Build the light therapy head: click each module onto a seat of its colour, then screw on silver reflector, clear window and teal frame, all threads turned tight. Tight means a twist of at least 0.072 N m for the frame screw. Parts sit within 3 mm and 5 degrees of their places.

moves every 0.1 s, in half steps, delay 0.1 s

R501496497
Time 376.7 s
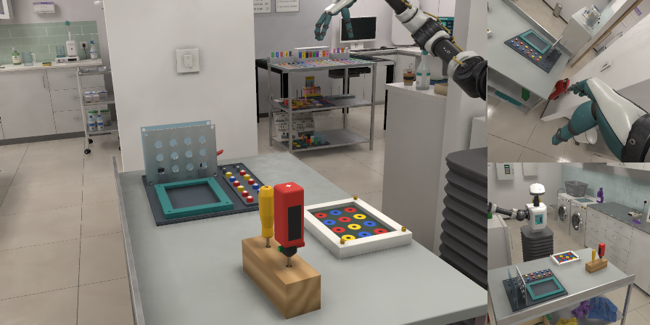C518 R577528694500600499404500473096t515488623i521606624m504606625r487607622l472604602e661530694

hold
Ri501500500r500489501l500498501
Ri502500500m501500500r500458494l502476507
Rm502500500r502437467l506446496
Rm502500500r503449447l507439468
Ri501500500r502476456l504462454
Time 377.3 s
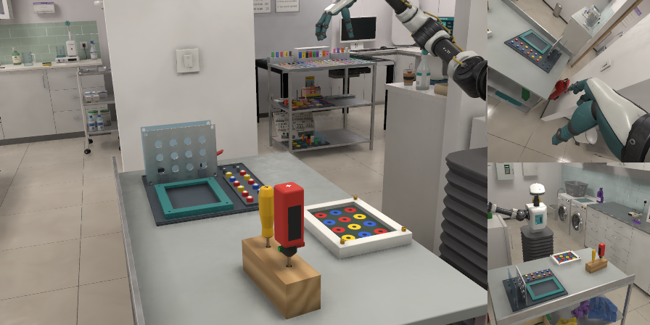C518 R577528694500600499404500473096t515488623i523605624m505606625r488551603l476563606e661530694

Rr501496479l502488463
Rl500500483
Rt500501500i500499500m500499500r500501495l501500494
Rt500512501i500485501m500488500
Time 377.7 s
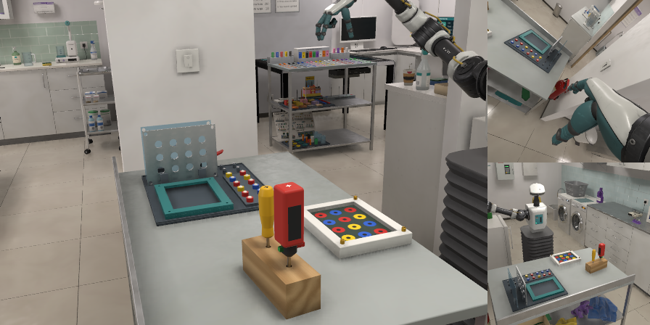C518 R577528694500600499404500473096t515488623i524605624m506606625r490539570l478539561e661530694

R501494497i500485501
Rt500514501i500487500m500488500r500500499
Rt500512500i500489500m500488500
R499496496t500513500i500488500m500488500
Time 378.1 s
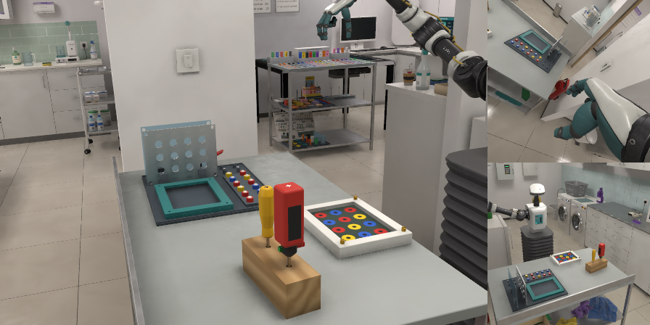C518 R578528694500600499404500473074t515502624i524589625m506593625r490540566l479539559e662529694

Rt500513500i500488500m500488500
Rt500512500i500488500m500488500
Rt500510500i500490500m500488500
R501496497t500509500i500495500m500490500
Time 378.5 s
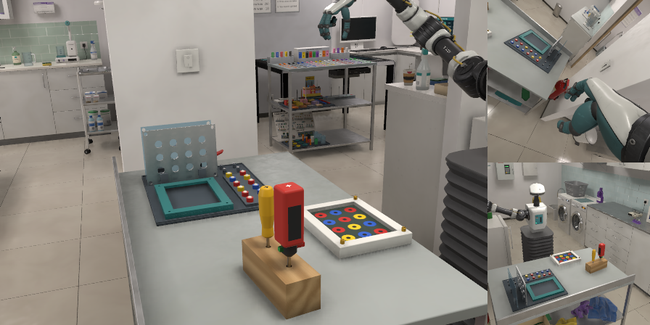C518 R577528694500600499404500473043t515517624i524574625m506577625r490540566l479539559e662529694

R503488497t500502500i500497500m500495500e499496503
R504476499t500503500m500497500e501482502
R504460499t500503499i500497499m500498499e505464502
R504448499t500501500i500499500m500499500e506446500
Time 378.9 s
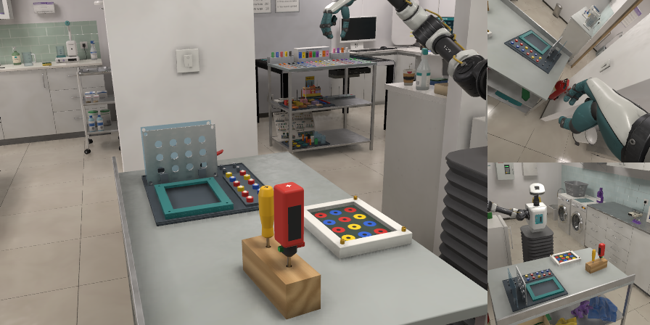C518 R578525694500600499404500473032t515523624i524569625m506570625r490540566l479539559e663525694

R503436497501500502500t500505499i500497499m500497499e511428496
R501432497t500500501i500501500m501500500e514416491
R499440496e510424492
R497450497i500502501m500501501e503442497
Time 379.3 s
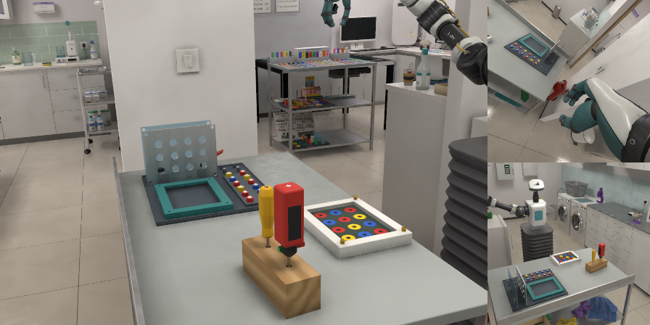C518 R578515694500600499404499473026t515526624i524567625m506568625r490540566l479539559e665514693

R497456497e499456503
R499454498500500500500e499454503
R499452498e500448500
R501452496e500450500
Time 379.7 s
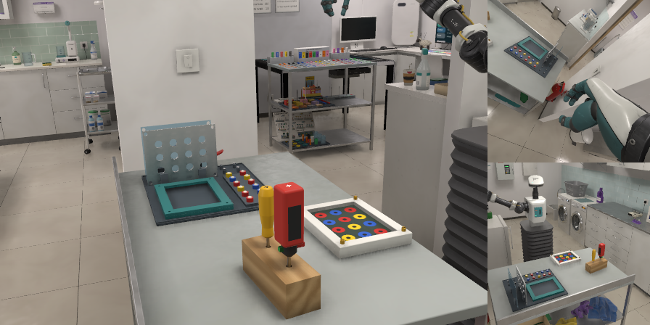C518 R578506694500600499404499473029t515525625i524569626m506569626r490540566l479539559e667500692

R498456494e499456503
R498454494e499456503
R497454497e497456503
R497454497e497454503
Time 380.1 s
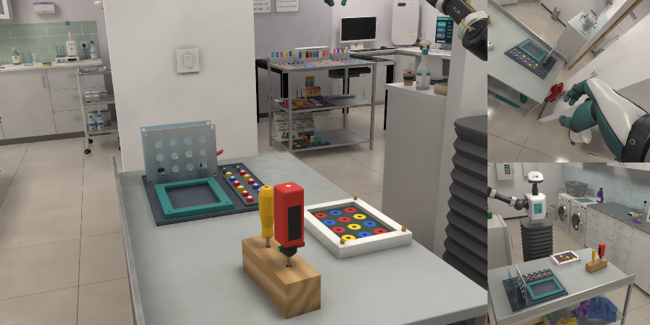C518 R578498694500600499404499473029t515525625i524569626m506569626r490540566l479539559e667493692

R499454496e497454503
R499454496e498454501
R499456496e498456501
R499460496e496462501
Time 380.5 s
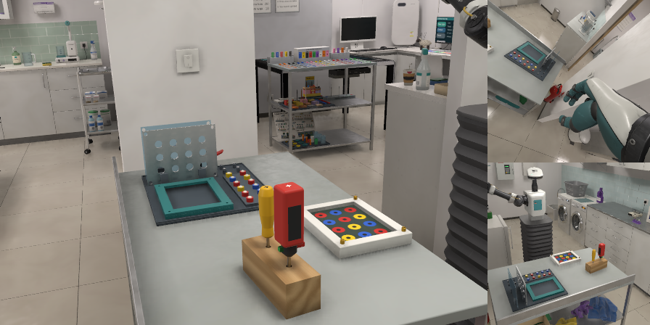C518 R578489694500600499404499473029t515525625i524569626m506569626r490540566l479539559e668481691

R499468496e493476509
Re492496513
R499492496
hold
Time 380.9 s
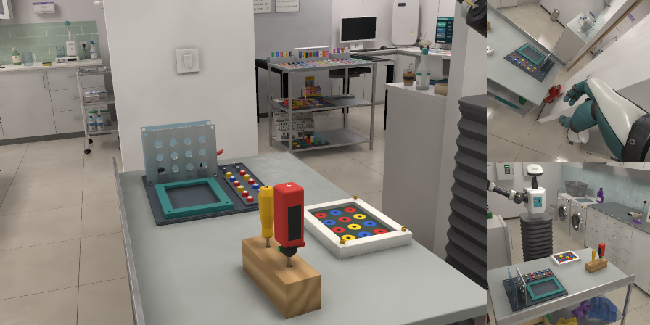C518 R578484694500600499404499473029t515525625i524569626m506569626r490540566l479539559e667479693

R499498496499500498500
hold
hold
B500500501
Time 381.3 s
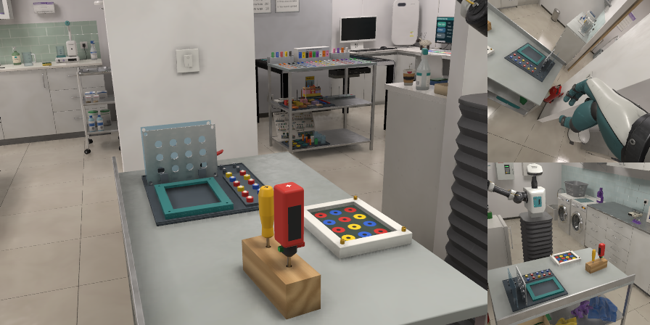C518 R577484694500600499404500473029t515525625i524569626m506569626r490540566l479539559e667478692

B500497507
B500493518
B500488530
B500483541
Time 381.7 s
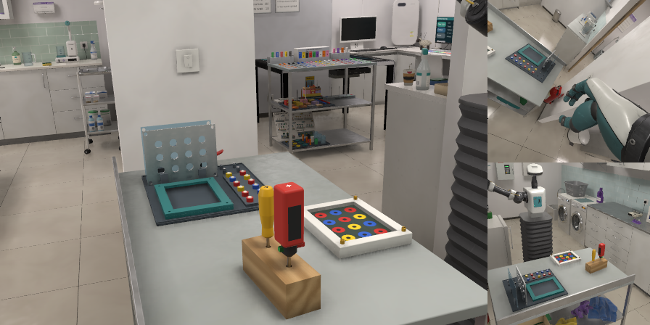C518 R574484691500600499405500470029t515525625i524569626m506569626r490540566l479539559e661478694

B500479551
B500475560
R499496496 B500472568
B501470574
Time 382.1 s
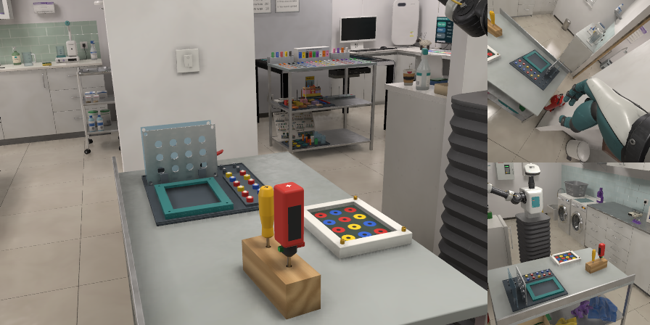C518 R554484682501600499410500456029t515525625i524569626m506569626r490540566l479539559e639478697

B501469579
B502467583
B501466583
B501466584
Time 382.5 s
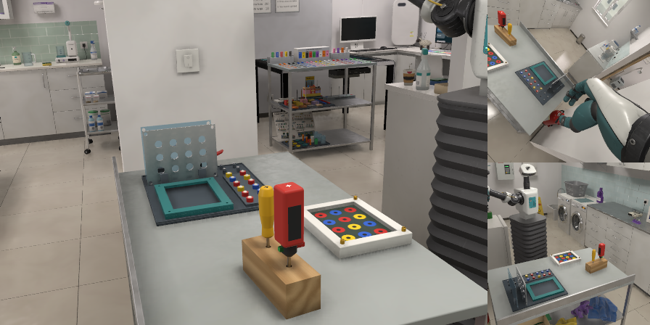C518 R532484664501600499421500439029t515525625i524569626m506569626r490540566l479539559e616477695

B501467581
B501469578
B501471572
B501474566
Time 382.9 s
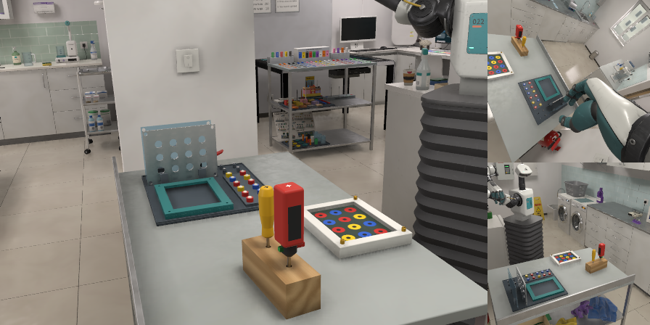C518 R509484634501600499439500421029t515525625i524569626m506569626r490540566l479539559e579477685

B501477557
B500481548
B500485537
B500489526
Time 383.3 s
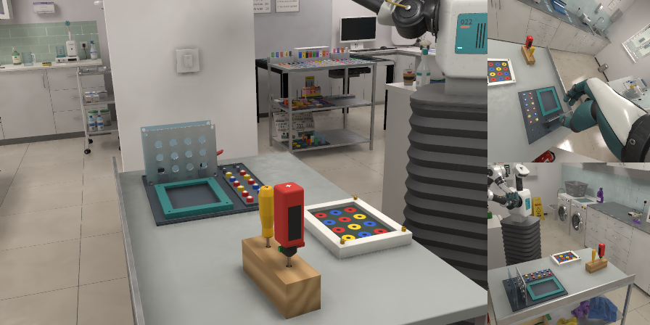C518 R500484615501600500451500413029t515525625i524569626m506569626r490540566l479539559e565477677

B500494514
hold
hold
hold
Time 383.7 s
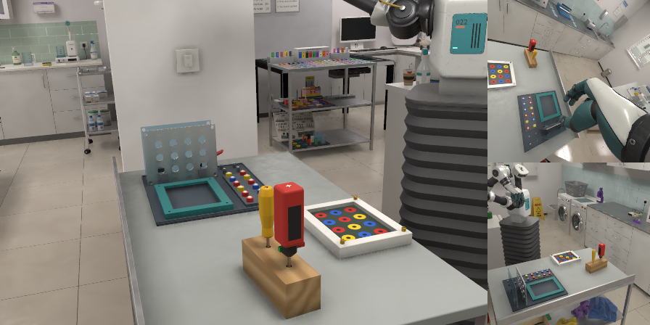C518 R497484608501600500455500411029t515525625i524569626m506569626r490540566l479539559e559477674

hold
hold
hold
hold
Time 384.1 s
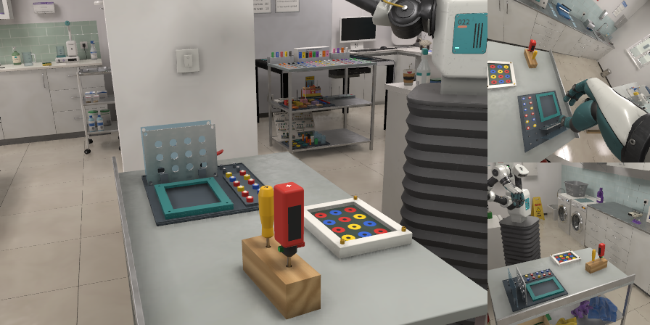C518 R498484609501600500455500411029t515525625i524569626m506569626r490540566l479539559e559478674

hold
hold
R503498497
R501502496
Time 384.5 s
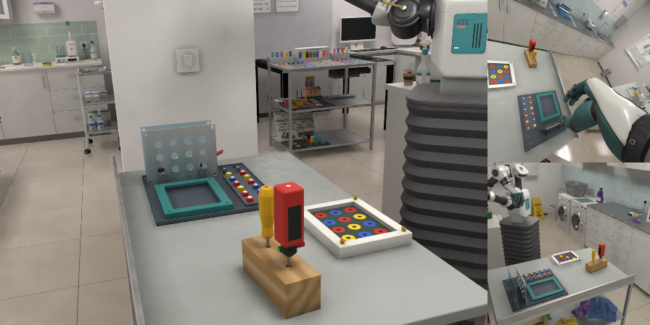C518 R497484609501600500455500411029t515525625i524569626m506569626r490540566l479539559e559478674

R494514489502500499500
R486530479504502499500
R479550469506502500500
R475568458508502499500
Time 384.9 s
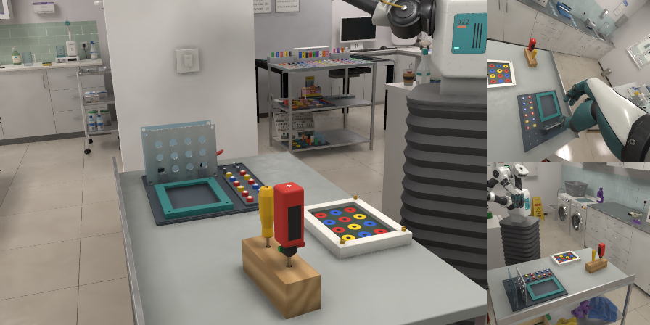C518 R496488607501600501455502411029t515525625i524569626m506569626r490540566l479539559e556480672

R472586448509500501500
R471604440511500501500
R473618433510500503500
R477630428510500503500
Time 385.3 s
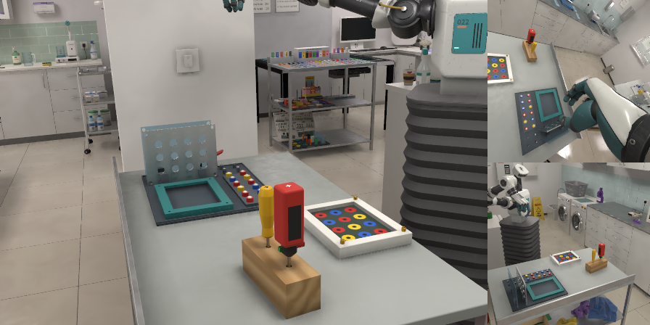C518 R490505598502600507454507411029t515525625i524569626m506569626r490540566l479539559e549491667

R486640422508500506500
R494646422
R505652422504502505500e476618466
R512650430501506504500e484616467
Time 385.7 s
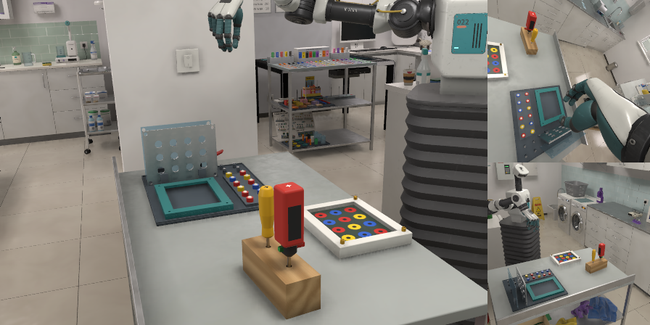C518 R487532584499599512454510412029t515525625i524569626m506569626r490540566l479539559e543509661

R520646436499512504500
R527640442497516503500
R535632448495518504500
R541620454492518503500
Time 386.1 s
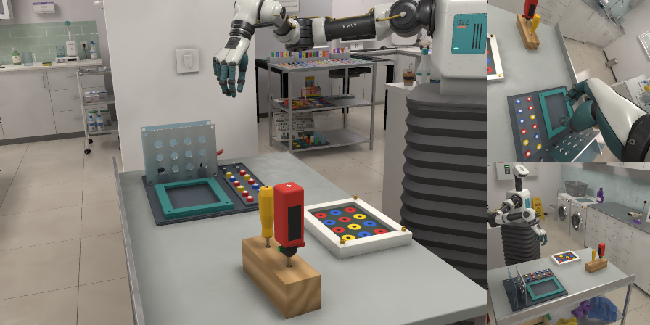C518 R491560573498599512447509416029t515525625i524569626m506569626r490540566l479539559e543533655

R546606461489518504500
R548592467488518502500
R548578473488516502500
R545564476488514502500
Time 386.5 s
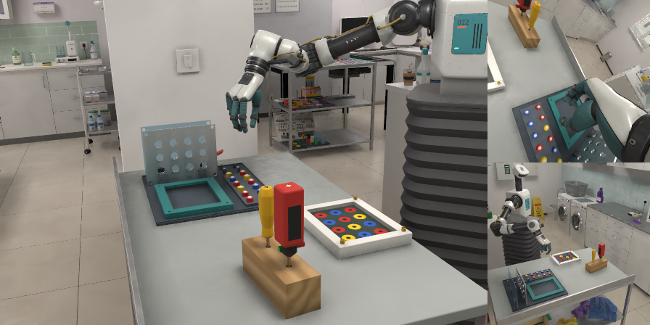C518 R499580565498600505438503422029t515525625i524569626m506569626r490540566l479539559e549550654

R540552482490512501500
R533540486492510501500
R528528488492508501500
R518516492494506502500
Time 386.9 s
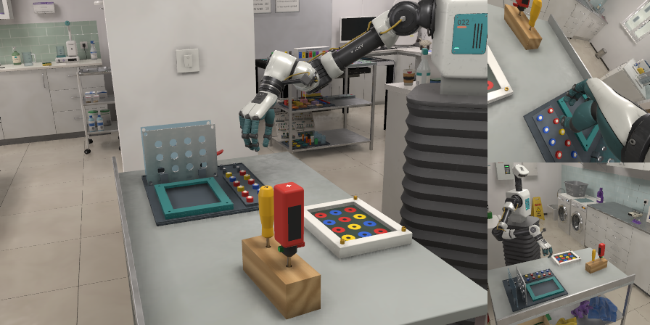C518 R506590562498600499432498427029t515525625i524569626m506569626r490540566l479539559e555560653

R511506496
hold
hold
hold
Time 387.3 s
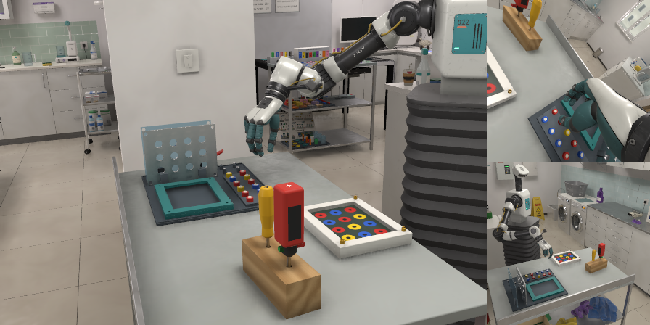C518 R507592561497600497430496428029t515525625i524569626m506569626r490540566l479539559e557561653

hold
hold
hold
R503494497
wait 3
R504516499
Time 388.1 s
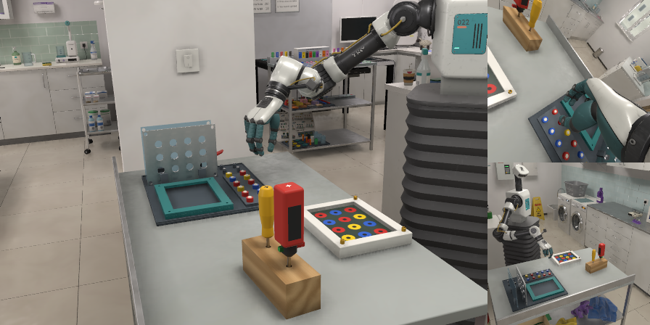C518 R507591561497600497430496428029t515525625i524569626m506569626r490540566l479539559e557562653

R503538501
R503566501
R501582502
R502592499
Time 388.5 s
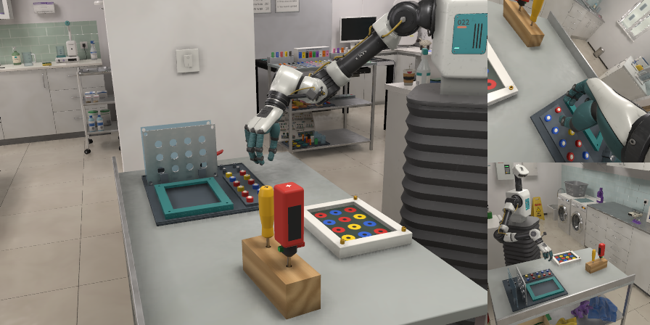C518 R507602561497600497430496428029t515525625i524569626m506569626r490540566l479539559e562568651

R502592499
R502572499
R502548499
R502524499
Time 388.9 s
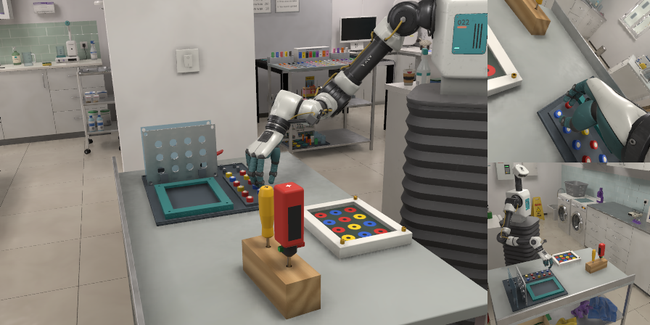C518 R507617561497600497430496428029t515525625i524569626m506569626r490540566l479539559e569576648

hold
R502500499
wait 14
R503508501
R501516504
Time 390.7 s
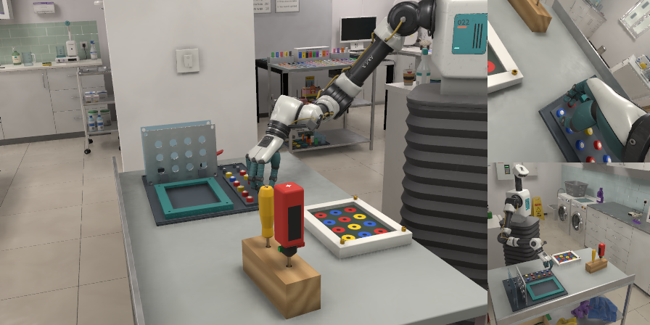C518 R507618561497600497430496428029t515525625i524569626m506569626r490540566l479539559e570577647

R501522504
R501518502
R503512501
hold
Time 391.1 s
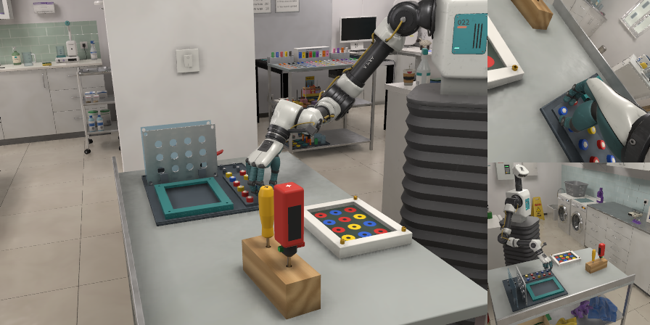C518 R507622562497600497430496428029t515525625i524569626m506569626r490540566l479539559e572578647

hold
R502498499
hold
R502500499
R502502499
R502504499
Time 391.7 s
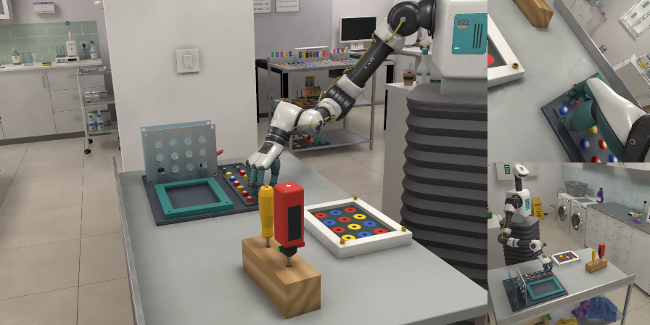C518 R507623562497600497430496428029t515525625i524569626m506569626r490540566l479539559e572579647

R502506499
R502506499
R502506499
R502504499
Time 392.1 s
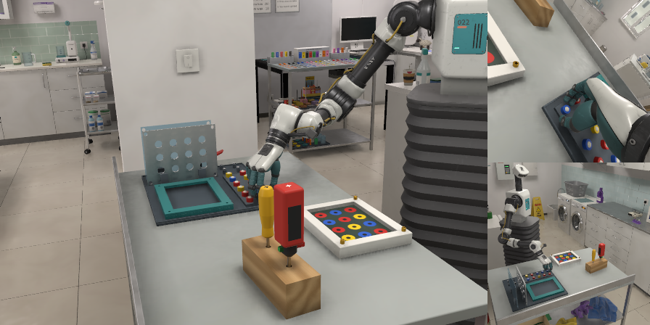C518 R507625562497600497430496428029t515525625i524569626m506568626r490540566l479539559e573579646

R502508499t500500499m500501500
R502498499
Rt500501499
hold
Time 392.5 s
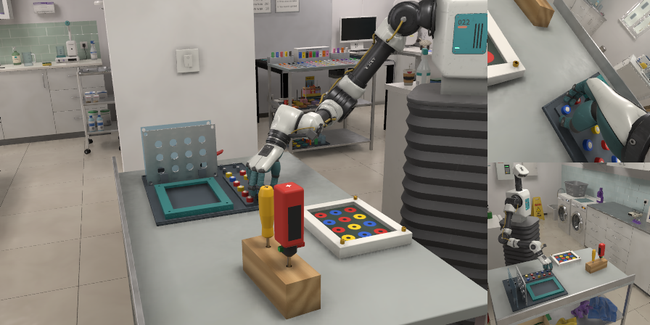C518 R507625562497600497430495428029t515524624i523569626m506569625r490540566l479539559e573579646

hold
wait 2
R500494500i500499500
R501492502t501507499i500495499m500496499r500500499l500501499
R500494500t501514497i499492498m500492498r500500497l500500498
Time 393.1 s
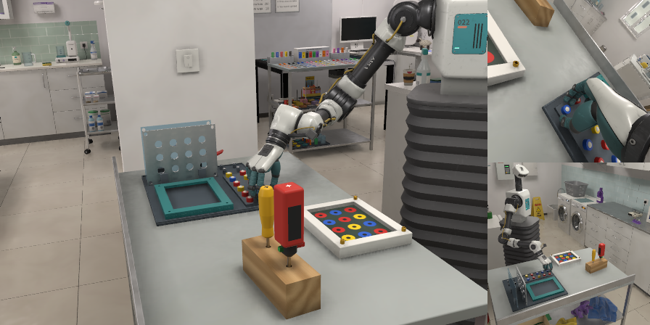C518 R507625562497600497430496428028t515525624i523568626m506569625r490540566l479539559e572579647

R502496499499500498500t501516496i499491498m500491497l501500497
Rt501514496i499493498m500493497r500500497l501500497
Rt501513496i499493498m500495498r500500497
Ri499492498m500495498r500500497l500500498
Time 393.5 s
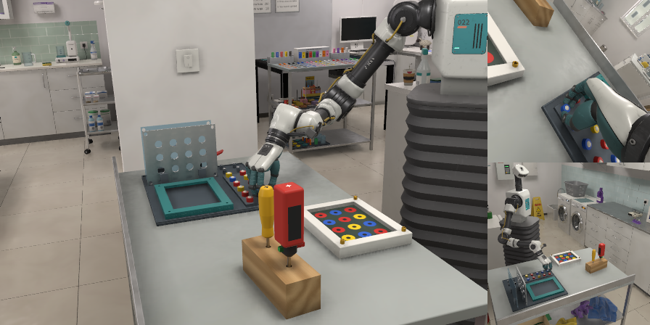C518 R507624562498600497430496429013t516534622i523563624m506562623r490540563l479539556e572579647

Rt501513496r500500497l500500498
R502484499i499492498m500494499r500500497l500501498
R502466499t502514496i499492498l500501498
R517448488500496500500t502515495r500501497l500501498
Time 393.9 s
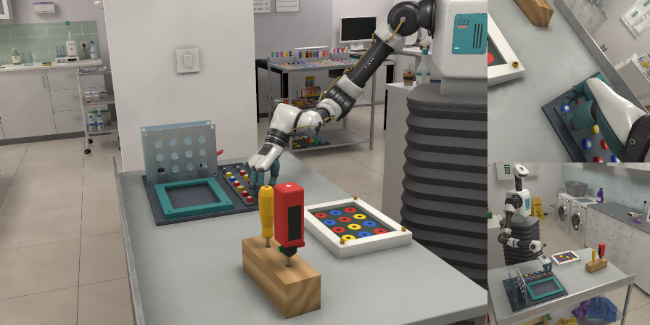C518 R507623562498600497430496428012t515534623i523562625m506561624r490540559l479540553e571578648

R541440473500492500500i499490497m499493497l500501498
R570452452500488500500
R590474437500484500500
R604492426500480500500t502515495r500501499l500501499
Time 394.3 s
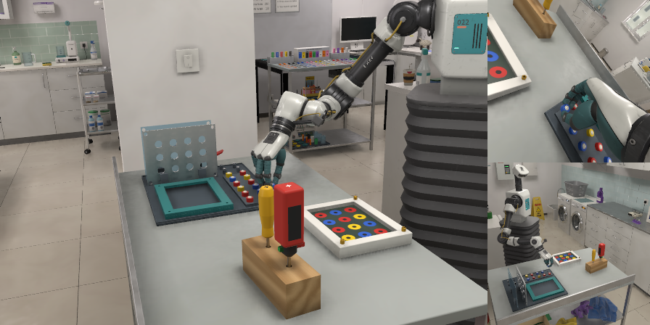C518 R515614557498600497434496425011t516534623i524562625m506561624r490541557l478541551e574581644

R607498423501478502500
R605496425501478502500
R605498425502478499500t502516495m500493498r499502499
R601502431502480499500
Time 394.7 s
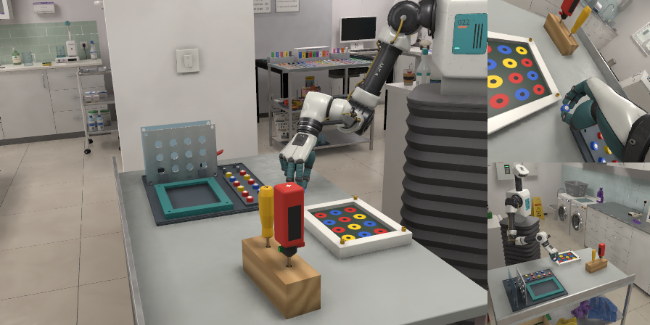C518 R535614543498600496445496417011t516534623i524561625m506560624r490542556l478542551e591591627

R590512437500482500500
R563526457500488500500
R535536477
R511534494
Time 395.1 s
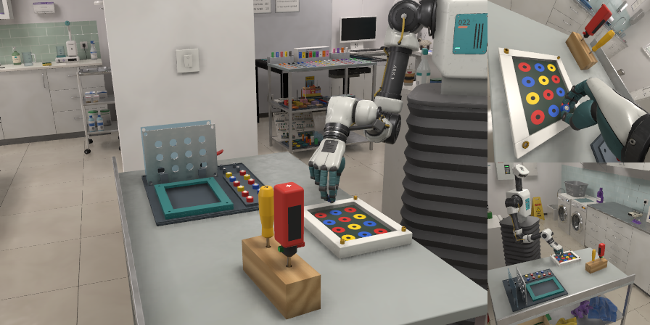C518 R550617532498600497454496411011t516534623i524561625m506560624r490543556l478542550e605594617

R503522501
hold
hold
hold
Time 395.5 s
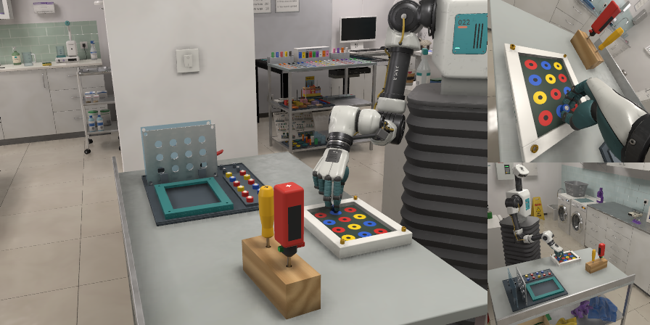C518 R550621532498600497454496411011t516534623i524561625m506560624r490543556l478542550e606594618

R503498501
R501498504
R501502504
R501504502
R503510501
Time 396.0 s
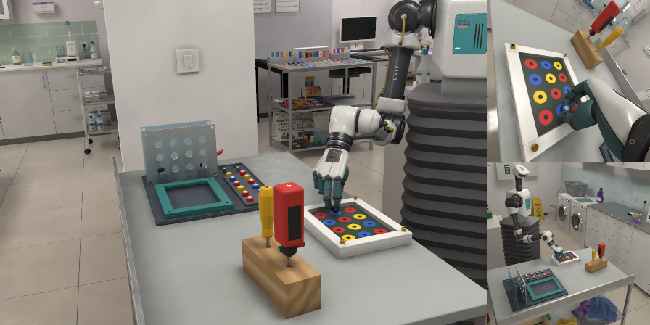C518 R550622533498600497454496411011t516534623i524561625m506560624r490543556l478542550e606594618

R503512501
R503512501
hold
hold
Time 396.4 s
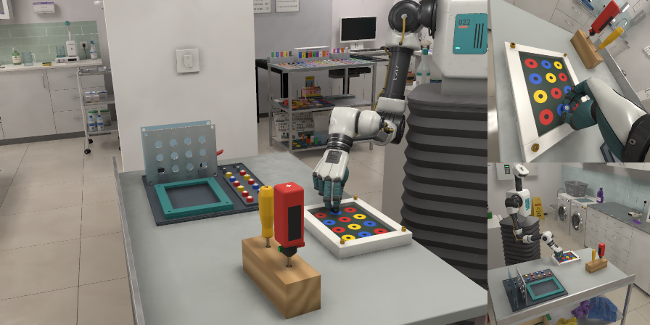C518 R550622533498600496454495411011t516534623i524561625m506560624r490543556l478542550e606594619

R503500501
R503490501
R503490501
hold
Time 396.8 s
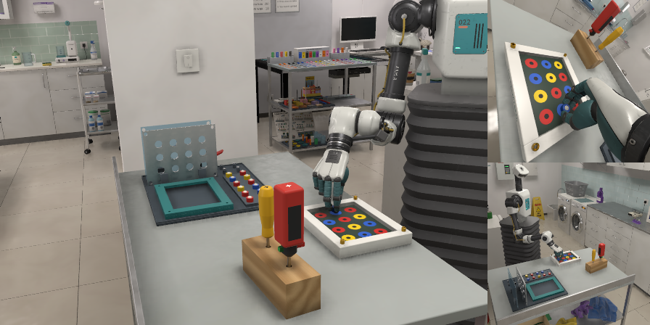C518 R550622533498600497454496411011t516534623i524561625m506560624r490543556l478542550e606594619

hold
hold
hold
hold
hold
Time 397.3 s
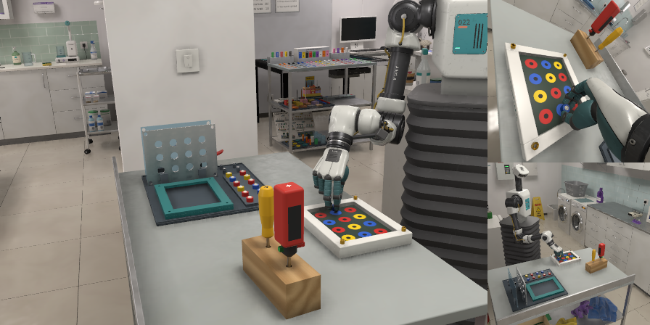C518 R550621533498600497454496411011t516534623i524561625m506560624r490543556l478542550e606594619

R502498499
R502502499
R504506499
R504510501
R504512501
R503512501
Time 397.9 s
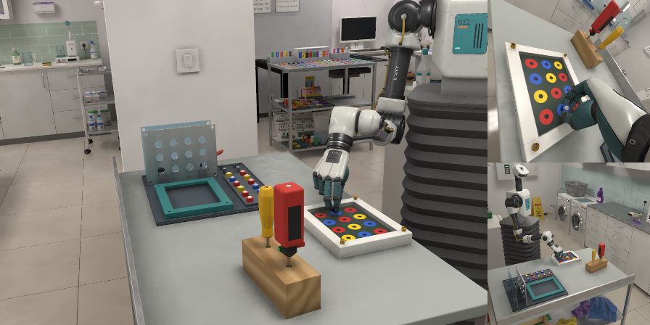C518 R550622533498600496454496411011t516534623i524561625m506560624r490543556l478542550e606594619

hold
hold
R503514501t502519492i498488496m500492496
R503520503t503522491i498487496m500491496
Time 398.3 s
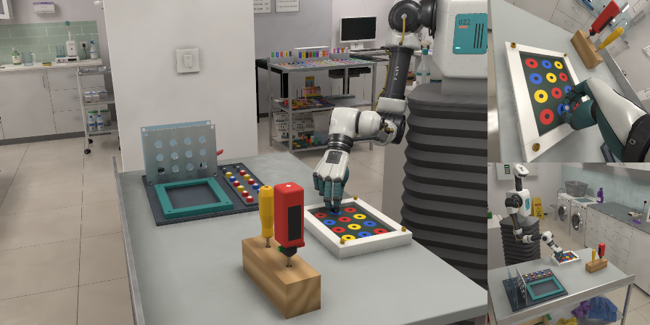C518 R550622533498600496454495411011t516534623i524561625m506560624r490543556l478542550e606594619

R503526503
R503528503
hold
R503526503
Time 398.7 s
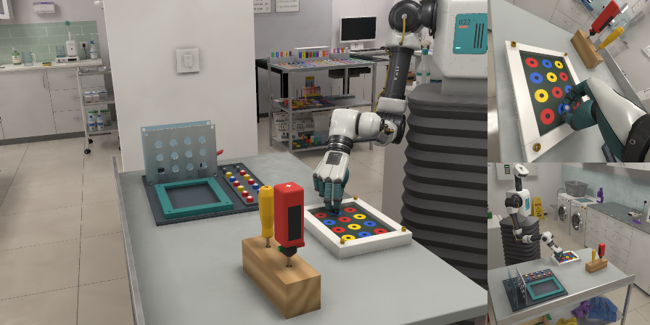C518 R550623533497600495454495411010t516535623i524561625m506560624r490543556l478542550e606594619

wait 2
R503508501
R502496499t501516494i498491497m500493497
R502494499t500506498i499497499m500497499
R502494499t500499500i500501500m500501500
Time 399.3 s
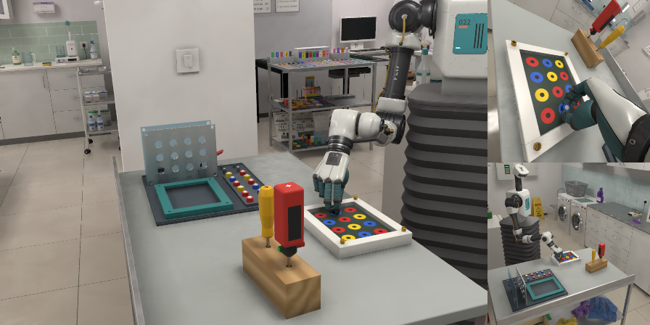C518 R550623533498600496454496411011t516535623i524561625m506560624r490543556l478542550e606594619

Rt500498500i500502500m500502500
Rm500502500
hold
R502492499t500496500i500505500m500505500r500499501l500500501
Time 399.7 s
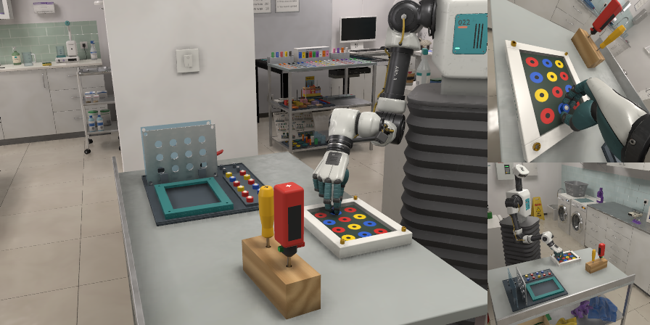C518 R550623533498600497454496411016t516532623i524564625m506562624r490543556l478542550e606594619

R500472500t499494501i500506500m500506501r500498504l500498504
R491454505i500505500l501497504
R458456521500504500500t499496501i500501500r500498506l501499503
R422474538500508500500r500500504l501500502
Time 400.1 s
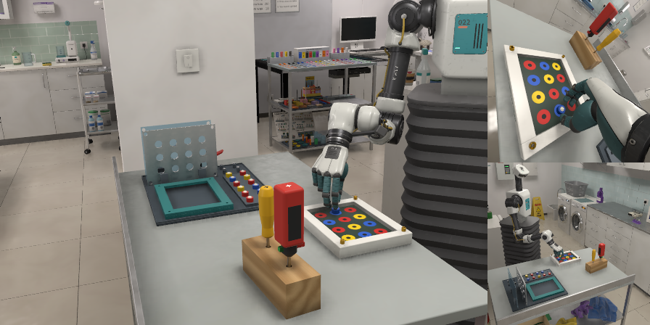C518 R548617534498600497454496411027t515526624i524569625m506568625r490541560l478539554e602594620

R396488549500512500500r500500504l500500502
R389494553500512500500t500499500r500501503
R389494553498512501500r500500502l500500502
R393494552498512501500r500500502
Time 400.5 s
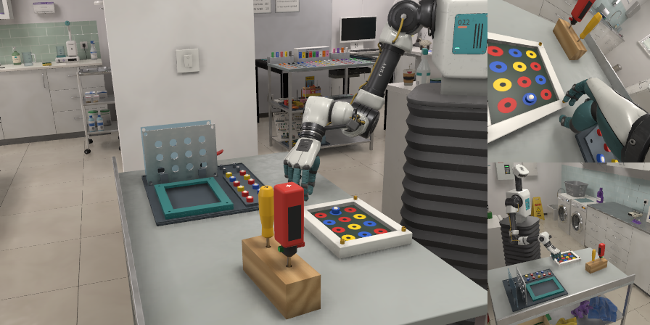C518 R530616542498600497448496415028t515525624i524568625m506568625r490541564l478539556e587589628

R395494551501512502500l501500502
R395494551501510502500r500499501
R393494552501510502500
R398496548498510501500l500500501
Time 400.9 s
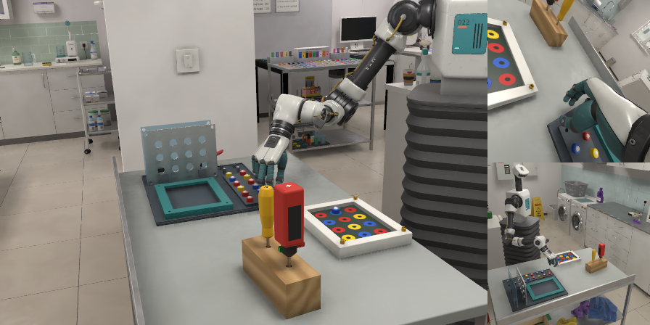C518 R507616553498600497441496419028t515525624i524568625m506568625r490540566l479539558e569578639

R425508534500508500500
R457518521500506500500
R486518507
R497508503
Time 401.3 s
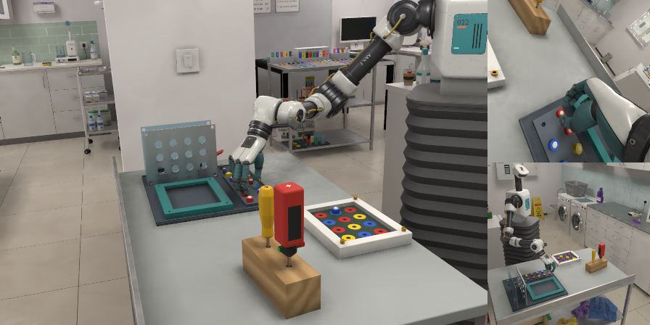C518 R496619558498600497438496422028t515525624i524568625m506568625r490540566l478539559e565574640

R502500499
hold
hold
hold
R503508501t500501500
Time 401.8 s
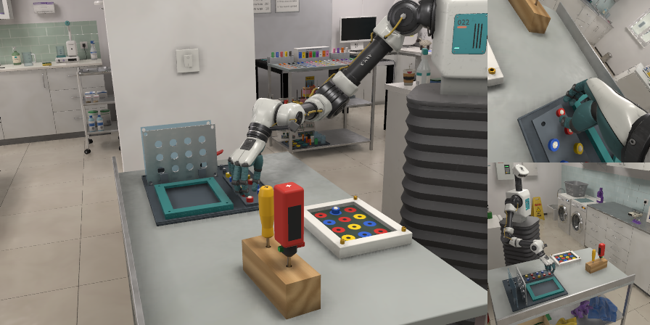C518 R496619558498600497438496422028t515525624i524568625m506568625r490540566l478539559e565574640

R503518503t500506499i499497500m500497499r500500499
R503526503t500501500i499500500m500499500r500500501
R505522502501500502500t500506499i499497499m500497499r500500499l501500499
R504514501t500503500i500496500m500496500r500500501l501500501
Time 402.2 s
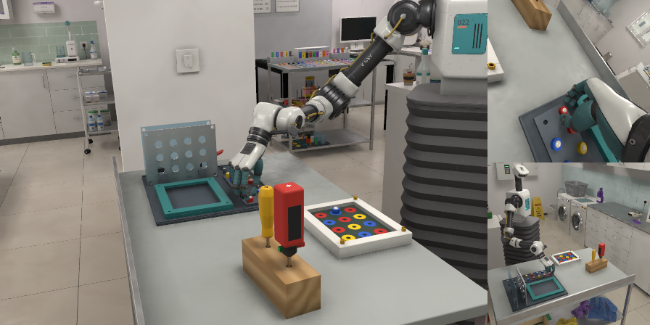C518 R496623559498600497438496422024t515528624i523567625m506567625r490540566l478539559e566576639

R503506501
Rt500502501m500497501
Rt500502500i501496500m500496500
Rt500503500i500496500m500496500
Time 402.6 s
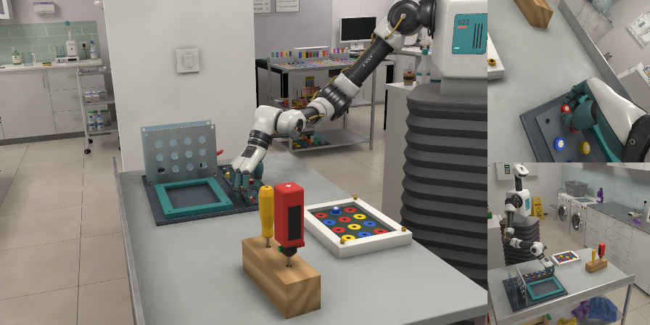C518 R496624559497600497438496422016t515531624i523562625m506562625r490540567l479539560e567576639

Rt500499500i500495500m500495500
Rt500501500i500499500m500499500r500500499
R502496499t500509497i499497498m500497498r500500498l500500499
R502484499t501518495i499494498m500494497r500500497l500500497
R506466498t502521493i499492497m499492496r500500497
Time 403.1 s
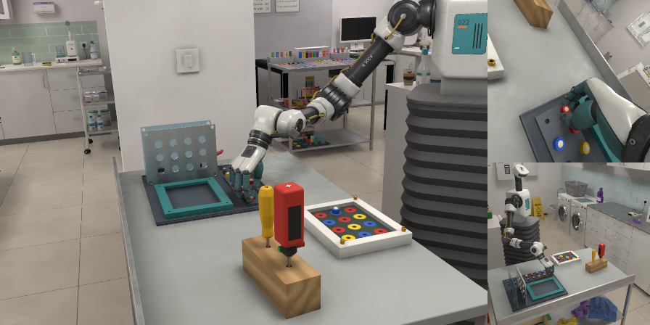C518 R496624559497600497438496422013t515532624i524560625m506560625r490540566l479539559e567576639

R516446490m499491496r500500497l501500497
R533438480i498490497m499490496r500500497
R559452463r500500497l501501498
R579474447r500500497l500500498
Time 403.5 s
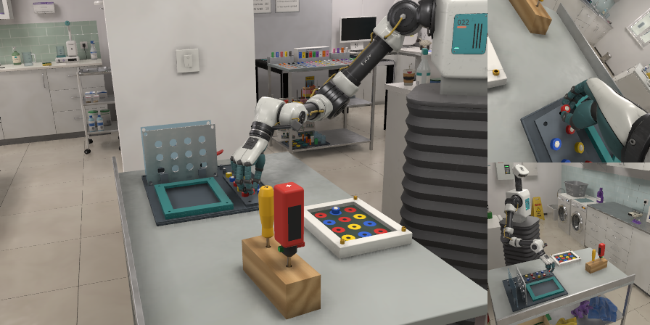C518 R499615557497600497438496422011t515534624i524560625m506560625r490540562l479540556e566576640

R592492436
R594496434r500501497l500500498
R596498435
R594498436
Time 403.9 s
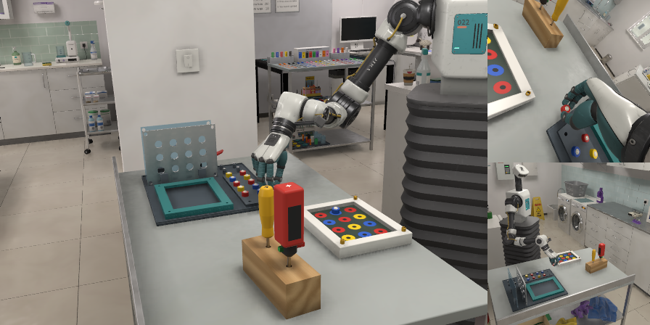C518 R516614545497600497438496422011t515534624i524560625m505560625r490540559l479540553e579585629

R595498438r500501498l500501498
R593500438
R584508443
R568518453r499501499l500501499
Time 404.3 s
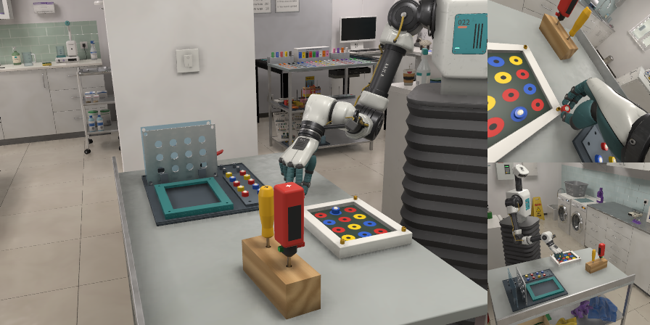C518 R533614534497600497438496422011t515533624i524560625m505560625r490541557l478541551e595591615

R541528473
R519534489
R504526501
R501514502
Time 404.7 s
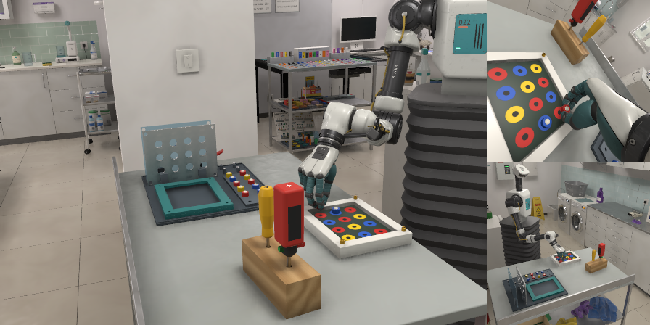C518 R540620529497600497438496422011t515534624i524560625m505560625r490542556l478542551e602592612

R502502499498502501500
R502498499
hold
hold
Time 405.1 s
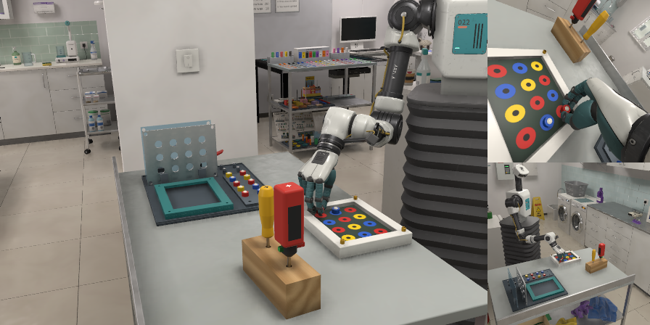C518 R540621529497600497437496422011t515533624i524560625m505560625r490542556l478542551e602592612

hold
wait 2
R503498503
hold
hold
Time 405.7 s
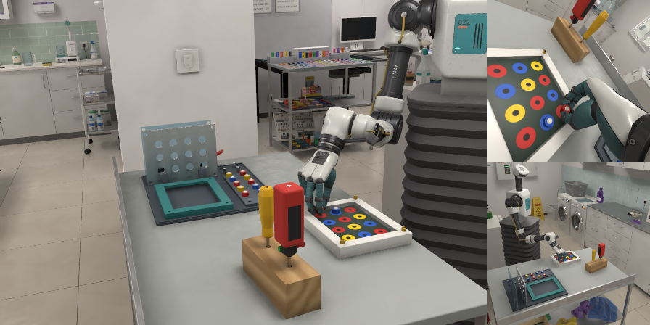C518 R540621529497600497437496422011t515533624i524560625m505560625r490542556l478542551e602592612

R502496499
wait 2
Rt501518494r500501500
R504498501
R504502501
R504506501
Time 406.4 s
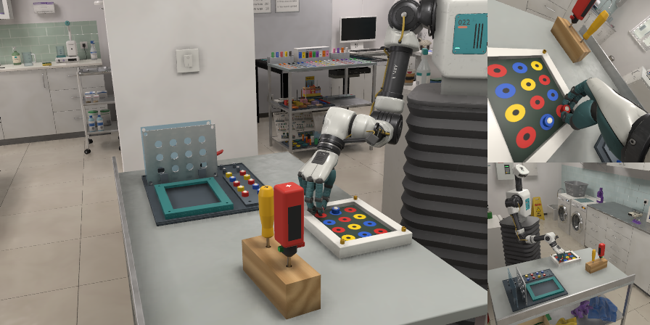C518 R540621529497600497437496422011t515533624i524559625m505560625r490543556l478542551e602592612

R503510501
R503512501
R503512501
hold
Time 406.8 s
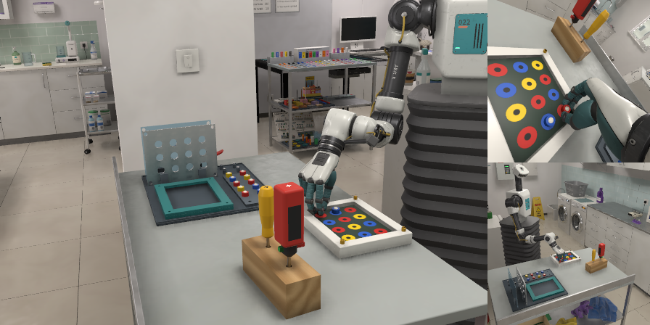C518 R540622529497600496437495422011t515533624i524559625m505560625r490543556l478542551e602592613

hold
R503516503t502521492i498489496m500489495
R503522503t502524491i498487495m500488495
R505528502t503525490
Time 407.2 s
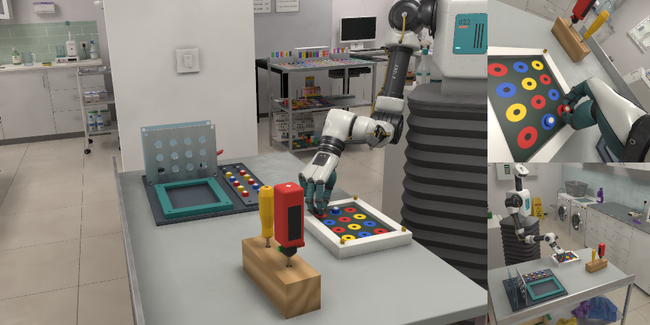C518 R540622529496600495437494422011t515533624i524559625m506559625r490543556l478542551e603592613

R506532504m500488495
Ri497489496
R503532503
hold
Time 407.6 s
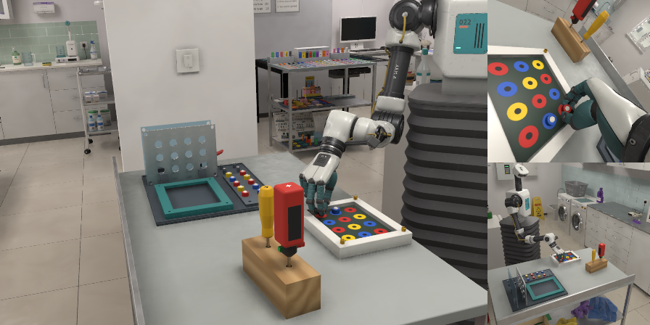C518 R541623529496600495437494422010t515533624i524559625m506559624r490543556l478542551e603593613

hold
R501530504t503528488i498487495m499488494
R503534503t503529488m499487494
Ri497487495
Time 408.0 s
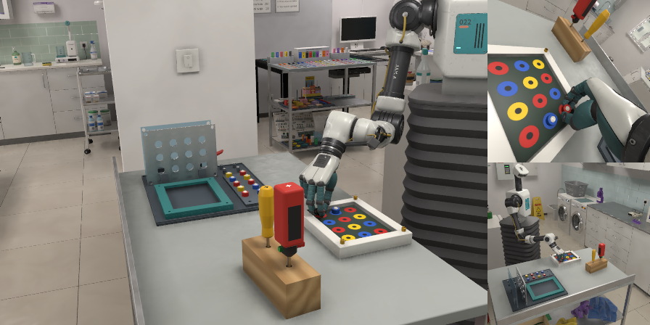C518 R541623529496600495437494422010t515534624i524558625m506559624r490543556l478542551e603593613

hold
hold
R501514502
R498496501t503522492i498490496m500490496
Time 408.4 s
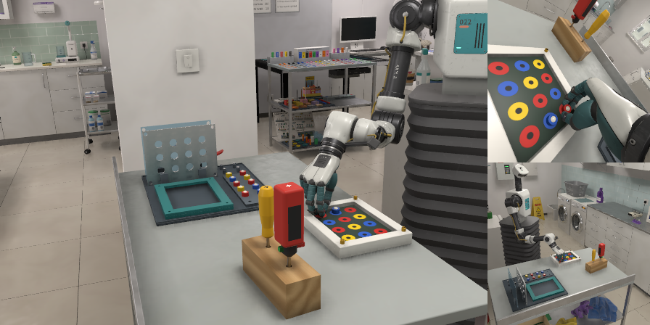C518 R541623529496600495437494422010t514534624i523559625m505559624r490543556l478542551e603593613

R498492501t501508498i499496499m500496499
Rt500499500i500501500m500501500
Rt500497500i500503500m500503499
Rm500503499
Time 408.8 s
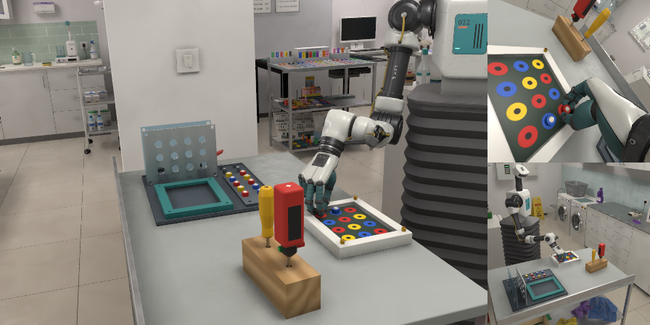C518 R540623529497600497437496422014t515531624i524560625m505561625r490543556l478542551e602593613

Ri500502500
R502494499t500499500
R502482499i500502500r500499502l500499501
R502470499t500504500i500496500m502498501r500497510l501497509
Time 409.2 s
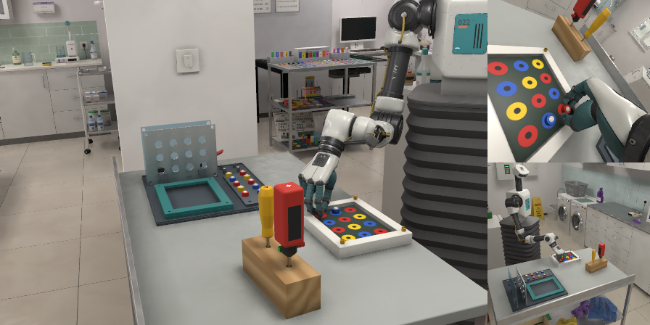C518 R540622529497600497437496422018t515530624i524563625m505563624r490543556l478542551e602592613

R502472499
Rm501497501r500499507
Rt500503500i500496500m500496500
Rt500503500m500495500
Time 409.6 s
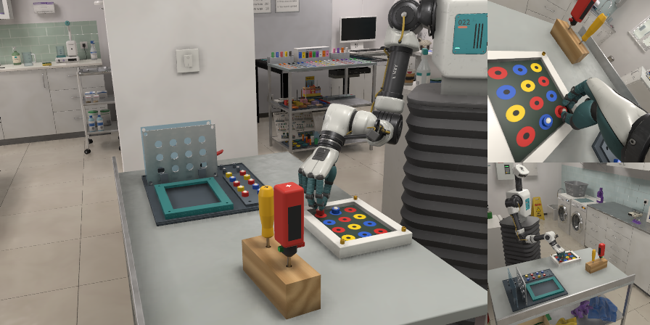C518 R540619529497600497437495422009t515534624i524558625m506560625r490540566l479539560e602592612

hold
Rt500499500m500499500
Rt501507498i499496499m500497498r500500499l500500499
Rt500502500i500499500m500499500r500500501l501500500
Rt501507498i499497499m500496499r500500499l500500499
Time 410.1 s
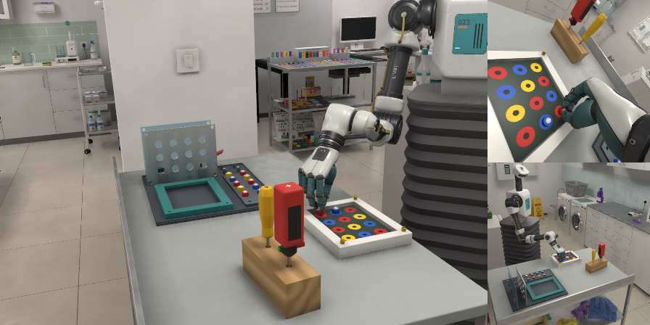C518 R540619529497600497437496422001t515539623i523554625m506555624r490540566l479539559e602592612

Rt502514495i499493497m499493497r500500497l500500498
Rt500501500i500499500m500499500r500501500l500501500
Rt500505498i500497499m500498499r500500499l500501499
R503504501t499495502i500503501m500504502r500500502l500500502
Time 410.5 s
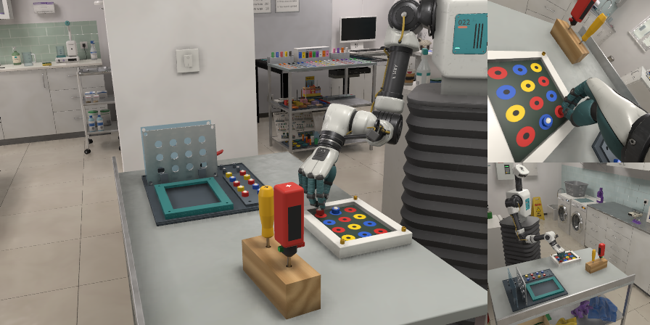C518 R540619529497600497437496422000t516543622i523553625m506552624r490541565l479540558e602592612

R503510501
R503514501
R504514499t500498501
R504518501t500498501
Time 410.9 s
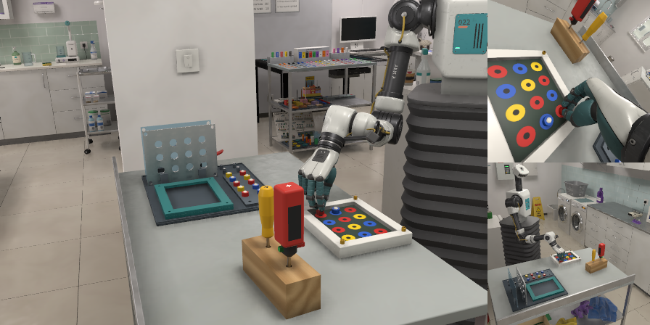C518 R540620529497600496437495422001t515539624i523555625m506554624r490540566l478539560e602592612

R504522501
R504526501m501504502
R504532501t501500500
R504536501m501505503
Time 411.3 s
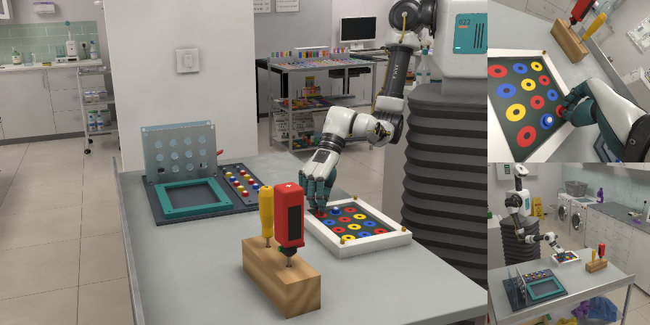C518 R540621529496600496437494422002t515537625i523555625m506553623r490540566l478539560e602592613

R505540502t501501500m501506504
Rm501507505
R505538502t501504499i500499499m500504503l501500499
Rt501507498i500497499m500502502r500500498l501500498
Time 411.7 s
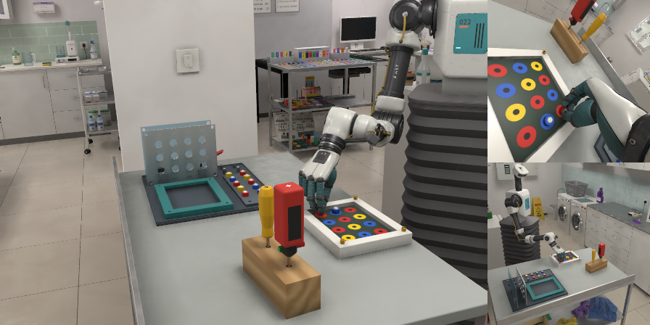C518 R540621529495600495437493422002t515537624i523556625m506553623r490540566l478539560e602592613

Rr500500497l501500497
Rt501507498
R505540502r500500497l500500498
R505544502r500501498l500501498
R506546504m500501502
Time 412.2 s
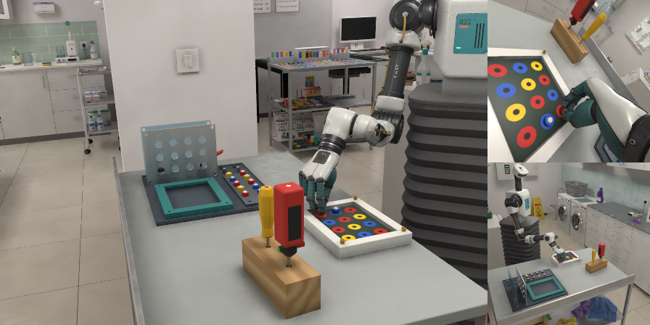C518 R540621529495600495437493422001t514537624i524554625m506553622r490540562l479539556e602592613

hold
hold
R506552504
R506556504
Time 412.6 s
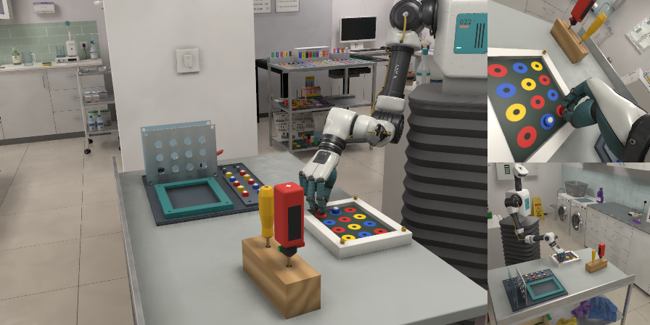C518 R540621529495600495437493422001t514537624i524554625m506553622r490541561l479540555e602592613

hold
R506556504
Rl500500501
hold
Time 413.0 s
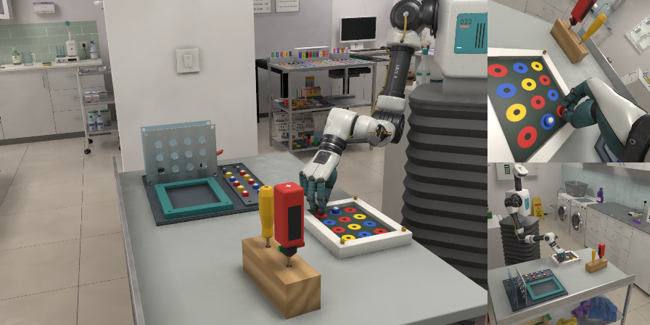C518 R541621529495600495437492422002t514537624i524554625m506553622r490541561l479540555e602592613

hold
R504536505
R503518503
R503504501
R502492499t501505499m500501502
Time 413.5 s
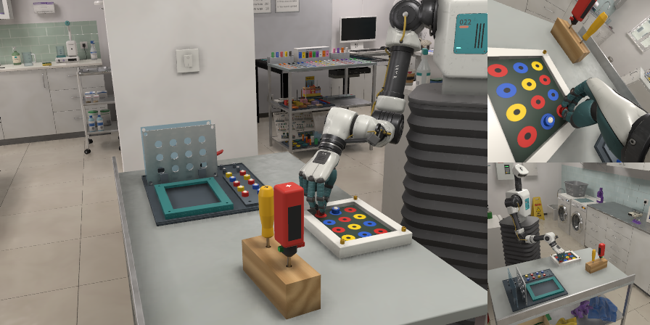C518 R540621529496600496437495422001t514537624i524554625m506553622r490541562l479540556e602592612

R502488499t500502500i500499500m500501500
R501486497t500498500i500501500m500501498
Rt500494500i500504500m500503498
R501492497t500491500i500510500m500507500
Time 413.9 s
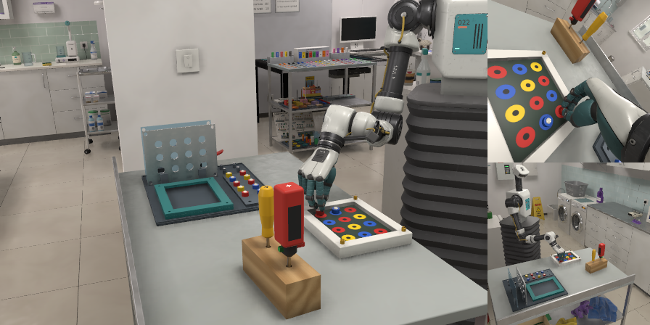C518 R540619529497600497437496422003t514537624i524555625m506555622r490541562l479540556e602592612

Rt500490500i500512500m500510502r500500502l500500501
R502496499t500492501i500510501m500509503r500499503l500499502
Rm500507503l500499503
Rr500500502
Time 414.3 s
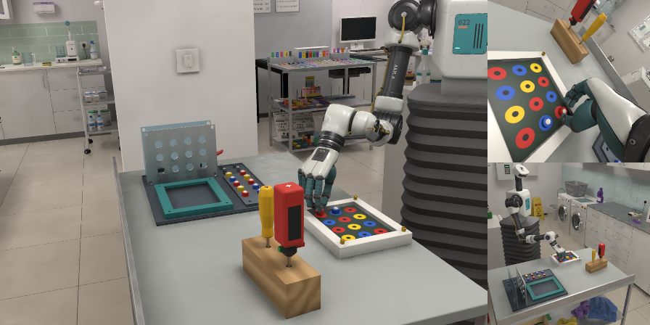C518 R540619529497600497437496422025t514527624i524567625m506566625r490540564l478539558e602592612

Rt501499500r500500502
hold
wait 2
R503504501
R503512503
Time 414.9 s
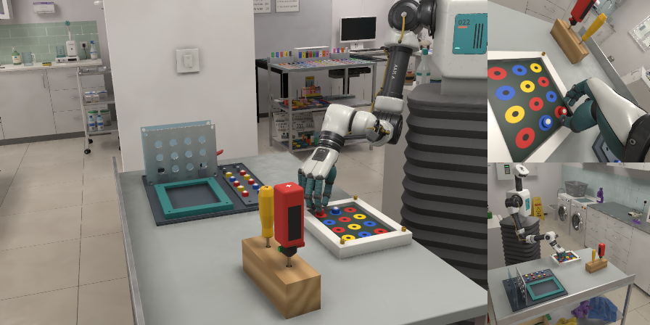C518 R540619529497600497437495422026t515526624i524568626m506567625r490540566l478539559e602592612

R501516504502500499500m500501500
R501514504t500505500i500494500m500495500
R501508502
Rt500505500i500494500m500495500
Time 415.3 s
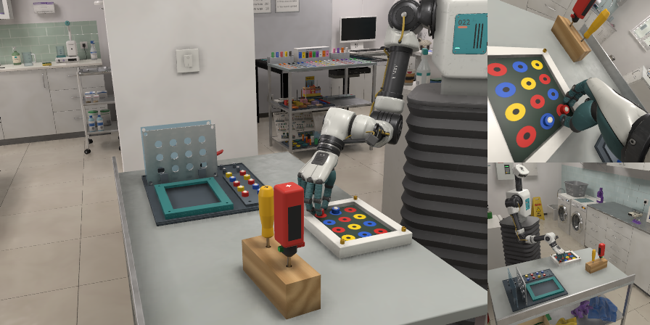C518 R540622529497600497437496422019t515529624i524563626m506563625r490540566l478539559e602592613

R503502501t500504500i500494500m500495500
R504498501t500504500i500494500m500495500
Rt500501500i500498500m500499500
Rt500508497i499496498m500498498r500500499l501500499
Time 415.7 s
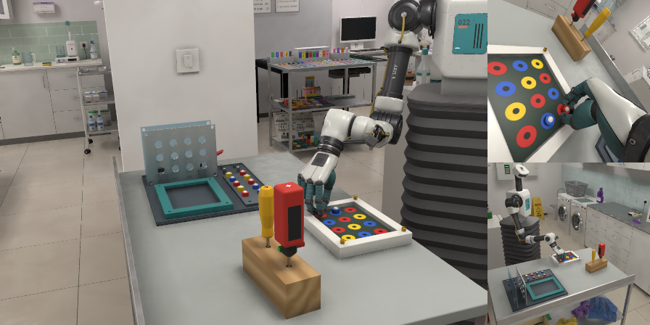C518 R540622529497600497437496422014t515531625i524560626m506560626r490540566l478539559e602592613

R504500501t501516495i498493497m500494497r500500497l501500497
Rt502520493i498490496m500491496
Rr500500497
Ri498488496m500491496r500500497l501500498
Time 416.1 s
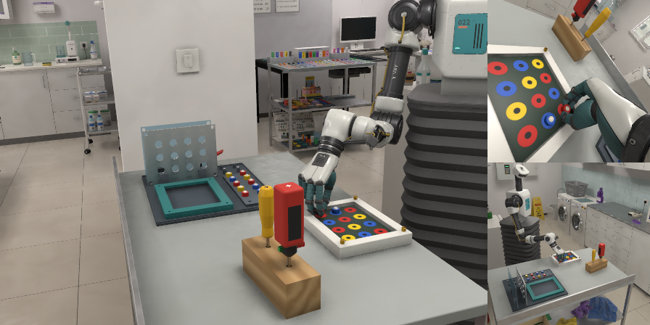C518 R540623530497600497437496422011t515533624i524560626m506560625r490540563l479539556e602592613

Rl501501498
Ri498489496r500500497l501501498
Rr500500497l500500498
hold
Rr500501497l500500498
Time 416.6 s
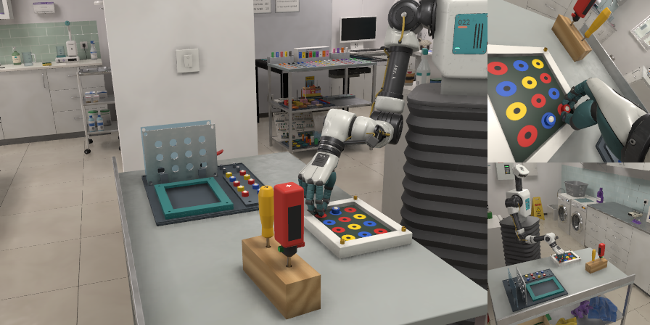C518 R540623530497600497437496422011t515533624i524559626m507560625r491540558l479540553e602592613

hold
R504498499
R506498498r499501499l500501499
R506500498
R504504501
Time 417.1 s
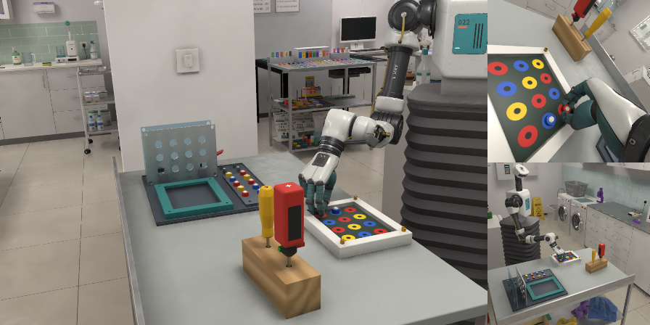C518 R541623529497600497437496422011t515533624i524559625m507560625r490541557l479541552e603592612

R504506501t503519493r500502499l500501499
R504508501
hold
hold
R504512501t503522492i497488496m499490496
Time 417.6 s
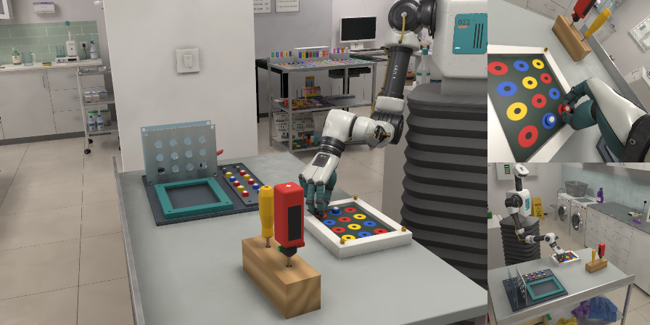C518 R541623529497600497437496422011t515533624i524559625m507560624r490543556l478542551e603592612

R504518501t504525491i497487495m499489496
R505524502t504525490i497486495
R505528502501498497500
R505528502
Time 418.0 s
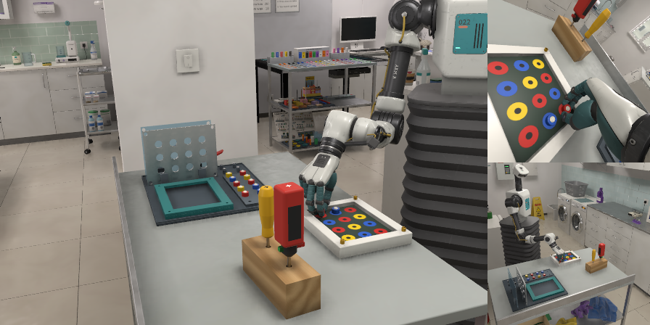C518 R541623529496600496438495422010t515534624i524559625m506560624r490543556l478542551e603592613

Rt503525490m499488495
hold
hold
R505530502t505533484i497482492m500484492
R505534502t505535483i496481492m500483492
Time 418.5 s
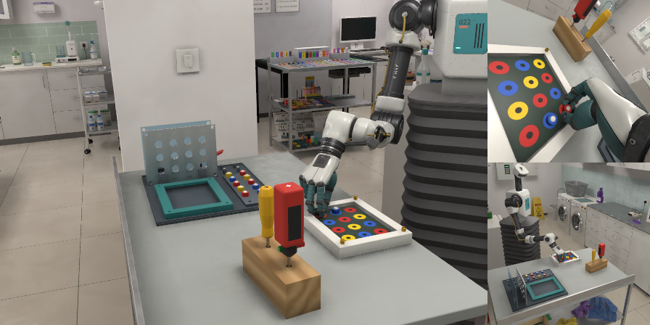C518 R541623529497600496438495422009t514534623i524558625m505560624r490543556l478542551e602592613

R505538502
R505542502
hold
hold
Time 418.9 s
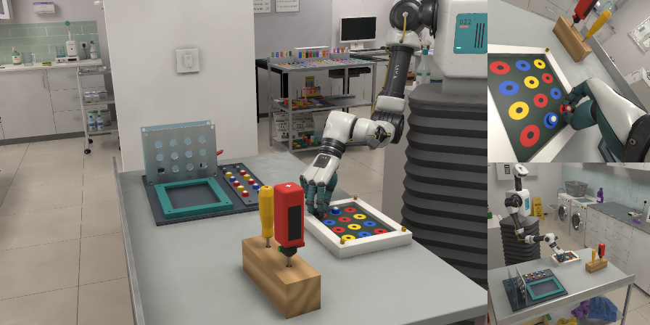C518 R541624529496600495438494422009t513535623i522559626m504560624r490543556l478542551e602592613

R501530504t506533484
R501516502t504525490i499486495m501488495
R500506500t501509497i500495498m501495498
R500498500t500499500i500501500m500501500
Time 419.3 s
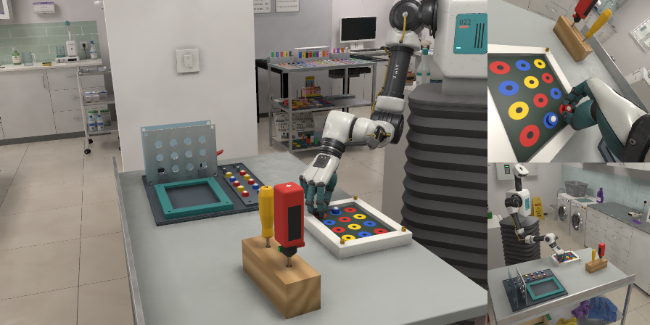C518 R541623529498600497438496422010t514534623i524559626m504560624r490543556l478542551e602592613

R502496499t499497500i499504500m499503500
Rt499497500i499504500m499504500
R502492499
R503488501i499501500
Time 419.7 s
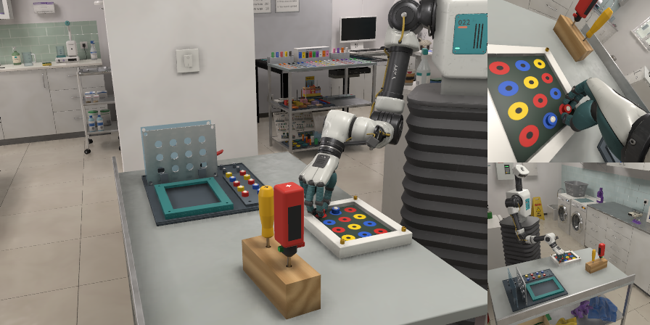C518 R541623529498600497438497422017t513531624i523563626m504562623r490543556l478542551e602592613

R502486499t502504501i501495500m503504502r500497510l501497509
Rt502503501
Rt502504501i501494500m502502501
Rt501505498i500497498m500498499
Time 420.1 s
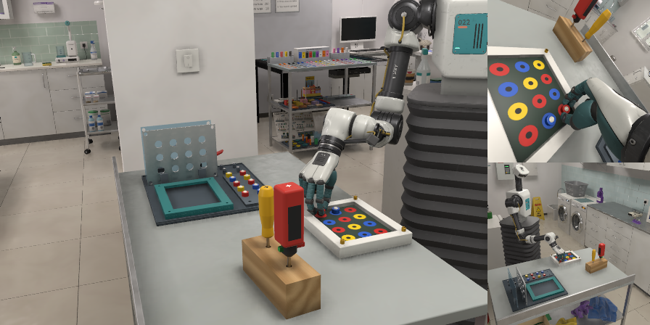C518 R541622529498600497438497422017t514531625i524560626m506566625r490540565l479539559e602592612

Rt502516494i499493497m500492497r500501498l500501498
Rt503526489i498488494m500488495r500500497l501500497
Rt503525489i497486494m500490495l501500497
Rt503521492i497486495m499491497r500500497l501500497
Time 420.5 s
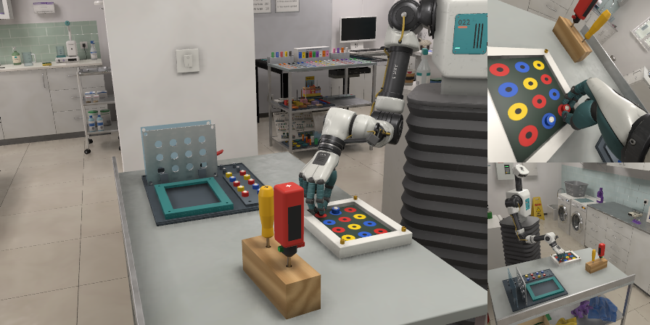C518 R541622529498600497438496422011t514536623i524561625m506562624r490540563l479539557e602592612

R500500500t503515495i497488496m499493498r500500497
Rt504515495l500500498
R501504502t504519493i498487496m500492497r500500497l500500498
R503510501t504522491i498486495m500491496l500500498
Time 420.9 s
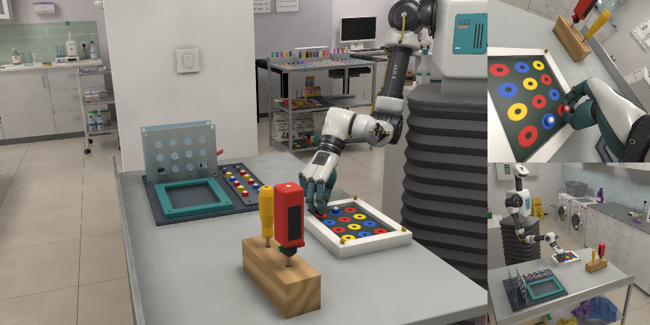C518 R541622529498600497438496422011t514535623i524560625m506562624r490540560l479539554e602592612

R503512503t505524490i497485494m500490496r500501497l500501498
Ri497485494
R503510501l500501499
R503510501r499501499l500501499
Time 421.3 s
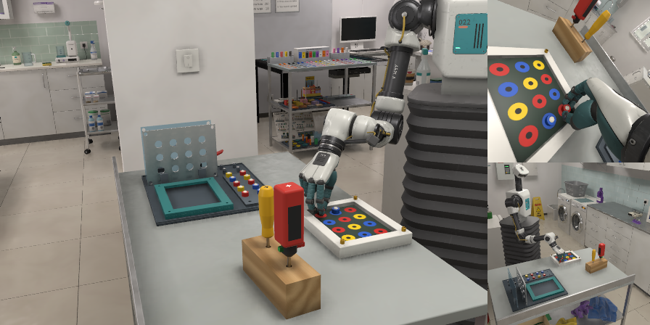C518 R541622529497600496438496422010t514535623i524560625m506562624r490541557l479540552e602592613

hold
Rt505528487i496483493m500488495r500501499l500501499
R503506501496500499500t506532484i496480491m499486493r500502499
R503504503492500501500t506533483
R504504505487500500500m499485493
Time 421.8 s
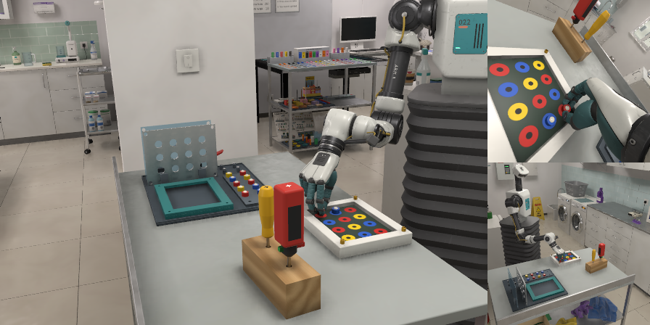C518 R541622529497600494438493422009t513536623i525559625m505562624r490543556l478541551e602593614

R501506504487500500500t507532484
R501512504
R503518501
R503522501
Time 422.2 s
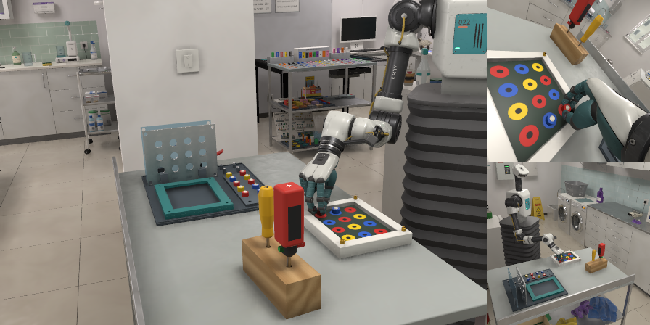C518 R541622530497599488438488422009t514537623i525559625m505562624r490543556l478541551e603593618

R503526501
R503528501
Rt506532483i495483493
hold
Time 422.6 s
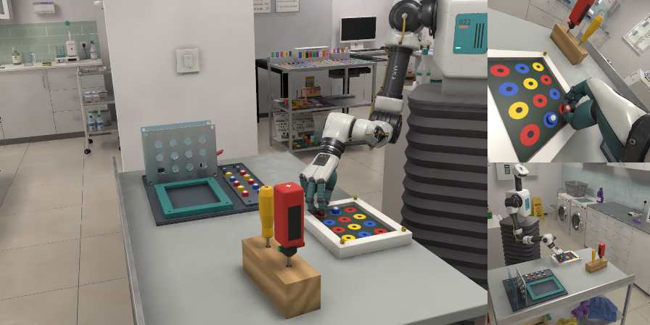C518 R541623530496599487438487423008t513537623i525559625m505562624r490543556l478541551e603593618

hold
R502526499506500498500t507534483i496481492
R502530499510500499500t507534482
R502534499512500498500i497480491m501484492
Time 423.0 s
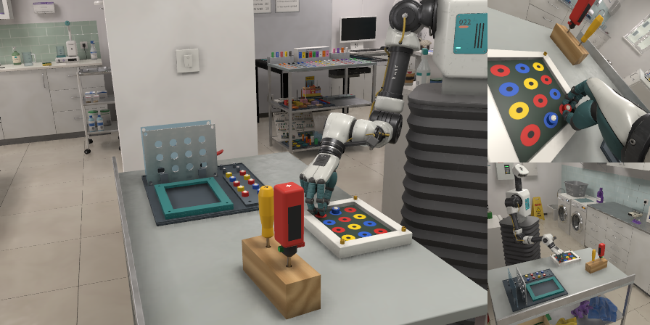C518 R541623530496599488438488422009t513537622i523560625m504562624r490543556l478541551e603593617

R502538499514500497500
R502538499
R502540499
Ri493484493
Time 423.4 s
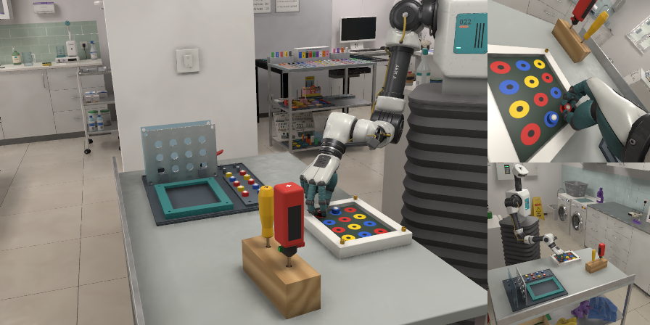C518 R541624530496600492438492422007t514538622i527556624m505563624r490543556l478541551e603593615

R502540499
hold
hold
hold
R497518499t503518493i497491497m501491497
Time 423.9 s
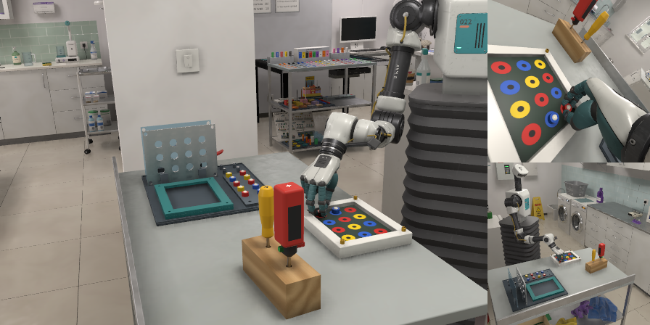C518 R542624530496600493438492422007t513538622i525558625m505563624r490543556l478541551e603593615

R497498497t501500500i500499500m500499500
R497494497t500498500i500502500m500502500
R497490499t500500499i500501500m500501500
R501472502t500500499i500503499m500504500
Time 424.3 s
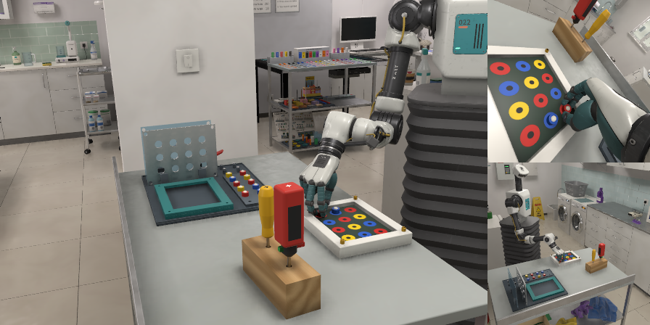C518 R541623529498600494438494422013t513533622i525559625m505563623r490543556l478541551e603593614

R494452508500502500500t500499500i500504500m500506501
R473452533t501493501i500509500m500506501r500498504l500500503
R448470563502504499500i499507501m501502501r500499503l500499503
R431488583502506499500t502493502r500498507l501498506
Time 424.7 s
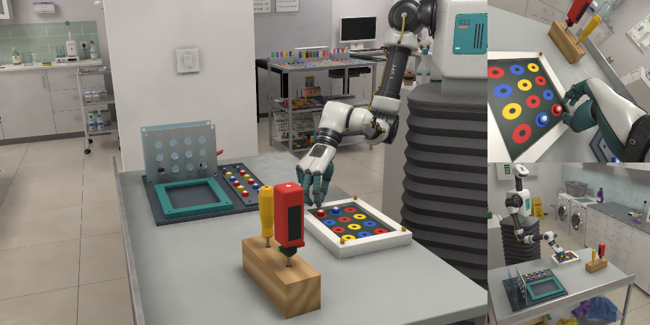C518 R536617535497600495437494423025t514529623i525567625m505569625r490542559l478541553e596592619

R425492589502506499500r500500504l500499503
R425494589502506499500i499501500r500500504
R427494589503506501500r500500502l500500502
R428494586503506501500r500500502
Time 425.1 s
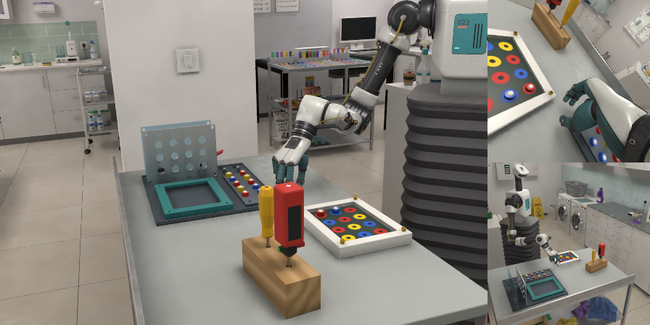C518 R522616552498600496434496425028t515525624i524569625m506568625r490541563l478540556e580585639

R429494588503506501500
R426496587502506499500r500499501l501500501
R431498583502506499500r500499501l501500501
R449508560
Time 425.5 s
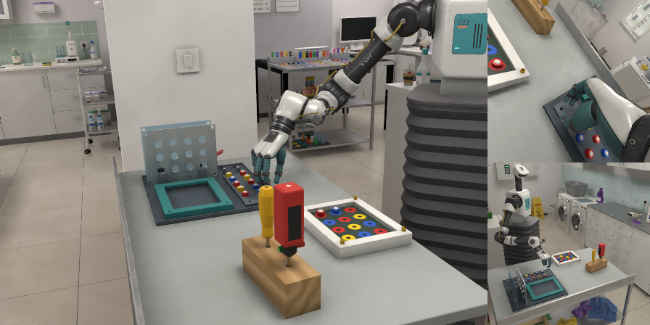C518 R508616568498600497431496428029t515525624i524569625m506568625r490541565l479540558e566570657

R473518533r500500501l500499501
R491520511
hold
hold
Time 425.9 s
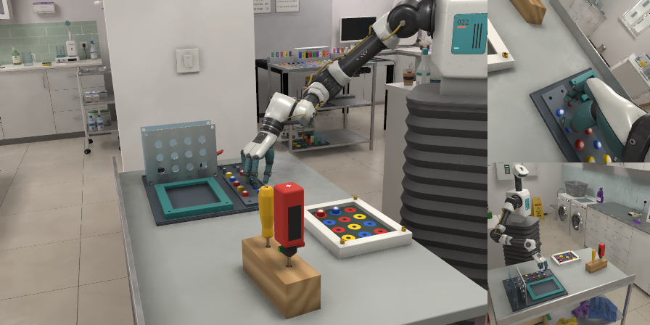C518 R504619573498600498430497428029t515525624i524569625m506568625r490540566l479539559e564566660

R502498499
hold
hold
R502498499
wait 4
R501498497
hold
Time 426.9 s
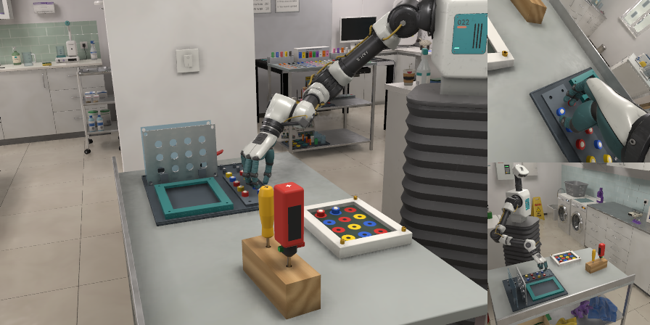C518 R504619573497600498430497428029t515525624i524569625m506568625r490541566l478539559e564567660

hold
hold
R502506499m501501500
R502516499t501506499i500498500m500498500r500500499
R504524499498502501500t500502500r500499500
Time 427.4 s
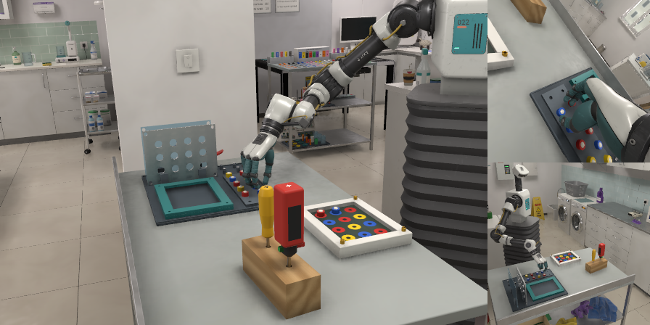C518 R504620573498600498430497428029t515525624i524569625m506569625r490541566l478539559e565568659

R502522499t500506499i500498500r500500499l500501499
R502514499t500502500i500496500m500497500r500500501l501500500
Rt500503500i500496500m501496500
R502500499t500498500i500495500l500500501
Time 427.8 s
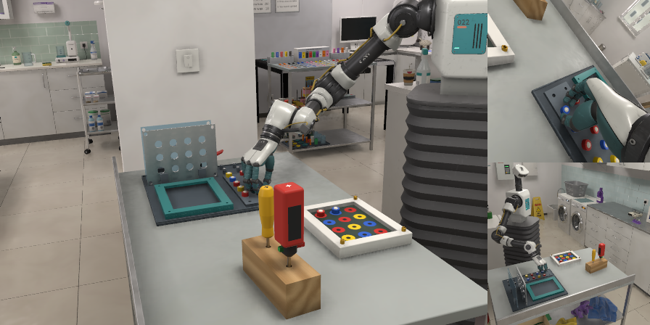C518 R504624573497600497430496429020t515530624i524565625m506565625r490540566l479539559e567570658

Ri500495500m500496500
Rt500498500i500495500m500496500
Ri500495500m500496500
Rt500499500i500495500m500496500
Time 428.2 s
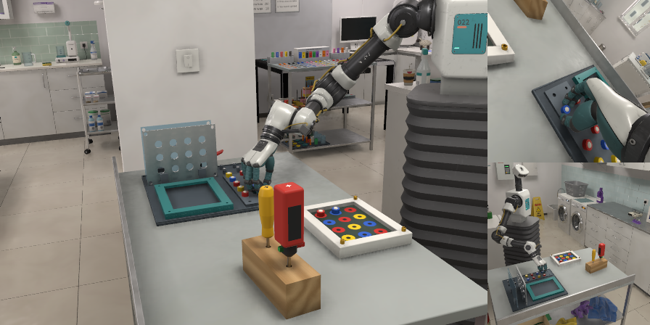C518 R504624573497600497430496429017t515528624i524559625m506560625r490540567l478539560e567571658

R502494499i500495500m500496500
R502480499t500503500i499498500m500499500
R505464496t501511498i499496498m499497498r500500498l501500498
R513446483t502519495i498493496m499494496r500500497
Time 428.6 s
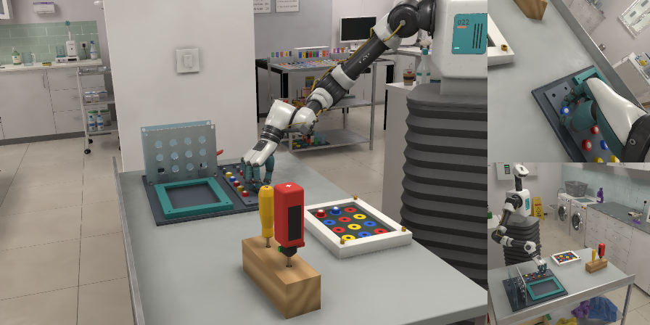C518 R504623573497600497430496429015t515527624i524556626m507558625r490540566l478539560e566569659

R526438466500498500500t502520494i498491496m499492496l501500497
R547454439500496500500i498489496m500491496r500500497l501500497
R560476418r500500497
R570494404502496499500r500500497l500500498
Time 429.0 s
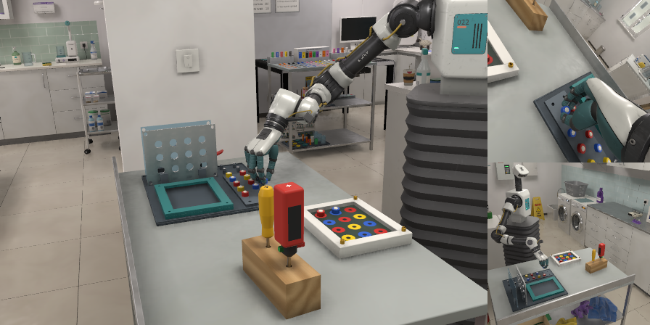C518 R509614565497600497431496428011t515531624i524556625m506558624r490540563l479539556e568574653

R572496401502494499500i498490496r500500497l500500498
R570498404
R571498406500494500500r500500497l500501498
R571498406
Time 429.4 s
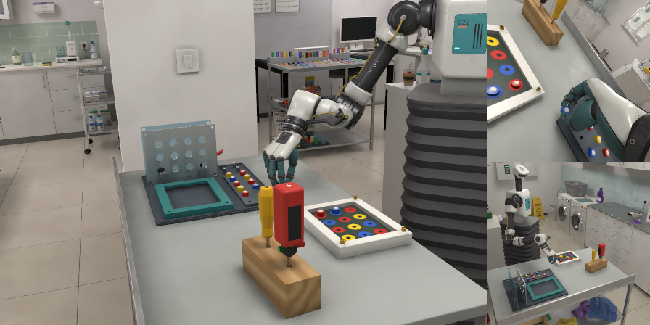C518 R522614547498600497433496426011t515530624i525555625m506558625r490540560l479539554e583588629

R569498406499494503500
R570498404r500501498l500501498
R569498406500494500500
R564504416500496500500
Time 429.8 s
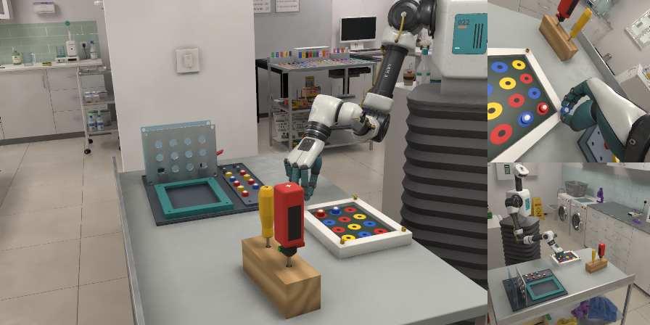C518 R535614529497600497435496424011t515530624i525555625m506558625r491541557l479541552e598590609

R554516430500496500500r499502499l500501499
R534530459
R515534482
R504526499
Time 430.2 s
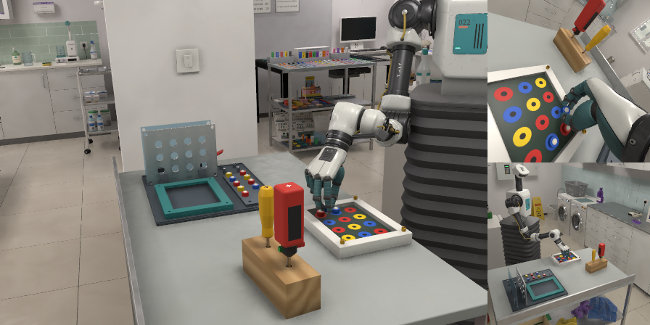C518 R544618518497600497437496422011t515530624i525555625m506558625r490542556l478542551e606590601

R503512501
R503502501
hold
hold
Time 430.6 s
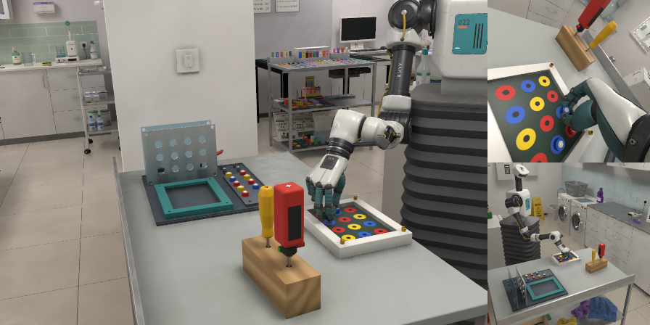C518 R544621518497600497437496422011t515530624i525555625m506558625r490542556l478542551e606590601

hold
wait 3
R503494501
hold
hold
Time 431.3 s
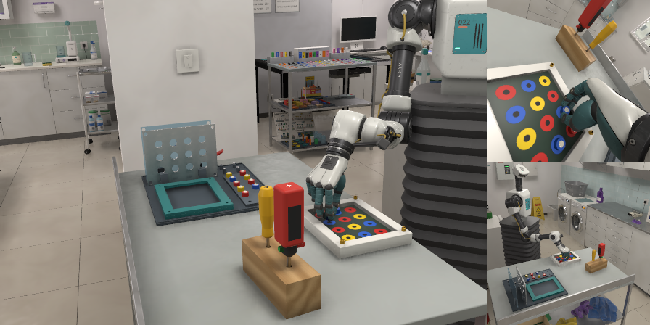C518 R544621518497600497437496422011t515530624i525555625m506558625r490542556l478542551e606590601

hold
R501500502
R501504502
R501506502
R503508501
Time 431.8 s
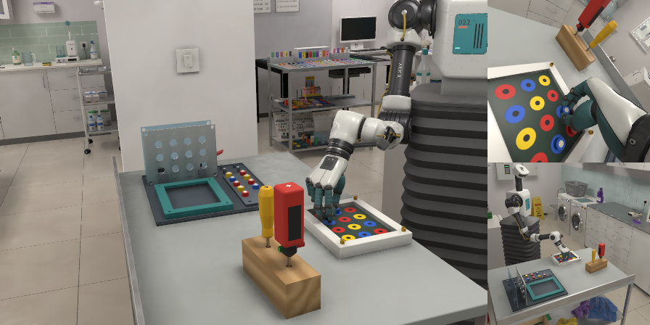C518 R544622518497600497437496422011t515530624i525555625m506558624r490542556l478542551e606590602

R503510503
R503512503502500499500
R503512503
hold
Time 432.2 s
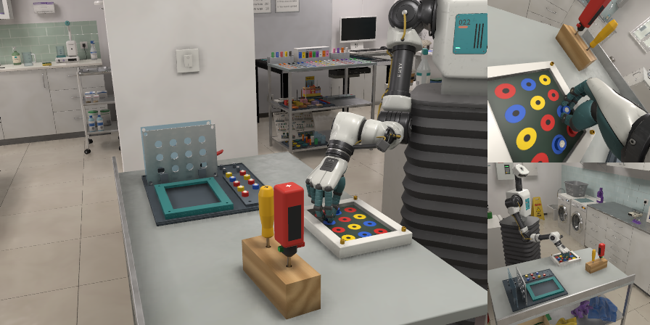C518 R544622518497600497437495422011t515530624i525555625m506558624r490542556l478542551e606590602

Rt501519494i497491497m499492497r500501500
hold
hold
R503516503t503528489i497486494m500488495l500500501
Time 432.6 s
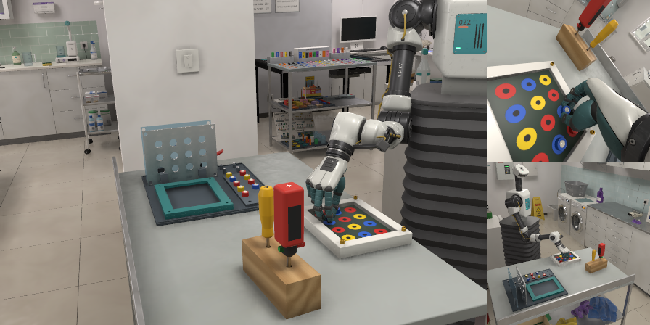C518 R544622518497600497437496422011t515531624i524556625m506558624r490543556l478542551e606590602

R503522503503500497500t504532486i496484492m500485493
R503526503t504534485i496482492m499484493
R506530504505500496500l501500500
R506534504i496483493m498483492
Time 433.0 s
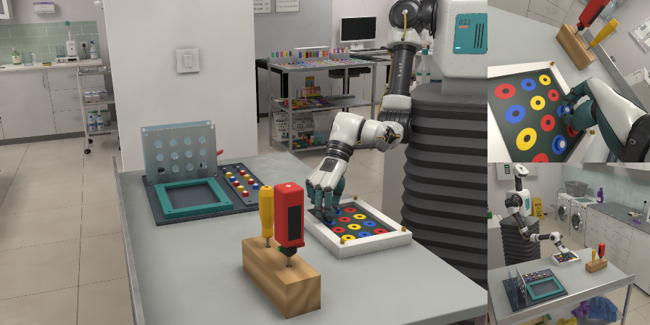C518 R544622518498600497437496422009t515532623i526554625m506558625r490543556l478542551e605590602

R503536503505500496500i493488495
hold
hold
Rt505532486i495486493
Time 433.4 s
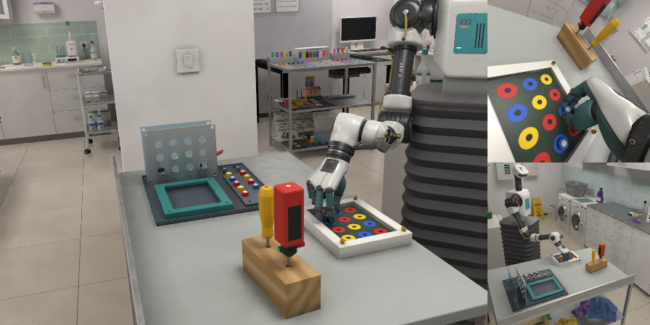C518 R544623518498600497437496422008t514532623i524553625m506558624r490543556l478542551e605590601

hold
hold
R500540506t506536483i497483492m499482492
R501544508508500497500t507537482i497483491m499481491
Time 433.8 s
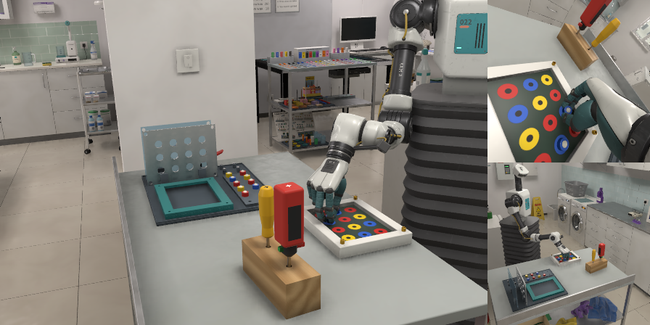C518 R545623517498600497437496422009t513531623i521553625m507558624r490543556l478542551e605590601

Rt507538482
hold
hold
hold
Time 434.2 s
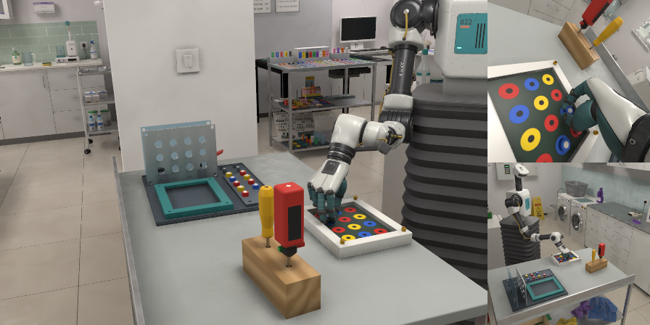C518 R545624517499600498437498422008t513531623i523549623m510559625r490543556l478542551e605589600

R498544511
R499548511505500496500
hold
hold
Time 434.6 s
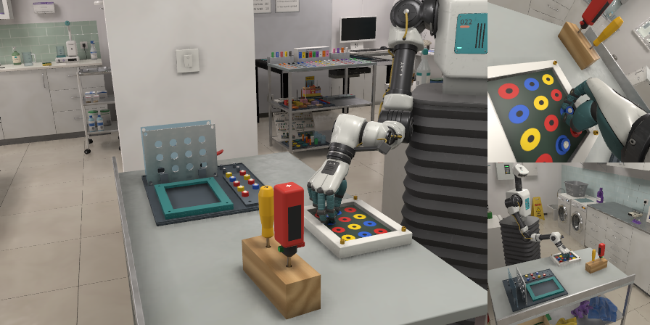C518 R545624517499600498437498422008t513531623i523549623m510559625r490543556l478542551e605589600

R501536510502500499500t506535484i497489494m495482491
R503522508500500500500t506530488i498491496m496484493
R501510504t506526491i499494498m498485494
R501500502t503521493i500498500m502486495
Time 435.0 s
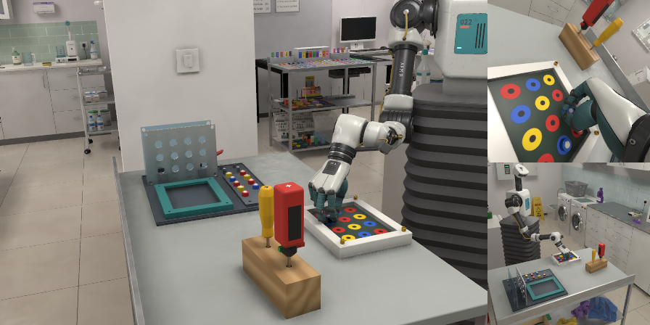C518 R545624517498600498437497422004t516534623i523546622m507560625r490543556l478542551e606590601

R502498499t501519493i499499499m499487494
R502498499t501518494i499499499m498487494
Rt502516495
Rt502515495i499499500m499487494
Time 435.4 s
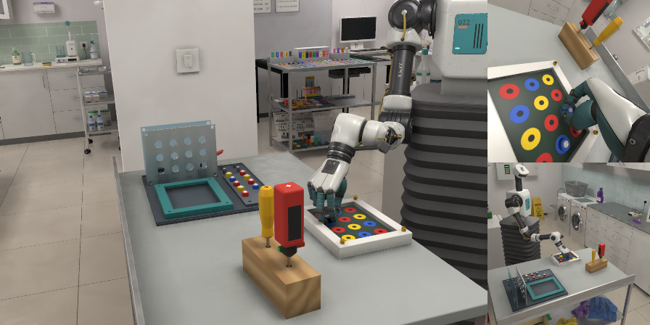C518 R545623517499600498437498422005t515534623i522547622m505561626r490543556l478542551e606590600

hold
Rt502514495
hold
R503500501t501513496
R504500501
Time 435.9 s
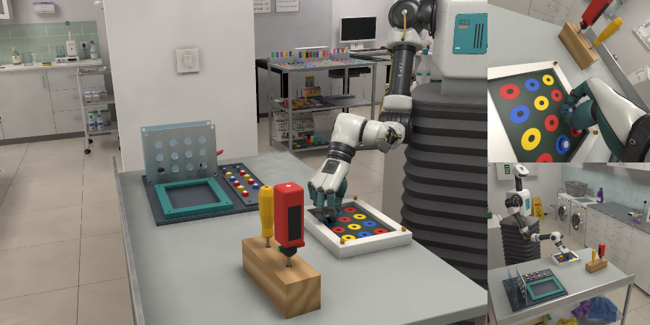C518 R545623517499600498437498422005t516534623i522548623m506561626r490543556l478542551e606590600

hold
hold
Rt501507498i500499499m500493497
Rt501500500i500501500m500499500
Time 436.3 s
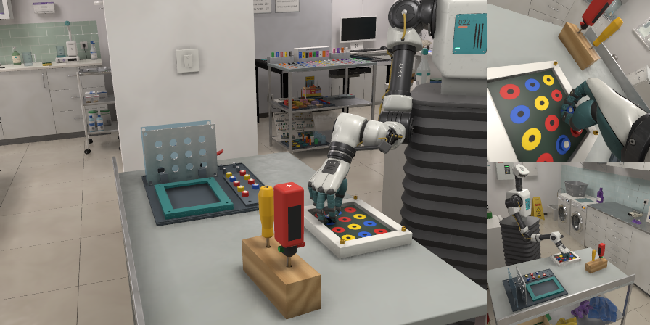C518 R545623517499600498437498422005t515534623i522547623m506561626r490543556l478542551e606590600

Rt500498500i500502500m500502500
Rt500496500i500505501m500504500
Rt500492500i502515502m500507499r500499502l500499501
Rt500494500i502520502r500498505l500500503
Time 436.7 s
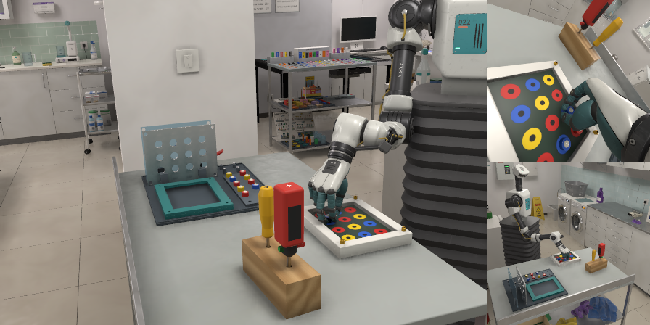C518 R545623517499600498437498422011t515531624i522550623m505563626r490543556l478542551e607590600

Rt500497501i501516502m501507500r500499504l500499504
Ri500507502r500497504
Ri500501501m501506501r500498504l501498505
Rt500501500
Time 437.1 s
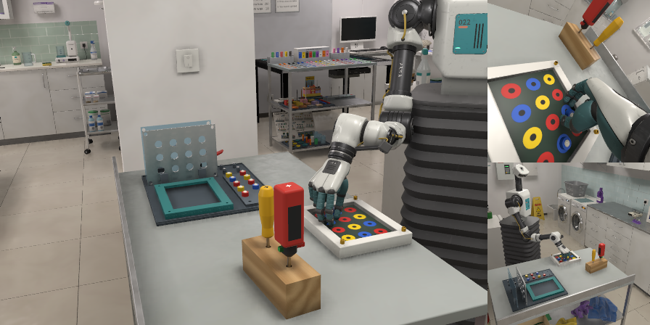C518 R546623518499600498437498422026t515526624i524568625m506566624r490541561l478541555e607590601

R500498500499500503500i500499500
R496496501497498503500r500500502l500500502
R493494505m500505502
R490492508
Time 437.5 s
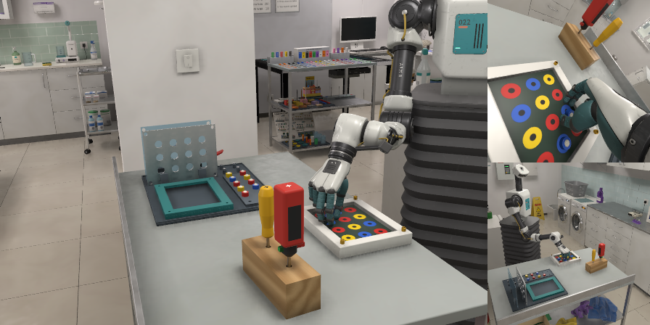C518 R545623518498600497438497422025t515527624i524567625m507567624r490539565l479539559e607590602

Rr500501501
R495496504m500504502
hold
hold
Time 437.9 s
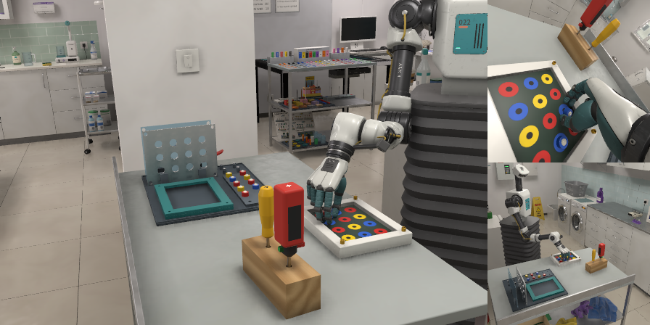C518 R544623518498600497438497422025t515527624i524567625m507567625r490540566l478539560e606590602

Rm499504502
R499488503t500505500i500495500m499496501
R501472504m499495500
R503466503500494500500t500505500i500494500m500494500
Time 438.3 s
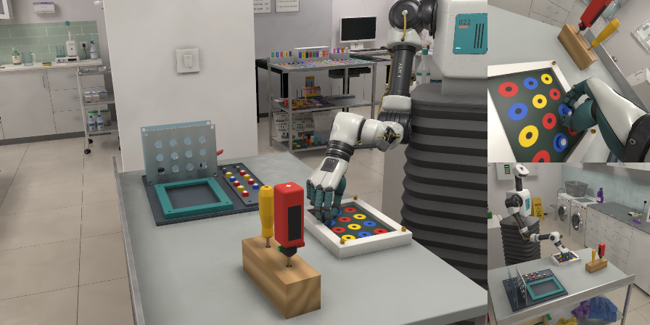C518 R544622519498600497438497422021t515529624i524564626m506565626r490540566l478539560e606590602

R505472502502482499500t500504500i500494500m500494499
R504486505504468499500t500504500i500494500m500494500
R500492506504462499500t500504500m500495500
R499494509504458499500t500504500m500497500
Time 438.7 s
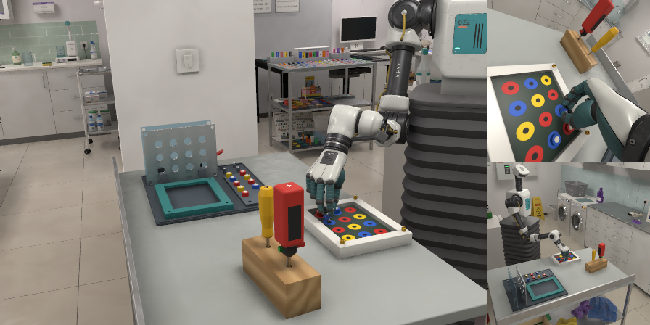C518 R544618520499600498449498414008t515534624i524557626m506558626r490540566l478539560e601590604

R497494510504458499500t500504499i500497499m500498499
R497494510504458501500t500502500i500499500m500500499
R499494509504458499500
R499494511504458499500i500501500m500501500
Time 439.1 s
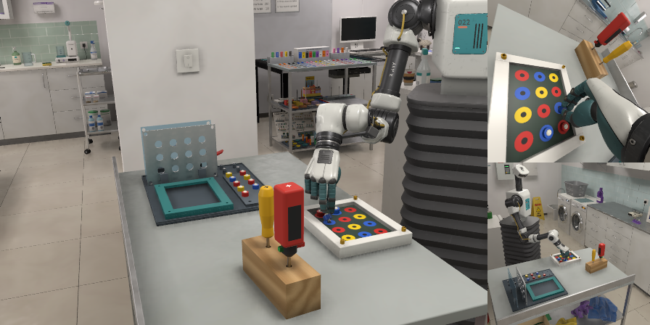C518 R544618521499600501474501404002t516538624i524555625m506555625r490540566l478539560e594588606

R499494511504458499500m500500501
R497494510504458499500
R499494509504458499500
R499496509504462499500
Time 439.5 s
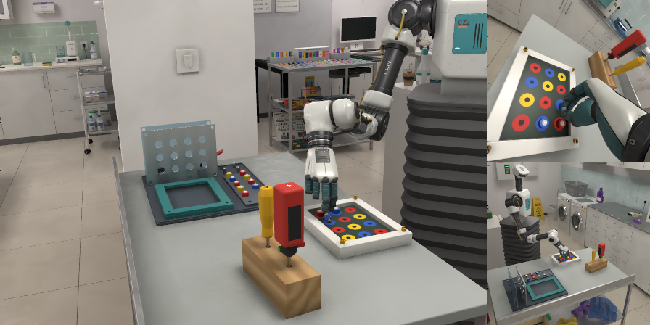C518 R543617523500600503501503400003t515538624i524555625m506556626r490540566l478539560e586585607

R500498506502470499500
R501504504502478499500
R501514504
R503514501
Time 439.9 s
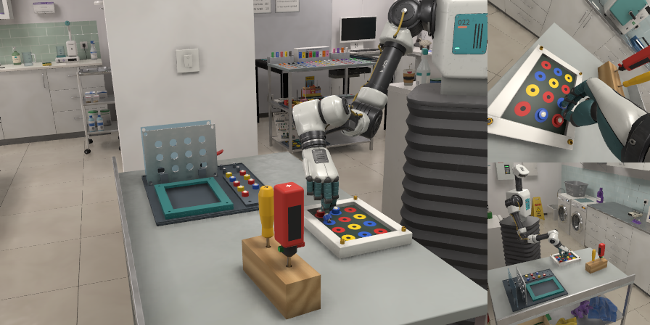C518 R543618524499600505520505402003t515538624i524556625m506556626r490540566l478539560e583584606

R503510501
hold
R503500501m500501500
hold
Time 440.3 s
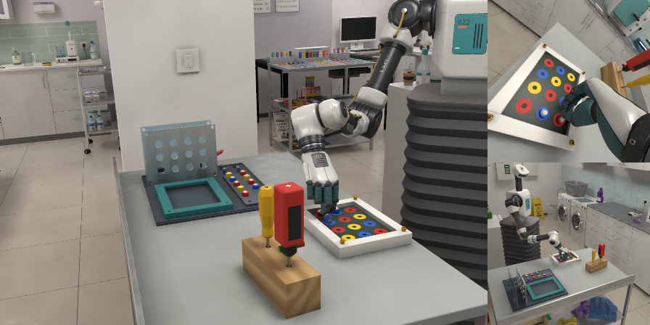C518 R542620524499600505520505402002t515538624i524555625m506555625r490540566l478539560e584584606

hold
hold
Rm500501500
hold
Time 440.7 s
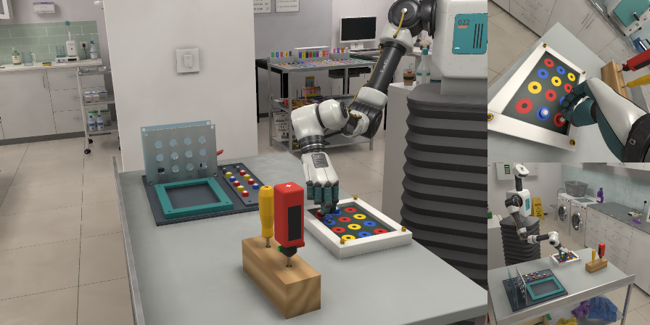C518 R542620524500600505520505402002t515538624i524555625m506555625r490540566l478539560e584584606

Rm500502501
hold
R504496499
R505496496
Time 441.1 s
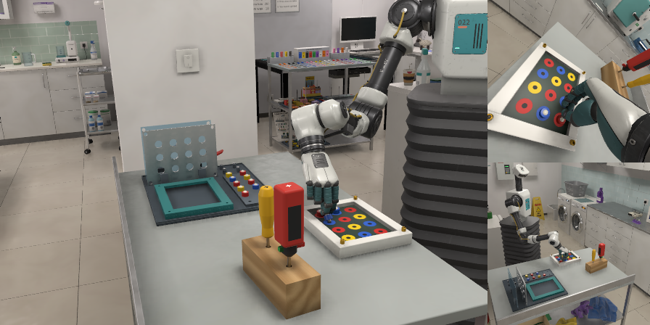C518 R542620524499600505520505402003t515538624i524555625m506556625r490540566l478539560e584584606

R506498492
R506498487
R506498487
R507498485
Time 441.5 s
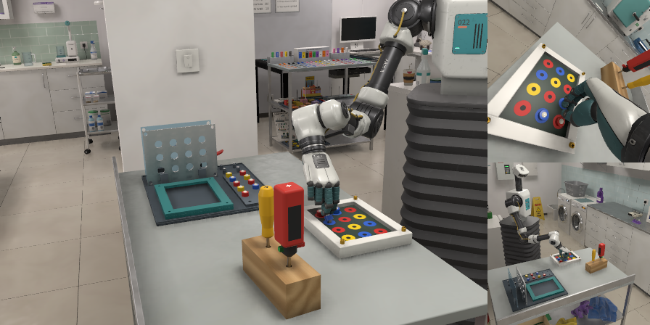C518 R543620522499600505520505402001t515538624i523553624m506554624r490540566l478539560e584584604

R508500487m501503502
R507500485i501504502
R506502487i501505502m501503502
R506504487i501507503m501504502
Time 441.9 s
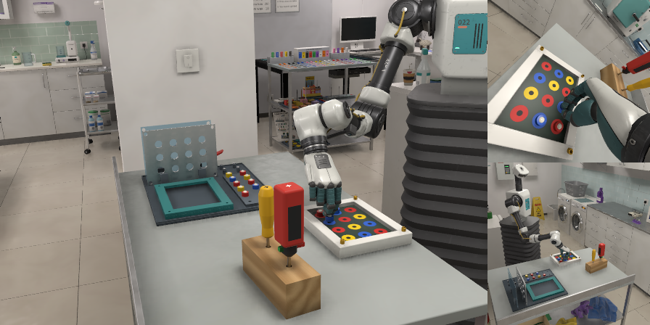C518 R544619520499600505520505402000t515538624i523551624m506554624r490540566l478539560e585583602

R501498502m501505502
Ri502508503
Ri502508502m500504502
hold
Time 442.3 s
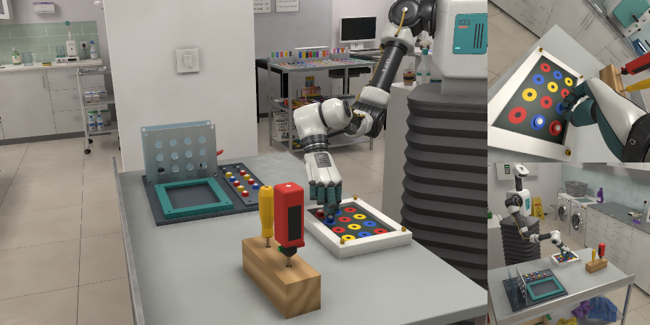C518 R543619520499600504520504402004t515538624i524556626m507557626r490540566l478539560e585583602

R503504503
hold
Ri500501500m500501501
Ri500499500
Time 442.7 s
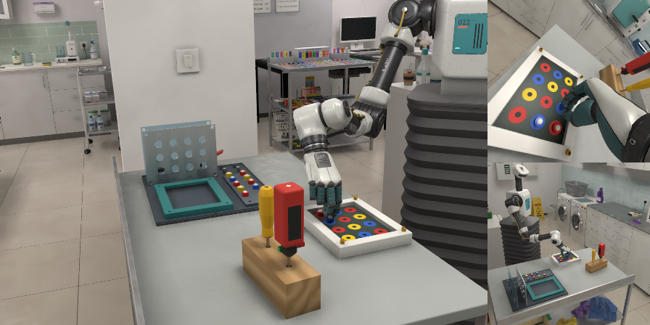C518 R543619520499600504520504402005t515538624i525560627m507557626r490540566l478539560e585583602

Ri499499500m499501501
R501504504i499498500
R502504506i499498499m500501500
R501502508i500498499
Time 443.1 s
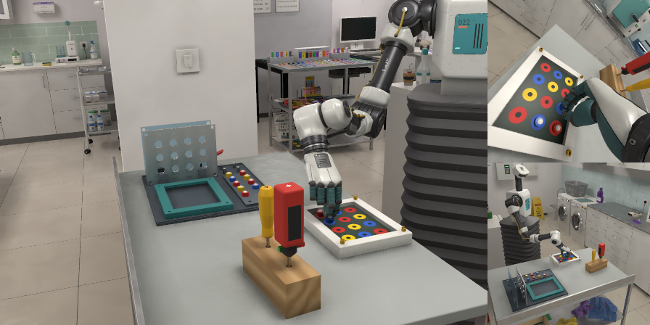C518 R543619520500600504520504402004t515538624i524558626m506557626r490540566l478539560e585583602

R501502508i500497499
R501502508
Rm500500501
hold
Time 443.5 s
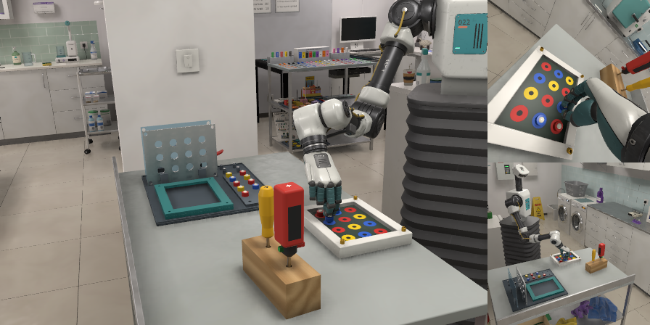C518 R543619521500600504520504402003t515538624i524556626m506556625r490540566l478539560e584583603

R501504504i499498499
R501504504m500501500
hold
hold
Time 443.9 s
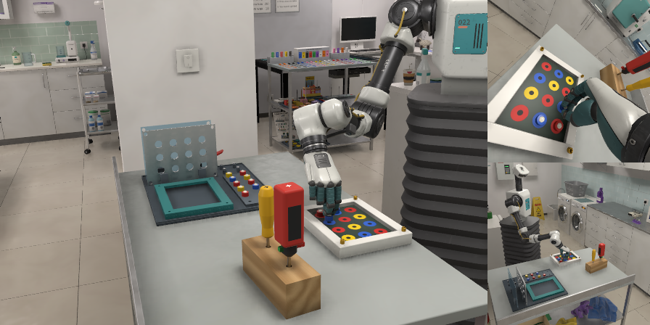C518 R543619521500600504520504402002t515538624i524555625m506555625r490540566l478539560e584583603

hold
hold
R501496502i499500500
R501492502t500494500i500507501m501509501
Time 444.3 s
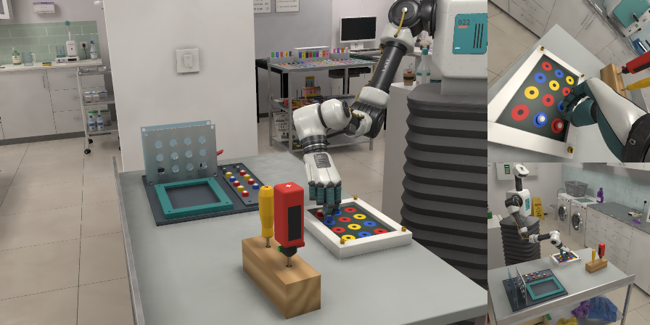C518 R543619521500600505520505402002t515538624i524555625m506555625r490540566l478539560e584583603

R502492499t500489500i500514500m501516501
R505492496498500501500i499515500m501517501
R508494493491500499500m501514500
R506494494482500498500i500503500m500504500
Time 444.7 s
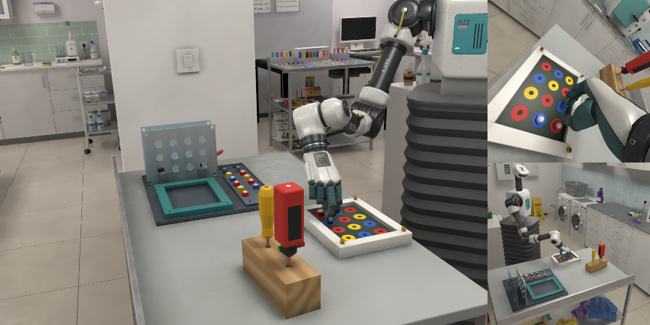C518 R544618520500600503520503402028t515528624i523570625m507572626r490540566l478539560e585583603

R504496494i501497500m499496500
R504498494m499494500
R504498494498500501500m500495500
R505502496
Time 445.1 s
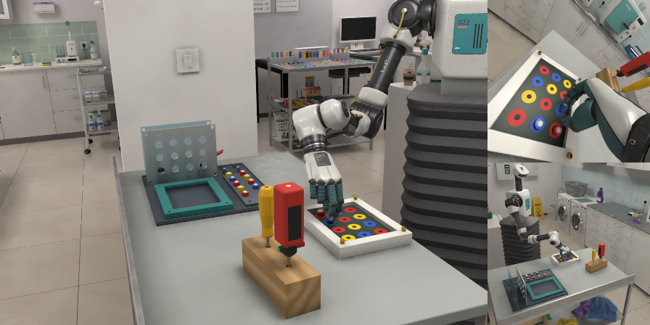C518 R544618519501600497520497402026t515527624i524567625m506568625r490540566l478539560e584584605

R504508499m500499500
R503514501
R503516503
R503512501
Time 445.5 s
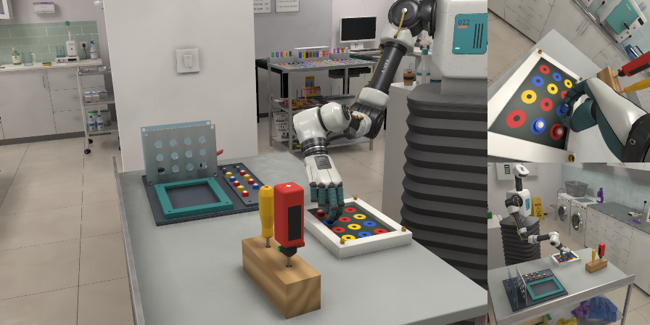C518 R544621519500600496520496402026t515527624i524567625m506568625r490540566l478539560e585584605

R503506501
Rm500499500
hold
Rm500499500
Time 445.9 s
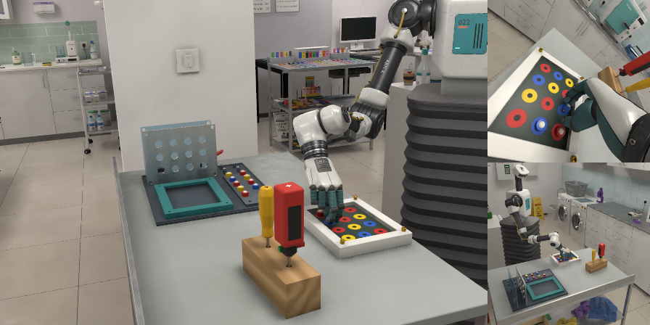C518 R544622519500600496520496402025t515527624i524567625m506567625r490540566l478539560e585584605

Ri500499500
hold
hold
R504496499500510500500
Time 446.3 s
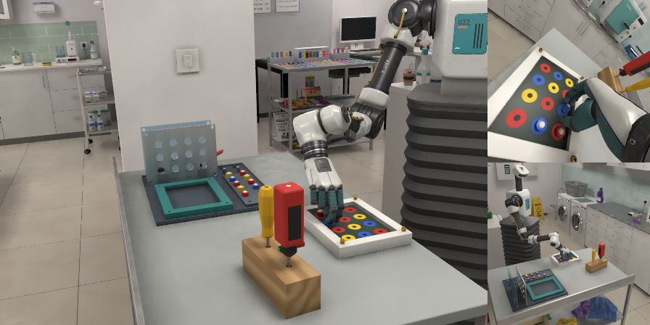C518 R544622519500600496520496402025t515527624i524567625m506567625r490540566l478539560e585584605

R505494496500518500500
R504496494500526500500
R504498492500524500500
R504502494500518500500
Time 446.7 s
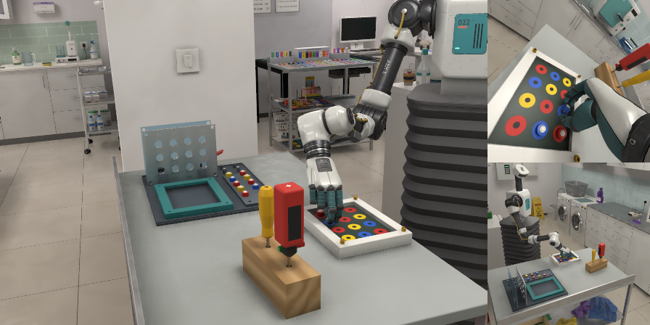C518 R544622518500600496507496400025t515527624i524566625m506566625r490540566l478539560e588586605

R503502497
R503502501
R501502502
R501500504
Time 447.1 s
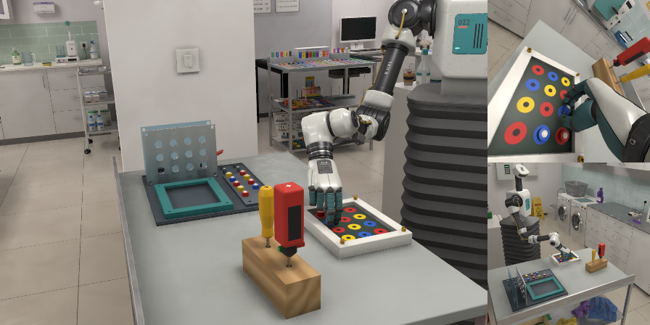C518 R545623517500600496503496400025t515527624i524566625m506566625r490540566l478539560e589586605

R501498504
R502494506
R502494506t500501500
R502492506t500506499i500498500m500497499r500500499l501500499
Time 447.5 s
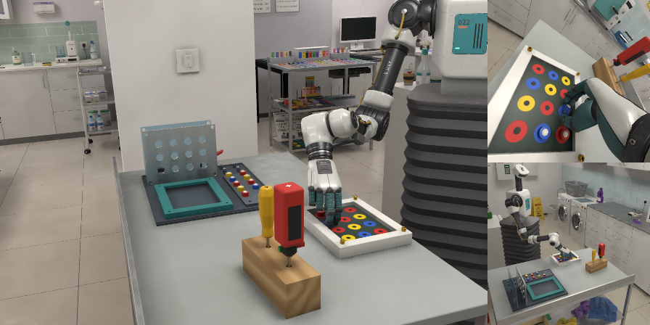C518 R544623518500600496503496400024t515527624i524566625m506567625r490540566l478539560e589586606

R504492505t500511497i499496499m500495498r500500497l501500497
R504492505t501515495i499493498m500492497
R502494506t501514496i499493498r500500497
R501494504t501512496r500500497l500500498
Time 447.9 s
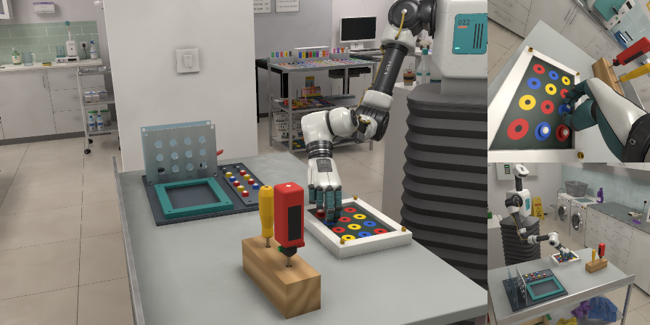C518 R544622519500600496503496400015t516533623i523564625m506564624r490540563l479540557e589587607

Rm499493498l500500498
Rt501512496r500500497l500500498
Ri499494499r500500497l501501498
Rl501501498
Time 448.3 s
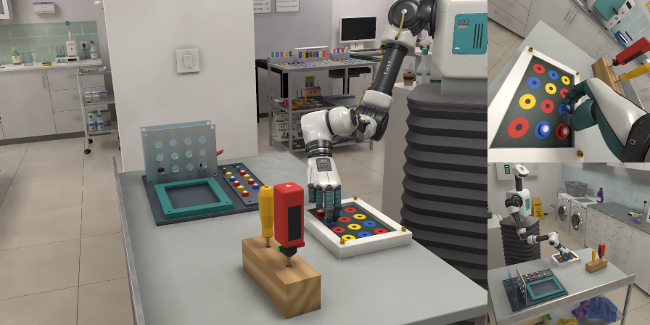C518 R544622519500600496503496400015t516533623i523563624m506563624r490540560l479540555e589587607

Rt500513496i499494498r500501497l500501498
hold
Ri499494498m500493498l500500498
hold
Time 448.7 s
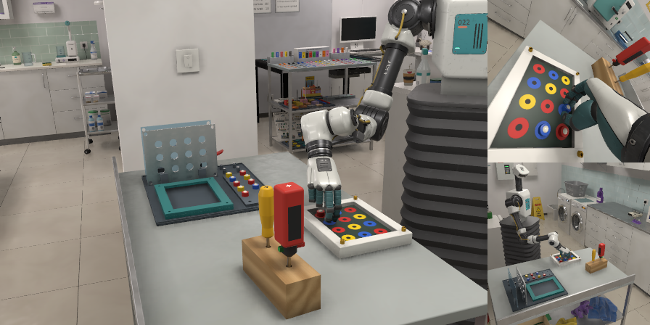C518 R544622519500600496503496400014t516533623i523562624m505563624r490541557l479541552e589587607

Rr499501499l500501499
hold
hold
Rt500514496r500502499
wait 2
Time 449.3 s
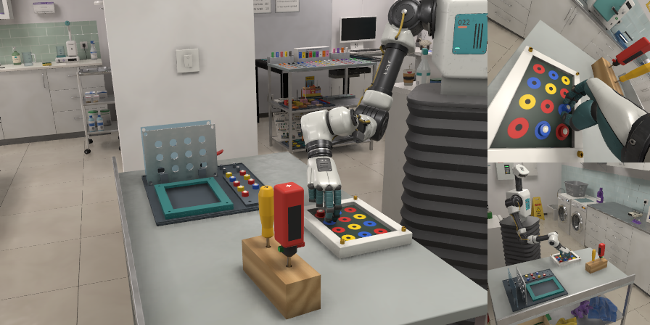C518 R544622519500600496503496400014t516533623i523562624m505562625r490543556l478542551e589587607

R506488498496502501500
R513482495492508503500
R524486490484516503500
R533494486477522506500
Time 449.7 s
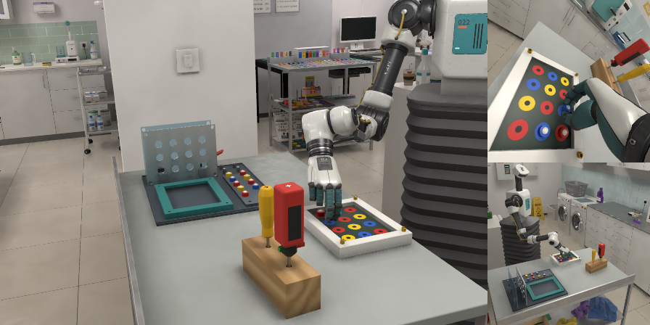C518 R545620518499600493500493400014t516533624i523562624m505562625r490543556l478542551e592588608

R534500488475522507500
R528500490479520505500
R517504494486512503500
R509508497
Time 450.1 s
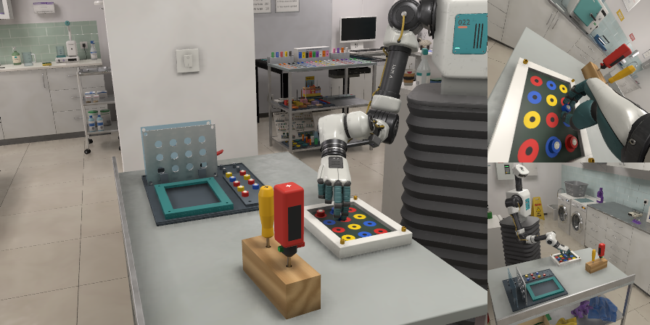C518 R551620516494598479487479403014t516533624i523562624m505562625r490543556l478542551e601592612

R504508499
hold
R502502499t499514495m500493497
Rt499511497i500495499m500494498
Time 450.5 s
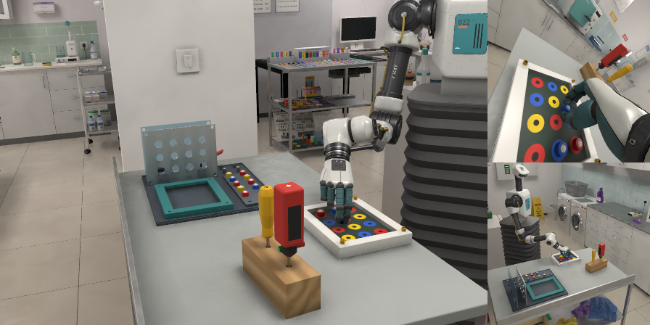C518 R551622515494597478486477404014t516533624i523562624m505562625r490543556l478542551e602592613

Rt500504499i500498500m500498499
Rt501499500i500501500m500501500
Rt501498500i500503500m500503500
hold
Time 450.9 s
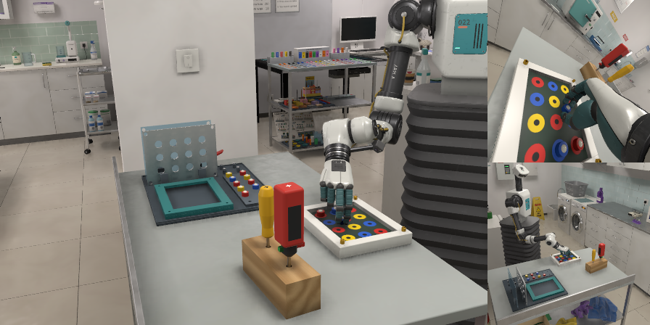C518 R551622515494597478486477404017t516531624i523563625m505563625r490543556l478542551e602592613

hold
Rt500498500r500499501l500499501
Rt499497500m500501500r500499502l500500503
Ri500501500r500498506l501498505
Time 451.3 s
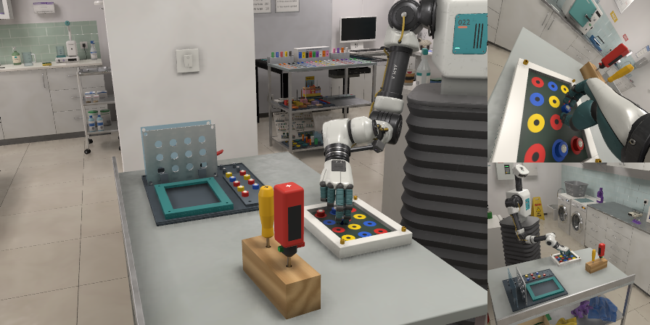C518 R551622515494597478486477404020t516530624i523565625m505565625r490543556l478541552e602592613

hold
Rt500498500r500499504
R502496499506500498500l500500501
R502494499513500495500r500500501l500500501
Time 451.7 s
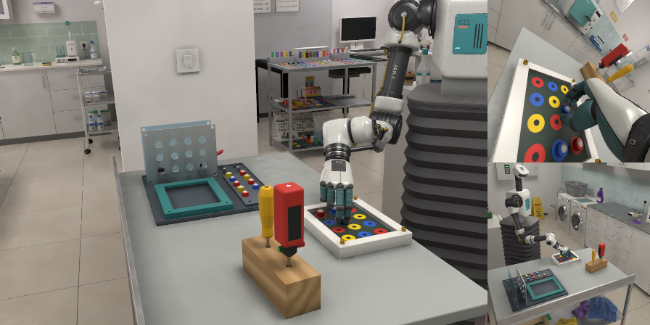C518 R551622515494597478486477404023t515528624i523566625m505566625r490541562l479540556e602592613

R503492497520500495500t500499501
R502490495520500495500m501501501r500500502l500500501
R502492495519500493500l500500502
R501492497517500494500i500501501r500500502
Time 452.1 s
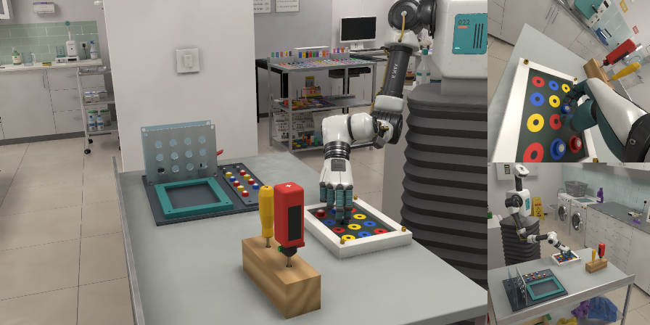C518 R551622515497599489486489402025t515527625i524566625m506567625r490541563l478540557e600590606

Rr500500502
R502496499
R503498501502500499500r500499501l501499501
hold
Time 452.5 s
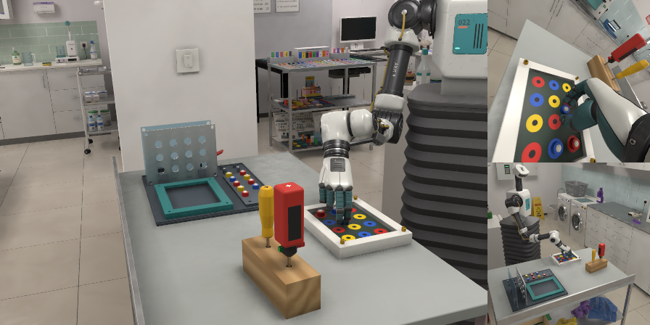C518 R551621515499600495486495401025t515527625i524567626m506567626r490541565l478540559e599589603

R503496501
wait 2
Rt500506500i500494500m500494500
R504496501501502502500
Rt500506500i500493500m500494500
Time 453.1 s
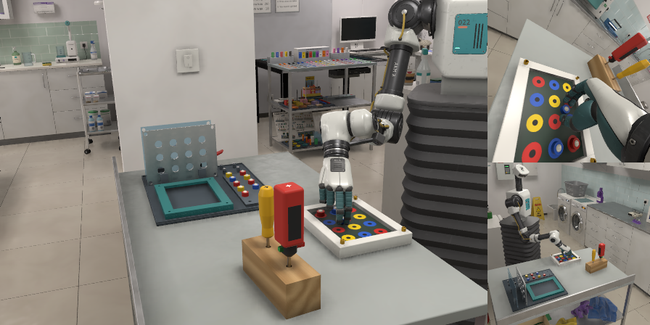C518 R551621515500600496486496401020t515529625i524564626m506564626r490540566l479539560e599589603

Rt500506500i500493500m500494500
Rt500501499i500495499m500499499
Rt501509497i499496498m500496498l500500499
Rt502517494i498494497m499494496r500500497l500500498
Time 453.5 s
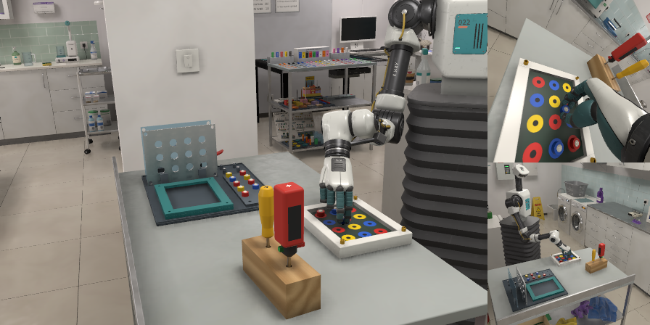C518 R551621515499600496485496401014t515531625i524559626m507561626r490540566l479539560e600589603

Rt502520493i498493497m499492497l501500497
Rt501515495m499494497r500500497
R502496499r500500497l501501497
R502490499500502500500m500493497r500500497
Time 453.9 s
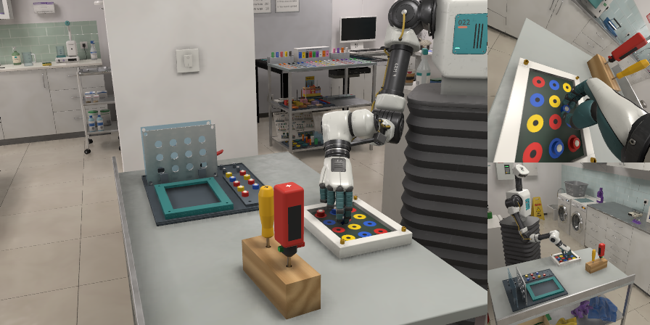C518 R551621515499600496485496401012t515534624i523560626m506560625r490540563l479539557e600589603

R501484502498506501500r500500497l500500498
R497484503498514501500r500500497l500500498
R492492507500524500500
R488496508500532500500t501515495r500501498l500501498
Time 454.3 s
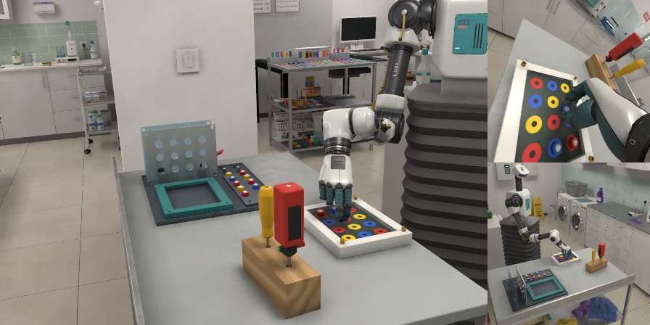C518 R551620515499600496481496402012t515533624i523560625m506560625r490540560l479539554e600589603

R486498509500536500500t501516495r500501498l500501498
R486496509500536500500i499491497
R484496510500536500500r499501499l500501499
R486496509500538500500t501517494m500492497l500501499
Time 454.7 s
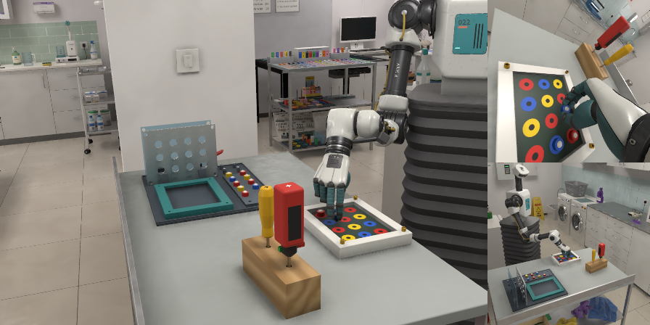C518 R547619517498600496458496409012t515533624i524560625m506560625r491541557l479540552e604590603

R486498509500536500500r499501499
R489500506501528502500r500502499
R493500505501518502500t501518494i498491497
Ri498490497m500491496
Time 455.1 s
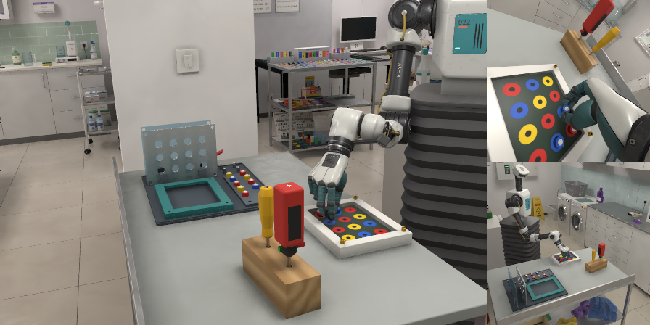C518 R545620518497600497440496420011t515534624i524560625m506560625r490542556l478541551e606590602

R501498502500504500500
Rt501519493i498490496
hold
hold
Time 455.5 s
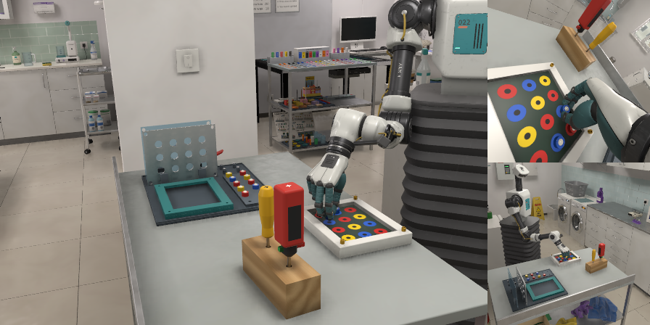C518 R544620518497600497438496422011t515533624i524559625m507561625r490543556l478541551e606590602

hold
hold
R503500501
R503502501
R503506501
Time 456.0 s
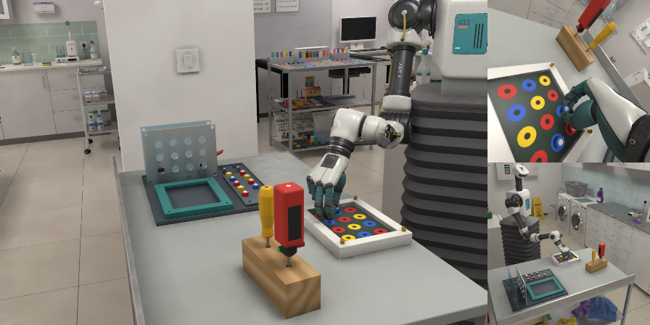C518 R544620518497600497438496422011t515533624i524559625m507561625r490543556l478541551e606590602

R503506501
R503510501
R503512501
hold
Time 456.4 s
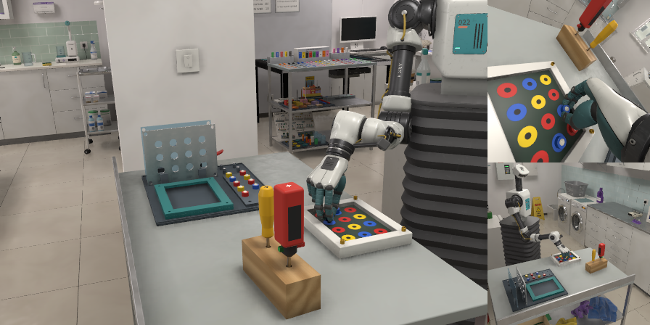C518 R544622518497600497438496422011t515533624i524559625m507560625r490543556l478541551e606590602

Rt503519493
hold
hold
R505512502504500499500t503526490i498488496m499488495
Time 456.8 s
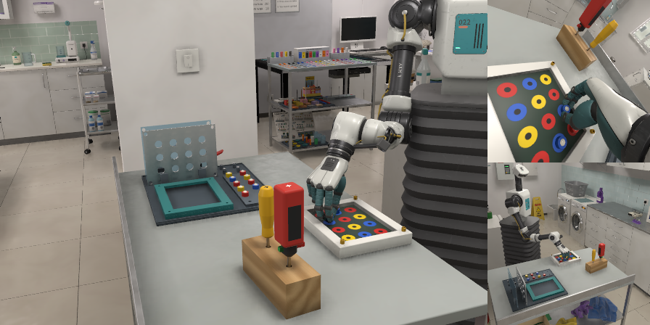C518 R544622518497600496438495422011t515533624i524559625m507560625r490543556l478541551e606590602

R505518502t503527489i498487495m499487494
R505522502503500497500
R503524503503500497500
R503526503
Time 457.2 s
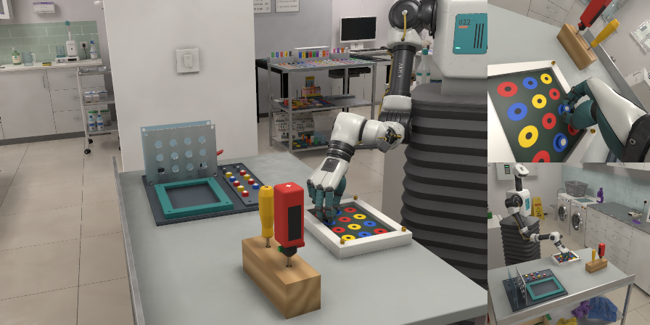C518 R544623519497600497437496422010t515534624i524559625m507560625r490543556l478541551e606590602

R505528502505500496500
R505524502
hold
hold
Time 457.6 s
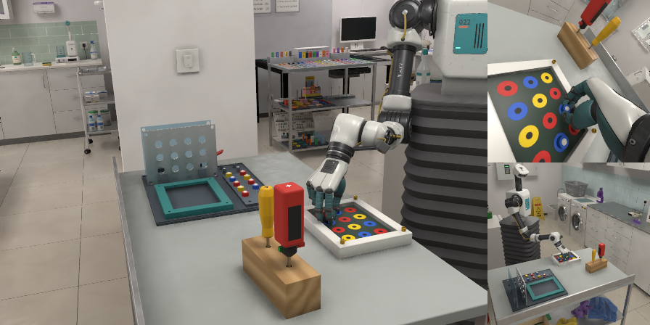C518 R544623519498600498437497422010t515534624i524559625m507560625r490543556l478541551e606590602

R504510501t501514496i498493498m499493498
R502498499t500501500i500499500m500499500
R502496499t500498500i500502500m500502500
R503492501t500500499i500500499m501500500
R503472503t500499500i500502500m500502500
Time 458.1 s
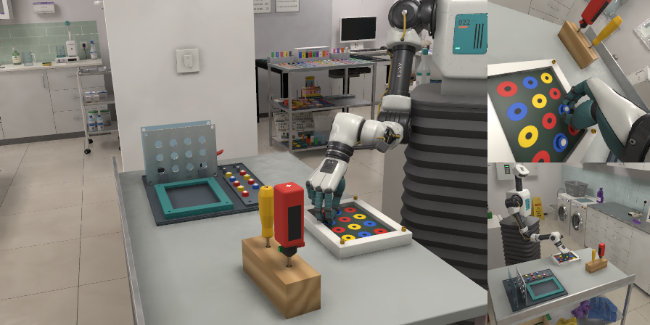C518 R544623519499600499437499422015t515531624i524560625m507561625r490543556l478541551e605590601

R496450508t500497500i500504500m500504500
R469448534498502501500t500493500i500508500m500508499r500500503l500500503
R439470563498504501500t500494500m500506500r500499504l500499503
R419490585i499504500r500498507l501498506
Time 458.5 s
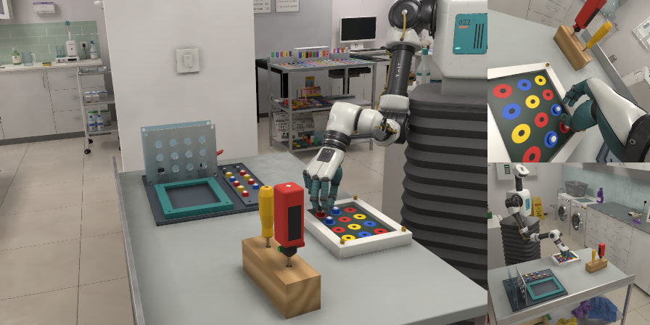C518 R539616524499600499436498423027t515526624i525567625m507568624r490542558l478541553e600590605

R412492590501504502500l500499504
R414494589499506503500r500500503l500500503
R416494588r500500502l500500502
R417494586498504501500r500500502
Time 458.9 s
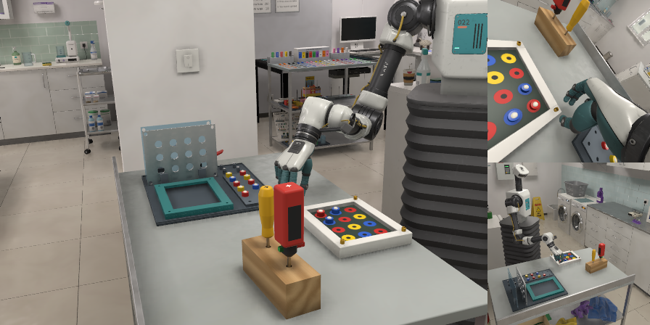C518 R522616540498600498434497425029t515525624i524568625m507569625r490541564l478540557e584588623

R416494586500504500500
R414496587498506501500l501500501
R414496589r500499501
R416494588499506503500
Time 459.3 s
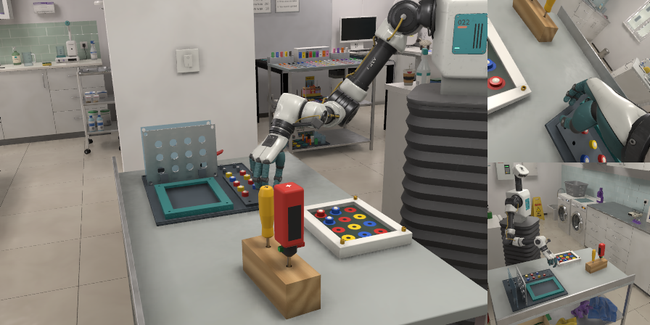C518 R506615557498600497432496427029t515525624i524568625m507569625r490541565l479540559e569578641

R421496582
R442508558
R466518535500502500500
R487518513l500499501
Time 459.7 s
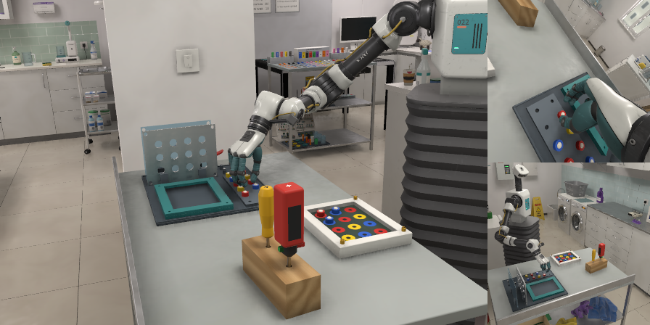C518 R494617569497600497431496428029t515525624i524568625m507569625r490540566l479540559e562569651

R497510503
R502502499
hold
hold
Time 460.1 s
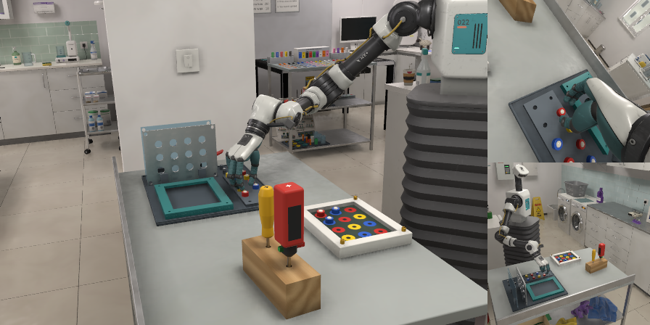C518 R493619569497600497430496428029t515525624i524568625m507569625r490540566l479539560e562569651

R503508501t500502500
R503518501t501508498i500497499m500497499r500500498l500501498
R502524499t500503500i500499500m500499500r500501500l500500499
R502520499t501508498i500497499m499496499r500501498l500501498
R502514499t500501501i500498501m500497501r500500501l500500501
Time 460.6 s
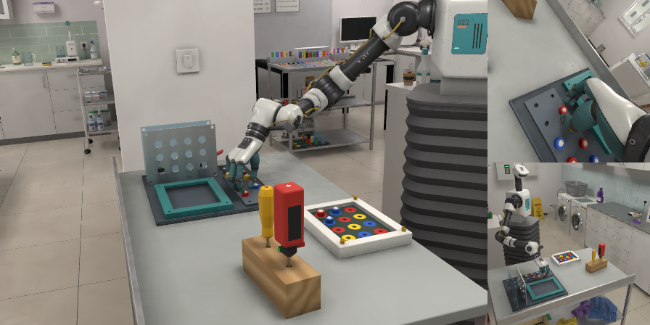C518 R493622570497600497430496429022t515530623i524567624m507567624r490540565l478539559e564571650

Rm500497501
Rt499500501i500498501m500497501
Rt499502500i500496500m500495500
Rt500503500i500495500m500495500
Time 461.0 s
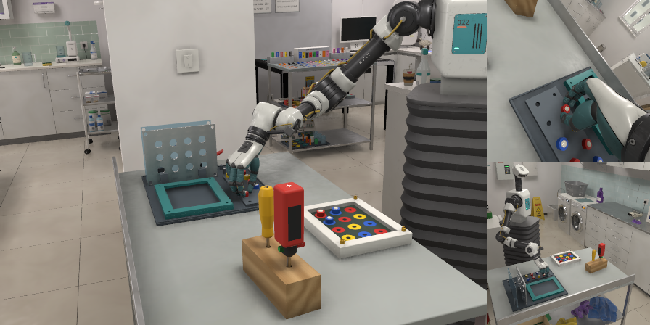C518 R493624570497600497430496428017t515531624i524564625m506563625r490540566l478539560e564572649

Rt500501500i500495500m500499500
Rt500499500i500495500
R502494499t500501500i500498500m500498499
R502480499t501509498i499497499m500494498r500500499l501500499
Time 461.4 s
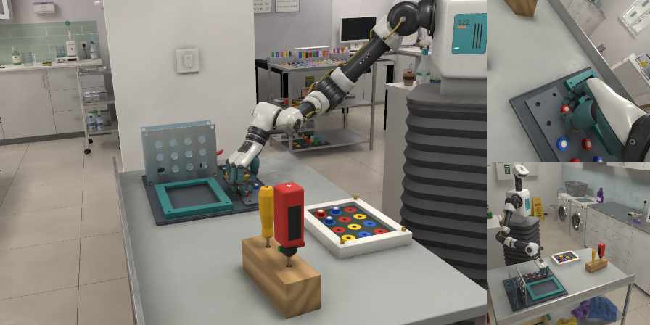C518 R493624569497600497430496428015t515530624i524559626m506562626r490540566l478539560e564572649

R506462498t502516496i499495498m500492497r500500497l501500497
R526444489500494500500t501513496m500494498
R549440477500486500500t501514495m499493497r500500497l501500497
R580456462500476500500i499494498r500500497l501500498
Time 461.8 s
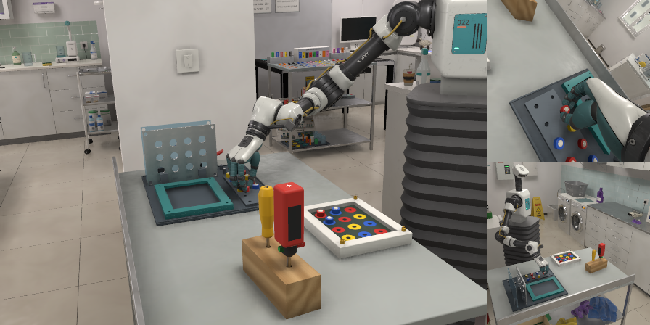C518 R496617568497600497432496427012t515533624i524559626m507561625r490540563l479539557e562568653

R601478450500470500500l501500498
R614494444500466500500i499493497m500492497r500500497l500500498
R615498441500466500500t501515495i498492497l500500498
R613498442500466500500r500500497l500500498
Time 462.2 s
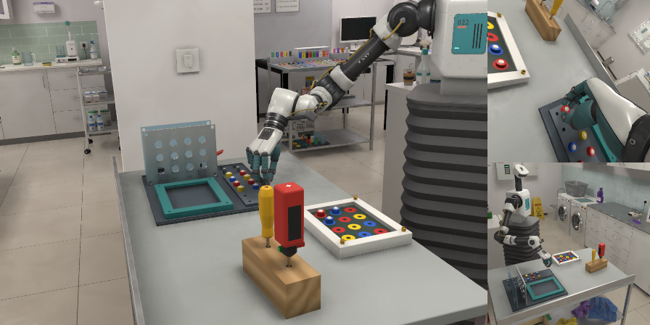C518 R514613559497600497447496415011t515533624i524559625m506560625r491540560l479539554e568575651

R613498442500466500500m500492496r500501498l500501498
R613498442500466500500t501516495m500491496
R613498442500466500500r499501499l500501499
R614498444502466499500t501517494r499501499l500501499
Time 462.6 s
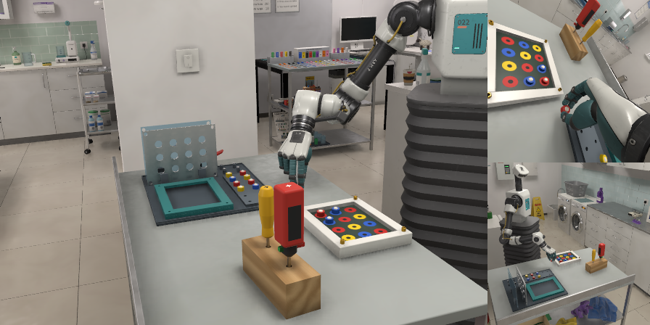C518 R535613549498600496466495406012t515533624i523559625m507560625r491541558l479540552e582586641

R612498444502466499500i499492497m499491496
R604504447499468498500t501518494r500501499l500501499
R590514454499472498500
R559528469500482500500t501518494i498492497r500501499
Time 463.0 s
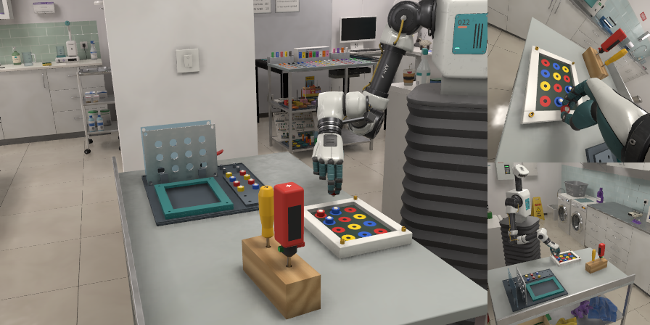C518 R555614539499600496487496401011t515533624i524559625m506560625r490542557l478541551e598593627

R529536486m500490496r500502499
R508530497
R503516501
R500504500
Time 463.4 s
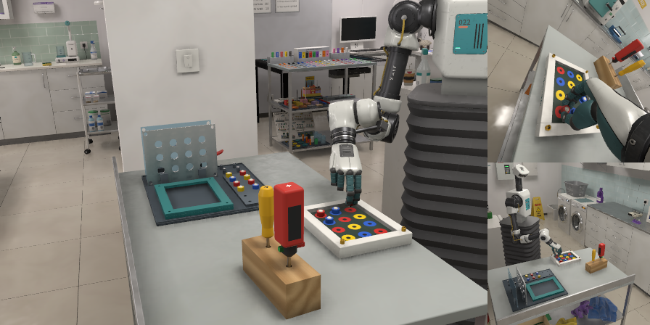C518 R560620536499600496493496400011t515533624i523559625m507560625r490543556l478542551e603594625

hold
hold
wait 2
R504498501
R504500501
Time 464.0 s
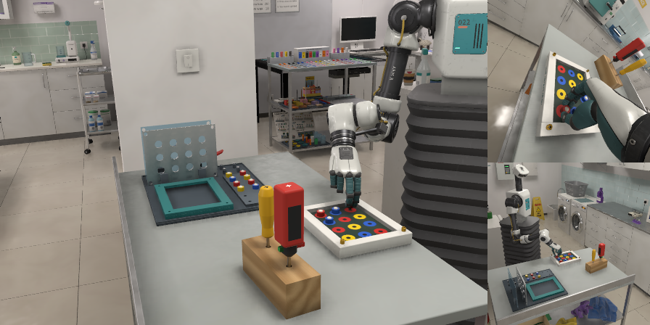C518 R560621536499600496493496400011t515533624i523559625m507560625r490543556l478542551e603594625

R504504501
R504506499
R504510499
R502512499502500499500
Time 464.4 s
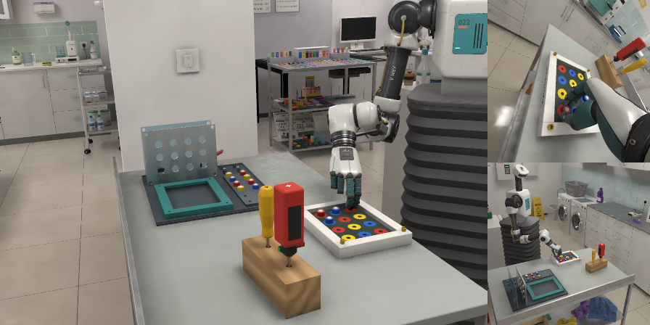C518 R561621536499600496493496400011t515533624i523559625m507560625r490543556l478542551e604594625

R503510501
hold
hold
R503512501t502524491i498489496m499487494
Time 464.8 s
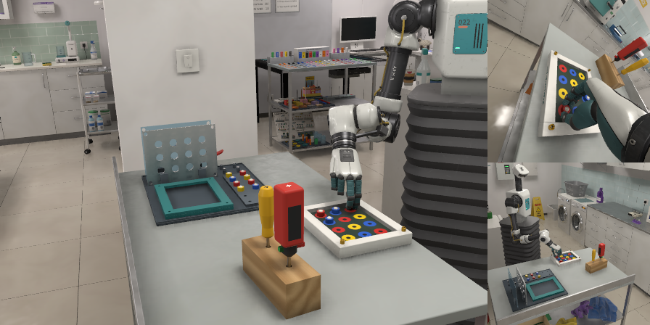C518 R561622536499600496493496400011t515533624i523559625m507560625r490543556l478542551e604594625

R503516501t503526490i498488496
R503520501504500499500m499486493
R503522501
R503522501506500498500
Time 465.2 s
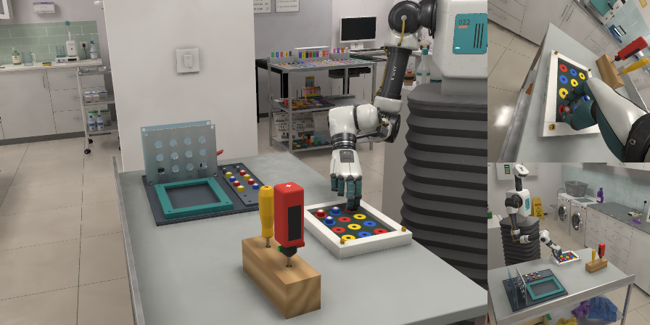C518 R561623536499600496493496400011t515533624i523558625m507560625r490543556l478542551e604594625

R503524503
R503526503
hold
hold
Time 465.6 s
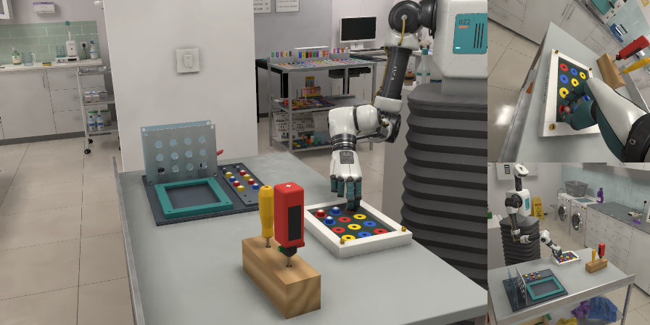C518 R561623536499600497493497400011t515533624i523558625m507560624r490543556l478542551e604594624

hold
hold
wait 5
R504510505t503524491i498489496m499488495
R501498504t501511497i499495498m499494498
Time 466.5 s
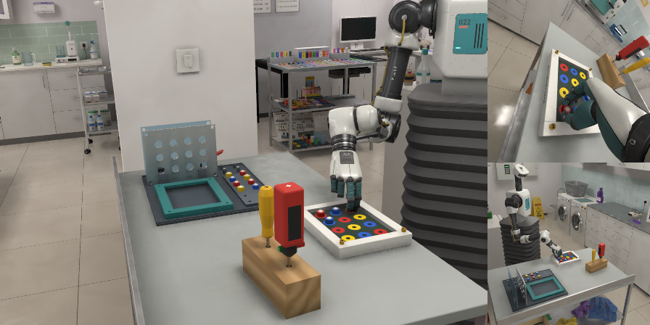C518 R561623536499600497493497400011t515534624i524558625m507560625r490543556l478542551e604594624

R501494502t500499500i500501500m500499500
R501492502m500500499
R503474503t500497500i500502500m501502500
R496454508t500496500i500503500m500504500
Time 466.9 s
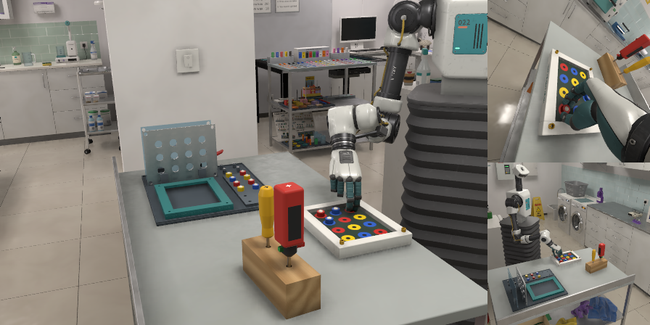C518 R561622536500600499493499400015t515532624i524561626m507563625r490543556l478542551e603594624

R471454525501502502500t500493500i499508499m500507499r500498504l500499504
R440470548500504500500i500507500m500505500l500499503
R419488566500504500500m500503500r500498507l501498506
R411492573498504501500r500499504l500499503
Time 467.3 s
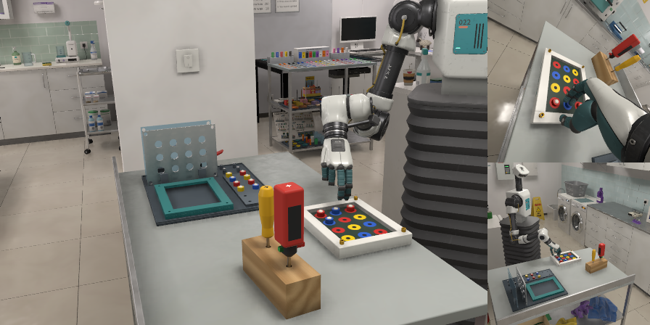C518 R551616543500600499491499400028t515525624i524568625m507569625r490541560l478540554e590590634

R412496571498504501500r500500504l500500503
R414496570r500500502l500500502
R416496569497504499500r500500502
R414494570r500500502
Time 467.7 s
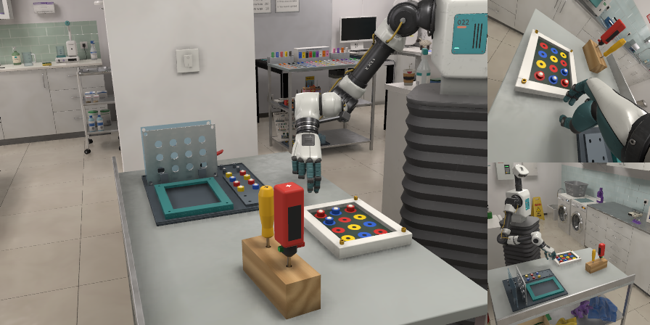C518 R534616557500600498489498401028t515525624i524569625m507569625r490541564l478540558e570575654

R412496571498504501500l501500501
R410496571500504500500r500499501
R412498571500506500500
R412496571
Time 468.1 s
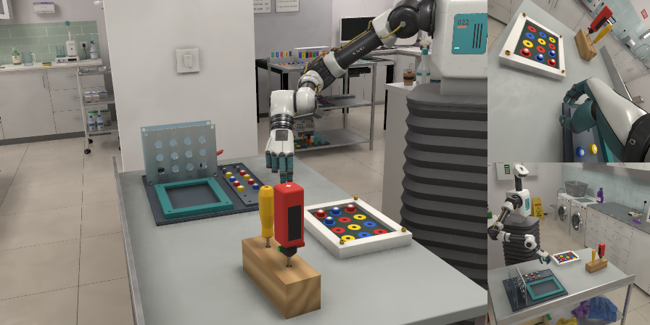C518 R518615570500600497486497401029t515525624i524569625m507569625r490540566l479540559e555551666

R413496568498504501500
R418496564498504501500
R442506546
R471518525
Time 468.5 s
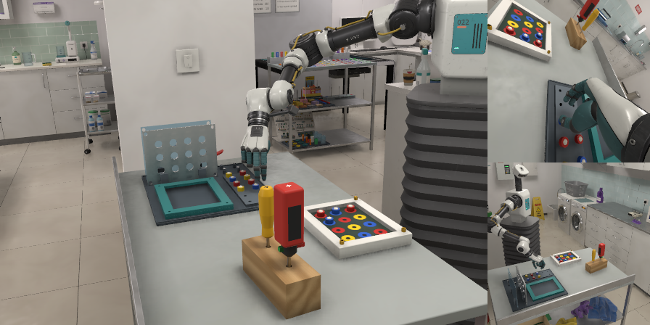C518 R502616582499600496483496402029t515525624i524569625m507569625r490540566l479540559e548534666

R493520509
R499510503
R502500499
hold
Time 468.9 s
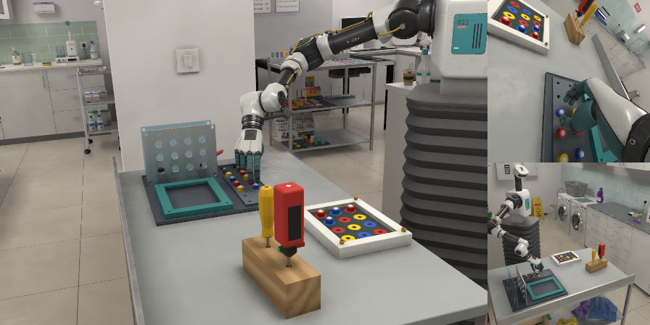C518 R501619583500600496483496402029t515525624i524569625m507569625r490540566l479540559e550540666

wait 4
R504498499
hold
hold
hold
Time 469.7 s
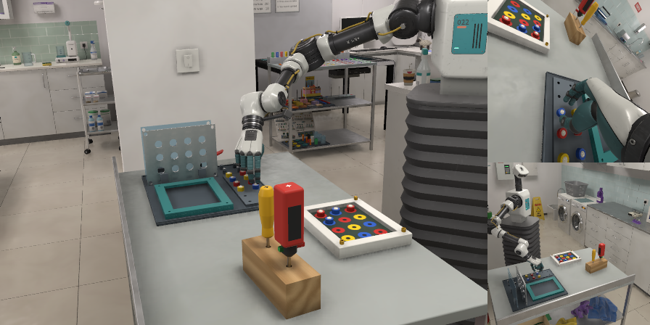C518 R501619583500600496483496402029t515525624i524569625m507569625r490540566l479540559e550540666

R502506499t500499500
R503514501501502502500t500504500i500497500m499498500
R503522501t500502500i500498500
R504520501t500505499i500497499m500498499r500500499
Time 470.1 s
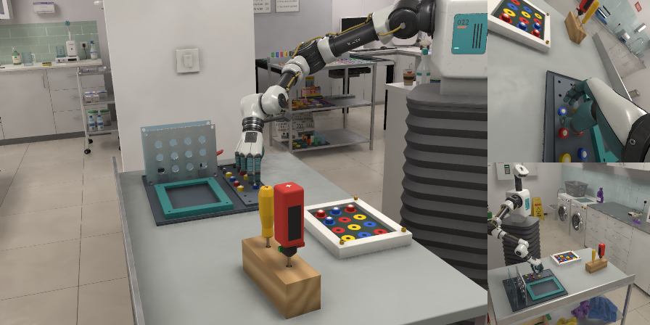C518 R501622583499600496482496402025t515527624i524567625m506567625r490540566l479540559e552544666

R504514499t500503500i500496500m500496500r500501500
Ri500496500
R502498499t500501501m500497501r500500501
Rt500502500i500496500m500496500l500499501
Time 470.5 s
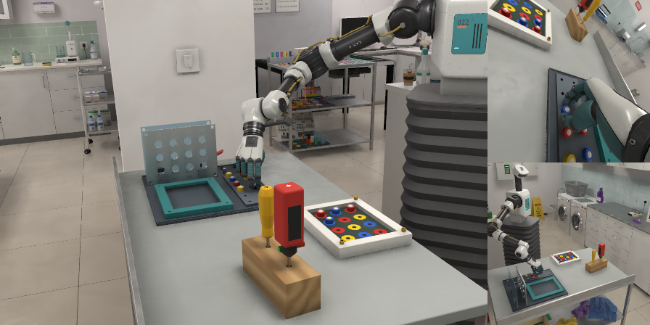C518 R501624583499600496482496402018t515530624i524563625m506564625r490541566l479540559e553547666

Rt500503500i500496500m500495500
Rt500504500i500496500m500495500
Rt500499500i500495500m500501500
R502494499i500495500m500501500
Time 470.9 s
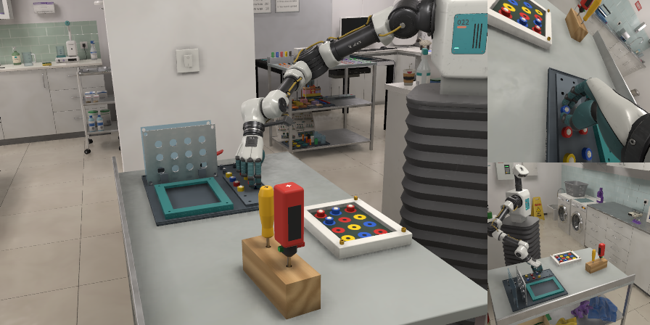C518 R501624583499600496482496402014t515530625i524559626m506561626r490540566l479539560e553547666

R502480499t500507498i499498499m500496498r500500499l500501499
R505462496t501515496i498496498m500492497r500500497l501500497
R519444483500498500500t501511497i499499498m500494498
R538440464500494500500t501511497i499496498r500500497l501500497
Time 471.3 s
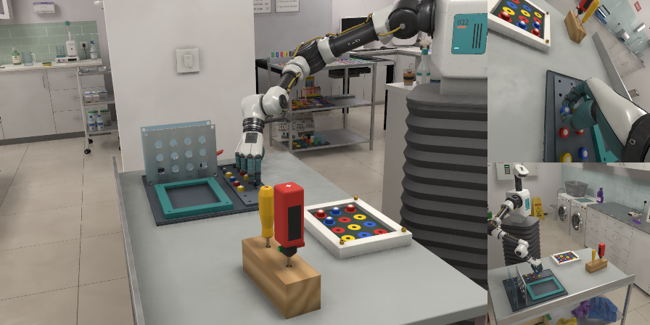C518 R502618583499600496483496402012t515532624i523558625m506560625r490540564l479539558e550539667

R561456439500492500500t501513496i499495498m499493497r500500497l501500497
R578478420500490500500i499494498m499492497
R588494410500490500500r500500497l500500498
R587496409500490500500r499500497l500500498
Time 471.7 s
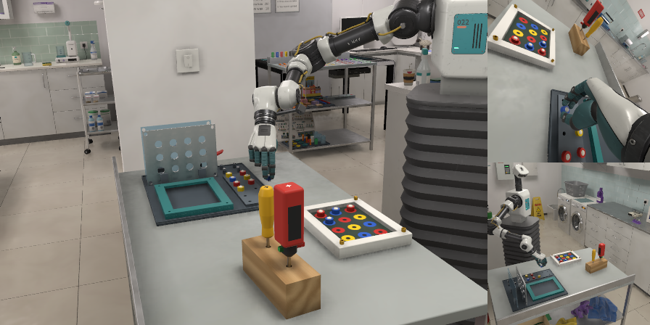C518 R514613570499600496489496401011t515532624i524558625m506560625r491540561l480539555e554549665

R589496408500490500500l500500498
R587498409500490500500r500501497l500501498
R589498408500488500500
R588498410500488500500
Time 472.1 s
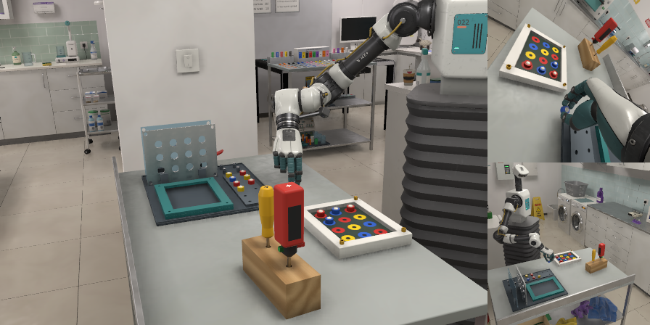C518 R530613553500600496495496400011t515532624i524558625m506560625r490540558l479540552e567574649

R588498410500488500500
R588498410500488500500r499501499l500501499
R588498410500490500500
R588498410500490500500
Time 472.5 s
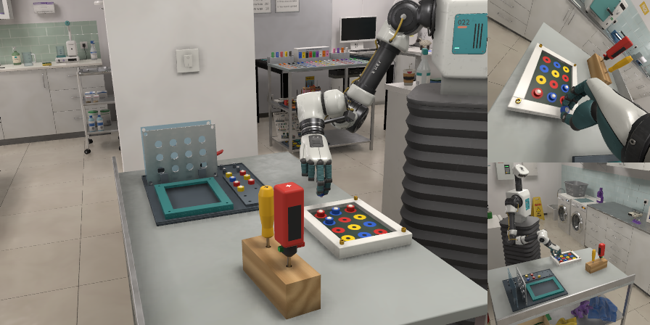C518 R546613536500600496503496400011t515532624i524558625m506560625r490541557l479541551e584588627

R588498410500490500500r500502499l500501500
R588500410500488500500
R580504419500490500500
R568514432500490500500
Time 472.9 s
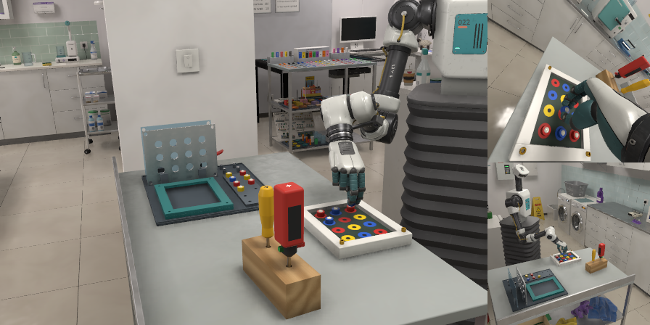C518 R562614520500600496510496401011t515532624i524558625m506560625r490543556l478542551e601590606

R543526458
R521536480
R506528498
R503514501
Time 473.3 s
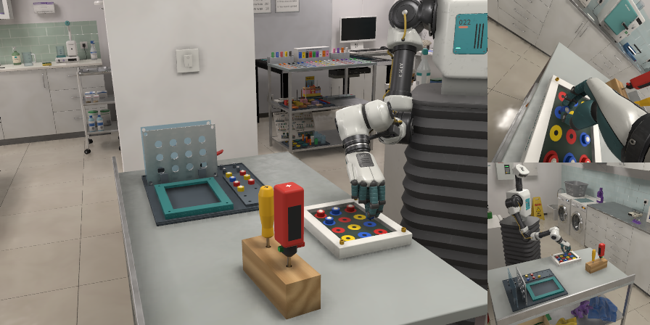C518 R568620514501600496513496401011t515532624i524558625m506560625r490543556l478542551e607590601

R503502501
hold
hold
hold
hold
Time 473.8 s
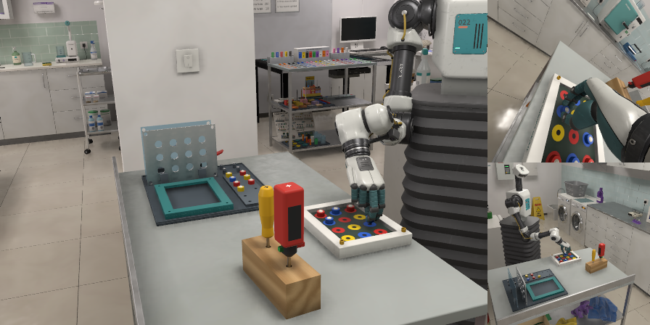C518 R567620514501600496512496401011t515532624i524558625m506560625r490543556l478542551e607590602

hold
hold
R501496502
hold
Rt500513496m500492496
R503498501
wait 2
R502498499
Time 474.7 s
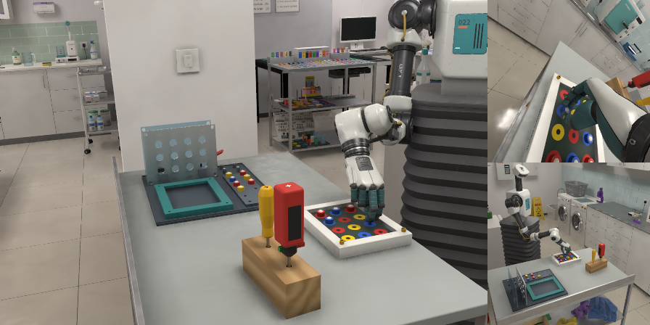C518 R567620514501600496512496401011t515532624i524558625m506560625r490543556l478542551e607590602

R502502499
R502504499
R502506499
R503510501
R503514501503500501500t500515495m500491496
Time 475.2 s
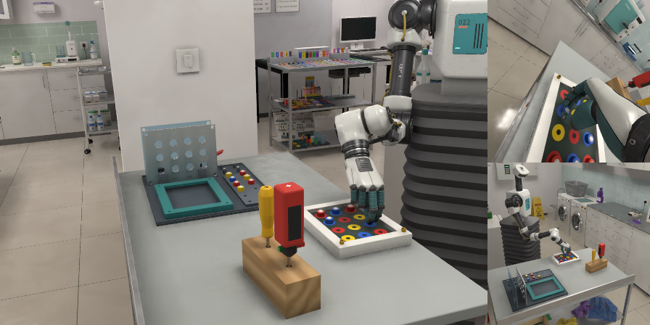C518 R567621514501600496512496401011t515532624i524558625m506560625r490543556l478542551e607590602

Rt500517495i499494498m500490496
Rt500519494i499493498
hold
Rm499489495
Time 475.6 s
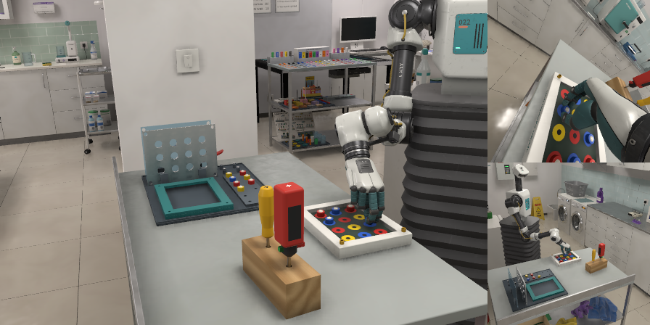C518 R567622514500600496512496401011t515533624i524557625m506560625r490543556l478542551e607590602

Rt501518494
R503512503t502524491i498491497m499486494
R503516503t502526490i498490496m500486493
R503522503504500501500
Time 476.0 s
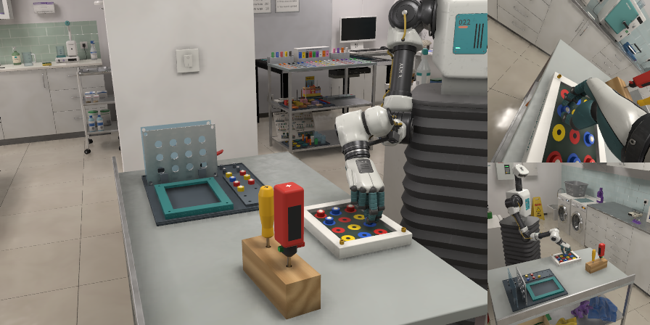C518 R567622514500600496512496401010t515533624i524556625m506560625r490543556l478542551e607590602

R503526503m499485493
R503528503
R504530505506500498500t504527489i497490496m499487494
R504530505
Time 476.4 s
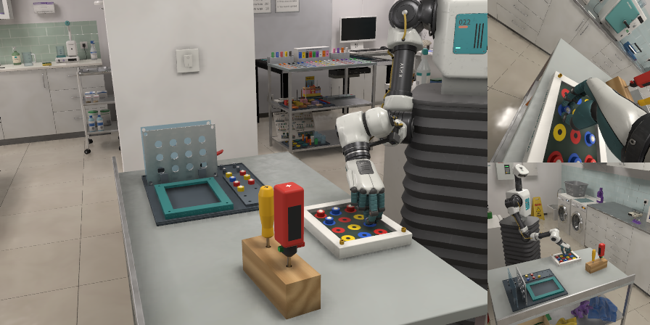C518 R567623514499600497512497401009t513533624i524555624m505559624r490543556l478542551e607590601

hold
hold
hold
R498510501t503519493i498492497m499489496
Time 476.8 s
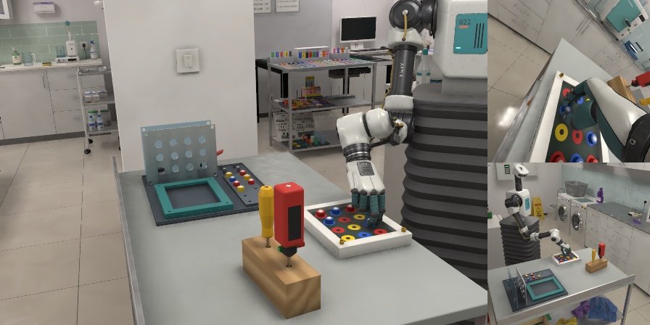C518 R568624514500600497512497401010t514534623i524556624m506561624r490543556l478542551e608590601

R499498498t501507498i499497499m500496499
R499496498t500499500i500501500m500501500
R500494500t500497500i500503500m500503500
R505480502m500503500
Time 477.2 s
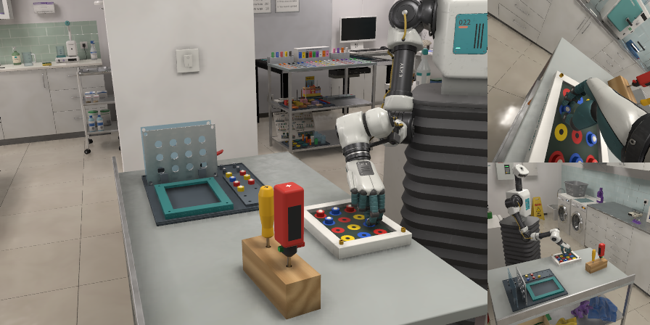C518 R568623514500600499512499401012t514533624i524558625m506562624r490543556l478542551e607590601

R508464504
R510466503
R507480502t500499500i500503500m500499500r500499504l500498502
Rt500498501i500504501m500500501l501498503
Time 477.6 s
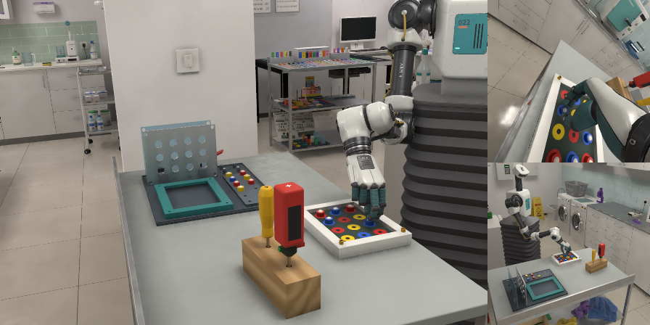C518 R568619515500600499512499401016t514531623i524560625m506564624r490543556l478542551e608590600

Rt501502501i500497501m500497501r500498510l501498508
Rt501503501i500496500m500496501
Rt501505500i499493499m500495500r500499505
Rt500505500m500495500
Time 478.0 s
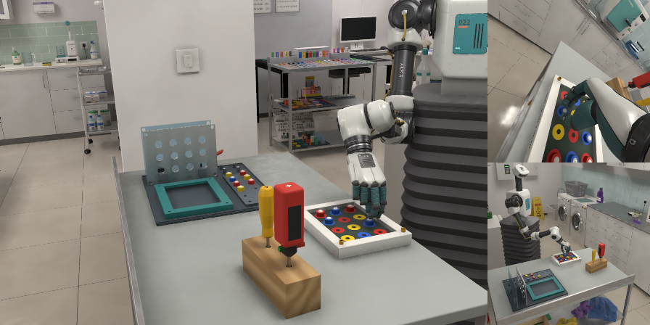C518 R568619515500600499512499401013t515532624i524559625m506561626r490541566l479539559e608590600

Rt500504500m500495500
Rt500502500i500501500m500499500
Rt501506498i500497499m500497498r500500499l500500499
Rt500501500i500501501m500499500r500499500l500499500
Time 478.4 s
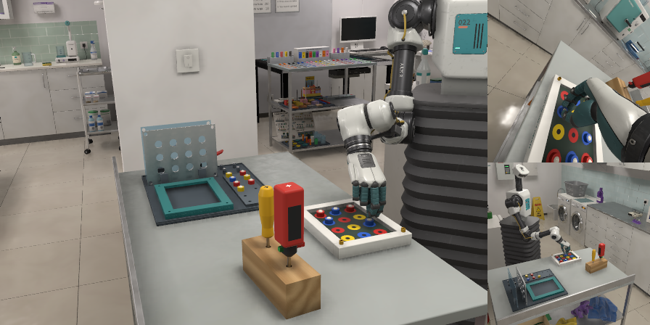C518 R568619515500600499512499401005t515536624i523556625m506557625r490540566l479539559e608590600

Rt501508497i499497499m500495498r500500499l500500499
Rt501514495i499494498m499492497r500500497l500500498
R503498501t502519492i498491496m499490495l501500497
R503504501t501513494i499493497m499494497r500500497l501501497
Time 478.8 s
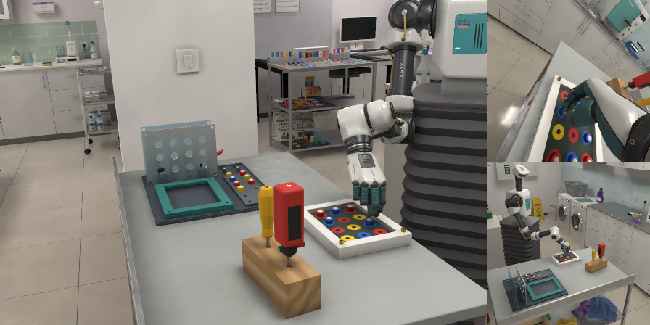C518 R568619515500600499512499401000t516544622i523553624m506551623r490540564l479539558e608590600

R503510501t499492503i501503501m501505502r500500503l500500502
R503512501t500495502i501501501m501503502r500500502l500500502
R503512501m501502501r500501500l500500501
R503512501t500497501i500501500m500503501r500500501l500500502
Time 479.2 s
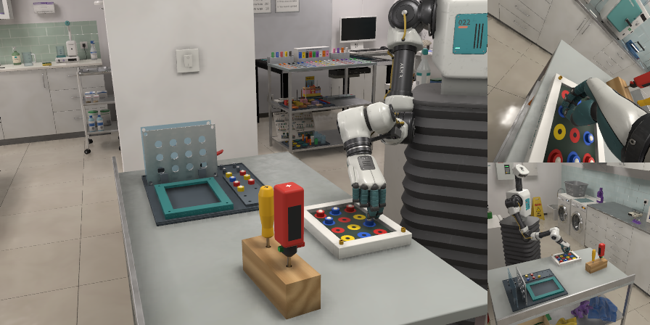C518 R568620515500600499512499401000t515541623i524555625m506553624r490540565l479539558e608590601

R503516503i500501500m500504502
R504520505m500505503
R502522506m500506505
R503526508m501507505
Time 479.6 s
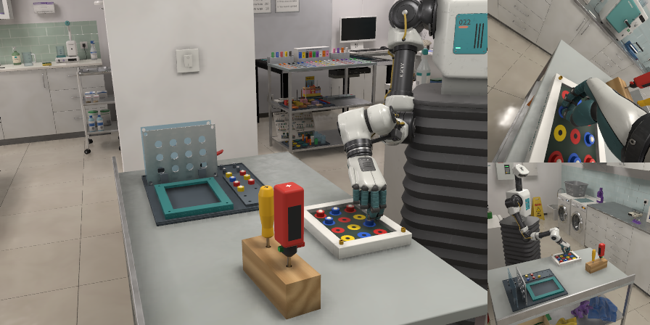C518 R568621514500600498512498401000t515539624i524556625m506551622r490540566l479539560e608590601

R503530508t500502500i500499500m500506504l500500499
Rt501507498i499497499m500503503r500500498l500500498
R503530509t501512496i499495498m500501502r500500497l501500497
hold
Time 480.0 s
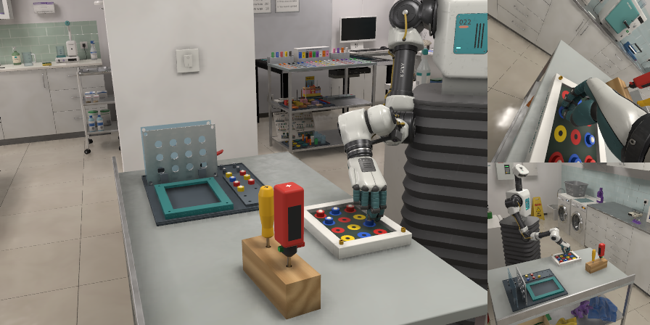C518 R569621514499600497512497401000t515539624i523554624m506551621r490540565l478539559e608590601

Rr500500497l501501497
Rt501513495i499498499m500499502r500500497
R502520506t502514495m500498502l500500498
R501504504r500500497l500500498
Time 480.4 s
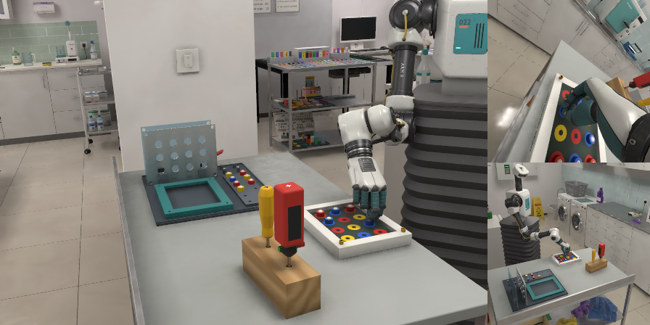C518 R569621514499600497512497401000t515540624i523551623m506552620r491540561l479540555e608590601

R497484503504500499500t501511496i500499500m500501503r500500499
R493466505t501499499i501506501m500509504r500500502l500500501
R476460521500504500500t500486501i501513501m501515503r500500504l501498503
R449472547500510500500t499481502i501515501m501516502r500499504l500499505
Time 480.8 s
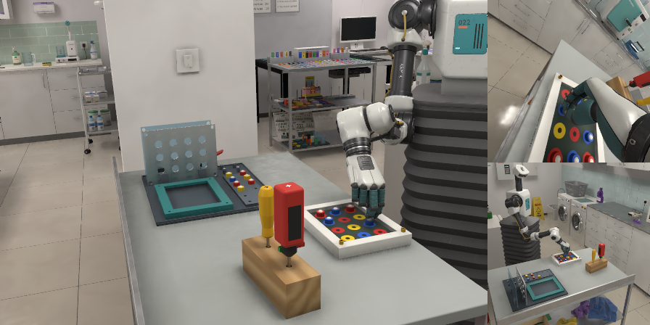C518 R567618515500600499512499401000t516543622i523556624m506556624r491540561l479540555e606590601

R424486569500516500500t499484502r500500502
R414494576498516501500r499500502
R412494575498516501500
R412496577498516501500r500500502l500500501
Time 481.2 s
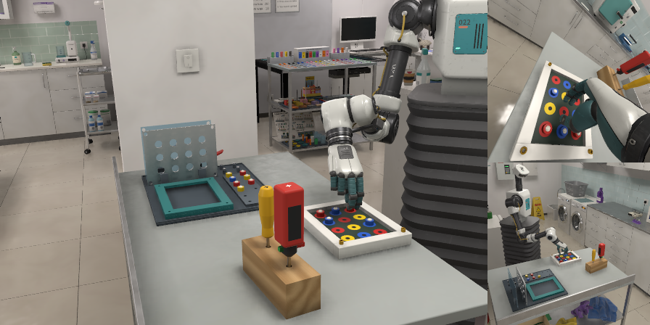C518 R555616525500600498504498400028t515526624i524569625m507569625r490539564l479539559e596591612

R414496574500516500500r500501501
R414496574500516500500r500501501
R414494574500516500500
R414496576498516501500
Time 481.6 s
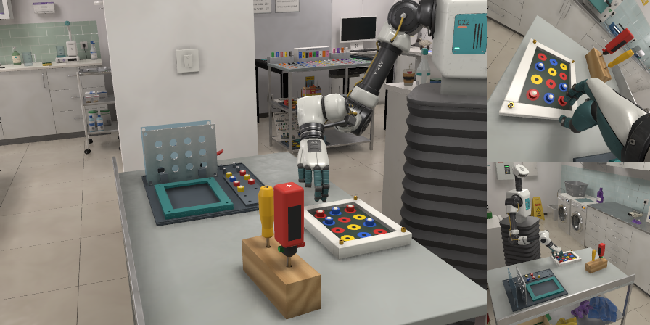C518 R536616541500600498493498400029t515525624i524569625m507569625r490540566l478539560e576583634

R412496575498516501500
R412496575498516501500
R412494575501518502500
R414496574501518502500
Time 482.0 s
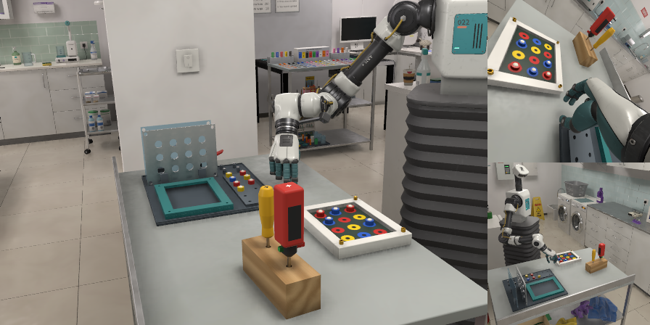C518 R520615555499600497482497402029t515525624i524569625m507569625r490540566l478539560e563570650

R414496574500516500500
R414496574498516501500
R414494574498516501500
R415496574498516501500
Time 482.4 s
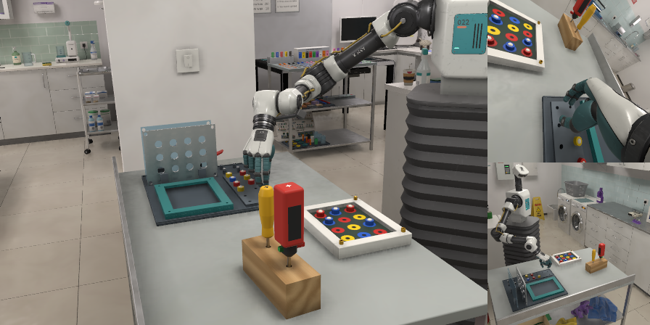C518 R503615569499600497471496404029t515525624i524569625m507569625r490540566l478539560e555555660

R430502560500514500500
R454514539
R481520517501504502500
R496516506
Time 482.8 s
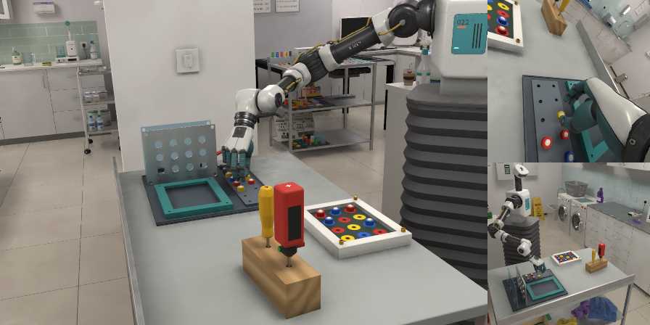C518 R491616579499600496464496407029t515525624i524569625m507569625r490540566l478539560e553550661

hold
hold
R502496499
hold
hold
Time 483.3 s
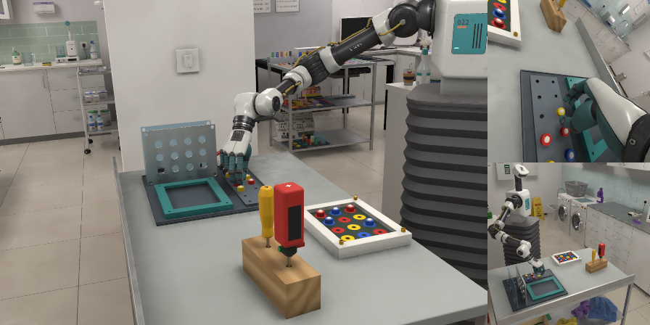C518 R490618580498600496464496407029t515525624i524569625m507569625r490540566l478539560e553552661

hold
hold
R503496497
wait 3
R503508501t500501500
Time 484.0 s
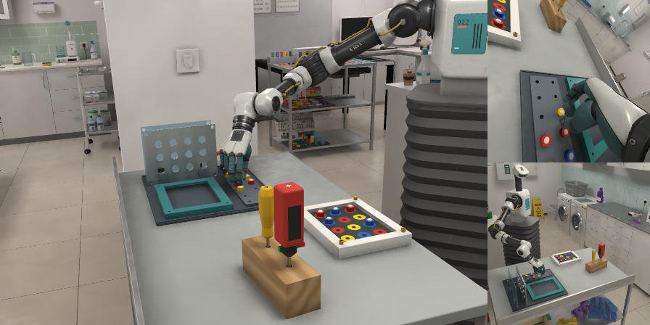C518 R490618580498600496464496407029t515525624i524569625m507569625r490540566l478539560e553553660

R503518501499502498500t501506499i499498500m499498500l501500499
R504526499t500502500i500498500m500497500l501500500
R504524499t500506499i500497500r500500499l500500499
R504516499502500499500t500503500i500496500m500496500r500500501l500500501
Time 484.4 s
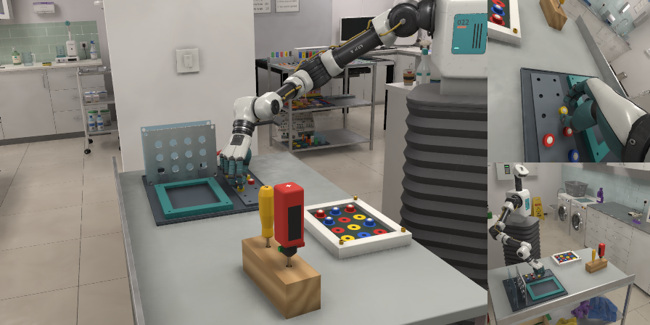C518 R490622580499600496463496407024t515528624i524567625m506567625r490540566l479539559e555555659

Rt500503500i500496500m500495500r500500501l500501500
R502500499t500502500i500495500r500500501l501500500
Rt500503500i500495500m500495500
Rt500501500i500495500m500495500
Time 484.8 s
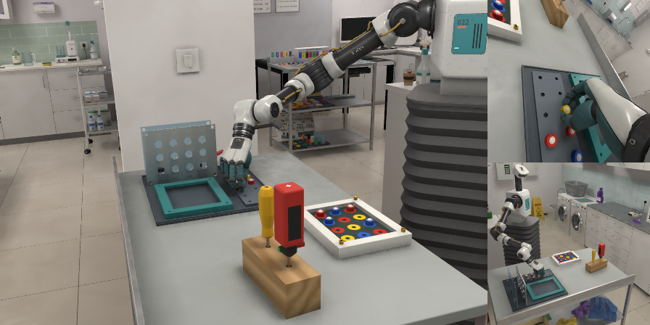C518 R490624580499600497463497407015t515531624i524561625m507562625r490540566l479539560e556558657

Rt500498500i500495500m499500500
Ri500495500m500501500
R502494499i500495500
R502480499t500505499i499498499m500497499r500500499
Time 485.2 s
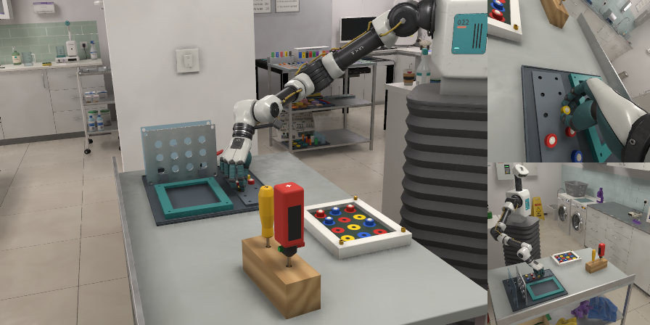C518 R490624580499600497463497407015t515529624i524557626m506562626r490540566l479539559e556558657

R506462498t501511498i499497498m500494498r500500497l500500498
R519444487500496500500l500500497
R540438474500494500500i499496498r500500497
R566454452500490500500t501511497i499495498m499495498r500500497l501500497
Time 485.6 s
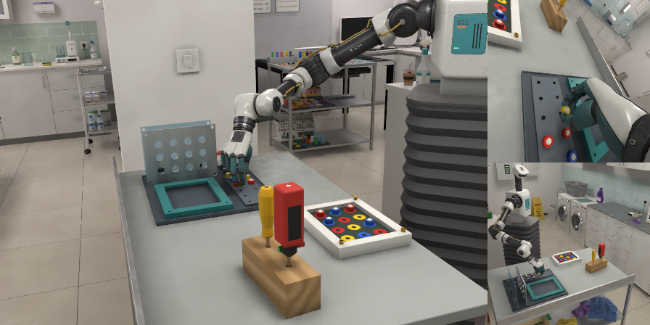C518 R493616578499600497465497406012t515531624i524557625m507560625r490540563l479539557e553551661

R586476436500488500500t501513496i499494498m499493497r500500497
R598494428500486500500r500500497l501501498
R599496426500484500500t501513496i499493498r500500497l500500498
R597498426500484500500l500500498
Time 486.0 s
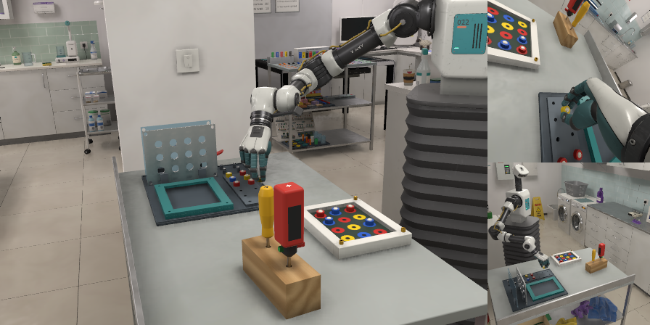C518 R509613566499600497473497404011t515532624i524557625m506560625r490540560l479540554e557559659

R597498426500484500500r500501497l500500498
R597498426500486500500
R597496426499486498500
R598496428499486498500i498494498m500493497r499501499l500501499
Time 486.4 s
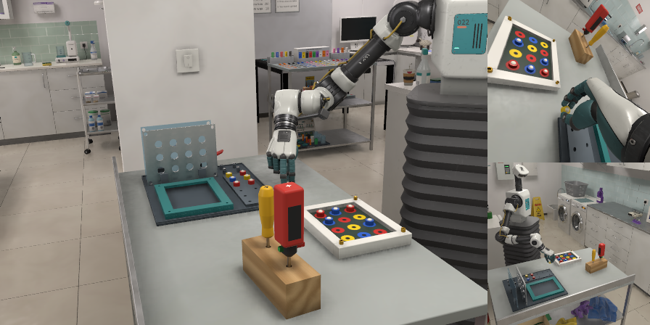C518 R525613554499600497481497402011t515532624i524556625m506560625r491541557l479540552e565572651

R596496429500484500500
R598498428500484500500
R597498426500484500500r500501499l500501499
R597498426500486500500
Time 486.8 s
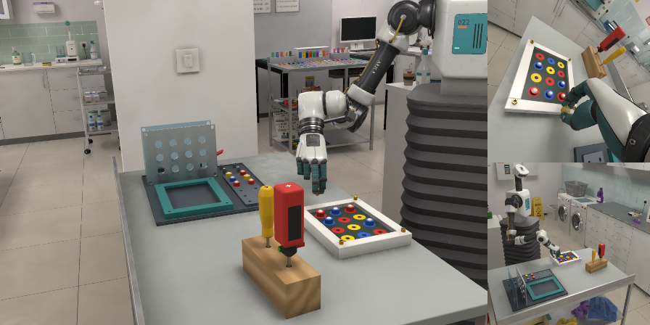C518 R543613540500600496491496400011t515532624i524556625m506560625r490541557l479541551e580586634

R596498429500486500500
R590506435500486500500
R575514447500488500500
R548528467
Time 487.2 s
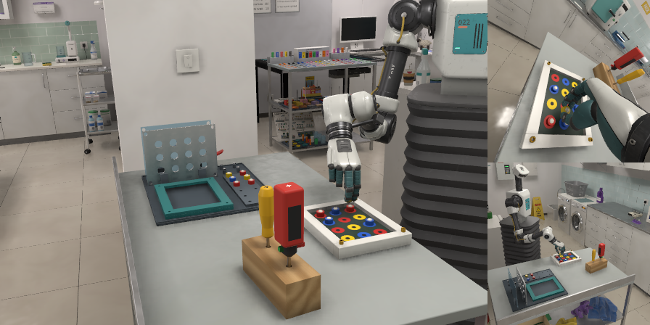C518 R561615526501600496501496400011t515532624i524556625m506560625r490542556l478541551e602592613

R523534486
R506530498
hold
R502504499
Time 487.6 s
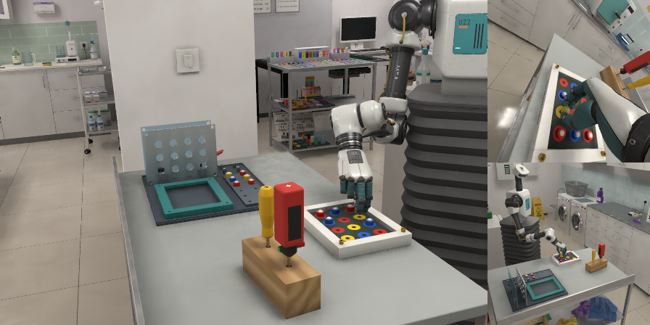C518 R564620525501600496502496400011t515532624i524556625m506560625r490542556l478541551e605593612

hold
hold
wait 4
R501496502
hold
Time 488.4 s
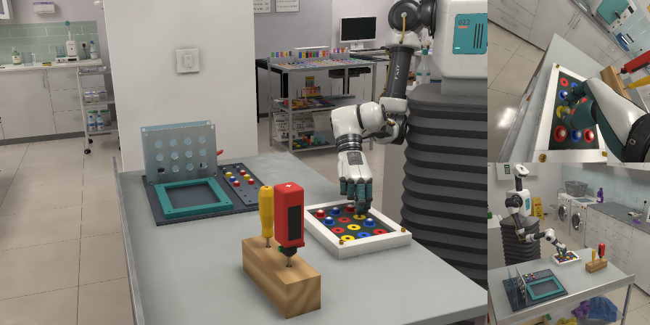C518 R564620524501600496502496400011t515532624i524556625m506560625r490542556l478541551e605593612

Rt500513496r500501500
hold
hold
R503500501
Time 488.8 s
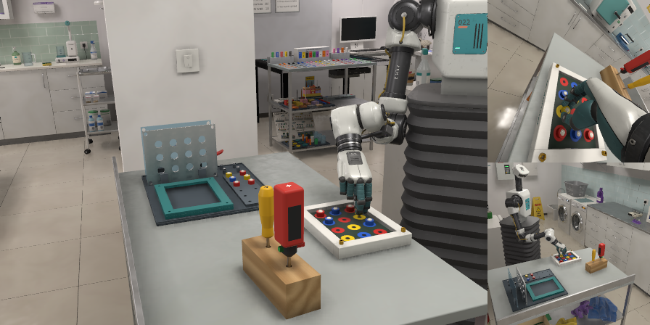C518 R564620525501600496502496400011t515532624i524556625m506560625r490543556l478541551e605593612

R503502501
R504506501
R504508499
R504510499
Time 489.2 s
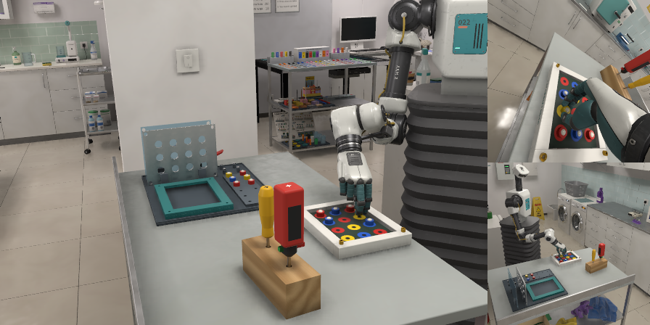C518 R564621525501600496502496400011t515532624i524556625m506560625r490543556l478541551e606593613

R503512501
R503512501503500501500t501515496i499493498m500492497
Rt501517495i498492497m500491497
Rt501519493i498491496m500490496
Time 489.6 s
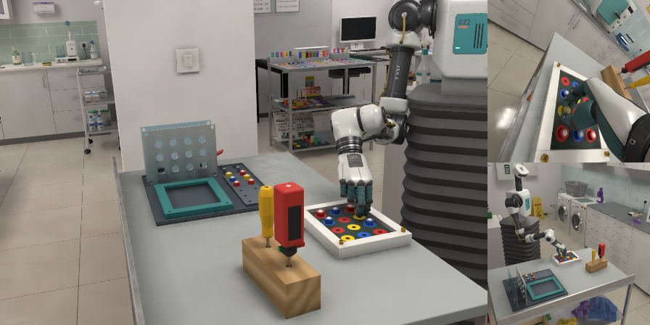C518 R564622525500600496502496400011t515532624i524556625m506560625r490543556l478541551e606593612

hold
Ri498492497
R501510502t502525491i498489496m499488495
R501514504t502526490m499487495
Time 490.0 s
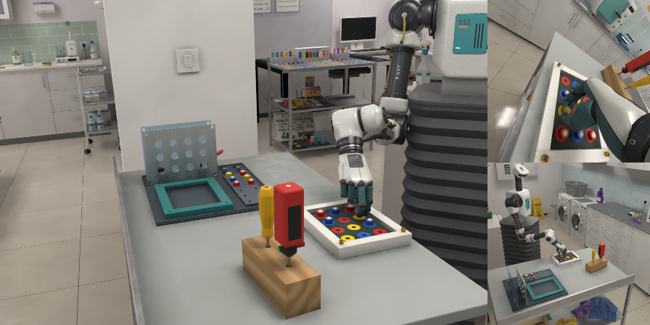C518 R564622525500600496502496400010t515532624i524556625m506560625r490543556l478541551e606593612

R503518503504500499500i497488495m499487494
R503522503i497488495m499486494
R503526503
R501528504504498501500
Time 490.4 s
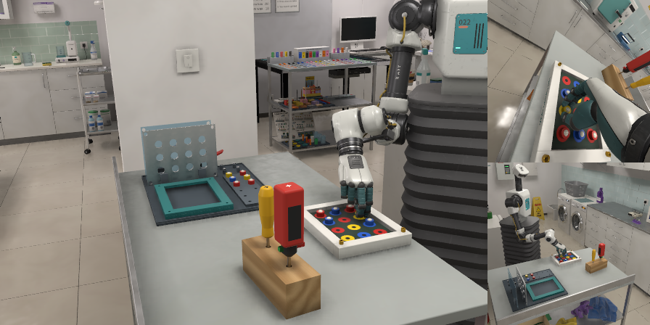C518 R564623525500600497502497400009t515533624i524555625m505559624r490543556l478541551e606593612

R501524504t503526489m500487494
R501524504506500498500
hold
hold
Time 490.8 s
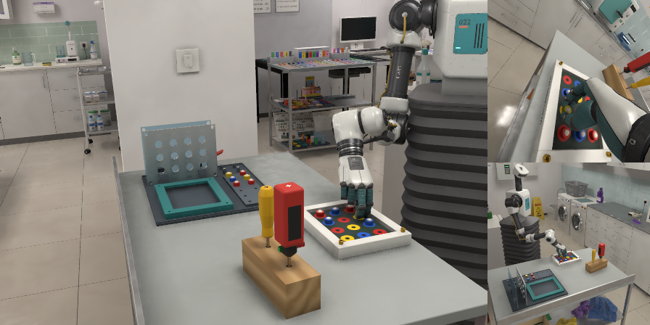C518 R564624525500600497502497400009t515534623i524555625m506560624r490543556l478541551e606593612

hold
R504524505
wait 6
R503510503t503522492i497490496m500488496
R503498501t501509497i499496498m500495498
R503496501t500499500i500501500m500501500
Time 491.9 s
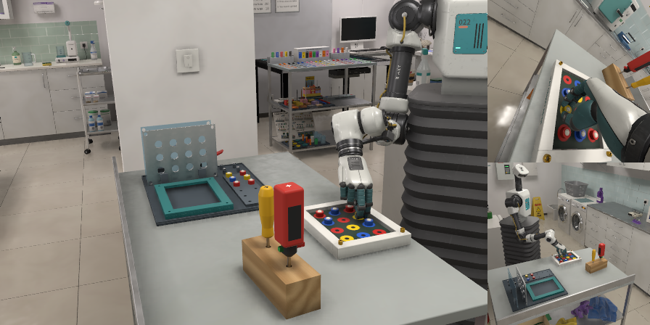C518 R564623525500600498502498400009t515534623i524555625m506561624r490543556l478541551e606593612

R503492501
R503472501t500498500i500502500m500502500
R498452507500502500500t500496500i500503500m500504500
R479452524498514501500t500493501i501512500m500507500r500499504l501498502
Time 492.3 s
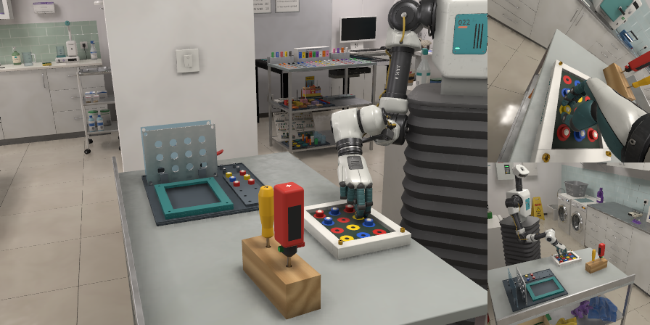C518 R564621525501600499502499400014t515532623i525558625m506563625r490543556l478541551e605593611

R461470545500528500500i500510500m500505500l500498505
R445488561500538500500i499507500r500497504
R440492565501540502500r500499505
R438496566499540503500i499501500r500499505l501500502
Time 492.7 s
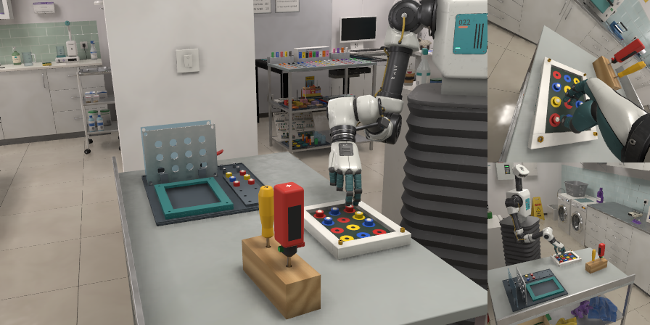C518 R556616533500600499484499401028t515525624i524568625m506569625r490541561l478539555e599593621

R440496565499542503500l501500502
R440496565498542501500
R438496566500542500500r500500502l500500502
R438496566501540502500r500500501
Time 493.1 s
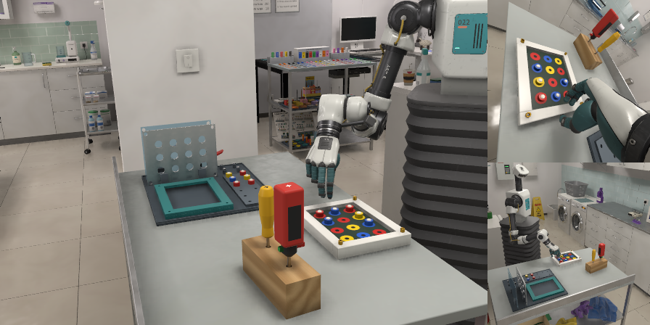C518 R544616545499600498459498409029t515525624i524569625m506569625r490540565l479539557e591591636

R439496563501540502500l500500502
R439496563499540503500
R439496563498542501500
R438496566498542501500
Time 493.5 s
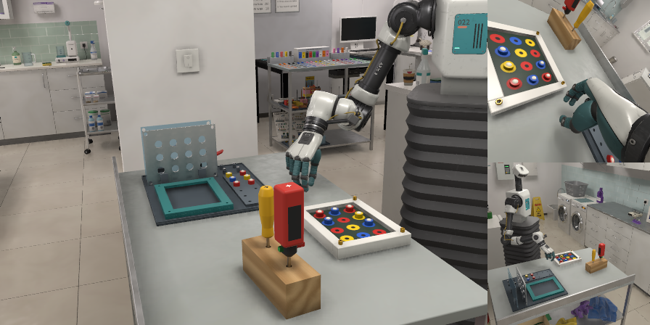C518 R532615558498600498436497423029t515525624i524569625m506569625r490540566l479539559e582585649

R438496566501542502500
R438498566501540502500
R439498563501542502500
R439496563498542501500
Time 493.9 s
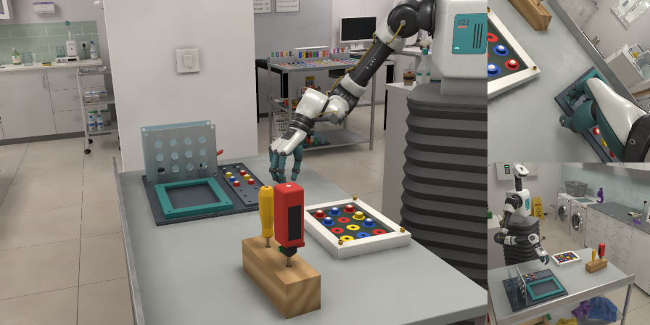C518 R520615570497600499418497442029t515525624i524569625m506569625r490540566l479539559e574575660

R437496564500542500500
R438496566500542500500
R437496564501542502500
R439496563501542502500
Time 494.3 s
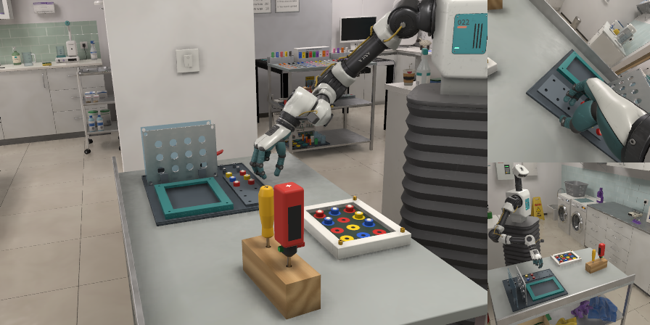C518 R508615583497600499406497467029t515525624i524569625m506569625r490540566l479539559e565564666

R442498560501538502500
R458508544500528500500
R477520525500516500500
R492518507
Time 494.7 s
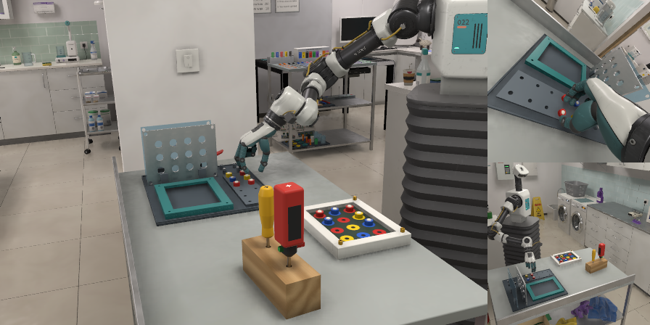C518 R498616593496600499401496488029t515525624i524569625m506569625r490540566l479539559e562559668

R499510503501502502500
hold
hold
R501498497
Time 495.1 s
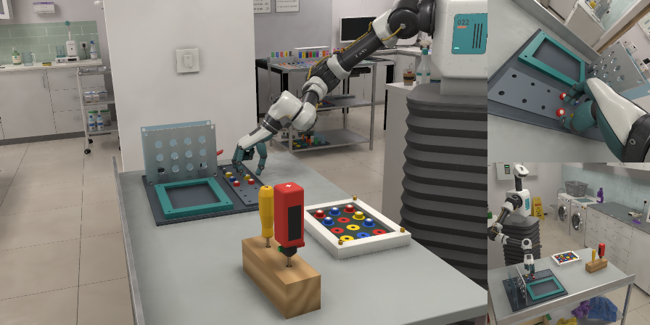C518 R497618594496600500401496490029t515525624i524569625m506569625r490540566l479539559e563561668

hold
hold
hold
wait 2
R503496497
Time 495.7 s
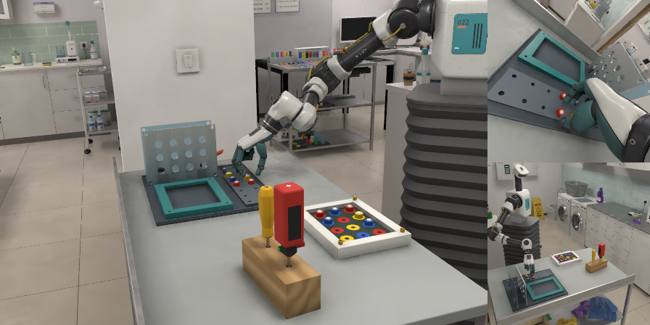C518 R497618594496600500401496490029t515525624i524569625m506569625r490540566l479539559e563561667

hold
hold
hold
R502510499
R502520499t501506499i500498500m500499500
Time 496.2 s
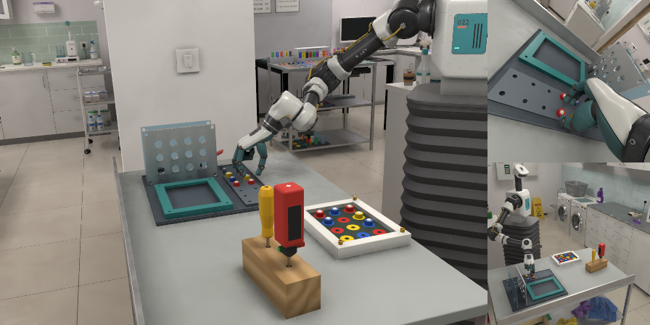C518 R497619593495600500401495490029t515525624i524569625m506569625r490540566l479539559e564562667

R504528501499502498500t500502500m500498500
R504522501t501506499r500500499l500500499
R502514499t500502500i500496500m500497500r499500500l501500500
R501506497t500503500m500496500r500500501
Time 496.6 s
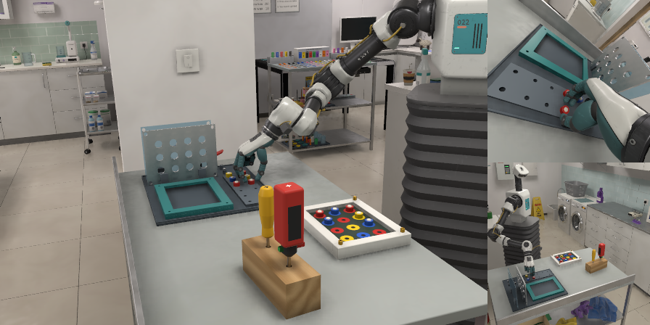C518 R498624594496600499401496491021t515530624i524566625m506567625r490540566l479539559e567566665

Rt500502501i500496501m500496501r500500501l500500501
R502498499i500496500m500496500
Rt500503500i500495500m500496500
Rt500505500i500494500m501500500
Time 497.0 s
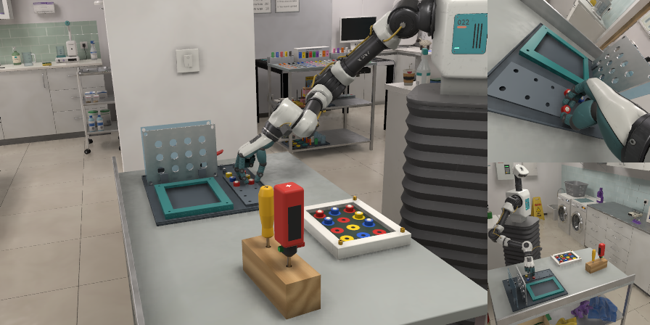C518 R498624594496600499401496491015t515531625i524561625m506562625r490540566l478539560e567567665

Rt499500500i500495500
R502496499t500502499i500498499m500499499
R502482499t501510497i499496498m499494498r500500498l501500498
R503464497t502517494i499494497m499492497r500500497
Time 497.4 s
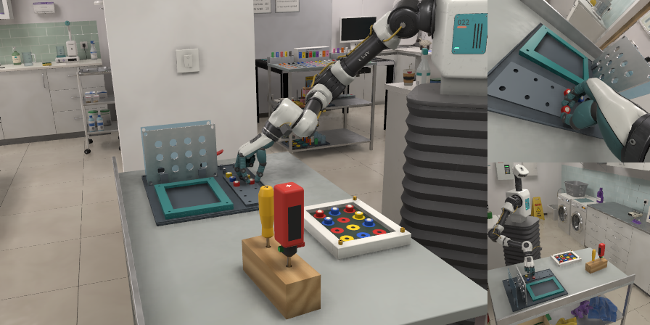C518 R498623594496600499401496491013t515532624i524558625m506562625r490540566l479539560e567566665

R513444483500494500500t502515495l501500497
R526438466500486500500r500500497l501500497
R547454439500474500500r500500497
R561476420502464499500t501514496i498493498r500500497l500500498
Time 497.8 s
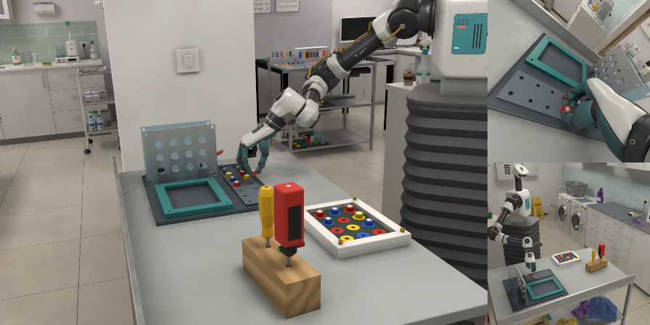C518 R502614588496600499402496483011t515534624i524558625m506562625r490540562l479539556e563561667

R573494405500460500500m500492497r500500497l500500498
R574498402501458502500l500500498
R576498402500458500500t502515495r500501497l500501498
R573498405500458500500l500501498
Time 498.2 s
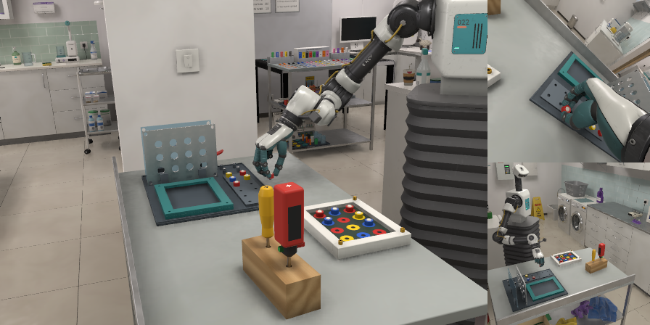C518 R515613571496600498410496458011t515534624i524558625m506562625r490540559l479540553e575578654

R574498402500458500500t502516495r500501498l500501498
R573498405500458500500i498492497r500501498
R575498404500458500500t502517494m500491496l500501499
R575498404500458500500r499501499
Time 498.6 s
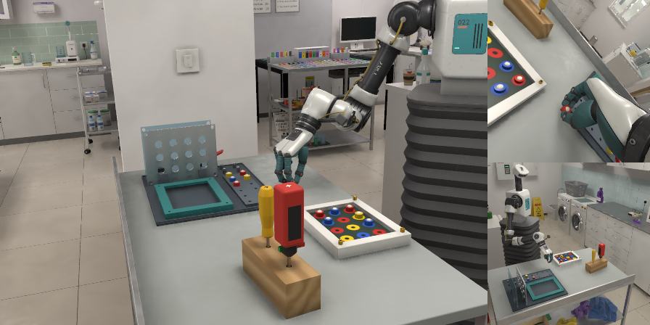C518 R529613553497600498424496435011t515534624i524558625m506562625r490541557l478541551e587589636

R574498402500458500500
R574496402500458500500r499502499
R575496404500458500500t502518493
R574498407500460500500i498491496m500490496
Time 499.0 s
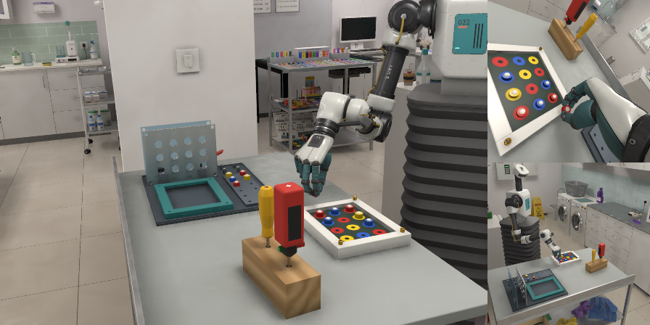C518 R543613535498600497445496417011t515534624i524558625m506562625r490543556l478541551e599593618

R566506416500464500500
R557516427498468501500
R536528458498480501500
R517534481
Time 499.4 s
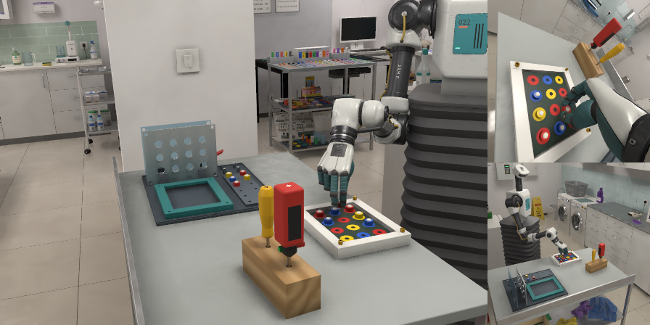C518 R553616521498600496463496407011t515534624i523558625m506562625r490543556l478541551e607592606

R504526499
R501514502500500500500
hold
hold
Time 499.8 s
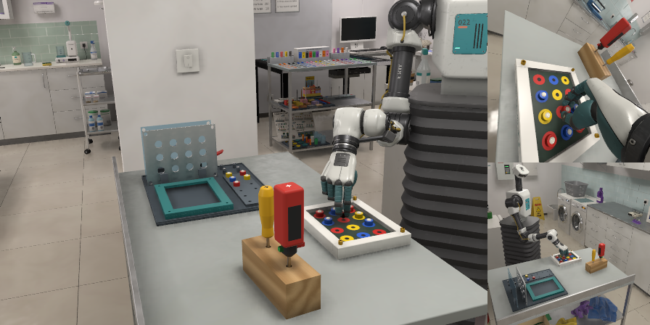C518 R553620521498600496464496407011t515534624i523558625m506562625r490543556l478541551e607592607

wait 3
R503498501
R503498503
hold
R503496501
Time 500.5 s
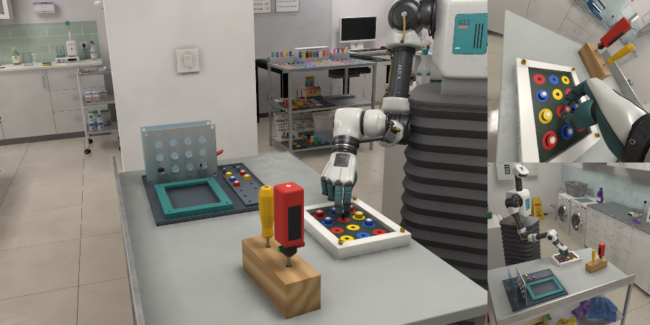C518 R553620521498600496463496407011t515534624i523558625m506562625r490543556l478541551e608592607

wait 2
R503498501
R505500502
R505504502
R504508501
R503510501
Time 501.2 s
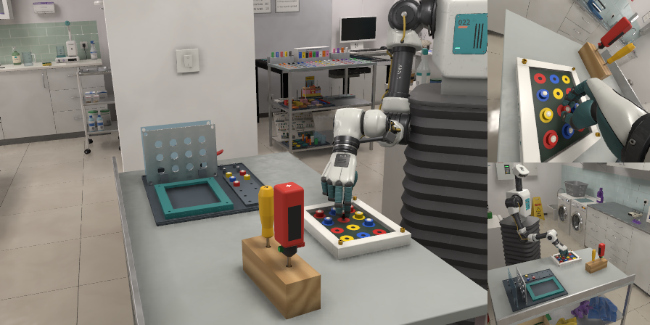C518 R554621521498600496463496407011t515534624i523558625m506562625r490543556l478541551e608592608

R503510501502500499500
R503510501
hold
Rt501518494i499492498
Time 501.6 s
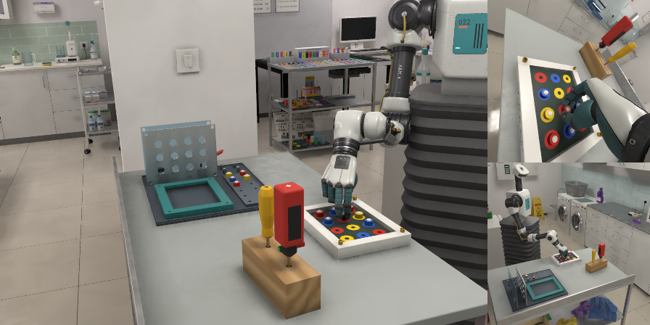C518 R554622521498600496463496407010t515534624i523558625m506562625r490543556l478541551e608592608

hold
hold
R503512503t502524491i497489496m499487494
R503516503t502526490i497488495m499486494
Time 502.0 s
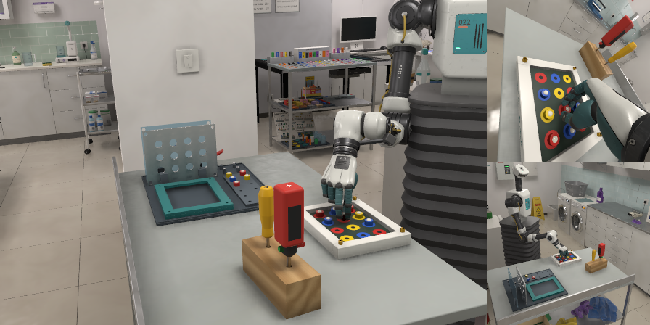C518 R554622521498600496463496407010t515534624i524557625m506562625r490543556l478541551e608592608

R503520503504500499500
R503524503m500486494
R503526503505500496500
R504528505
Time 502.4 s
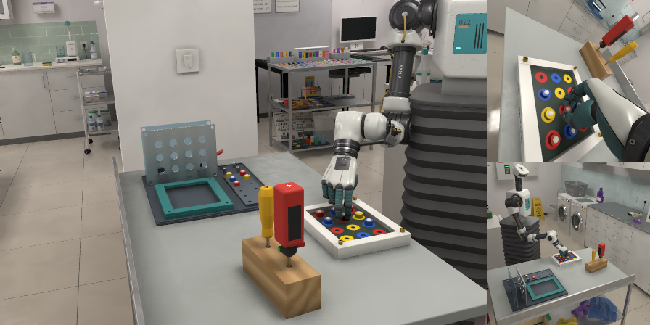C518 R554623521498600497463496407010t515535624i524557625m506561625r490543556l478541551e608592607

R504528505t503526489m499487495
hold
hold
R503522503t503525490
R503510501t501512496i499494498m500494498
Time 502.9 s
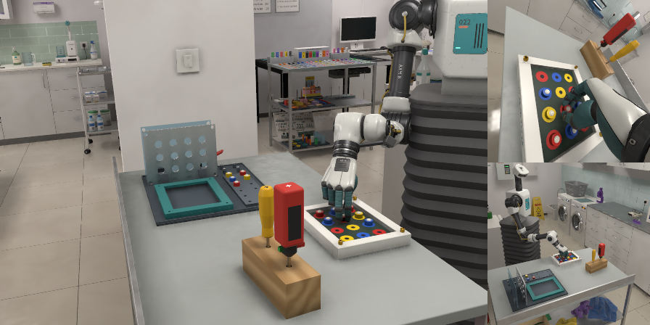C518 R554623521499600497463497407009t515535624i524557625m506562625r490543556l478541551e608592608

R503498501t500499500i500501500m501500500
R502494499504500499500t500497500i500502500m500502500
R503490501t500499500i499500500m500500499
R501470502t500499500i500502500m500502500
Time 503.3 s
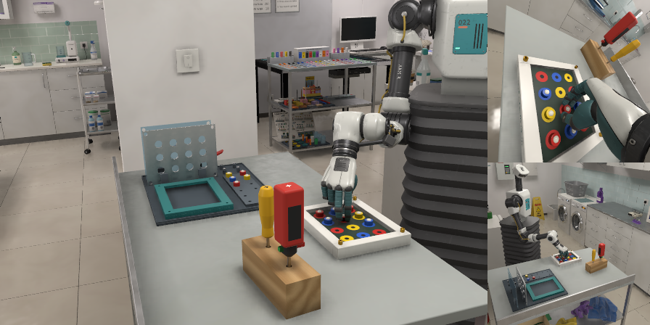C518 R554623521500600499463499407014t515532624i524559625m506564625r490543556l478541551e608592607

R493450511t500495500i500506500m500505500r500500501
R466450537t500493500i500510499m500507500r500499502l500499504
R440470565500502500500i500508500m500503500r500498506l500499503
R419488585500504500500r500499503l501498506
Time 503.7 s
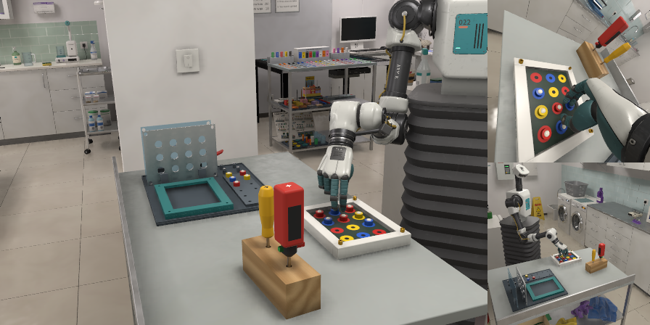C518 R550616525500600499463499407026t515527624i524567625m506569625r490542558l478541553e604592608

R415494591498504501500r500499506l501499504
R415496591498504501500r500499505l500500503
R416496588l500500502
R418496588500504500500
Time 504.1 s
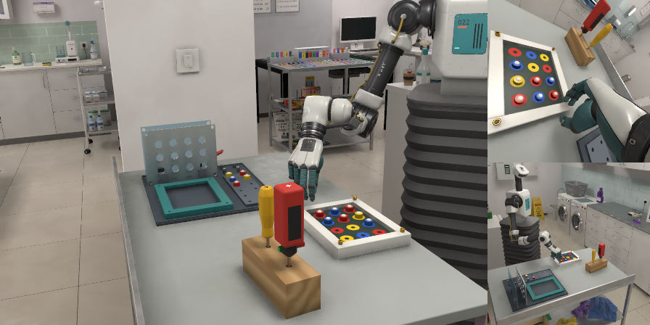C518 R532616544500600498461498408028t515525624i524569625m506569625r490540565l478540558e582587633

R416494588r500500501
R416496588498504501500l501500501
R414496589498504501500
R414496589
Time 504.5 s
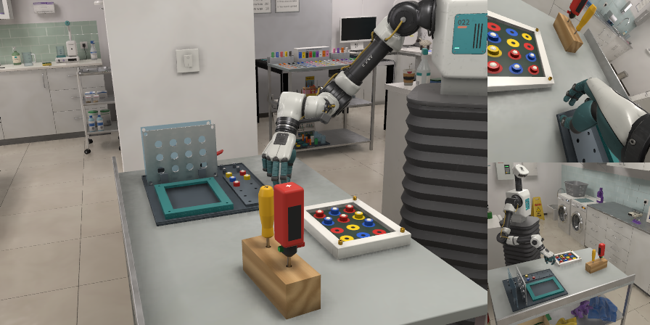C518 R516616560500600497458497409028t515525624i524569625m506569625r490540566l479539559e565571653

R414496589501504502500
R415496591
R416498588498504501500
R416496588498504501500
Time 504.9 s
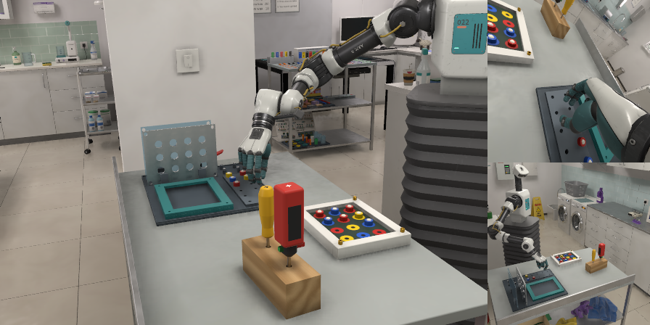C518 R500615577499600497457497410028t515525624i524569625m506569625r490540566l479539559e554549665

R419498583
R439506563
R466516535500502500500
R490518514
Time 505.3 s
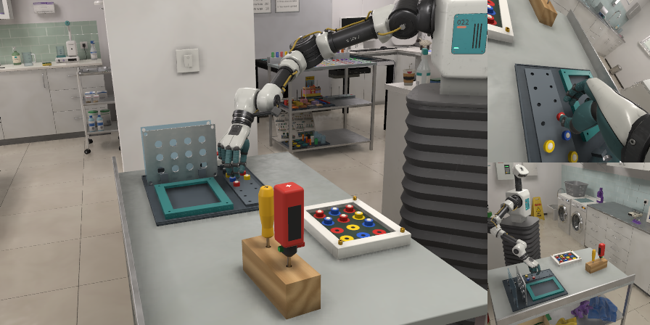C518 R487617589499600496455496411028t515525624i524569625m506569625r490540566l479539559e550539666

R499510504
hold
R502498499501500502500
R504496499
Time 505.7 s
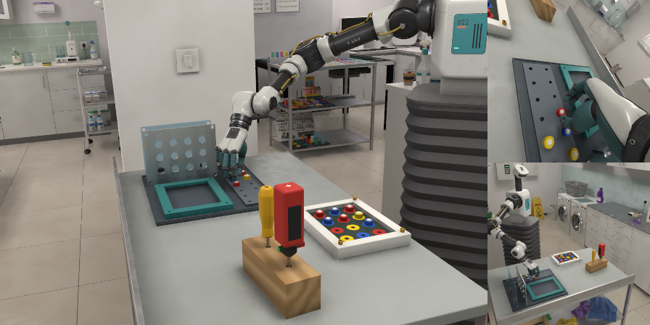C518 R486619590499600496455496411028t515525624i524569625m506569625r490540566l479539559e551542666

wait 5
R504496499
hold
hold
R504506501t501501500
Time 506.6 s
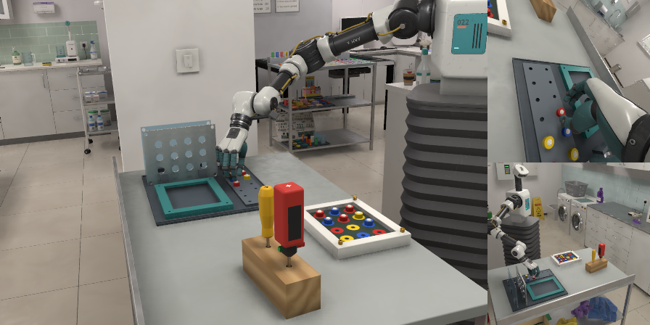C518 R486619590498600496455496411028t515525624i524569625m506569625r490540566l479539559e551542666

R504516501t501507499i499496500m500497500r500500498l500500499
R505522502t501502500i500499500m500499500r501500500l500499500
R504520501t501508498i500496499m500496499r500500498l500500498
R503512501t500501501i500496500m500496500r500500501l500500501
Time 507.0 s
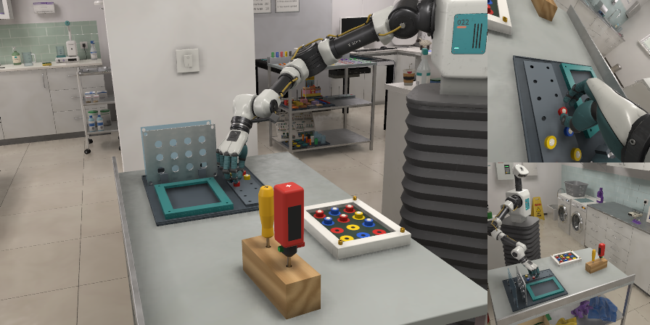C518 R487622590499600496455496411023t516529623i523567625m506567625r490540565l479539559e553547666

R504506499
Rt499494502m500497501
Ri500496500m500496500
R502496499i500496500m500496500
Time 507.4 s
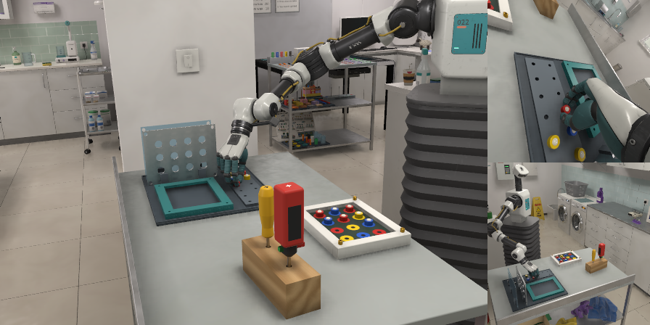C518 R487624590498600496455496411018t515530624i523563625m506563625r490540566l478539560e553548665

Ri500496500m500495500
Ri500496500m500496500
R504494499i500496500m500501500
R504480501i500495500
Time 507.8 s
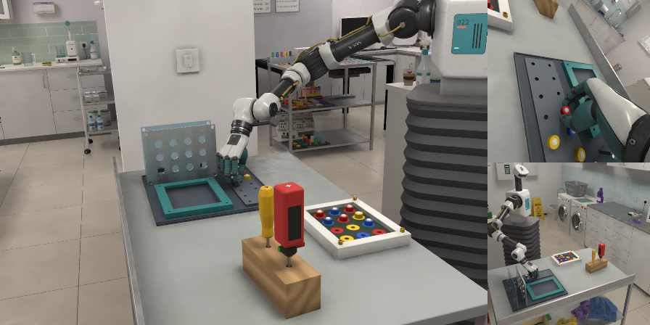C518 R487624590498600496455496411017t515526625i523558625m506558625r490540566l478539560e553548665

R506462498i500495500
R514442485t501510498i500498499m500496499l501500499
R529438462t501518496i499496498m500492498r500500497l501500497
R550454436t500507499i500497500m500496500r500499500l501500500
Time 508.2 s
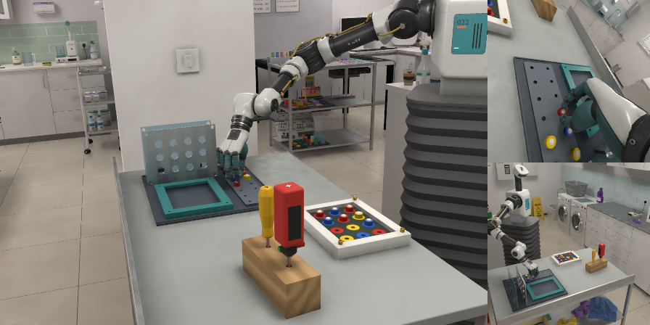C518 R487619590498600496455496411014t515527625i523553625m506559625r490540566l478539560e551541667

R564478416t500502501m500497501r500500501l500500501
R570494404t499498502m500498501
R573496399t500502501m500496500
R573496399t500504500m500497500
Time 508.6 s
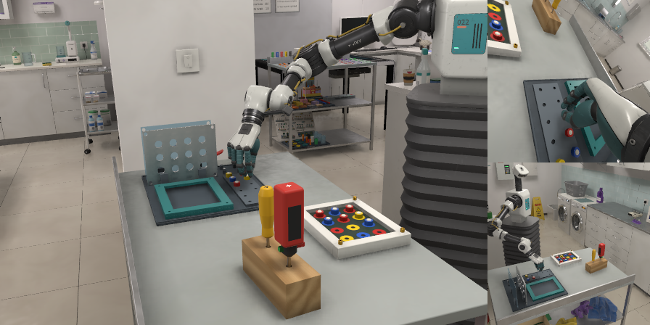C518 R499613574499600496454496411001t515536624i524551625m506553625r490540566l479539560e556555662

R572496401t500505500
R572498401t500505500
R572498401t500504498i500498499m500498499
R572498403t501512496i499494498m499494497r500500497l500500498
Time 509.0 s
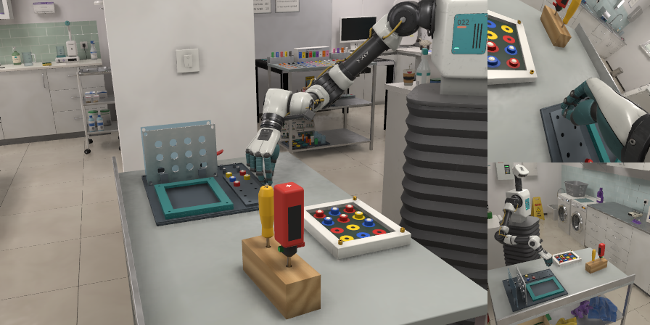C518 R512613555499600496455496411000t515540625i524551625m506551625r490540566l479539560e568576644

R572498403t501512495i498493498l501500497
R572498403t500503499i499498499m500498499r500500497
R572498403r500500497l501501497
R572498403r500500497
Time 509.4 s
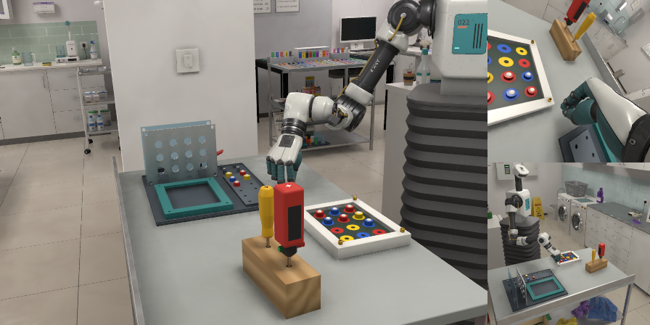C518 R525613537499600496455496411000t515541624i523550625m506550625r490540563l479539557e582587621

R572496403i500498500r500501498
R572496403l500500499
R571498406
R565506414i499498499
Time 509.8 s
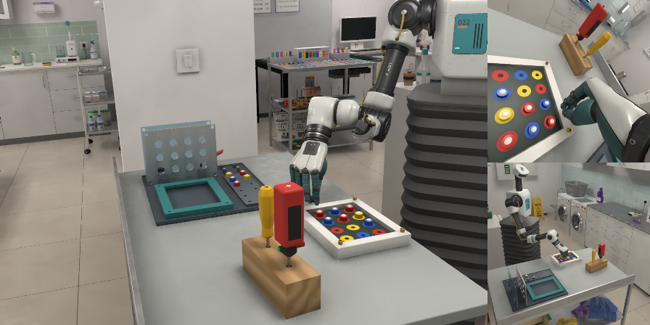C518 R538613519499600497455496411000t515541624i524550626m506550625r490541561l479540555e596587601

R555516428
R534528457
R515532482
R504526499m500499500
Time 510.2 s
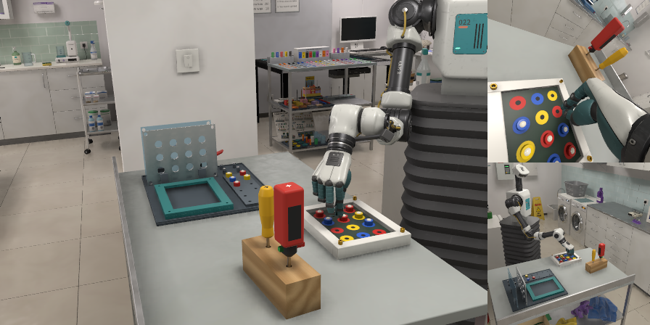C518 R547616507499600497455497411000t514540624i523548625m506550625r490541561l479540555e603586593

R503514501
hold
hold
Rt501504499i501501500
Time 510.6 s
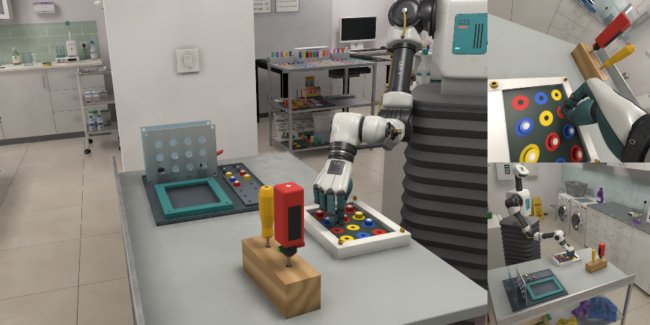C518 R547620507499600497455496411000t514540624i523548625m506550625r490541561l479540555e604586593

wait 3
Rt500504499i500502500
R501498502l500500501
hold
R501498504
hold
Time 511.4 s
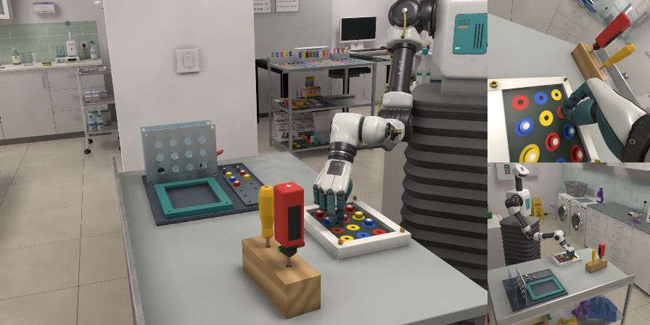C518 R547621507499600496455496411000t514540624i523548625m506550625r490541561l478540555e604586594

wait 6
Ri501502500
hold
Rt500503498
hold
hold
R498478507t500503499i501503500m500500499
R489462518t500497500i502509501m500506500r500500502l500500501
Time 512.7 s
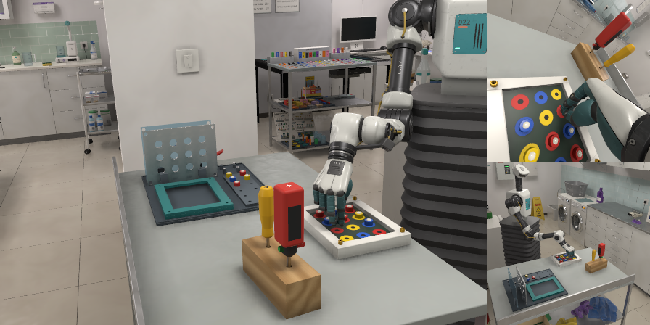C518 R547620507499600497455496411000t514540624i523547625m506549625r490541561l478540555e604586594

R470464547t500488501i502517502m500515501r500500503l500500502
R450482575501498502500t500484501i501521501m501518501r500501503l500500503
R437494594i500515500m500513501r500500502l500500502
R434496597500496500500t500494500i499507499m500507500r500500502
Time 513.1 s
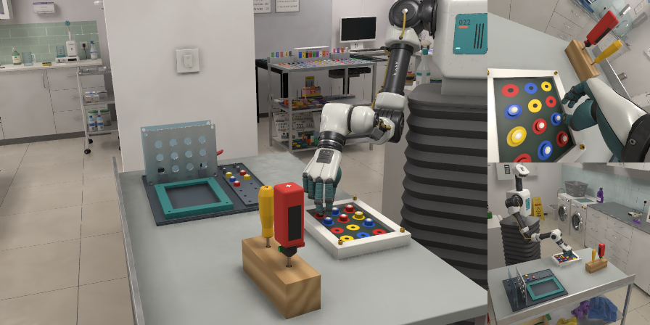C518 R539616519498600497456496410026t514526624i525568626m507567625r490542564l478540558e596588604

R434496597l500500501
R434494597500496500500t501500500r500499501
R436494596i499500500r500499501
R436494596500496500500l501499501
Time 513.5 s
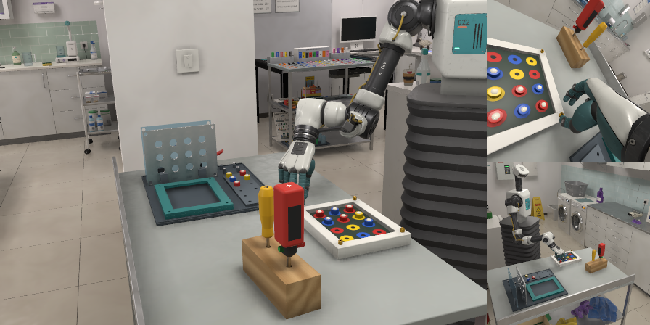C518 R526615537498600496458496410030t515524624i524569625m507569625r490540566l478540559e581586624

R434496597
R432496598500496500500
R433496595
R435496594500496500500
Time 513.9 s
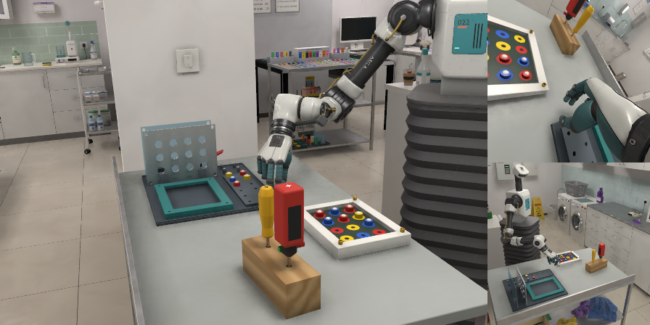C518 R513615555498600496460496409030t515524624i523569626m507569625r490540566l479539560e567575646

R435494594
R433496595500496500500
R433496595
R433496595500496500500
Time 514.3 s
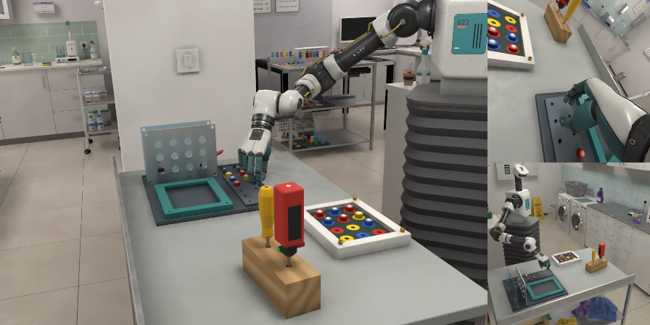C518 R502615570498600496461496408030t515524624i523569626m507569625r490540566l479539560e558560659

R435494594
R439496587
R456506564
R476518536
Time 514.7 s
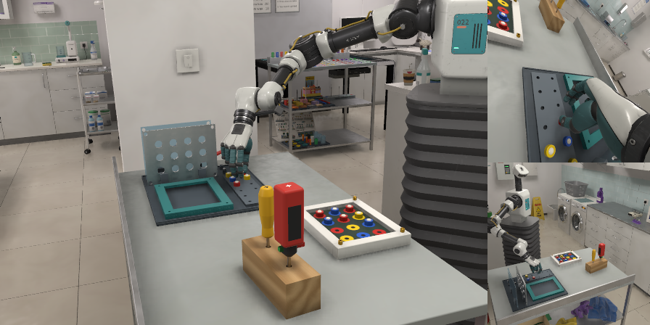C518 R488615589498600496463495407030t515524624i523569626m507569625r490540566l479539560e548535666

R494518513502498499500
R501510504
hold
hold
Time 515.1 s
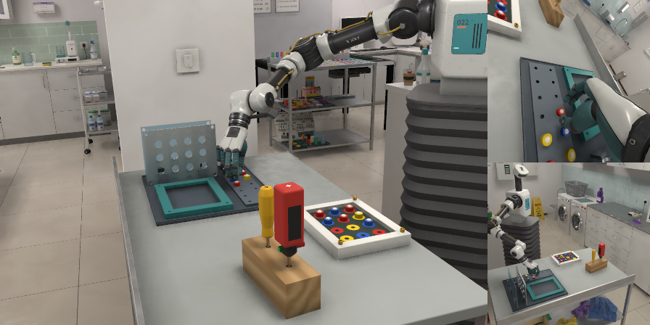C518 R487618591499600497463496407030t515524624i523569626m507569625r490540566l479539560e550539666

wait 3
R504498499
hold
R504496499
hold
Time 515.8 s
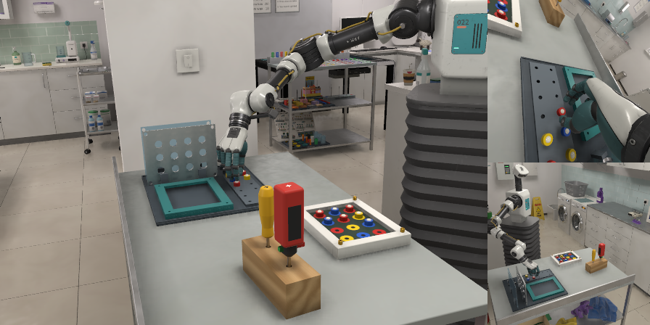C518 R487618591499600496463496407030t515524624i523569626m507569625r490540566l479539560e550540666

R504496499
hold
R502502499t500503499i500498499m500498499
R502512499t501510498i500495499m500495499r500500498l500500498
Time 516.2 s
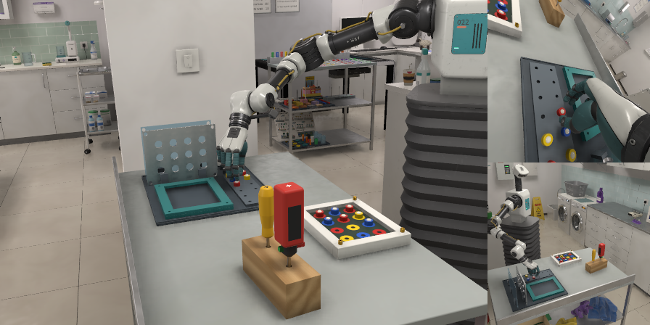C518 R487619590499600497463496407029t515525624i523569625m507569625r490540566l479539560e550540666

R501522497t500504499i500498499m500498499r499500500l500500499
R501524497t501509498i500496499m500496499r500500498l500500498
R501520497499500503500t499495501i500502501m500501501r500500501l500500501
R502510499t500502500i500499500m500498500r500501500l501500500
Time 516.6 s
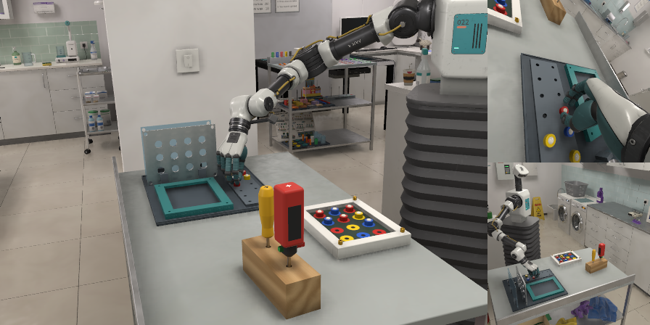C518 R487623590498600496463496407017t516533623i523565624m507565624r490540565l479539558e552547664

Rt499494502i500502501m500502501r500500501l500500501
R502498499500500500500r500500501
hold
Rt500505500i500496500m500495500
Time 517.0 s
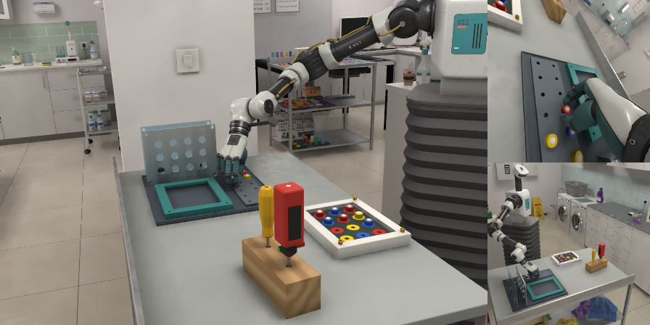C518 R487624590498600496463495407024t515528624i524567625m507567625r490540566l479539559e553548664

Ri500495500m500495500
Ri500495500m500495500
Rt500499500i500495500m500495500
Rt500499500i500495500m499500500
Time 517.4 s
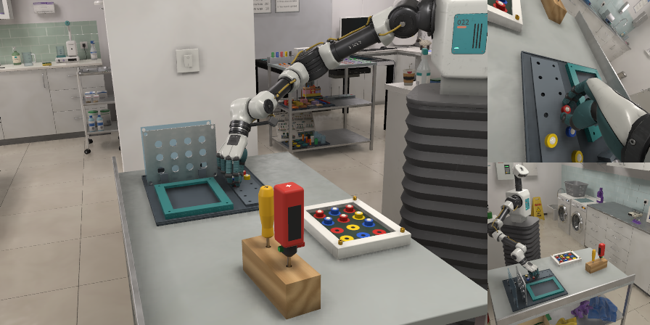C518 R487624590498600496463495407015t515531625i524561625m507562626r490540566l478539559e553548664

Ri500495500
Ri500495500m500501500
Rt500502500i500499500m500499500
Rt501509497i499497498m500495498r500500499
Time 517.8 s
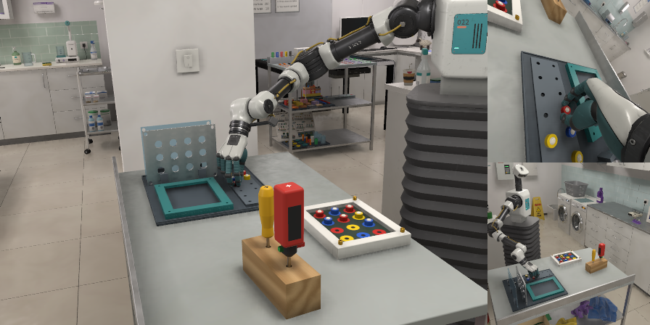C518 R487624590498600496463495407015t515530625i524557626m506562626r490540566l478539559e553548664

Rt502517495i498494497m500492497r500500497l501500497
Rt502521493i498491496m500491496
Rt502519494i498490496r500500497
Rm499491496r500500497l501501498
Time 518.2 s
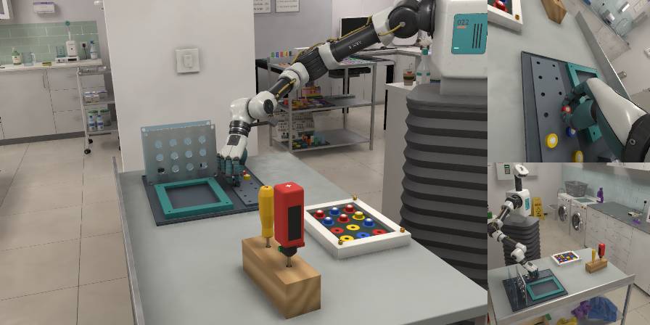C518 R487624590498600496463495407011t515533624i523557625m506560625r490540563l479539557e553548664

Rr500500497l501501498
Rr500500497l500500498
Rm500491496r500500497l500500498
hold
Rt501518494r500501497l500501498
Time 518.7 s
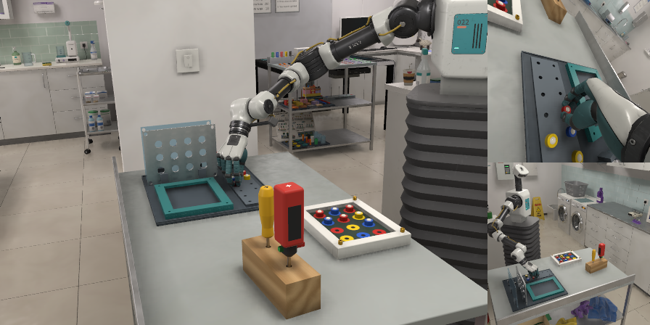C518 R487624590498600496463495407011t515533624i523557625m506560625r491540559l479540554e553548664

R502486499
R502470499
R507452491r499501499l500501499
R521438474
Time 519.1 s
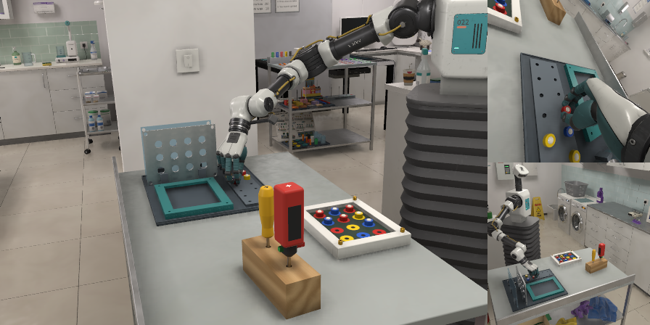C518 R487621590498600496463495407011t515533624i523557625m506560625r491541557l479541552e552546665

R540446450500502500500
R559466425r500502499
R570488410500504500500
R572494401500504500500
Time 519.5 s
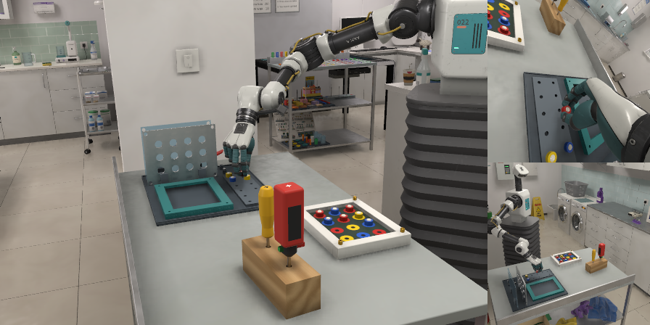C518 R496613578498600496462496407011t515533624i523557625m506560625r490543556l478541551e552545665

R571494399500504500500
R571496399500504500500
R572498401
R572498403500504500500
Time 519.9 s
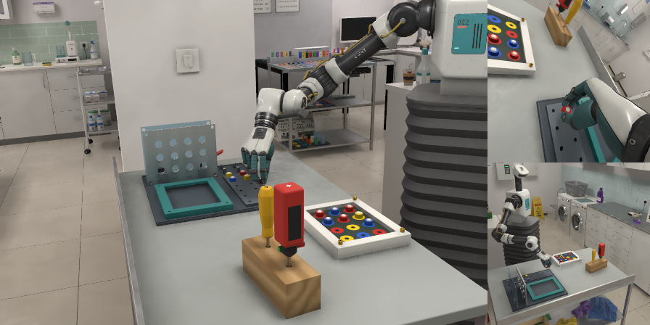C518 R509613560498600496460496408011t515533624i523557625m506560625r490543556l478541551e562569651

R572498403
R572496403500504500500
R572498401
R572498401501504502500
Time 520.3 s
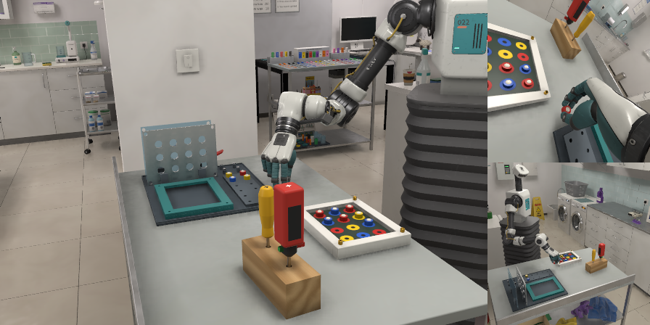C518 R522613542498600496458496409011t515533624i523557625m506560625r490543556l478541551e576584630

R570498404
R570496404500504500500
R570496404
R572498403500504500500
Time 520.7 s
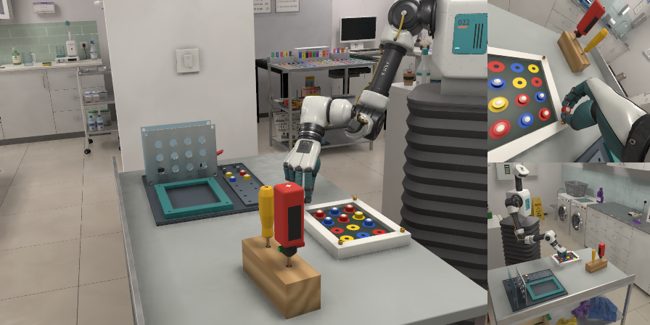C518 R535613523498600496456496410011t515533624i523557625m506560625r490543556l478541551e591588608

R568502409
R561510420
R546522442498502501500
R526534470
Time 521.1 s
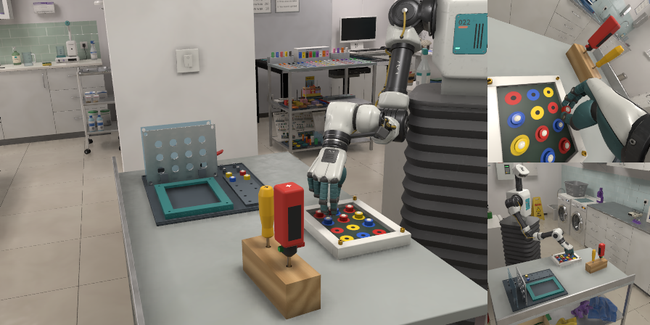C518 R546616508498600497455496411011t515533624i523557625m506560625r490543556l478541551e603586594

R508532493
R501520502
R501506502
hold
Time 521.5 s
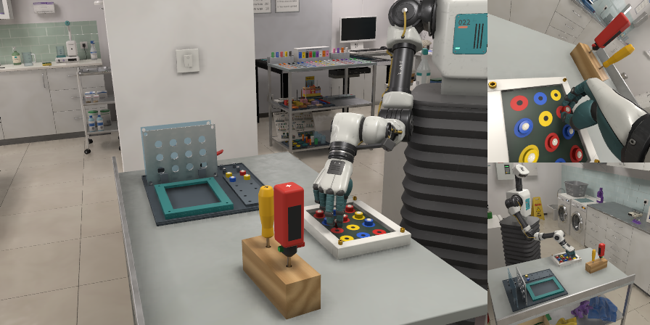C518 R547620507498600496454496411011t515533624i523557625m506560625r490543556l478541551e604586594

R504498499
hold
hold
hold
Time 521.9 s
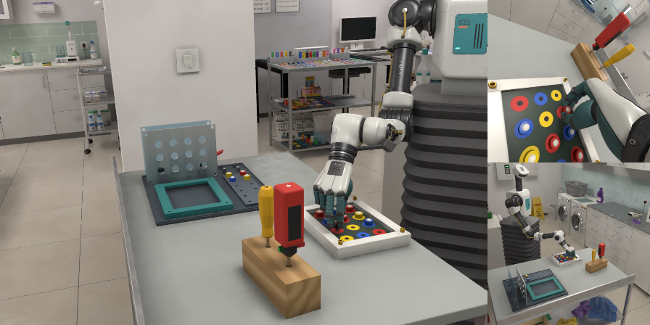C518 R547621506498600496454495411011t515533624i523557625m506560625r490543556l478541551e604586594

hold
hold
R501496504
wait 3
R503498503
R506500504
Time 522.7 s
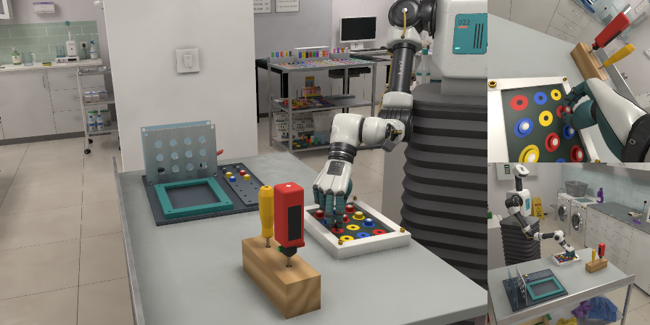C518 R547621507498600496454496411011t515533624i523557625m506560625r490543556l478541551e604586594

R506504504
R505504502
R503508501
R503510501502500499500
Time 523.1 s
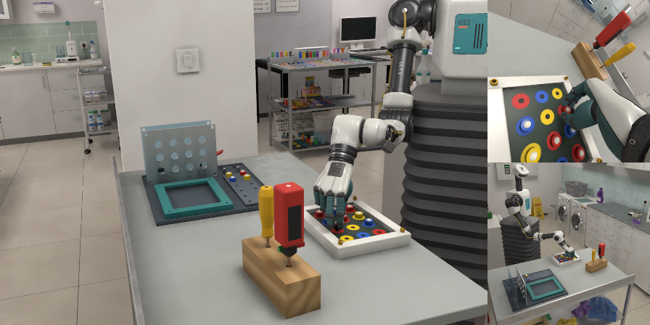C518 R547622507498600496454495411011t515533624i523557625m506560625r490543556l478541551e604587595

hold
R503508503
hold
Rt501518493i499492497
hold
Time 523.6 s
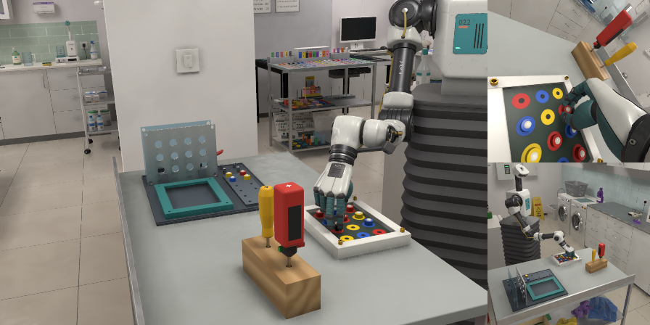C518 R547622507498600496454496411011t515533624i523557625m506560625r490543556l478541551e604586594

R503510503t501524490i498488496m500489495
R503514503502500499500t502525490m500487495
R503518503504500499500t502525490i497488495
R503522503m499487494
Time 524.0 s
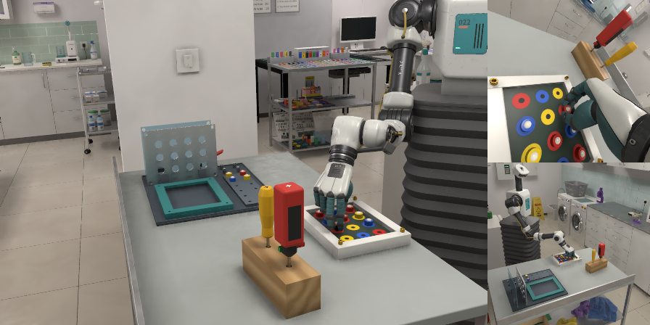C518 R547622507498600496454496411010t515534623i524556625m507561625r490543556l478541551e604586594

R504526505
R504530505506500498500
R504532505t503525490i497487495
hold
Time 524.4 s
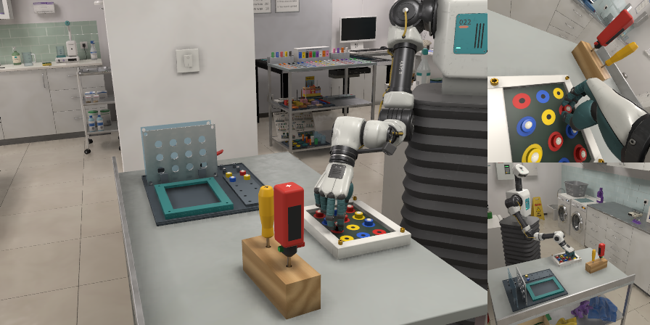C518 R547623507498600497454496411010t515534623i524557625m506561624r490543556l478541551e604586594

hold
hold
R502510506t501513496i499493498m500493498
R501498502t500499500i500499500m500499500
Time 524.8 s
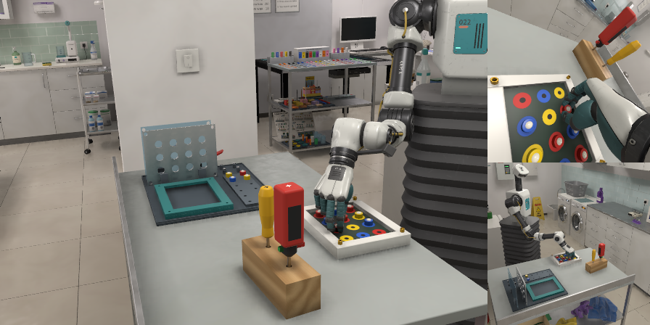C518 R547624507498600498454497411010t515534623i523557625m506561625r490543556l478541551e604586593

R501494502t500498500i500502500m500502500
R503490501t500500499i500500499m500500499
R501470504500500500500t500499500i500502500m500502500
R498450511500502500500t500497500i500504500m500504500
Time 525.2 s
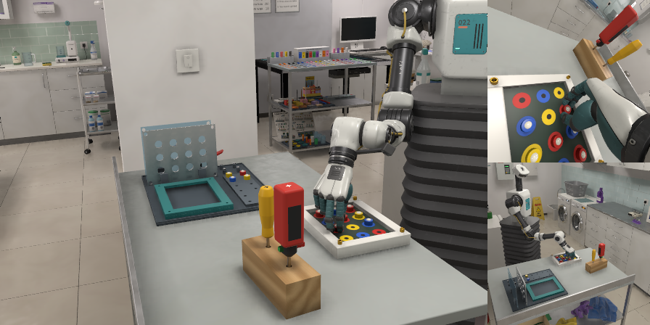C518 R547623507499600499454499411014t515532623i524559625m506563625r490543556l478541551e604586593

R481448538498514501500t500493501i500510500m500508500r500498504l500499502
R467468569500530500500i500509500m500505500r500499504l500498505
R452486595500540500500i500505500r500498507l500499504
R448492601500542500500
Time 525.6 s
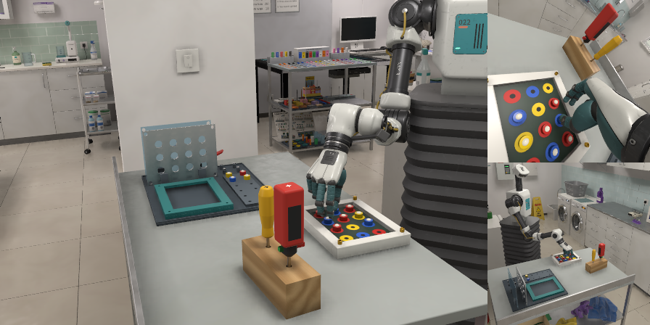C518 R541616518499600499441498419028t515525624i524569625m506569625r490541560l478540555e601588600

R447496603501542502500r500500503l500500502
R448496601499542503500r500500502
R449496602501542502500r500500502
R449496602501542502500l501500502
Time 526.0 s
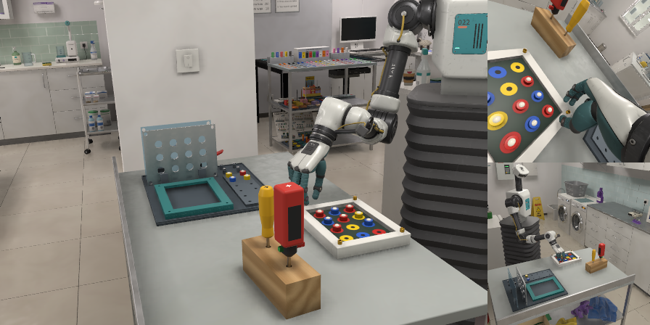C518 R531615537498600499422497438029t515525624i524569625m506569625r490541564l478540557e596591615

R449496602500542500500r500500502
R447496603500544500500
R446494601500542500500l500499501
R446494601501542502500
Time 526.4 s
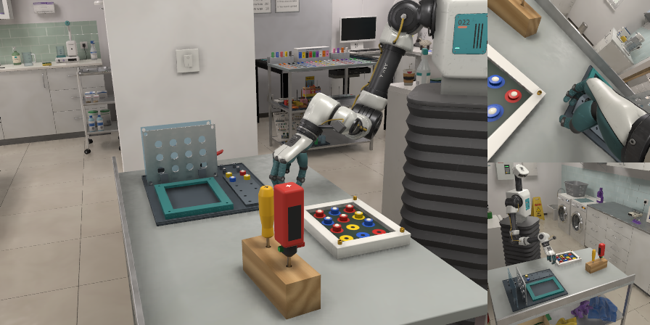C518 R521615556497600499408497462029t515525624i524569625m506569625r490541566l479540559e587589631

R448496601501542502500
R447496603501544502500
R448496601501542502500
R448496601501542502500
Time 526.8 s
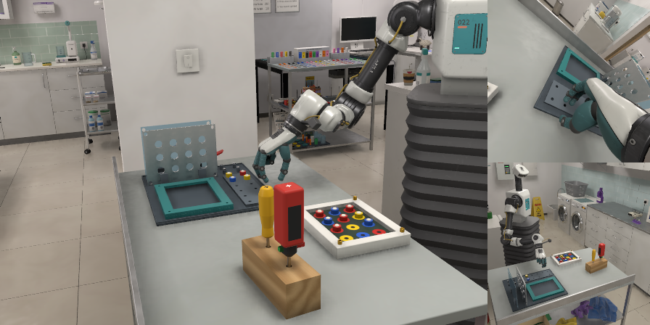C518 R510615575496600500401496488029t515525624i524569625m506569625r490541566l478539559e577582647

R448496601500542500500
R446496601500542500500
R446496601500542500500
R450498594501540502500
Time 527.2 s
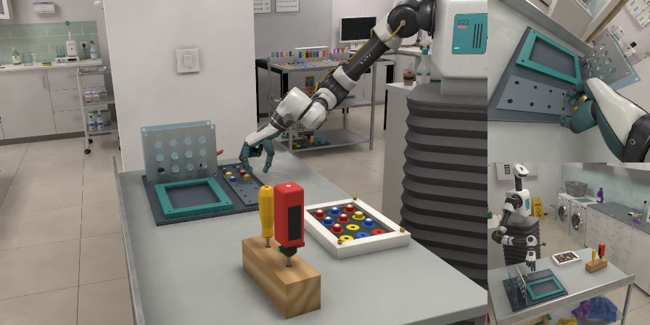C518 R500615595496600501401496515029t515525624i524568625m506569625r490541566l478539559e566567662

R464508567501530502500
R481518538500518500500
R494518513500508500500
R499510503
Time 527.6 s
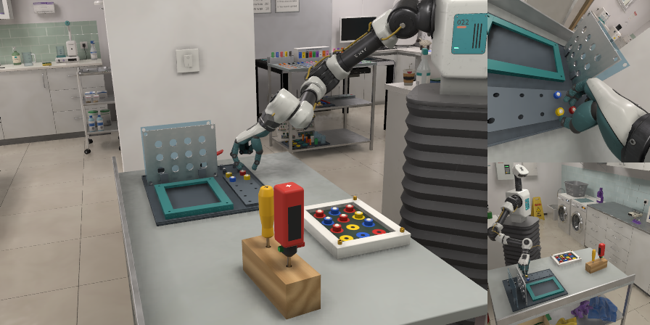C518 R495618604496600501405496529029t515525624i524568625m506569625r490541566l478539559e563561666

hold
hold
hold
hold
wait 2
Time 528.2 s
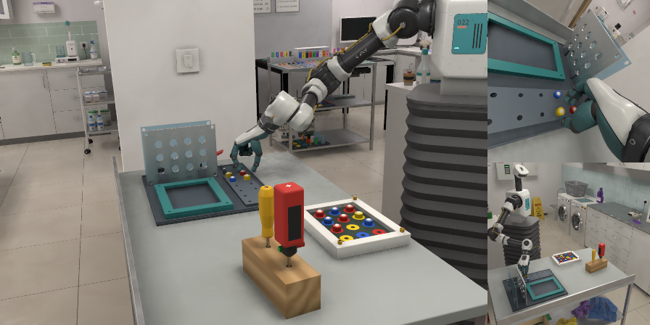C518 R495618604496600501405496530029t515525624i524568625m506569625r490541566l478539559e563562665

R503498497
hold
R501498497
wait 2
R501508497
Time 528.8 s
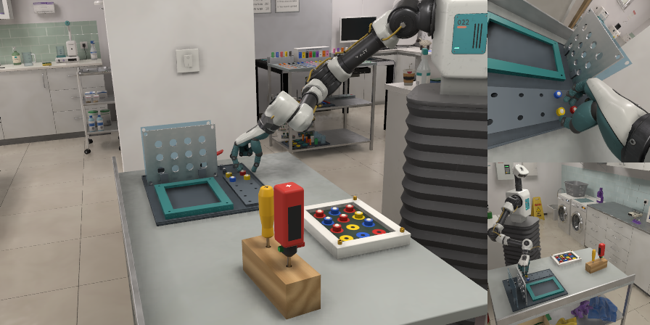C518 R495618604496600501405496530029t515525624i524568625m506569625r490541566l478539559e564563665

R501518497t500505500i500497500m501499500r500500499
R501526497t500502500i500498500m501498500r500499500
R501522497t500506499i500497500m500497500r500500499
R502516499t500499500i501500500m500499500r500500501
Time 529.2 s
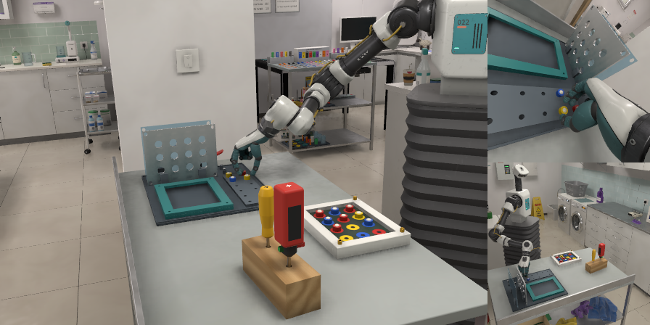C518 R494623604496600501405496530024t515528624i524566625m506567625r490540566l478539559e566567663

Ri500501500r499500500
Ri500501500r500500501
R502498499
Rt500504500i500495500m500496500
hold
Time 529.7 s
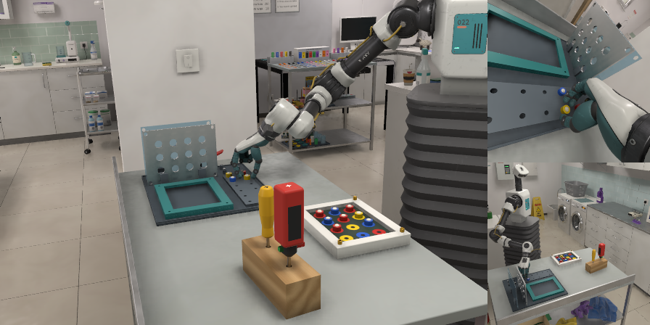C518 R494624604496600501405496530025t515527624i524567625m506567625r490540567l478539559e567568663

Ri500495500r500500499
Rt500503500i500495500m500496500
Rt500503500i500495500m500496500
Rt500501500i500494500m500496500
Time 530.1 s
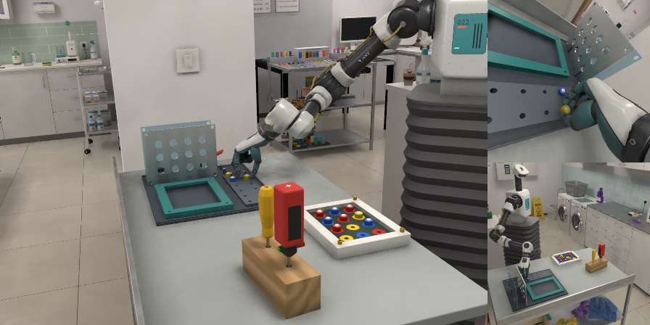C518 R494624604496600501405496530015t515531624i524560626m506562625r490540566l478539559e567568663

Rt500502499i499498499m500499499
Rt501511497i499496498m500497498r500500498l501501499
Rt502518494i498493497m499494497r500500497l501500497
Rt502520493i498491497m499492497l501501497
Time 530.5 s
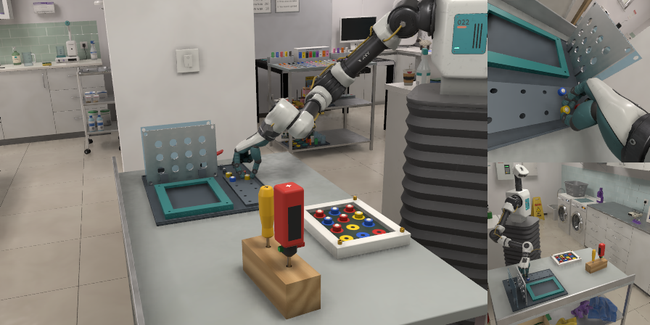C518 R494624604496600501405496530013t515532624i524558625m506561625r490540565l479539559e567568663

Rr500500497
Rt501517494i498490496m500491496r500500497l501500498
Rl500500498
Rr500500497l500500498
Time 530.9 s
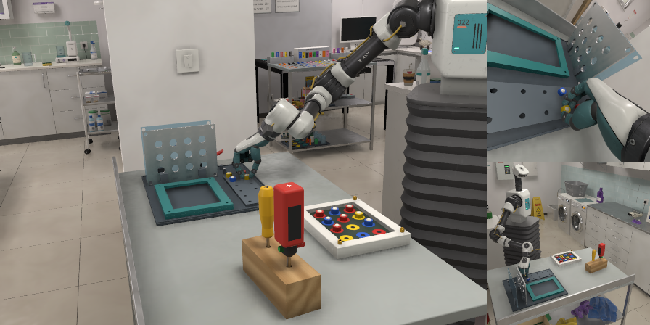C518 R494624604496600501405496530011t515534623i523558625m506561625r490540561l479540555e567568663

hold
Rr500501497l500501498
R502488499
R501470497
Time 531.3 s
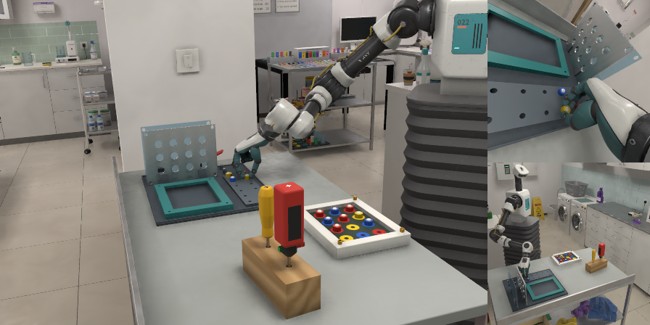C518 R494624604496600501405496530011t515533624i523558625m506561624r491541558l479541553e567568663

R507450489500496500500r499501498l500501498
R517438475500488500500
R532446453499478498500
R546468431499468498500i499491497r500502499
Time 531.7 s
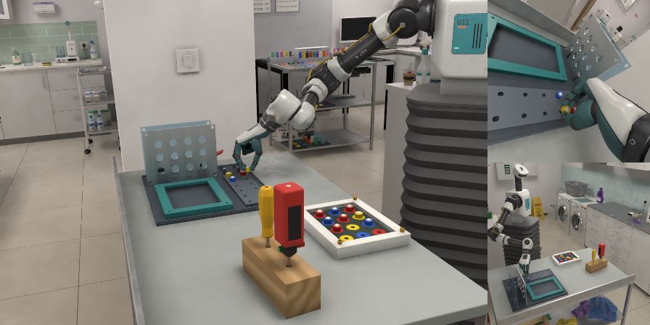C518 R497614600496600501403496523011t515533624i523558625m506561624r490542556l478542551e562561666

R555488415500460500500
R562496409500456500500
R561496407500456500500
R560498410500456500500
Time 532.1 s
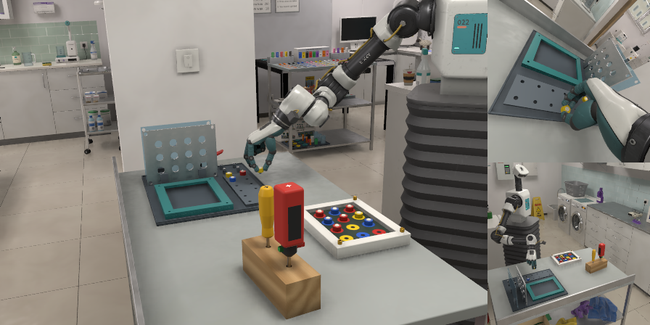C518 R508613584496600500400496497011t515533624i524558625m506561624r490543556l478542551e571574657

R560498410500456500500
R560498411500456500500
R560496410500456500500
R560498410500456500500
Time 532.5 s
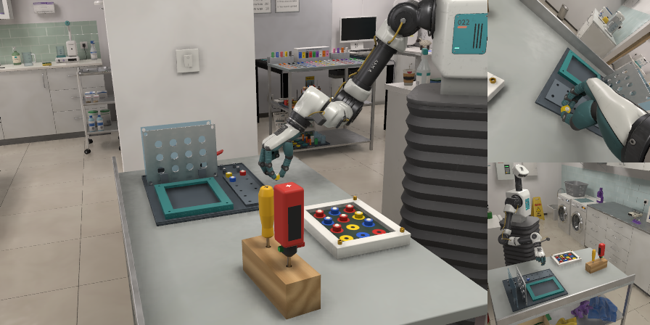C518 R518613568497600499405497469011t515533624i524558625m506561624r490543556l478542551e582585644

R562498409500456500500
R560498411500456500500
R560498411498456501500
R560498410498456501500
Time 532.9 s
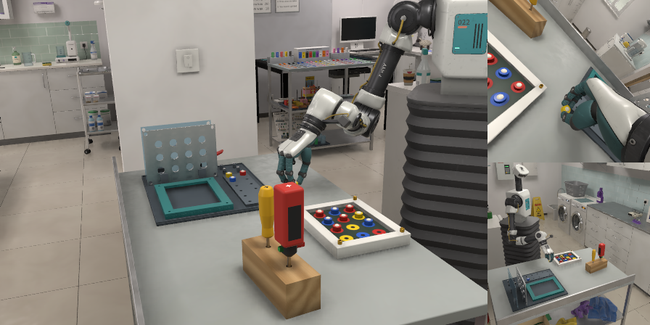C518 R530613551497600498418496443011t515533624i524558625m506561624r490543556l478542551e592591630

R560498411500456500500
R560496410500456500500
R560496411500456500500
R562498409500456500500
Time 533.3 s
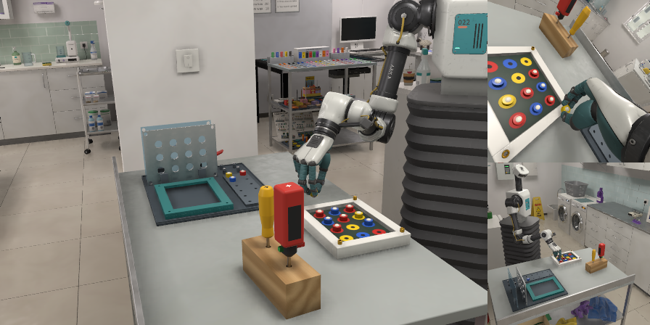C518 R540613534497600497437496423011t515533624i524558625m506561624r490543556l478542551e600592615

R562498411500456500500
R560498411500456500500
R558500416498458501500
R552508425498462501500
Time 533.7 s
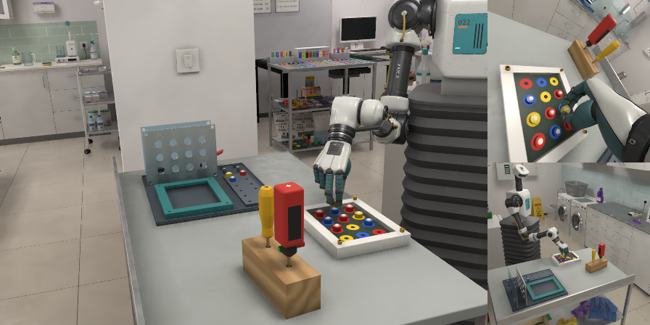C518 R552613517498600497461496408011t515533624i524558625m506561624r490543556l478542551e606590602

R540520444500472500500
R521532469500484500500
R509532490
R503522501
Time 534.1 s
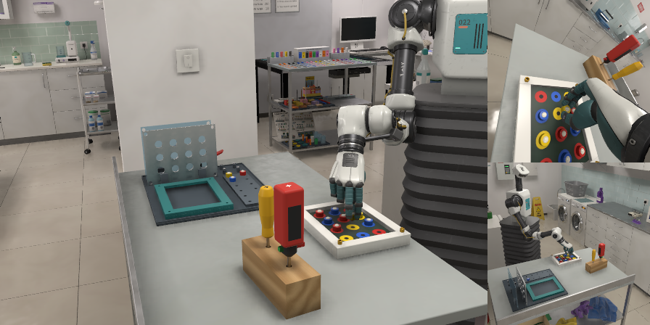C518 R557619510499600497474496404011t515533624i524558625m506561624r490543556l478542551e608588597

hold
R503500501
R503498501
hold
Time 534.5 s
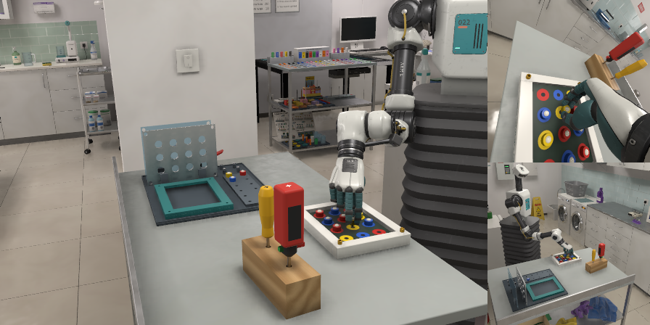C518 R557620510499600496473496404011t515533624i524558625m506561624r490543556l478542551e608589598

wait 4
R503496501
hold
hold
R504498505
R506502506
R506506506
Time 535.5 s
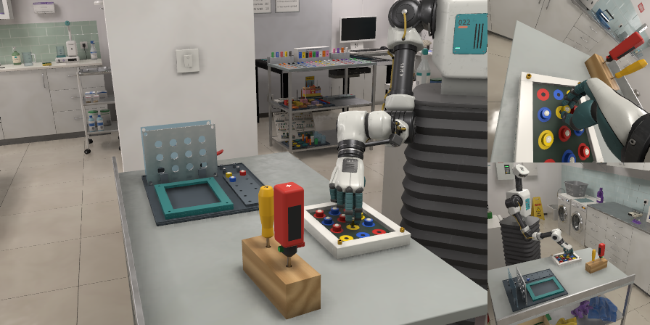C518 R557620510499600496473496404011t515533624i524558625m506561624r490543556l478542551e608589598

R505508502
R503510501
R503512501502500499500
hold
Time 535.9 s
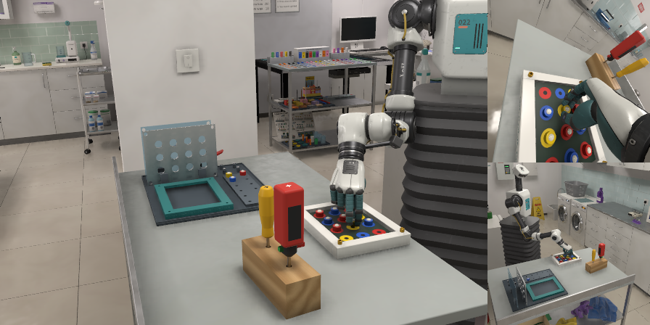C518 R557622511499600496473496404011t515533624i524558625m506561624r490543556l478542551e608589599

hold
hold
R503510503t502523491i497487495m500489495
R503516503t503525490m499488495
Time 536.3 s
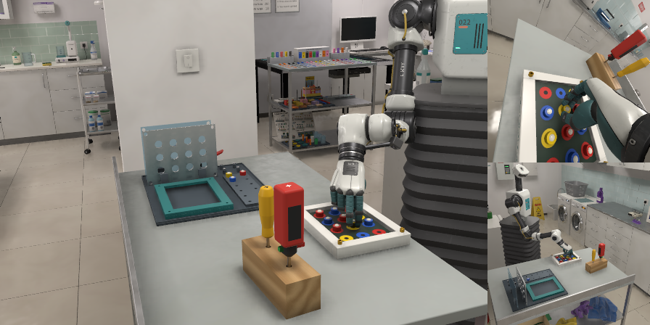C518 R557622511499600496473496404010t515534624i524558625m506561624r490543556l478542551e608589599

R503520503504500499500m499488495
R503522503
R503524503506500498500
R504526505
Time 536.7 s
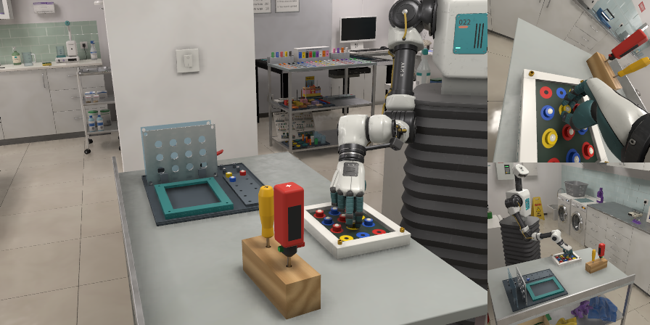C518 R557623511499600497473497404010t515534623i524557625m506560624r490543556l478542551e608589598

R504524505
hold
hold
R503510501t501513496i499494498m500494498
R502498499t500499500i500499500m500499500
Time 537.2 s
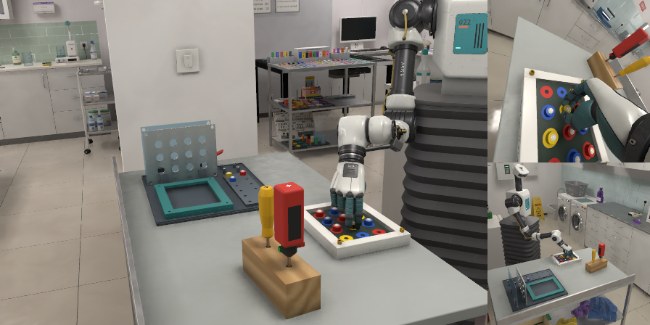C518 R557623511499600497473497404010t515534623i524557625m506561624r490543556l478542551e608589598

R502494499t500498500i500502500m500502500
R502490499t500499500i500501500m500501500
R501470504t500499500i500502500m500502500
R495450510500502500500t500497500i500504500m500504500
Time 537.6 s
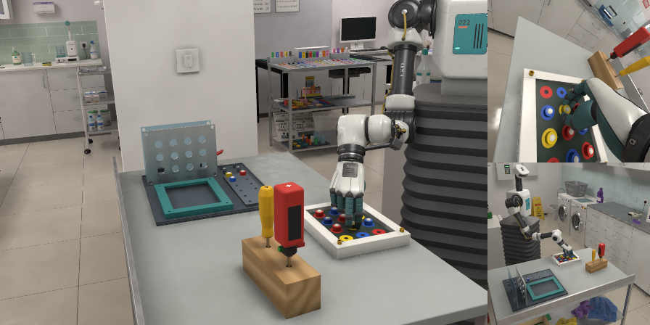C518 R557623511500600499473499404015t515531624i524559625m506562624r490543556l478542551e608589598

R473452537500514500500t500494500i499510500m500507500r500498504l500499504
R449470566500526500500i499508500m500505501l500499503
R431488589500534500500m501503501r500498507l501498506
R425494596498536501500t500498501r500500504l500499503
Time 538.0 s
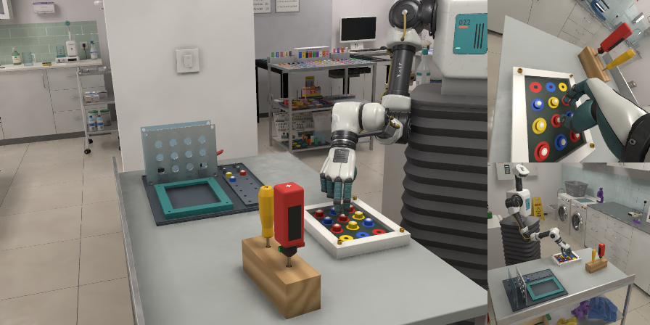C518 R549616521500600499460499408028t515526624i523568625m506569625r490541560l478540554e602590605

R427496595501536502500r500500502l500500503
R427496595501536502500r500500502l500500502
R427494595501536502500
R425496596498536501500r500500502
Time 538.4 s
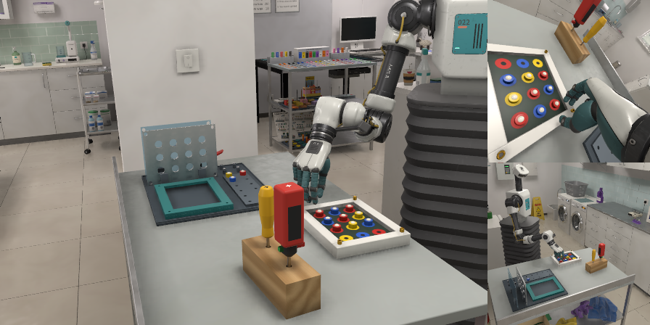C518 R534616539499600499440498420029t515524625i523568625m507569625r490541564l478539558e592591622

R427496595500536500500r500500502l501500501
R427496595500536500500
R425496594501536502500
R425498594501536502500r500499501l500500501
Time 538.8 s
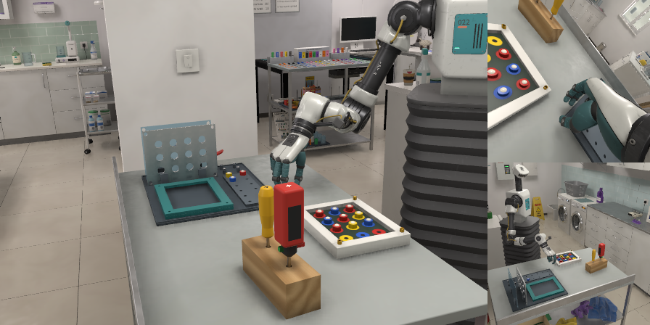C518 R520615556498600499423498436029t515524625i523568625m507569625r490541565l479539559e580585640

R426496593501536502500
R427496595500538500500
R426496593498536501500
R425498594498536501500
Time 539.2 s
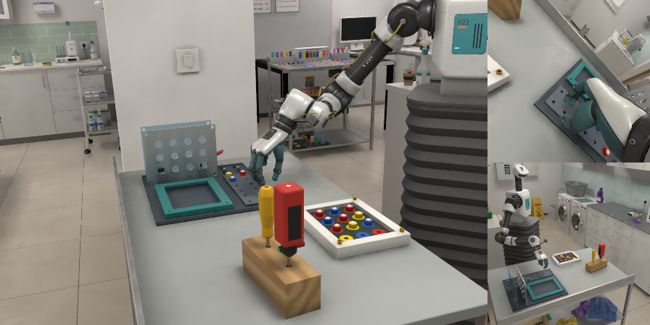C518 R508615572498600499412497453029t515524625i523568625m507569625r490540566l479539560e571576653

R425496594501536502500
R426496591501536502500
R426496591501536502500
R431498587500534500500
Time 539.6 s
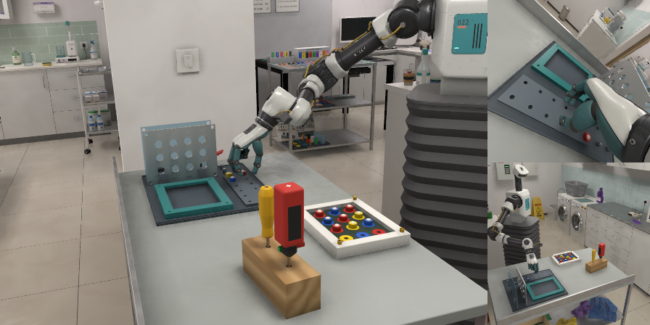C518 R491615592497600499403496478029t515524625i523568625m507569625r490540566l479539560e559555667

R450508564500526500500
R473520537500516500500
R492520513
R498510505501502502500
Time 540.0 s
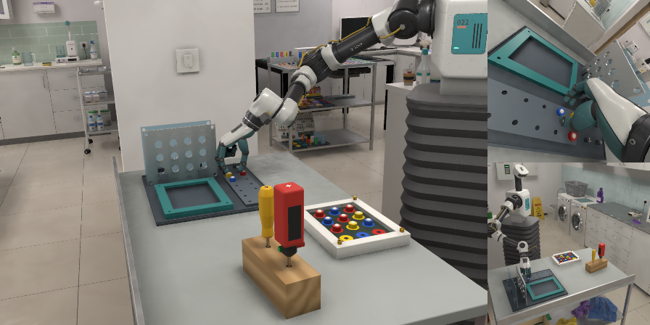C518 R484618601497600499401497490029t515524625i523568625m507569625r490540566l479539560e557552668

R500500500
hold
hold
hold
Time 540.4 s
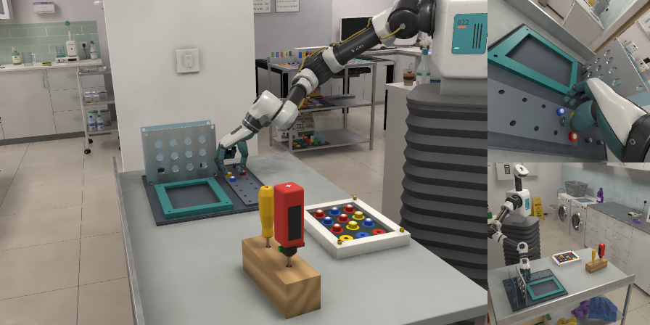C518 R484619601496600499401496490029t515524625i523568625m507569625r490540566l479539560e558553668

hold
hold
R503498497
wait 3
R500506500t500502500
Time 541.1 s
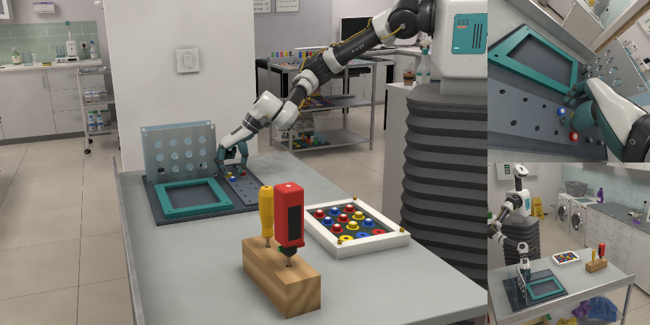C518 R484619601496600499401496490029t515524625i523568625m507569625r490540566l479539560e558554668

R500516500t500507498i500498499m500497499r500500499l500500499
R502522499t500502500i501500500m500499500r500501500l500499500
R501520497t500507498i500497499m500497499r500500499l500500499
R501512497t501511497i499495499m500495498r500500497l501500497
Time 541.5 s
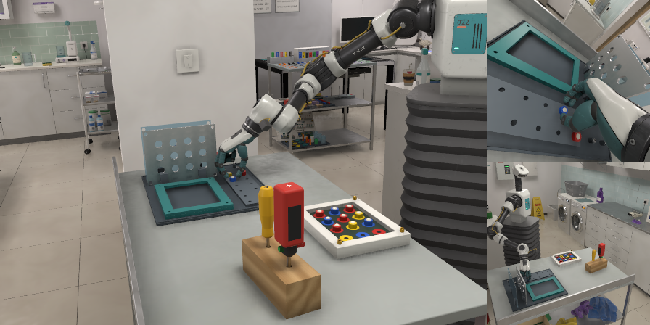C518 R484623601496600499401496490023t515529624i524567625m507567625r490540566l478539559e561559666

Rt500499500i500501500m500501500r500500501l501500500
R502500499t500494501i500501501m500501501r500500501
Rt500492502l500500502
Rt500497501i500497501m500496501
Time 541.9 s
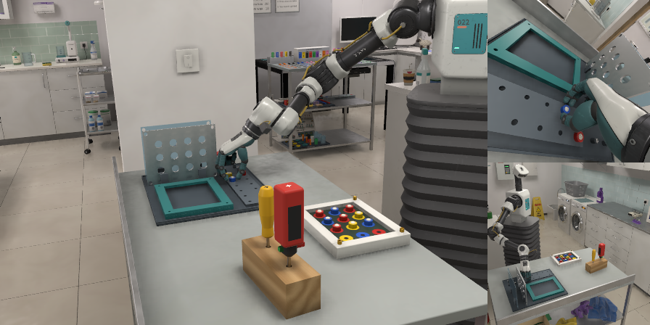C518 R483624601496600499401496490024t515527624i524567625m507567625r490540566l479539559e561560665

Ri500496500
Ri500495500m500495500
R504496499i500494500m500494500
Ri500495500m500495500
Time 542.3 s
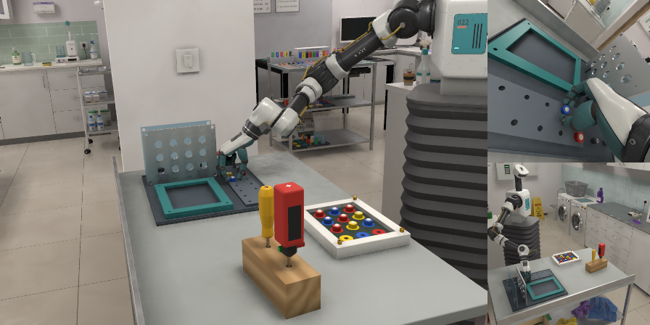C518 R483624601496600499401496490019t515527624i524561626m507561625r490540566l479539560e561560665

Ri500494500m500495500
Ri500494500m500500499
Rt500503500i500498500m500498499
Rt501509498i499497498m499495498r500500499l500500499
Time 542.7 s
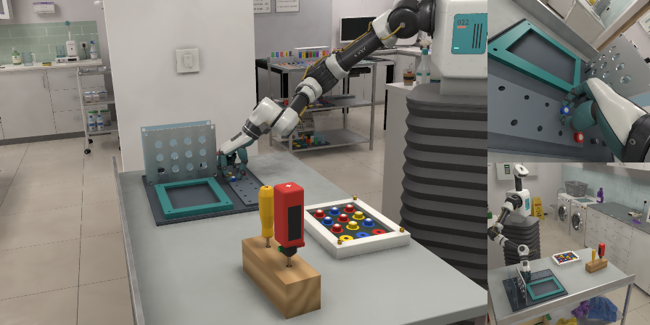C518 R483624601496600499401496490016t515527624i524557626m507559625r490540566l479539560e561560665

Rt501516496i498494497m499491497r500500497l500500497
Rt501517495i498492496m499491496l501500497
Rt501512497i499493498m500493497r500500497
Rr500500497l501501498
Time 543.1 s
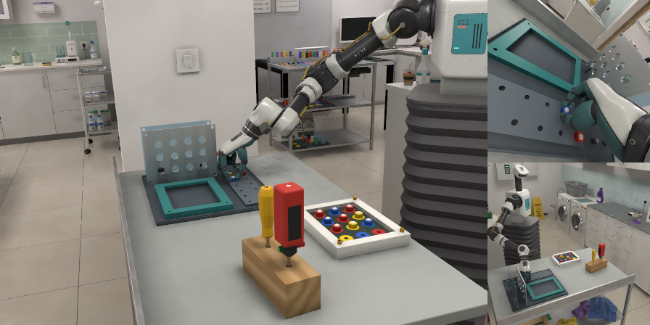C518 R483624601496600499401496490012t515531624i524557625m506558625r490540563l479539557e561560665

Rl500500498
Rt501512496i498493497m499492496r500500497l500500498
Rt501514496i498492497m499491496r500500497l500500498
Rt501516494i498491496m499490495l500501498
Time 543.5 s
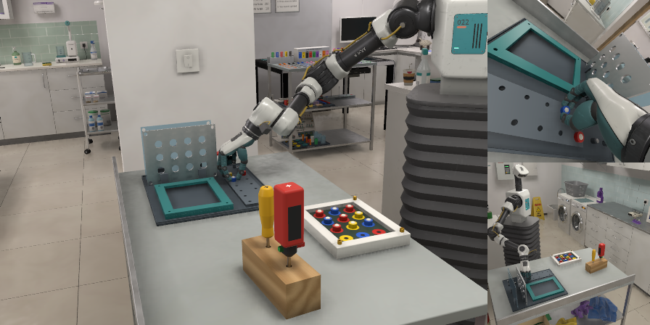C518 R483624601496600499401496490012t515530624i524557625m506558625r491540560l479539554e561560665

Rt501517494r500501498l500501498
R502488499t500514496i498492497m500492496r499501498l500501498
R502470499t500512497i499494498m500493497
R509450490500498500500t500511497r499501499l500501499
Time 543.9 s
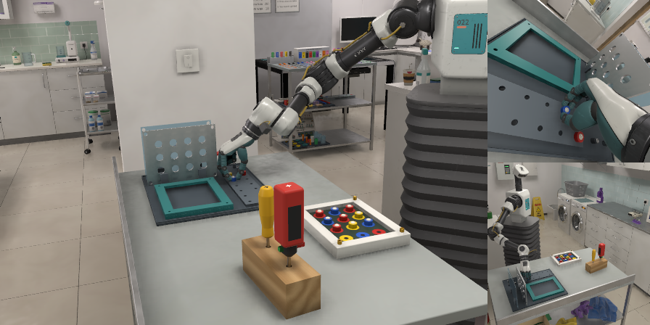C518 R483622601496600499401496490012t515530624i523556625m506558625r490541557l478541552e560558666

R519436476500492500500l500501499
R538444451500482500500r500502499
R555466428502474499500
R570488408500468500500
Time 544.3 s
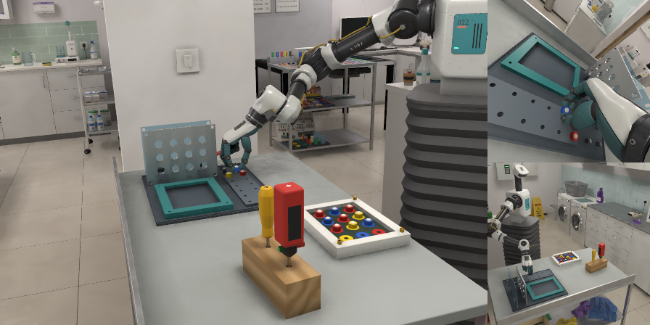C518 R489613594496600499402496481012t515530624i524556625m506558625r490542556l478542551e557551668

R575496400500464500500
R575496400500464500500
R574496402500464500500
R574498402500464500500
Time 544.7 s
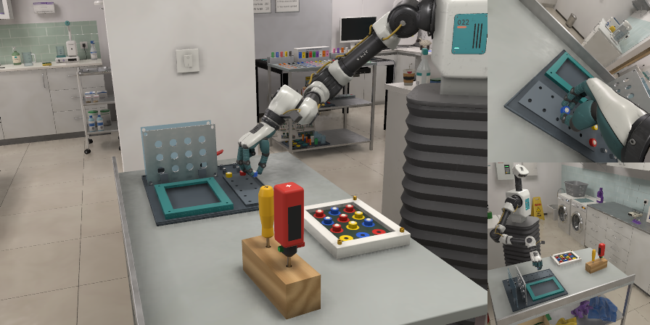C518 R501613578496600499408496462012t515530624i524556625m506558625r490543556l478542551e564566661

R574498402500464500500
R574498402500464500500
R574498402500464500500
R574498402500464500500
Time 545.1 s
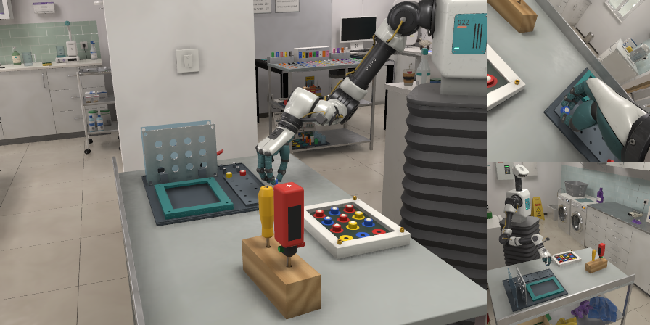C518 R517613557497600498421496439012t515530624i524556625m506558625r490543556l478542551e578584641

R574498402500464500500
R574498402500464500500
R575498404500464500500
R575496404500464500500
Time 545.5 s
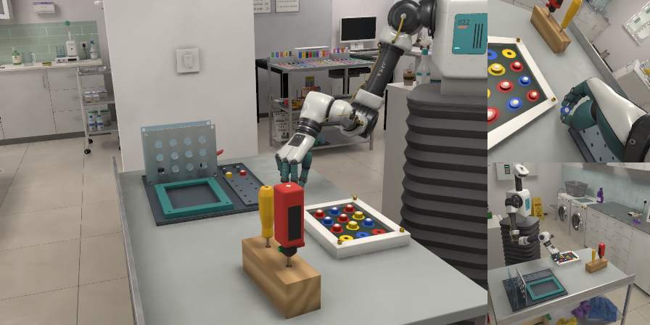C518 R530613539498600497437496422012t515530624i524556625m506558625r490543556l478542551e589590622

R575496404500464500500
R573496405498464501500
R573498405500464500500
R575498404500464500500
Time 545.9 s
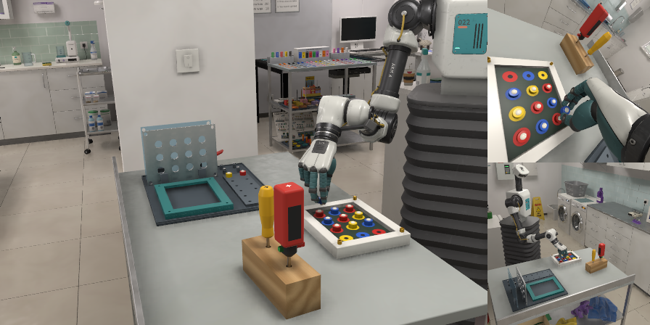C518 R544613521498600497457496410012t515530624i524556625m506558625r490543556l478542551e599590605

R576496402500464500500
R572502407500466500500
R563510419500470500500
R546522444500478500500t499513496m500492496
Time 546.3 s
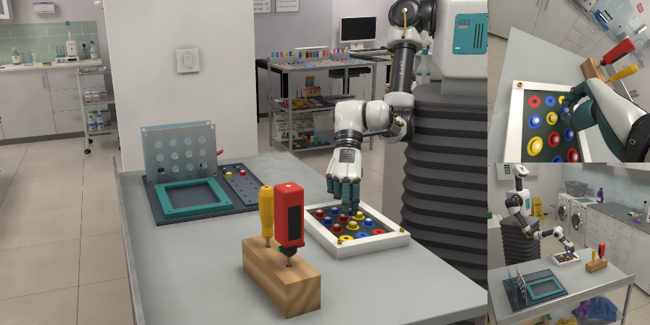C518 R557614503499600497478497403012t515530624i524556625m506558625r490543556l478542551e606585591

R526532470t499512497i498495498m500493497
R510532492t500513496i498494498m500492496
R503520501t500512497i499495498m500493497
R503506501
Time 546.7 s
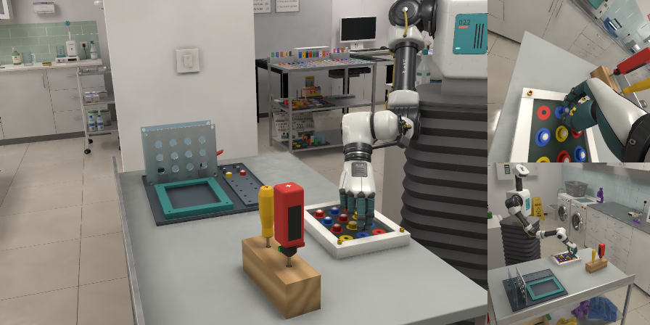C518 R560620500499600497482497402012t514530624i523556625m506558625r490543556l478542551e608584589

R503500501
hold
hold
hold
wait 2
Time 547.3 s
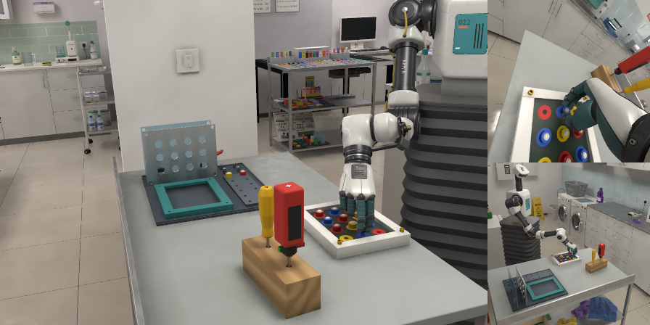C518 R560620500499600497482497402012t514530624i524556625m506558625r490543556l478542551e608584589

hold
R503496503
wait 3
R502498499
R504502499
R504504499
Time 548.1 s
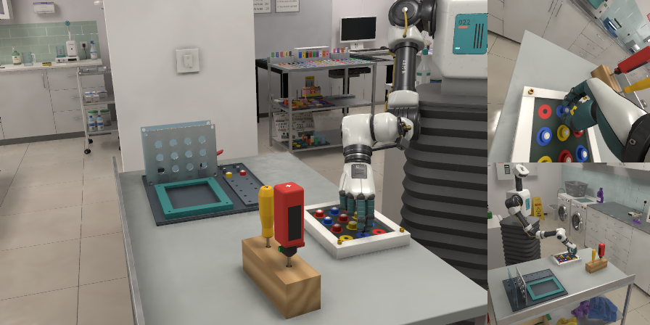C518 R560621500499600497482497402012t514530624i524556625m506558625r490543556l478542551e608585589

R504506501t501513496m500492496
R503508501
R503512503
Rt502514496
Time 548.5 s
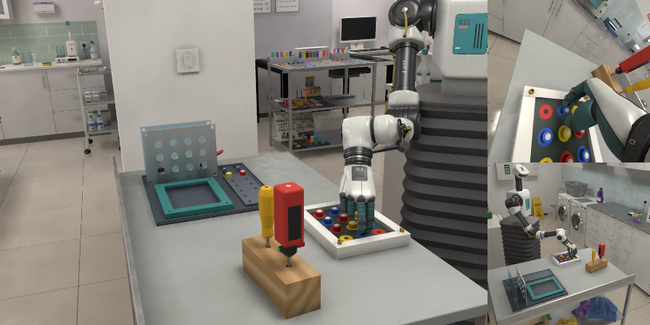C518 R560622500499600496482496402012t514530624i524556625m507558625r490543556l478542551e608585589

R503508503t502516495i498495498m499491496
Rt502518495i498494498m499490496
Rt502518494i498493498m499490495
hold
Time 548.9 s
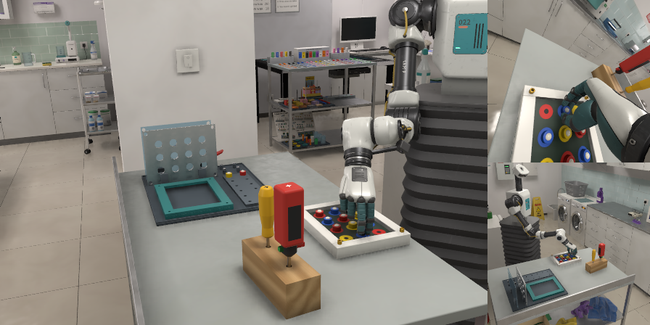C518 R560622500499600496482496402011t515530624i523556625m507558625r490543556l478542551e608585590

R503510503t503524491i498490496m499487493
R503514503504500499500t503525490i498489495m499486493
R503518503
R503522503m498485493
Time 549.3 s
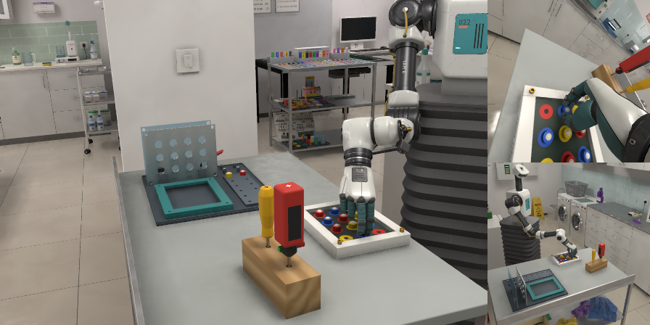C518 R560622500499600496482496402011t515531623i524556625m507558625r490543556l478542551e608584589

R504526505504500499500
R504528505506500498500
R504528505
Ri498488495m501487494
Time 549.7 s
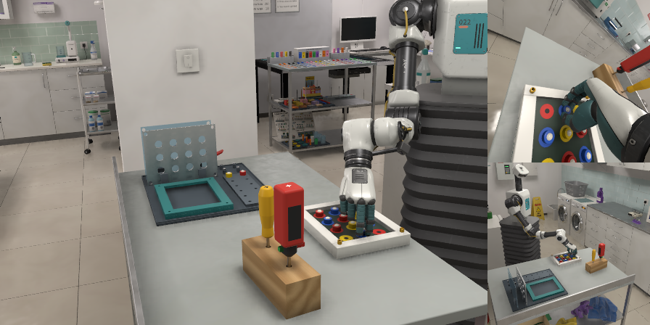C518 R560623500499600497482497402010t515532623i524556625m504557624r490543556l478542551e608584589

hold
hold
hold
Rt503528489i496487495m499485493
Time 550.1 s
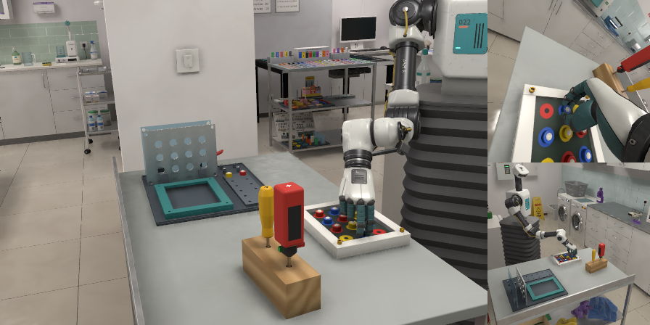C518 R560623500499600497482497402010t516532623i525556624m506558625r490543556l478542551e607584589

Rt503531487i496485494m499484492
R506530506t503532486
R506536506506498498500i496485493
R506536506m497483491
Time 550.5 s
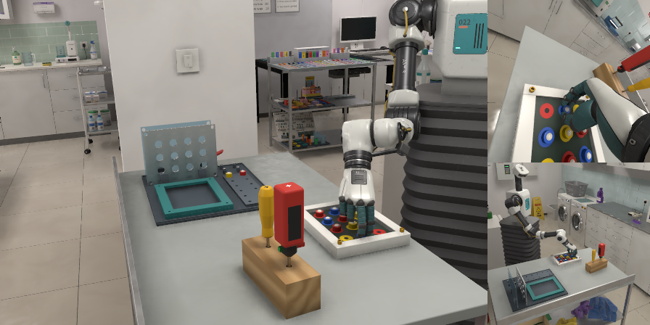C518 R560624500499600497482497402010t516532623i526555625m509558625r490543556l478542551e607584589

R506538506
R506540506
hold
hold
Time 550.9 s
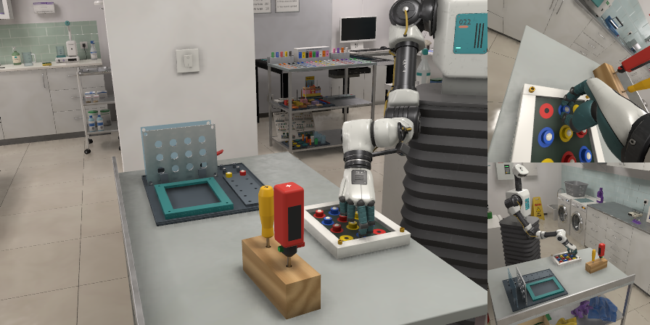C518 R560624500499600498482498402010t516531623i525555625m510559625r490543556l478542551e607584588

R506518504t502525491i496489496m495486494
R504498501t501509498i499496499m498495499
R502492499t501499500i500501500m501501500
R502488499t501499500
R503468503t500498499i500503499m502503499
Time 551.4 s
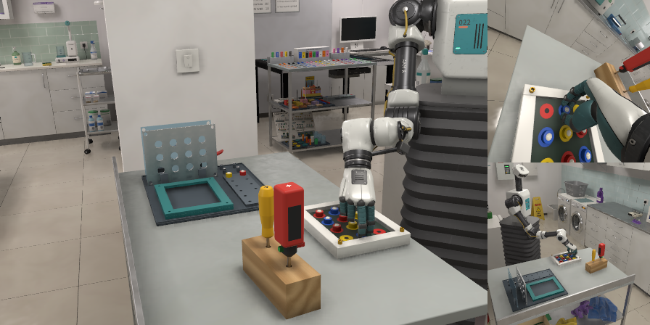C518 R560623500500600500483500401014t516529624i525557625m509559625r490543556l478542551e607584588

R499448511500504500500t500497500i500506500m501506500
R485448535500516500500t500493500i500512500m500510499r500498503l500499501
R467472562500530500500t499497501i499509501m498507500r500498507l501498505
R454490581501540502500r500499505l500498504
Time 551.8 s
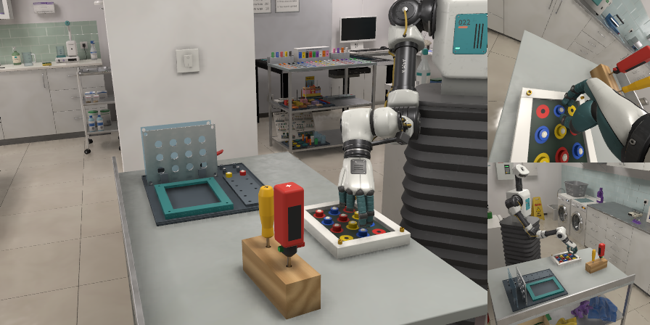C518 R559617502500600500480500402023t516526623i525563625m511566625r490542557l478542551e607584589

R449496585501544502500m497500501r500500503l501498504
R450496587501544502500m497500501r500500502l500499504
R450498587500544500500l501500504
R452496587500542500500r500500502
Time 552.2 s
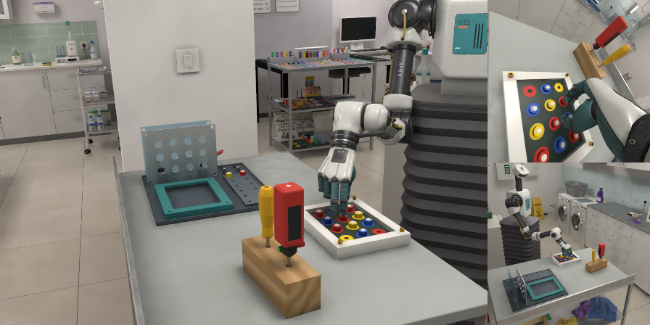C518 R548616519499600500451500413029t515525624i524568625m507569625r490541563l478539557e604590603

R451496585501542502500r500500502
R452496587501542502500r500500502l500500501
R452498587501544502500
R452498587499544503500
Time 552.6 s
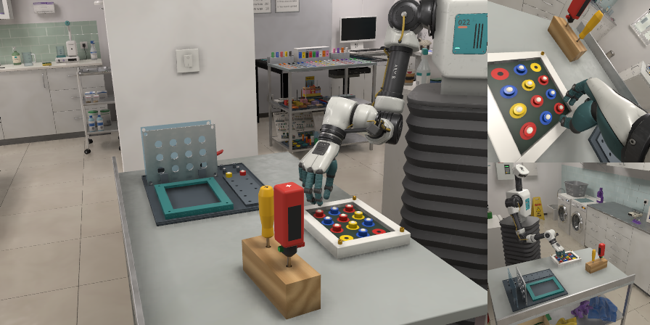C518 R539616535499600500429499429029t515525624i524568625m506569626r490541565l479539559e599592616

R451498585499544503500
R449496585501542502500
R449496585500542500500
R451496585500542500500
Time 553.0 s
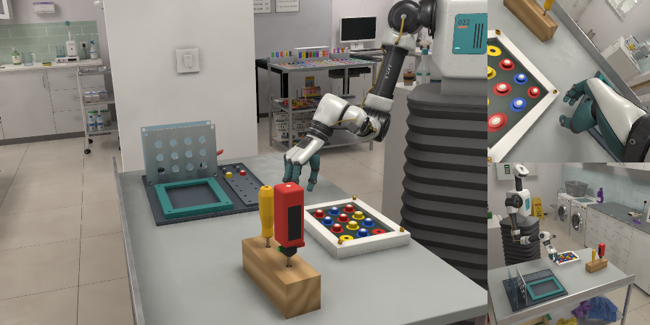C518 R529616551498600500412498452029t515525624i524568625m506569626r490541565l479539560e592591629

R452498587500544500500
R451496585501544502500
R449498585501544502500
R451496585501542502500
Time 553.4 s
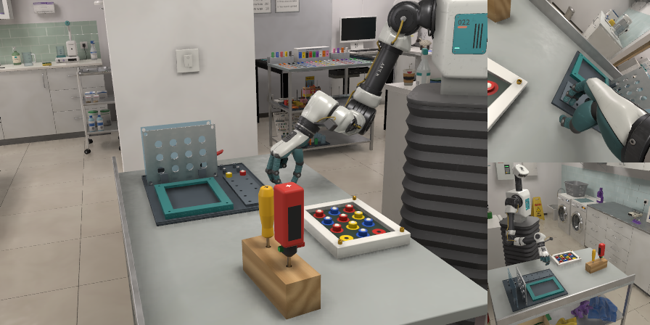C518 R519616568498600500402498478029t515525624i524568625m506569626r490541565l479539560e584587642

R449498585501544502500
R451496585501544502500
R451498585500544500500
R451496585500542500500
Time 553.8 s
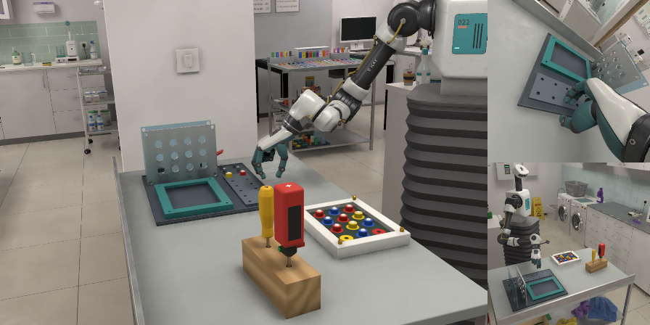C518 R509616584497600501400497506029t515525624i524568625m506569626r490541565l479539560e574578653

R449496585500542500500
R448496583501542502500
R449496585501544502500
R450496583501544502500
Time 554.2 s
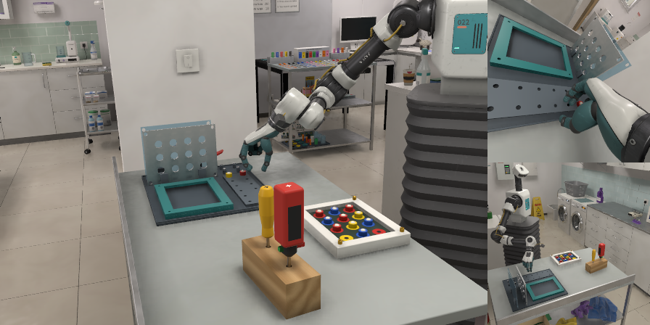C518 R501616598497600501405497530029t515525624i524568625m506569626r490541565l479539560e567569661

R453498580501542502500
R467510558500530500500
R480520534500518500500
R494518513
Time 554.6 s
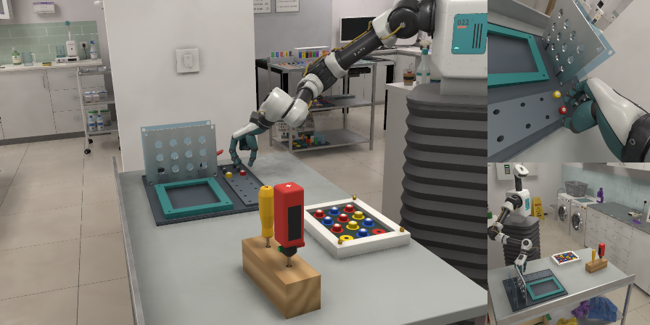C518 R491617613497600502416497555029t515525624i524568625m506569626r490541565l479539560e560558666

R499510504
hold
hold
hold
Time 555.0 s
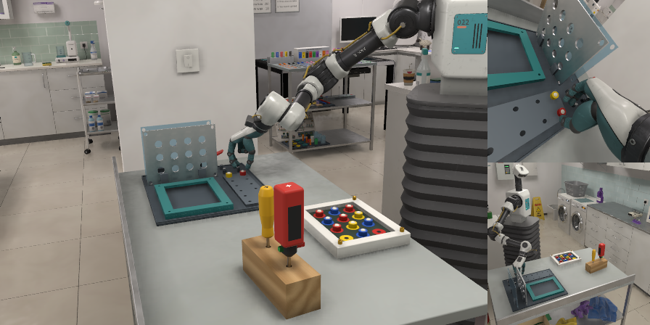C518 R491619615497600502417496556029t515525624i524568625m506569626r490541565l479539560e561560665

hold
hold
R501496497
R502498495
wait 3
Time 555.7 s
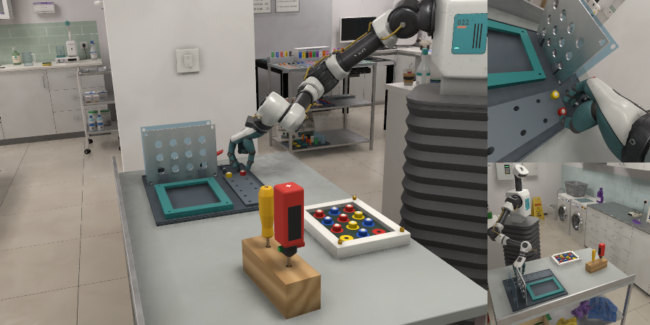C518 R491619614497600502417497556029t515525624i524568625m506569626r490541565l479539560e561561665

R502504499t500499500m500499500
R502512499501502502500t500505499i499497499m500497499l500500499
R504518499t500502500i499498500m500498500l501500500
R504518499t500506499i499497499m500497499l500500499
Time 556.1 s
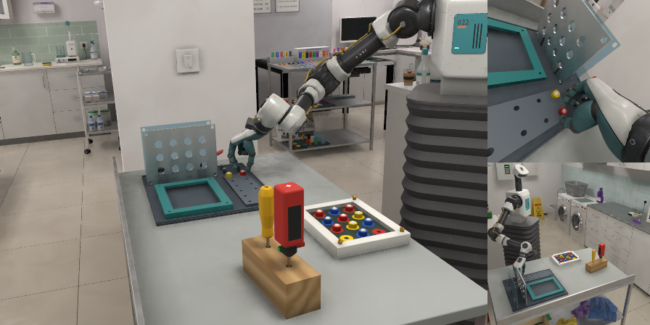C518 R491622614497600502418496557024t515528624i524566625m506567625r490541565l479539559e563564663

R503512501t501512497i499494499m500494498r500500497l501500497
R502506499t500502500i500499500m500498500r500499500l501500500
Rt500505499i500497500m500497499r500500499l500500499
Rt499492502i501504501m500503501r500500502l500500502
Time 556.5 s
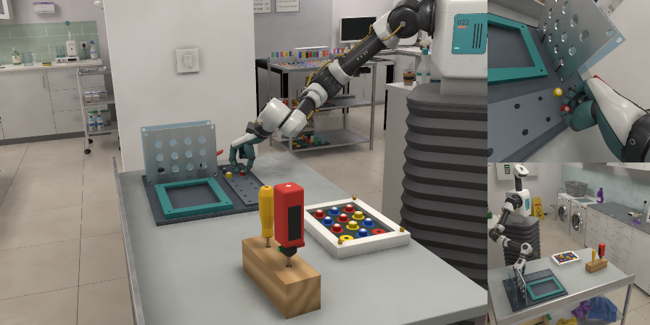C518 R491624614496600502418496557016t516533623i523563625m506564624r490540564l479539558e564565663

Rt499492502m500504501
Rt500494501i500497500m500502501
Ri500496500
Rt500501500i500496500m501500500
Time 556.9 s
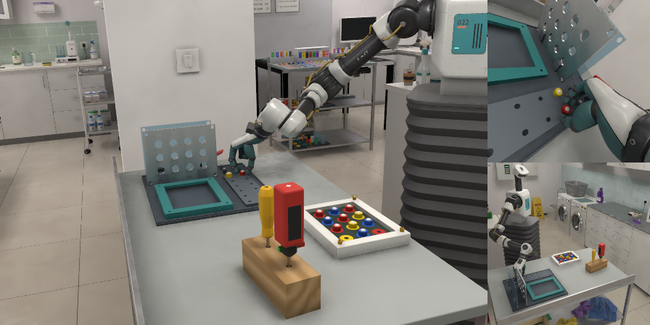C518 R491624614496600502418496557023t515526624i523562625m506566625r490540566l479539560e564566662

Ri500496500m500501500
Rt500500501i500496500
Ri500496500
Ri500496500
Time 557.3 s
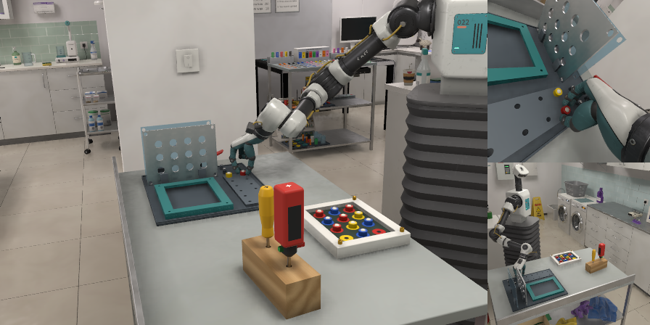C518 R491624614496600502418496557021t515527625i524558625m506567625r490540566l479539560e564566662

Rt500505499i500499500m500499500
Rt501513496i499496498m500495498r500500498l500500498
Rt502519494i498493497m500492497r500500497
Rl501500497
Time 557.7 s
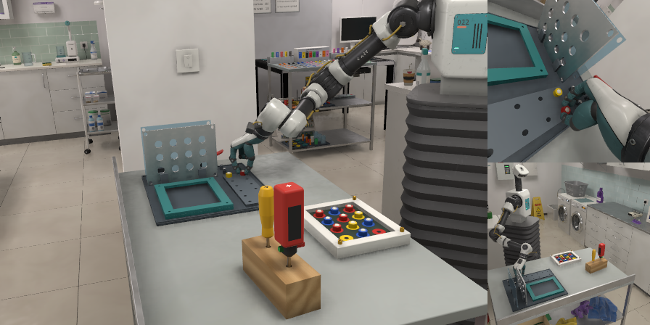C518 R491624614496600502418496557012t515534623i524558625m506563624r490541564l479539558e564566662

Rt501509497m500496499r500500497l501501497
Rt501508498i499492497r500500497
Rl501500498
Rt502509498r500500497l500500498
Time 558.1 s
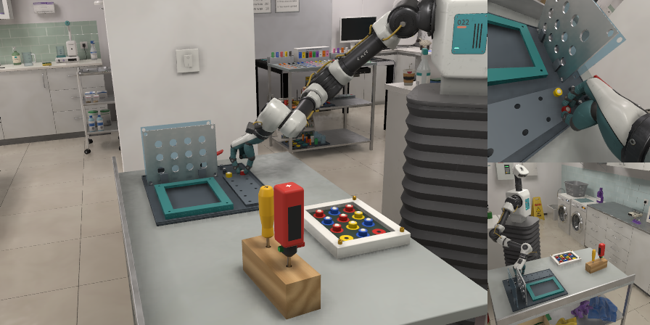C518 R491624614496600502418496557011t515533623i524557625m506563624r490540561l479540555e564566662

hold
Rt502511497m500496499r500501497l500500498
hold
R502486499r500501498l500501498
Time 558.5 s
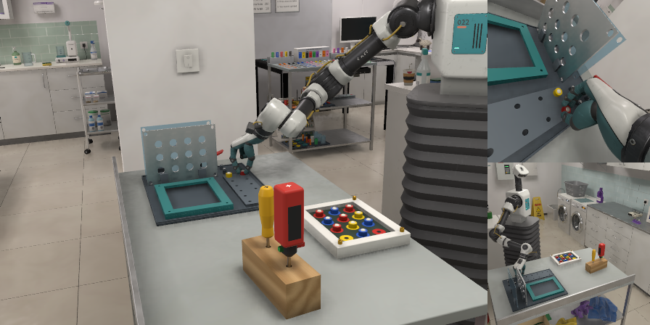C518 R491624614496600502418496557011t515534624i524556625m506563624r490541558l479540553e564566662

R502470499
R506452494500496500500
R514440480500490500500m499495498r499501499l500501499
R527446463500480500500
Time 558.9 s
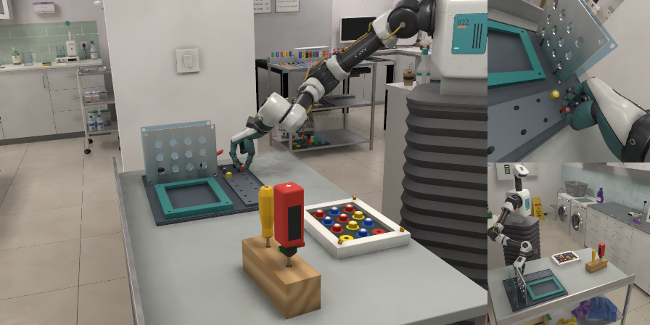C518 R492617613496600502416496555011t515534624i524556625m506563624r490542557l478541551e560558666

R539466446502468499500
R547488435502460499500
R550498430500458500500
R551498427500456500500
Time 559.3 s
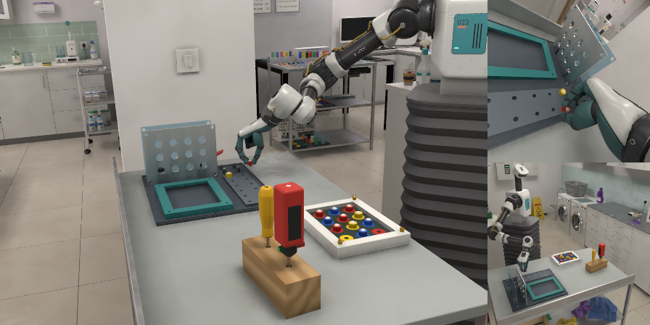C518 R500613603496600502406495534011t515534623i524556625m506562624r490542556l478542551e563561666

R549498428500456500500
R550498430500456500500
R552498429500458500500
R552498429500458500500
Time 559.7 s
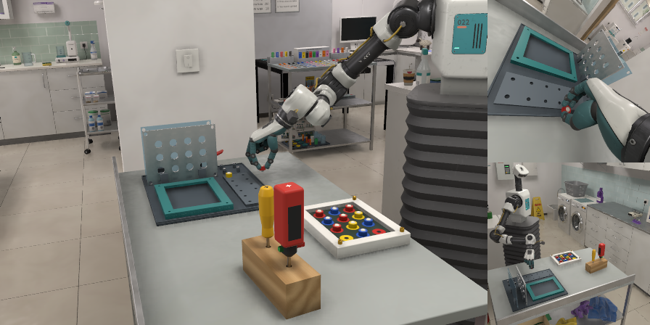C518 R509613590496600501400496507011t515534624i524556625m506562624r490542556l478542551e570572661

R551498427500458500500
R550498430500456500500
R550498430500458500500
R548498431500458500500
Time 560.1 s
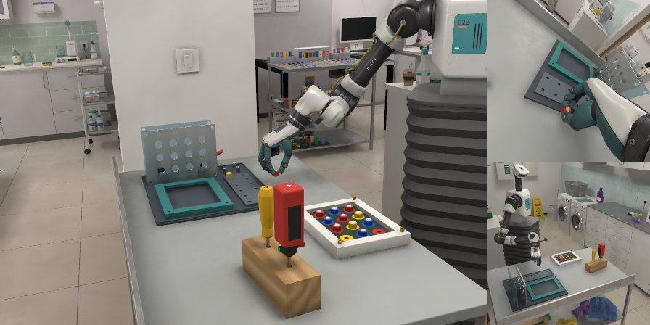C518 R518613577496600500402496479011t515534624i524556625m506562624r490542556l478542551e579581653

R550498430500458500500
R550498430500456500500
R550498430500456500500
R550498430500458500500
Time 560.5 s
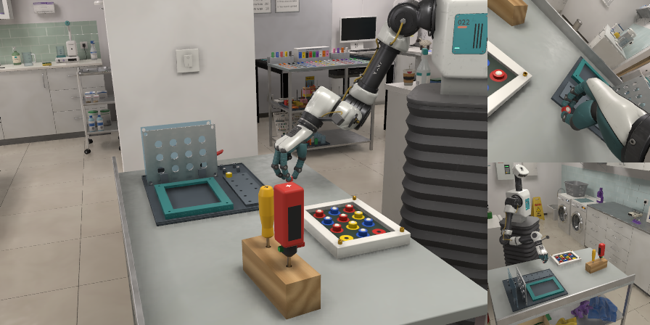C518 R527613564496600499412496453011t515534624i524556625m506562624r490542556l478542551e587588644

R550498430500458500500
R550498432499456498500
R550496432499456498500
R550498430500456500500
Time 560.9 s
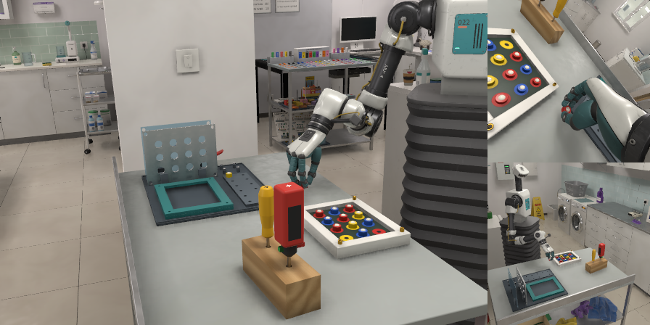C518 R536613551497600498428496430011t515534624i524556625m506562624r490542556l478542551e594592634

R550498430500458500500
R550498430500458500500
R550496430500458500500
R550498432500458500500
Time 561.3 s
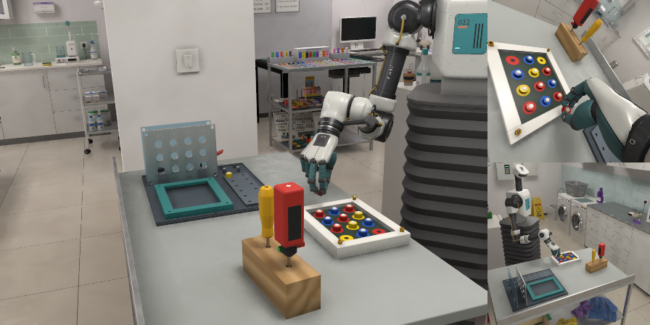C518 R545613538497600497450496414011t515534624i524556625m506562624r490542556l478542551e600593622

R550498432500458500500
R550498432500458500500
R550496430500456500500
R550498430499456498500
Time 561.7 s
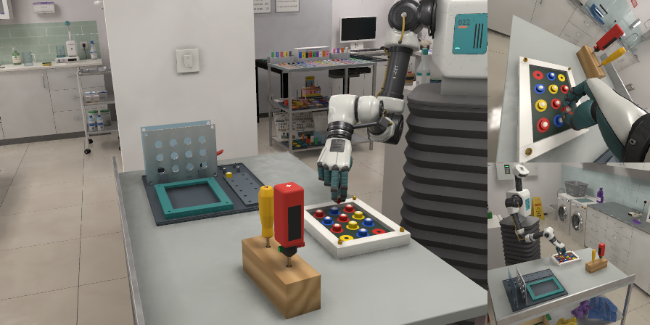C518 R554613525498600497475497403011t515534624i524556625m506562624r490542556l478542551e604592610

R549496432499456498500
R550498432500458500500
R550496432500458500500t503511497i498493498m500494497r500501500
R547500435498460501500
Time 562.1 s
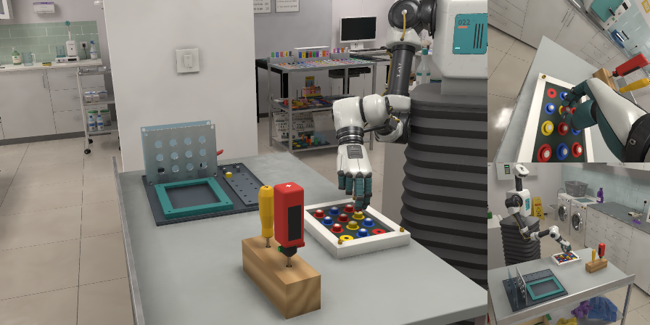C518 R563614512500600497503497400010t515534624i524556625m506562624r490542556l478542551e606588598

R543508441498462501500
R532520459500472500500t502511497m500495498
R519532476
R508532493
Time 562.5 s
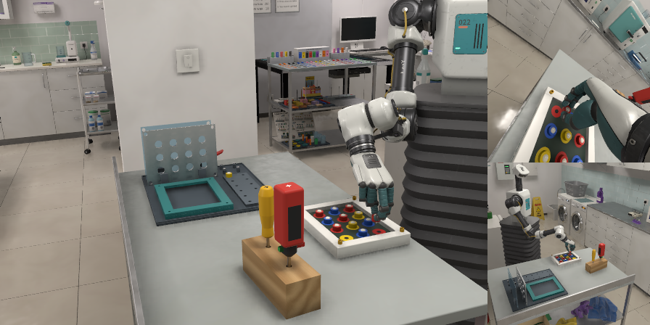C518 R569617503500600497522497403011t516533624i523556625m506562623r490543556l478542551e606585590

R504522501
hold
R503500501
hold
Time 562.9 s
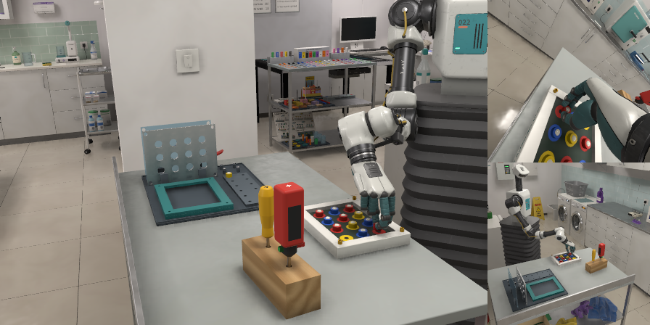C518 R570621503501600497522496403011t516533624i523556625m506562623r490543556l478542551e606585591

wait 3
R501496504
Rt500511497
hold
hold
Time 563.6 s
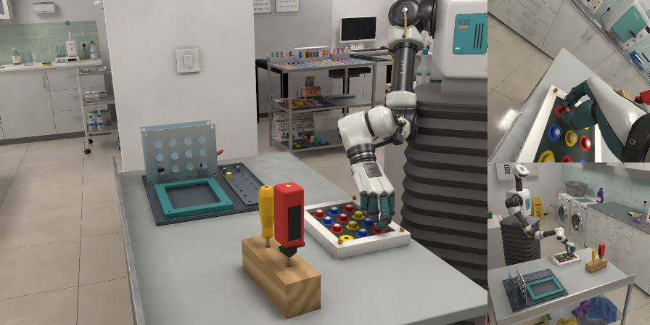C518 R570620503501600497522496403011t515533624i523556625m506562623r490543556l478542551e606585591

R508496504
R513496506
R513496506
hold
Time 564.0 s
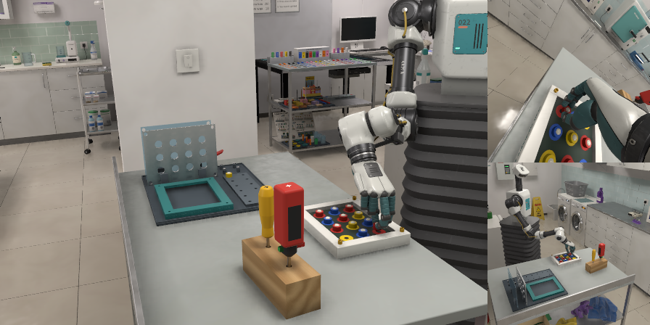C518 R571620504501600496522496403011t514533624i523556625m506562623r490543556l478542551e608586592

hold
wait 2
R502500499
R504502499
R504504501
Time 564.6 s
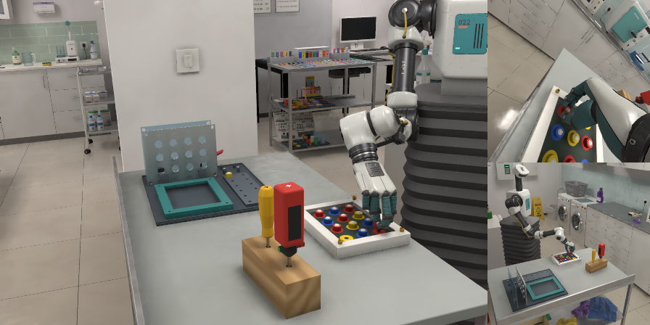C518 R571621504501600497522497403011t514533624i523556625m506562623r490543556l478542551e608586592

R504506501
R503510503
R503512501t502513496
R503512503t503515495i499493497
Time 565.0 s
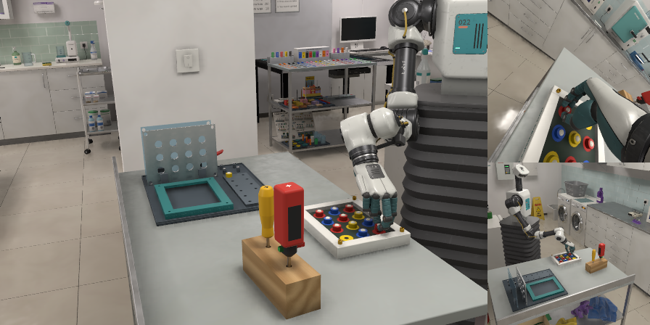C518 R571622504500600496522496403010t514533624i523555625m506562623r490543556l478542551e608586592

Rt503517494i499492497m500494498
hold
Ri498492497m500493498
hold
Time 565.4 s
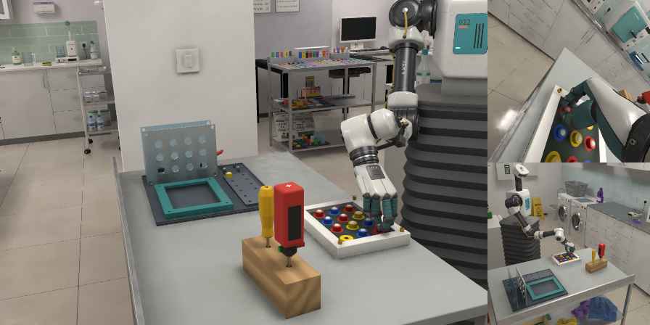C518 R571622504500600496522496403009t515534624i524555625m506562623r490543556l478542551e608586592

R502510499t503525490i497488495m500489496
R503514501504500501500t503527488i497486494m500488495
R503520501t503528488m500487495
R501524502i497486494
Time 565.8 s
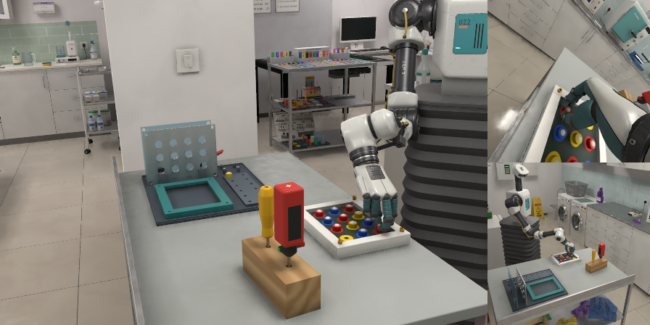C518 R571623504500600497522497402008t515535623i523554624m506562623r490543556l478542551e608586592

R501526504504500501500
R501530504
R503528503
Rt504529487m499488496
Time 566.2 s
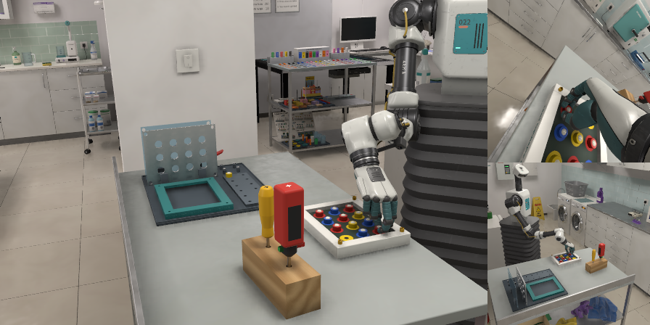C518 R571624504499600497522498402008t515535623i523553624m506562623r490543556l478542551e608586592

hold
hold
hold
hold
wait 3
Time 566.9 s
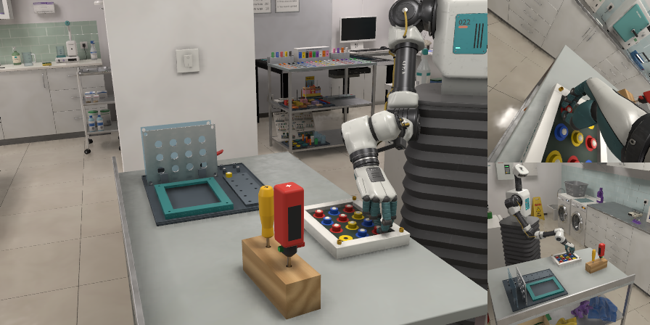C518 R571624504499600497522497402007t515535623i523553624m505562623r490543556l478542551e608586592

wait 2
R505512502t502516494i498493497m500493498
R504498501t500502500i500499500m500499500
R504496499t500498500i500502500m500501500
R504492499t500499500i500501500
R503472503t501499500i500503500m500502500
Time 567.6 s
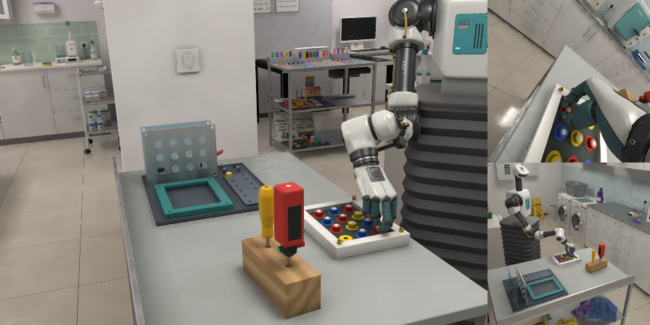C518 R571623504500600499522499402011t514532624i523554624m505563623r490543556l478542551e608586591

R498450507500496500500t501497500i500506500m500505500
R486452522500484500500t501493500i500513500m501508501r500500503l500499501
R473470537502470499500m501505501r500499504l501498505
R461488547502460499500i500508501m501501502r500496505
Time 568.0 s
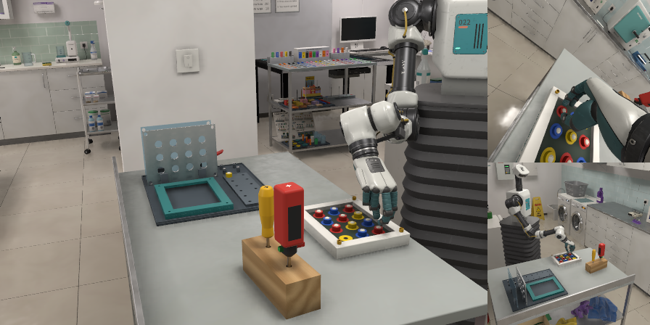C518 R570617505500600499525499403020t515530624i523561624m505568624r490543557l478541551e606585591

R456494551502456499500t500498501m500498501r500498506
R457496553499456498500r500500504l500500505
R459498552499458498500r500501503
R459496552500458500500r500500502l500499502
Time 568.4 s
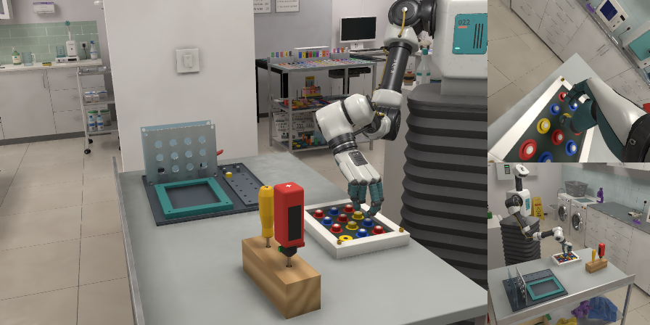C518 R562616514500600500550499413029t515525624i523569625m506569625r490540563l479539557e593584596

R461496552502458499500l501500501
R459496552502458499500r500499501
R459496552501458497500r500500501
R459498552500458500500
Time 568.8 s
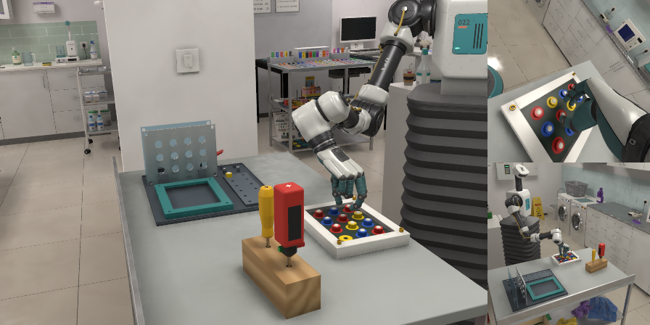C518 R553616525501600500574499433029t515525625i523569625m506568625r490540566l479539559e579579601

R459496552500456500500
R459498552500456500500
R459496552502456499500
R459496552502458499500
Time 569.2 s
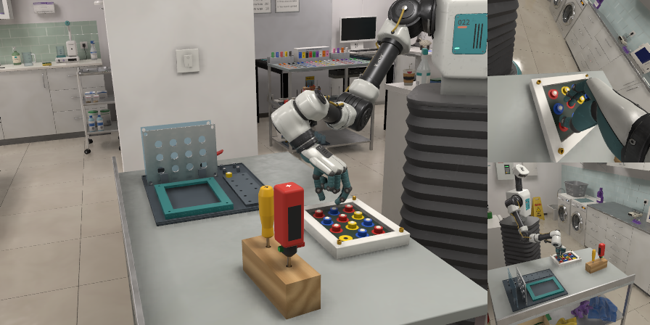C518 R545616535501600500590499456029t515525625i523569625m506568625r490540566l479539560e572574601

R459498548500462500500
R475500532500474500500
R491498516
hold
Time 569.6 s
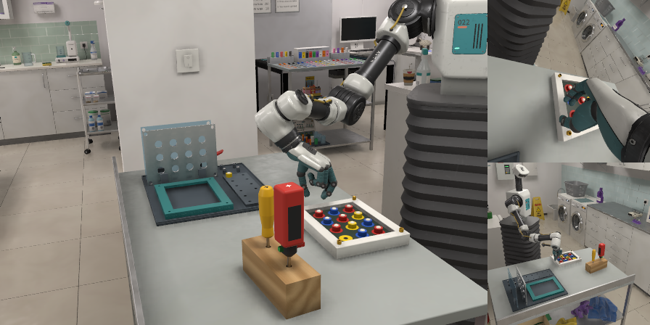C518 R538616542502600500597498476029t515525625i523569625m506568625r490540566l479539560e568571600

hold
hold
hold
R505500502498498501500
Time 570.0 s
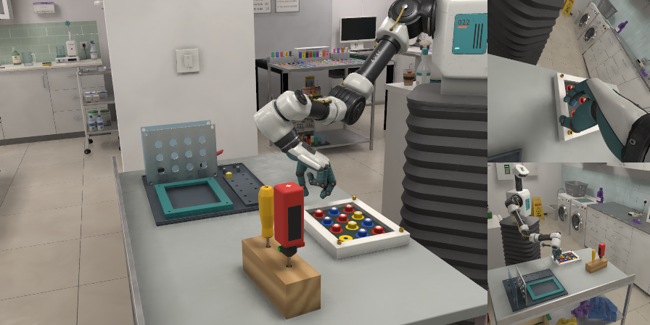C518 R538616542502600500597499477029t515525625i523569625m506568625r490540566l479539560e568571600

hold
hold
hold
R503496501500518500500
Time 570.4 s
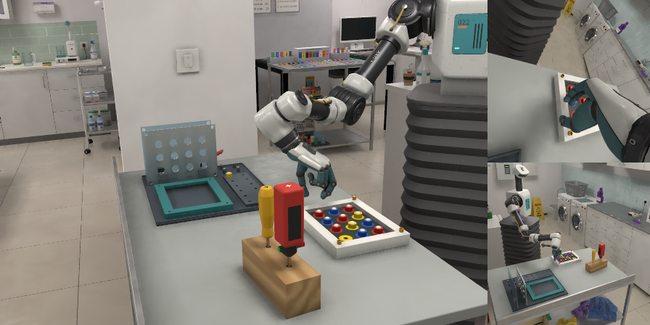C518 R539616542501600500597499477029t515525625i523569625m506568625r490540566l479539560e569571600

R503496501500536500500
R503498503502558499500
R501496504500574500500
R503496501500588500500
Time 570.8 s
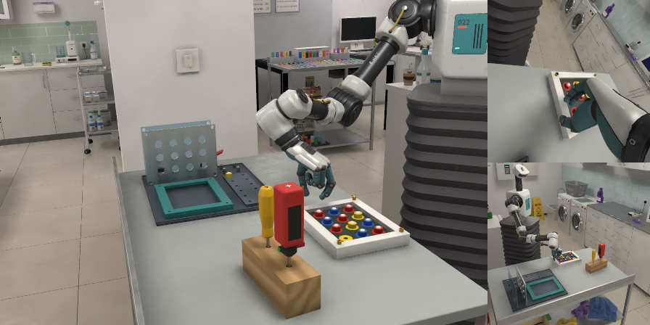C518 R538617543501600500585499448029t515525625i523569625m506568625r490540566l479539560e568575611

R503496501500596500500
R504496501500600500500
R504496501500602500500
R504496499500604500500
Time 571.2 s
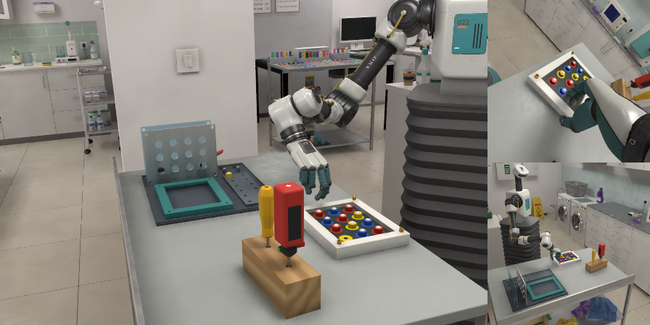C518 R538616543501600500538500408029t515525625i523569625m506568625r490540566l479539560e571580628

R504498499500602500500
R504498499500596500500
R502498499500588500500
R502498499500576500500
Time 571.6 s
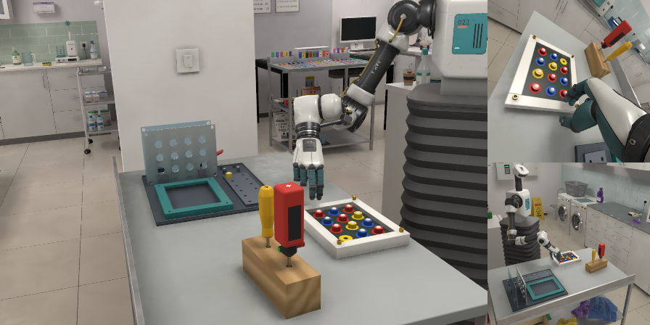C518 R539616543502600499477500403029t515525625i523569625m506568625r490540566l479539560e582587632

R501498502502562499500
R494498508503546501500
R485498518503536501500
R476498529503534501500
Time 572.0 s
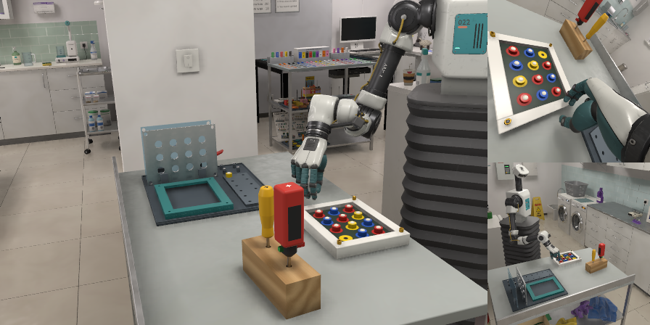C518 R538616544501600499448500414029t515525625i523569625m506568625r490540566l479539560e589590630

R471496538501538502500
R468496543501540502500
R468496541501542502500
R468496541501542502500
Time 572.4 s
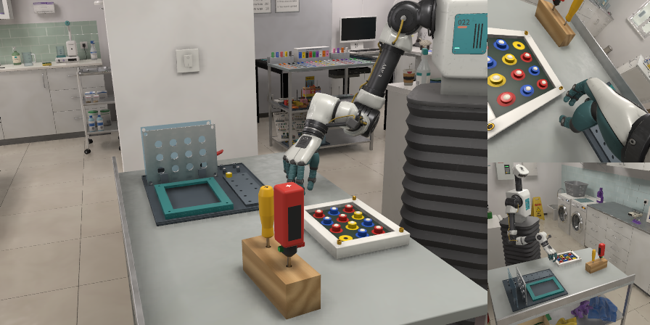C518 R531616552501600499427500432029t515525625i523569625m506568625r490540566l479539560e589590634

R468498541503542501500
R468498541503542501500
R468496541501542502500
R468496541501542502500
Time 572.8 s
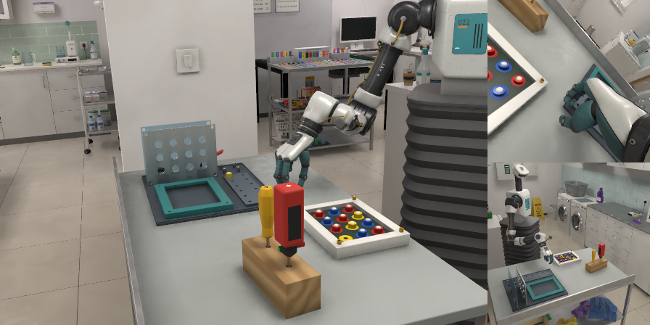C518 R525616559500600500411500454029t515525625i523569625m506568625r490540566l479539560e587589637

R468496541501542502500
R468496541501544502500
R467496539501544502500
R467496539501542502500
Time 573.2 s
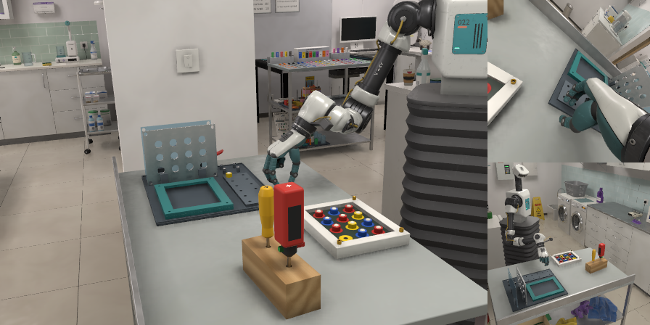C518 R518616567499600500402499481029t515525625i523569625m506568625r490540566l479539560e584588639

R468496541502542499500
R468496541503542501500
R468496541501542502500
R468496541501542502500
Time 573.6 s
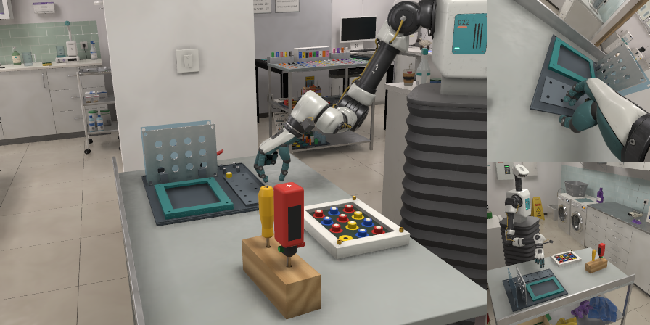C518 R512616575499600501400499508029t515525625i523569625m506568625r490540566l479539560e580586639

R468494541501542502500
R467496539502544499500
R467496539503542501500
R467496539501542502500
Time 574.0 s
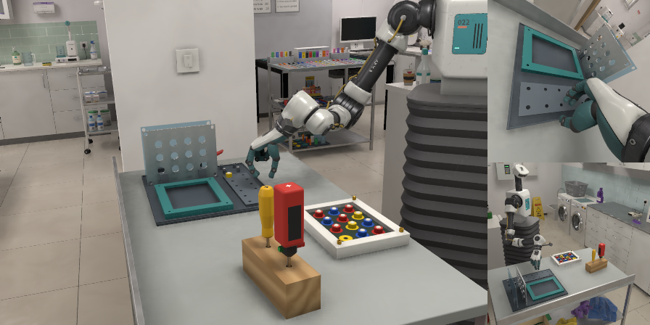C518 R505615582499600502406498535029t515525625i523569625m506568625r490540566l479539560e576583637

R468496541501542502500
R468494541501544502500
R468496541500542500500
R468496541501542502500
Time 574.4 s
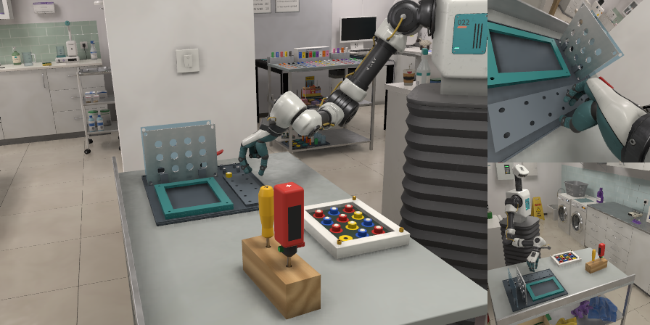C518 R498615590499600502420498560029t515525625i523569625m506568625r490540566l479539560e571580636

R468496541503542501500
R469494540503542501500
R468494541500542500500
R468496541501542502500
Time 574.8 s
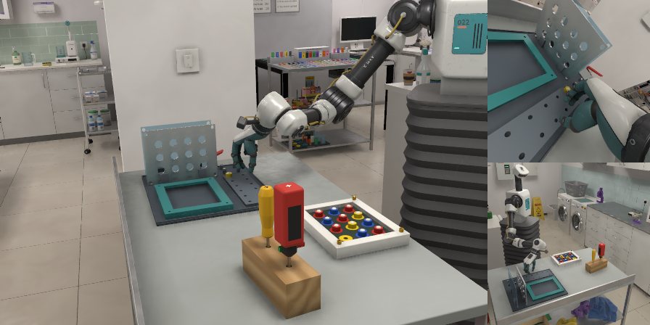C518 R492615598499600503439497579029t515525625i523569625m506568625r490540566l479539560e566576633

R468496541501542502500
R468496541501542502500
R468494541501542502500
R468496541501542502500
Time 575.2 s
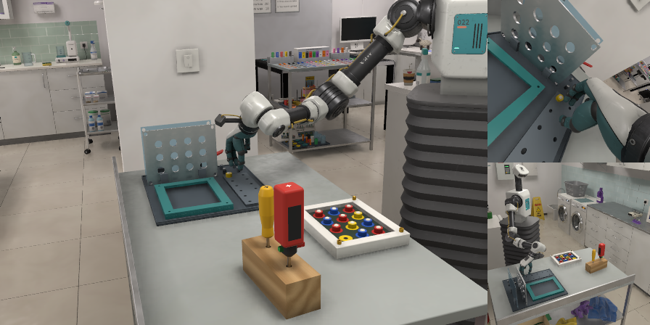C518 R485615606499600503463496593029t515525625i523569625m506568625r490540566l479539560e561572628

R471498538501540502500
R480508528500530500500
R489516517500518500500
R498516507
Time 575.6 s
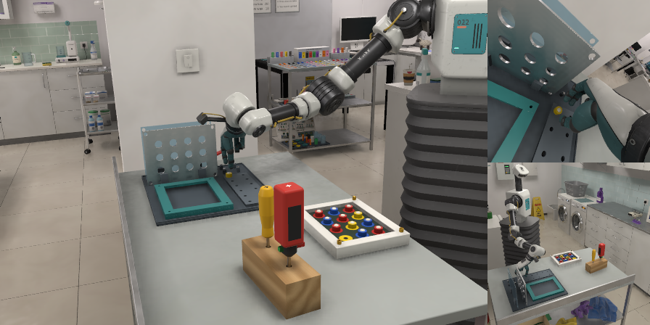C518 R481617611500600504483496598029t515525625i523569625m506568625r490540566l479539560e558568622

R501508504
R503500501
hold
hold
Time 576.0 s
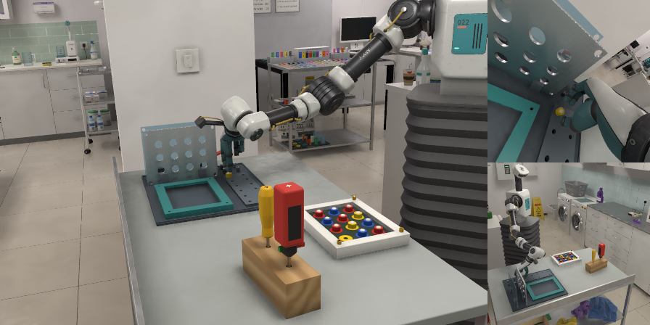C518 R480618612500600504483496599029t515525625i523569625m506568625r490540566l479539560e558568622

R502506499t500502500
R502518499t501507498i500497499m500497499r500500499l500500499
R502524499t500502500i501500500m500499500r500499500l500499500
R502520499t500506499i500497500m500497499r500500499l500500499
R503512501t500509498i499496500m500496499r500500497l500500498
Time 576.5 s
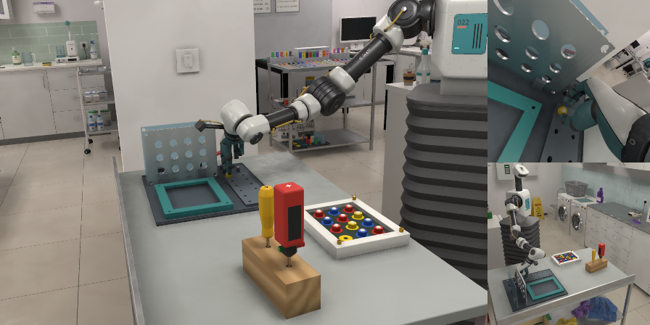C518 R480622611500600504483496599023t515529624i524567625m506567625r490540566l479539559e558568619

R503506501501500502500t500498500i500499500m501500500r500501500l500500501
Rr500500501l500500501
Rt500493501m500502501r500500502
Rt500497501
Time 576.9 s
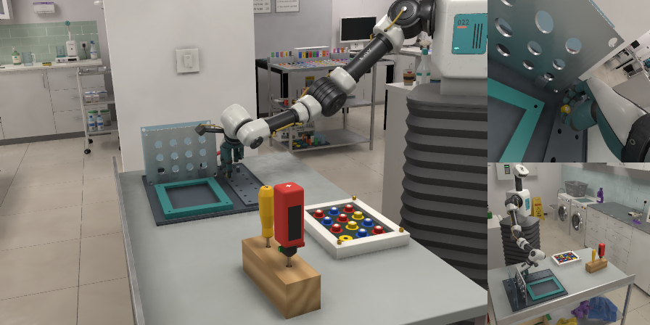C518 R480624611499600504483496598022t515528624i524566625m507566625r490540565l479539559e558568619

Rt500504500i500496500m500496500
Rt500505500m500495500
Rt500505500i500495500m500495500
Rt500504500i500495500m500495500
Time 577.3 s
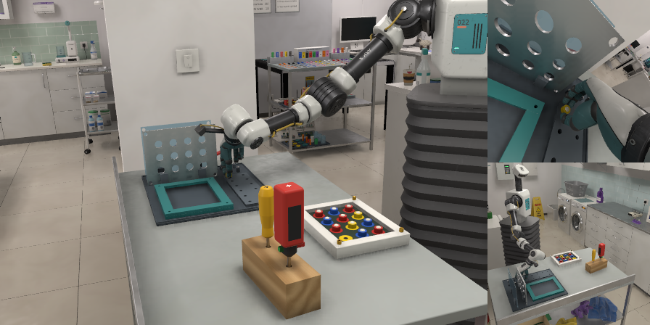C518 R480624611499600504483496598016t515531624i524562625m506562625r490540566l478539560e558568619

Rt500499500i500495500m500499500
Ri500495500
Rm500501500
Rt501510498i499498499m500495499r500500499
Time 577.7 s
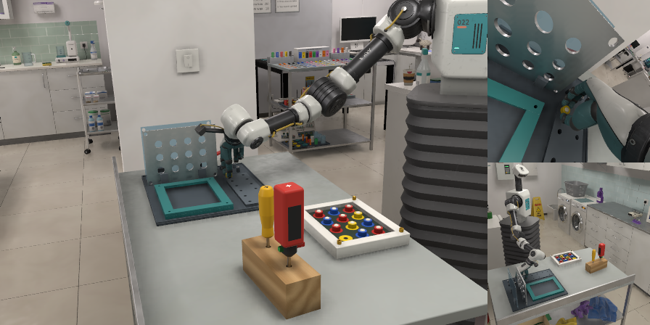C518 R480624612499600504483496598015t515529624i524558626m506561626r490540566l478539560e558568619

Rt501516496i499496498m500493497r500500497l501500497
Rt501511497i499498499m500495498
Rt500511497i499496498m499494497r500500497
Rt501512496i499494498m499493497r500500497l501500497
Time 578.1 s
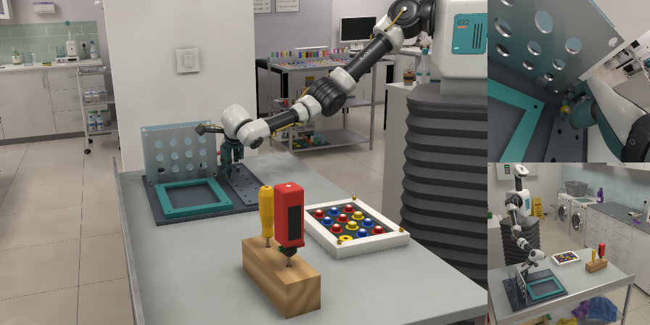C518 R480624611499600504483496598012t516533624i524559625m507561625r490540563l479539557e558568619

Rt501513496
Rr500500497
Rr500500497l500500498
Rm500492497l500500498
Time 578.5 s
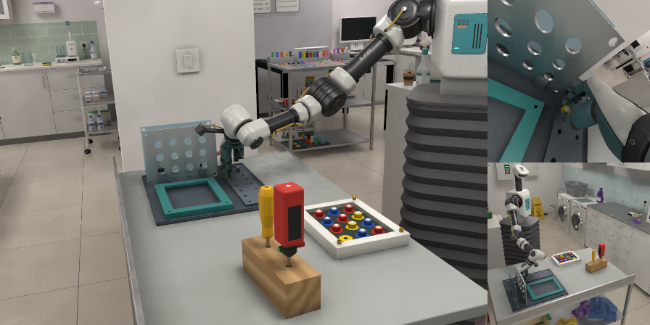C518 R480624611499600504483496598011t516533624i524558625m506561625r490540559l479539554e558568619

R503492501
R504478501t500513496r500501498l500501499
R504460499
R511444488500494500500
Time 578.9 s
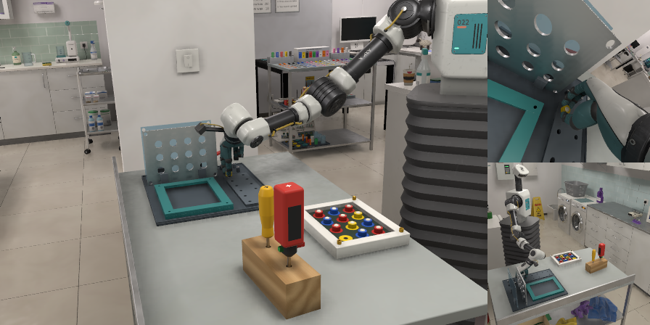C518 R480621611499600504483496598011t516533624i524558625m506560625r491541557l479540552e558568620

R519440474500484500500t500514496i498494498r499501499l500501499
R531456455502472499500
R541476441502464499500t501516495i498493497m499491496r499502499l500501499
R546494431499460498500t501518494i499492497m499490496
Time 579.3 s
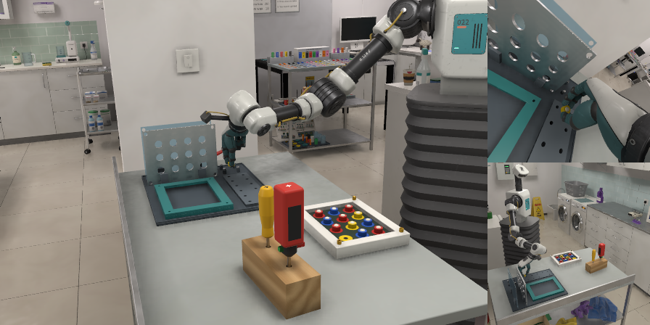C518 R484613604498600505469495595011t515533624i523558625m506560625r490542556l478541551e560571623

R547496429500458500500
R545498429500458500500
R547498429500456500500
R547498429499456498500
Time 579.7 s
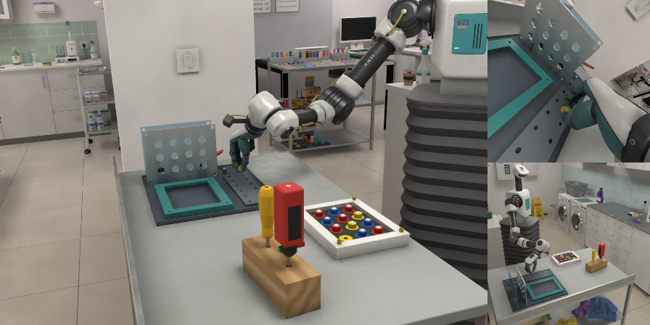C518 R492613591497600504444495583011t515533624i524557625m506560625r490543556l478541551e567577622

R547498429500456500500
R545496429500458500500
R545498429500458500500
R545498429500458500500
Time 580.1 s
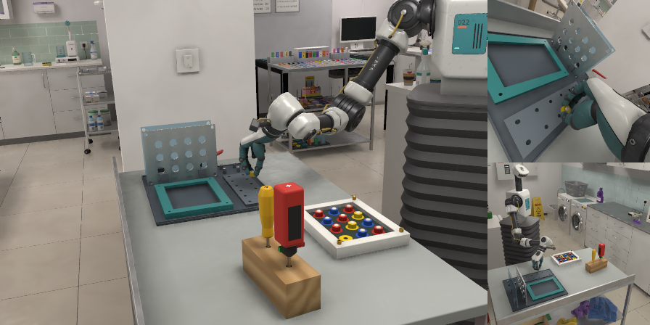C518 R501613578497600504423495564011t515533624i524557625m506560625r490543556l478541551e575582618

R545498429500456500500
R545498429500458500500
R545496429499458498500
R545496429497458499500
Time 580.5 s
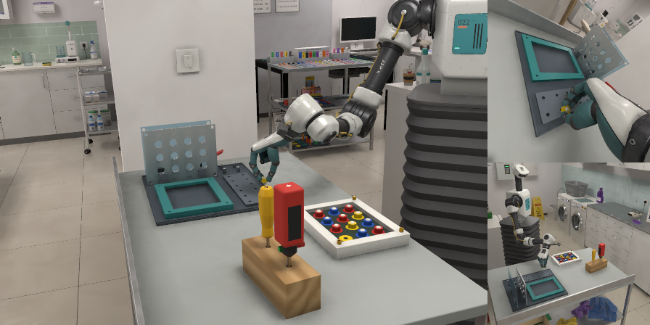C518 R509614564496600503409495541011t515533624i524557625m506560625r490543556l478541551e583586613

R545496429498456501500
R546498431498456501500
R545498429500458500500
R545498429500458500500
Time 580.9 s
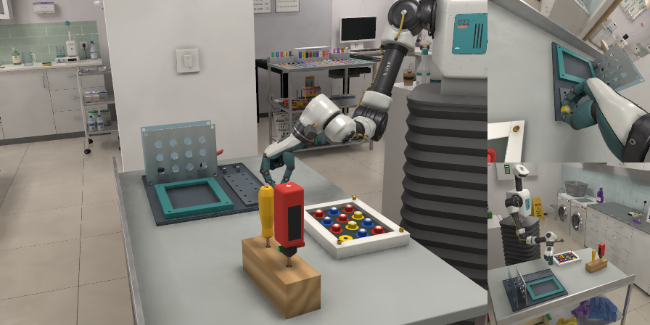C518 R517614551496600501401496513011t515533624i524557625m506560625r490543556l478541551e591588608

R545496429500458500500
R546498431500456500500
R545496429500458500500
R545498429500458500500
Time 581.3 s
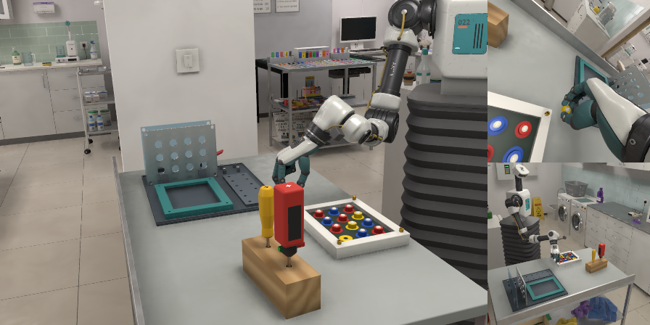C518 R524614539496600501401496489011t515533624i524557625m506560625r490543556l478541551e596588604

R545496429498458501500
R546498431497456499500
R546498431499456498500
R545498429500458500500
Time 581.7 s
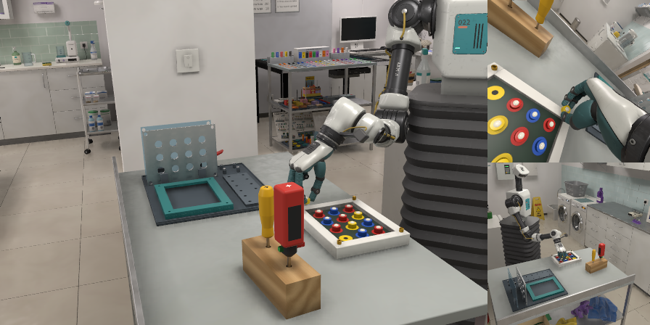C518 R533614524497600499409496459011t515533624i524557625m506560625r490543556l478541551e603588597

R543496430500458500500
R545498429500458500500m500490495
R545496429498456501500
R546498431498458501500
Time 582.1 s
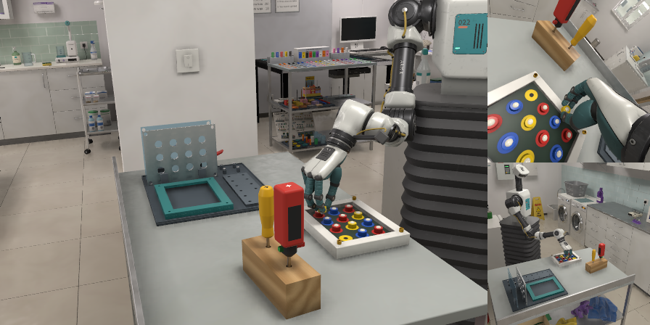C518 R541614511497600499423497436011t515533624i524557625m506560625r490543556l478541551e606585591

R546496431498458501500
R540504438500462500500
R535512448499466498500
R522528467499478498500
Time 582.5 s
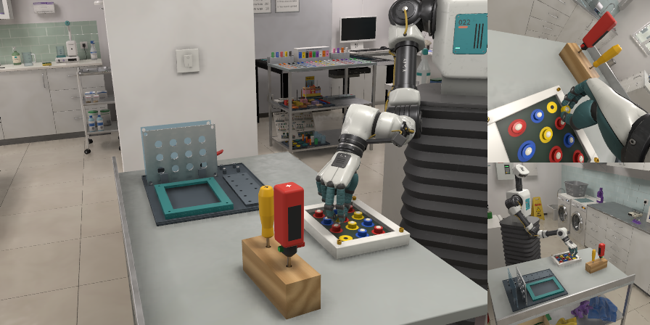C518 R549615498497600498442497418011t515533624i524557625m506560625r490543556l478541551e607582585

R512534485
R504528499
R503514501
hold
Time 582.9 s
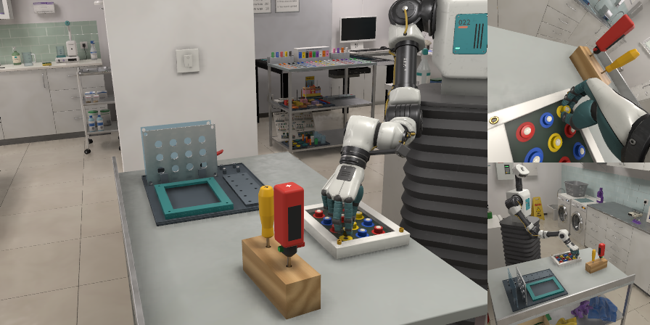C518 R550621496498600497446497416011t515533624i524557625m506560625r490543556l478541551e607581584

hold
hold
R503498503
hold
R505500502
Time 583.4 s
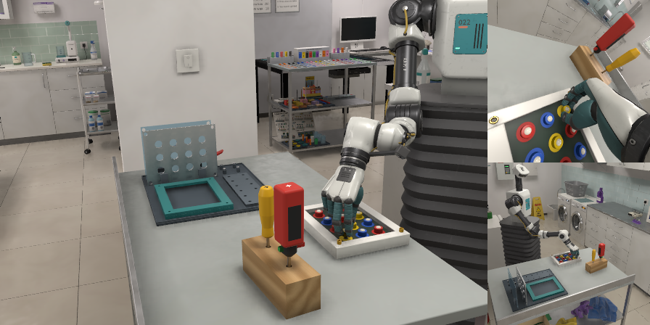C518 R550621497498600497446496416011t515533624i524557625m506560625r490543556l478541551e607582585

R503504501
R503508501
R503512501502500499500
Rt500518493m500490495
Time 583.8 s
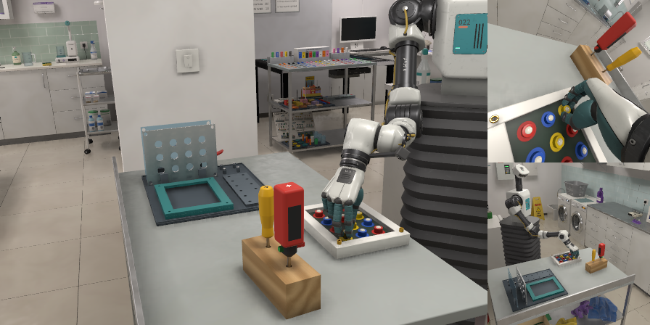C518 R550622497498600497446496416010t515533624i524557625m506560625r490543556l478541551e607582585

hold
hold
hold
R503510503t501526489i497488495m499486493
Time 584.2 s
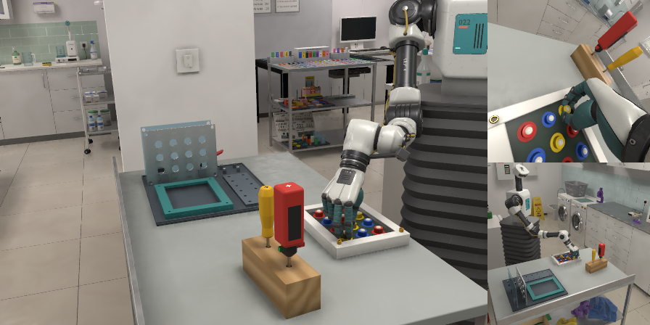C518 R550622496498600497446497416010t515533624i524557625m506560625r490543556l478541551e607581584

R503516503502500499500t502529488i497487495m499484493
R504520505504500499500
R504522505
R504526505t503530487m499484492
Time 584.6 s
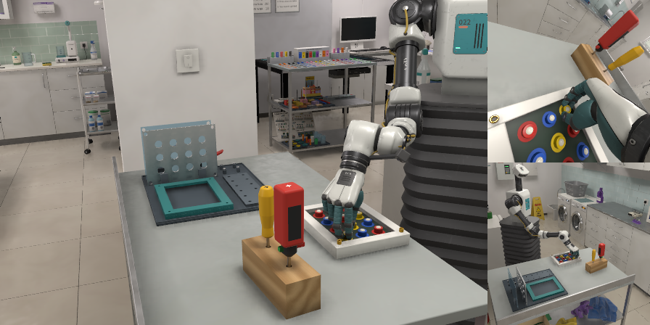C518 R550624497498600498446497416010t515534624i524556625m507560625r490543556l478541551e607581584

R504526505503500497500
R504528505
Rt504530486m498485493
hold
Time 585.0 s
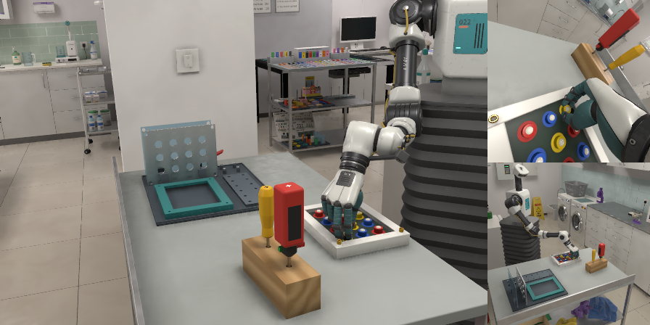C518 R550624497499600498445497416009t515534623i524556625m507560625r490543556l478541551e607581584

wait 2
R506524504t504528488
R505512502t502514496i498494498m500493498
R504498499t500499500i500501500m500500501
R502494499504500499500t500498500i500502500m500502500
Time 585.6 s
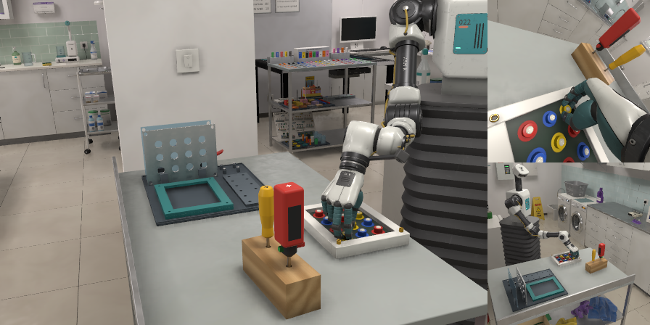C518 R550623497499600498445498416011t515533624i524557625m506561625r490543556l478541551e607581584

R502492499t500500499i501500500m500500499
R504480501t500499500i500502500m500502500
R504462501t500496500i500506500m500506500
R504440501t500495500i499509500m500507500r500498503l501498503
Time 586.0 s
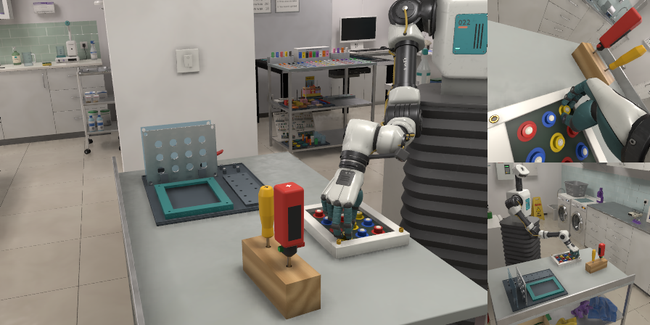C518 R550621497499600499445499416017t514530624i524560625m506563625r490543556l478541551e607581583

R503432501m500504500r500498506l500498505
R503438501t501499501r500499504l500499504
R503454501r500500503l500500502
R503474501r500500502l501500502
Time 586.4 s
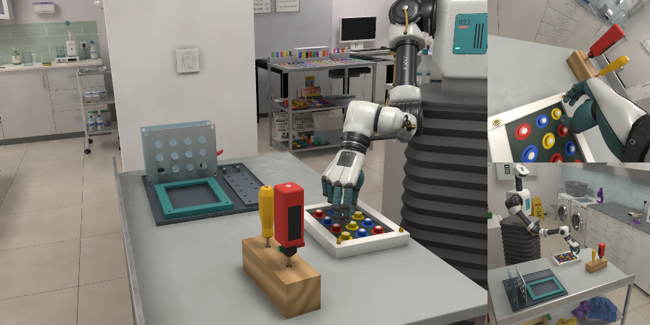C518 R550610497499600499445499416026t515526624i524567625m506568625r490541561l478540556e607579582

hold
Rr500500502
Rr500500502l500500502
Rr500500502
Rr500500502l500500502 B499498499
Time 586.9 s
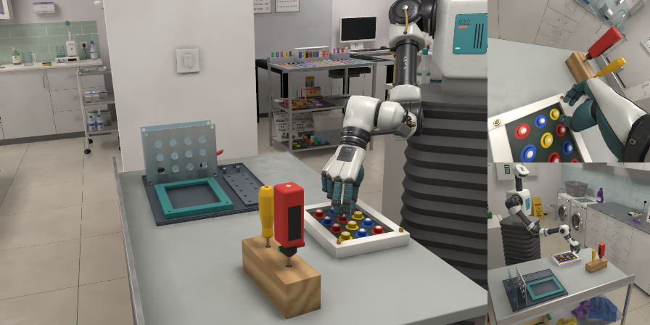C518 R550609497499600500446499416025t515527625i524567625m506568625r490541564l478539558e607579581

R503496501r500500502 B497492498
B494483497
B491474495
B488467493
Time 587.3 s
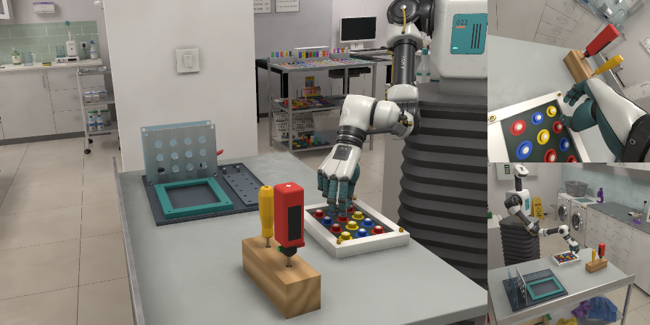C518 R547609500499600500445499416025t515527625i524567625m506568625r490541566l478539559e604579584

B486461492
B485457491
B485456491
B485457491
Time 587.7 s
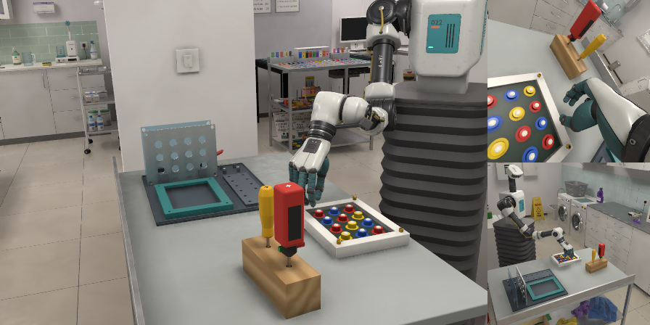C518 R529609519499600499443499418025t515527625i524567625m506568625r490541566l478539560e589579601

B485459492
B487464492
B489470493
B492478495
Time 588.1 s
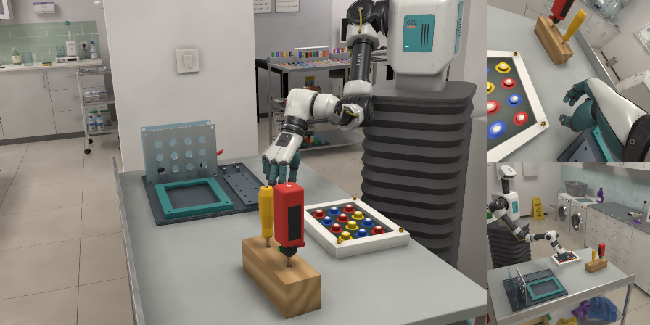C518 R517609532499600499441499419025t515527625i524567625m506568625r490541566l478539560e580579612

B495486497
hold
hold
hold
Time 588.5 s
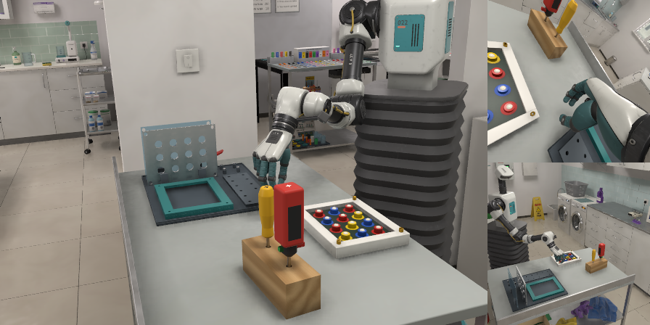C518 R514609536499600500440499420025t515527625i524567625m506568625r490541566l478539560e575579617

hold
hold
hold
hold
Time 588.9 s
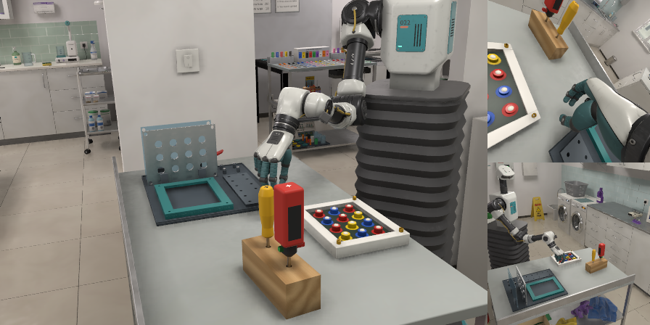C518 R513609536499600500440499420025t515527625i524567625m506568625r490541566l478539560e575579617

hold
hold
hold
hold
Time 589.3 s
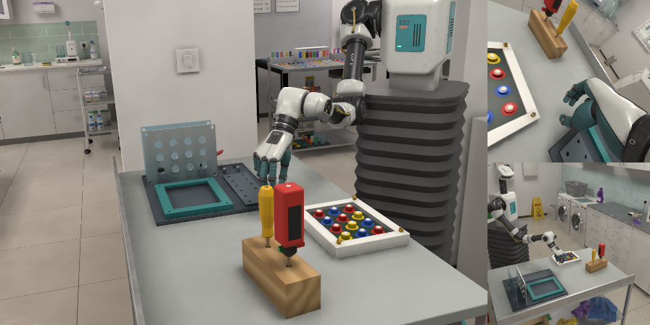C518 R514609536499600500440499420025t515527625i524567625m506568625r490541566l478539560e575579617

R488488519501494502500t500503500i500499501m500499501
R469480538501486504500t500505499i500499500m500499500
R445470561501478504500t501515496i499494499m500494498r500500498l501500498
R433464576501474504500t500505499i500497499m500498499r500499500l501500500
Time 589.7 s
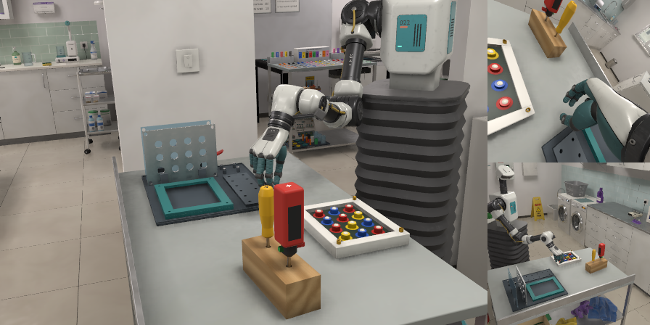C518 R510607540498600500445499417021t515530624i524566625m506567625r490541566l478539559e573580619

R426460585500472506500t501510497i499494499m500494499r500500498l501500498
R428458584500470506500t499496501i500501500m500501501r500500501l500500501
R428458584503468508500t499492502i500502501
R427458582502470506500i501503501
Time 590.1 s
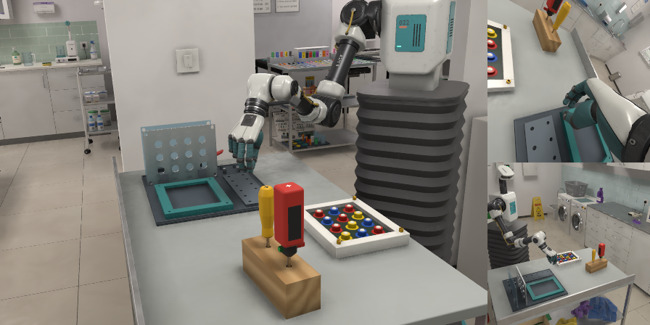C518 R494600557494600500464497407013t515535623i523563625m506563625r490540565l479539559e553581635

R426458585502470506500
R424458586500470506500
R426458585502470506500
R426458585502470506500
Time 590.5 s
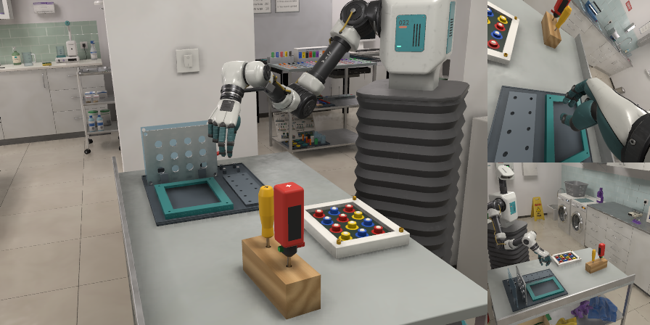C518 R479593573489599499483497402020t515529624i524564625m506564625r490540566l479539559e536574653

R428458584502470506500
R426458585500470506500
R426458585500470506500
R426458585500470506500
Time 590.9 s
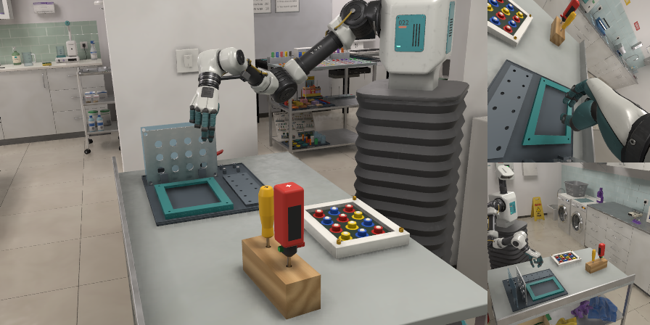C518 R466586587486599498500498400020t515529624i524564625m506564625r490540566l479539559e526564664

R428458584502470506500
R427460582502470506500
R428464580503470508500
R436474573502472506500
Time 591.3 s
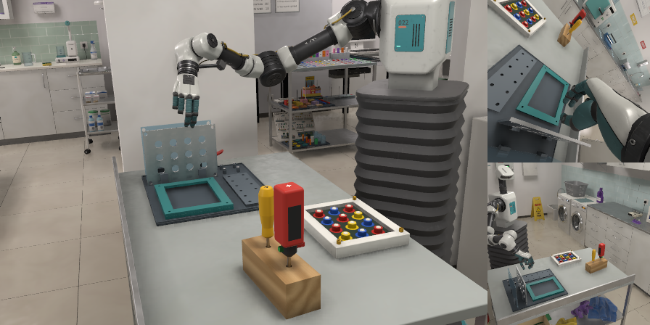C518 R451579603483598495519499402020t515529624i524564625m506564625r490540566l479539559e518551670

R460498550501482504500
R483520525501492502500
R500526506
R504514501
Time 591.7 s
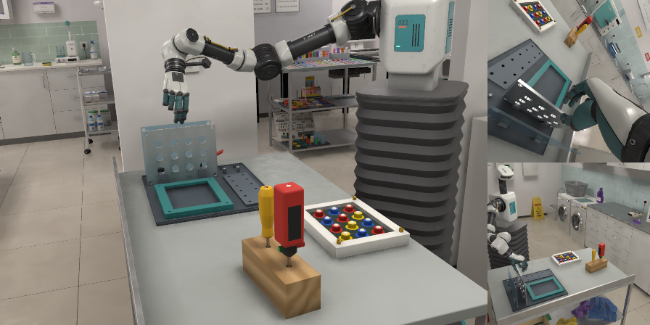C518 R444581611481598494530500404020t515529624i524564625m506564625r490540566l479539559e515545667

R504502501
hold
hold
R507506502t501503499i500499500
R508514504t501509498i499497499m500498499r500500499l500500499
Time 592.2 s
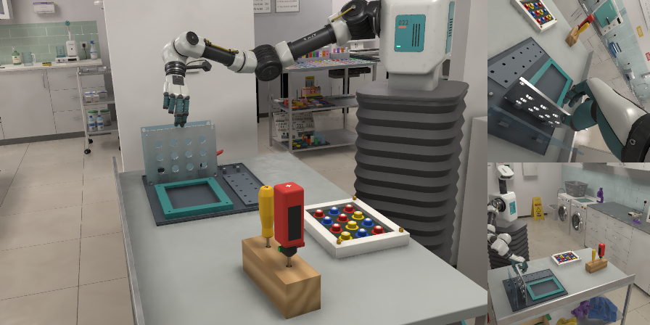C518 R444582611481598494529500404019t515530624i524564625m506564625r490540566l479539559e515546667

R508520504501500502500t500504499i500499500m501500500r500499500l501500500
R505520502t501508498i499497499m500497499r500500498l500500499
R504520501t501512496i499494498m500494498r500500497l501500497
R504518499t501513496i499493498
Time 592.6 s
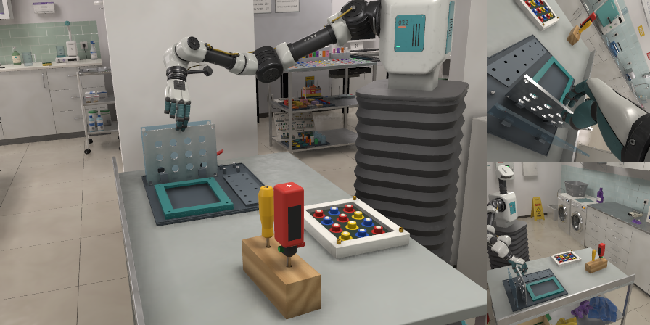C518 R444586611480598494529500404006t516539622i523560624m506561624r490540564l479539558e516548668

R504510501t499491503i501503502m500502502r500500502l500500501
Rt499487504r500500502l500500502
Rt499486504i501505502m500504503r500500502
Rt500502501i500495500m500496501r500500501l500500501
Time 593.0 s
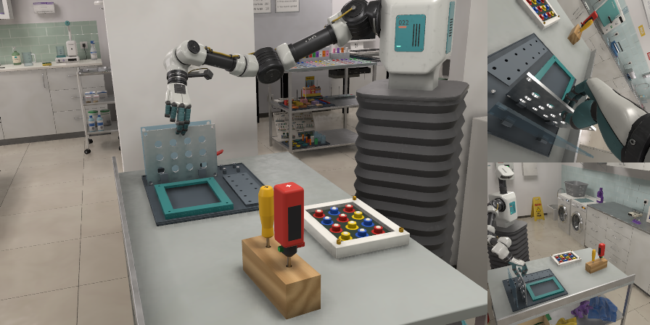C518 R444588611481598494529500404018t515530625i524563626m506563626r490540565l479539559e516548668

Rt500508500i500493500m500494500
Rt500510499i500492499m500493499
R504496501t500508499i500493499m500493499
Rm500494500
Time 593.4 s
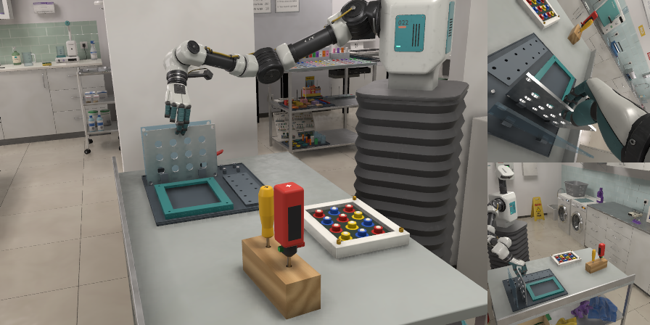C518 R444588611481598494529500404004t515537625i524556626m506557626r490540566l478539559e516548668

Rt500502499i499498499m500499499
Rt502521491i497491496m499492495r500500499l501500499
Rt505538479i496482491m499484489r500500497l501500497
Rt508547468i495476487m498478485
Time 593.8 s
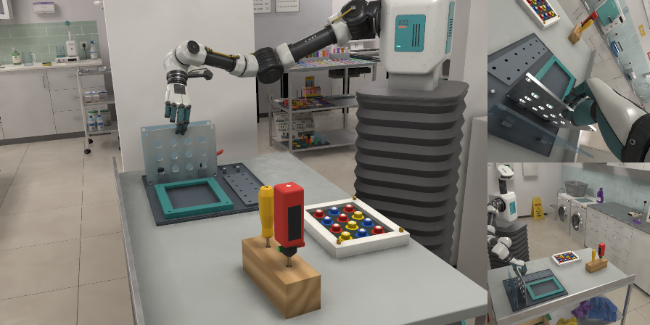C518 R444588611481598494529500404000t515539624i525555625m505555625r490540565l479539558e516548668

Rt508545470i493476487r500500497
Rm501479487r500500497l501500498
Rl501501498
R507494502r500500497l500500498
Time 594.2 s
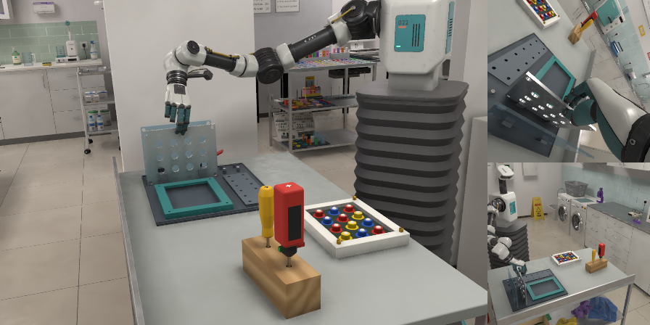C518 R444588611481598494529500404000t515540624i524555625m505555625r490540561l479540555e516548668

Rt507544470r500500497l500500498
hold
R504494501r500501498l500501498
hold
hold
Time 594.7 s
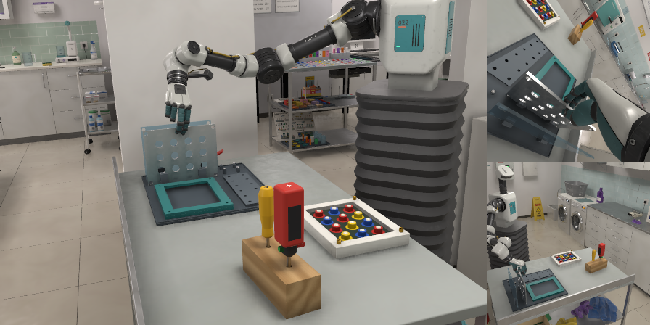C518 R444588611481598494530500404000t515540624i524555625m505555625r490541558l479541552e516548669

R504482501r499501499l500501499
R503470501
R503454501
R504446501i494475486r500501499
R504434501
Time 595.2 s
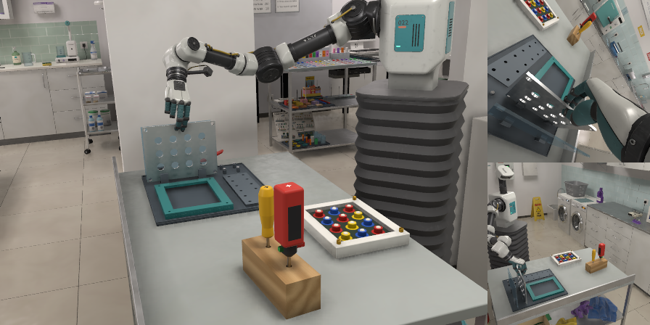C518 R444584611481598494530500404000t515540624i524555625m505555625r490541557l478541551e515546669

R505424502
R505428502
R505442502t506544471r500501499
R505468502
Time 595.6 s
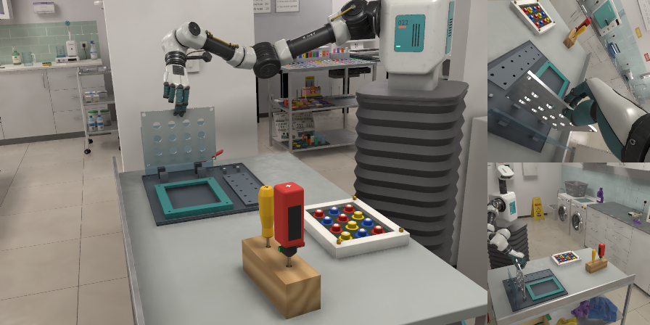C518 R444571611481598494529500404000t515541624i524555625m505554625r490542556l478541551e514542668

hold
R504494501
hold
hold
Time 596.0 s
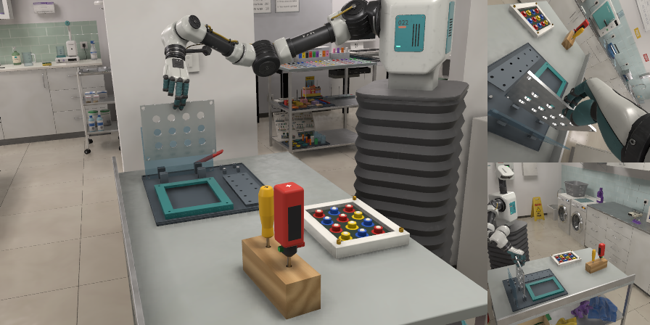C518 R444569611481598494529500404000t515540624i524555625m505555625r490543556l478541551e513542668

B499500503
B496502511
B492503523
B487505536
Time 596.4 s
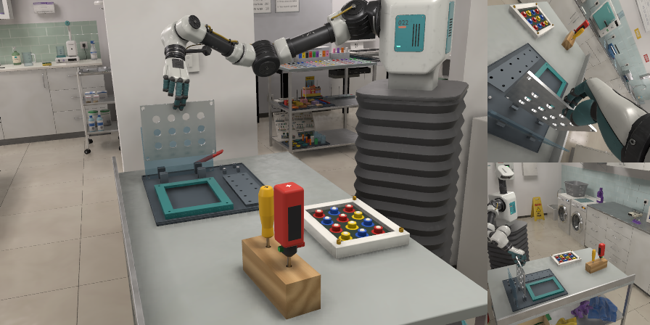C518 R445569608481598494531500405000t515540624i524555625m505555625r490543556l478541551e514542666

B483506548
B479508558
B476509565
B474509572
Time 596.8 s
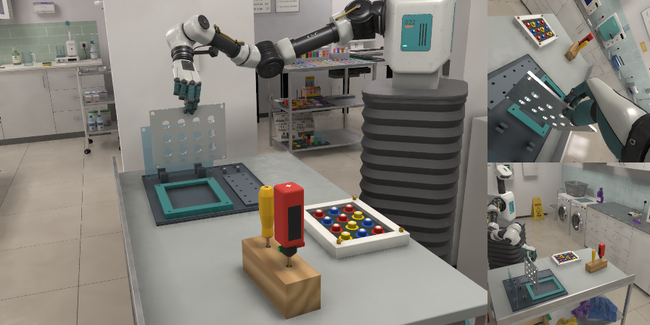C518 R459569587482598491545500410000t515540624i524555625m505555625r490543556l478541551e518542653

B472509579
B471510582
B470510582
Rt505543471 B471510581
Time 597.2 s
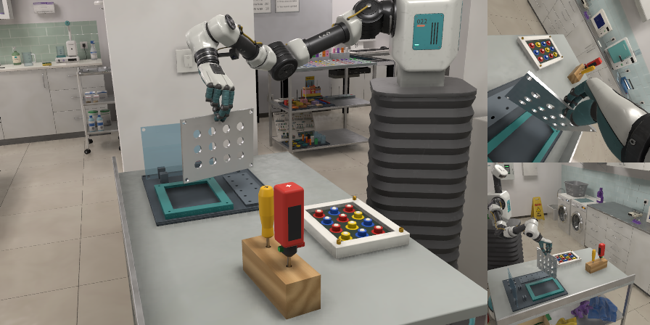C518 R485569558484598488563500423000t515540624i524555625m505555625r490543556l478541551e529542635

B472509577
B474509572
B476508566
B480507557
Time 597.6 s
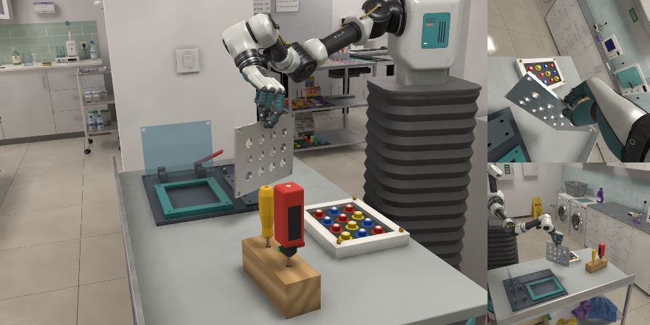C518 R515569537487598484579500438000t515540624i524555625m505555625r490543556l478541551e541542622

B484506546
B488505535
B492503522
B497501509
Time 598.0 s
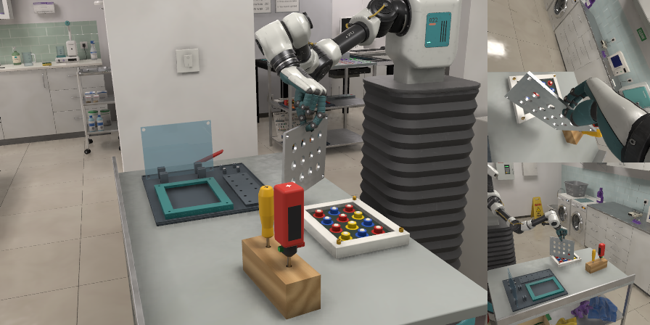C518 R535569528489598483586500448000t515540624i524555625m505555625r490543556l478541551e549542616

hold
hold
R513496500501496508500 B500500500
R524494502502492518500
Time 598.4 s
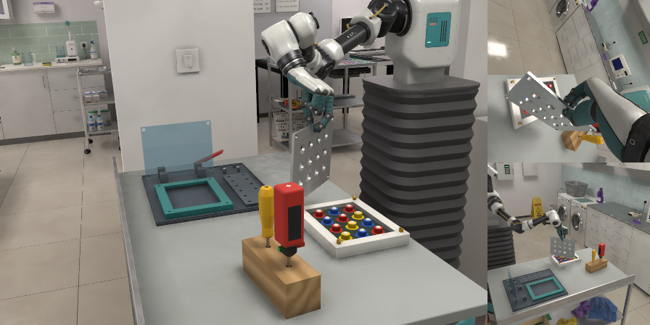C518 R536569527489598483586501449000t515540624i524555625m505555625r490543556l478541551e549542615

R535494503504486530500
R539498501504484537500
R540502499504484541500
R540508499504484541500
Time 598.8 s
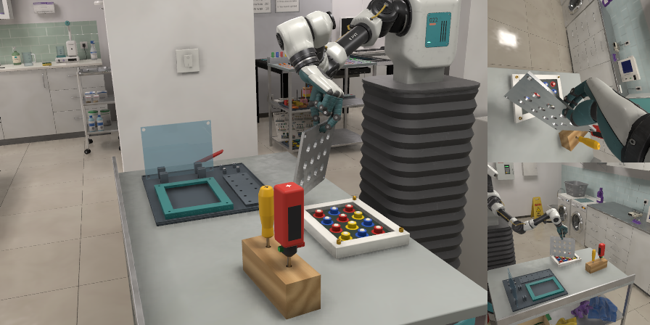C518 R541569527472595483588518457000t515540624i524555625m505555625r490543556l478541551e555547612

R540512499506484540500
R538516500505482539500
R540518499505482539500t505543472i494474485m499478486
R539520501506482540500
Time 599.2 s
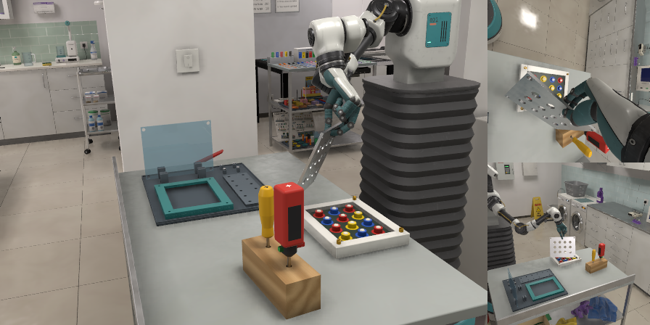C518 R547572526451585482585542467000t515540624i524555625m505555625r490543556l478541551e565555609

R539522501506484540500
R538524500504484541500
R538526500504484541500
R538526500506484540500
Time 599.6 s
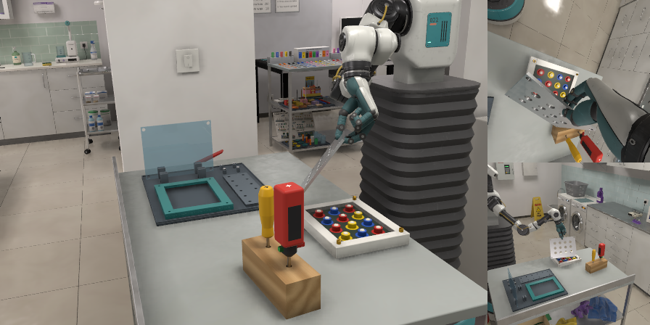C518 R553577525433571477575563478000t515540624i524554625m506555625r490543556l478541551e579563606

R537528502506484540500
R537530502506484540500
R537534502504484541500
R536534500504484541500
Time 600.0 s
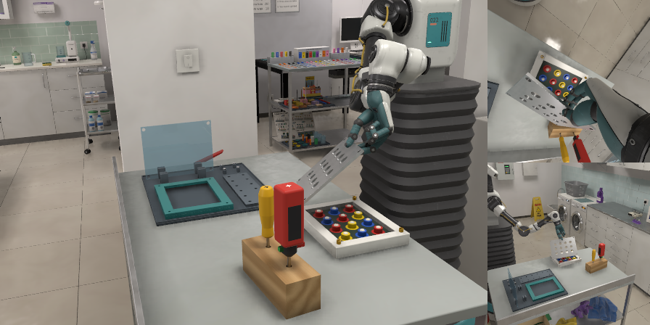C518 R559583525420553472558580487000t515540624i524554625m506555625r490543556l478541551e592570608

R534538501504482541500
R534540501506482540500
R534542501506484540500
R534542501504484541500
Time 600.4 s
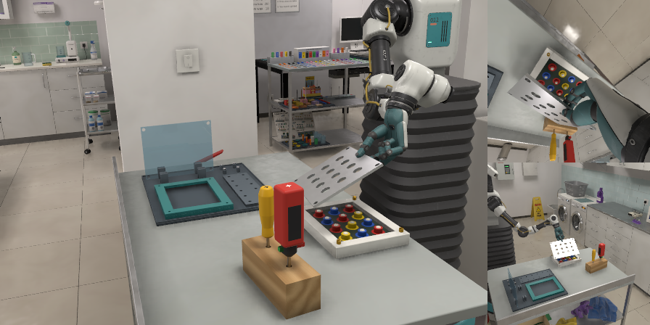C518 R565590524413533463537593495000t515540624i524554625m506554624r490543556l478541551e604577612

R534548501504482541500
R532554502503482539500i494475486m498479487
R528554501503486533500
R520548502502490523500
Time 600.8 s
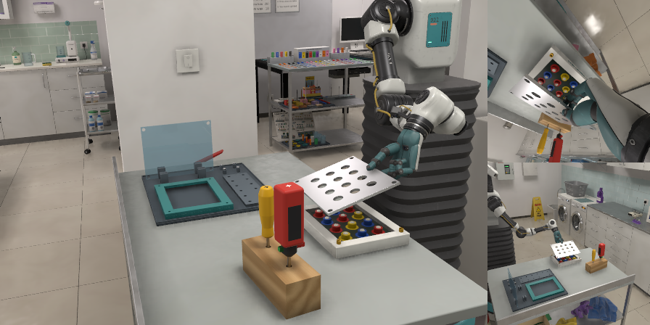C518 R571599523412512454513599501000t515540624i524554625m506554624r490543556l478541551e612581618

R511540502500496513500
R503534503500498506500
R501522504
R501510502
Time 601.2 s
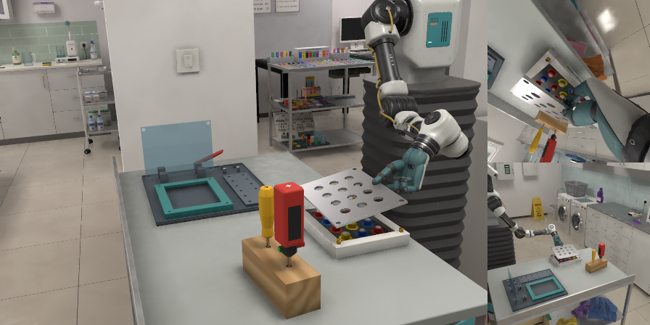C518 R573607523412506452506600502000t515540624i524554625m507554624r490543556l478541551e613582620

hold
hold
hold
R501504502496500499500
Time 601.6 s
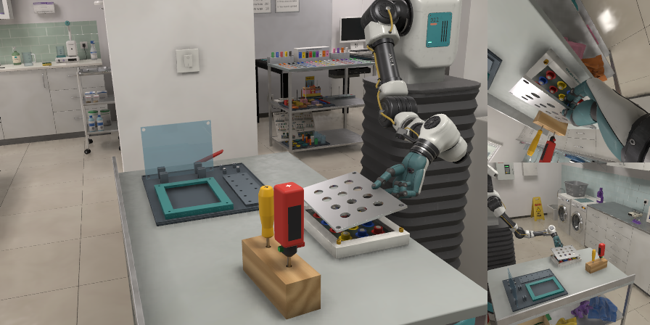C518 R573608523413506452506600502000t515540624i524554625m507554624r490543556l478541551e613582620

R498512501495500498500
R498520501492500496500
R498516501
R501510502496498499500
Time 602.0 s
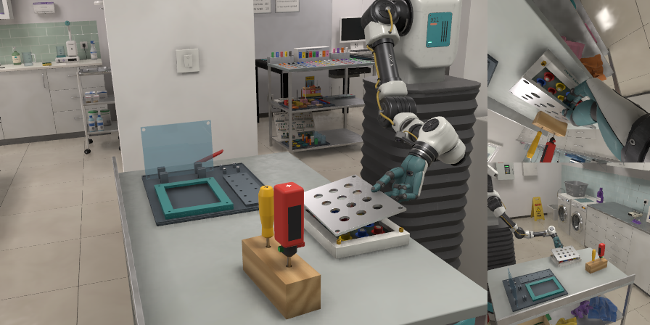C518 R572611523413506452508600499000t515540624i524554625m507554624r490543556l478541551e612583620

hold
hold
hold
R501496502
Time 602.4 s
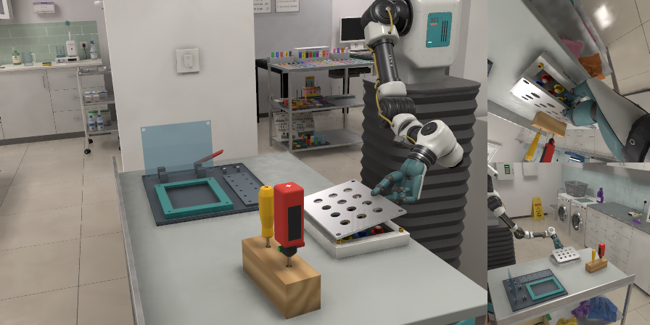C518 R572613522413506451508600498000t515540624i524554625m507554624r490543556l478541551e612583621

hold
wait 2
R501498504498500501500
R501502504497500499500
R501506504
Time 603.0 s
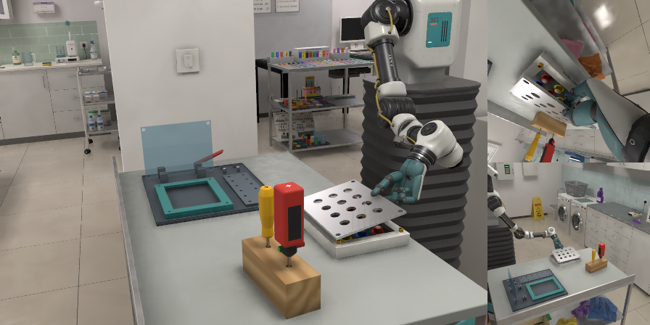C518 R572613523413506451509600497000t515540624i524554625m507554624r490543556l478541551e612583621

R501506504
R503506503499500503500
R504506505
R506504504
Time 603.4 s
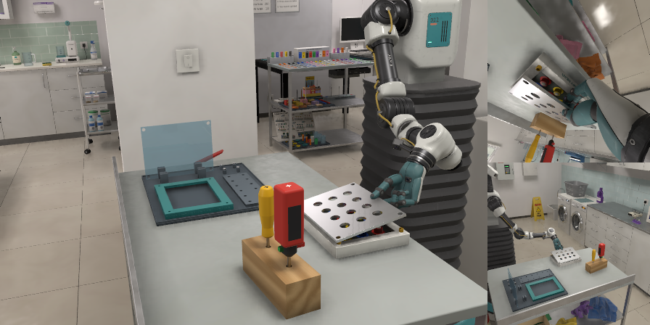C518 R572615523413506451509600497000t515540624i524554625m507554624r490543556l478541551e612583621

R506502504499500503500
hold
hold
hold
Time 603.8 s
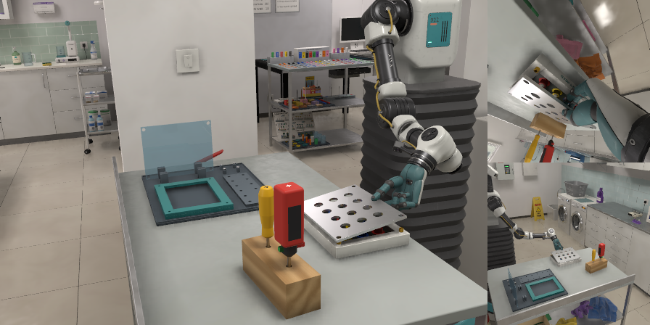C518 R573616523413505451508600496000t515540624i524554625m507554624r490543556l478541551e612583621

R501494504t501525489i496487494m499489495
R501492502t499500500i500499500m500499500
R501490502t500498500i500502500m500502500
R503488501t500497500i501504500m500504500
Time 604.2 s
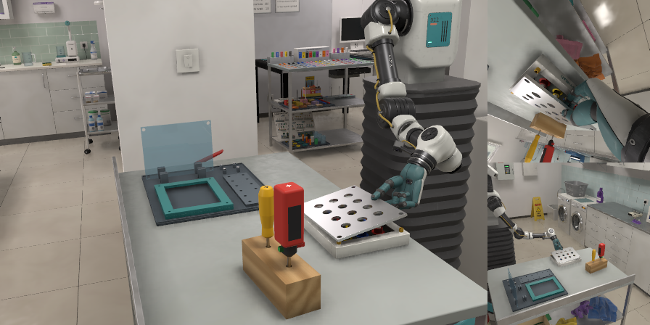C518 R573616523413505451508600496003t514537625i524556626m507556625r490543556l478541551e612583622

R503488501t500495500i500505500m500506500r500499502l500499502
R503490503i500505500m500505500r500498506l500499504
R506494504i499503499m499504499r500499504l500499503
R510500505r500499503l501499505
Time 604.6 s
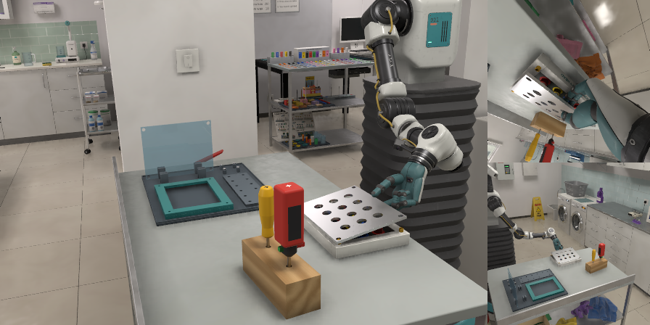C518 R573615523413505451508600496016t514533625i524564626m507564626r490541560l478540554e612583622

R515504506i499499499r500499505
R517508507i499498500l501499504
R515508507i500498500m500500501r500500504l500500502
R513508508
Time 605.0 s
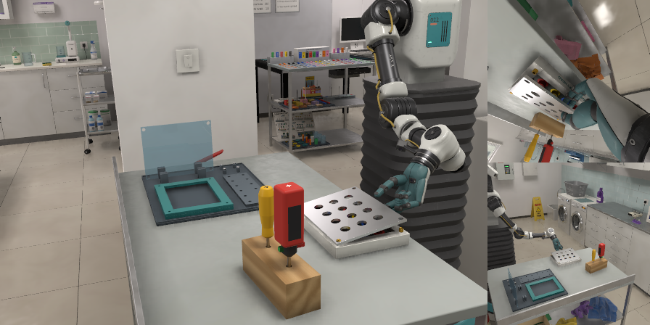C518 R575616524413505451508600496015t514533625i523563625m506563624r490540565l479539559e614584622

R513506506l500500501
R512504504m501499500
R512504504i500498500
R512504504m500498500
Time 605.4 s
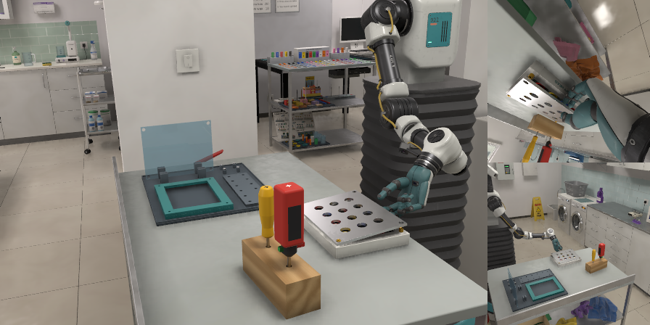C518 R577618524413505451508600496015t514533625i524563625m506563625r490540566l479539560e615584623

R510504505i500497500
R510502505
R513498506
R517492507i499497499
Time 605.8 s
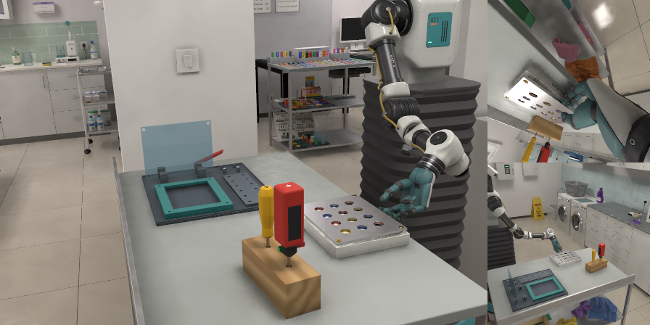C518 R579619525413505451508600496013t514533625i524561626m506561625r490540566l479539560e616584623

R522474509i500500499
R527454510i500501500
R522442509
R511444507
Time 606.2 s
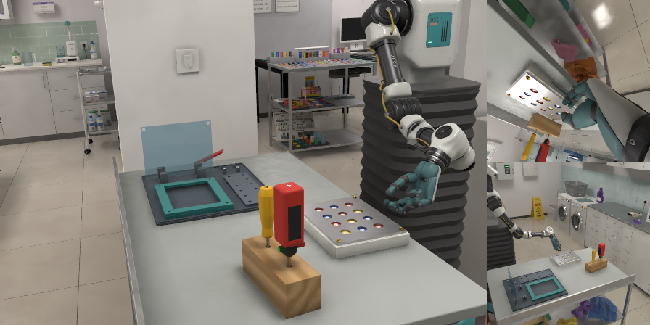C518 R583613526413505451508600496014t514533625i524561625m506561625r490540566l479539560e619584624

R501460504
R501478502
R501490502
hold
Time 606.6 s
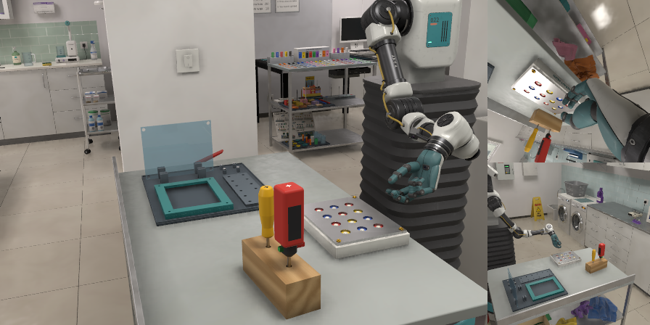C518 R584608526413505451508600496014t514532625i524561625m506561625r490540566l479539560e619584624

hold
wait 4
R502498499
hold
hold
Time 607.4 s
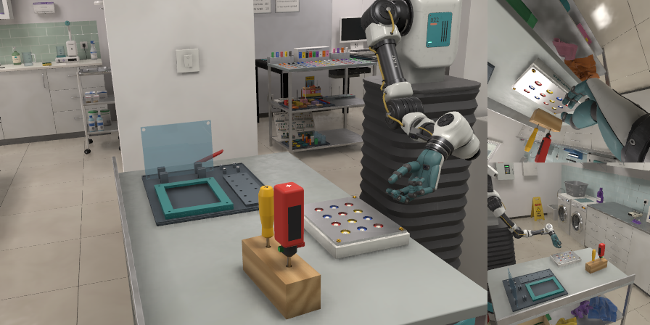C518 R584608526413505451508600496014t514532625i524561625m506561625r490540566l479539560e619584624

hold
R501484504
R501474504
R501470504
R501474502
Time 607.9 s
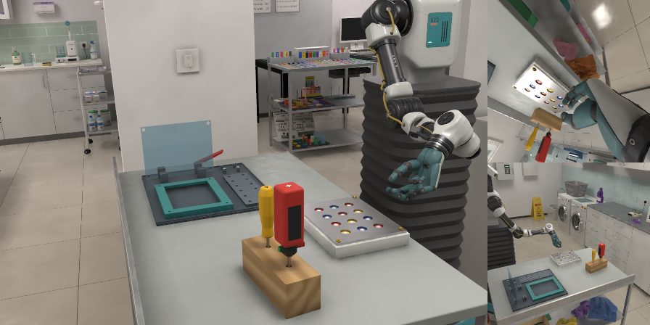C518 R584606526413505451507600496014t514532625i524561625m506561625r490540566l479539560e619584624

R501480502
hold
R501494502500502500500
hold
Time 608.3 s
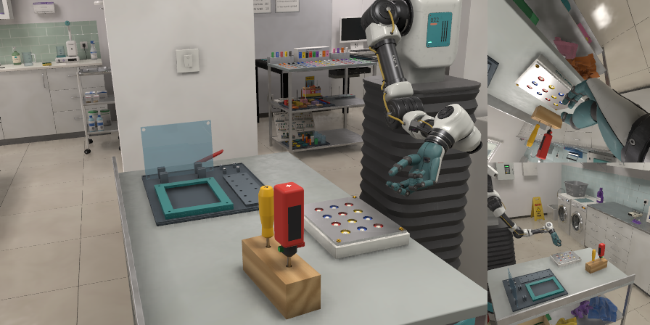C518 R583603526413505451508600496014t514533625i524561625m506561625r490540566l479539560e620584624

hold
hold
B499499497
B499497488
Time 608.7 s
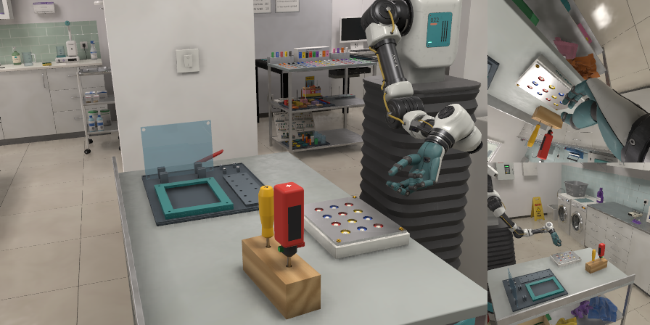C518 R583603526413505451508600496014t514532625i524561625m506561625r490540566l479539560e620584623

B499493474
B499489459
B498485447
R499498503 B497482437
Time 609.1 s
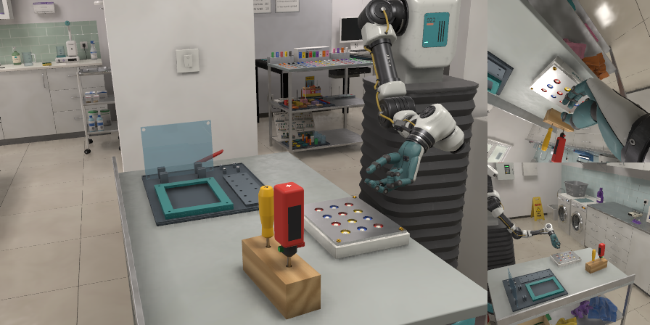C518 R564603534408505461507600496014t514533625i524561625m506561625r490540566l479539560e610584627

B497479428
B497478423
B496478421
B496479422
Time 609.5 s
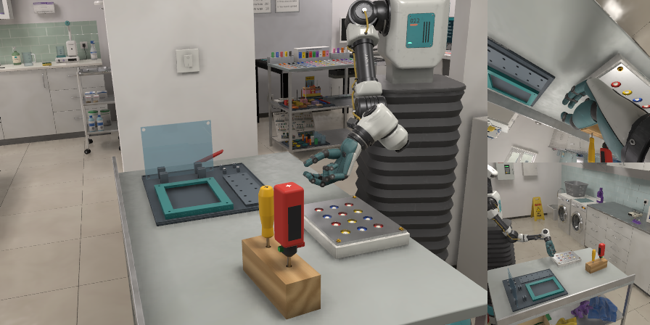C518 R531603553402505479506600494014t514533625i524561625m506561625r490540566l479539560e596584634

B496480425
B497481430
B497483438
B498486450
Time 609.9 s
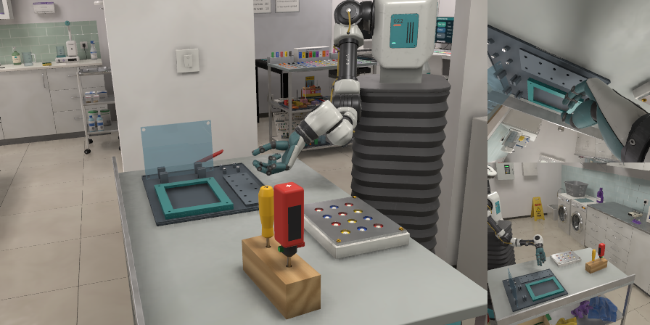C518 R496603584400505501505600493014t514532625i524561625m506561625r490540566l479539560e576584650

B499490463
B500493476
hold
hold
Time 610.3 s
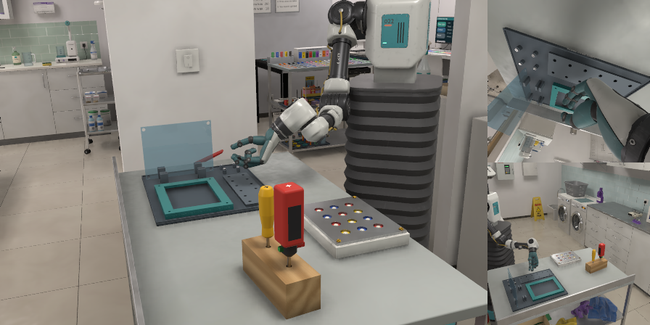C518 R486603596401505509504600493014t514532625i524561625m506561625r490540566l479539560e572584655

hold
hold
hold
R499494503t501499500i500501500m500501500
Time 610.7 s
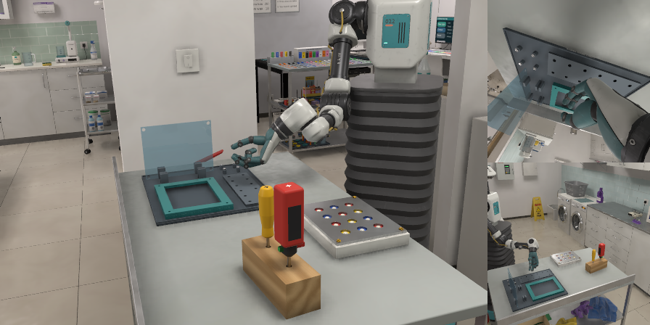C518 R487603595401505509504600493014t514532625i524561625m506561625r490540566l479539560e571584656

R494484506494504494500t501497500i500503500m500503500
R485470512487508487500
R472454518480514479500t500498500
R465448523476516474500
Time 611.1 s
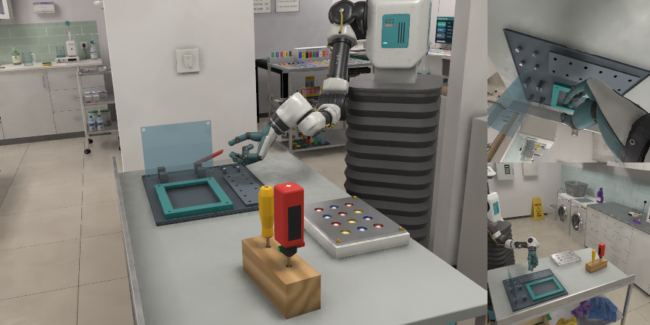C518 R484599597402513513511598486019t515530625i524564625m506564625r490540566l479539560e568583655

R460448524474518473500
R460452524473518471500
R460456524474518473500
R462454524473518471500
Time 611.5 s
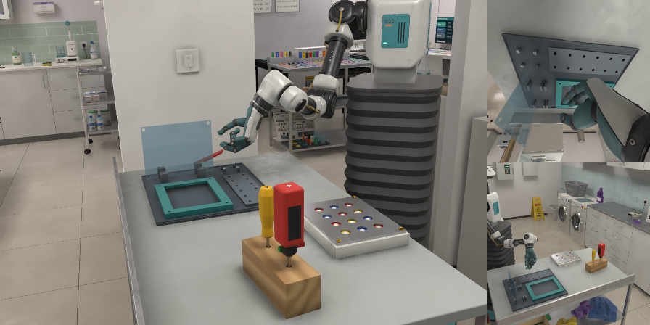C518 R477593601407530519524592470019t515530625i524564625m506564625r490540566l479539560e559580655

R460458524473520471500
R460460524473518471500
R460464524474518473500
R460466526474518473500
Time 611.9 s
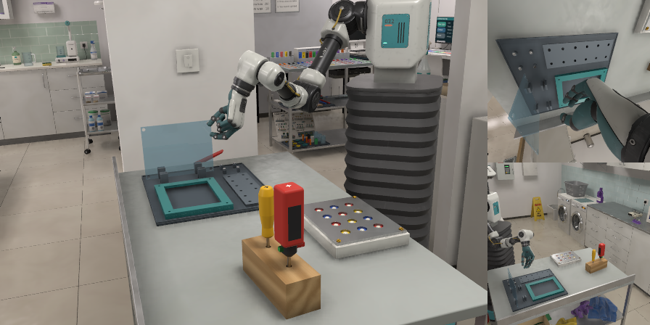C518 R469586606418552523536578449019t515530625i524564625m506564625r490540566l479539560e542573659

R460466526474518473500
R459466527473518471500
R459470527473518471500
R459472527473518471500
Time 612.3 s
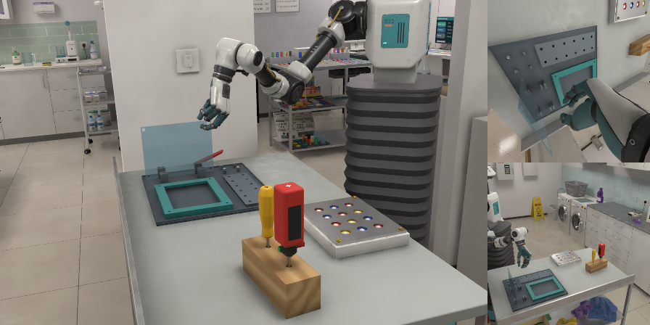C518 R461581611432570522541562433019t515530625i524564625m506564625r490540566l479539560e528565667

R460472526473518471500
R460474526474518473500
R461478528474518473500
R459478527474518473500
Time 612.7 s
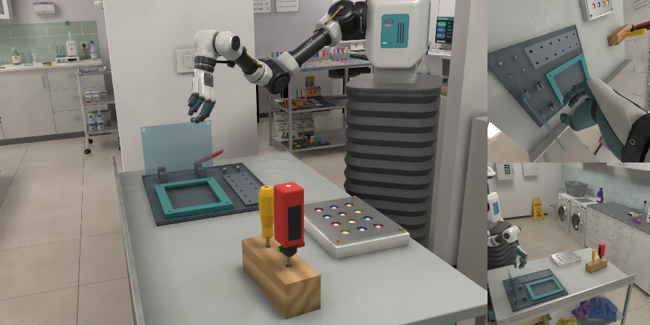C518 R454578616448584516542541419019t515530625i524564625m506564625r490540566l479539560e518556676

R459480529473516471500
R459482529473516471500
R459488529473518471500
R459492529474518473500
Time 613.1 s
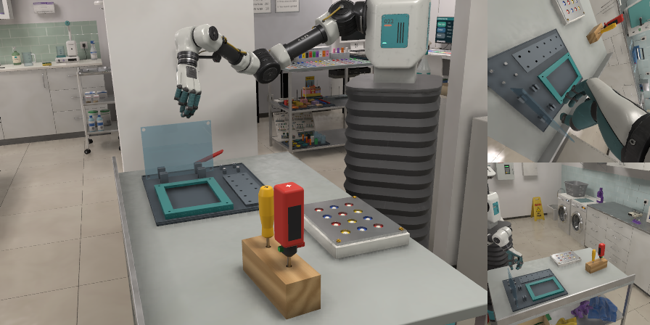C518 R446575620466594506538519409019t515530625i524564625m506564625r490540566l479539560e512548682

R463500528474518475500
R468508524476516479500
R481522517484510484500
R493532509
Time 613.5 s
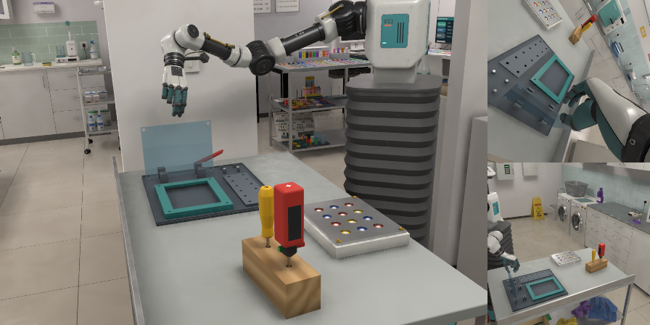C518 R440577624481598495530501404019t515530625i524564625m506564625r490540566l479539560e509542684

R501526504
R504514501
hold
hold
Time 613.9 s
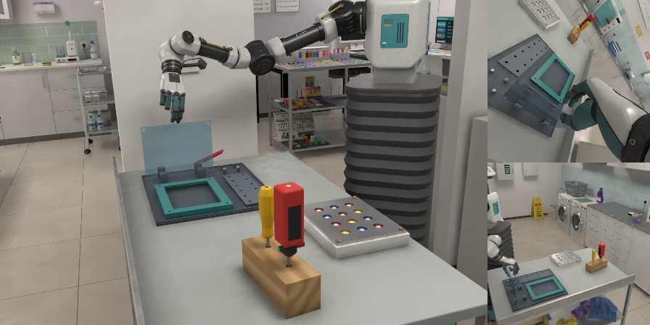C518 R439582624481598494530500404019t515530625i524564625m506564625r490540566l479539560e509543684

hold
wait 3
R507494502
hold
hold
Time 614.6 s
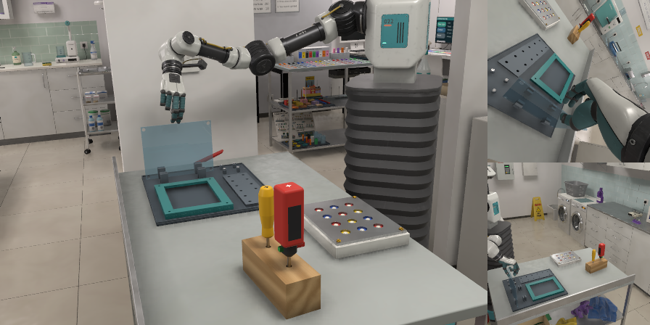C518 R439582624481598494530500405019t515530625i524564625m506564625r490540566l479539560e509543684

hold
R508504504t500502500i500499500m500499500
R510512505499502503500t500501500
R511520507
R506520506i500499500m500499500
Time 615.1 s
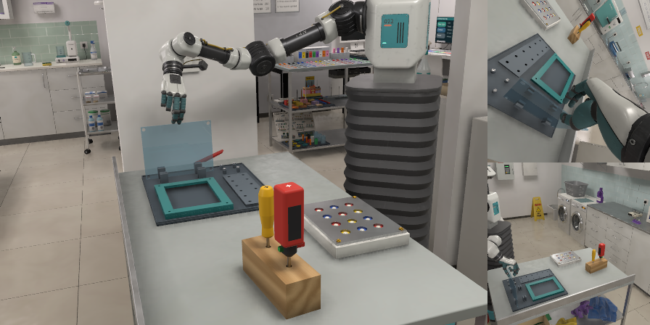C518 R440583625481598494529500404018t515531625i524563625m506564625r490540566l479539560e510545687

R505520502
R504518501
hold
R504502501
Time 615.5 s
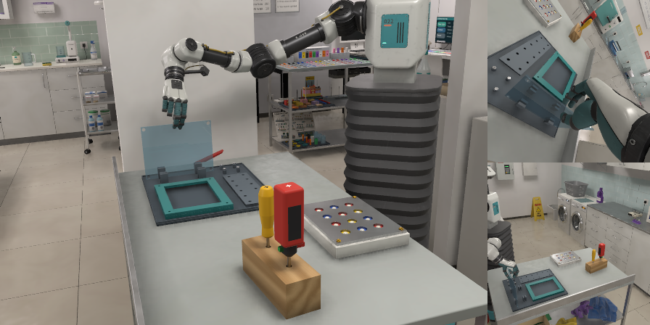C518 R440588625480598494529500404017t515531625i524563625m506563625r490540566l479539560e510546687

hold
Rt500505500i500495500m500495500
hold
R505496502t500505500i500495500m500495500
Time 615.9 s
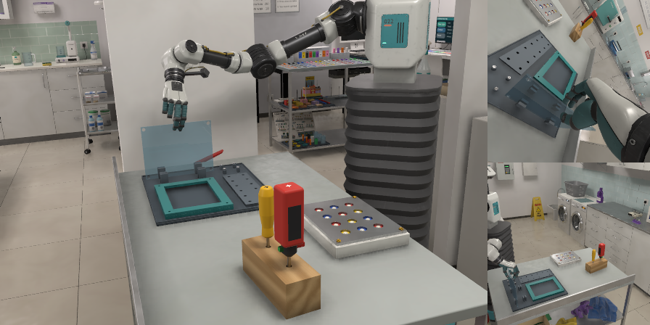C518 R440588625480598494529500404012t515533625i524560626m506560626r490540566l479539560e510546687

Rt500505500i500494500m500494500
Rt500505500i500495500m500495500
Rt500505500i500494500m500494500
Rt500509497i499495498m500496498
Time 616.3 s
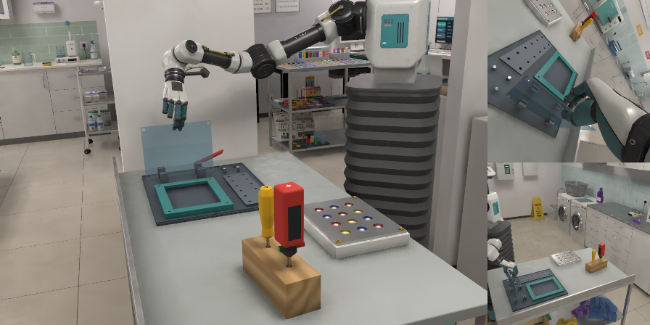C518 R440588625480598494529500404002t515538625i524555626m506555626r490540566l479539560e510546687

Rt503527487i497487494m499488492r500500498l500500498
Rt506542473i494480488m498480486r500500497l501500497
Rt507545469i494477487m498478485
R505494502500500500500t507545470i493476487m498477485r500500497l501501497
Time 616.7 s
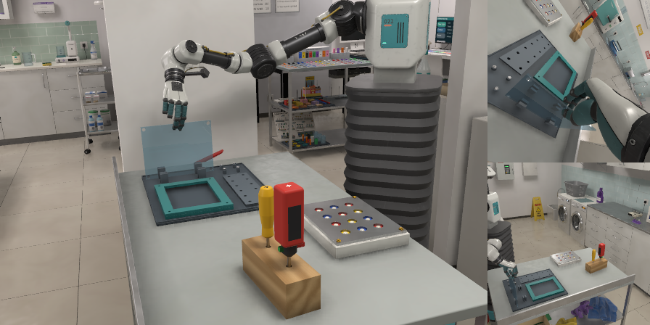C518 R440588625480598494529500404000t516540624i525553625m506553625r490540564l479539558e510546687

R505492502r500500497
R505482502l500500498
R505470502r500500497l500500498
R505456502
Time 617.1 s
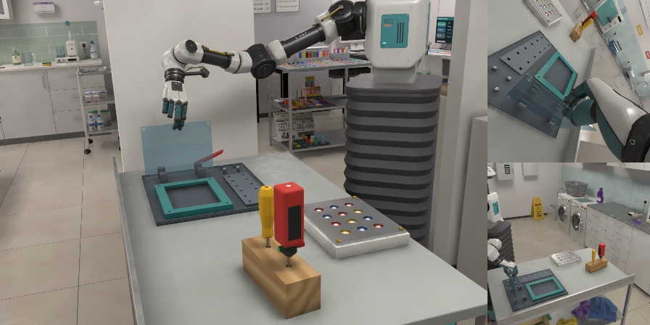C518 R440587625481598494529500404000t515541624i523553625m506553625r490540561l479540555e510546687

R505446502r500501497l500501498
R504434501
R504424501
R505428502r499501499l500501498
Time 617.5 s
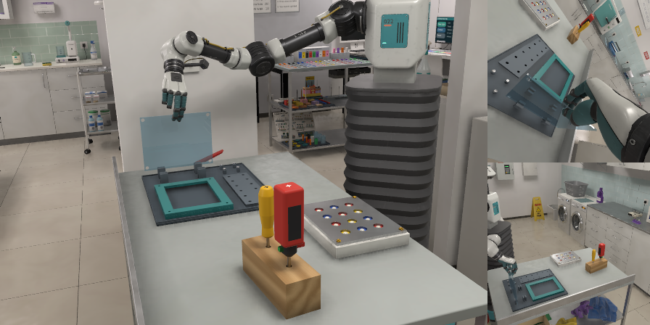C518 R440579625481598494529500404000t515541624i523553625m506553625r490541558l479541553e509544688

R505442502
R505466502
Rm498478486r500501499
hold
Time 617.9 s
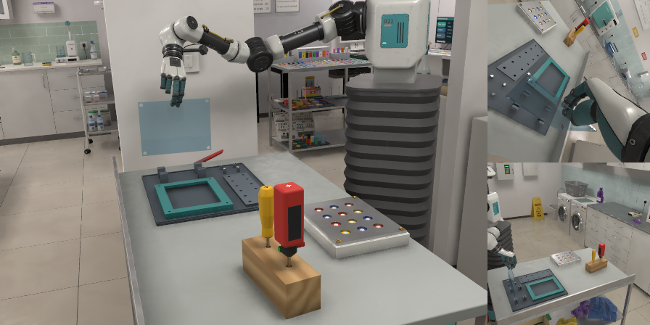C518 R440569625480598494529500404000t515541624i523553625m506553625r490542557l478542551e508540687

hold
B501503504
B504512515
B508524530
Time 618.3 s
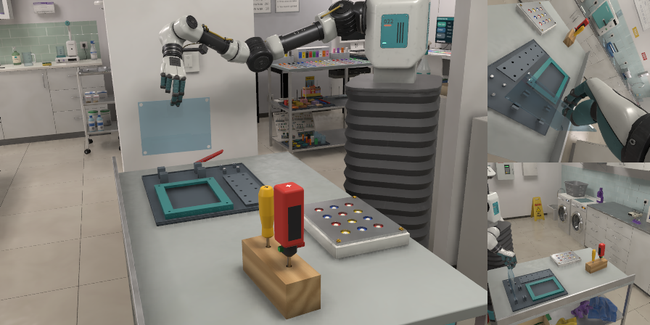C518 R441569624481598494530500404000t515541624i523553625m506553625r490542556l478542551e509540684

B512537546
B515548559
B517556568
B518559573
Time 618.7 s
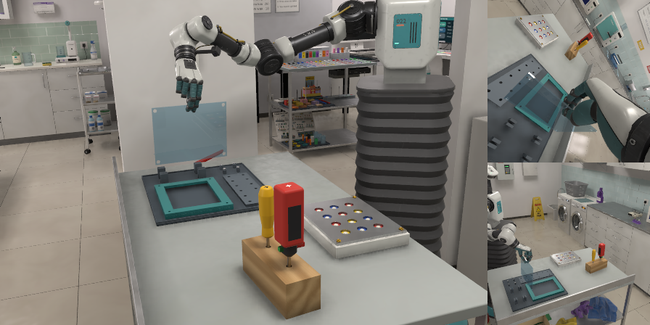C518 R464569587482598491543499410000t515541624i523553625m506553625r490542556l478542551e525541654

B518559574
B517556571
B515550562
B512541552
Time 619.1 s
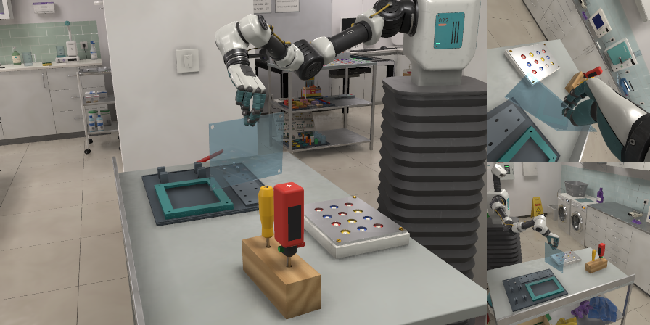C518 R508569540484598488560500420000t515541624i523553625m506553625r490542556l478542551e552540619

B509529537
B505516521
hold
hold
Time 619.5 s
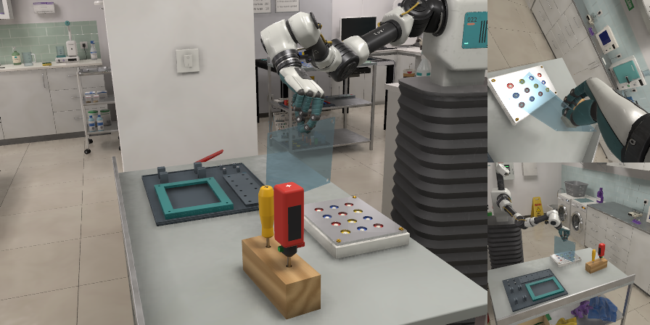C518 R530569523485598486567500426000t515541624i523553625m506553625r490542556l478542551e564540608

hold
hold
hold
hold
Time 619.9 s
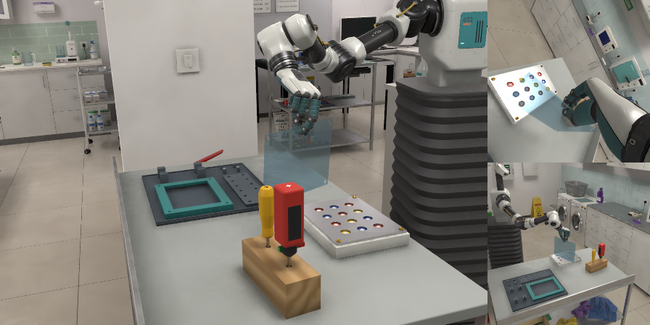C518 R528569524485598486567499426000t515541624i523553625m506553625r490542556l478542551e564540608

hold
hold
hold
hold
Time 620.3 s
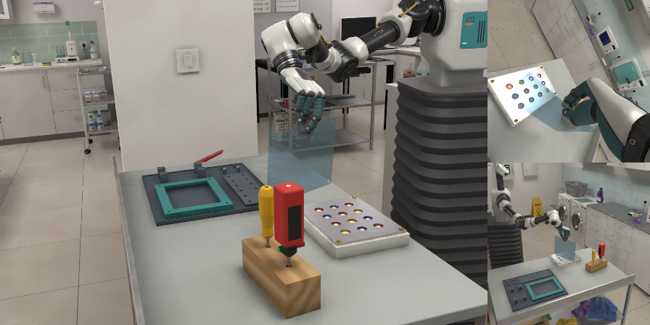C518 R529569523485598486567500426000t515541624i523553625m506553625r490542556l478542551e564540608

hold
R514494504503496508500
R525494504504490518500
R537496502507484527500
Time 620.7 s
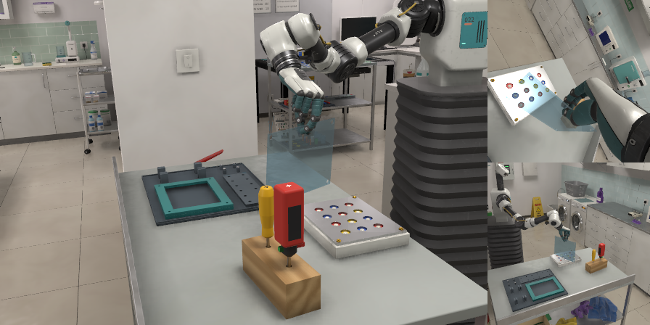C518 R530569523483598487568502427000t515541624i523553625m506553625r490542556l478542551e564541608

R541498503509480533500
R543502502510478535500
R544506504510478535500
R544510504510478535500
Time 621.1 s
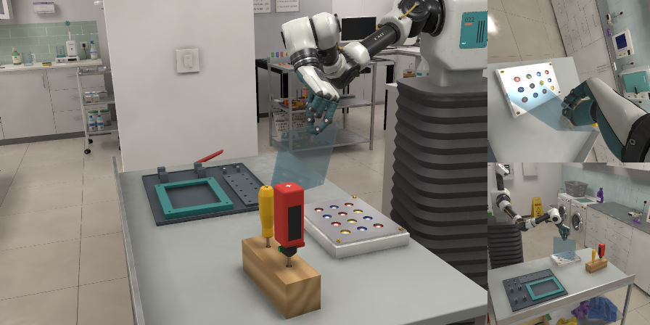C518 R536570523465593489575520437000t515541624i523553625m506553625r490542556l478542551e567547608

R543512502510478535500
R543514502510478535500
R543516502511478537500
R544520504511480537500t507543471i494475486r500501500
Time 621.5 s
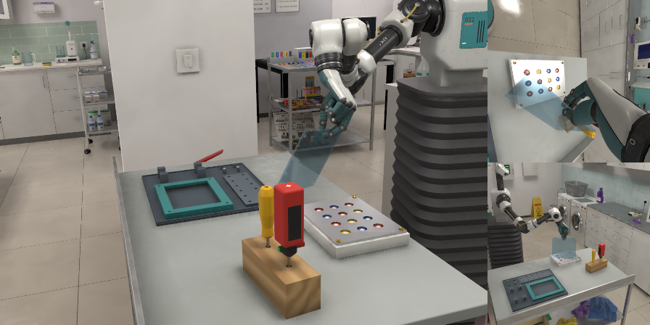C518 R543573523447584488576541450000t515541624i523553625m506553625r490542556l478542551e574555606

R542522505509478537500
R542522505508478535500
R541522503510478535500
R541524503511480537500
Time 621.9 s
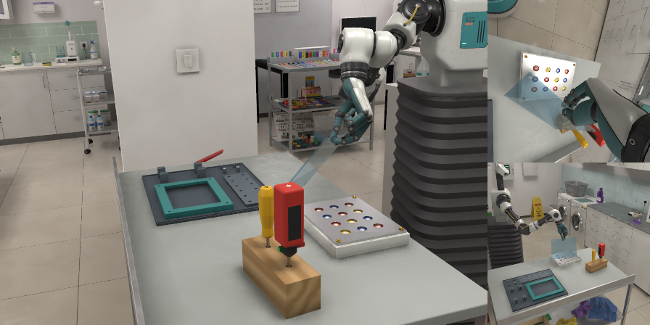C518 R550577524431570483570560463000t515541624i524553625m506553625r490543556l478542551e584564604

R541528503511480537500
R542530505511478537500
R540530505511478537500
R540530505509478537500
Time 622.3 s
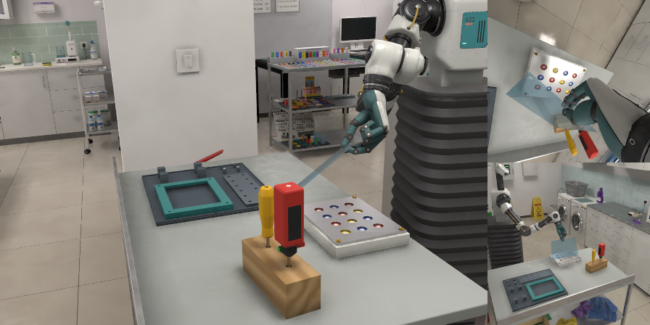C518 R556582523419555477559577477000t515541624i524553625m506553625r490543556l478542551e597573604

R540532505509480537500
R540534505509480537500
R540538505511480537500
R537540504511478537500
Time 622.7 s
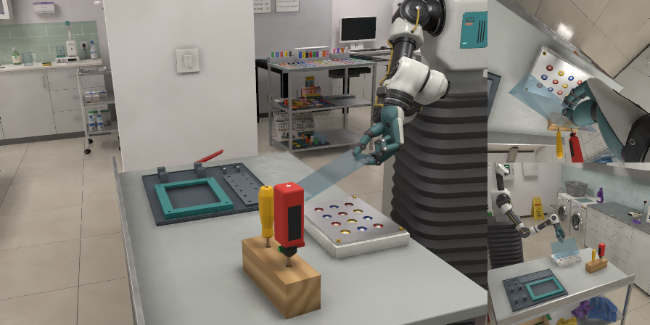C518 R563588524413537468542590488000t515541624i523553625m506553625r490543556l478542551e610581608

R537542504509478537500
R535546505509478537500
R536548507508480535500
R529546505508482529500
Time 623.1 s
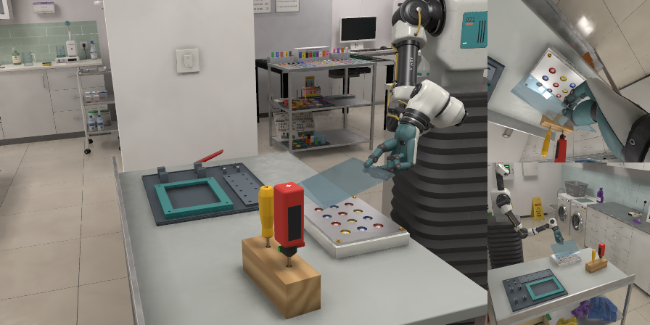C518 R570597523411519457521598499000t515541624i523553625m506553625r490543556l478542551e620587614

R522544503505488520500
R511540502502494512500
R505534502
R503522503
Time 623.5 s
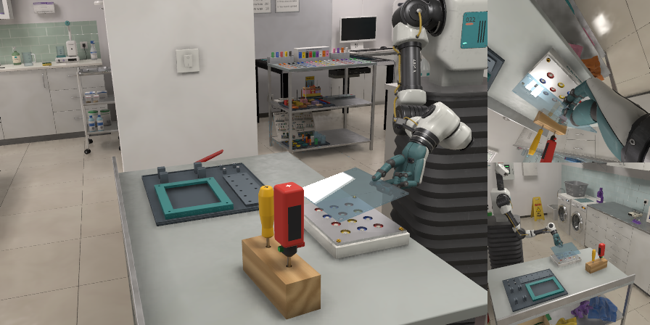C518 R573605524413510452510599503000t516540624i523553625m506552625r490543556l478542551e624589618

R503510501
R503500501
hold
hold
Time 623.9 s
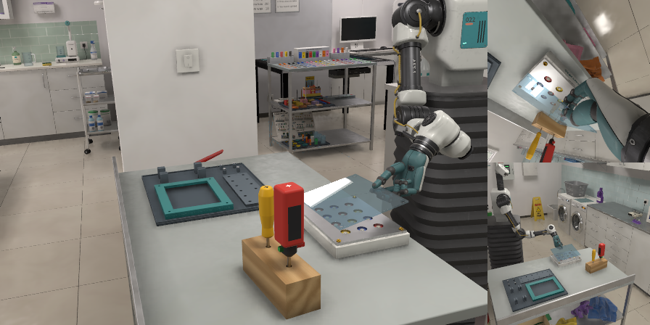C518 R573608524413510452509600503000t516540624i523553625m506552625r490543556l478542551e624589618

hold
hold
R500496500
hold
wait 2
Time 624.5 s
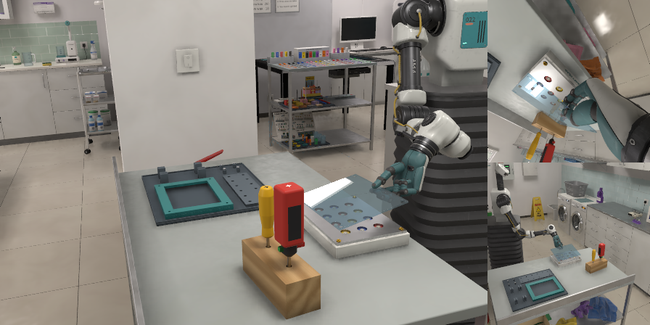C518 R573608523413510452510600503000t516540624i523553625m506552625r490543556l478542551e624589618

R500504500501500502500
R497514499503500503500
R497520497
R497520497503502503500
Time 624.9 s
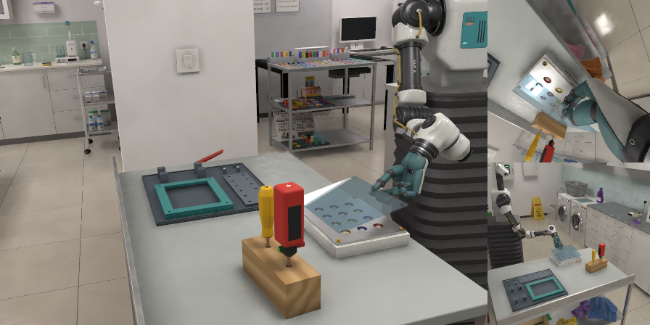C518 R572611523413510452509600505000t516540624i523553625m506552625r490543556l478542551e624589617

R499512498
R500504500
R503498501501500502500
hold
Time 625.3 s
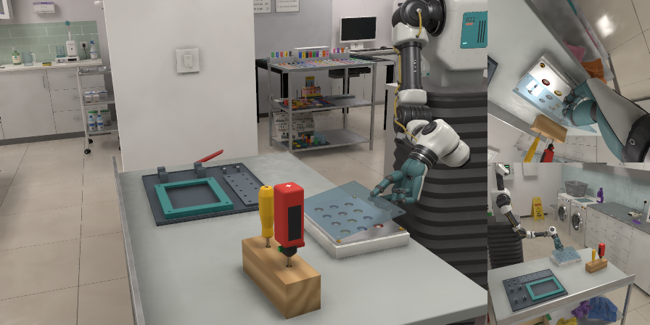C518 R572613522412510453508600506000t516540624i523553625m506552625r490543556l478542551e624589617

hold
R501500502
R501506502501500502500
R501508502
R503506501
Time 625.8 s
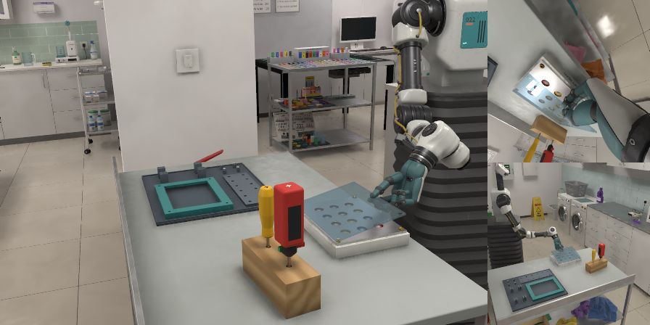C518 R572615522412510453507600507000t516540624i523553625m506552625r490543556l478542551e624588616

R505502502
hold
R506498504
R503498503m498479487
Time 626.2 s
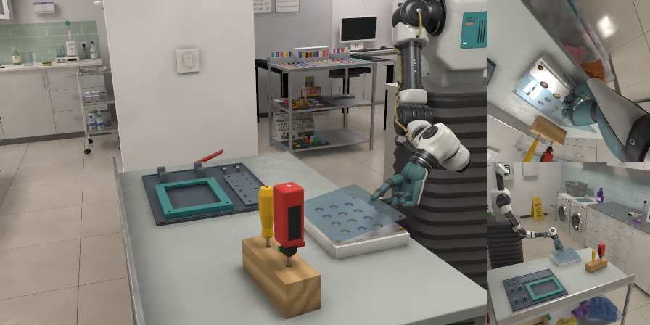C518 R572615522412509453507600506000t516540624i523553625m506552625r490543556l478542551e625589617

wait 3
Rt502525489i497487494m499489494
R503492501t499500500i500499500m500499500
R503490501t500498500i500502500m500502500
R503488501t500497500i500504500m500504500
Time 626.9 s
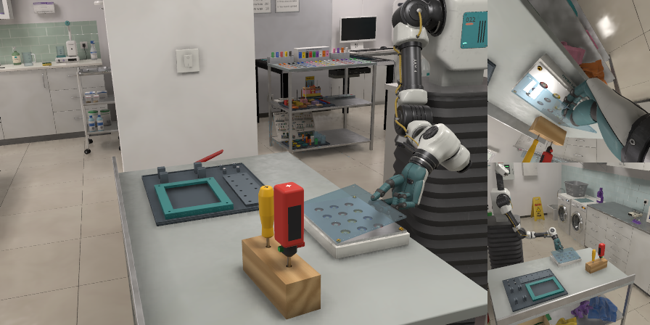C518 R572615522412509453507600506000t515538625i524554626m506553625r490543556l478542551e625589617

R503490503t500495500i500507500m500508500r500499502l500499501
Rt500494500i500507500m500508500r500500504l501497503
R508496504t500496500i500506499m500507500r500499504l501498505
R510502505i500502499
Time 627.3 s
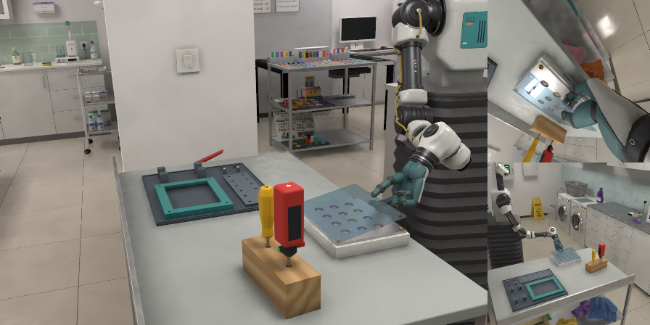C518 R573614522412509453507600506013t515533624i524562626m506560625r490543559l479540553e625589617

R515506506i500499500m500505501r500497504l500500502
R515510507r500498504l500500502
R515512507r500499504
R515512506r500500502l500500502
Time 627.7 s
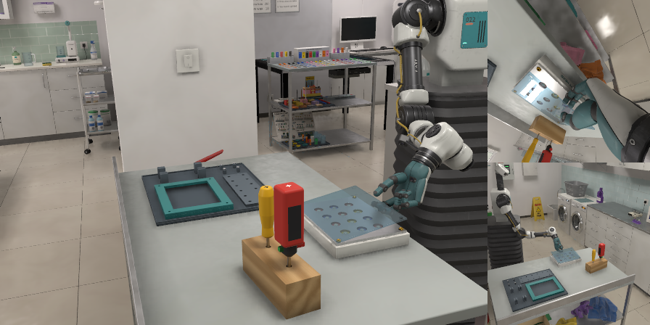C518 R575615523412509453507600506015t515532624i524563626m506562625r490540563l479539556e626589617

R515510506r500500502l500500502
R512508504i500498499m500502501
R510504505l501500502
R512504504m500499500
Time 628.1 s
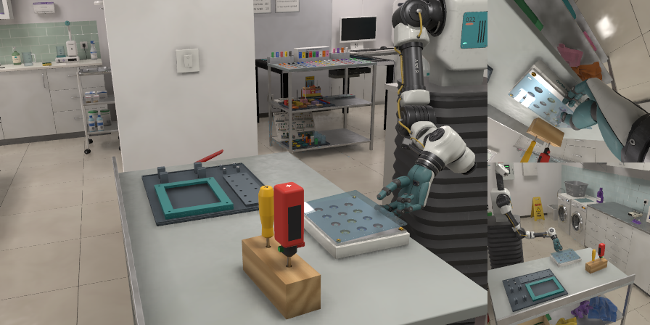C518 R577618524412509453507600506016t515532624i524562625m506564625r490540566l478539559e628590618

R512504504i499498500m500498500
R512502504m500497500
R515500506
R517494507
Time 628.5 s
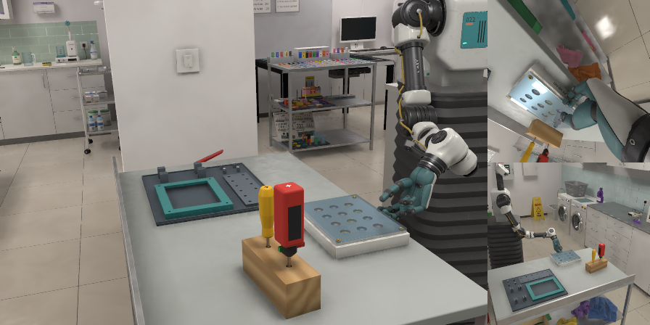C518 R579619524412509453507600506015t515532624i523561625m506562626r490540566l479539560e629590619

R524474509
R527452510i501501500
R522440507
R510446505
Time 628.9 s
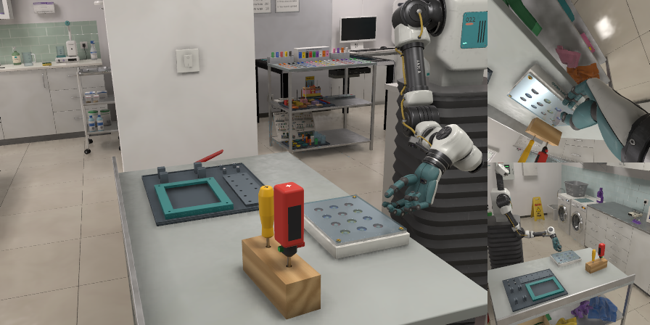C518 R583614526412509453507600506014t515532624i524561625m506561626r490540566l479539560e633590620

R503462501
R500476500
hold
hold
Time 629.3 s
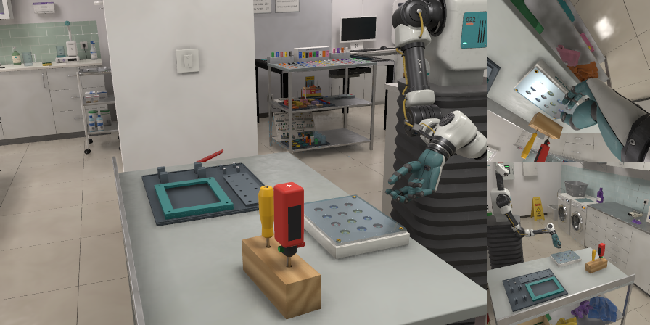C518 R583608526412509453507600506014t515532624i524561625m506561626r490540566l479539560e633590619

hold
R492494507495508498500t500494500i500506500m500506500
R479490512487516494500t500486500i500514500m500514500
R464486517480526490500
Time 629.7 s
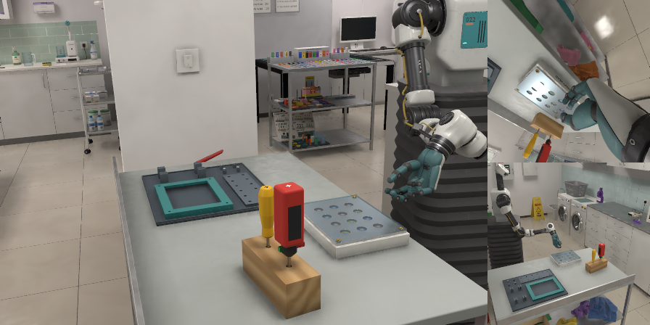C518 R582607527410509456509600503025t515527624i524567625m506567626r490540566l479539560e632590619

R456484519476530487500
R453484523476534485500
R453484523474534486500
R453486523475534488500
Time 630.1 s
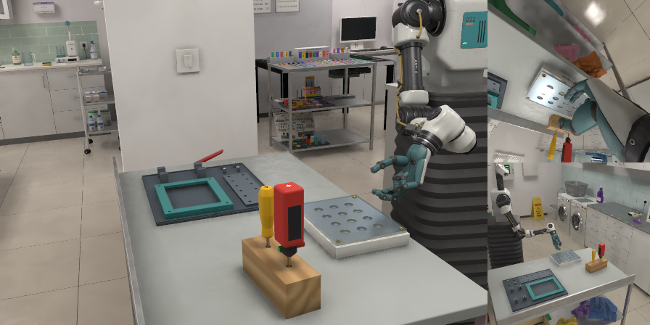C518 R572605531404512474516598485042t515518624i524575625m506575626r490540566l479539560e625589619

R452486521475532490500
R454488520475532490500
R454490520473532490500
R452492521473534488500
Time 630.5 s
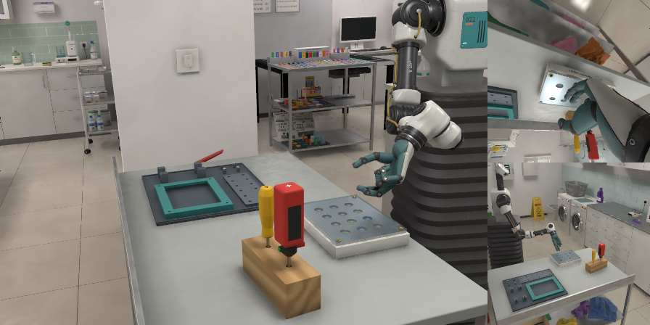C518 R563604535402516492518592466042t515518624i524575625m506575626r490540566l479539560e617589619

R452492521473534488500
R452490521473534488500
R452492521475532490500
R452492521473532490500
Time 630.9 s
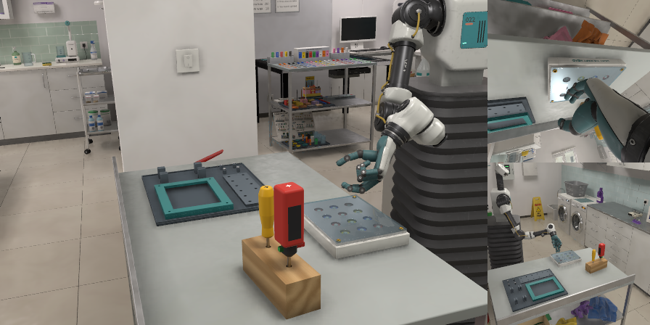C518 R554603540403524510515583447042t515518624i524575625m506575626r490540566l479539560e608587619

R452492521473532490500
R455492522471532491500
R455494522472532493500
R453496523472532493500
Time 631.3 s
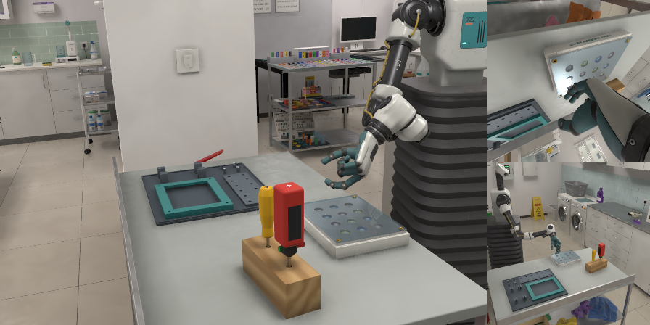C518 R545603544409533525507572431042t515518624i524575625m506575626r490540566l479539560e599584621

R452494521472532493500
R452494521472532493500
R452494521472532493500
R451496523470532493500
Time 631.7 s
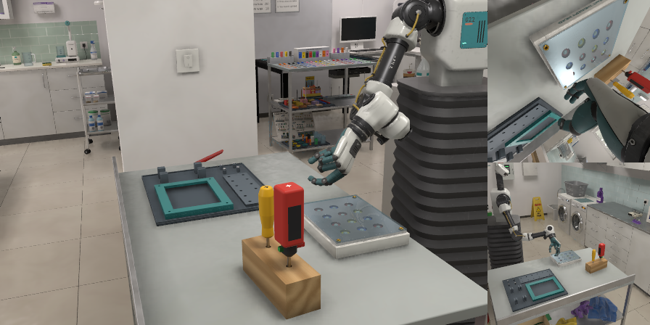C518 R536603548417543537494558419042t515518624i524575625m506575626r490540566l479539560e590581624

R453494523470532493500
R453496523470532493500
R453496523470530491500
R453496523470530491500
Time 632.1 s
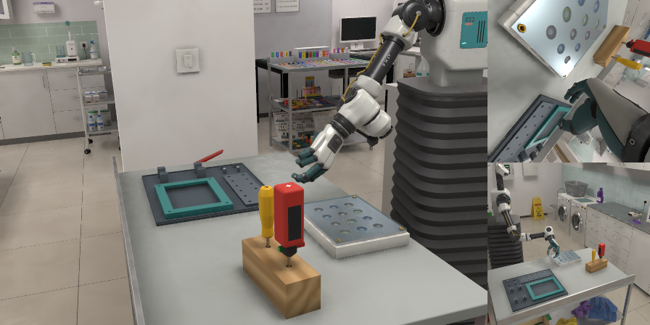C518 R527604552428554544479542412042t515518624i524575625m506575626r490540566l479539560e581576628

R453496523468528492500
R453496523468530494500
R453498525468528494500
R453498525468530494500
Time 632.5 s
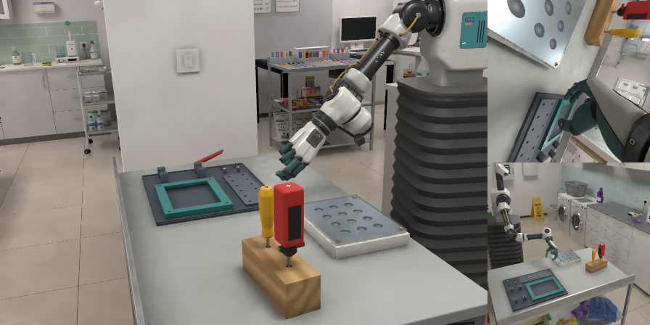C518 R518604556439566544463526411042t515518624i524575625m506575626r490540566l479539560e572570634

R453498525468528494500
R453498523468528494500
R453500525468528492500
R453500525467528490500
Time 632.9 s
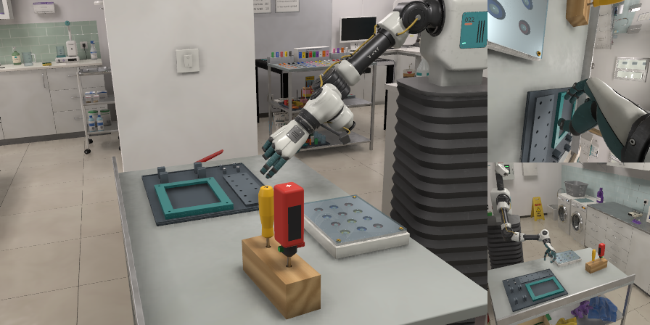C518 R509605561450577539448510415042t515518624i524575625m506575626r490540566l479539560e564562641

R452500527467528490500
R452500525467528490500
R452502527467526490500
R452502527466526488500
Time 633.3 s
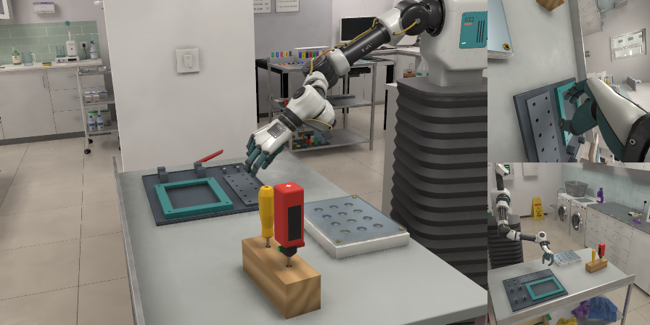C518 R500606565462588530434496425042t515518624i524575625m506575626r490540566l479539560e556551647

R458502525469524490500
R472498516478516493500
hold
R501496502497502499500
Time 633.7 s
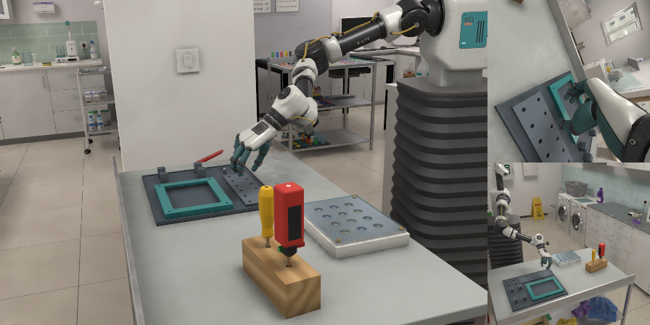C518 R494607568469593520426490434042t515518624i524575625m506575626r490540566l479539560e551540649

hold
hold
R485498512489508498500
R465502523477518493500
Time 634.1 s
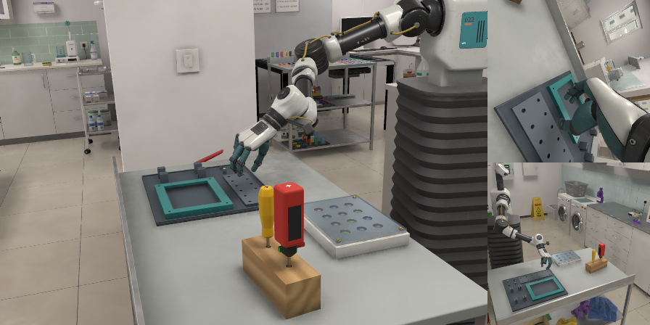C518 R494608568470594519424489435042t515518624i524575625m506575626r490540566l479539560e551540649

R451504530469526490500
R447506531468528488500
R442508533473532484500
R438512536479532482500
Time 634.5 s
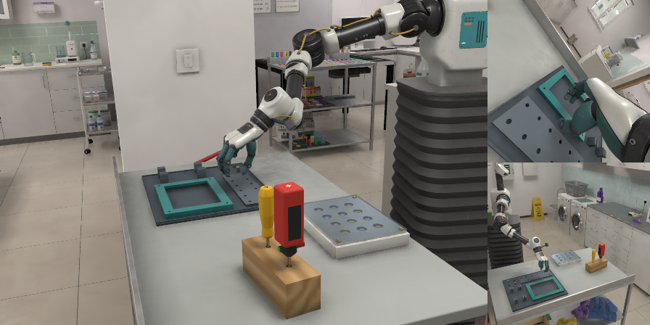C518 R483610573480598505413484453042t515518624i524575625m506575626r490540566l479539560e549534650

R442520533483532481500
R449526530486528484500
R470536519490518491500
R489538510
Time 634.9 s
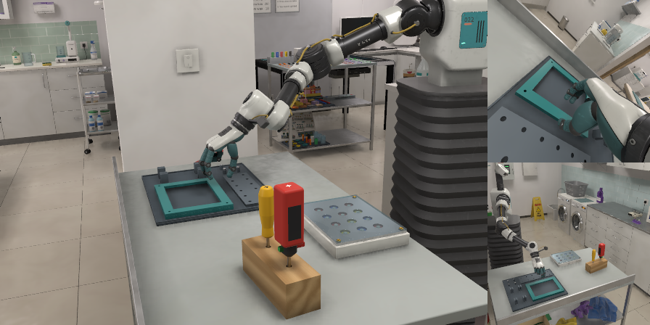C518 R473615578491600497405491471042t515518624i524575625m506575626r490540566l479539560e554547646

R503530503500502500500
R505514502
hold
hold
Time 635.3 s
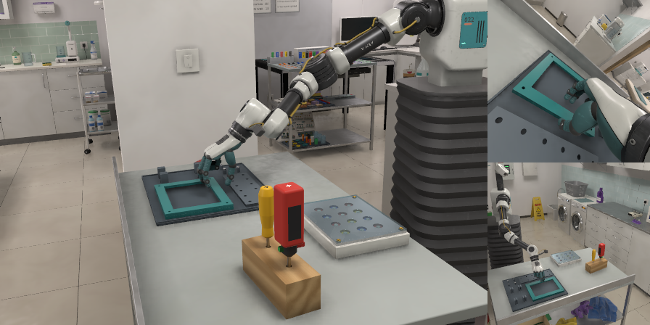C518 R473620578492600498405491471042t515518624i524575625m506575626r490540566l479539560e557552643

hold
R504494501
hold
R504502501t500505500i499498500m500497500
R504514501t501519496i499491498m500491497r500500498l500500498
R504526499t500507499i500497500m500496499r500500499l500500499
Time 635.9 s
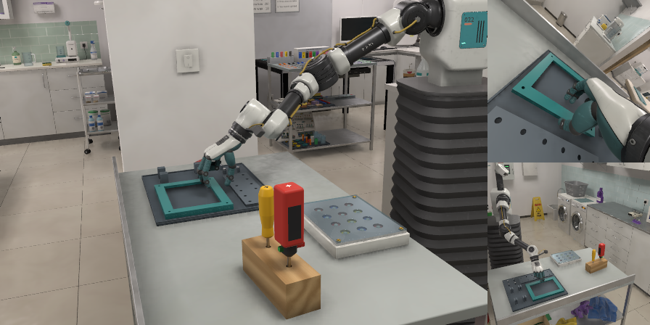C518 R473621578492600497405491471033t516524624i523572625m506572625r490540566l479539559e558554642

R506528498t501519495i499490498m500490497r500501498l500500498
R506520498t499493502i500501501m500502502r500500501l500500501
Rt500491503i500502501
R501514504t501488503m500505502
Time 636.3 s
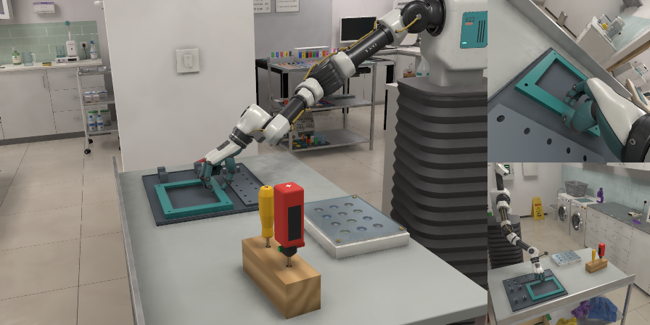C518 R474624577491600497405491471026t514528623i523569625m506569625r490540565l479539559e561557637

Rt501490502
Rt501498500
R507498502
Rt501501500
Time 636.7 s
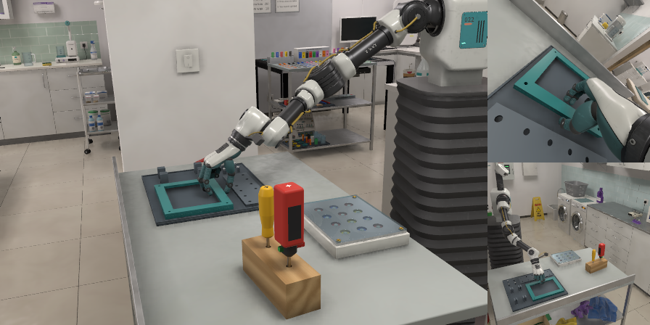C518 R473626577492600498405491471035t515521624i523571626m506571626r490540566l479539559e561557637

Rt501501500
Rt501501500
hold
R504496501t501501500
Rt501505500i500494500m500494500
Rt500505500
Ri500494500m500494500
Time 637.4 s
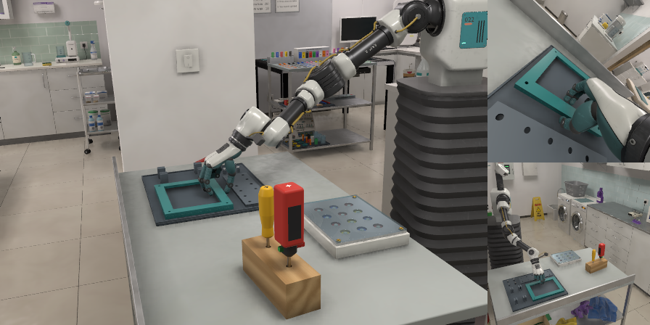C518 R473626577492600498405491471030t515523625i523568626m506568626r490540566l479539559e561558637

Rt500506500i500494500m500494500
Rt500505500i500494500m500494500
Rt500502500i500498500m500499500
Rt501509498i500496499m500497498r500500499l500500499
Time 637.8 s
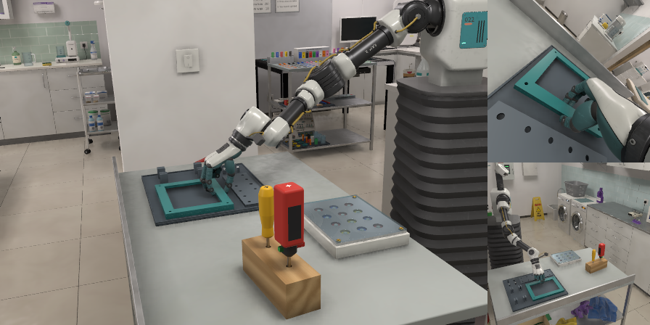C518 R473626577492600498405491471023t515525625i524563626m506563626r490540566l479539559e561558637

R505496502t502517495i499493497m500493496r500500497l500500497
Rt502522493i498490496m499490495l501500497
Rm499491496r500500497
Rt502522494i498489497m499489496r500500497l501501498
Ri499489497l501501498
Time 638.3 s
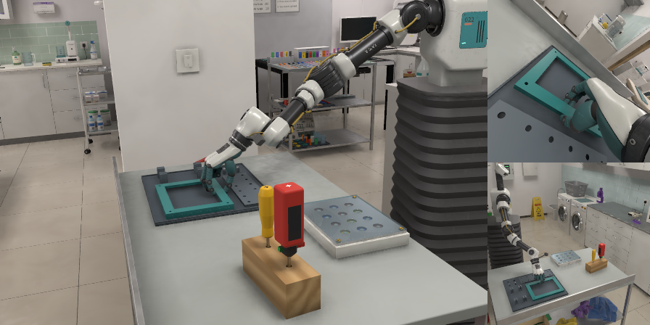C518 R473626577492600498405491471021t515527624i523562625m506562625r490540562l479539556e561558637

Rr500500497l500500498
Rm500490496r500500497l500500498
hold
Rt502522493r500501498l500501498
R507494502
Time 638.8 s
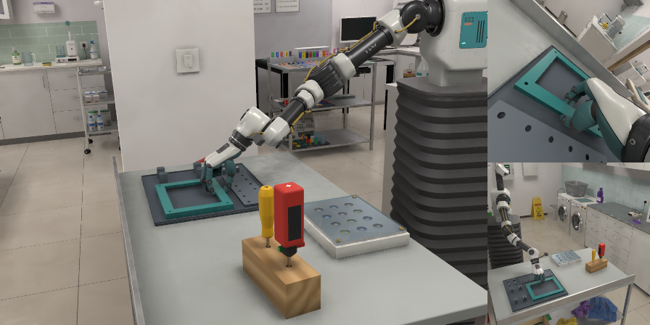C518 R473626577492600498405491471020t515527625i524562626m507562626r491540558l479540553e561558637

hold
Rr499501499l500501499
hold
hold
R505482502498500505500r500501499
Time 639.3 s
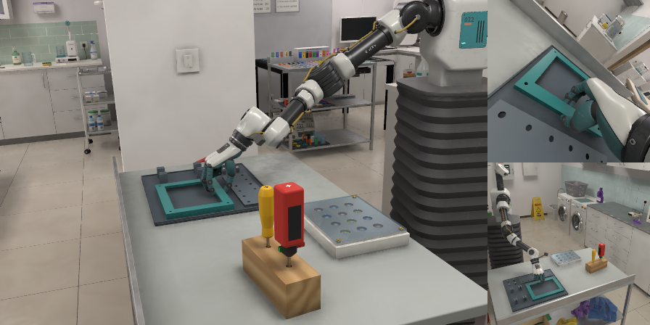C518 R474626577492600498405491471020t515527624i524562626m507562626r490541557l478541552e561557638

R505468502497500510500
R505444502498500511500
R505430502497500510500
R507428502
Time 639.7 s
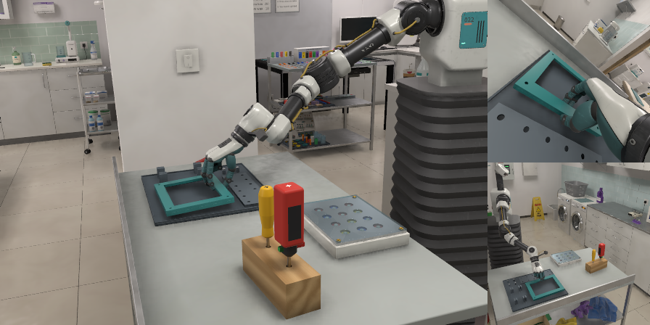C518 R473618577486599496405485472020t514528624i524563626m507563626r490542556l478541551e556551646

R507444502t503520494i498488496m499488494r500501499
R506464500499500503500
R504480501
hold
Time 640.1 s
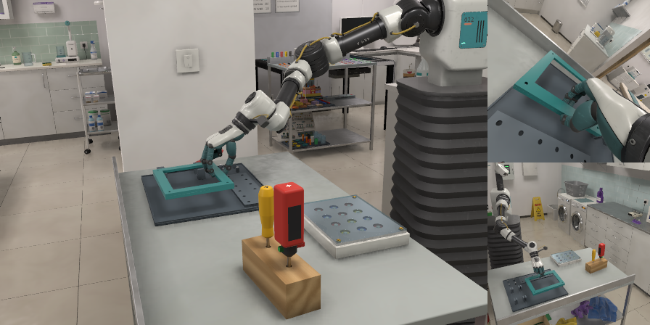C518 R474611577484599495405484472020t515527624i524563626m507563626r490543556l478541551e552542649

hold
hold
R528492490
R555492475
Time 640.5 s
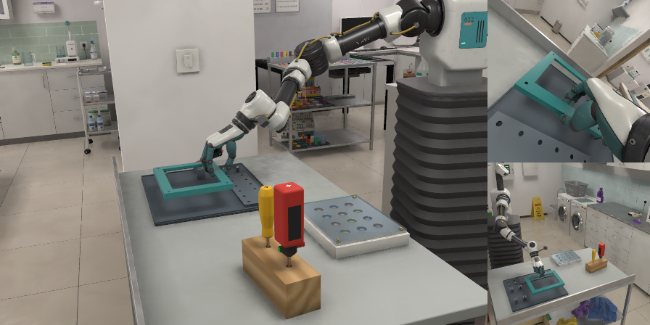C518 R475611577485599495405484472020t515527624i524563626m507563626r490543556l478541551e551541650

R585490458
R603490448499500503500
R613490442
R615492441501500502500
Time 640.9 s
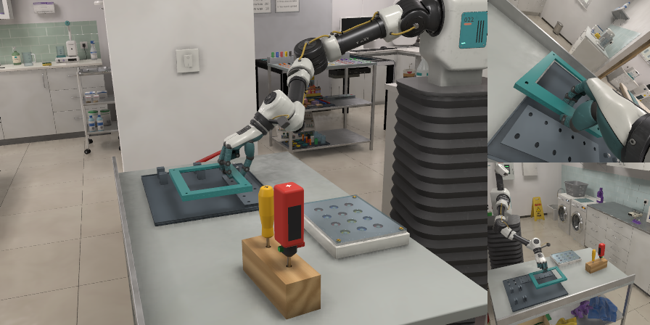C518 R492611568484599495406483472020t515527624i524563626m507563626r490543556l478541551e552542650

R614492439501500502500
R614494439
R613494440
R613494440
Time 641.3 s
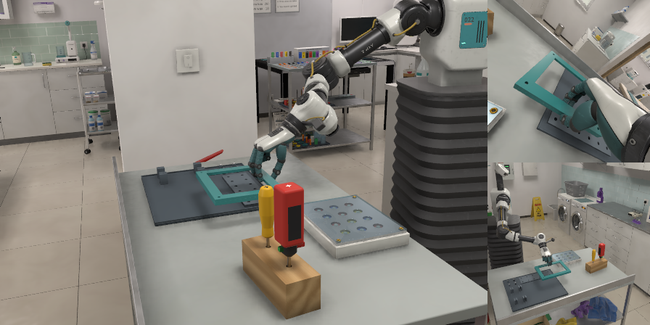C518 R513610557483598495406482472020t515527624i524563626m507563626r490543556l478541551e562560646

R612492438
R614494437501500502500
R614494437
R614494439
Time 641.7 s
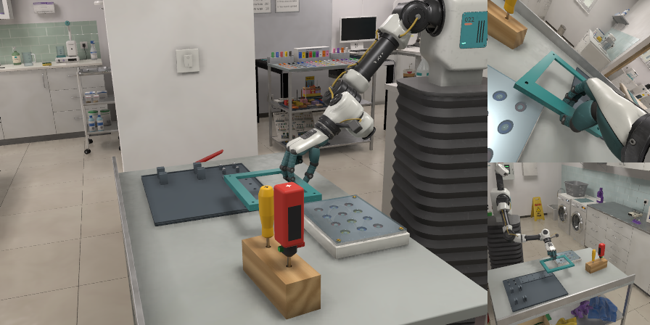C518 R533610545483598496406482472020t515527624i524563626m507563626r490543556l478541551e579577634

R613494440499500503500
R611494441
R611494441
R611494441
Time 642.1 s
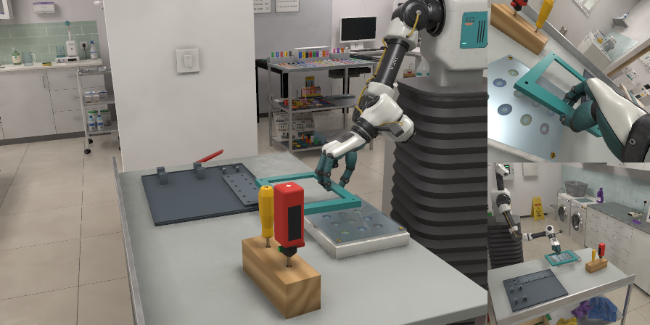C518 R554609533482598496406482472020t515527624i524563626m507563626r490543556l478541551e599584621

R608494444
R599496449
R569506466499500503500
R538518482
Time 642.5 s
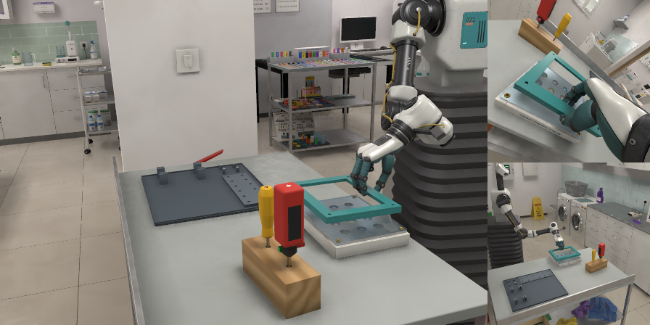C518 R571609524482598496406482472020t515527624i524563626m507563626r490543556l478541551e613585612

R511516496
R504508501
hold
hold
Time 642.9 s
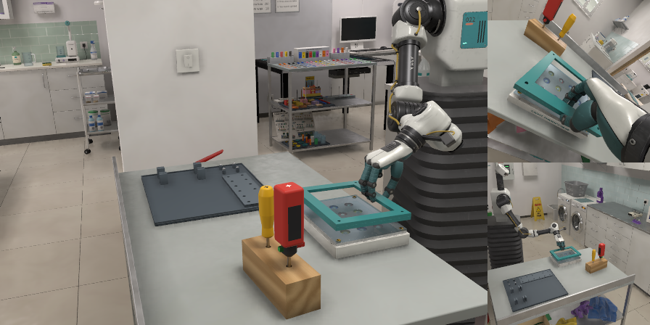C518 R574613523482598495406481472020t515527624i524563626m507563626r490543556l478541551e618585610

hold
hold
hold
R499496503
hold
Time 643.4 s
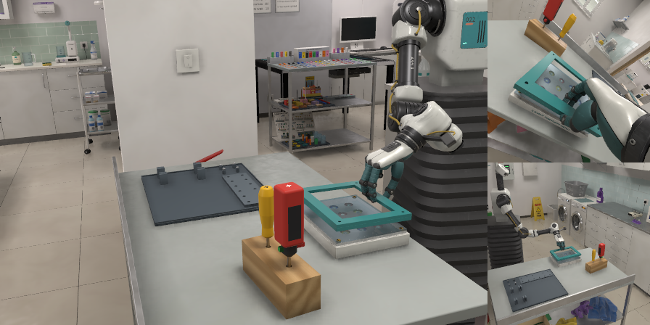C518 R574613522482598495406481472020t515527624i524563626m507563626r490543556l478541551e618585610

R499496504
R501496504
hold
hold
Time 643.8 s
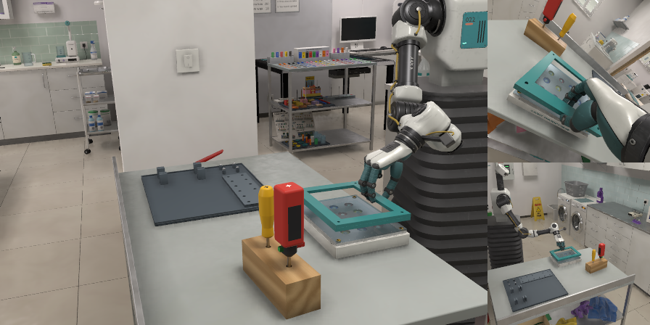C518 R573613523482598495406481472020t515527624i524563626m507563626r490543556l478541551e617585611

R500500500501498497500
R499504498502498495500
R497506499502498495500
R500506500502500495500
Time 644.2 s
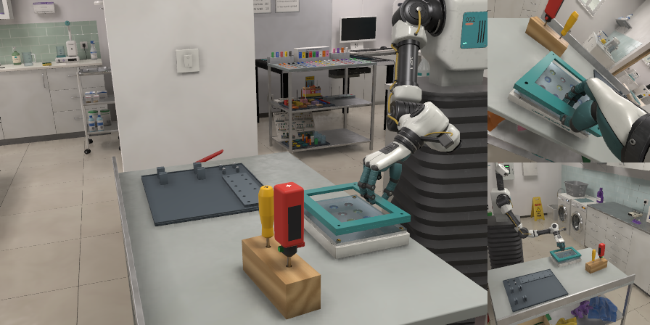C518 R573614522484599497406484471020t515527624i524563626m507563626r490543556l478541551e617584610

R500502500
hold
R503496501
hold
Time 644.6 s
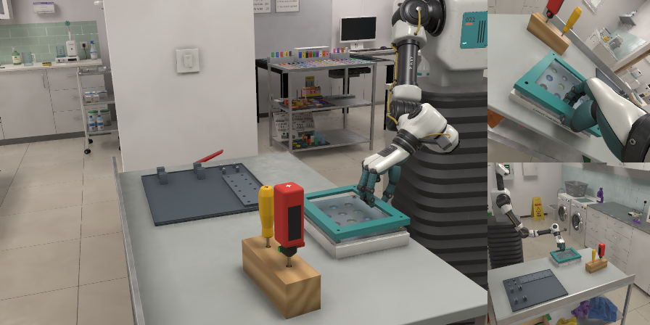C518 R573615522486599497405486471020t515527624i524563626m507563626r490543556l478541551e616584610

hold
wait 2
R501496502
R501498502498498501500
R501502504
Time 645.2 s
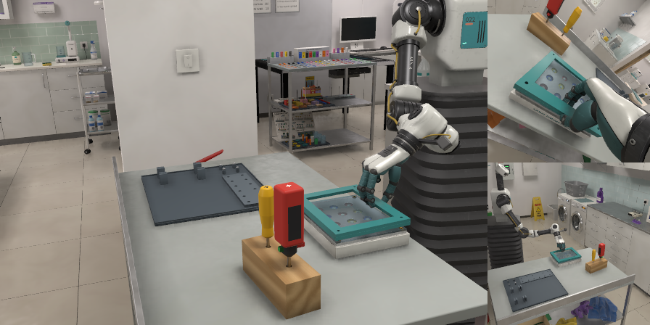C518 R573616522486599497406486470020t515527624i524563626m507563626r490543556l478541551e616584610

R501504504
R501506504
R503506501
R505506502t503520494i498487495
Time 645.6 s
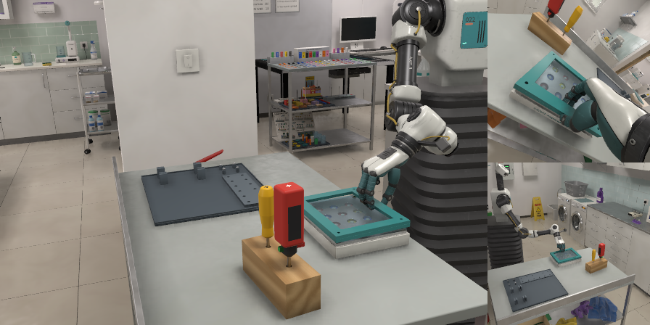C518 R573618522486599497406486470020t515527624i524563626m507563626r490543556l478541551e616584610

R505504502499500503500
R506504504
hold
R503498503
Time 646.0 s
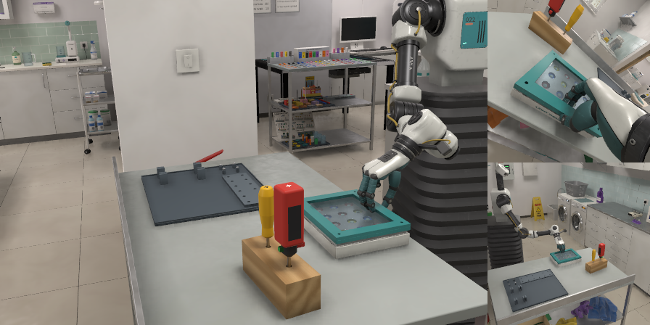C518 R573619522486599496406485470020t515527624i524563626m507563626r490543556l478541551e617585611

hold
R503496503
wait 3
R501498502t502515496i498490497m499491496
R501496502t500505499i499497499m500497499
Rt500499500i500501500m500501500
Rt500497500i500503500m500503500
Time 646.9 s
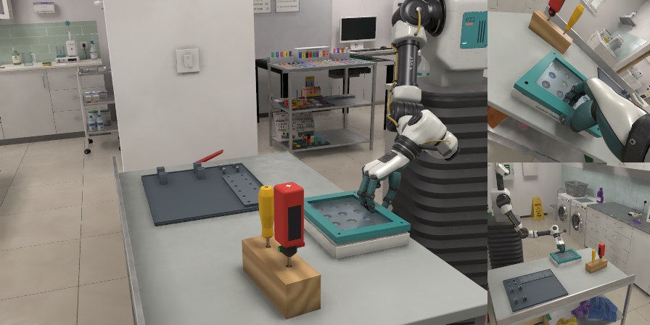C518 R573619522486599496406485470022t515526624i524563626m507563626r490543556l478541551e617585611

Rt500495500i500505500m500505500
Rt500494499i500509499m500509499r500498504l500499502
Rt500497500i500506500m500506500r500499504l500498505
Rt499500500r500498507l500499504
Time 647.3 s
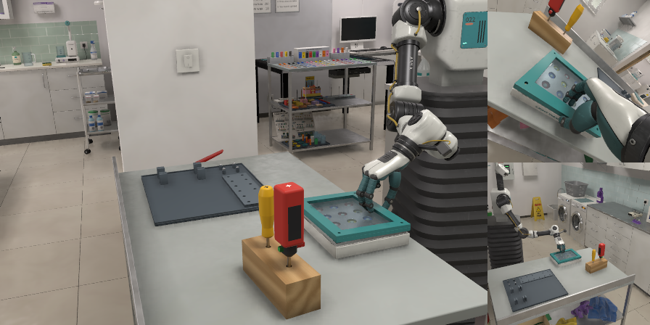C518 R573619522486599496406485470034t515521624i524570625m507571625r490542558l478541552e617585611

Rt500502500
Ri500499500r500500504l500500502
Rr500500502
Rr500500502
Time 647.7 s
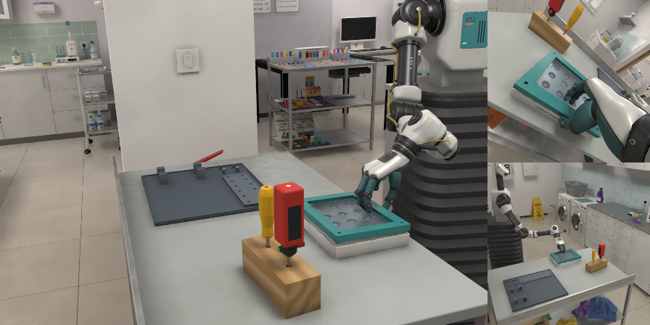C518 R573619522485599496406485470034t515522624i524571626m507572626r490540564l478540557e617585611

Rr500500502l501500502
hold
Rr500500501
Rl500499501
R503498501499500498500
R503500501501500496500
R500502500501500491500
R500502500501500491500m500499500
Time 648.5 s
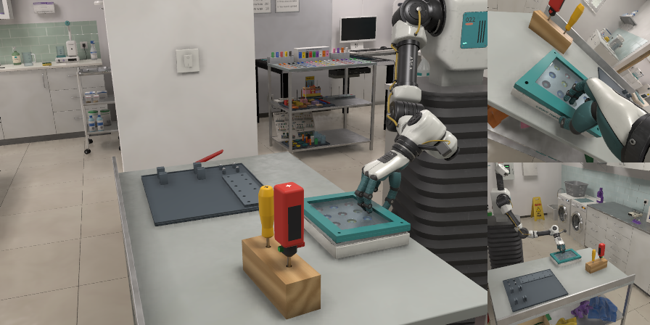C518 R573619522487599496406487470034t515522624i524571626m507572626r490540566l478539559e616584610

R500504500502500493500
hold
R503506501501500497500
Ri499501500
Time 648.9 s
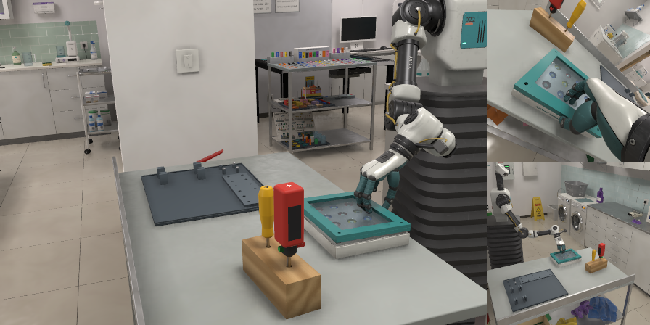C518 R573619522491599497405490470034t515522624i524571625m506571625r490540566l478539559e615584610

Ri499500500
Rm500499500
hold
hold
Ri501500500
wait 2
R503502503
Rt500504500i500495500m500495500
R503500503
Ri500495500
Rt500498500i500494499m500496500
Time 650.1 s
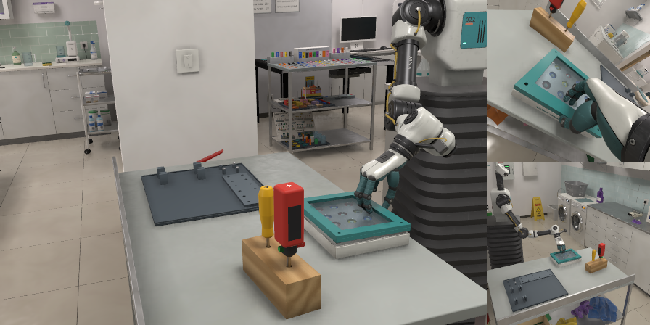C518 R573619522491600497405490470028t515525624i524568626m506567625r490540566l478539559e615584610

Ri500494499m500496500
Ri499494500m500496500
Ri499496500m500496500
Ri500502500m500496500
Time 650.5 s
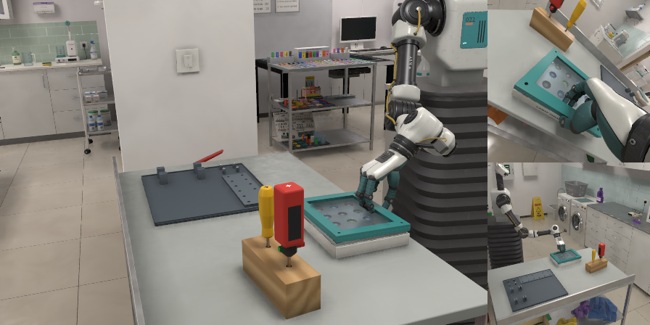C518 R573619522491600497405490470025t515523624i524563625m507563625r490540566l478539559e615584610

Rt500504499i500498499m500499499
Rt501512498i499494498m499496498r500500498l501501498
Rt502519496i498490498m499492497r500500497
Rt502518495i498490497l501500497
Rt502518495i499489497m500490496r500500497l500500498
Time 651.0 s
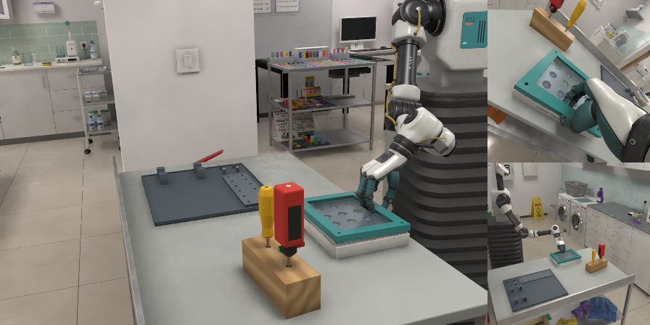C518 R573619522491600497405490470021t515527624i523563625m506563625r490540564l479540557e615584610

Rr500500497l500500498
Rt501518495l500500498
Ri498489497m499490496r500500497l501501498
hold
Rr500500497l500501498
R503498503
R503490503501500504500
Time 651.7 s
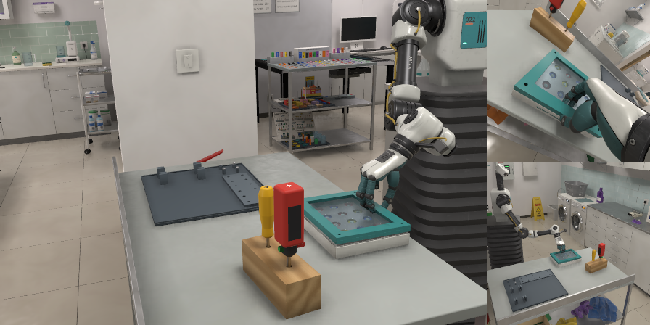C518 R573619522491600497405491470021t515526624i524562625m506562625r491540558l479541553e615584610

R503482503500500506500r499501498l500501498
R504476505
R504476505499500504500
R502484506499500503500r500502499
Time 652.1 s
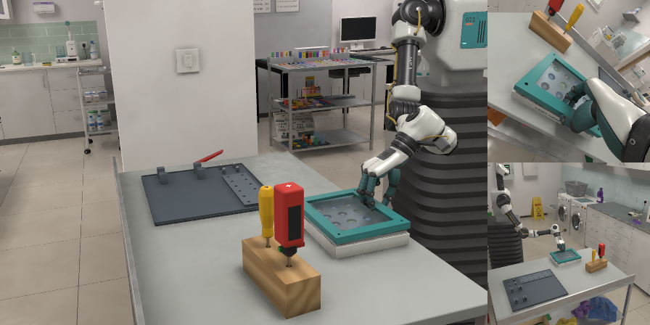C518 R573616522488599497405488470021t515527624i524563626m506563626r490541556l478542551e616584610

hold
R502492506
hold
hold
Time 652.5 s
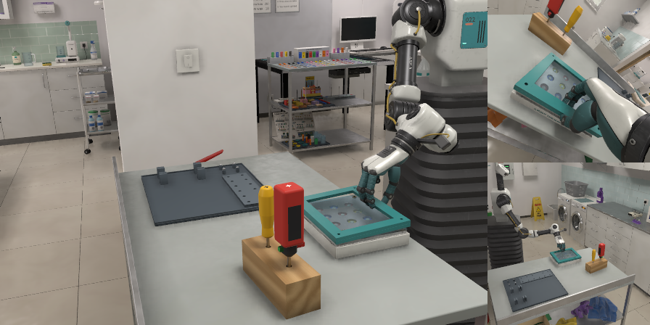C518 R573616522488599496405488470021t515527624i524563626m506563626r490543556l478542551e616584610

hold
R502486506
R503480508498500501500
R503480508t501516496i498487496m500488495
hold
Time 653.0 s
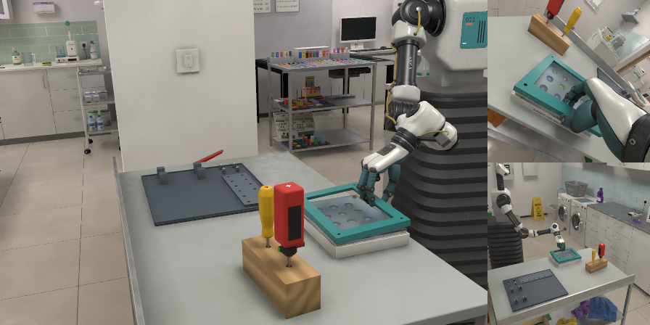C518 R573614522489599495405488470021t515528624i524564626m507564626r490543556l478542551e615584611

hold
hold
hold
R505490507499500503500t499514496i497485495m498486494
R505488507497500503500
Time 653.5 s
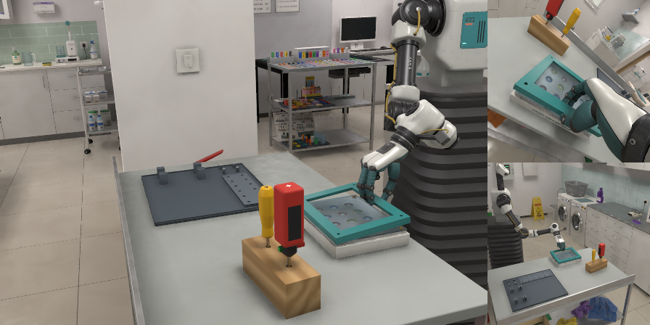C518 R573614522489599495405488470021t516528624i524564627m508564626r490543556l478542551e615584611

R505490507495500504500
R505496507492500503500
hold
R505496507
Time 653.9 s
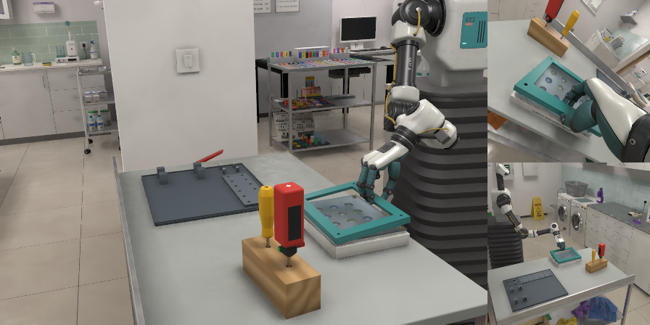C518 R573613522488599492406486470021t515529623i524564627m506564626r490543556l478542551e615585612

R505496507499500503500
R505496507
hold
hold
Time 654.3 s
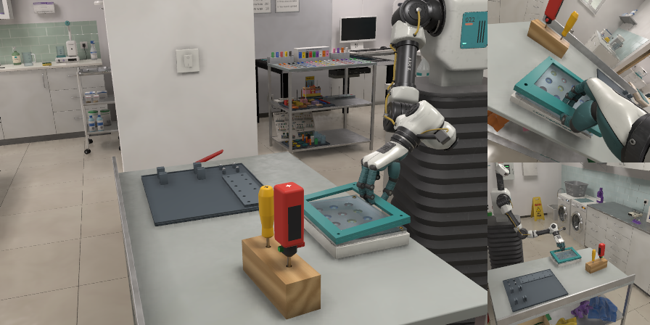C518 R573614522487599491406485470021t515529623i524564627m506564626r490543556l478542551e615585613

R505490507499500503500
R505488507497500503500
R505490509496500506500
R507498508494500508500
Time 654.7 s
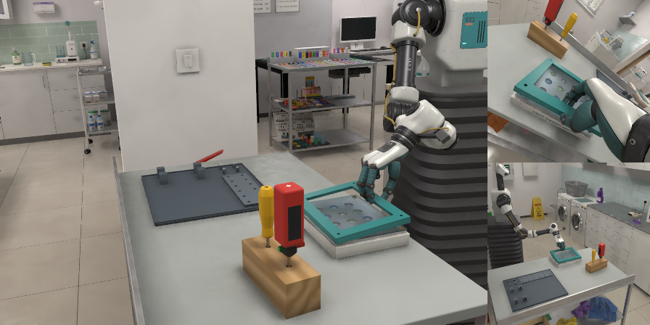C518 R573613522486599490406484470021t515529623i524564627m506564627r490543556l478542551e615586613

R507500508
hold
R505496507
Rt499513496i498485494m499485492
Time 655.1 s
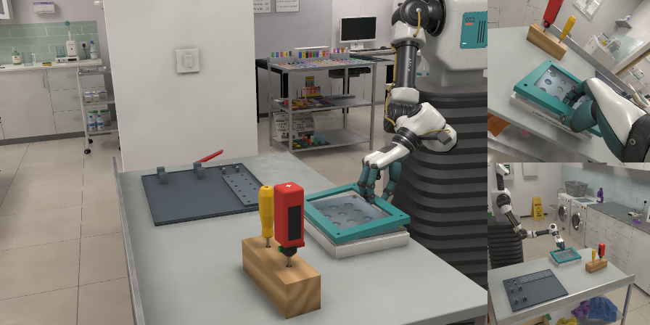C518 R573614522484598488406481471017t515529623i523560625m506562626r490543556l478542551e616586614

Rt502517495i499490497m499489496
hold
hold
hold
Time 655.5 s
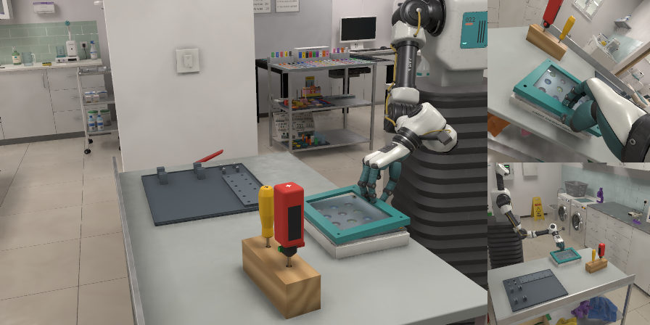C518 R573613523483598488407480471015t515530624i523559626m506562626r490543556l478542551e616587615

hold
R503492503498500501500
R503490503
R504494501497500503500
R506500498498500505500t502518495i499493498m500486494
Ri500498500m500484493
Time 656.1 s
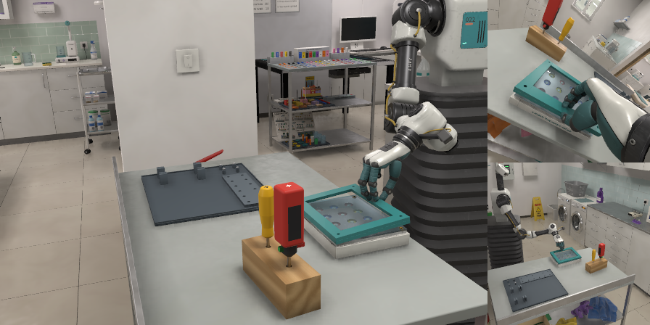C518 R573613523481597487407478471010t515532623i523552623m505563627r490543556l478542551e617587615

R502500499499502503500
Rt501517494i500498499m499481491
hold
hold
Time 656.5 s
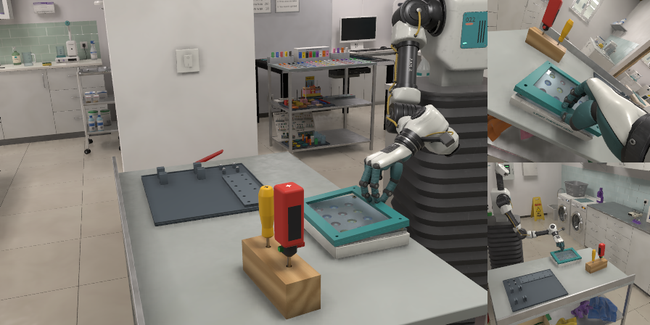C518 R573614522480597486407477472009t515533623i523551623m505563628r490543556l478542551e617587615

Rt501516495i499496499
hold
hold
hold
R503492501501500502500
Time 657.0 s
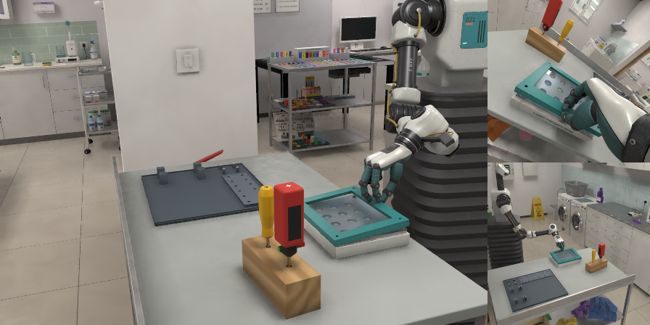C518 R573614522480597486407477471007t514533624i522548623m504563628r490543556l478542551e617587615

R504488501499500504500
R506492498499500509500
R508498497497500510500
R508502499498500507500
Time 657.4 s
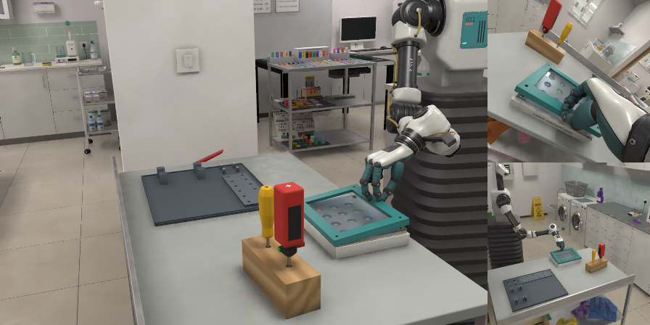C518 R574613521476596485408472471007t514533624i522548623m504563628r490543556l478542551e618587615

R506500500498500505500
hold
hold
hold
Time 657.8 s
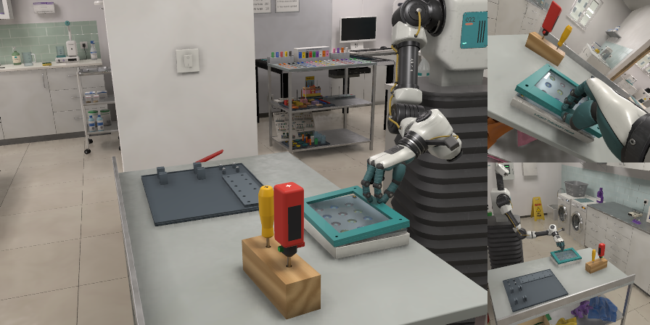C518 R574614521474595484409470471007t515533624i522548623m504563628r490543556l478542551e619587615

R503498501
R503502501
R503508503m501480490
R503510503502502499500
R503510501500502500500
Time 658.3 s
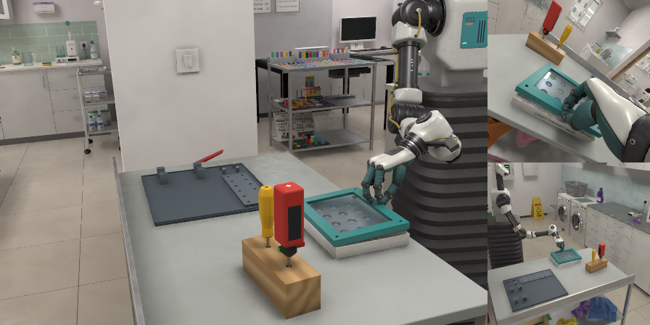C518 R574615522474595485409470471006t515533624i522547622m504563628r490543556l478542551e619587615

R504510501499502503500t502517494m501484493
R503496501500500500500
R502496499
hold
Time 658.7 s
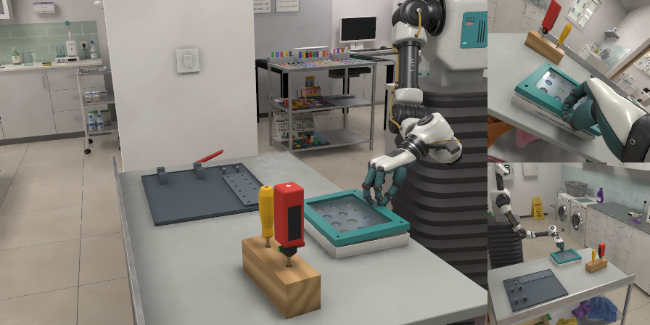C518 R574616522473595485409470472006t515534623i522547622m506563628r490543556l478542551e620587615

Rt502518494i500498500m500482492
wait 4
R501498496t502513496m499486494
R499496496t501505499i500500499m500495498
Rt500499500i500501500m500501500
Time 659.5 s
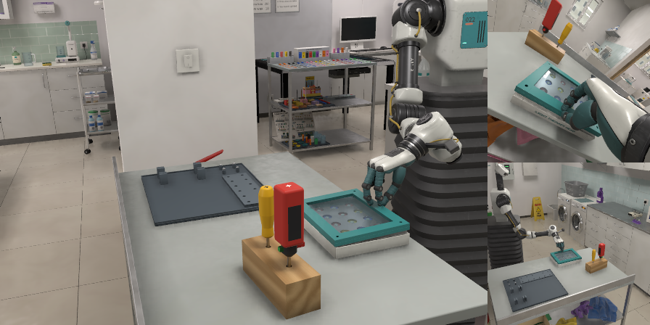C518 R574616522474595485409470472006t514534624i522546622m506563629r490543556l478542551e619587615

Rt500497500i500504501m500504500
R502496499t501496500i501506501m500506500
Rt501486500i501520502m500511498r500500503l500499504
Rt501490500i501520502m500507497r500499504l500499503
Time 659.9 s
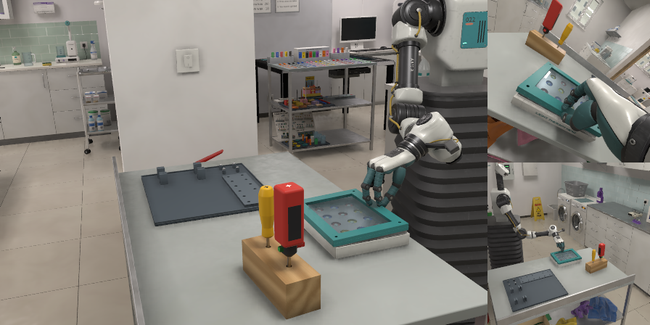C518 R574616521474595485409471472014t515530624i522550623m506568628r490543556l478542551e619587615

Rt500494501i501516502m500503498r500498507l501498506
Ri501508501m500499499r500499504l500499503
Rt500501500r500501503l500500503
R501492502501500497500i500502500r500500502l500500502
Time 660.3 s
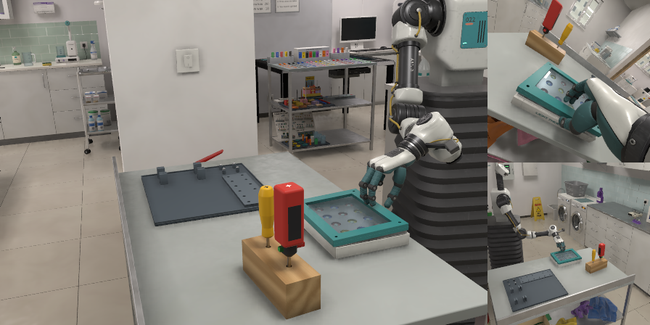C518 R574615521474595485409470472035t515522625i524570625m506573626r490541562l478540557e619587615

R499484503502500495500
R494482502506502487500r500500502
R490486501514502478500r500500502l500500501
R487492500517502475500r500499501
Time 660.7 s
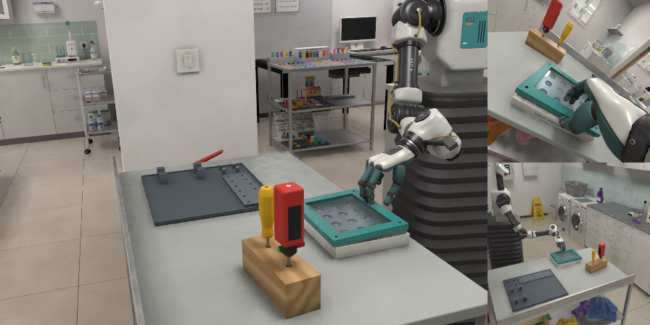C518 R573614521479597488407476472034t515522624i524571625m506572626r490541565l478540558e617586612

R489496499516502478500r500499501
R494504502510502486500
R499512503
R501518504501500497500l501499501
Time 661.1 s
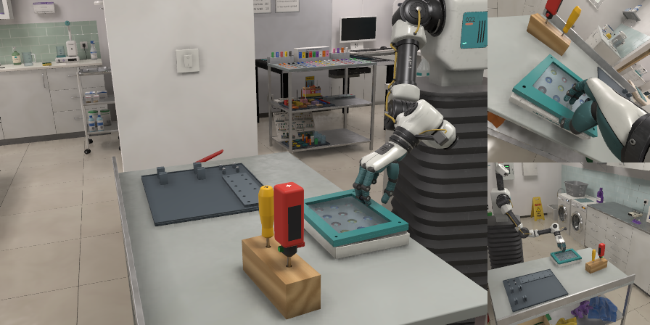C518 R572614521491600497405491471034t515522624i524571625m506572626r490540566l478540559e614583609

R503520503
R501516502
hold
hold
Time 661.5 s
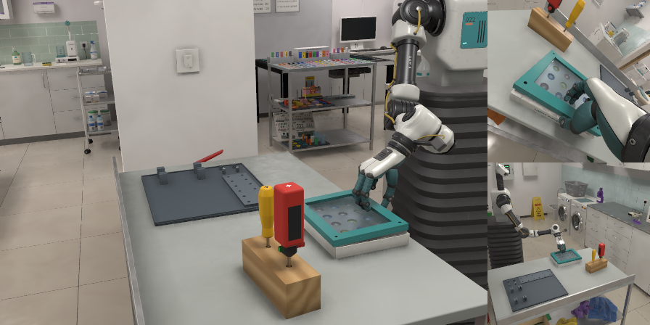C518 R572619522492600497405492471034t515522624i524571625m506572626r490540566l479539560e614583609

hold
Rt500503500i500499500m500497499l500500499
Rt500507499i500497500m500495499r500500498l500501498
Rt500502500i500499500m500498499r499500500l500501500
Rt500498500i500501500m500501500r500500501l500500501
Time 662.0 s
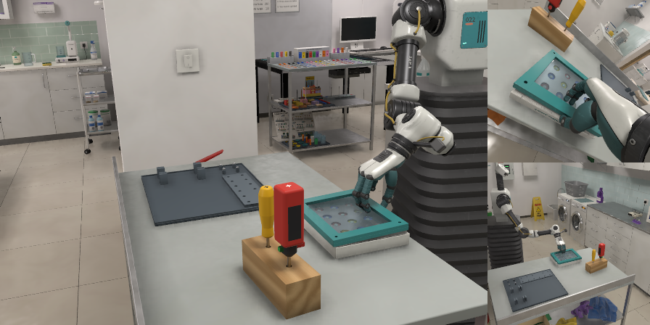C518 R572619522492600497405491471027t515526624i524569625m506569625r490540565l479539559e614583609

Rr500500501
Ri500501500
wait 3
R503498501t500504500i500496500m500496500
hold
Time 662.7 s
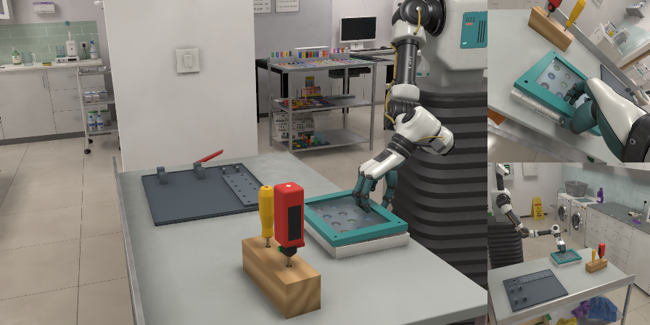C518 R572619522492600497405491471031t515524624i524570625m506570625r490540566l479539560e614583609

Ri500496500m500496500
Rt500503500i500496500m500496500
Rt500503500i500496500m500496500
Rt500499500i500495500m500501500
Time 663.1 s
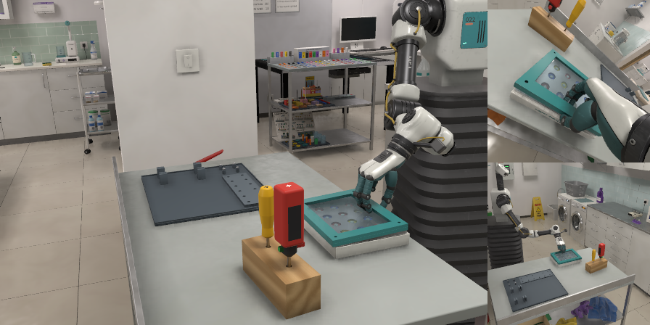C518 R572619521492600497405491471024t515527624i524566625m506565625r490540566l479539560e614583609

Rt500506499i500498499m500498499r500500499l500500499
Rt501514496i499495498m500494497r500500497l501500497
Rt502521494i499493498m499491497
Ri499492498r500500497l501501497
Ri499491498m499491497r500500497l501500497
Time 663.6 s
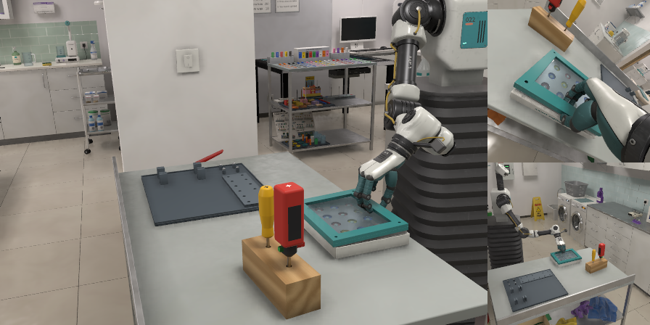C518 R572619521492600497405492471021t515529624i524565625m506565625r490540563l479539557e614583609

Ri498490497m500490497
Rr500500497l500500498
Rr500500497l500500498
R503492503501500502500
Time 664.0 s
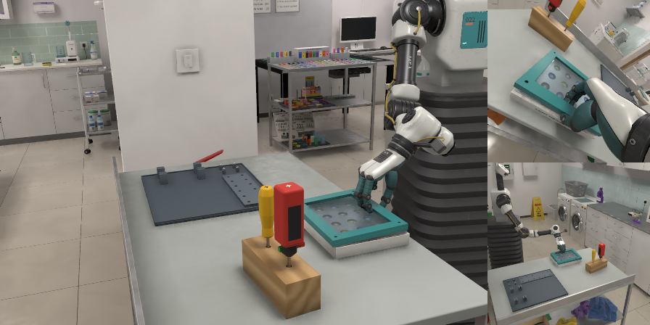C518 R572619521492600497405491471021t515529624i523565625m506565625r490540560l479539554e614583609

R503486503499500504500r500501497l500501498
R503480503500498506500
R503476503498498507500
R503478503
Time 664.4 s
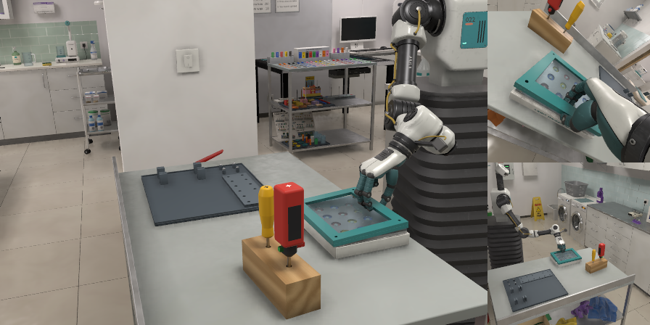C518 R572617522489599497405489470021t515529624i523565625m506565626r490541557l479540552e615584609

R506488506498500505500m499490496r499501499l500501499
R507494508
hold
Rm500490495r500502499
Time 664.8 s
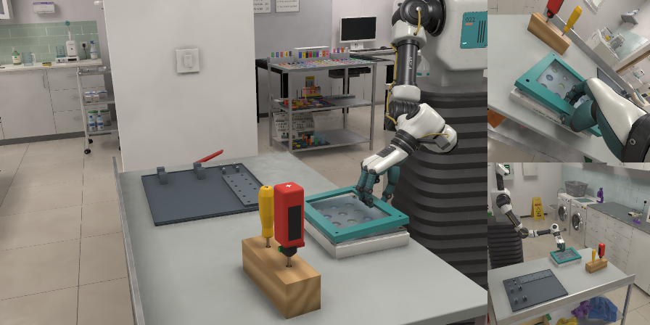C518 R573616522487599496405487470021t515529624i523565625m506565626r490542556l478541551e616584610

hold
hold
hold
R503490503501500502500
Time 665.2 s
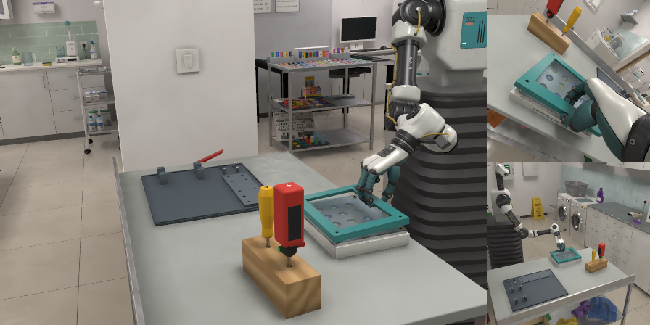C518 R573616522487599496405487470021t515529624i523565625m506565625r490543556l478541551e616584610

R503486503
R504488501502498506500
R506494500504498505500
R506498500504498505500
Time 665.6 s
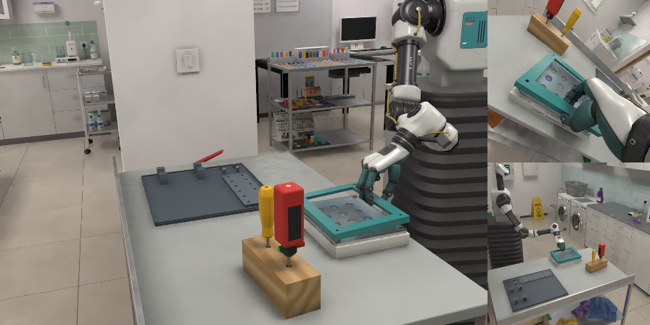C518 R573615522486599498406486469021t515529624i523565625m506565625r490543556l478541551e616584610

hold
hold
hold
hold
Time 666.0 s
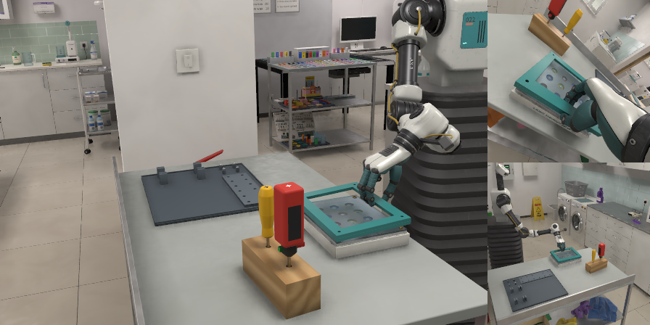C518 R573615522485599499406485469021t515529624i523565625m506565625r490543556l478541551e617584610

R501496504496500501500
R502496506492500501500
hold
hold
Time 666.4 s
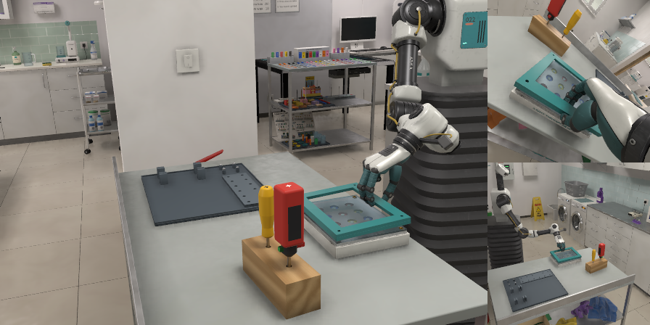C518 R573615522485599496406484469021t515529624i523565625m506565625r490543556l478541551e616585611

hold
hold
hold
R500498500500502500500
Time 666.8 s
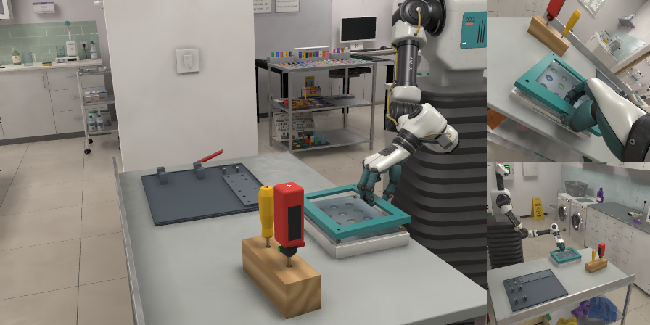C518 R573615523485599495406484469021t515529624i523565625m506565625r490543556l478541551e616585611

R499500498
hold
hold
hold
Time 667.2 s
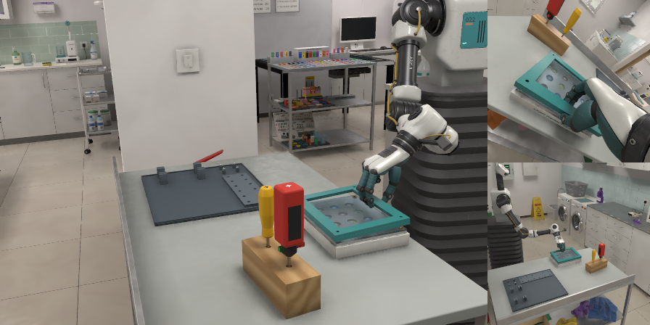C518 R573616522486599496406485470021t515529624i523565625m506565625r490543556l478541551e616584611

hold
Rt501517495
hold
hold
hold
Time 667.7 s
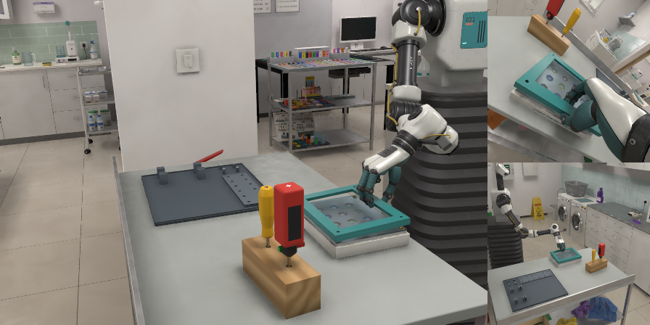C518 R573616522486599496406485470021t515529624i523565625m506565625r490543556l478541551e616584611

R503496501501498502500
R503498503
R503502503
R503506503
R503506501
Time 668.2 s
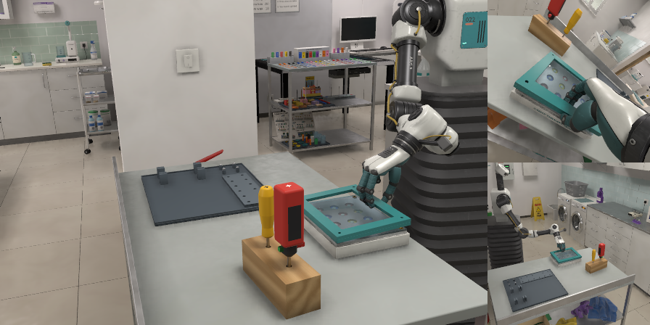C518 R573617522485599496406485469021t515529624i523565625m506565625r490543556l478541551e616585611

R503506501499500503500
R505508502498500505500
R506510504498500507500
R506508504498500507500
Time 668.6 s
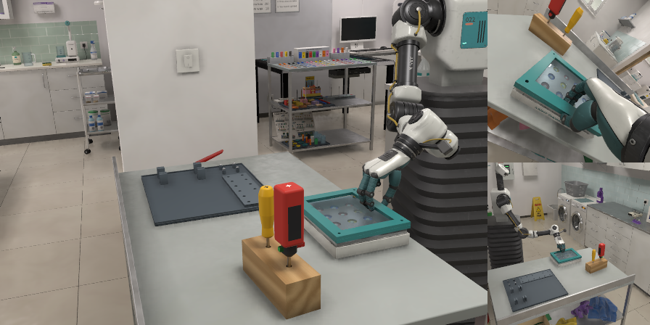C518 R573619522484599495406483469021t515529624i523565625m506565625r490543556l478541551e617585612

R503504503
R503502503499500503500
R501496502
hold
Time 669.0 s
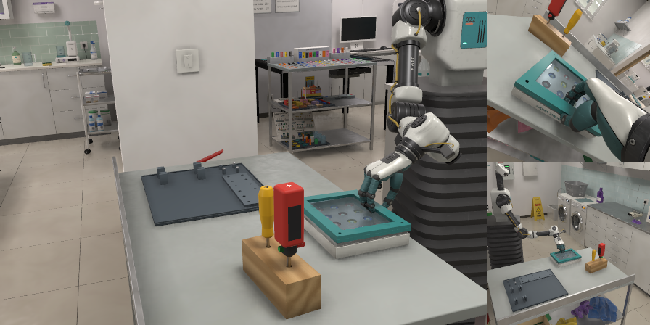C518 R573620522481598494407480470021t515529624i523565625m506565625r490543556l478541551e618586612

hold
hold
R501496502500500500500
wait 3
R501496502500500500500t501512497i500494498m499493497
Rt500504499i500498499m500498499
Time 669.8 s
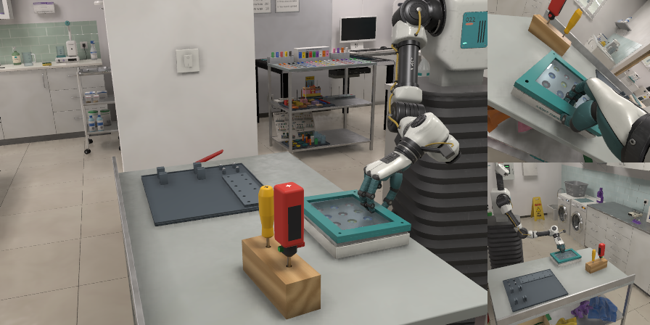C518 R573620522482598495407481470021t515529624i523565625m506565625r490543556l478541551e618585612

R501494502t500499500i500501500m500501500
Rt500497500i499503500m500503500
Rt500496500i500505500m500505500
Ri500504500
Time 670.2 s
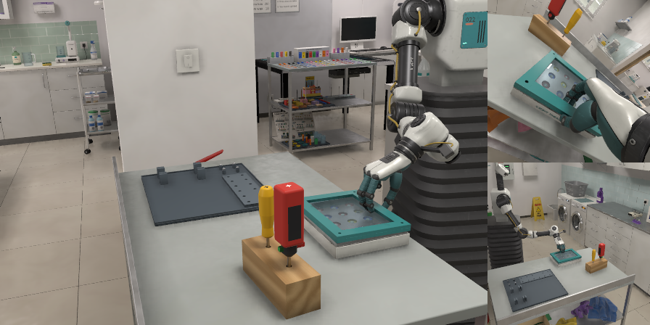C518 R573619522482598495407481470027t515525624i523568625m506568625r490543556l478541551e618585612

Ri500503500r500499501l500499501
Rt500498500r500499502l501498503
Ri500501500m500501500r500498506l501498505
Rr500499504
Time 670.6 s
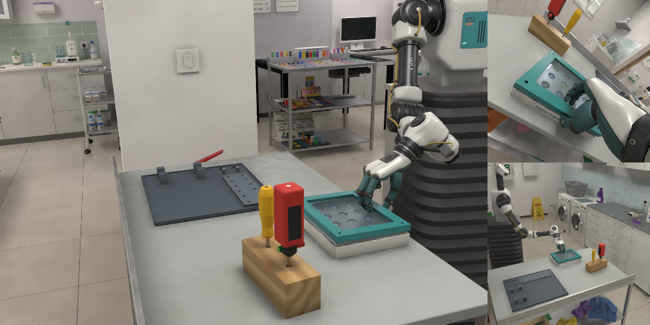C518 R573619522482598495407481470032t515523624i523571625m506571625r490542557l478540553e618585612

R500498500501500496500r500499507
R499500498502500489500r500499505l500500502
R497500497504500486500
R499500498504500486500r500500502l500500502
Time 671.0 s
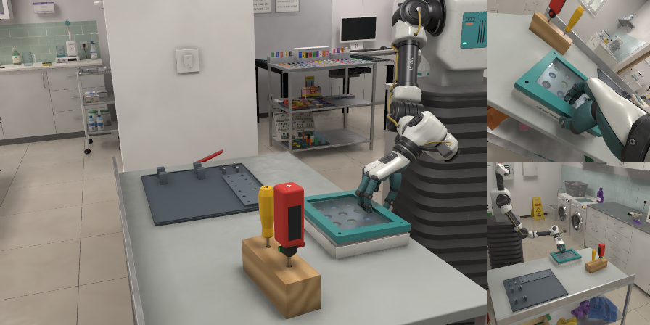C518 R573620522487599496406486469033t514523624i523571625m506571625r490540565l479539557e616584611

R500500500502500489500
Rl500500502
hold
Ri501500501m500500501
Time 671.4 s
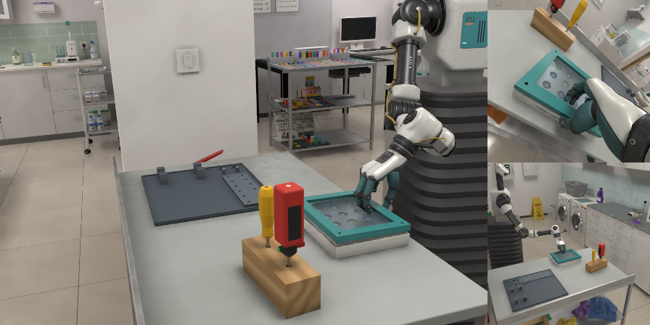C518 R573619522492600497405491469033t514522624i523571625m506571625r490541566l478539559e615584610

Rt501503500i501500500m500499500
Rt501508499i500497500m500497500r500500498l501500499
Rt501500500i501500500m500500501r500499500l501500500
Ri500501500
Rt500496501i500501500r500500501l500500501
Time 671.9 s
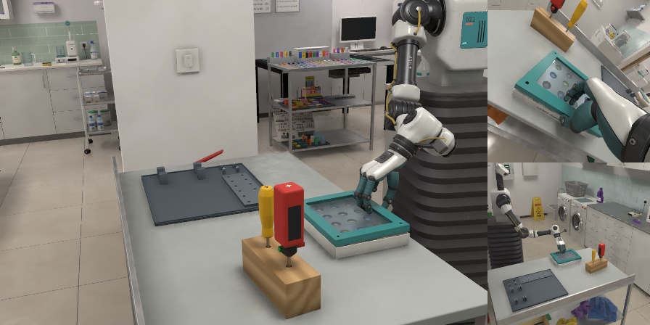C518 R573619522491600497405491469031t515524624i524570625m506570625r490540566l479539559e615584610

Rm500502500
Rt500499500
Rm500502501
Ri500499500
hold
R503502501
R503500501t500504500i500495500m500496500
hold
Rt500504500i500495500m500495500
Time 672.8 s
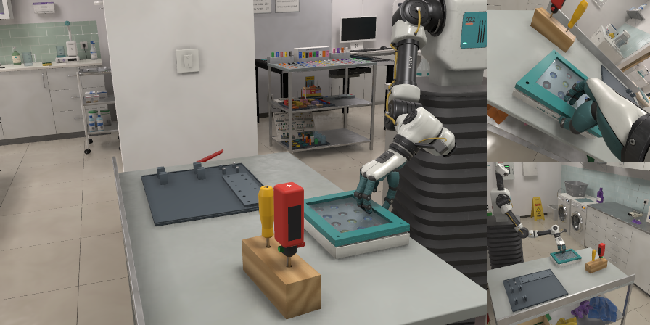C518 R573619521491600497405491469030t515524624i524569625m506569625r490540566l479539560e615584610

Rt500504500i500495500m500495500
Rt500499500i500494500m500496500
Ri500494500m500495500
Ri500493500m501500500
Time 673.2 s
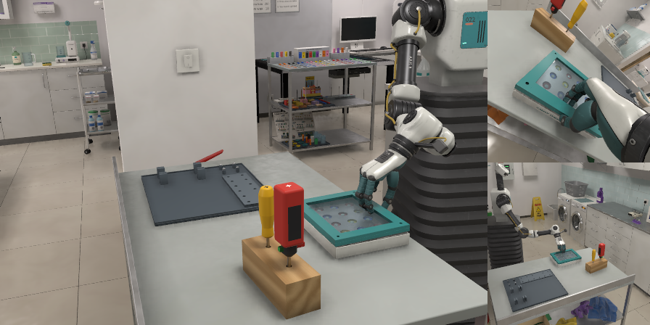C518 R573619521491600497405491469025t515525624i524565626m506565625r490540566l479539560e615584610

Ri500492499m500501500
Ri500492499
Rt500506499i499495498m500496499
Rt501515497i498493497m500492498r500500497l500500498
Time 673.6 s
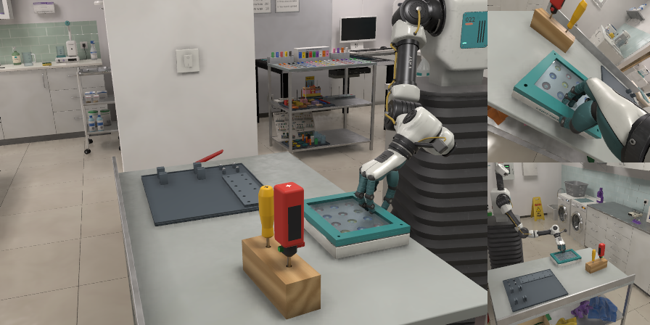C518 R572619521491600497405491469025t515523624i525562626m506565625r490540566l479539560e615584610

Rt502522494i497489496m500490496l501500497
Ri498488496r500500497
Rt502520494i498487496m499491496r500500497l501501497
Rr500500497
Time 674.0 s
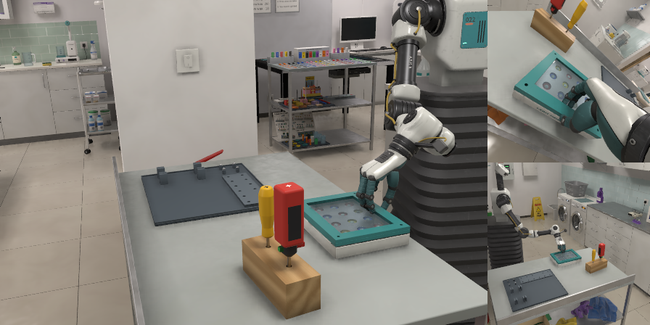C518 R573619521491600497405491469021t515526624i524562626m507562625r490540563l479539557e615584609

Rr500500497l500500498
Rr500500497l500500498
hold
R503496503501500502500r500501497l500501498
R505488502501502504500
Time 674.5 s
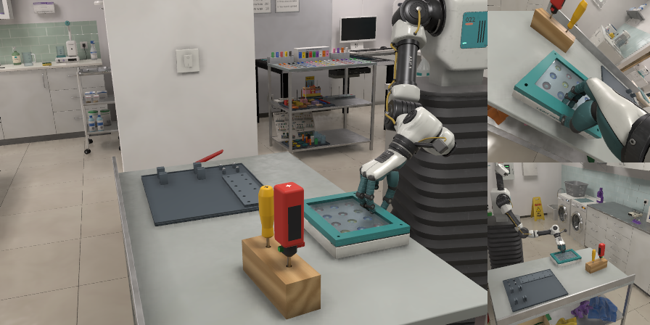C518 R573619521491600497405491469020t515526624i524562626m506562625r491540559l479540553e615584610

R506480504500502506500
R505476507r499501499l500501499
R503480509499500504500
hold
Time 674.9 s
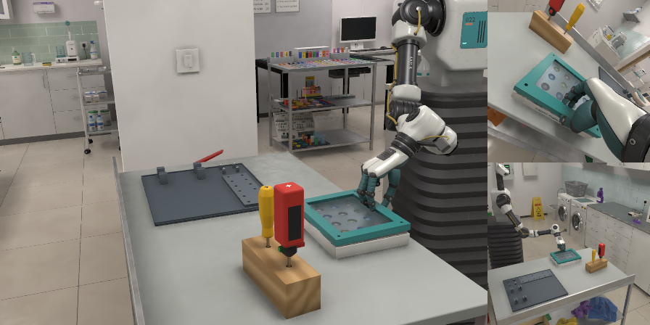C518 R573617522489599497405488470020t515527624i525562626m506562625r490541557l478541552e616584610

Ri497486495m500490496r500501499l500501499
hold
hold
hold
R505498507499500503500
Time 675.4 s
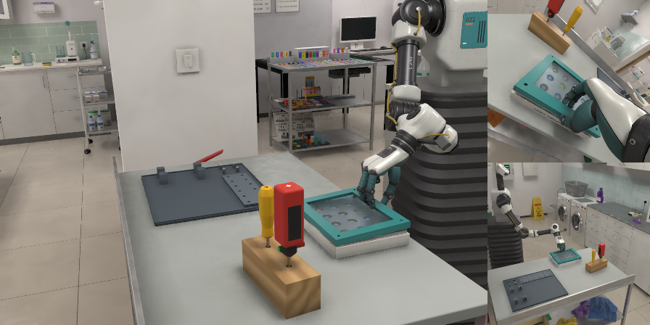C518 R573616522488599497405487470019t516527624i524562626m507561625r490542556l478542551e616584610

R506500506
R506504504499500503500t500519494i499491497m499490496r500501500
R506504504499500503500
R506504504499500504500
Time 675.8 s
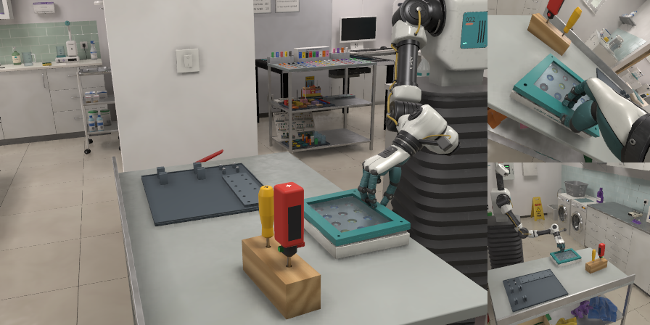C518 R573617522486599496406485470016t516529623i524558625m507561625r490543556l478542551e617585611

R503502503499500504500
R503504503499500504500
R503502503
R503502503499500504500
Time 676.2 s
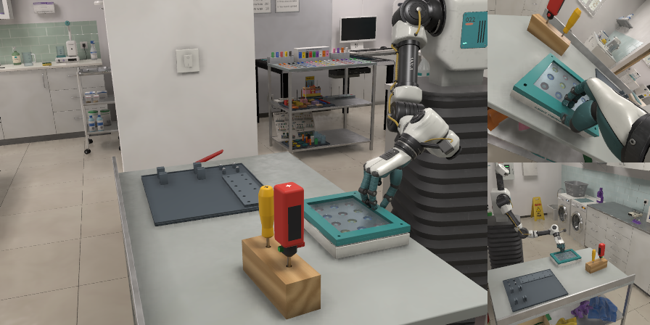C518 R573618522483598495406482471015t516530623i524559625m507561626r490543556l478542551e618585611

R503504503
R501504504499500503500
R501496502499500498500
hold
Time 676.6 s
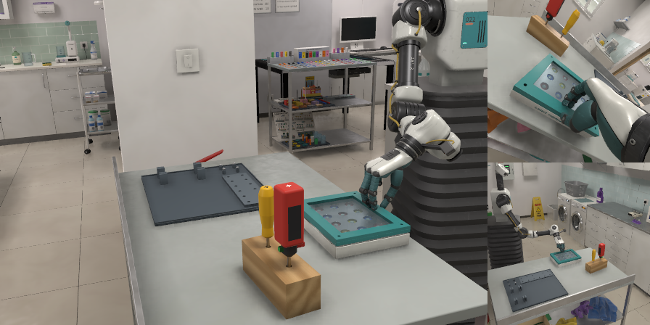C518 R574618522481598495406481471015t516530623i524559625m507561626r490543556l478542551e618585611

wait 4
Rt501509498i499495498m499495498
R501494504t500501500i500501500m500499500
Rt500498500i500502500m500502500
R501494504t500496500i500504500m500505500
R501494502t500491500i500512500m500511499r500499502l500499501
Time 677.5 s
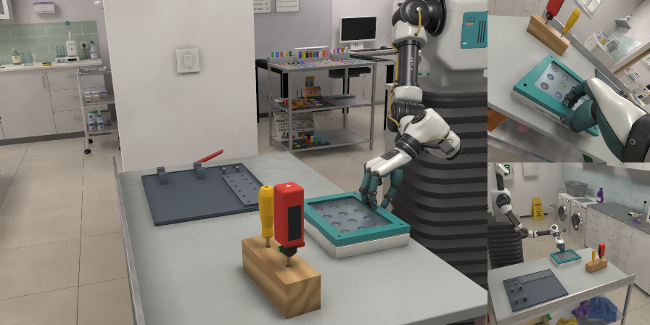C518 R574617523483598495406482471017t516529623i524560625m507562626r490543556l478542551e618585612

Rt500491501m500509500r500500504l501498504
Rt500497501m500505500r500499504l500499503
Rr500498507l501498505
Rr500498505l500500503
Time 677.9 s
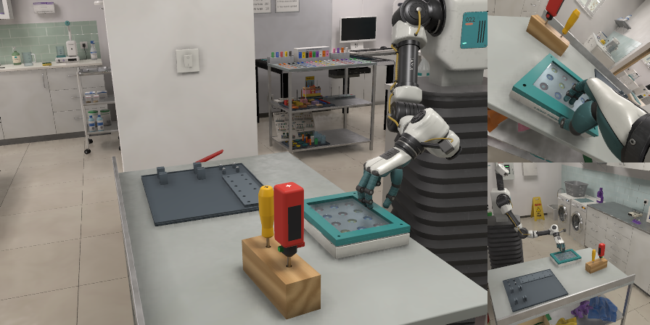C518 R573617523482598495406482471035t515521624i524571625m507572626r490542560l478541554e617585611

Rr500499504l500500503
Rr500500502l500500502
hold
Rr500500501
R503484501l500500501
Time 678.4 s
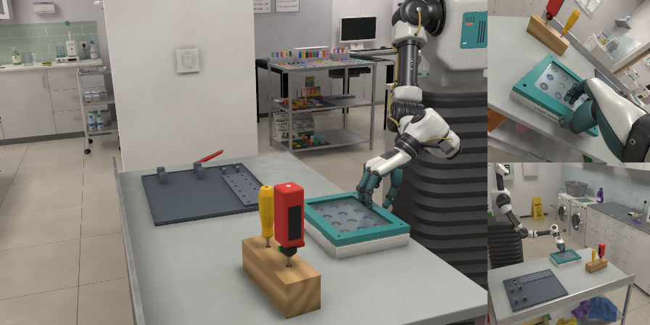C518 R573617523482598495406482471034t516523624i524572625m507572626r490540566l478540558e618585611

R503464501
R503434501l500499501
R501406502
R501398504
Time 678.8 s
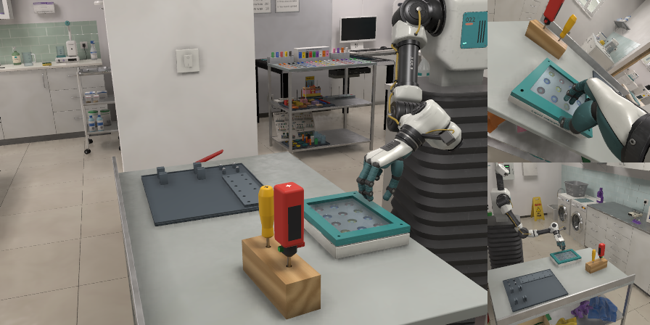C518 R573607522482598495406482471034t516523624i524572625m507572626r490540566l478539559e617584610

R503412503l501500500
R503442503
R503470501
hold
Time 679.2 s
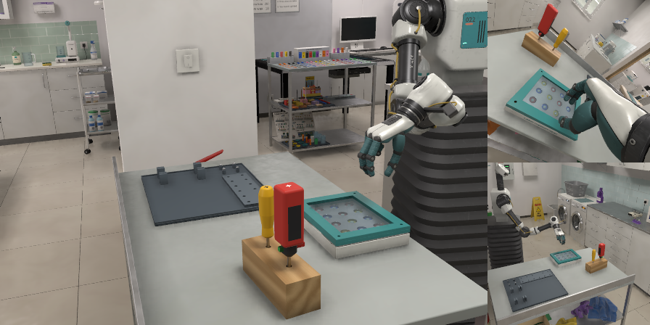C518 R574595522482598495406482471034t516523624i524572625m507572626r490540566l479539559e616582606

R501496502
hold
hold
B503502494
B509505482
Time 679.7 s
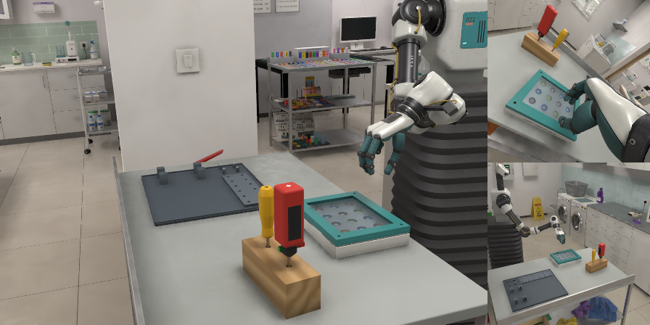C518 R573595523482598495406482471034t516523624i524572625m507572626r490540566l479539559e616582606

B516509468
B522512456
B528515446
B533518436
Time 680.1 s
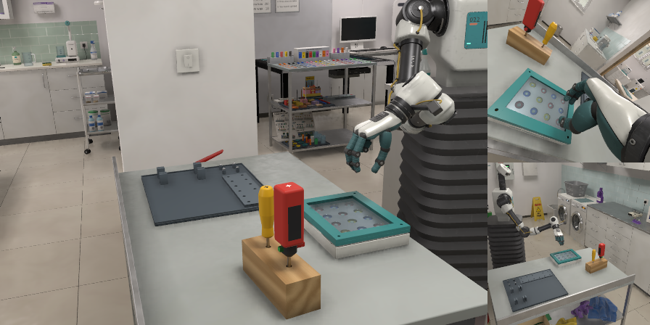C518 R563595528482598497403482482034t516523624i524572625m507572626r490540566l479539559e616582605

B536519429
B539520423
B541521420
B542522418
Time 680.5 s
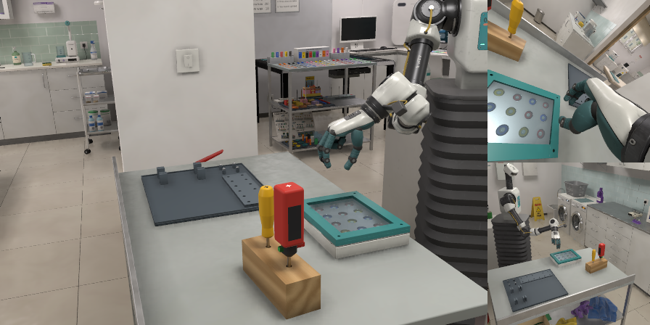C518 R547595539482598501402482503034t516523624i524572625m507572626r490540566l479539559e614582604

B541521420
B539520423
B535518431
B531516438
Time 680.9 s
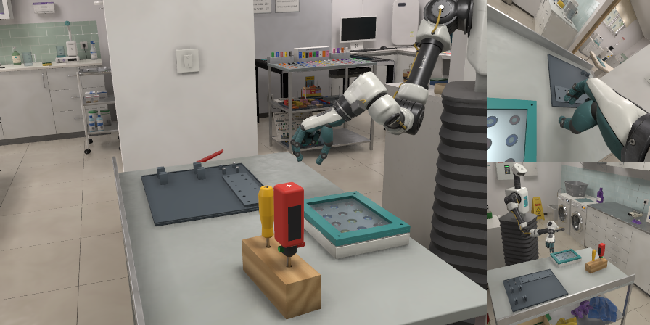C518 R533595553483598505405482525034t516523624i524572625m507572626r490540566l479539559e613582602

B526514448
B521511459
B514508472
B507504485
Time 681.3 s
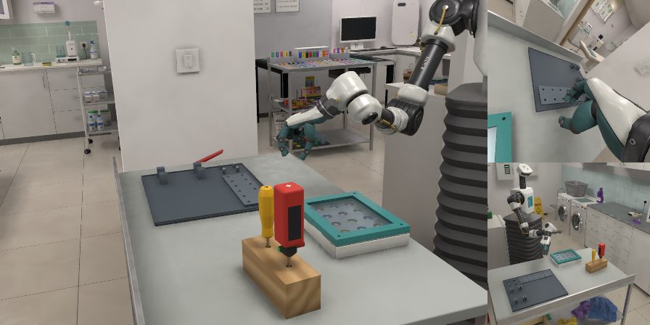C518 R526595563483598507409482536034t516523624i524572625m507572626r490540566l479539559e612582602

hold
hold
hold
hold
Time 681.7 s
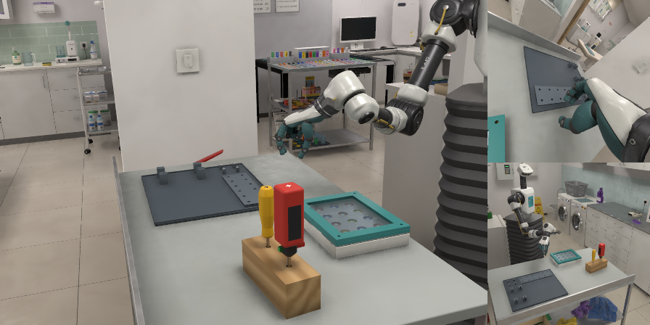C518 R526595564483598507409482537034t516523624i524572625m507572626r490540566l479539559e612582602

hold
hold
hold
hold
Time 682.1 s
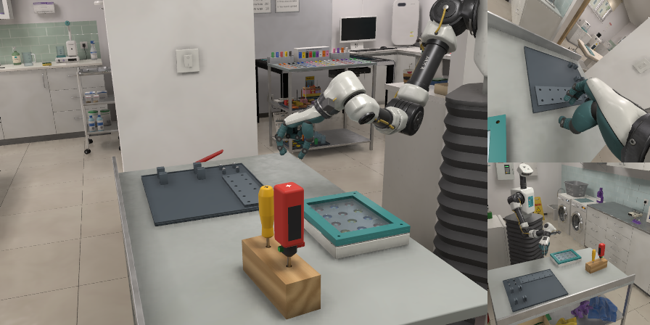C518 R526595563483598507409482537034t516523624i524572625m507572626r490540566l479539559e612582601

hold
R503498501
R504506499e498510501
R504522499e498526501
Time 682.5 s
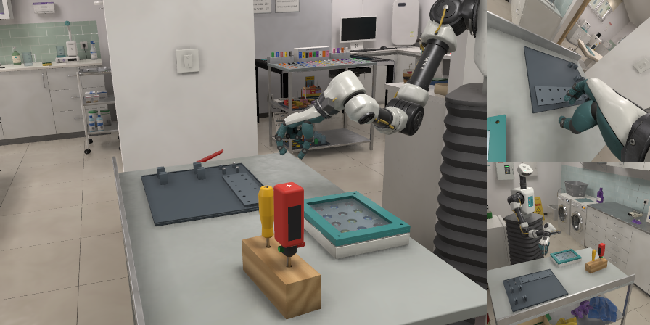C518 R526596564483598507409482537034t516523624i524572625m507572626r490540566l479539559e612582601

R504542499e499544503
R503556501e499554504
R503556501e499554504
R503548501e497552503
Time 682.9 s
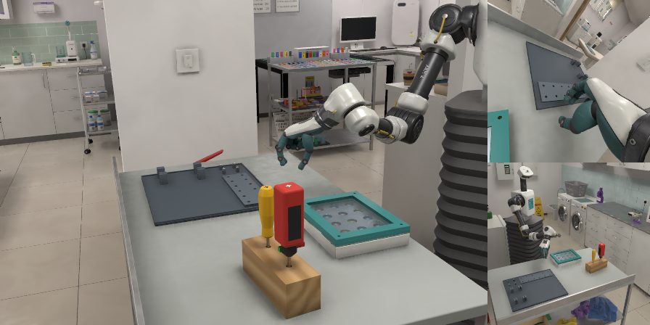C518 R526606564483598508409482537034t516523624i524572625m507572626r490540566l479539559e613591602

R503542501e496550501
R502540499e494550500
R503544501e496552499
R502540499e494552500
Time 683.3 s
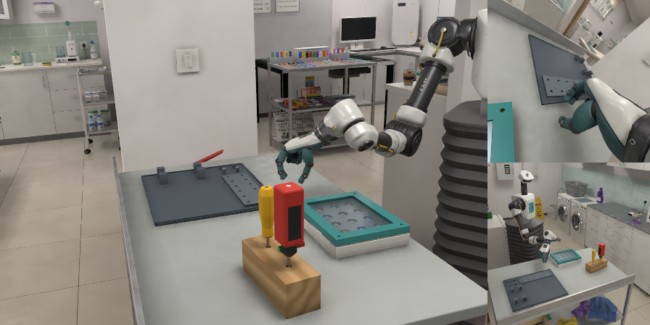C518 R526615564483598507409482537034t516523624i524572625m507572626r490540566l479539559e612601602

R503530501e491550499
Re491532499
hold
hold
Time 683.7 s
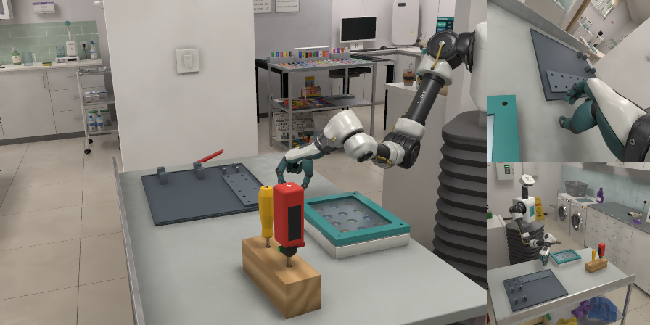C518 R526619564483598507409482537034t516523624i524572625m507572626r490540566l479539559e611608601

hold
hold
hold
R490496520499500498500t499505500i500495500m500494500
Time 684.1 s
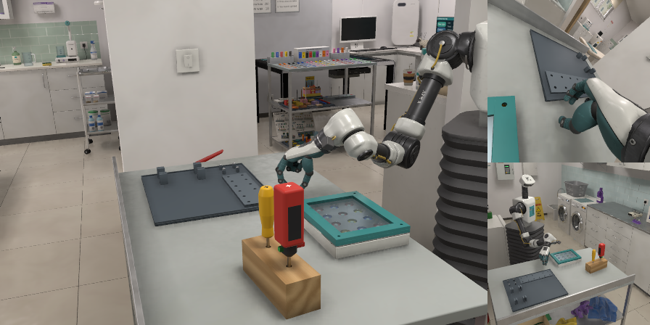C518 R526619564483598507409482537034t516523624i524572625m507572626r490540566l479539559e611607601

R473494545499498498500
R455490577499496496500i500495500m500494500
R444490595498496494500t500501500i500499500m500498500
R439488604498496494500t501508498i499496499m500496498r500500499l500500499
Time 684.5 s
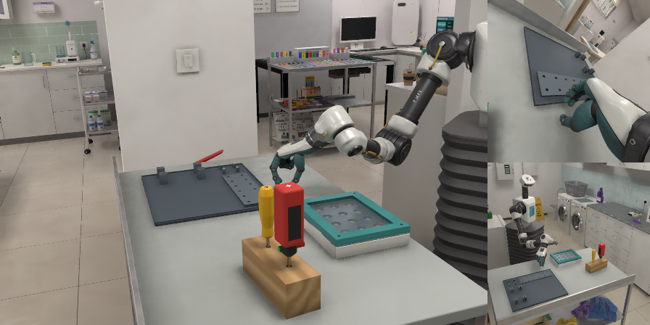C518 R520619573485599507408484536024t515527624i524566625m507565626r490540566l479539559e607607609

R437488606498496494500t500503499i500498499m500497499r499500500l499500500
R439486604498496494500t501509498i499495499m499495498r500500498l500500498
R439486604497496492500t500496501i500502501m500501501r500500501l500500501
R439486604495496493500t500503500i500499500m500499500r500500499l501500500
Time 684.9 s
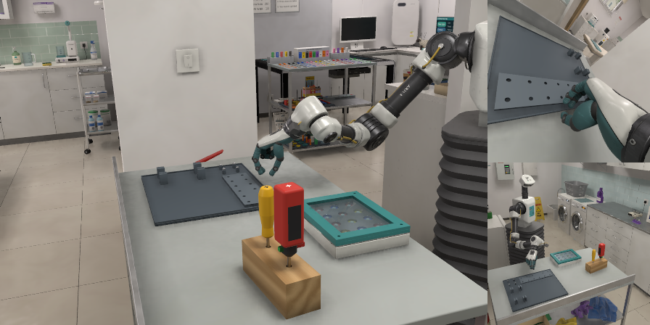C518 R507617595490599505406489533013t516534623i523563625m506561624r490540565l479539558e592597636

R439488604496496495500t499496501i501501500m500503501r500500501l500500501
R437486606498496494500
R438488602498496494500i500501501r500500501
R441492599498496494500
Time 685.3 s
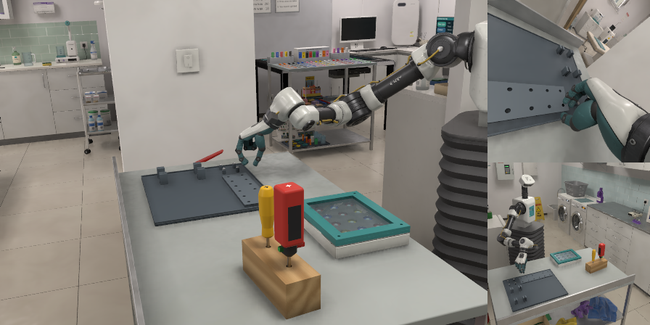C518 R495615614494600502405494531019t515530624i524564625m506564625r490540566l478539559e585581655

R448498588498496494500
R467514558
R485528529
R498528507
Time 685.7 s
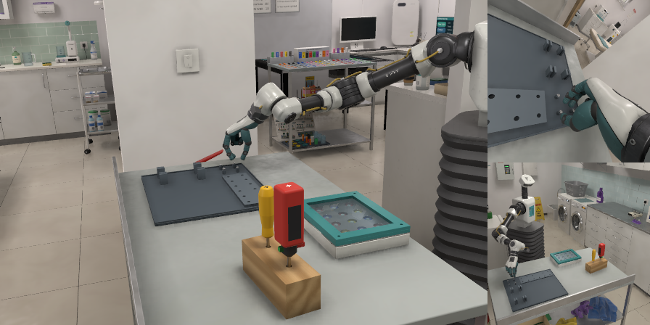C518 R487617627497600501404497529019t515530624i523565626m506564625r490540566l478539559e583574660

R502514499
R504502499
hold
hold
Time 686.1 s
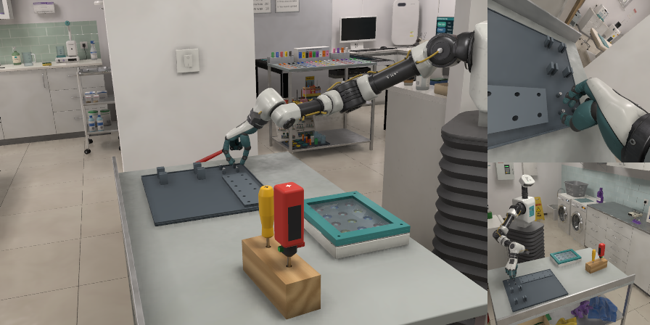C518 R487620627497600501404496529019t515530624i523565626m506564625r490540566l478539559e584576659

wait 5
R504506501t500502500i500497499m500499500
R506516504498502501500t501505499i500496499m500498499r500500498l501500498
R506522504t500501500i500498500m500499500r500499500l501500500
R503520503t500504499i500498499m500498499r500500498l500500499
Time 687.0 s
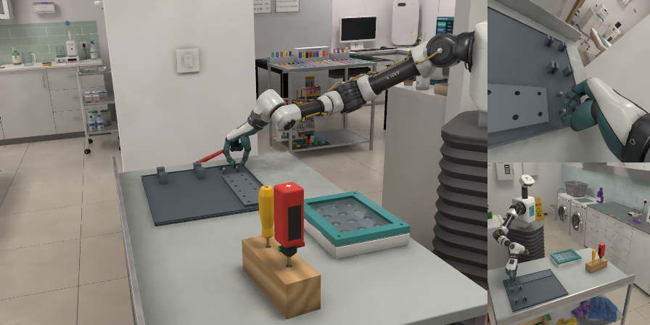C518 R487622627496600501405496530015t515533624i524562625m506563625r490540565l479539558e585577659

Rr500500497l500500498
R502502499t500499500i500499500m501500500r500500501l500500501
Rt500501500i500499500m500499500r500501500l501500500
Rt500500501i500499501m500498501r500500503l500500502
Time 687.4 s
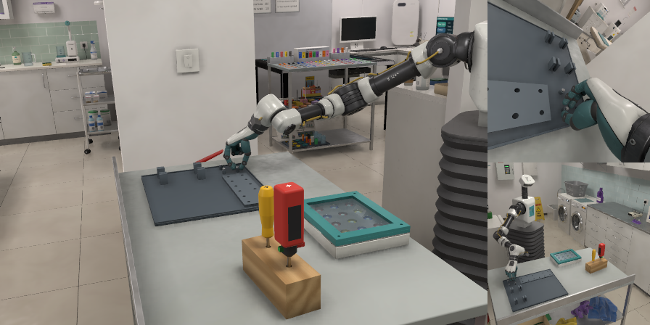C518 R487625627496600501405496530012t515534623i524560625m506562624r490540564l479539558e585578658

Rt500501501i500497501m500497501l500500501
Rt500502501m500497501
Rt500503500i500495500m500495500
Rt500504500i500494500m500495500
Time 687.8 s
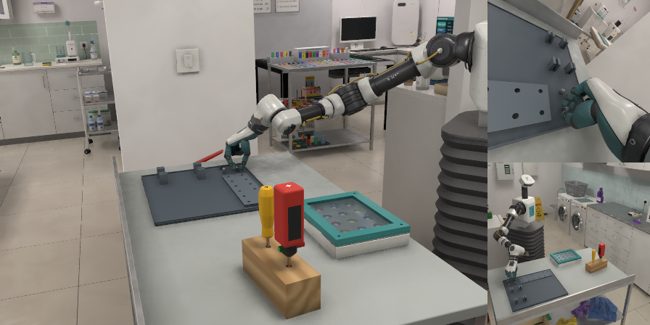C518 R487625627496600501405496530007t515536624i524557626m506558626r490540566l479539559e585578658

Rt500504500i500494500m500495500
Rt500501499i500499499m500499499
Rt500504498i499499498m500497498r500501498l500500498
Rr500500497l501500497
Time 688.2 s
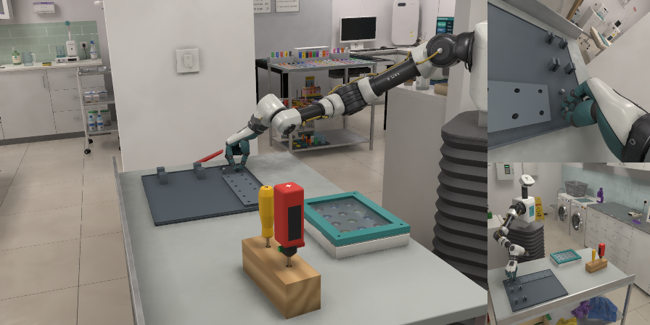C518 R487625627496600501405496530004t515536624i524554625m506557626r490540566l479539559e585578658

Rm500498499r500500497
Ri500499500r500500497l501501498
hold
Rt500503500m499497499r500501498l500501499
hold
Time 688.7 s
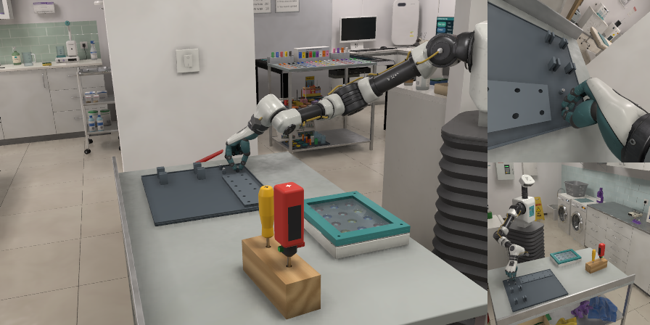C518 R487625627496600501405496530004t515537624i524554625m506557626r490541562l479540556e585578658

R504492501
R504486501
R503470501
R503452501t500503499i500498500m500497499l500500499
R511440490501496497500
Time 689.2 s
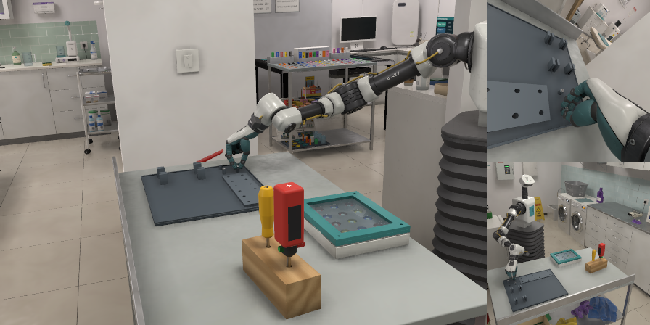C518 R487622627496600501405496530001t515538624i524554625m506556625r490541561l479540555e584575660

R525438468502490493500
R544450443502480489500t500503499
R559470418500474483500
R567488407502468480500
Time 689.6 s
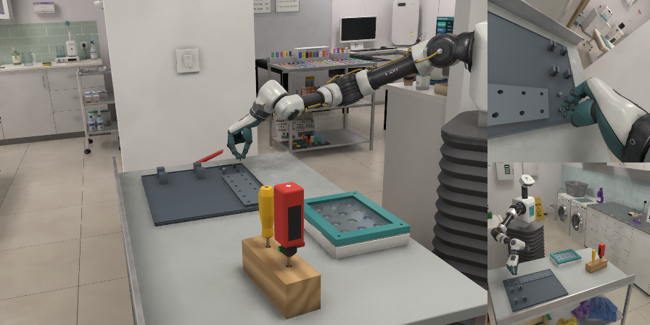C518 R491613622500600501403499525001t515539624i524553625m506555625r490541561l479540555e583570662

R572496401502464480500
R571496399500462483500
R571496399499462484500
R572496401499462484500
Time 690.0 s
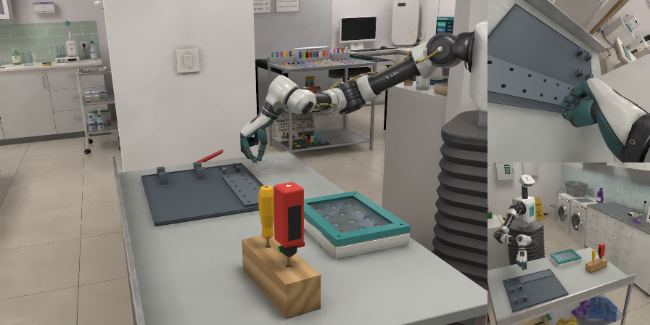C518 R504612605511599504401511503000t515539624i524553625m506555625r490541561l479540555e583577655

R570496404499462484500
R570496404497460486500
R569496404496460489500
R567496407497460492500
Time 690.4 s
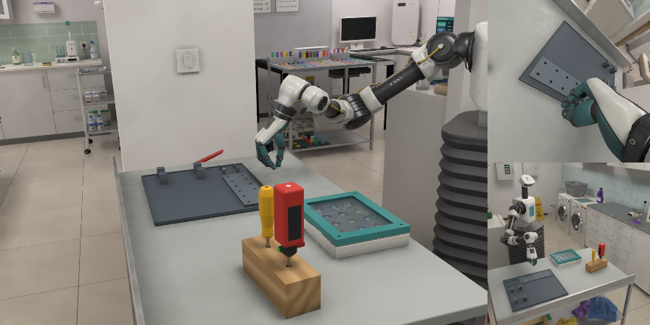C518 R519611584520598507406521475000t515539624i524553625m506555625r490541561l479540555e586589639

R567496407495460493500
R568496409495458493500
R570496408494458494500
R569496411494458494500
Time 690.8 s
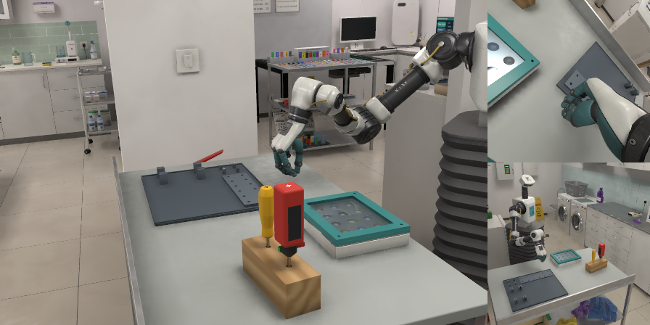C518 R531611567522597510417524450000t515539624i524553625m506555625r490541561l479540555e591596624

R567496413492460496500
R565496414491460499500
R567496413492458501500
R565494414492458501500
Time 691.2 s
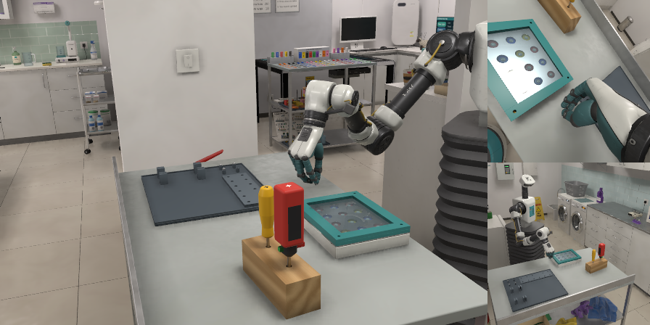C518 R543611551521597511433523429000t515539624i524553625m506555625r490541561l479540555e597600609

R566496416492460501500
R564496416491460503500
R565496418489460506500
R563494419487460506500
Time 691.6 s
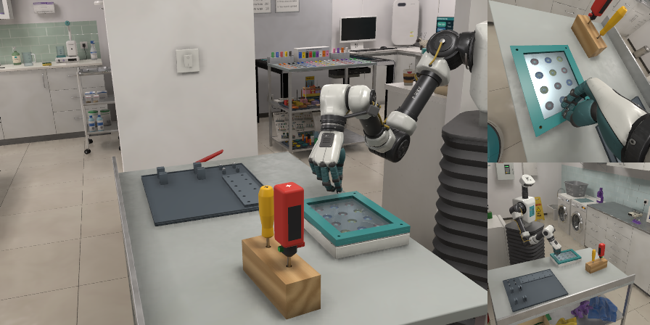C518 R555611535517598511454518413000t515539624i524553625m506555625r490541561l479540555e606602595

R562496422487460506500t499503499i499498499m500497499r500500499
R562496422487460506500
R564496421488460508500
R562496423488462508500
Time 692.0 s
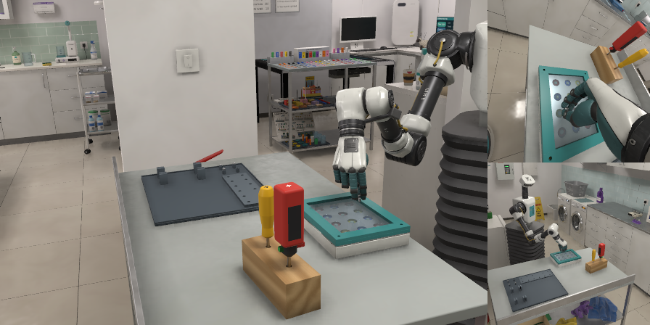C518 R566611520510599507478509403000t515538624i523553625m506555625r490541560l479540555e615601585

R562496423486462509500
R559496427484464510500
R558496429485464512500
R545502446488472508500
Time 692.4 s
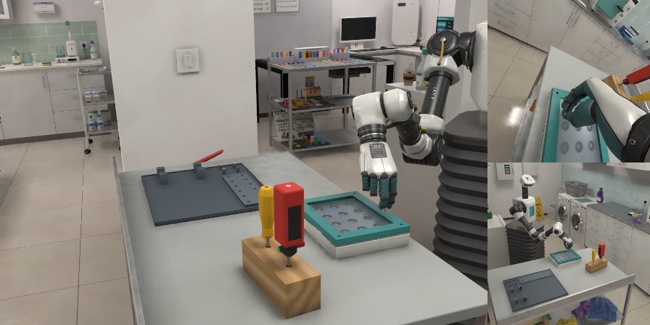C518 R576611505503600500502500400000t515538624i523553625m506555625r490541560l479540554e623599576

R529514467493482505500
R513520487
R505514496
R504504499
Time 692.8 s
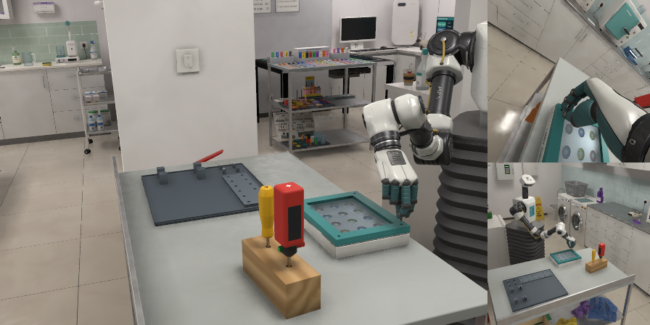C518 R581614499501600496513496401000t515538624i523553625m506555625r490541560l479540554e626599575

R504498501501500502500
R504498501
hold
hold
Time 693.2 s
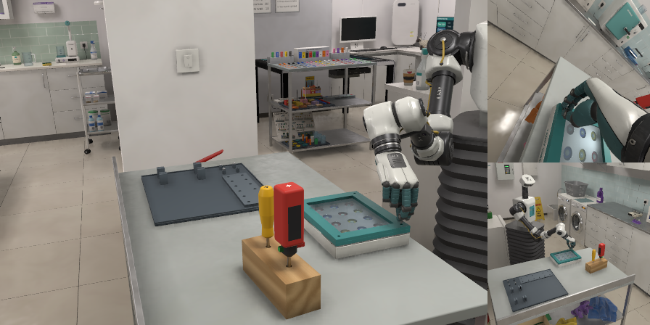C518 R581614499500600496513496401000t515538624i523553625m506555625r490541560l479540554e626599575

hold
hold
hold
R501496502
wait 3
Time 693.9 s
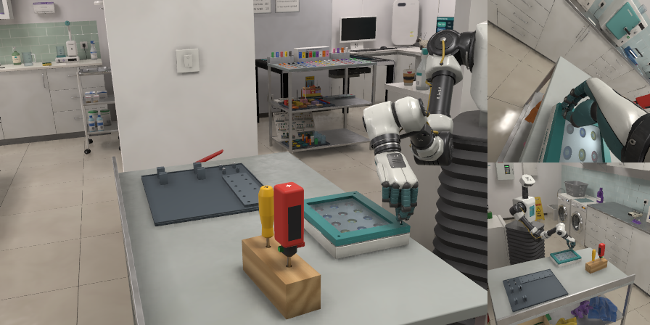C518 R581614499500600496513496401000t515538624i523553625m506555625r490541560l479540554e626599575

R504496499
R503496497
R503498497
hold
R502500499
R502502499
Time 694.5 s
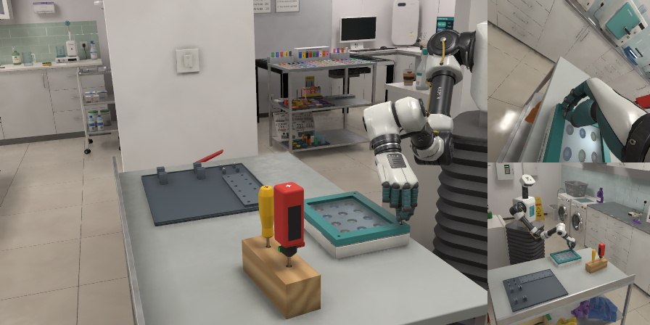C518 R581614498500600496513496401000t515538624i523553625m506555625r490541560l479540554e626599574

hold
R504500501
hold
hold
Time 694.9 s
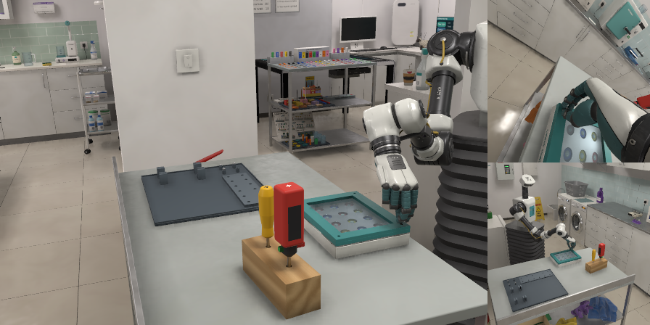C518 R581615498500600496513496401000t515538624i523553625m506555625r490541560l479540554e626599575

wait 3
R502498499
R500500500
R500502500
R502502499t500503499i500499500m500498499
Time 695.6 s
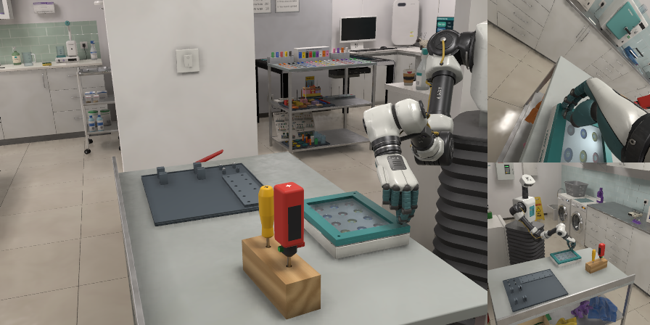C518 R581616498500600496513496401000t515538624i523553625m506555625r490541560l479540554e626599575

Rt500501500i500499500m500499500
R503498501t500499500i500501500m500501500
Rt500497500i500503500m500503500
Rt500495500i500506500m500505500
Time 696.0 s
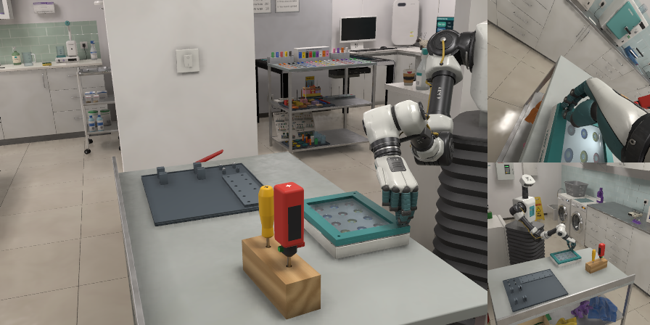C518 R581616498500600496513496401002t515537624i523553625m506555626r490541560l479540554e626599575

Rt500493500i500509500m500508500r500500502l500500502
Rt500496500i500507500m500505500
Ri500504500l500500503
R504494501t500498500i500503500m500502500r500500502
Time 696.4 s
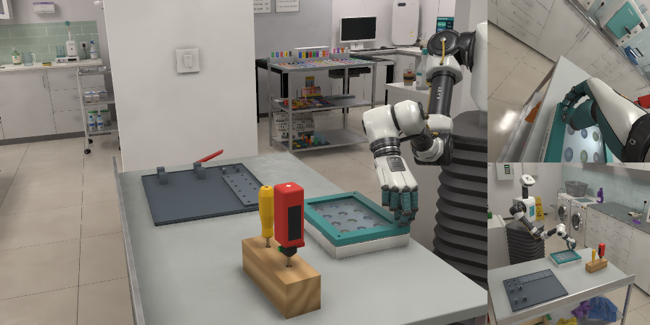C518 R581616498500600496513496401016t515531624i523562625m506562625r490541562l478540556e626599575

R503476501l500500502
R496458508500502500500r500500502
R472454535500512500500r499500502
R447462567500522500500l500499501
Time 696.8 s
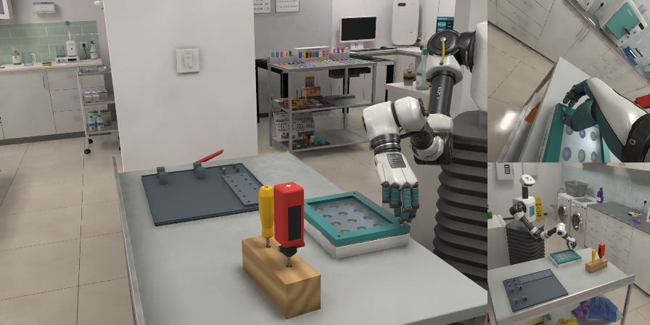C518 R580612499500600496512496401019t515530624i523564625m506564625r490541564l478540558e624598575

R428472593500532500500
R422476599500534500500r500499501l501499501
R422482599500534500500
R421486597500532500500
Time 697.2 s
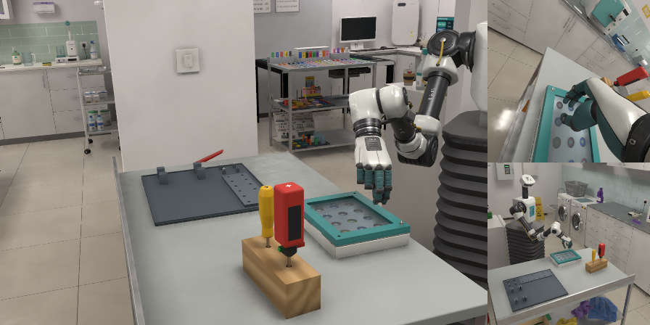C518 R567607515500600496492496400019t515530624i523564625m506564625r490540566l478539560e613603589

R423488596500532500500
R423488596500534500500
R423490596500534500500
R421492597500534500500
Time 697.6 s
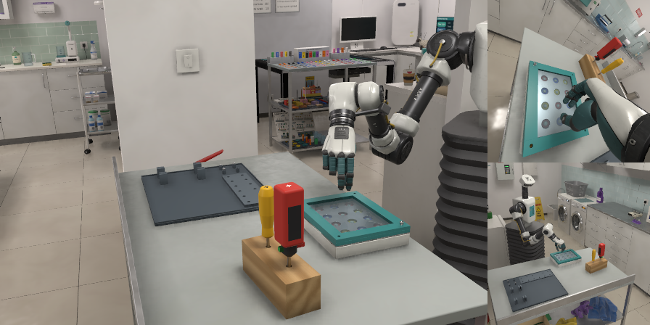C518 R551605533499600496471496404019t515530624i523564625m506564625r490540566l479539560e601603608

R422494599500532500500
R422494599500532500500
R421496597501534502500
R423496596501534502500
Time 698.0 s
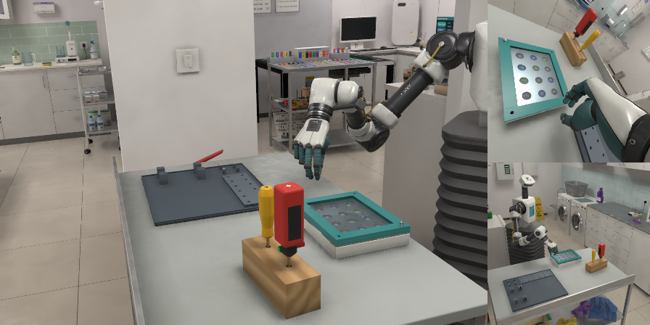C518 R536605552499600497452496412019t515530624i523564625m506564625r490540566l479539560e590595632

R423500596500534500500
R421500597500532500500
R421502597500532500500
R421500597501534502500
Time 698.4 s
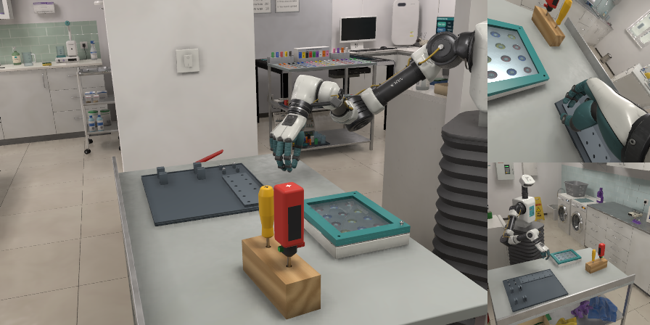C518 R521605570498600497434496425019t515530624i523564625m506564625r490540566l479539560e584582652

R423502596501534502500
R423504596500534500500
R421506597500534500500
R421508597500534500500
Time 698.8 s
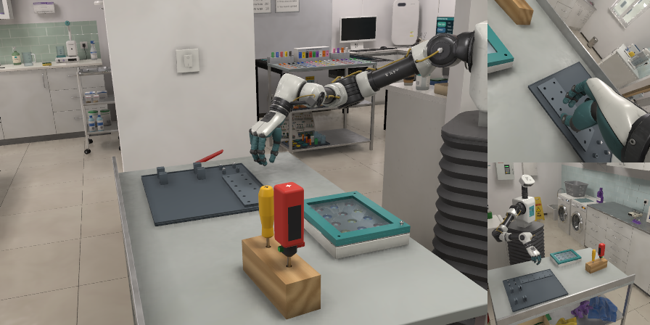C518 R506607588497600498419497441019t515530624i523564625m506564625r490540566l479539560e582568663

R421510597501532502500
R421512597501532502500
R423514596501534502500
R425518594501534502500
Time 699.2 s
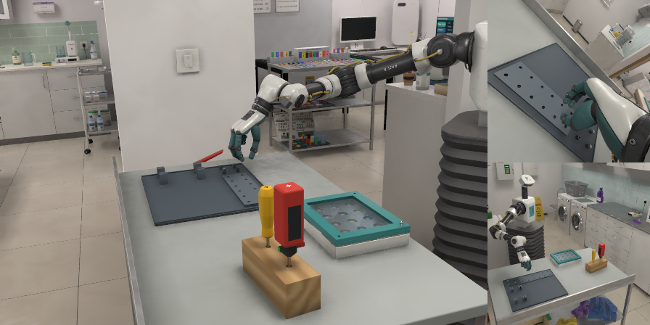C518 R490609606497600498409496460019t515530624i523564625m506564625r490540566l479539560e581565663

R430524590500532500500
R436530579500528500500
R461536552502518499500
R484540522503508501500
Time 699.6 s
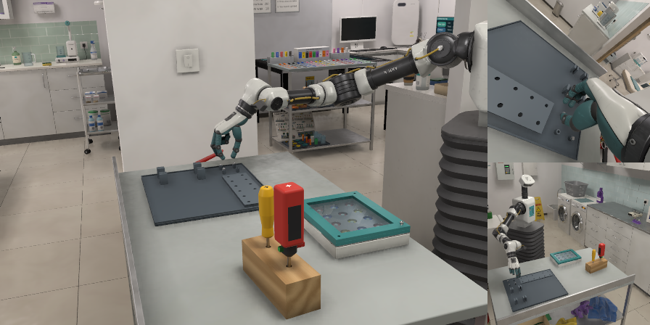C518 R477614623497600498402496479019t515530624i523564625m506564625r490540566l479539560e579572653

R501530504
R504516499
hold
hold
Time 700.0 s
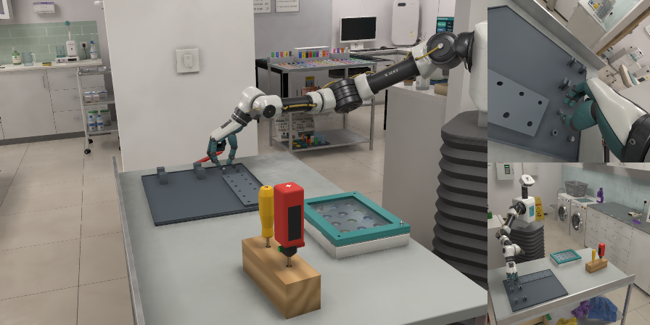C518 R476620624497600499402496480019t515530624i523564625m506564625r490540566l479539560e580574651

hold
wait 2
R506494500
hold
R506494500
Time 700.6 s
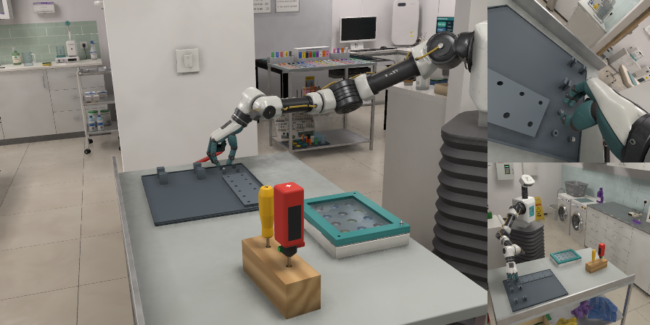C518 R476620624496600499402496480019t515530624i523564625m506564625r490540566l479539560e580574651

hold
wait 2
R506506500t501502500m500499500
R509516501t501505499i500498500m500497499r500501498l500500498
R509524501t500501500i500499500m500499500r500501500l500500499
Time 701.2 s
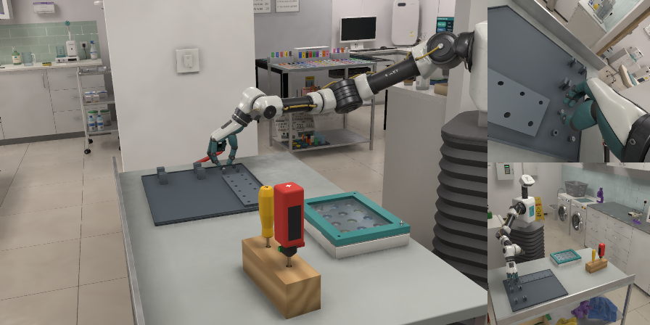C518 R476620624496600499402496480018t515531624i523564625m506564625r490540566l479539560e580575652

R507520502t500504499i500498499m500497499r500501498l500500498
R504510499t500499500i500499500m501500500r500500501l500500501
R504502499t500503499i500498499m500498499r500500499l500500499
Ri500499500r500500497l501501498
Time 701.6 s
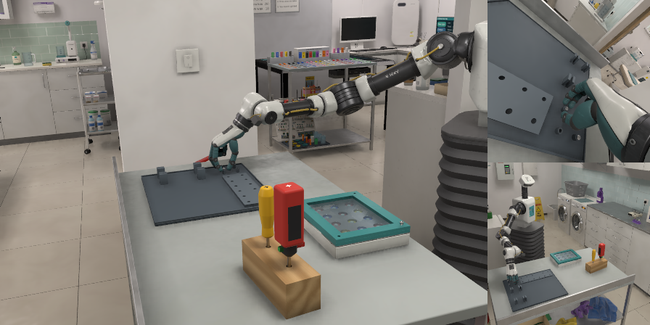C518 R476624624496600499402496480013t515533623i523562625m506561625r490541565l478539559e581576651

Rt500501501i500497501m500496501r500500501l501500501
Ri500498501
Rt500501502i500497501m500497501
Rt500503501i500494500m500500499l500500501
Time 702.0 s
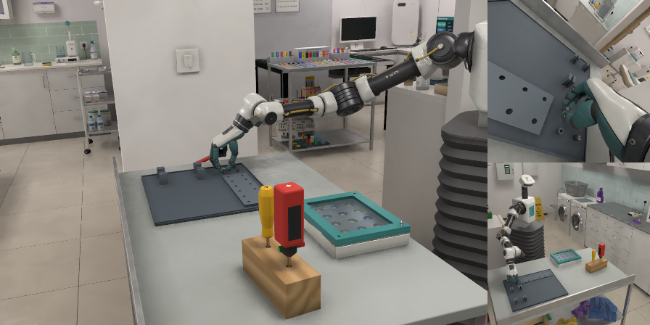C518 R476624624496600499402496480010t515534624i523560626m506559626r490540566l479539559e581576651

Rt500505500m500501500
Rt500506500i500493500m500501500
Rt500504499i500498499
Rt500506498i499497498m500497499r500500499l500500499
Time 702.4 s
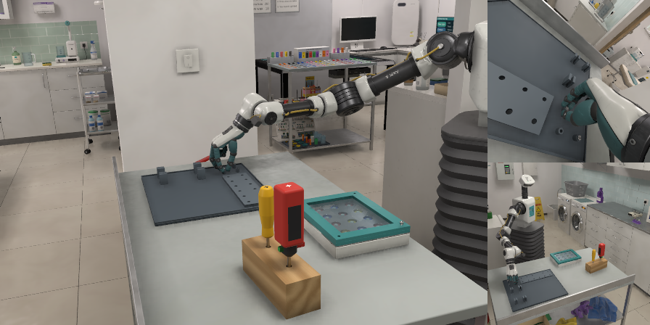C518 R476624624496600499402496480005t515537625i524555626m506559626r490541566l479539560e581576651

Rr500500497l500500497
Rt500507498i499497499m500495499
Rt500506499i500497500m500496499r500500497l501500497
Rr500500497l501501498
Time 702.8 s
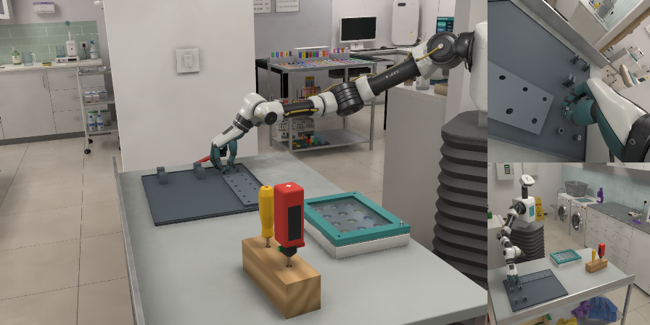C518 R476624624496600499402496480002t515539625i523553625m506558626r490540563l478539557e581576651

Rt500506498r500501498
Rl500501499
R503492501
R503484501
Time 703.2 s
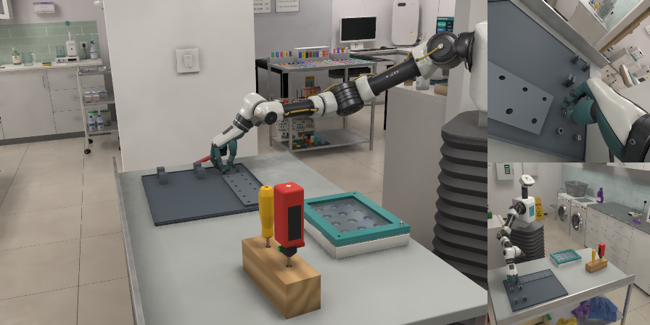C518 R476624624496600499402496480001t515539625i524553626m506558626r490541561l479540555e581576651

R503464501
R504442501
R514432480
R530442447500496500500
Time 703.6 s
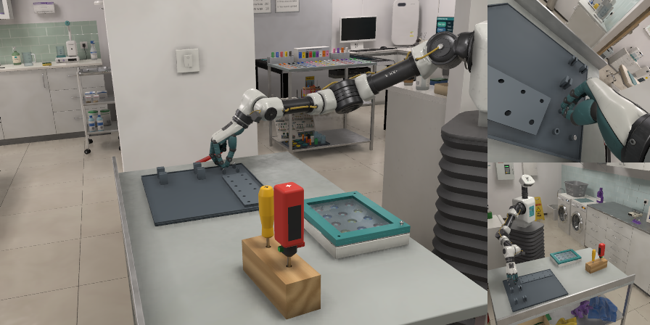C518 R476618624496600499402496480000t515540624i524552626m506557625r490541561l479540555e580572654

R546462414500494500500
R556480394500492500500
R560492386500490500500
R559494382498490501500m500497498r500500499
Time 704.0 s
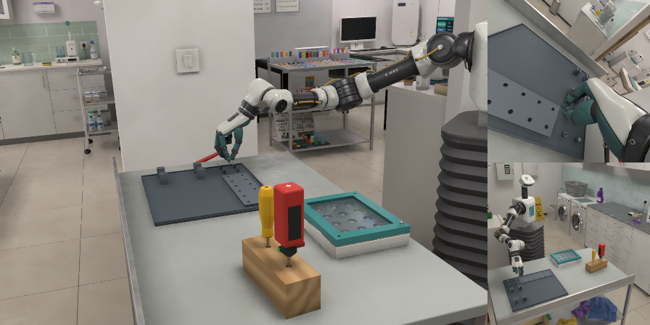C518 R484612609496600499403496477000t515540624i524552626m506557625r490541561l479540555e581576652

R557494383498490501500t500505498m500496498l500500499
R558494385500490500500r500500498
R558494385500490500500t500504499m500497499
R559494384500490500500r500501500
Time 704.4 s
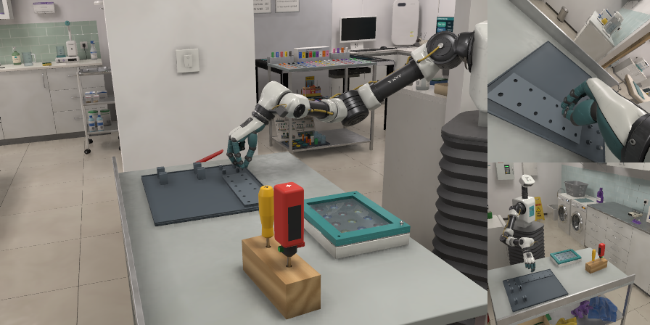C518 R495611587496600499405496470000t515540624i524552626m506557625r490541560l478540554e584587638

R558496385500490500500r500500501
R558496385500490500500l501500501
R558494387500490500500
R558494387500490500500
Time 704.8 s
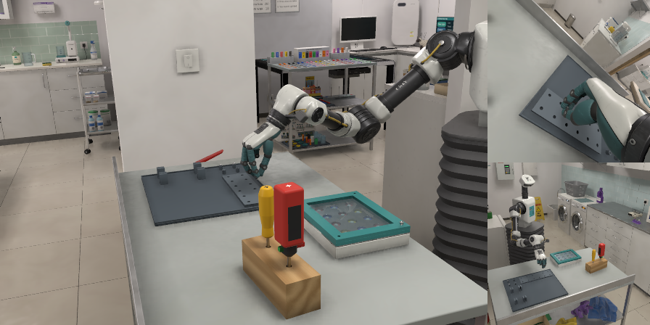C518 R505611565496600498407496464000t515540624i524552626m507557625r490541560l479540554e590595618

R558494387500490500500
R558496387500492500500
R558494387500492500500
R558494387500490500500
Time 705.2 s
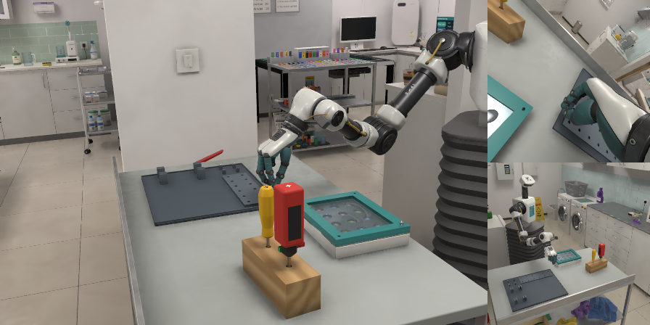C518 R515611544496600498409496459000t515540624i524552626m507557625r490541561l479540555e597596598

R558494385500490500500
R558494387500490500500
R558494387498490501500
R558494387498490501500
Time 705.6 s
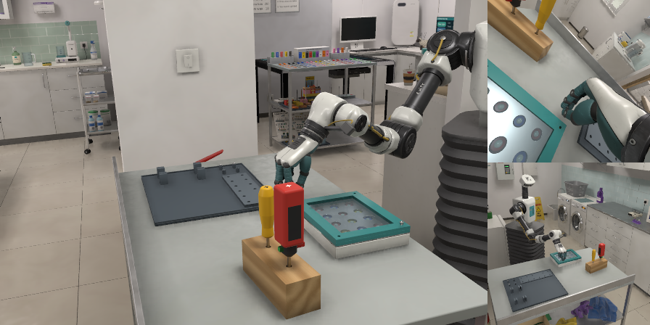C518 R526610523497600498412496453000t515540624i524552626m507557625r490541561l479540555e606593581

R559496384498490501500
R558494385500492500500
R557494389500492500500
R553494397501492502500
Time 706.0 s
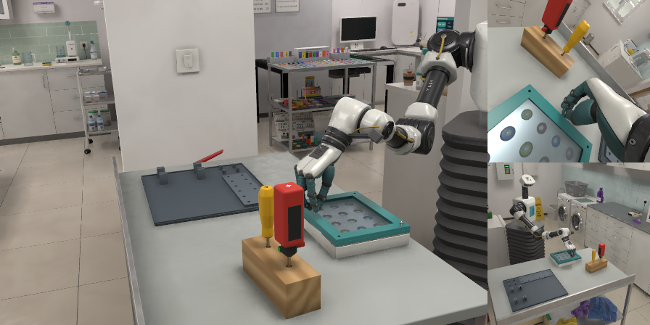C518 R535610504497600498414496448000t515540624i524552626m507557625r490541561l479540555e612587571

R545502417499492503500
R529512448
R513518476
R506514494
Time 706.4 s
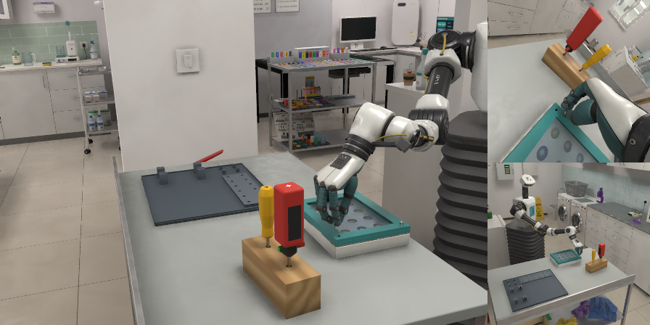C518 R543612487496600498417495445000t515540624i524552626m507557625r490541561l479540555e616579562

R504504499
hold
hold
hold
hold
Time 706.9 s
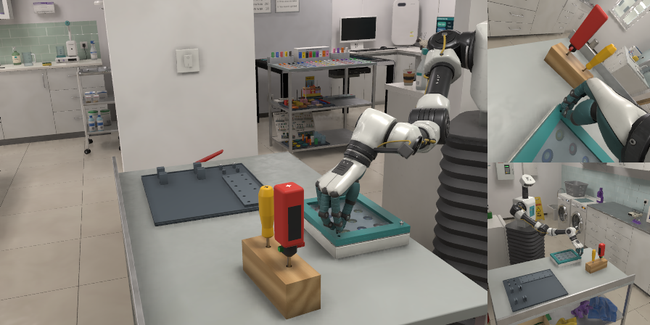C518 R544613486496600497417495445000t515540624i524552626m507557625r490541561l479540555e616580562

hold
hold
hold
R501498504
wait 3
R508498499
R511500501
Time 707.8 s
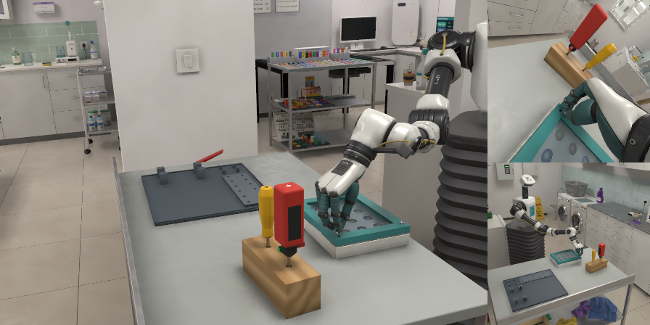C518 R543613487496600497417495445000t515540624i524552626m507557625r490541561l479540555e616580562

R511502501
R506500500
R504500499
hold
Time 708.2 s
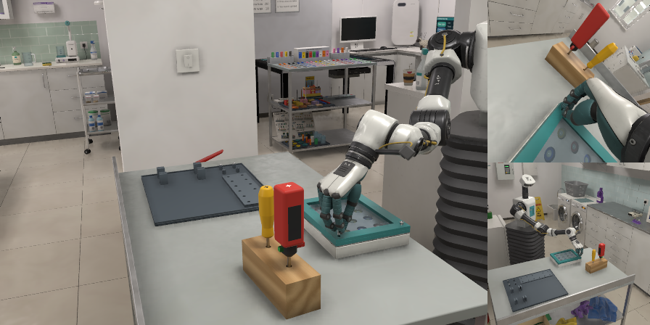C518 R544614486496600497417495445000t515540624i524552626m507557625r490541561l479540555e617581562

R503500501
R503500501
hold
R503500501
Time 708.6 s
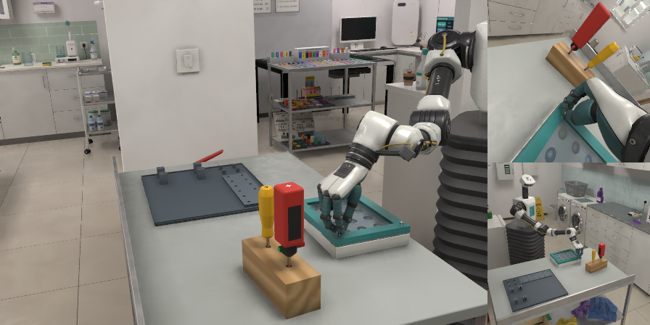C518 R544615486496600497417495445000t515540624i524552626m507557625r490541561l479540555e617581562

hold
hold
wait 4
R503498501
R503500501
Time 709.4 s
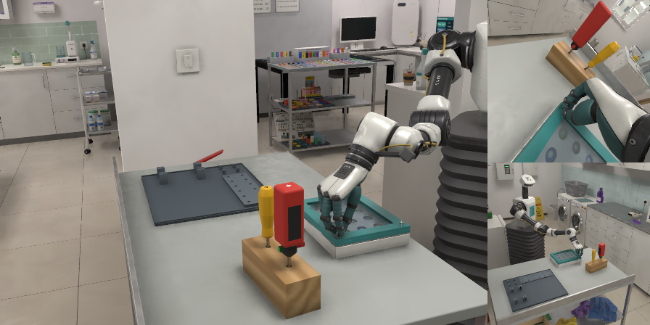C518 R544615486496600497417495445000t515540624i524552626m507557625r490541561l479540555e617581562

R503502501t499502499i500499500m500498499
Rt500501500i500499500m500499500
Rt500499500i500501500m500501500
Rt500497500i500504500m500503500
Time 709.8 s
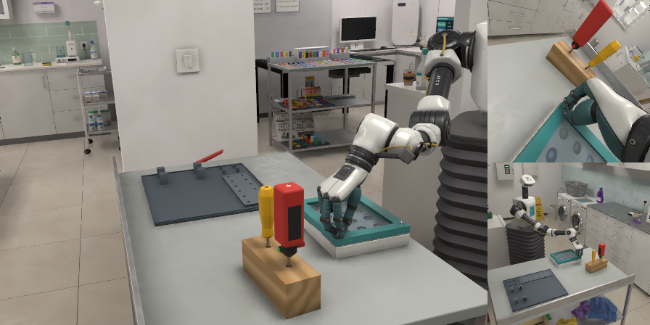C518 R544616486496600497417495445001t515539625i524552626m507558626r490541561l479540555e617581562

Rt500495500i500506500m500505500
Rt500492500i501512500m500508500r500500502l500500502
Rt500494500i500508500m500504500r500499503
Rm499500500l500500503
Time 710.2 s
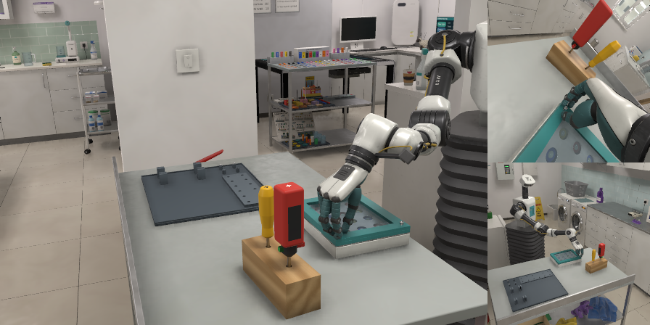C518 R544616486496600497417495445016t515532624i525562626m507565625r490541562l479540556e617581562

R503492501t500497500i499502500m500499500r500499503
R501476502
R498460511499502498500m500501500r500500502l500499501
R483462544500512494500
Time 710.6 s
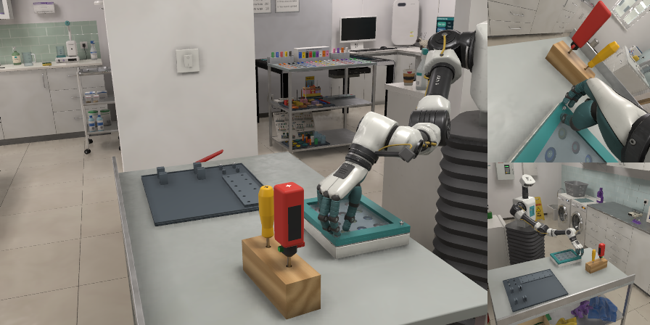C518 R544613487496600497417495445019t515530624i524564626m506564625r490540565l479540558e617581562

R469478583501522489500l500499501
R458494610502530489500
R454498618501530489500
R456498617501530489500
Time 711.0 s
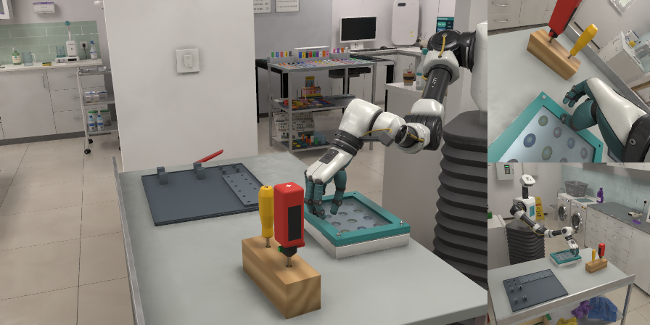C518 R537611504502600498409501459020t515530624i524564626m506564625r490540566l478539559e612587570

R456498617501530491500
R456498617501532491500
R456500617502530493500
R456498617502530493500
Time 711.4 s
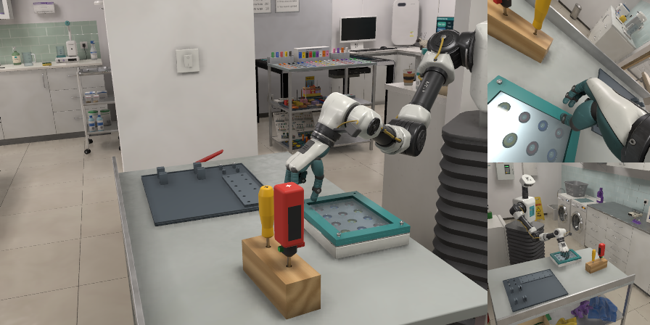C518 R528611526508600497403507478020t515529624i524564626m506564625r490540566l478539559e605592582

R454498618503528497500
R454498618503528497500
R456500617504526499500
R458498616502526499500
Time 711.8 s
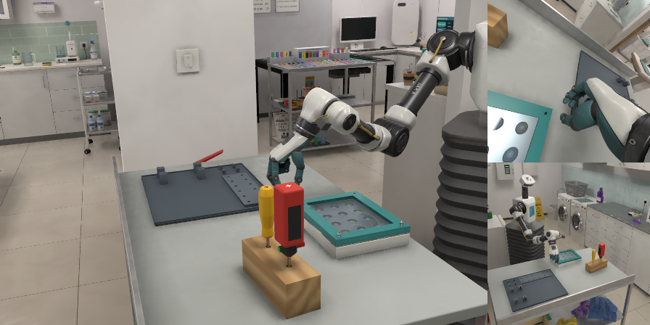C518 R519612548509599497401509496020t515529624i524564626m506564625r490540566l478539559e597595596

R457496614502526499500
R458498616502526499500
R456498617503524501500
R458498616503524503500
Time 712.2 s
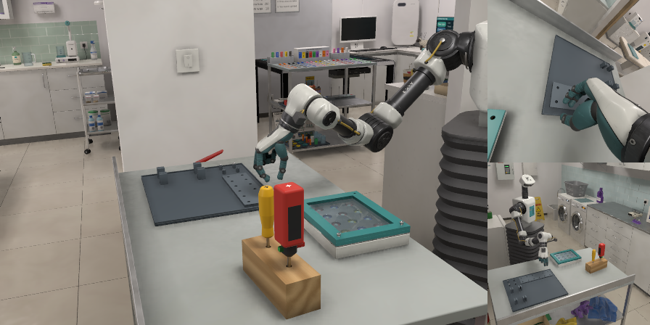C518 R511612570509600496401510512020t515529624i524564626m506564625r490540566l478539559e590594613

R456496617504522505500
R458496616504522505500
R458498616503522503500
R458498616504520505500
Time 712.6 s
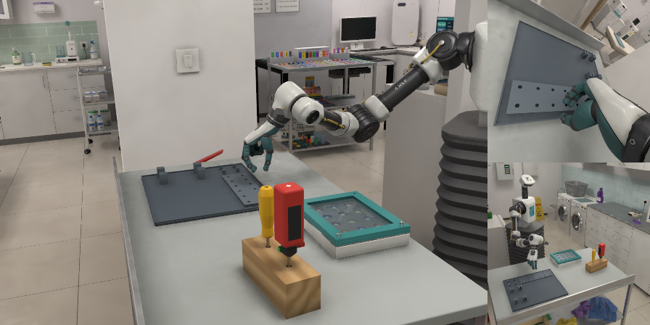C518 R503612589506600497403507525020t515529624i524564626m506564625r490540566l478539559e586592626

R456498617504518505500
R458498616505518507500
R458496616503518508500
R457498614503516508500
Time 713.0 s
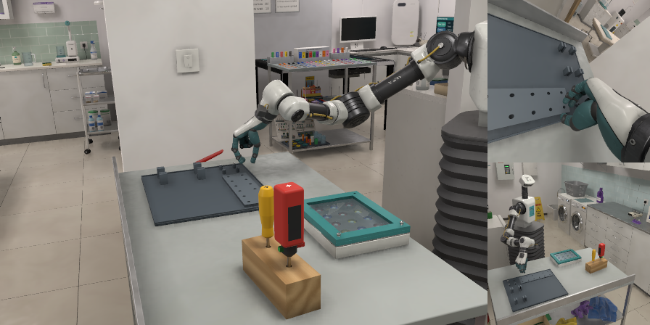C518 R493613613502600499408503538020t515529624i524564626m506564625r490540566l478539559e583582647

R458498616505516507500
R460502611505514507500
R464506599505512507500
R476520565504508505500
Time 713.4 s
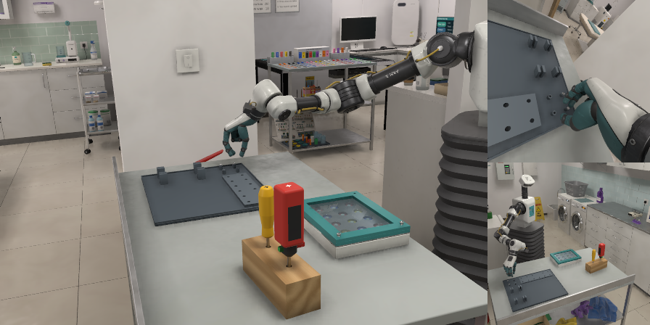C518 R485614634498600501411498546020t515529624i524564626m506564625r490540566l478539559e582573657

R491530530
R502528506
R504512501501500502500
R504502501
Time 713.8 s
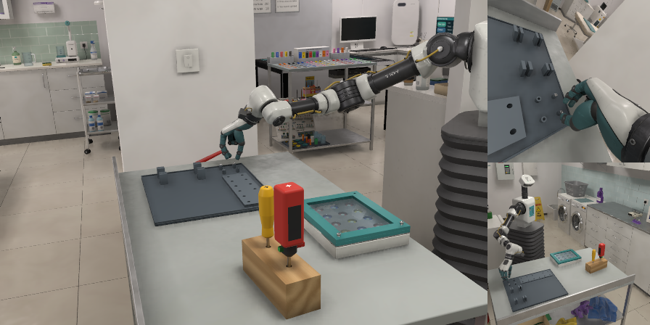C518 R483619638497600502412497548020t515529624i524564626m506564625r490540566l478539559e582575657

hold
hold
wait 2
R503496497
hold
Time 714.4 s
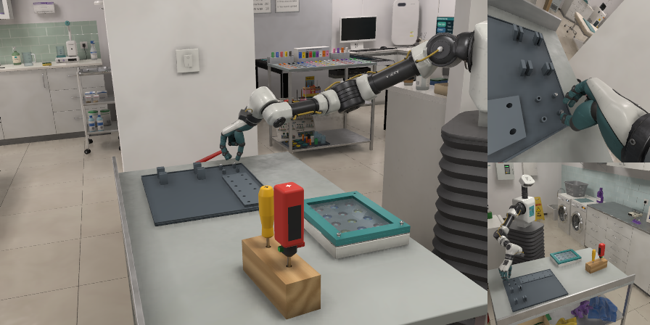C518 R483619638497600502412496548020t515529624i524564626m506564625r490540566l478539559e583575657

hold
hold
R506506500t500501500i500499500m500499500
R511518501t500506499i500497499m500497499r500500499l500500499
R511526501t500501500i500499500m500499500r499500500l501500500
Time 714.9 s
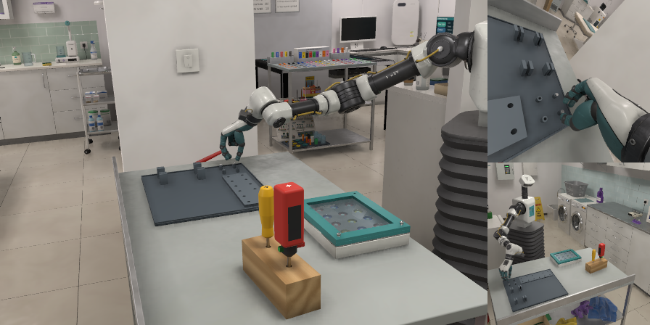C518 R483620638497600502412496548020t515530624i524564626m506564625r490540566l478539559e583576656

R506522500t500504499i500497499m500498499r500500499
R504512501t500499500i500501500m500501500r500500501l500500501
Rt500503499i500499499m500498499r500501500l500501500
Rt500504499i500499500r500500497l500500498
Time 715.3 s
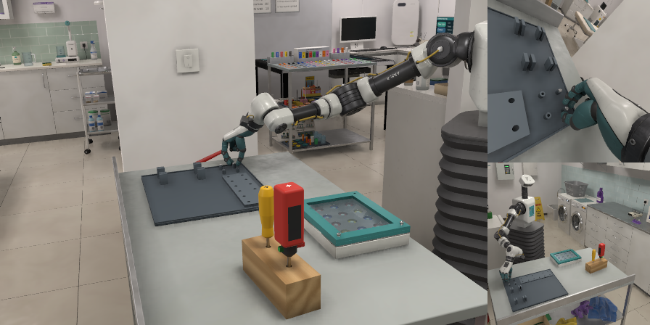C518 R484624638497600502412496548014t515533624i524562625m506563625r490540566l479539559e584578656

Rt500502501i500497501m500496501r500500501l500500501
Rt500501501i500498501m500497501r500500501l500500501
Rt500501501i500496500m500496501
Rt500504500i500494500m500495500
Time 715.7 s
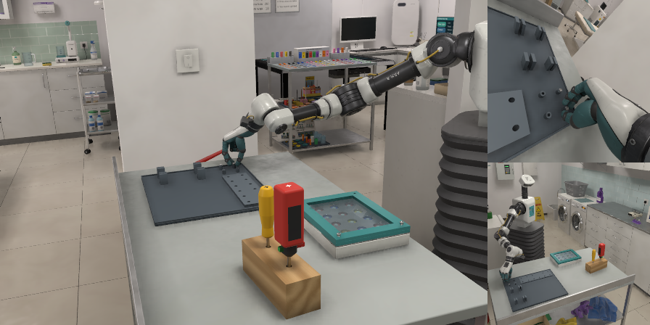C518 R484624638497600502412496548009t515535624i524560626m506559625r490540566l478539559e584578656

Rt500504500m500499500
Rt500505500i500495500
Rt500502499i500498499m500497498
Rt500505498i499498499m500494498r500500498l501500498
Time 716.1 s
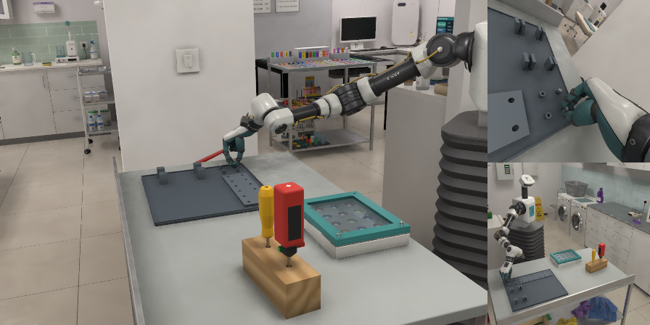C518 R484624638497600502412496548003t515538625i524555626m506558626r490540566l478539560e584578656

Rt500503498r500500497
Rt500504499i499498500l500500497
Ri500498499r500500497
Rt501505499i500497499l500500498
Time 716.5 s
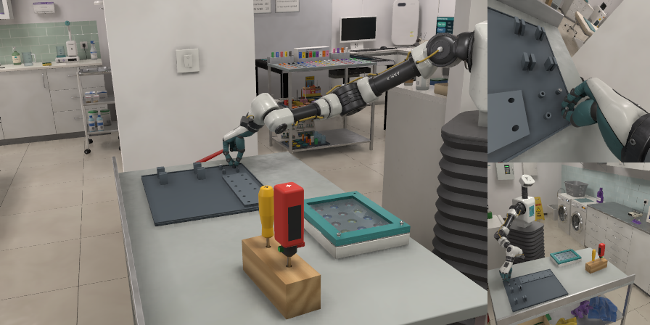C518 R484624638497600502412496548002t515538624i523554626m506557626r490540563l479539557e584578656

Rt501506498r500501498l500501498
Rr500501498
R504492499r500501498l500501498
R503484497i499497499m500495498
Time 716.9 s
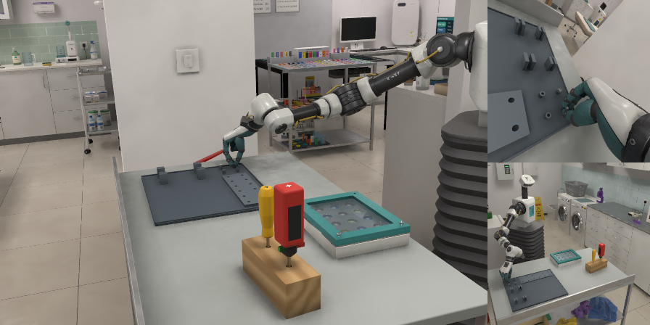C518 R484624638497600502412496548001t515539624i524554625m506557626r490541561l478540555e584578656

R503468497
R501446497t500503499r500500499
R514434487500496500500
R534440465503486497500
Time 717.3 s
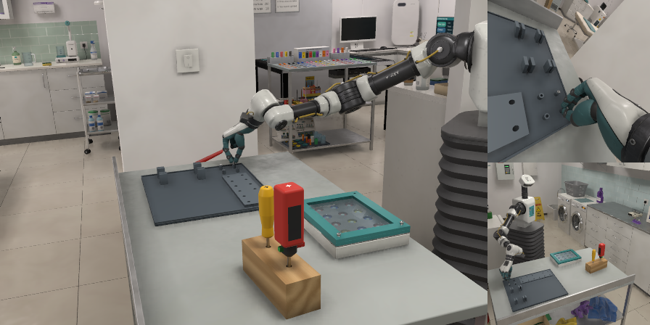C518 R484618637497600502412496548000t516540624i524553625m506556626r490541559l478541554e583573659

R558458440506474492500t499502500i500499500m500497499
R572478422507468489500r500500501l501500501
R581488411505464490500t499504499
R584494407505464490500t500505498i499499499
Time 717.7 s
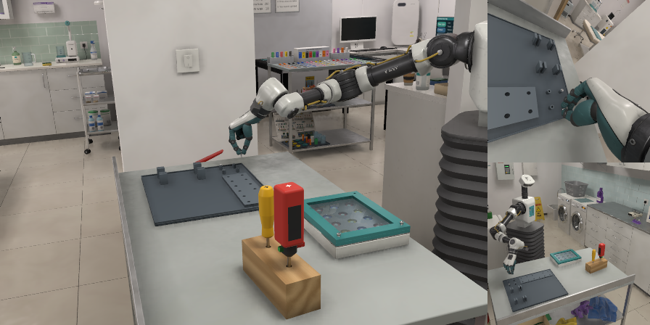C518 R494612626501600505406499533000t515539624i524553625m507555626r490541560l479541554e583565666

R586494407504464492500t500506498i499498499m499496498r500500499
R585496409502464493500l500500499
R583496410501466496500
R582496408501468497500
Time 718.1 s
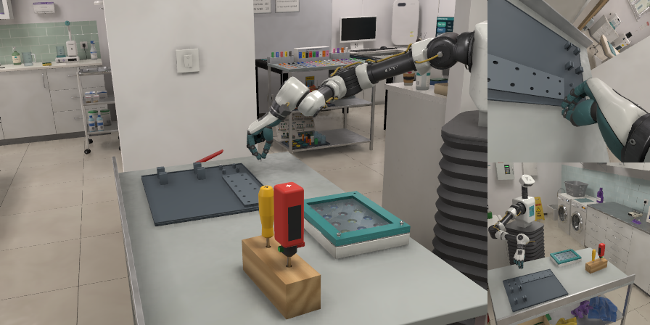C518 R510611609503600509401502511000t515540624i523553625m506555625r490541559l479541554e584567667

R584494405499470498500t499503499
R584494405500470500500r499500501
R583494410498472501500l500500501
R583496410496476501500m500497499
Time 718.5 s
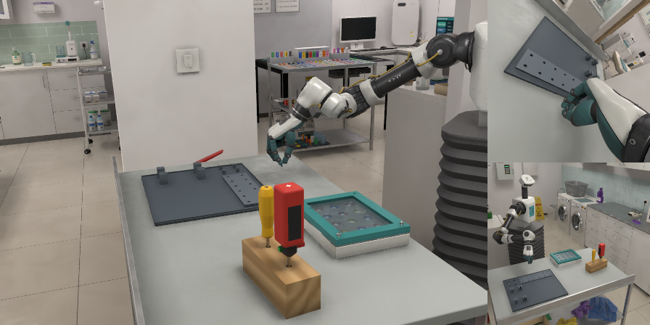C518 R525611592502600509400503491000t515540624i523553625m506555625r490541559l479541554e591589654

R585496409494478502500i500499500
R585496409495478504500
R585496409495478504500
R583496410495482504500
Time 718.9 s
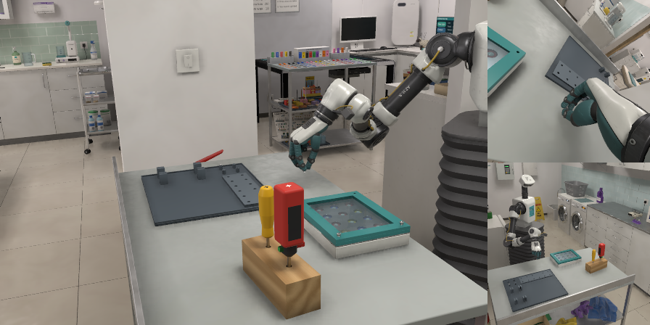C518 R540610576499600506403500476000t515540624i524553625m506555626r490541560l478541554e604607632

R585496409494484502500
R585496409494486502500
R582496412492486503500
R579496418492488503500i499498499
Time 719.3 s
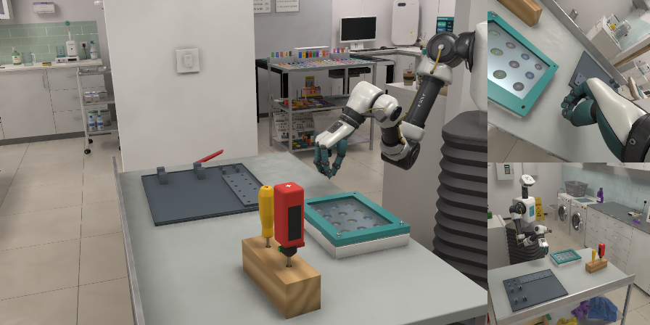C518 R556610559497600502406498466000t515540624i524553625m506555626r490541560l478541554e624614606

R563502436494492502500t500504499
R538514462496496499500
R516520484
R505516496
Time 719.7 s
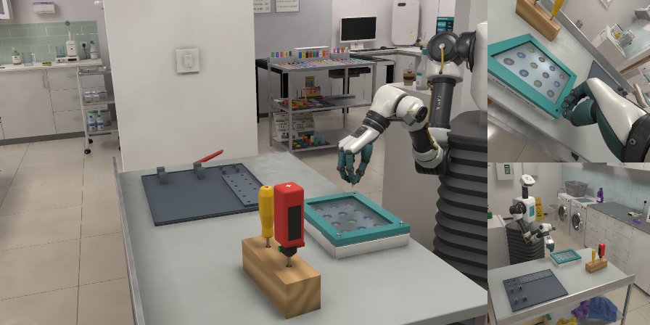C518 R566612547496600498408496462000t515539624i523552625m506555626r490541560l478541554e637615597

R504506499
hold
hold
hold
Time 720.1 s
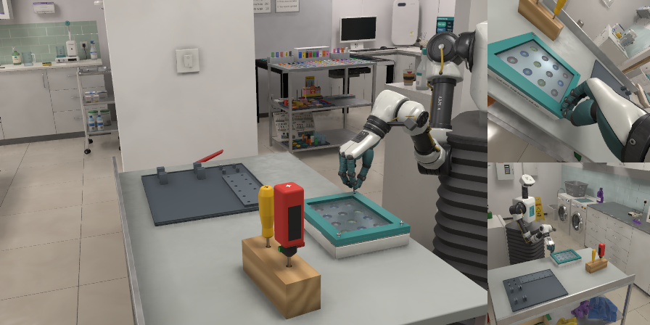C518 R566613547496600498408496462000t515539624i523552625m506555626r490541560l478541554e638615597

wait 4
R503496501
hold
hold
R502500499
R503502497
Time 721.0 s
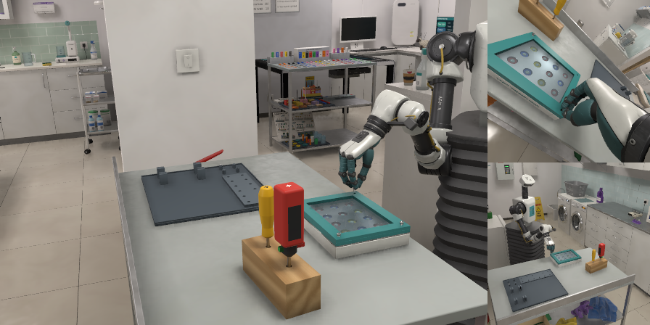C518 R566613547496600498408496462000t515539624i523552625m506555626r490541560l478541554e638615597

R503504497
R504502499
R502502499
hold
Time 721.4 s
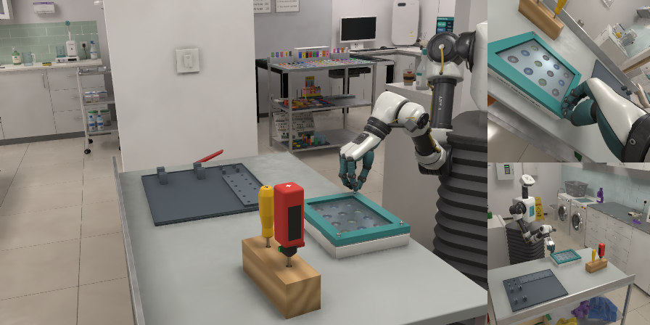C518 R566615547496600498408496462000t515539624i523552625m506555626r490541560l478541554e638615598

R502500499
hold
hold
R503498501t499503499i500499500
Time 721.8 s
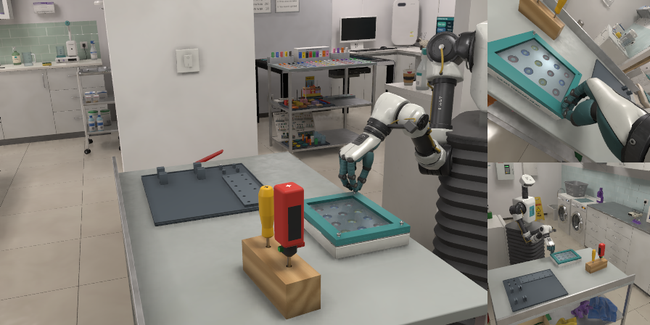C518 R566615547496600498408496462000t515539624i523552625m506555626r490541560l478541554e638615598

hold
hold
hold
R504498499
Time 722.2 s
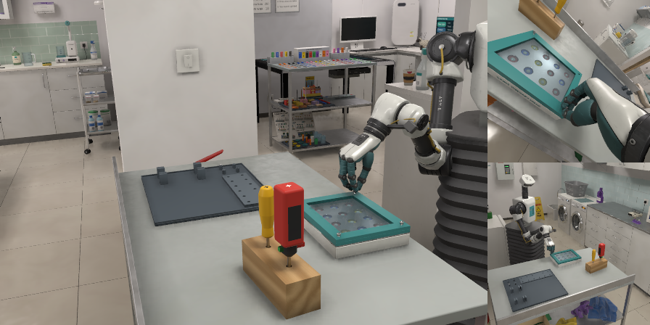C518 R566615547496600498408496462000t515539624i524553625m506555626r490541560l478541554e638615598

R504500499
R504502499
R502504499
Rt500501500i500499500m500499500
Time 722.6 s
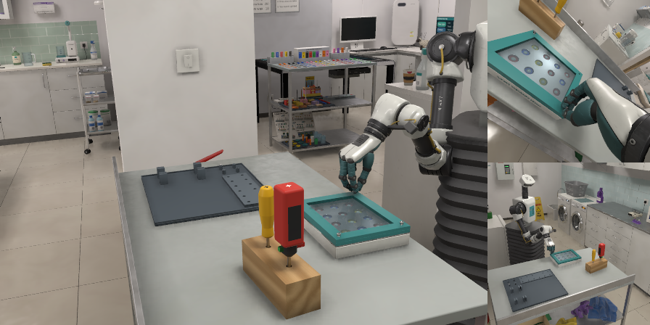C518 R566616547496600498408496462000t515539624i524553625m506555626r490541560l478541554e639615598

Rt500499500i500501500m500501500
Rt500497500i500504500m500503500
Rt500495500i500506500m500505500
Rt500492500i501511500m500507499r500500502l500500502
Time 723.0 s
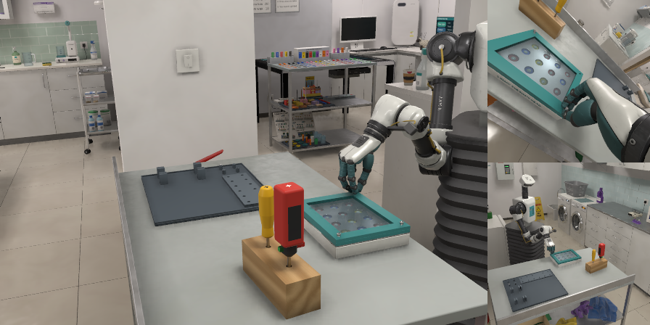C518 R566616547496600498408496462005t514536624i524556625m506558626r490541560l478541554e639615599

Rt500495500i500507500m500505499r500498503
Rr501498503
R502494499t501498500i500502500m501502500r500499503l500500502
R503476501r500500502
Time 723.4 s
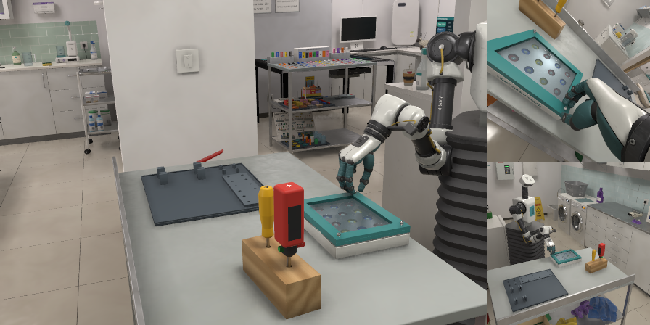C518 R566616547496600498408496462017t515531624i524563625m506563625r490539563l478541557e639615598

R496460508501498502500
R469462532505496502500t500499500r500501501
R438480560510494503500r500501501l501499501
R416494580511494502500
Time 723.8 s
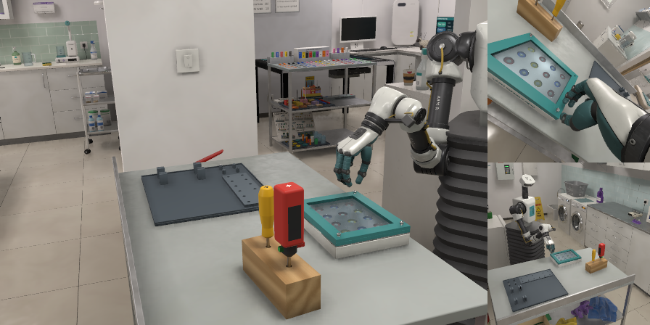C518 R560611552495600501409496460019t515530624i524564625m507564625r490540565l478540558e629615603

R409498586511496502500r500500501
R411498586509498501500l500499501
R412498583509500501500
R414496583508502499500
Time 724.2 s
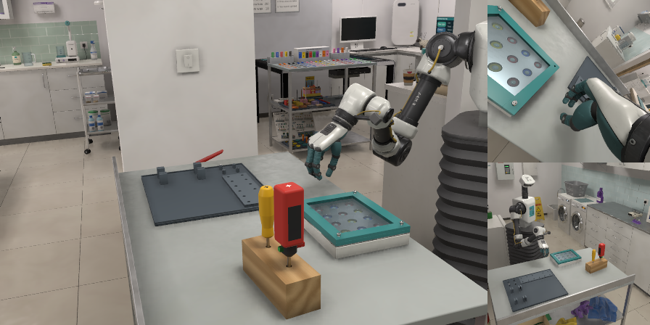C518 R543612568494600507409498458019t515530624i524564625m507564625r490540566l478539559e607609629

R412496583508506497500
R410498584506508498500
R410498584504510499500
R410498584502512499500
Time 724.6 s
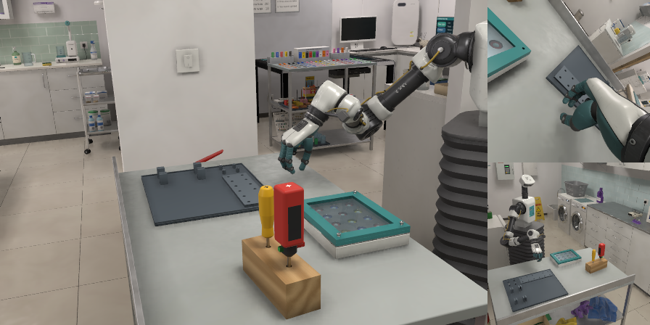C518 R526612584497599512408501462019t515530624i524564625m507564625r490540566l478539560e592591652

R410496584502514499500
R409498585499516498500
R409498586499518498500
R409498586498522501500
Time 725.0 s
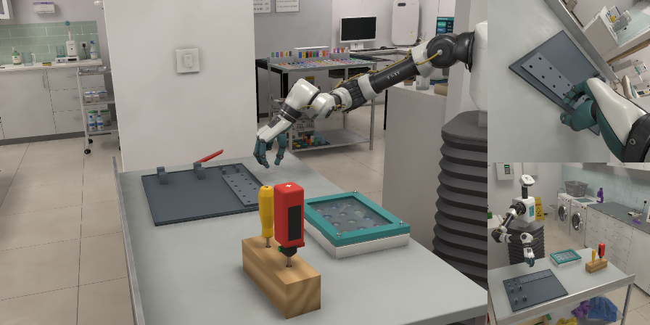C518 R509612600500599512404503471019t515530624i524564625m507564625r490540566l478539560e584572664

R411498586496524501500
R409498586494526502500
R410498588493526505500
R412500588492528507500
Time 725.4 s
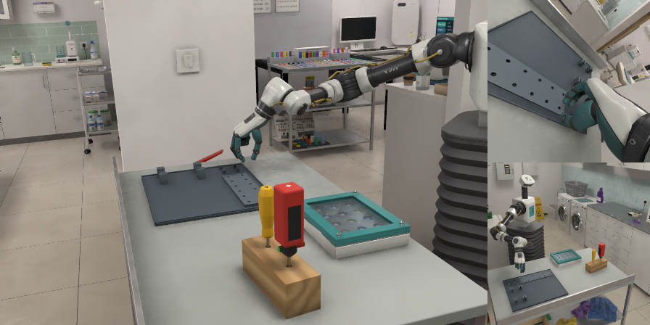C518 R493612614501600509401502485019t515530624i524564625m507564625r490540566l478539560e583568664

R414498587490528508500
R418502581488530508500
R428508574491528510500
R453524548494520506500
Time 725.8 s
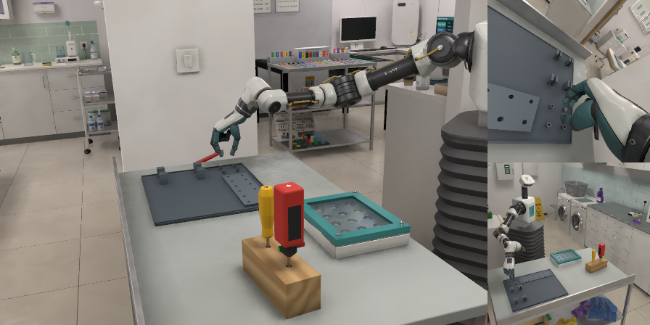C518 R475613632497600501400497506019t515530624i524564625m507564625r490540566l478539560e579572653

R479534520
R498530501
R504516499
hold
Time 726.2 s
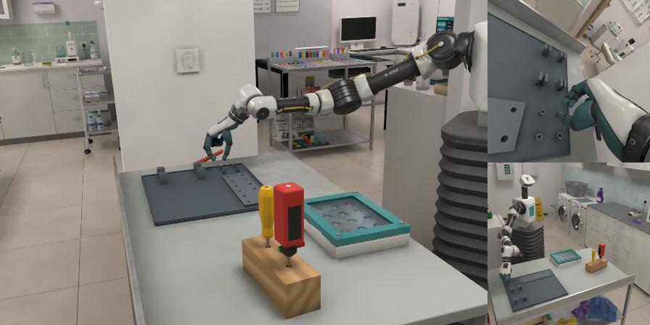C518 R471619635496600500401496510019t515530624i524564625m507564625r490540566l478539560e578574647

hold
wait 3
R506496498
R508494497
hold
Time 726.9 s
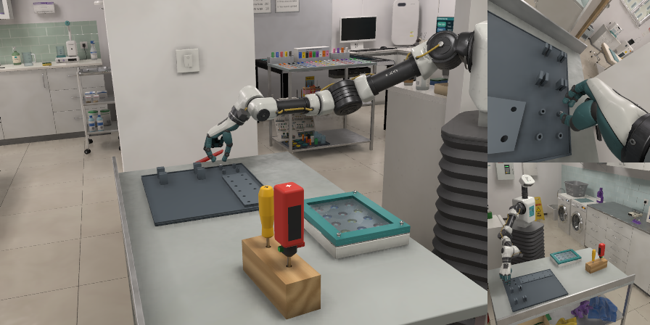C518 R472619635496600500401496510019t515530624i524564625m507564625r490540566l478539560e578574647

hold
hold
R510506503
R512518504t500504499i499498499m500498499r500500499l501500499
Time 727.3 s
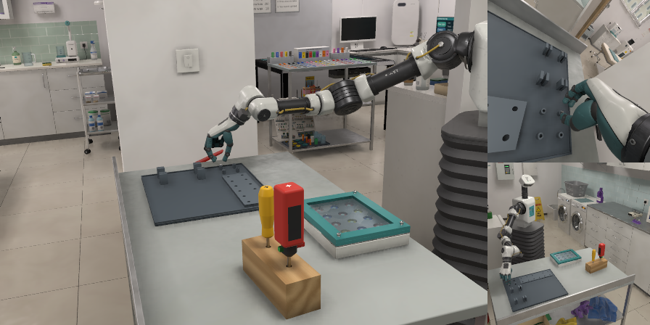C518 R472619634496600500401496510019t515530624i524564625m507564625r490540566l478539560e579574648

R512526504t500502500i500498500m500498500r500501500l501500500
R509524501t500503500i500498500r500500499l501500499
Rt500504499i500498500m500499500r500500497l500500498
Rt500499500i500501500m499500500r500500501l500500501
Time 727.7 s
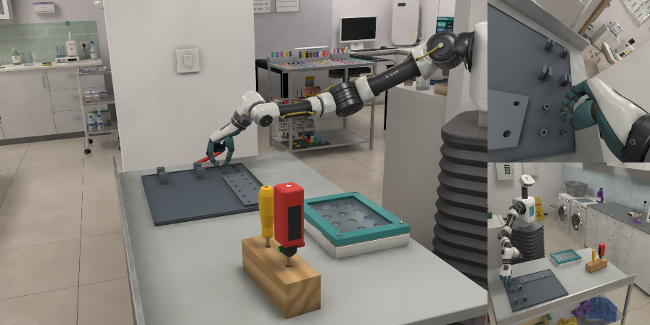C518 R473624635496600500401496510014t515533624i524562625m507562625r490540565l479539558e580576649

R504496501t500499500i500500501m500499500r500500501l500500501
Rt500502501i500496500m500496500
Rt500503501i500495500
Rt500504500i500494499m500496500
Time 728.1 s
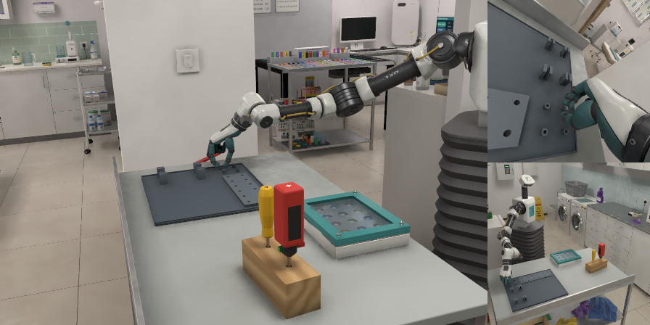C518 R473624635496600500401496510009t515535624i524559625m506559625r490540566l479539559e580576649

Rt500505500i500495500m500496500
Rt500505500i500495500m500496500
Ri500501500m500495500
Rt500501499i499500499m499500500
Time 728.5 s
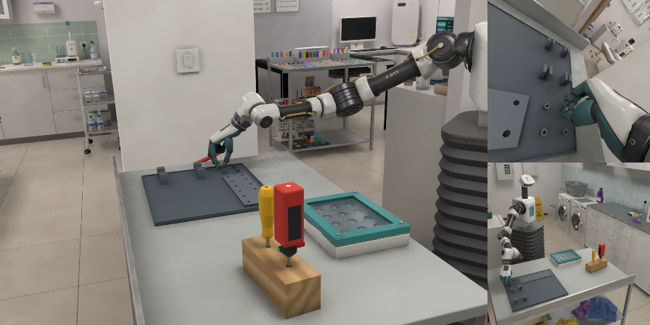C518 R473624635496600500401496510003t515538625i524556626m507556625r490540566l479539559e580576649

Rt500506498i499496499m500499499r500500499l500500499
Rt500505498i499495499r500500497l500500498
Rl500500497
Rr500500497
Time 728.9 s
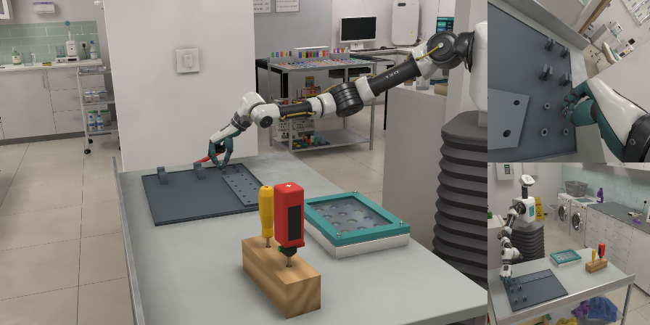C518 R473624635496600500401496510002t515538624i524555626m507556625r490540564l479539557e580576649

Rr500501498l501501498
Rr500501498
hold
R504492499
R504484499
R504466499m500498499r500501499l500500499
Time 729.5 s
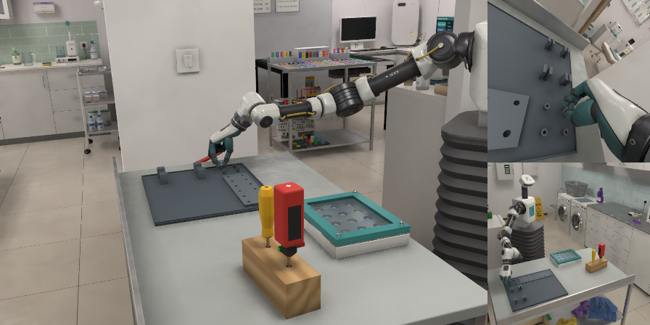C518 R473624635496600500401496510001t515539624i524555626m507556625r490541561l479540555e580576649

R504444501
R516434484i500498499
R532440453500494500500
R548460420500490500500
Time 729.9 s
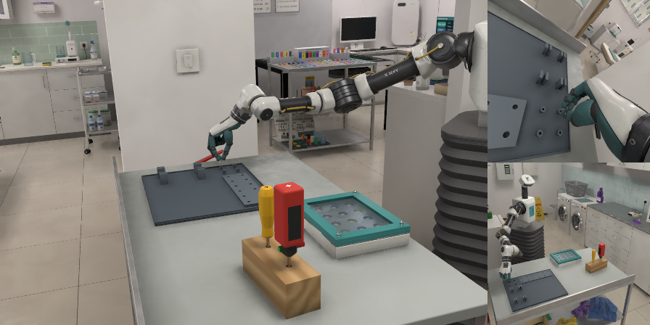C518 R474615633496600500401496510001t515539624i524554625m507555625r490542560l479540555e580572654

R558476399500488500500
R563490394500488500500
R563494389500488500500t501505499
R564496391499488498500m499498499r500500499
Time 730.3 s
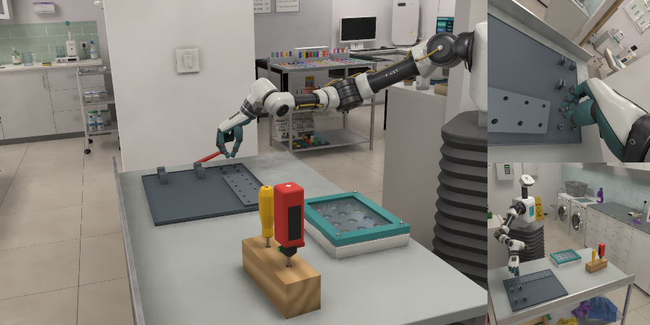C518 R484611615495600501400495502001t515539624i524554625m507555625r490542560l479540555e582576654

R563494389499488498500l500500499
R562494392500488500500m500497499
R562494392500486500500t500503499m500498499
R562494392500486500500t500502499
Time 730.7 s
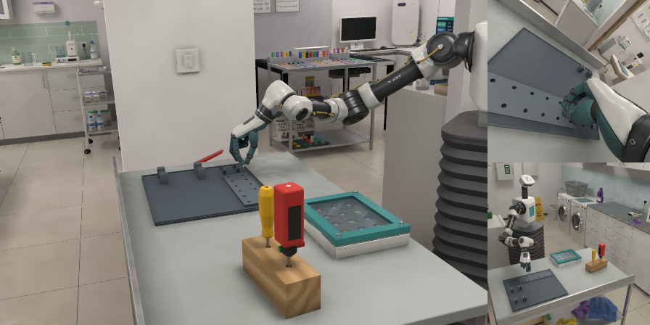C518 R496611595496600500400496495000t515540624i524554625m506555625r490542560l479540554e585587642

R562494392499486498500l500500501
R562494392500488500500i499498500r499500501
R560494392500488500500m500499500
R562494392498488501500
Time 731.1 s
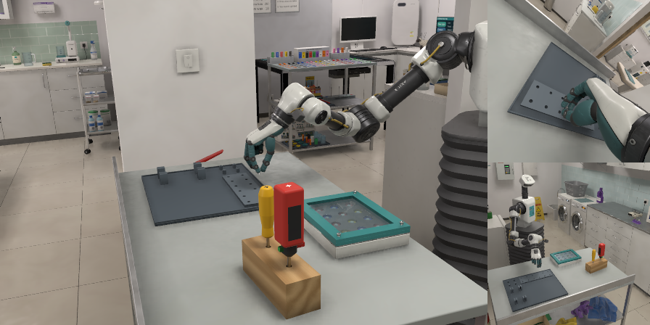C518 R507611574496600500401496486000t515539624i524554625m506555624r490541560l478540554e591596624

R562494392500488500500
R562494392500488500500
R562494392500488500500
R561494396500488500500
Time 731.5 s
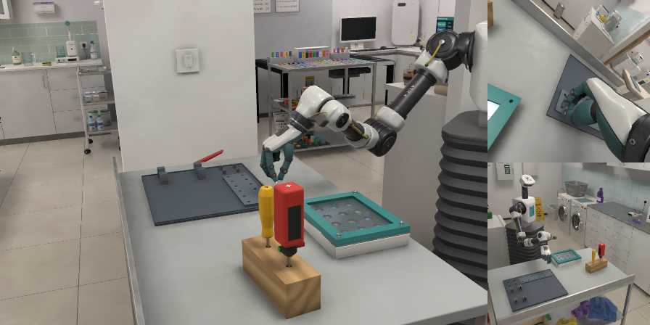C518 R518610554496600500402496478000t515539624i524554626m506555625r490541560l478540555e599600604

R559496401500488500500
R547502420500490500500
R528514452
R514518480
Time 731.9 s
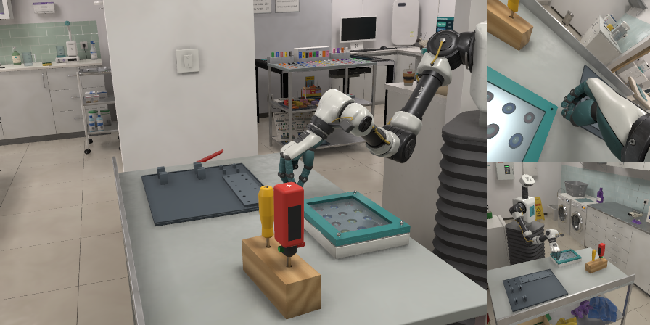C518 R528611537496600499404496472000t515539624i524554626m506555625r490541560l478540555e607600591

R505514496
R502502499498498501500
hold
R504496501
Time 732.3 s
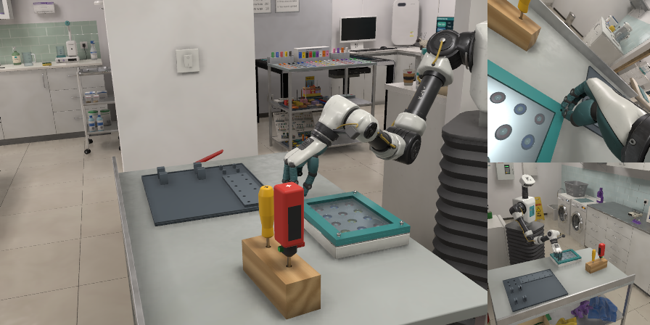C518 R528613535496600499404496471000t515539624i524554626m506555625r490541560l478540555e608601591

hold
hold
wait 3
R501498502
hold
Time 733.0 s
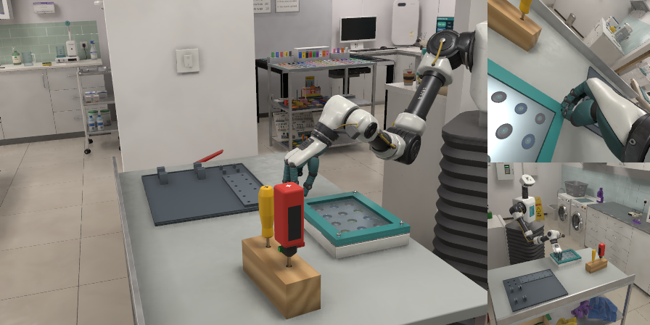C518 R529613535496600499405496470000t515539624i524554626m506555625r490541560l478540555e608601591

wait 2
R504498499
R503502497
R503504497
R504502499
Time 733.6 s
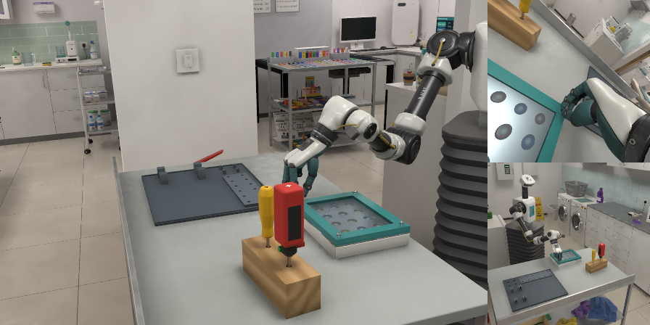C518 R528614535496600499405496471000t515539624i524554626m506555625r490541560l478540555e608601591

R504500499
R504500501
R503500501
hold
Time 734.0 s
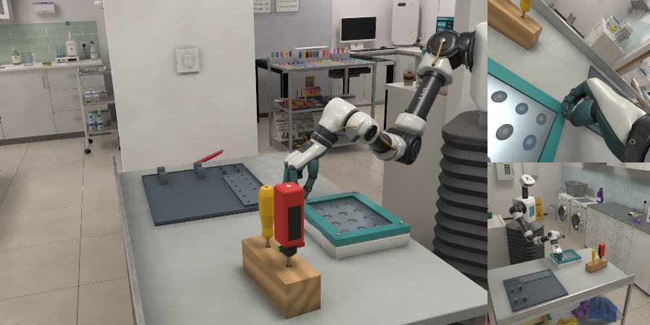C518 R529615535496600499405496471000t515539624i524554626m506555625r490541560l478540555e608601591

hold
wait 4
R502498499
R502500499
R504502499
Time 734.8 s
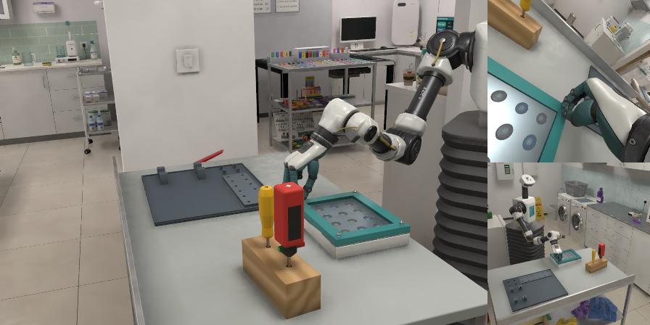C518 R528616535496600499405496470000t515539624i524554626m506555625r490541560l478540555e608601592

Rt499502499
Rt500501500i500499500m500499500
Rt500499500i500501500m500501500
Rt500497500i500504500m500504500
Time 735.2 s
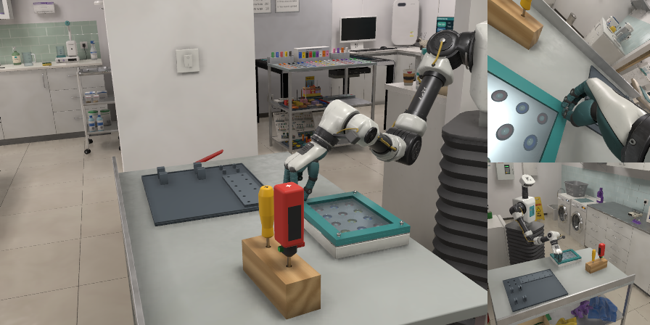C518 R529616535496600499405496470001t515539624i524554626m506555625r490541560l478540555e609601592

Rt500495500i500506500m500506500
Rt500493500i500509499m500508500r500500502l500500502
Rt500495500i500506500m500504500l501499503
Ri500503500
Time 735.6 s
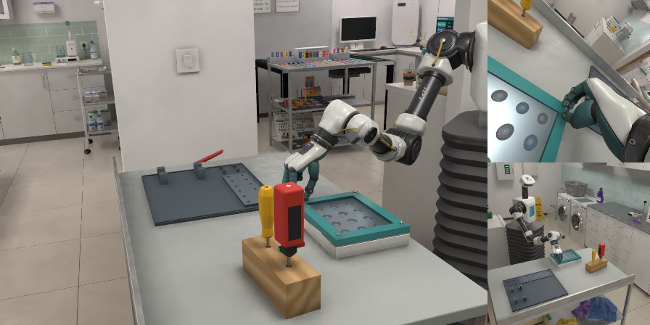C518 R529616535496600499405496470014t515533624i524561625m506562625r490541561l478540556e609601592

Rr500500502l501499503
R503486501i500499500r500500502l500500502
R503476501r500500502
R503466501
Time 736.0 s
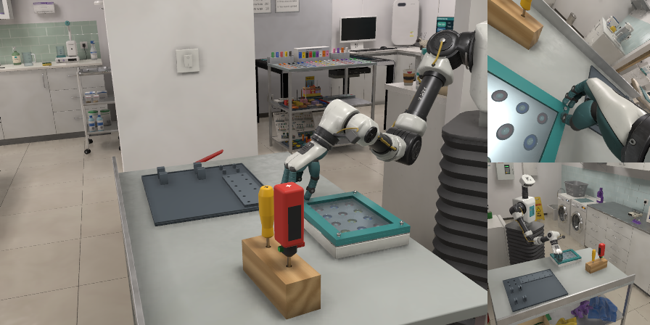C518 R529615535496600499405496471016t515531624i524562625m506563625r490541564l478539559e608601591

R503468501r500499501
R503476501
Rr500499501
hold
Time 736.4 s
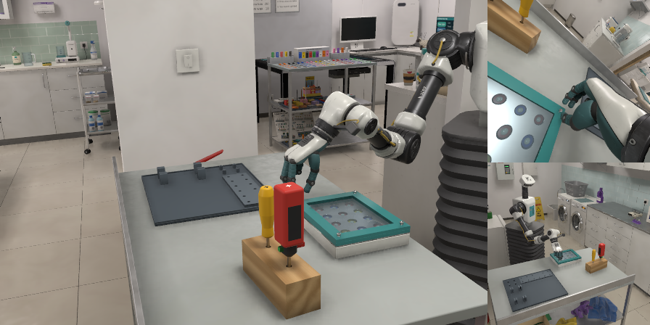C518 R529611535496600499405496470016t515531624i524562625m506563625r490540565l478539559e607600590

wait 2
R502486499e497490499
R502470499e499472498
R504450499e500454500
R504438501e500442500
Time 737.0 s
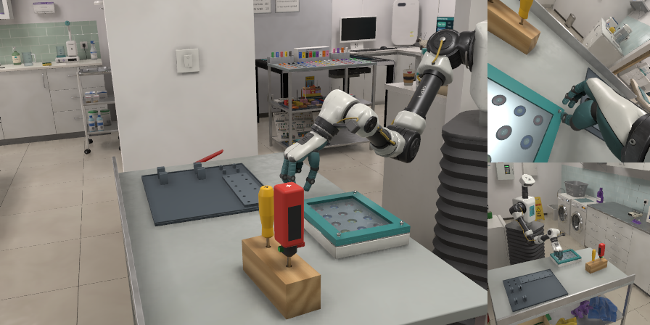C518 R528608535496600499405496471016t515531624i524562625m506563625r490540566l478539559e607596590

R504438501e500440500
R503444501e500442500
R503450501e501446502
R503452501e501448502
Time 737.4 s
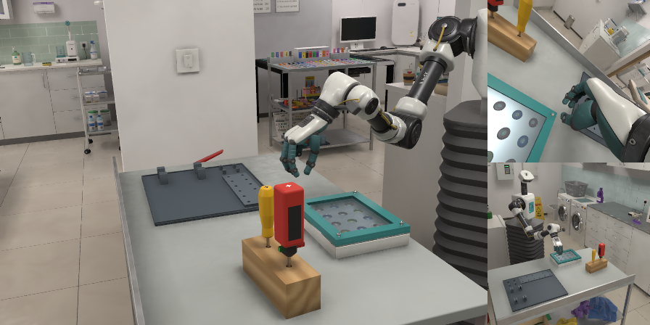C518 R529598535496600499405496470016t515531624i524562625m506563625r490540566l478539559e607587590

R504452501e501450502
R504452499e501450502
R504460501e501452504
R503470501e502460506
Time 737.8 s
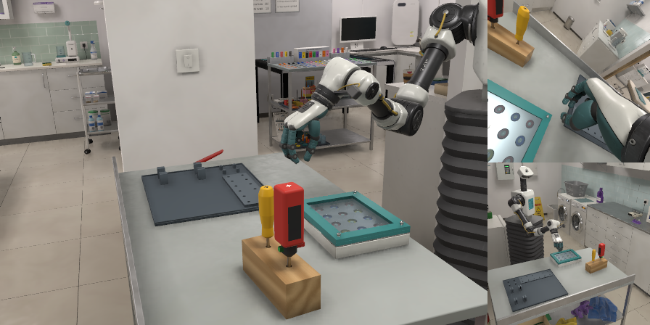C518 R529588535496600499405496470016t515531624i524562625m506563625r490540566l478539559e608576590

hold
hold
hold
hold
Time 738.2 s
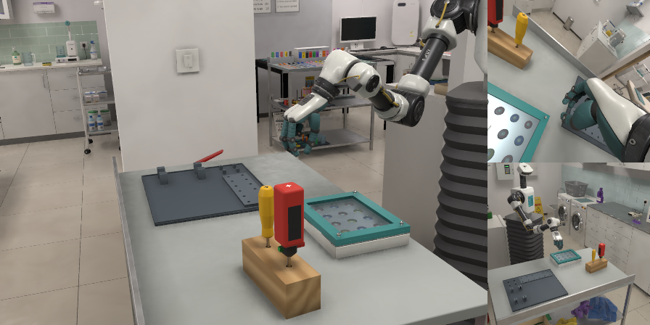C518 R529586535496600499405496471016t515531624i524562625m506563625r490540566l478539559e608573591

hold
hold
B501502498
B504507493
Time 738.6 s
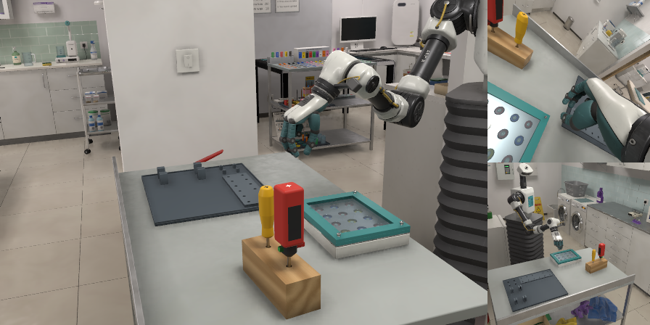C518 R529586535496600499405496471016t515531624i524562625m506563625r490540566l478539559e608573591

R504496499 B508515487
B513522482
B517528476
B520533470
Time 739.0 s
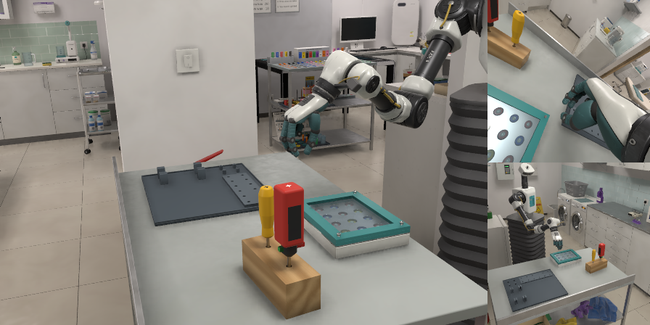C518 R529586535496600499403496475016t515531624i524562625m506563625r490540566l478539559e612573585

B523539465
B527544461
B530549457
B533552453
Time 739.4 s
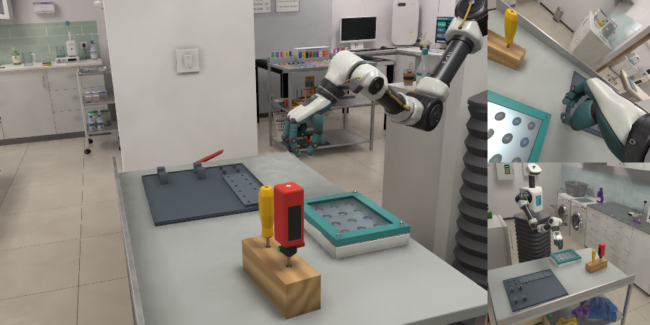C518 R530586533496600499401496486016t515531624i524562625m506563625r490540566l478539559e618573575

B535557449
B537559446
B539562444
B540563443
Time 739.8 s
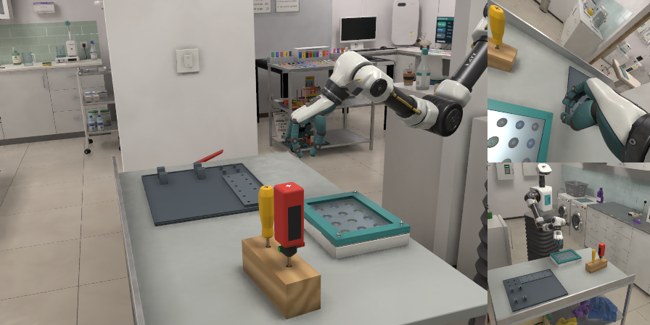C518 R532586531496600500400496501016t515531624i524562625m506563625r490540566l478539559e624573560

B541565442
B541564442
B541564442
B540563443
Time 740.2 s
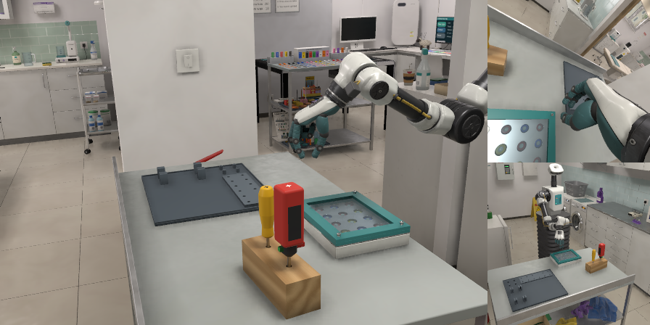C518 R533586529496600501401496516016t515531624i524562625m506563625r490540566l478539559e628573546

B538561445
B537559446
B535555450
B533552453
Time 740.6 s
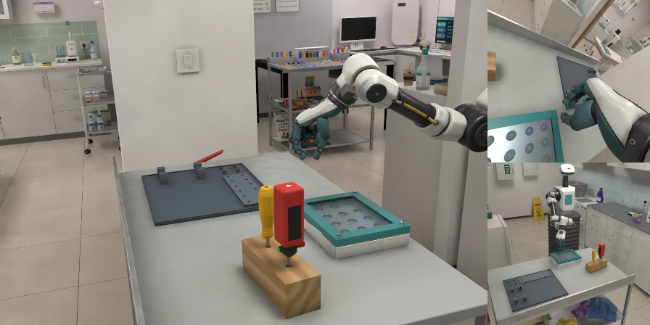C518 R533586527496600501406496533016t515531624i524562625m506563625r490540566l478539559e630573525

B530548457
B526543461
B523539465
B520533470
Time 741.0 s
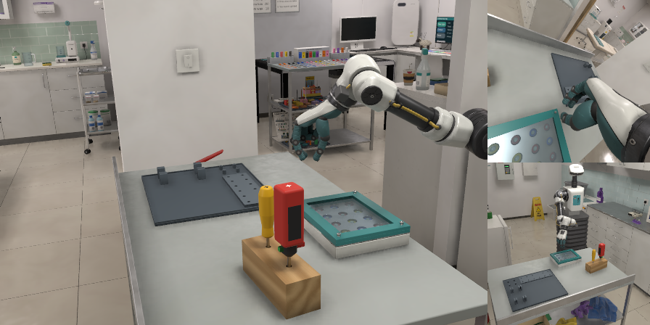C518 R533586525496600502409496542016t515531624i524562625m506563625r490540566l478539559e629573515

B516527476
B512520482
B508514488
B504507494
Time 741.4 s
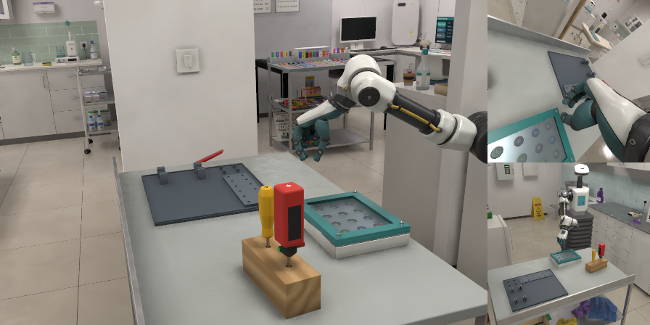C518 R533586524496600502413496548016t515531624i524562625m506563625r490540566l478539559e628573506

hold
hold
hold
Rt500494502i500508502m500503501r500500502
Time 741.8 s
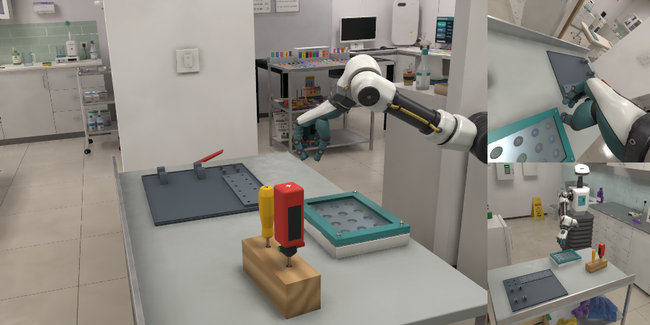C518 R533586525496600502413496549016t515531624i524562625m506563625r490540566l478539559e628573506

Rt500481503i500522503m500515503r500499515l501497507
Rt500467501i499532501m499528503r499510540l501501528
Rt500464497i497531497m498531501r497547553l497527547
Rt500474496i497523496m498528498r498561539l493557538
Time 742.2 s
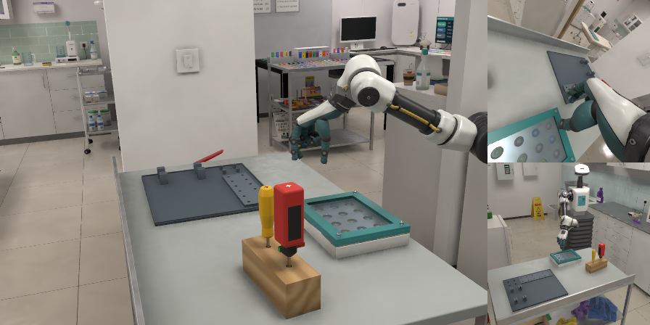C518 R533586524496600502413496549074t515501626i523593627m505588628r489550607l479540589e628573505

Rm499518497r499554515l493559516
Rr500525500l496541496
Rr500512498l499515494
Rr500505499l500507496
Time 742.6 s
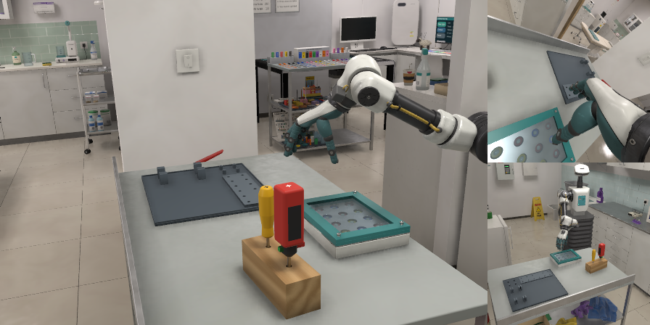C518 R533586525496600502413496549096t515488623i521606624m504606625r487604622l472600604e628573506

hold
hold
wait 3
R498484477
R493470454
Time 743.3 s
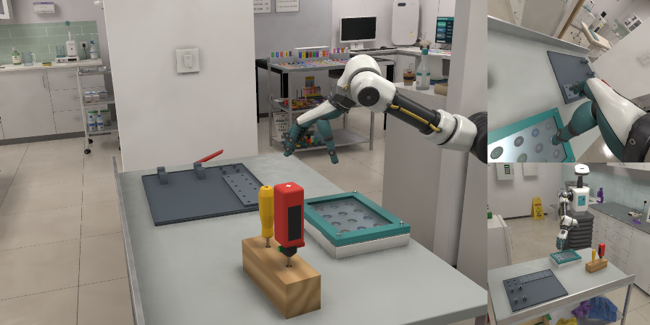C518 R533586524496600502413496549096t515488623i521606624m504606625r487607622l473602603e628573505

R484454423
R481448407t500510501i500492501m500494500r500494500l500494503
R479448397500492500500t500516501i500484501m500488500r500488500l500489505
R479456397500484500500t500515501i500485501m500488500r500488500l500489505
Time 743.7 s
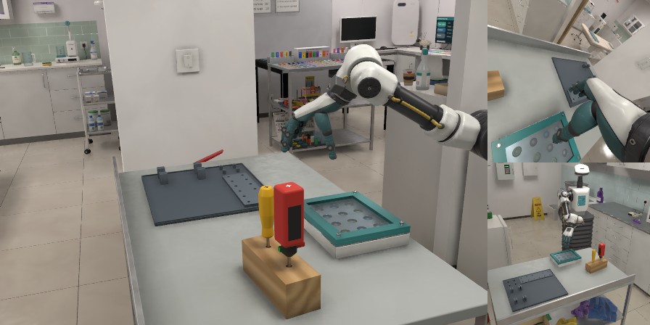C518 R529577508496600502412496548087t515497624i521597625m504600625r488601622l473595607e623568492

R479468403500472500500t500511500i500488500m500488500r500489500
R481478407499464498500i500495500m500490500r500490500l500497501
R481484409499460498500t500504500i500497500m500495500r500495500l500498500
R481484407499458498500t500501500m499500500r500496500
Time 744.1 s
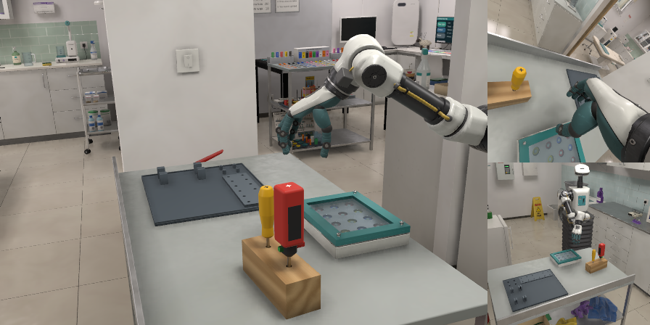C518 R525573491497600501404497528064t515508624i521586625m504587625r488588622l473588610e620562483

R480486405499458498500t500506500i500497500m499500500
R480486405499458498500t500499500i501500500
R481486407501460497500t500504500i500498500m500498500
R480486405500458500500t500498500i500501500m501498500
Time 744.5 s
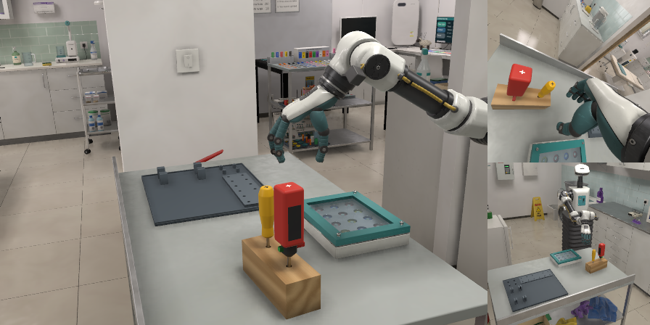C518 R521571473499600501400499502061t515510624i521585625m503587625r488586622l473588609e618556476

R481486407500458500500
R481486407499458498500
R481486407499460498500m500499500
R482486411499462498500
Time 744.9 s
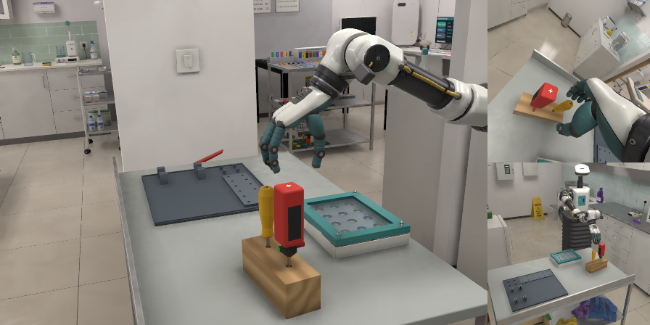C518 R517569458500600501402500478062t515509624i521585625m504586625r488586622l473588609e616550472

R485494427500468500500
R492500452500480500500
R498504475498490501500
R501500489498496501500
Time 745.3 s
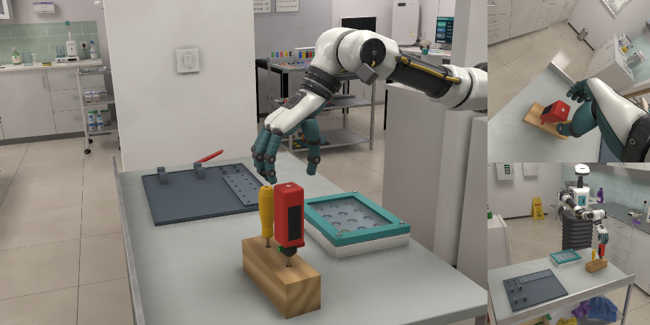C518 R515569446500600501408501461062t515509624i521585625m504585625r488586622l473588609e612540469

hold
hold
hold
R502514495501498502500t500503500i500498500m500499500r500497500l500497500
R502532495t501512500i500494500m500497500
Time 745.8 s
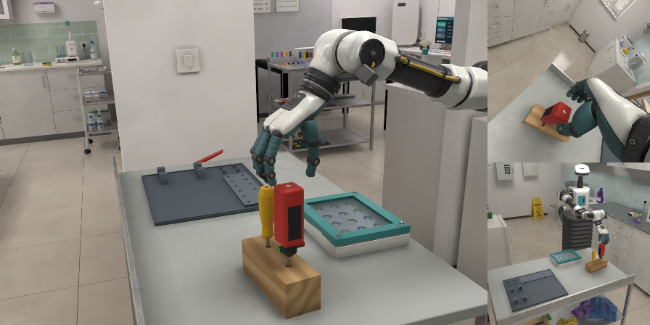C518 R514569445500600500409500460062t515509624i521585625m504585625r488586622l473588609e612539469

R504554494t501505500i500497500m500498500r500497500
R503560497t501513499i500493500m500495500r500497500l500498500
R504564499t500497500i500499500m500497500
R502560499
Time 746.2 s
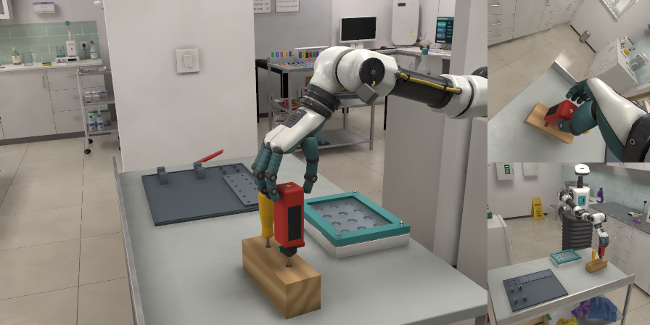C518 R514580445500600500409500459046t516519624i521579626m504582626r488582622l473584609e613543469

R502550499
R501540497
R504522499
hold
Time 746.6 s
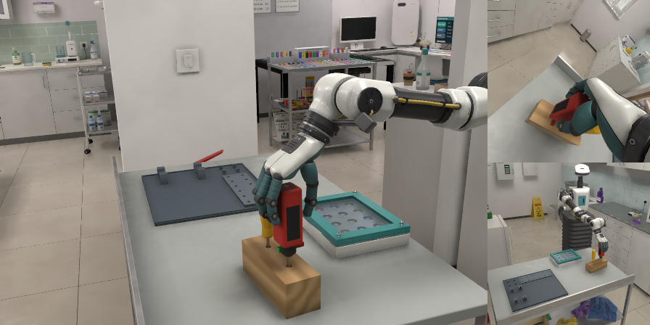C518 R514589445500600500409500459051t515514625i521580625m504581626r488581622l473583609e614544470

hold
Rt500504500i500495500m500495500r500495500l500495500
R503496497
Rt500504500i500495500m500495500r500495500l500495500
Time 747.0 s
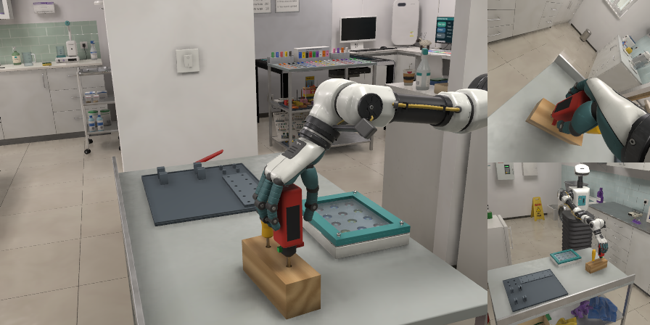C518 R514590445500600500409500459048t515515625i521578626m504578626r488579622l473580609e614545470

Rt500504500i500495500m500495500r500495500l500495500
Rt500504500i500495500m500495500r500495500l500495500
Rt500504500i500499500m500494500r500495500l500495500
Rt500505499i500497499m500499499r500494500l500495500
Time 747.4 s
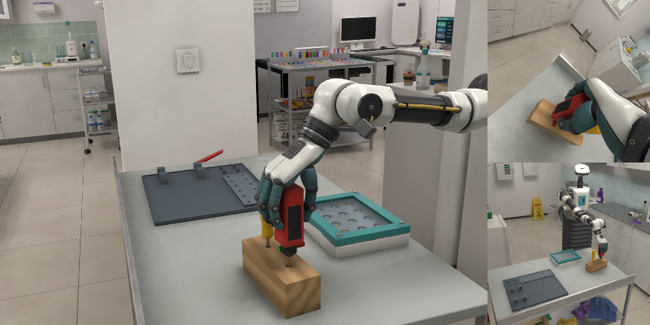C518 R514590445499600500409500459039t515518625i521573626m504573626r488573622l473574609e614545470

Rt501516497i500493499m500497499r500496500
Rt501526493i499487497m500495498r500497499
Rt501528492i499486497m500493498r500496499
Rt501528492i499484496m500491497l500498500
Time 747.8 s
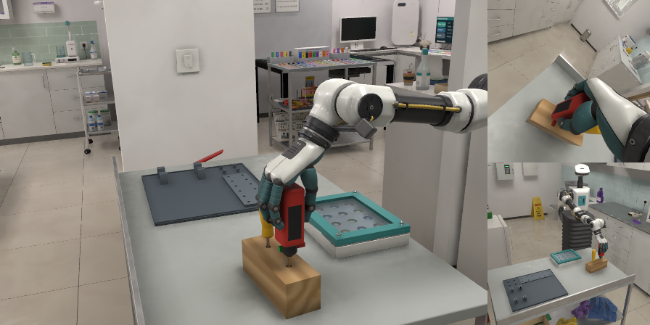C518 R514590445499600500409500459037t516521624i521572625m504572625r487571622l473570609e614545470

Ri500484496
hold
hold
R504480499
R504460499
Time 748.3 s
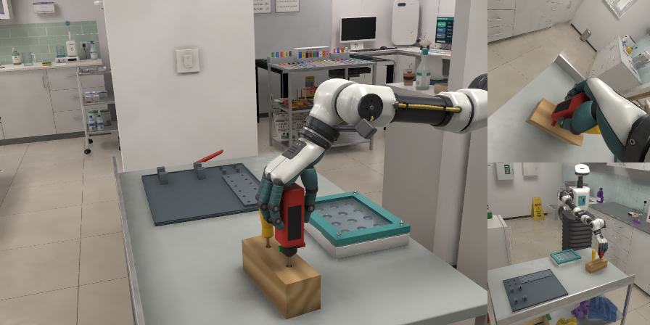C518 R514590445500600500409500459036t516521624i521572625m504572625r487571622l472568609e614545470

R502432499
R504412499
R504402501
R508406510
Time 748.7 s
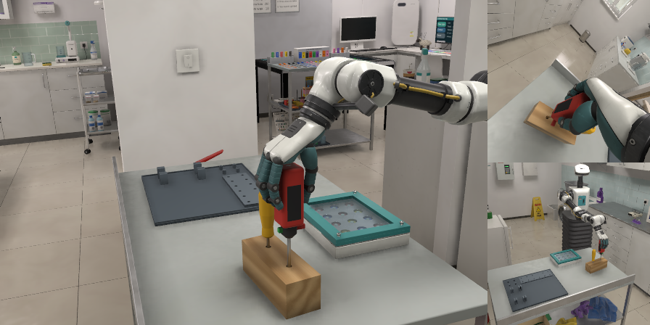C518 R514576445499600500409500459036t516521624i521572625m504572625r487571622l473568609e613542469

R518430545500504500500t500527492m501492498r501495499
R529462583500510500500
R535486613499512498500
R533494620500512500500
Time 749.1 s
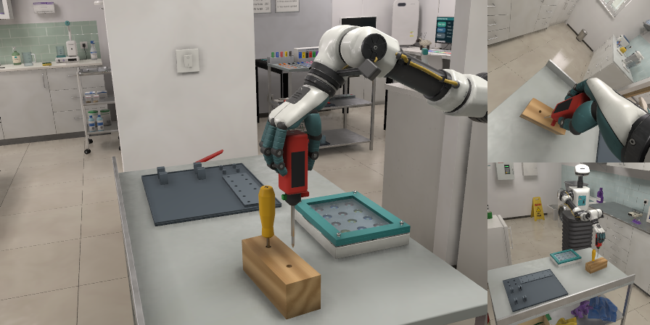C518 R518568457499600500407499463036t516521624i521572625m504572625r488571622l473568609e614548474

R526496624500512500500
R521498622502514499500
R517496623502514499500
R517496621502512499500
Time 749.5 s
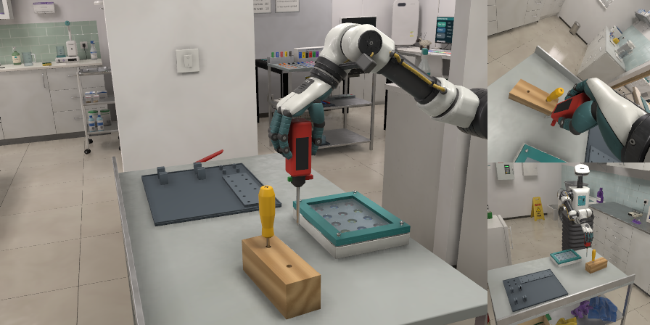C518 R522568481499600500404499471036t516521624i521572625m504572625r488571622l473568609e615556486

R517496621500512500500
R517498621500512500500t499527492
R517496623500514500500
R517498623502514499500
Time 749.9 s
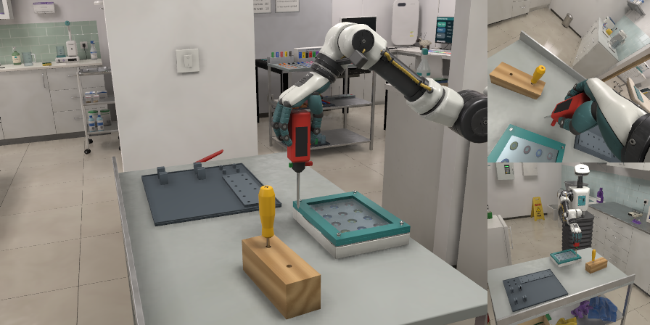C518 R524568501499600500403499477036t516521624i521572625m504572625r488571622l473568609e616559499

R517496621502512499500
R517498617500512500500
R515502605500510500500
R512510585500510500500
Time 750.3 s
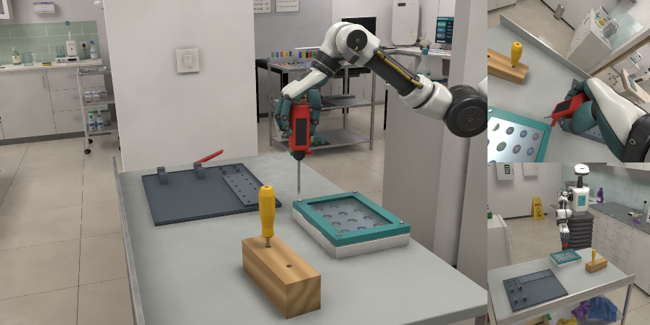C518 R527569524500600500401500486036t516521624i521572625m504572625r488571622l473568609e618560515

R509522550
R505530521
R503522501
R503510497
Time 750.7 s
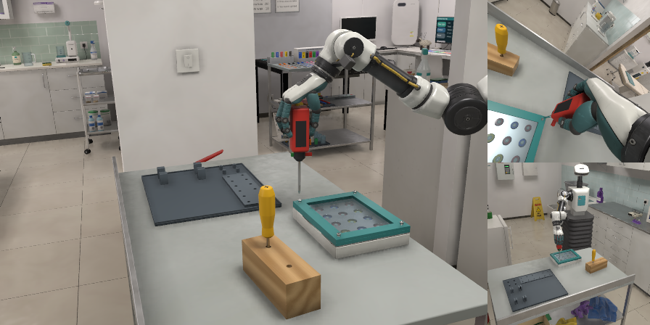C518 R528575533500600500401500489036t516521624i521572625m504572625r488571622l473568609e622561524

hold
hold
hold
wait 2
R504498499
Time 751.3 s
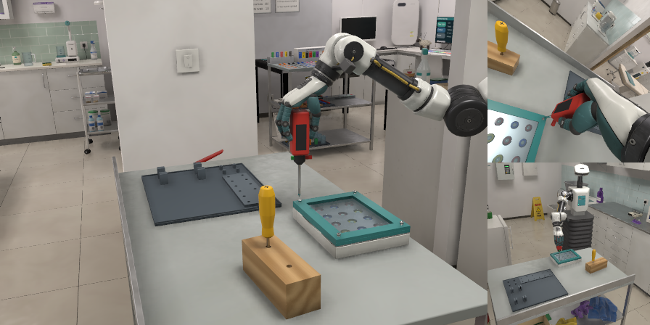C518 R528575533500600500401500489036t516521624i521572625m504572625r488571622l473568609e622562524

R504504501
R505508502
R505510502
R504510501
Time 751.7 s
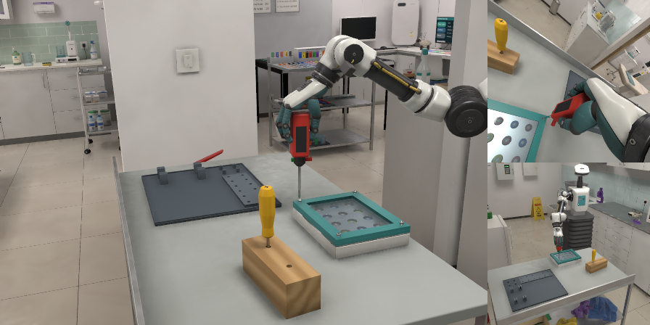C518 R528577534500600500401500489036t516521624i521572625m504572625r488571622l472568609e623562525

R504510499
R503508497
R503508497500502500500
hold
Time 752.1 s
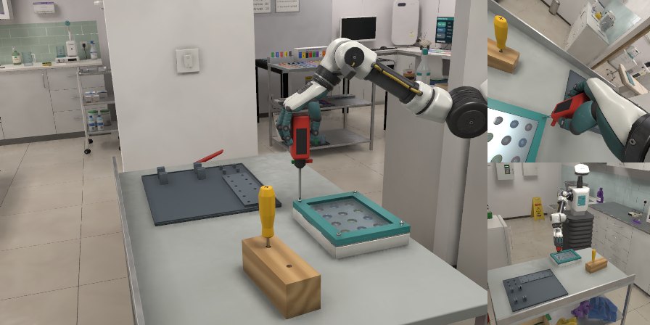C518 R528578534499600500401499489036t515521624i521572625m504572625r488571622l473568609e623563525

hold
hold
hold
hold
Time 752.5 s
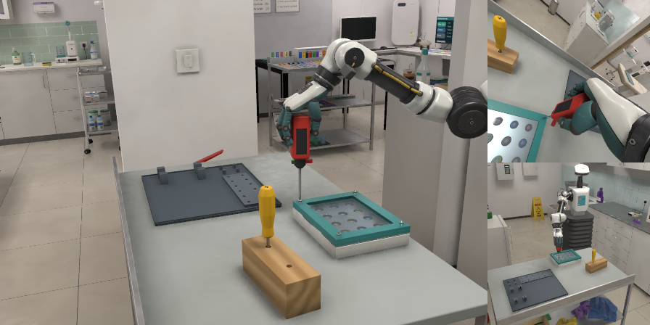C518 R528578534499600500401499490036t515521624i521572625m504572625r488571622l473568609e623563524

hold
hold
Rt502538486i499479494m500489497r500492498
R503508497t504548478i499473491m500486495r501491497
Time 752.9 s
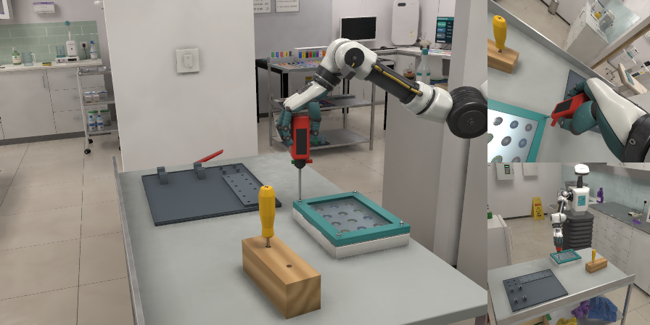C518 R528578534499600500401499490036t515521624i521572625m504572625r488571622l473568609e623563524

R503510497m500485495
R503510497t504549477i500471490m500484495r501491497l500498500
R503512497
Rr500492497
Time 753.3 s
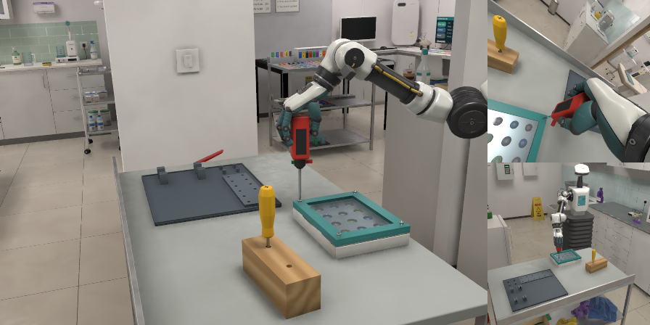C518 R528579534499600500401499490035t516521624i522572625m504572625r488571622l472567609e623563524

hold
hold
R501512497
hold
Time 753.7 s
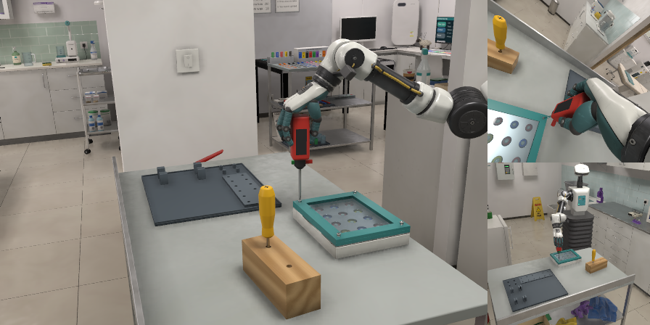C518 R528579534499600500401499490035t516522624i522572625m504572625r487571621l472566609e623563524

R501512497502502499500
hold
R503512497
R504512499
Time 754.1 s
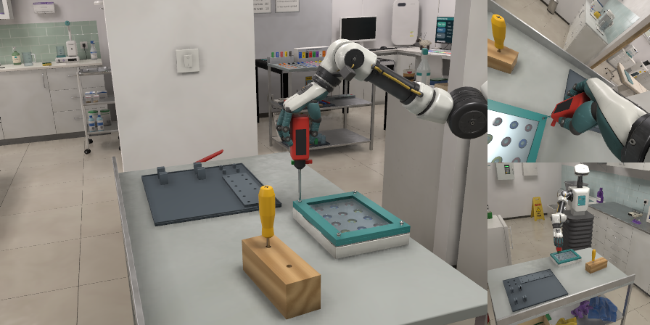C518 R528579534499600500400499491035t516522624i522572625m504572625r487571621l472566609e623563524

hold
hold
R502514499499502498500
hold
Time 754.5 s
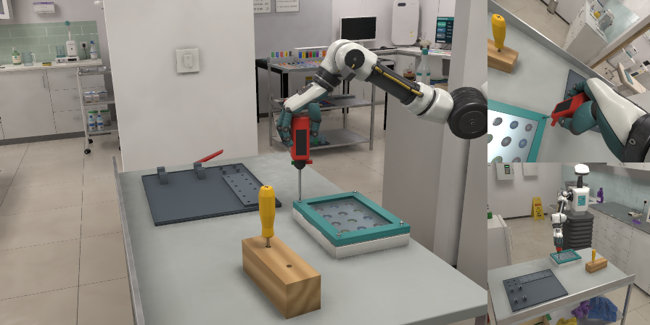C518 R528579534499600500400499491035t516522624i522572625m504572625r487571621l472566609e623563524

hold
R503512497
hold
hold
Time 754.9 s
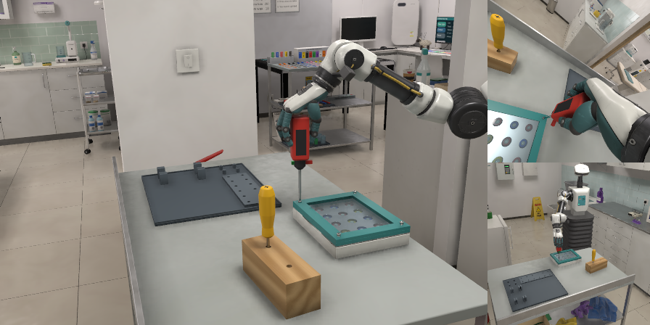C518 R528579534499600500400499491035t516522624i522572625m504572625r487571621l472566609e623563524

hold
hold
R504512499
hold
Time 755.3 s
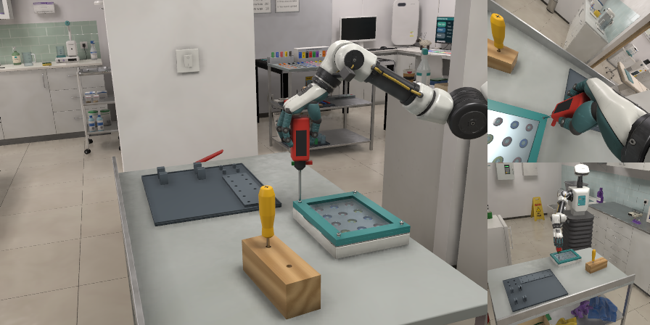C518 R528579534499600500400499491035t515521624i522572625m504572625r487571621l472566609e623563524

R504512499500502500500r501493498
hold
hold
hold
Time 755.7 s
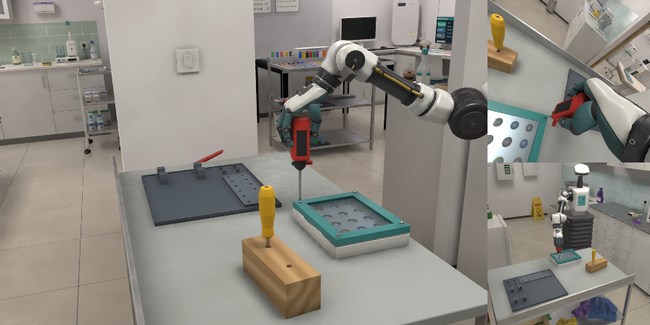C518 R528579534499600500400499492035t514521624i522571625m504572626r488573621l472566609e624564524

R500512500
R500512500t511550476i497475491r500491498
R499496498500500500500t516551476i497478492r500491498
Rt521552477i498481494
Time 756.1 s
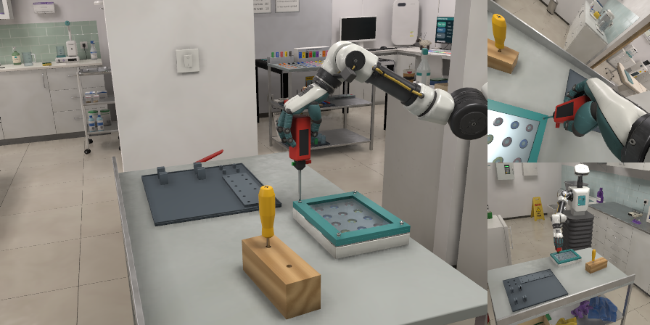C518 R528580534499600500400499491034t501519623i521565624m505572625r488576622l472566609e624564524

Rt524552476
hold
Rt525553475i498481493
R502496499502502499500
R502496499502490499500t527553475
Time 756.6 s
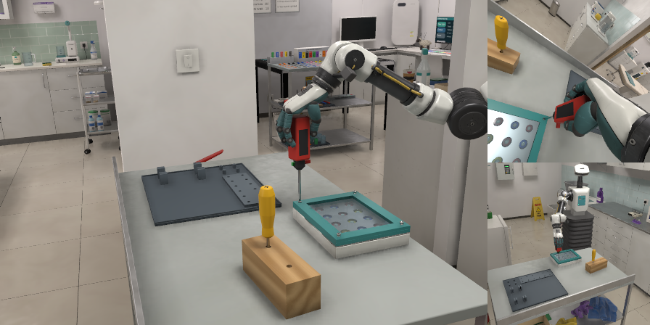C518 R528580534499600499401498489034t502520623i522566625m505572626r488577622l472566609e624563525

R504494501502476499500
R504494501502468499500
R504494499500466500500
R503494497500466500500t521553473i499476491r500491498
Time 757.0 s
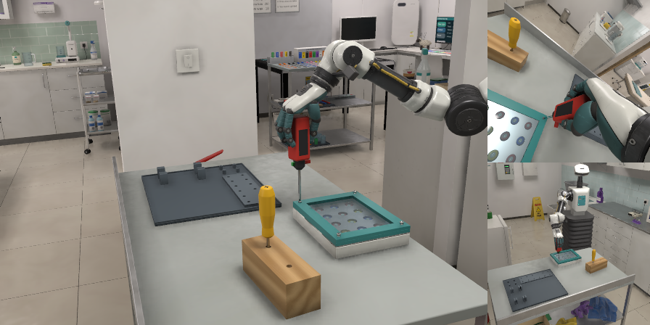C518 R528579534499600500403499474035t509520624i521568625m505572626r488575622l472566609e623561527

R502492495500466500500
R502490495500466500500t517552474i499474491m500484494r500492498
R504488494500466500500
R503488497501468502500t511550475i498471490
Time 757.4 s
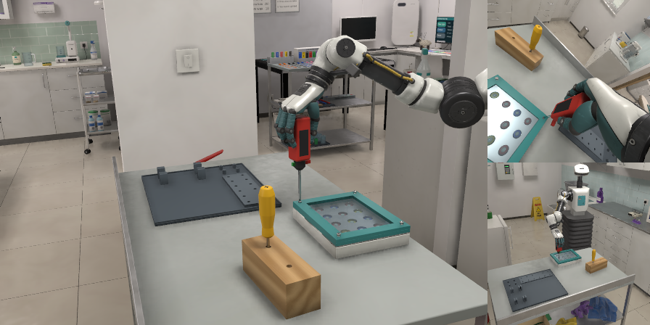C518 R528579534500600499413500451035t519521624i522571625m504571626r487571621l472566609e621557529

R503488497501472502500
R504488499500478500500t505549476i499469489r500496499
R506488498500484500500
Rt501548476
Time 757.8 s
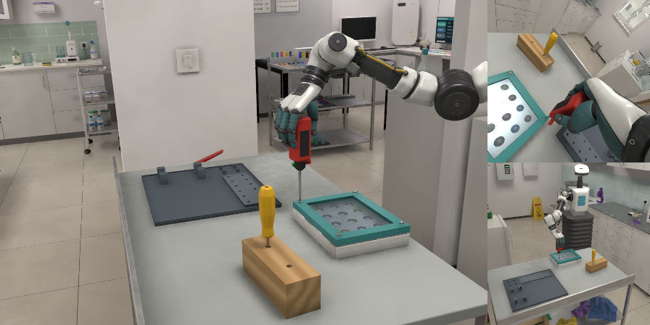C518 R528579534500600499425499433033t526523624i519573626m503569625r487566620l472566609e618552530

Rt499547477r501498500
hold
R504488499t497547477
hold
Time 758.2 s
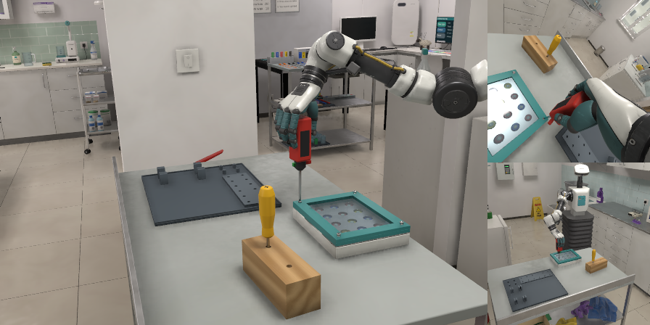C518 R528579534499600499427499432033t526523624i519573626m503569625r488566620l472566609e618552530

Rt496547476i501468488r500497500
R506496498499496498500
R503498497499492498500t495547476
Rt494547476r500496499
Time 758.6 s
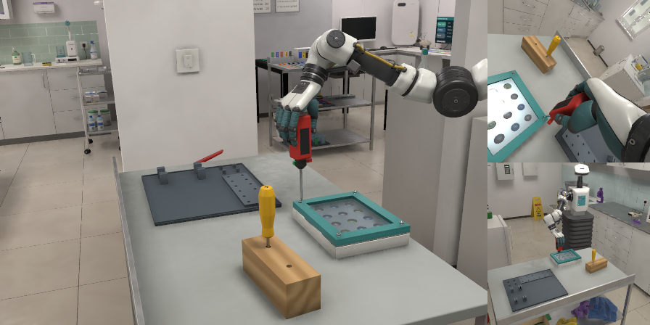C518 R529578534500600499428499431033t525523624i518573626m503569625r487566621l472566609e617551530

R503494497500496500500
Rt494547476m502485494
hold
R504494499
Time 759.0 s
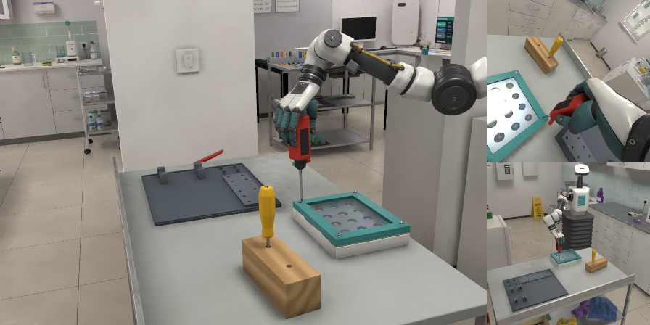C518 R528578534500600499429499429034t521522624i518572625m503570625r487567621l472566609e617550530

Rt496548476i502469489r501494498
hold
R503490497t496545480i502473491m501486495r501494498
R503478497t497541484i501476493m501487495r501494498
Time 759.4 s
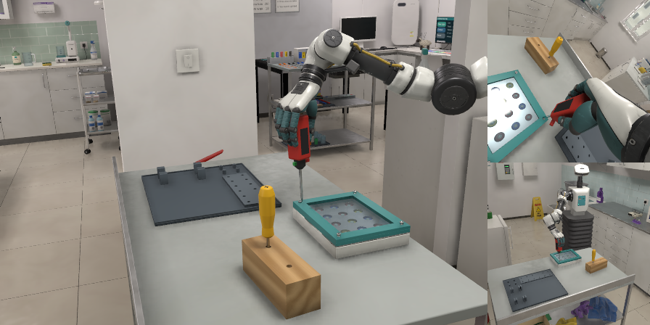C518 R528578534500600499429499429035t516521624i519572625m504571626r487570622l472566609e617550530

R511468501503502501500t497537487i501478494m501488496r501494499
R528464507503508501500t498535489i500480495m501488496r501494499
R554470515502516499500t500533489i500483495m501489496r501495499
R582480522500522500500t502533490i500485496m501490496
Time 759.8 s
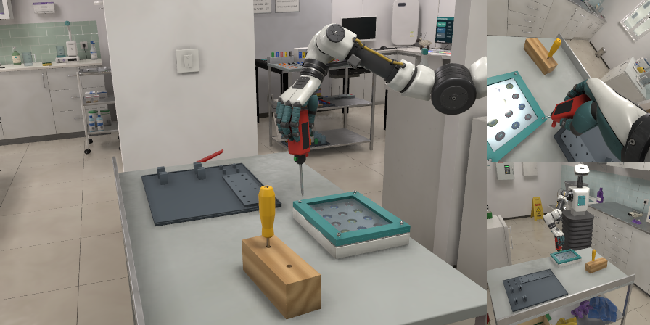C518 R531574535500600500427499431036t510519624i521569626m504571626r488572622l472566609e620553534

R599488529503528501500t503532490i500486496
R611494534503532501500t503531491
R610492532503532501500i499486496m500490497
R600492527502528499500t503530492
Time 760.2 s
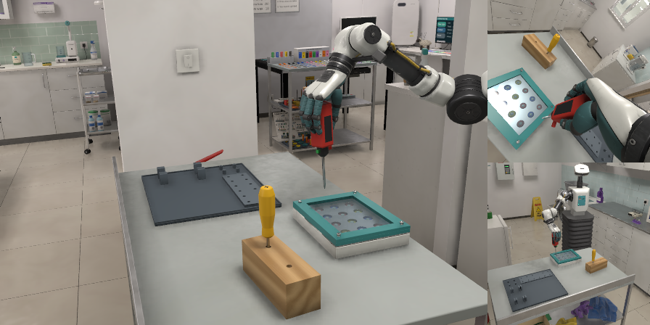C518 R549573541499600501416500446036t511520624i522570626m505572626r488573622l472566609e643560554

R586494521502524499500
R566500513500518500500
R542510506500512500500t504530492i499487497m500491497r500495499
R522514501
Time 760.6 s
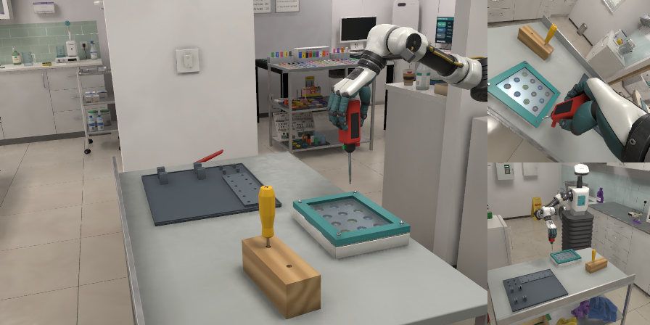C518 R564573545499600502409500459036t512519624i521570625m505571626r488572622l472566609e662545573

hold
R501502497
R499498498
Ri500485496
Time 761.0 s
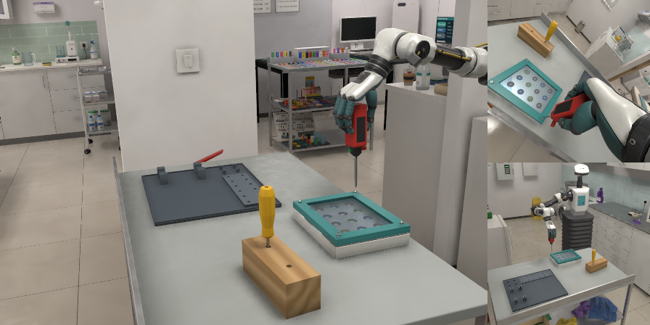C518 R565575545499600502408500460036t514520625i521571626m504571626r488572622l472566609e664543574

Rt503530492
Rm500491497
hold
R501494497
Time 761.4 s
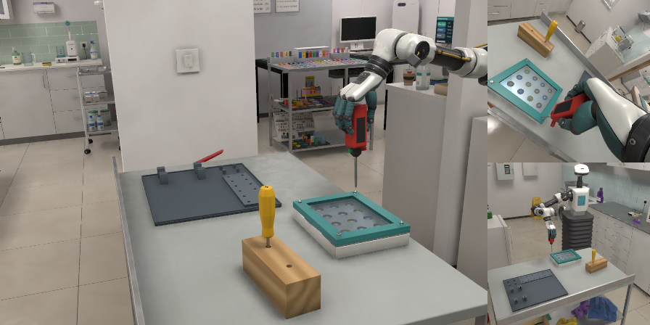C518 R565575546499600502408500460036t515520625i521571626m504571626r488571622l472566609e664543574

hold
hold
hold
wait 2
R499496496
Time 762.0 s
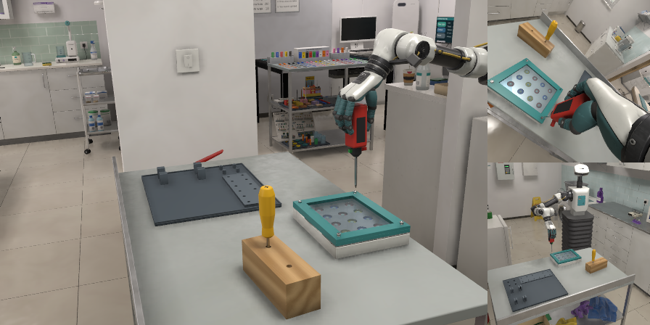C518 R565575546499600502408500460036t515520625i521571626m504571626r488571622l472566609e664543574

hold
hold
hold
hold
R499500498
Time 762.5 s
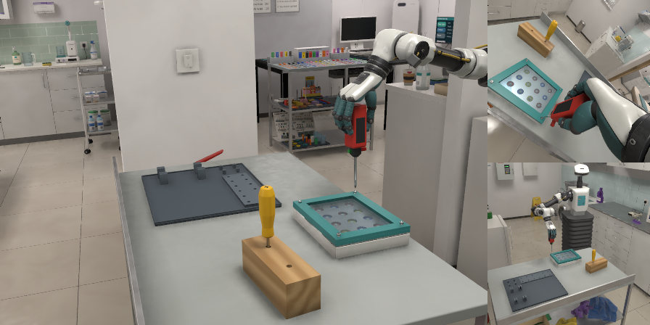C518 R565576546499600502408500460036t515520625i521571626m504571626r488571622l472566609e663544574

R495506498500502500500
R495510498
R497510497
R501510497
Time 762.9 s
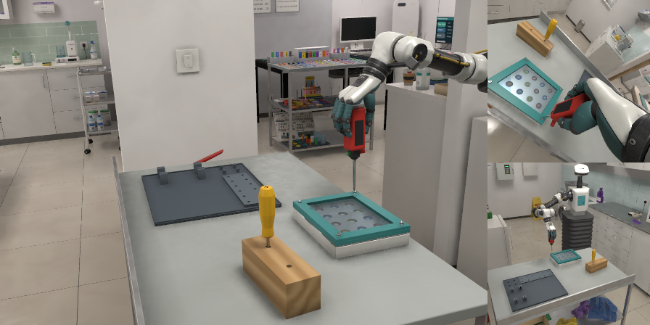C518 R564578546499600502408500461036t515520625i521571626m504571626r488571622l472566609e662548572

R504512499
R504512499
R502512499
hold
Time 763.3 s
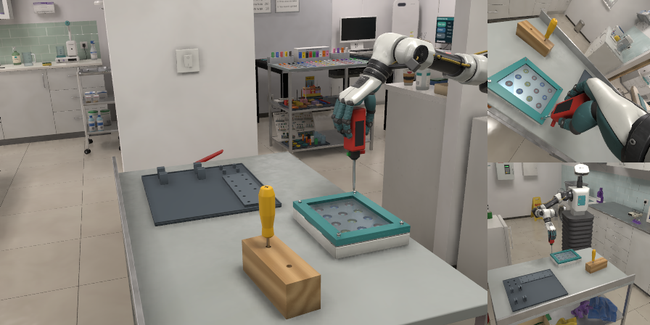C518 R565578546499600502408500461036t515520625i521571626m504571626r488571621l472566609e663548572

hold
hold
hold
Rt503529491r499497499
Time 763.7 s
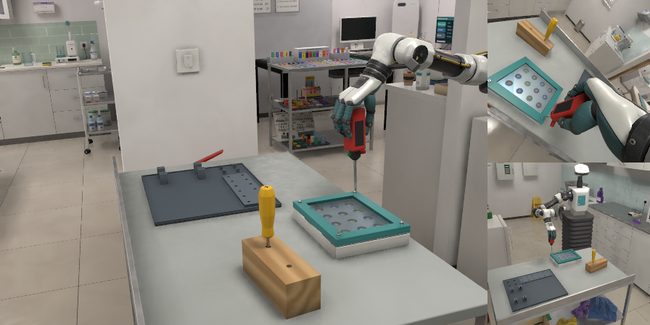C518 R564578546499600503408500461036t515520625i521571626m504571626r488571622l472566609e663548572

hold
Rt504535489i500482495m500489497r500496499
Rt505548478i499473490m500485494r500495499
Rt505550477i499472490m500484494r500494499
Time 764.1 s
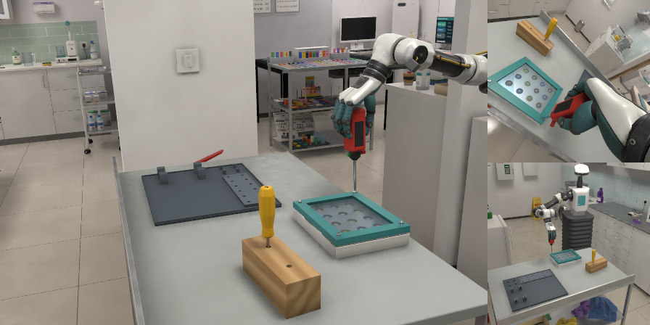C518 R564578546499600502408500461035t516521624i521571626m504571626r487571621l472566609e663548572

R499510498t505551476i499471490m501483494l500499500
Ri500470489
R501510497499502498500
hold
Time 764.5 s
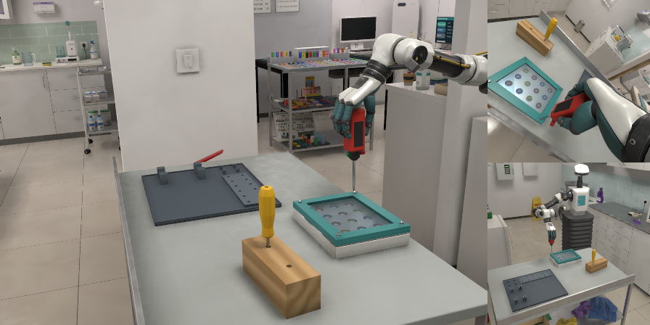C518 R564578546499600502408500461035t517521624i521571626m504571626r487570621l472566609e663548572

R501510497
hold
R499510498
hold
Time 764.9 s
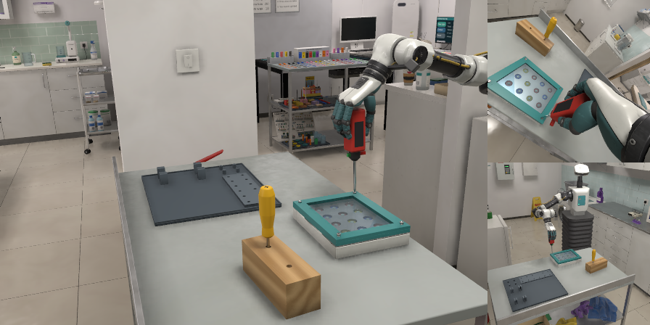C518 R564578546499600502408500461035t517521624i521571626m505571626r487571621l472566609e663548571

R501512497
Rt503550476r501494499
R501510497
R499510498500502500500
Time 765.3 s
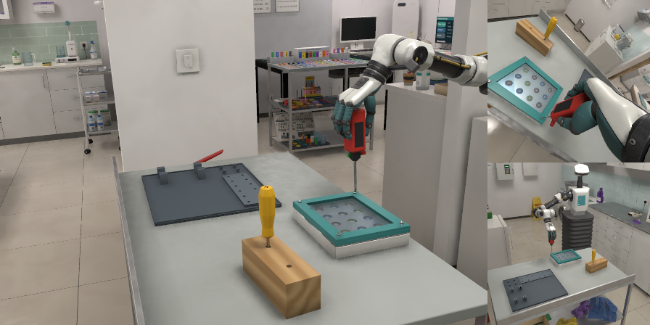C518 R564579546499600502408500461035t516521624i522571626m505571626r488571622l472566609e663549571

hold
R501510497
hold
hold
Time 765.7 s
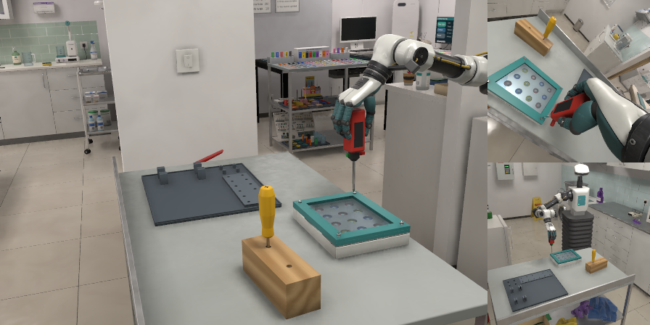C518 R564579546498600503408499462035t516521624i522571626m505571626r488571622l472566609e663548572

hold
R501512497
R501512497499502496500
hold
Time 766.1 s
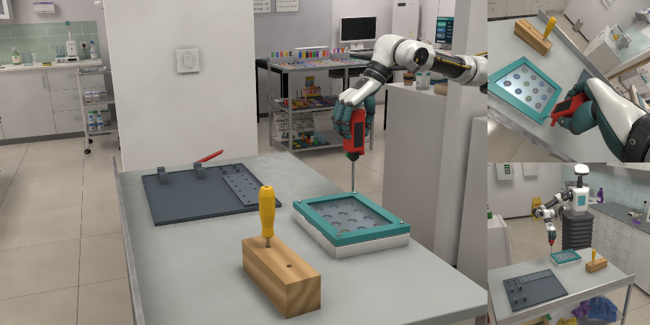C518 R564579546498600503407499462035t516521624i522571626m505571626r488571621l472566609e663549571

R501510497
R501504497
R503506497
R503508497
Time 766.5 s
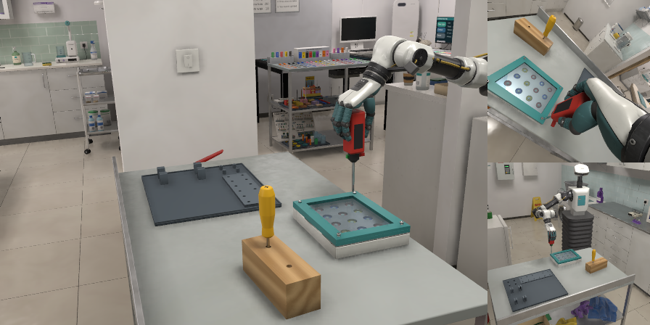C518 R564580546499600502407500463035t516521624i522571626m505571626r488571621l472565609e663549571

hold
R499508498500502500500
R499510498
hold
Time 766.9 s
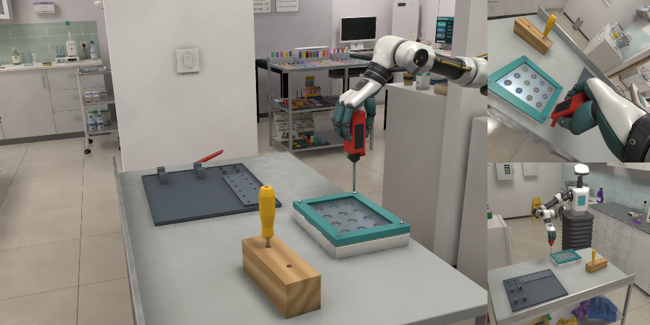C518 R564580546499600503407500464035t516521624i522571626m505571626r488571621l472565609e663549571

hold
hold
hold
hold
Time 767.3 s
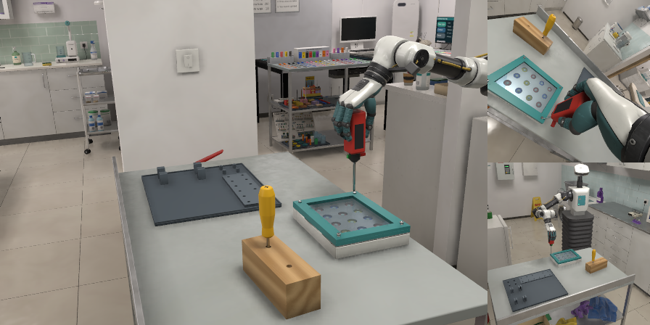C518 R565580546499600503407500464035t516521624i522571626m505571626r488571621l472565609e663549571

hold
hold
R499510496499502498500
hold
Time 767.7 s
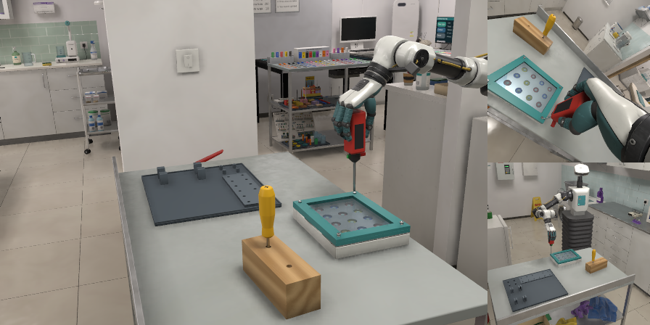C518 R565580546499600503407500464035t516521624i522571626m505571626r488571621l472565609e663550571

hold
R499508498
hold
R499510498
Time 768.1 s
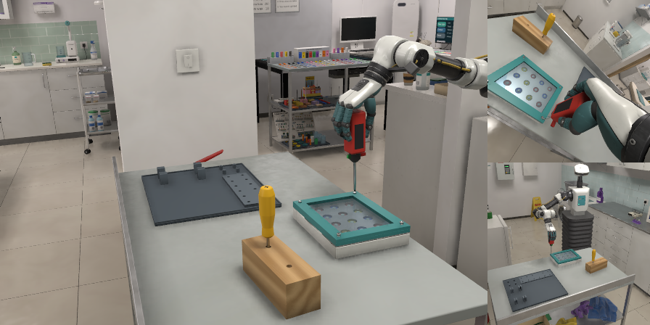C518 R565580546500600503407501464035t516521624i522571626m505571626r488571622l472565609e663550571

hold
R499510496498502501500
hold
hold
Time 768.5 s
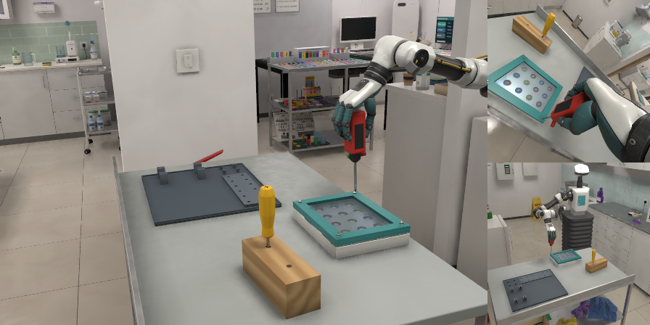C518 R565580546500600503406501465035t516521624i522571626m505571626r488571622l472565609e663550571

hold
hold
hold
R499508496
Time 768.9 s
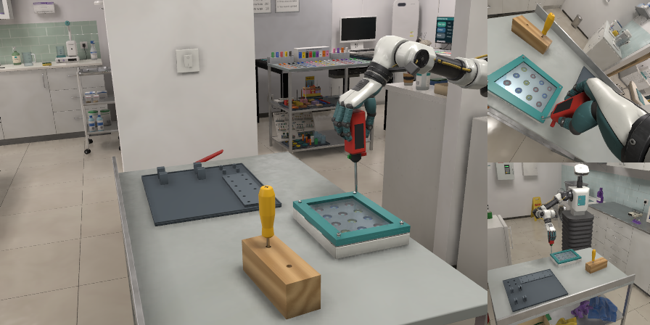C518 R565580546500600503406501465035t516521624i522571626m505571626r488571622l472565609e663550571

hold
hold
R497510497
hold
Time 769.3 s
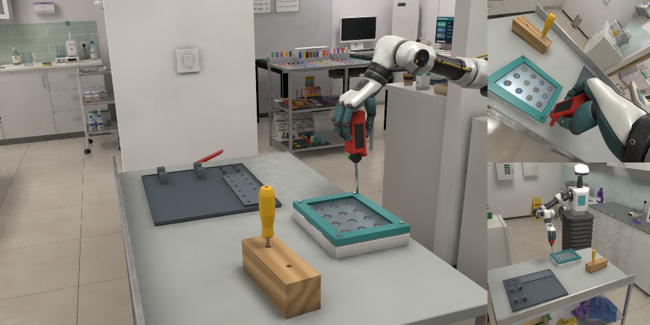C518 R565580546500600503406501465035t516521624i522571626m505571626r488571622l472565609e663550571

R499510498500502500500
hold
hold
hold
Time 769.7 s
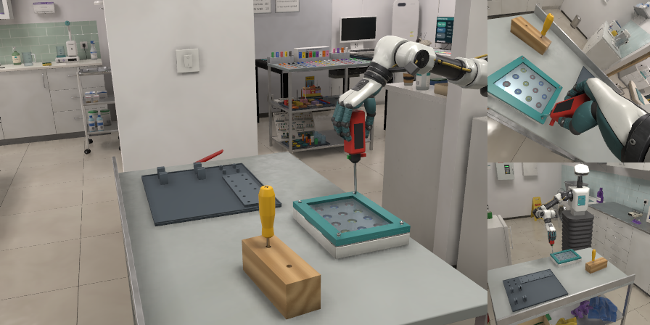C518 R564580546499600502406500466035t516521624i522571625m505571626r488571622l472565609e663550571

hold
hold
hold
R502502499
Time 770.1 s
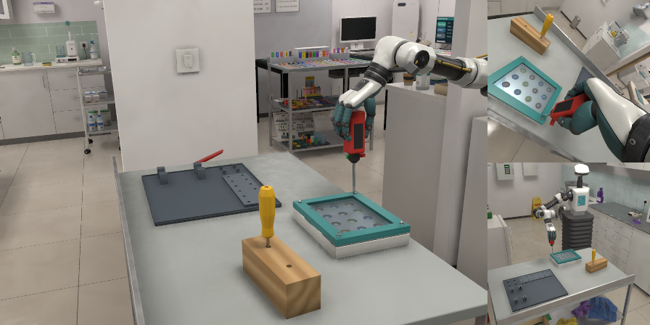C518 R564580546498600502406499466035t516521624i522571625m505571626r488571622l472565609e663550571

R502496499
R502494499
hold
R503492497
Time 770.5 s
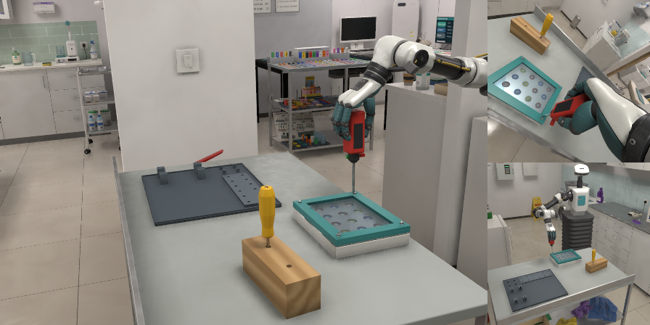C518 R564579546499600502406500466035t516521625i522571625m505571626r488571622l472565609e663549571

R503490497500498500500
R503488497500496500500
hold
R503492497501496497500
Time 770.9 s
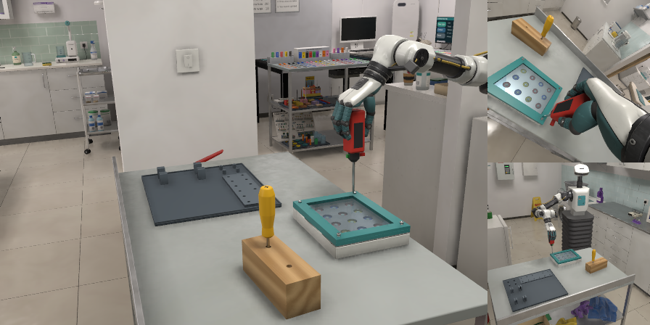C518 R564579546499600502407500464035t516521625i522571625m505571626r488571622l472565609e663548572

hold
R501494497
hold
hold
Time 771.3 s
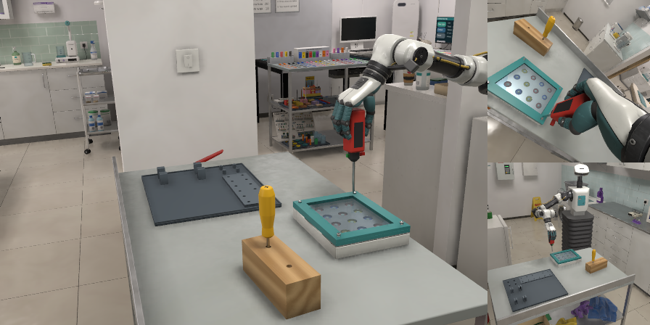C518 R564579546499600502407500463035t516521625i522571625m505571626r488571622l472565609e663548571

hold
hold
hold
R506494498
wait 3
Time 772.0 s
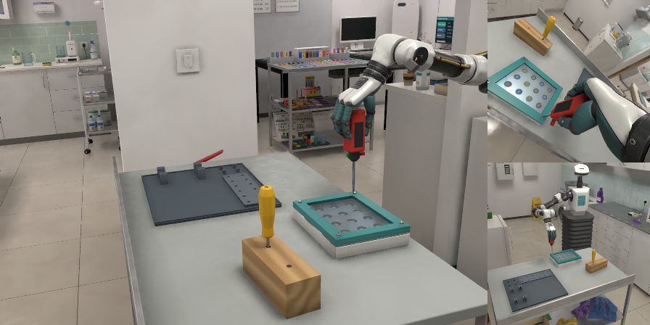C518 R564578546499600502407500463035t516521625i522571625m505571626r488571622l472565609e663547572

R501484497t502548478i498472491
R503476497t501543482i499475492m500485494r501494499
R503474497502496499500t500539485i499477493m500486495r501495499
R505484496503494501500t500537487i500479494m500487495
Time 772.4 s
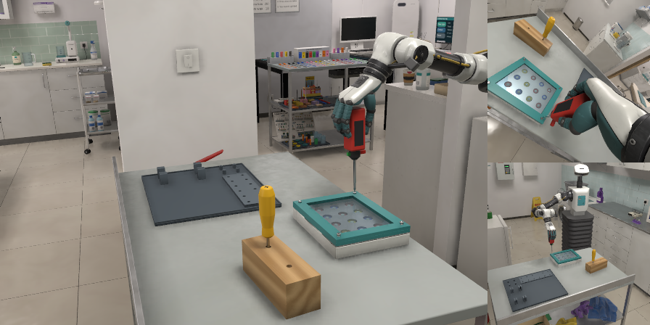C518 R565576546500600502407501463035t515521624i521571626m504571626r488571622l472565609e663546573

R503490497503494501500t500535488i499480494r500495499
Rt500533489i499481495m500488496
Rt500532490
Ri500482495r500496499
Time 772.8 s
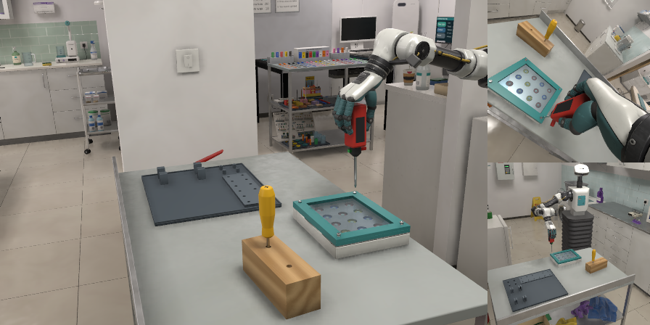C518 R565575546499600503408501460036t515520625i520571626m504571626r488571622l472565609e663544573

Rt500531490m501489496
Rt500531491i500483496
hold
hold
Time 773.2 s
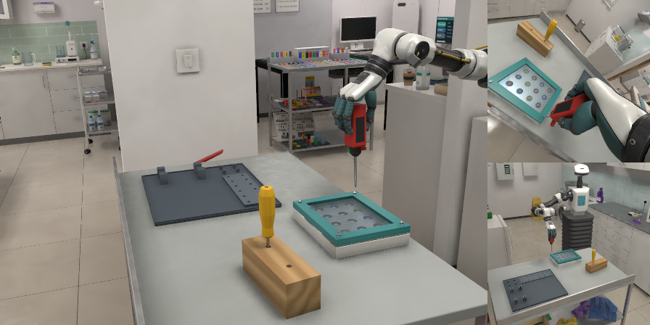C518 R565575546499600503408501460036t515520625i521571626m504571626r488571622l472565609e663545573

hold
hold
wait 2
R499498496
R499504496t501531491i499484496m500490497
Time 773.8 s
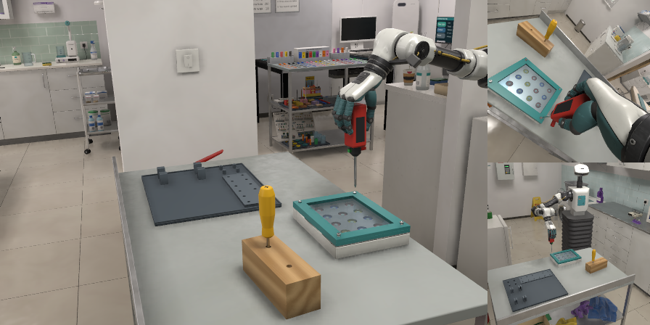C518 R565575546499600503408501460036t514520625i521571626m504571626r488571622l472565609e663545573

R499508496
R501512496
R501512496
R501512497
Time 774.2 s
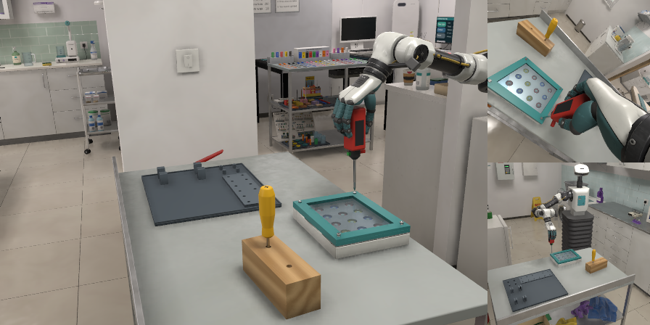C518 R565578545499600503408501460036t515520625i520571626m504571626r488571622l472565609e663548572

R500506500
R501502497
R501502497
hold
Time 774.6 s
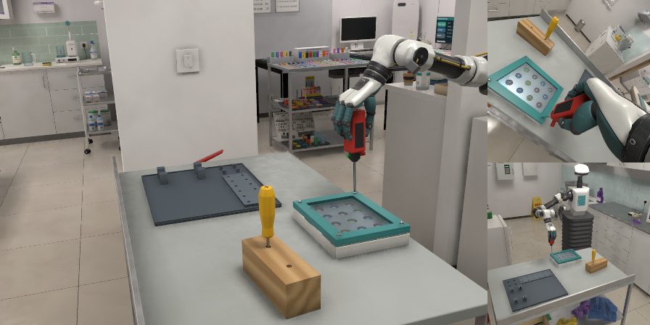C518 R565579545499600503408500460036t515520625i520571626m504571626r488571622l472565609e663549571

hold
Rt504543483i500477493m500486495r500495499
R501506497500502500500t506551476i500472490m500483494r501493499
R501508497t506552475i499471489m501482493l500499500
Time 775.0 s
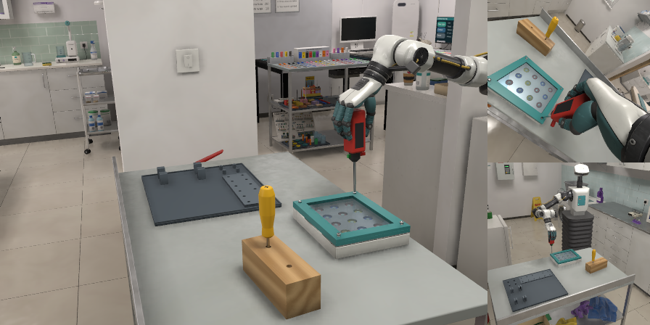C518 R565579545499600503408500460036t515520625i521571626m504571626r487571622l472565609e663549571

R501508497r501493498
Ri499470489
R499508498
hold
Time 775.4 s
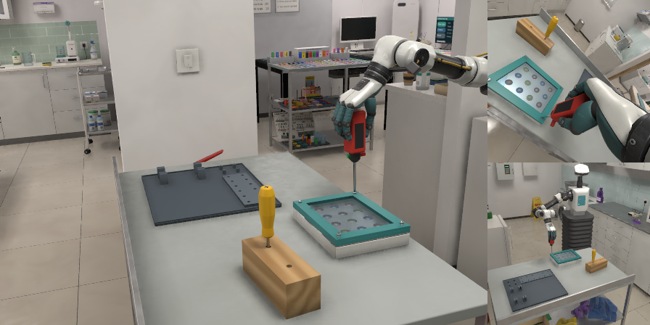C518 R565579545498600503408500461035t515521624i521571626m504571626r488571622l472565609e663549571

R499510498
hold
hold
hold
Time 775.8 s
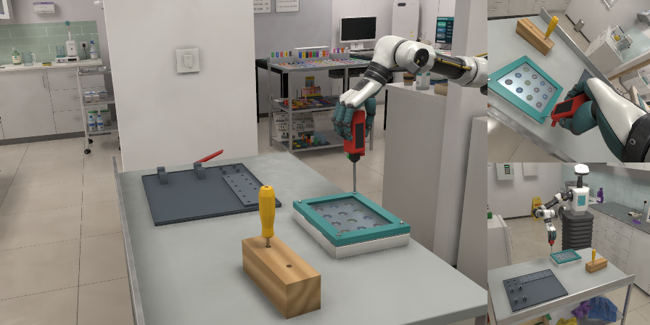C518 R565580546498600504408500461035t511520624i521569625m505571626r488573622l472565609e663549571

Rt511553475i499473490r500493498
R497496497500500500500t515554475i499476492
Rt521555474i498480492m499483494r499491498
hold
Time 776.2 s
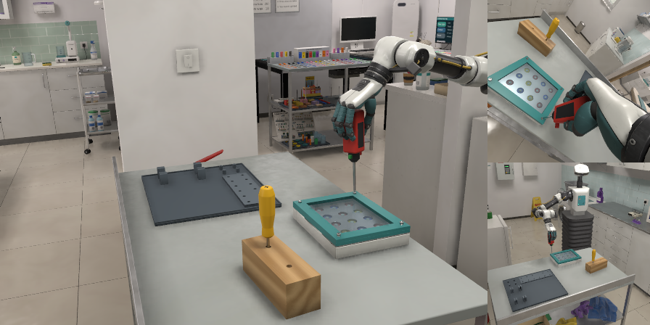C518 R565580545498600503409499459034t503519623i523565625m506571625r488576622l472565609e663548572

Rt524555474
hold
R499496498502502499500t526555473r500491498
R499496498502490499500
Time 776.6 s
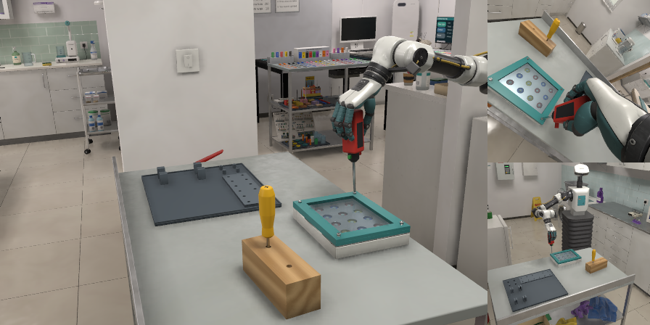C518 R564580545498600503409499458034t503519623i522565625m506571625r487576622l472565609e663548572

R501496497502476499500
R501496497502468499500
R501494496500466500500t523555472i498477491
R502494493500466500500
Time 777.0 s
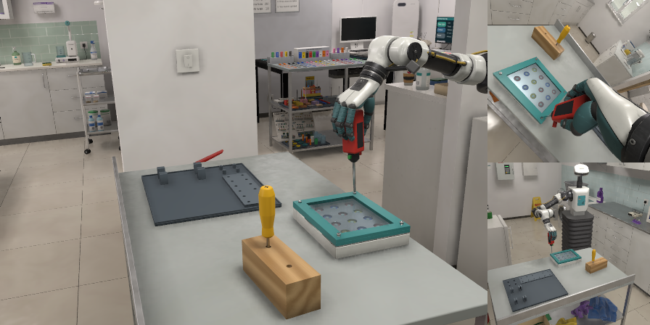C518 R565579546498600503418500443035t511519624i522568625m505571625r487574621l472565609e662548572

R502494493500464500500i498474491
R502492493500464500500
R502490493500464500500t513553473i499471490r500495499
R502488493500468500500
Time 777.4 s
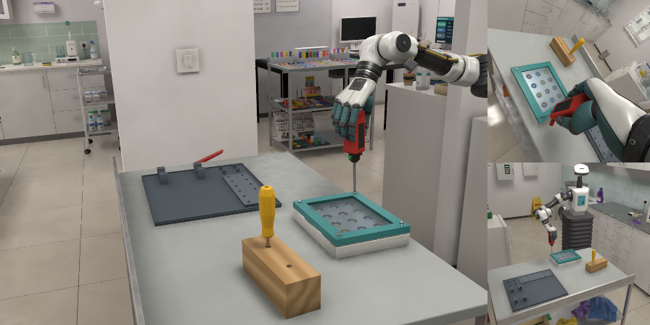C518 R565579545498600502437500422034t522522624i519572626m504570625r487569621l472565609e656550568

R502488495501472502500t507551474i501469489
R502488495501478502500
R505488496500484500500t501550475i501467488r501496500
R505488496500492500500
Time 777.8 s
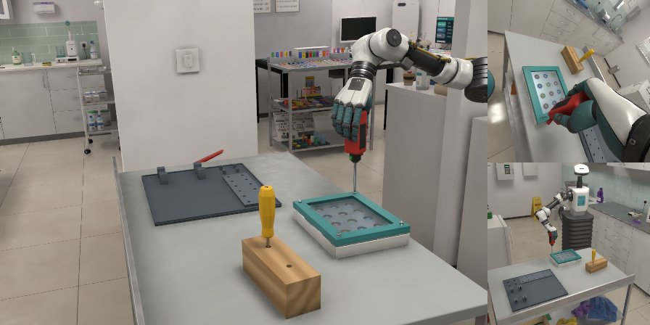C518 R565579545497600502450500414033t529523624i522573626m504569625r487566620l472565609e653551566

Rt496549476i497466487r501496500
R502496499500500500500
Rr500496499
Rt499553474
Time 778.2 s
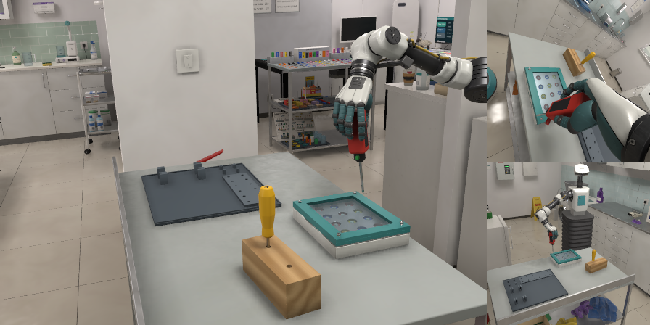C518 R565578545497600502452500412035t524519625i533569626m505570626r488565621l472565609e652551566

R501488497t499548479i487473489m499485494r501496499
R503474497t499544483i487475491m499486495
R507464485500504500500t499540485i490476491m500487495r501497499
R513464464500510500500t497537487i496477493m501488496
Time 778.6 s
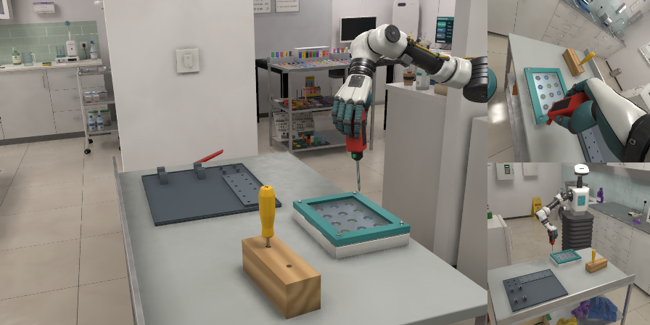C518 R565575545497600502451500413035t523521625i522571626m503570625r487564621l472565609e652550566

R521474433500518500500t495535488i497478493
R529484407501524502500t494534489i497479494m501489496
R535492393501528502500t493533489i498480494
R537494386500530500500t493532490
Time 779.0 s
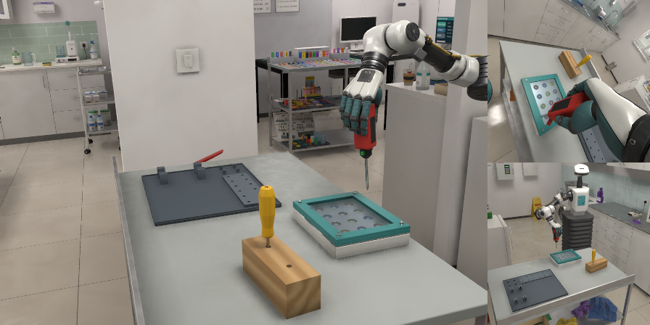C518 R569573530497600503440500420035t522520625i521571626m504571626r486565621l472565609e656552567

R535494386498530501500t493532490i499481495
R532494390498530501500r503496499
R530494398498528501500
R527494408500526500500t495532490i499483495
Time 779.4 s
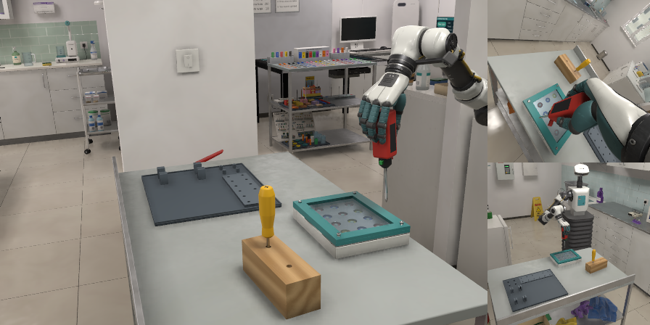C518 R576573510497600502426499433036t518519625i521570626m504571626r487567621l472565609e654570551

R525494419500522500500
R518504441500516500500
R511512464502510499500
R506514485
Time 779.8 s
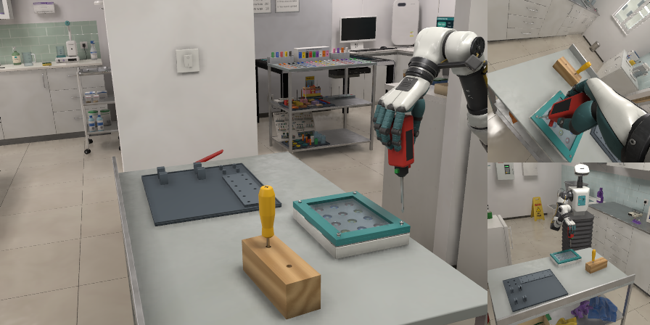C518 R579574498497600502418499442036t517519625i522570626m504572626r487567621l472565609e651584524

hold
R501500497t496532491m500488497r502495498
Ri498484496
R502496495
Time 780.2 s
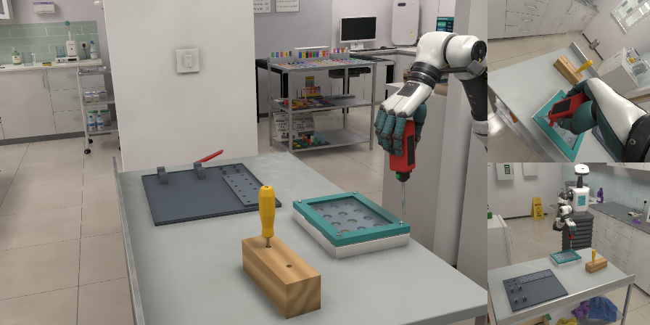C518 R579575498498600503418500443037t514519625i522569626m504572626r487568621l472565609e651585520

Rt499532490i498485496r503495499
hold
hold
hold
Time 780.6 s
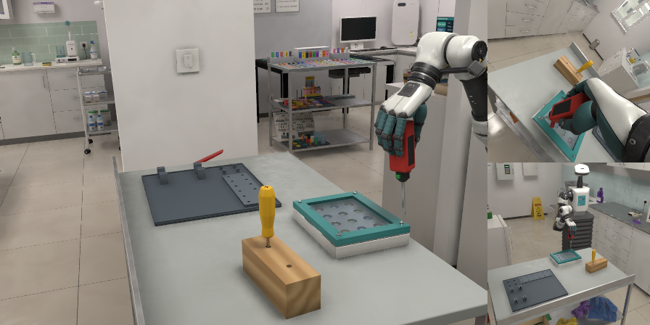C518 R579575498498600503418500443037t513519625i522569626m504572626r487569622l472565609e651585520

R503496490502500506500t501532491r502494498
R505496484501500510500
R507496483
hold
R503494497501500502500t502532491
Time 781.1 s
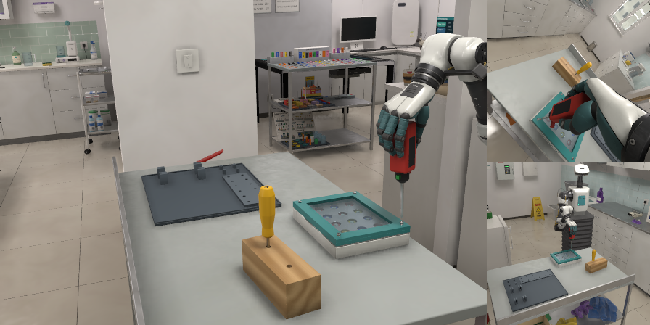C518 R580576496494600503418497443037t514519625i522569626m504572626r487569621l472565609e653587516

hold
hold
hold
hold
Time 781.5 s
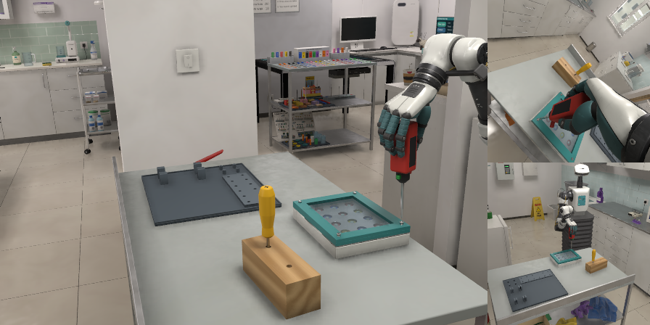C518 R580575497493600503418496443037t514519625i522569626m504572626r487569621l472565609e653587516

hold
hold
R501500497
R501504496t502532491
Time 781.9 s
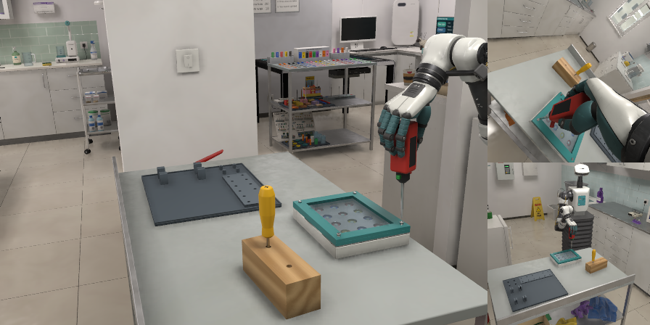C518 R580576496493600503418496443037t514519625i522569626m504572626r487569621l472565609e653587516

R501510496
R501510496
R501512497500502500500
R501512497
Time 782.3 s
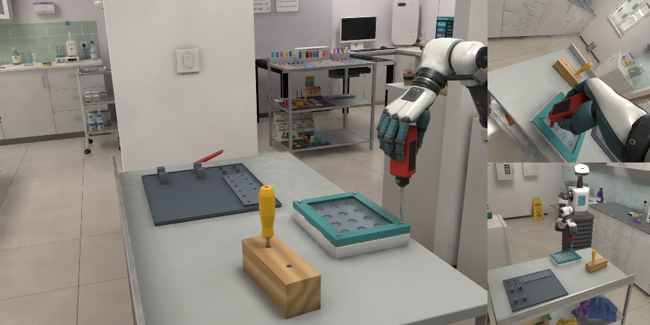C518 R580578496492600503418496443037t515519625i522569626m504572626r487569621l472565609e654588515

R502514499
hold
hold
hold
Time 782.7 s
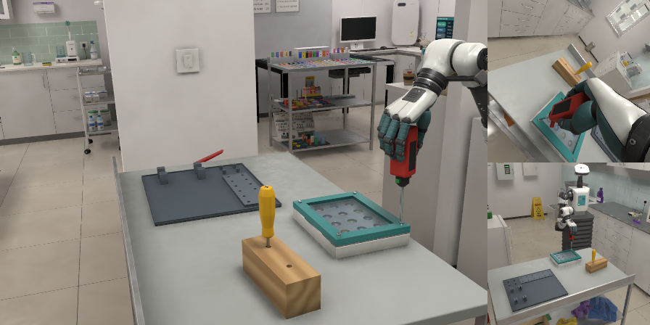C518 R580578496492600503418495443037t515519625i522569626m504572626r487569621l472565609e655588515

hold
hold
hold
hold
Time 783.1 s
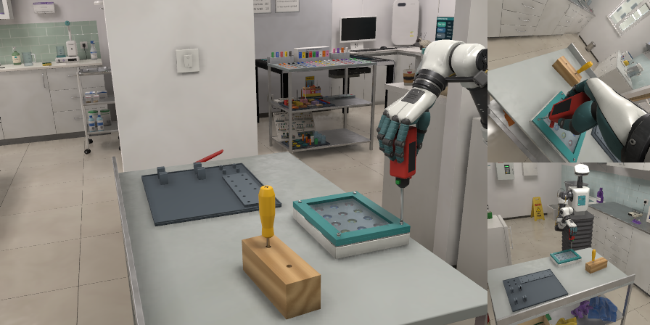C518 R580578496492600503418496443037t515519625i522569626m504572626r487569621l472565609e655588515

Rt503538487i498482494m500487495
Rt505552476i498474490m501483493r502493498
R501508497t506554474i498473489m501482493r502492498
hold
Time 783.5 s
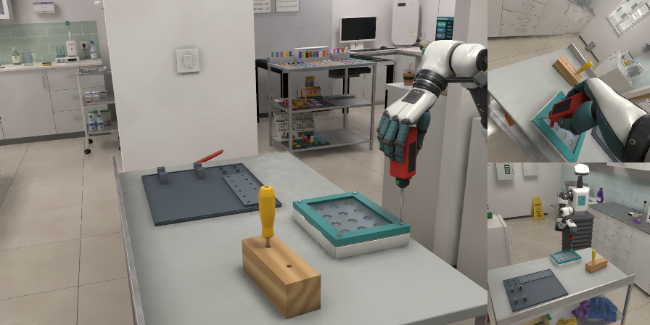C518 R580579496492600503418496443036t516520625i521570626m505572626r487569621l472565609e655589515

R501510496t505552475
hold
hold
R499508498500502500500t501551475i500470489m500481493r503492498
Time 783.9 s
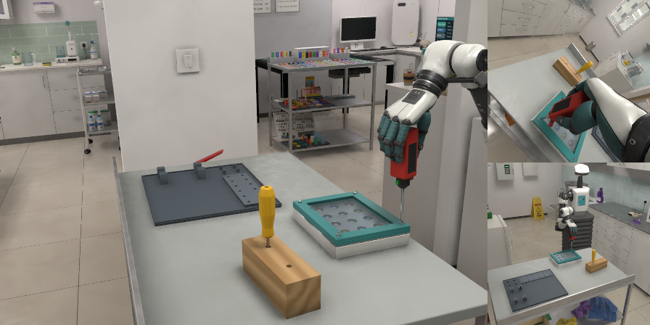C518 R580579496493600504418496443035t519521625i520571626m504572626r487568620l472565609e655589515

hold
R499508498
Rt499551475
R499510496
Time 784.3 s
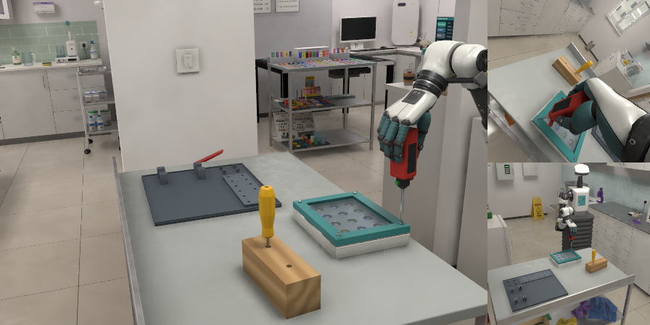C518 R580579496492600504417496444035t519521625i519571626m503572626r487568620l472565609e656589514

hold
hold
R499508498t499551475
hold
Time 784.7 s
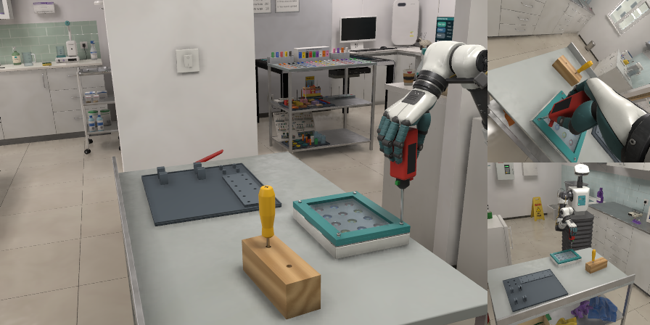C518 R580579496492600504417496444035t519521625i519571626m503572626r487568621l472565609e656589514

R499508498500502500500
Rt498551475
R501510496
hold
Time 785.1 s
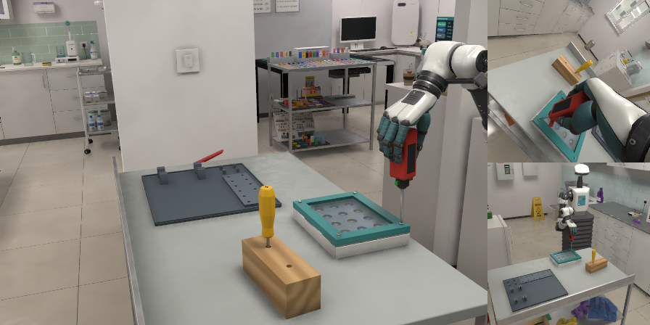C518 R580579496492600504417496445035t517521624i519571626m503572626r487569621l472565609e656589513

hold
R499508498
hold
R499508498t506552476i501474491r503489497
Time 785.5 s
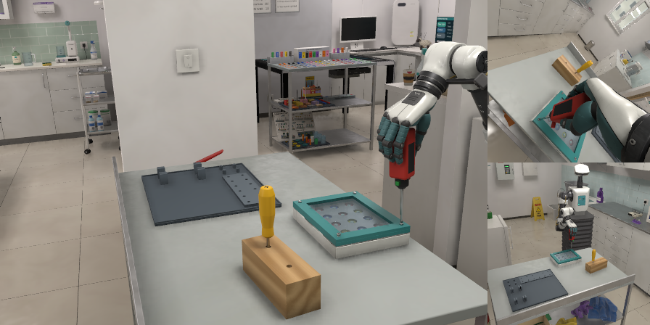C518 R580579496492600504417495444036t506519624i519567625m504572626r486572621l472565609e656589514

R499508498499502498500t512553476i501478492
R502508499t518554477i500480493m500481494
R499496498500500500500t520554476r502489497
Rt522554476
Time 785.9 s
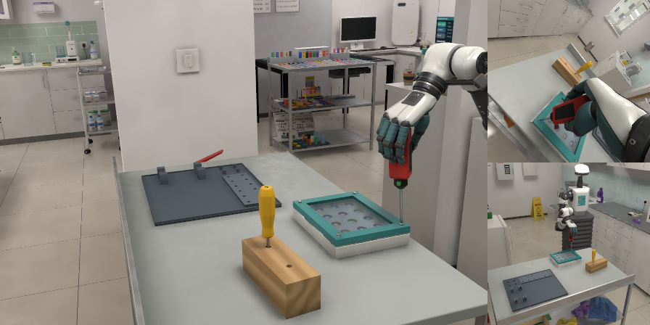C518 R579580496491600502417494444034t500519623i522564624m505572625r488573621l472565609e657589515

R499496496
Rt523555475
Rt524555475
Rt525555474
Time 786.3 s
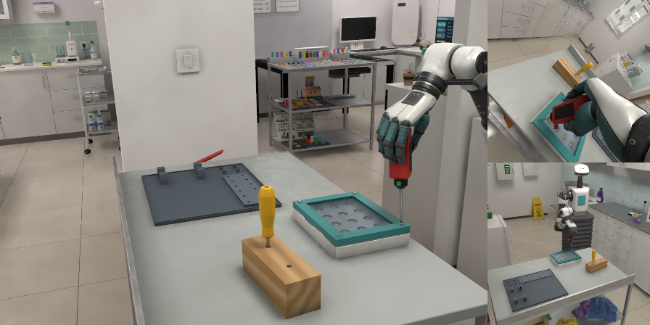C518 R579579496491600502418494443035t502518623i522565625m506573626r488573621l472565609e657589516

hold
Rt521555473i498477491
Rt515554474i498474490
R501498496500500500500
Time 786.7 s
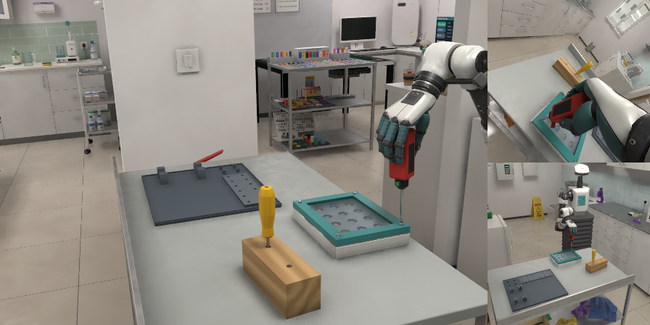C518 R579579496492600503418495443036t513519624i522568626m505573626r488571621l472565609e656589515

R501498496501488502500
R501498497501474502500
R503498497500466500500
R503498497498466501500
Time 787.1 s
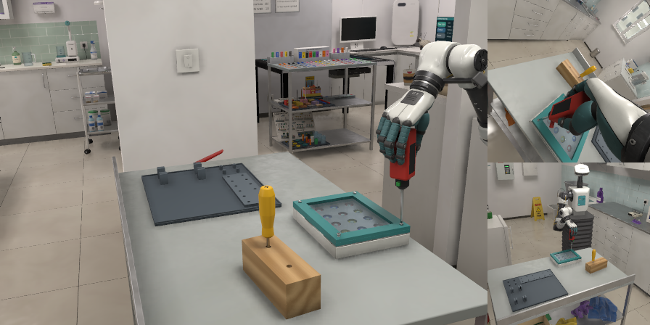C518 R580579496492600502427496432036t519520625i522570626m504571626r488569621l472565609e655586523

R502498495498466501500
R502498495498466501500t506552474i498471489m500482493r501493498
R502496493498464501500t503551475i499470489
R500496494498464501500
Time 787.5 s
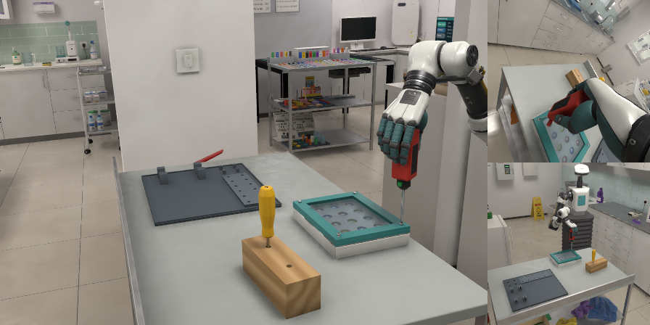C518 R580579496493600500445496417033t527522624i519571626m503569625r488564619l472565609e654582533

R501492496499466503500t497551476r501496499
R501490496499468503500t495551476i498469488m501485494
R501490496498470501500t494551476
R501492496498474501500
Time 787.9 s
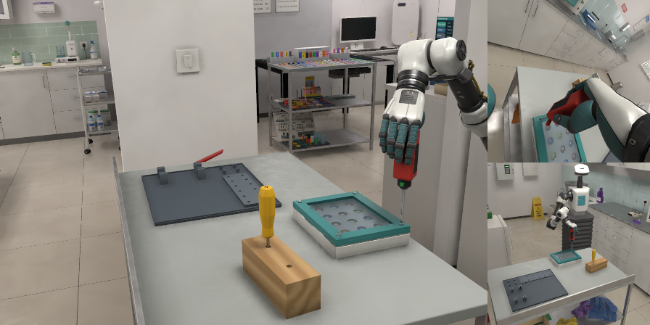C518 R580579496492600499464496407033t527521624i521571626m504569625r488563619l472565609e651578537

R501494496498480501500t493551476r501496499
R503496497498484501500
Rt492551476
R502494499
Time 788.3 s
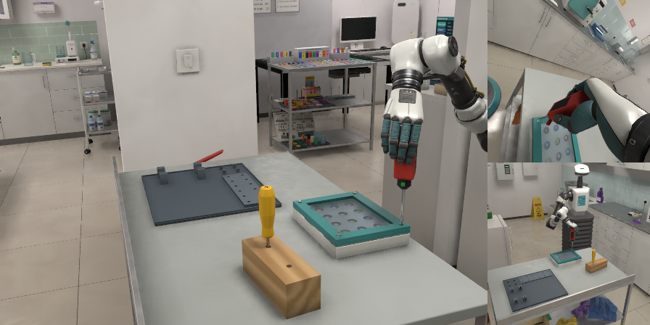C518 R580579495493600497475495403034t525521625i520571626m503569625r487564620l472565609e649577538

R501494497t492551476r502494498
hold
Rt494551476i500471489r502493498
R501484497t493546480i499475491m501485494r502494498
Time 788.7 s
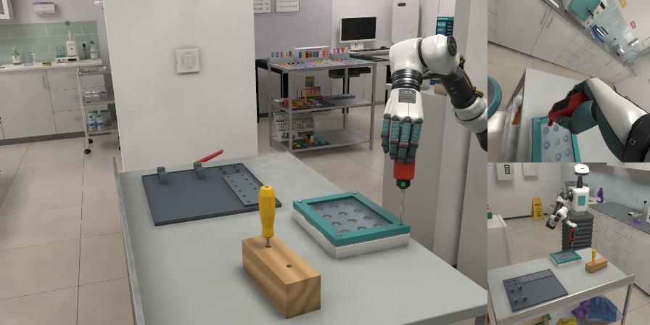C518 R580578495493600497475495403035t520520625i521570626m504570626r487567621l472565609e649577538

R501470497t492542484i499477493m501486495
R490462495500508500500t494539486i498480494m501487496r502493498
R475466490500516500500t496536488i499482495r502493498
R456476483500528500500t498536488i499485495m501488496
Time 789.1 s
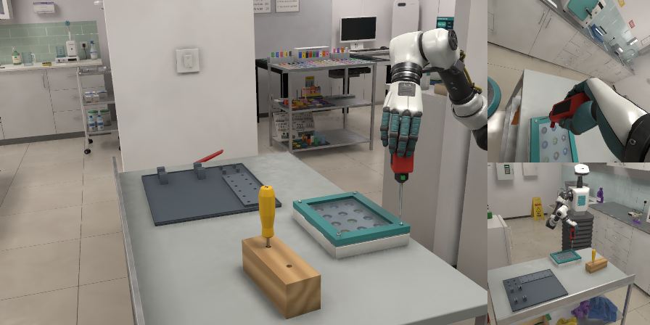C518 R578574495493600497470495405036t512519625i521569626m505572626r488570621l472565609e645576537

R442486480502536499500t500535489i499486496m500488496r502493498
R433492479502542499500t500534489
R431494477502544499500t501534490
R431494479502544499500t501533490i499487496
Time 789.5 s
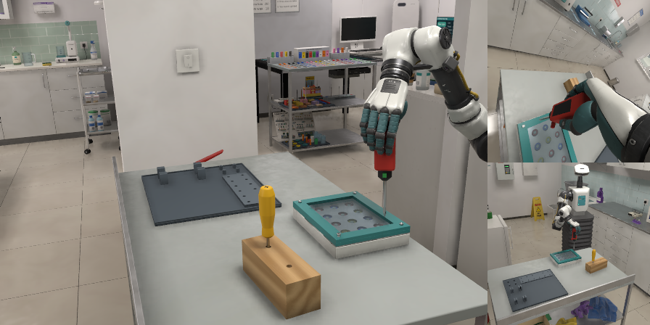C518 R566572492493600499448496415037t512518625i521569625m505572626r488571621l472565609e638578519

R430494480502544499500t502533491
R430494480502544499500
R431494479500544500500
R433494479501544502500
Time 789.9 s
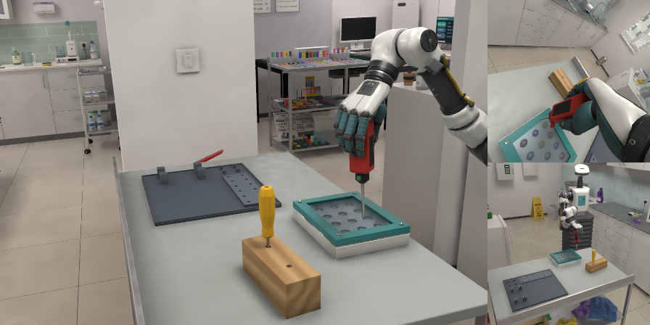C518 R554572489495600501429497430037t512518625i521569625m505571626r488570621l472565609e632577506

R434494480503542501500
R448500484503532501500t503533491i499488497m500489497r501494498
R470510491503520501500
R488514496
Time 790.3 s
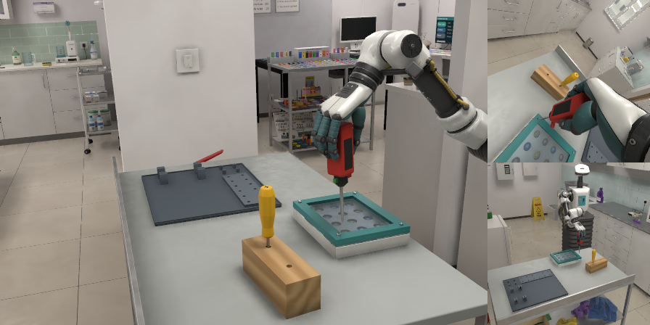C518 R542573485495600503414497450037t514518625i521569626m504572626r488570621l472565609e627572493

R497508499501504502500
hold
Rt502532491
hold
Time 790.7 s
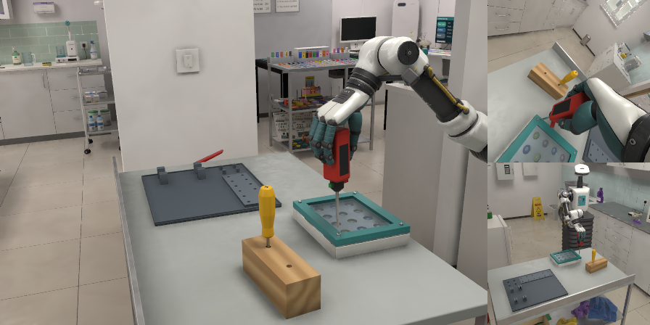C518 R542575485495600503413497451037t514518625i521569626m504572626r488570621l472565609e628573492

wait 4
R504494499
R506494498
hold
R504494499
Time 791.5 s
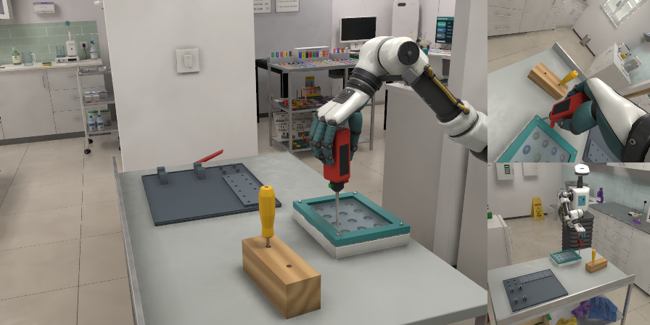C518 R542575485495600503413497451037t515519625i521569626m504571626r488569620l472565609e628573492

hold
hold
R504496494
R507496491501500502500
hold
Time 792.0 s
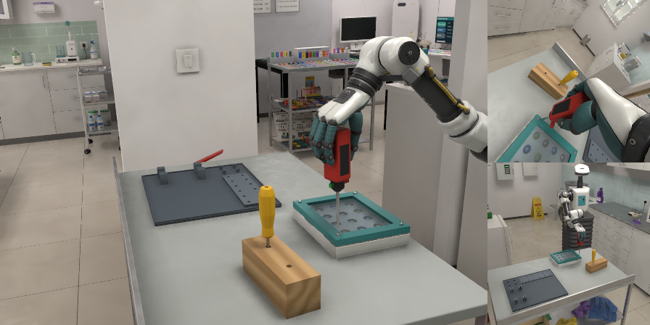C518 R542575485495600503413497451037t515519625i521569626m504571626r488569620l472565609e629573492

R506494494
hold
hold
hold
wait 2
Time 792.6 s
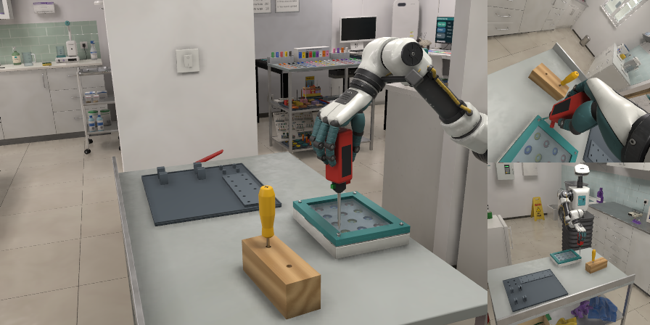C518 R543575484494600503413496451037t515519625i521569626m504571626r488569620l472565609e629574491

R501498497
R499504498
R499508498
R499510498t502533491
R501510497
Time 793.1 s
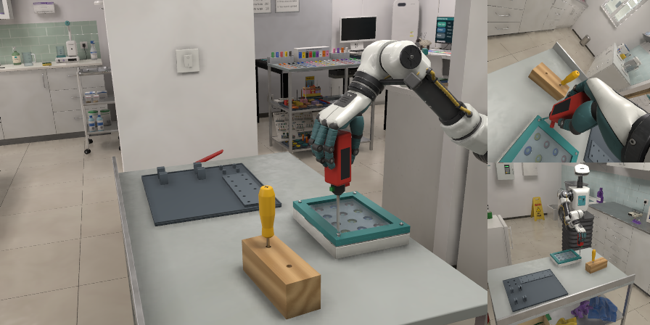C518 R542577484494600503413496451037t515519625i521569626m504571626r488569620l472565609e630574491

R502510499
R504508499
hold
hold
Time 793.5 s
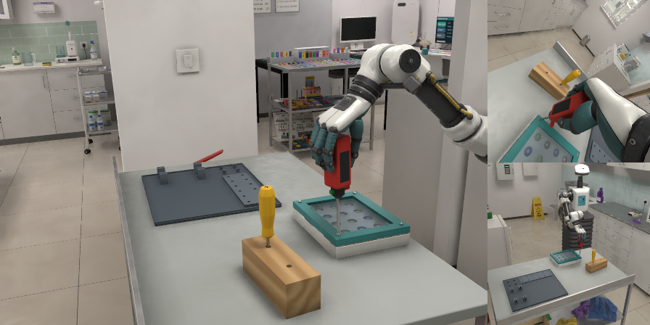C518 R542578484494600503413496451037t516519625i521570626m504572626r488569620l472565609e630575492

hold
hold
hold
hold
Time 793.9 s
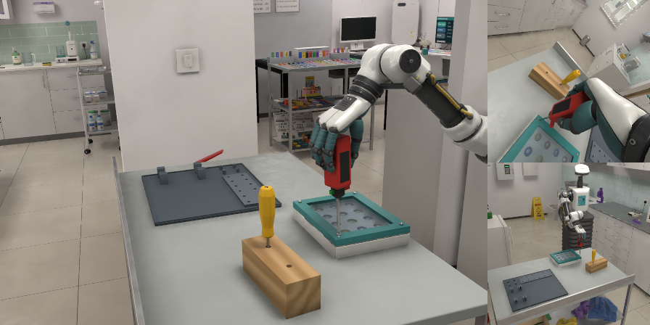C518 R542579484494600503413496451037t516519625i521570626m504572626r488569620l472565609e630575492

hold
R503504497500502500500t501536488i500483495m500488496
R501506497t503550478i499475492m500483494r501493498
R501508497t504553475i499473490m500482493
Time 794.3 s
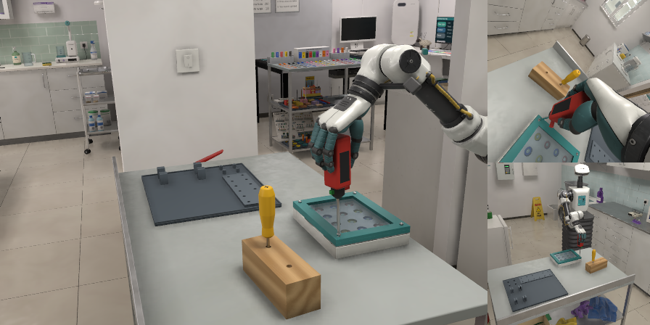C518 R542579484494600503412496452036t516520625i521570626m504572626r488569620l472565609e630575491

R504510499i499472490r501492498
R504510499t504552475m501481493
hold
R502512499
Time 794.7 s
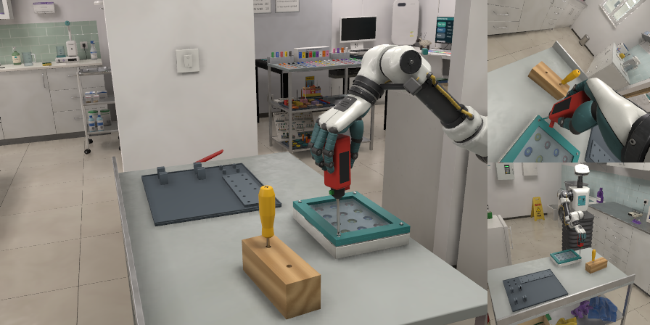C518 R542579484493600503412496452035t516520625i522570626m504572626r487569620l472565609e630575491

hold
hold
R503512497
hold
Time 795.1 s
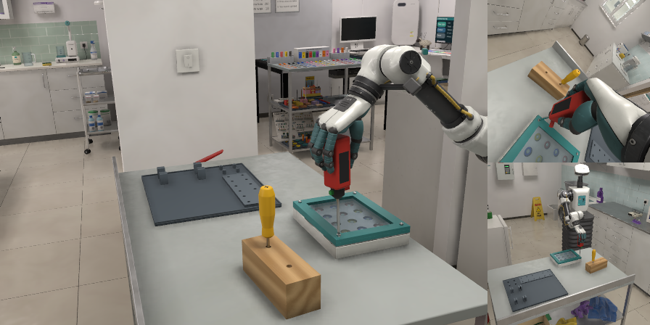C518 R542579485493600503412496452035t517520625i522570626m504572626r487569620l472565609e630575492

R503512497499502498500
hold
hold
R501514497500500500500
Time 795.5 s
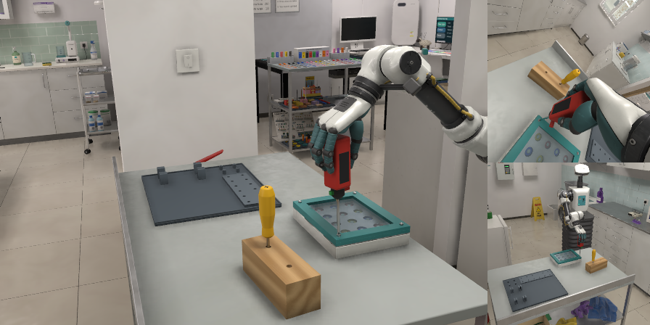C518 R542579485494600503412496453035t516520625i522570626m504572626r487569620l472565609e630575491

hold
R503512497
hold
hold
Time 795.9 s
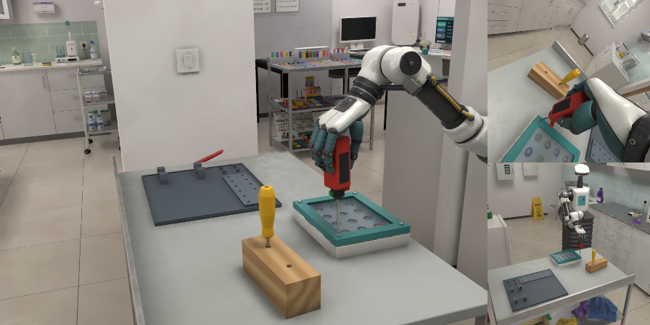C518 R542579484493600503412496453035t517520625i522570626m504572626r487569620l472565609e631575491

R502512499
hold
R502512499500502500500t503552475
R503512497
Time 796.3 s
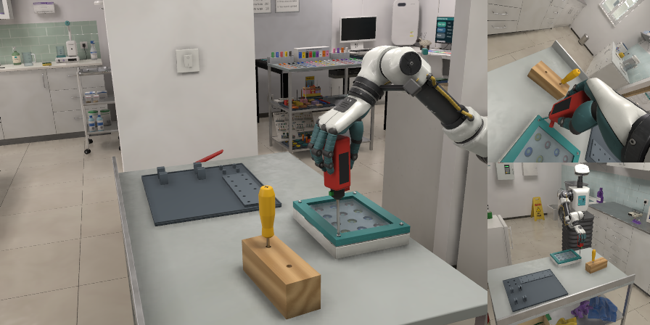C518 R542579485493600503412496453035t517520625i522570626m504572626r487569620l472565609e631575491

hold
hold
R501512497
hold
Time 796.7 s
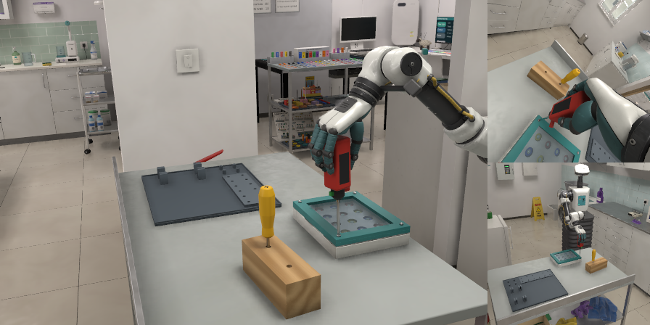C518 R542579485493600503411495454036t516520625i522570626m504572626r487570621l472565609e631575491

hold
R501512497499502498500
R499496498500500500500t514554475i498477492r502490497
Rt520554475i498480493
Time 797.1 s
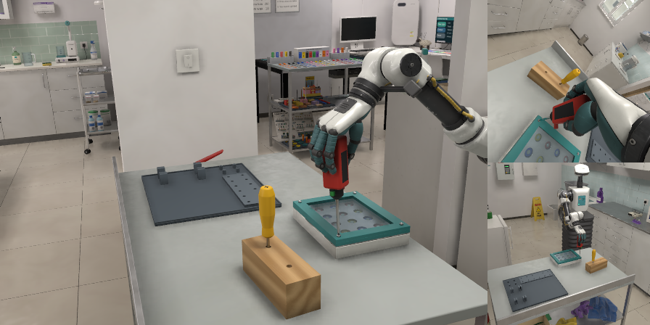C518 R542580484493600502412495453034t500519623i522564625m506573626r488571621l472565609e631575492

Rt524555475i498482493
Rt525555474
hold
Rt526555473i497481493
R503494497502496499500
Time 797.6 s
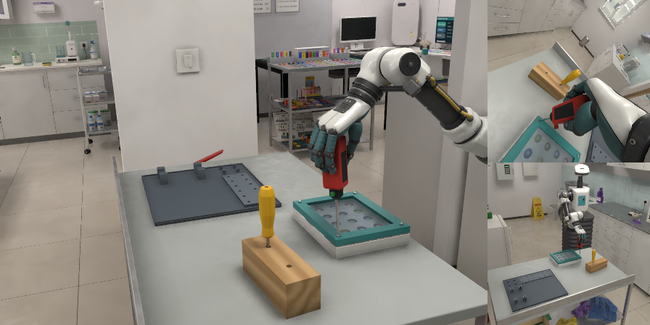C518 R542580485493600502413495451035t502519623i523565625m507573626r488571621l472565609e631575492

R503494497502482499500t527556473
R503494497502470499500
R505494496502466499500
R504496494500466500500i498477492m498480493r501491497
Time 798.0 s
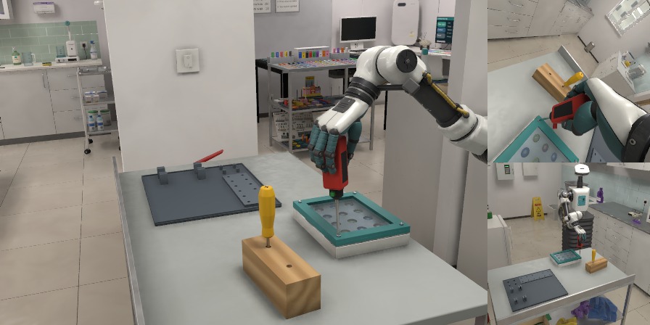C518 R542579485493600502419495441036t508519624i521567625m506573626r488570621l472565609e629574495

R504496494501466502500t520555472i498475491
R504494494501464502500
R504494494501464502500
R504492494500464500500t512553473i500471490r502494498
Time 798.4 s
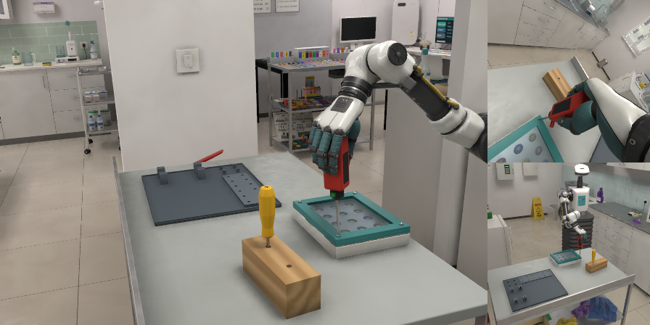C518 R542579484493600501436496423036t518520625i520570626m504572626r487566620l472565609e626572500

R505490496498466501500
R505488496498466501500t505551474i501469489r501496499
R505488496499468503500
R505488496499474503500t499551475i500468488r501498500
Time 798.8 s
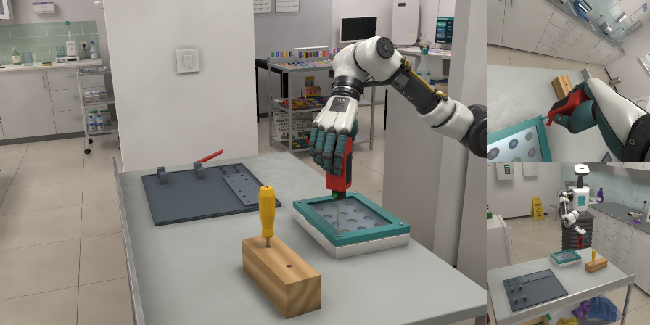C518 R542579484494600499460497408033t528522624i522571626m503569625r487560619l472565609e622567504

R505490496498480501500
R504496499498488501500t495551475i496468487m501485494r501498500
Rr500499501
hold
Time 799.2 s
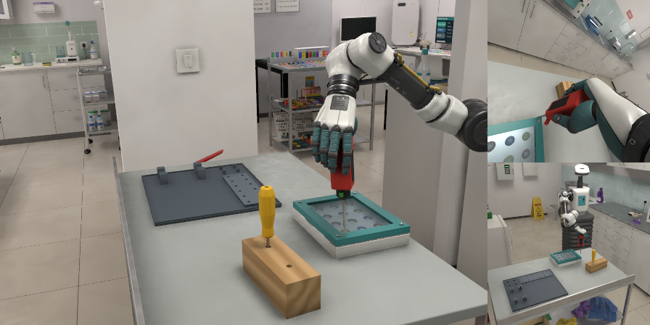C518 R543578483493600497471495404035t526519625i532569626m504570626r488559619l472565609e621565505

R504494499500500500500m500481492r500499500
hold
R504490499t503552477i487473489m499481493r500498500
R501480497t503547481i487475490m499482493r500500501
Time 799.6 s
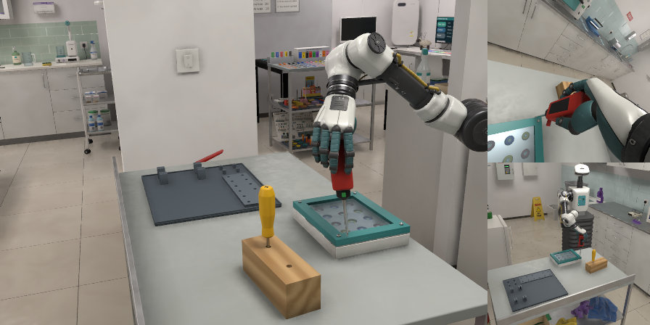C518 R543578484493600497472495404036t521518625i533567625m506572626r488558619l472565609e621565505

R501466497t502543484i489477491m499484494
R500450494502502499500t501540486i495479493m501485495r500504501
R495444487502506499500t498537488i497480494m501486496r500505502
R481454470500518500500t496535489
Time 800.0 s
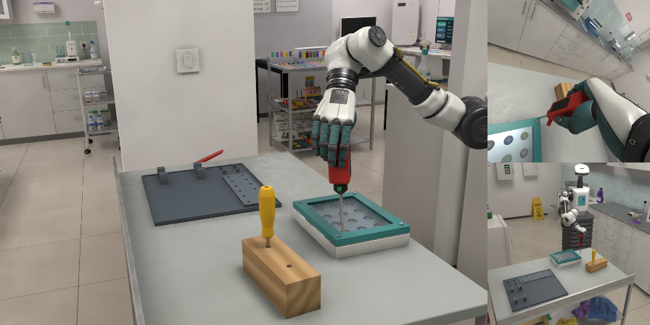C518 R542573483494600497471496404036t523521625i521571626m503571626r488557619l472565609e618562504

R470474457501530502500t495533489i498480494m502486495r500503501
R462488445501538502500t495532490r500503501
R459490442501540502500i498481495
R459492442501540502500t496531490r501501501
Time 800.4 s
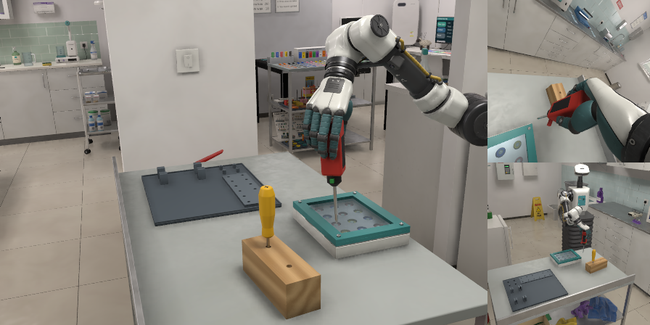C518 R536569476493600499453496412036t520521625i521571626m504573626r487558620l472565609e617560494

R459492442501540502500
R460492444501540504500
R459492442501540504500t496531491i499482495m501486495
R457492443501540504500
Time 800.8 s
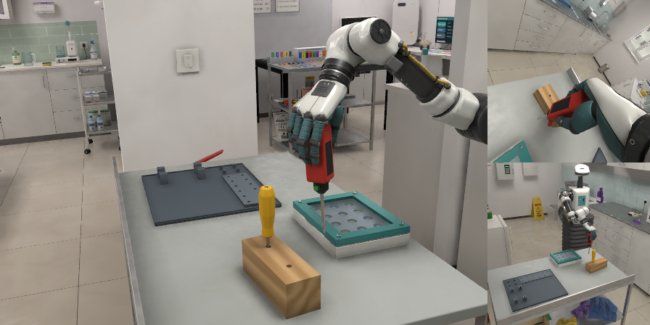C518 R528568465492600501432496426037t519521625i520571626m504573626r488559621l472565609e616556482

R459494442501540502500
R457492443501542502500t496531490
R460492444501540504500
R460492444501540504500
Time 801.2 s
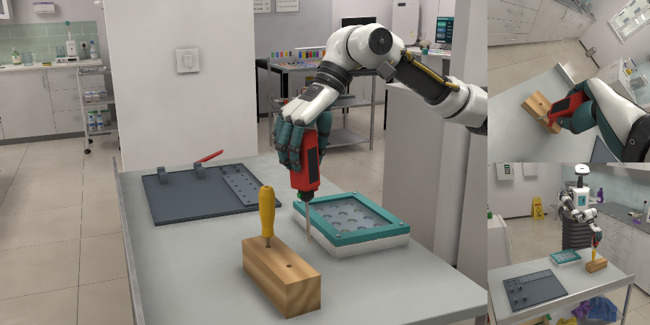C518 R520568455493600503416496446037t517520625i521571626m504573626r488559621l472565609e615549472

R466496450501536504500t497531491
R475504464501524502500i499483496r501499499
R489512481501512502500t497531491
R498512494r501498499
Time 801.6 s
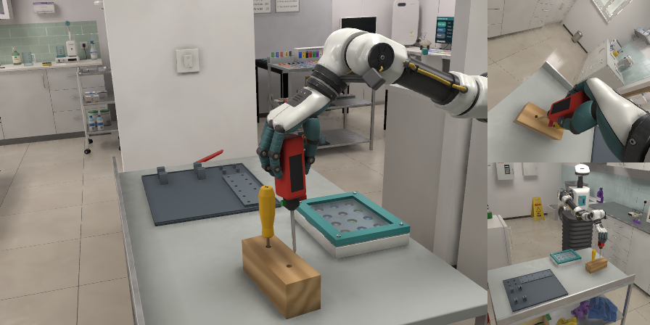C518 R513569447493600506407495464037t516520625i521571626m504573626r488560621l472565609e614543467

hold
hold
hold
R503496497
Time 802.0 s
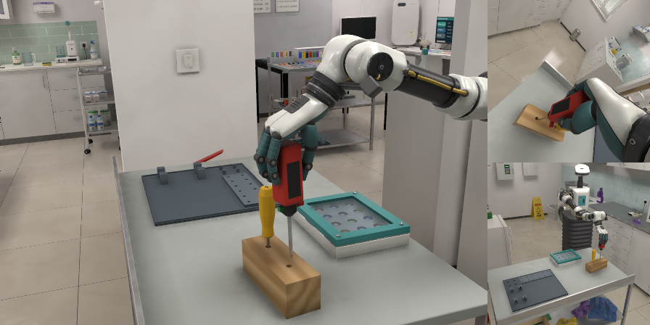C518 R513570447492600506407495465037t515519625i521570626m505573626r488560620l472565609e615543467

hold
hold
hold
R506494492500502506500
R509494489501502510500
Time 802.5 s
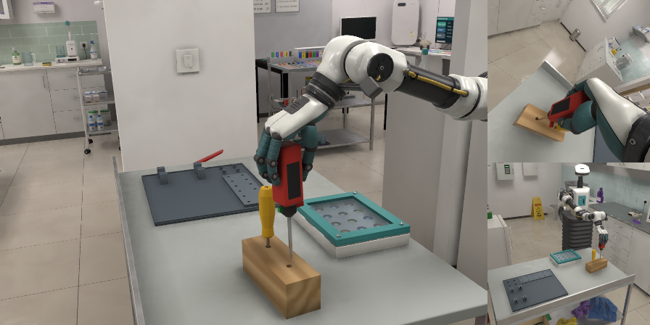C518 R513571447492600506407495465037t515519625i521570626m505573626r488560620l472565609e615544467

R510496486
R506494494
hold
hold
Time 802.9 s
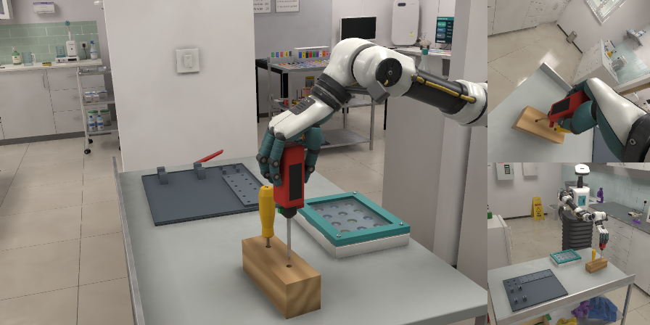C518 R514571445488599506407491465037t515519625i521570626m505573626r488560620l472565609e617546465

hold
hold
hold
R504500499
R504508499
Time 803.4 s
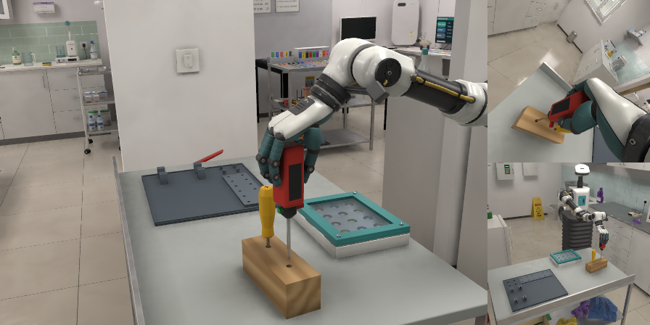C518 R514571445488599506407491466037t515519625i521570626m505573626r488560620l472565609e617546465

R504512499
R504510499
R504506499
R504504499r501497499
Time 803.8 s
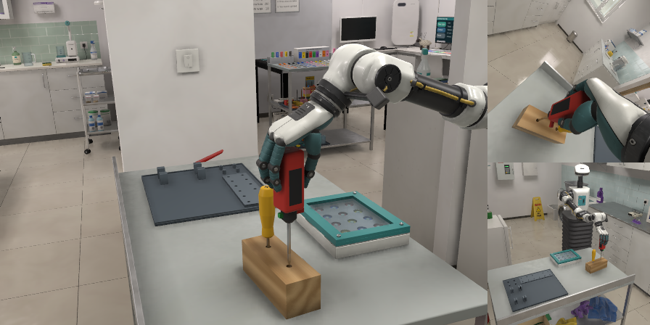C518 R514574445488599506407491465037t515519625i521570626m505573626r488560620l472565609e617547466

R504502499
R504498499
hold
hold
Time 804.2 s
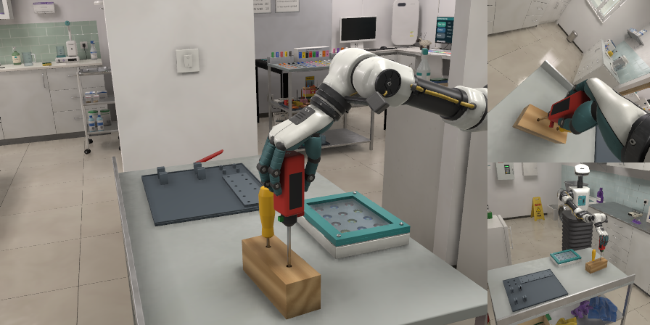C518 R514575446488599506407491466037t515519625i521570626m505573626r488560620l472565609e617548466

hold
R503512497
R503530497
R504548499
R502548499501500502500
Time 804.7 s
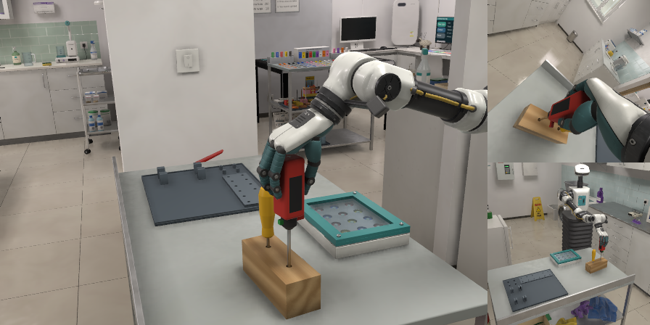C518 R514579445488599506407491465037t515519625i521570626m505573626r488560620l472565609e618549466

R502540499
R504532499
R504522499
R504516499
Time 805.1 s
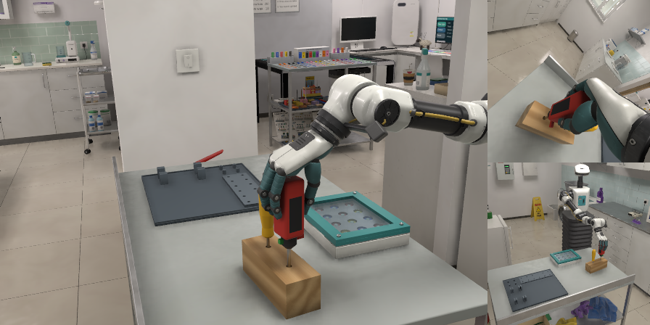C518 R514587446487599506407490465037t515519625i521570626m505573626r488560620l472565609e619552467

hold
R502498499
hold
hold
hold
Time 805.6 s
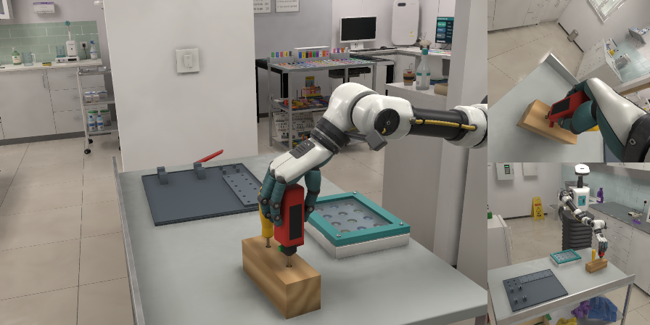C518 R514589446487599506407490466037t515519625i521570626m505573626r488560620l472565609e619552467

R504496499t499516497i499492498m500493498r501498500
Rt501500500i500499500m500499500r500499500
Rt500498500i500502500m500502500r500502500l500502500
Rt499497500i500504500m500504500r500505500l500505500
Rt499492499i500511499m500510499r500513501l500515500
R503496497t499484499i499520499m500519499r500530501l499522500
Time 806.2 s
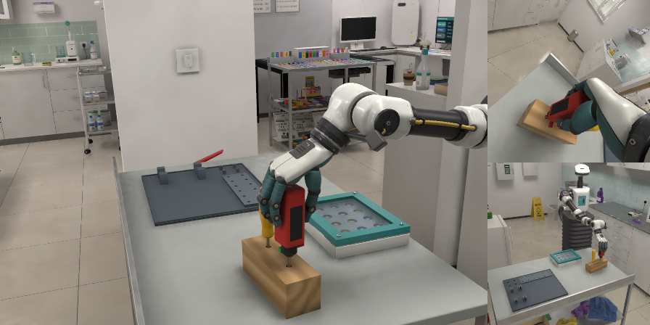C518 R514589446487599506407490466044t516516625i522573626m505576626r488563620l472568609e619552467

Rt500488499i499515499m500512499r500524501l500518500
Rt500494499r500516500l501509499
Ri500501500l502502499
Rt500501500l500503499
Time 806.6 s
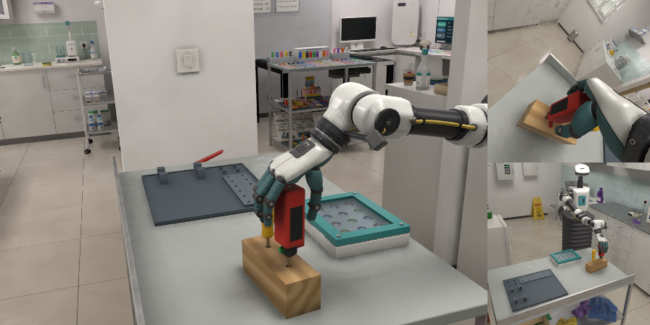C518 R514589446487599506407490465072t515503624i521590625m505590625r487589622l472588609e619552467

Ri500499500m499499500
hold
hold
R504482499t500493500i500508500m500507500r500508500l500506497
R504464499
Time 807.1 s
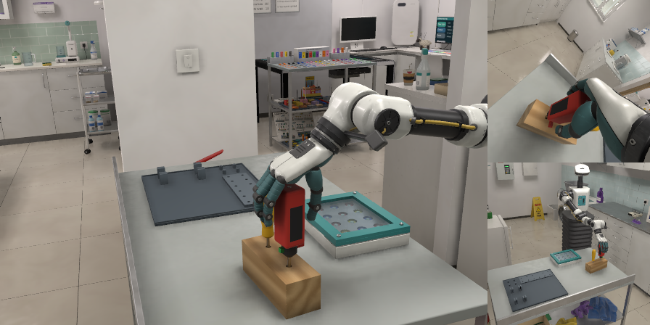C518 R514589446487599506407490465070t515504624i521589625m504590625r487590622l472592608e619552467

R502440499i500506500l500505498
R501424497
R503412497
R503410497
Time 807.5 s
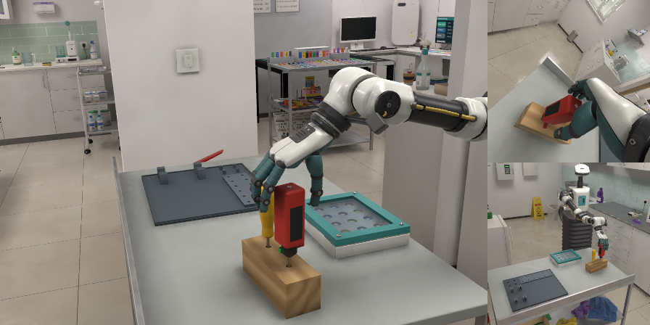C518 R514579446487599506407490465085t515497624i521597625m504596625r487597622l472598606e618548466

R504422499
R504438499
R504464499
hold
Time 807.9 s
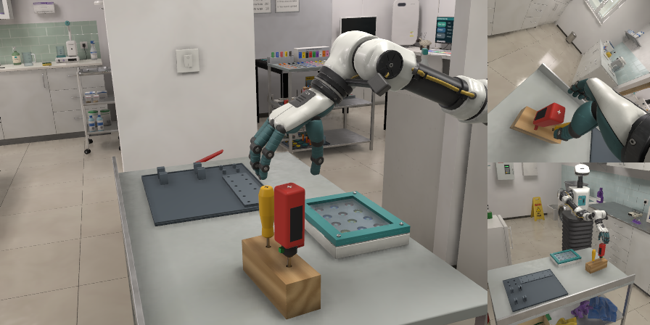C518 R514566446487599506407490465085t515497624i521597625m504596625r487597622l472597606e616544465

hold
hold
hold
hold
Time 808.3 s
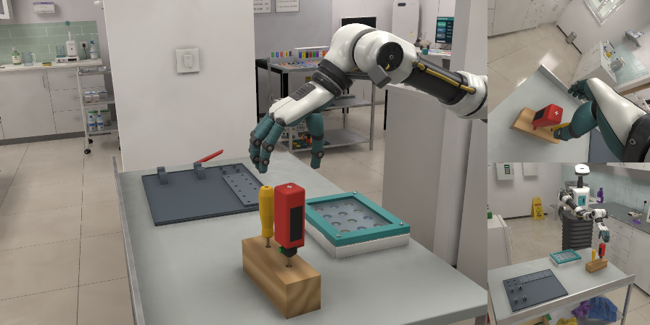C518 R514565446487599506407490465085t515497624i521597625m504596625r487597622l472597606e616544465

hold
hold
R503496497
hold
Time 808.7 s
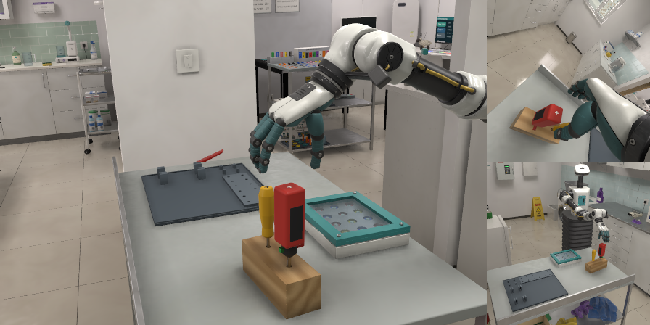C518 R514565446487599506407490465085t515497624i521597625m504596625r487597622l472597606e616544465

hold
hold
hold
hold
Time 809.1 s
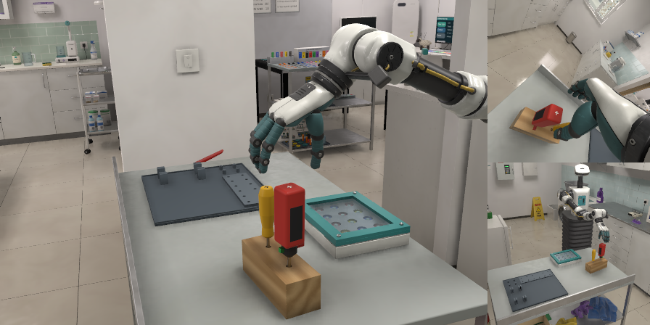C518 R514565446487599506407490465085t515497624i521597625m504596625r487597622l472597606e616544465

done
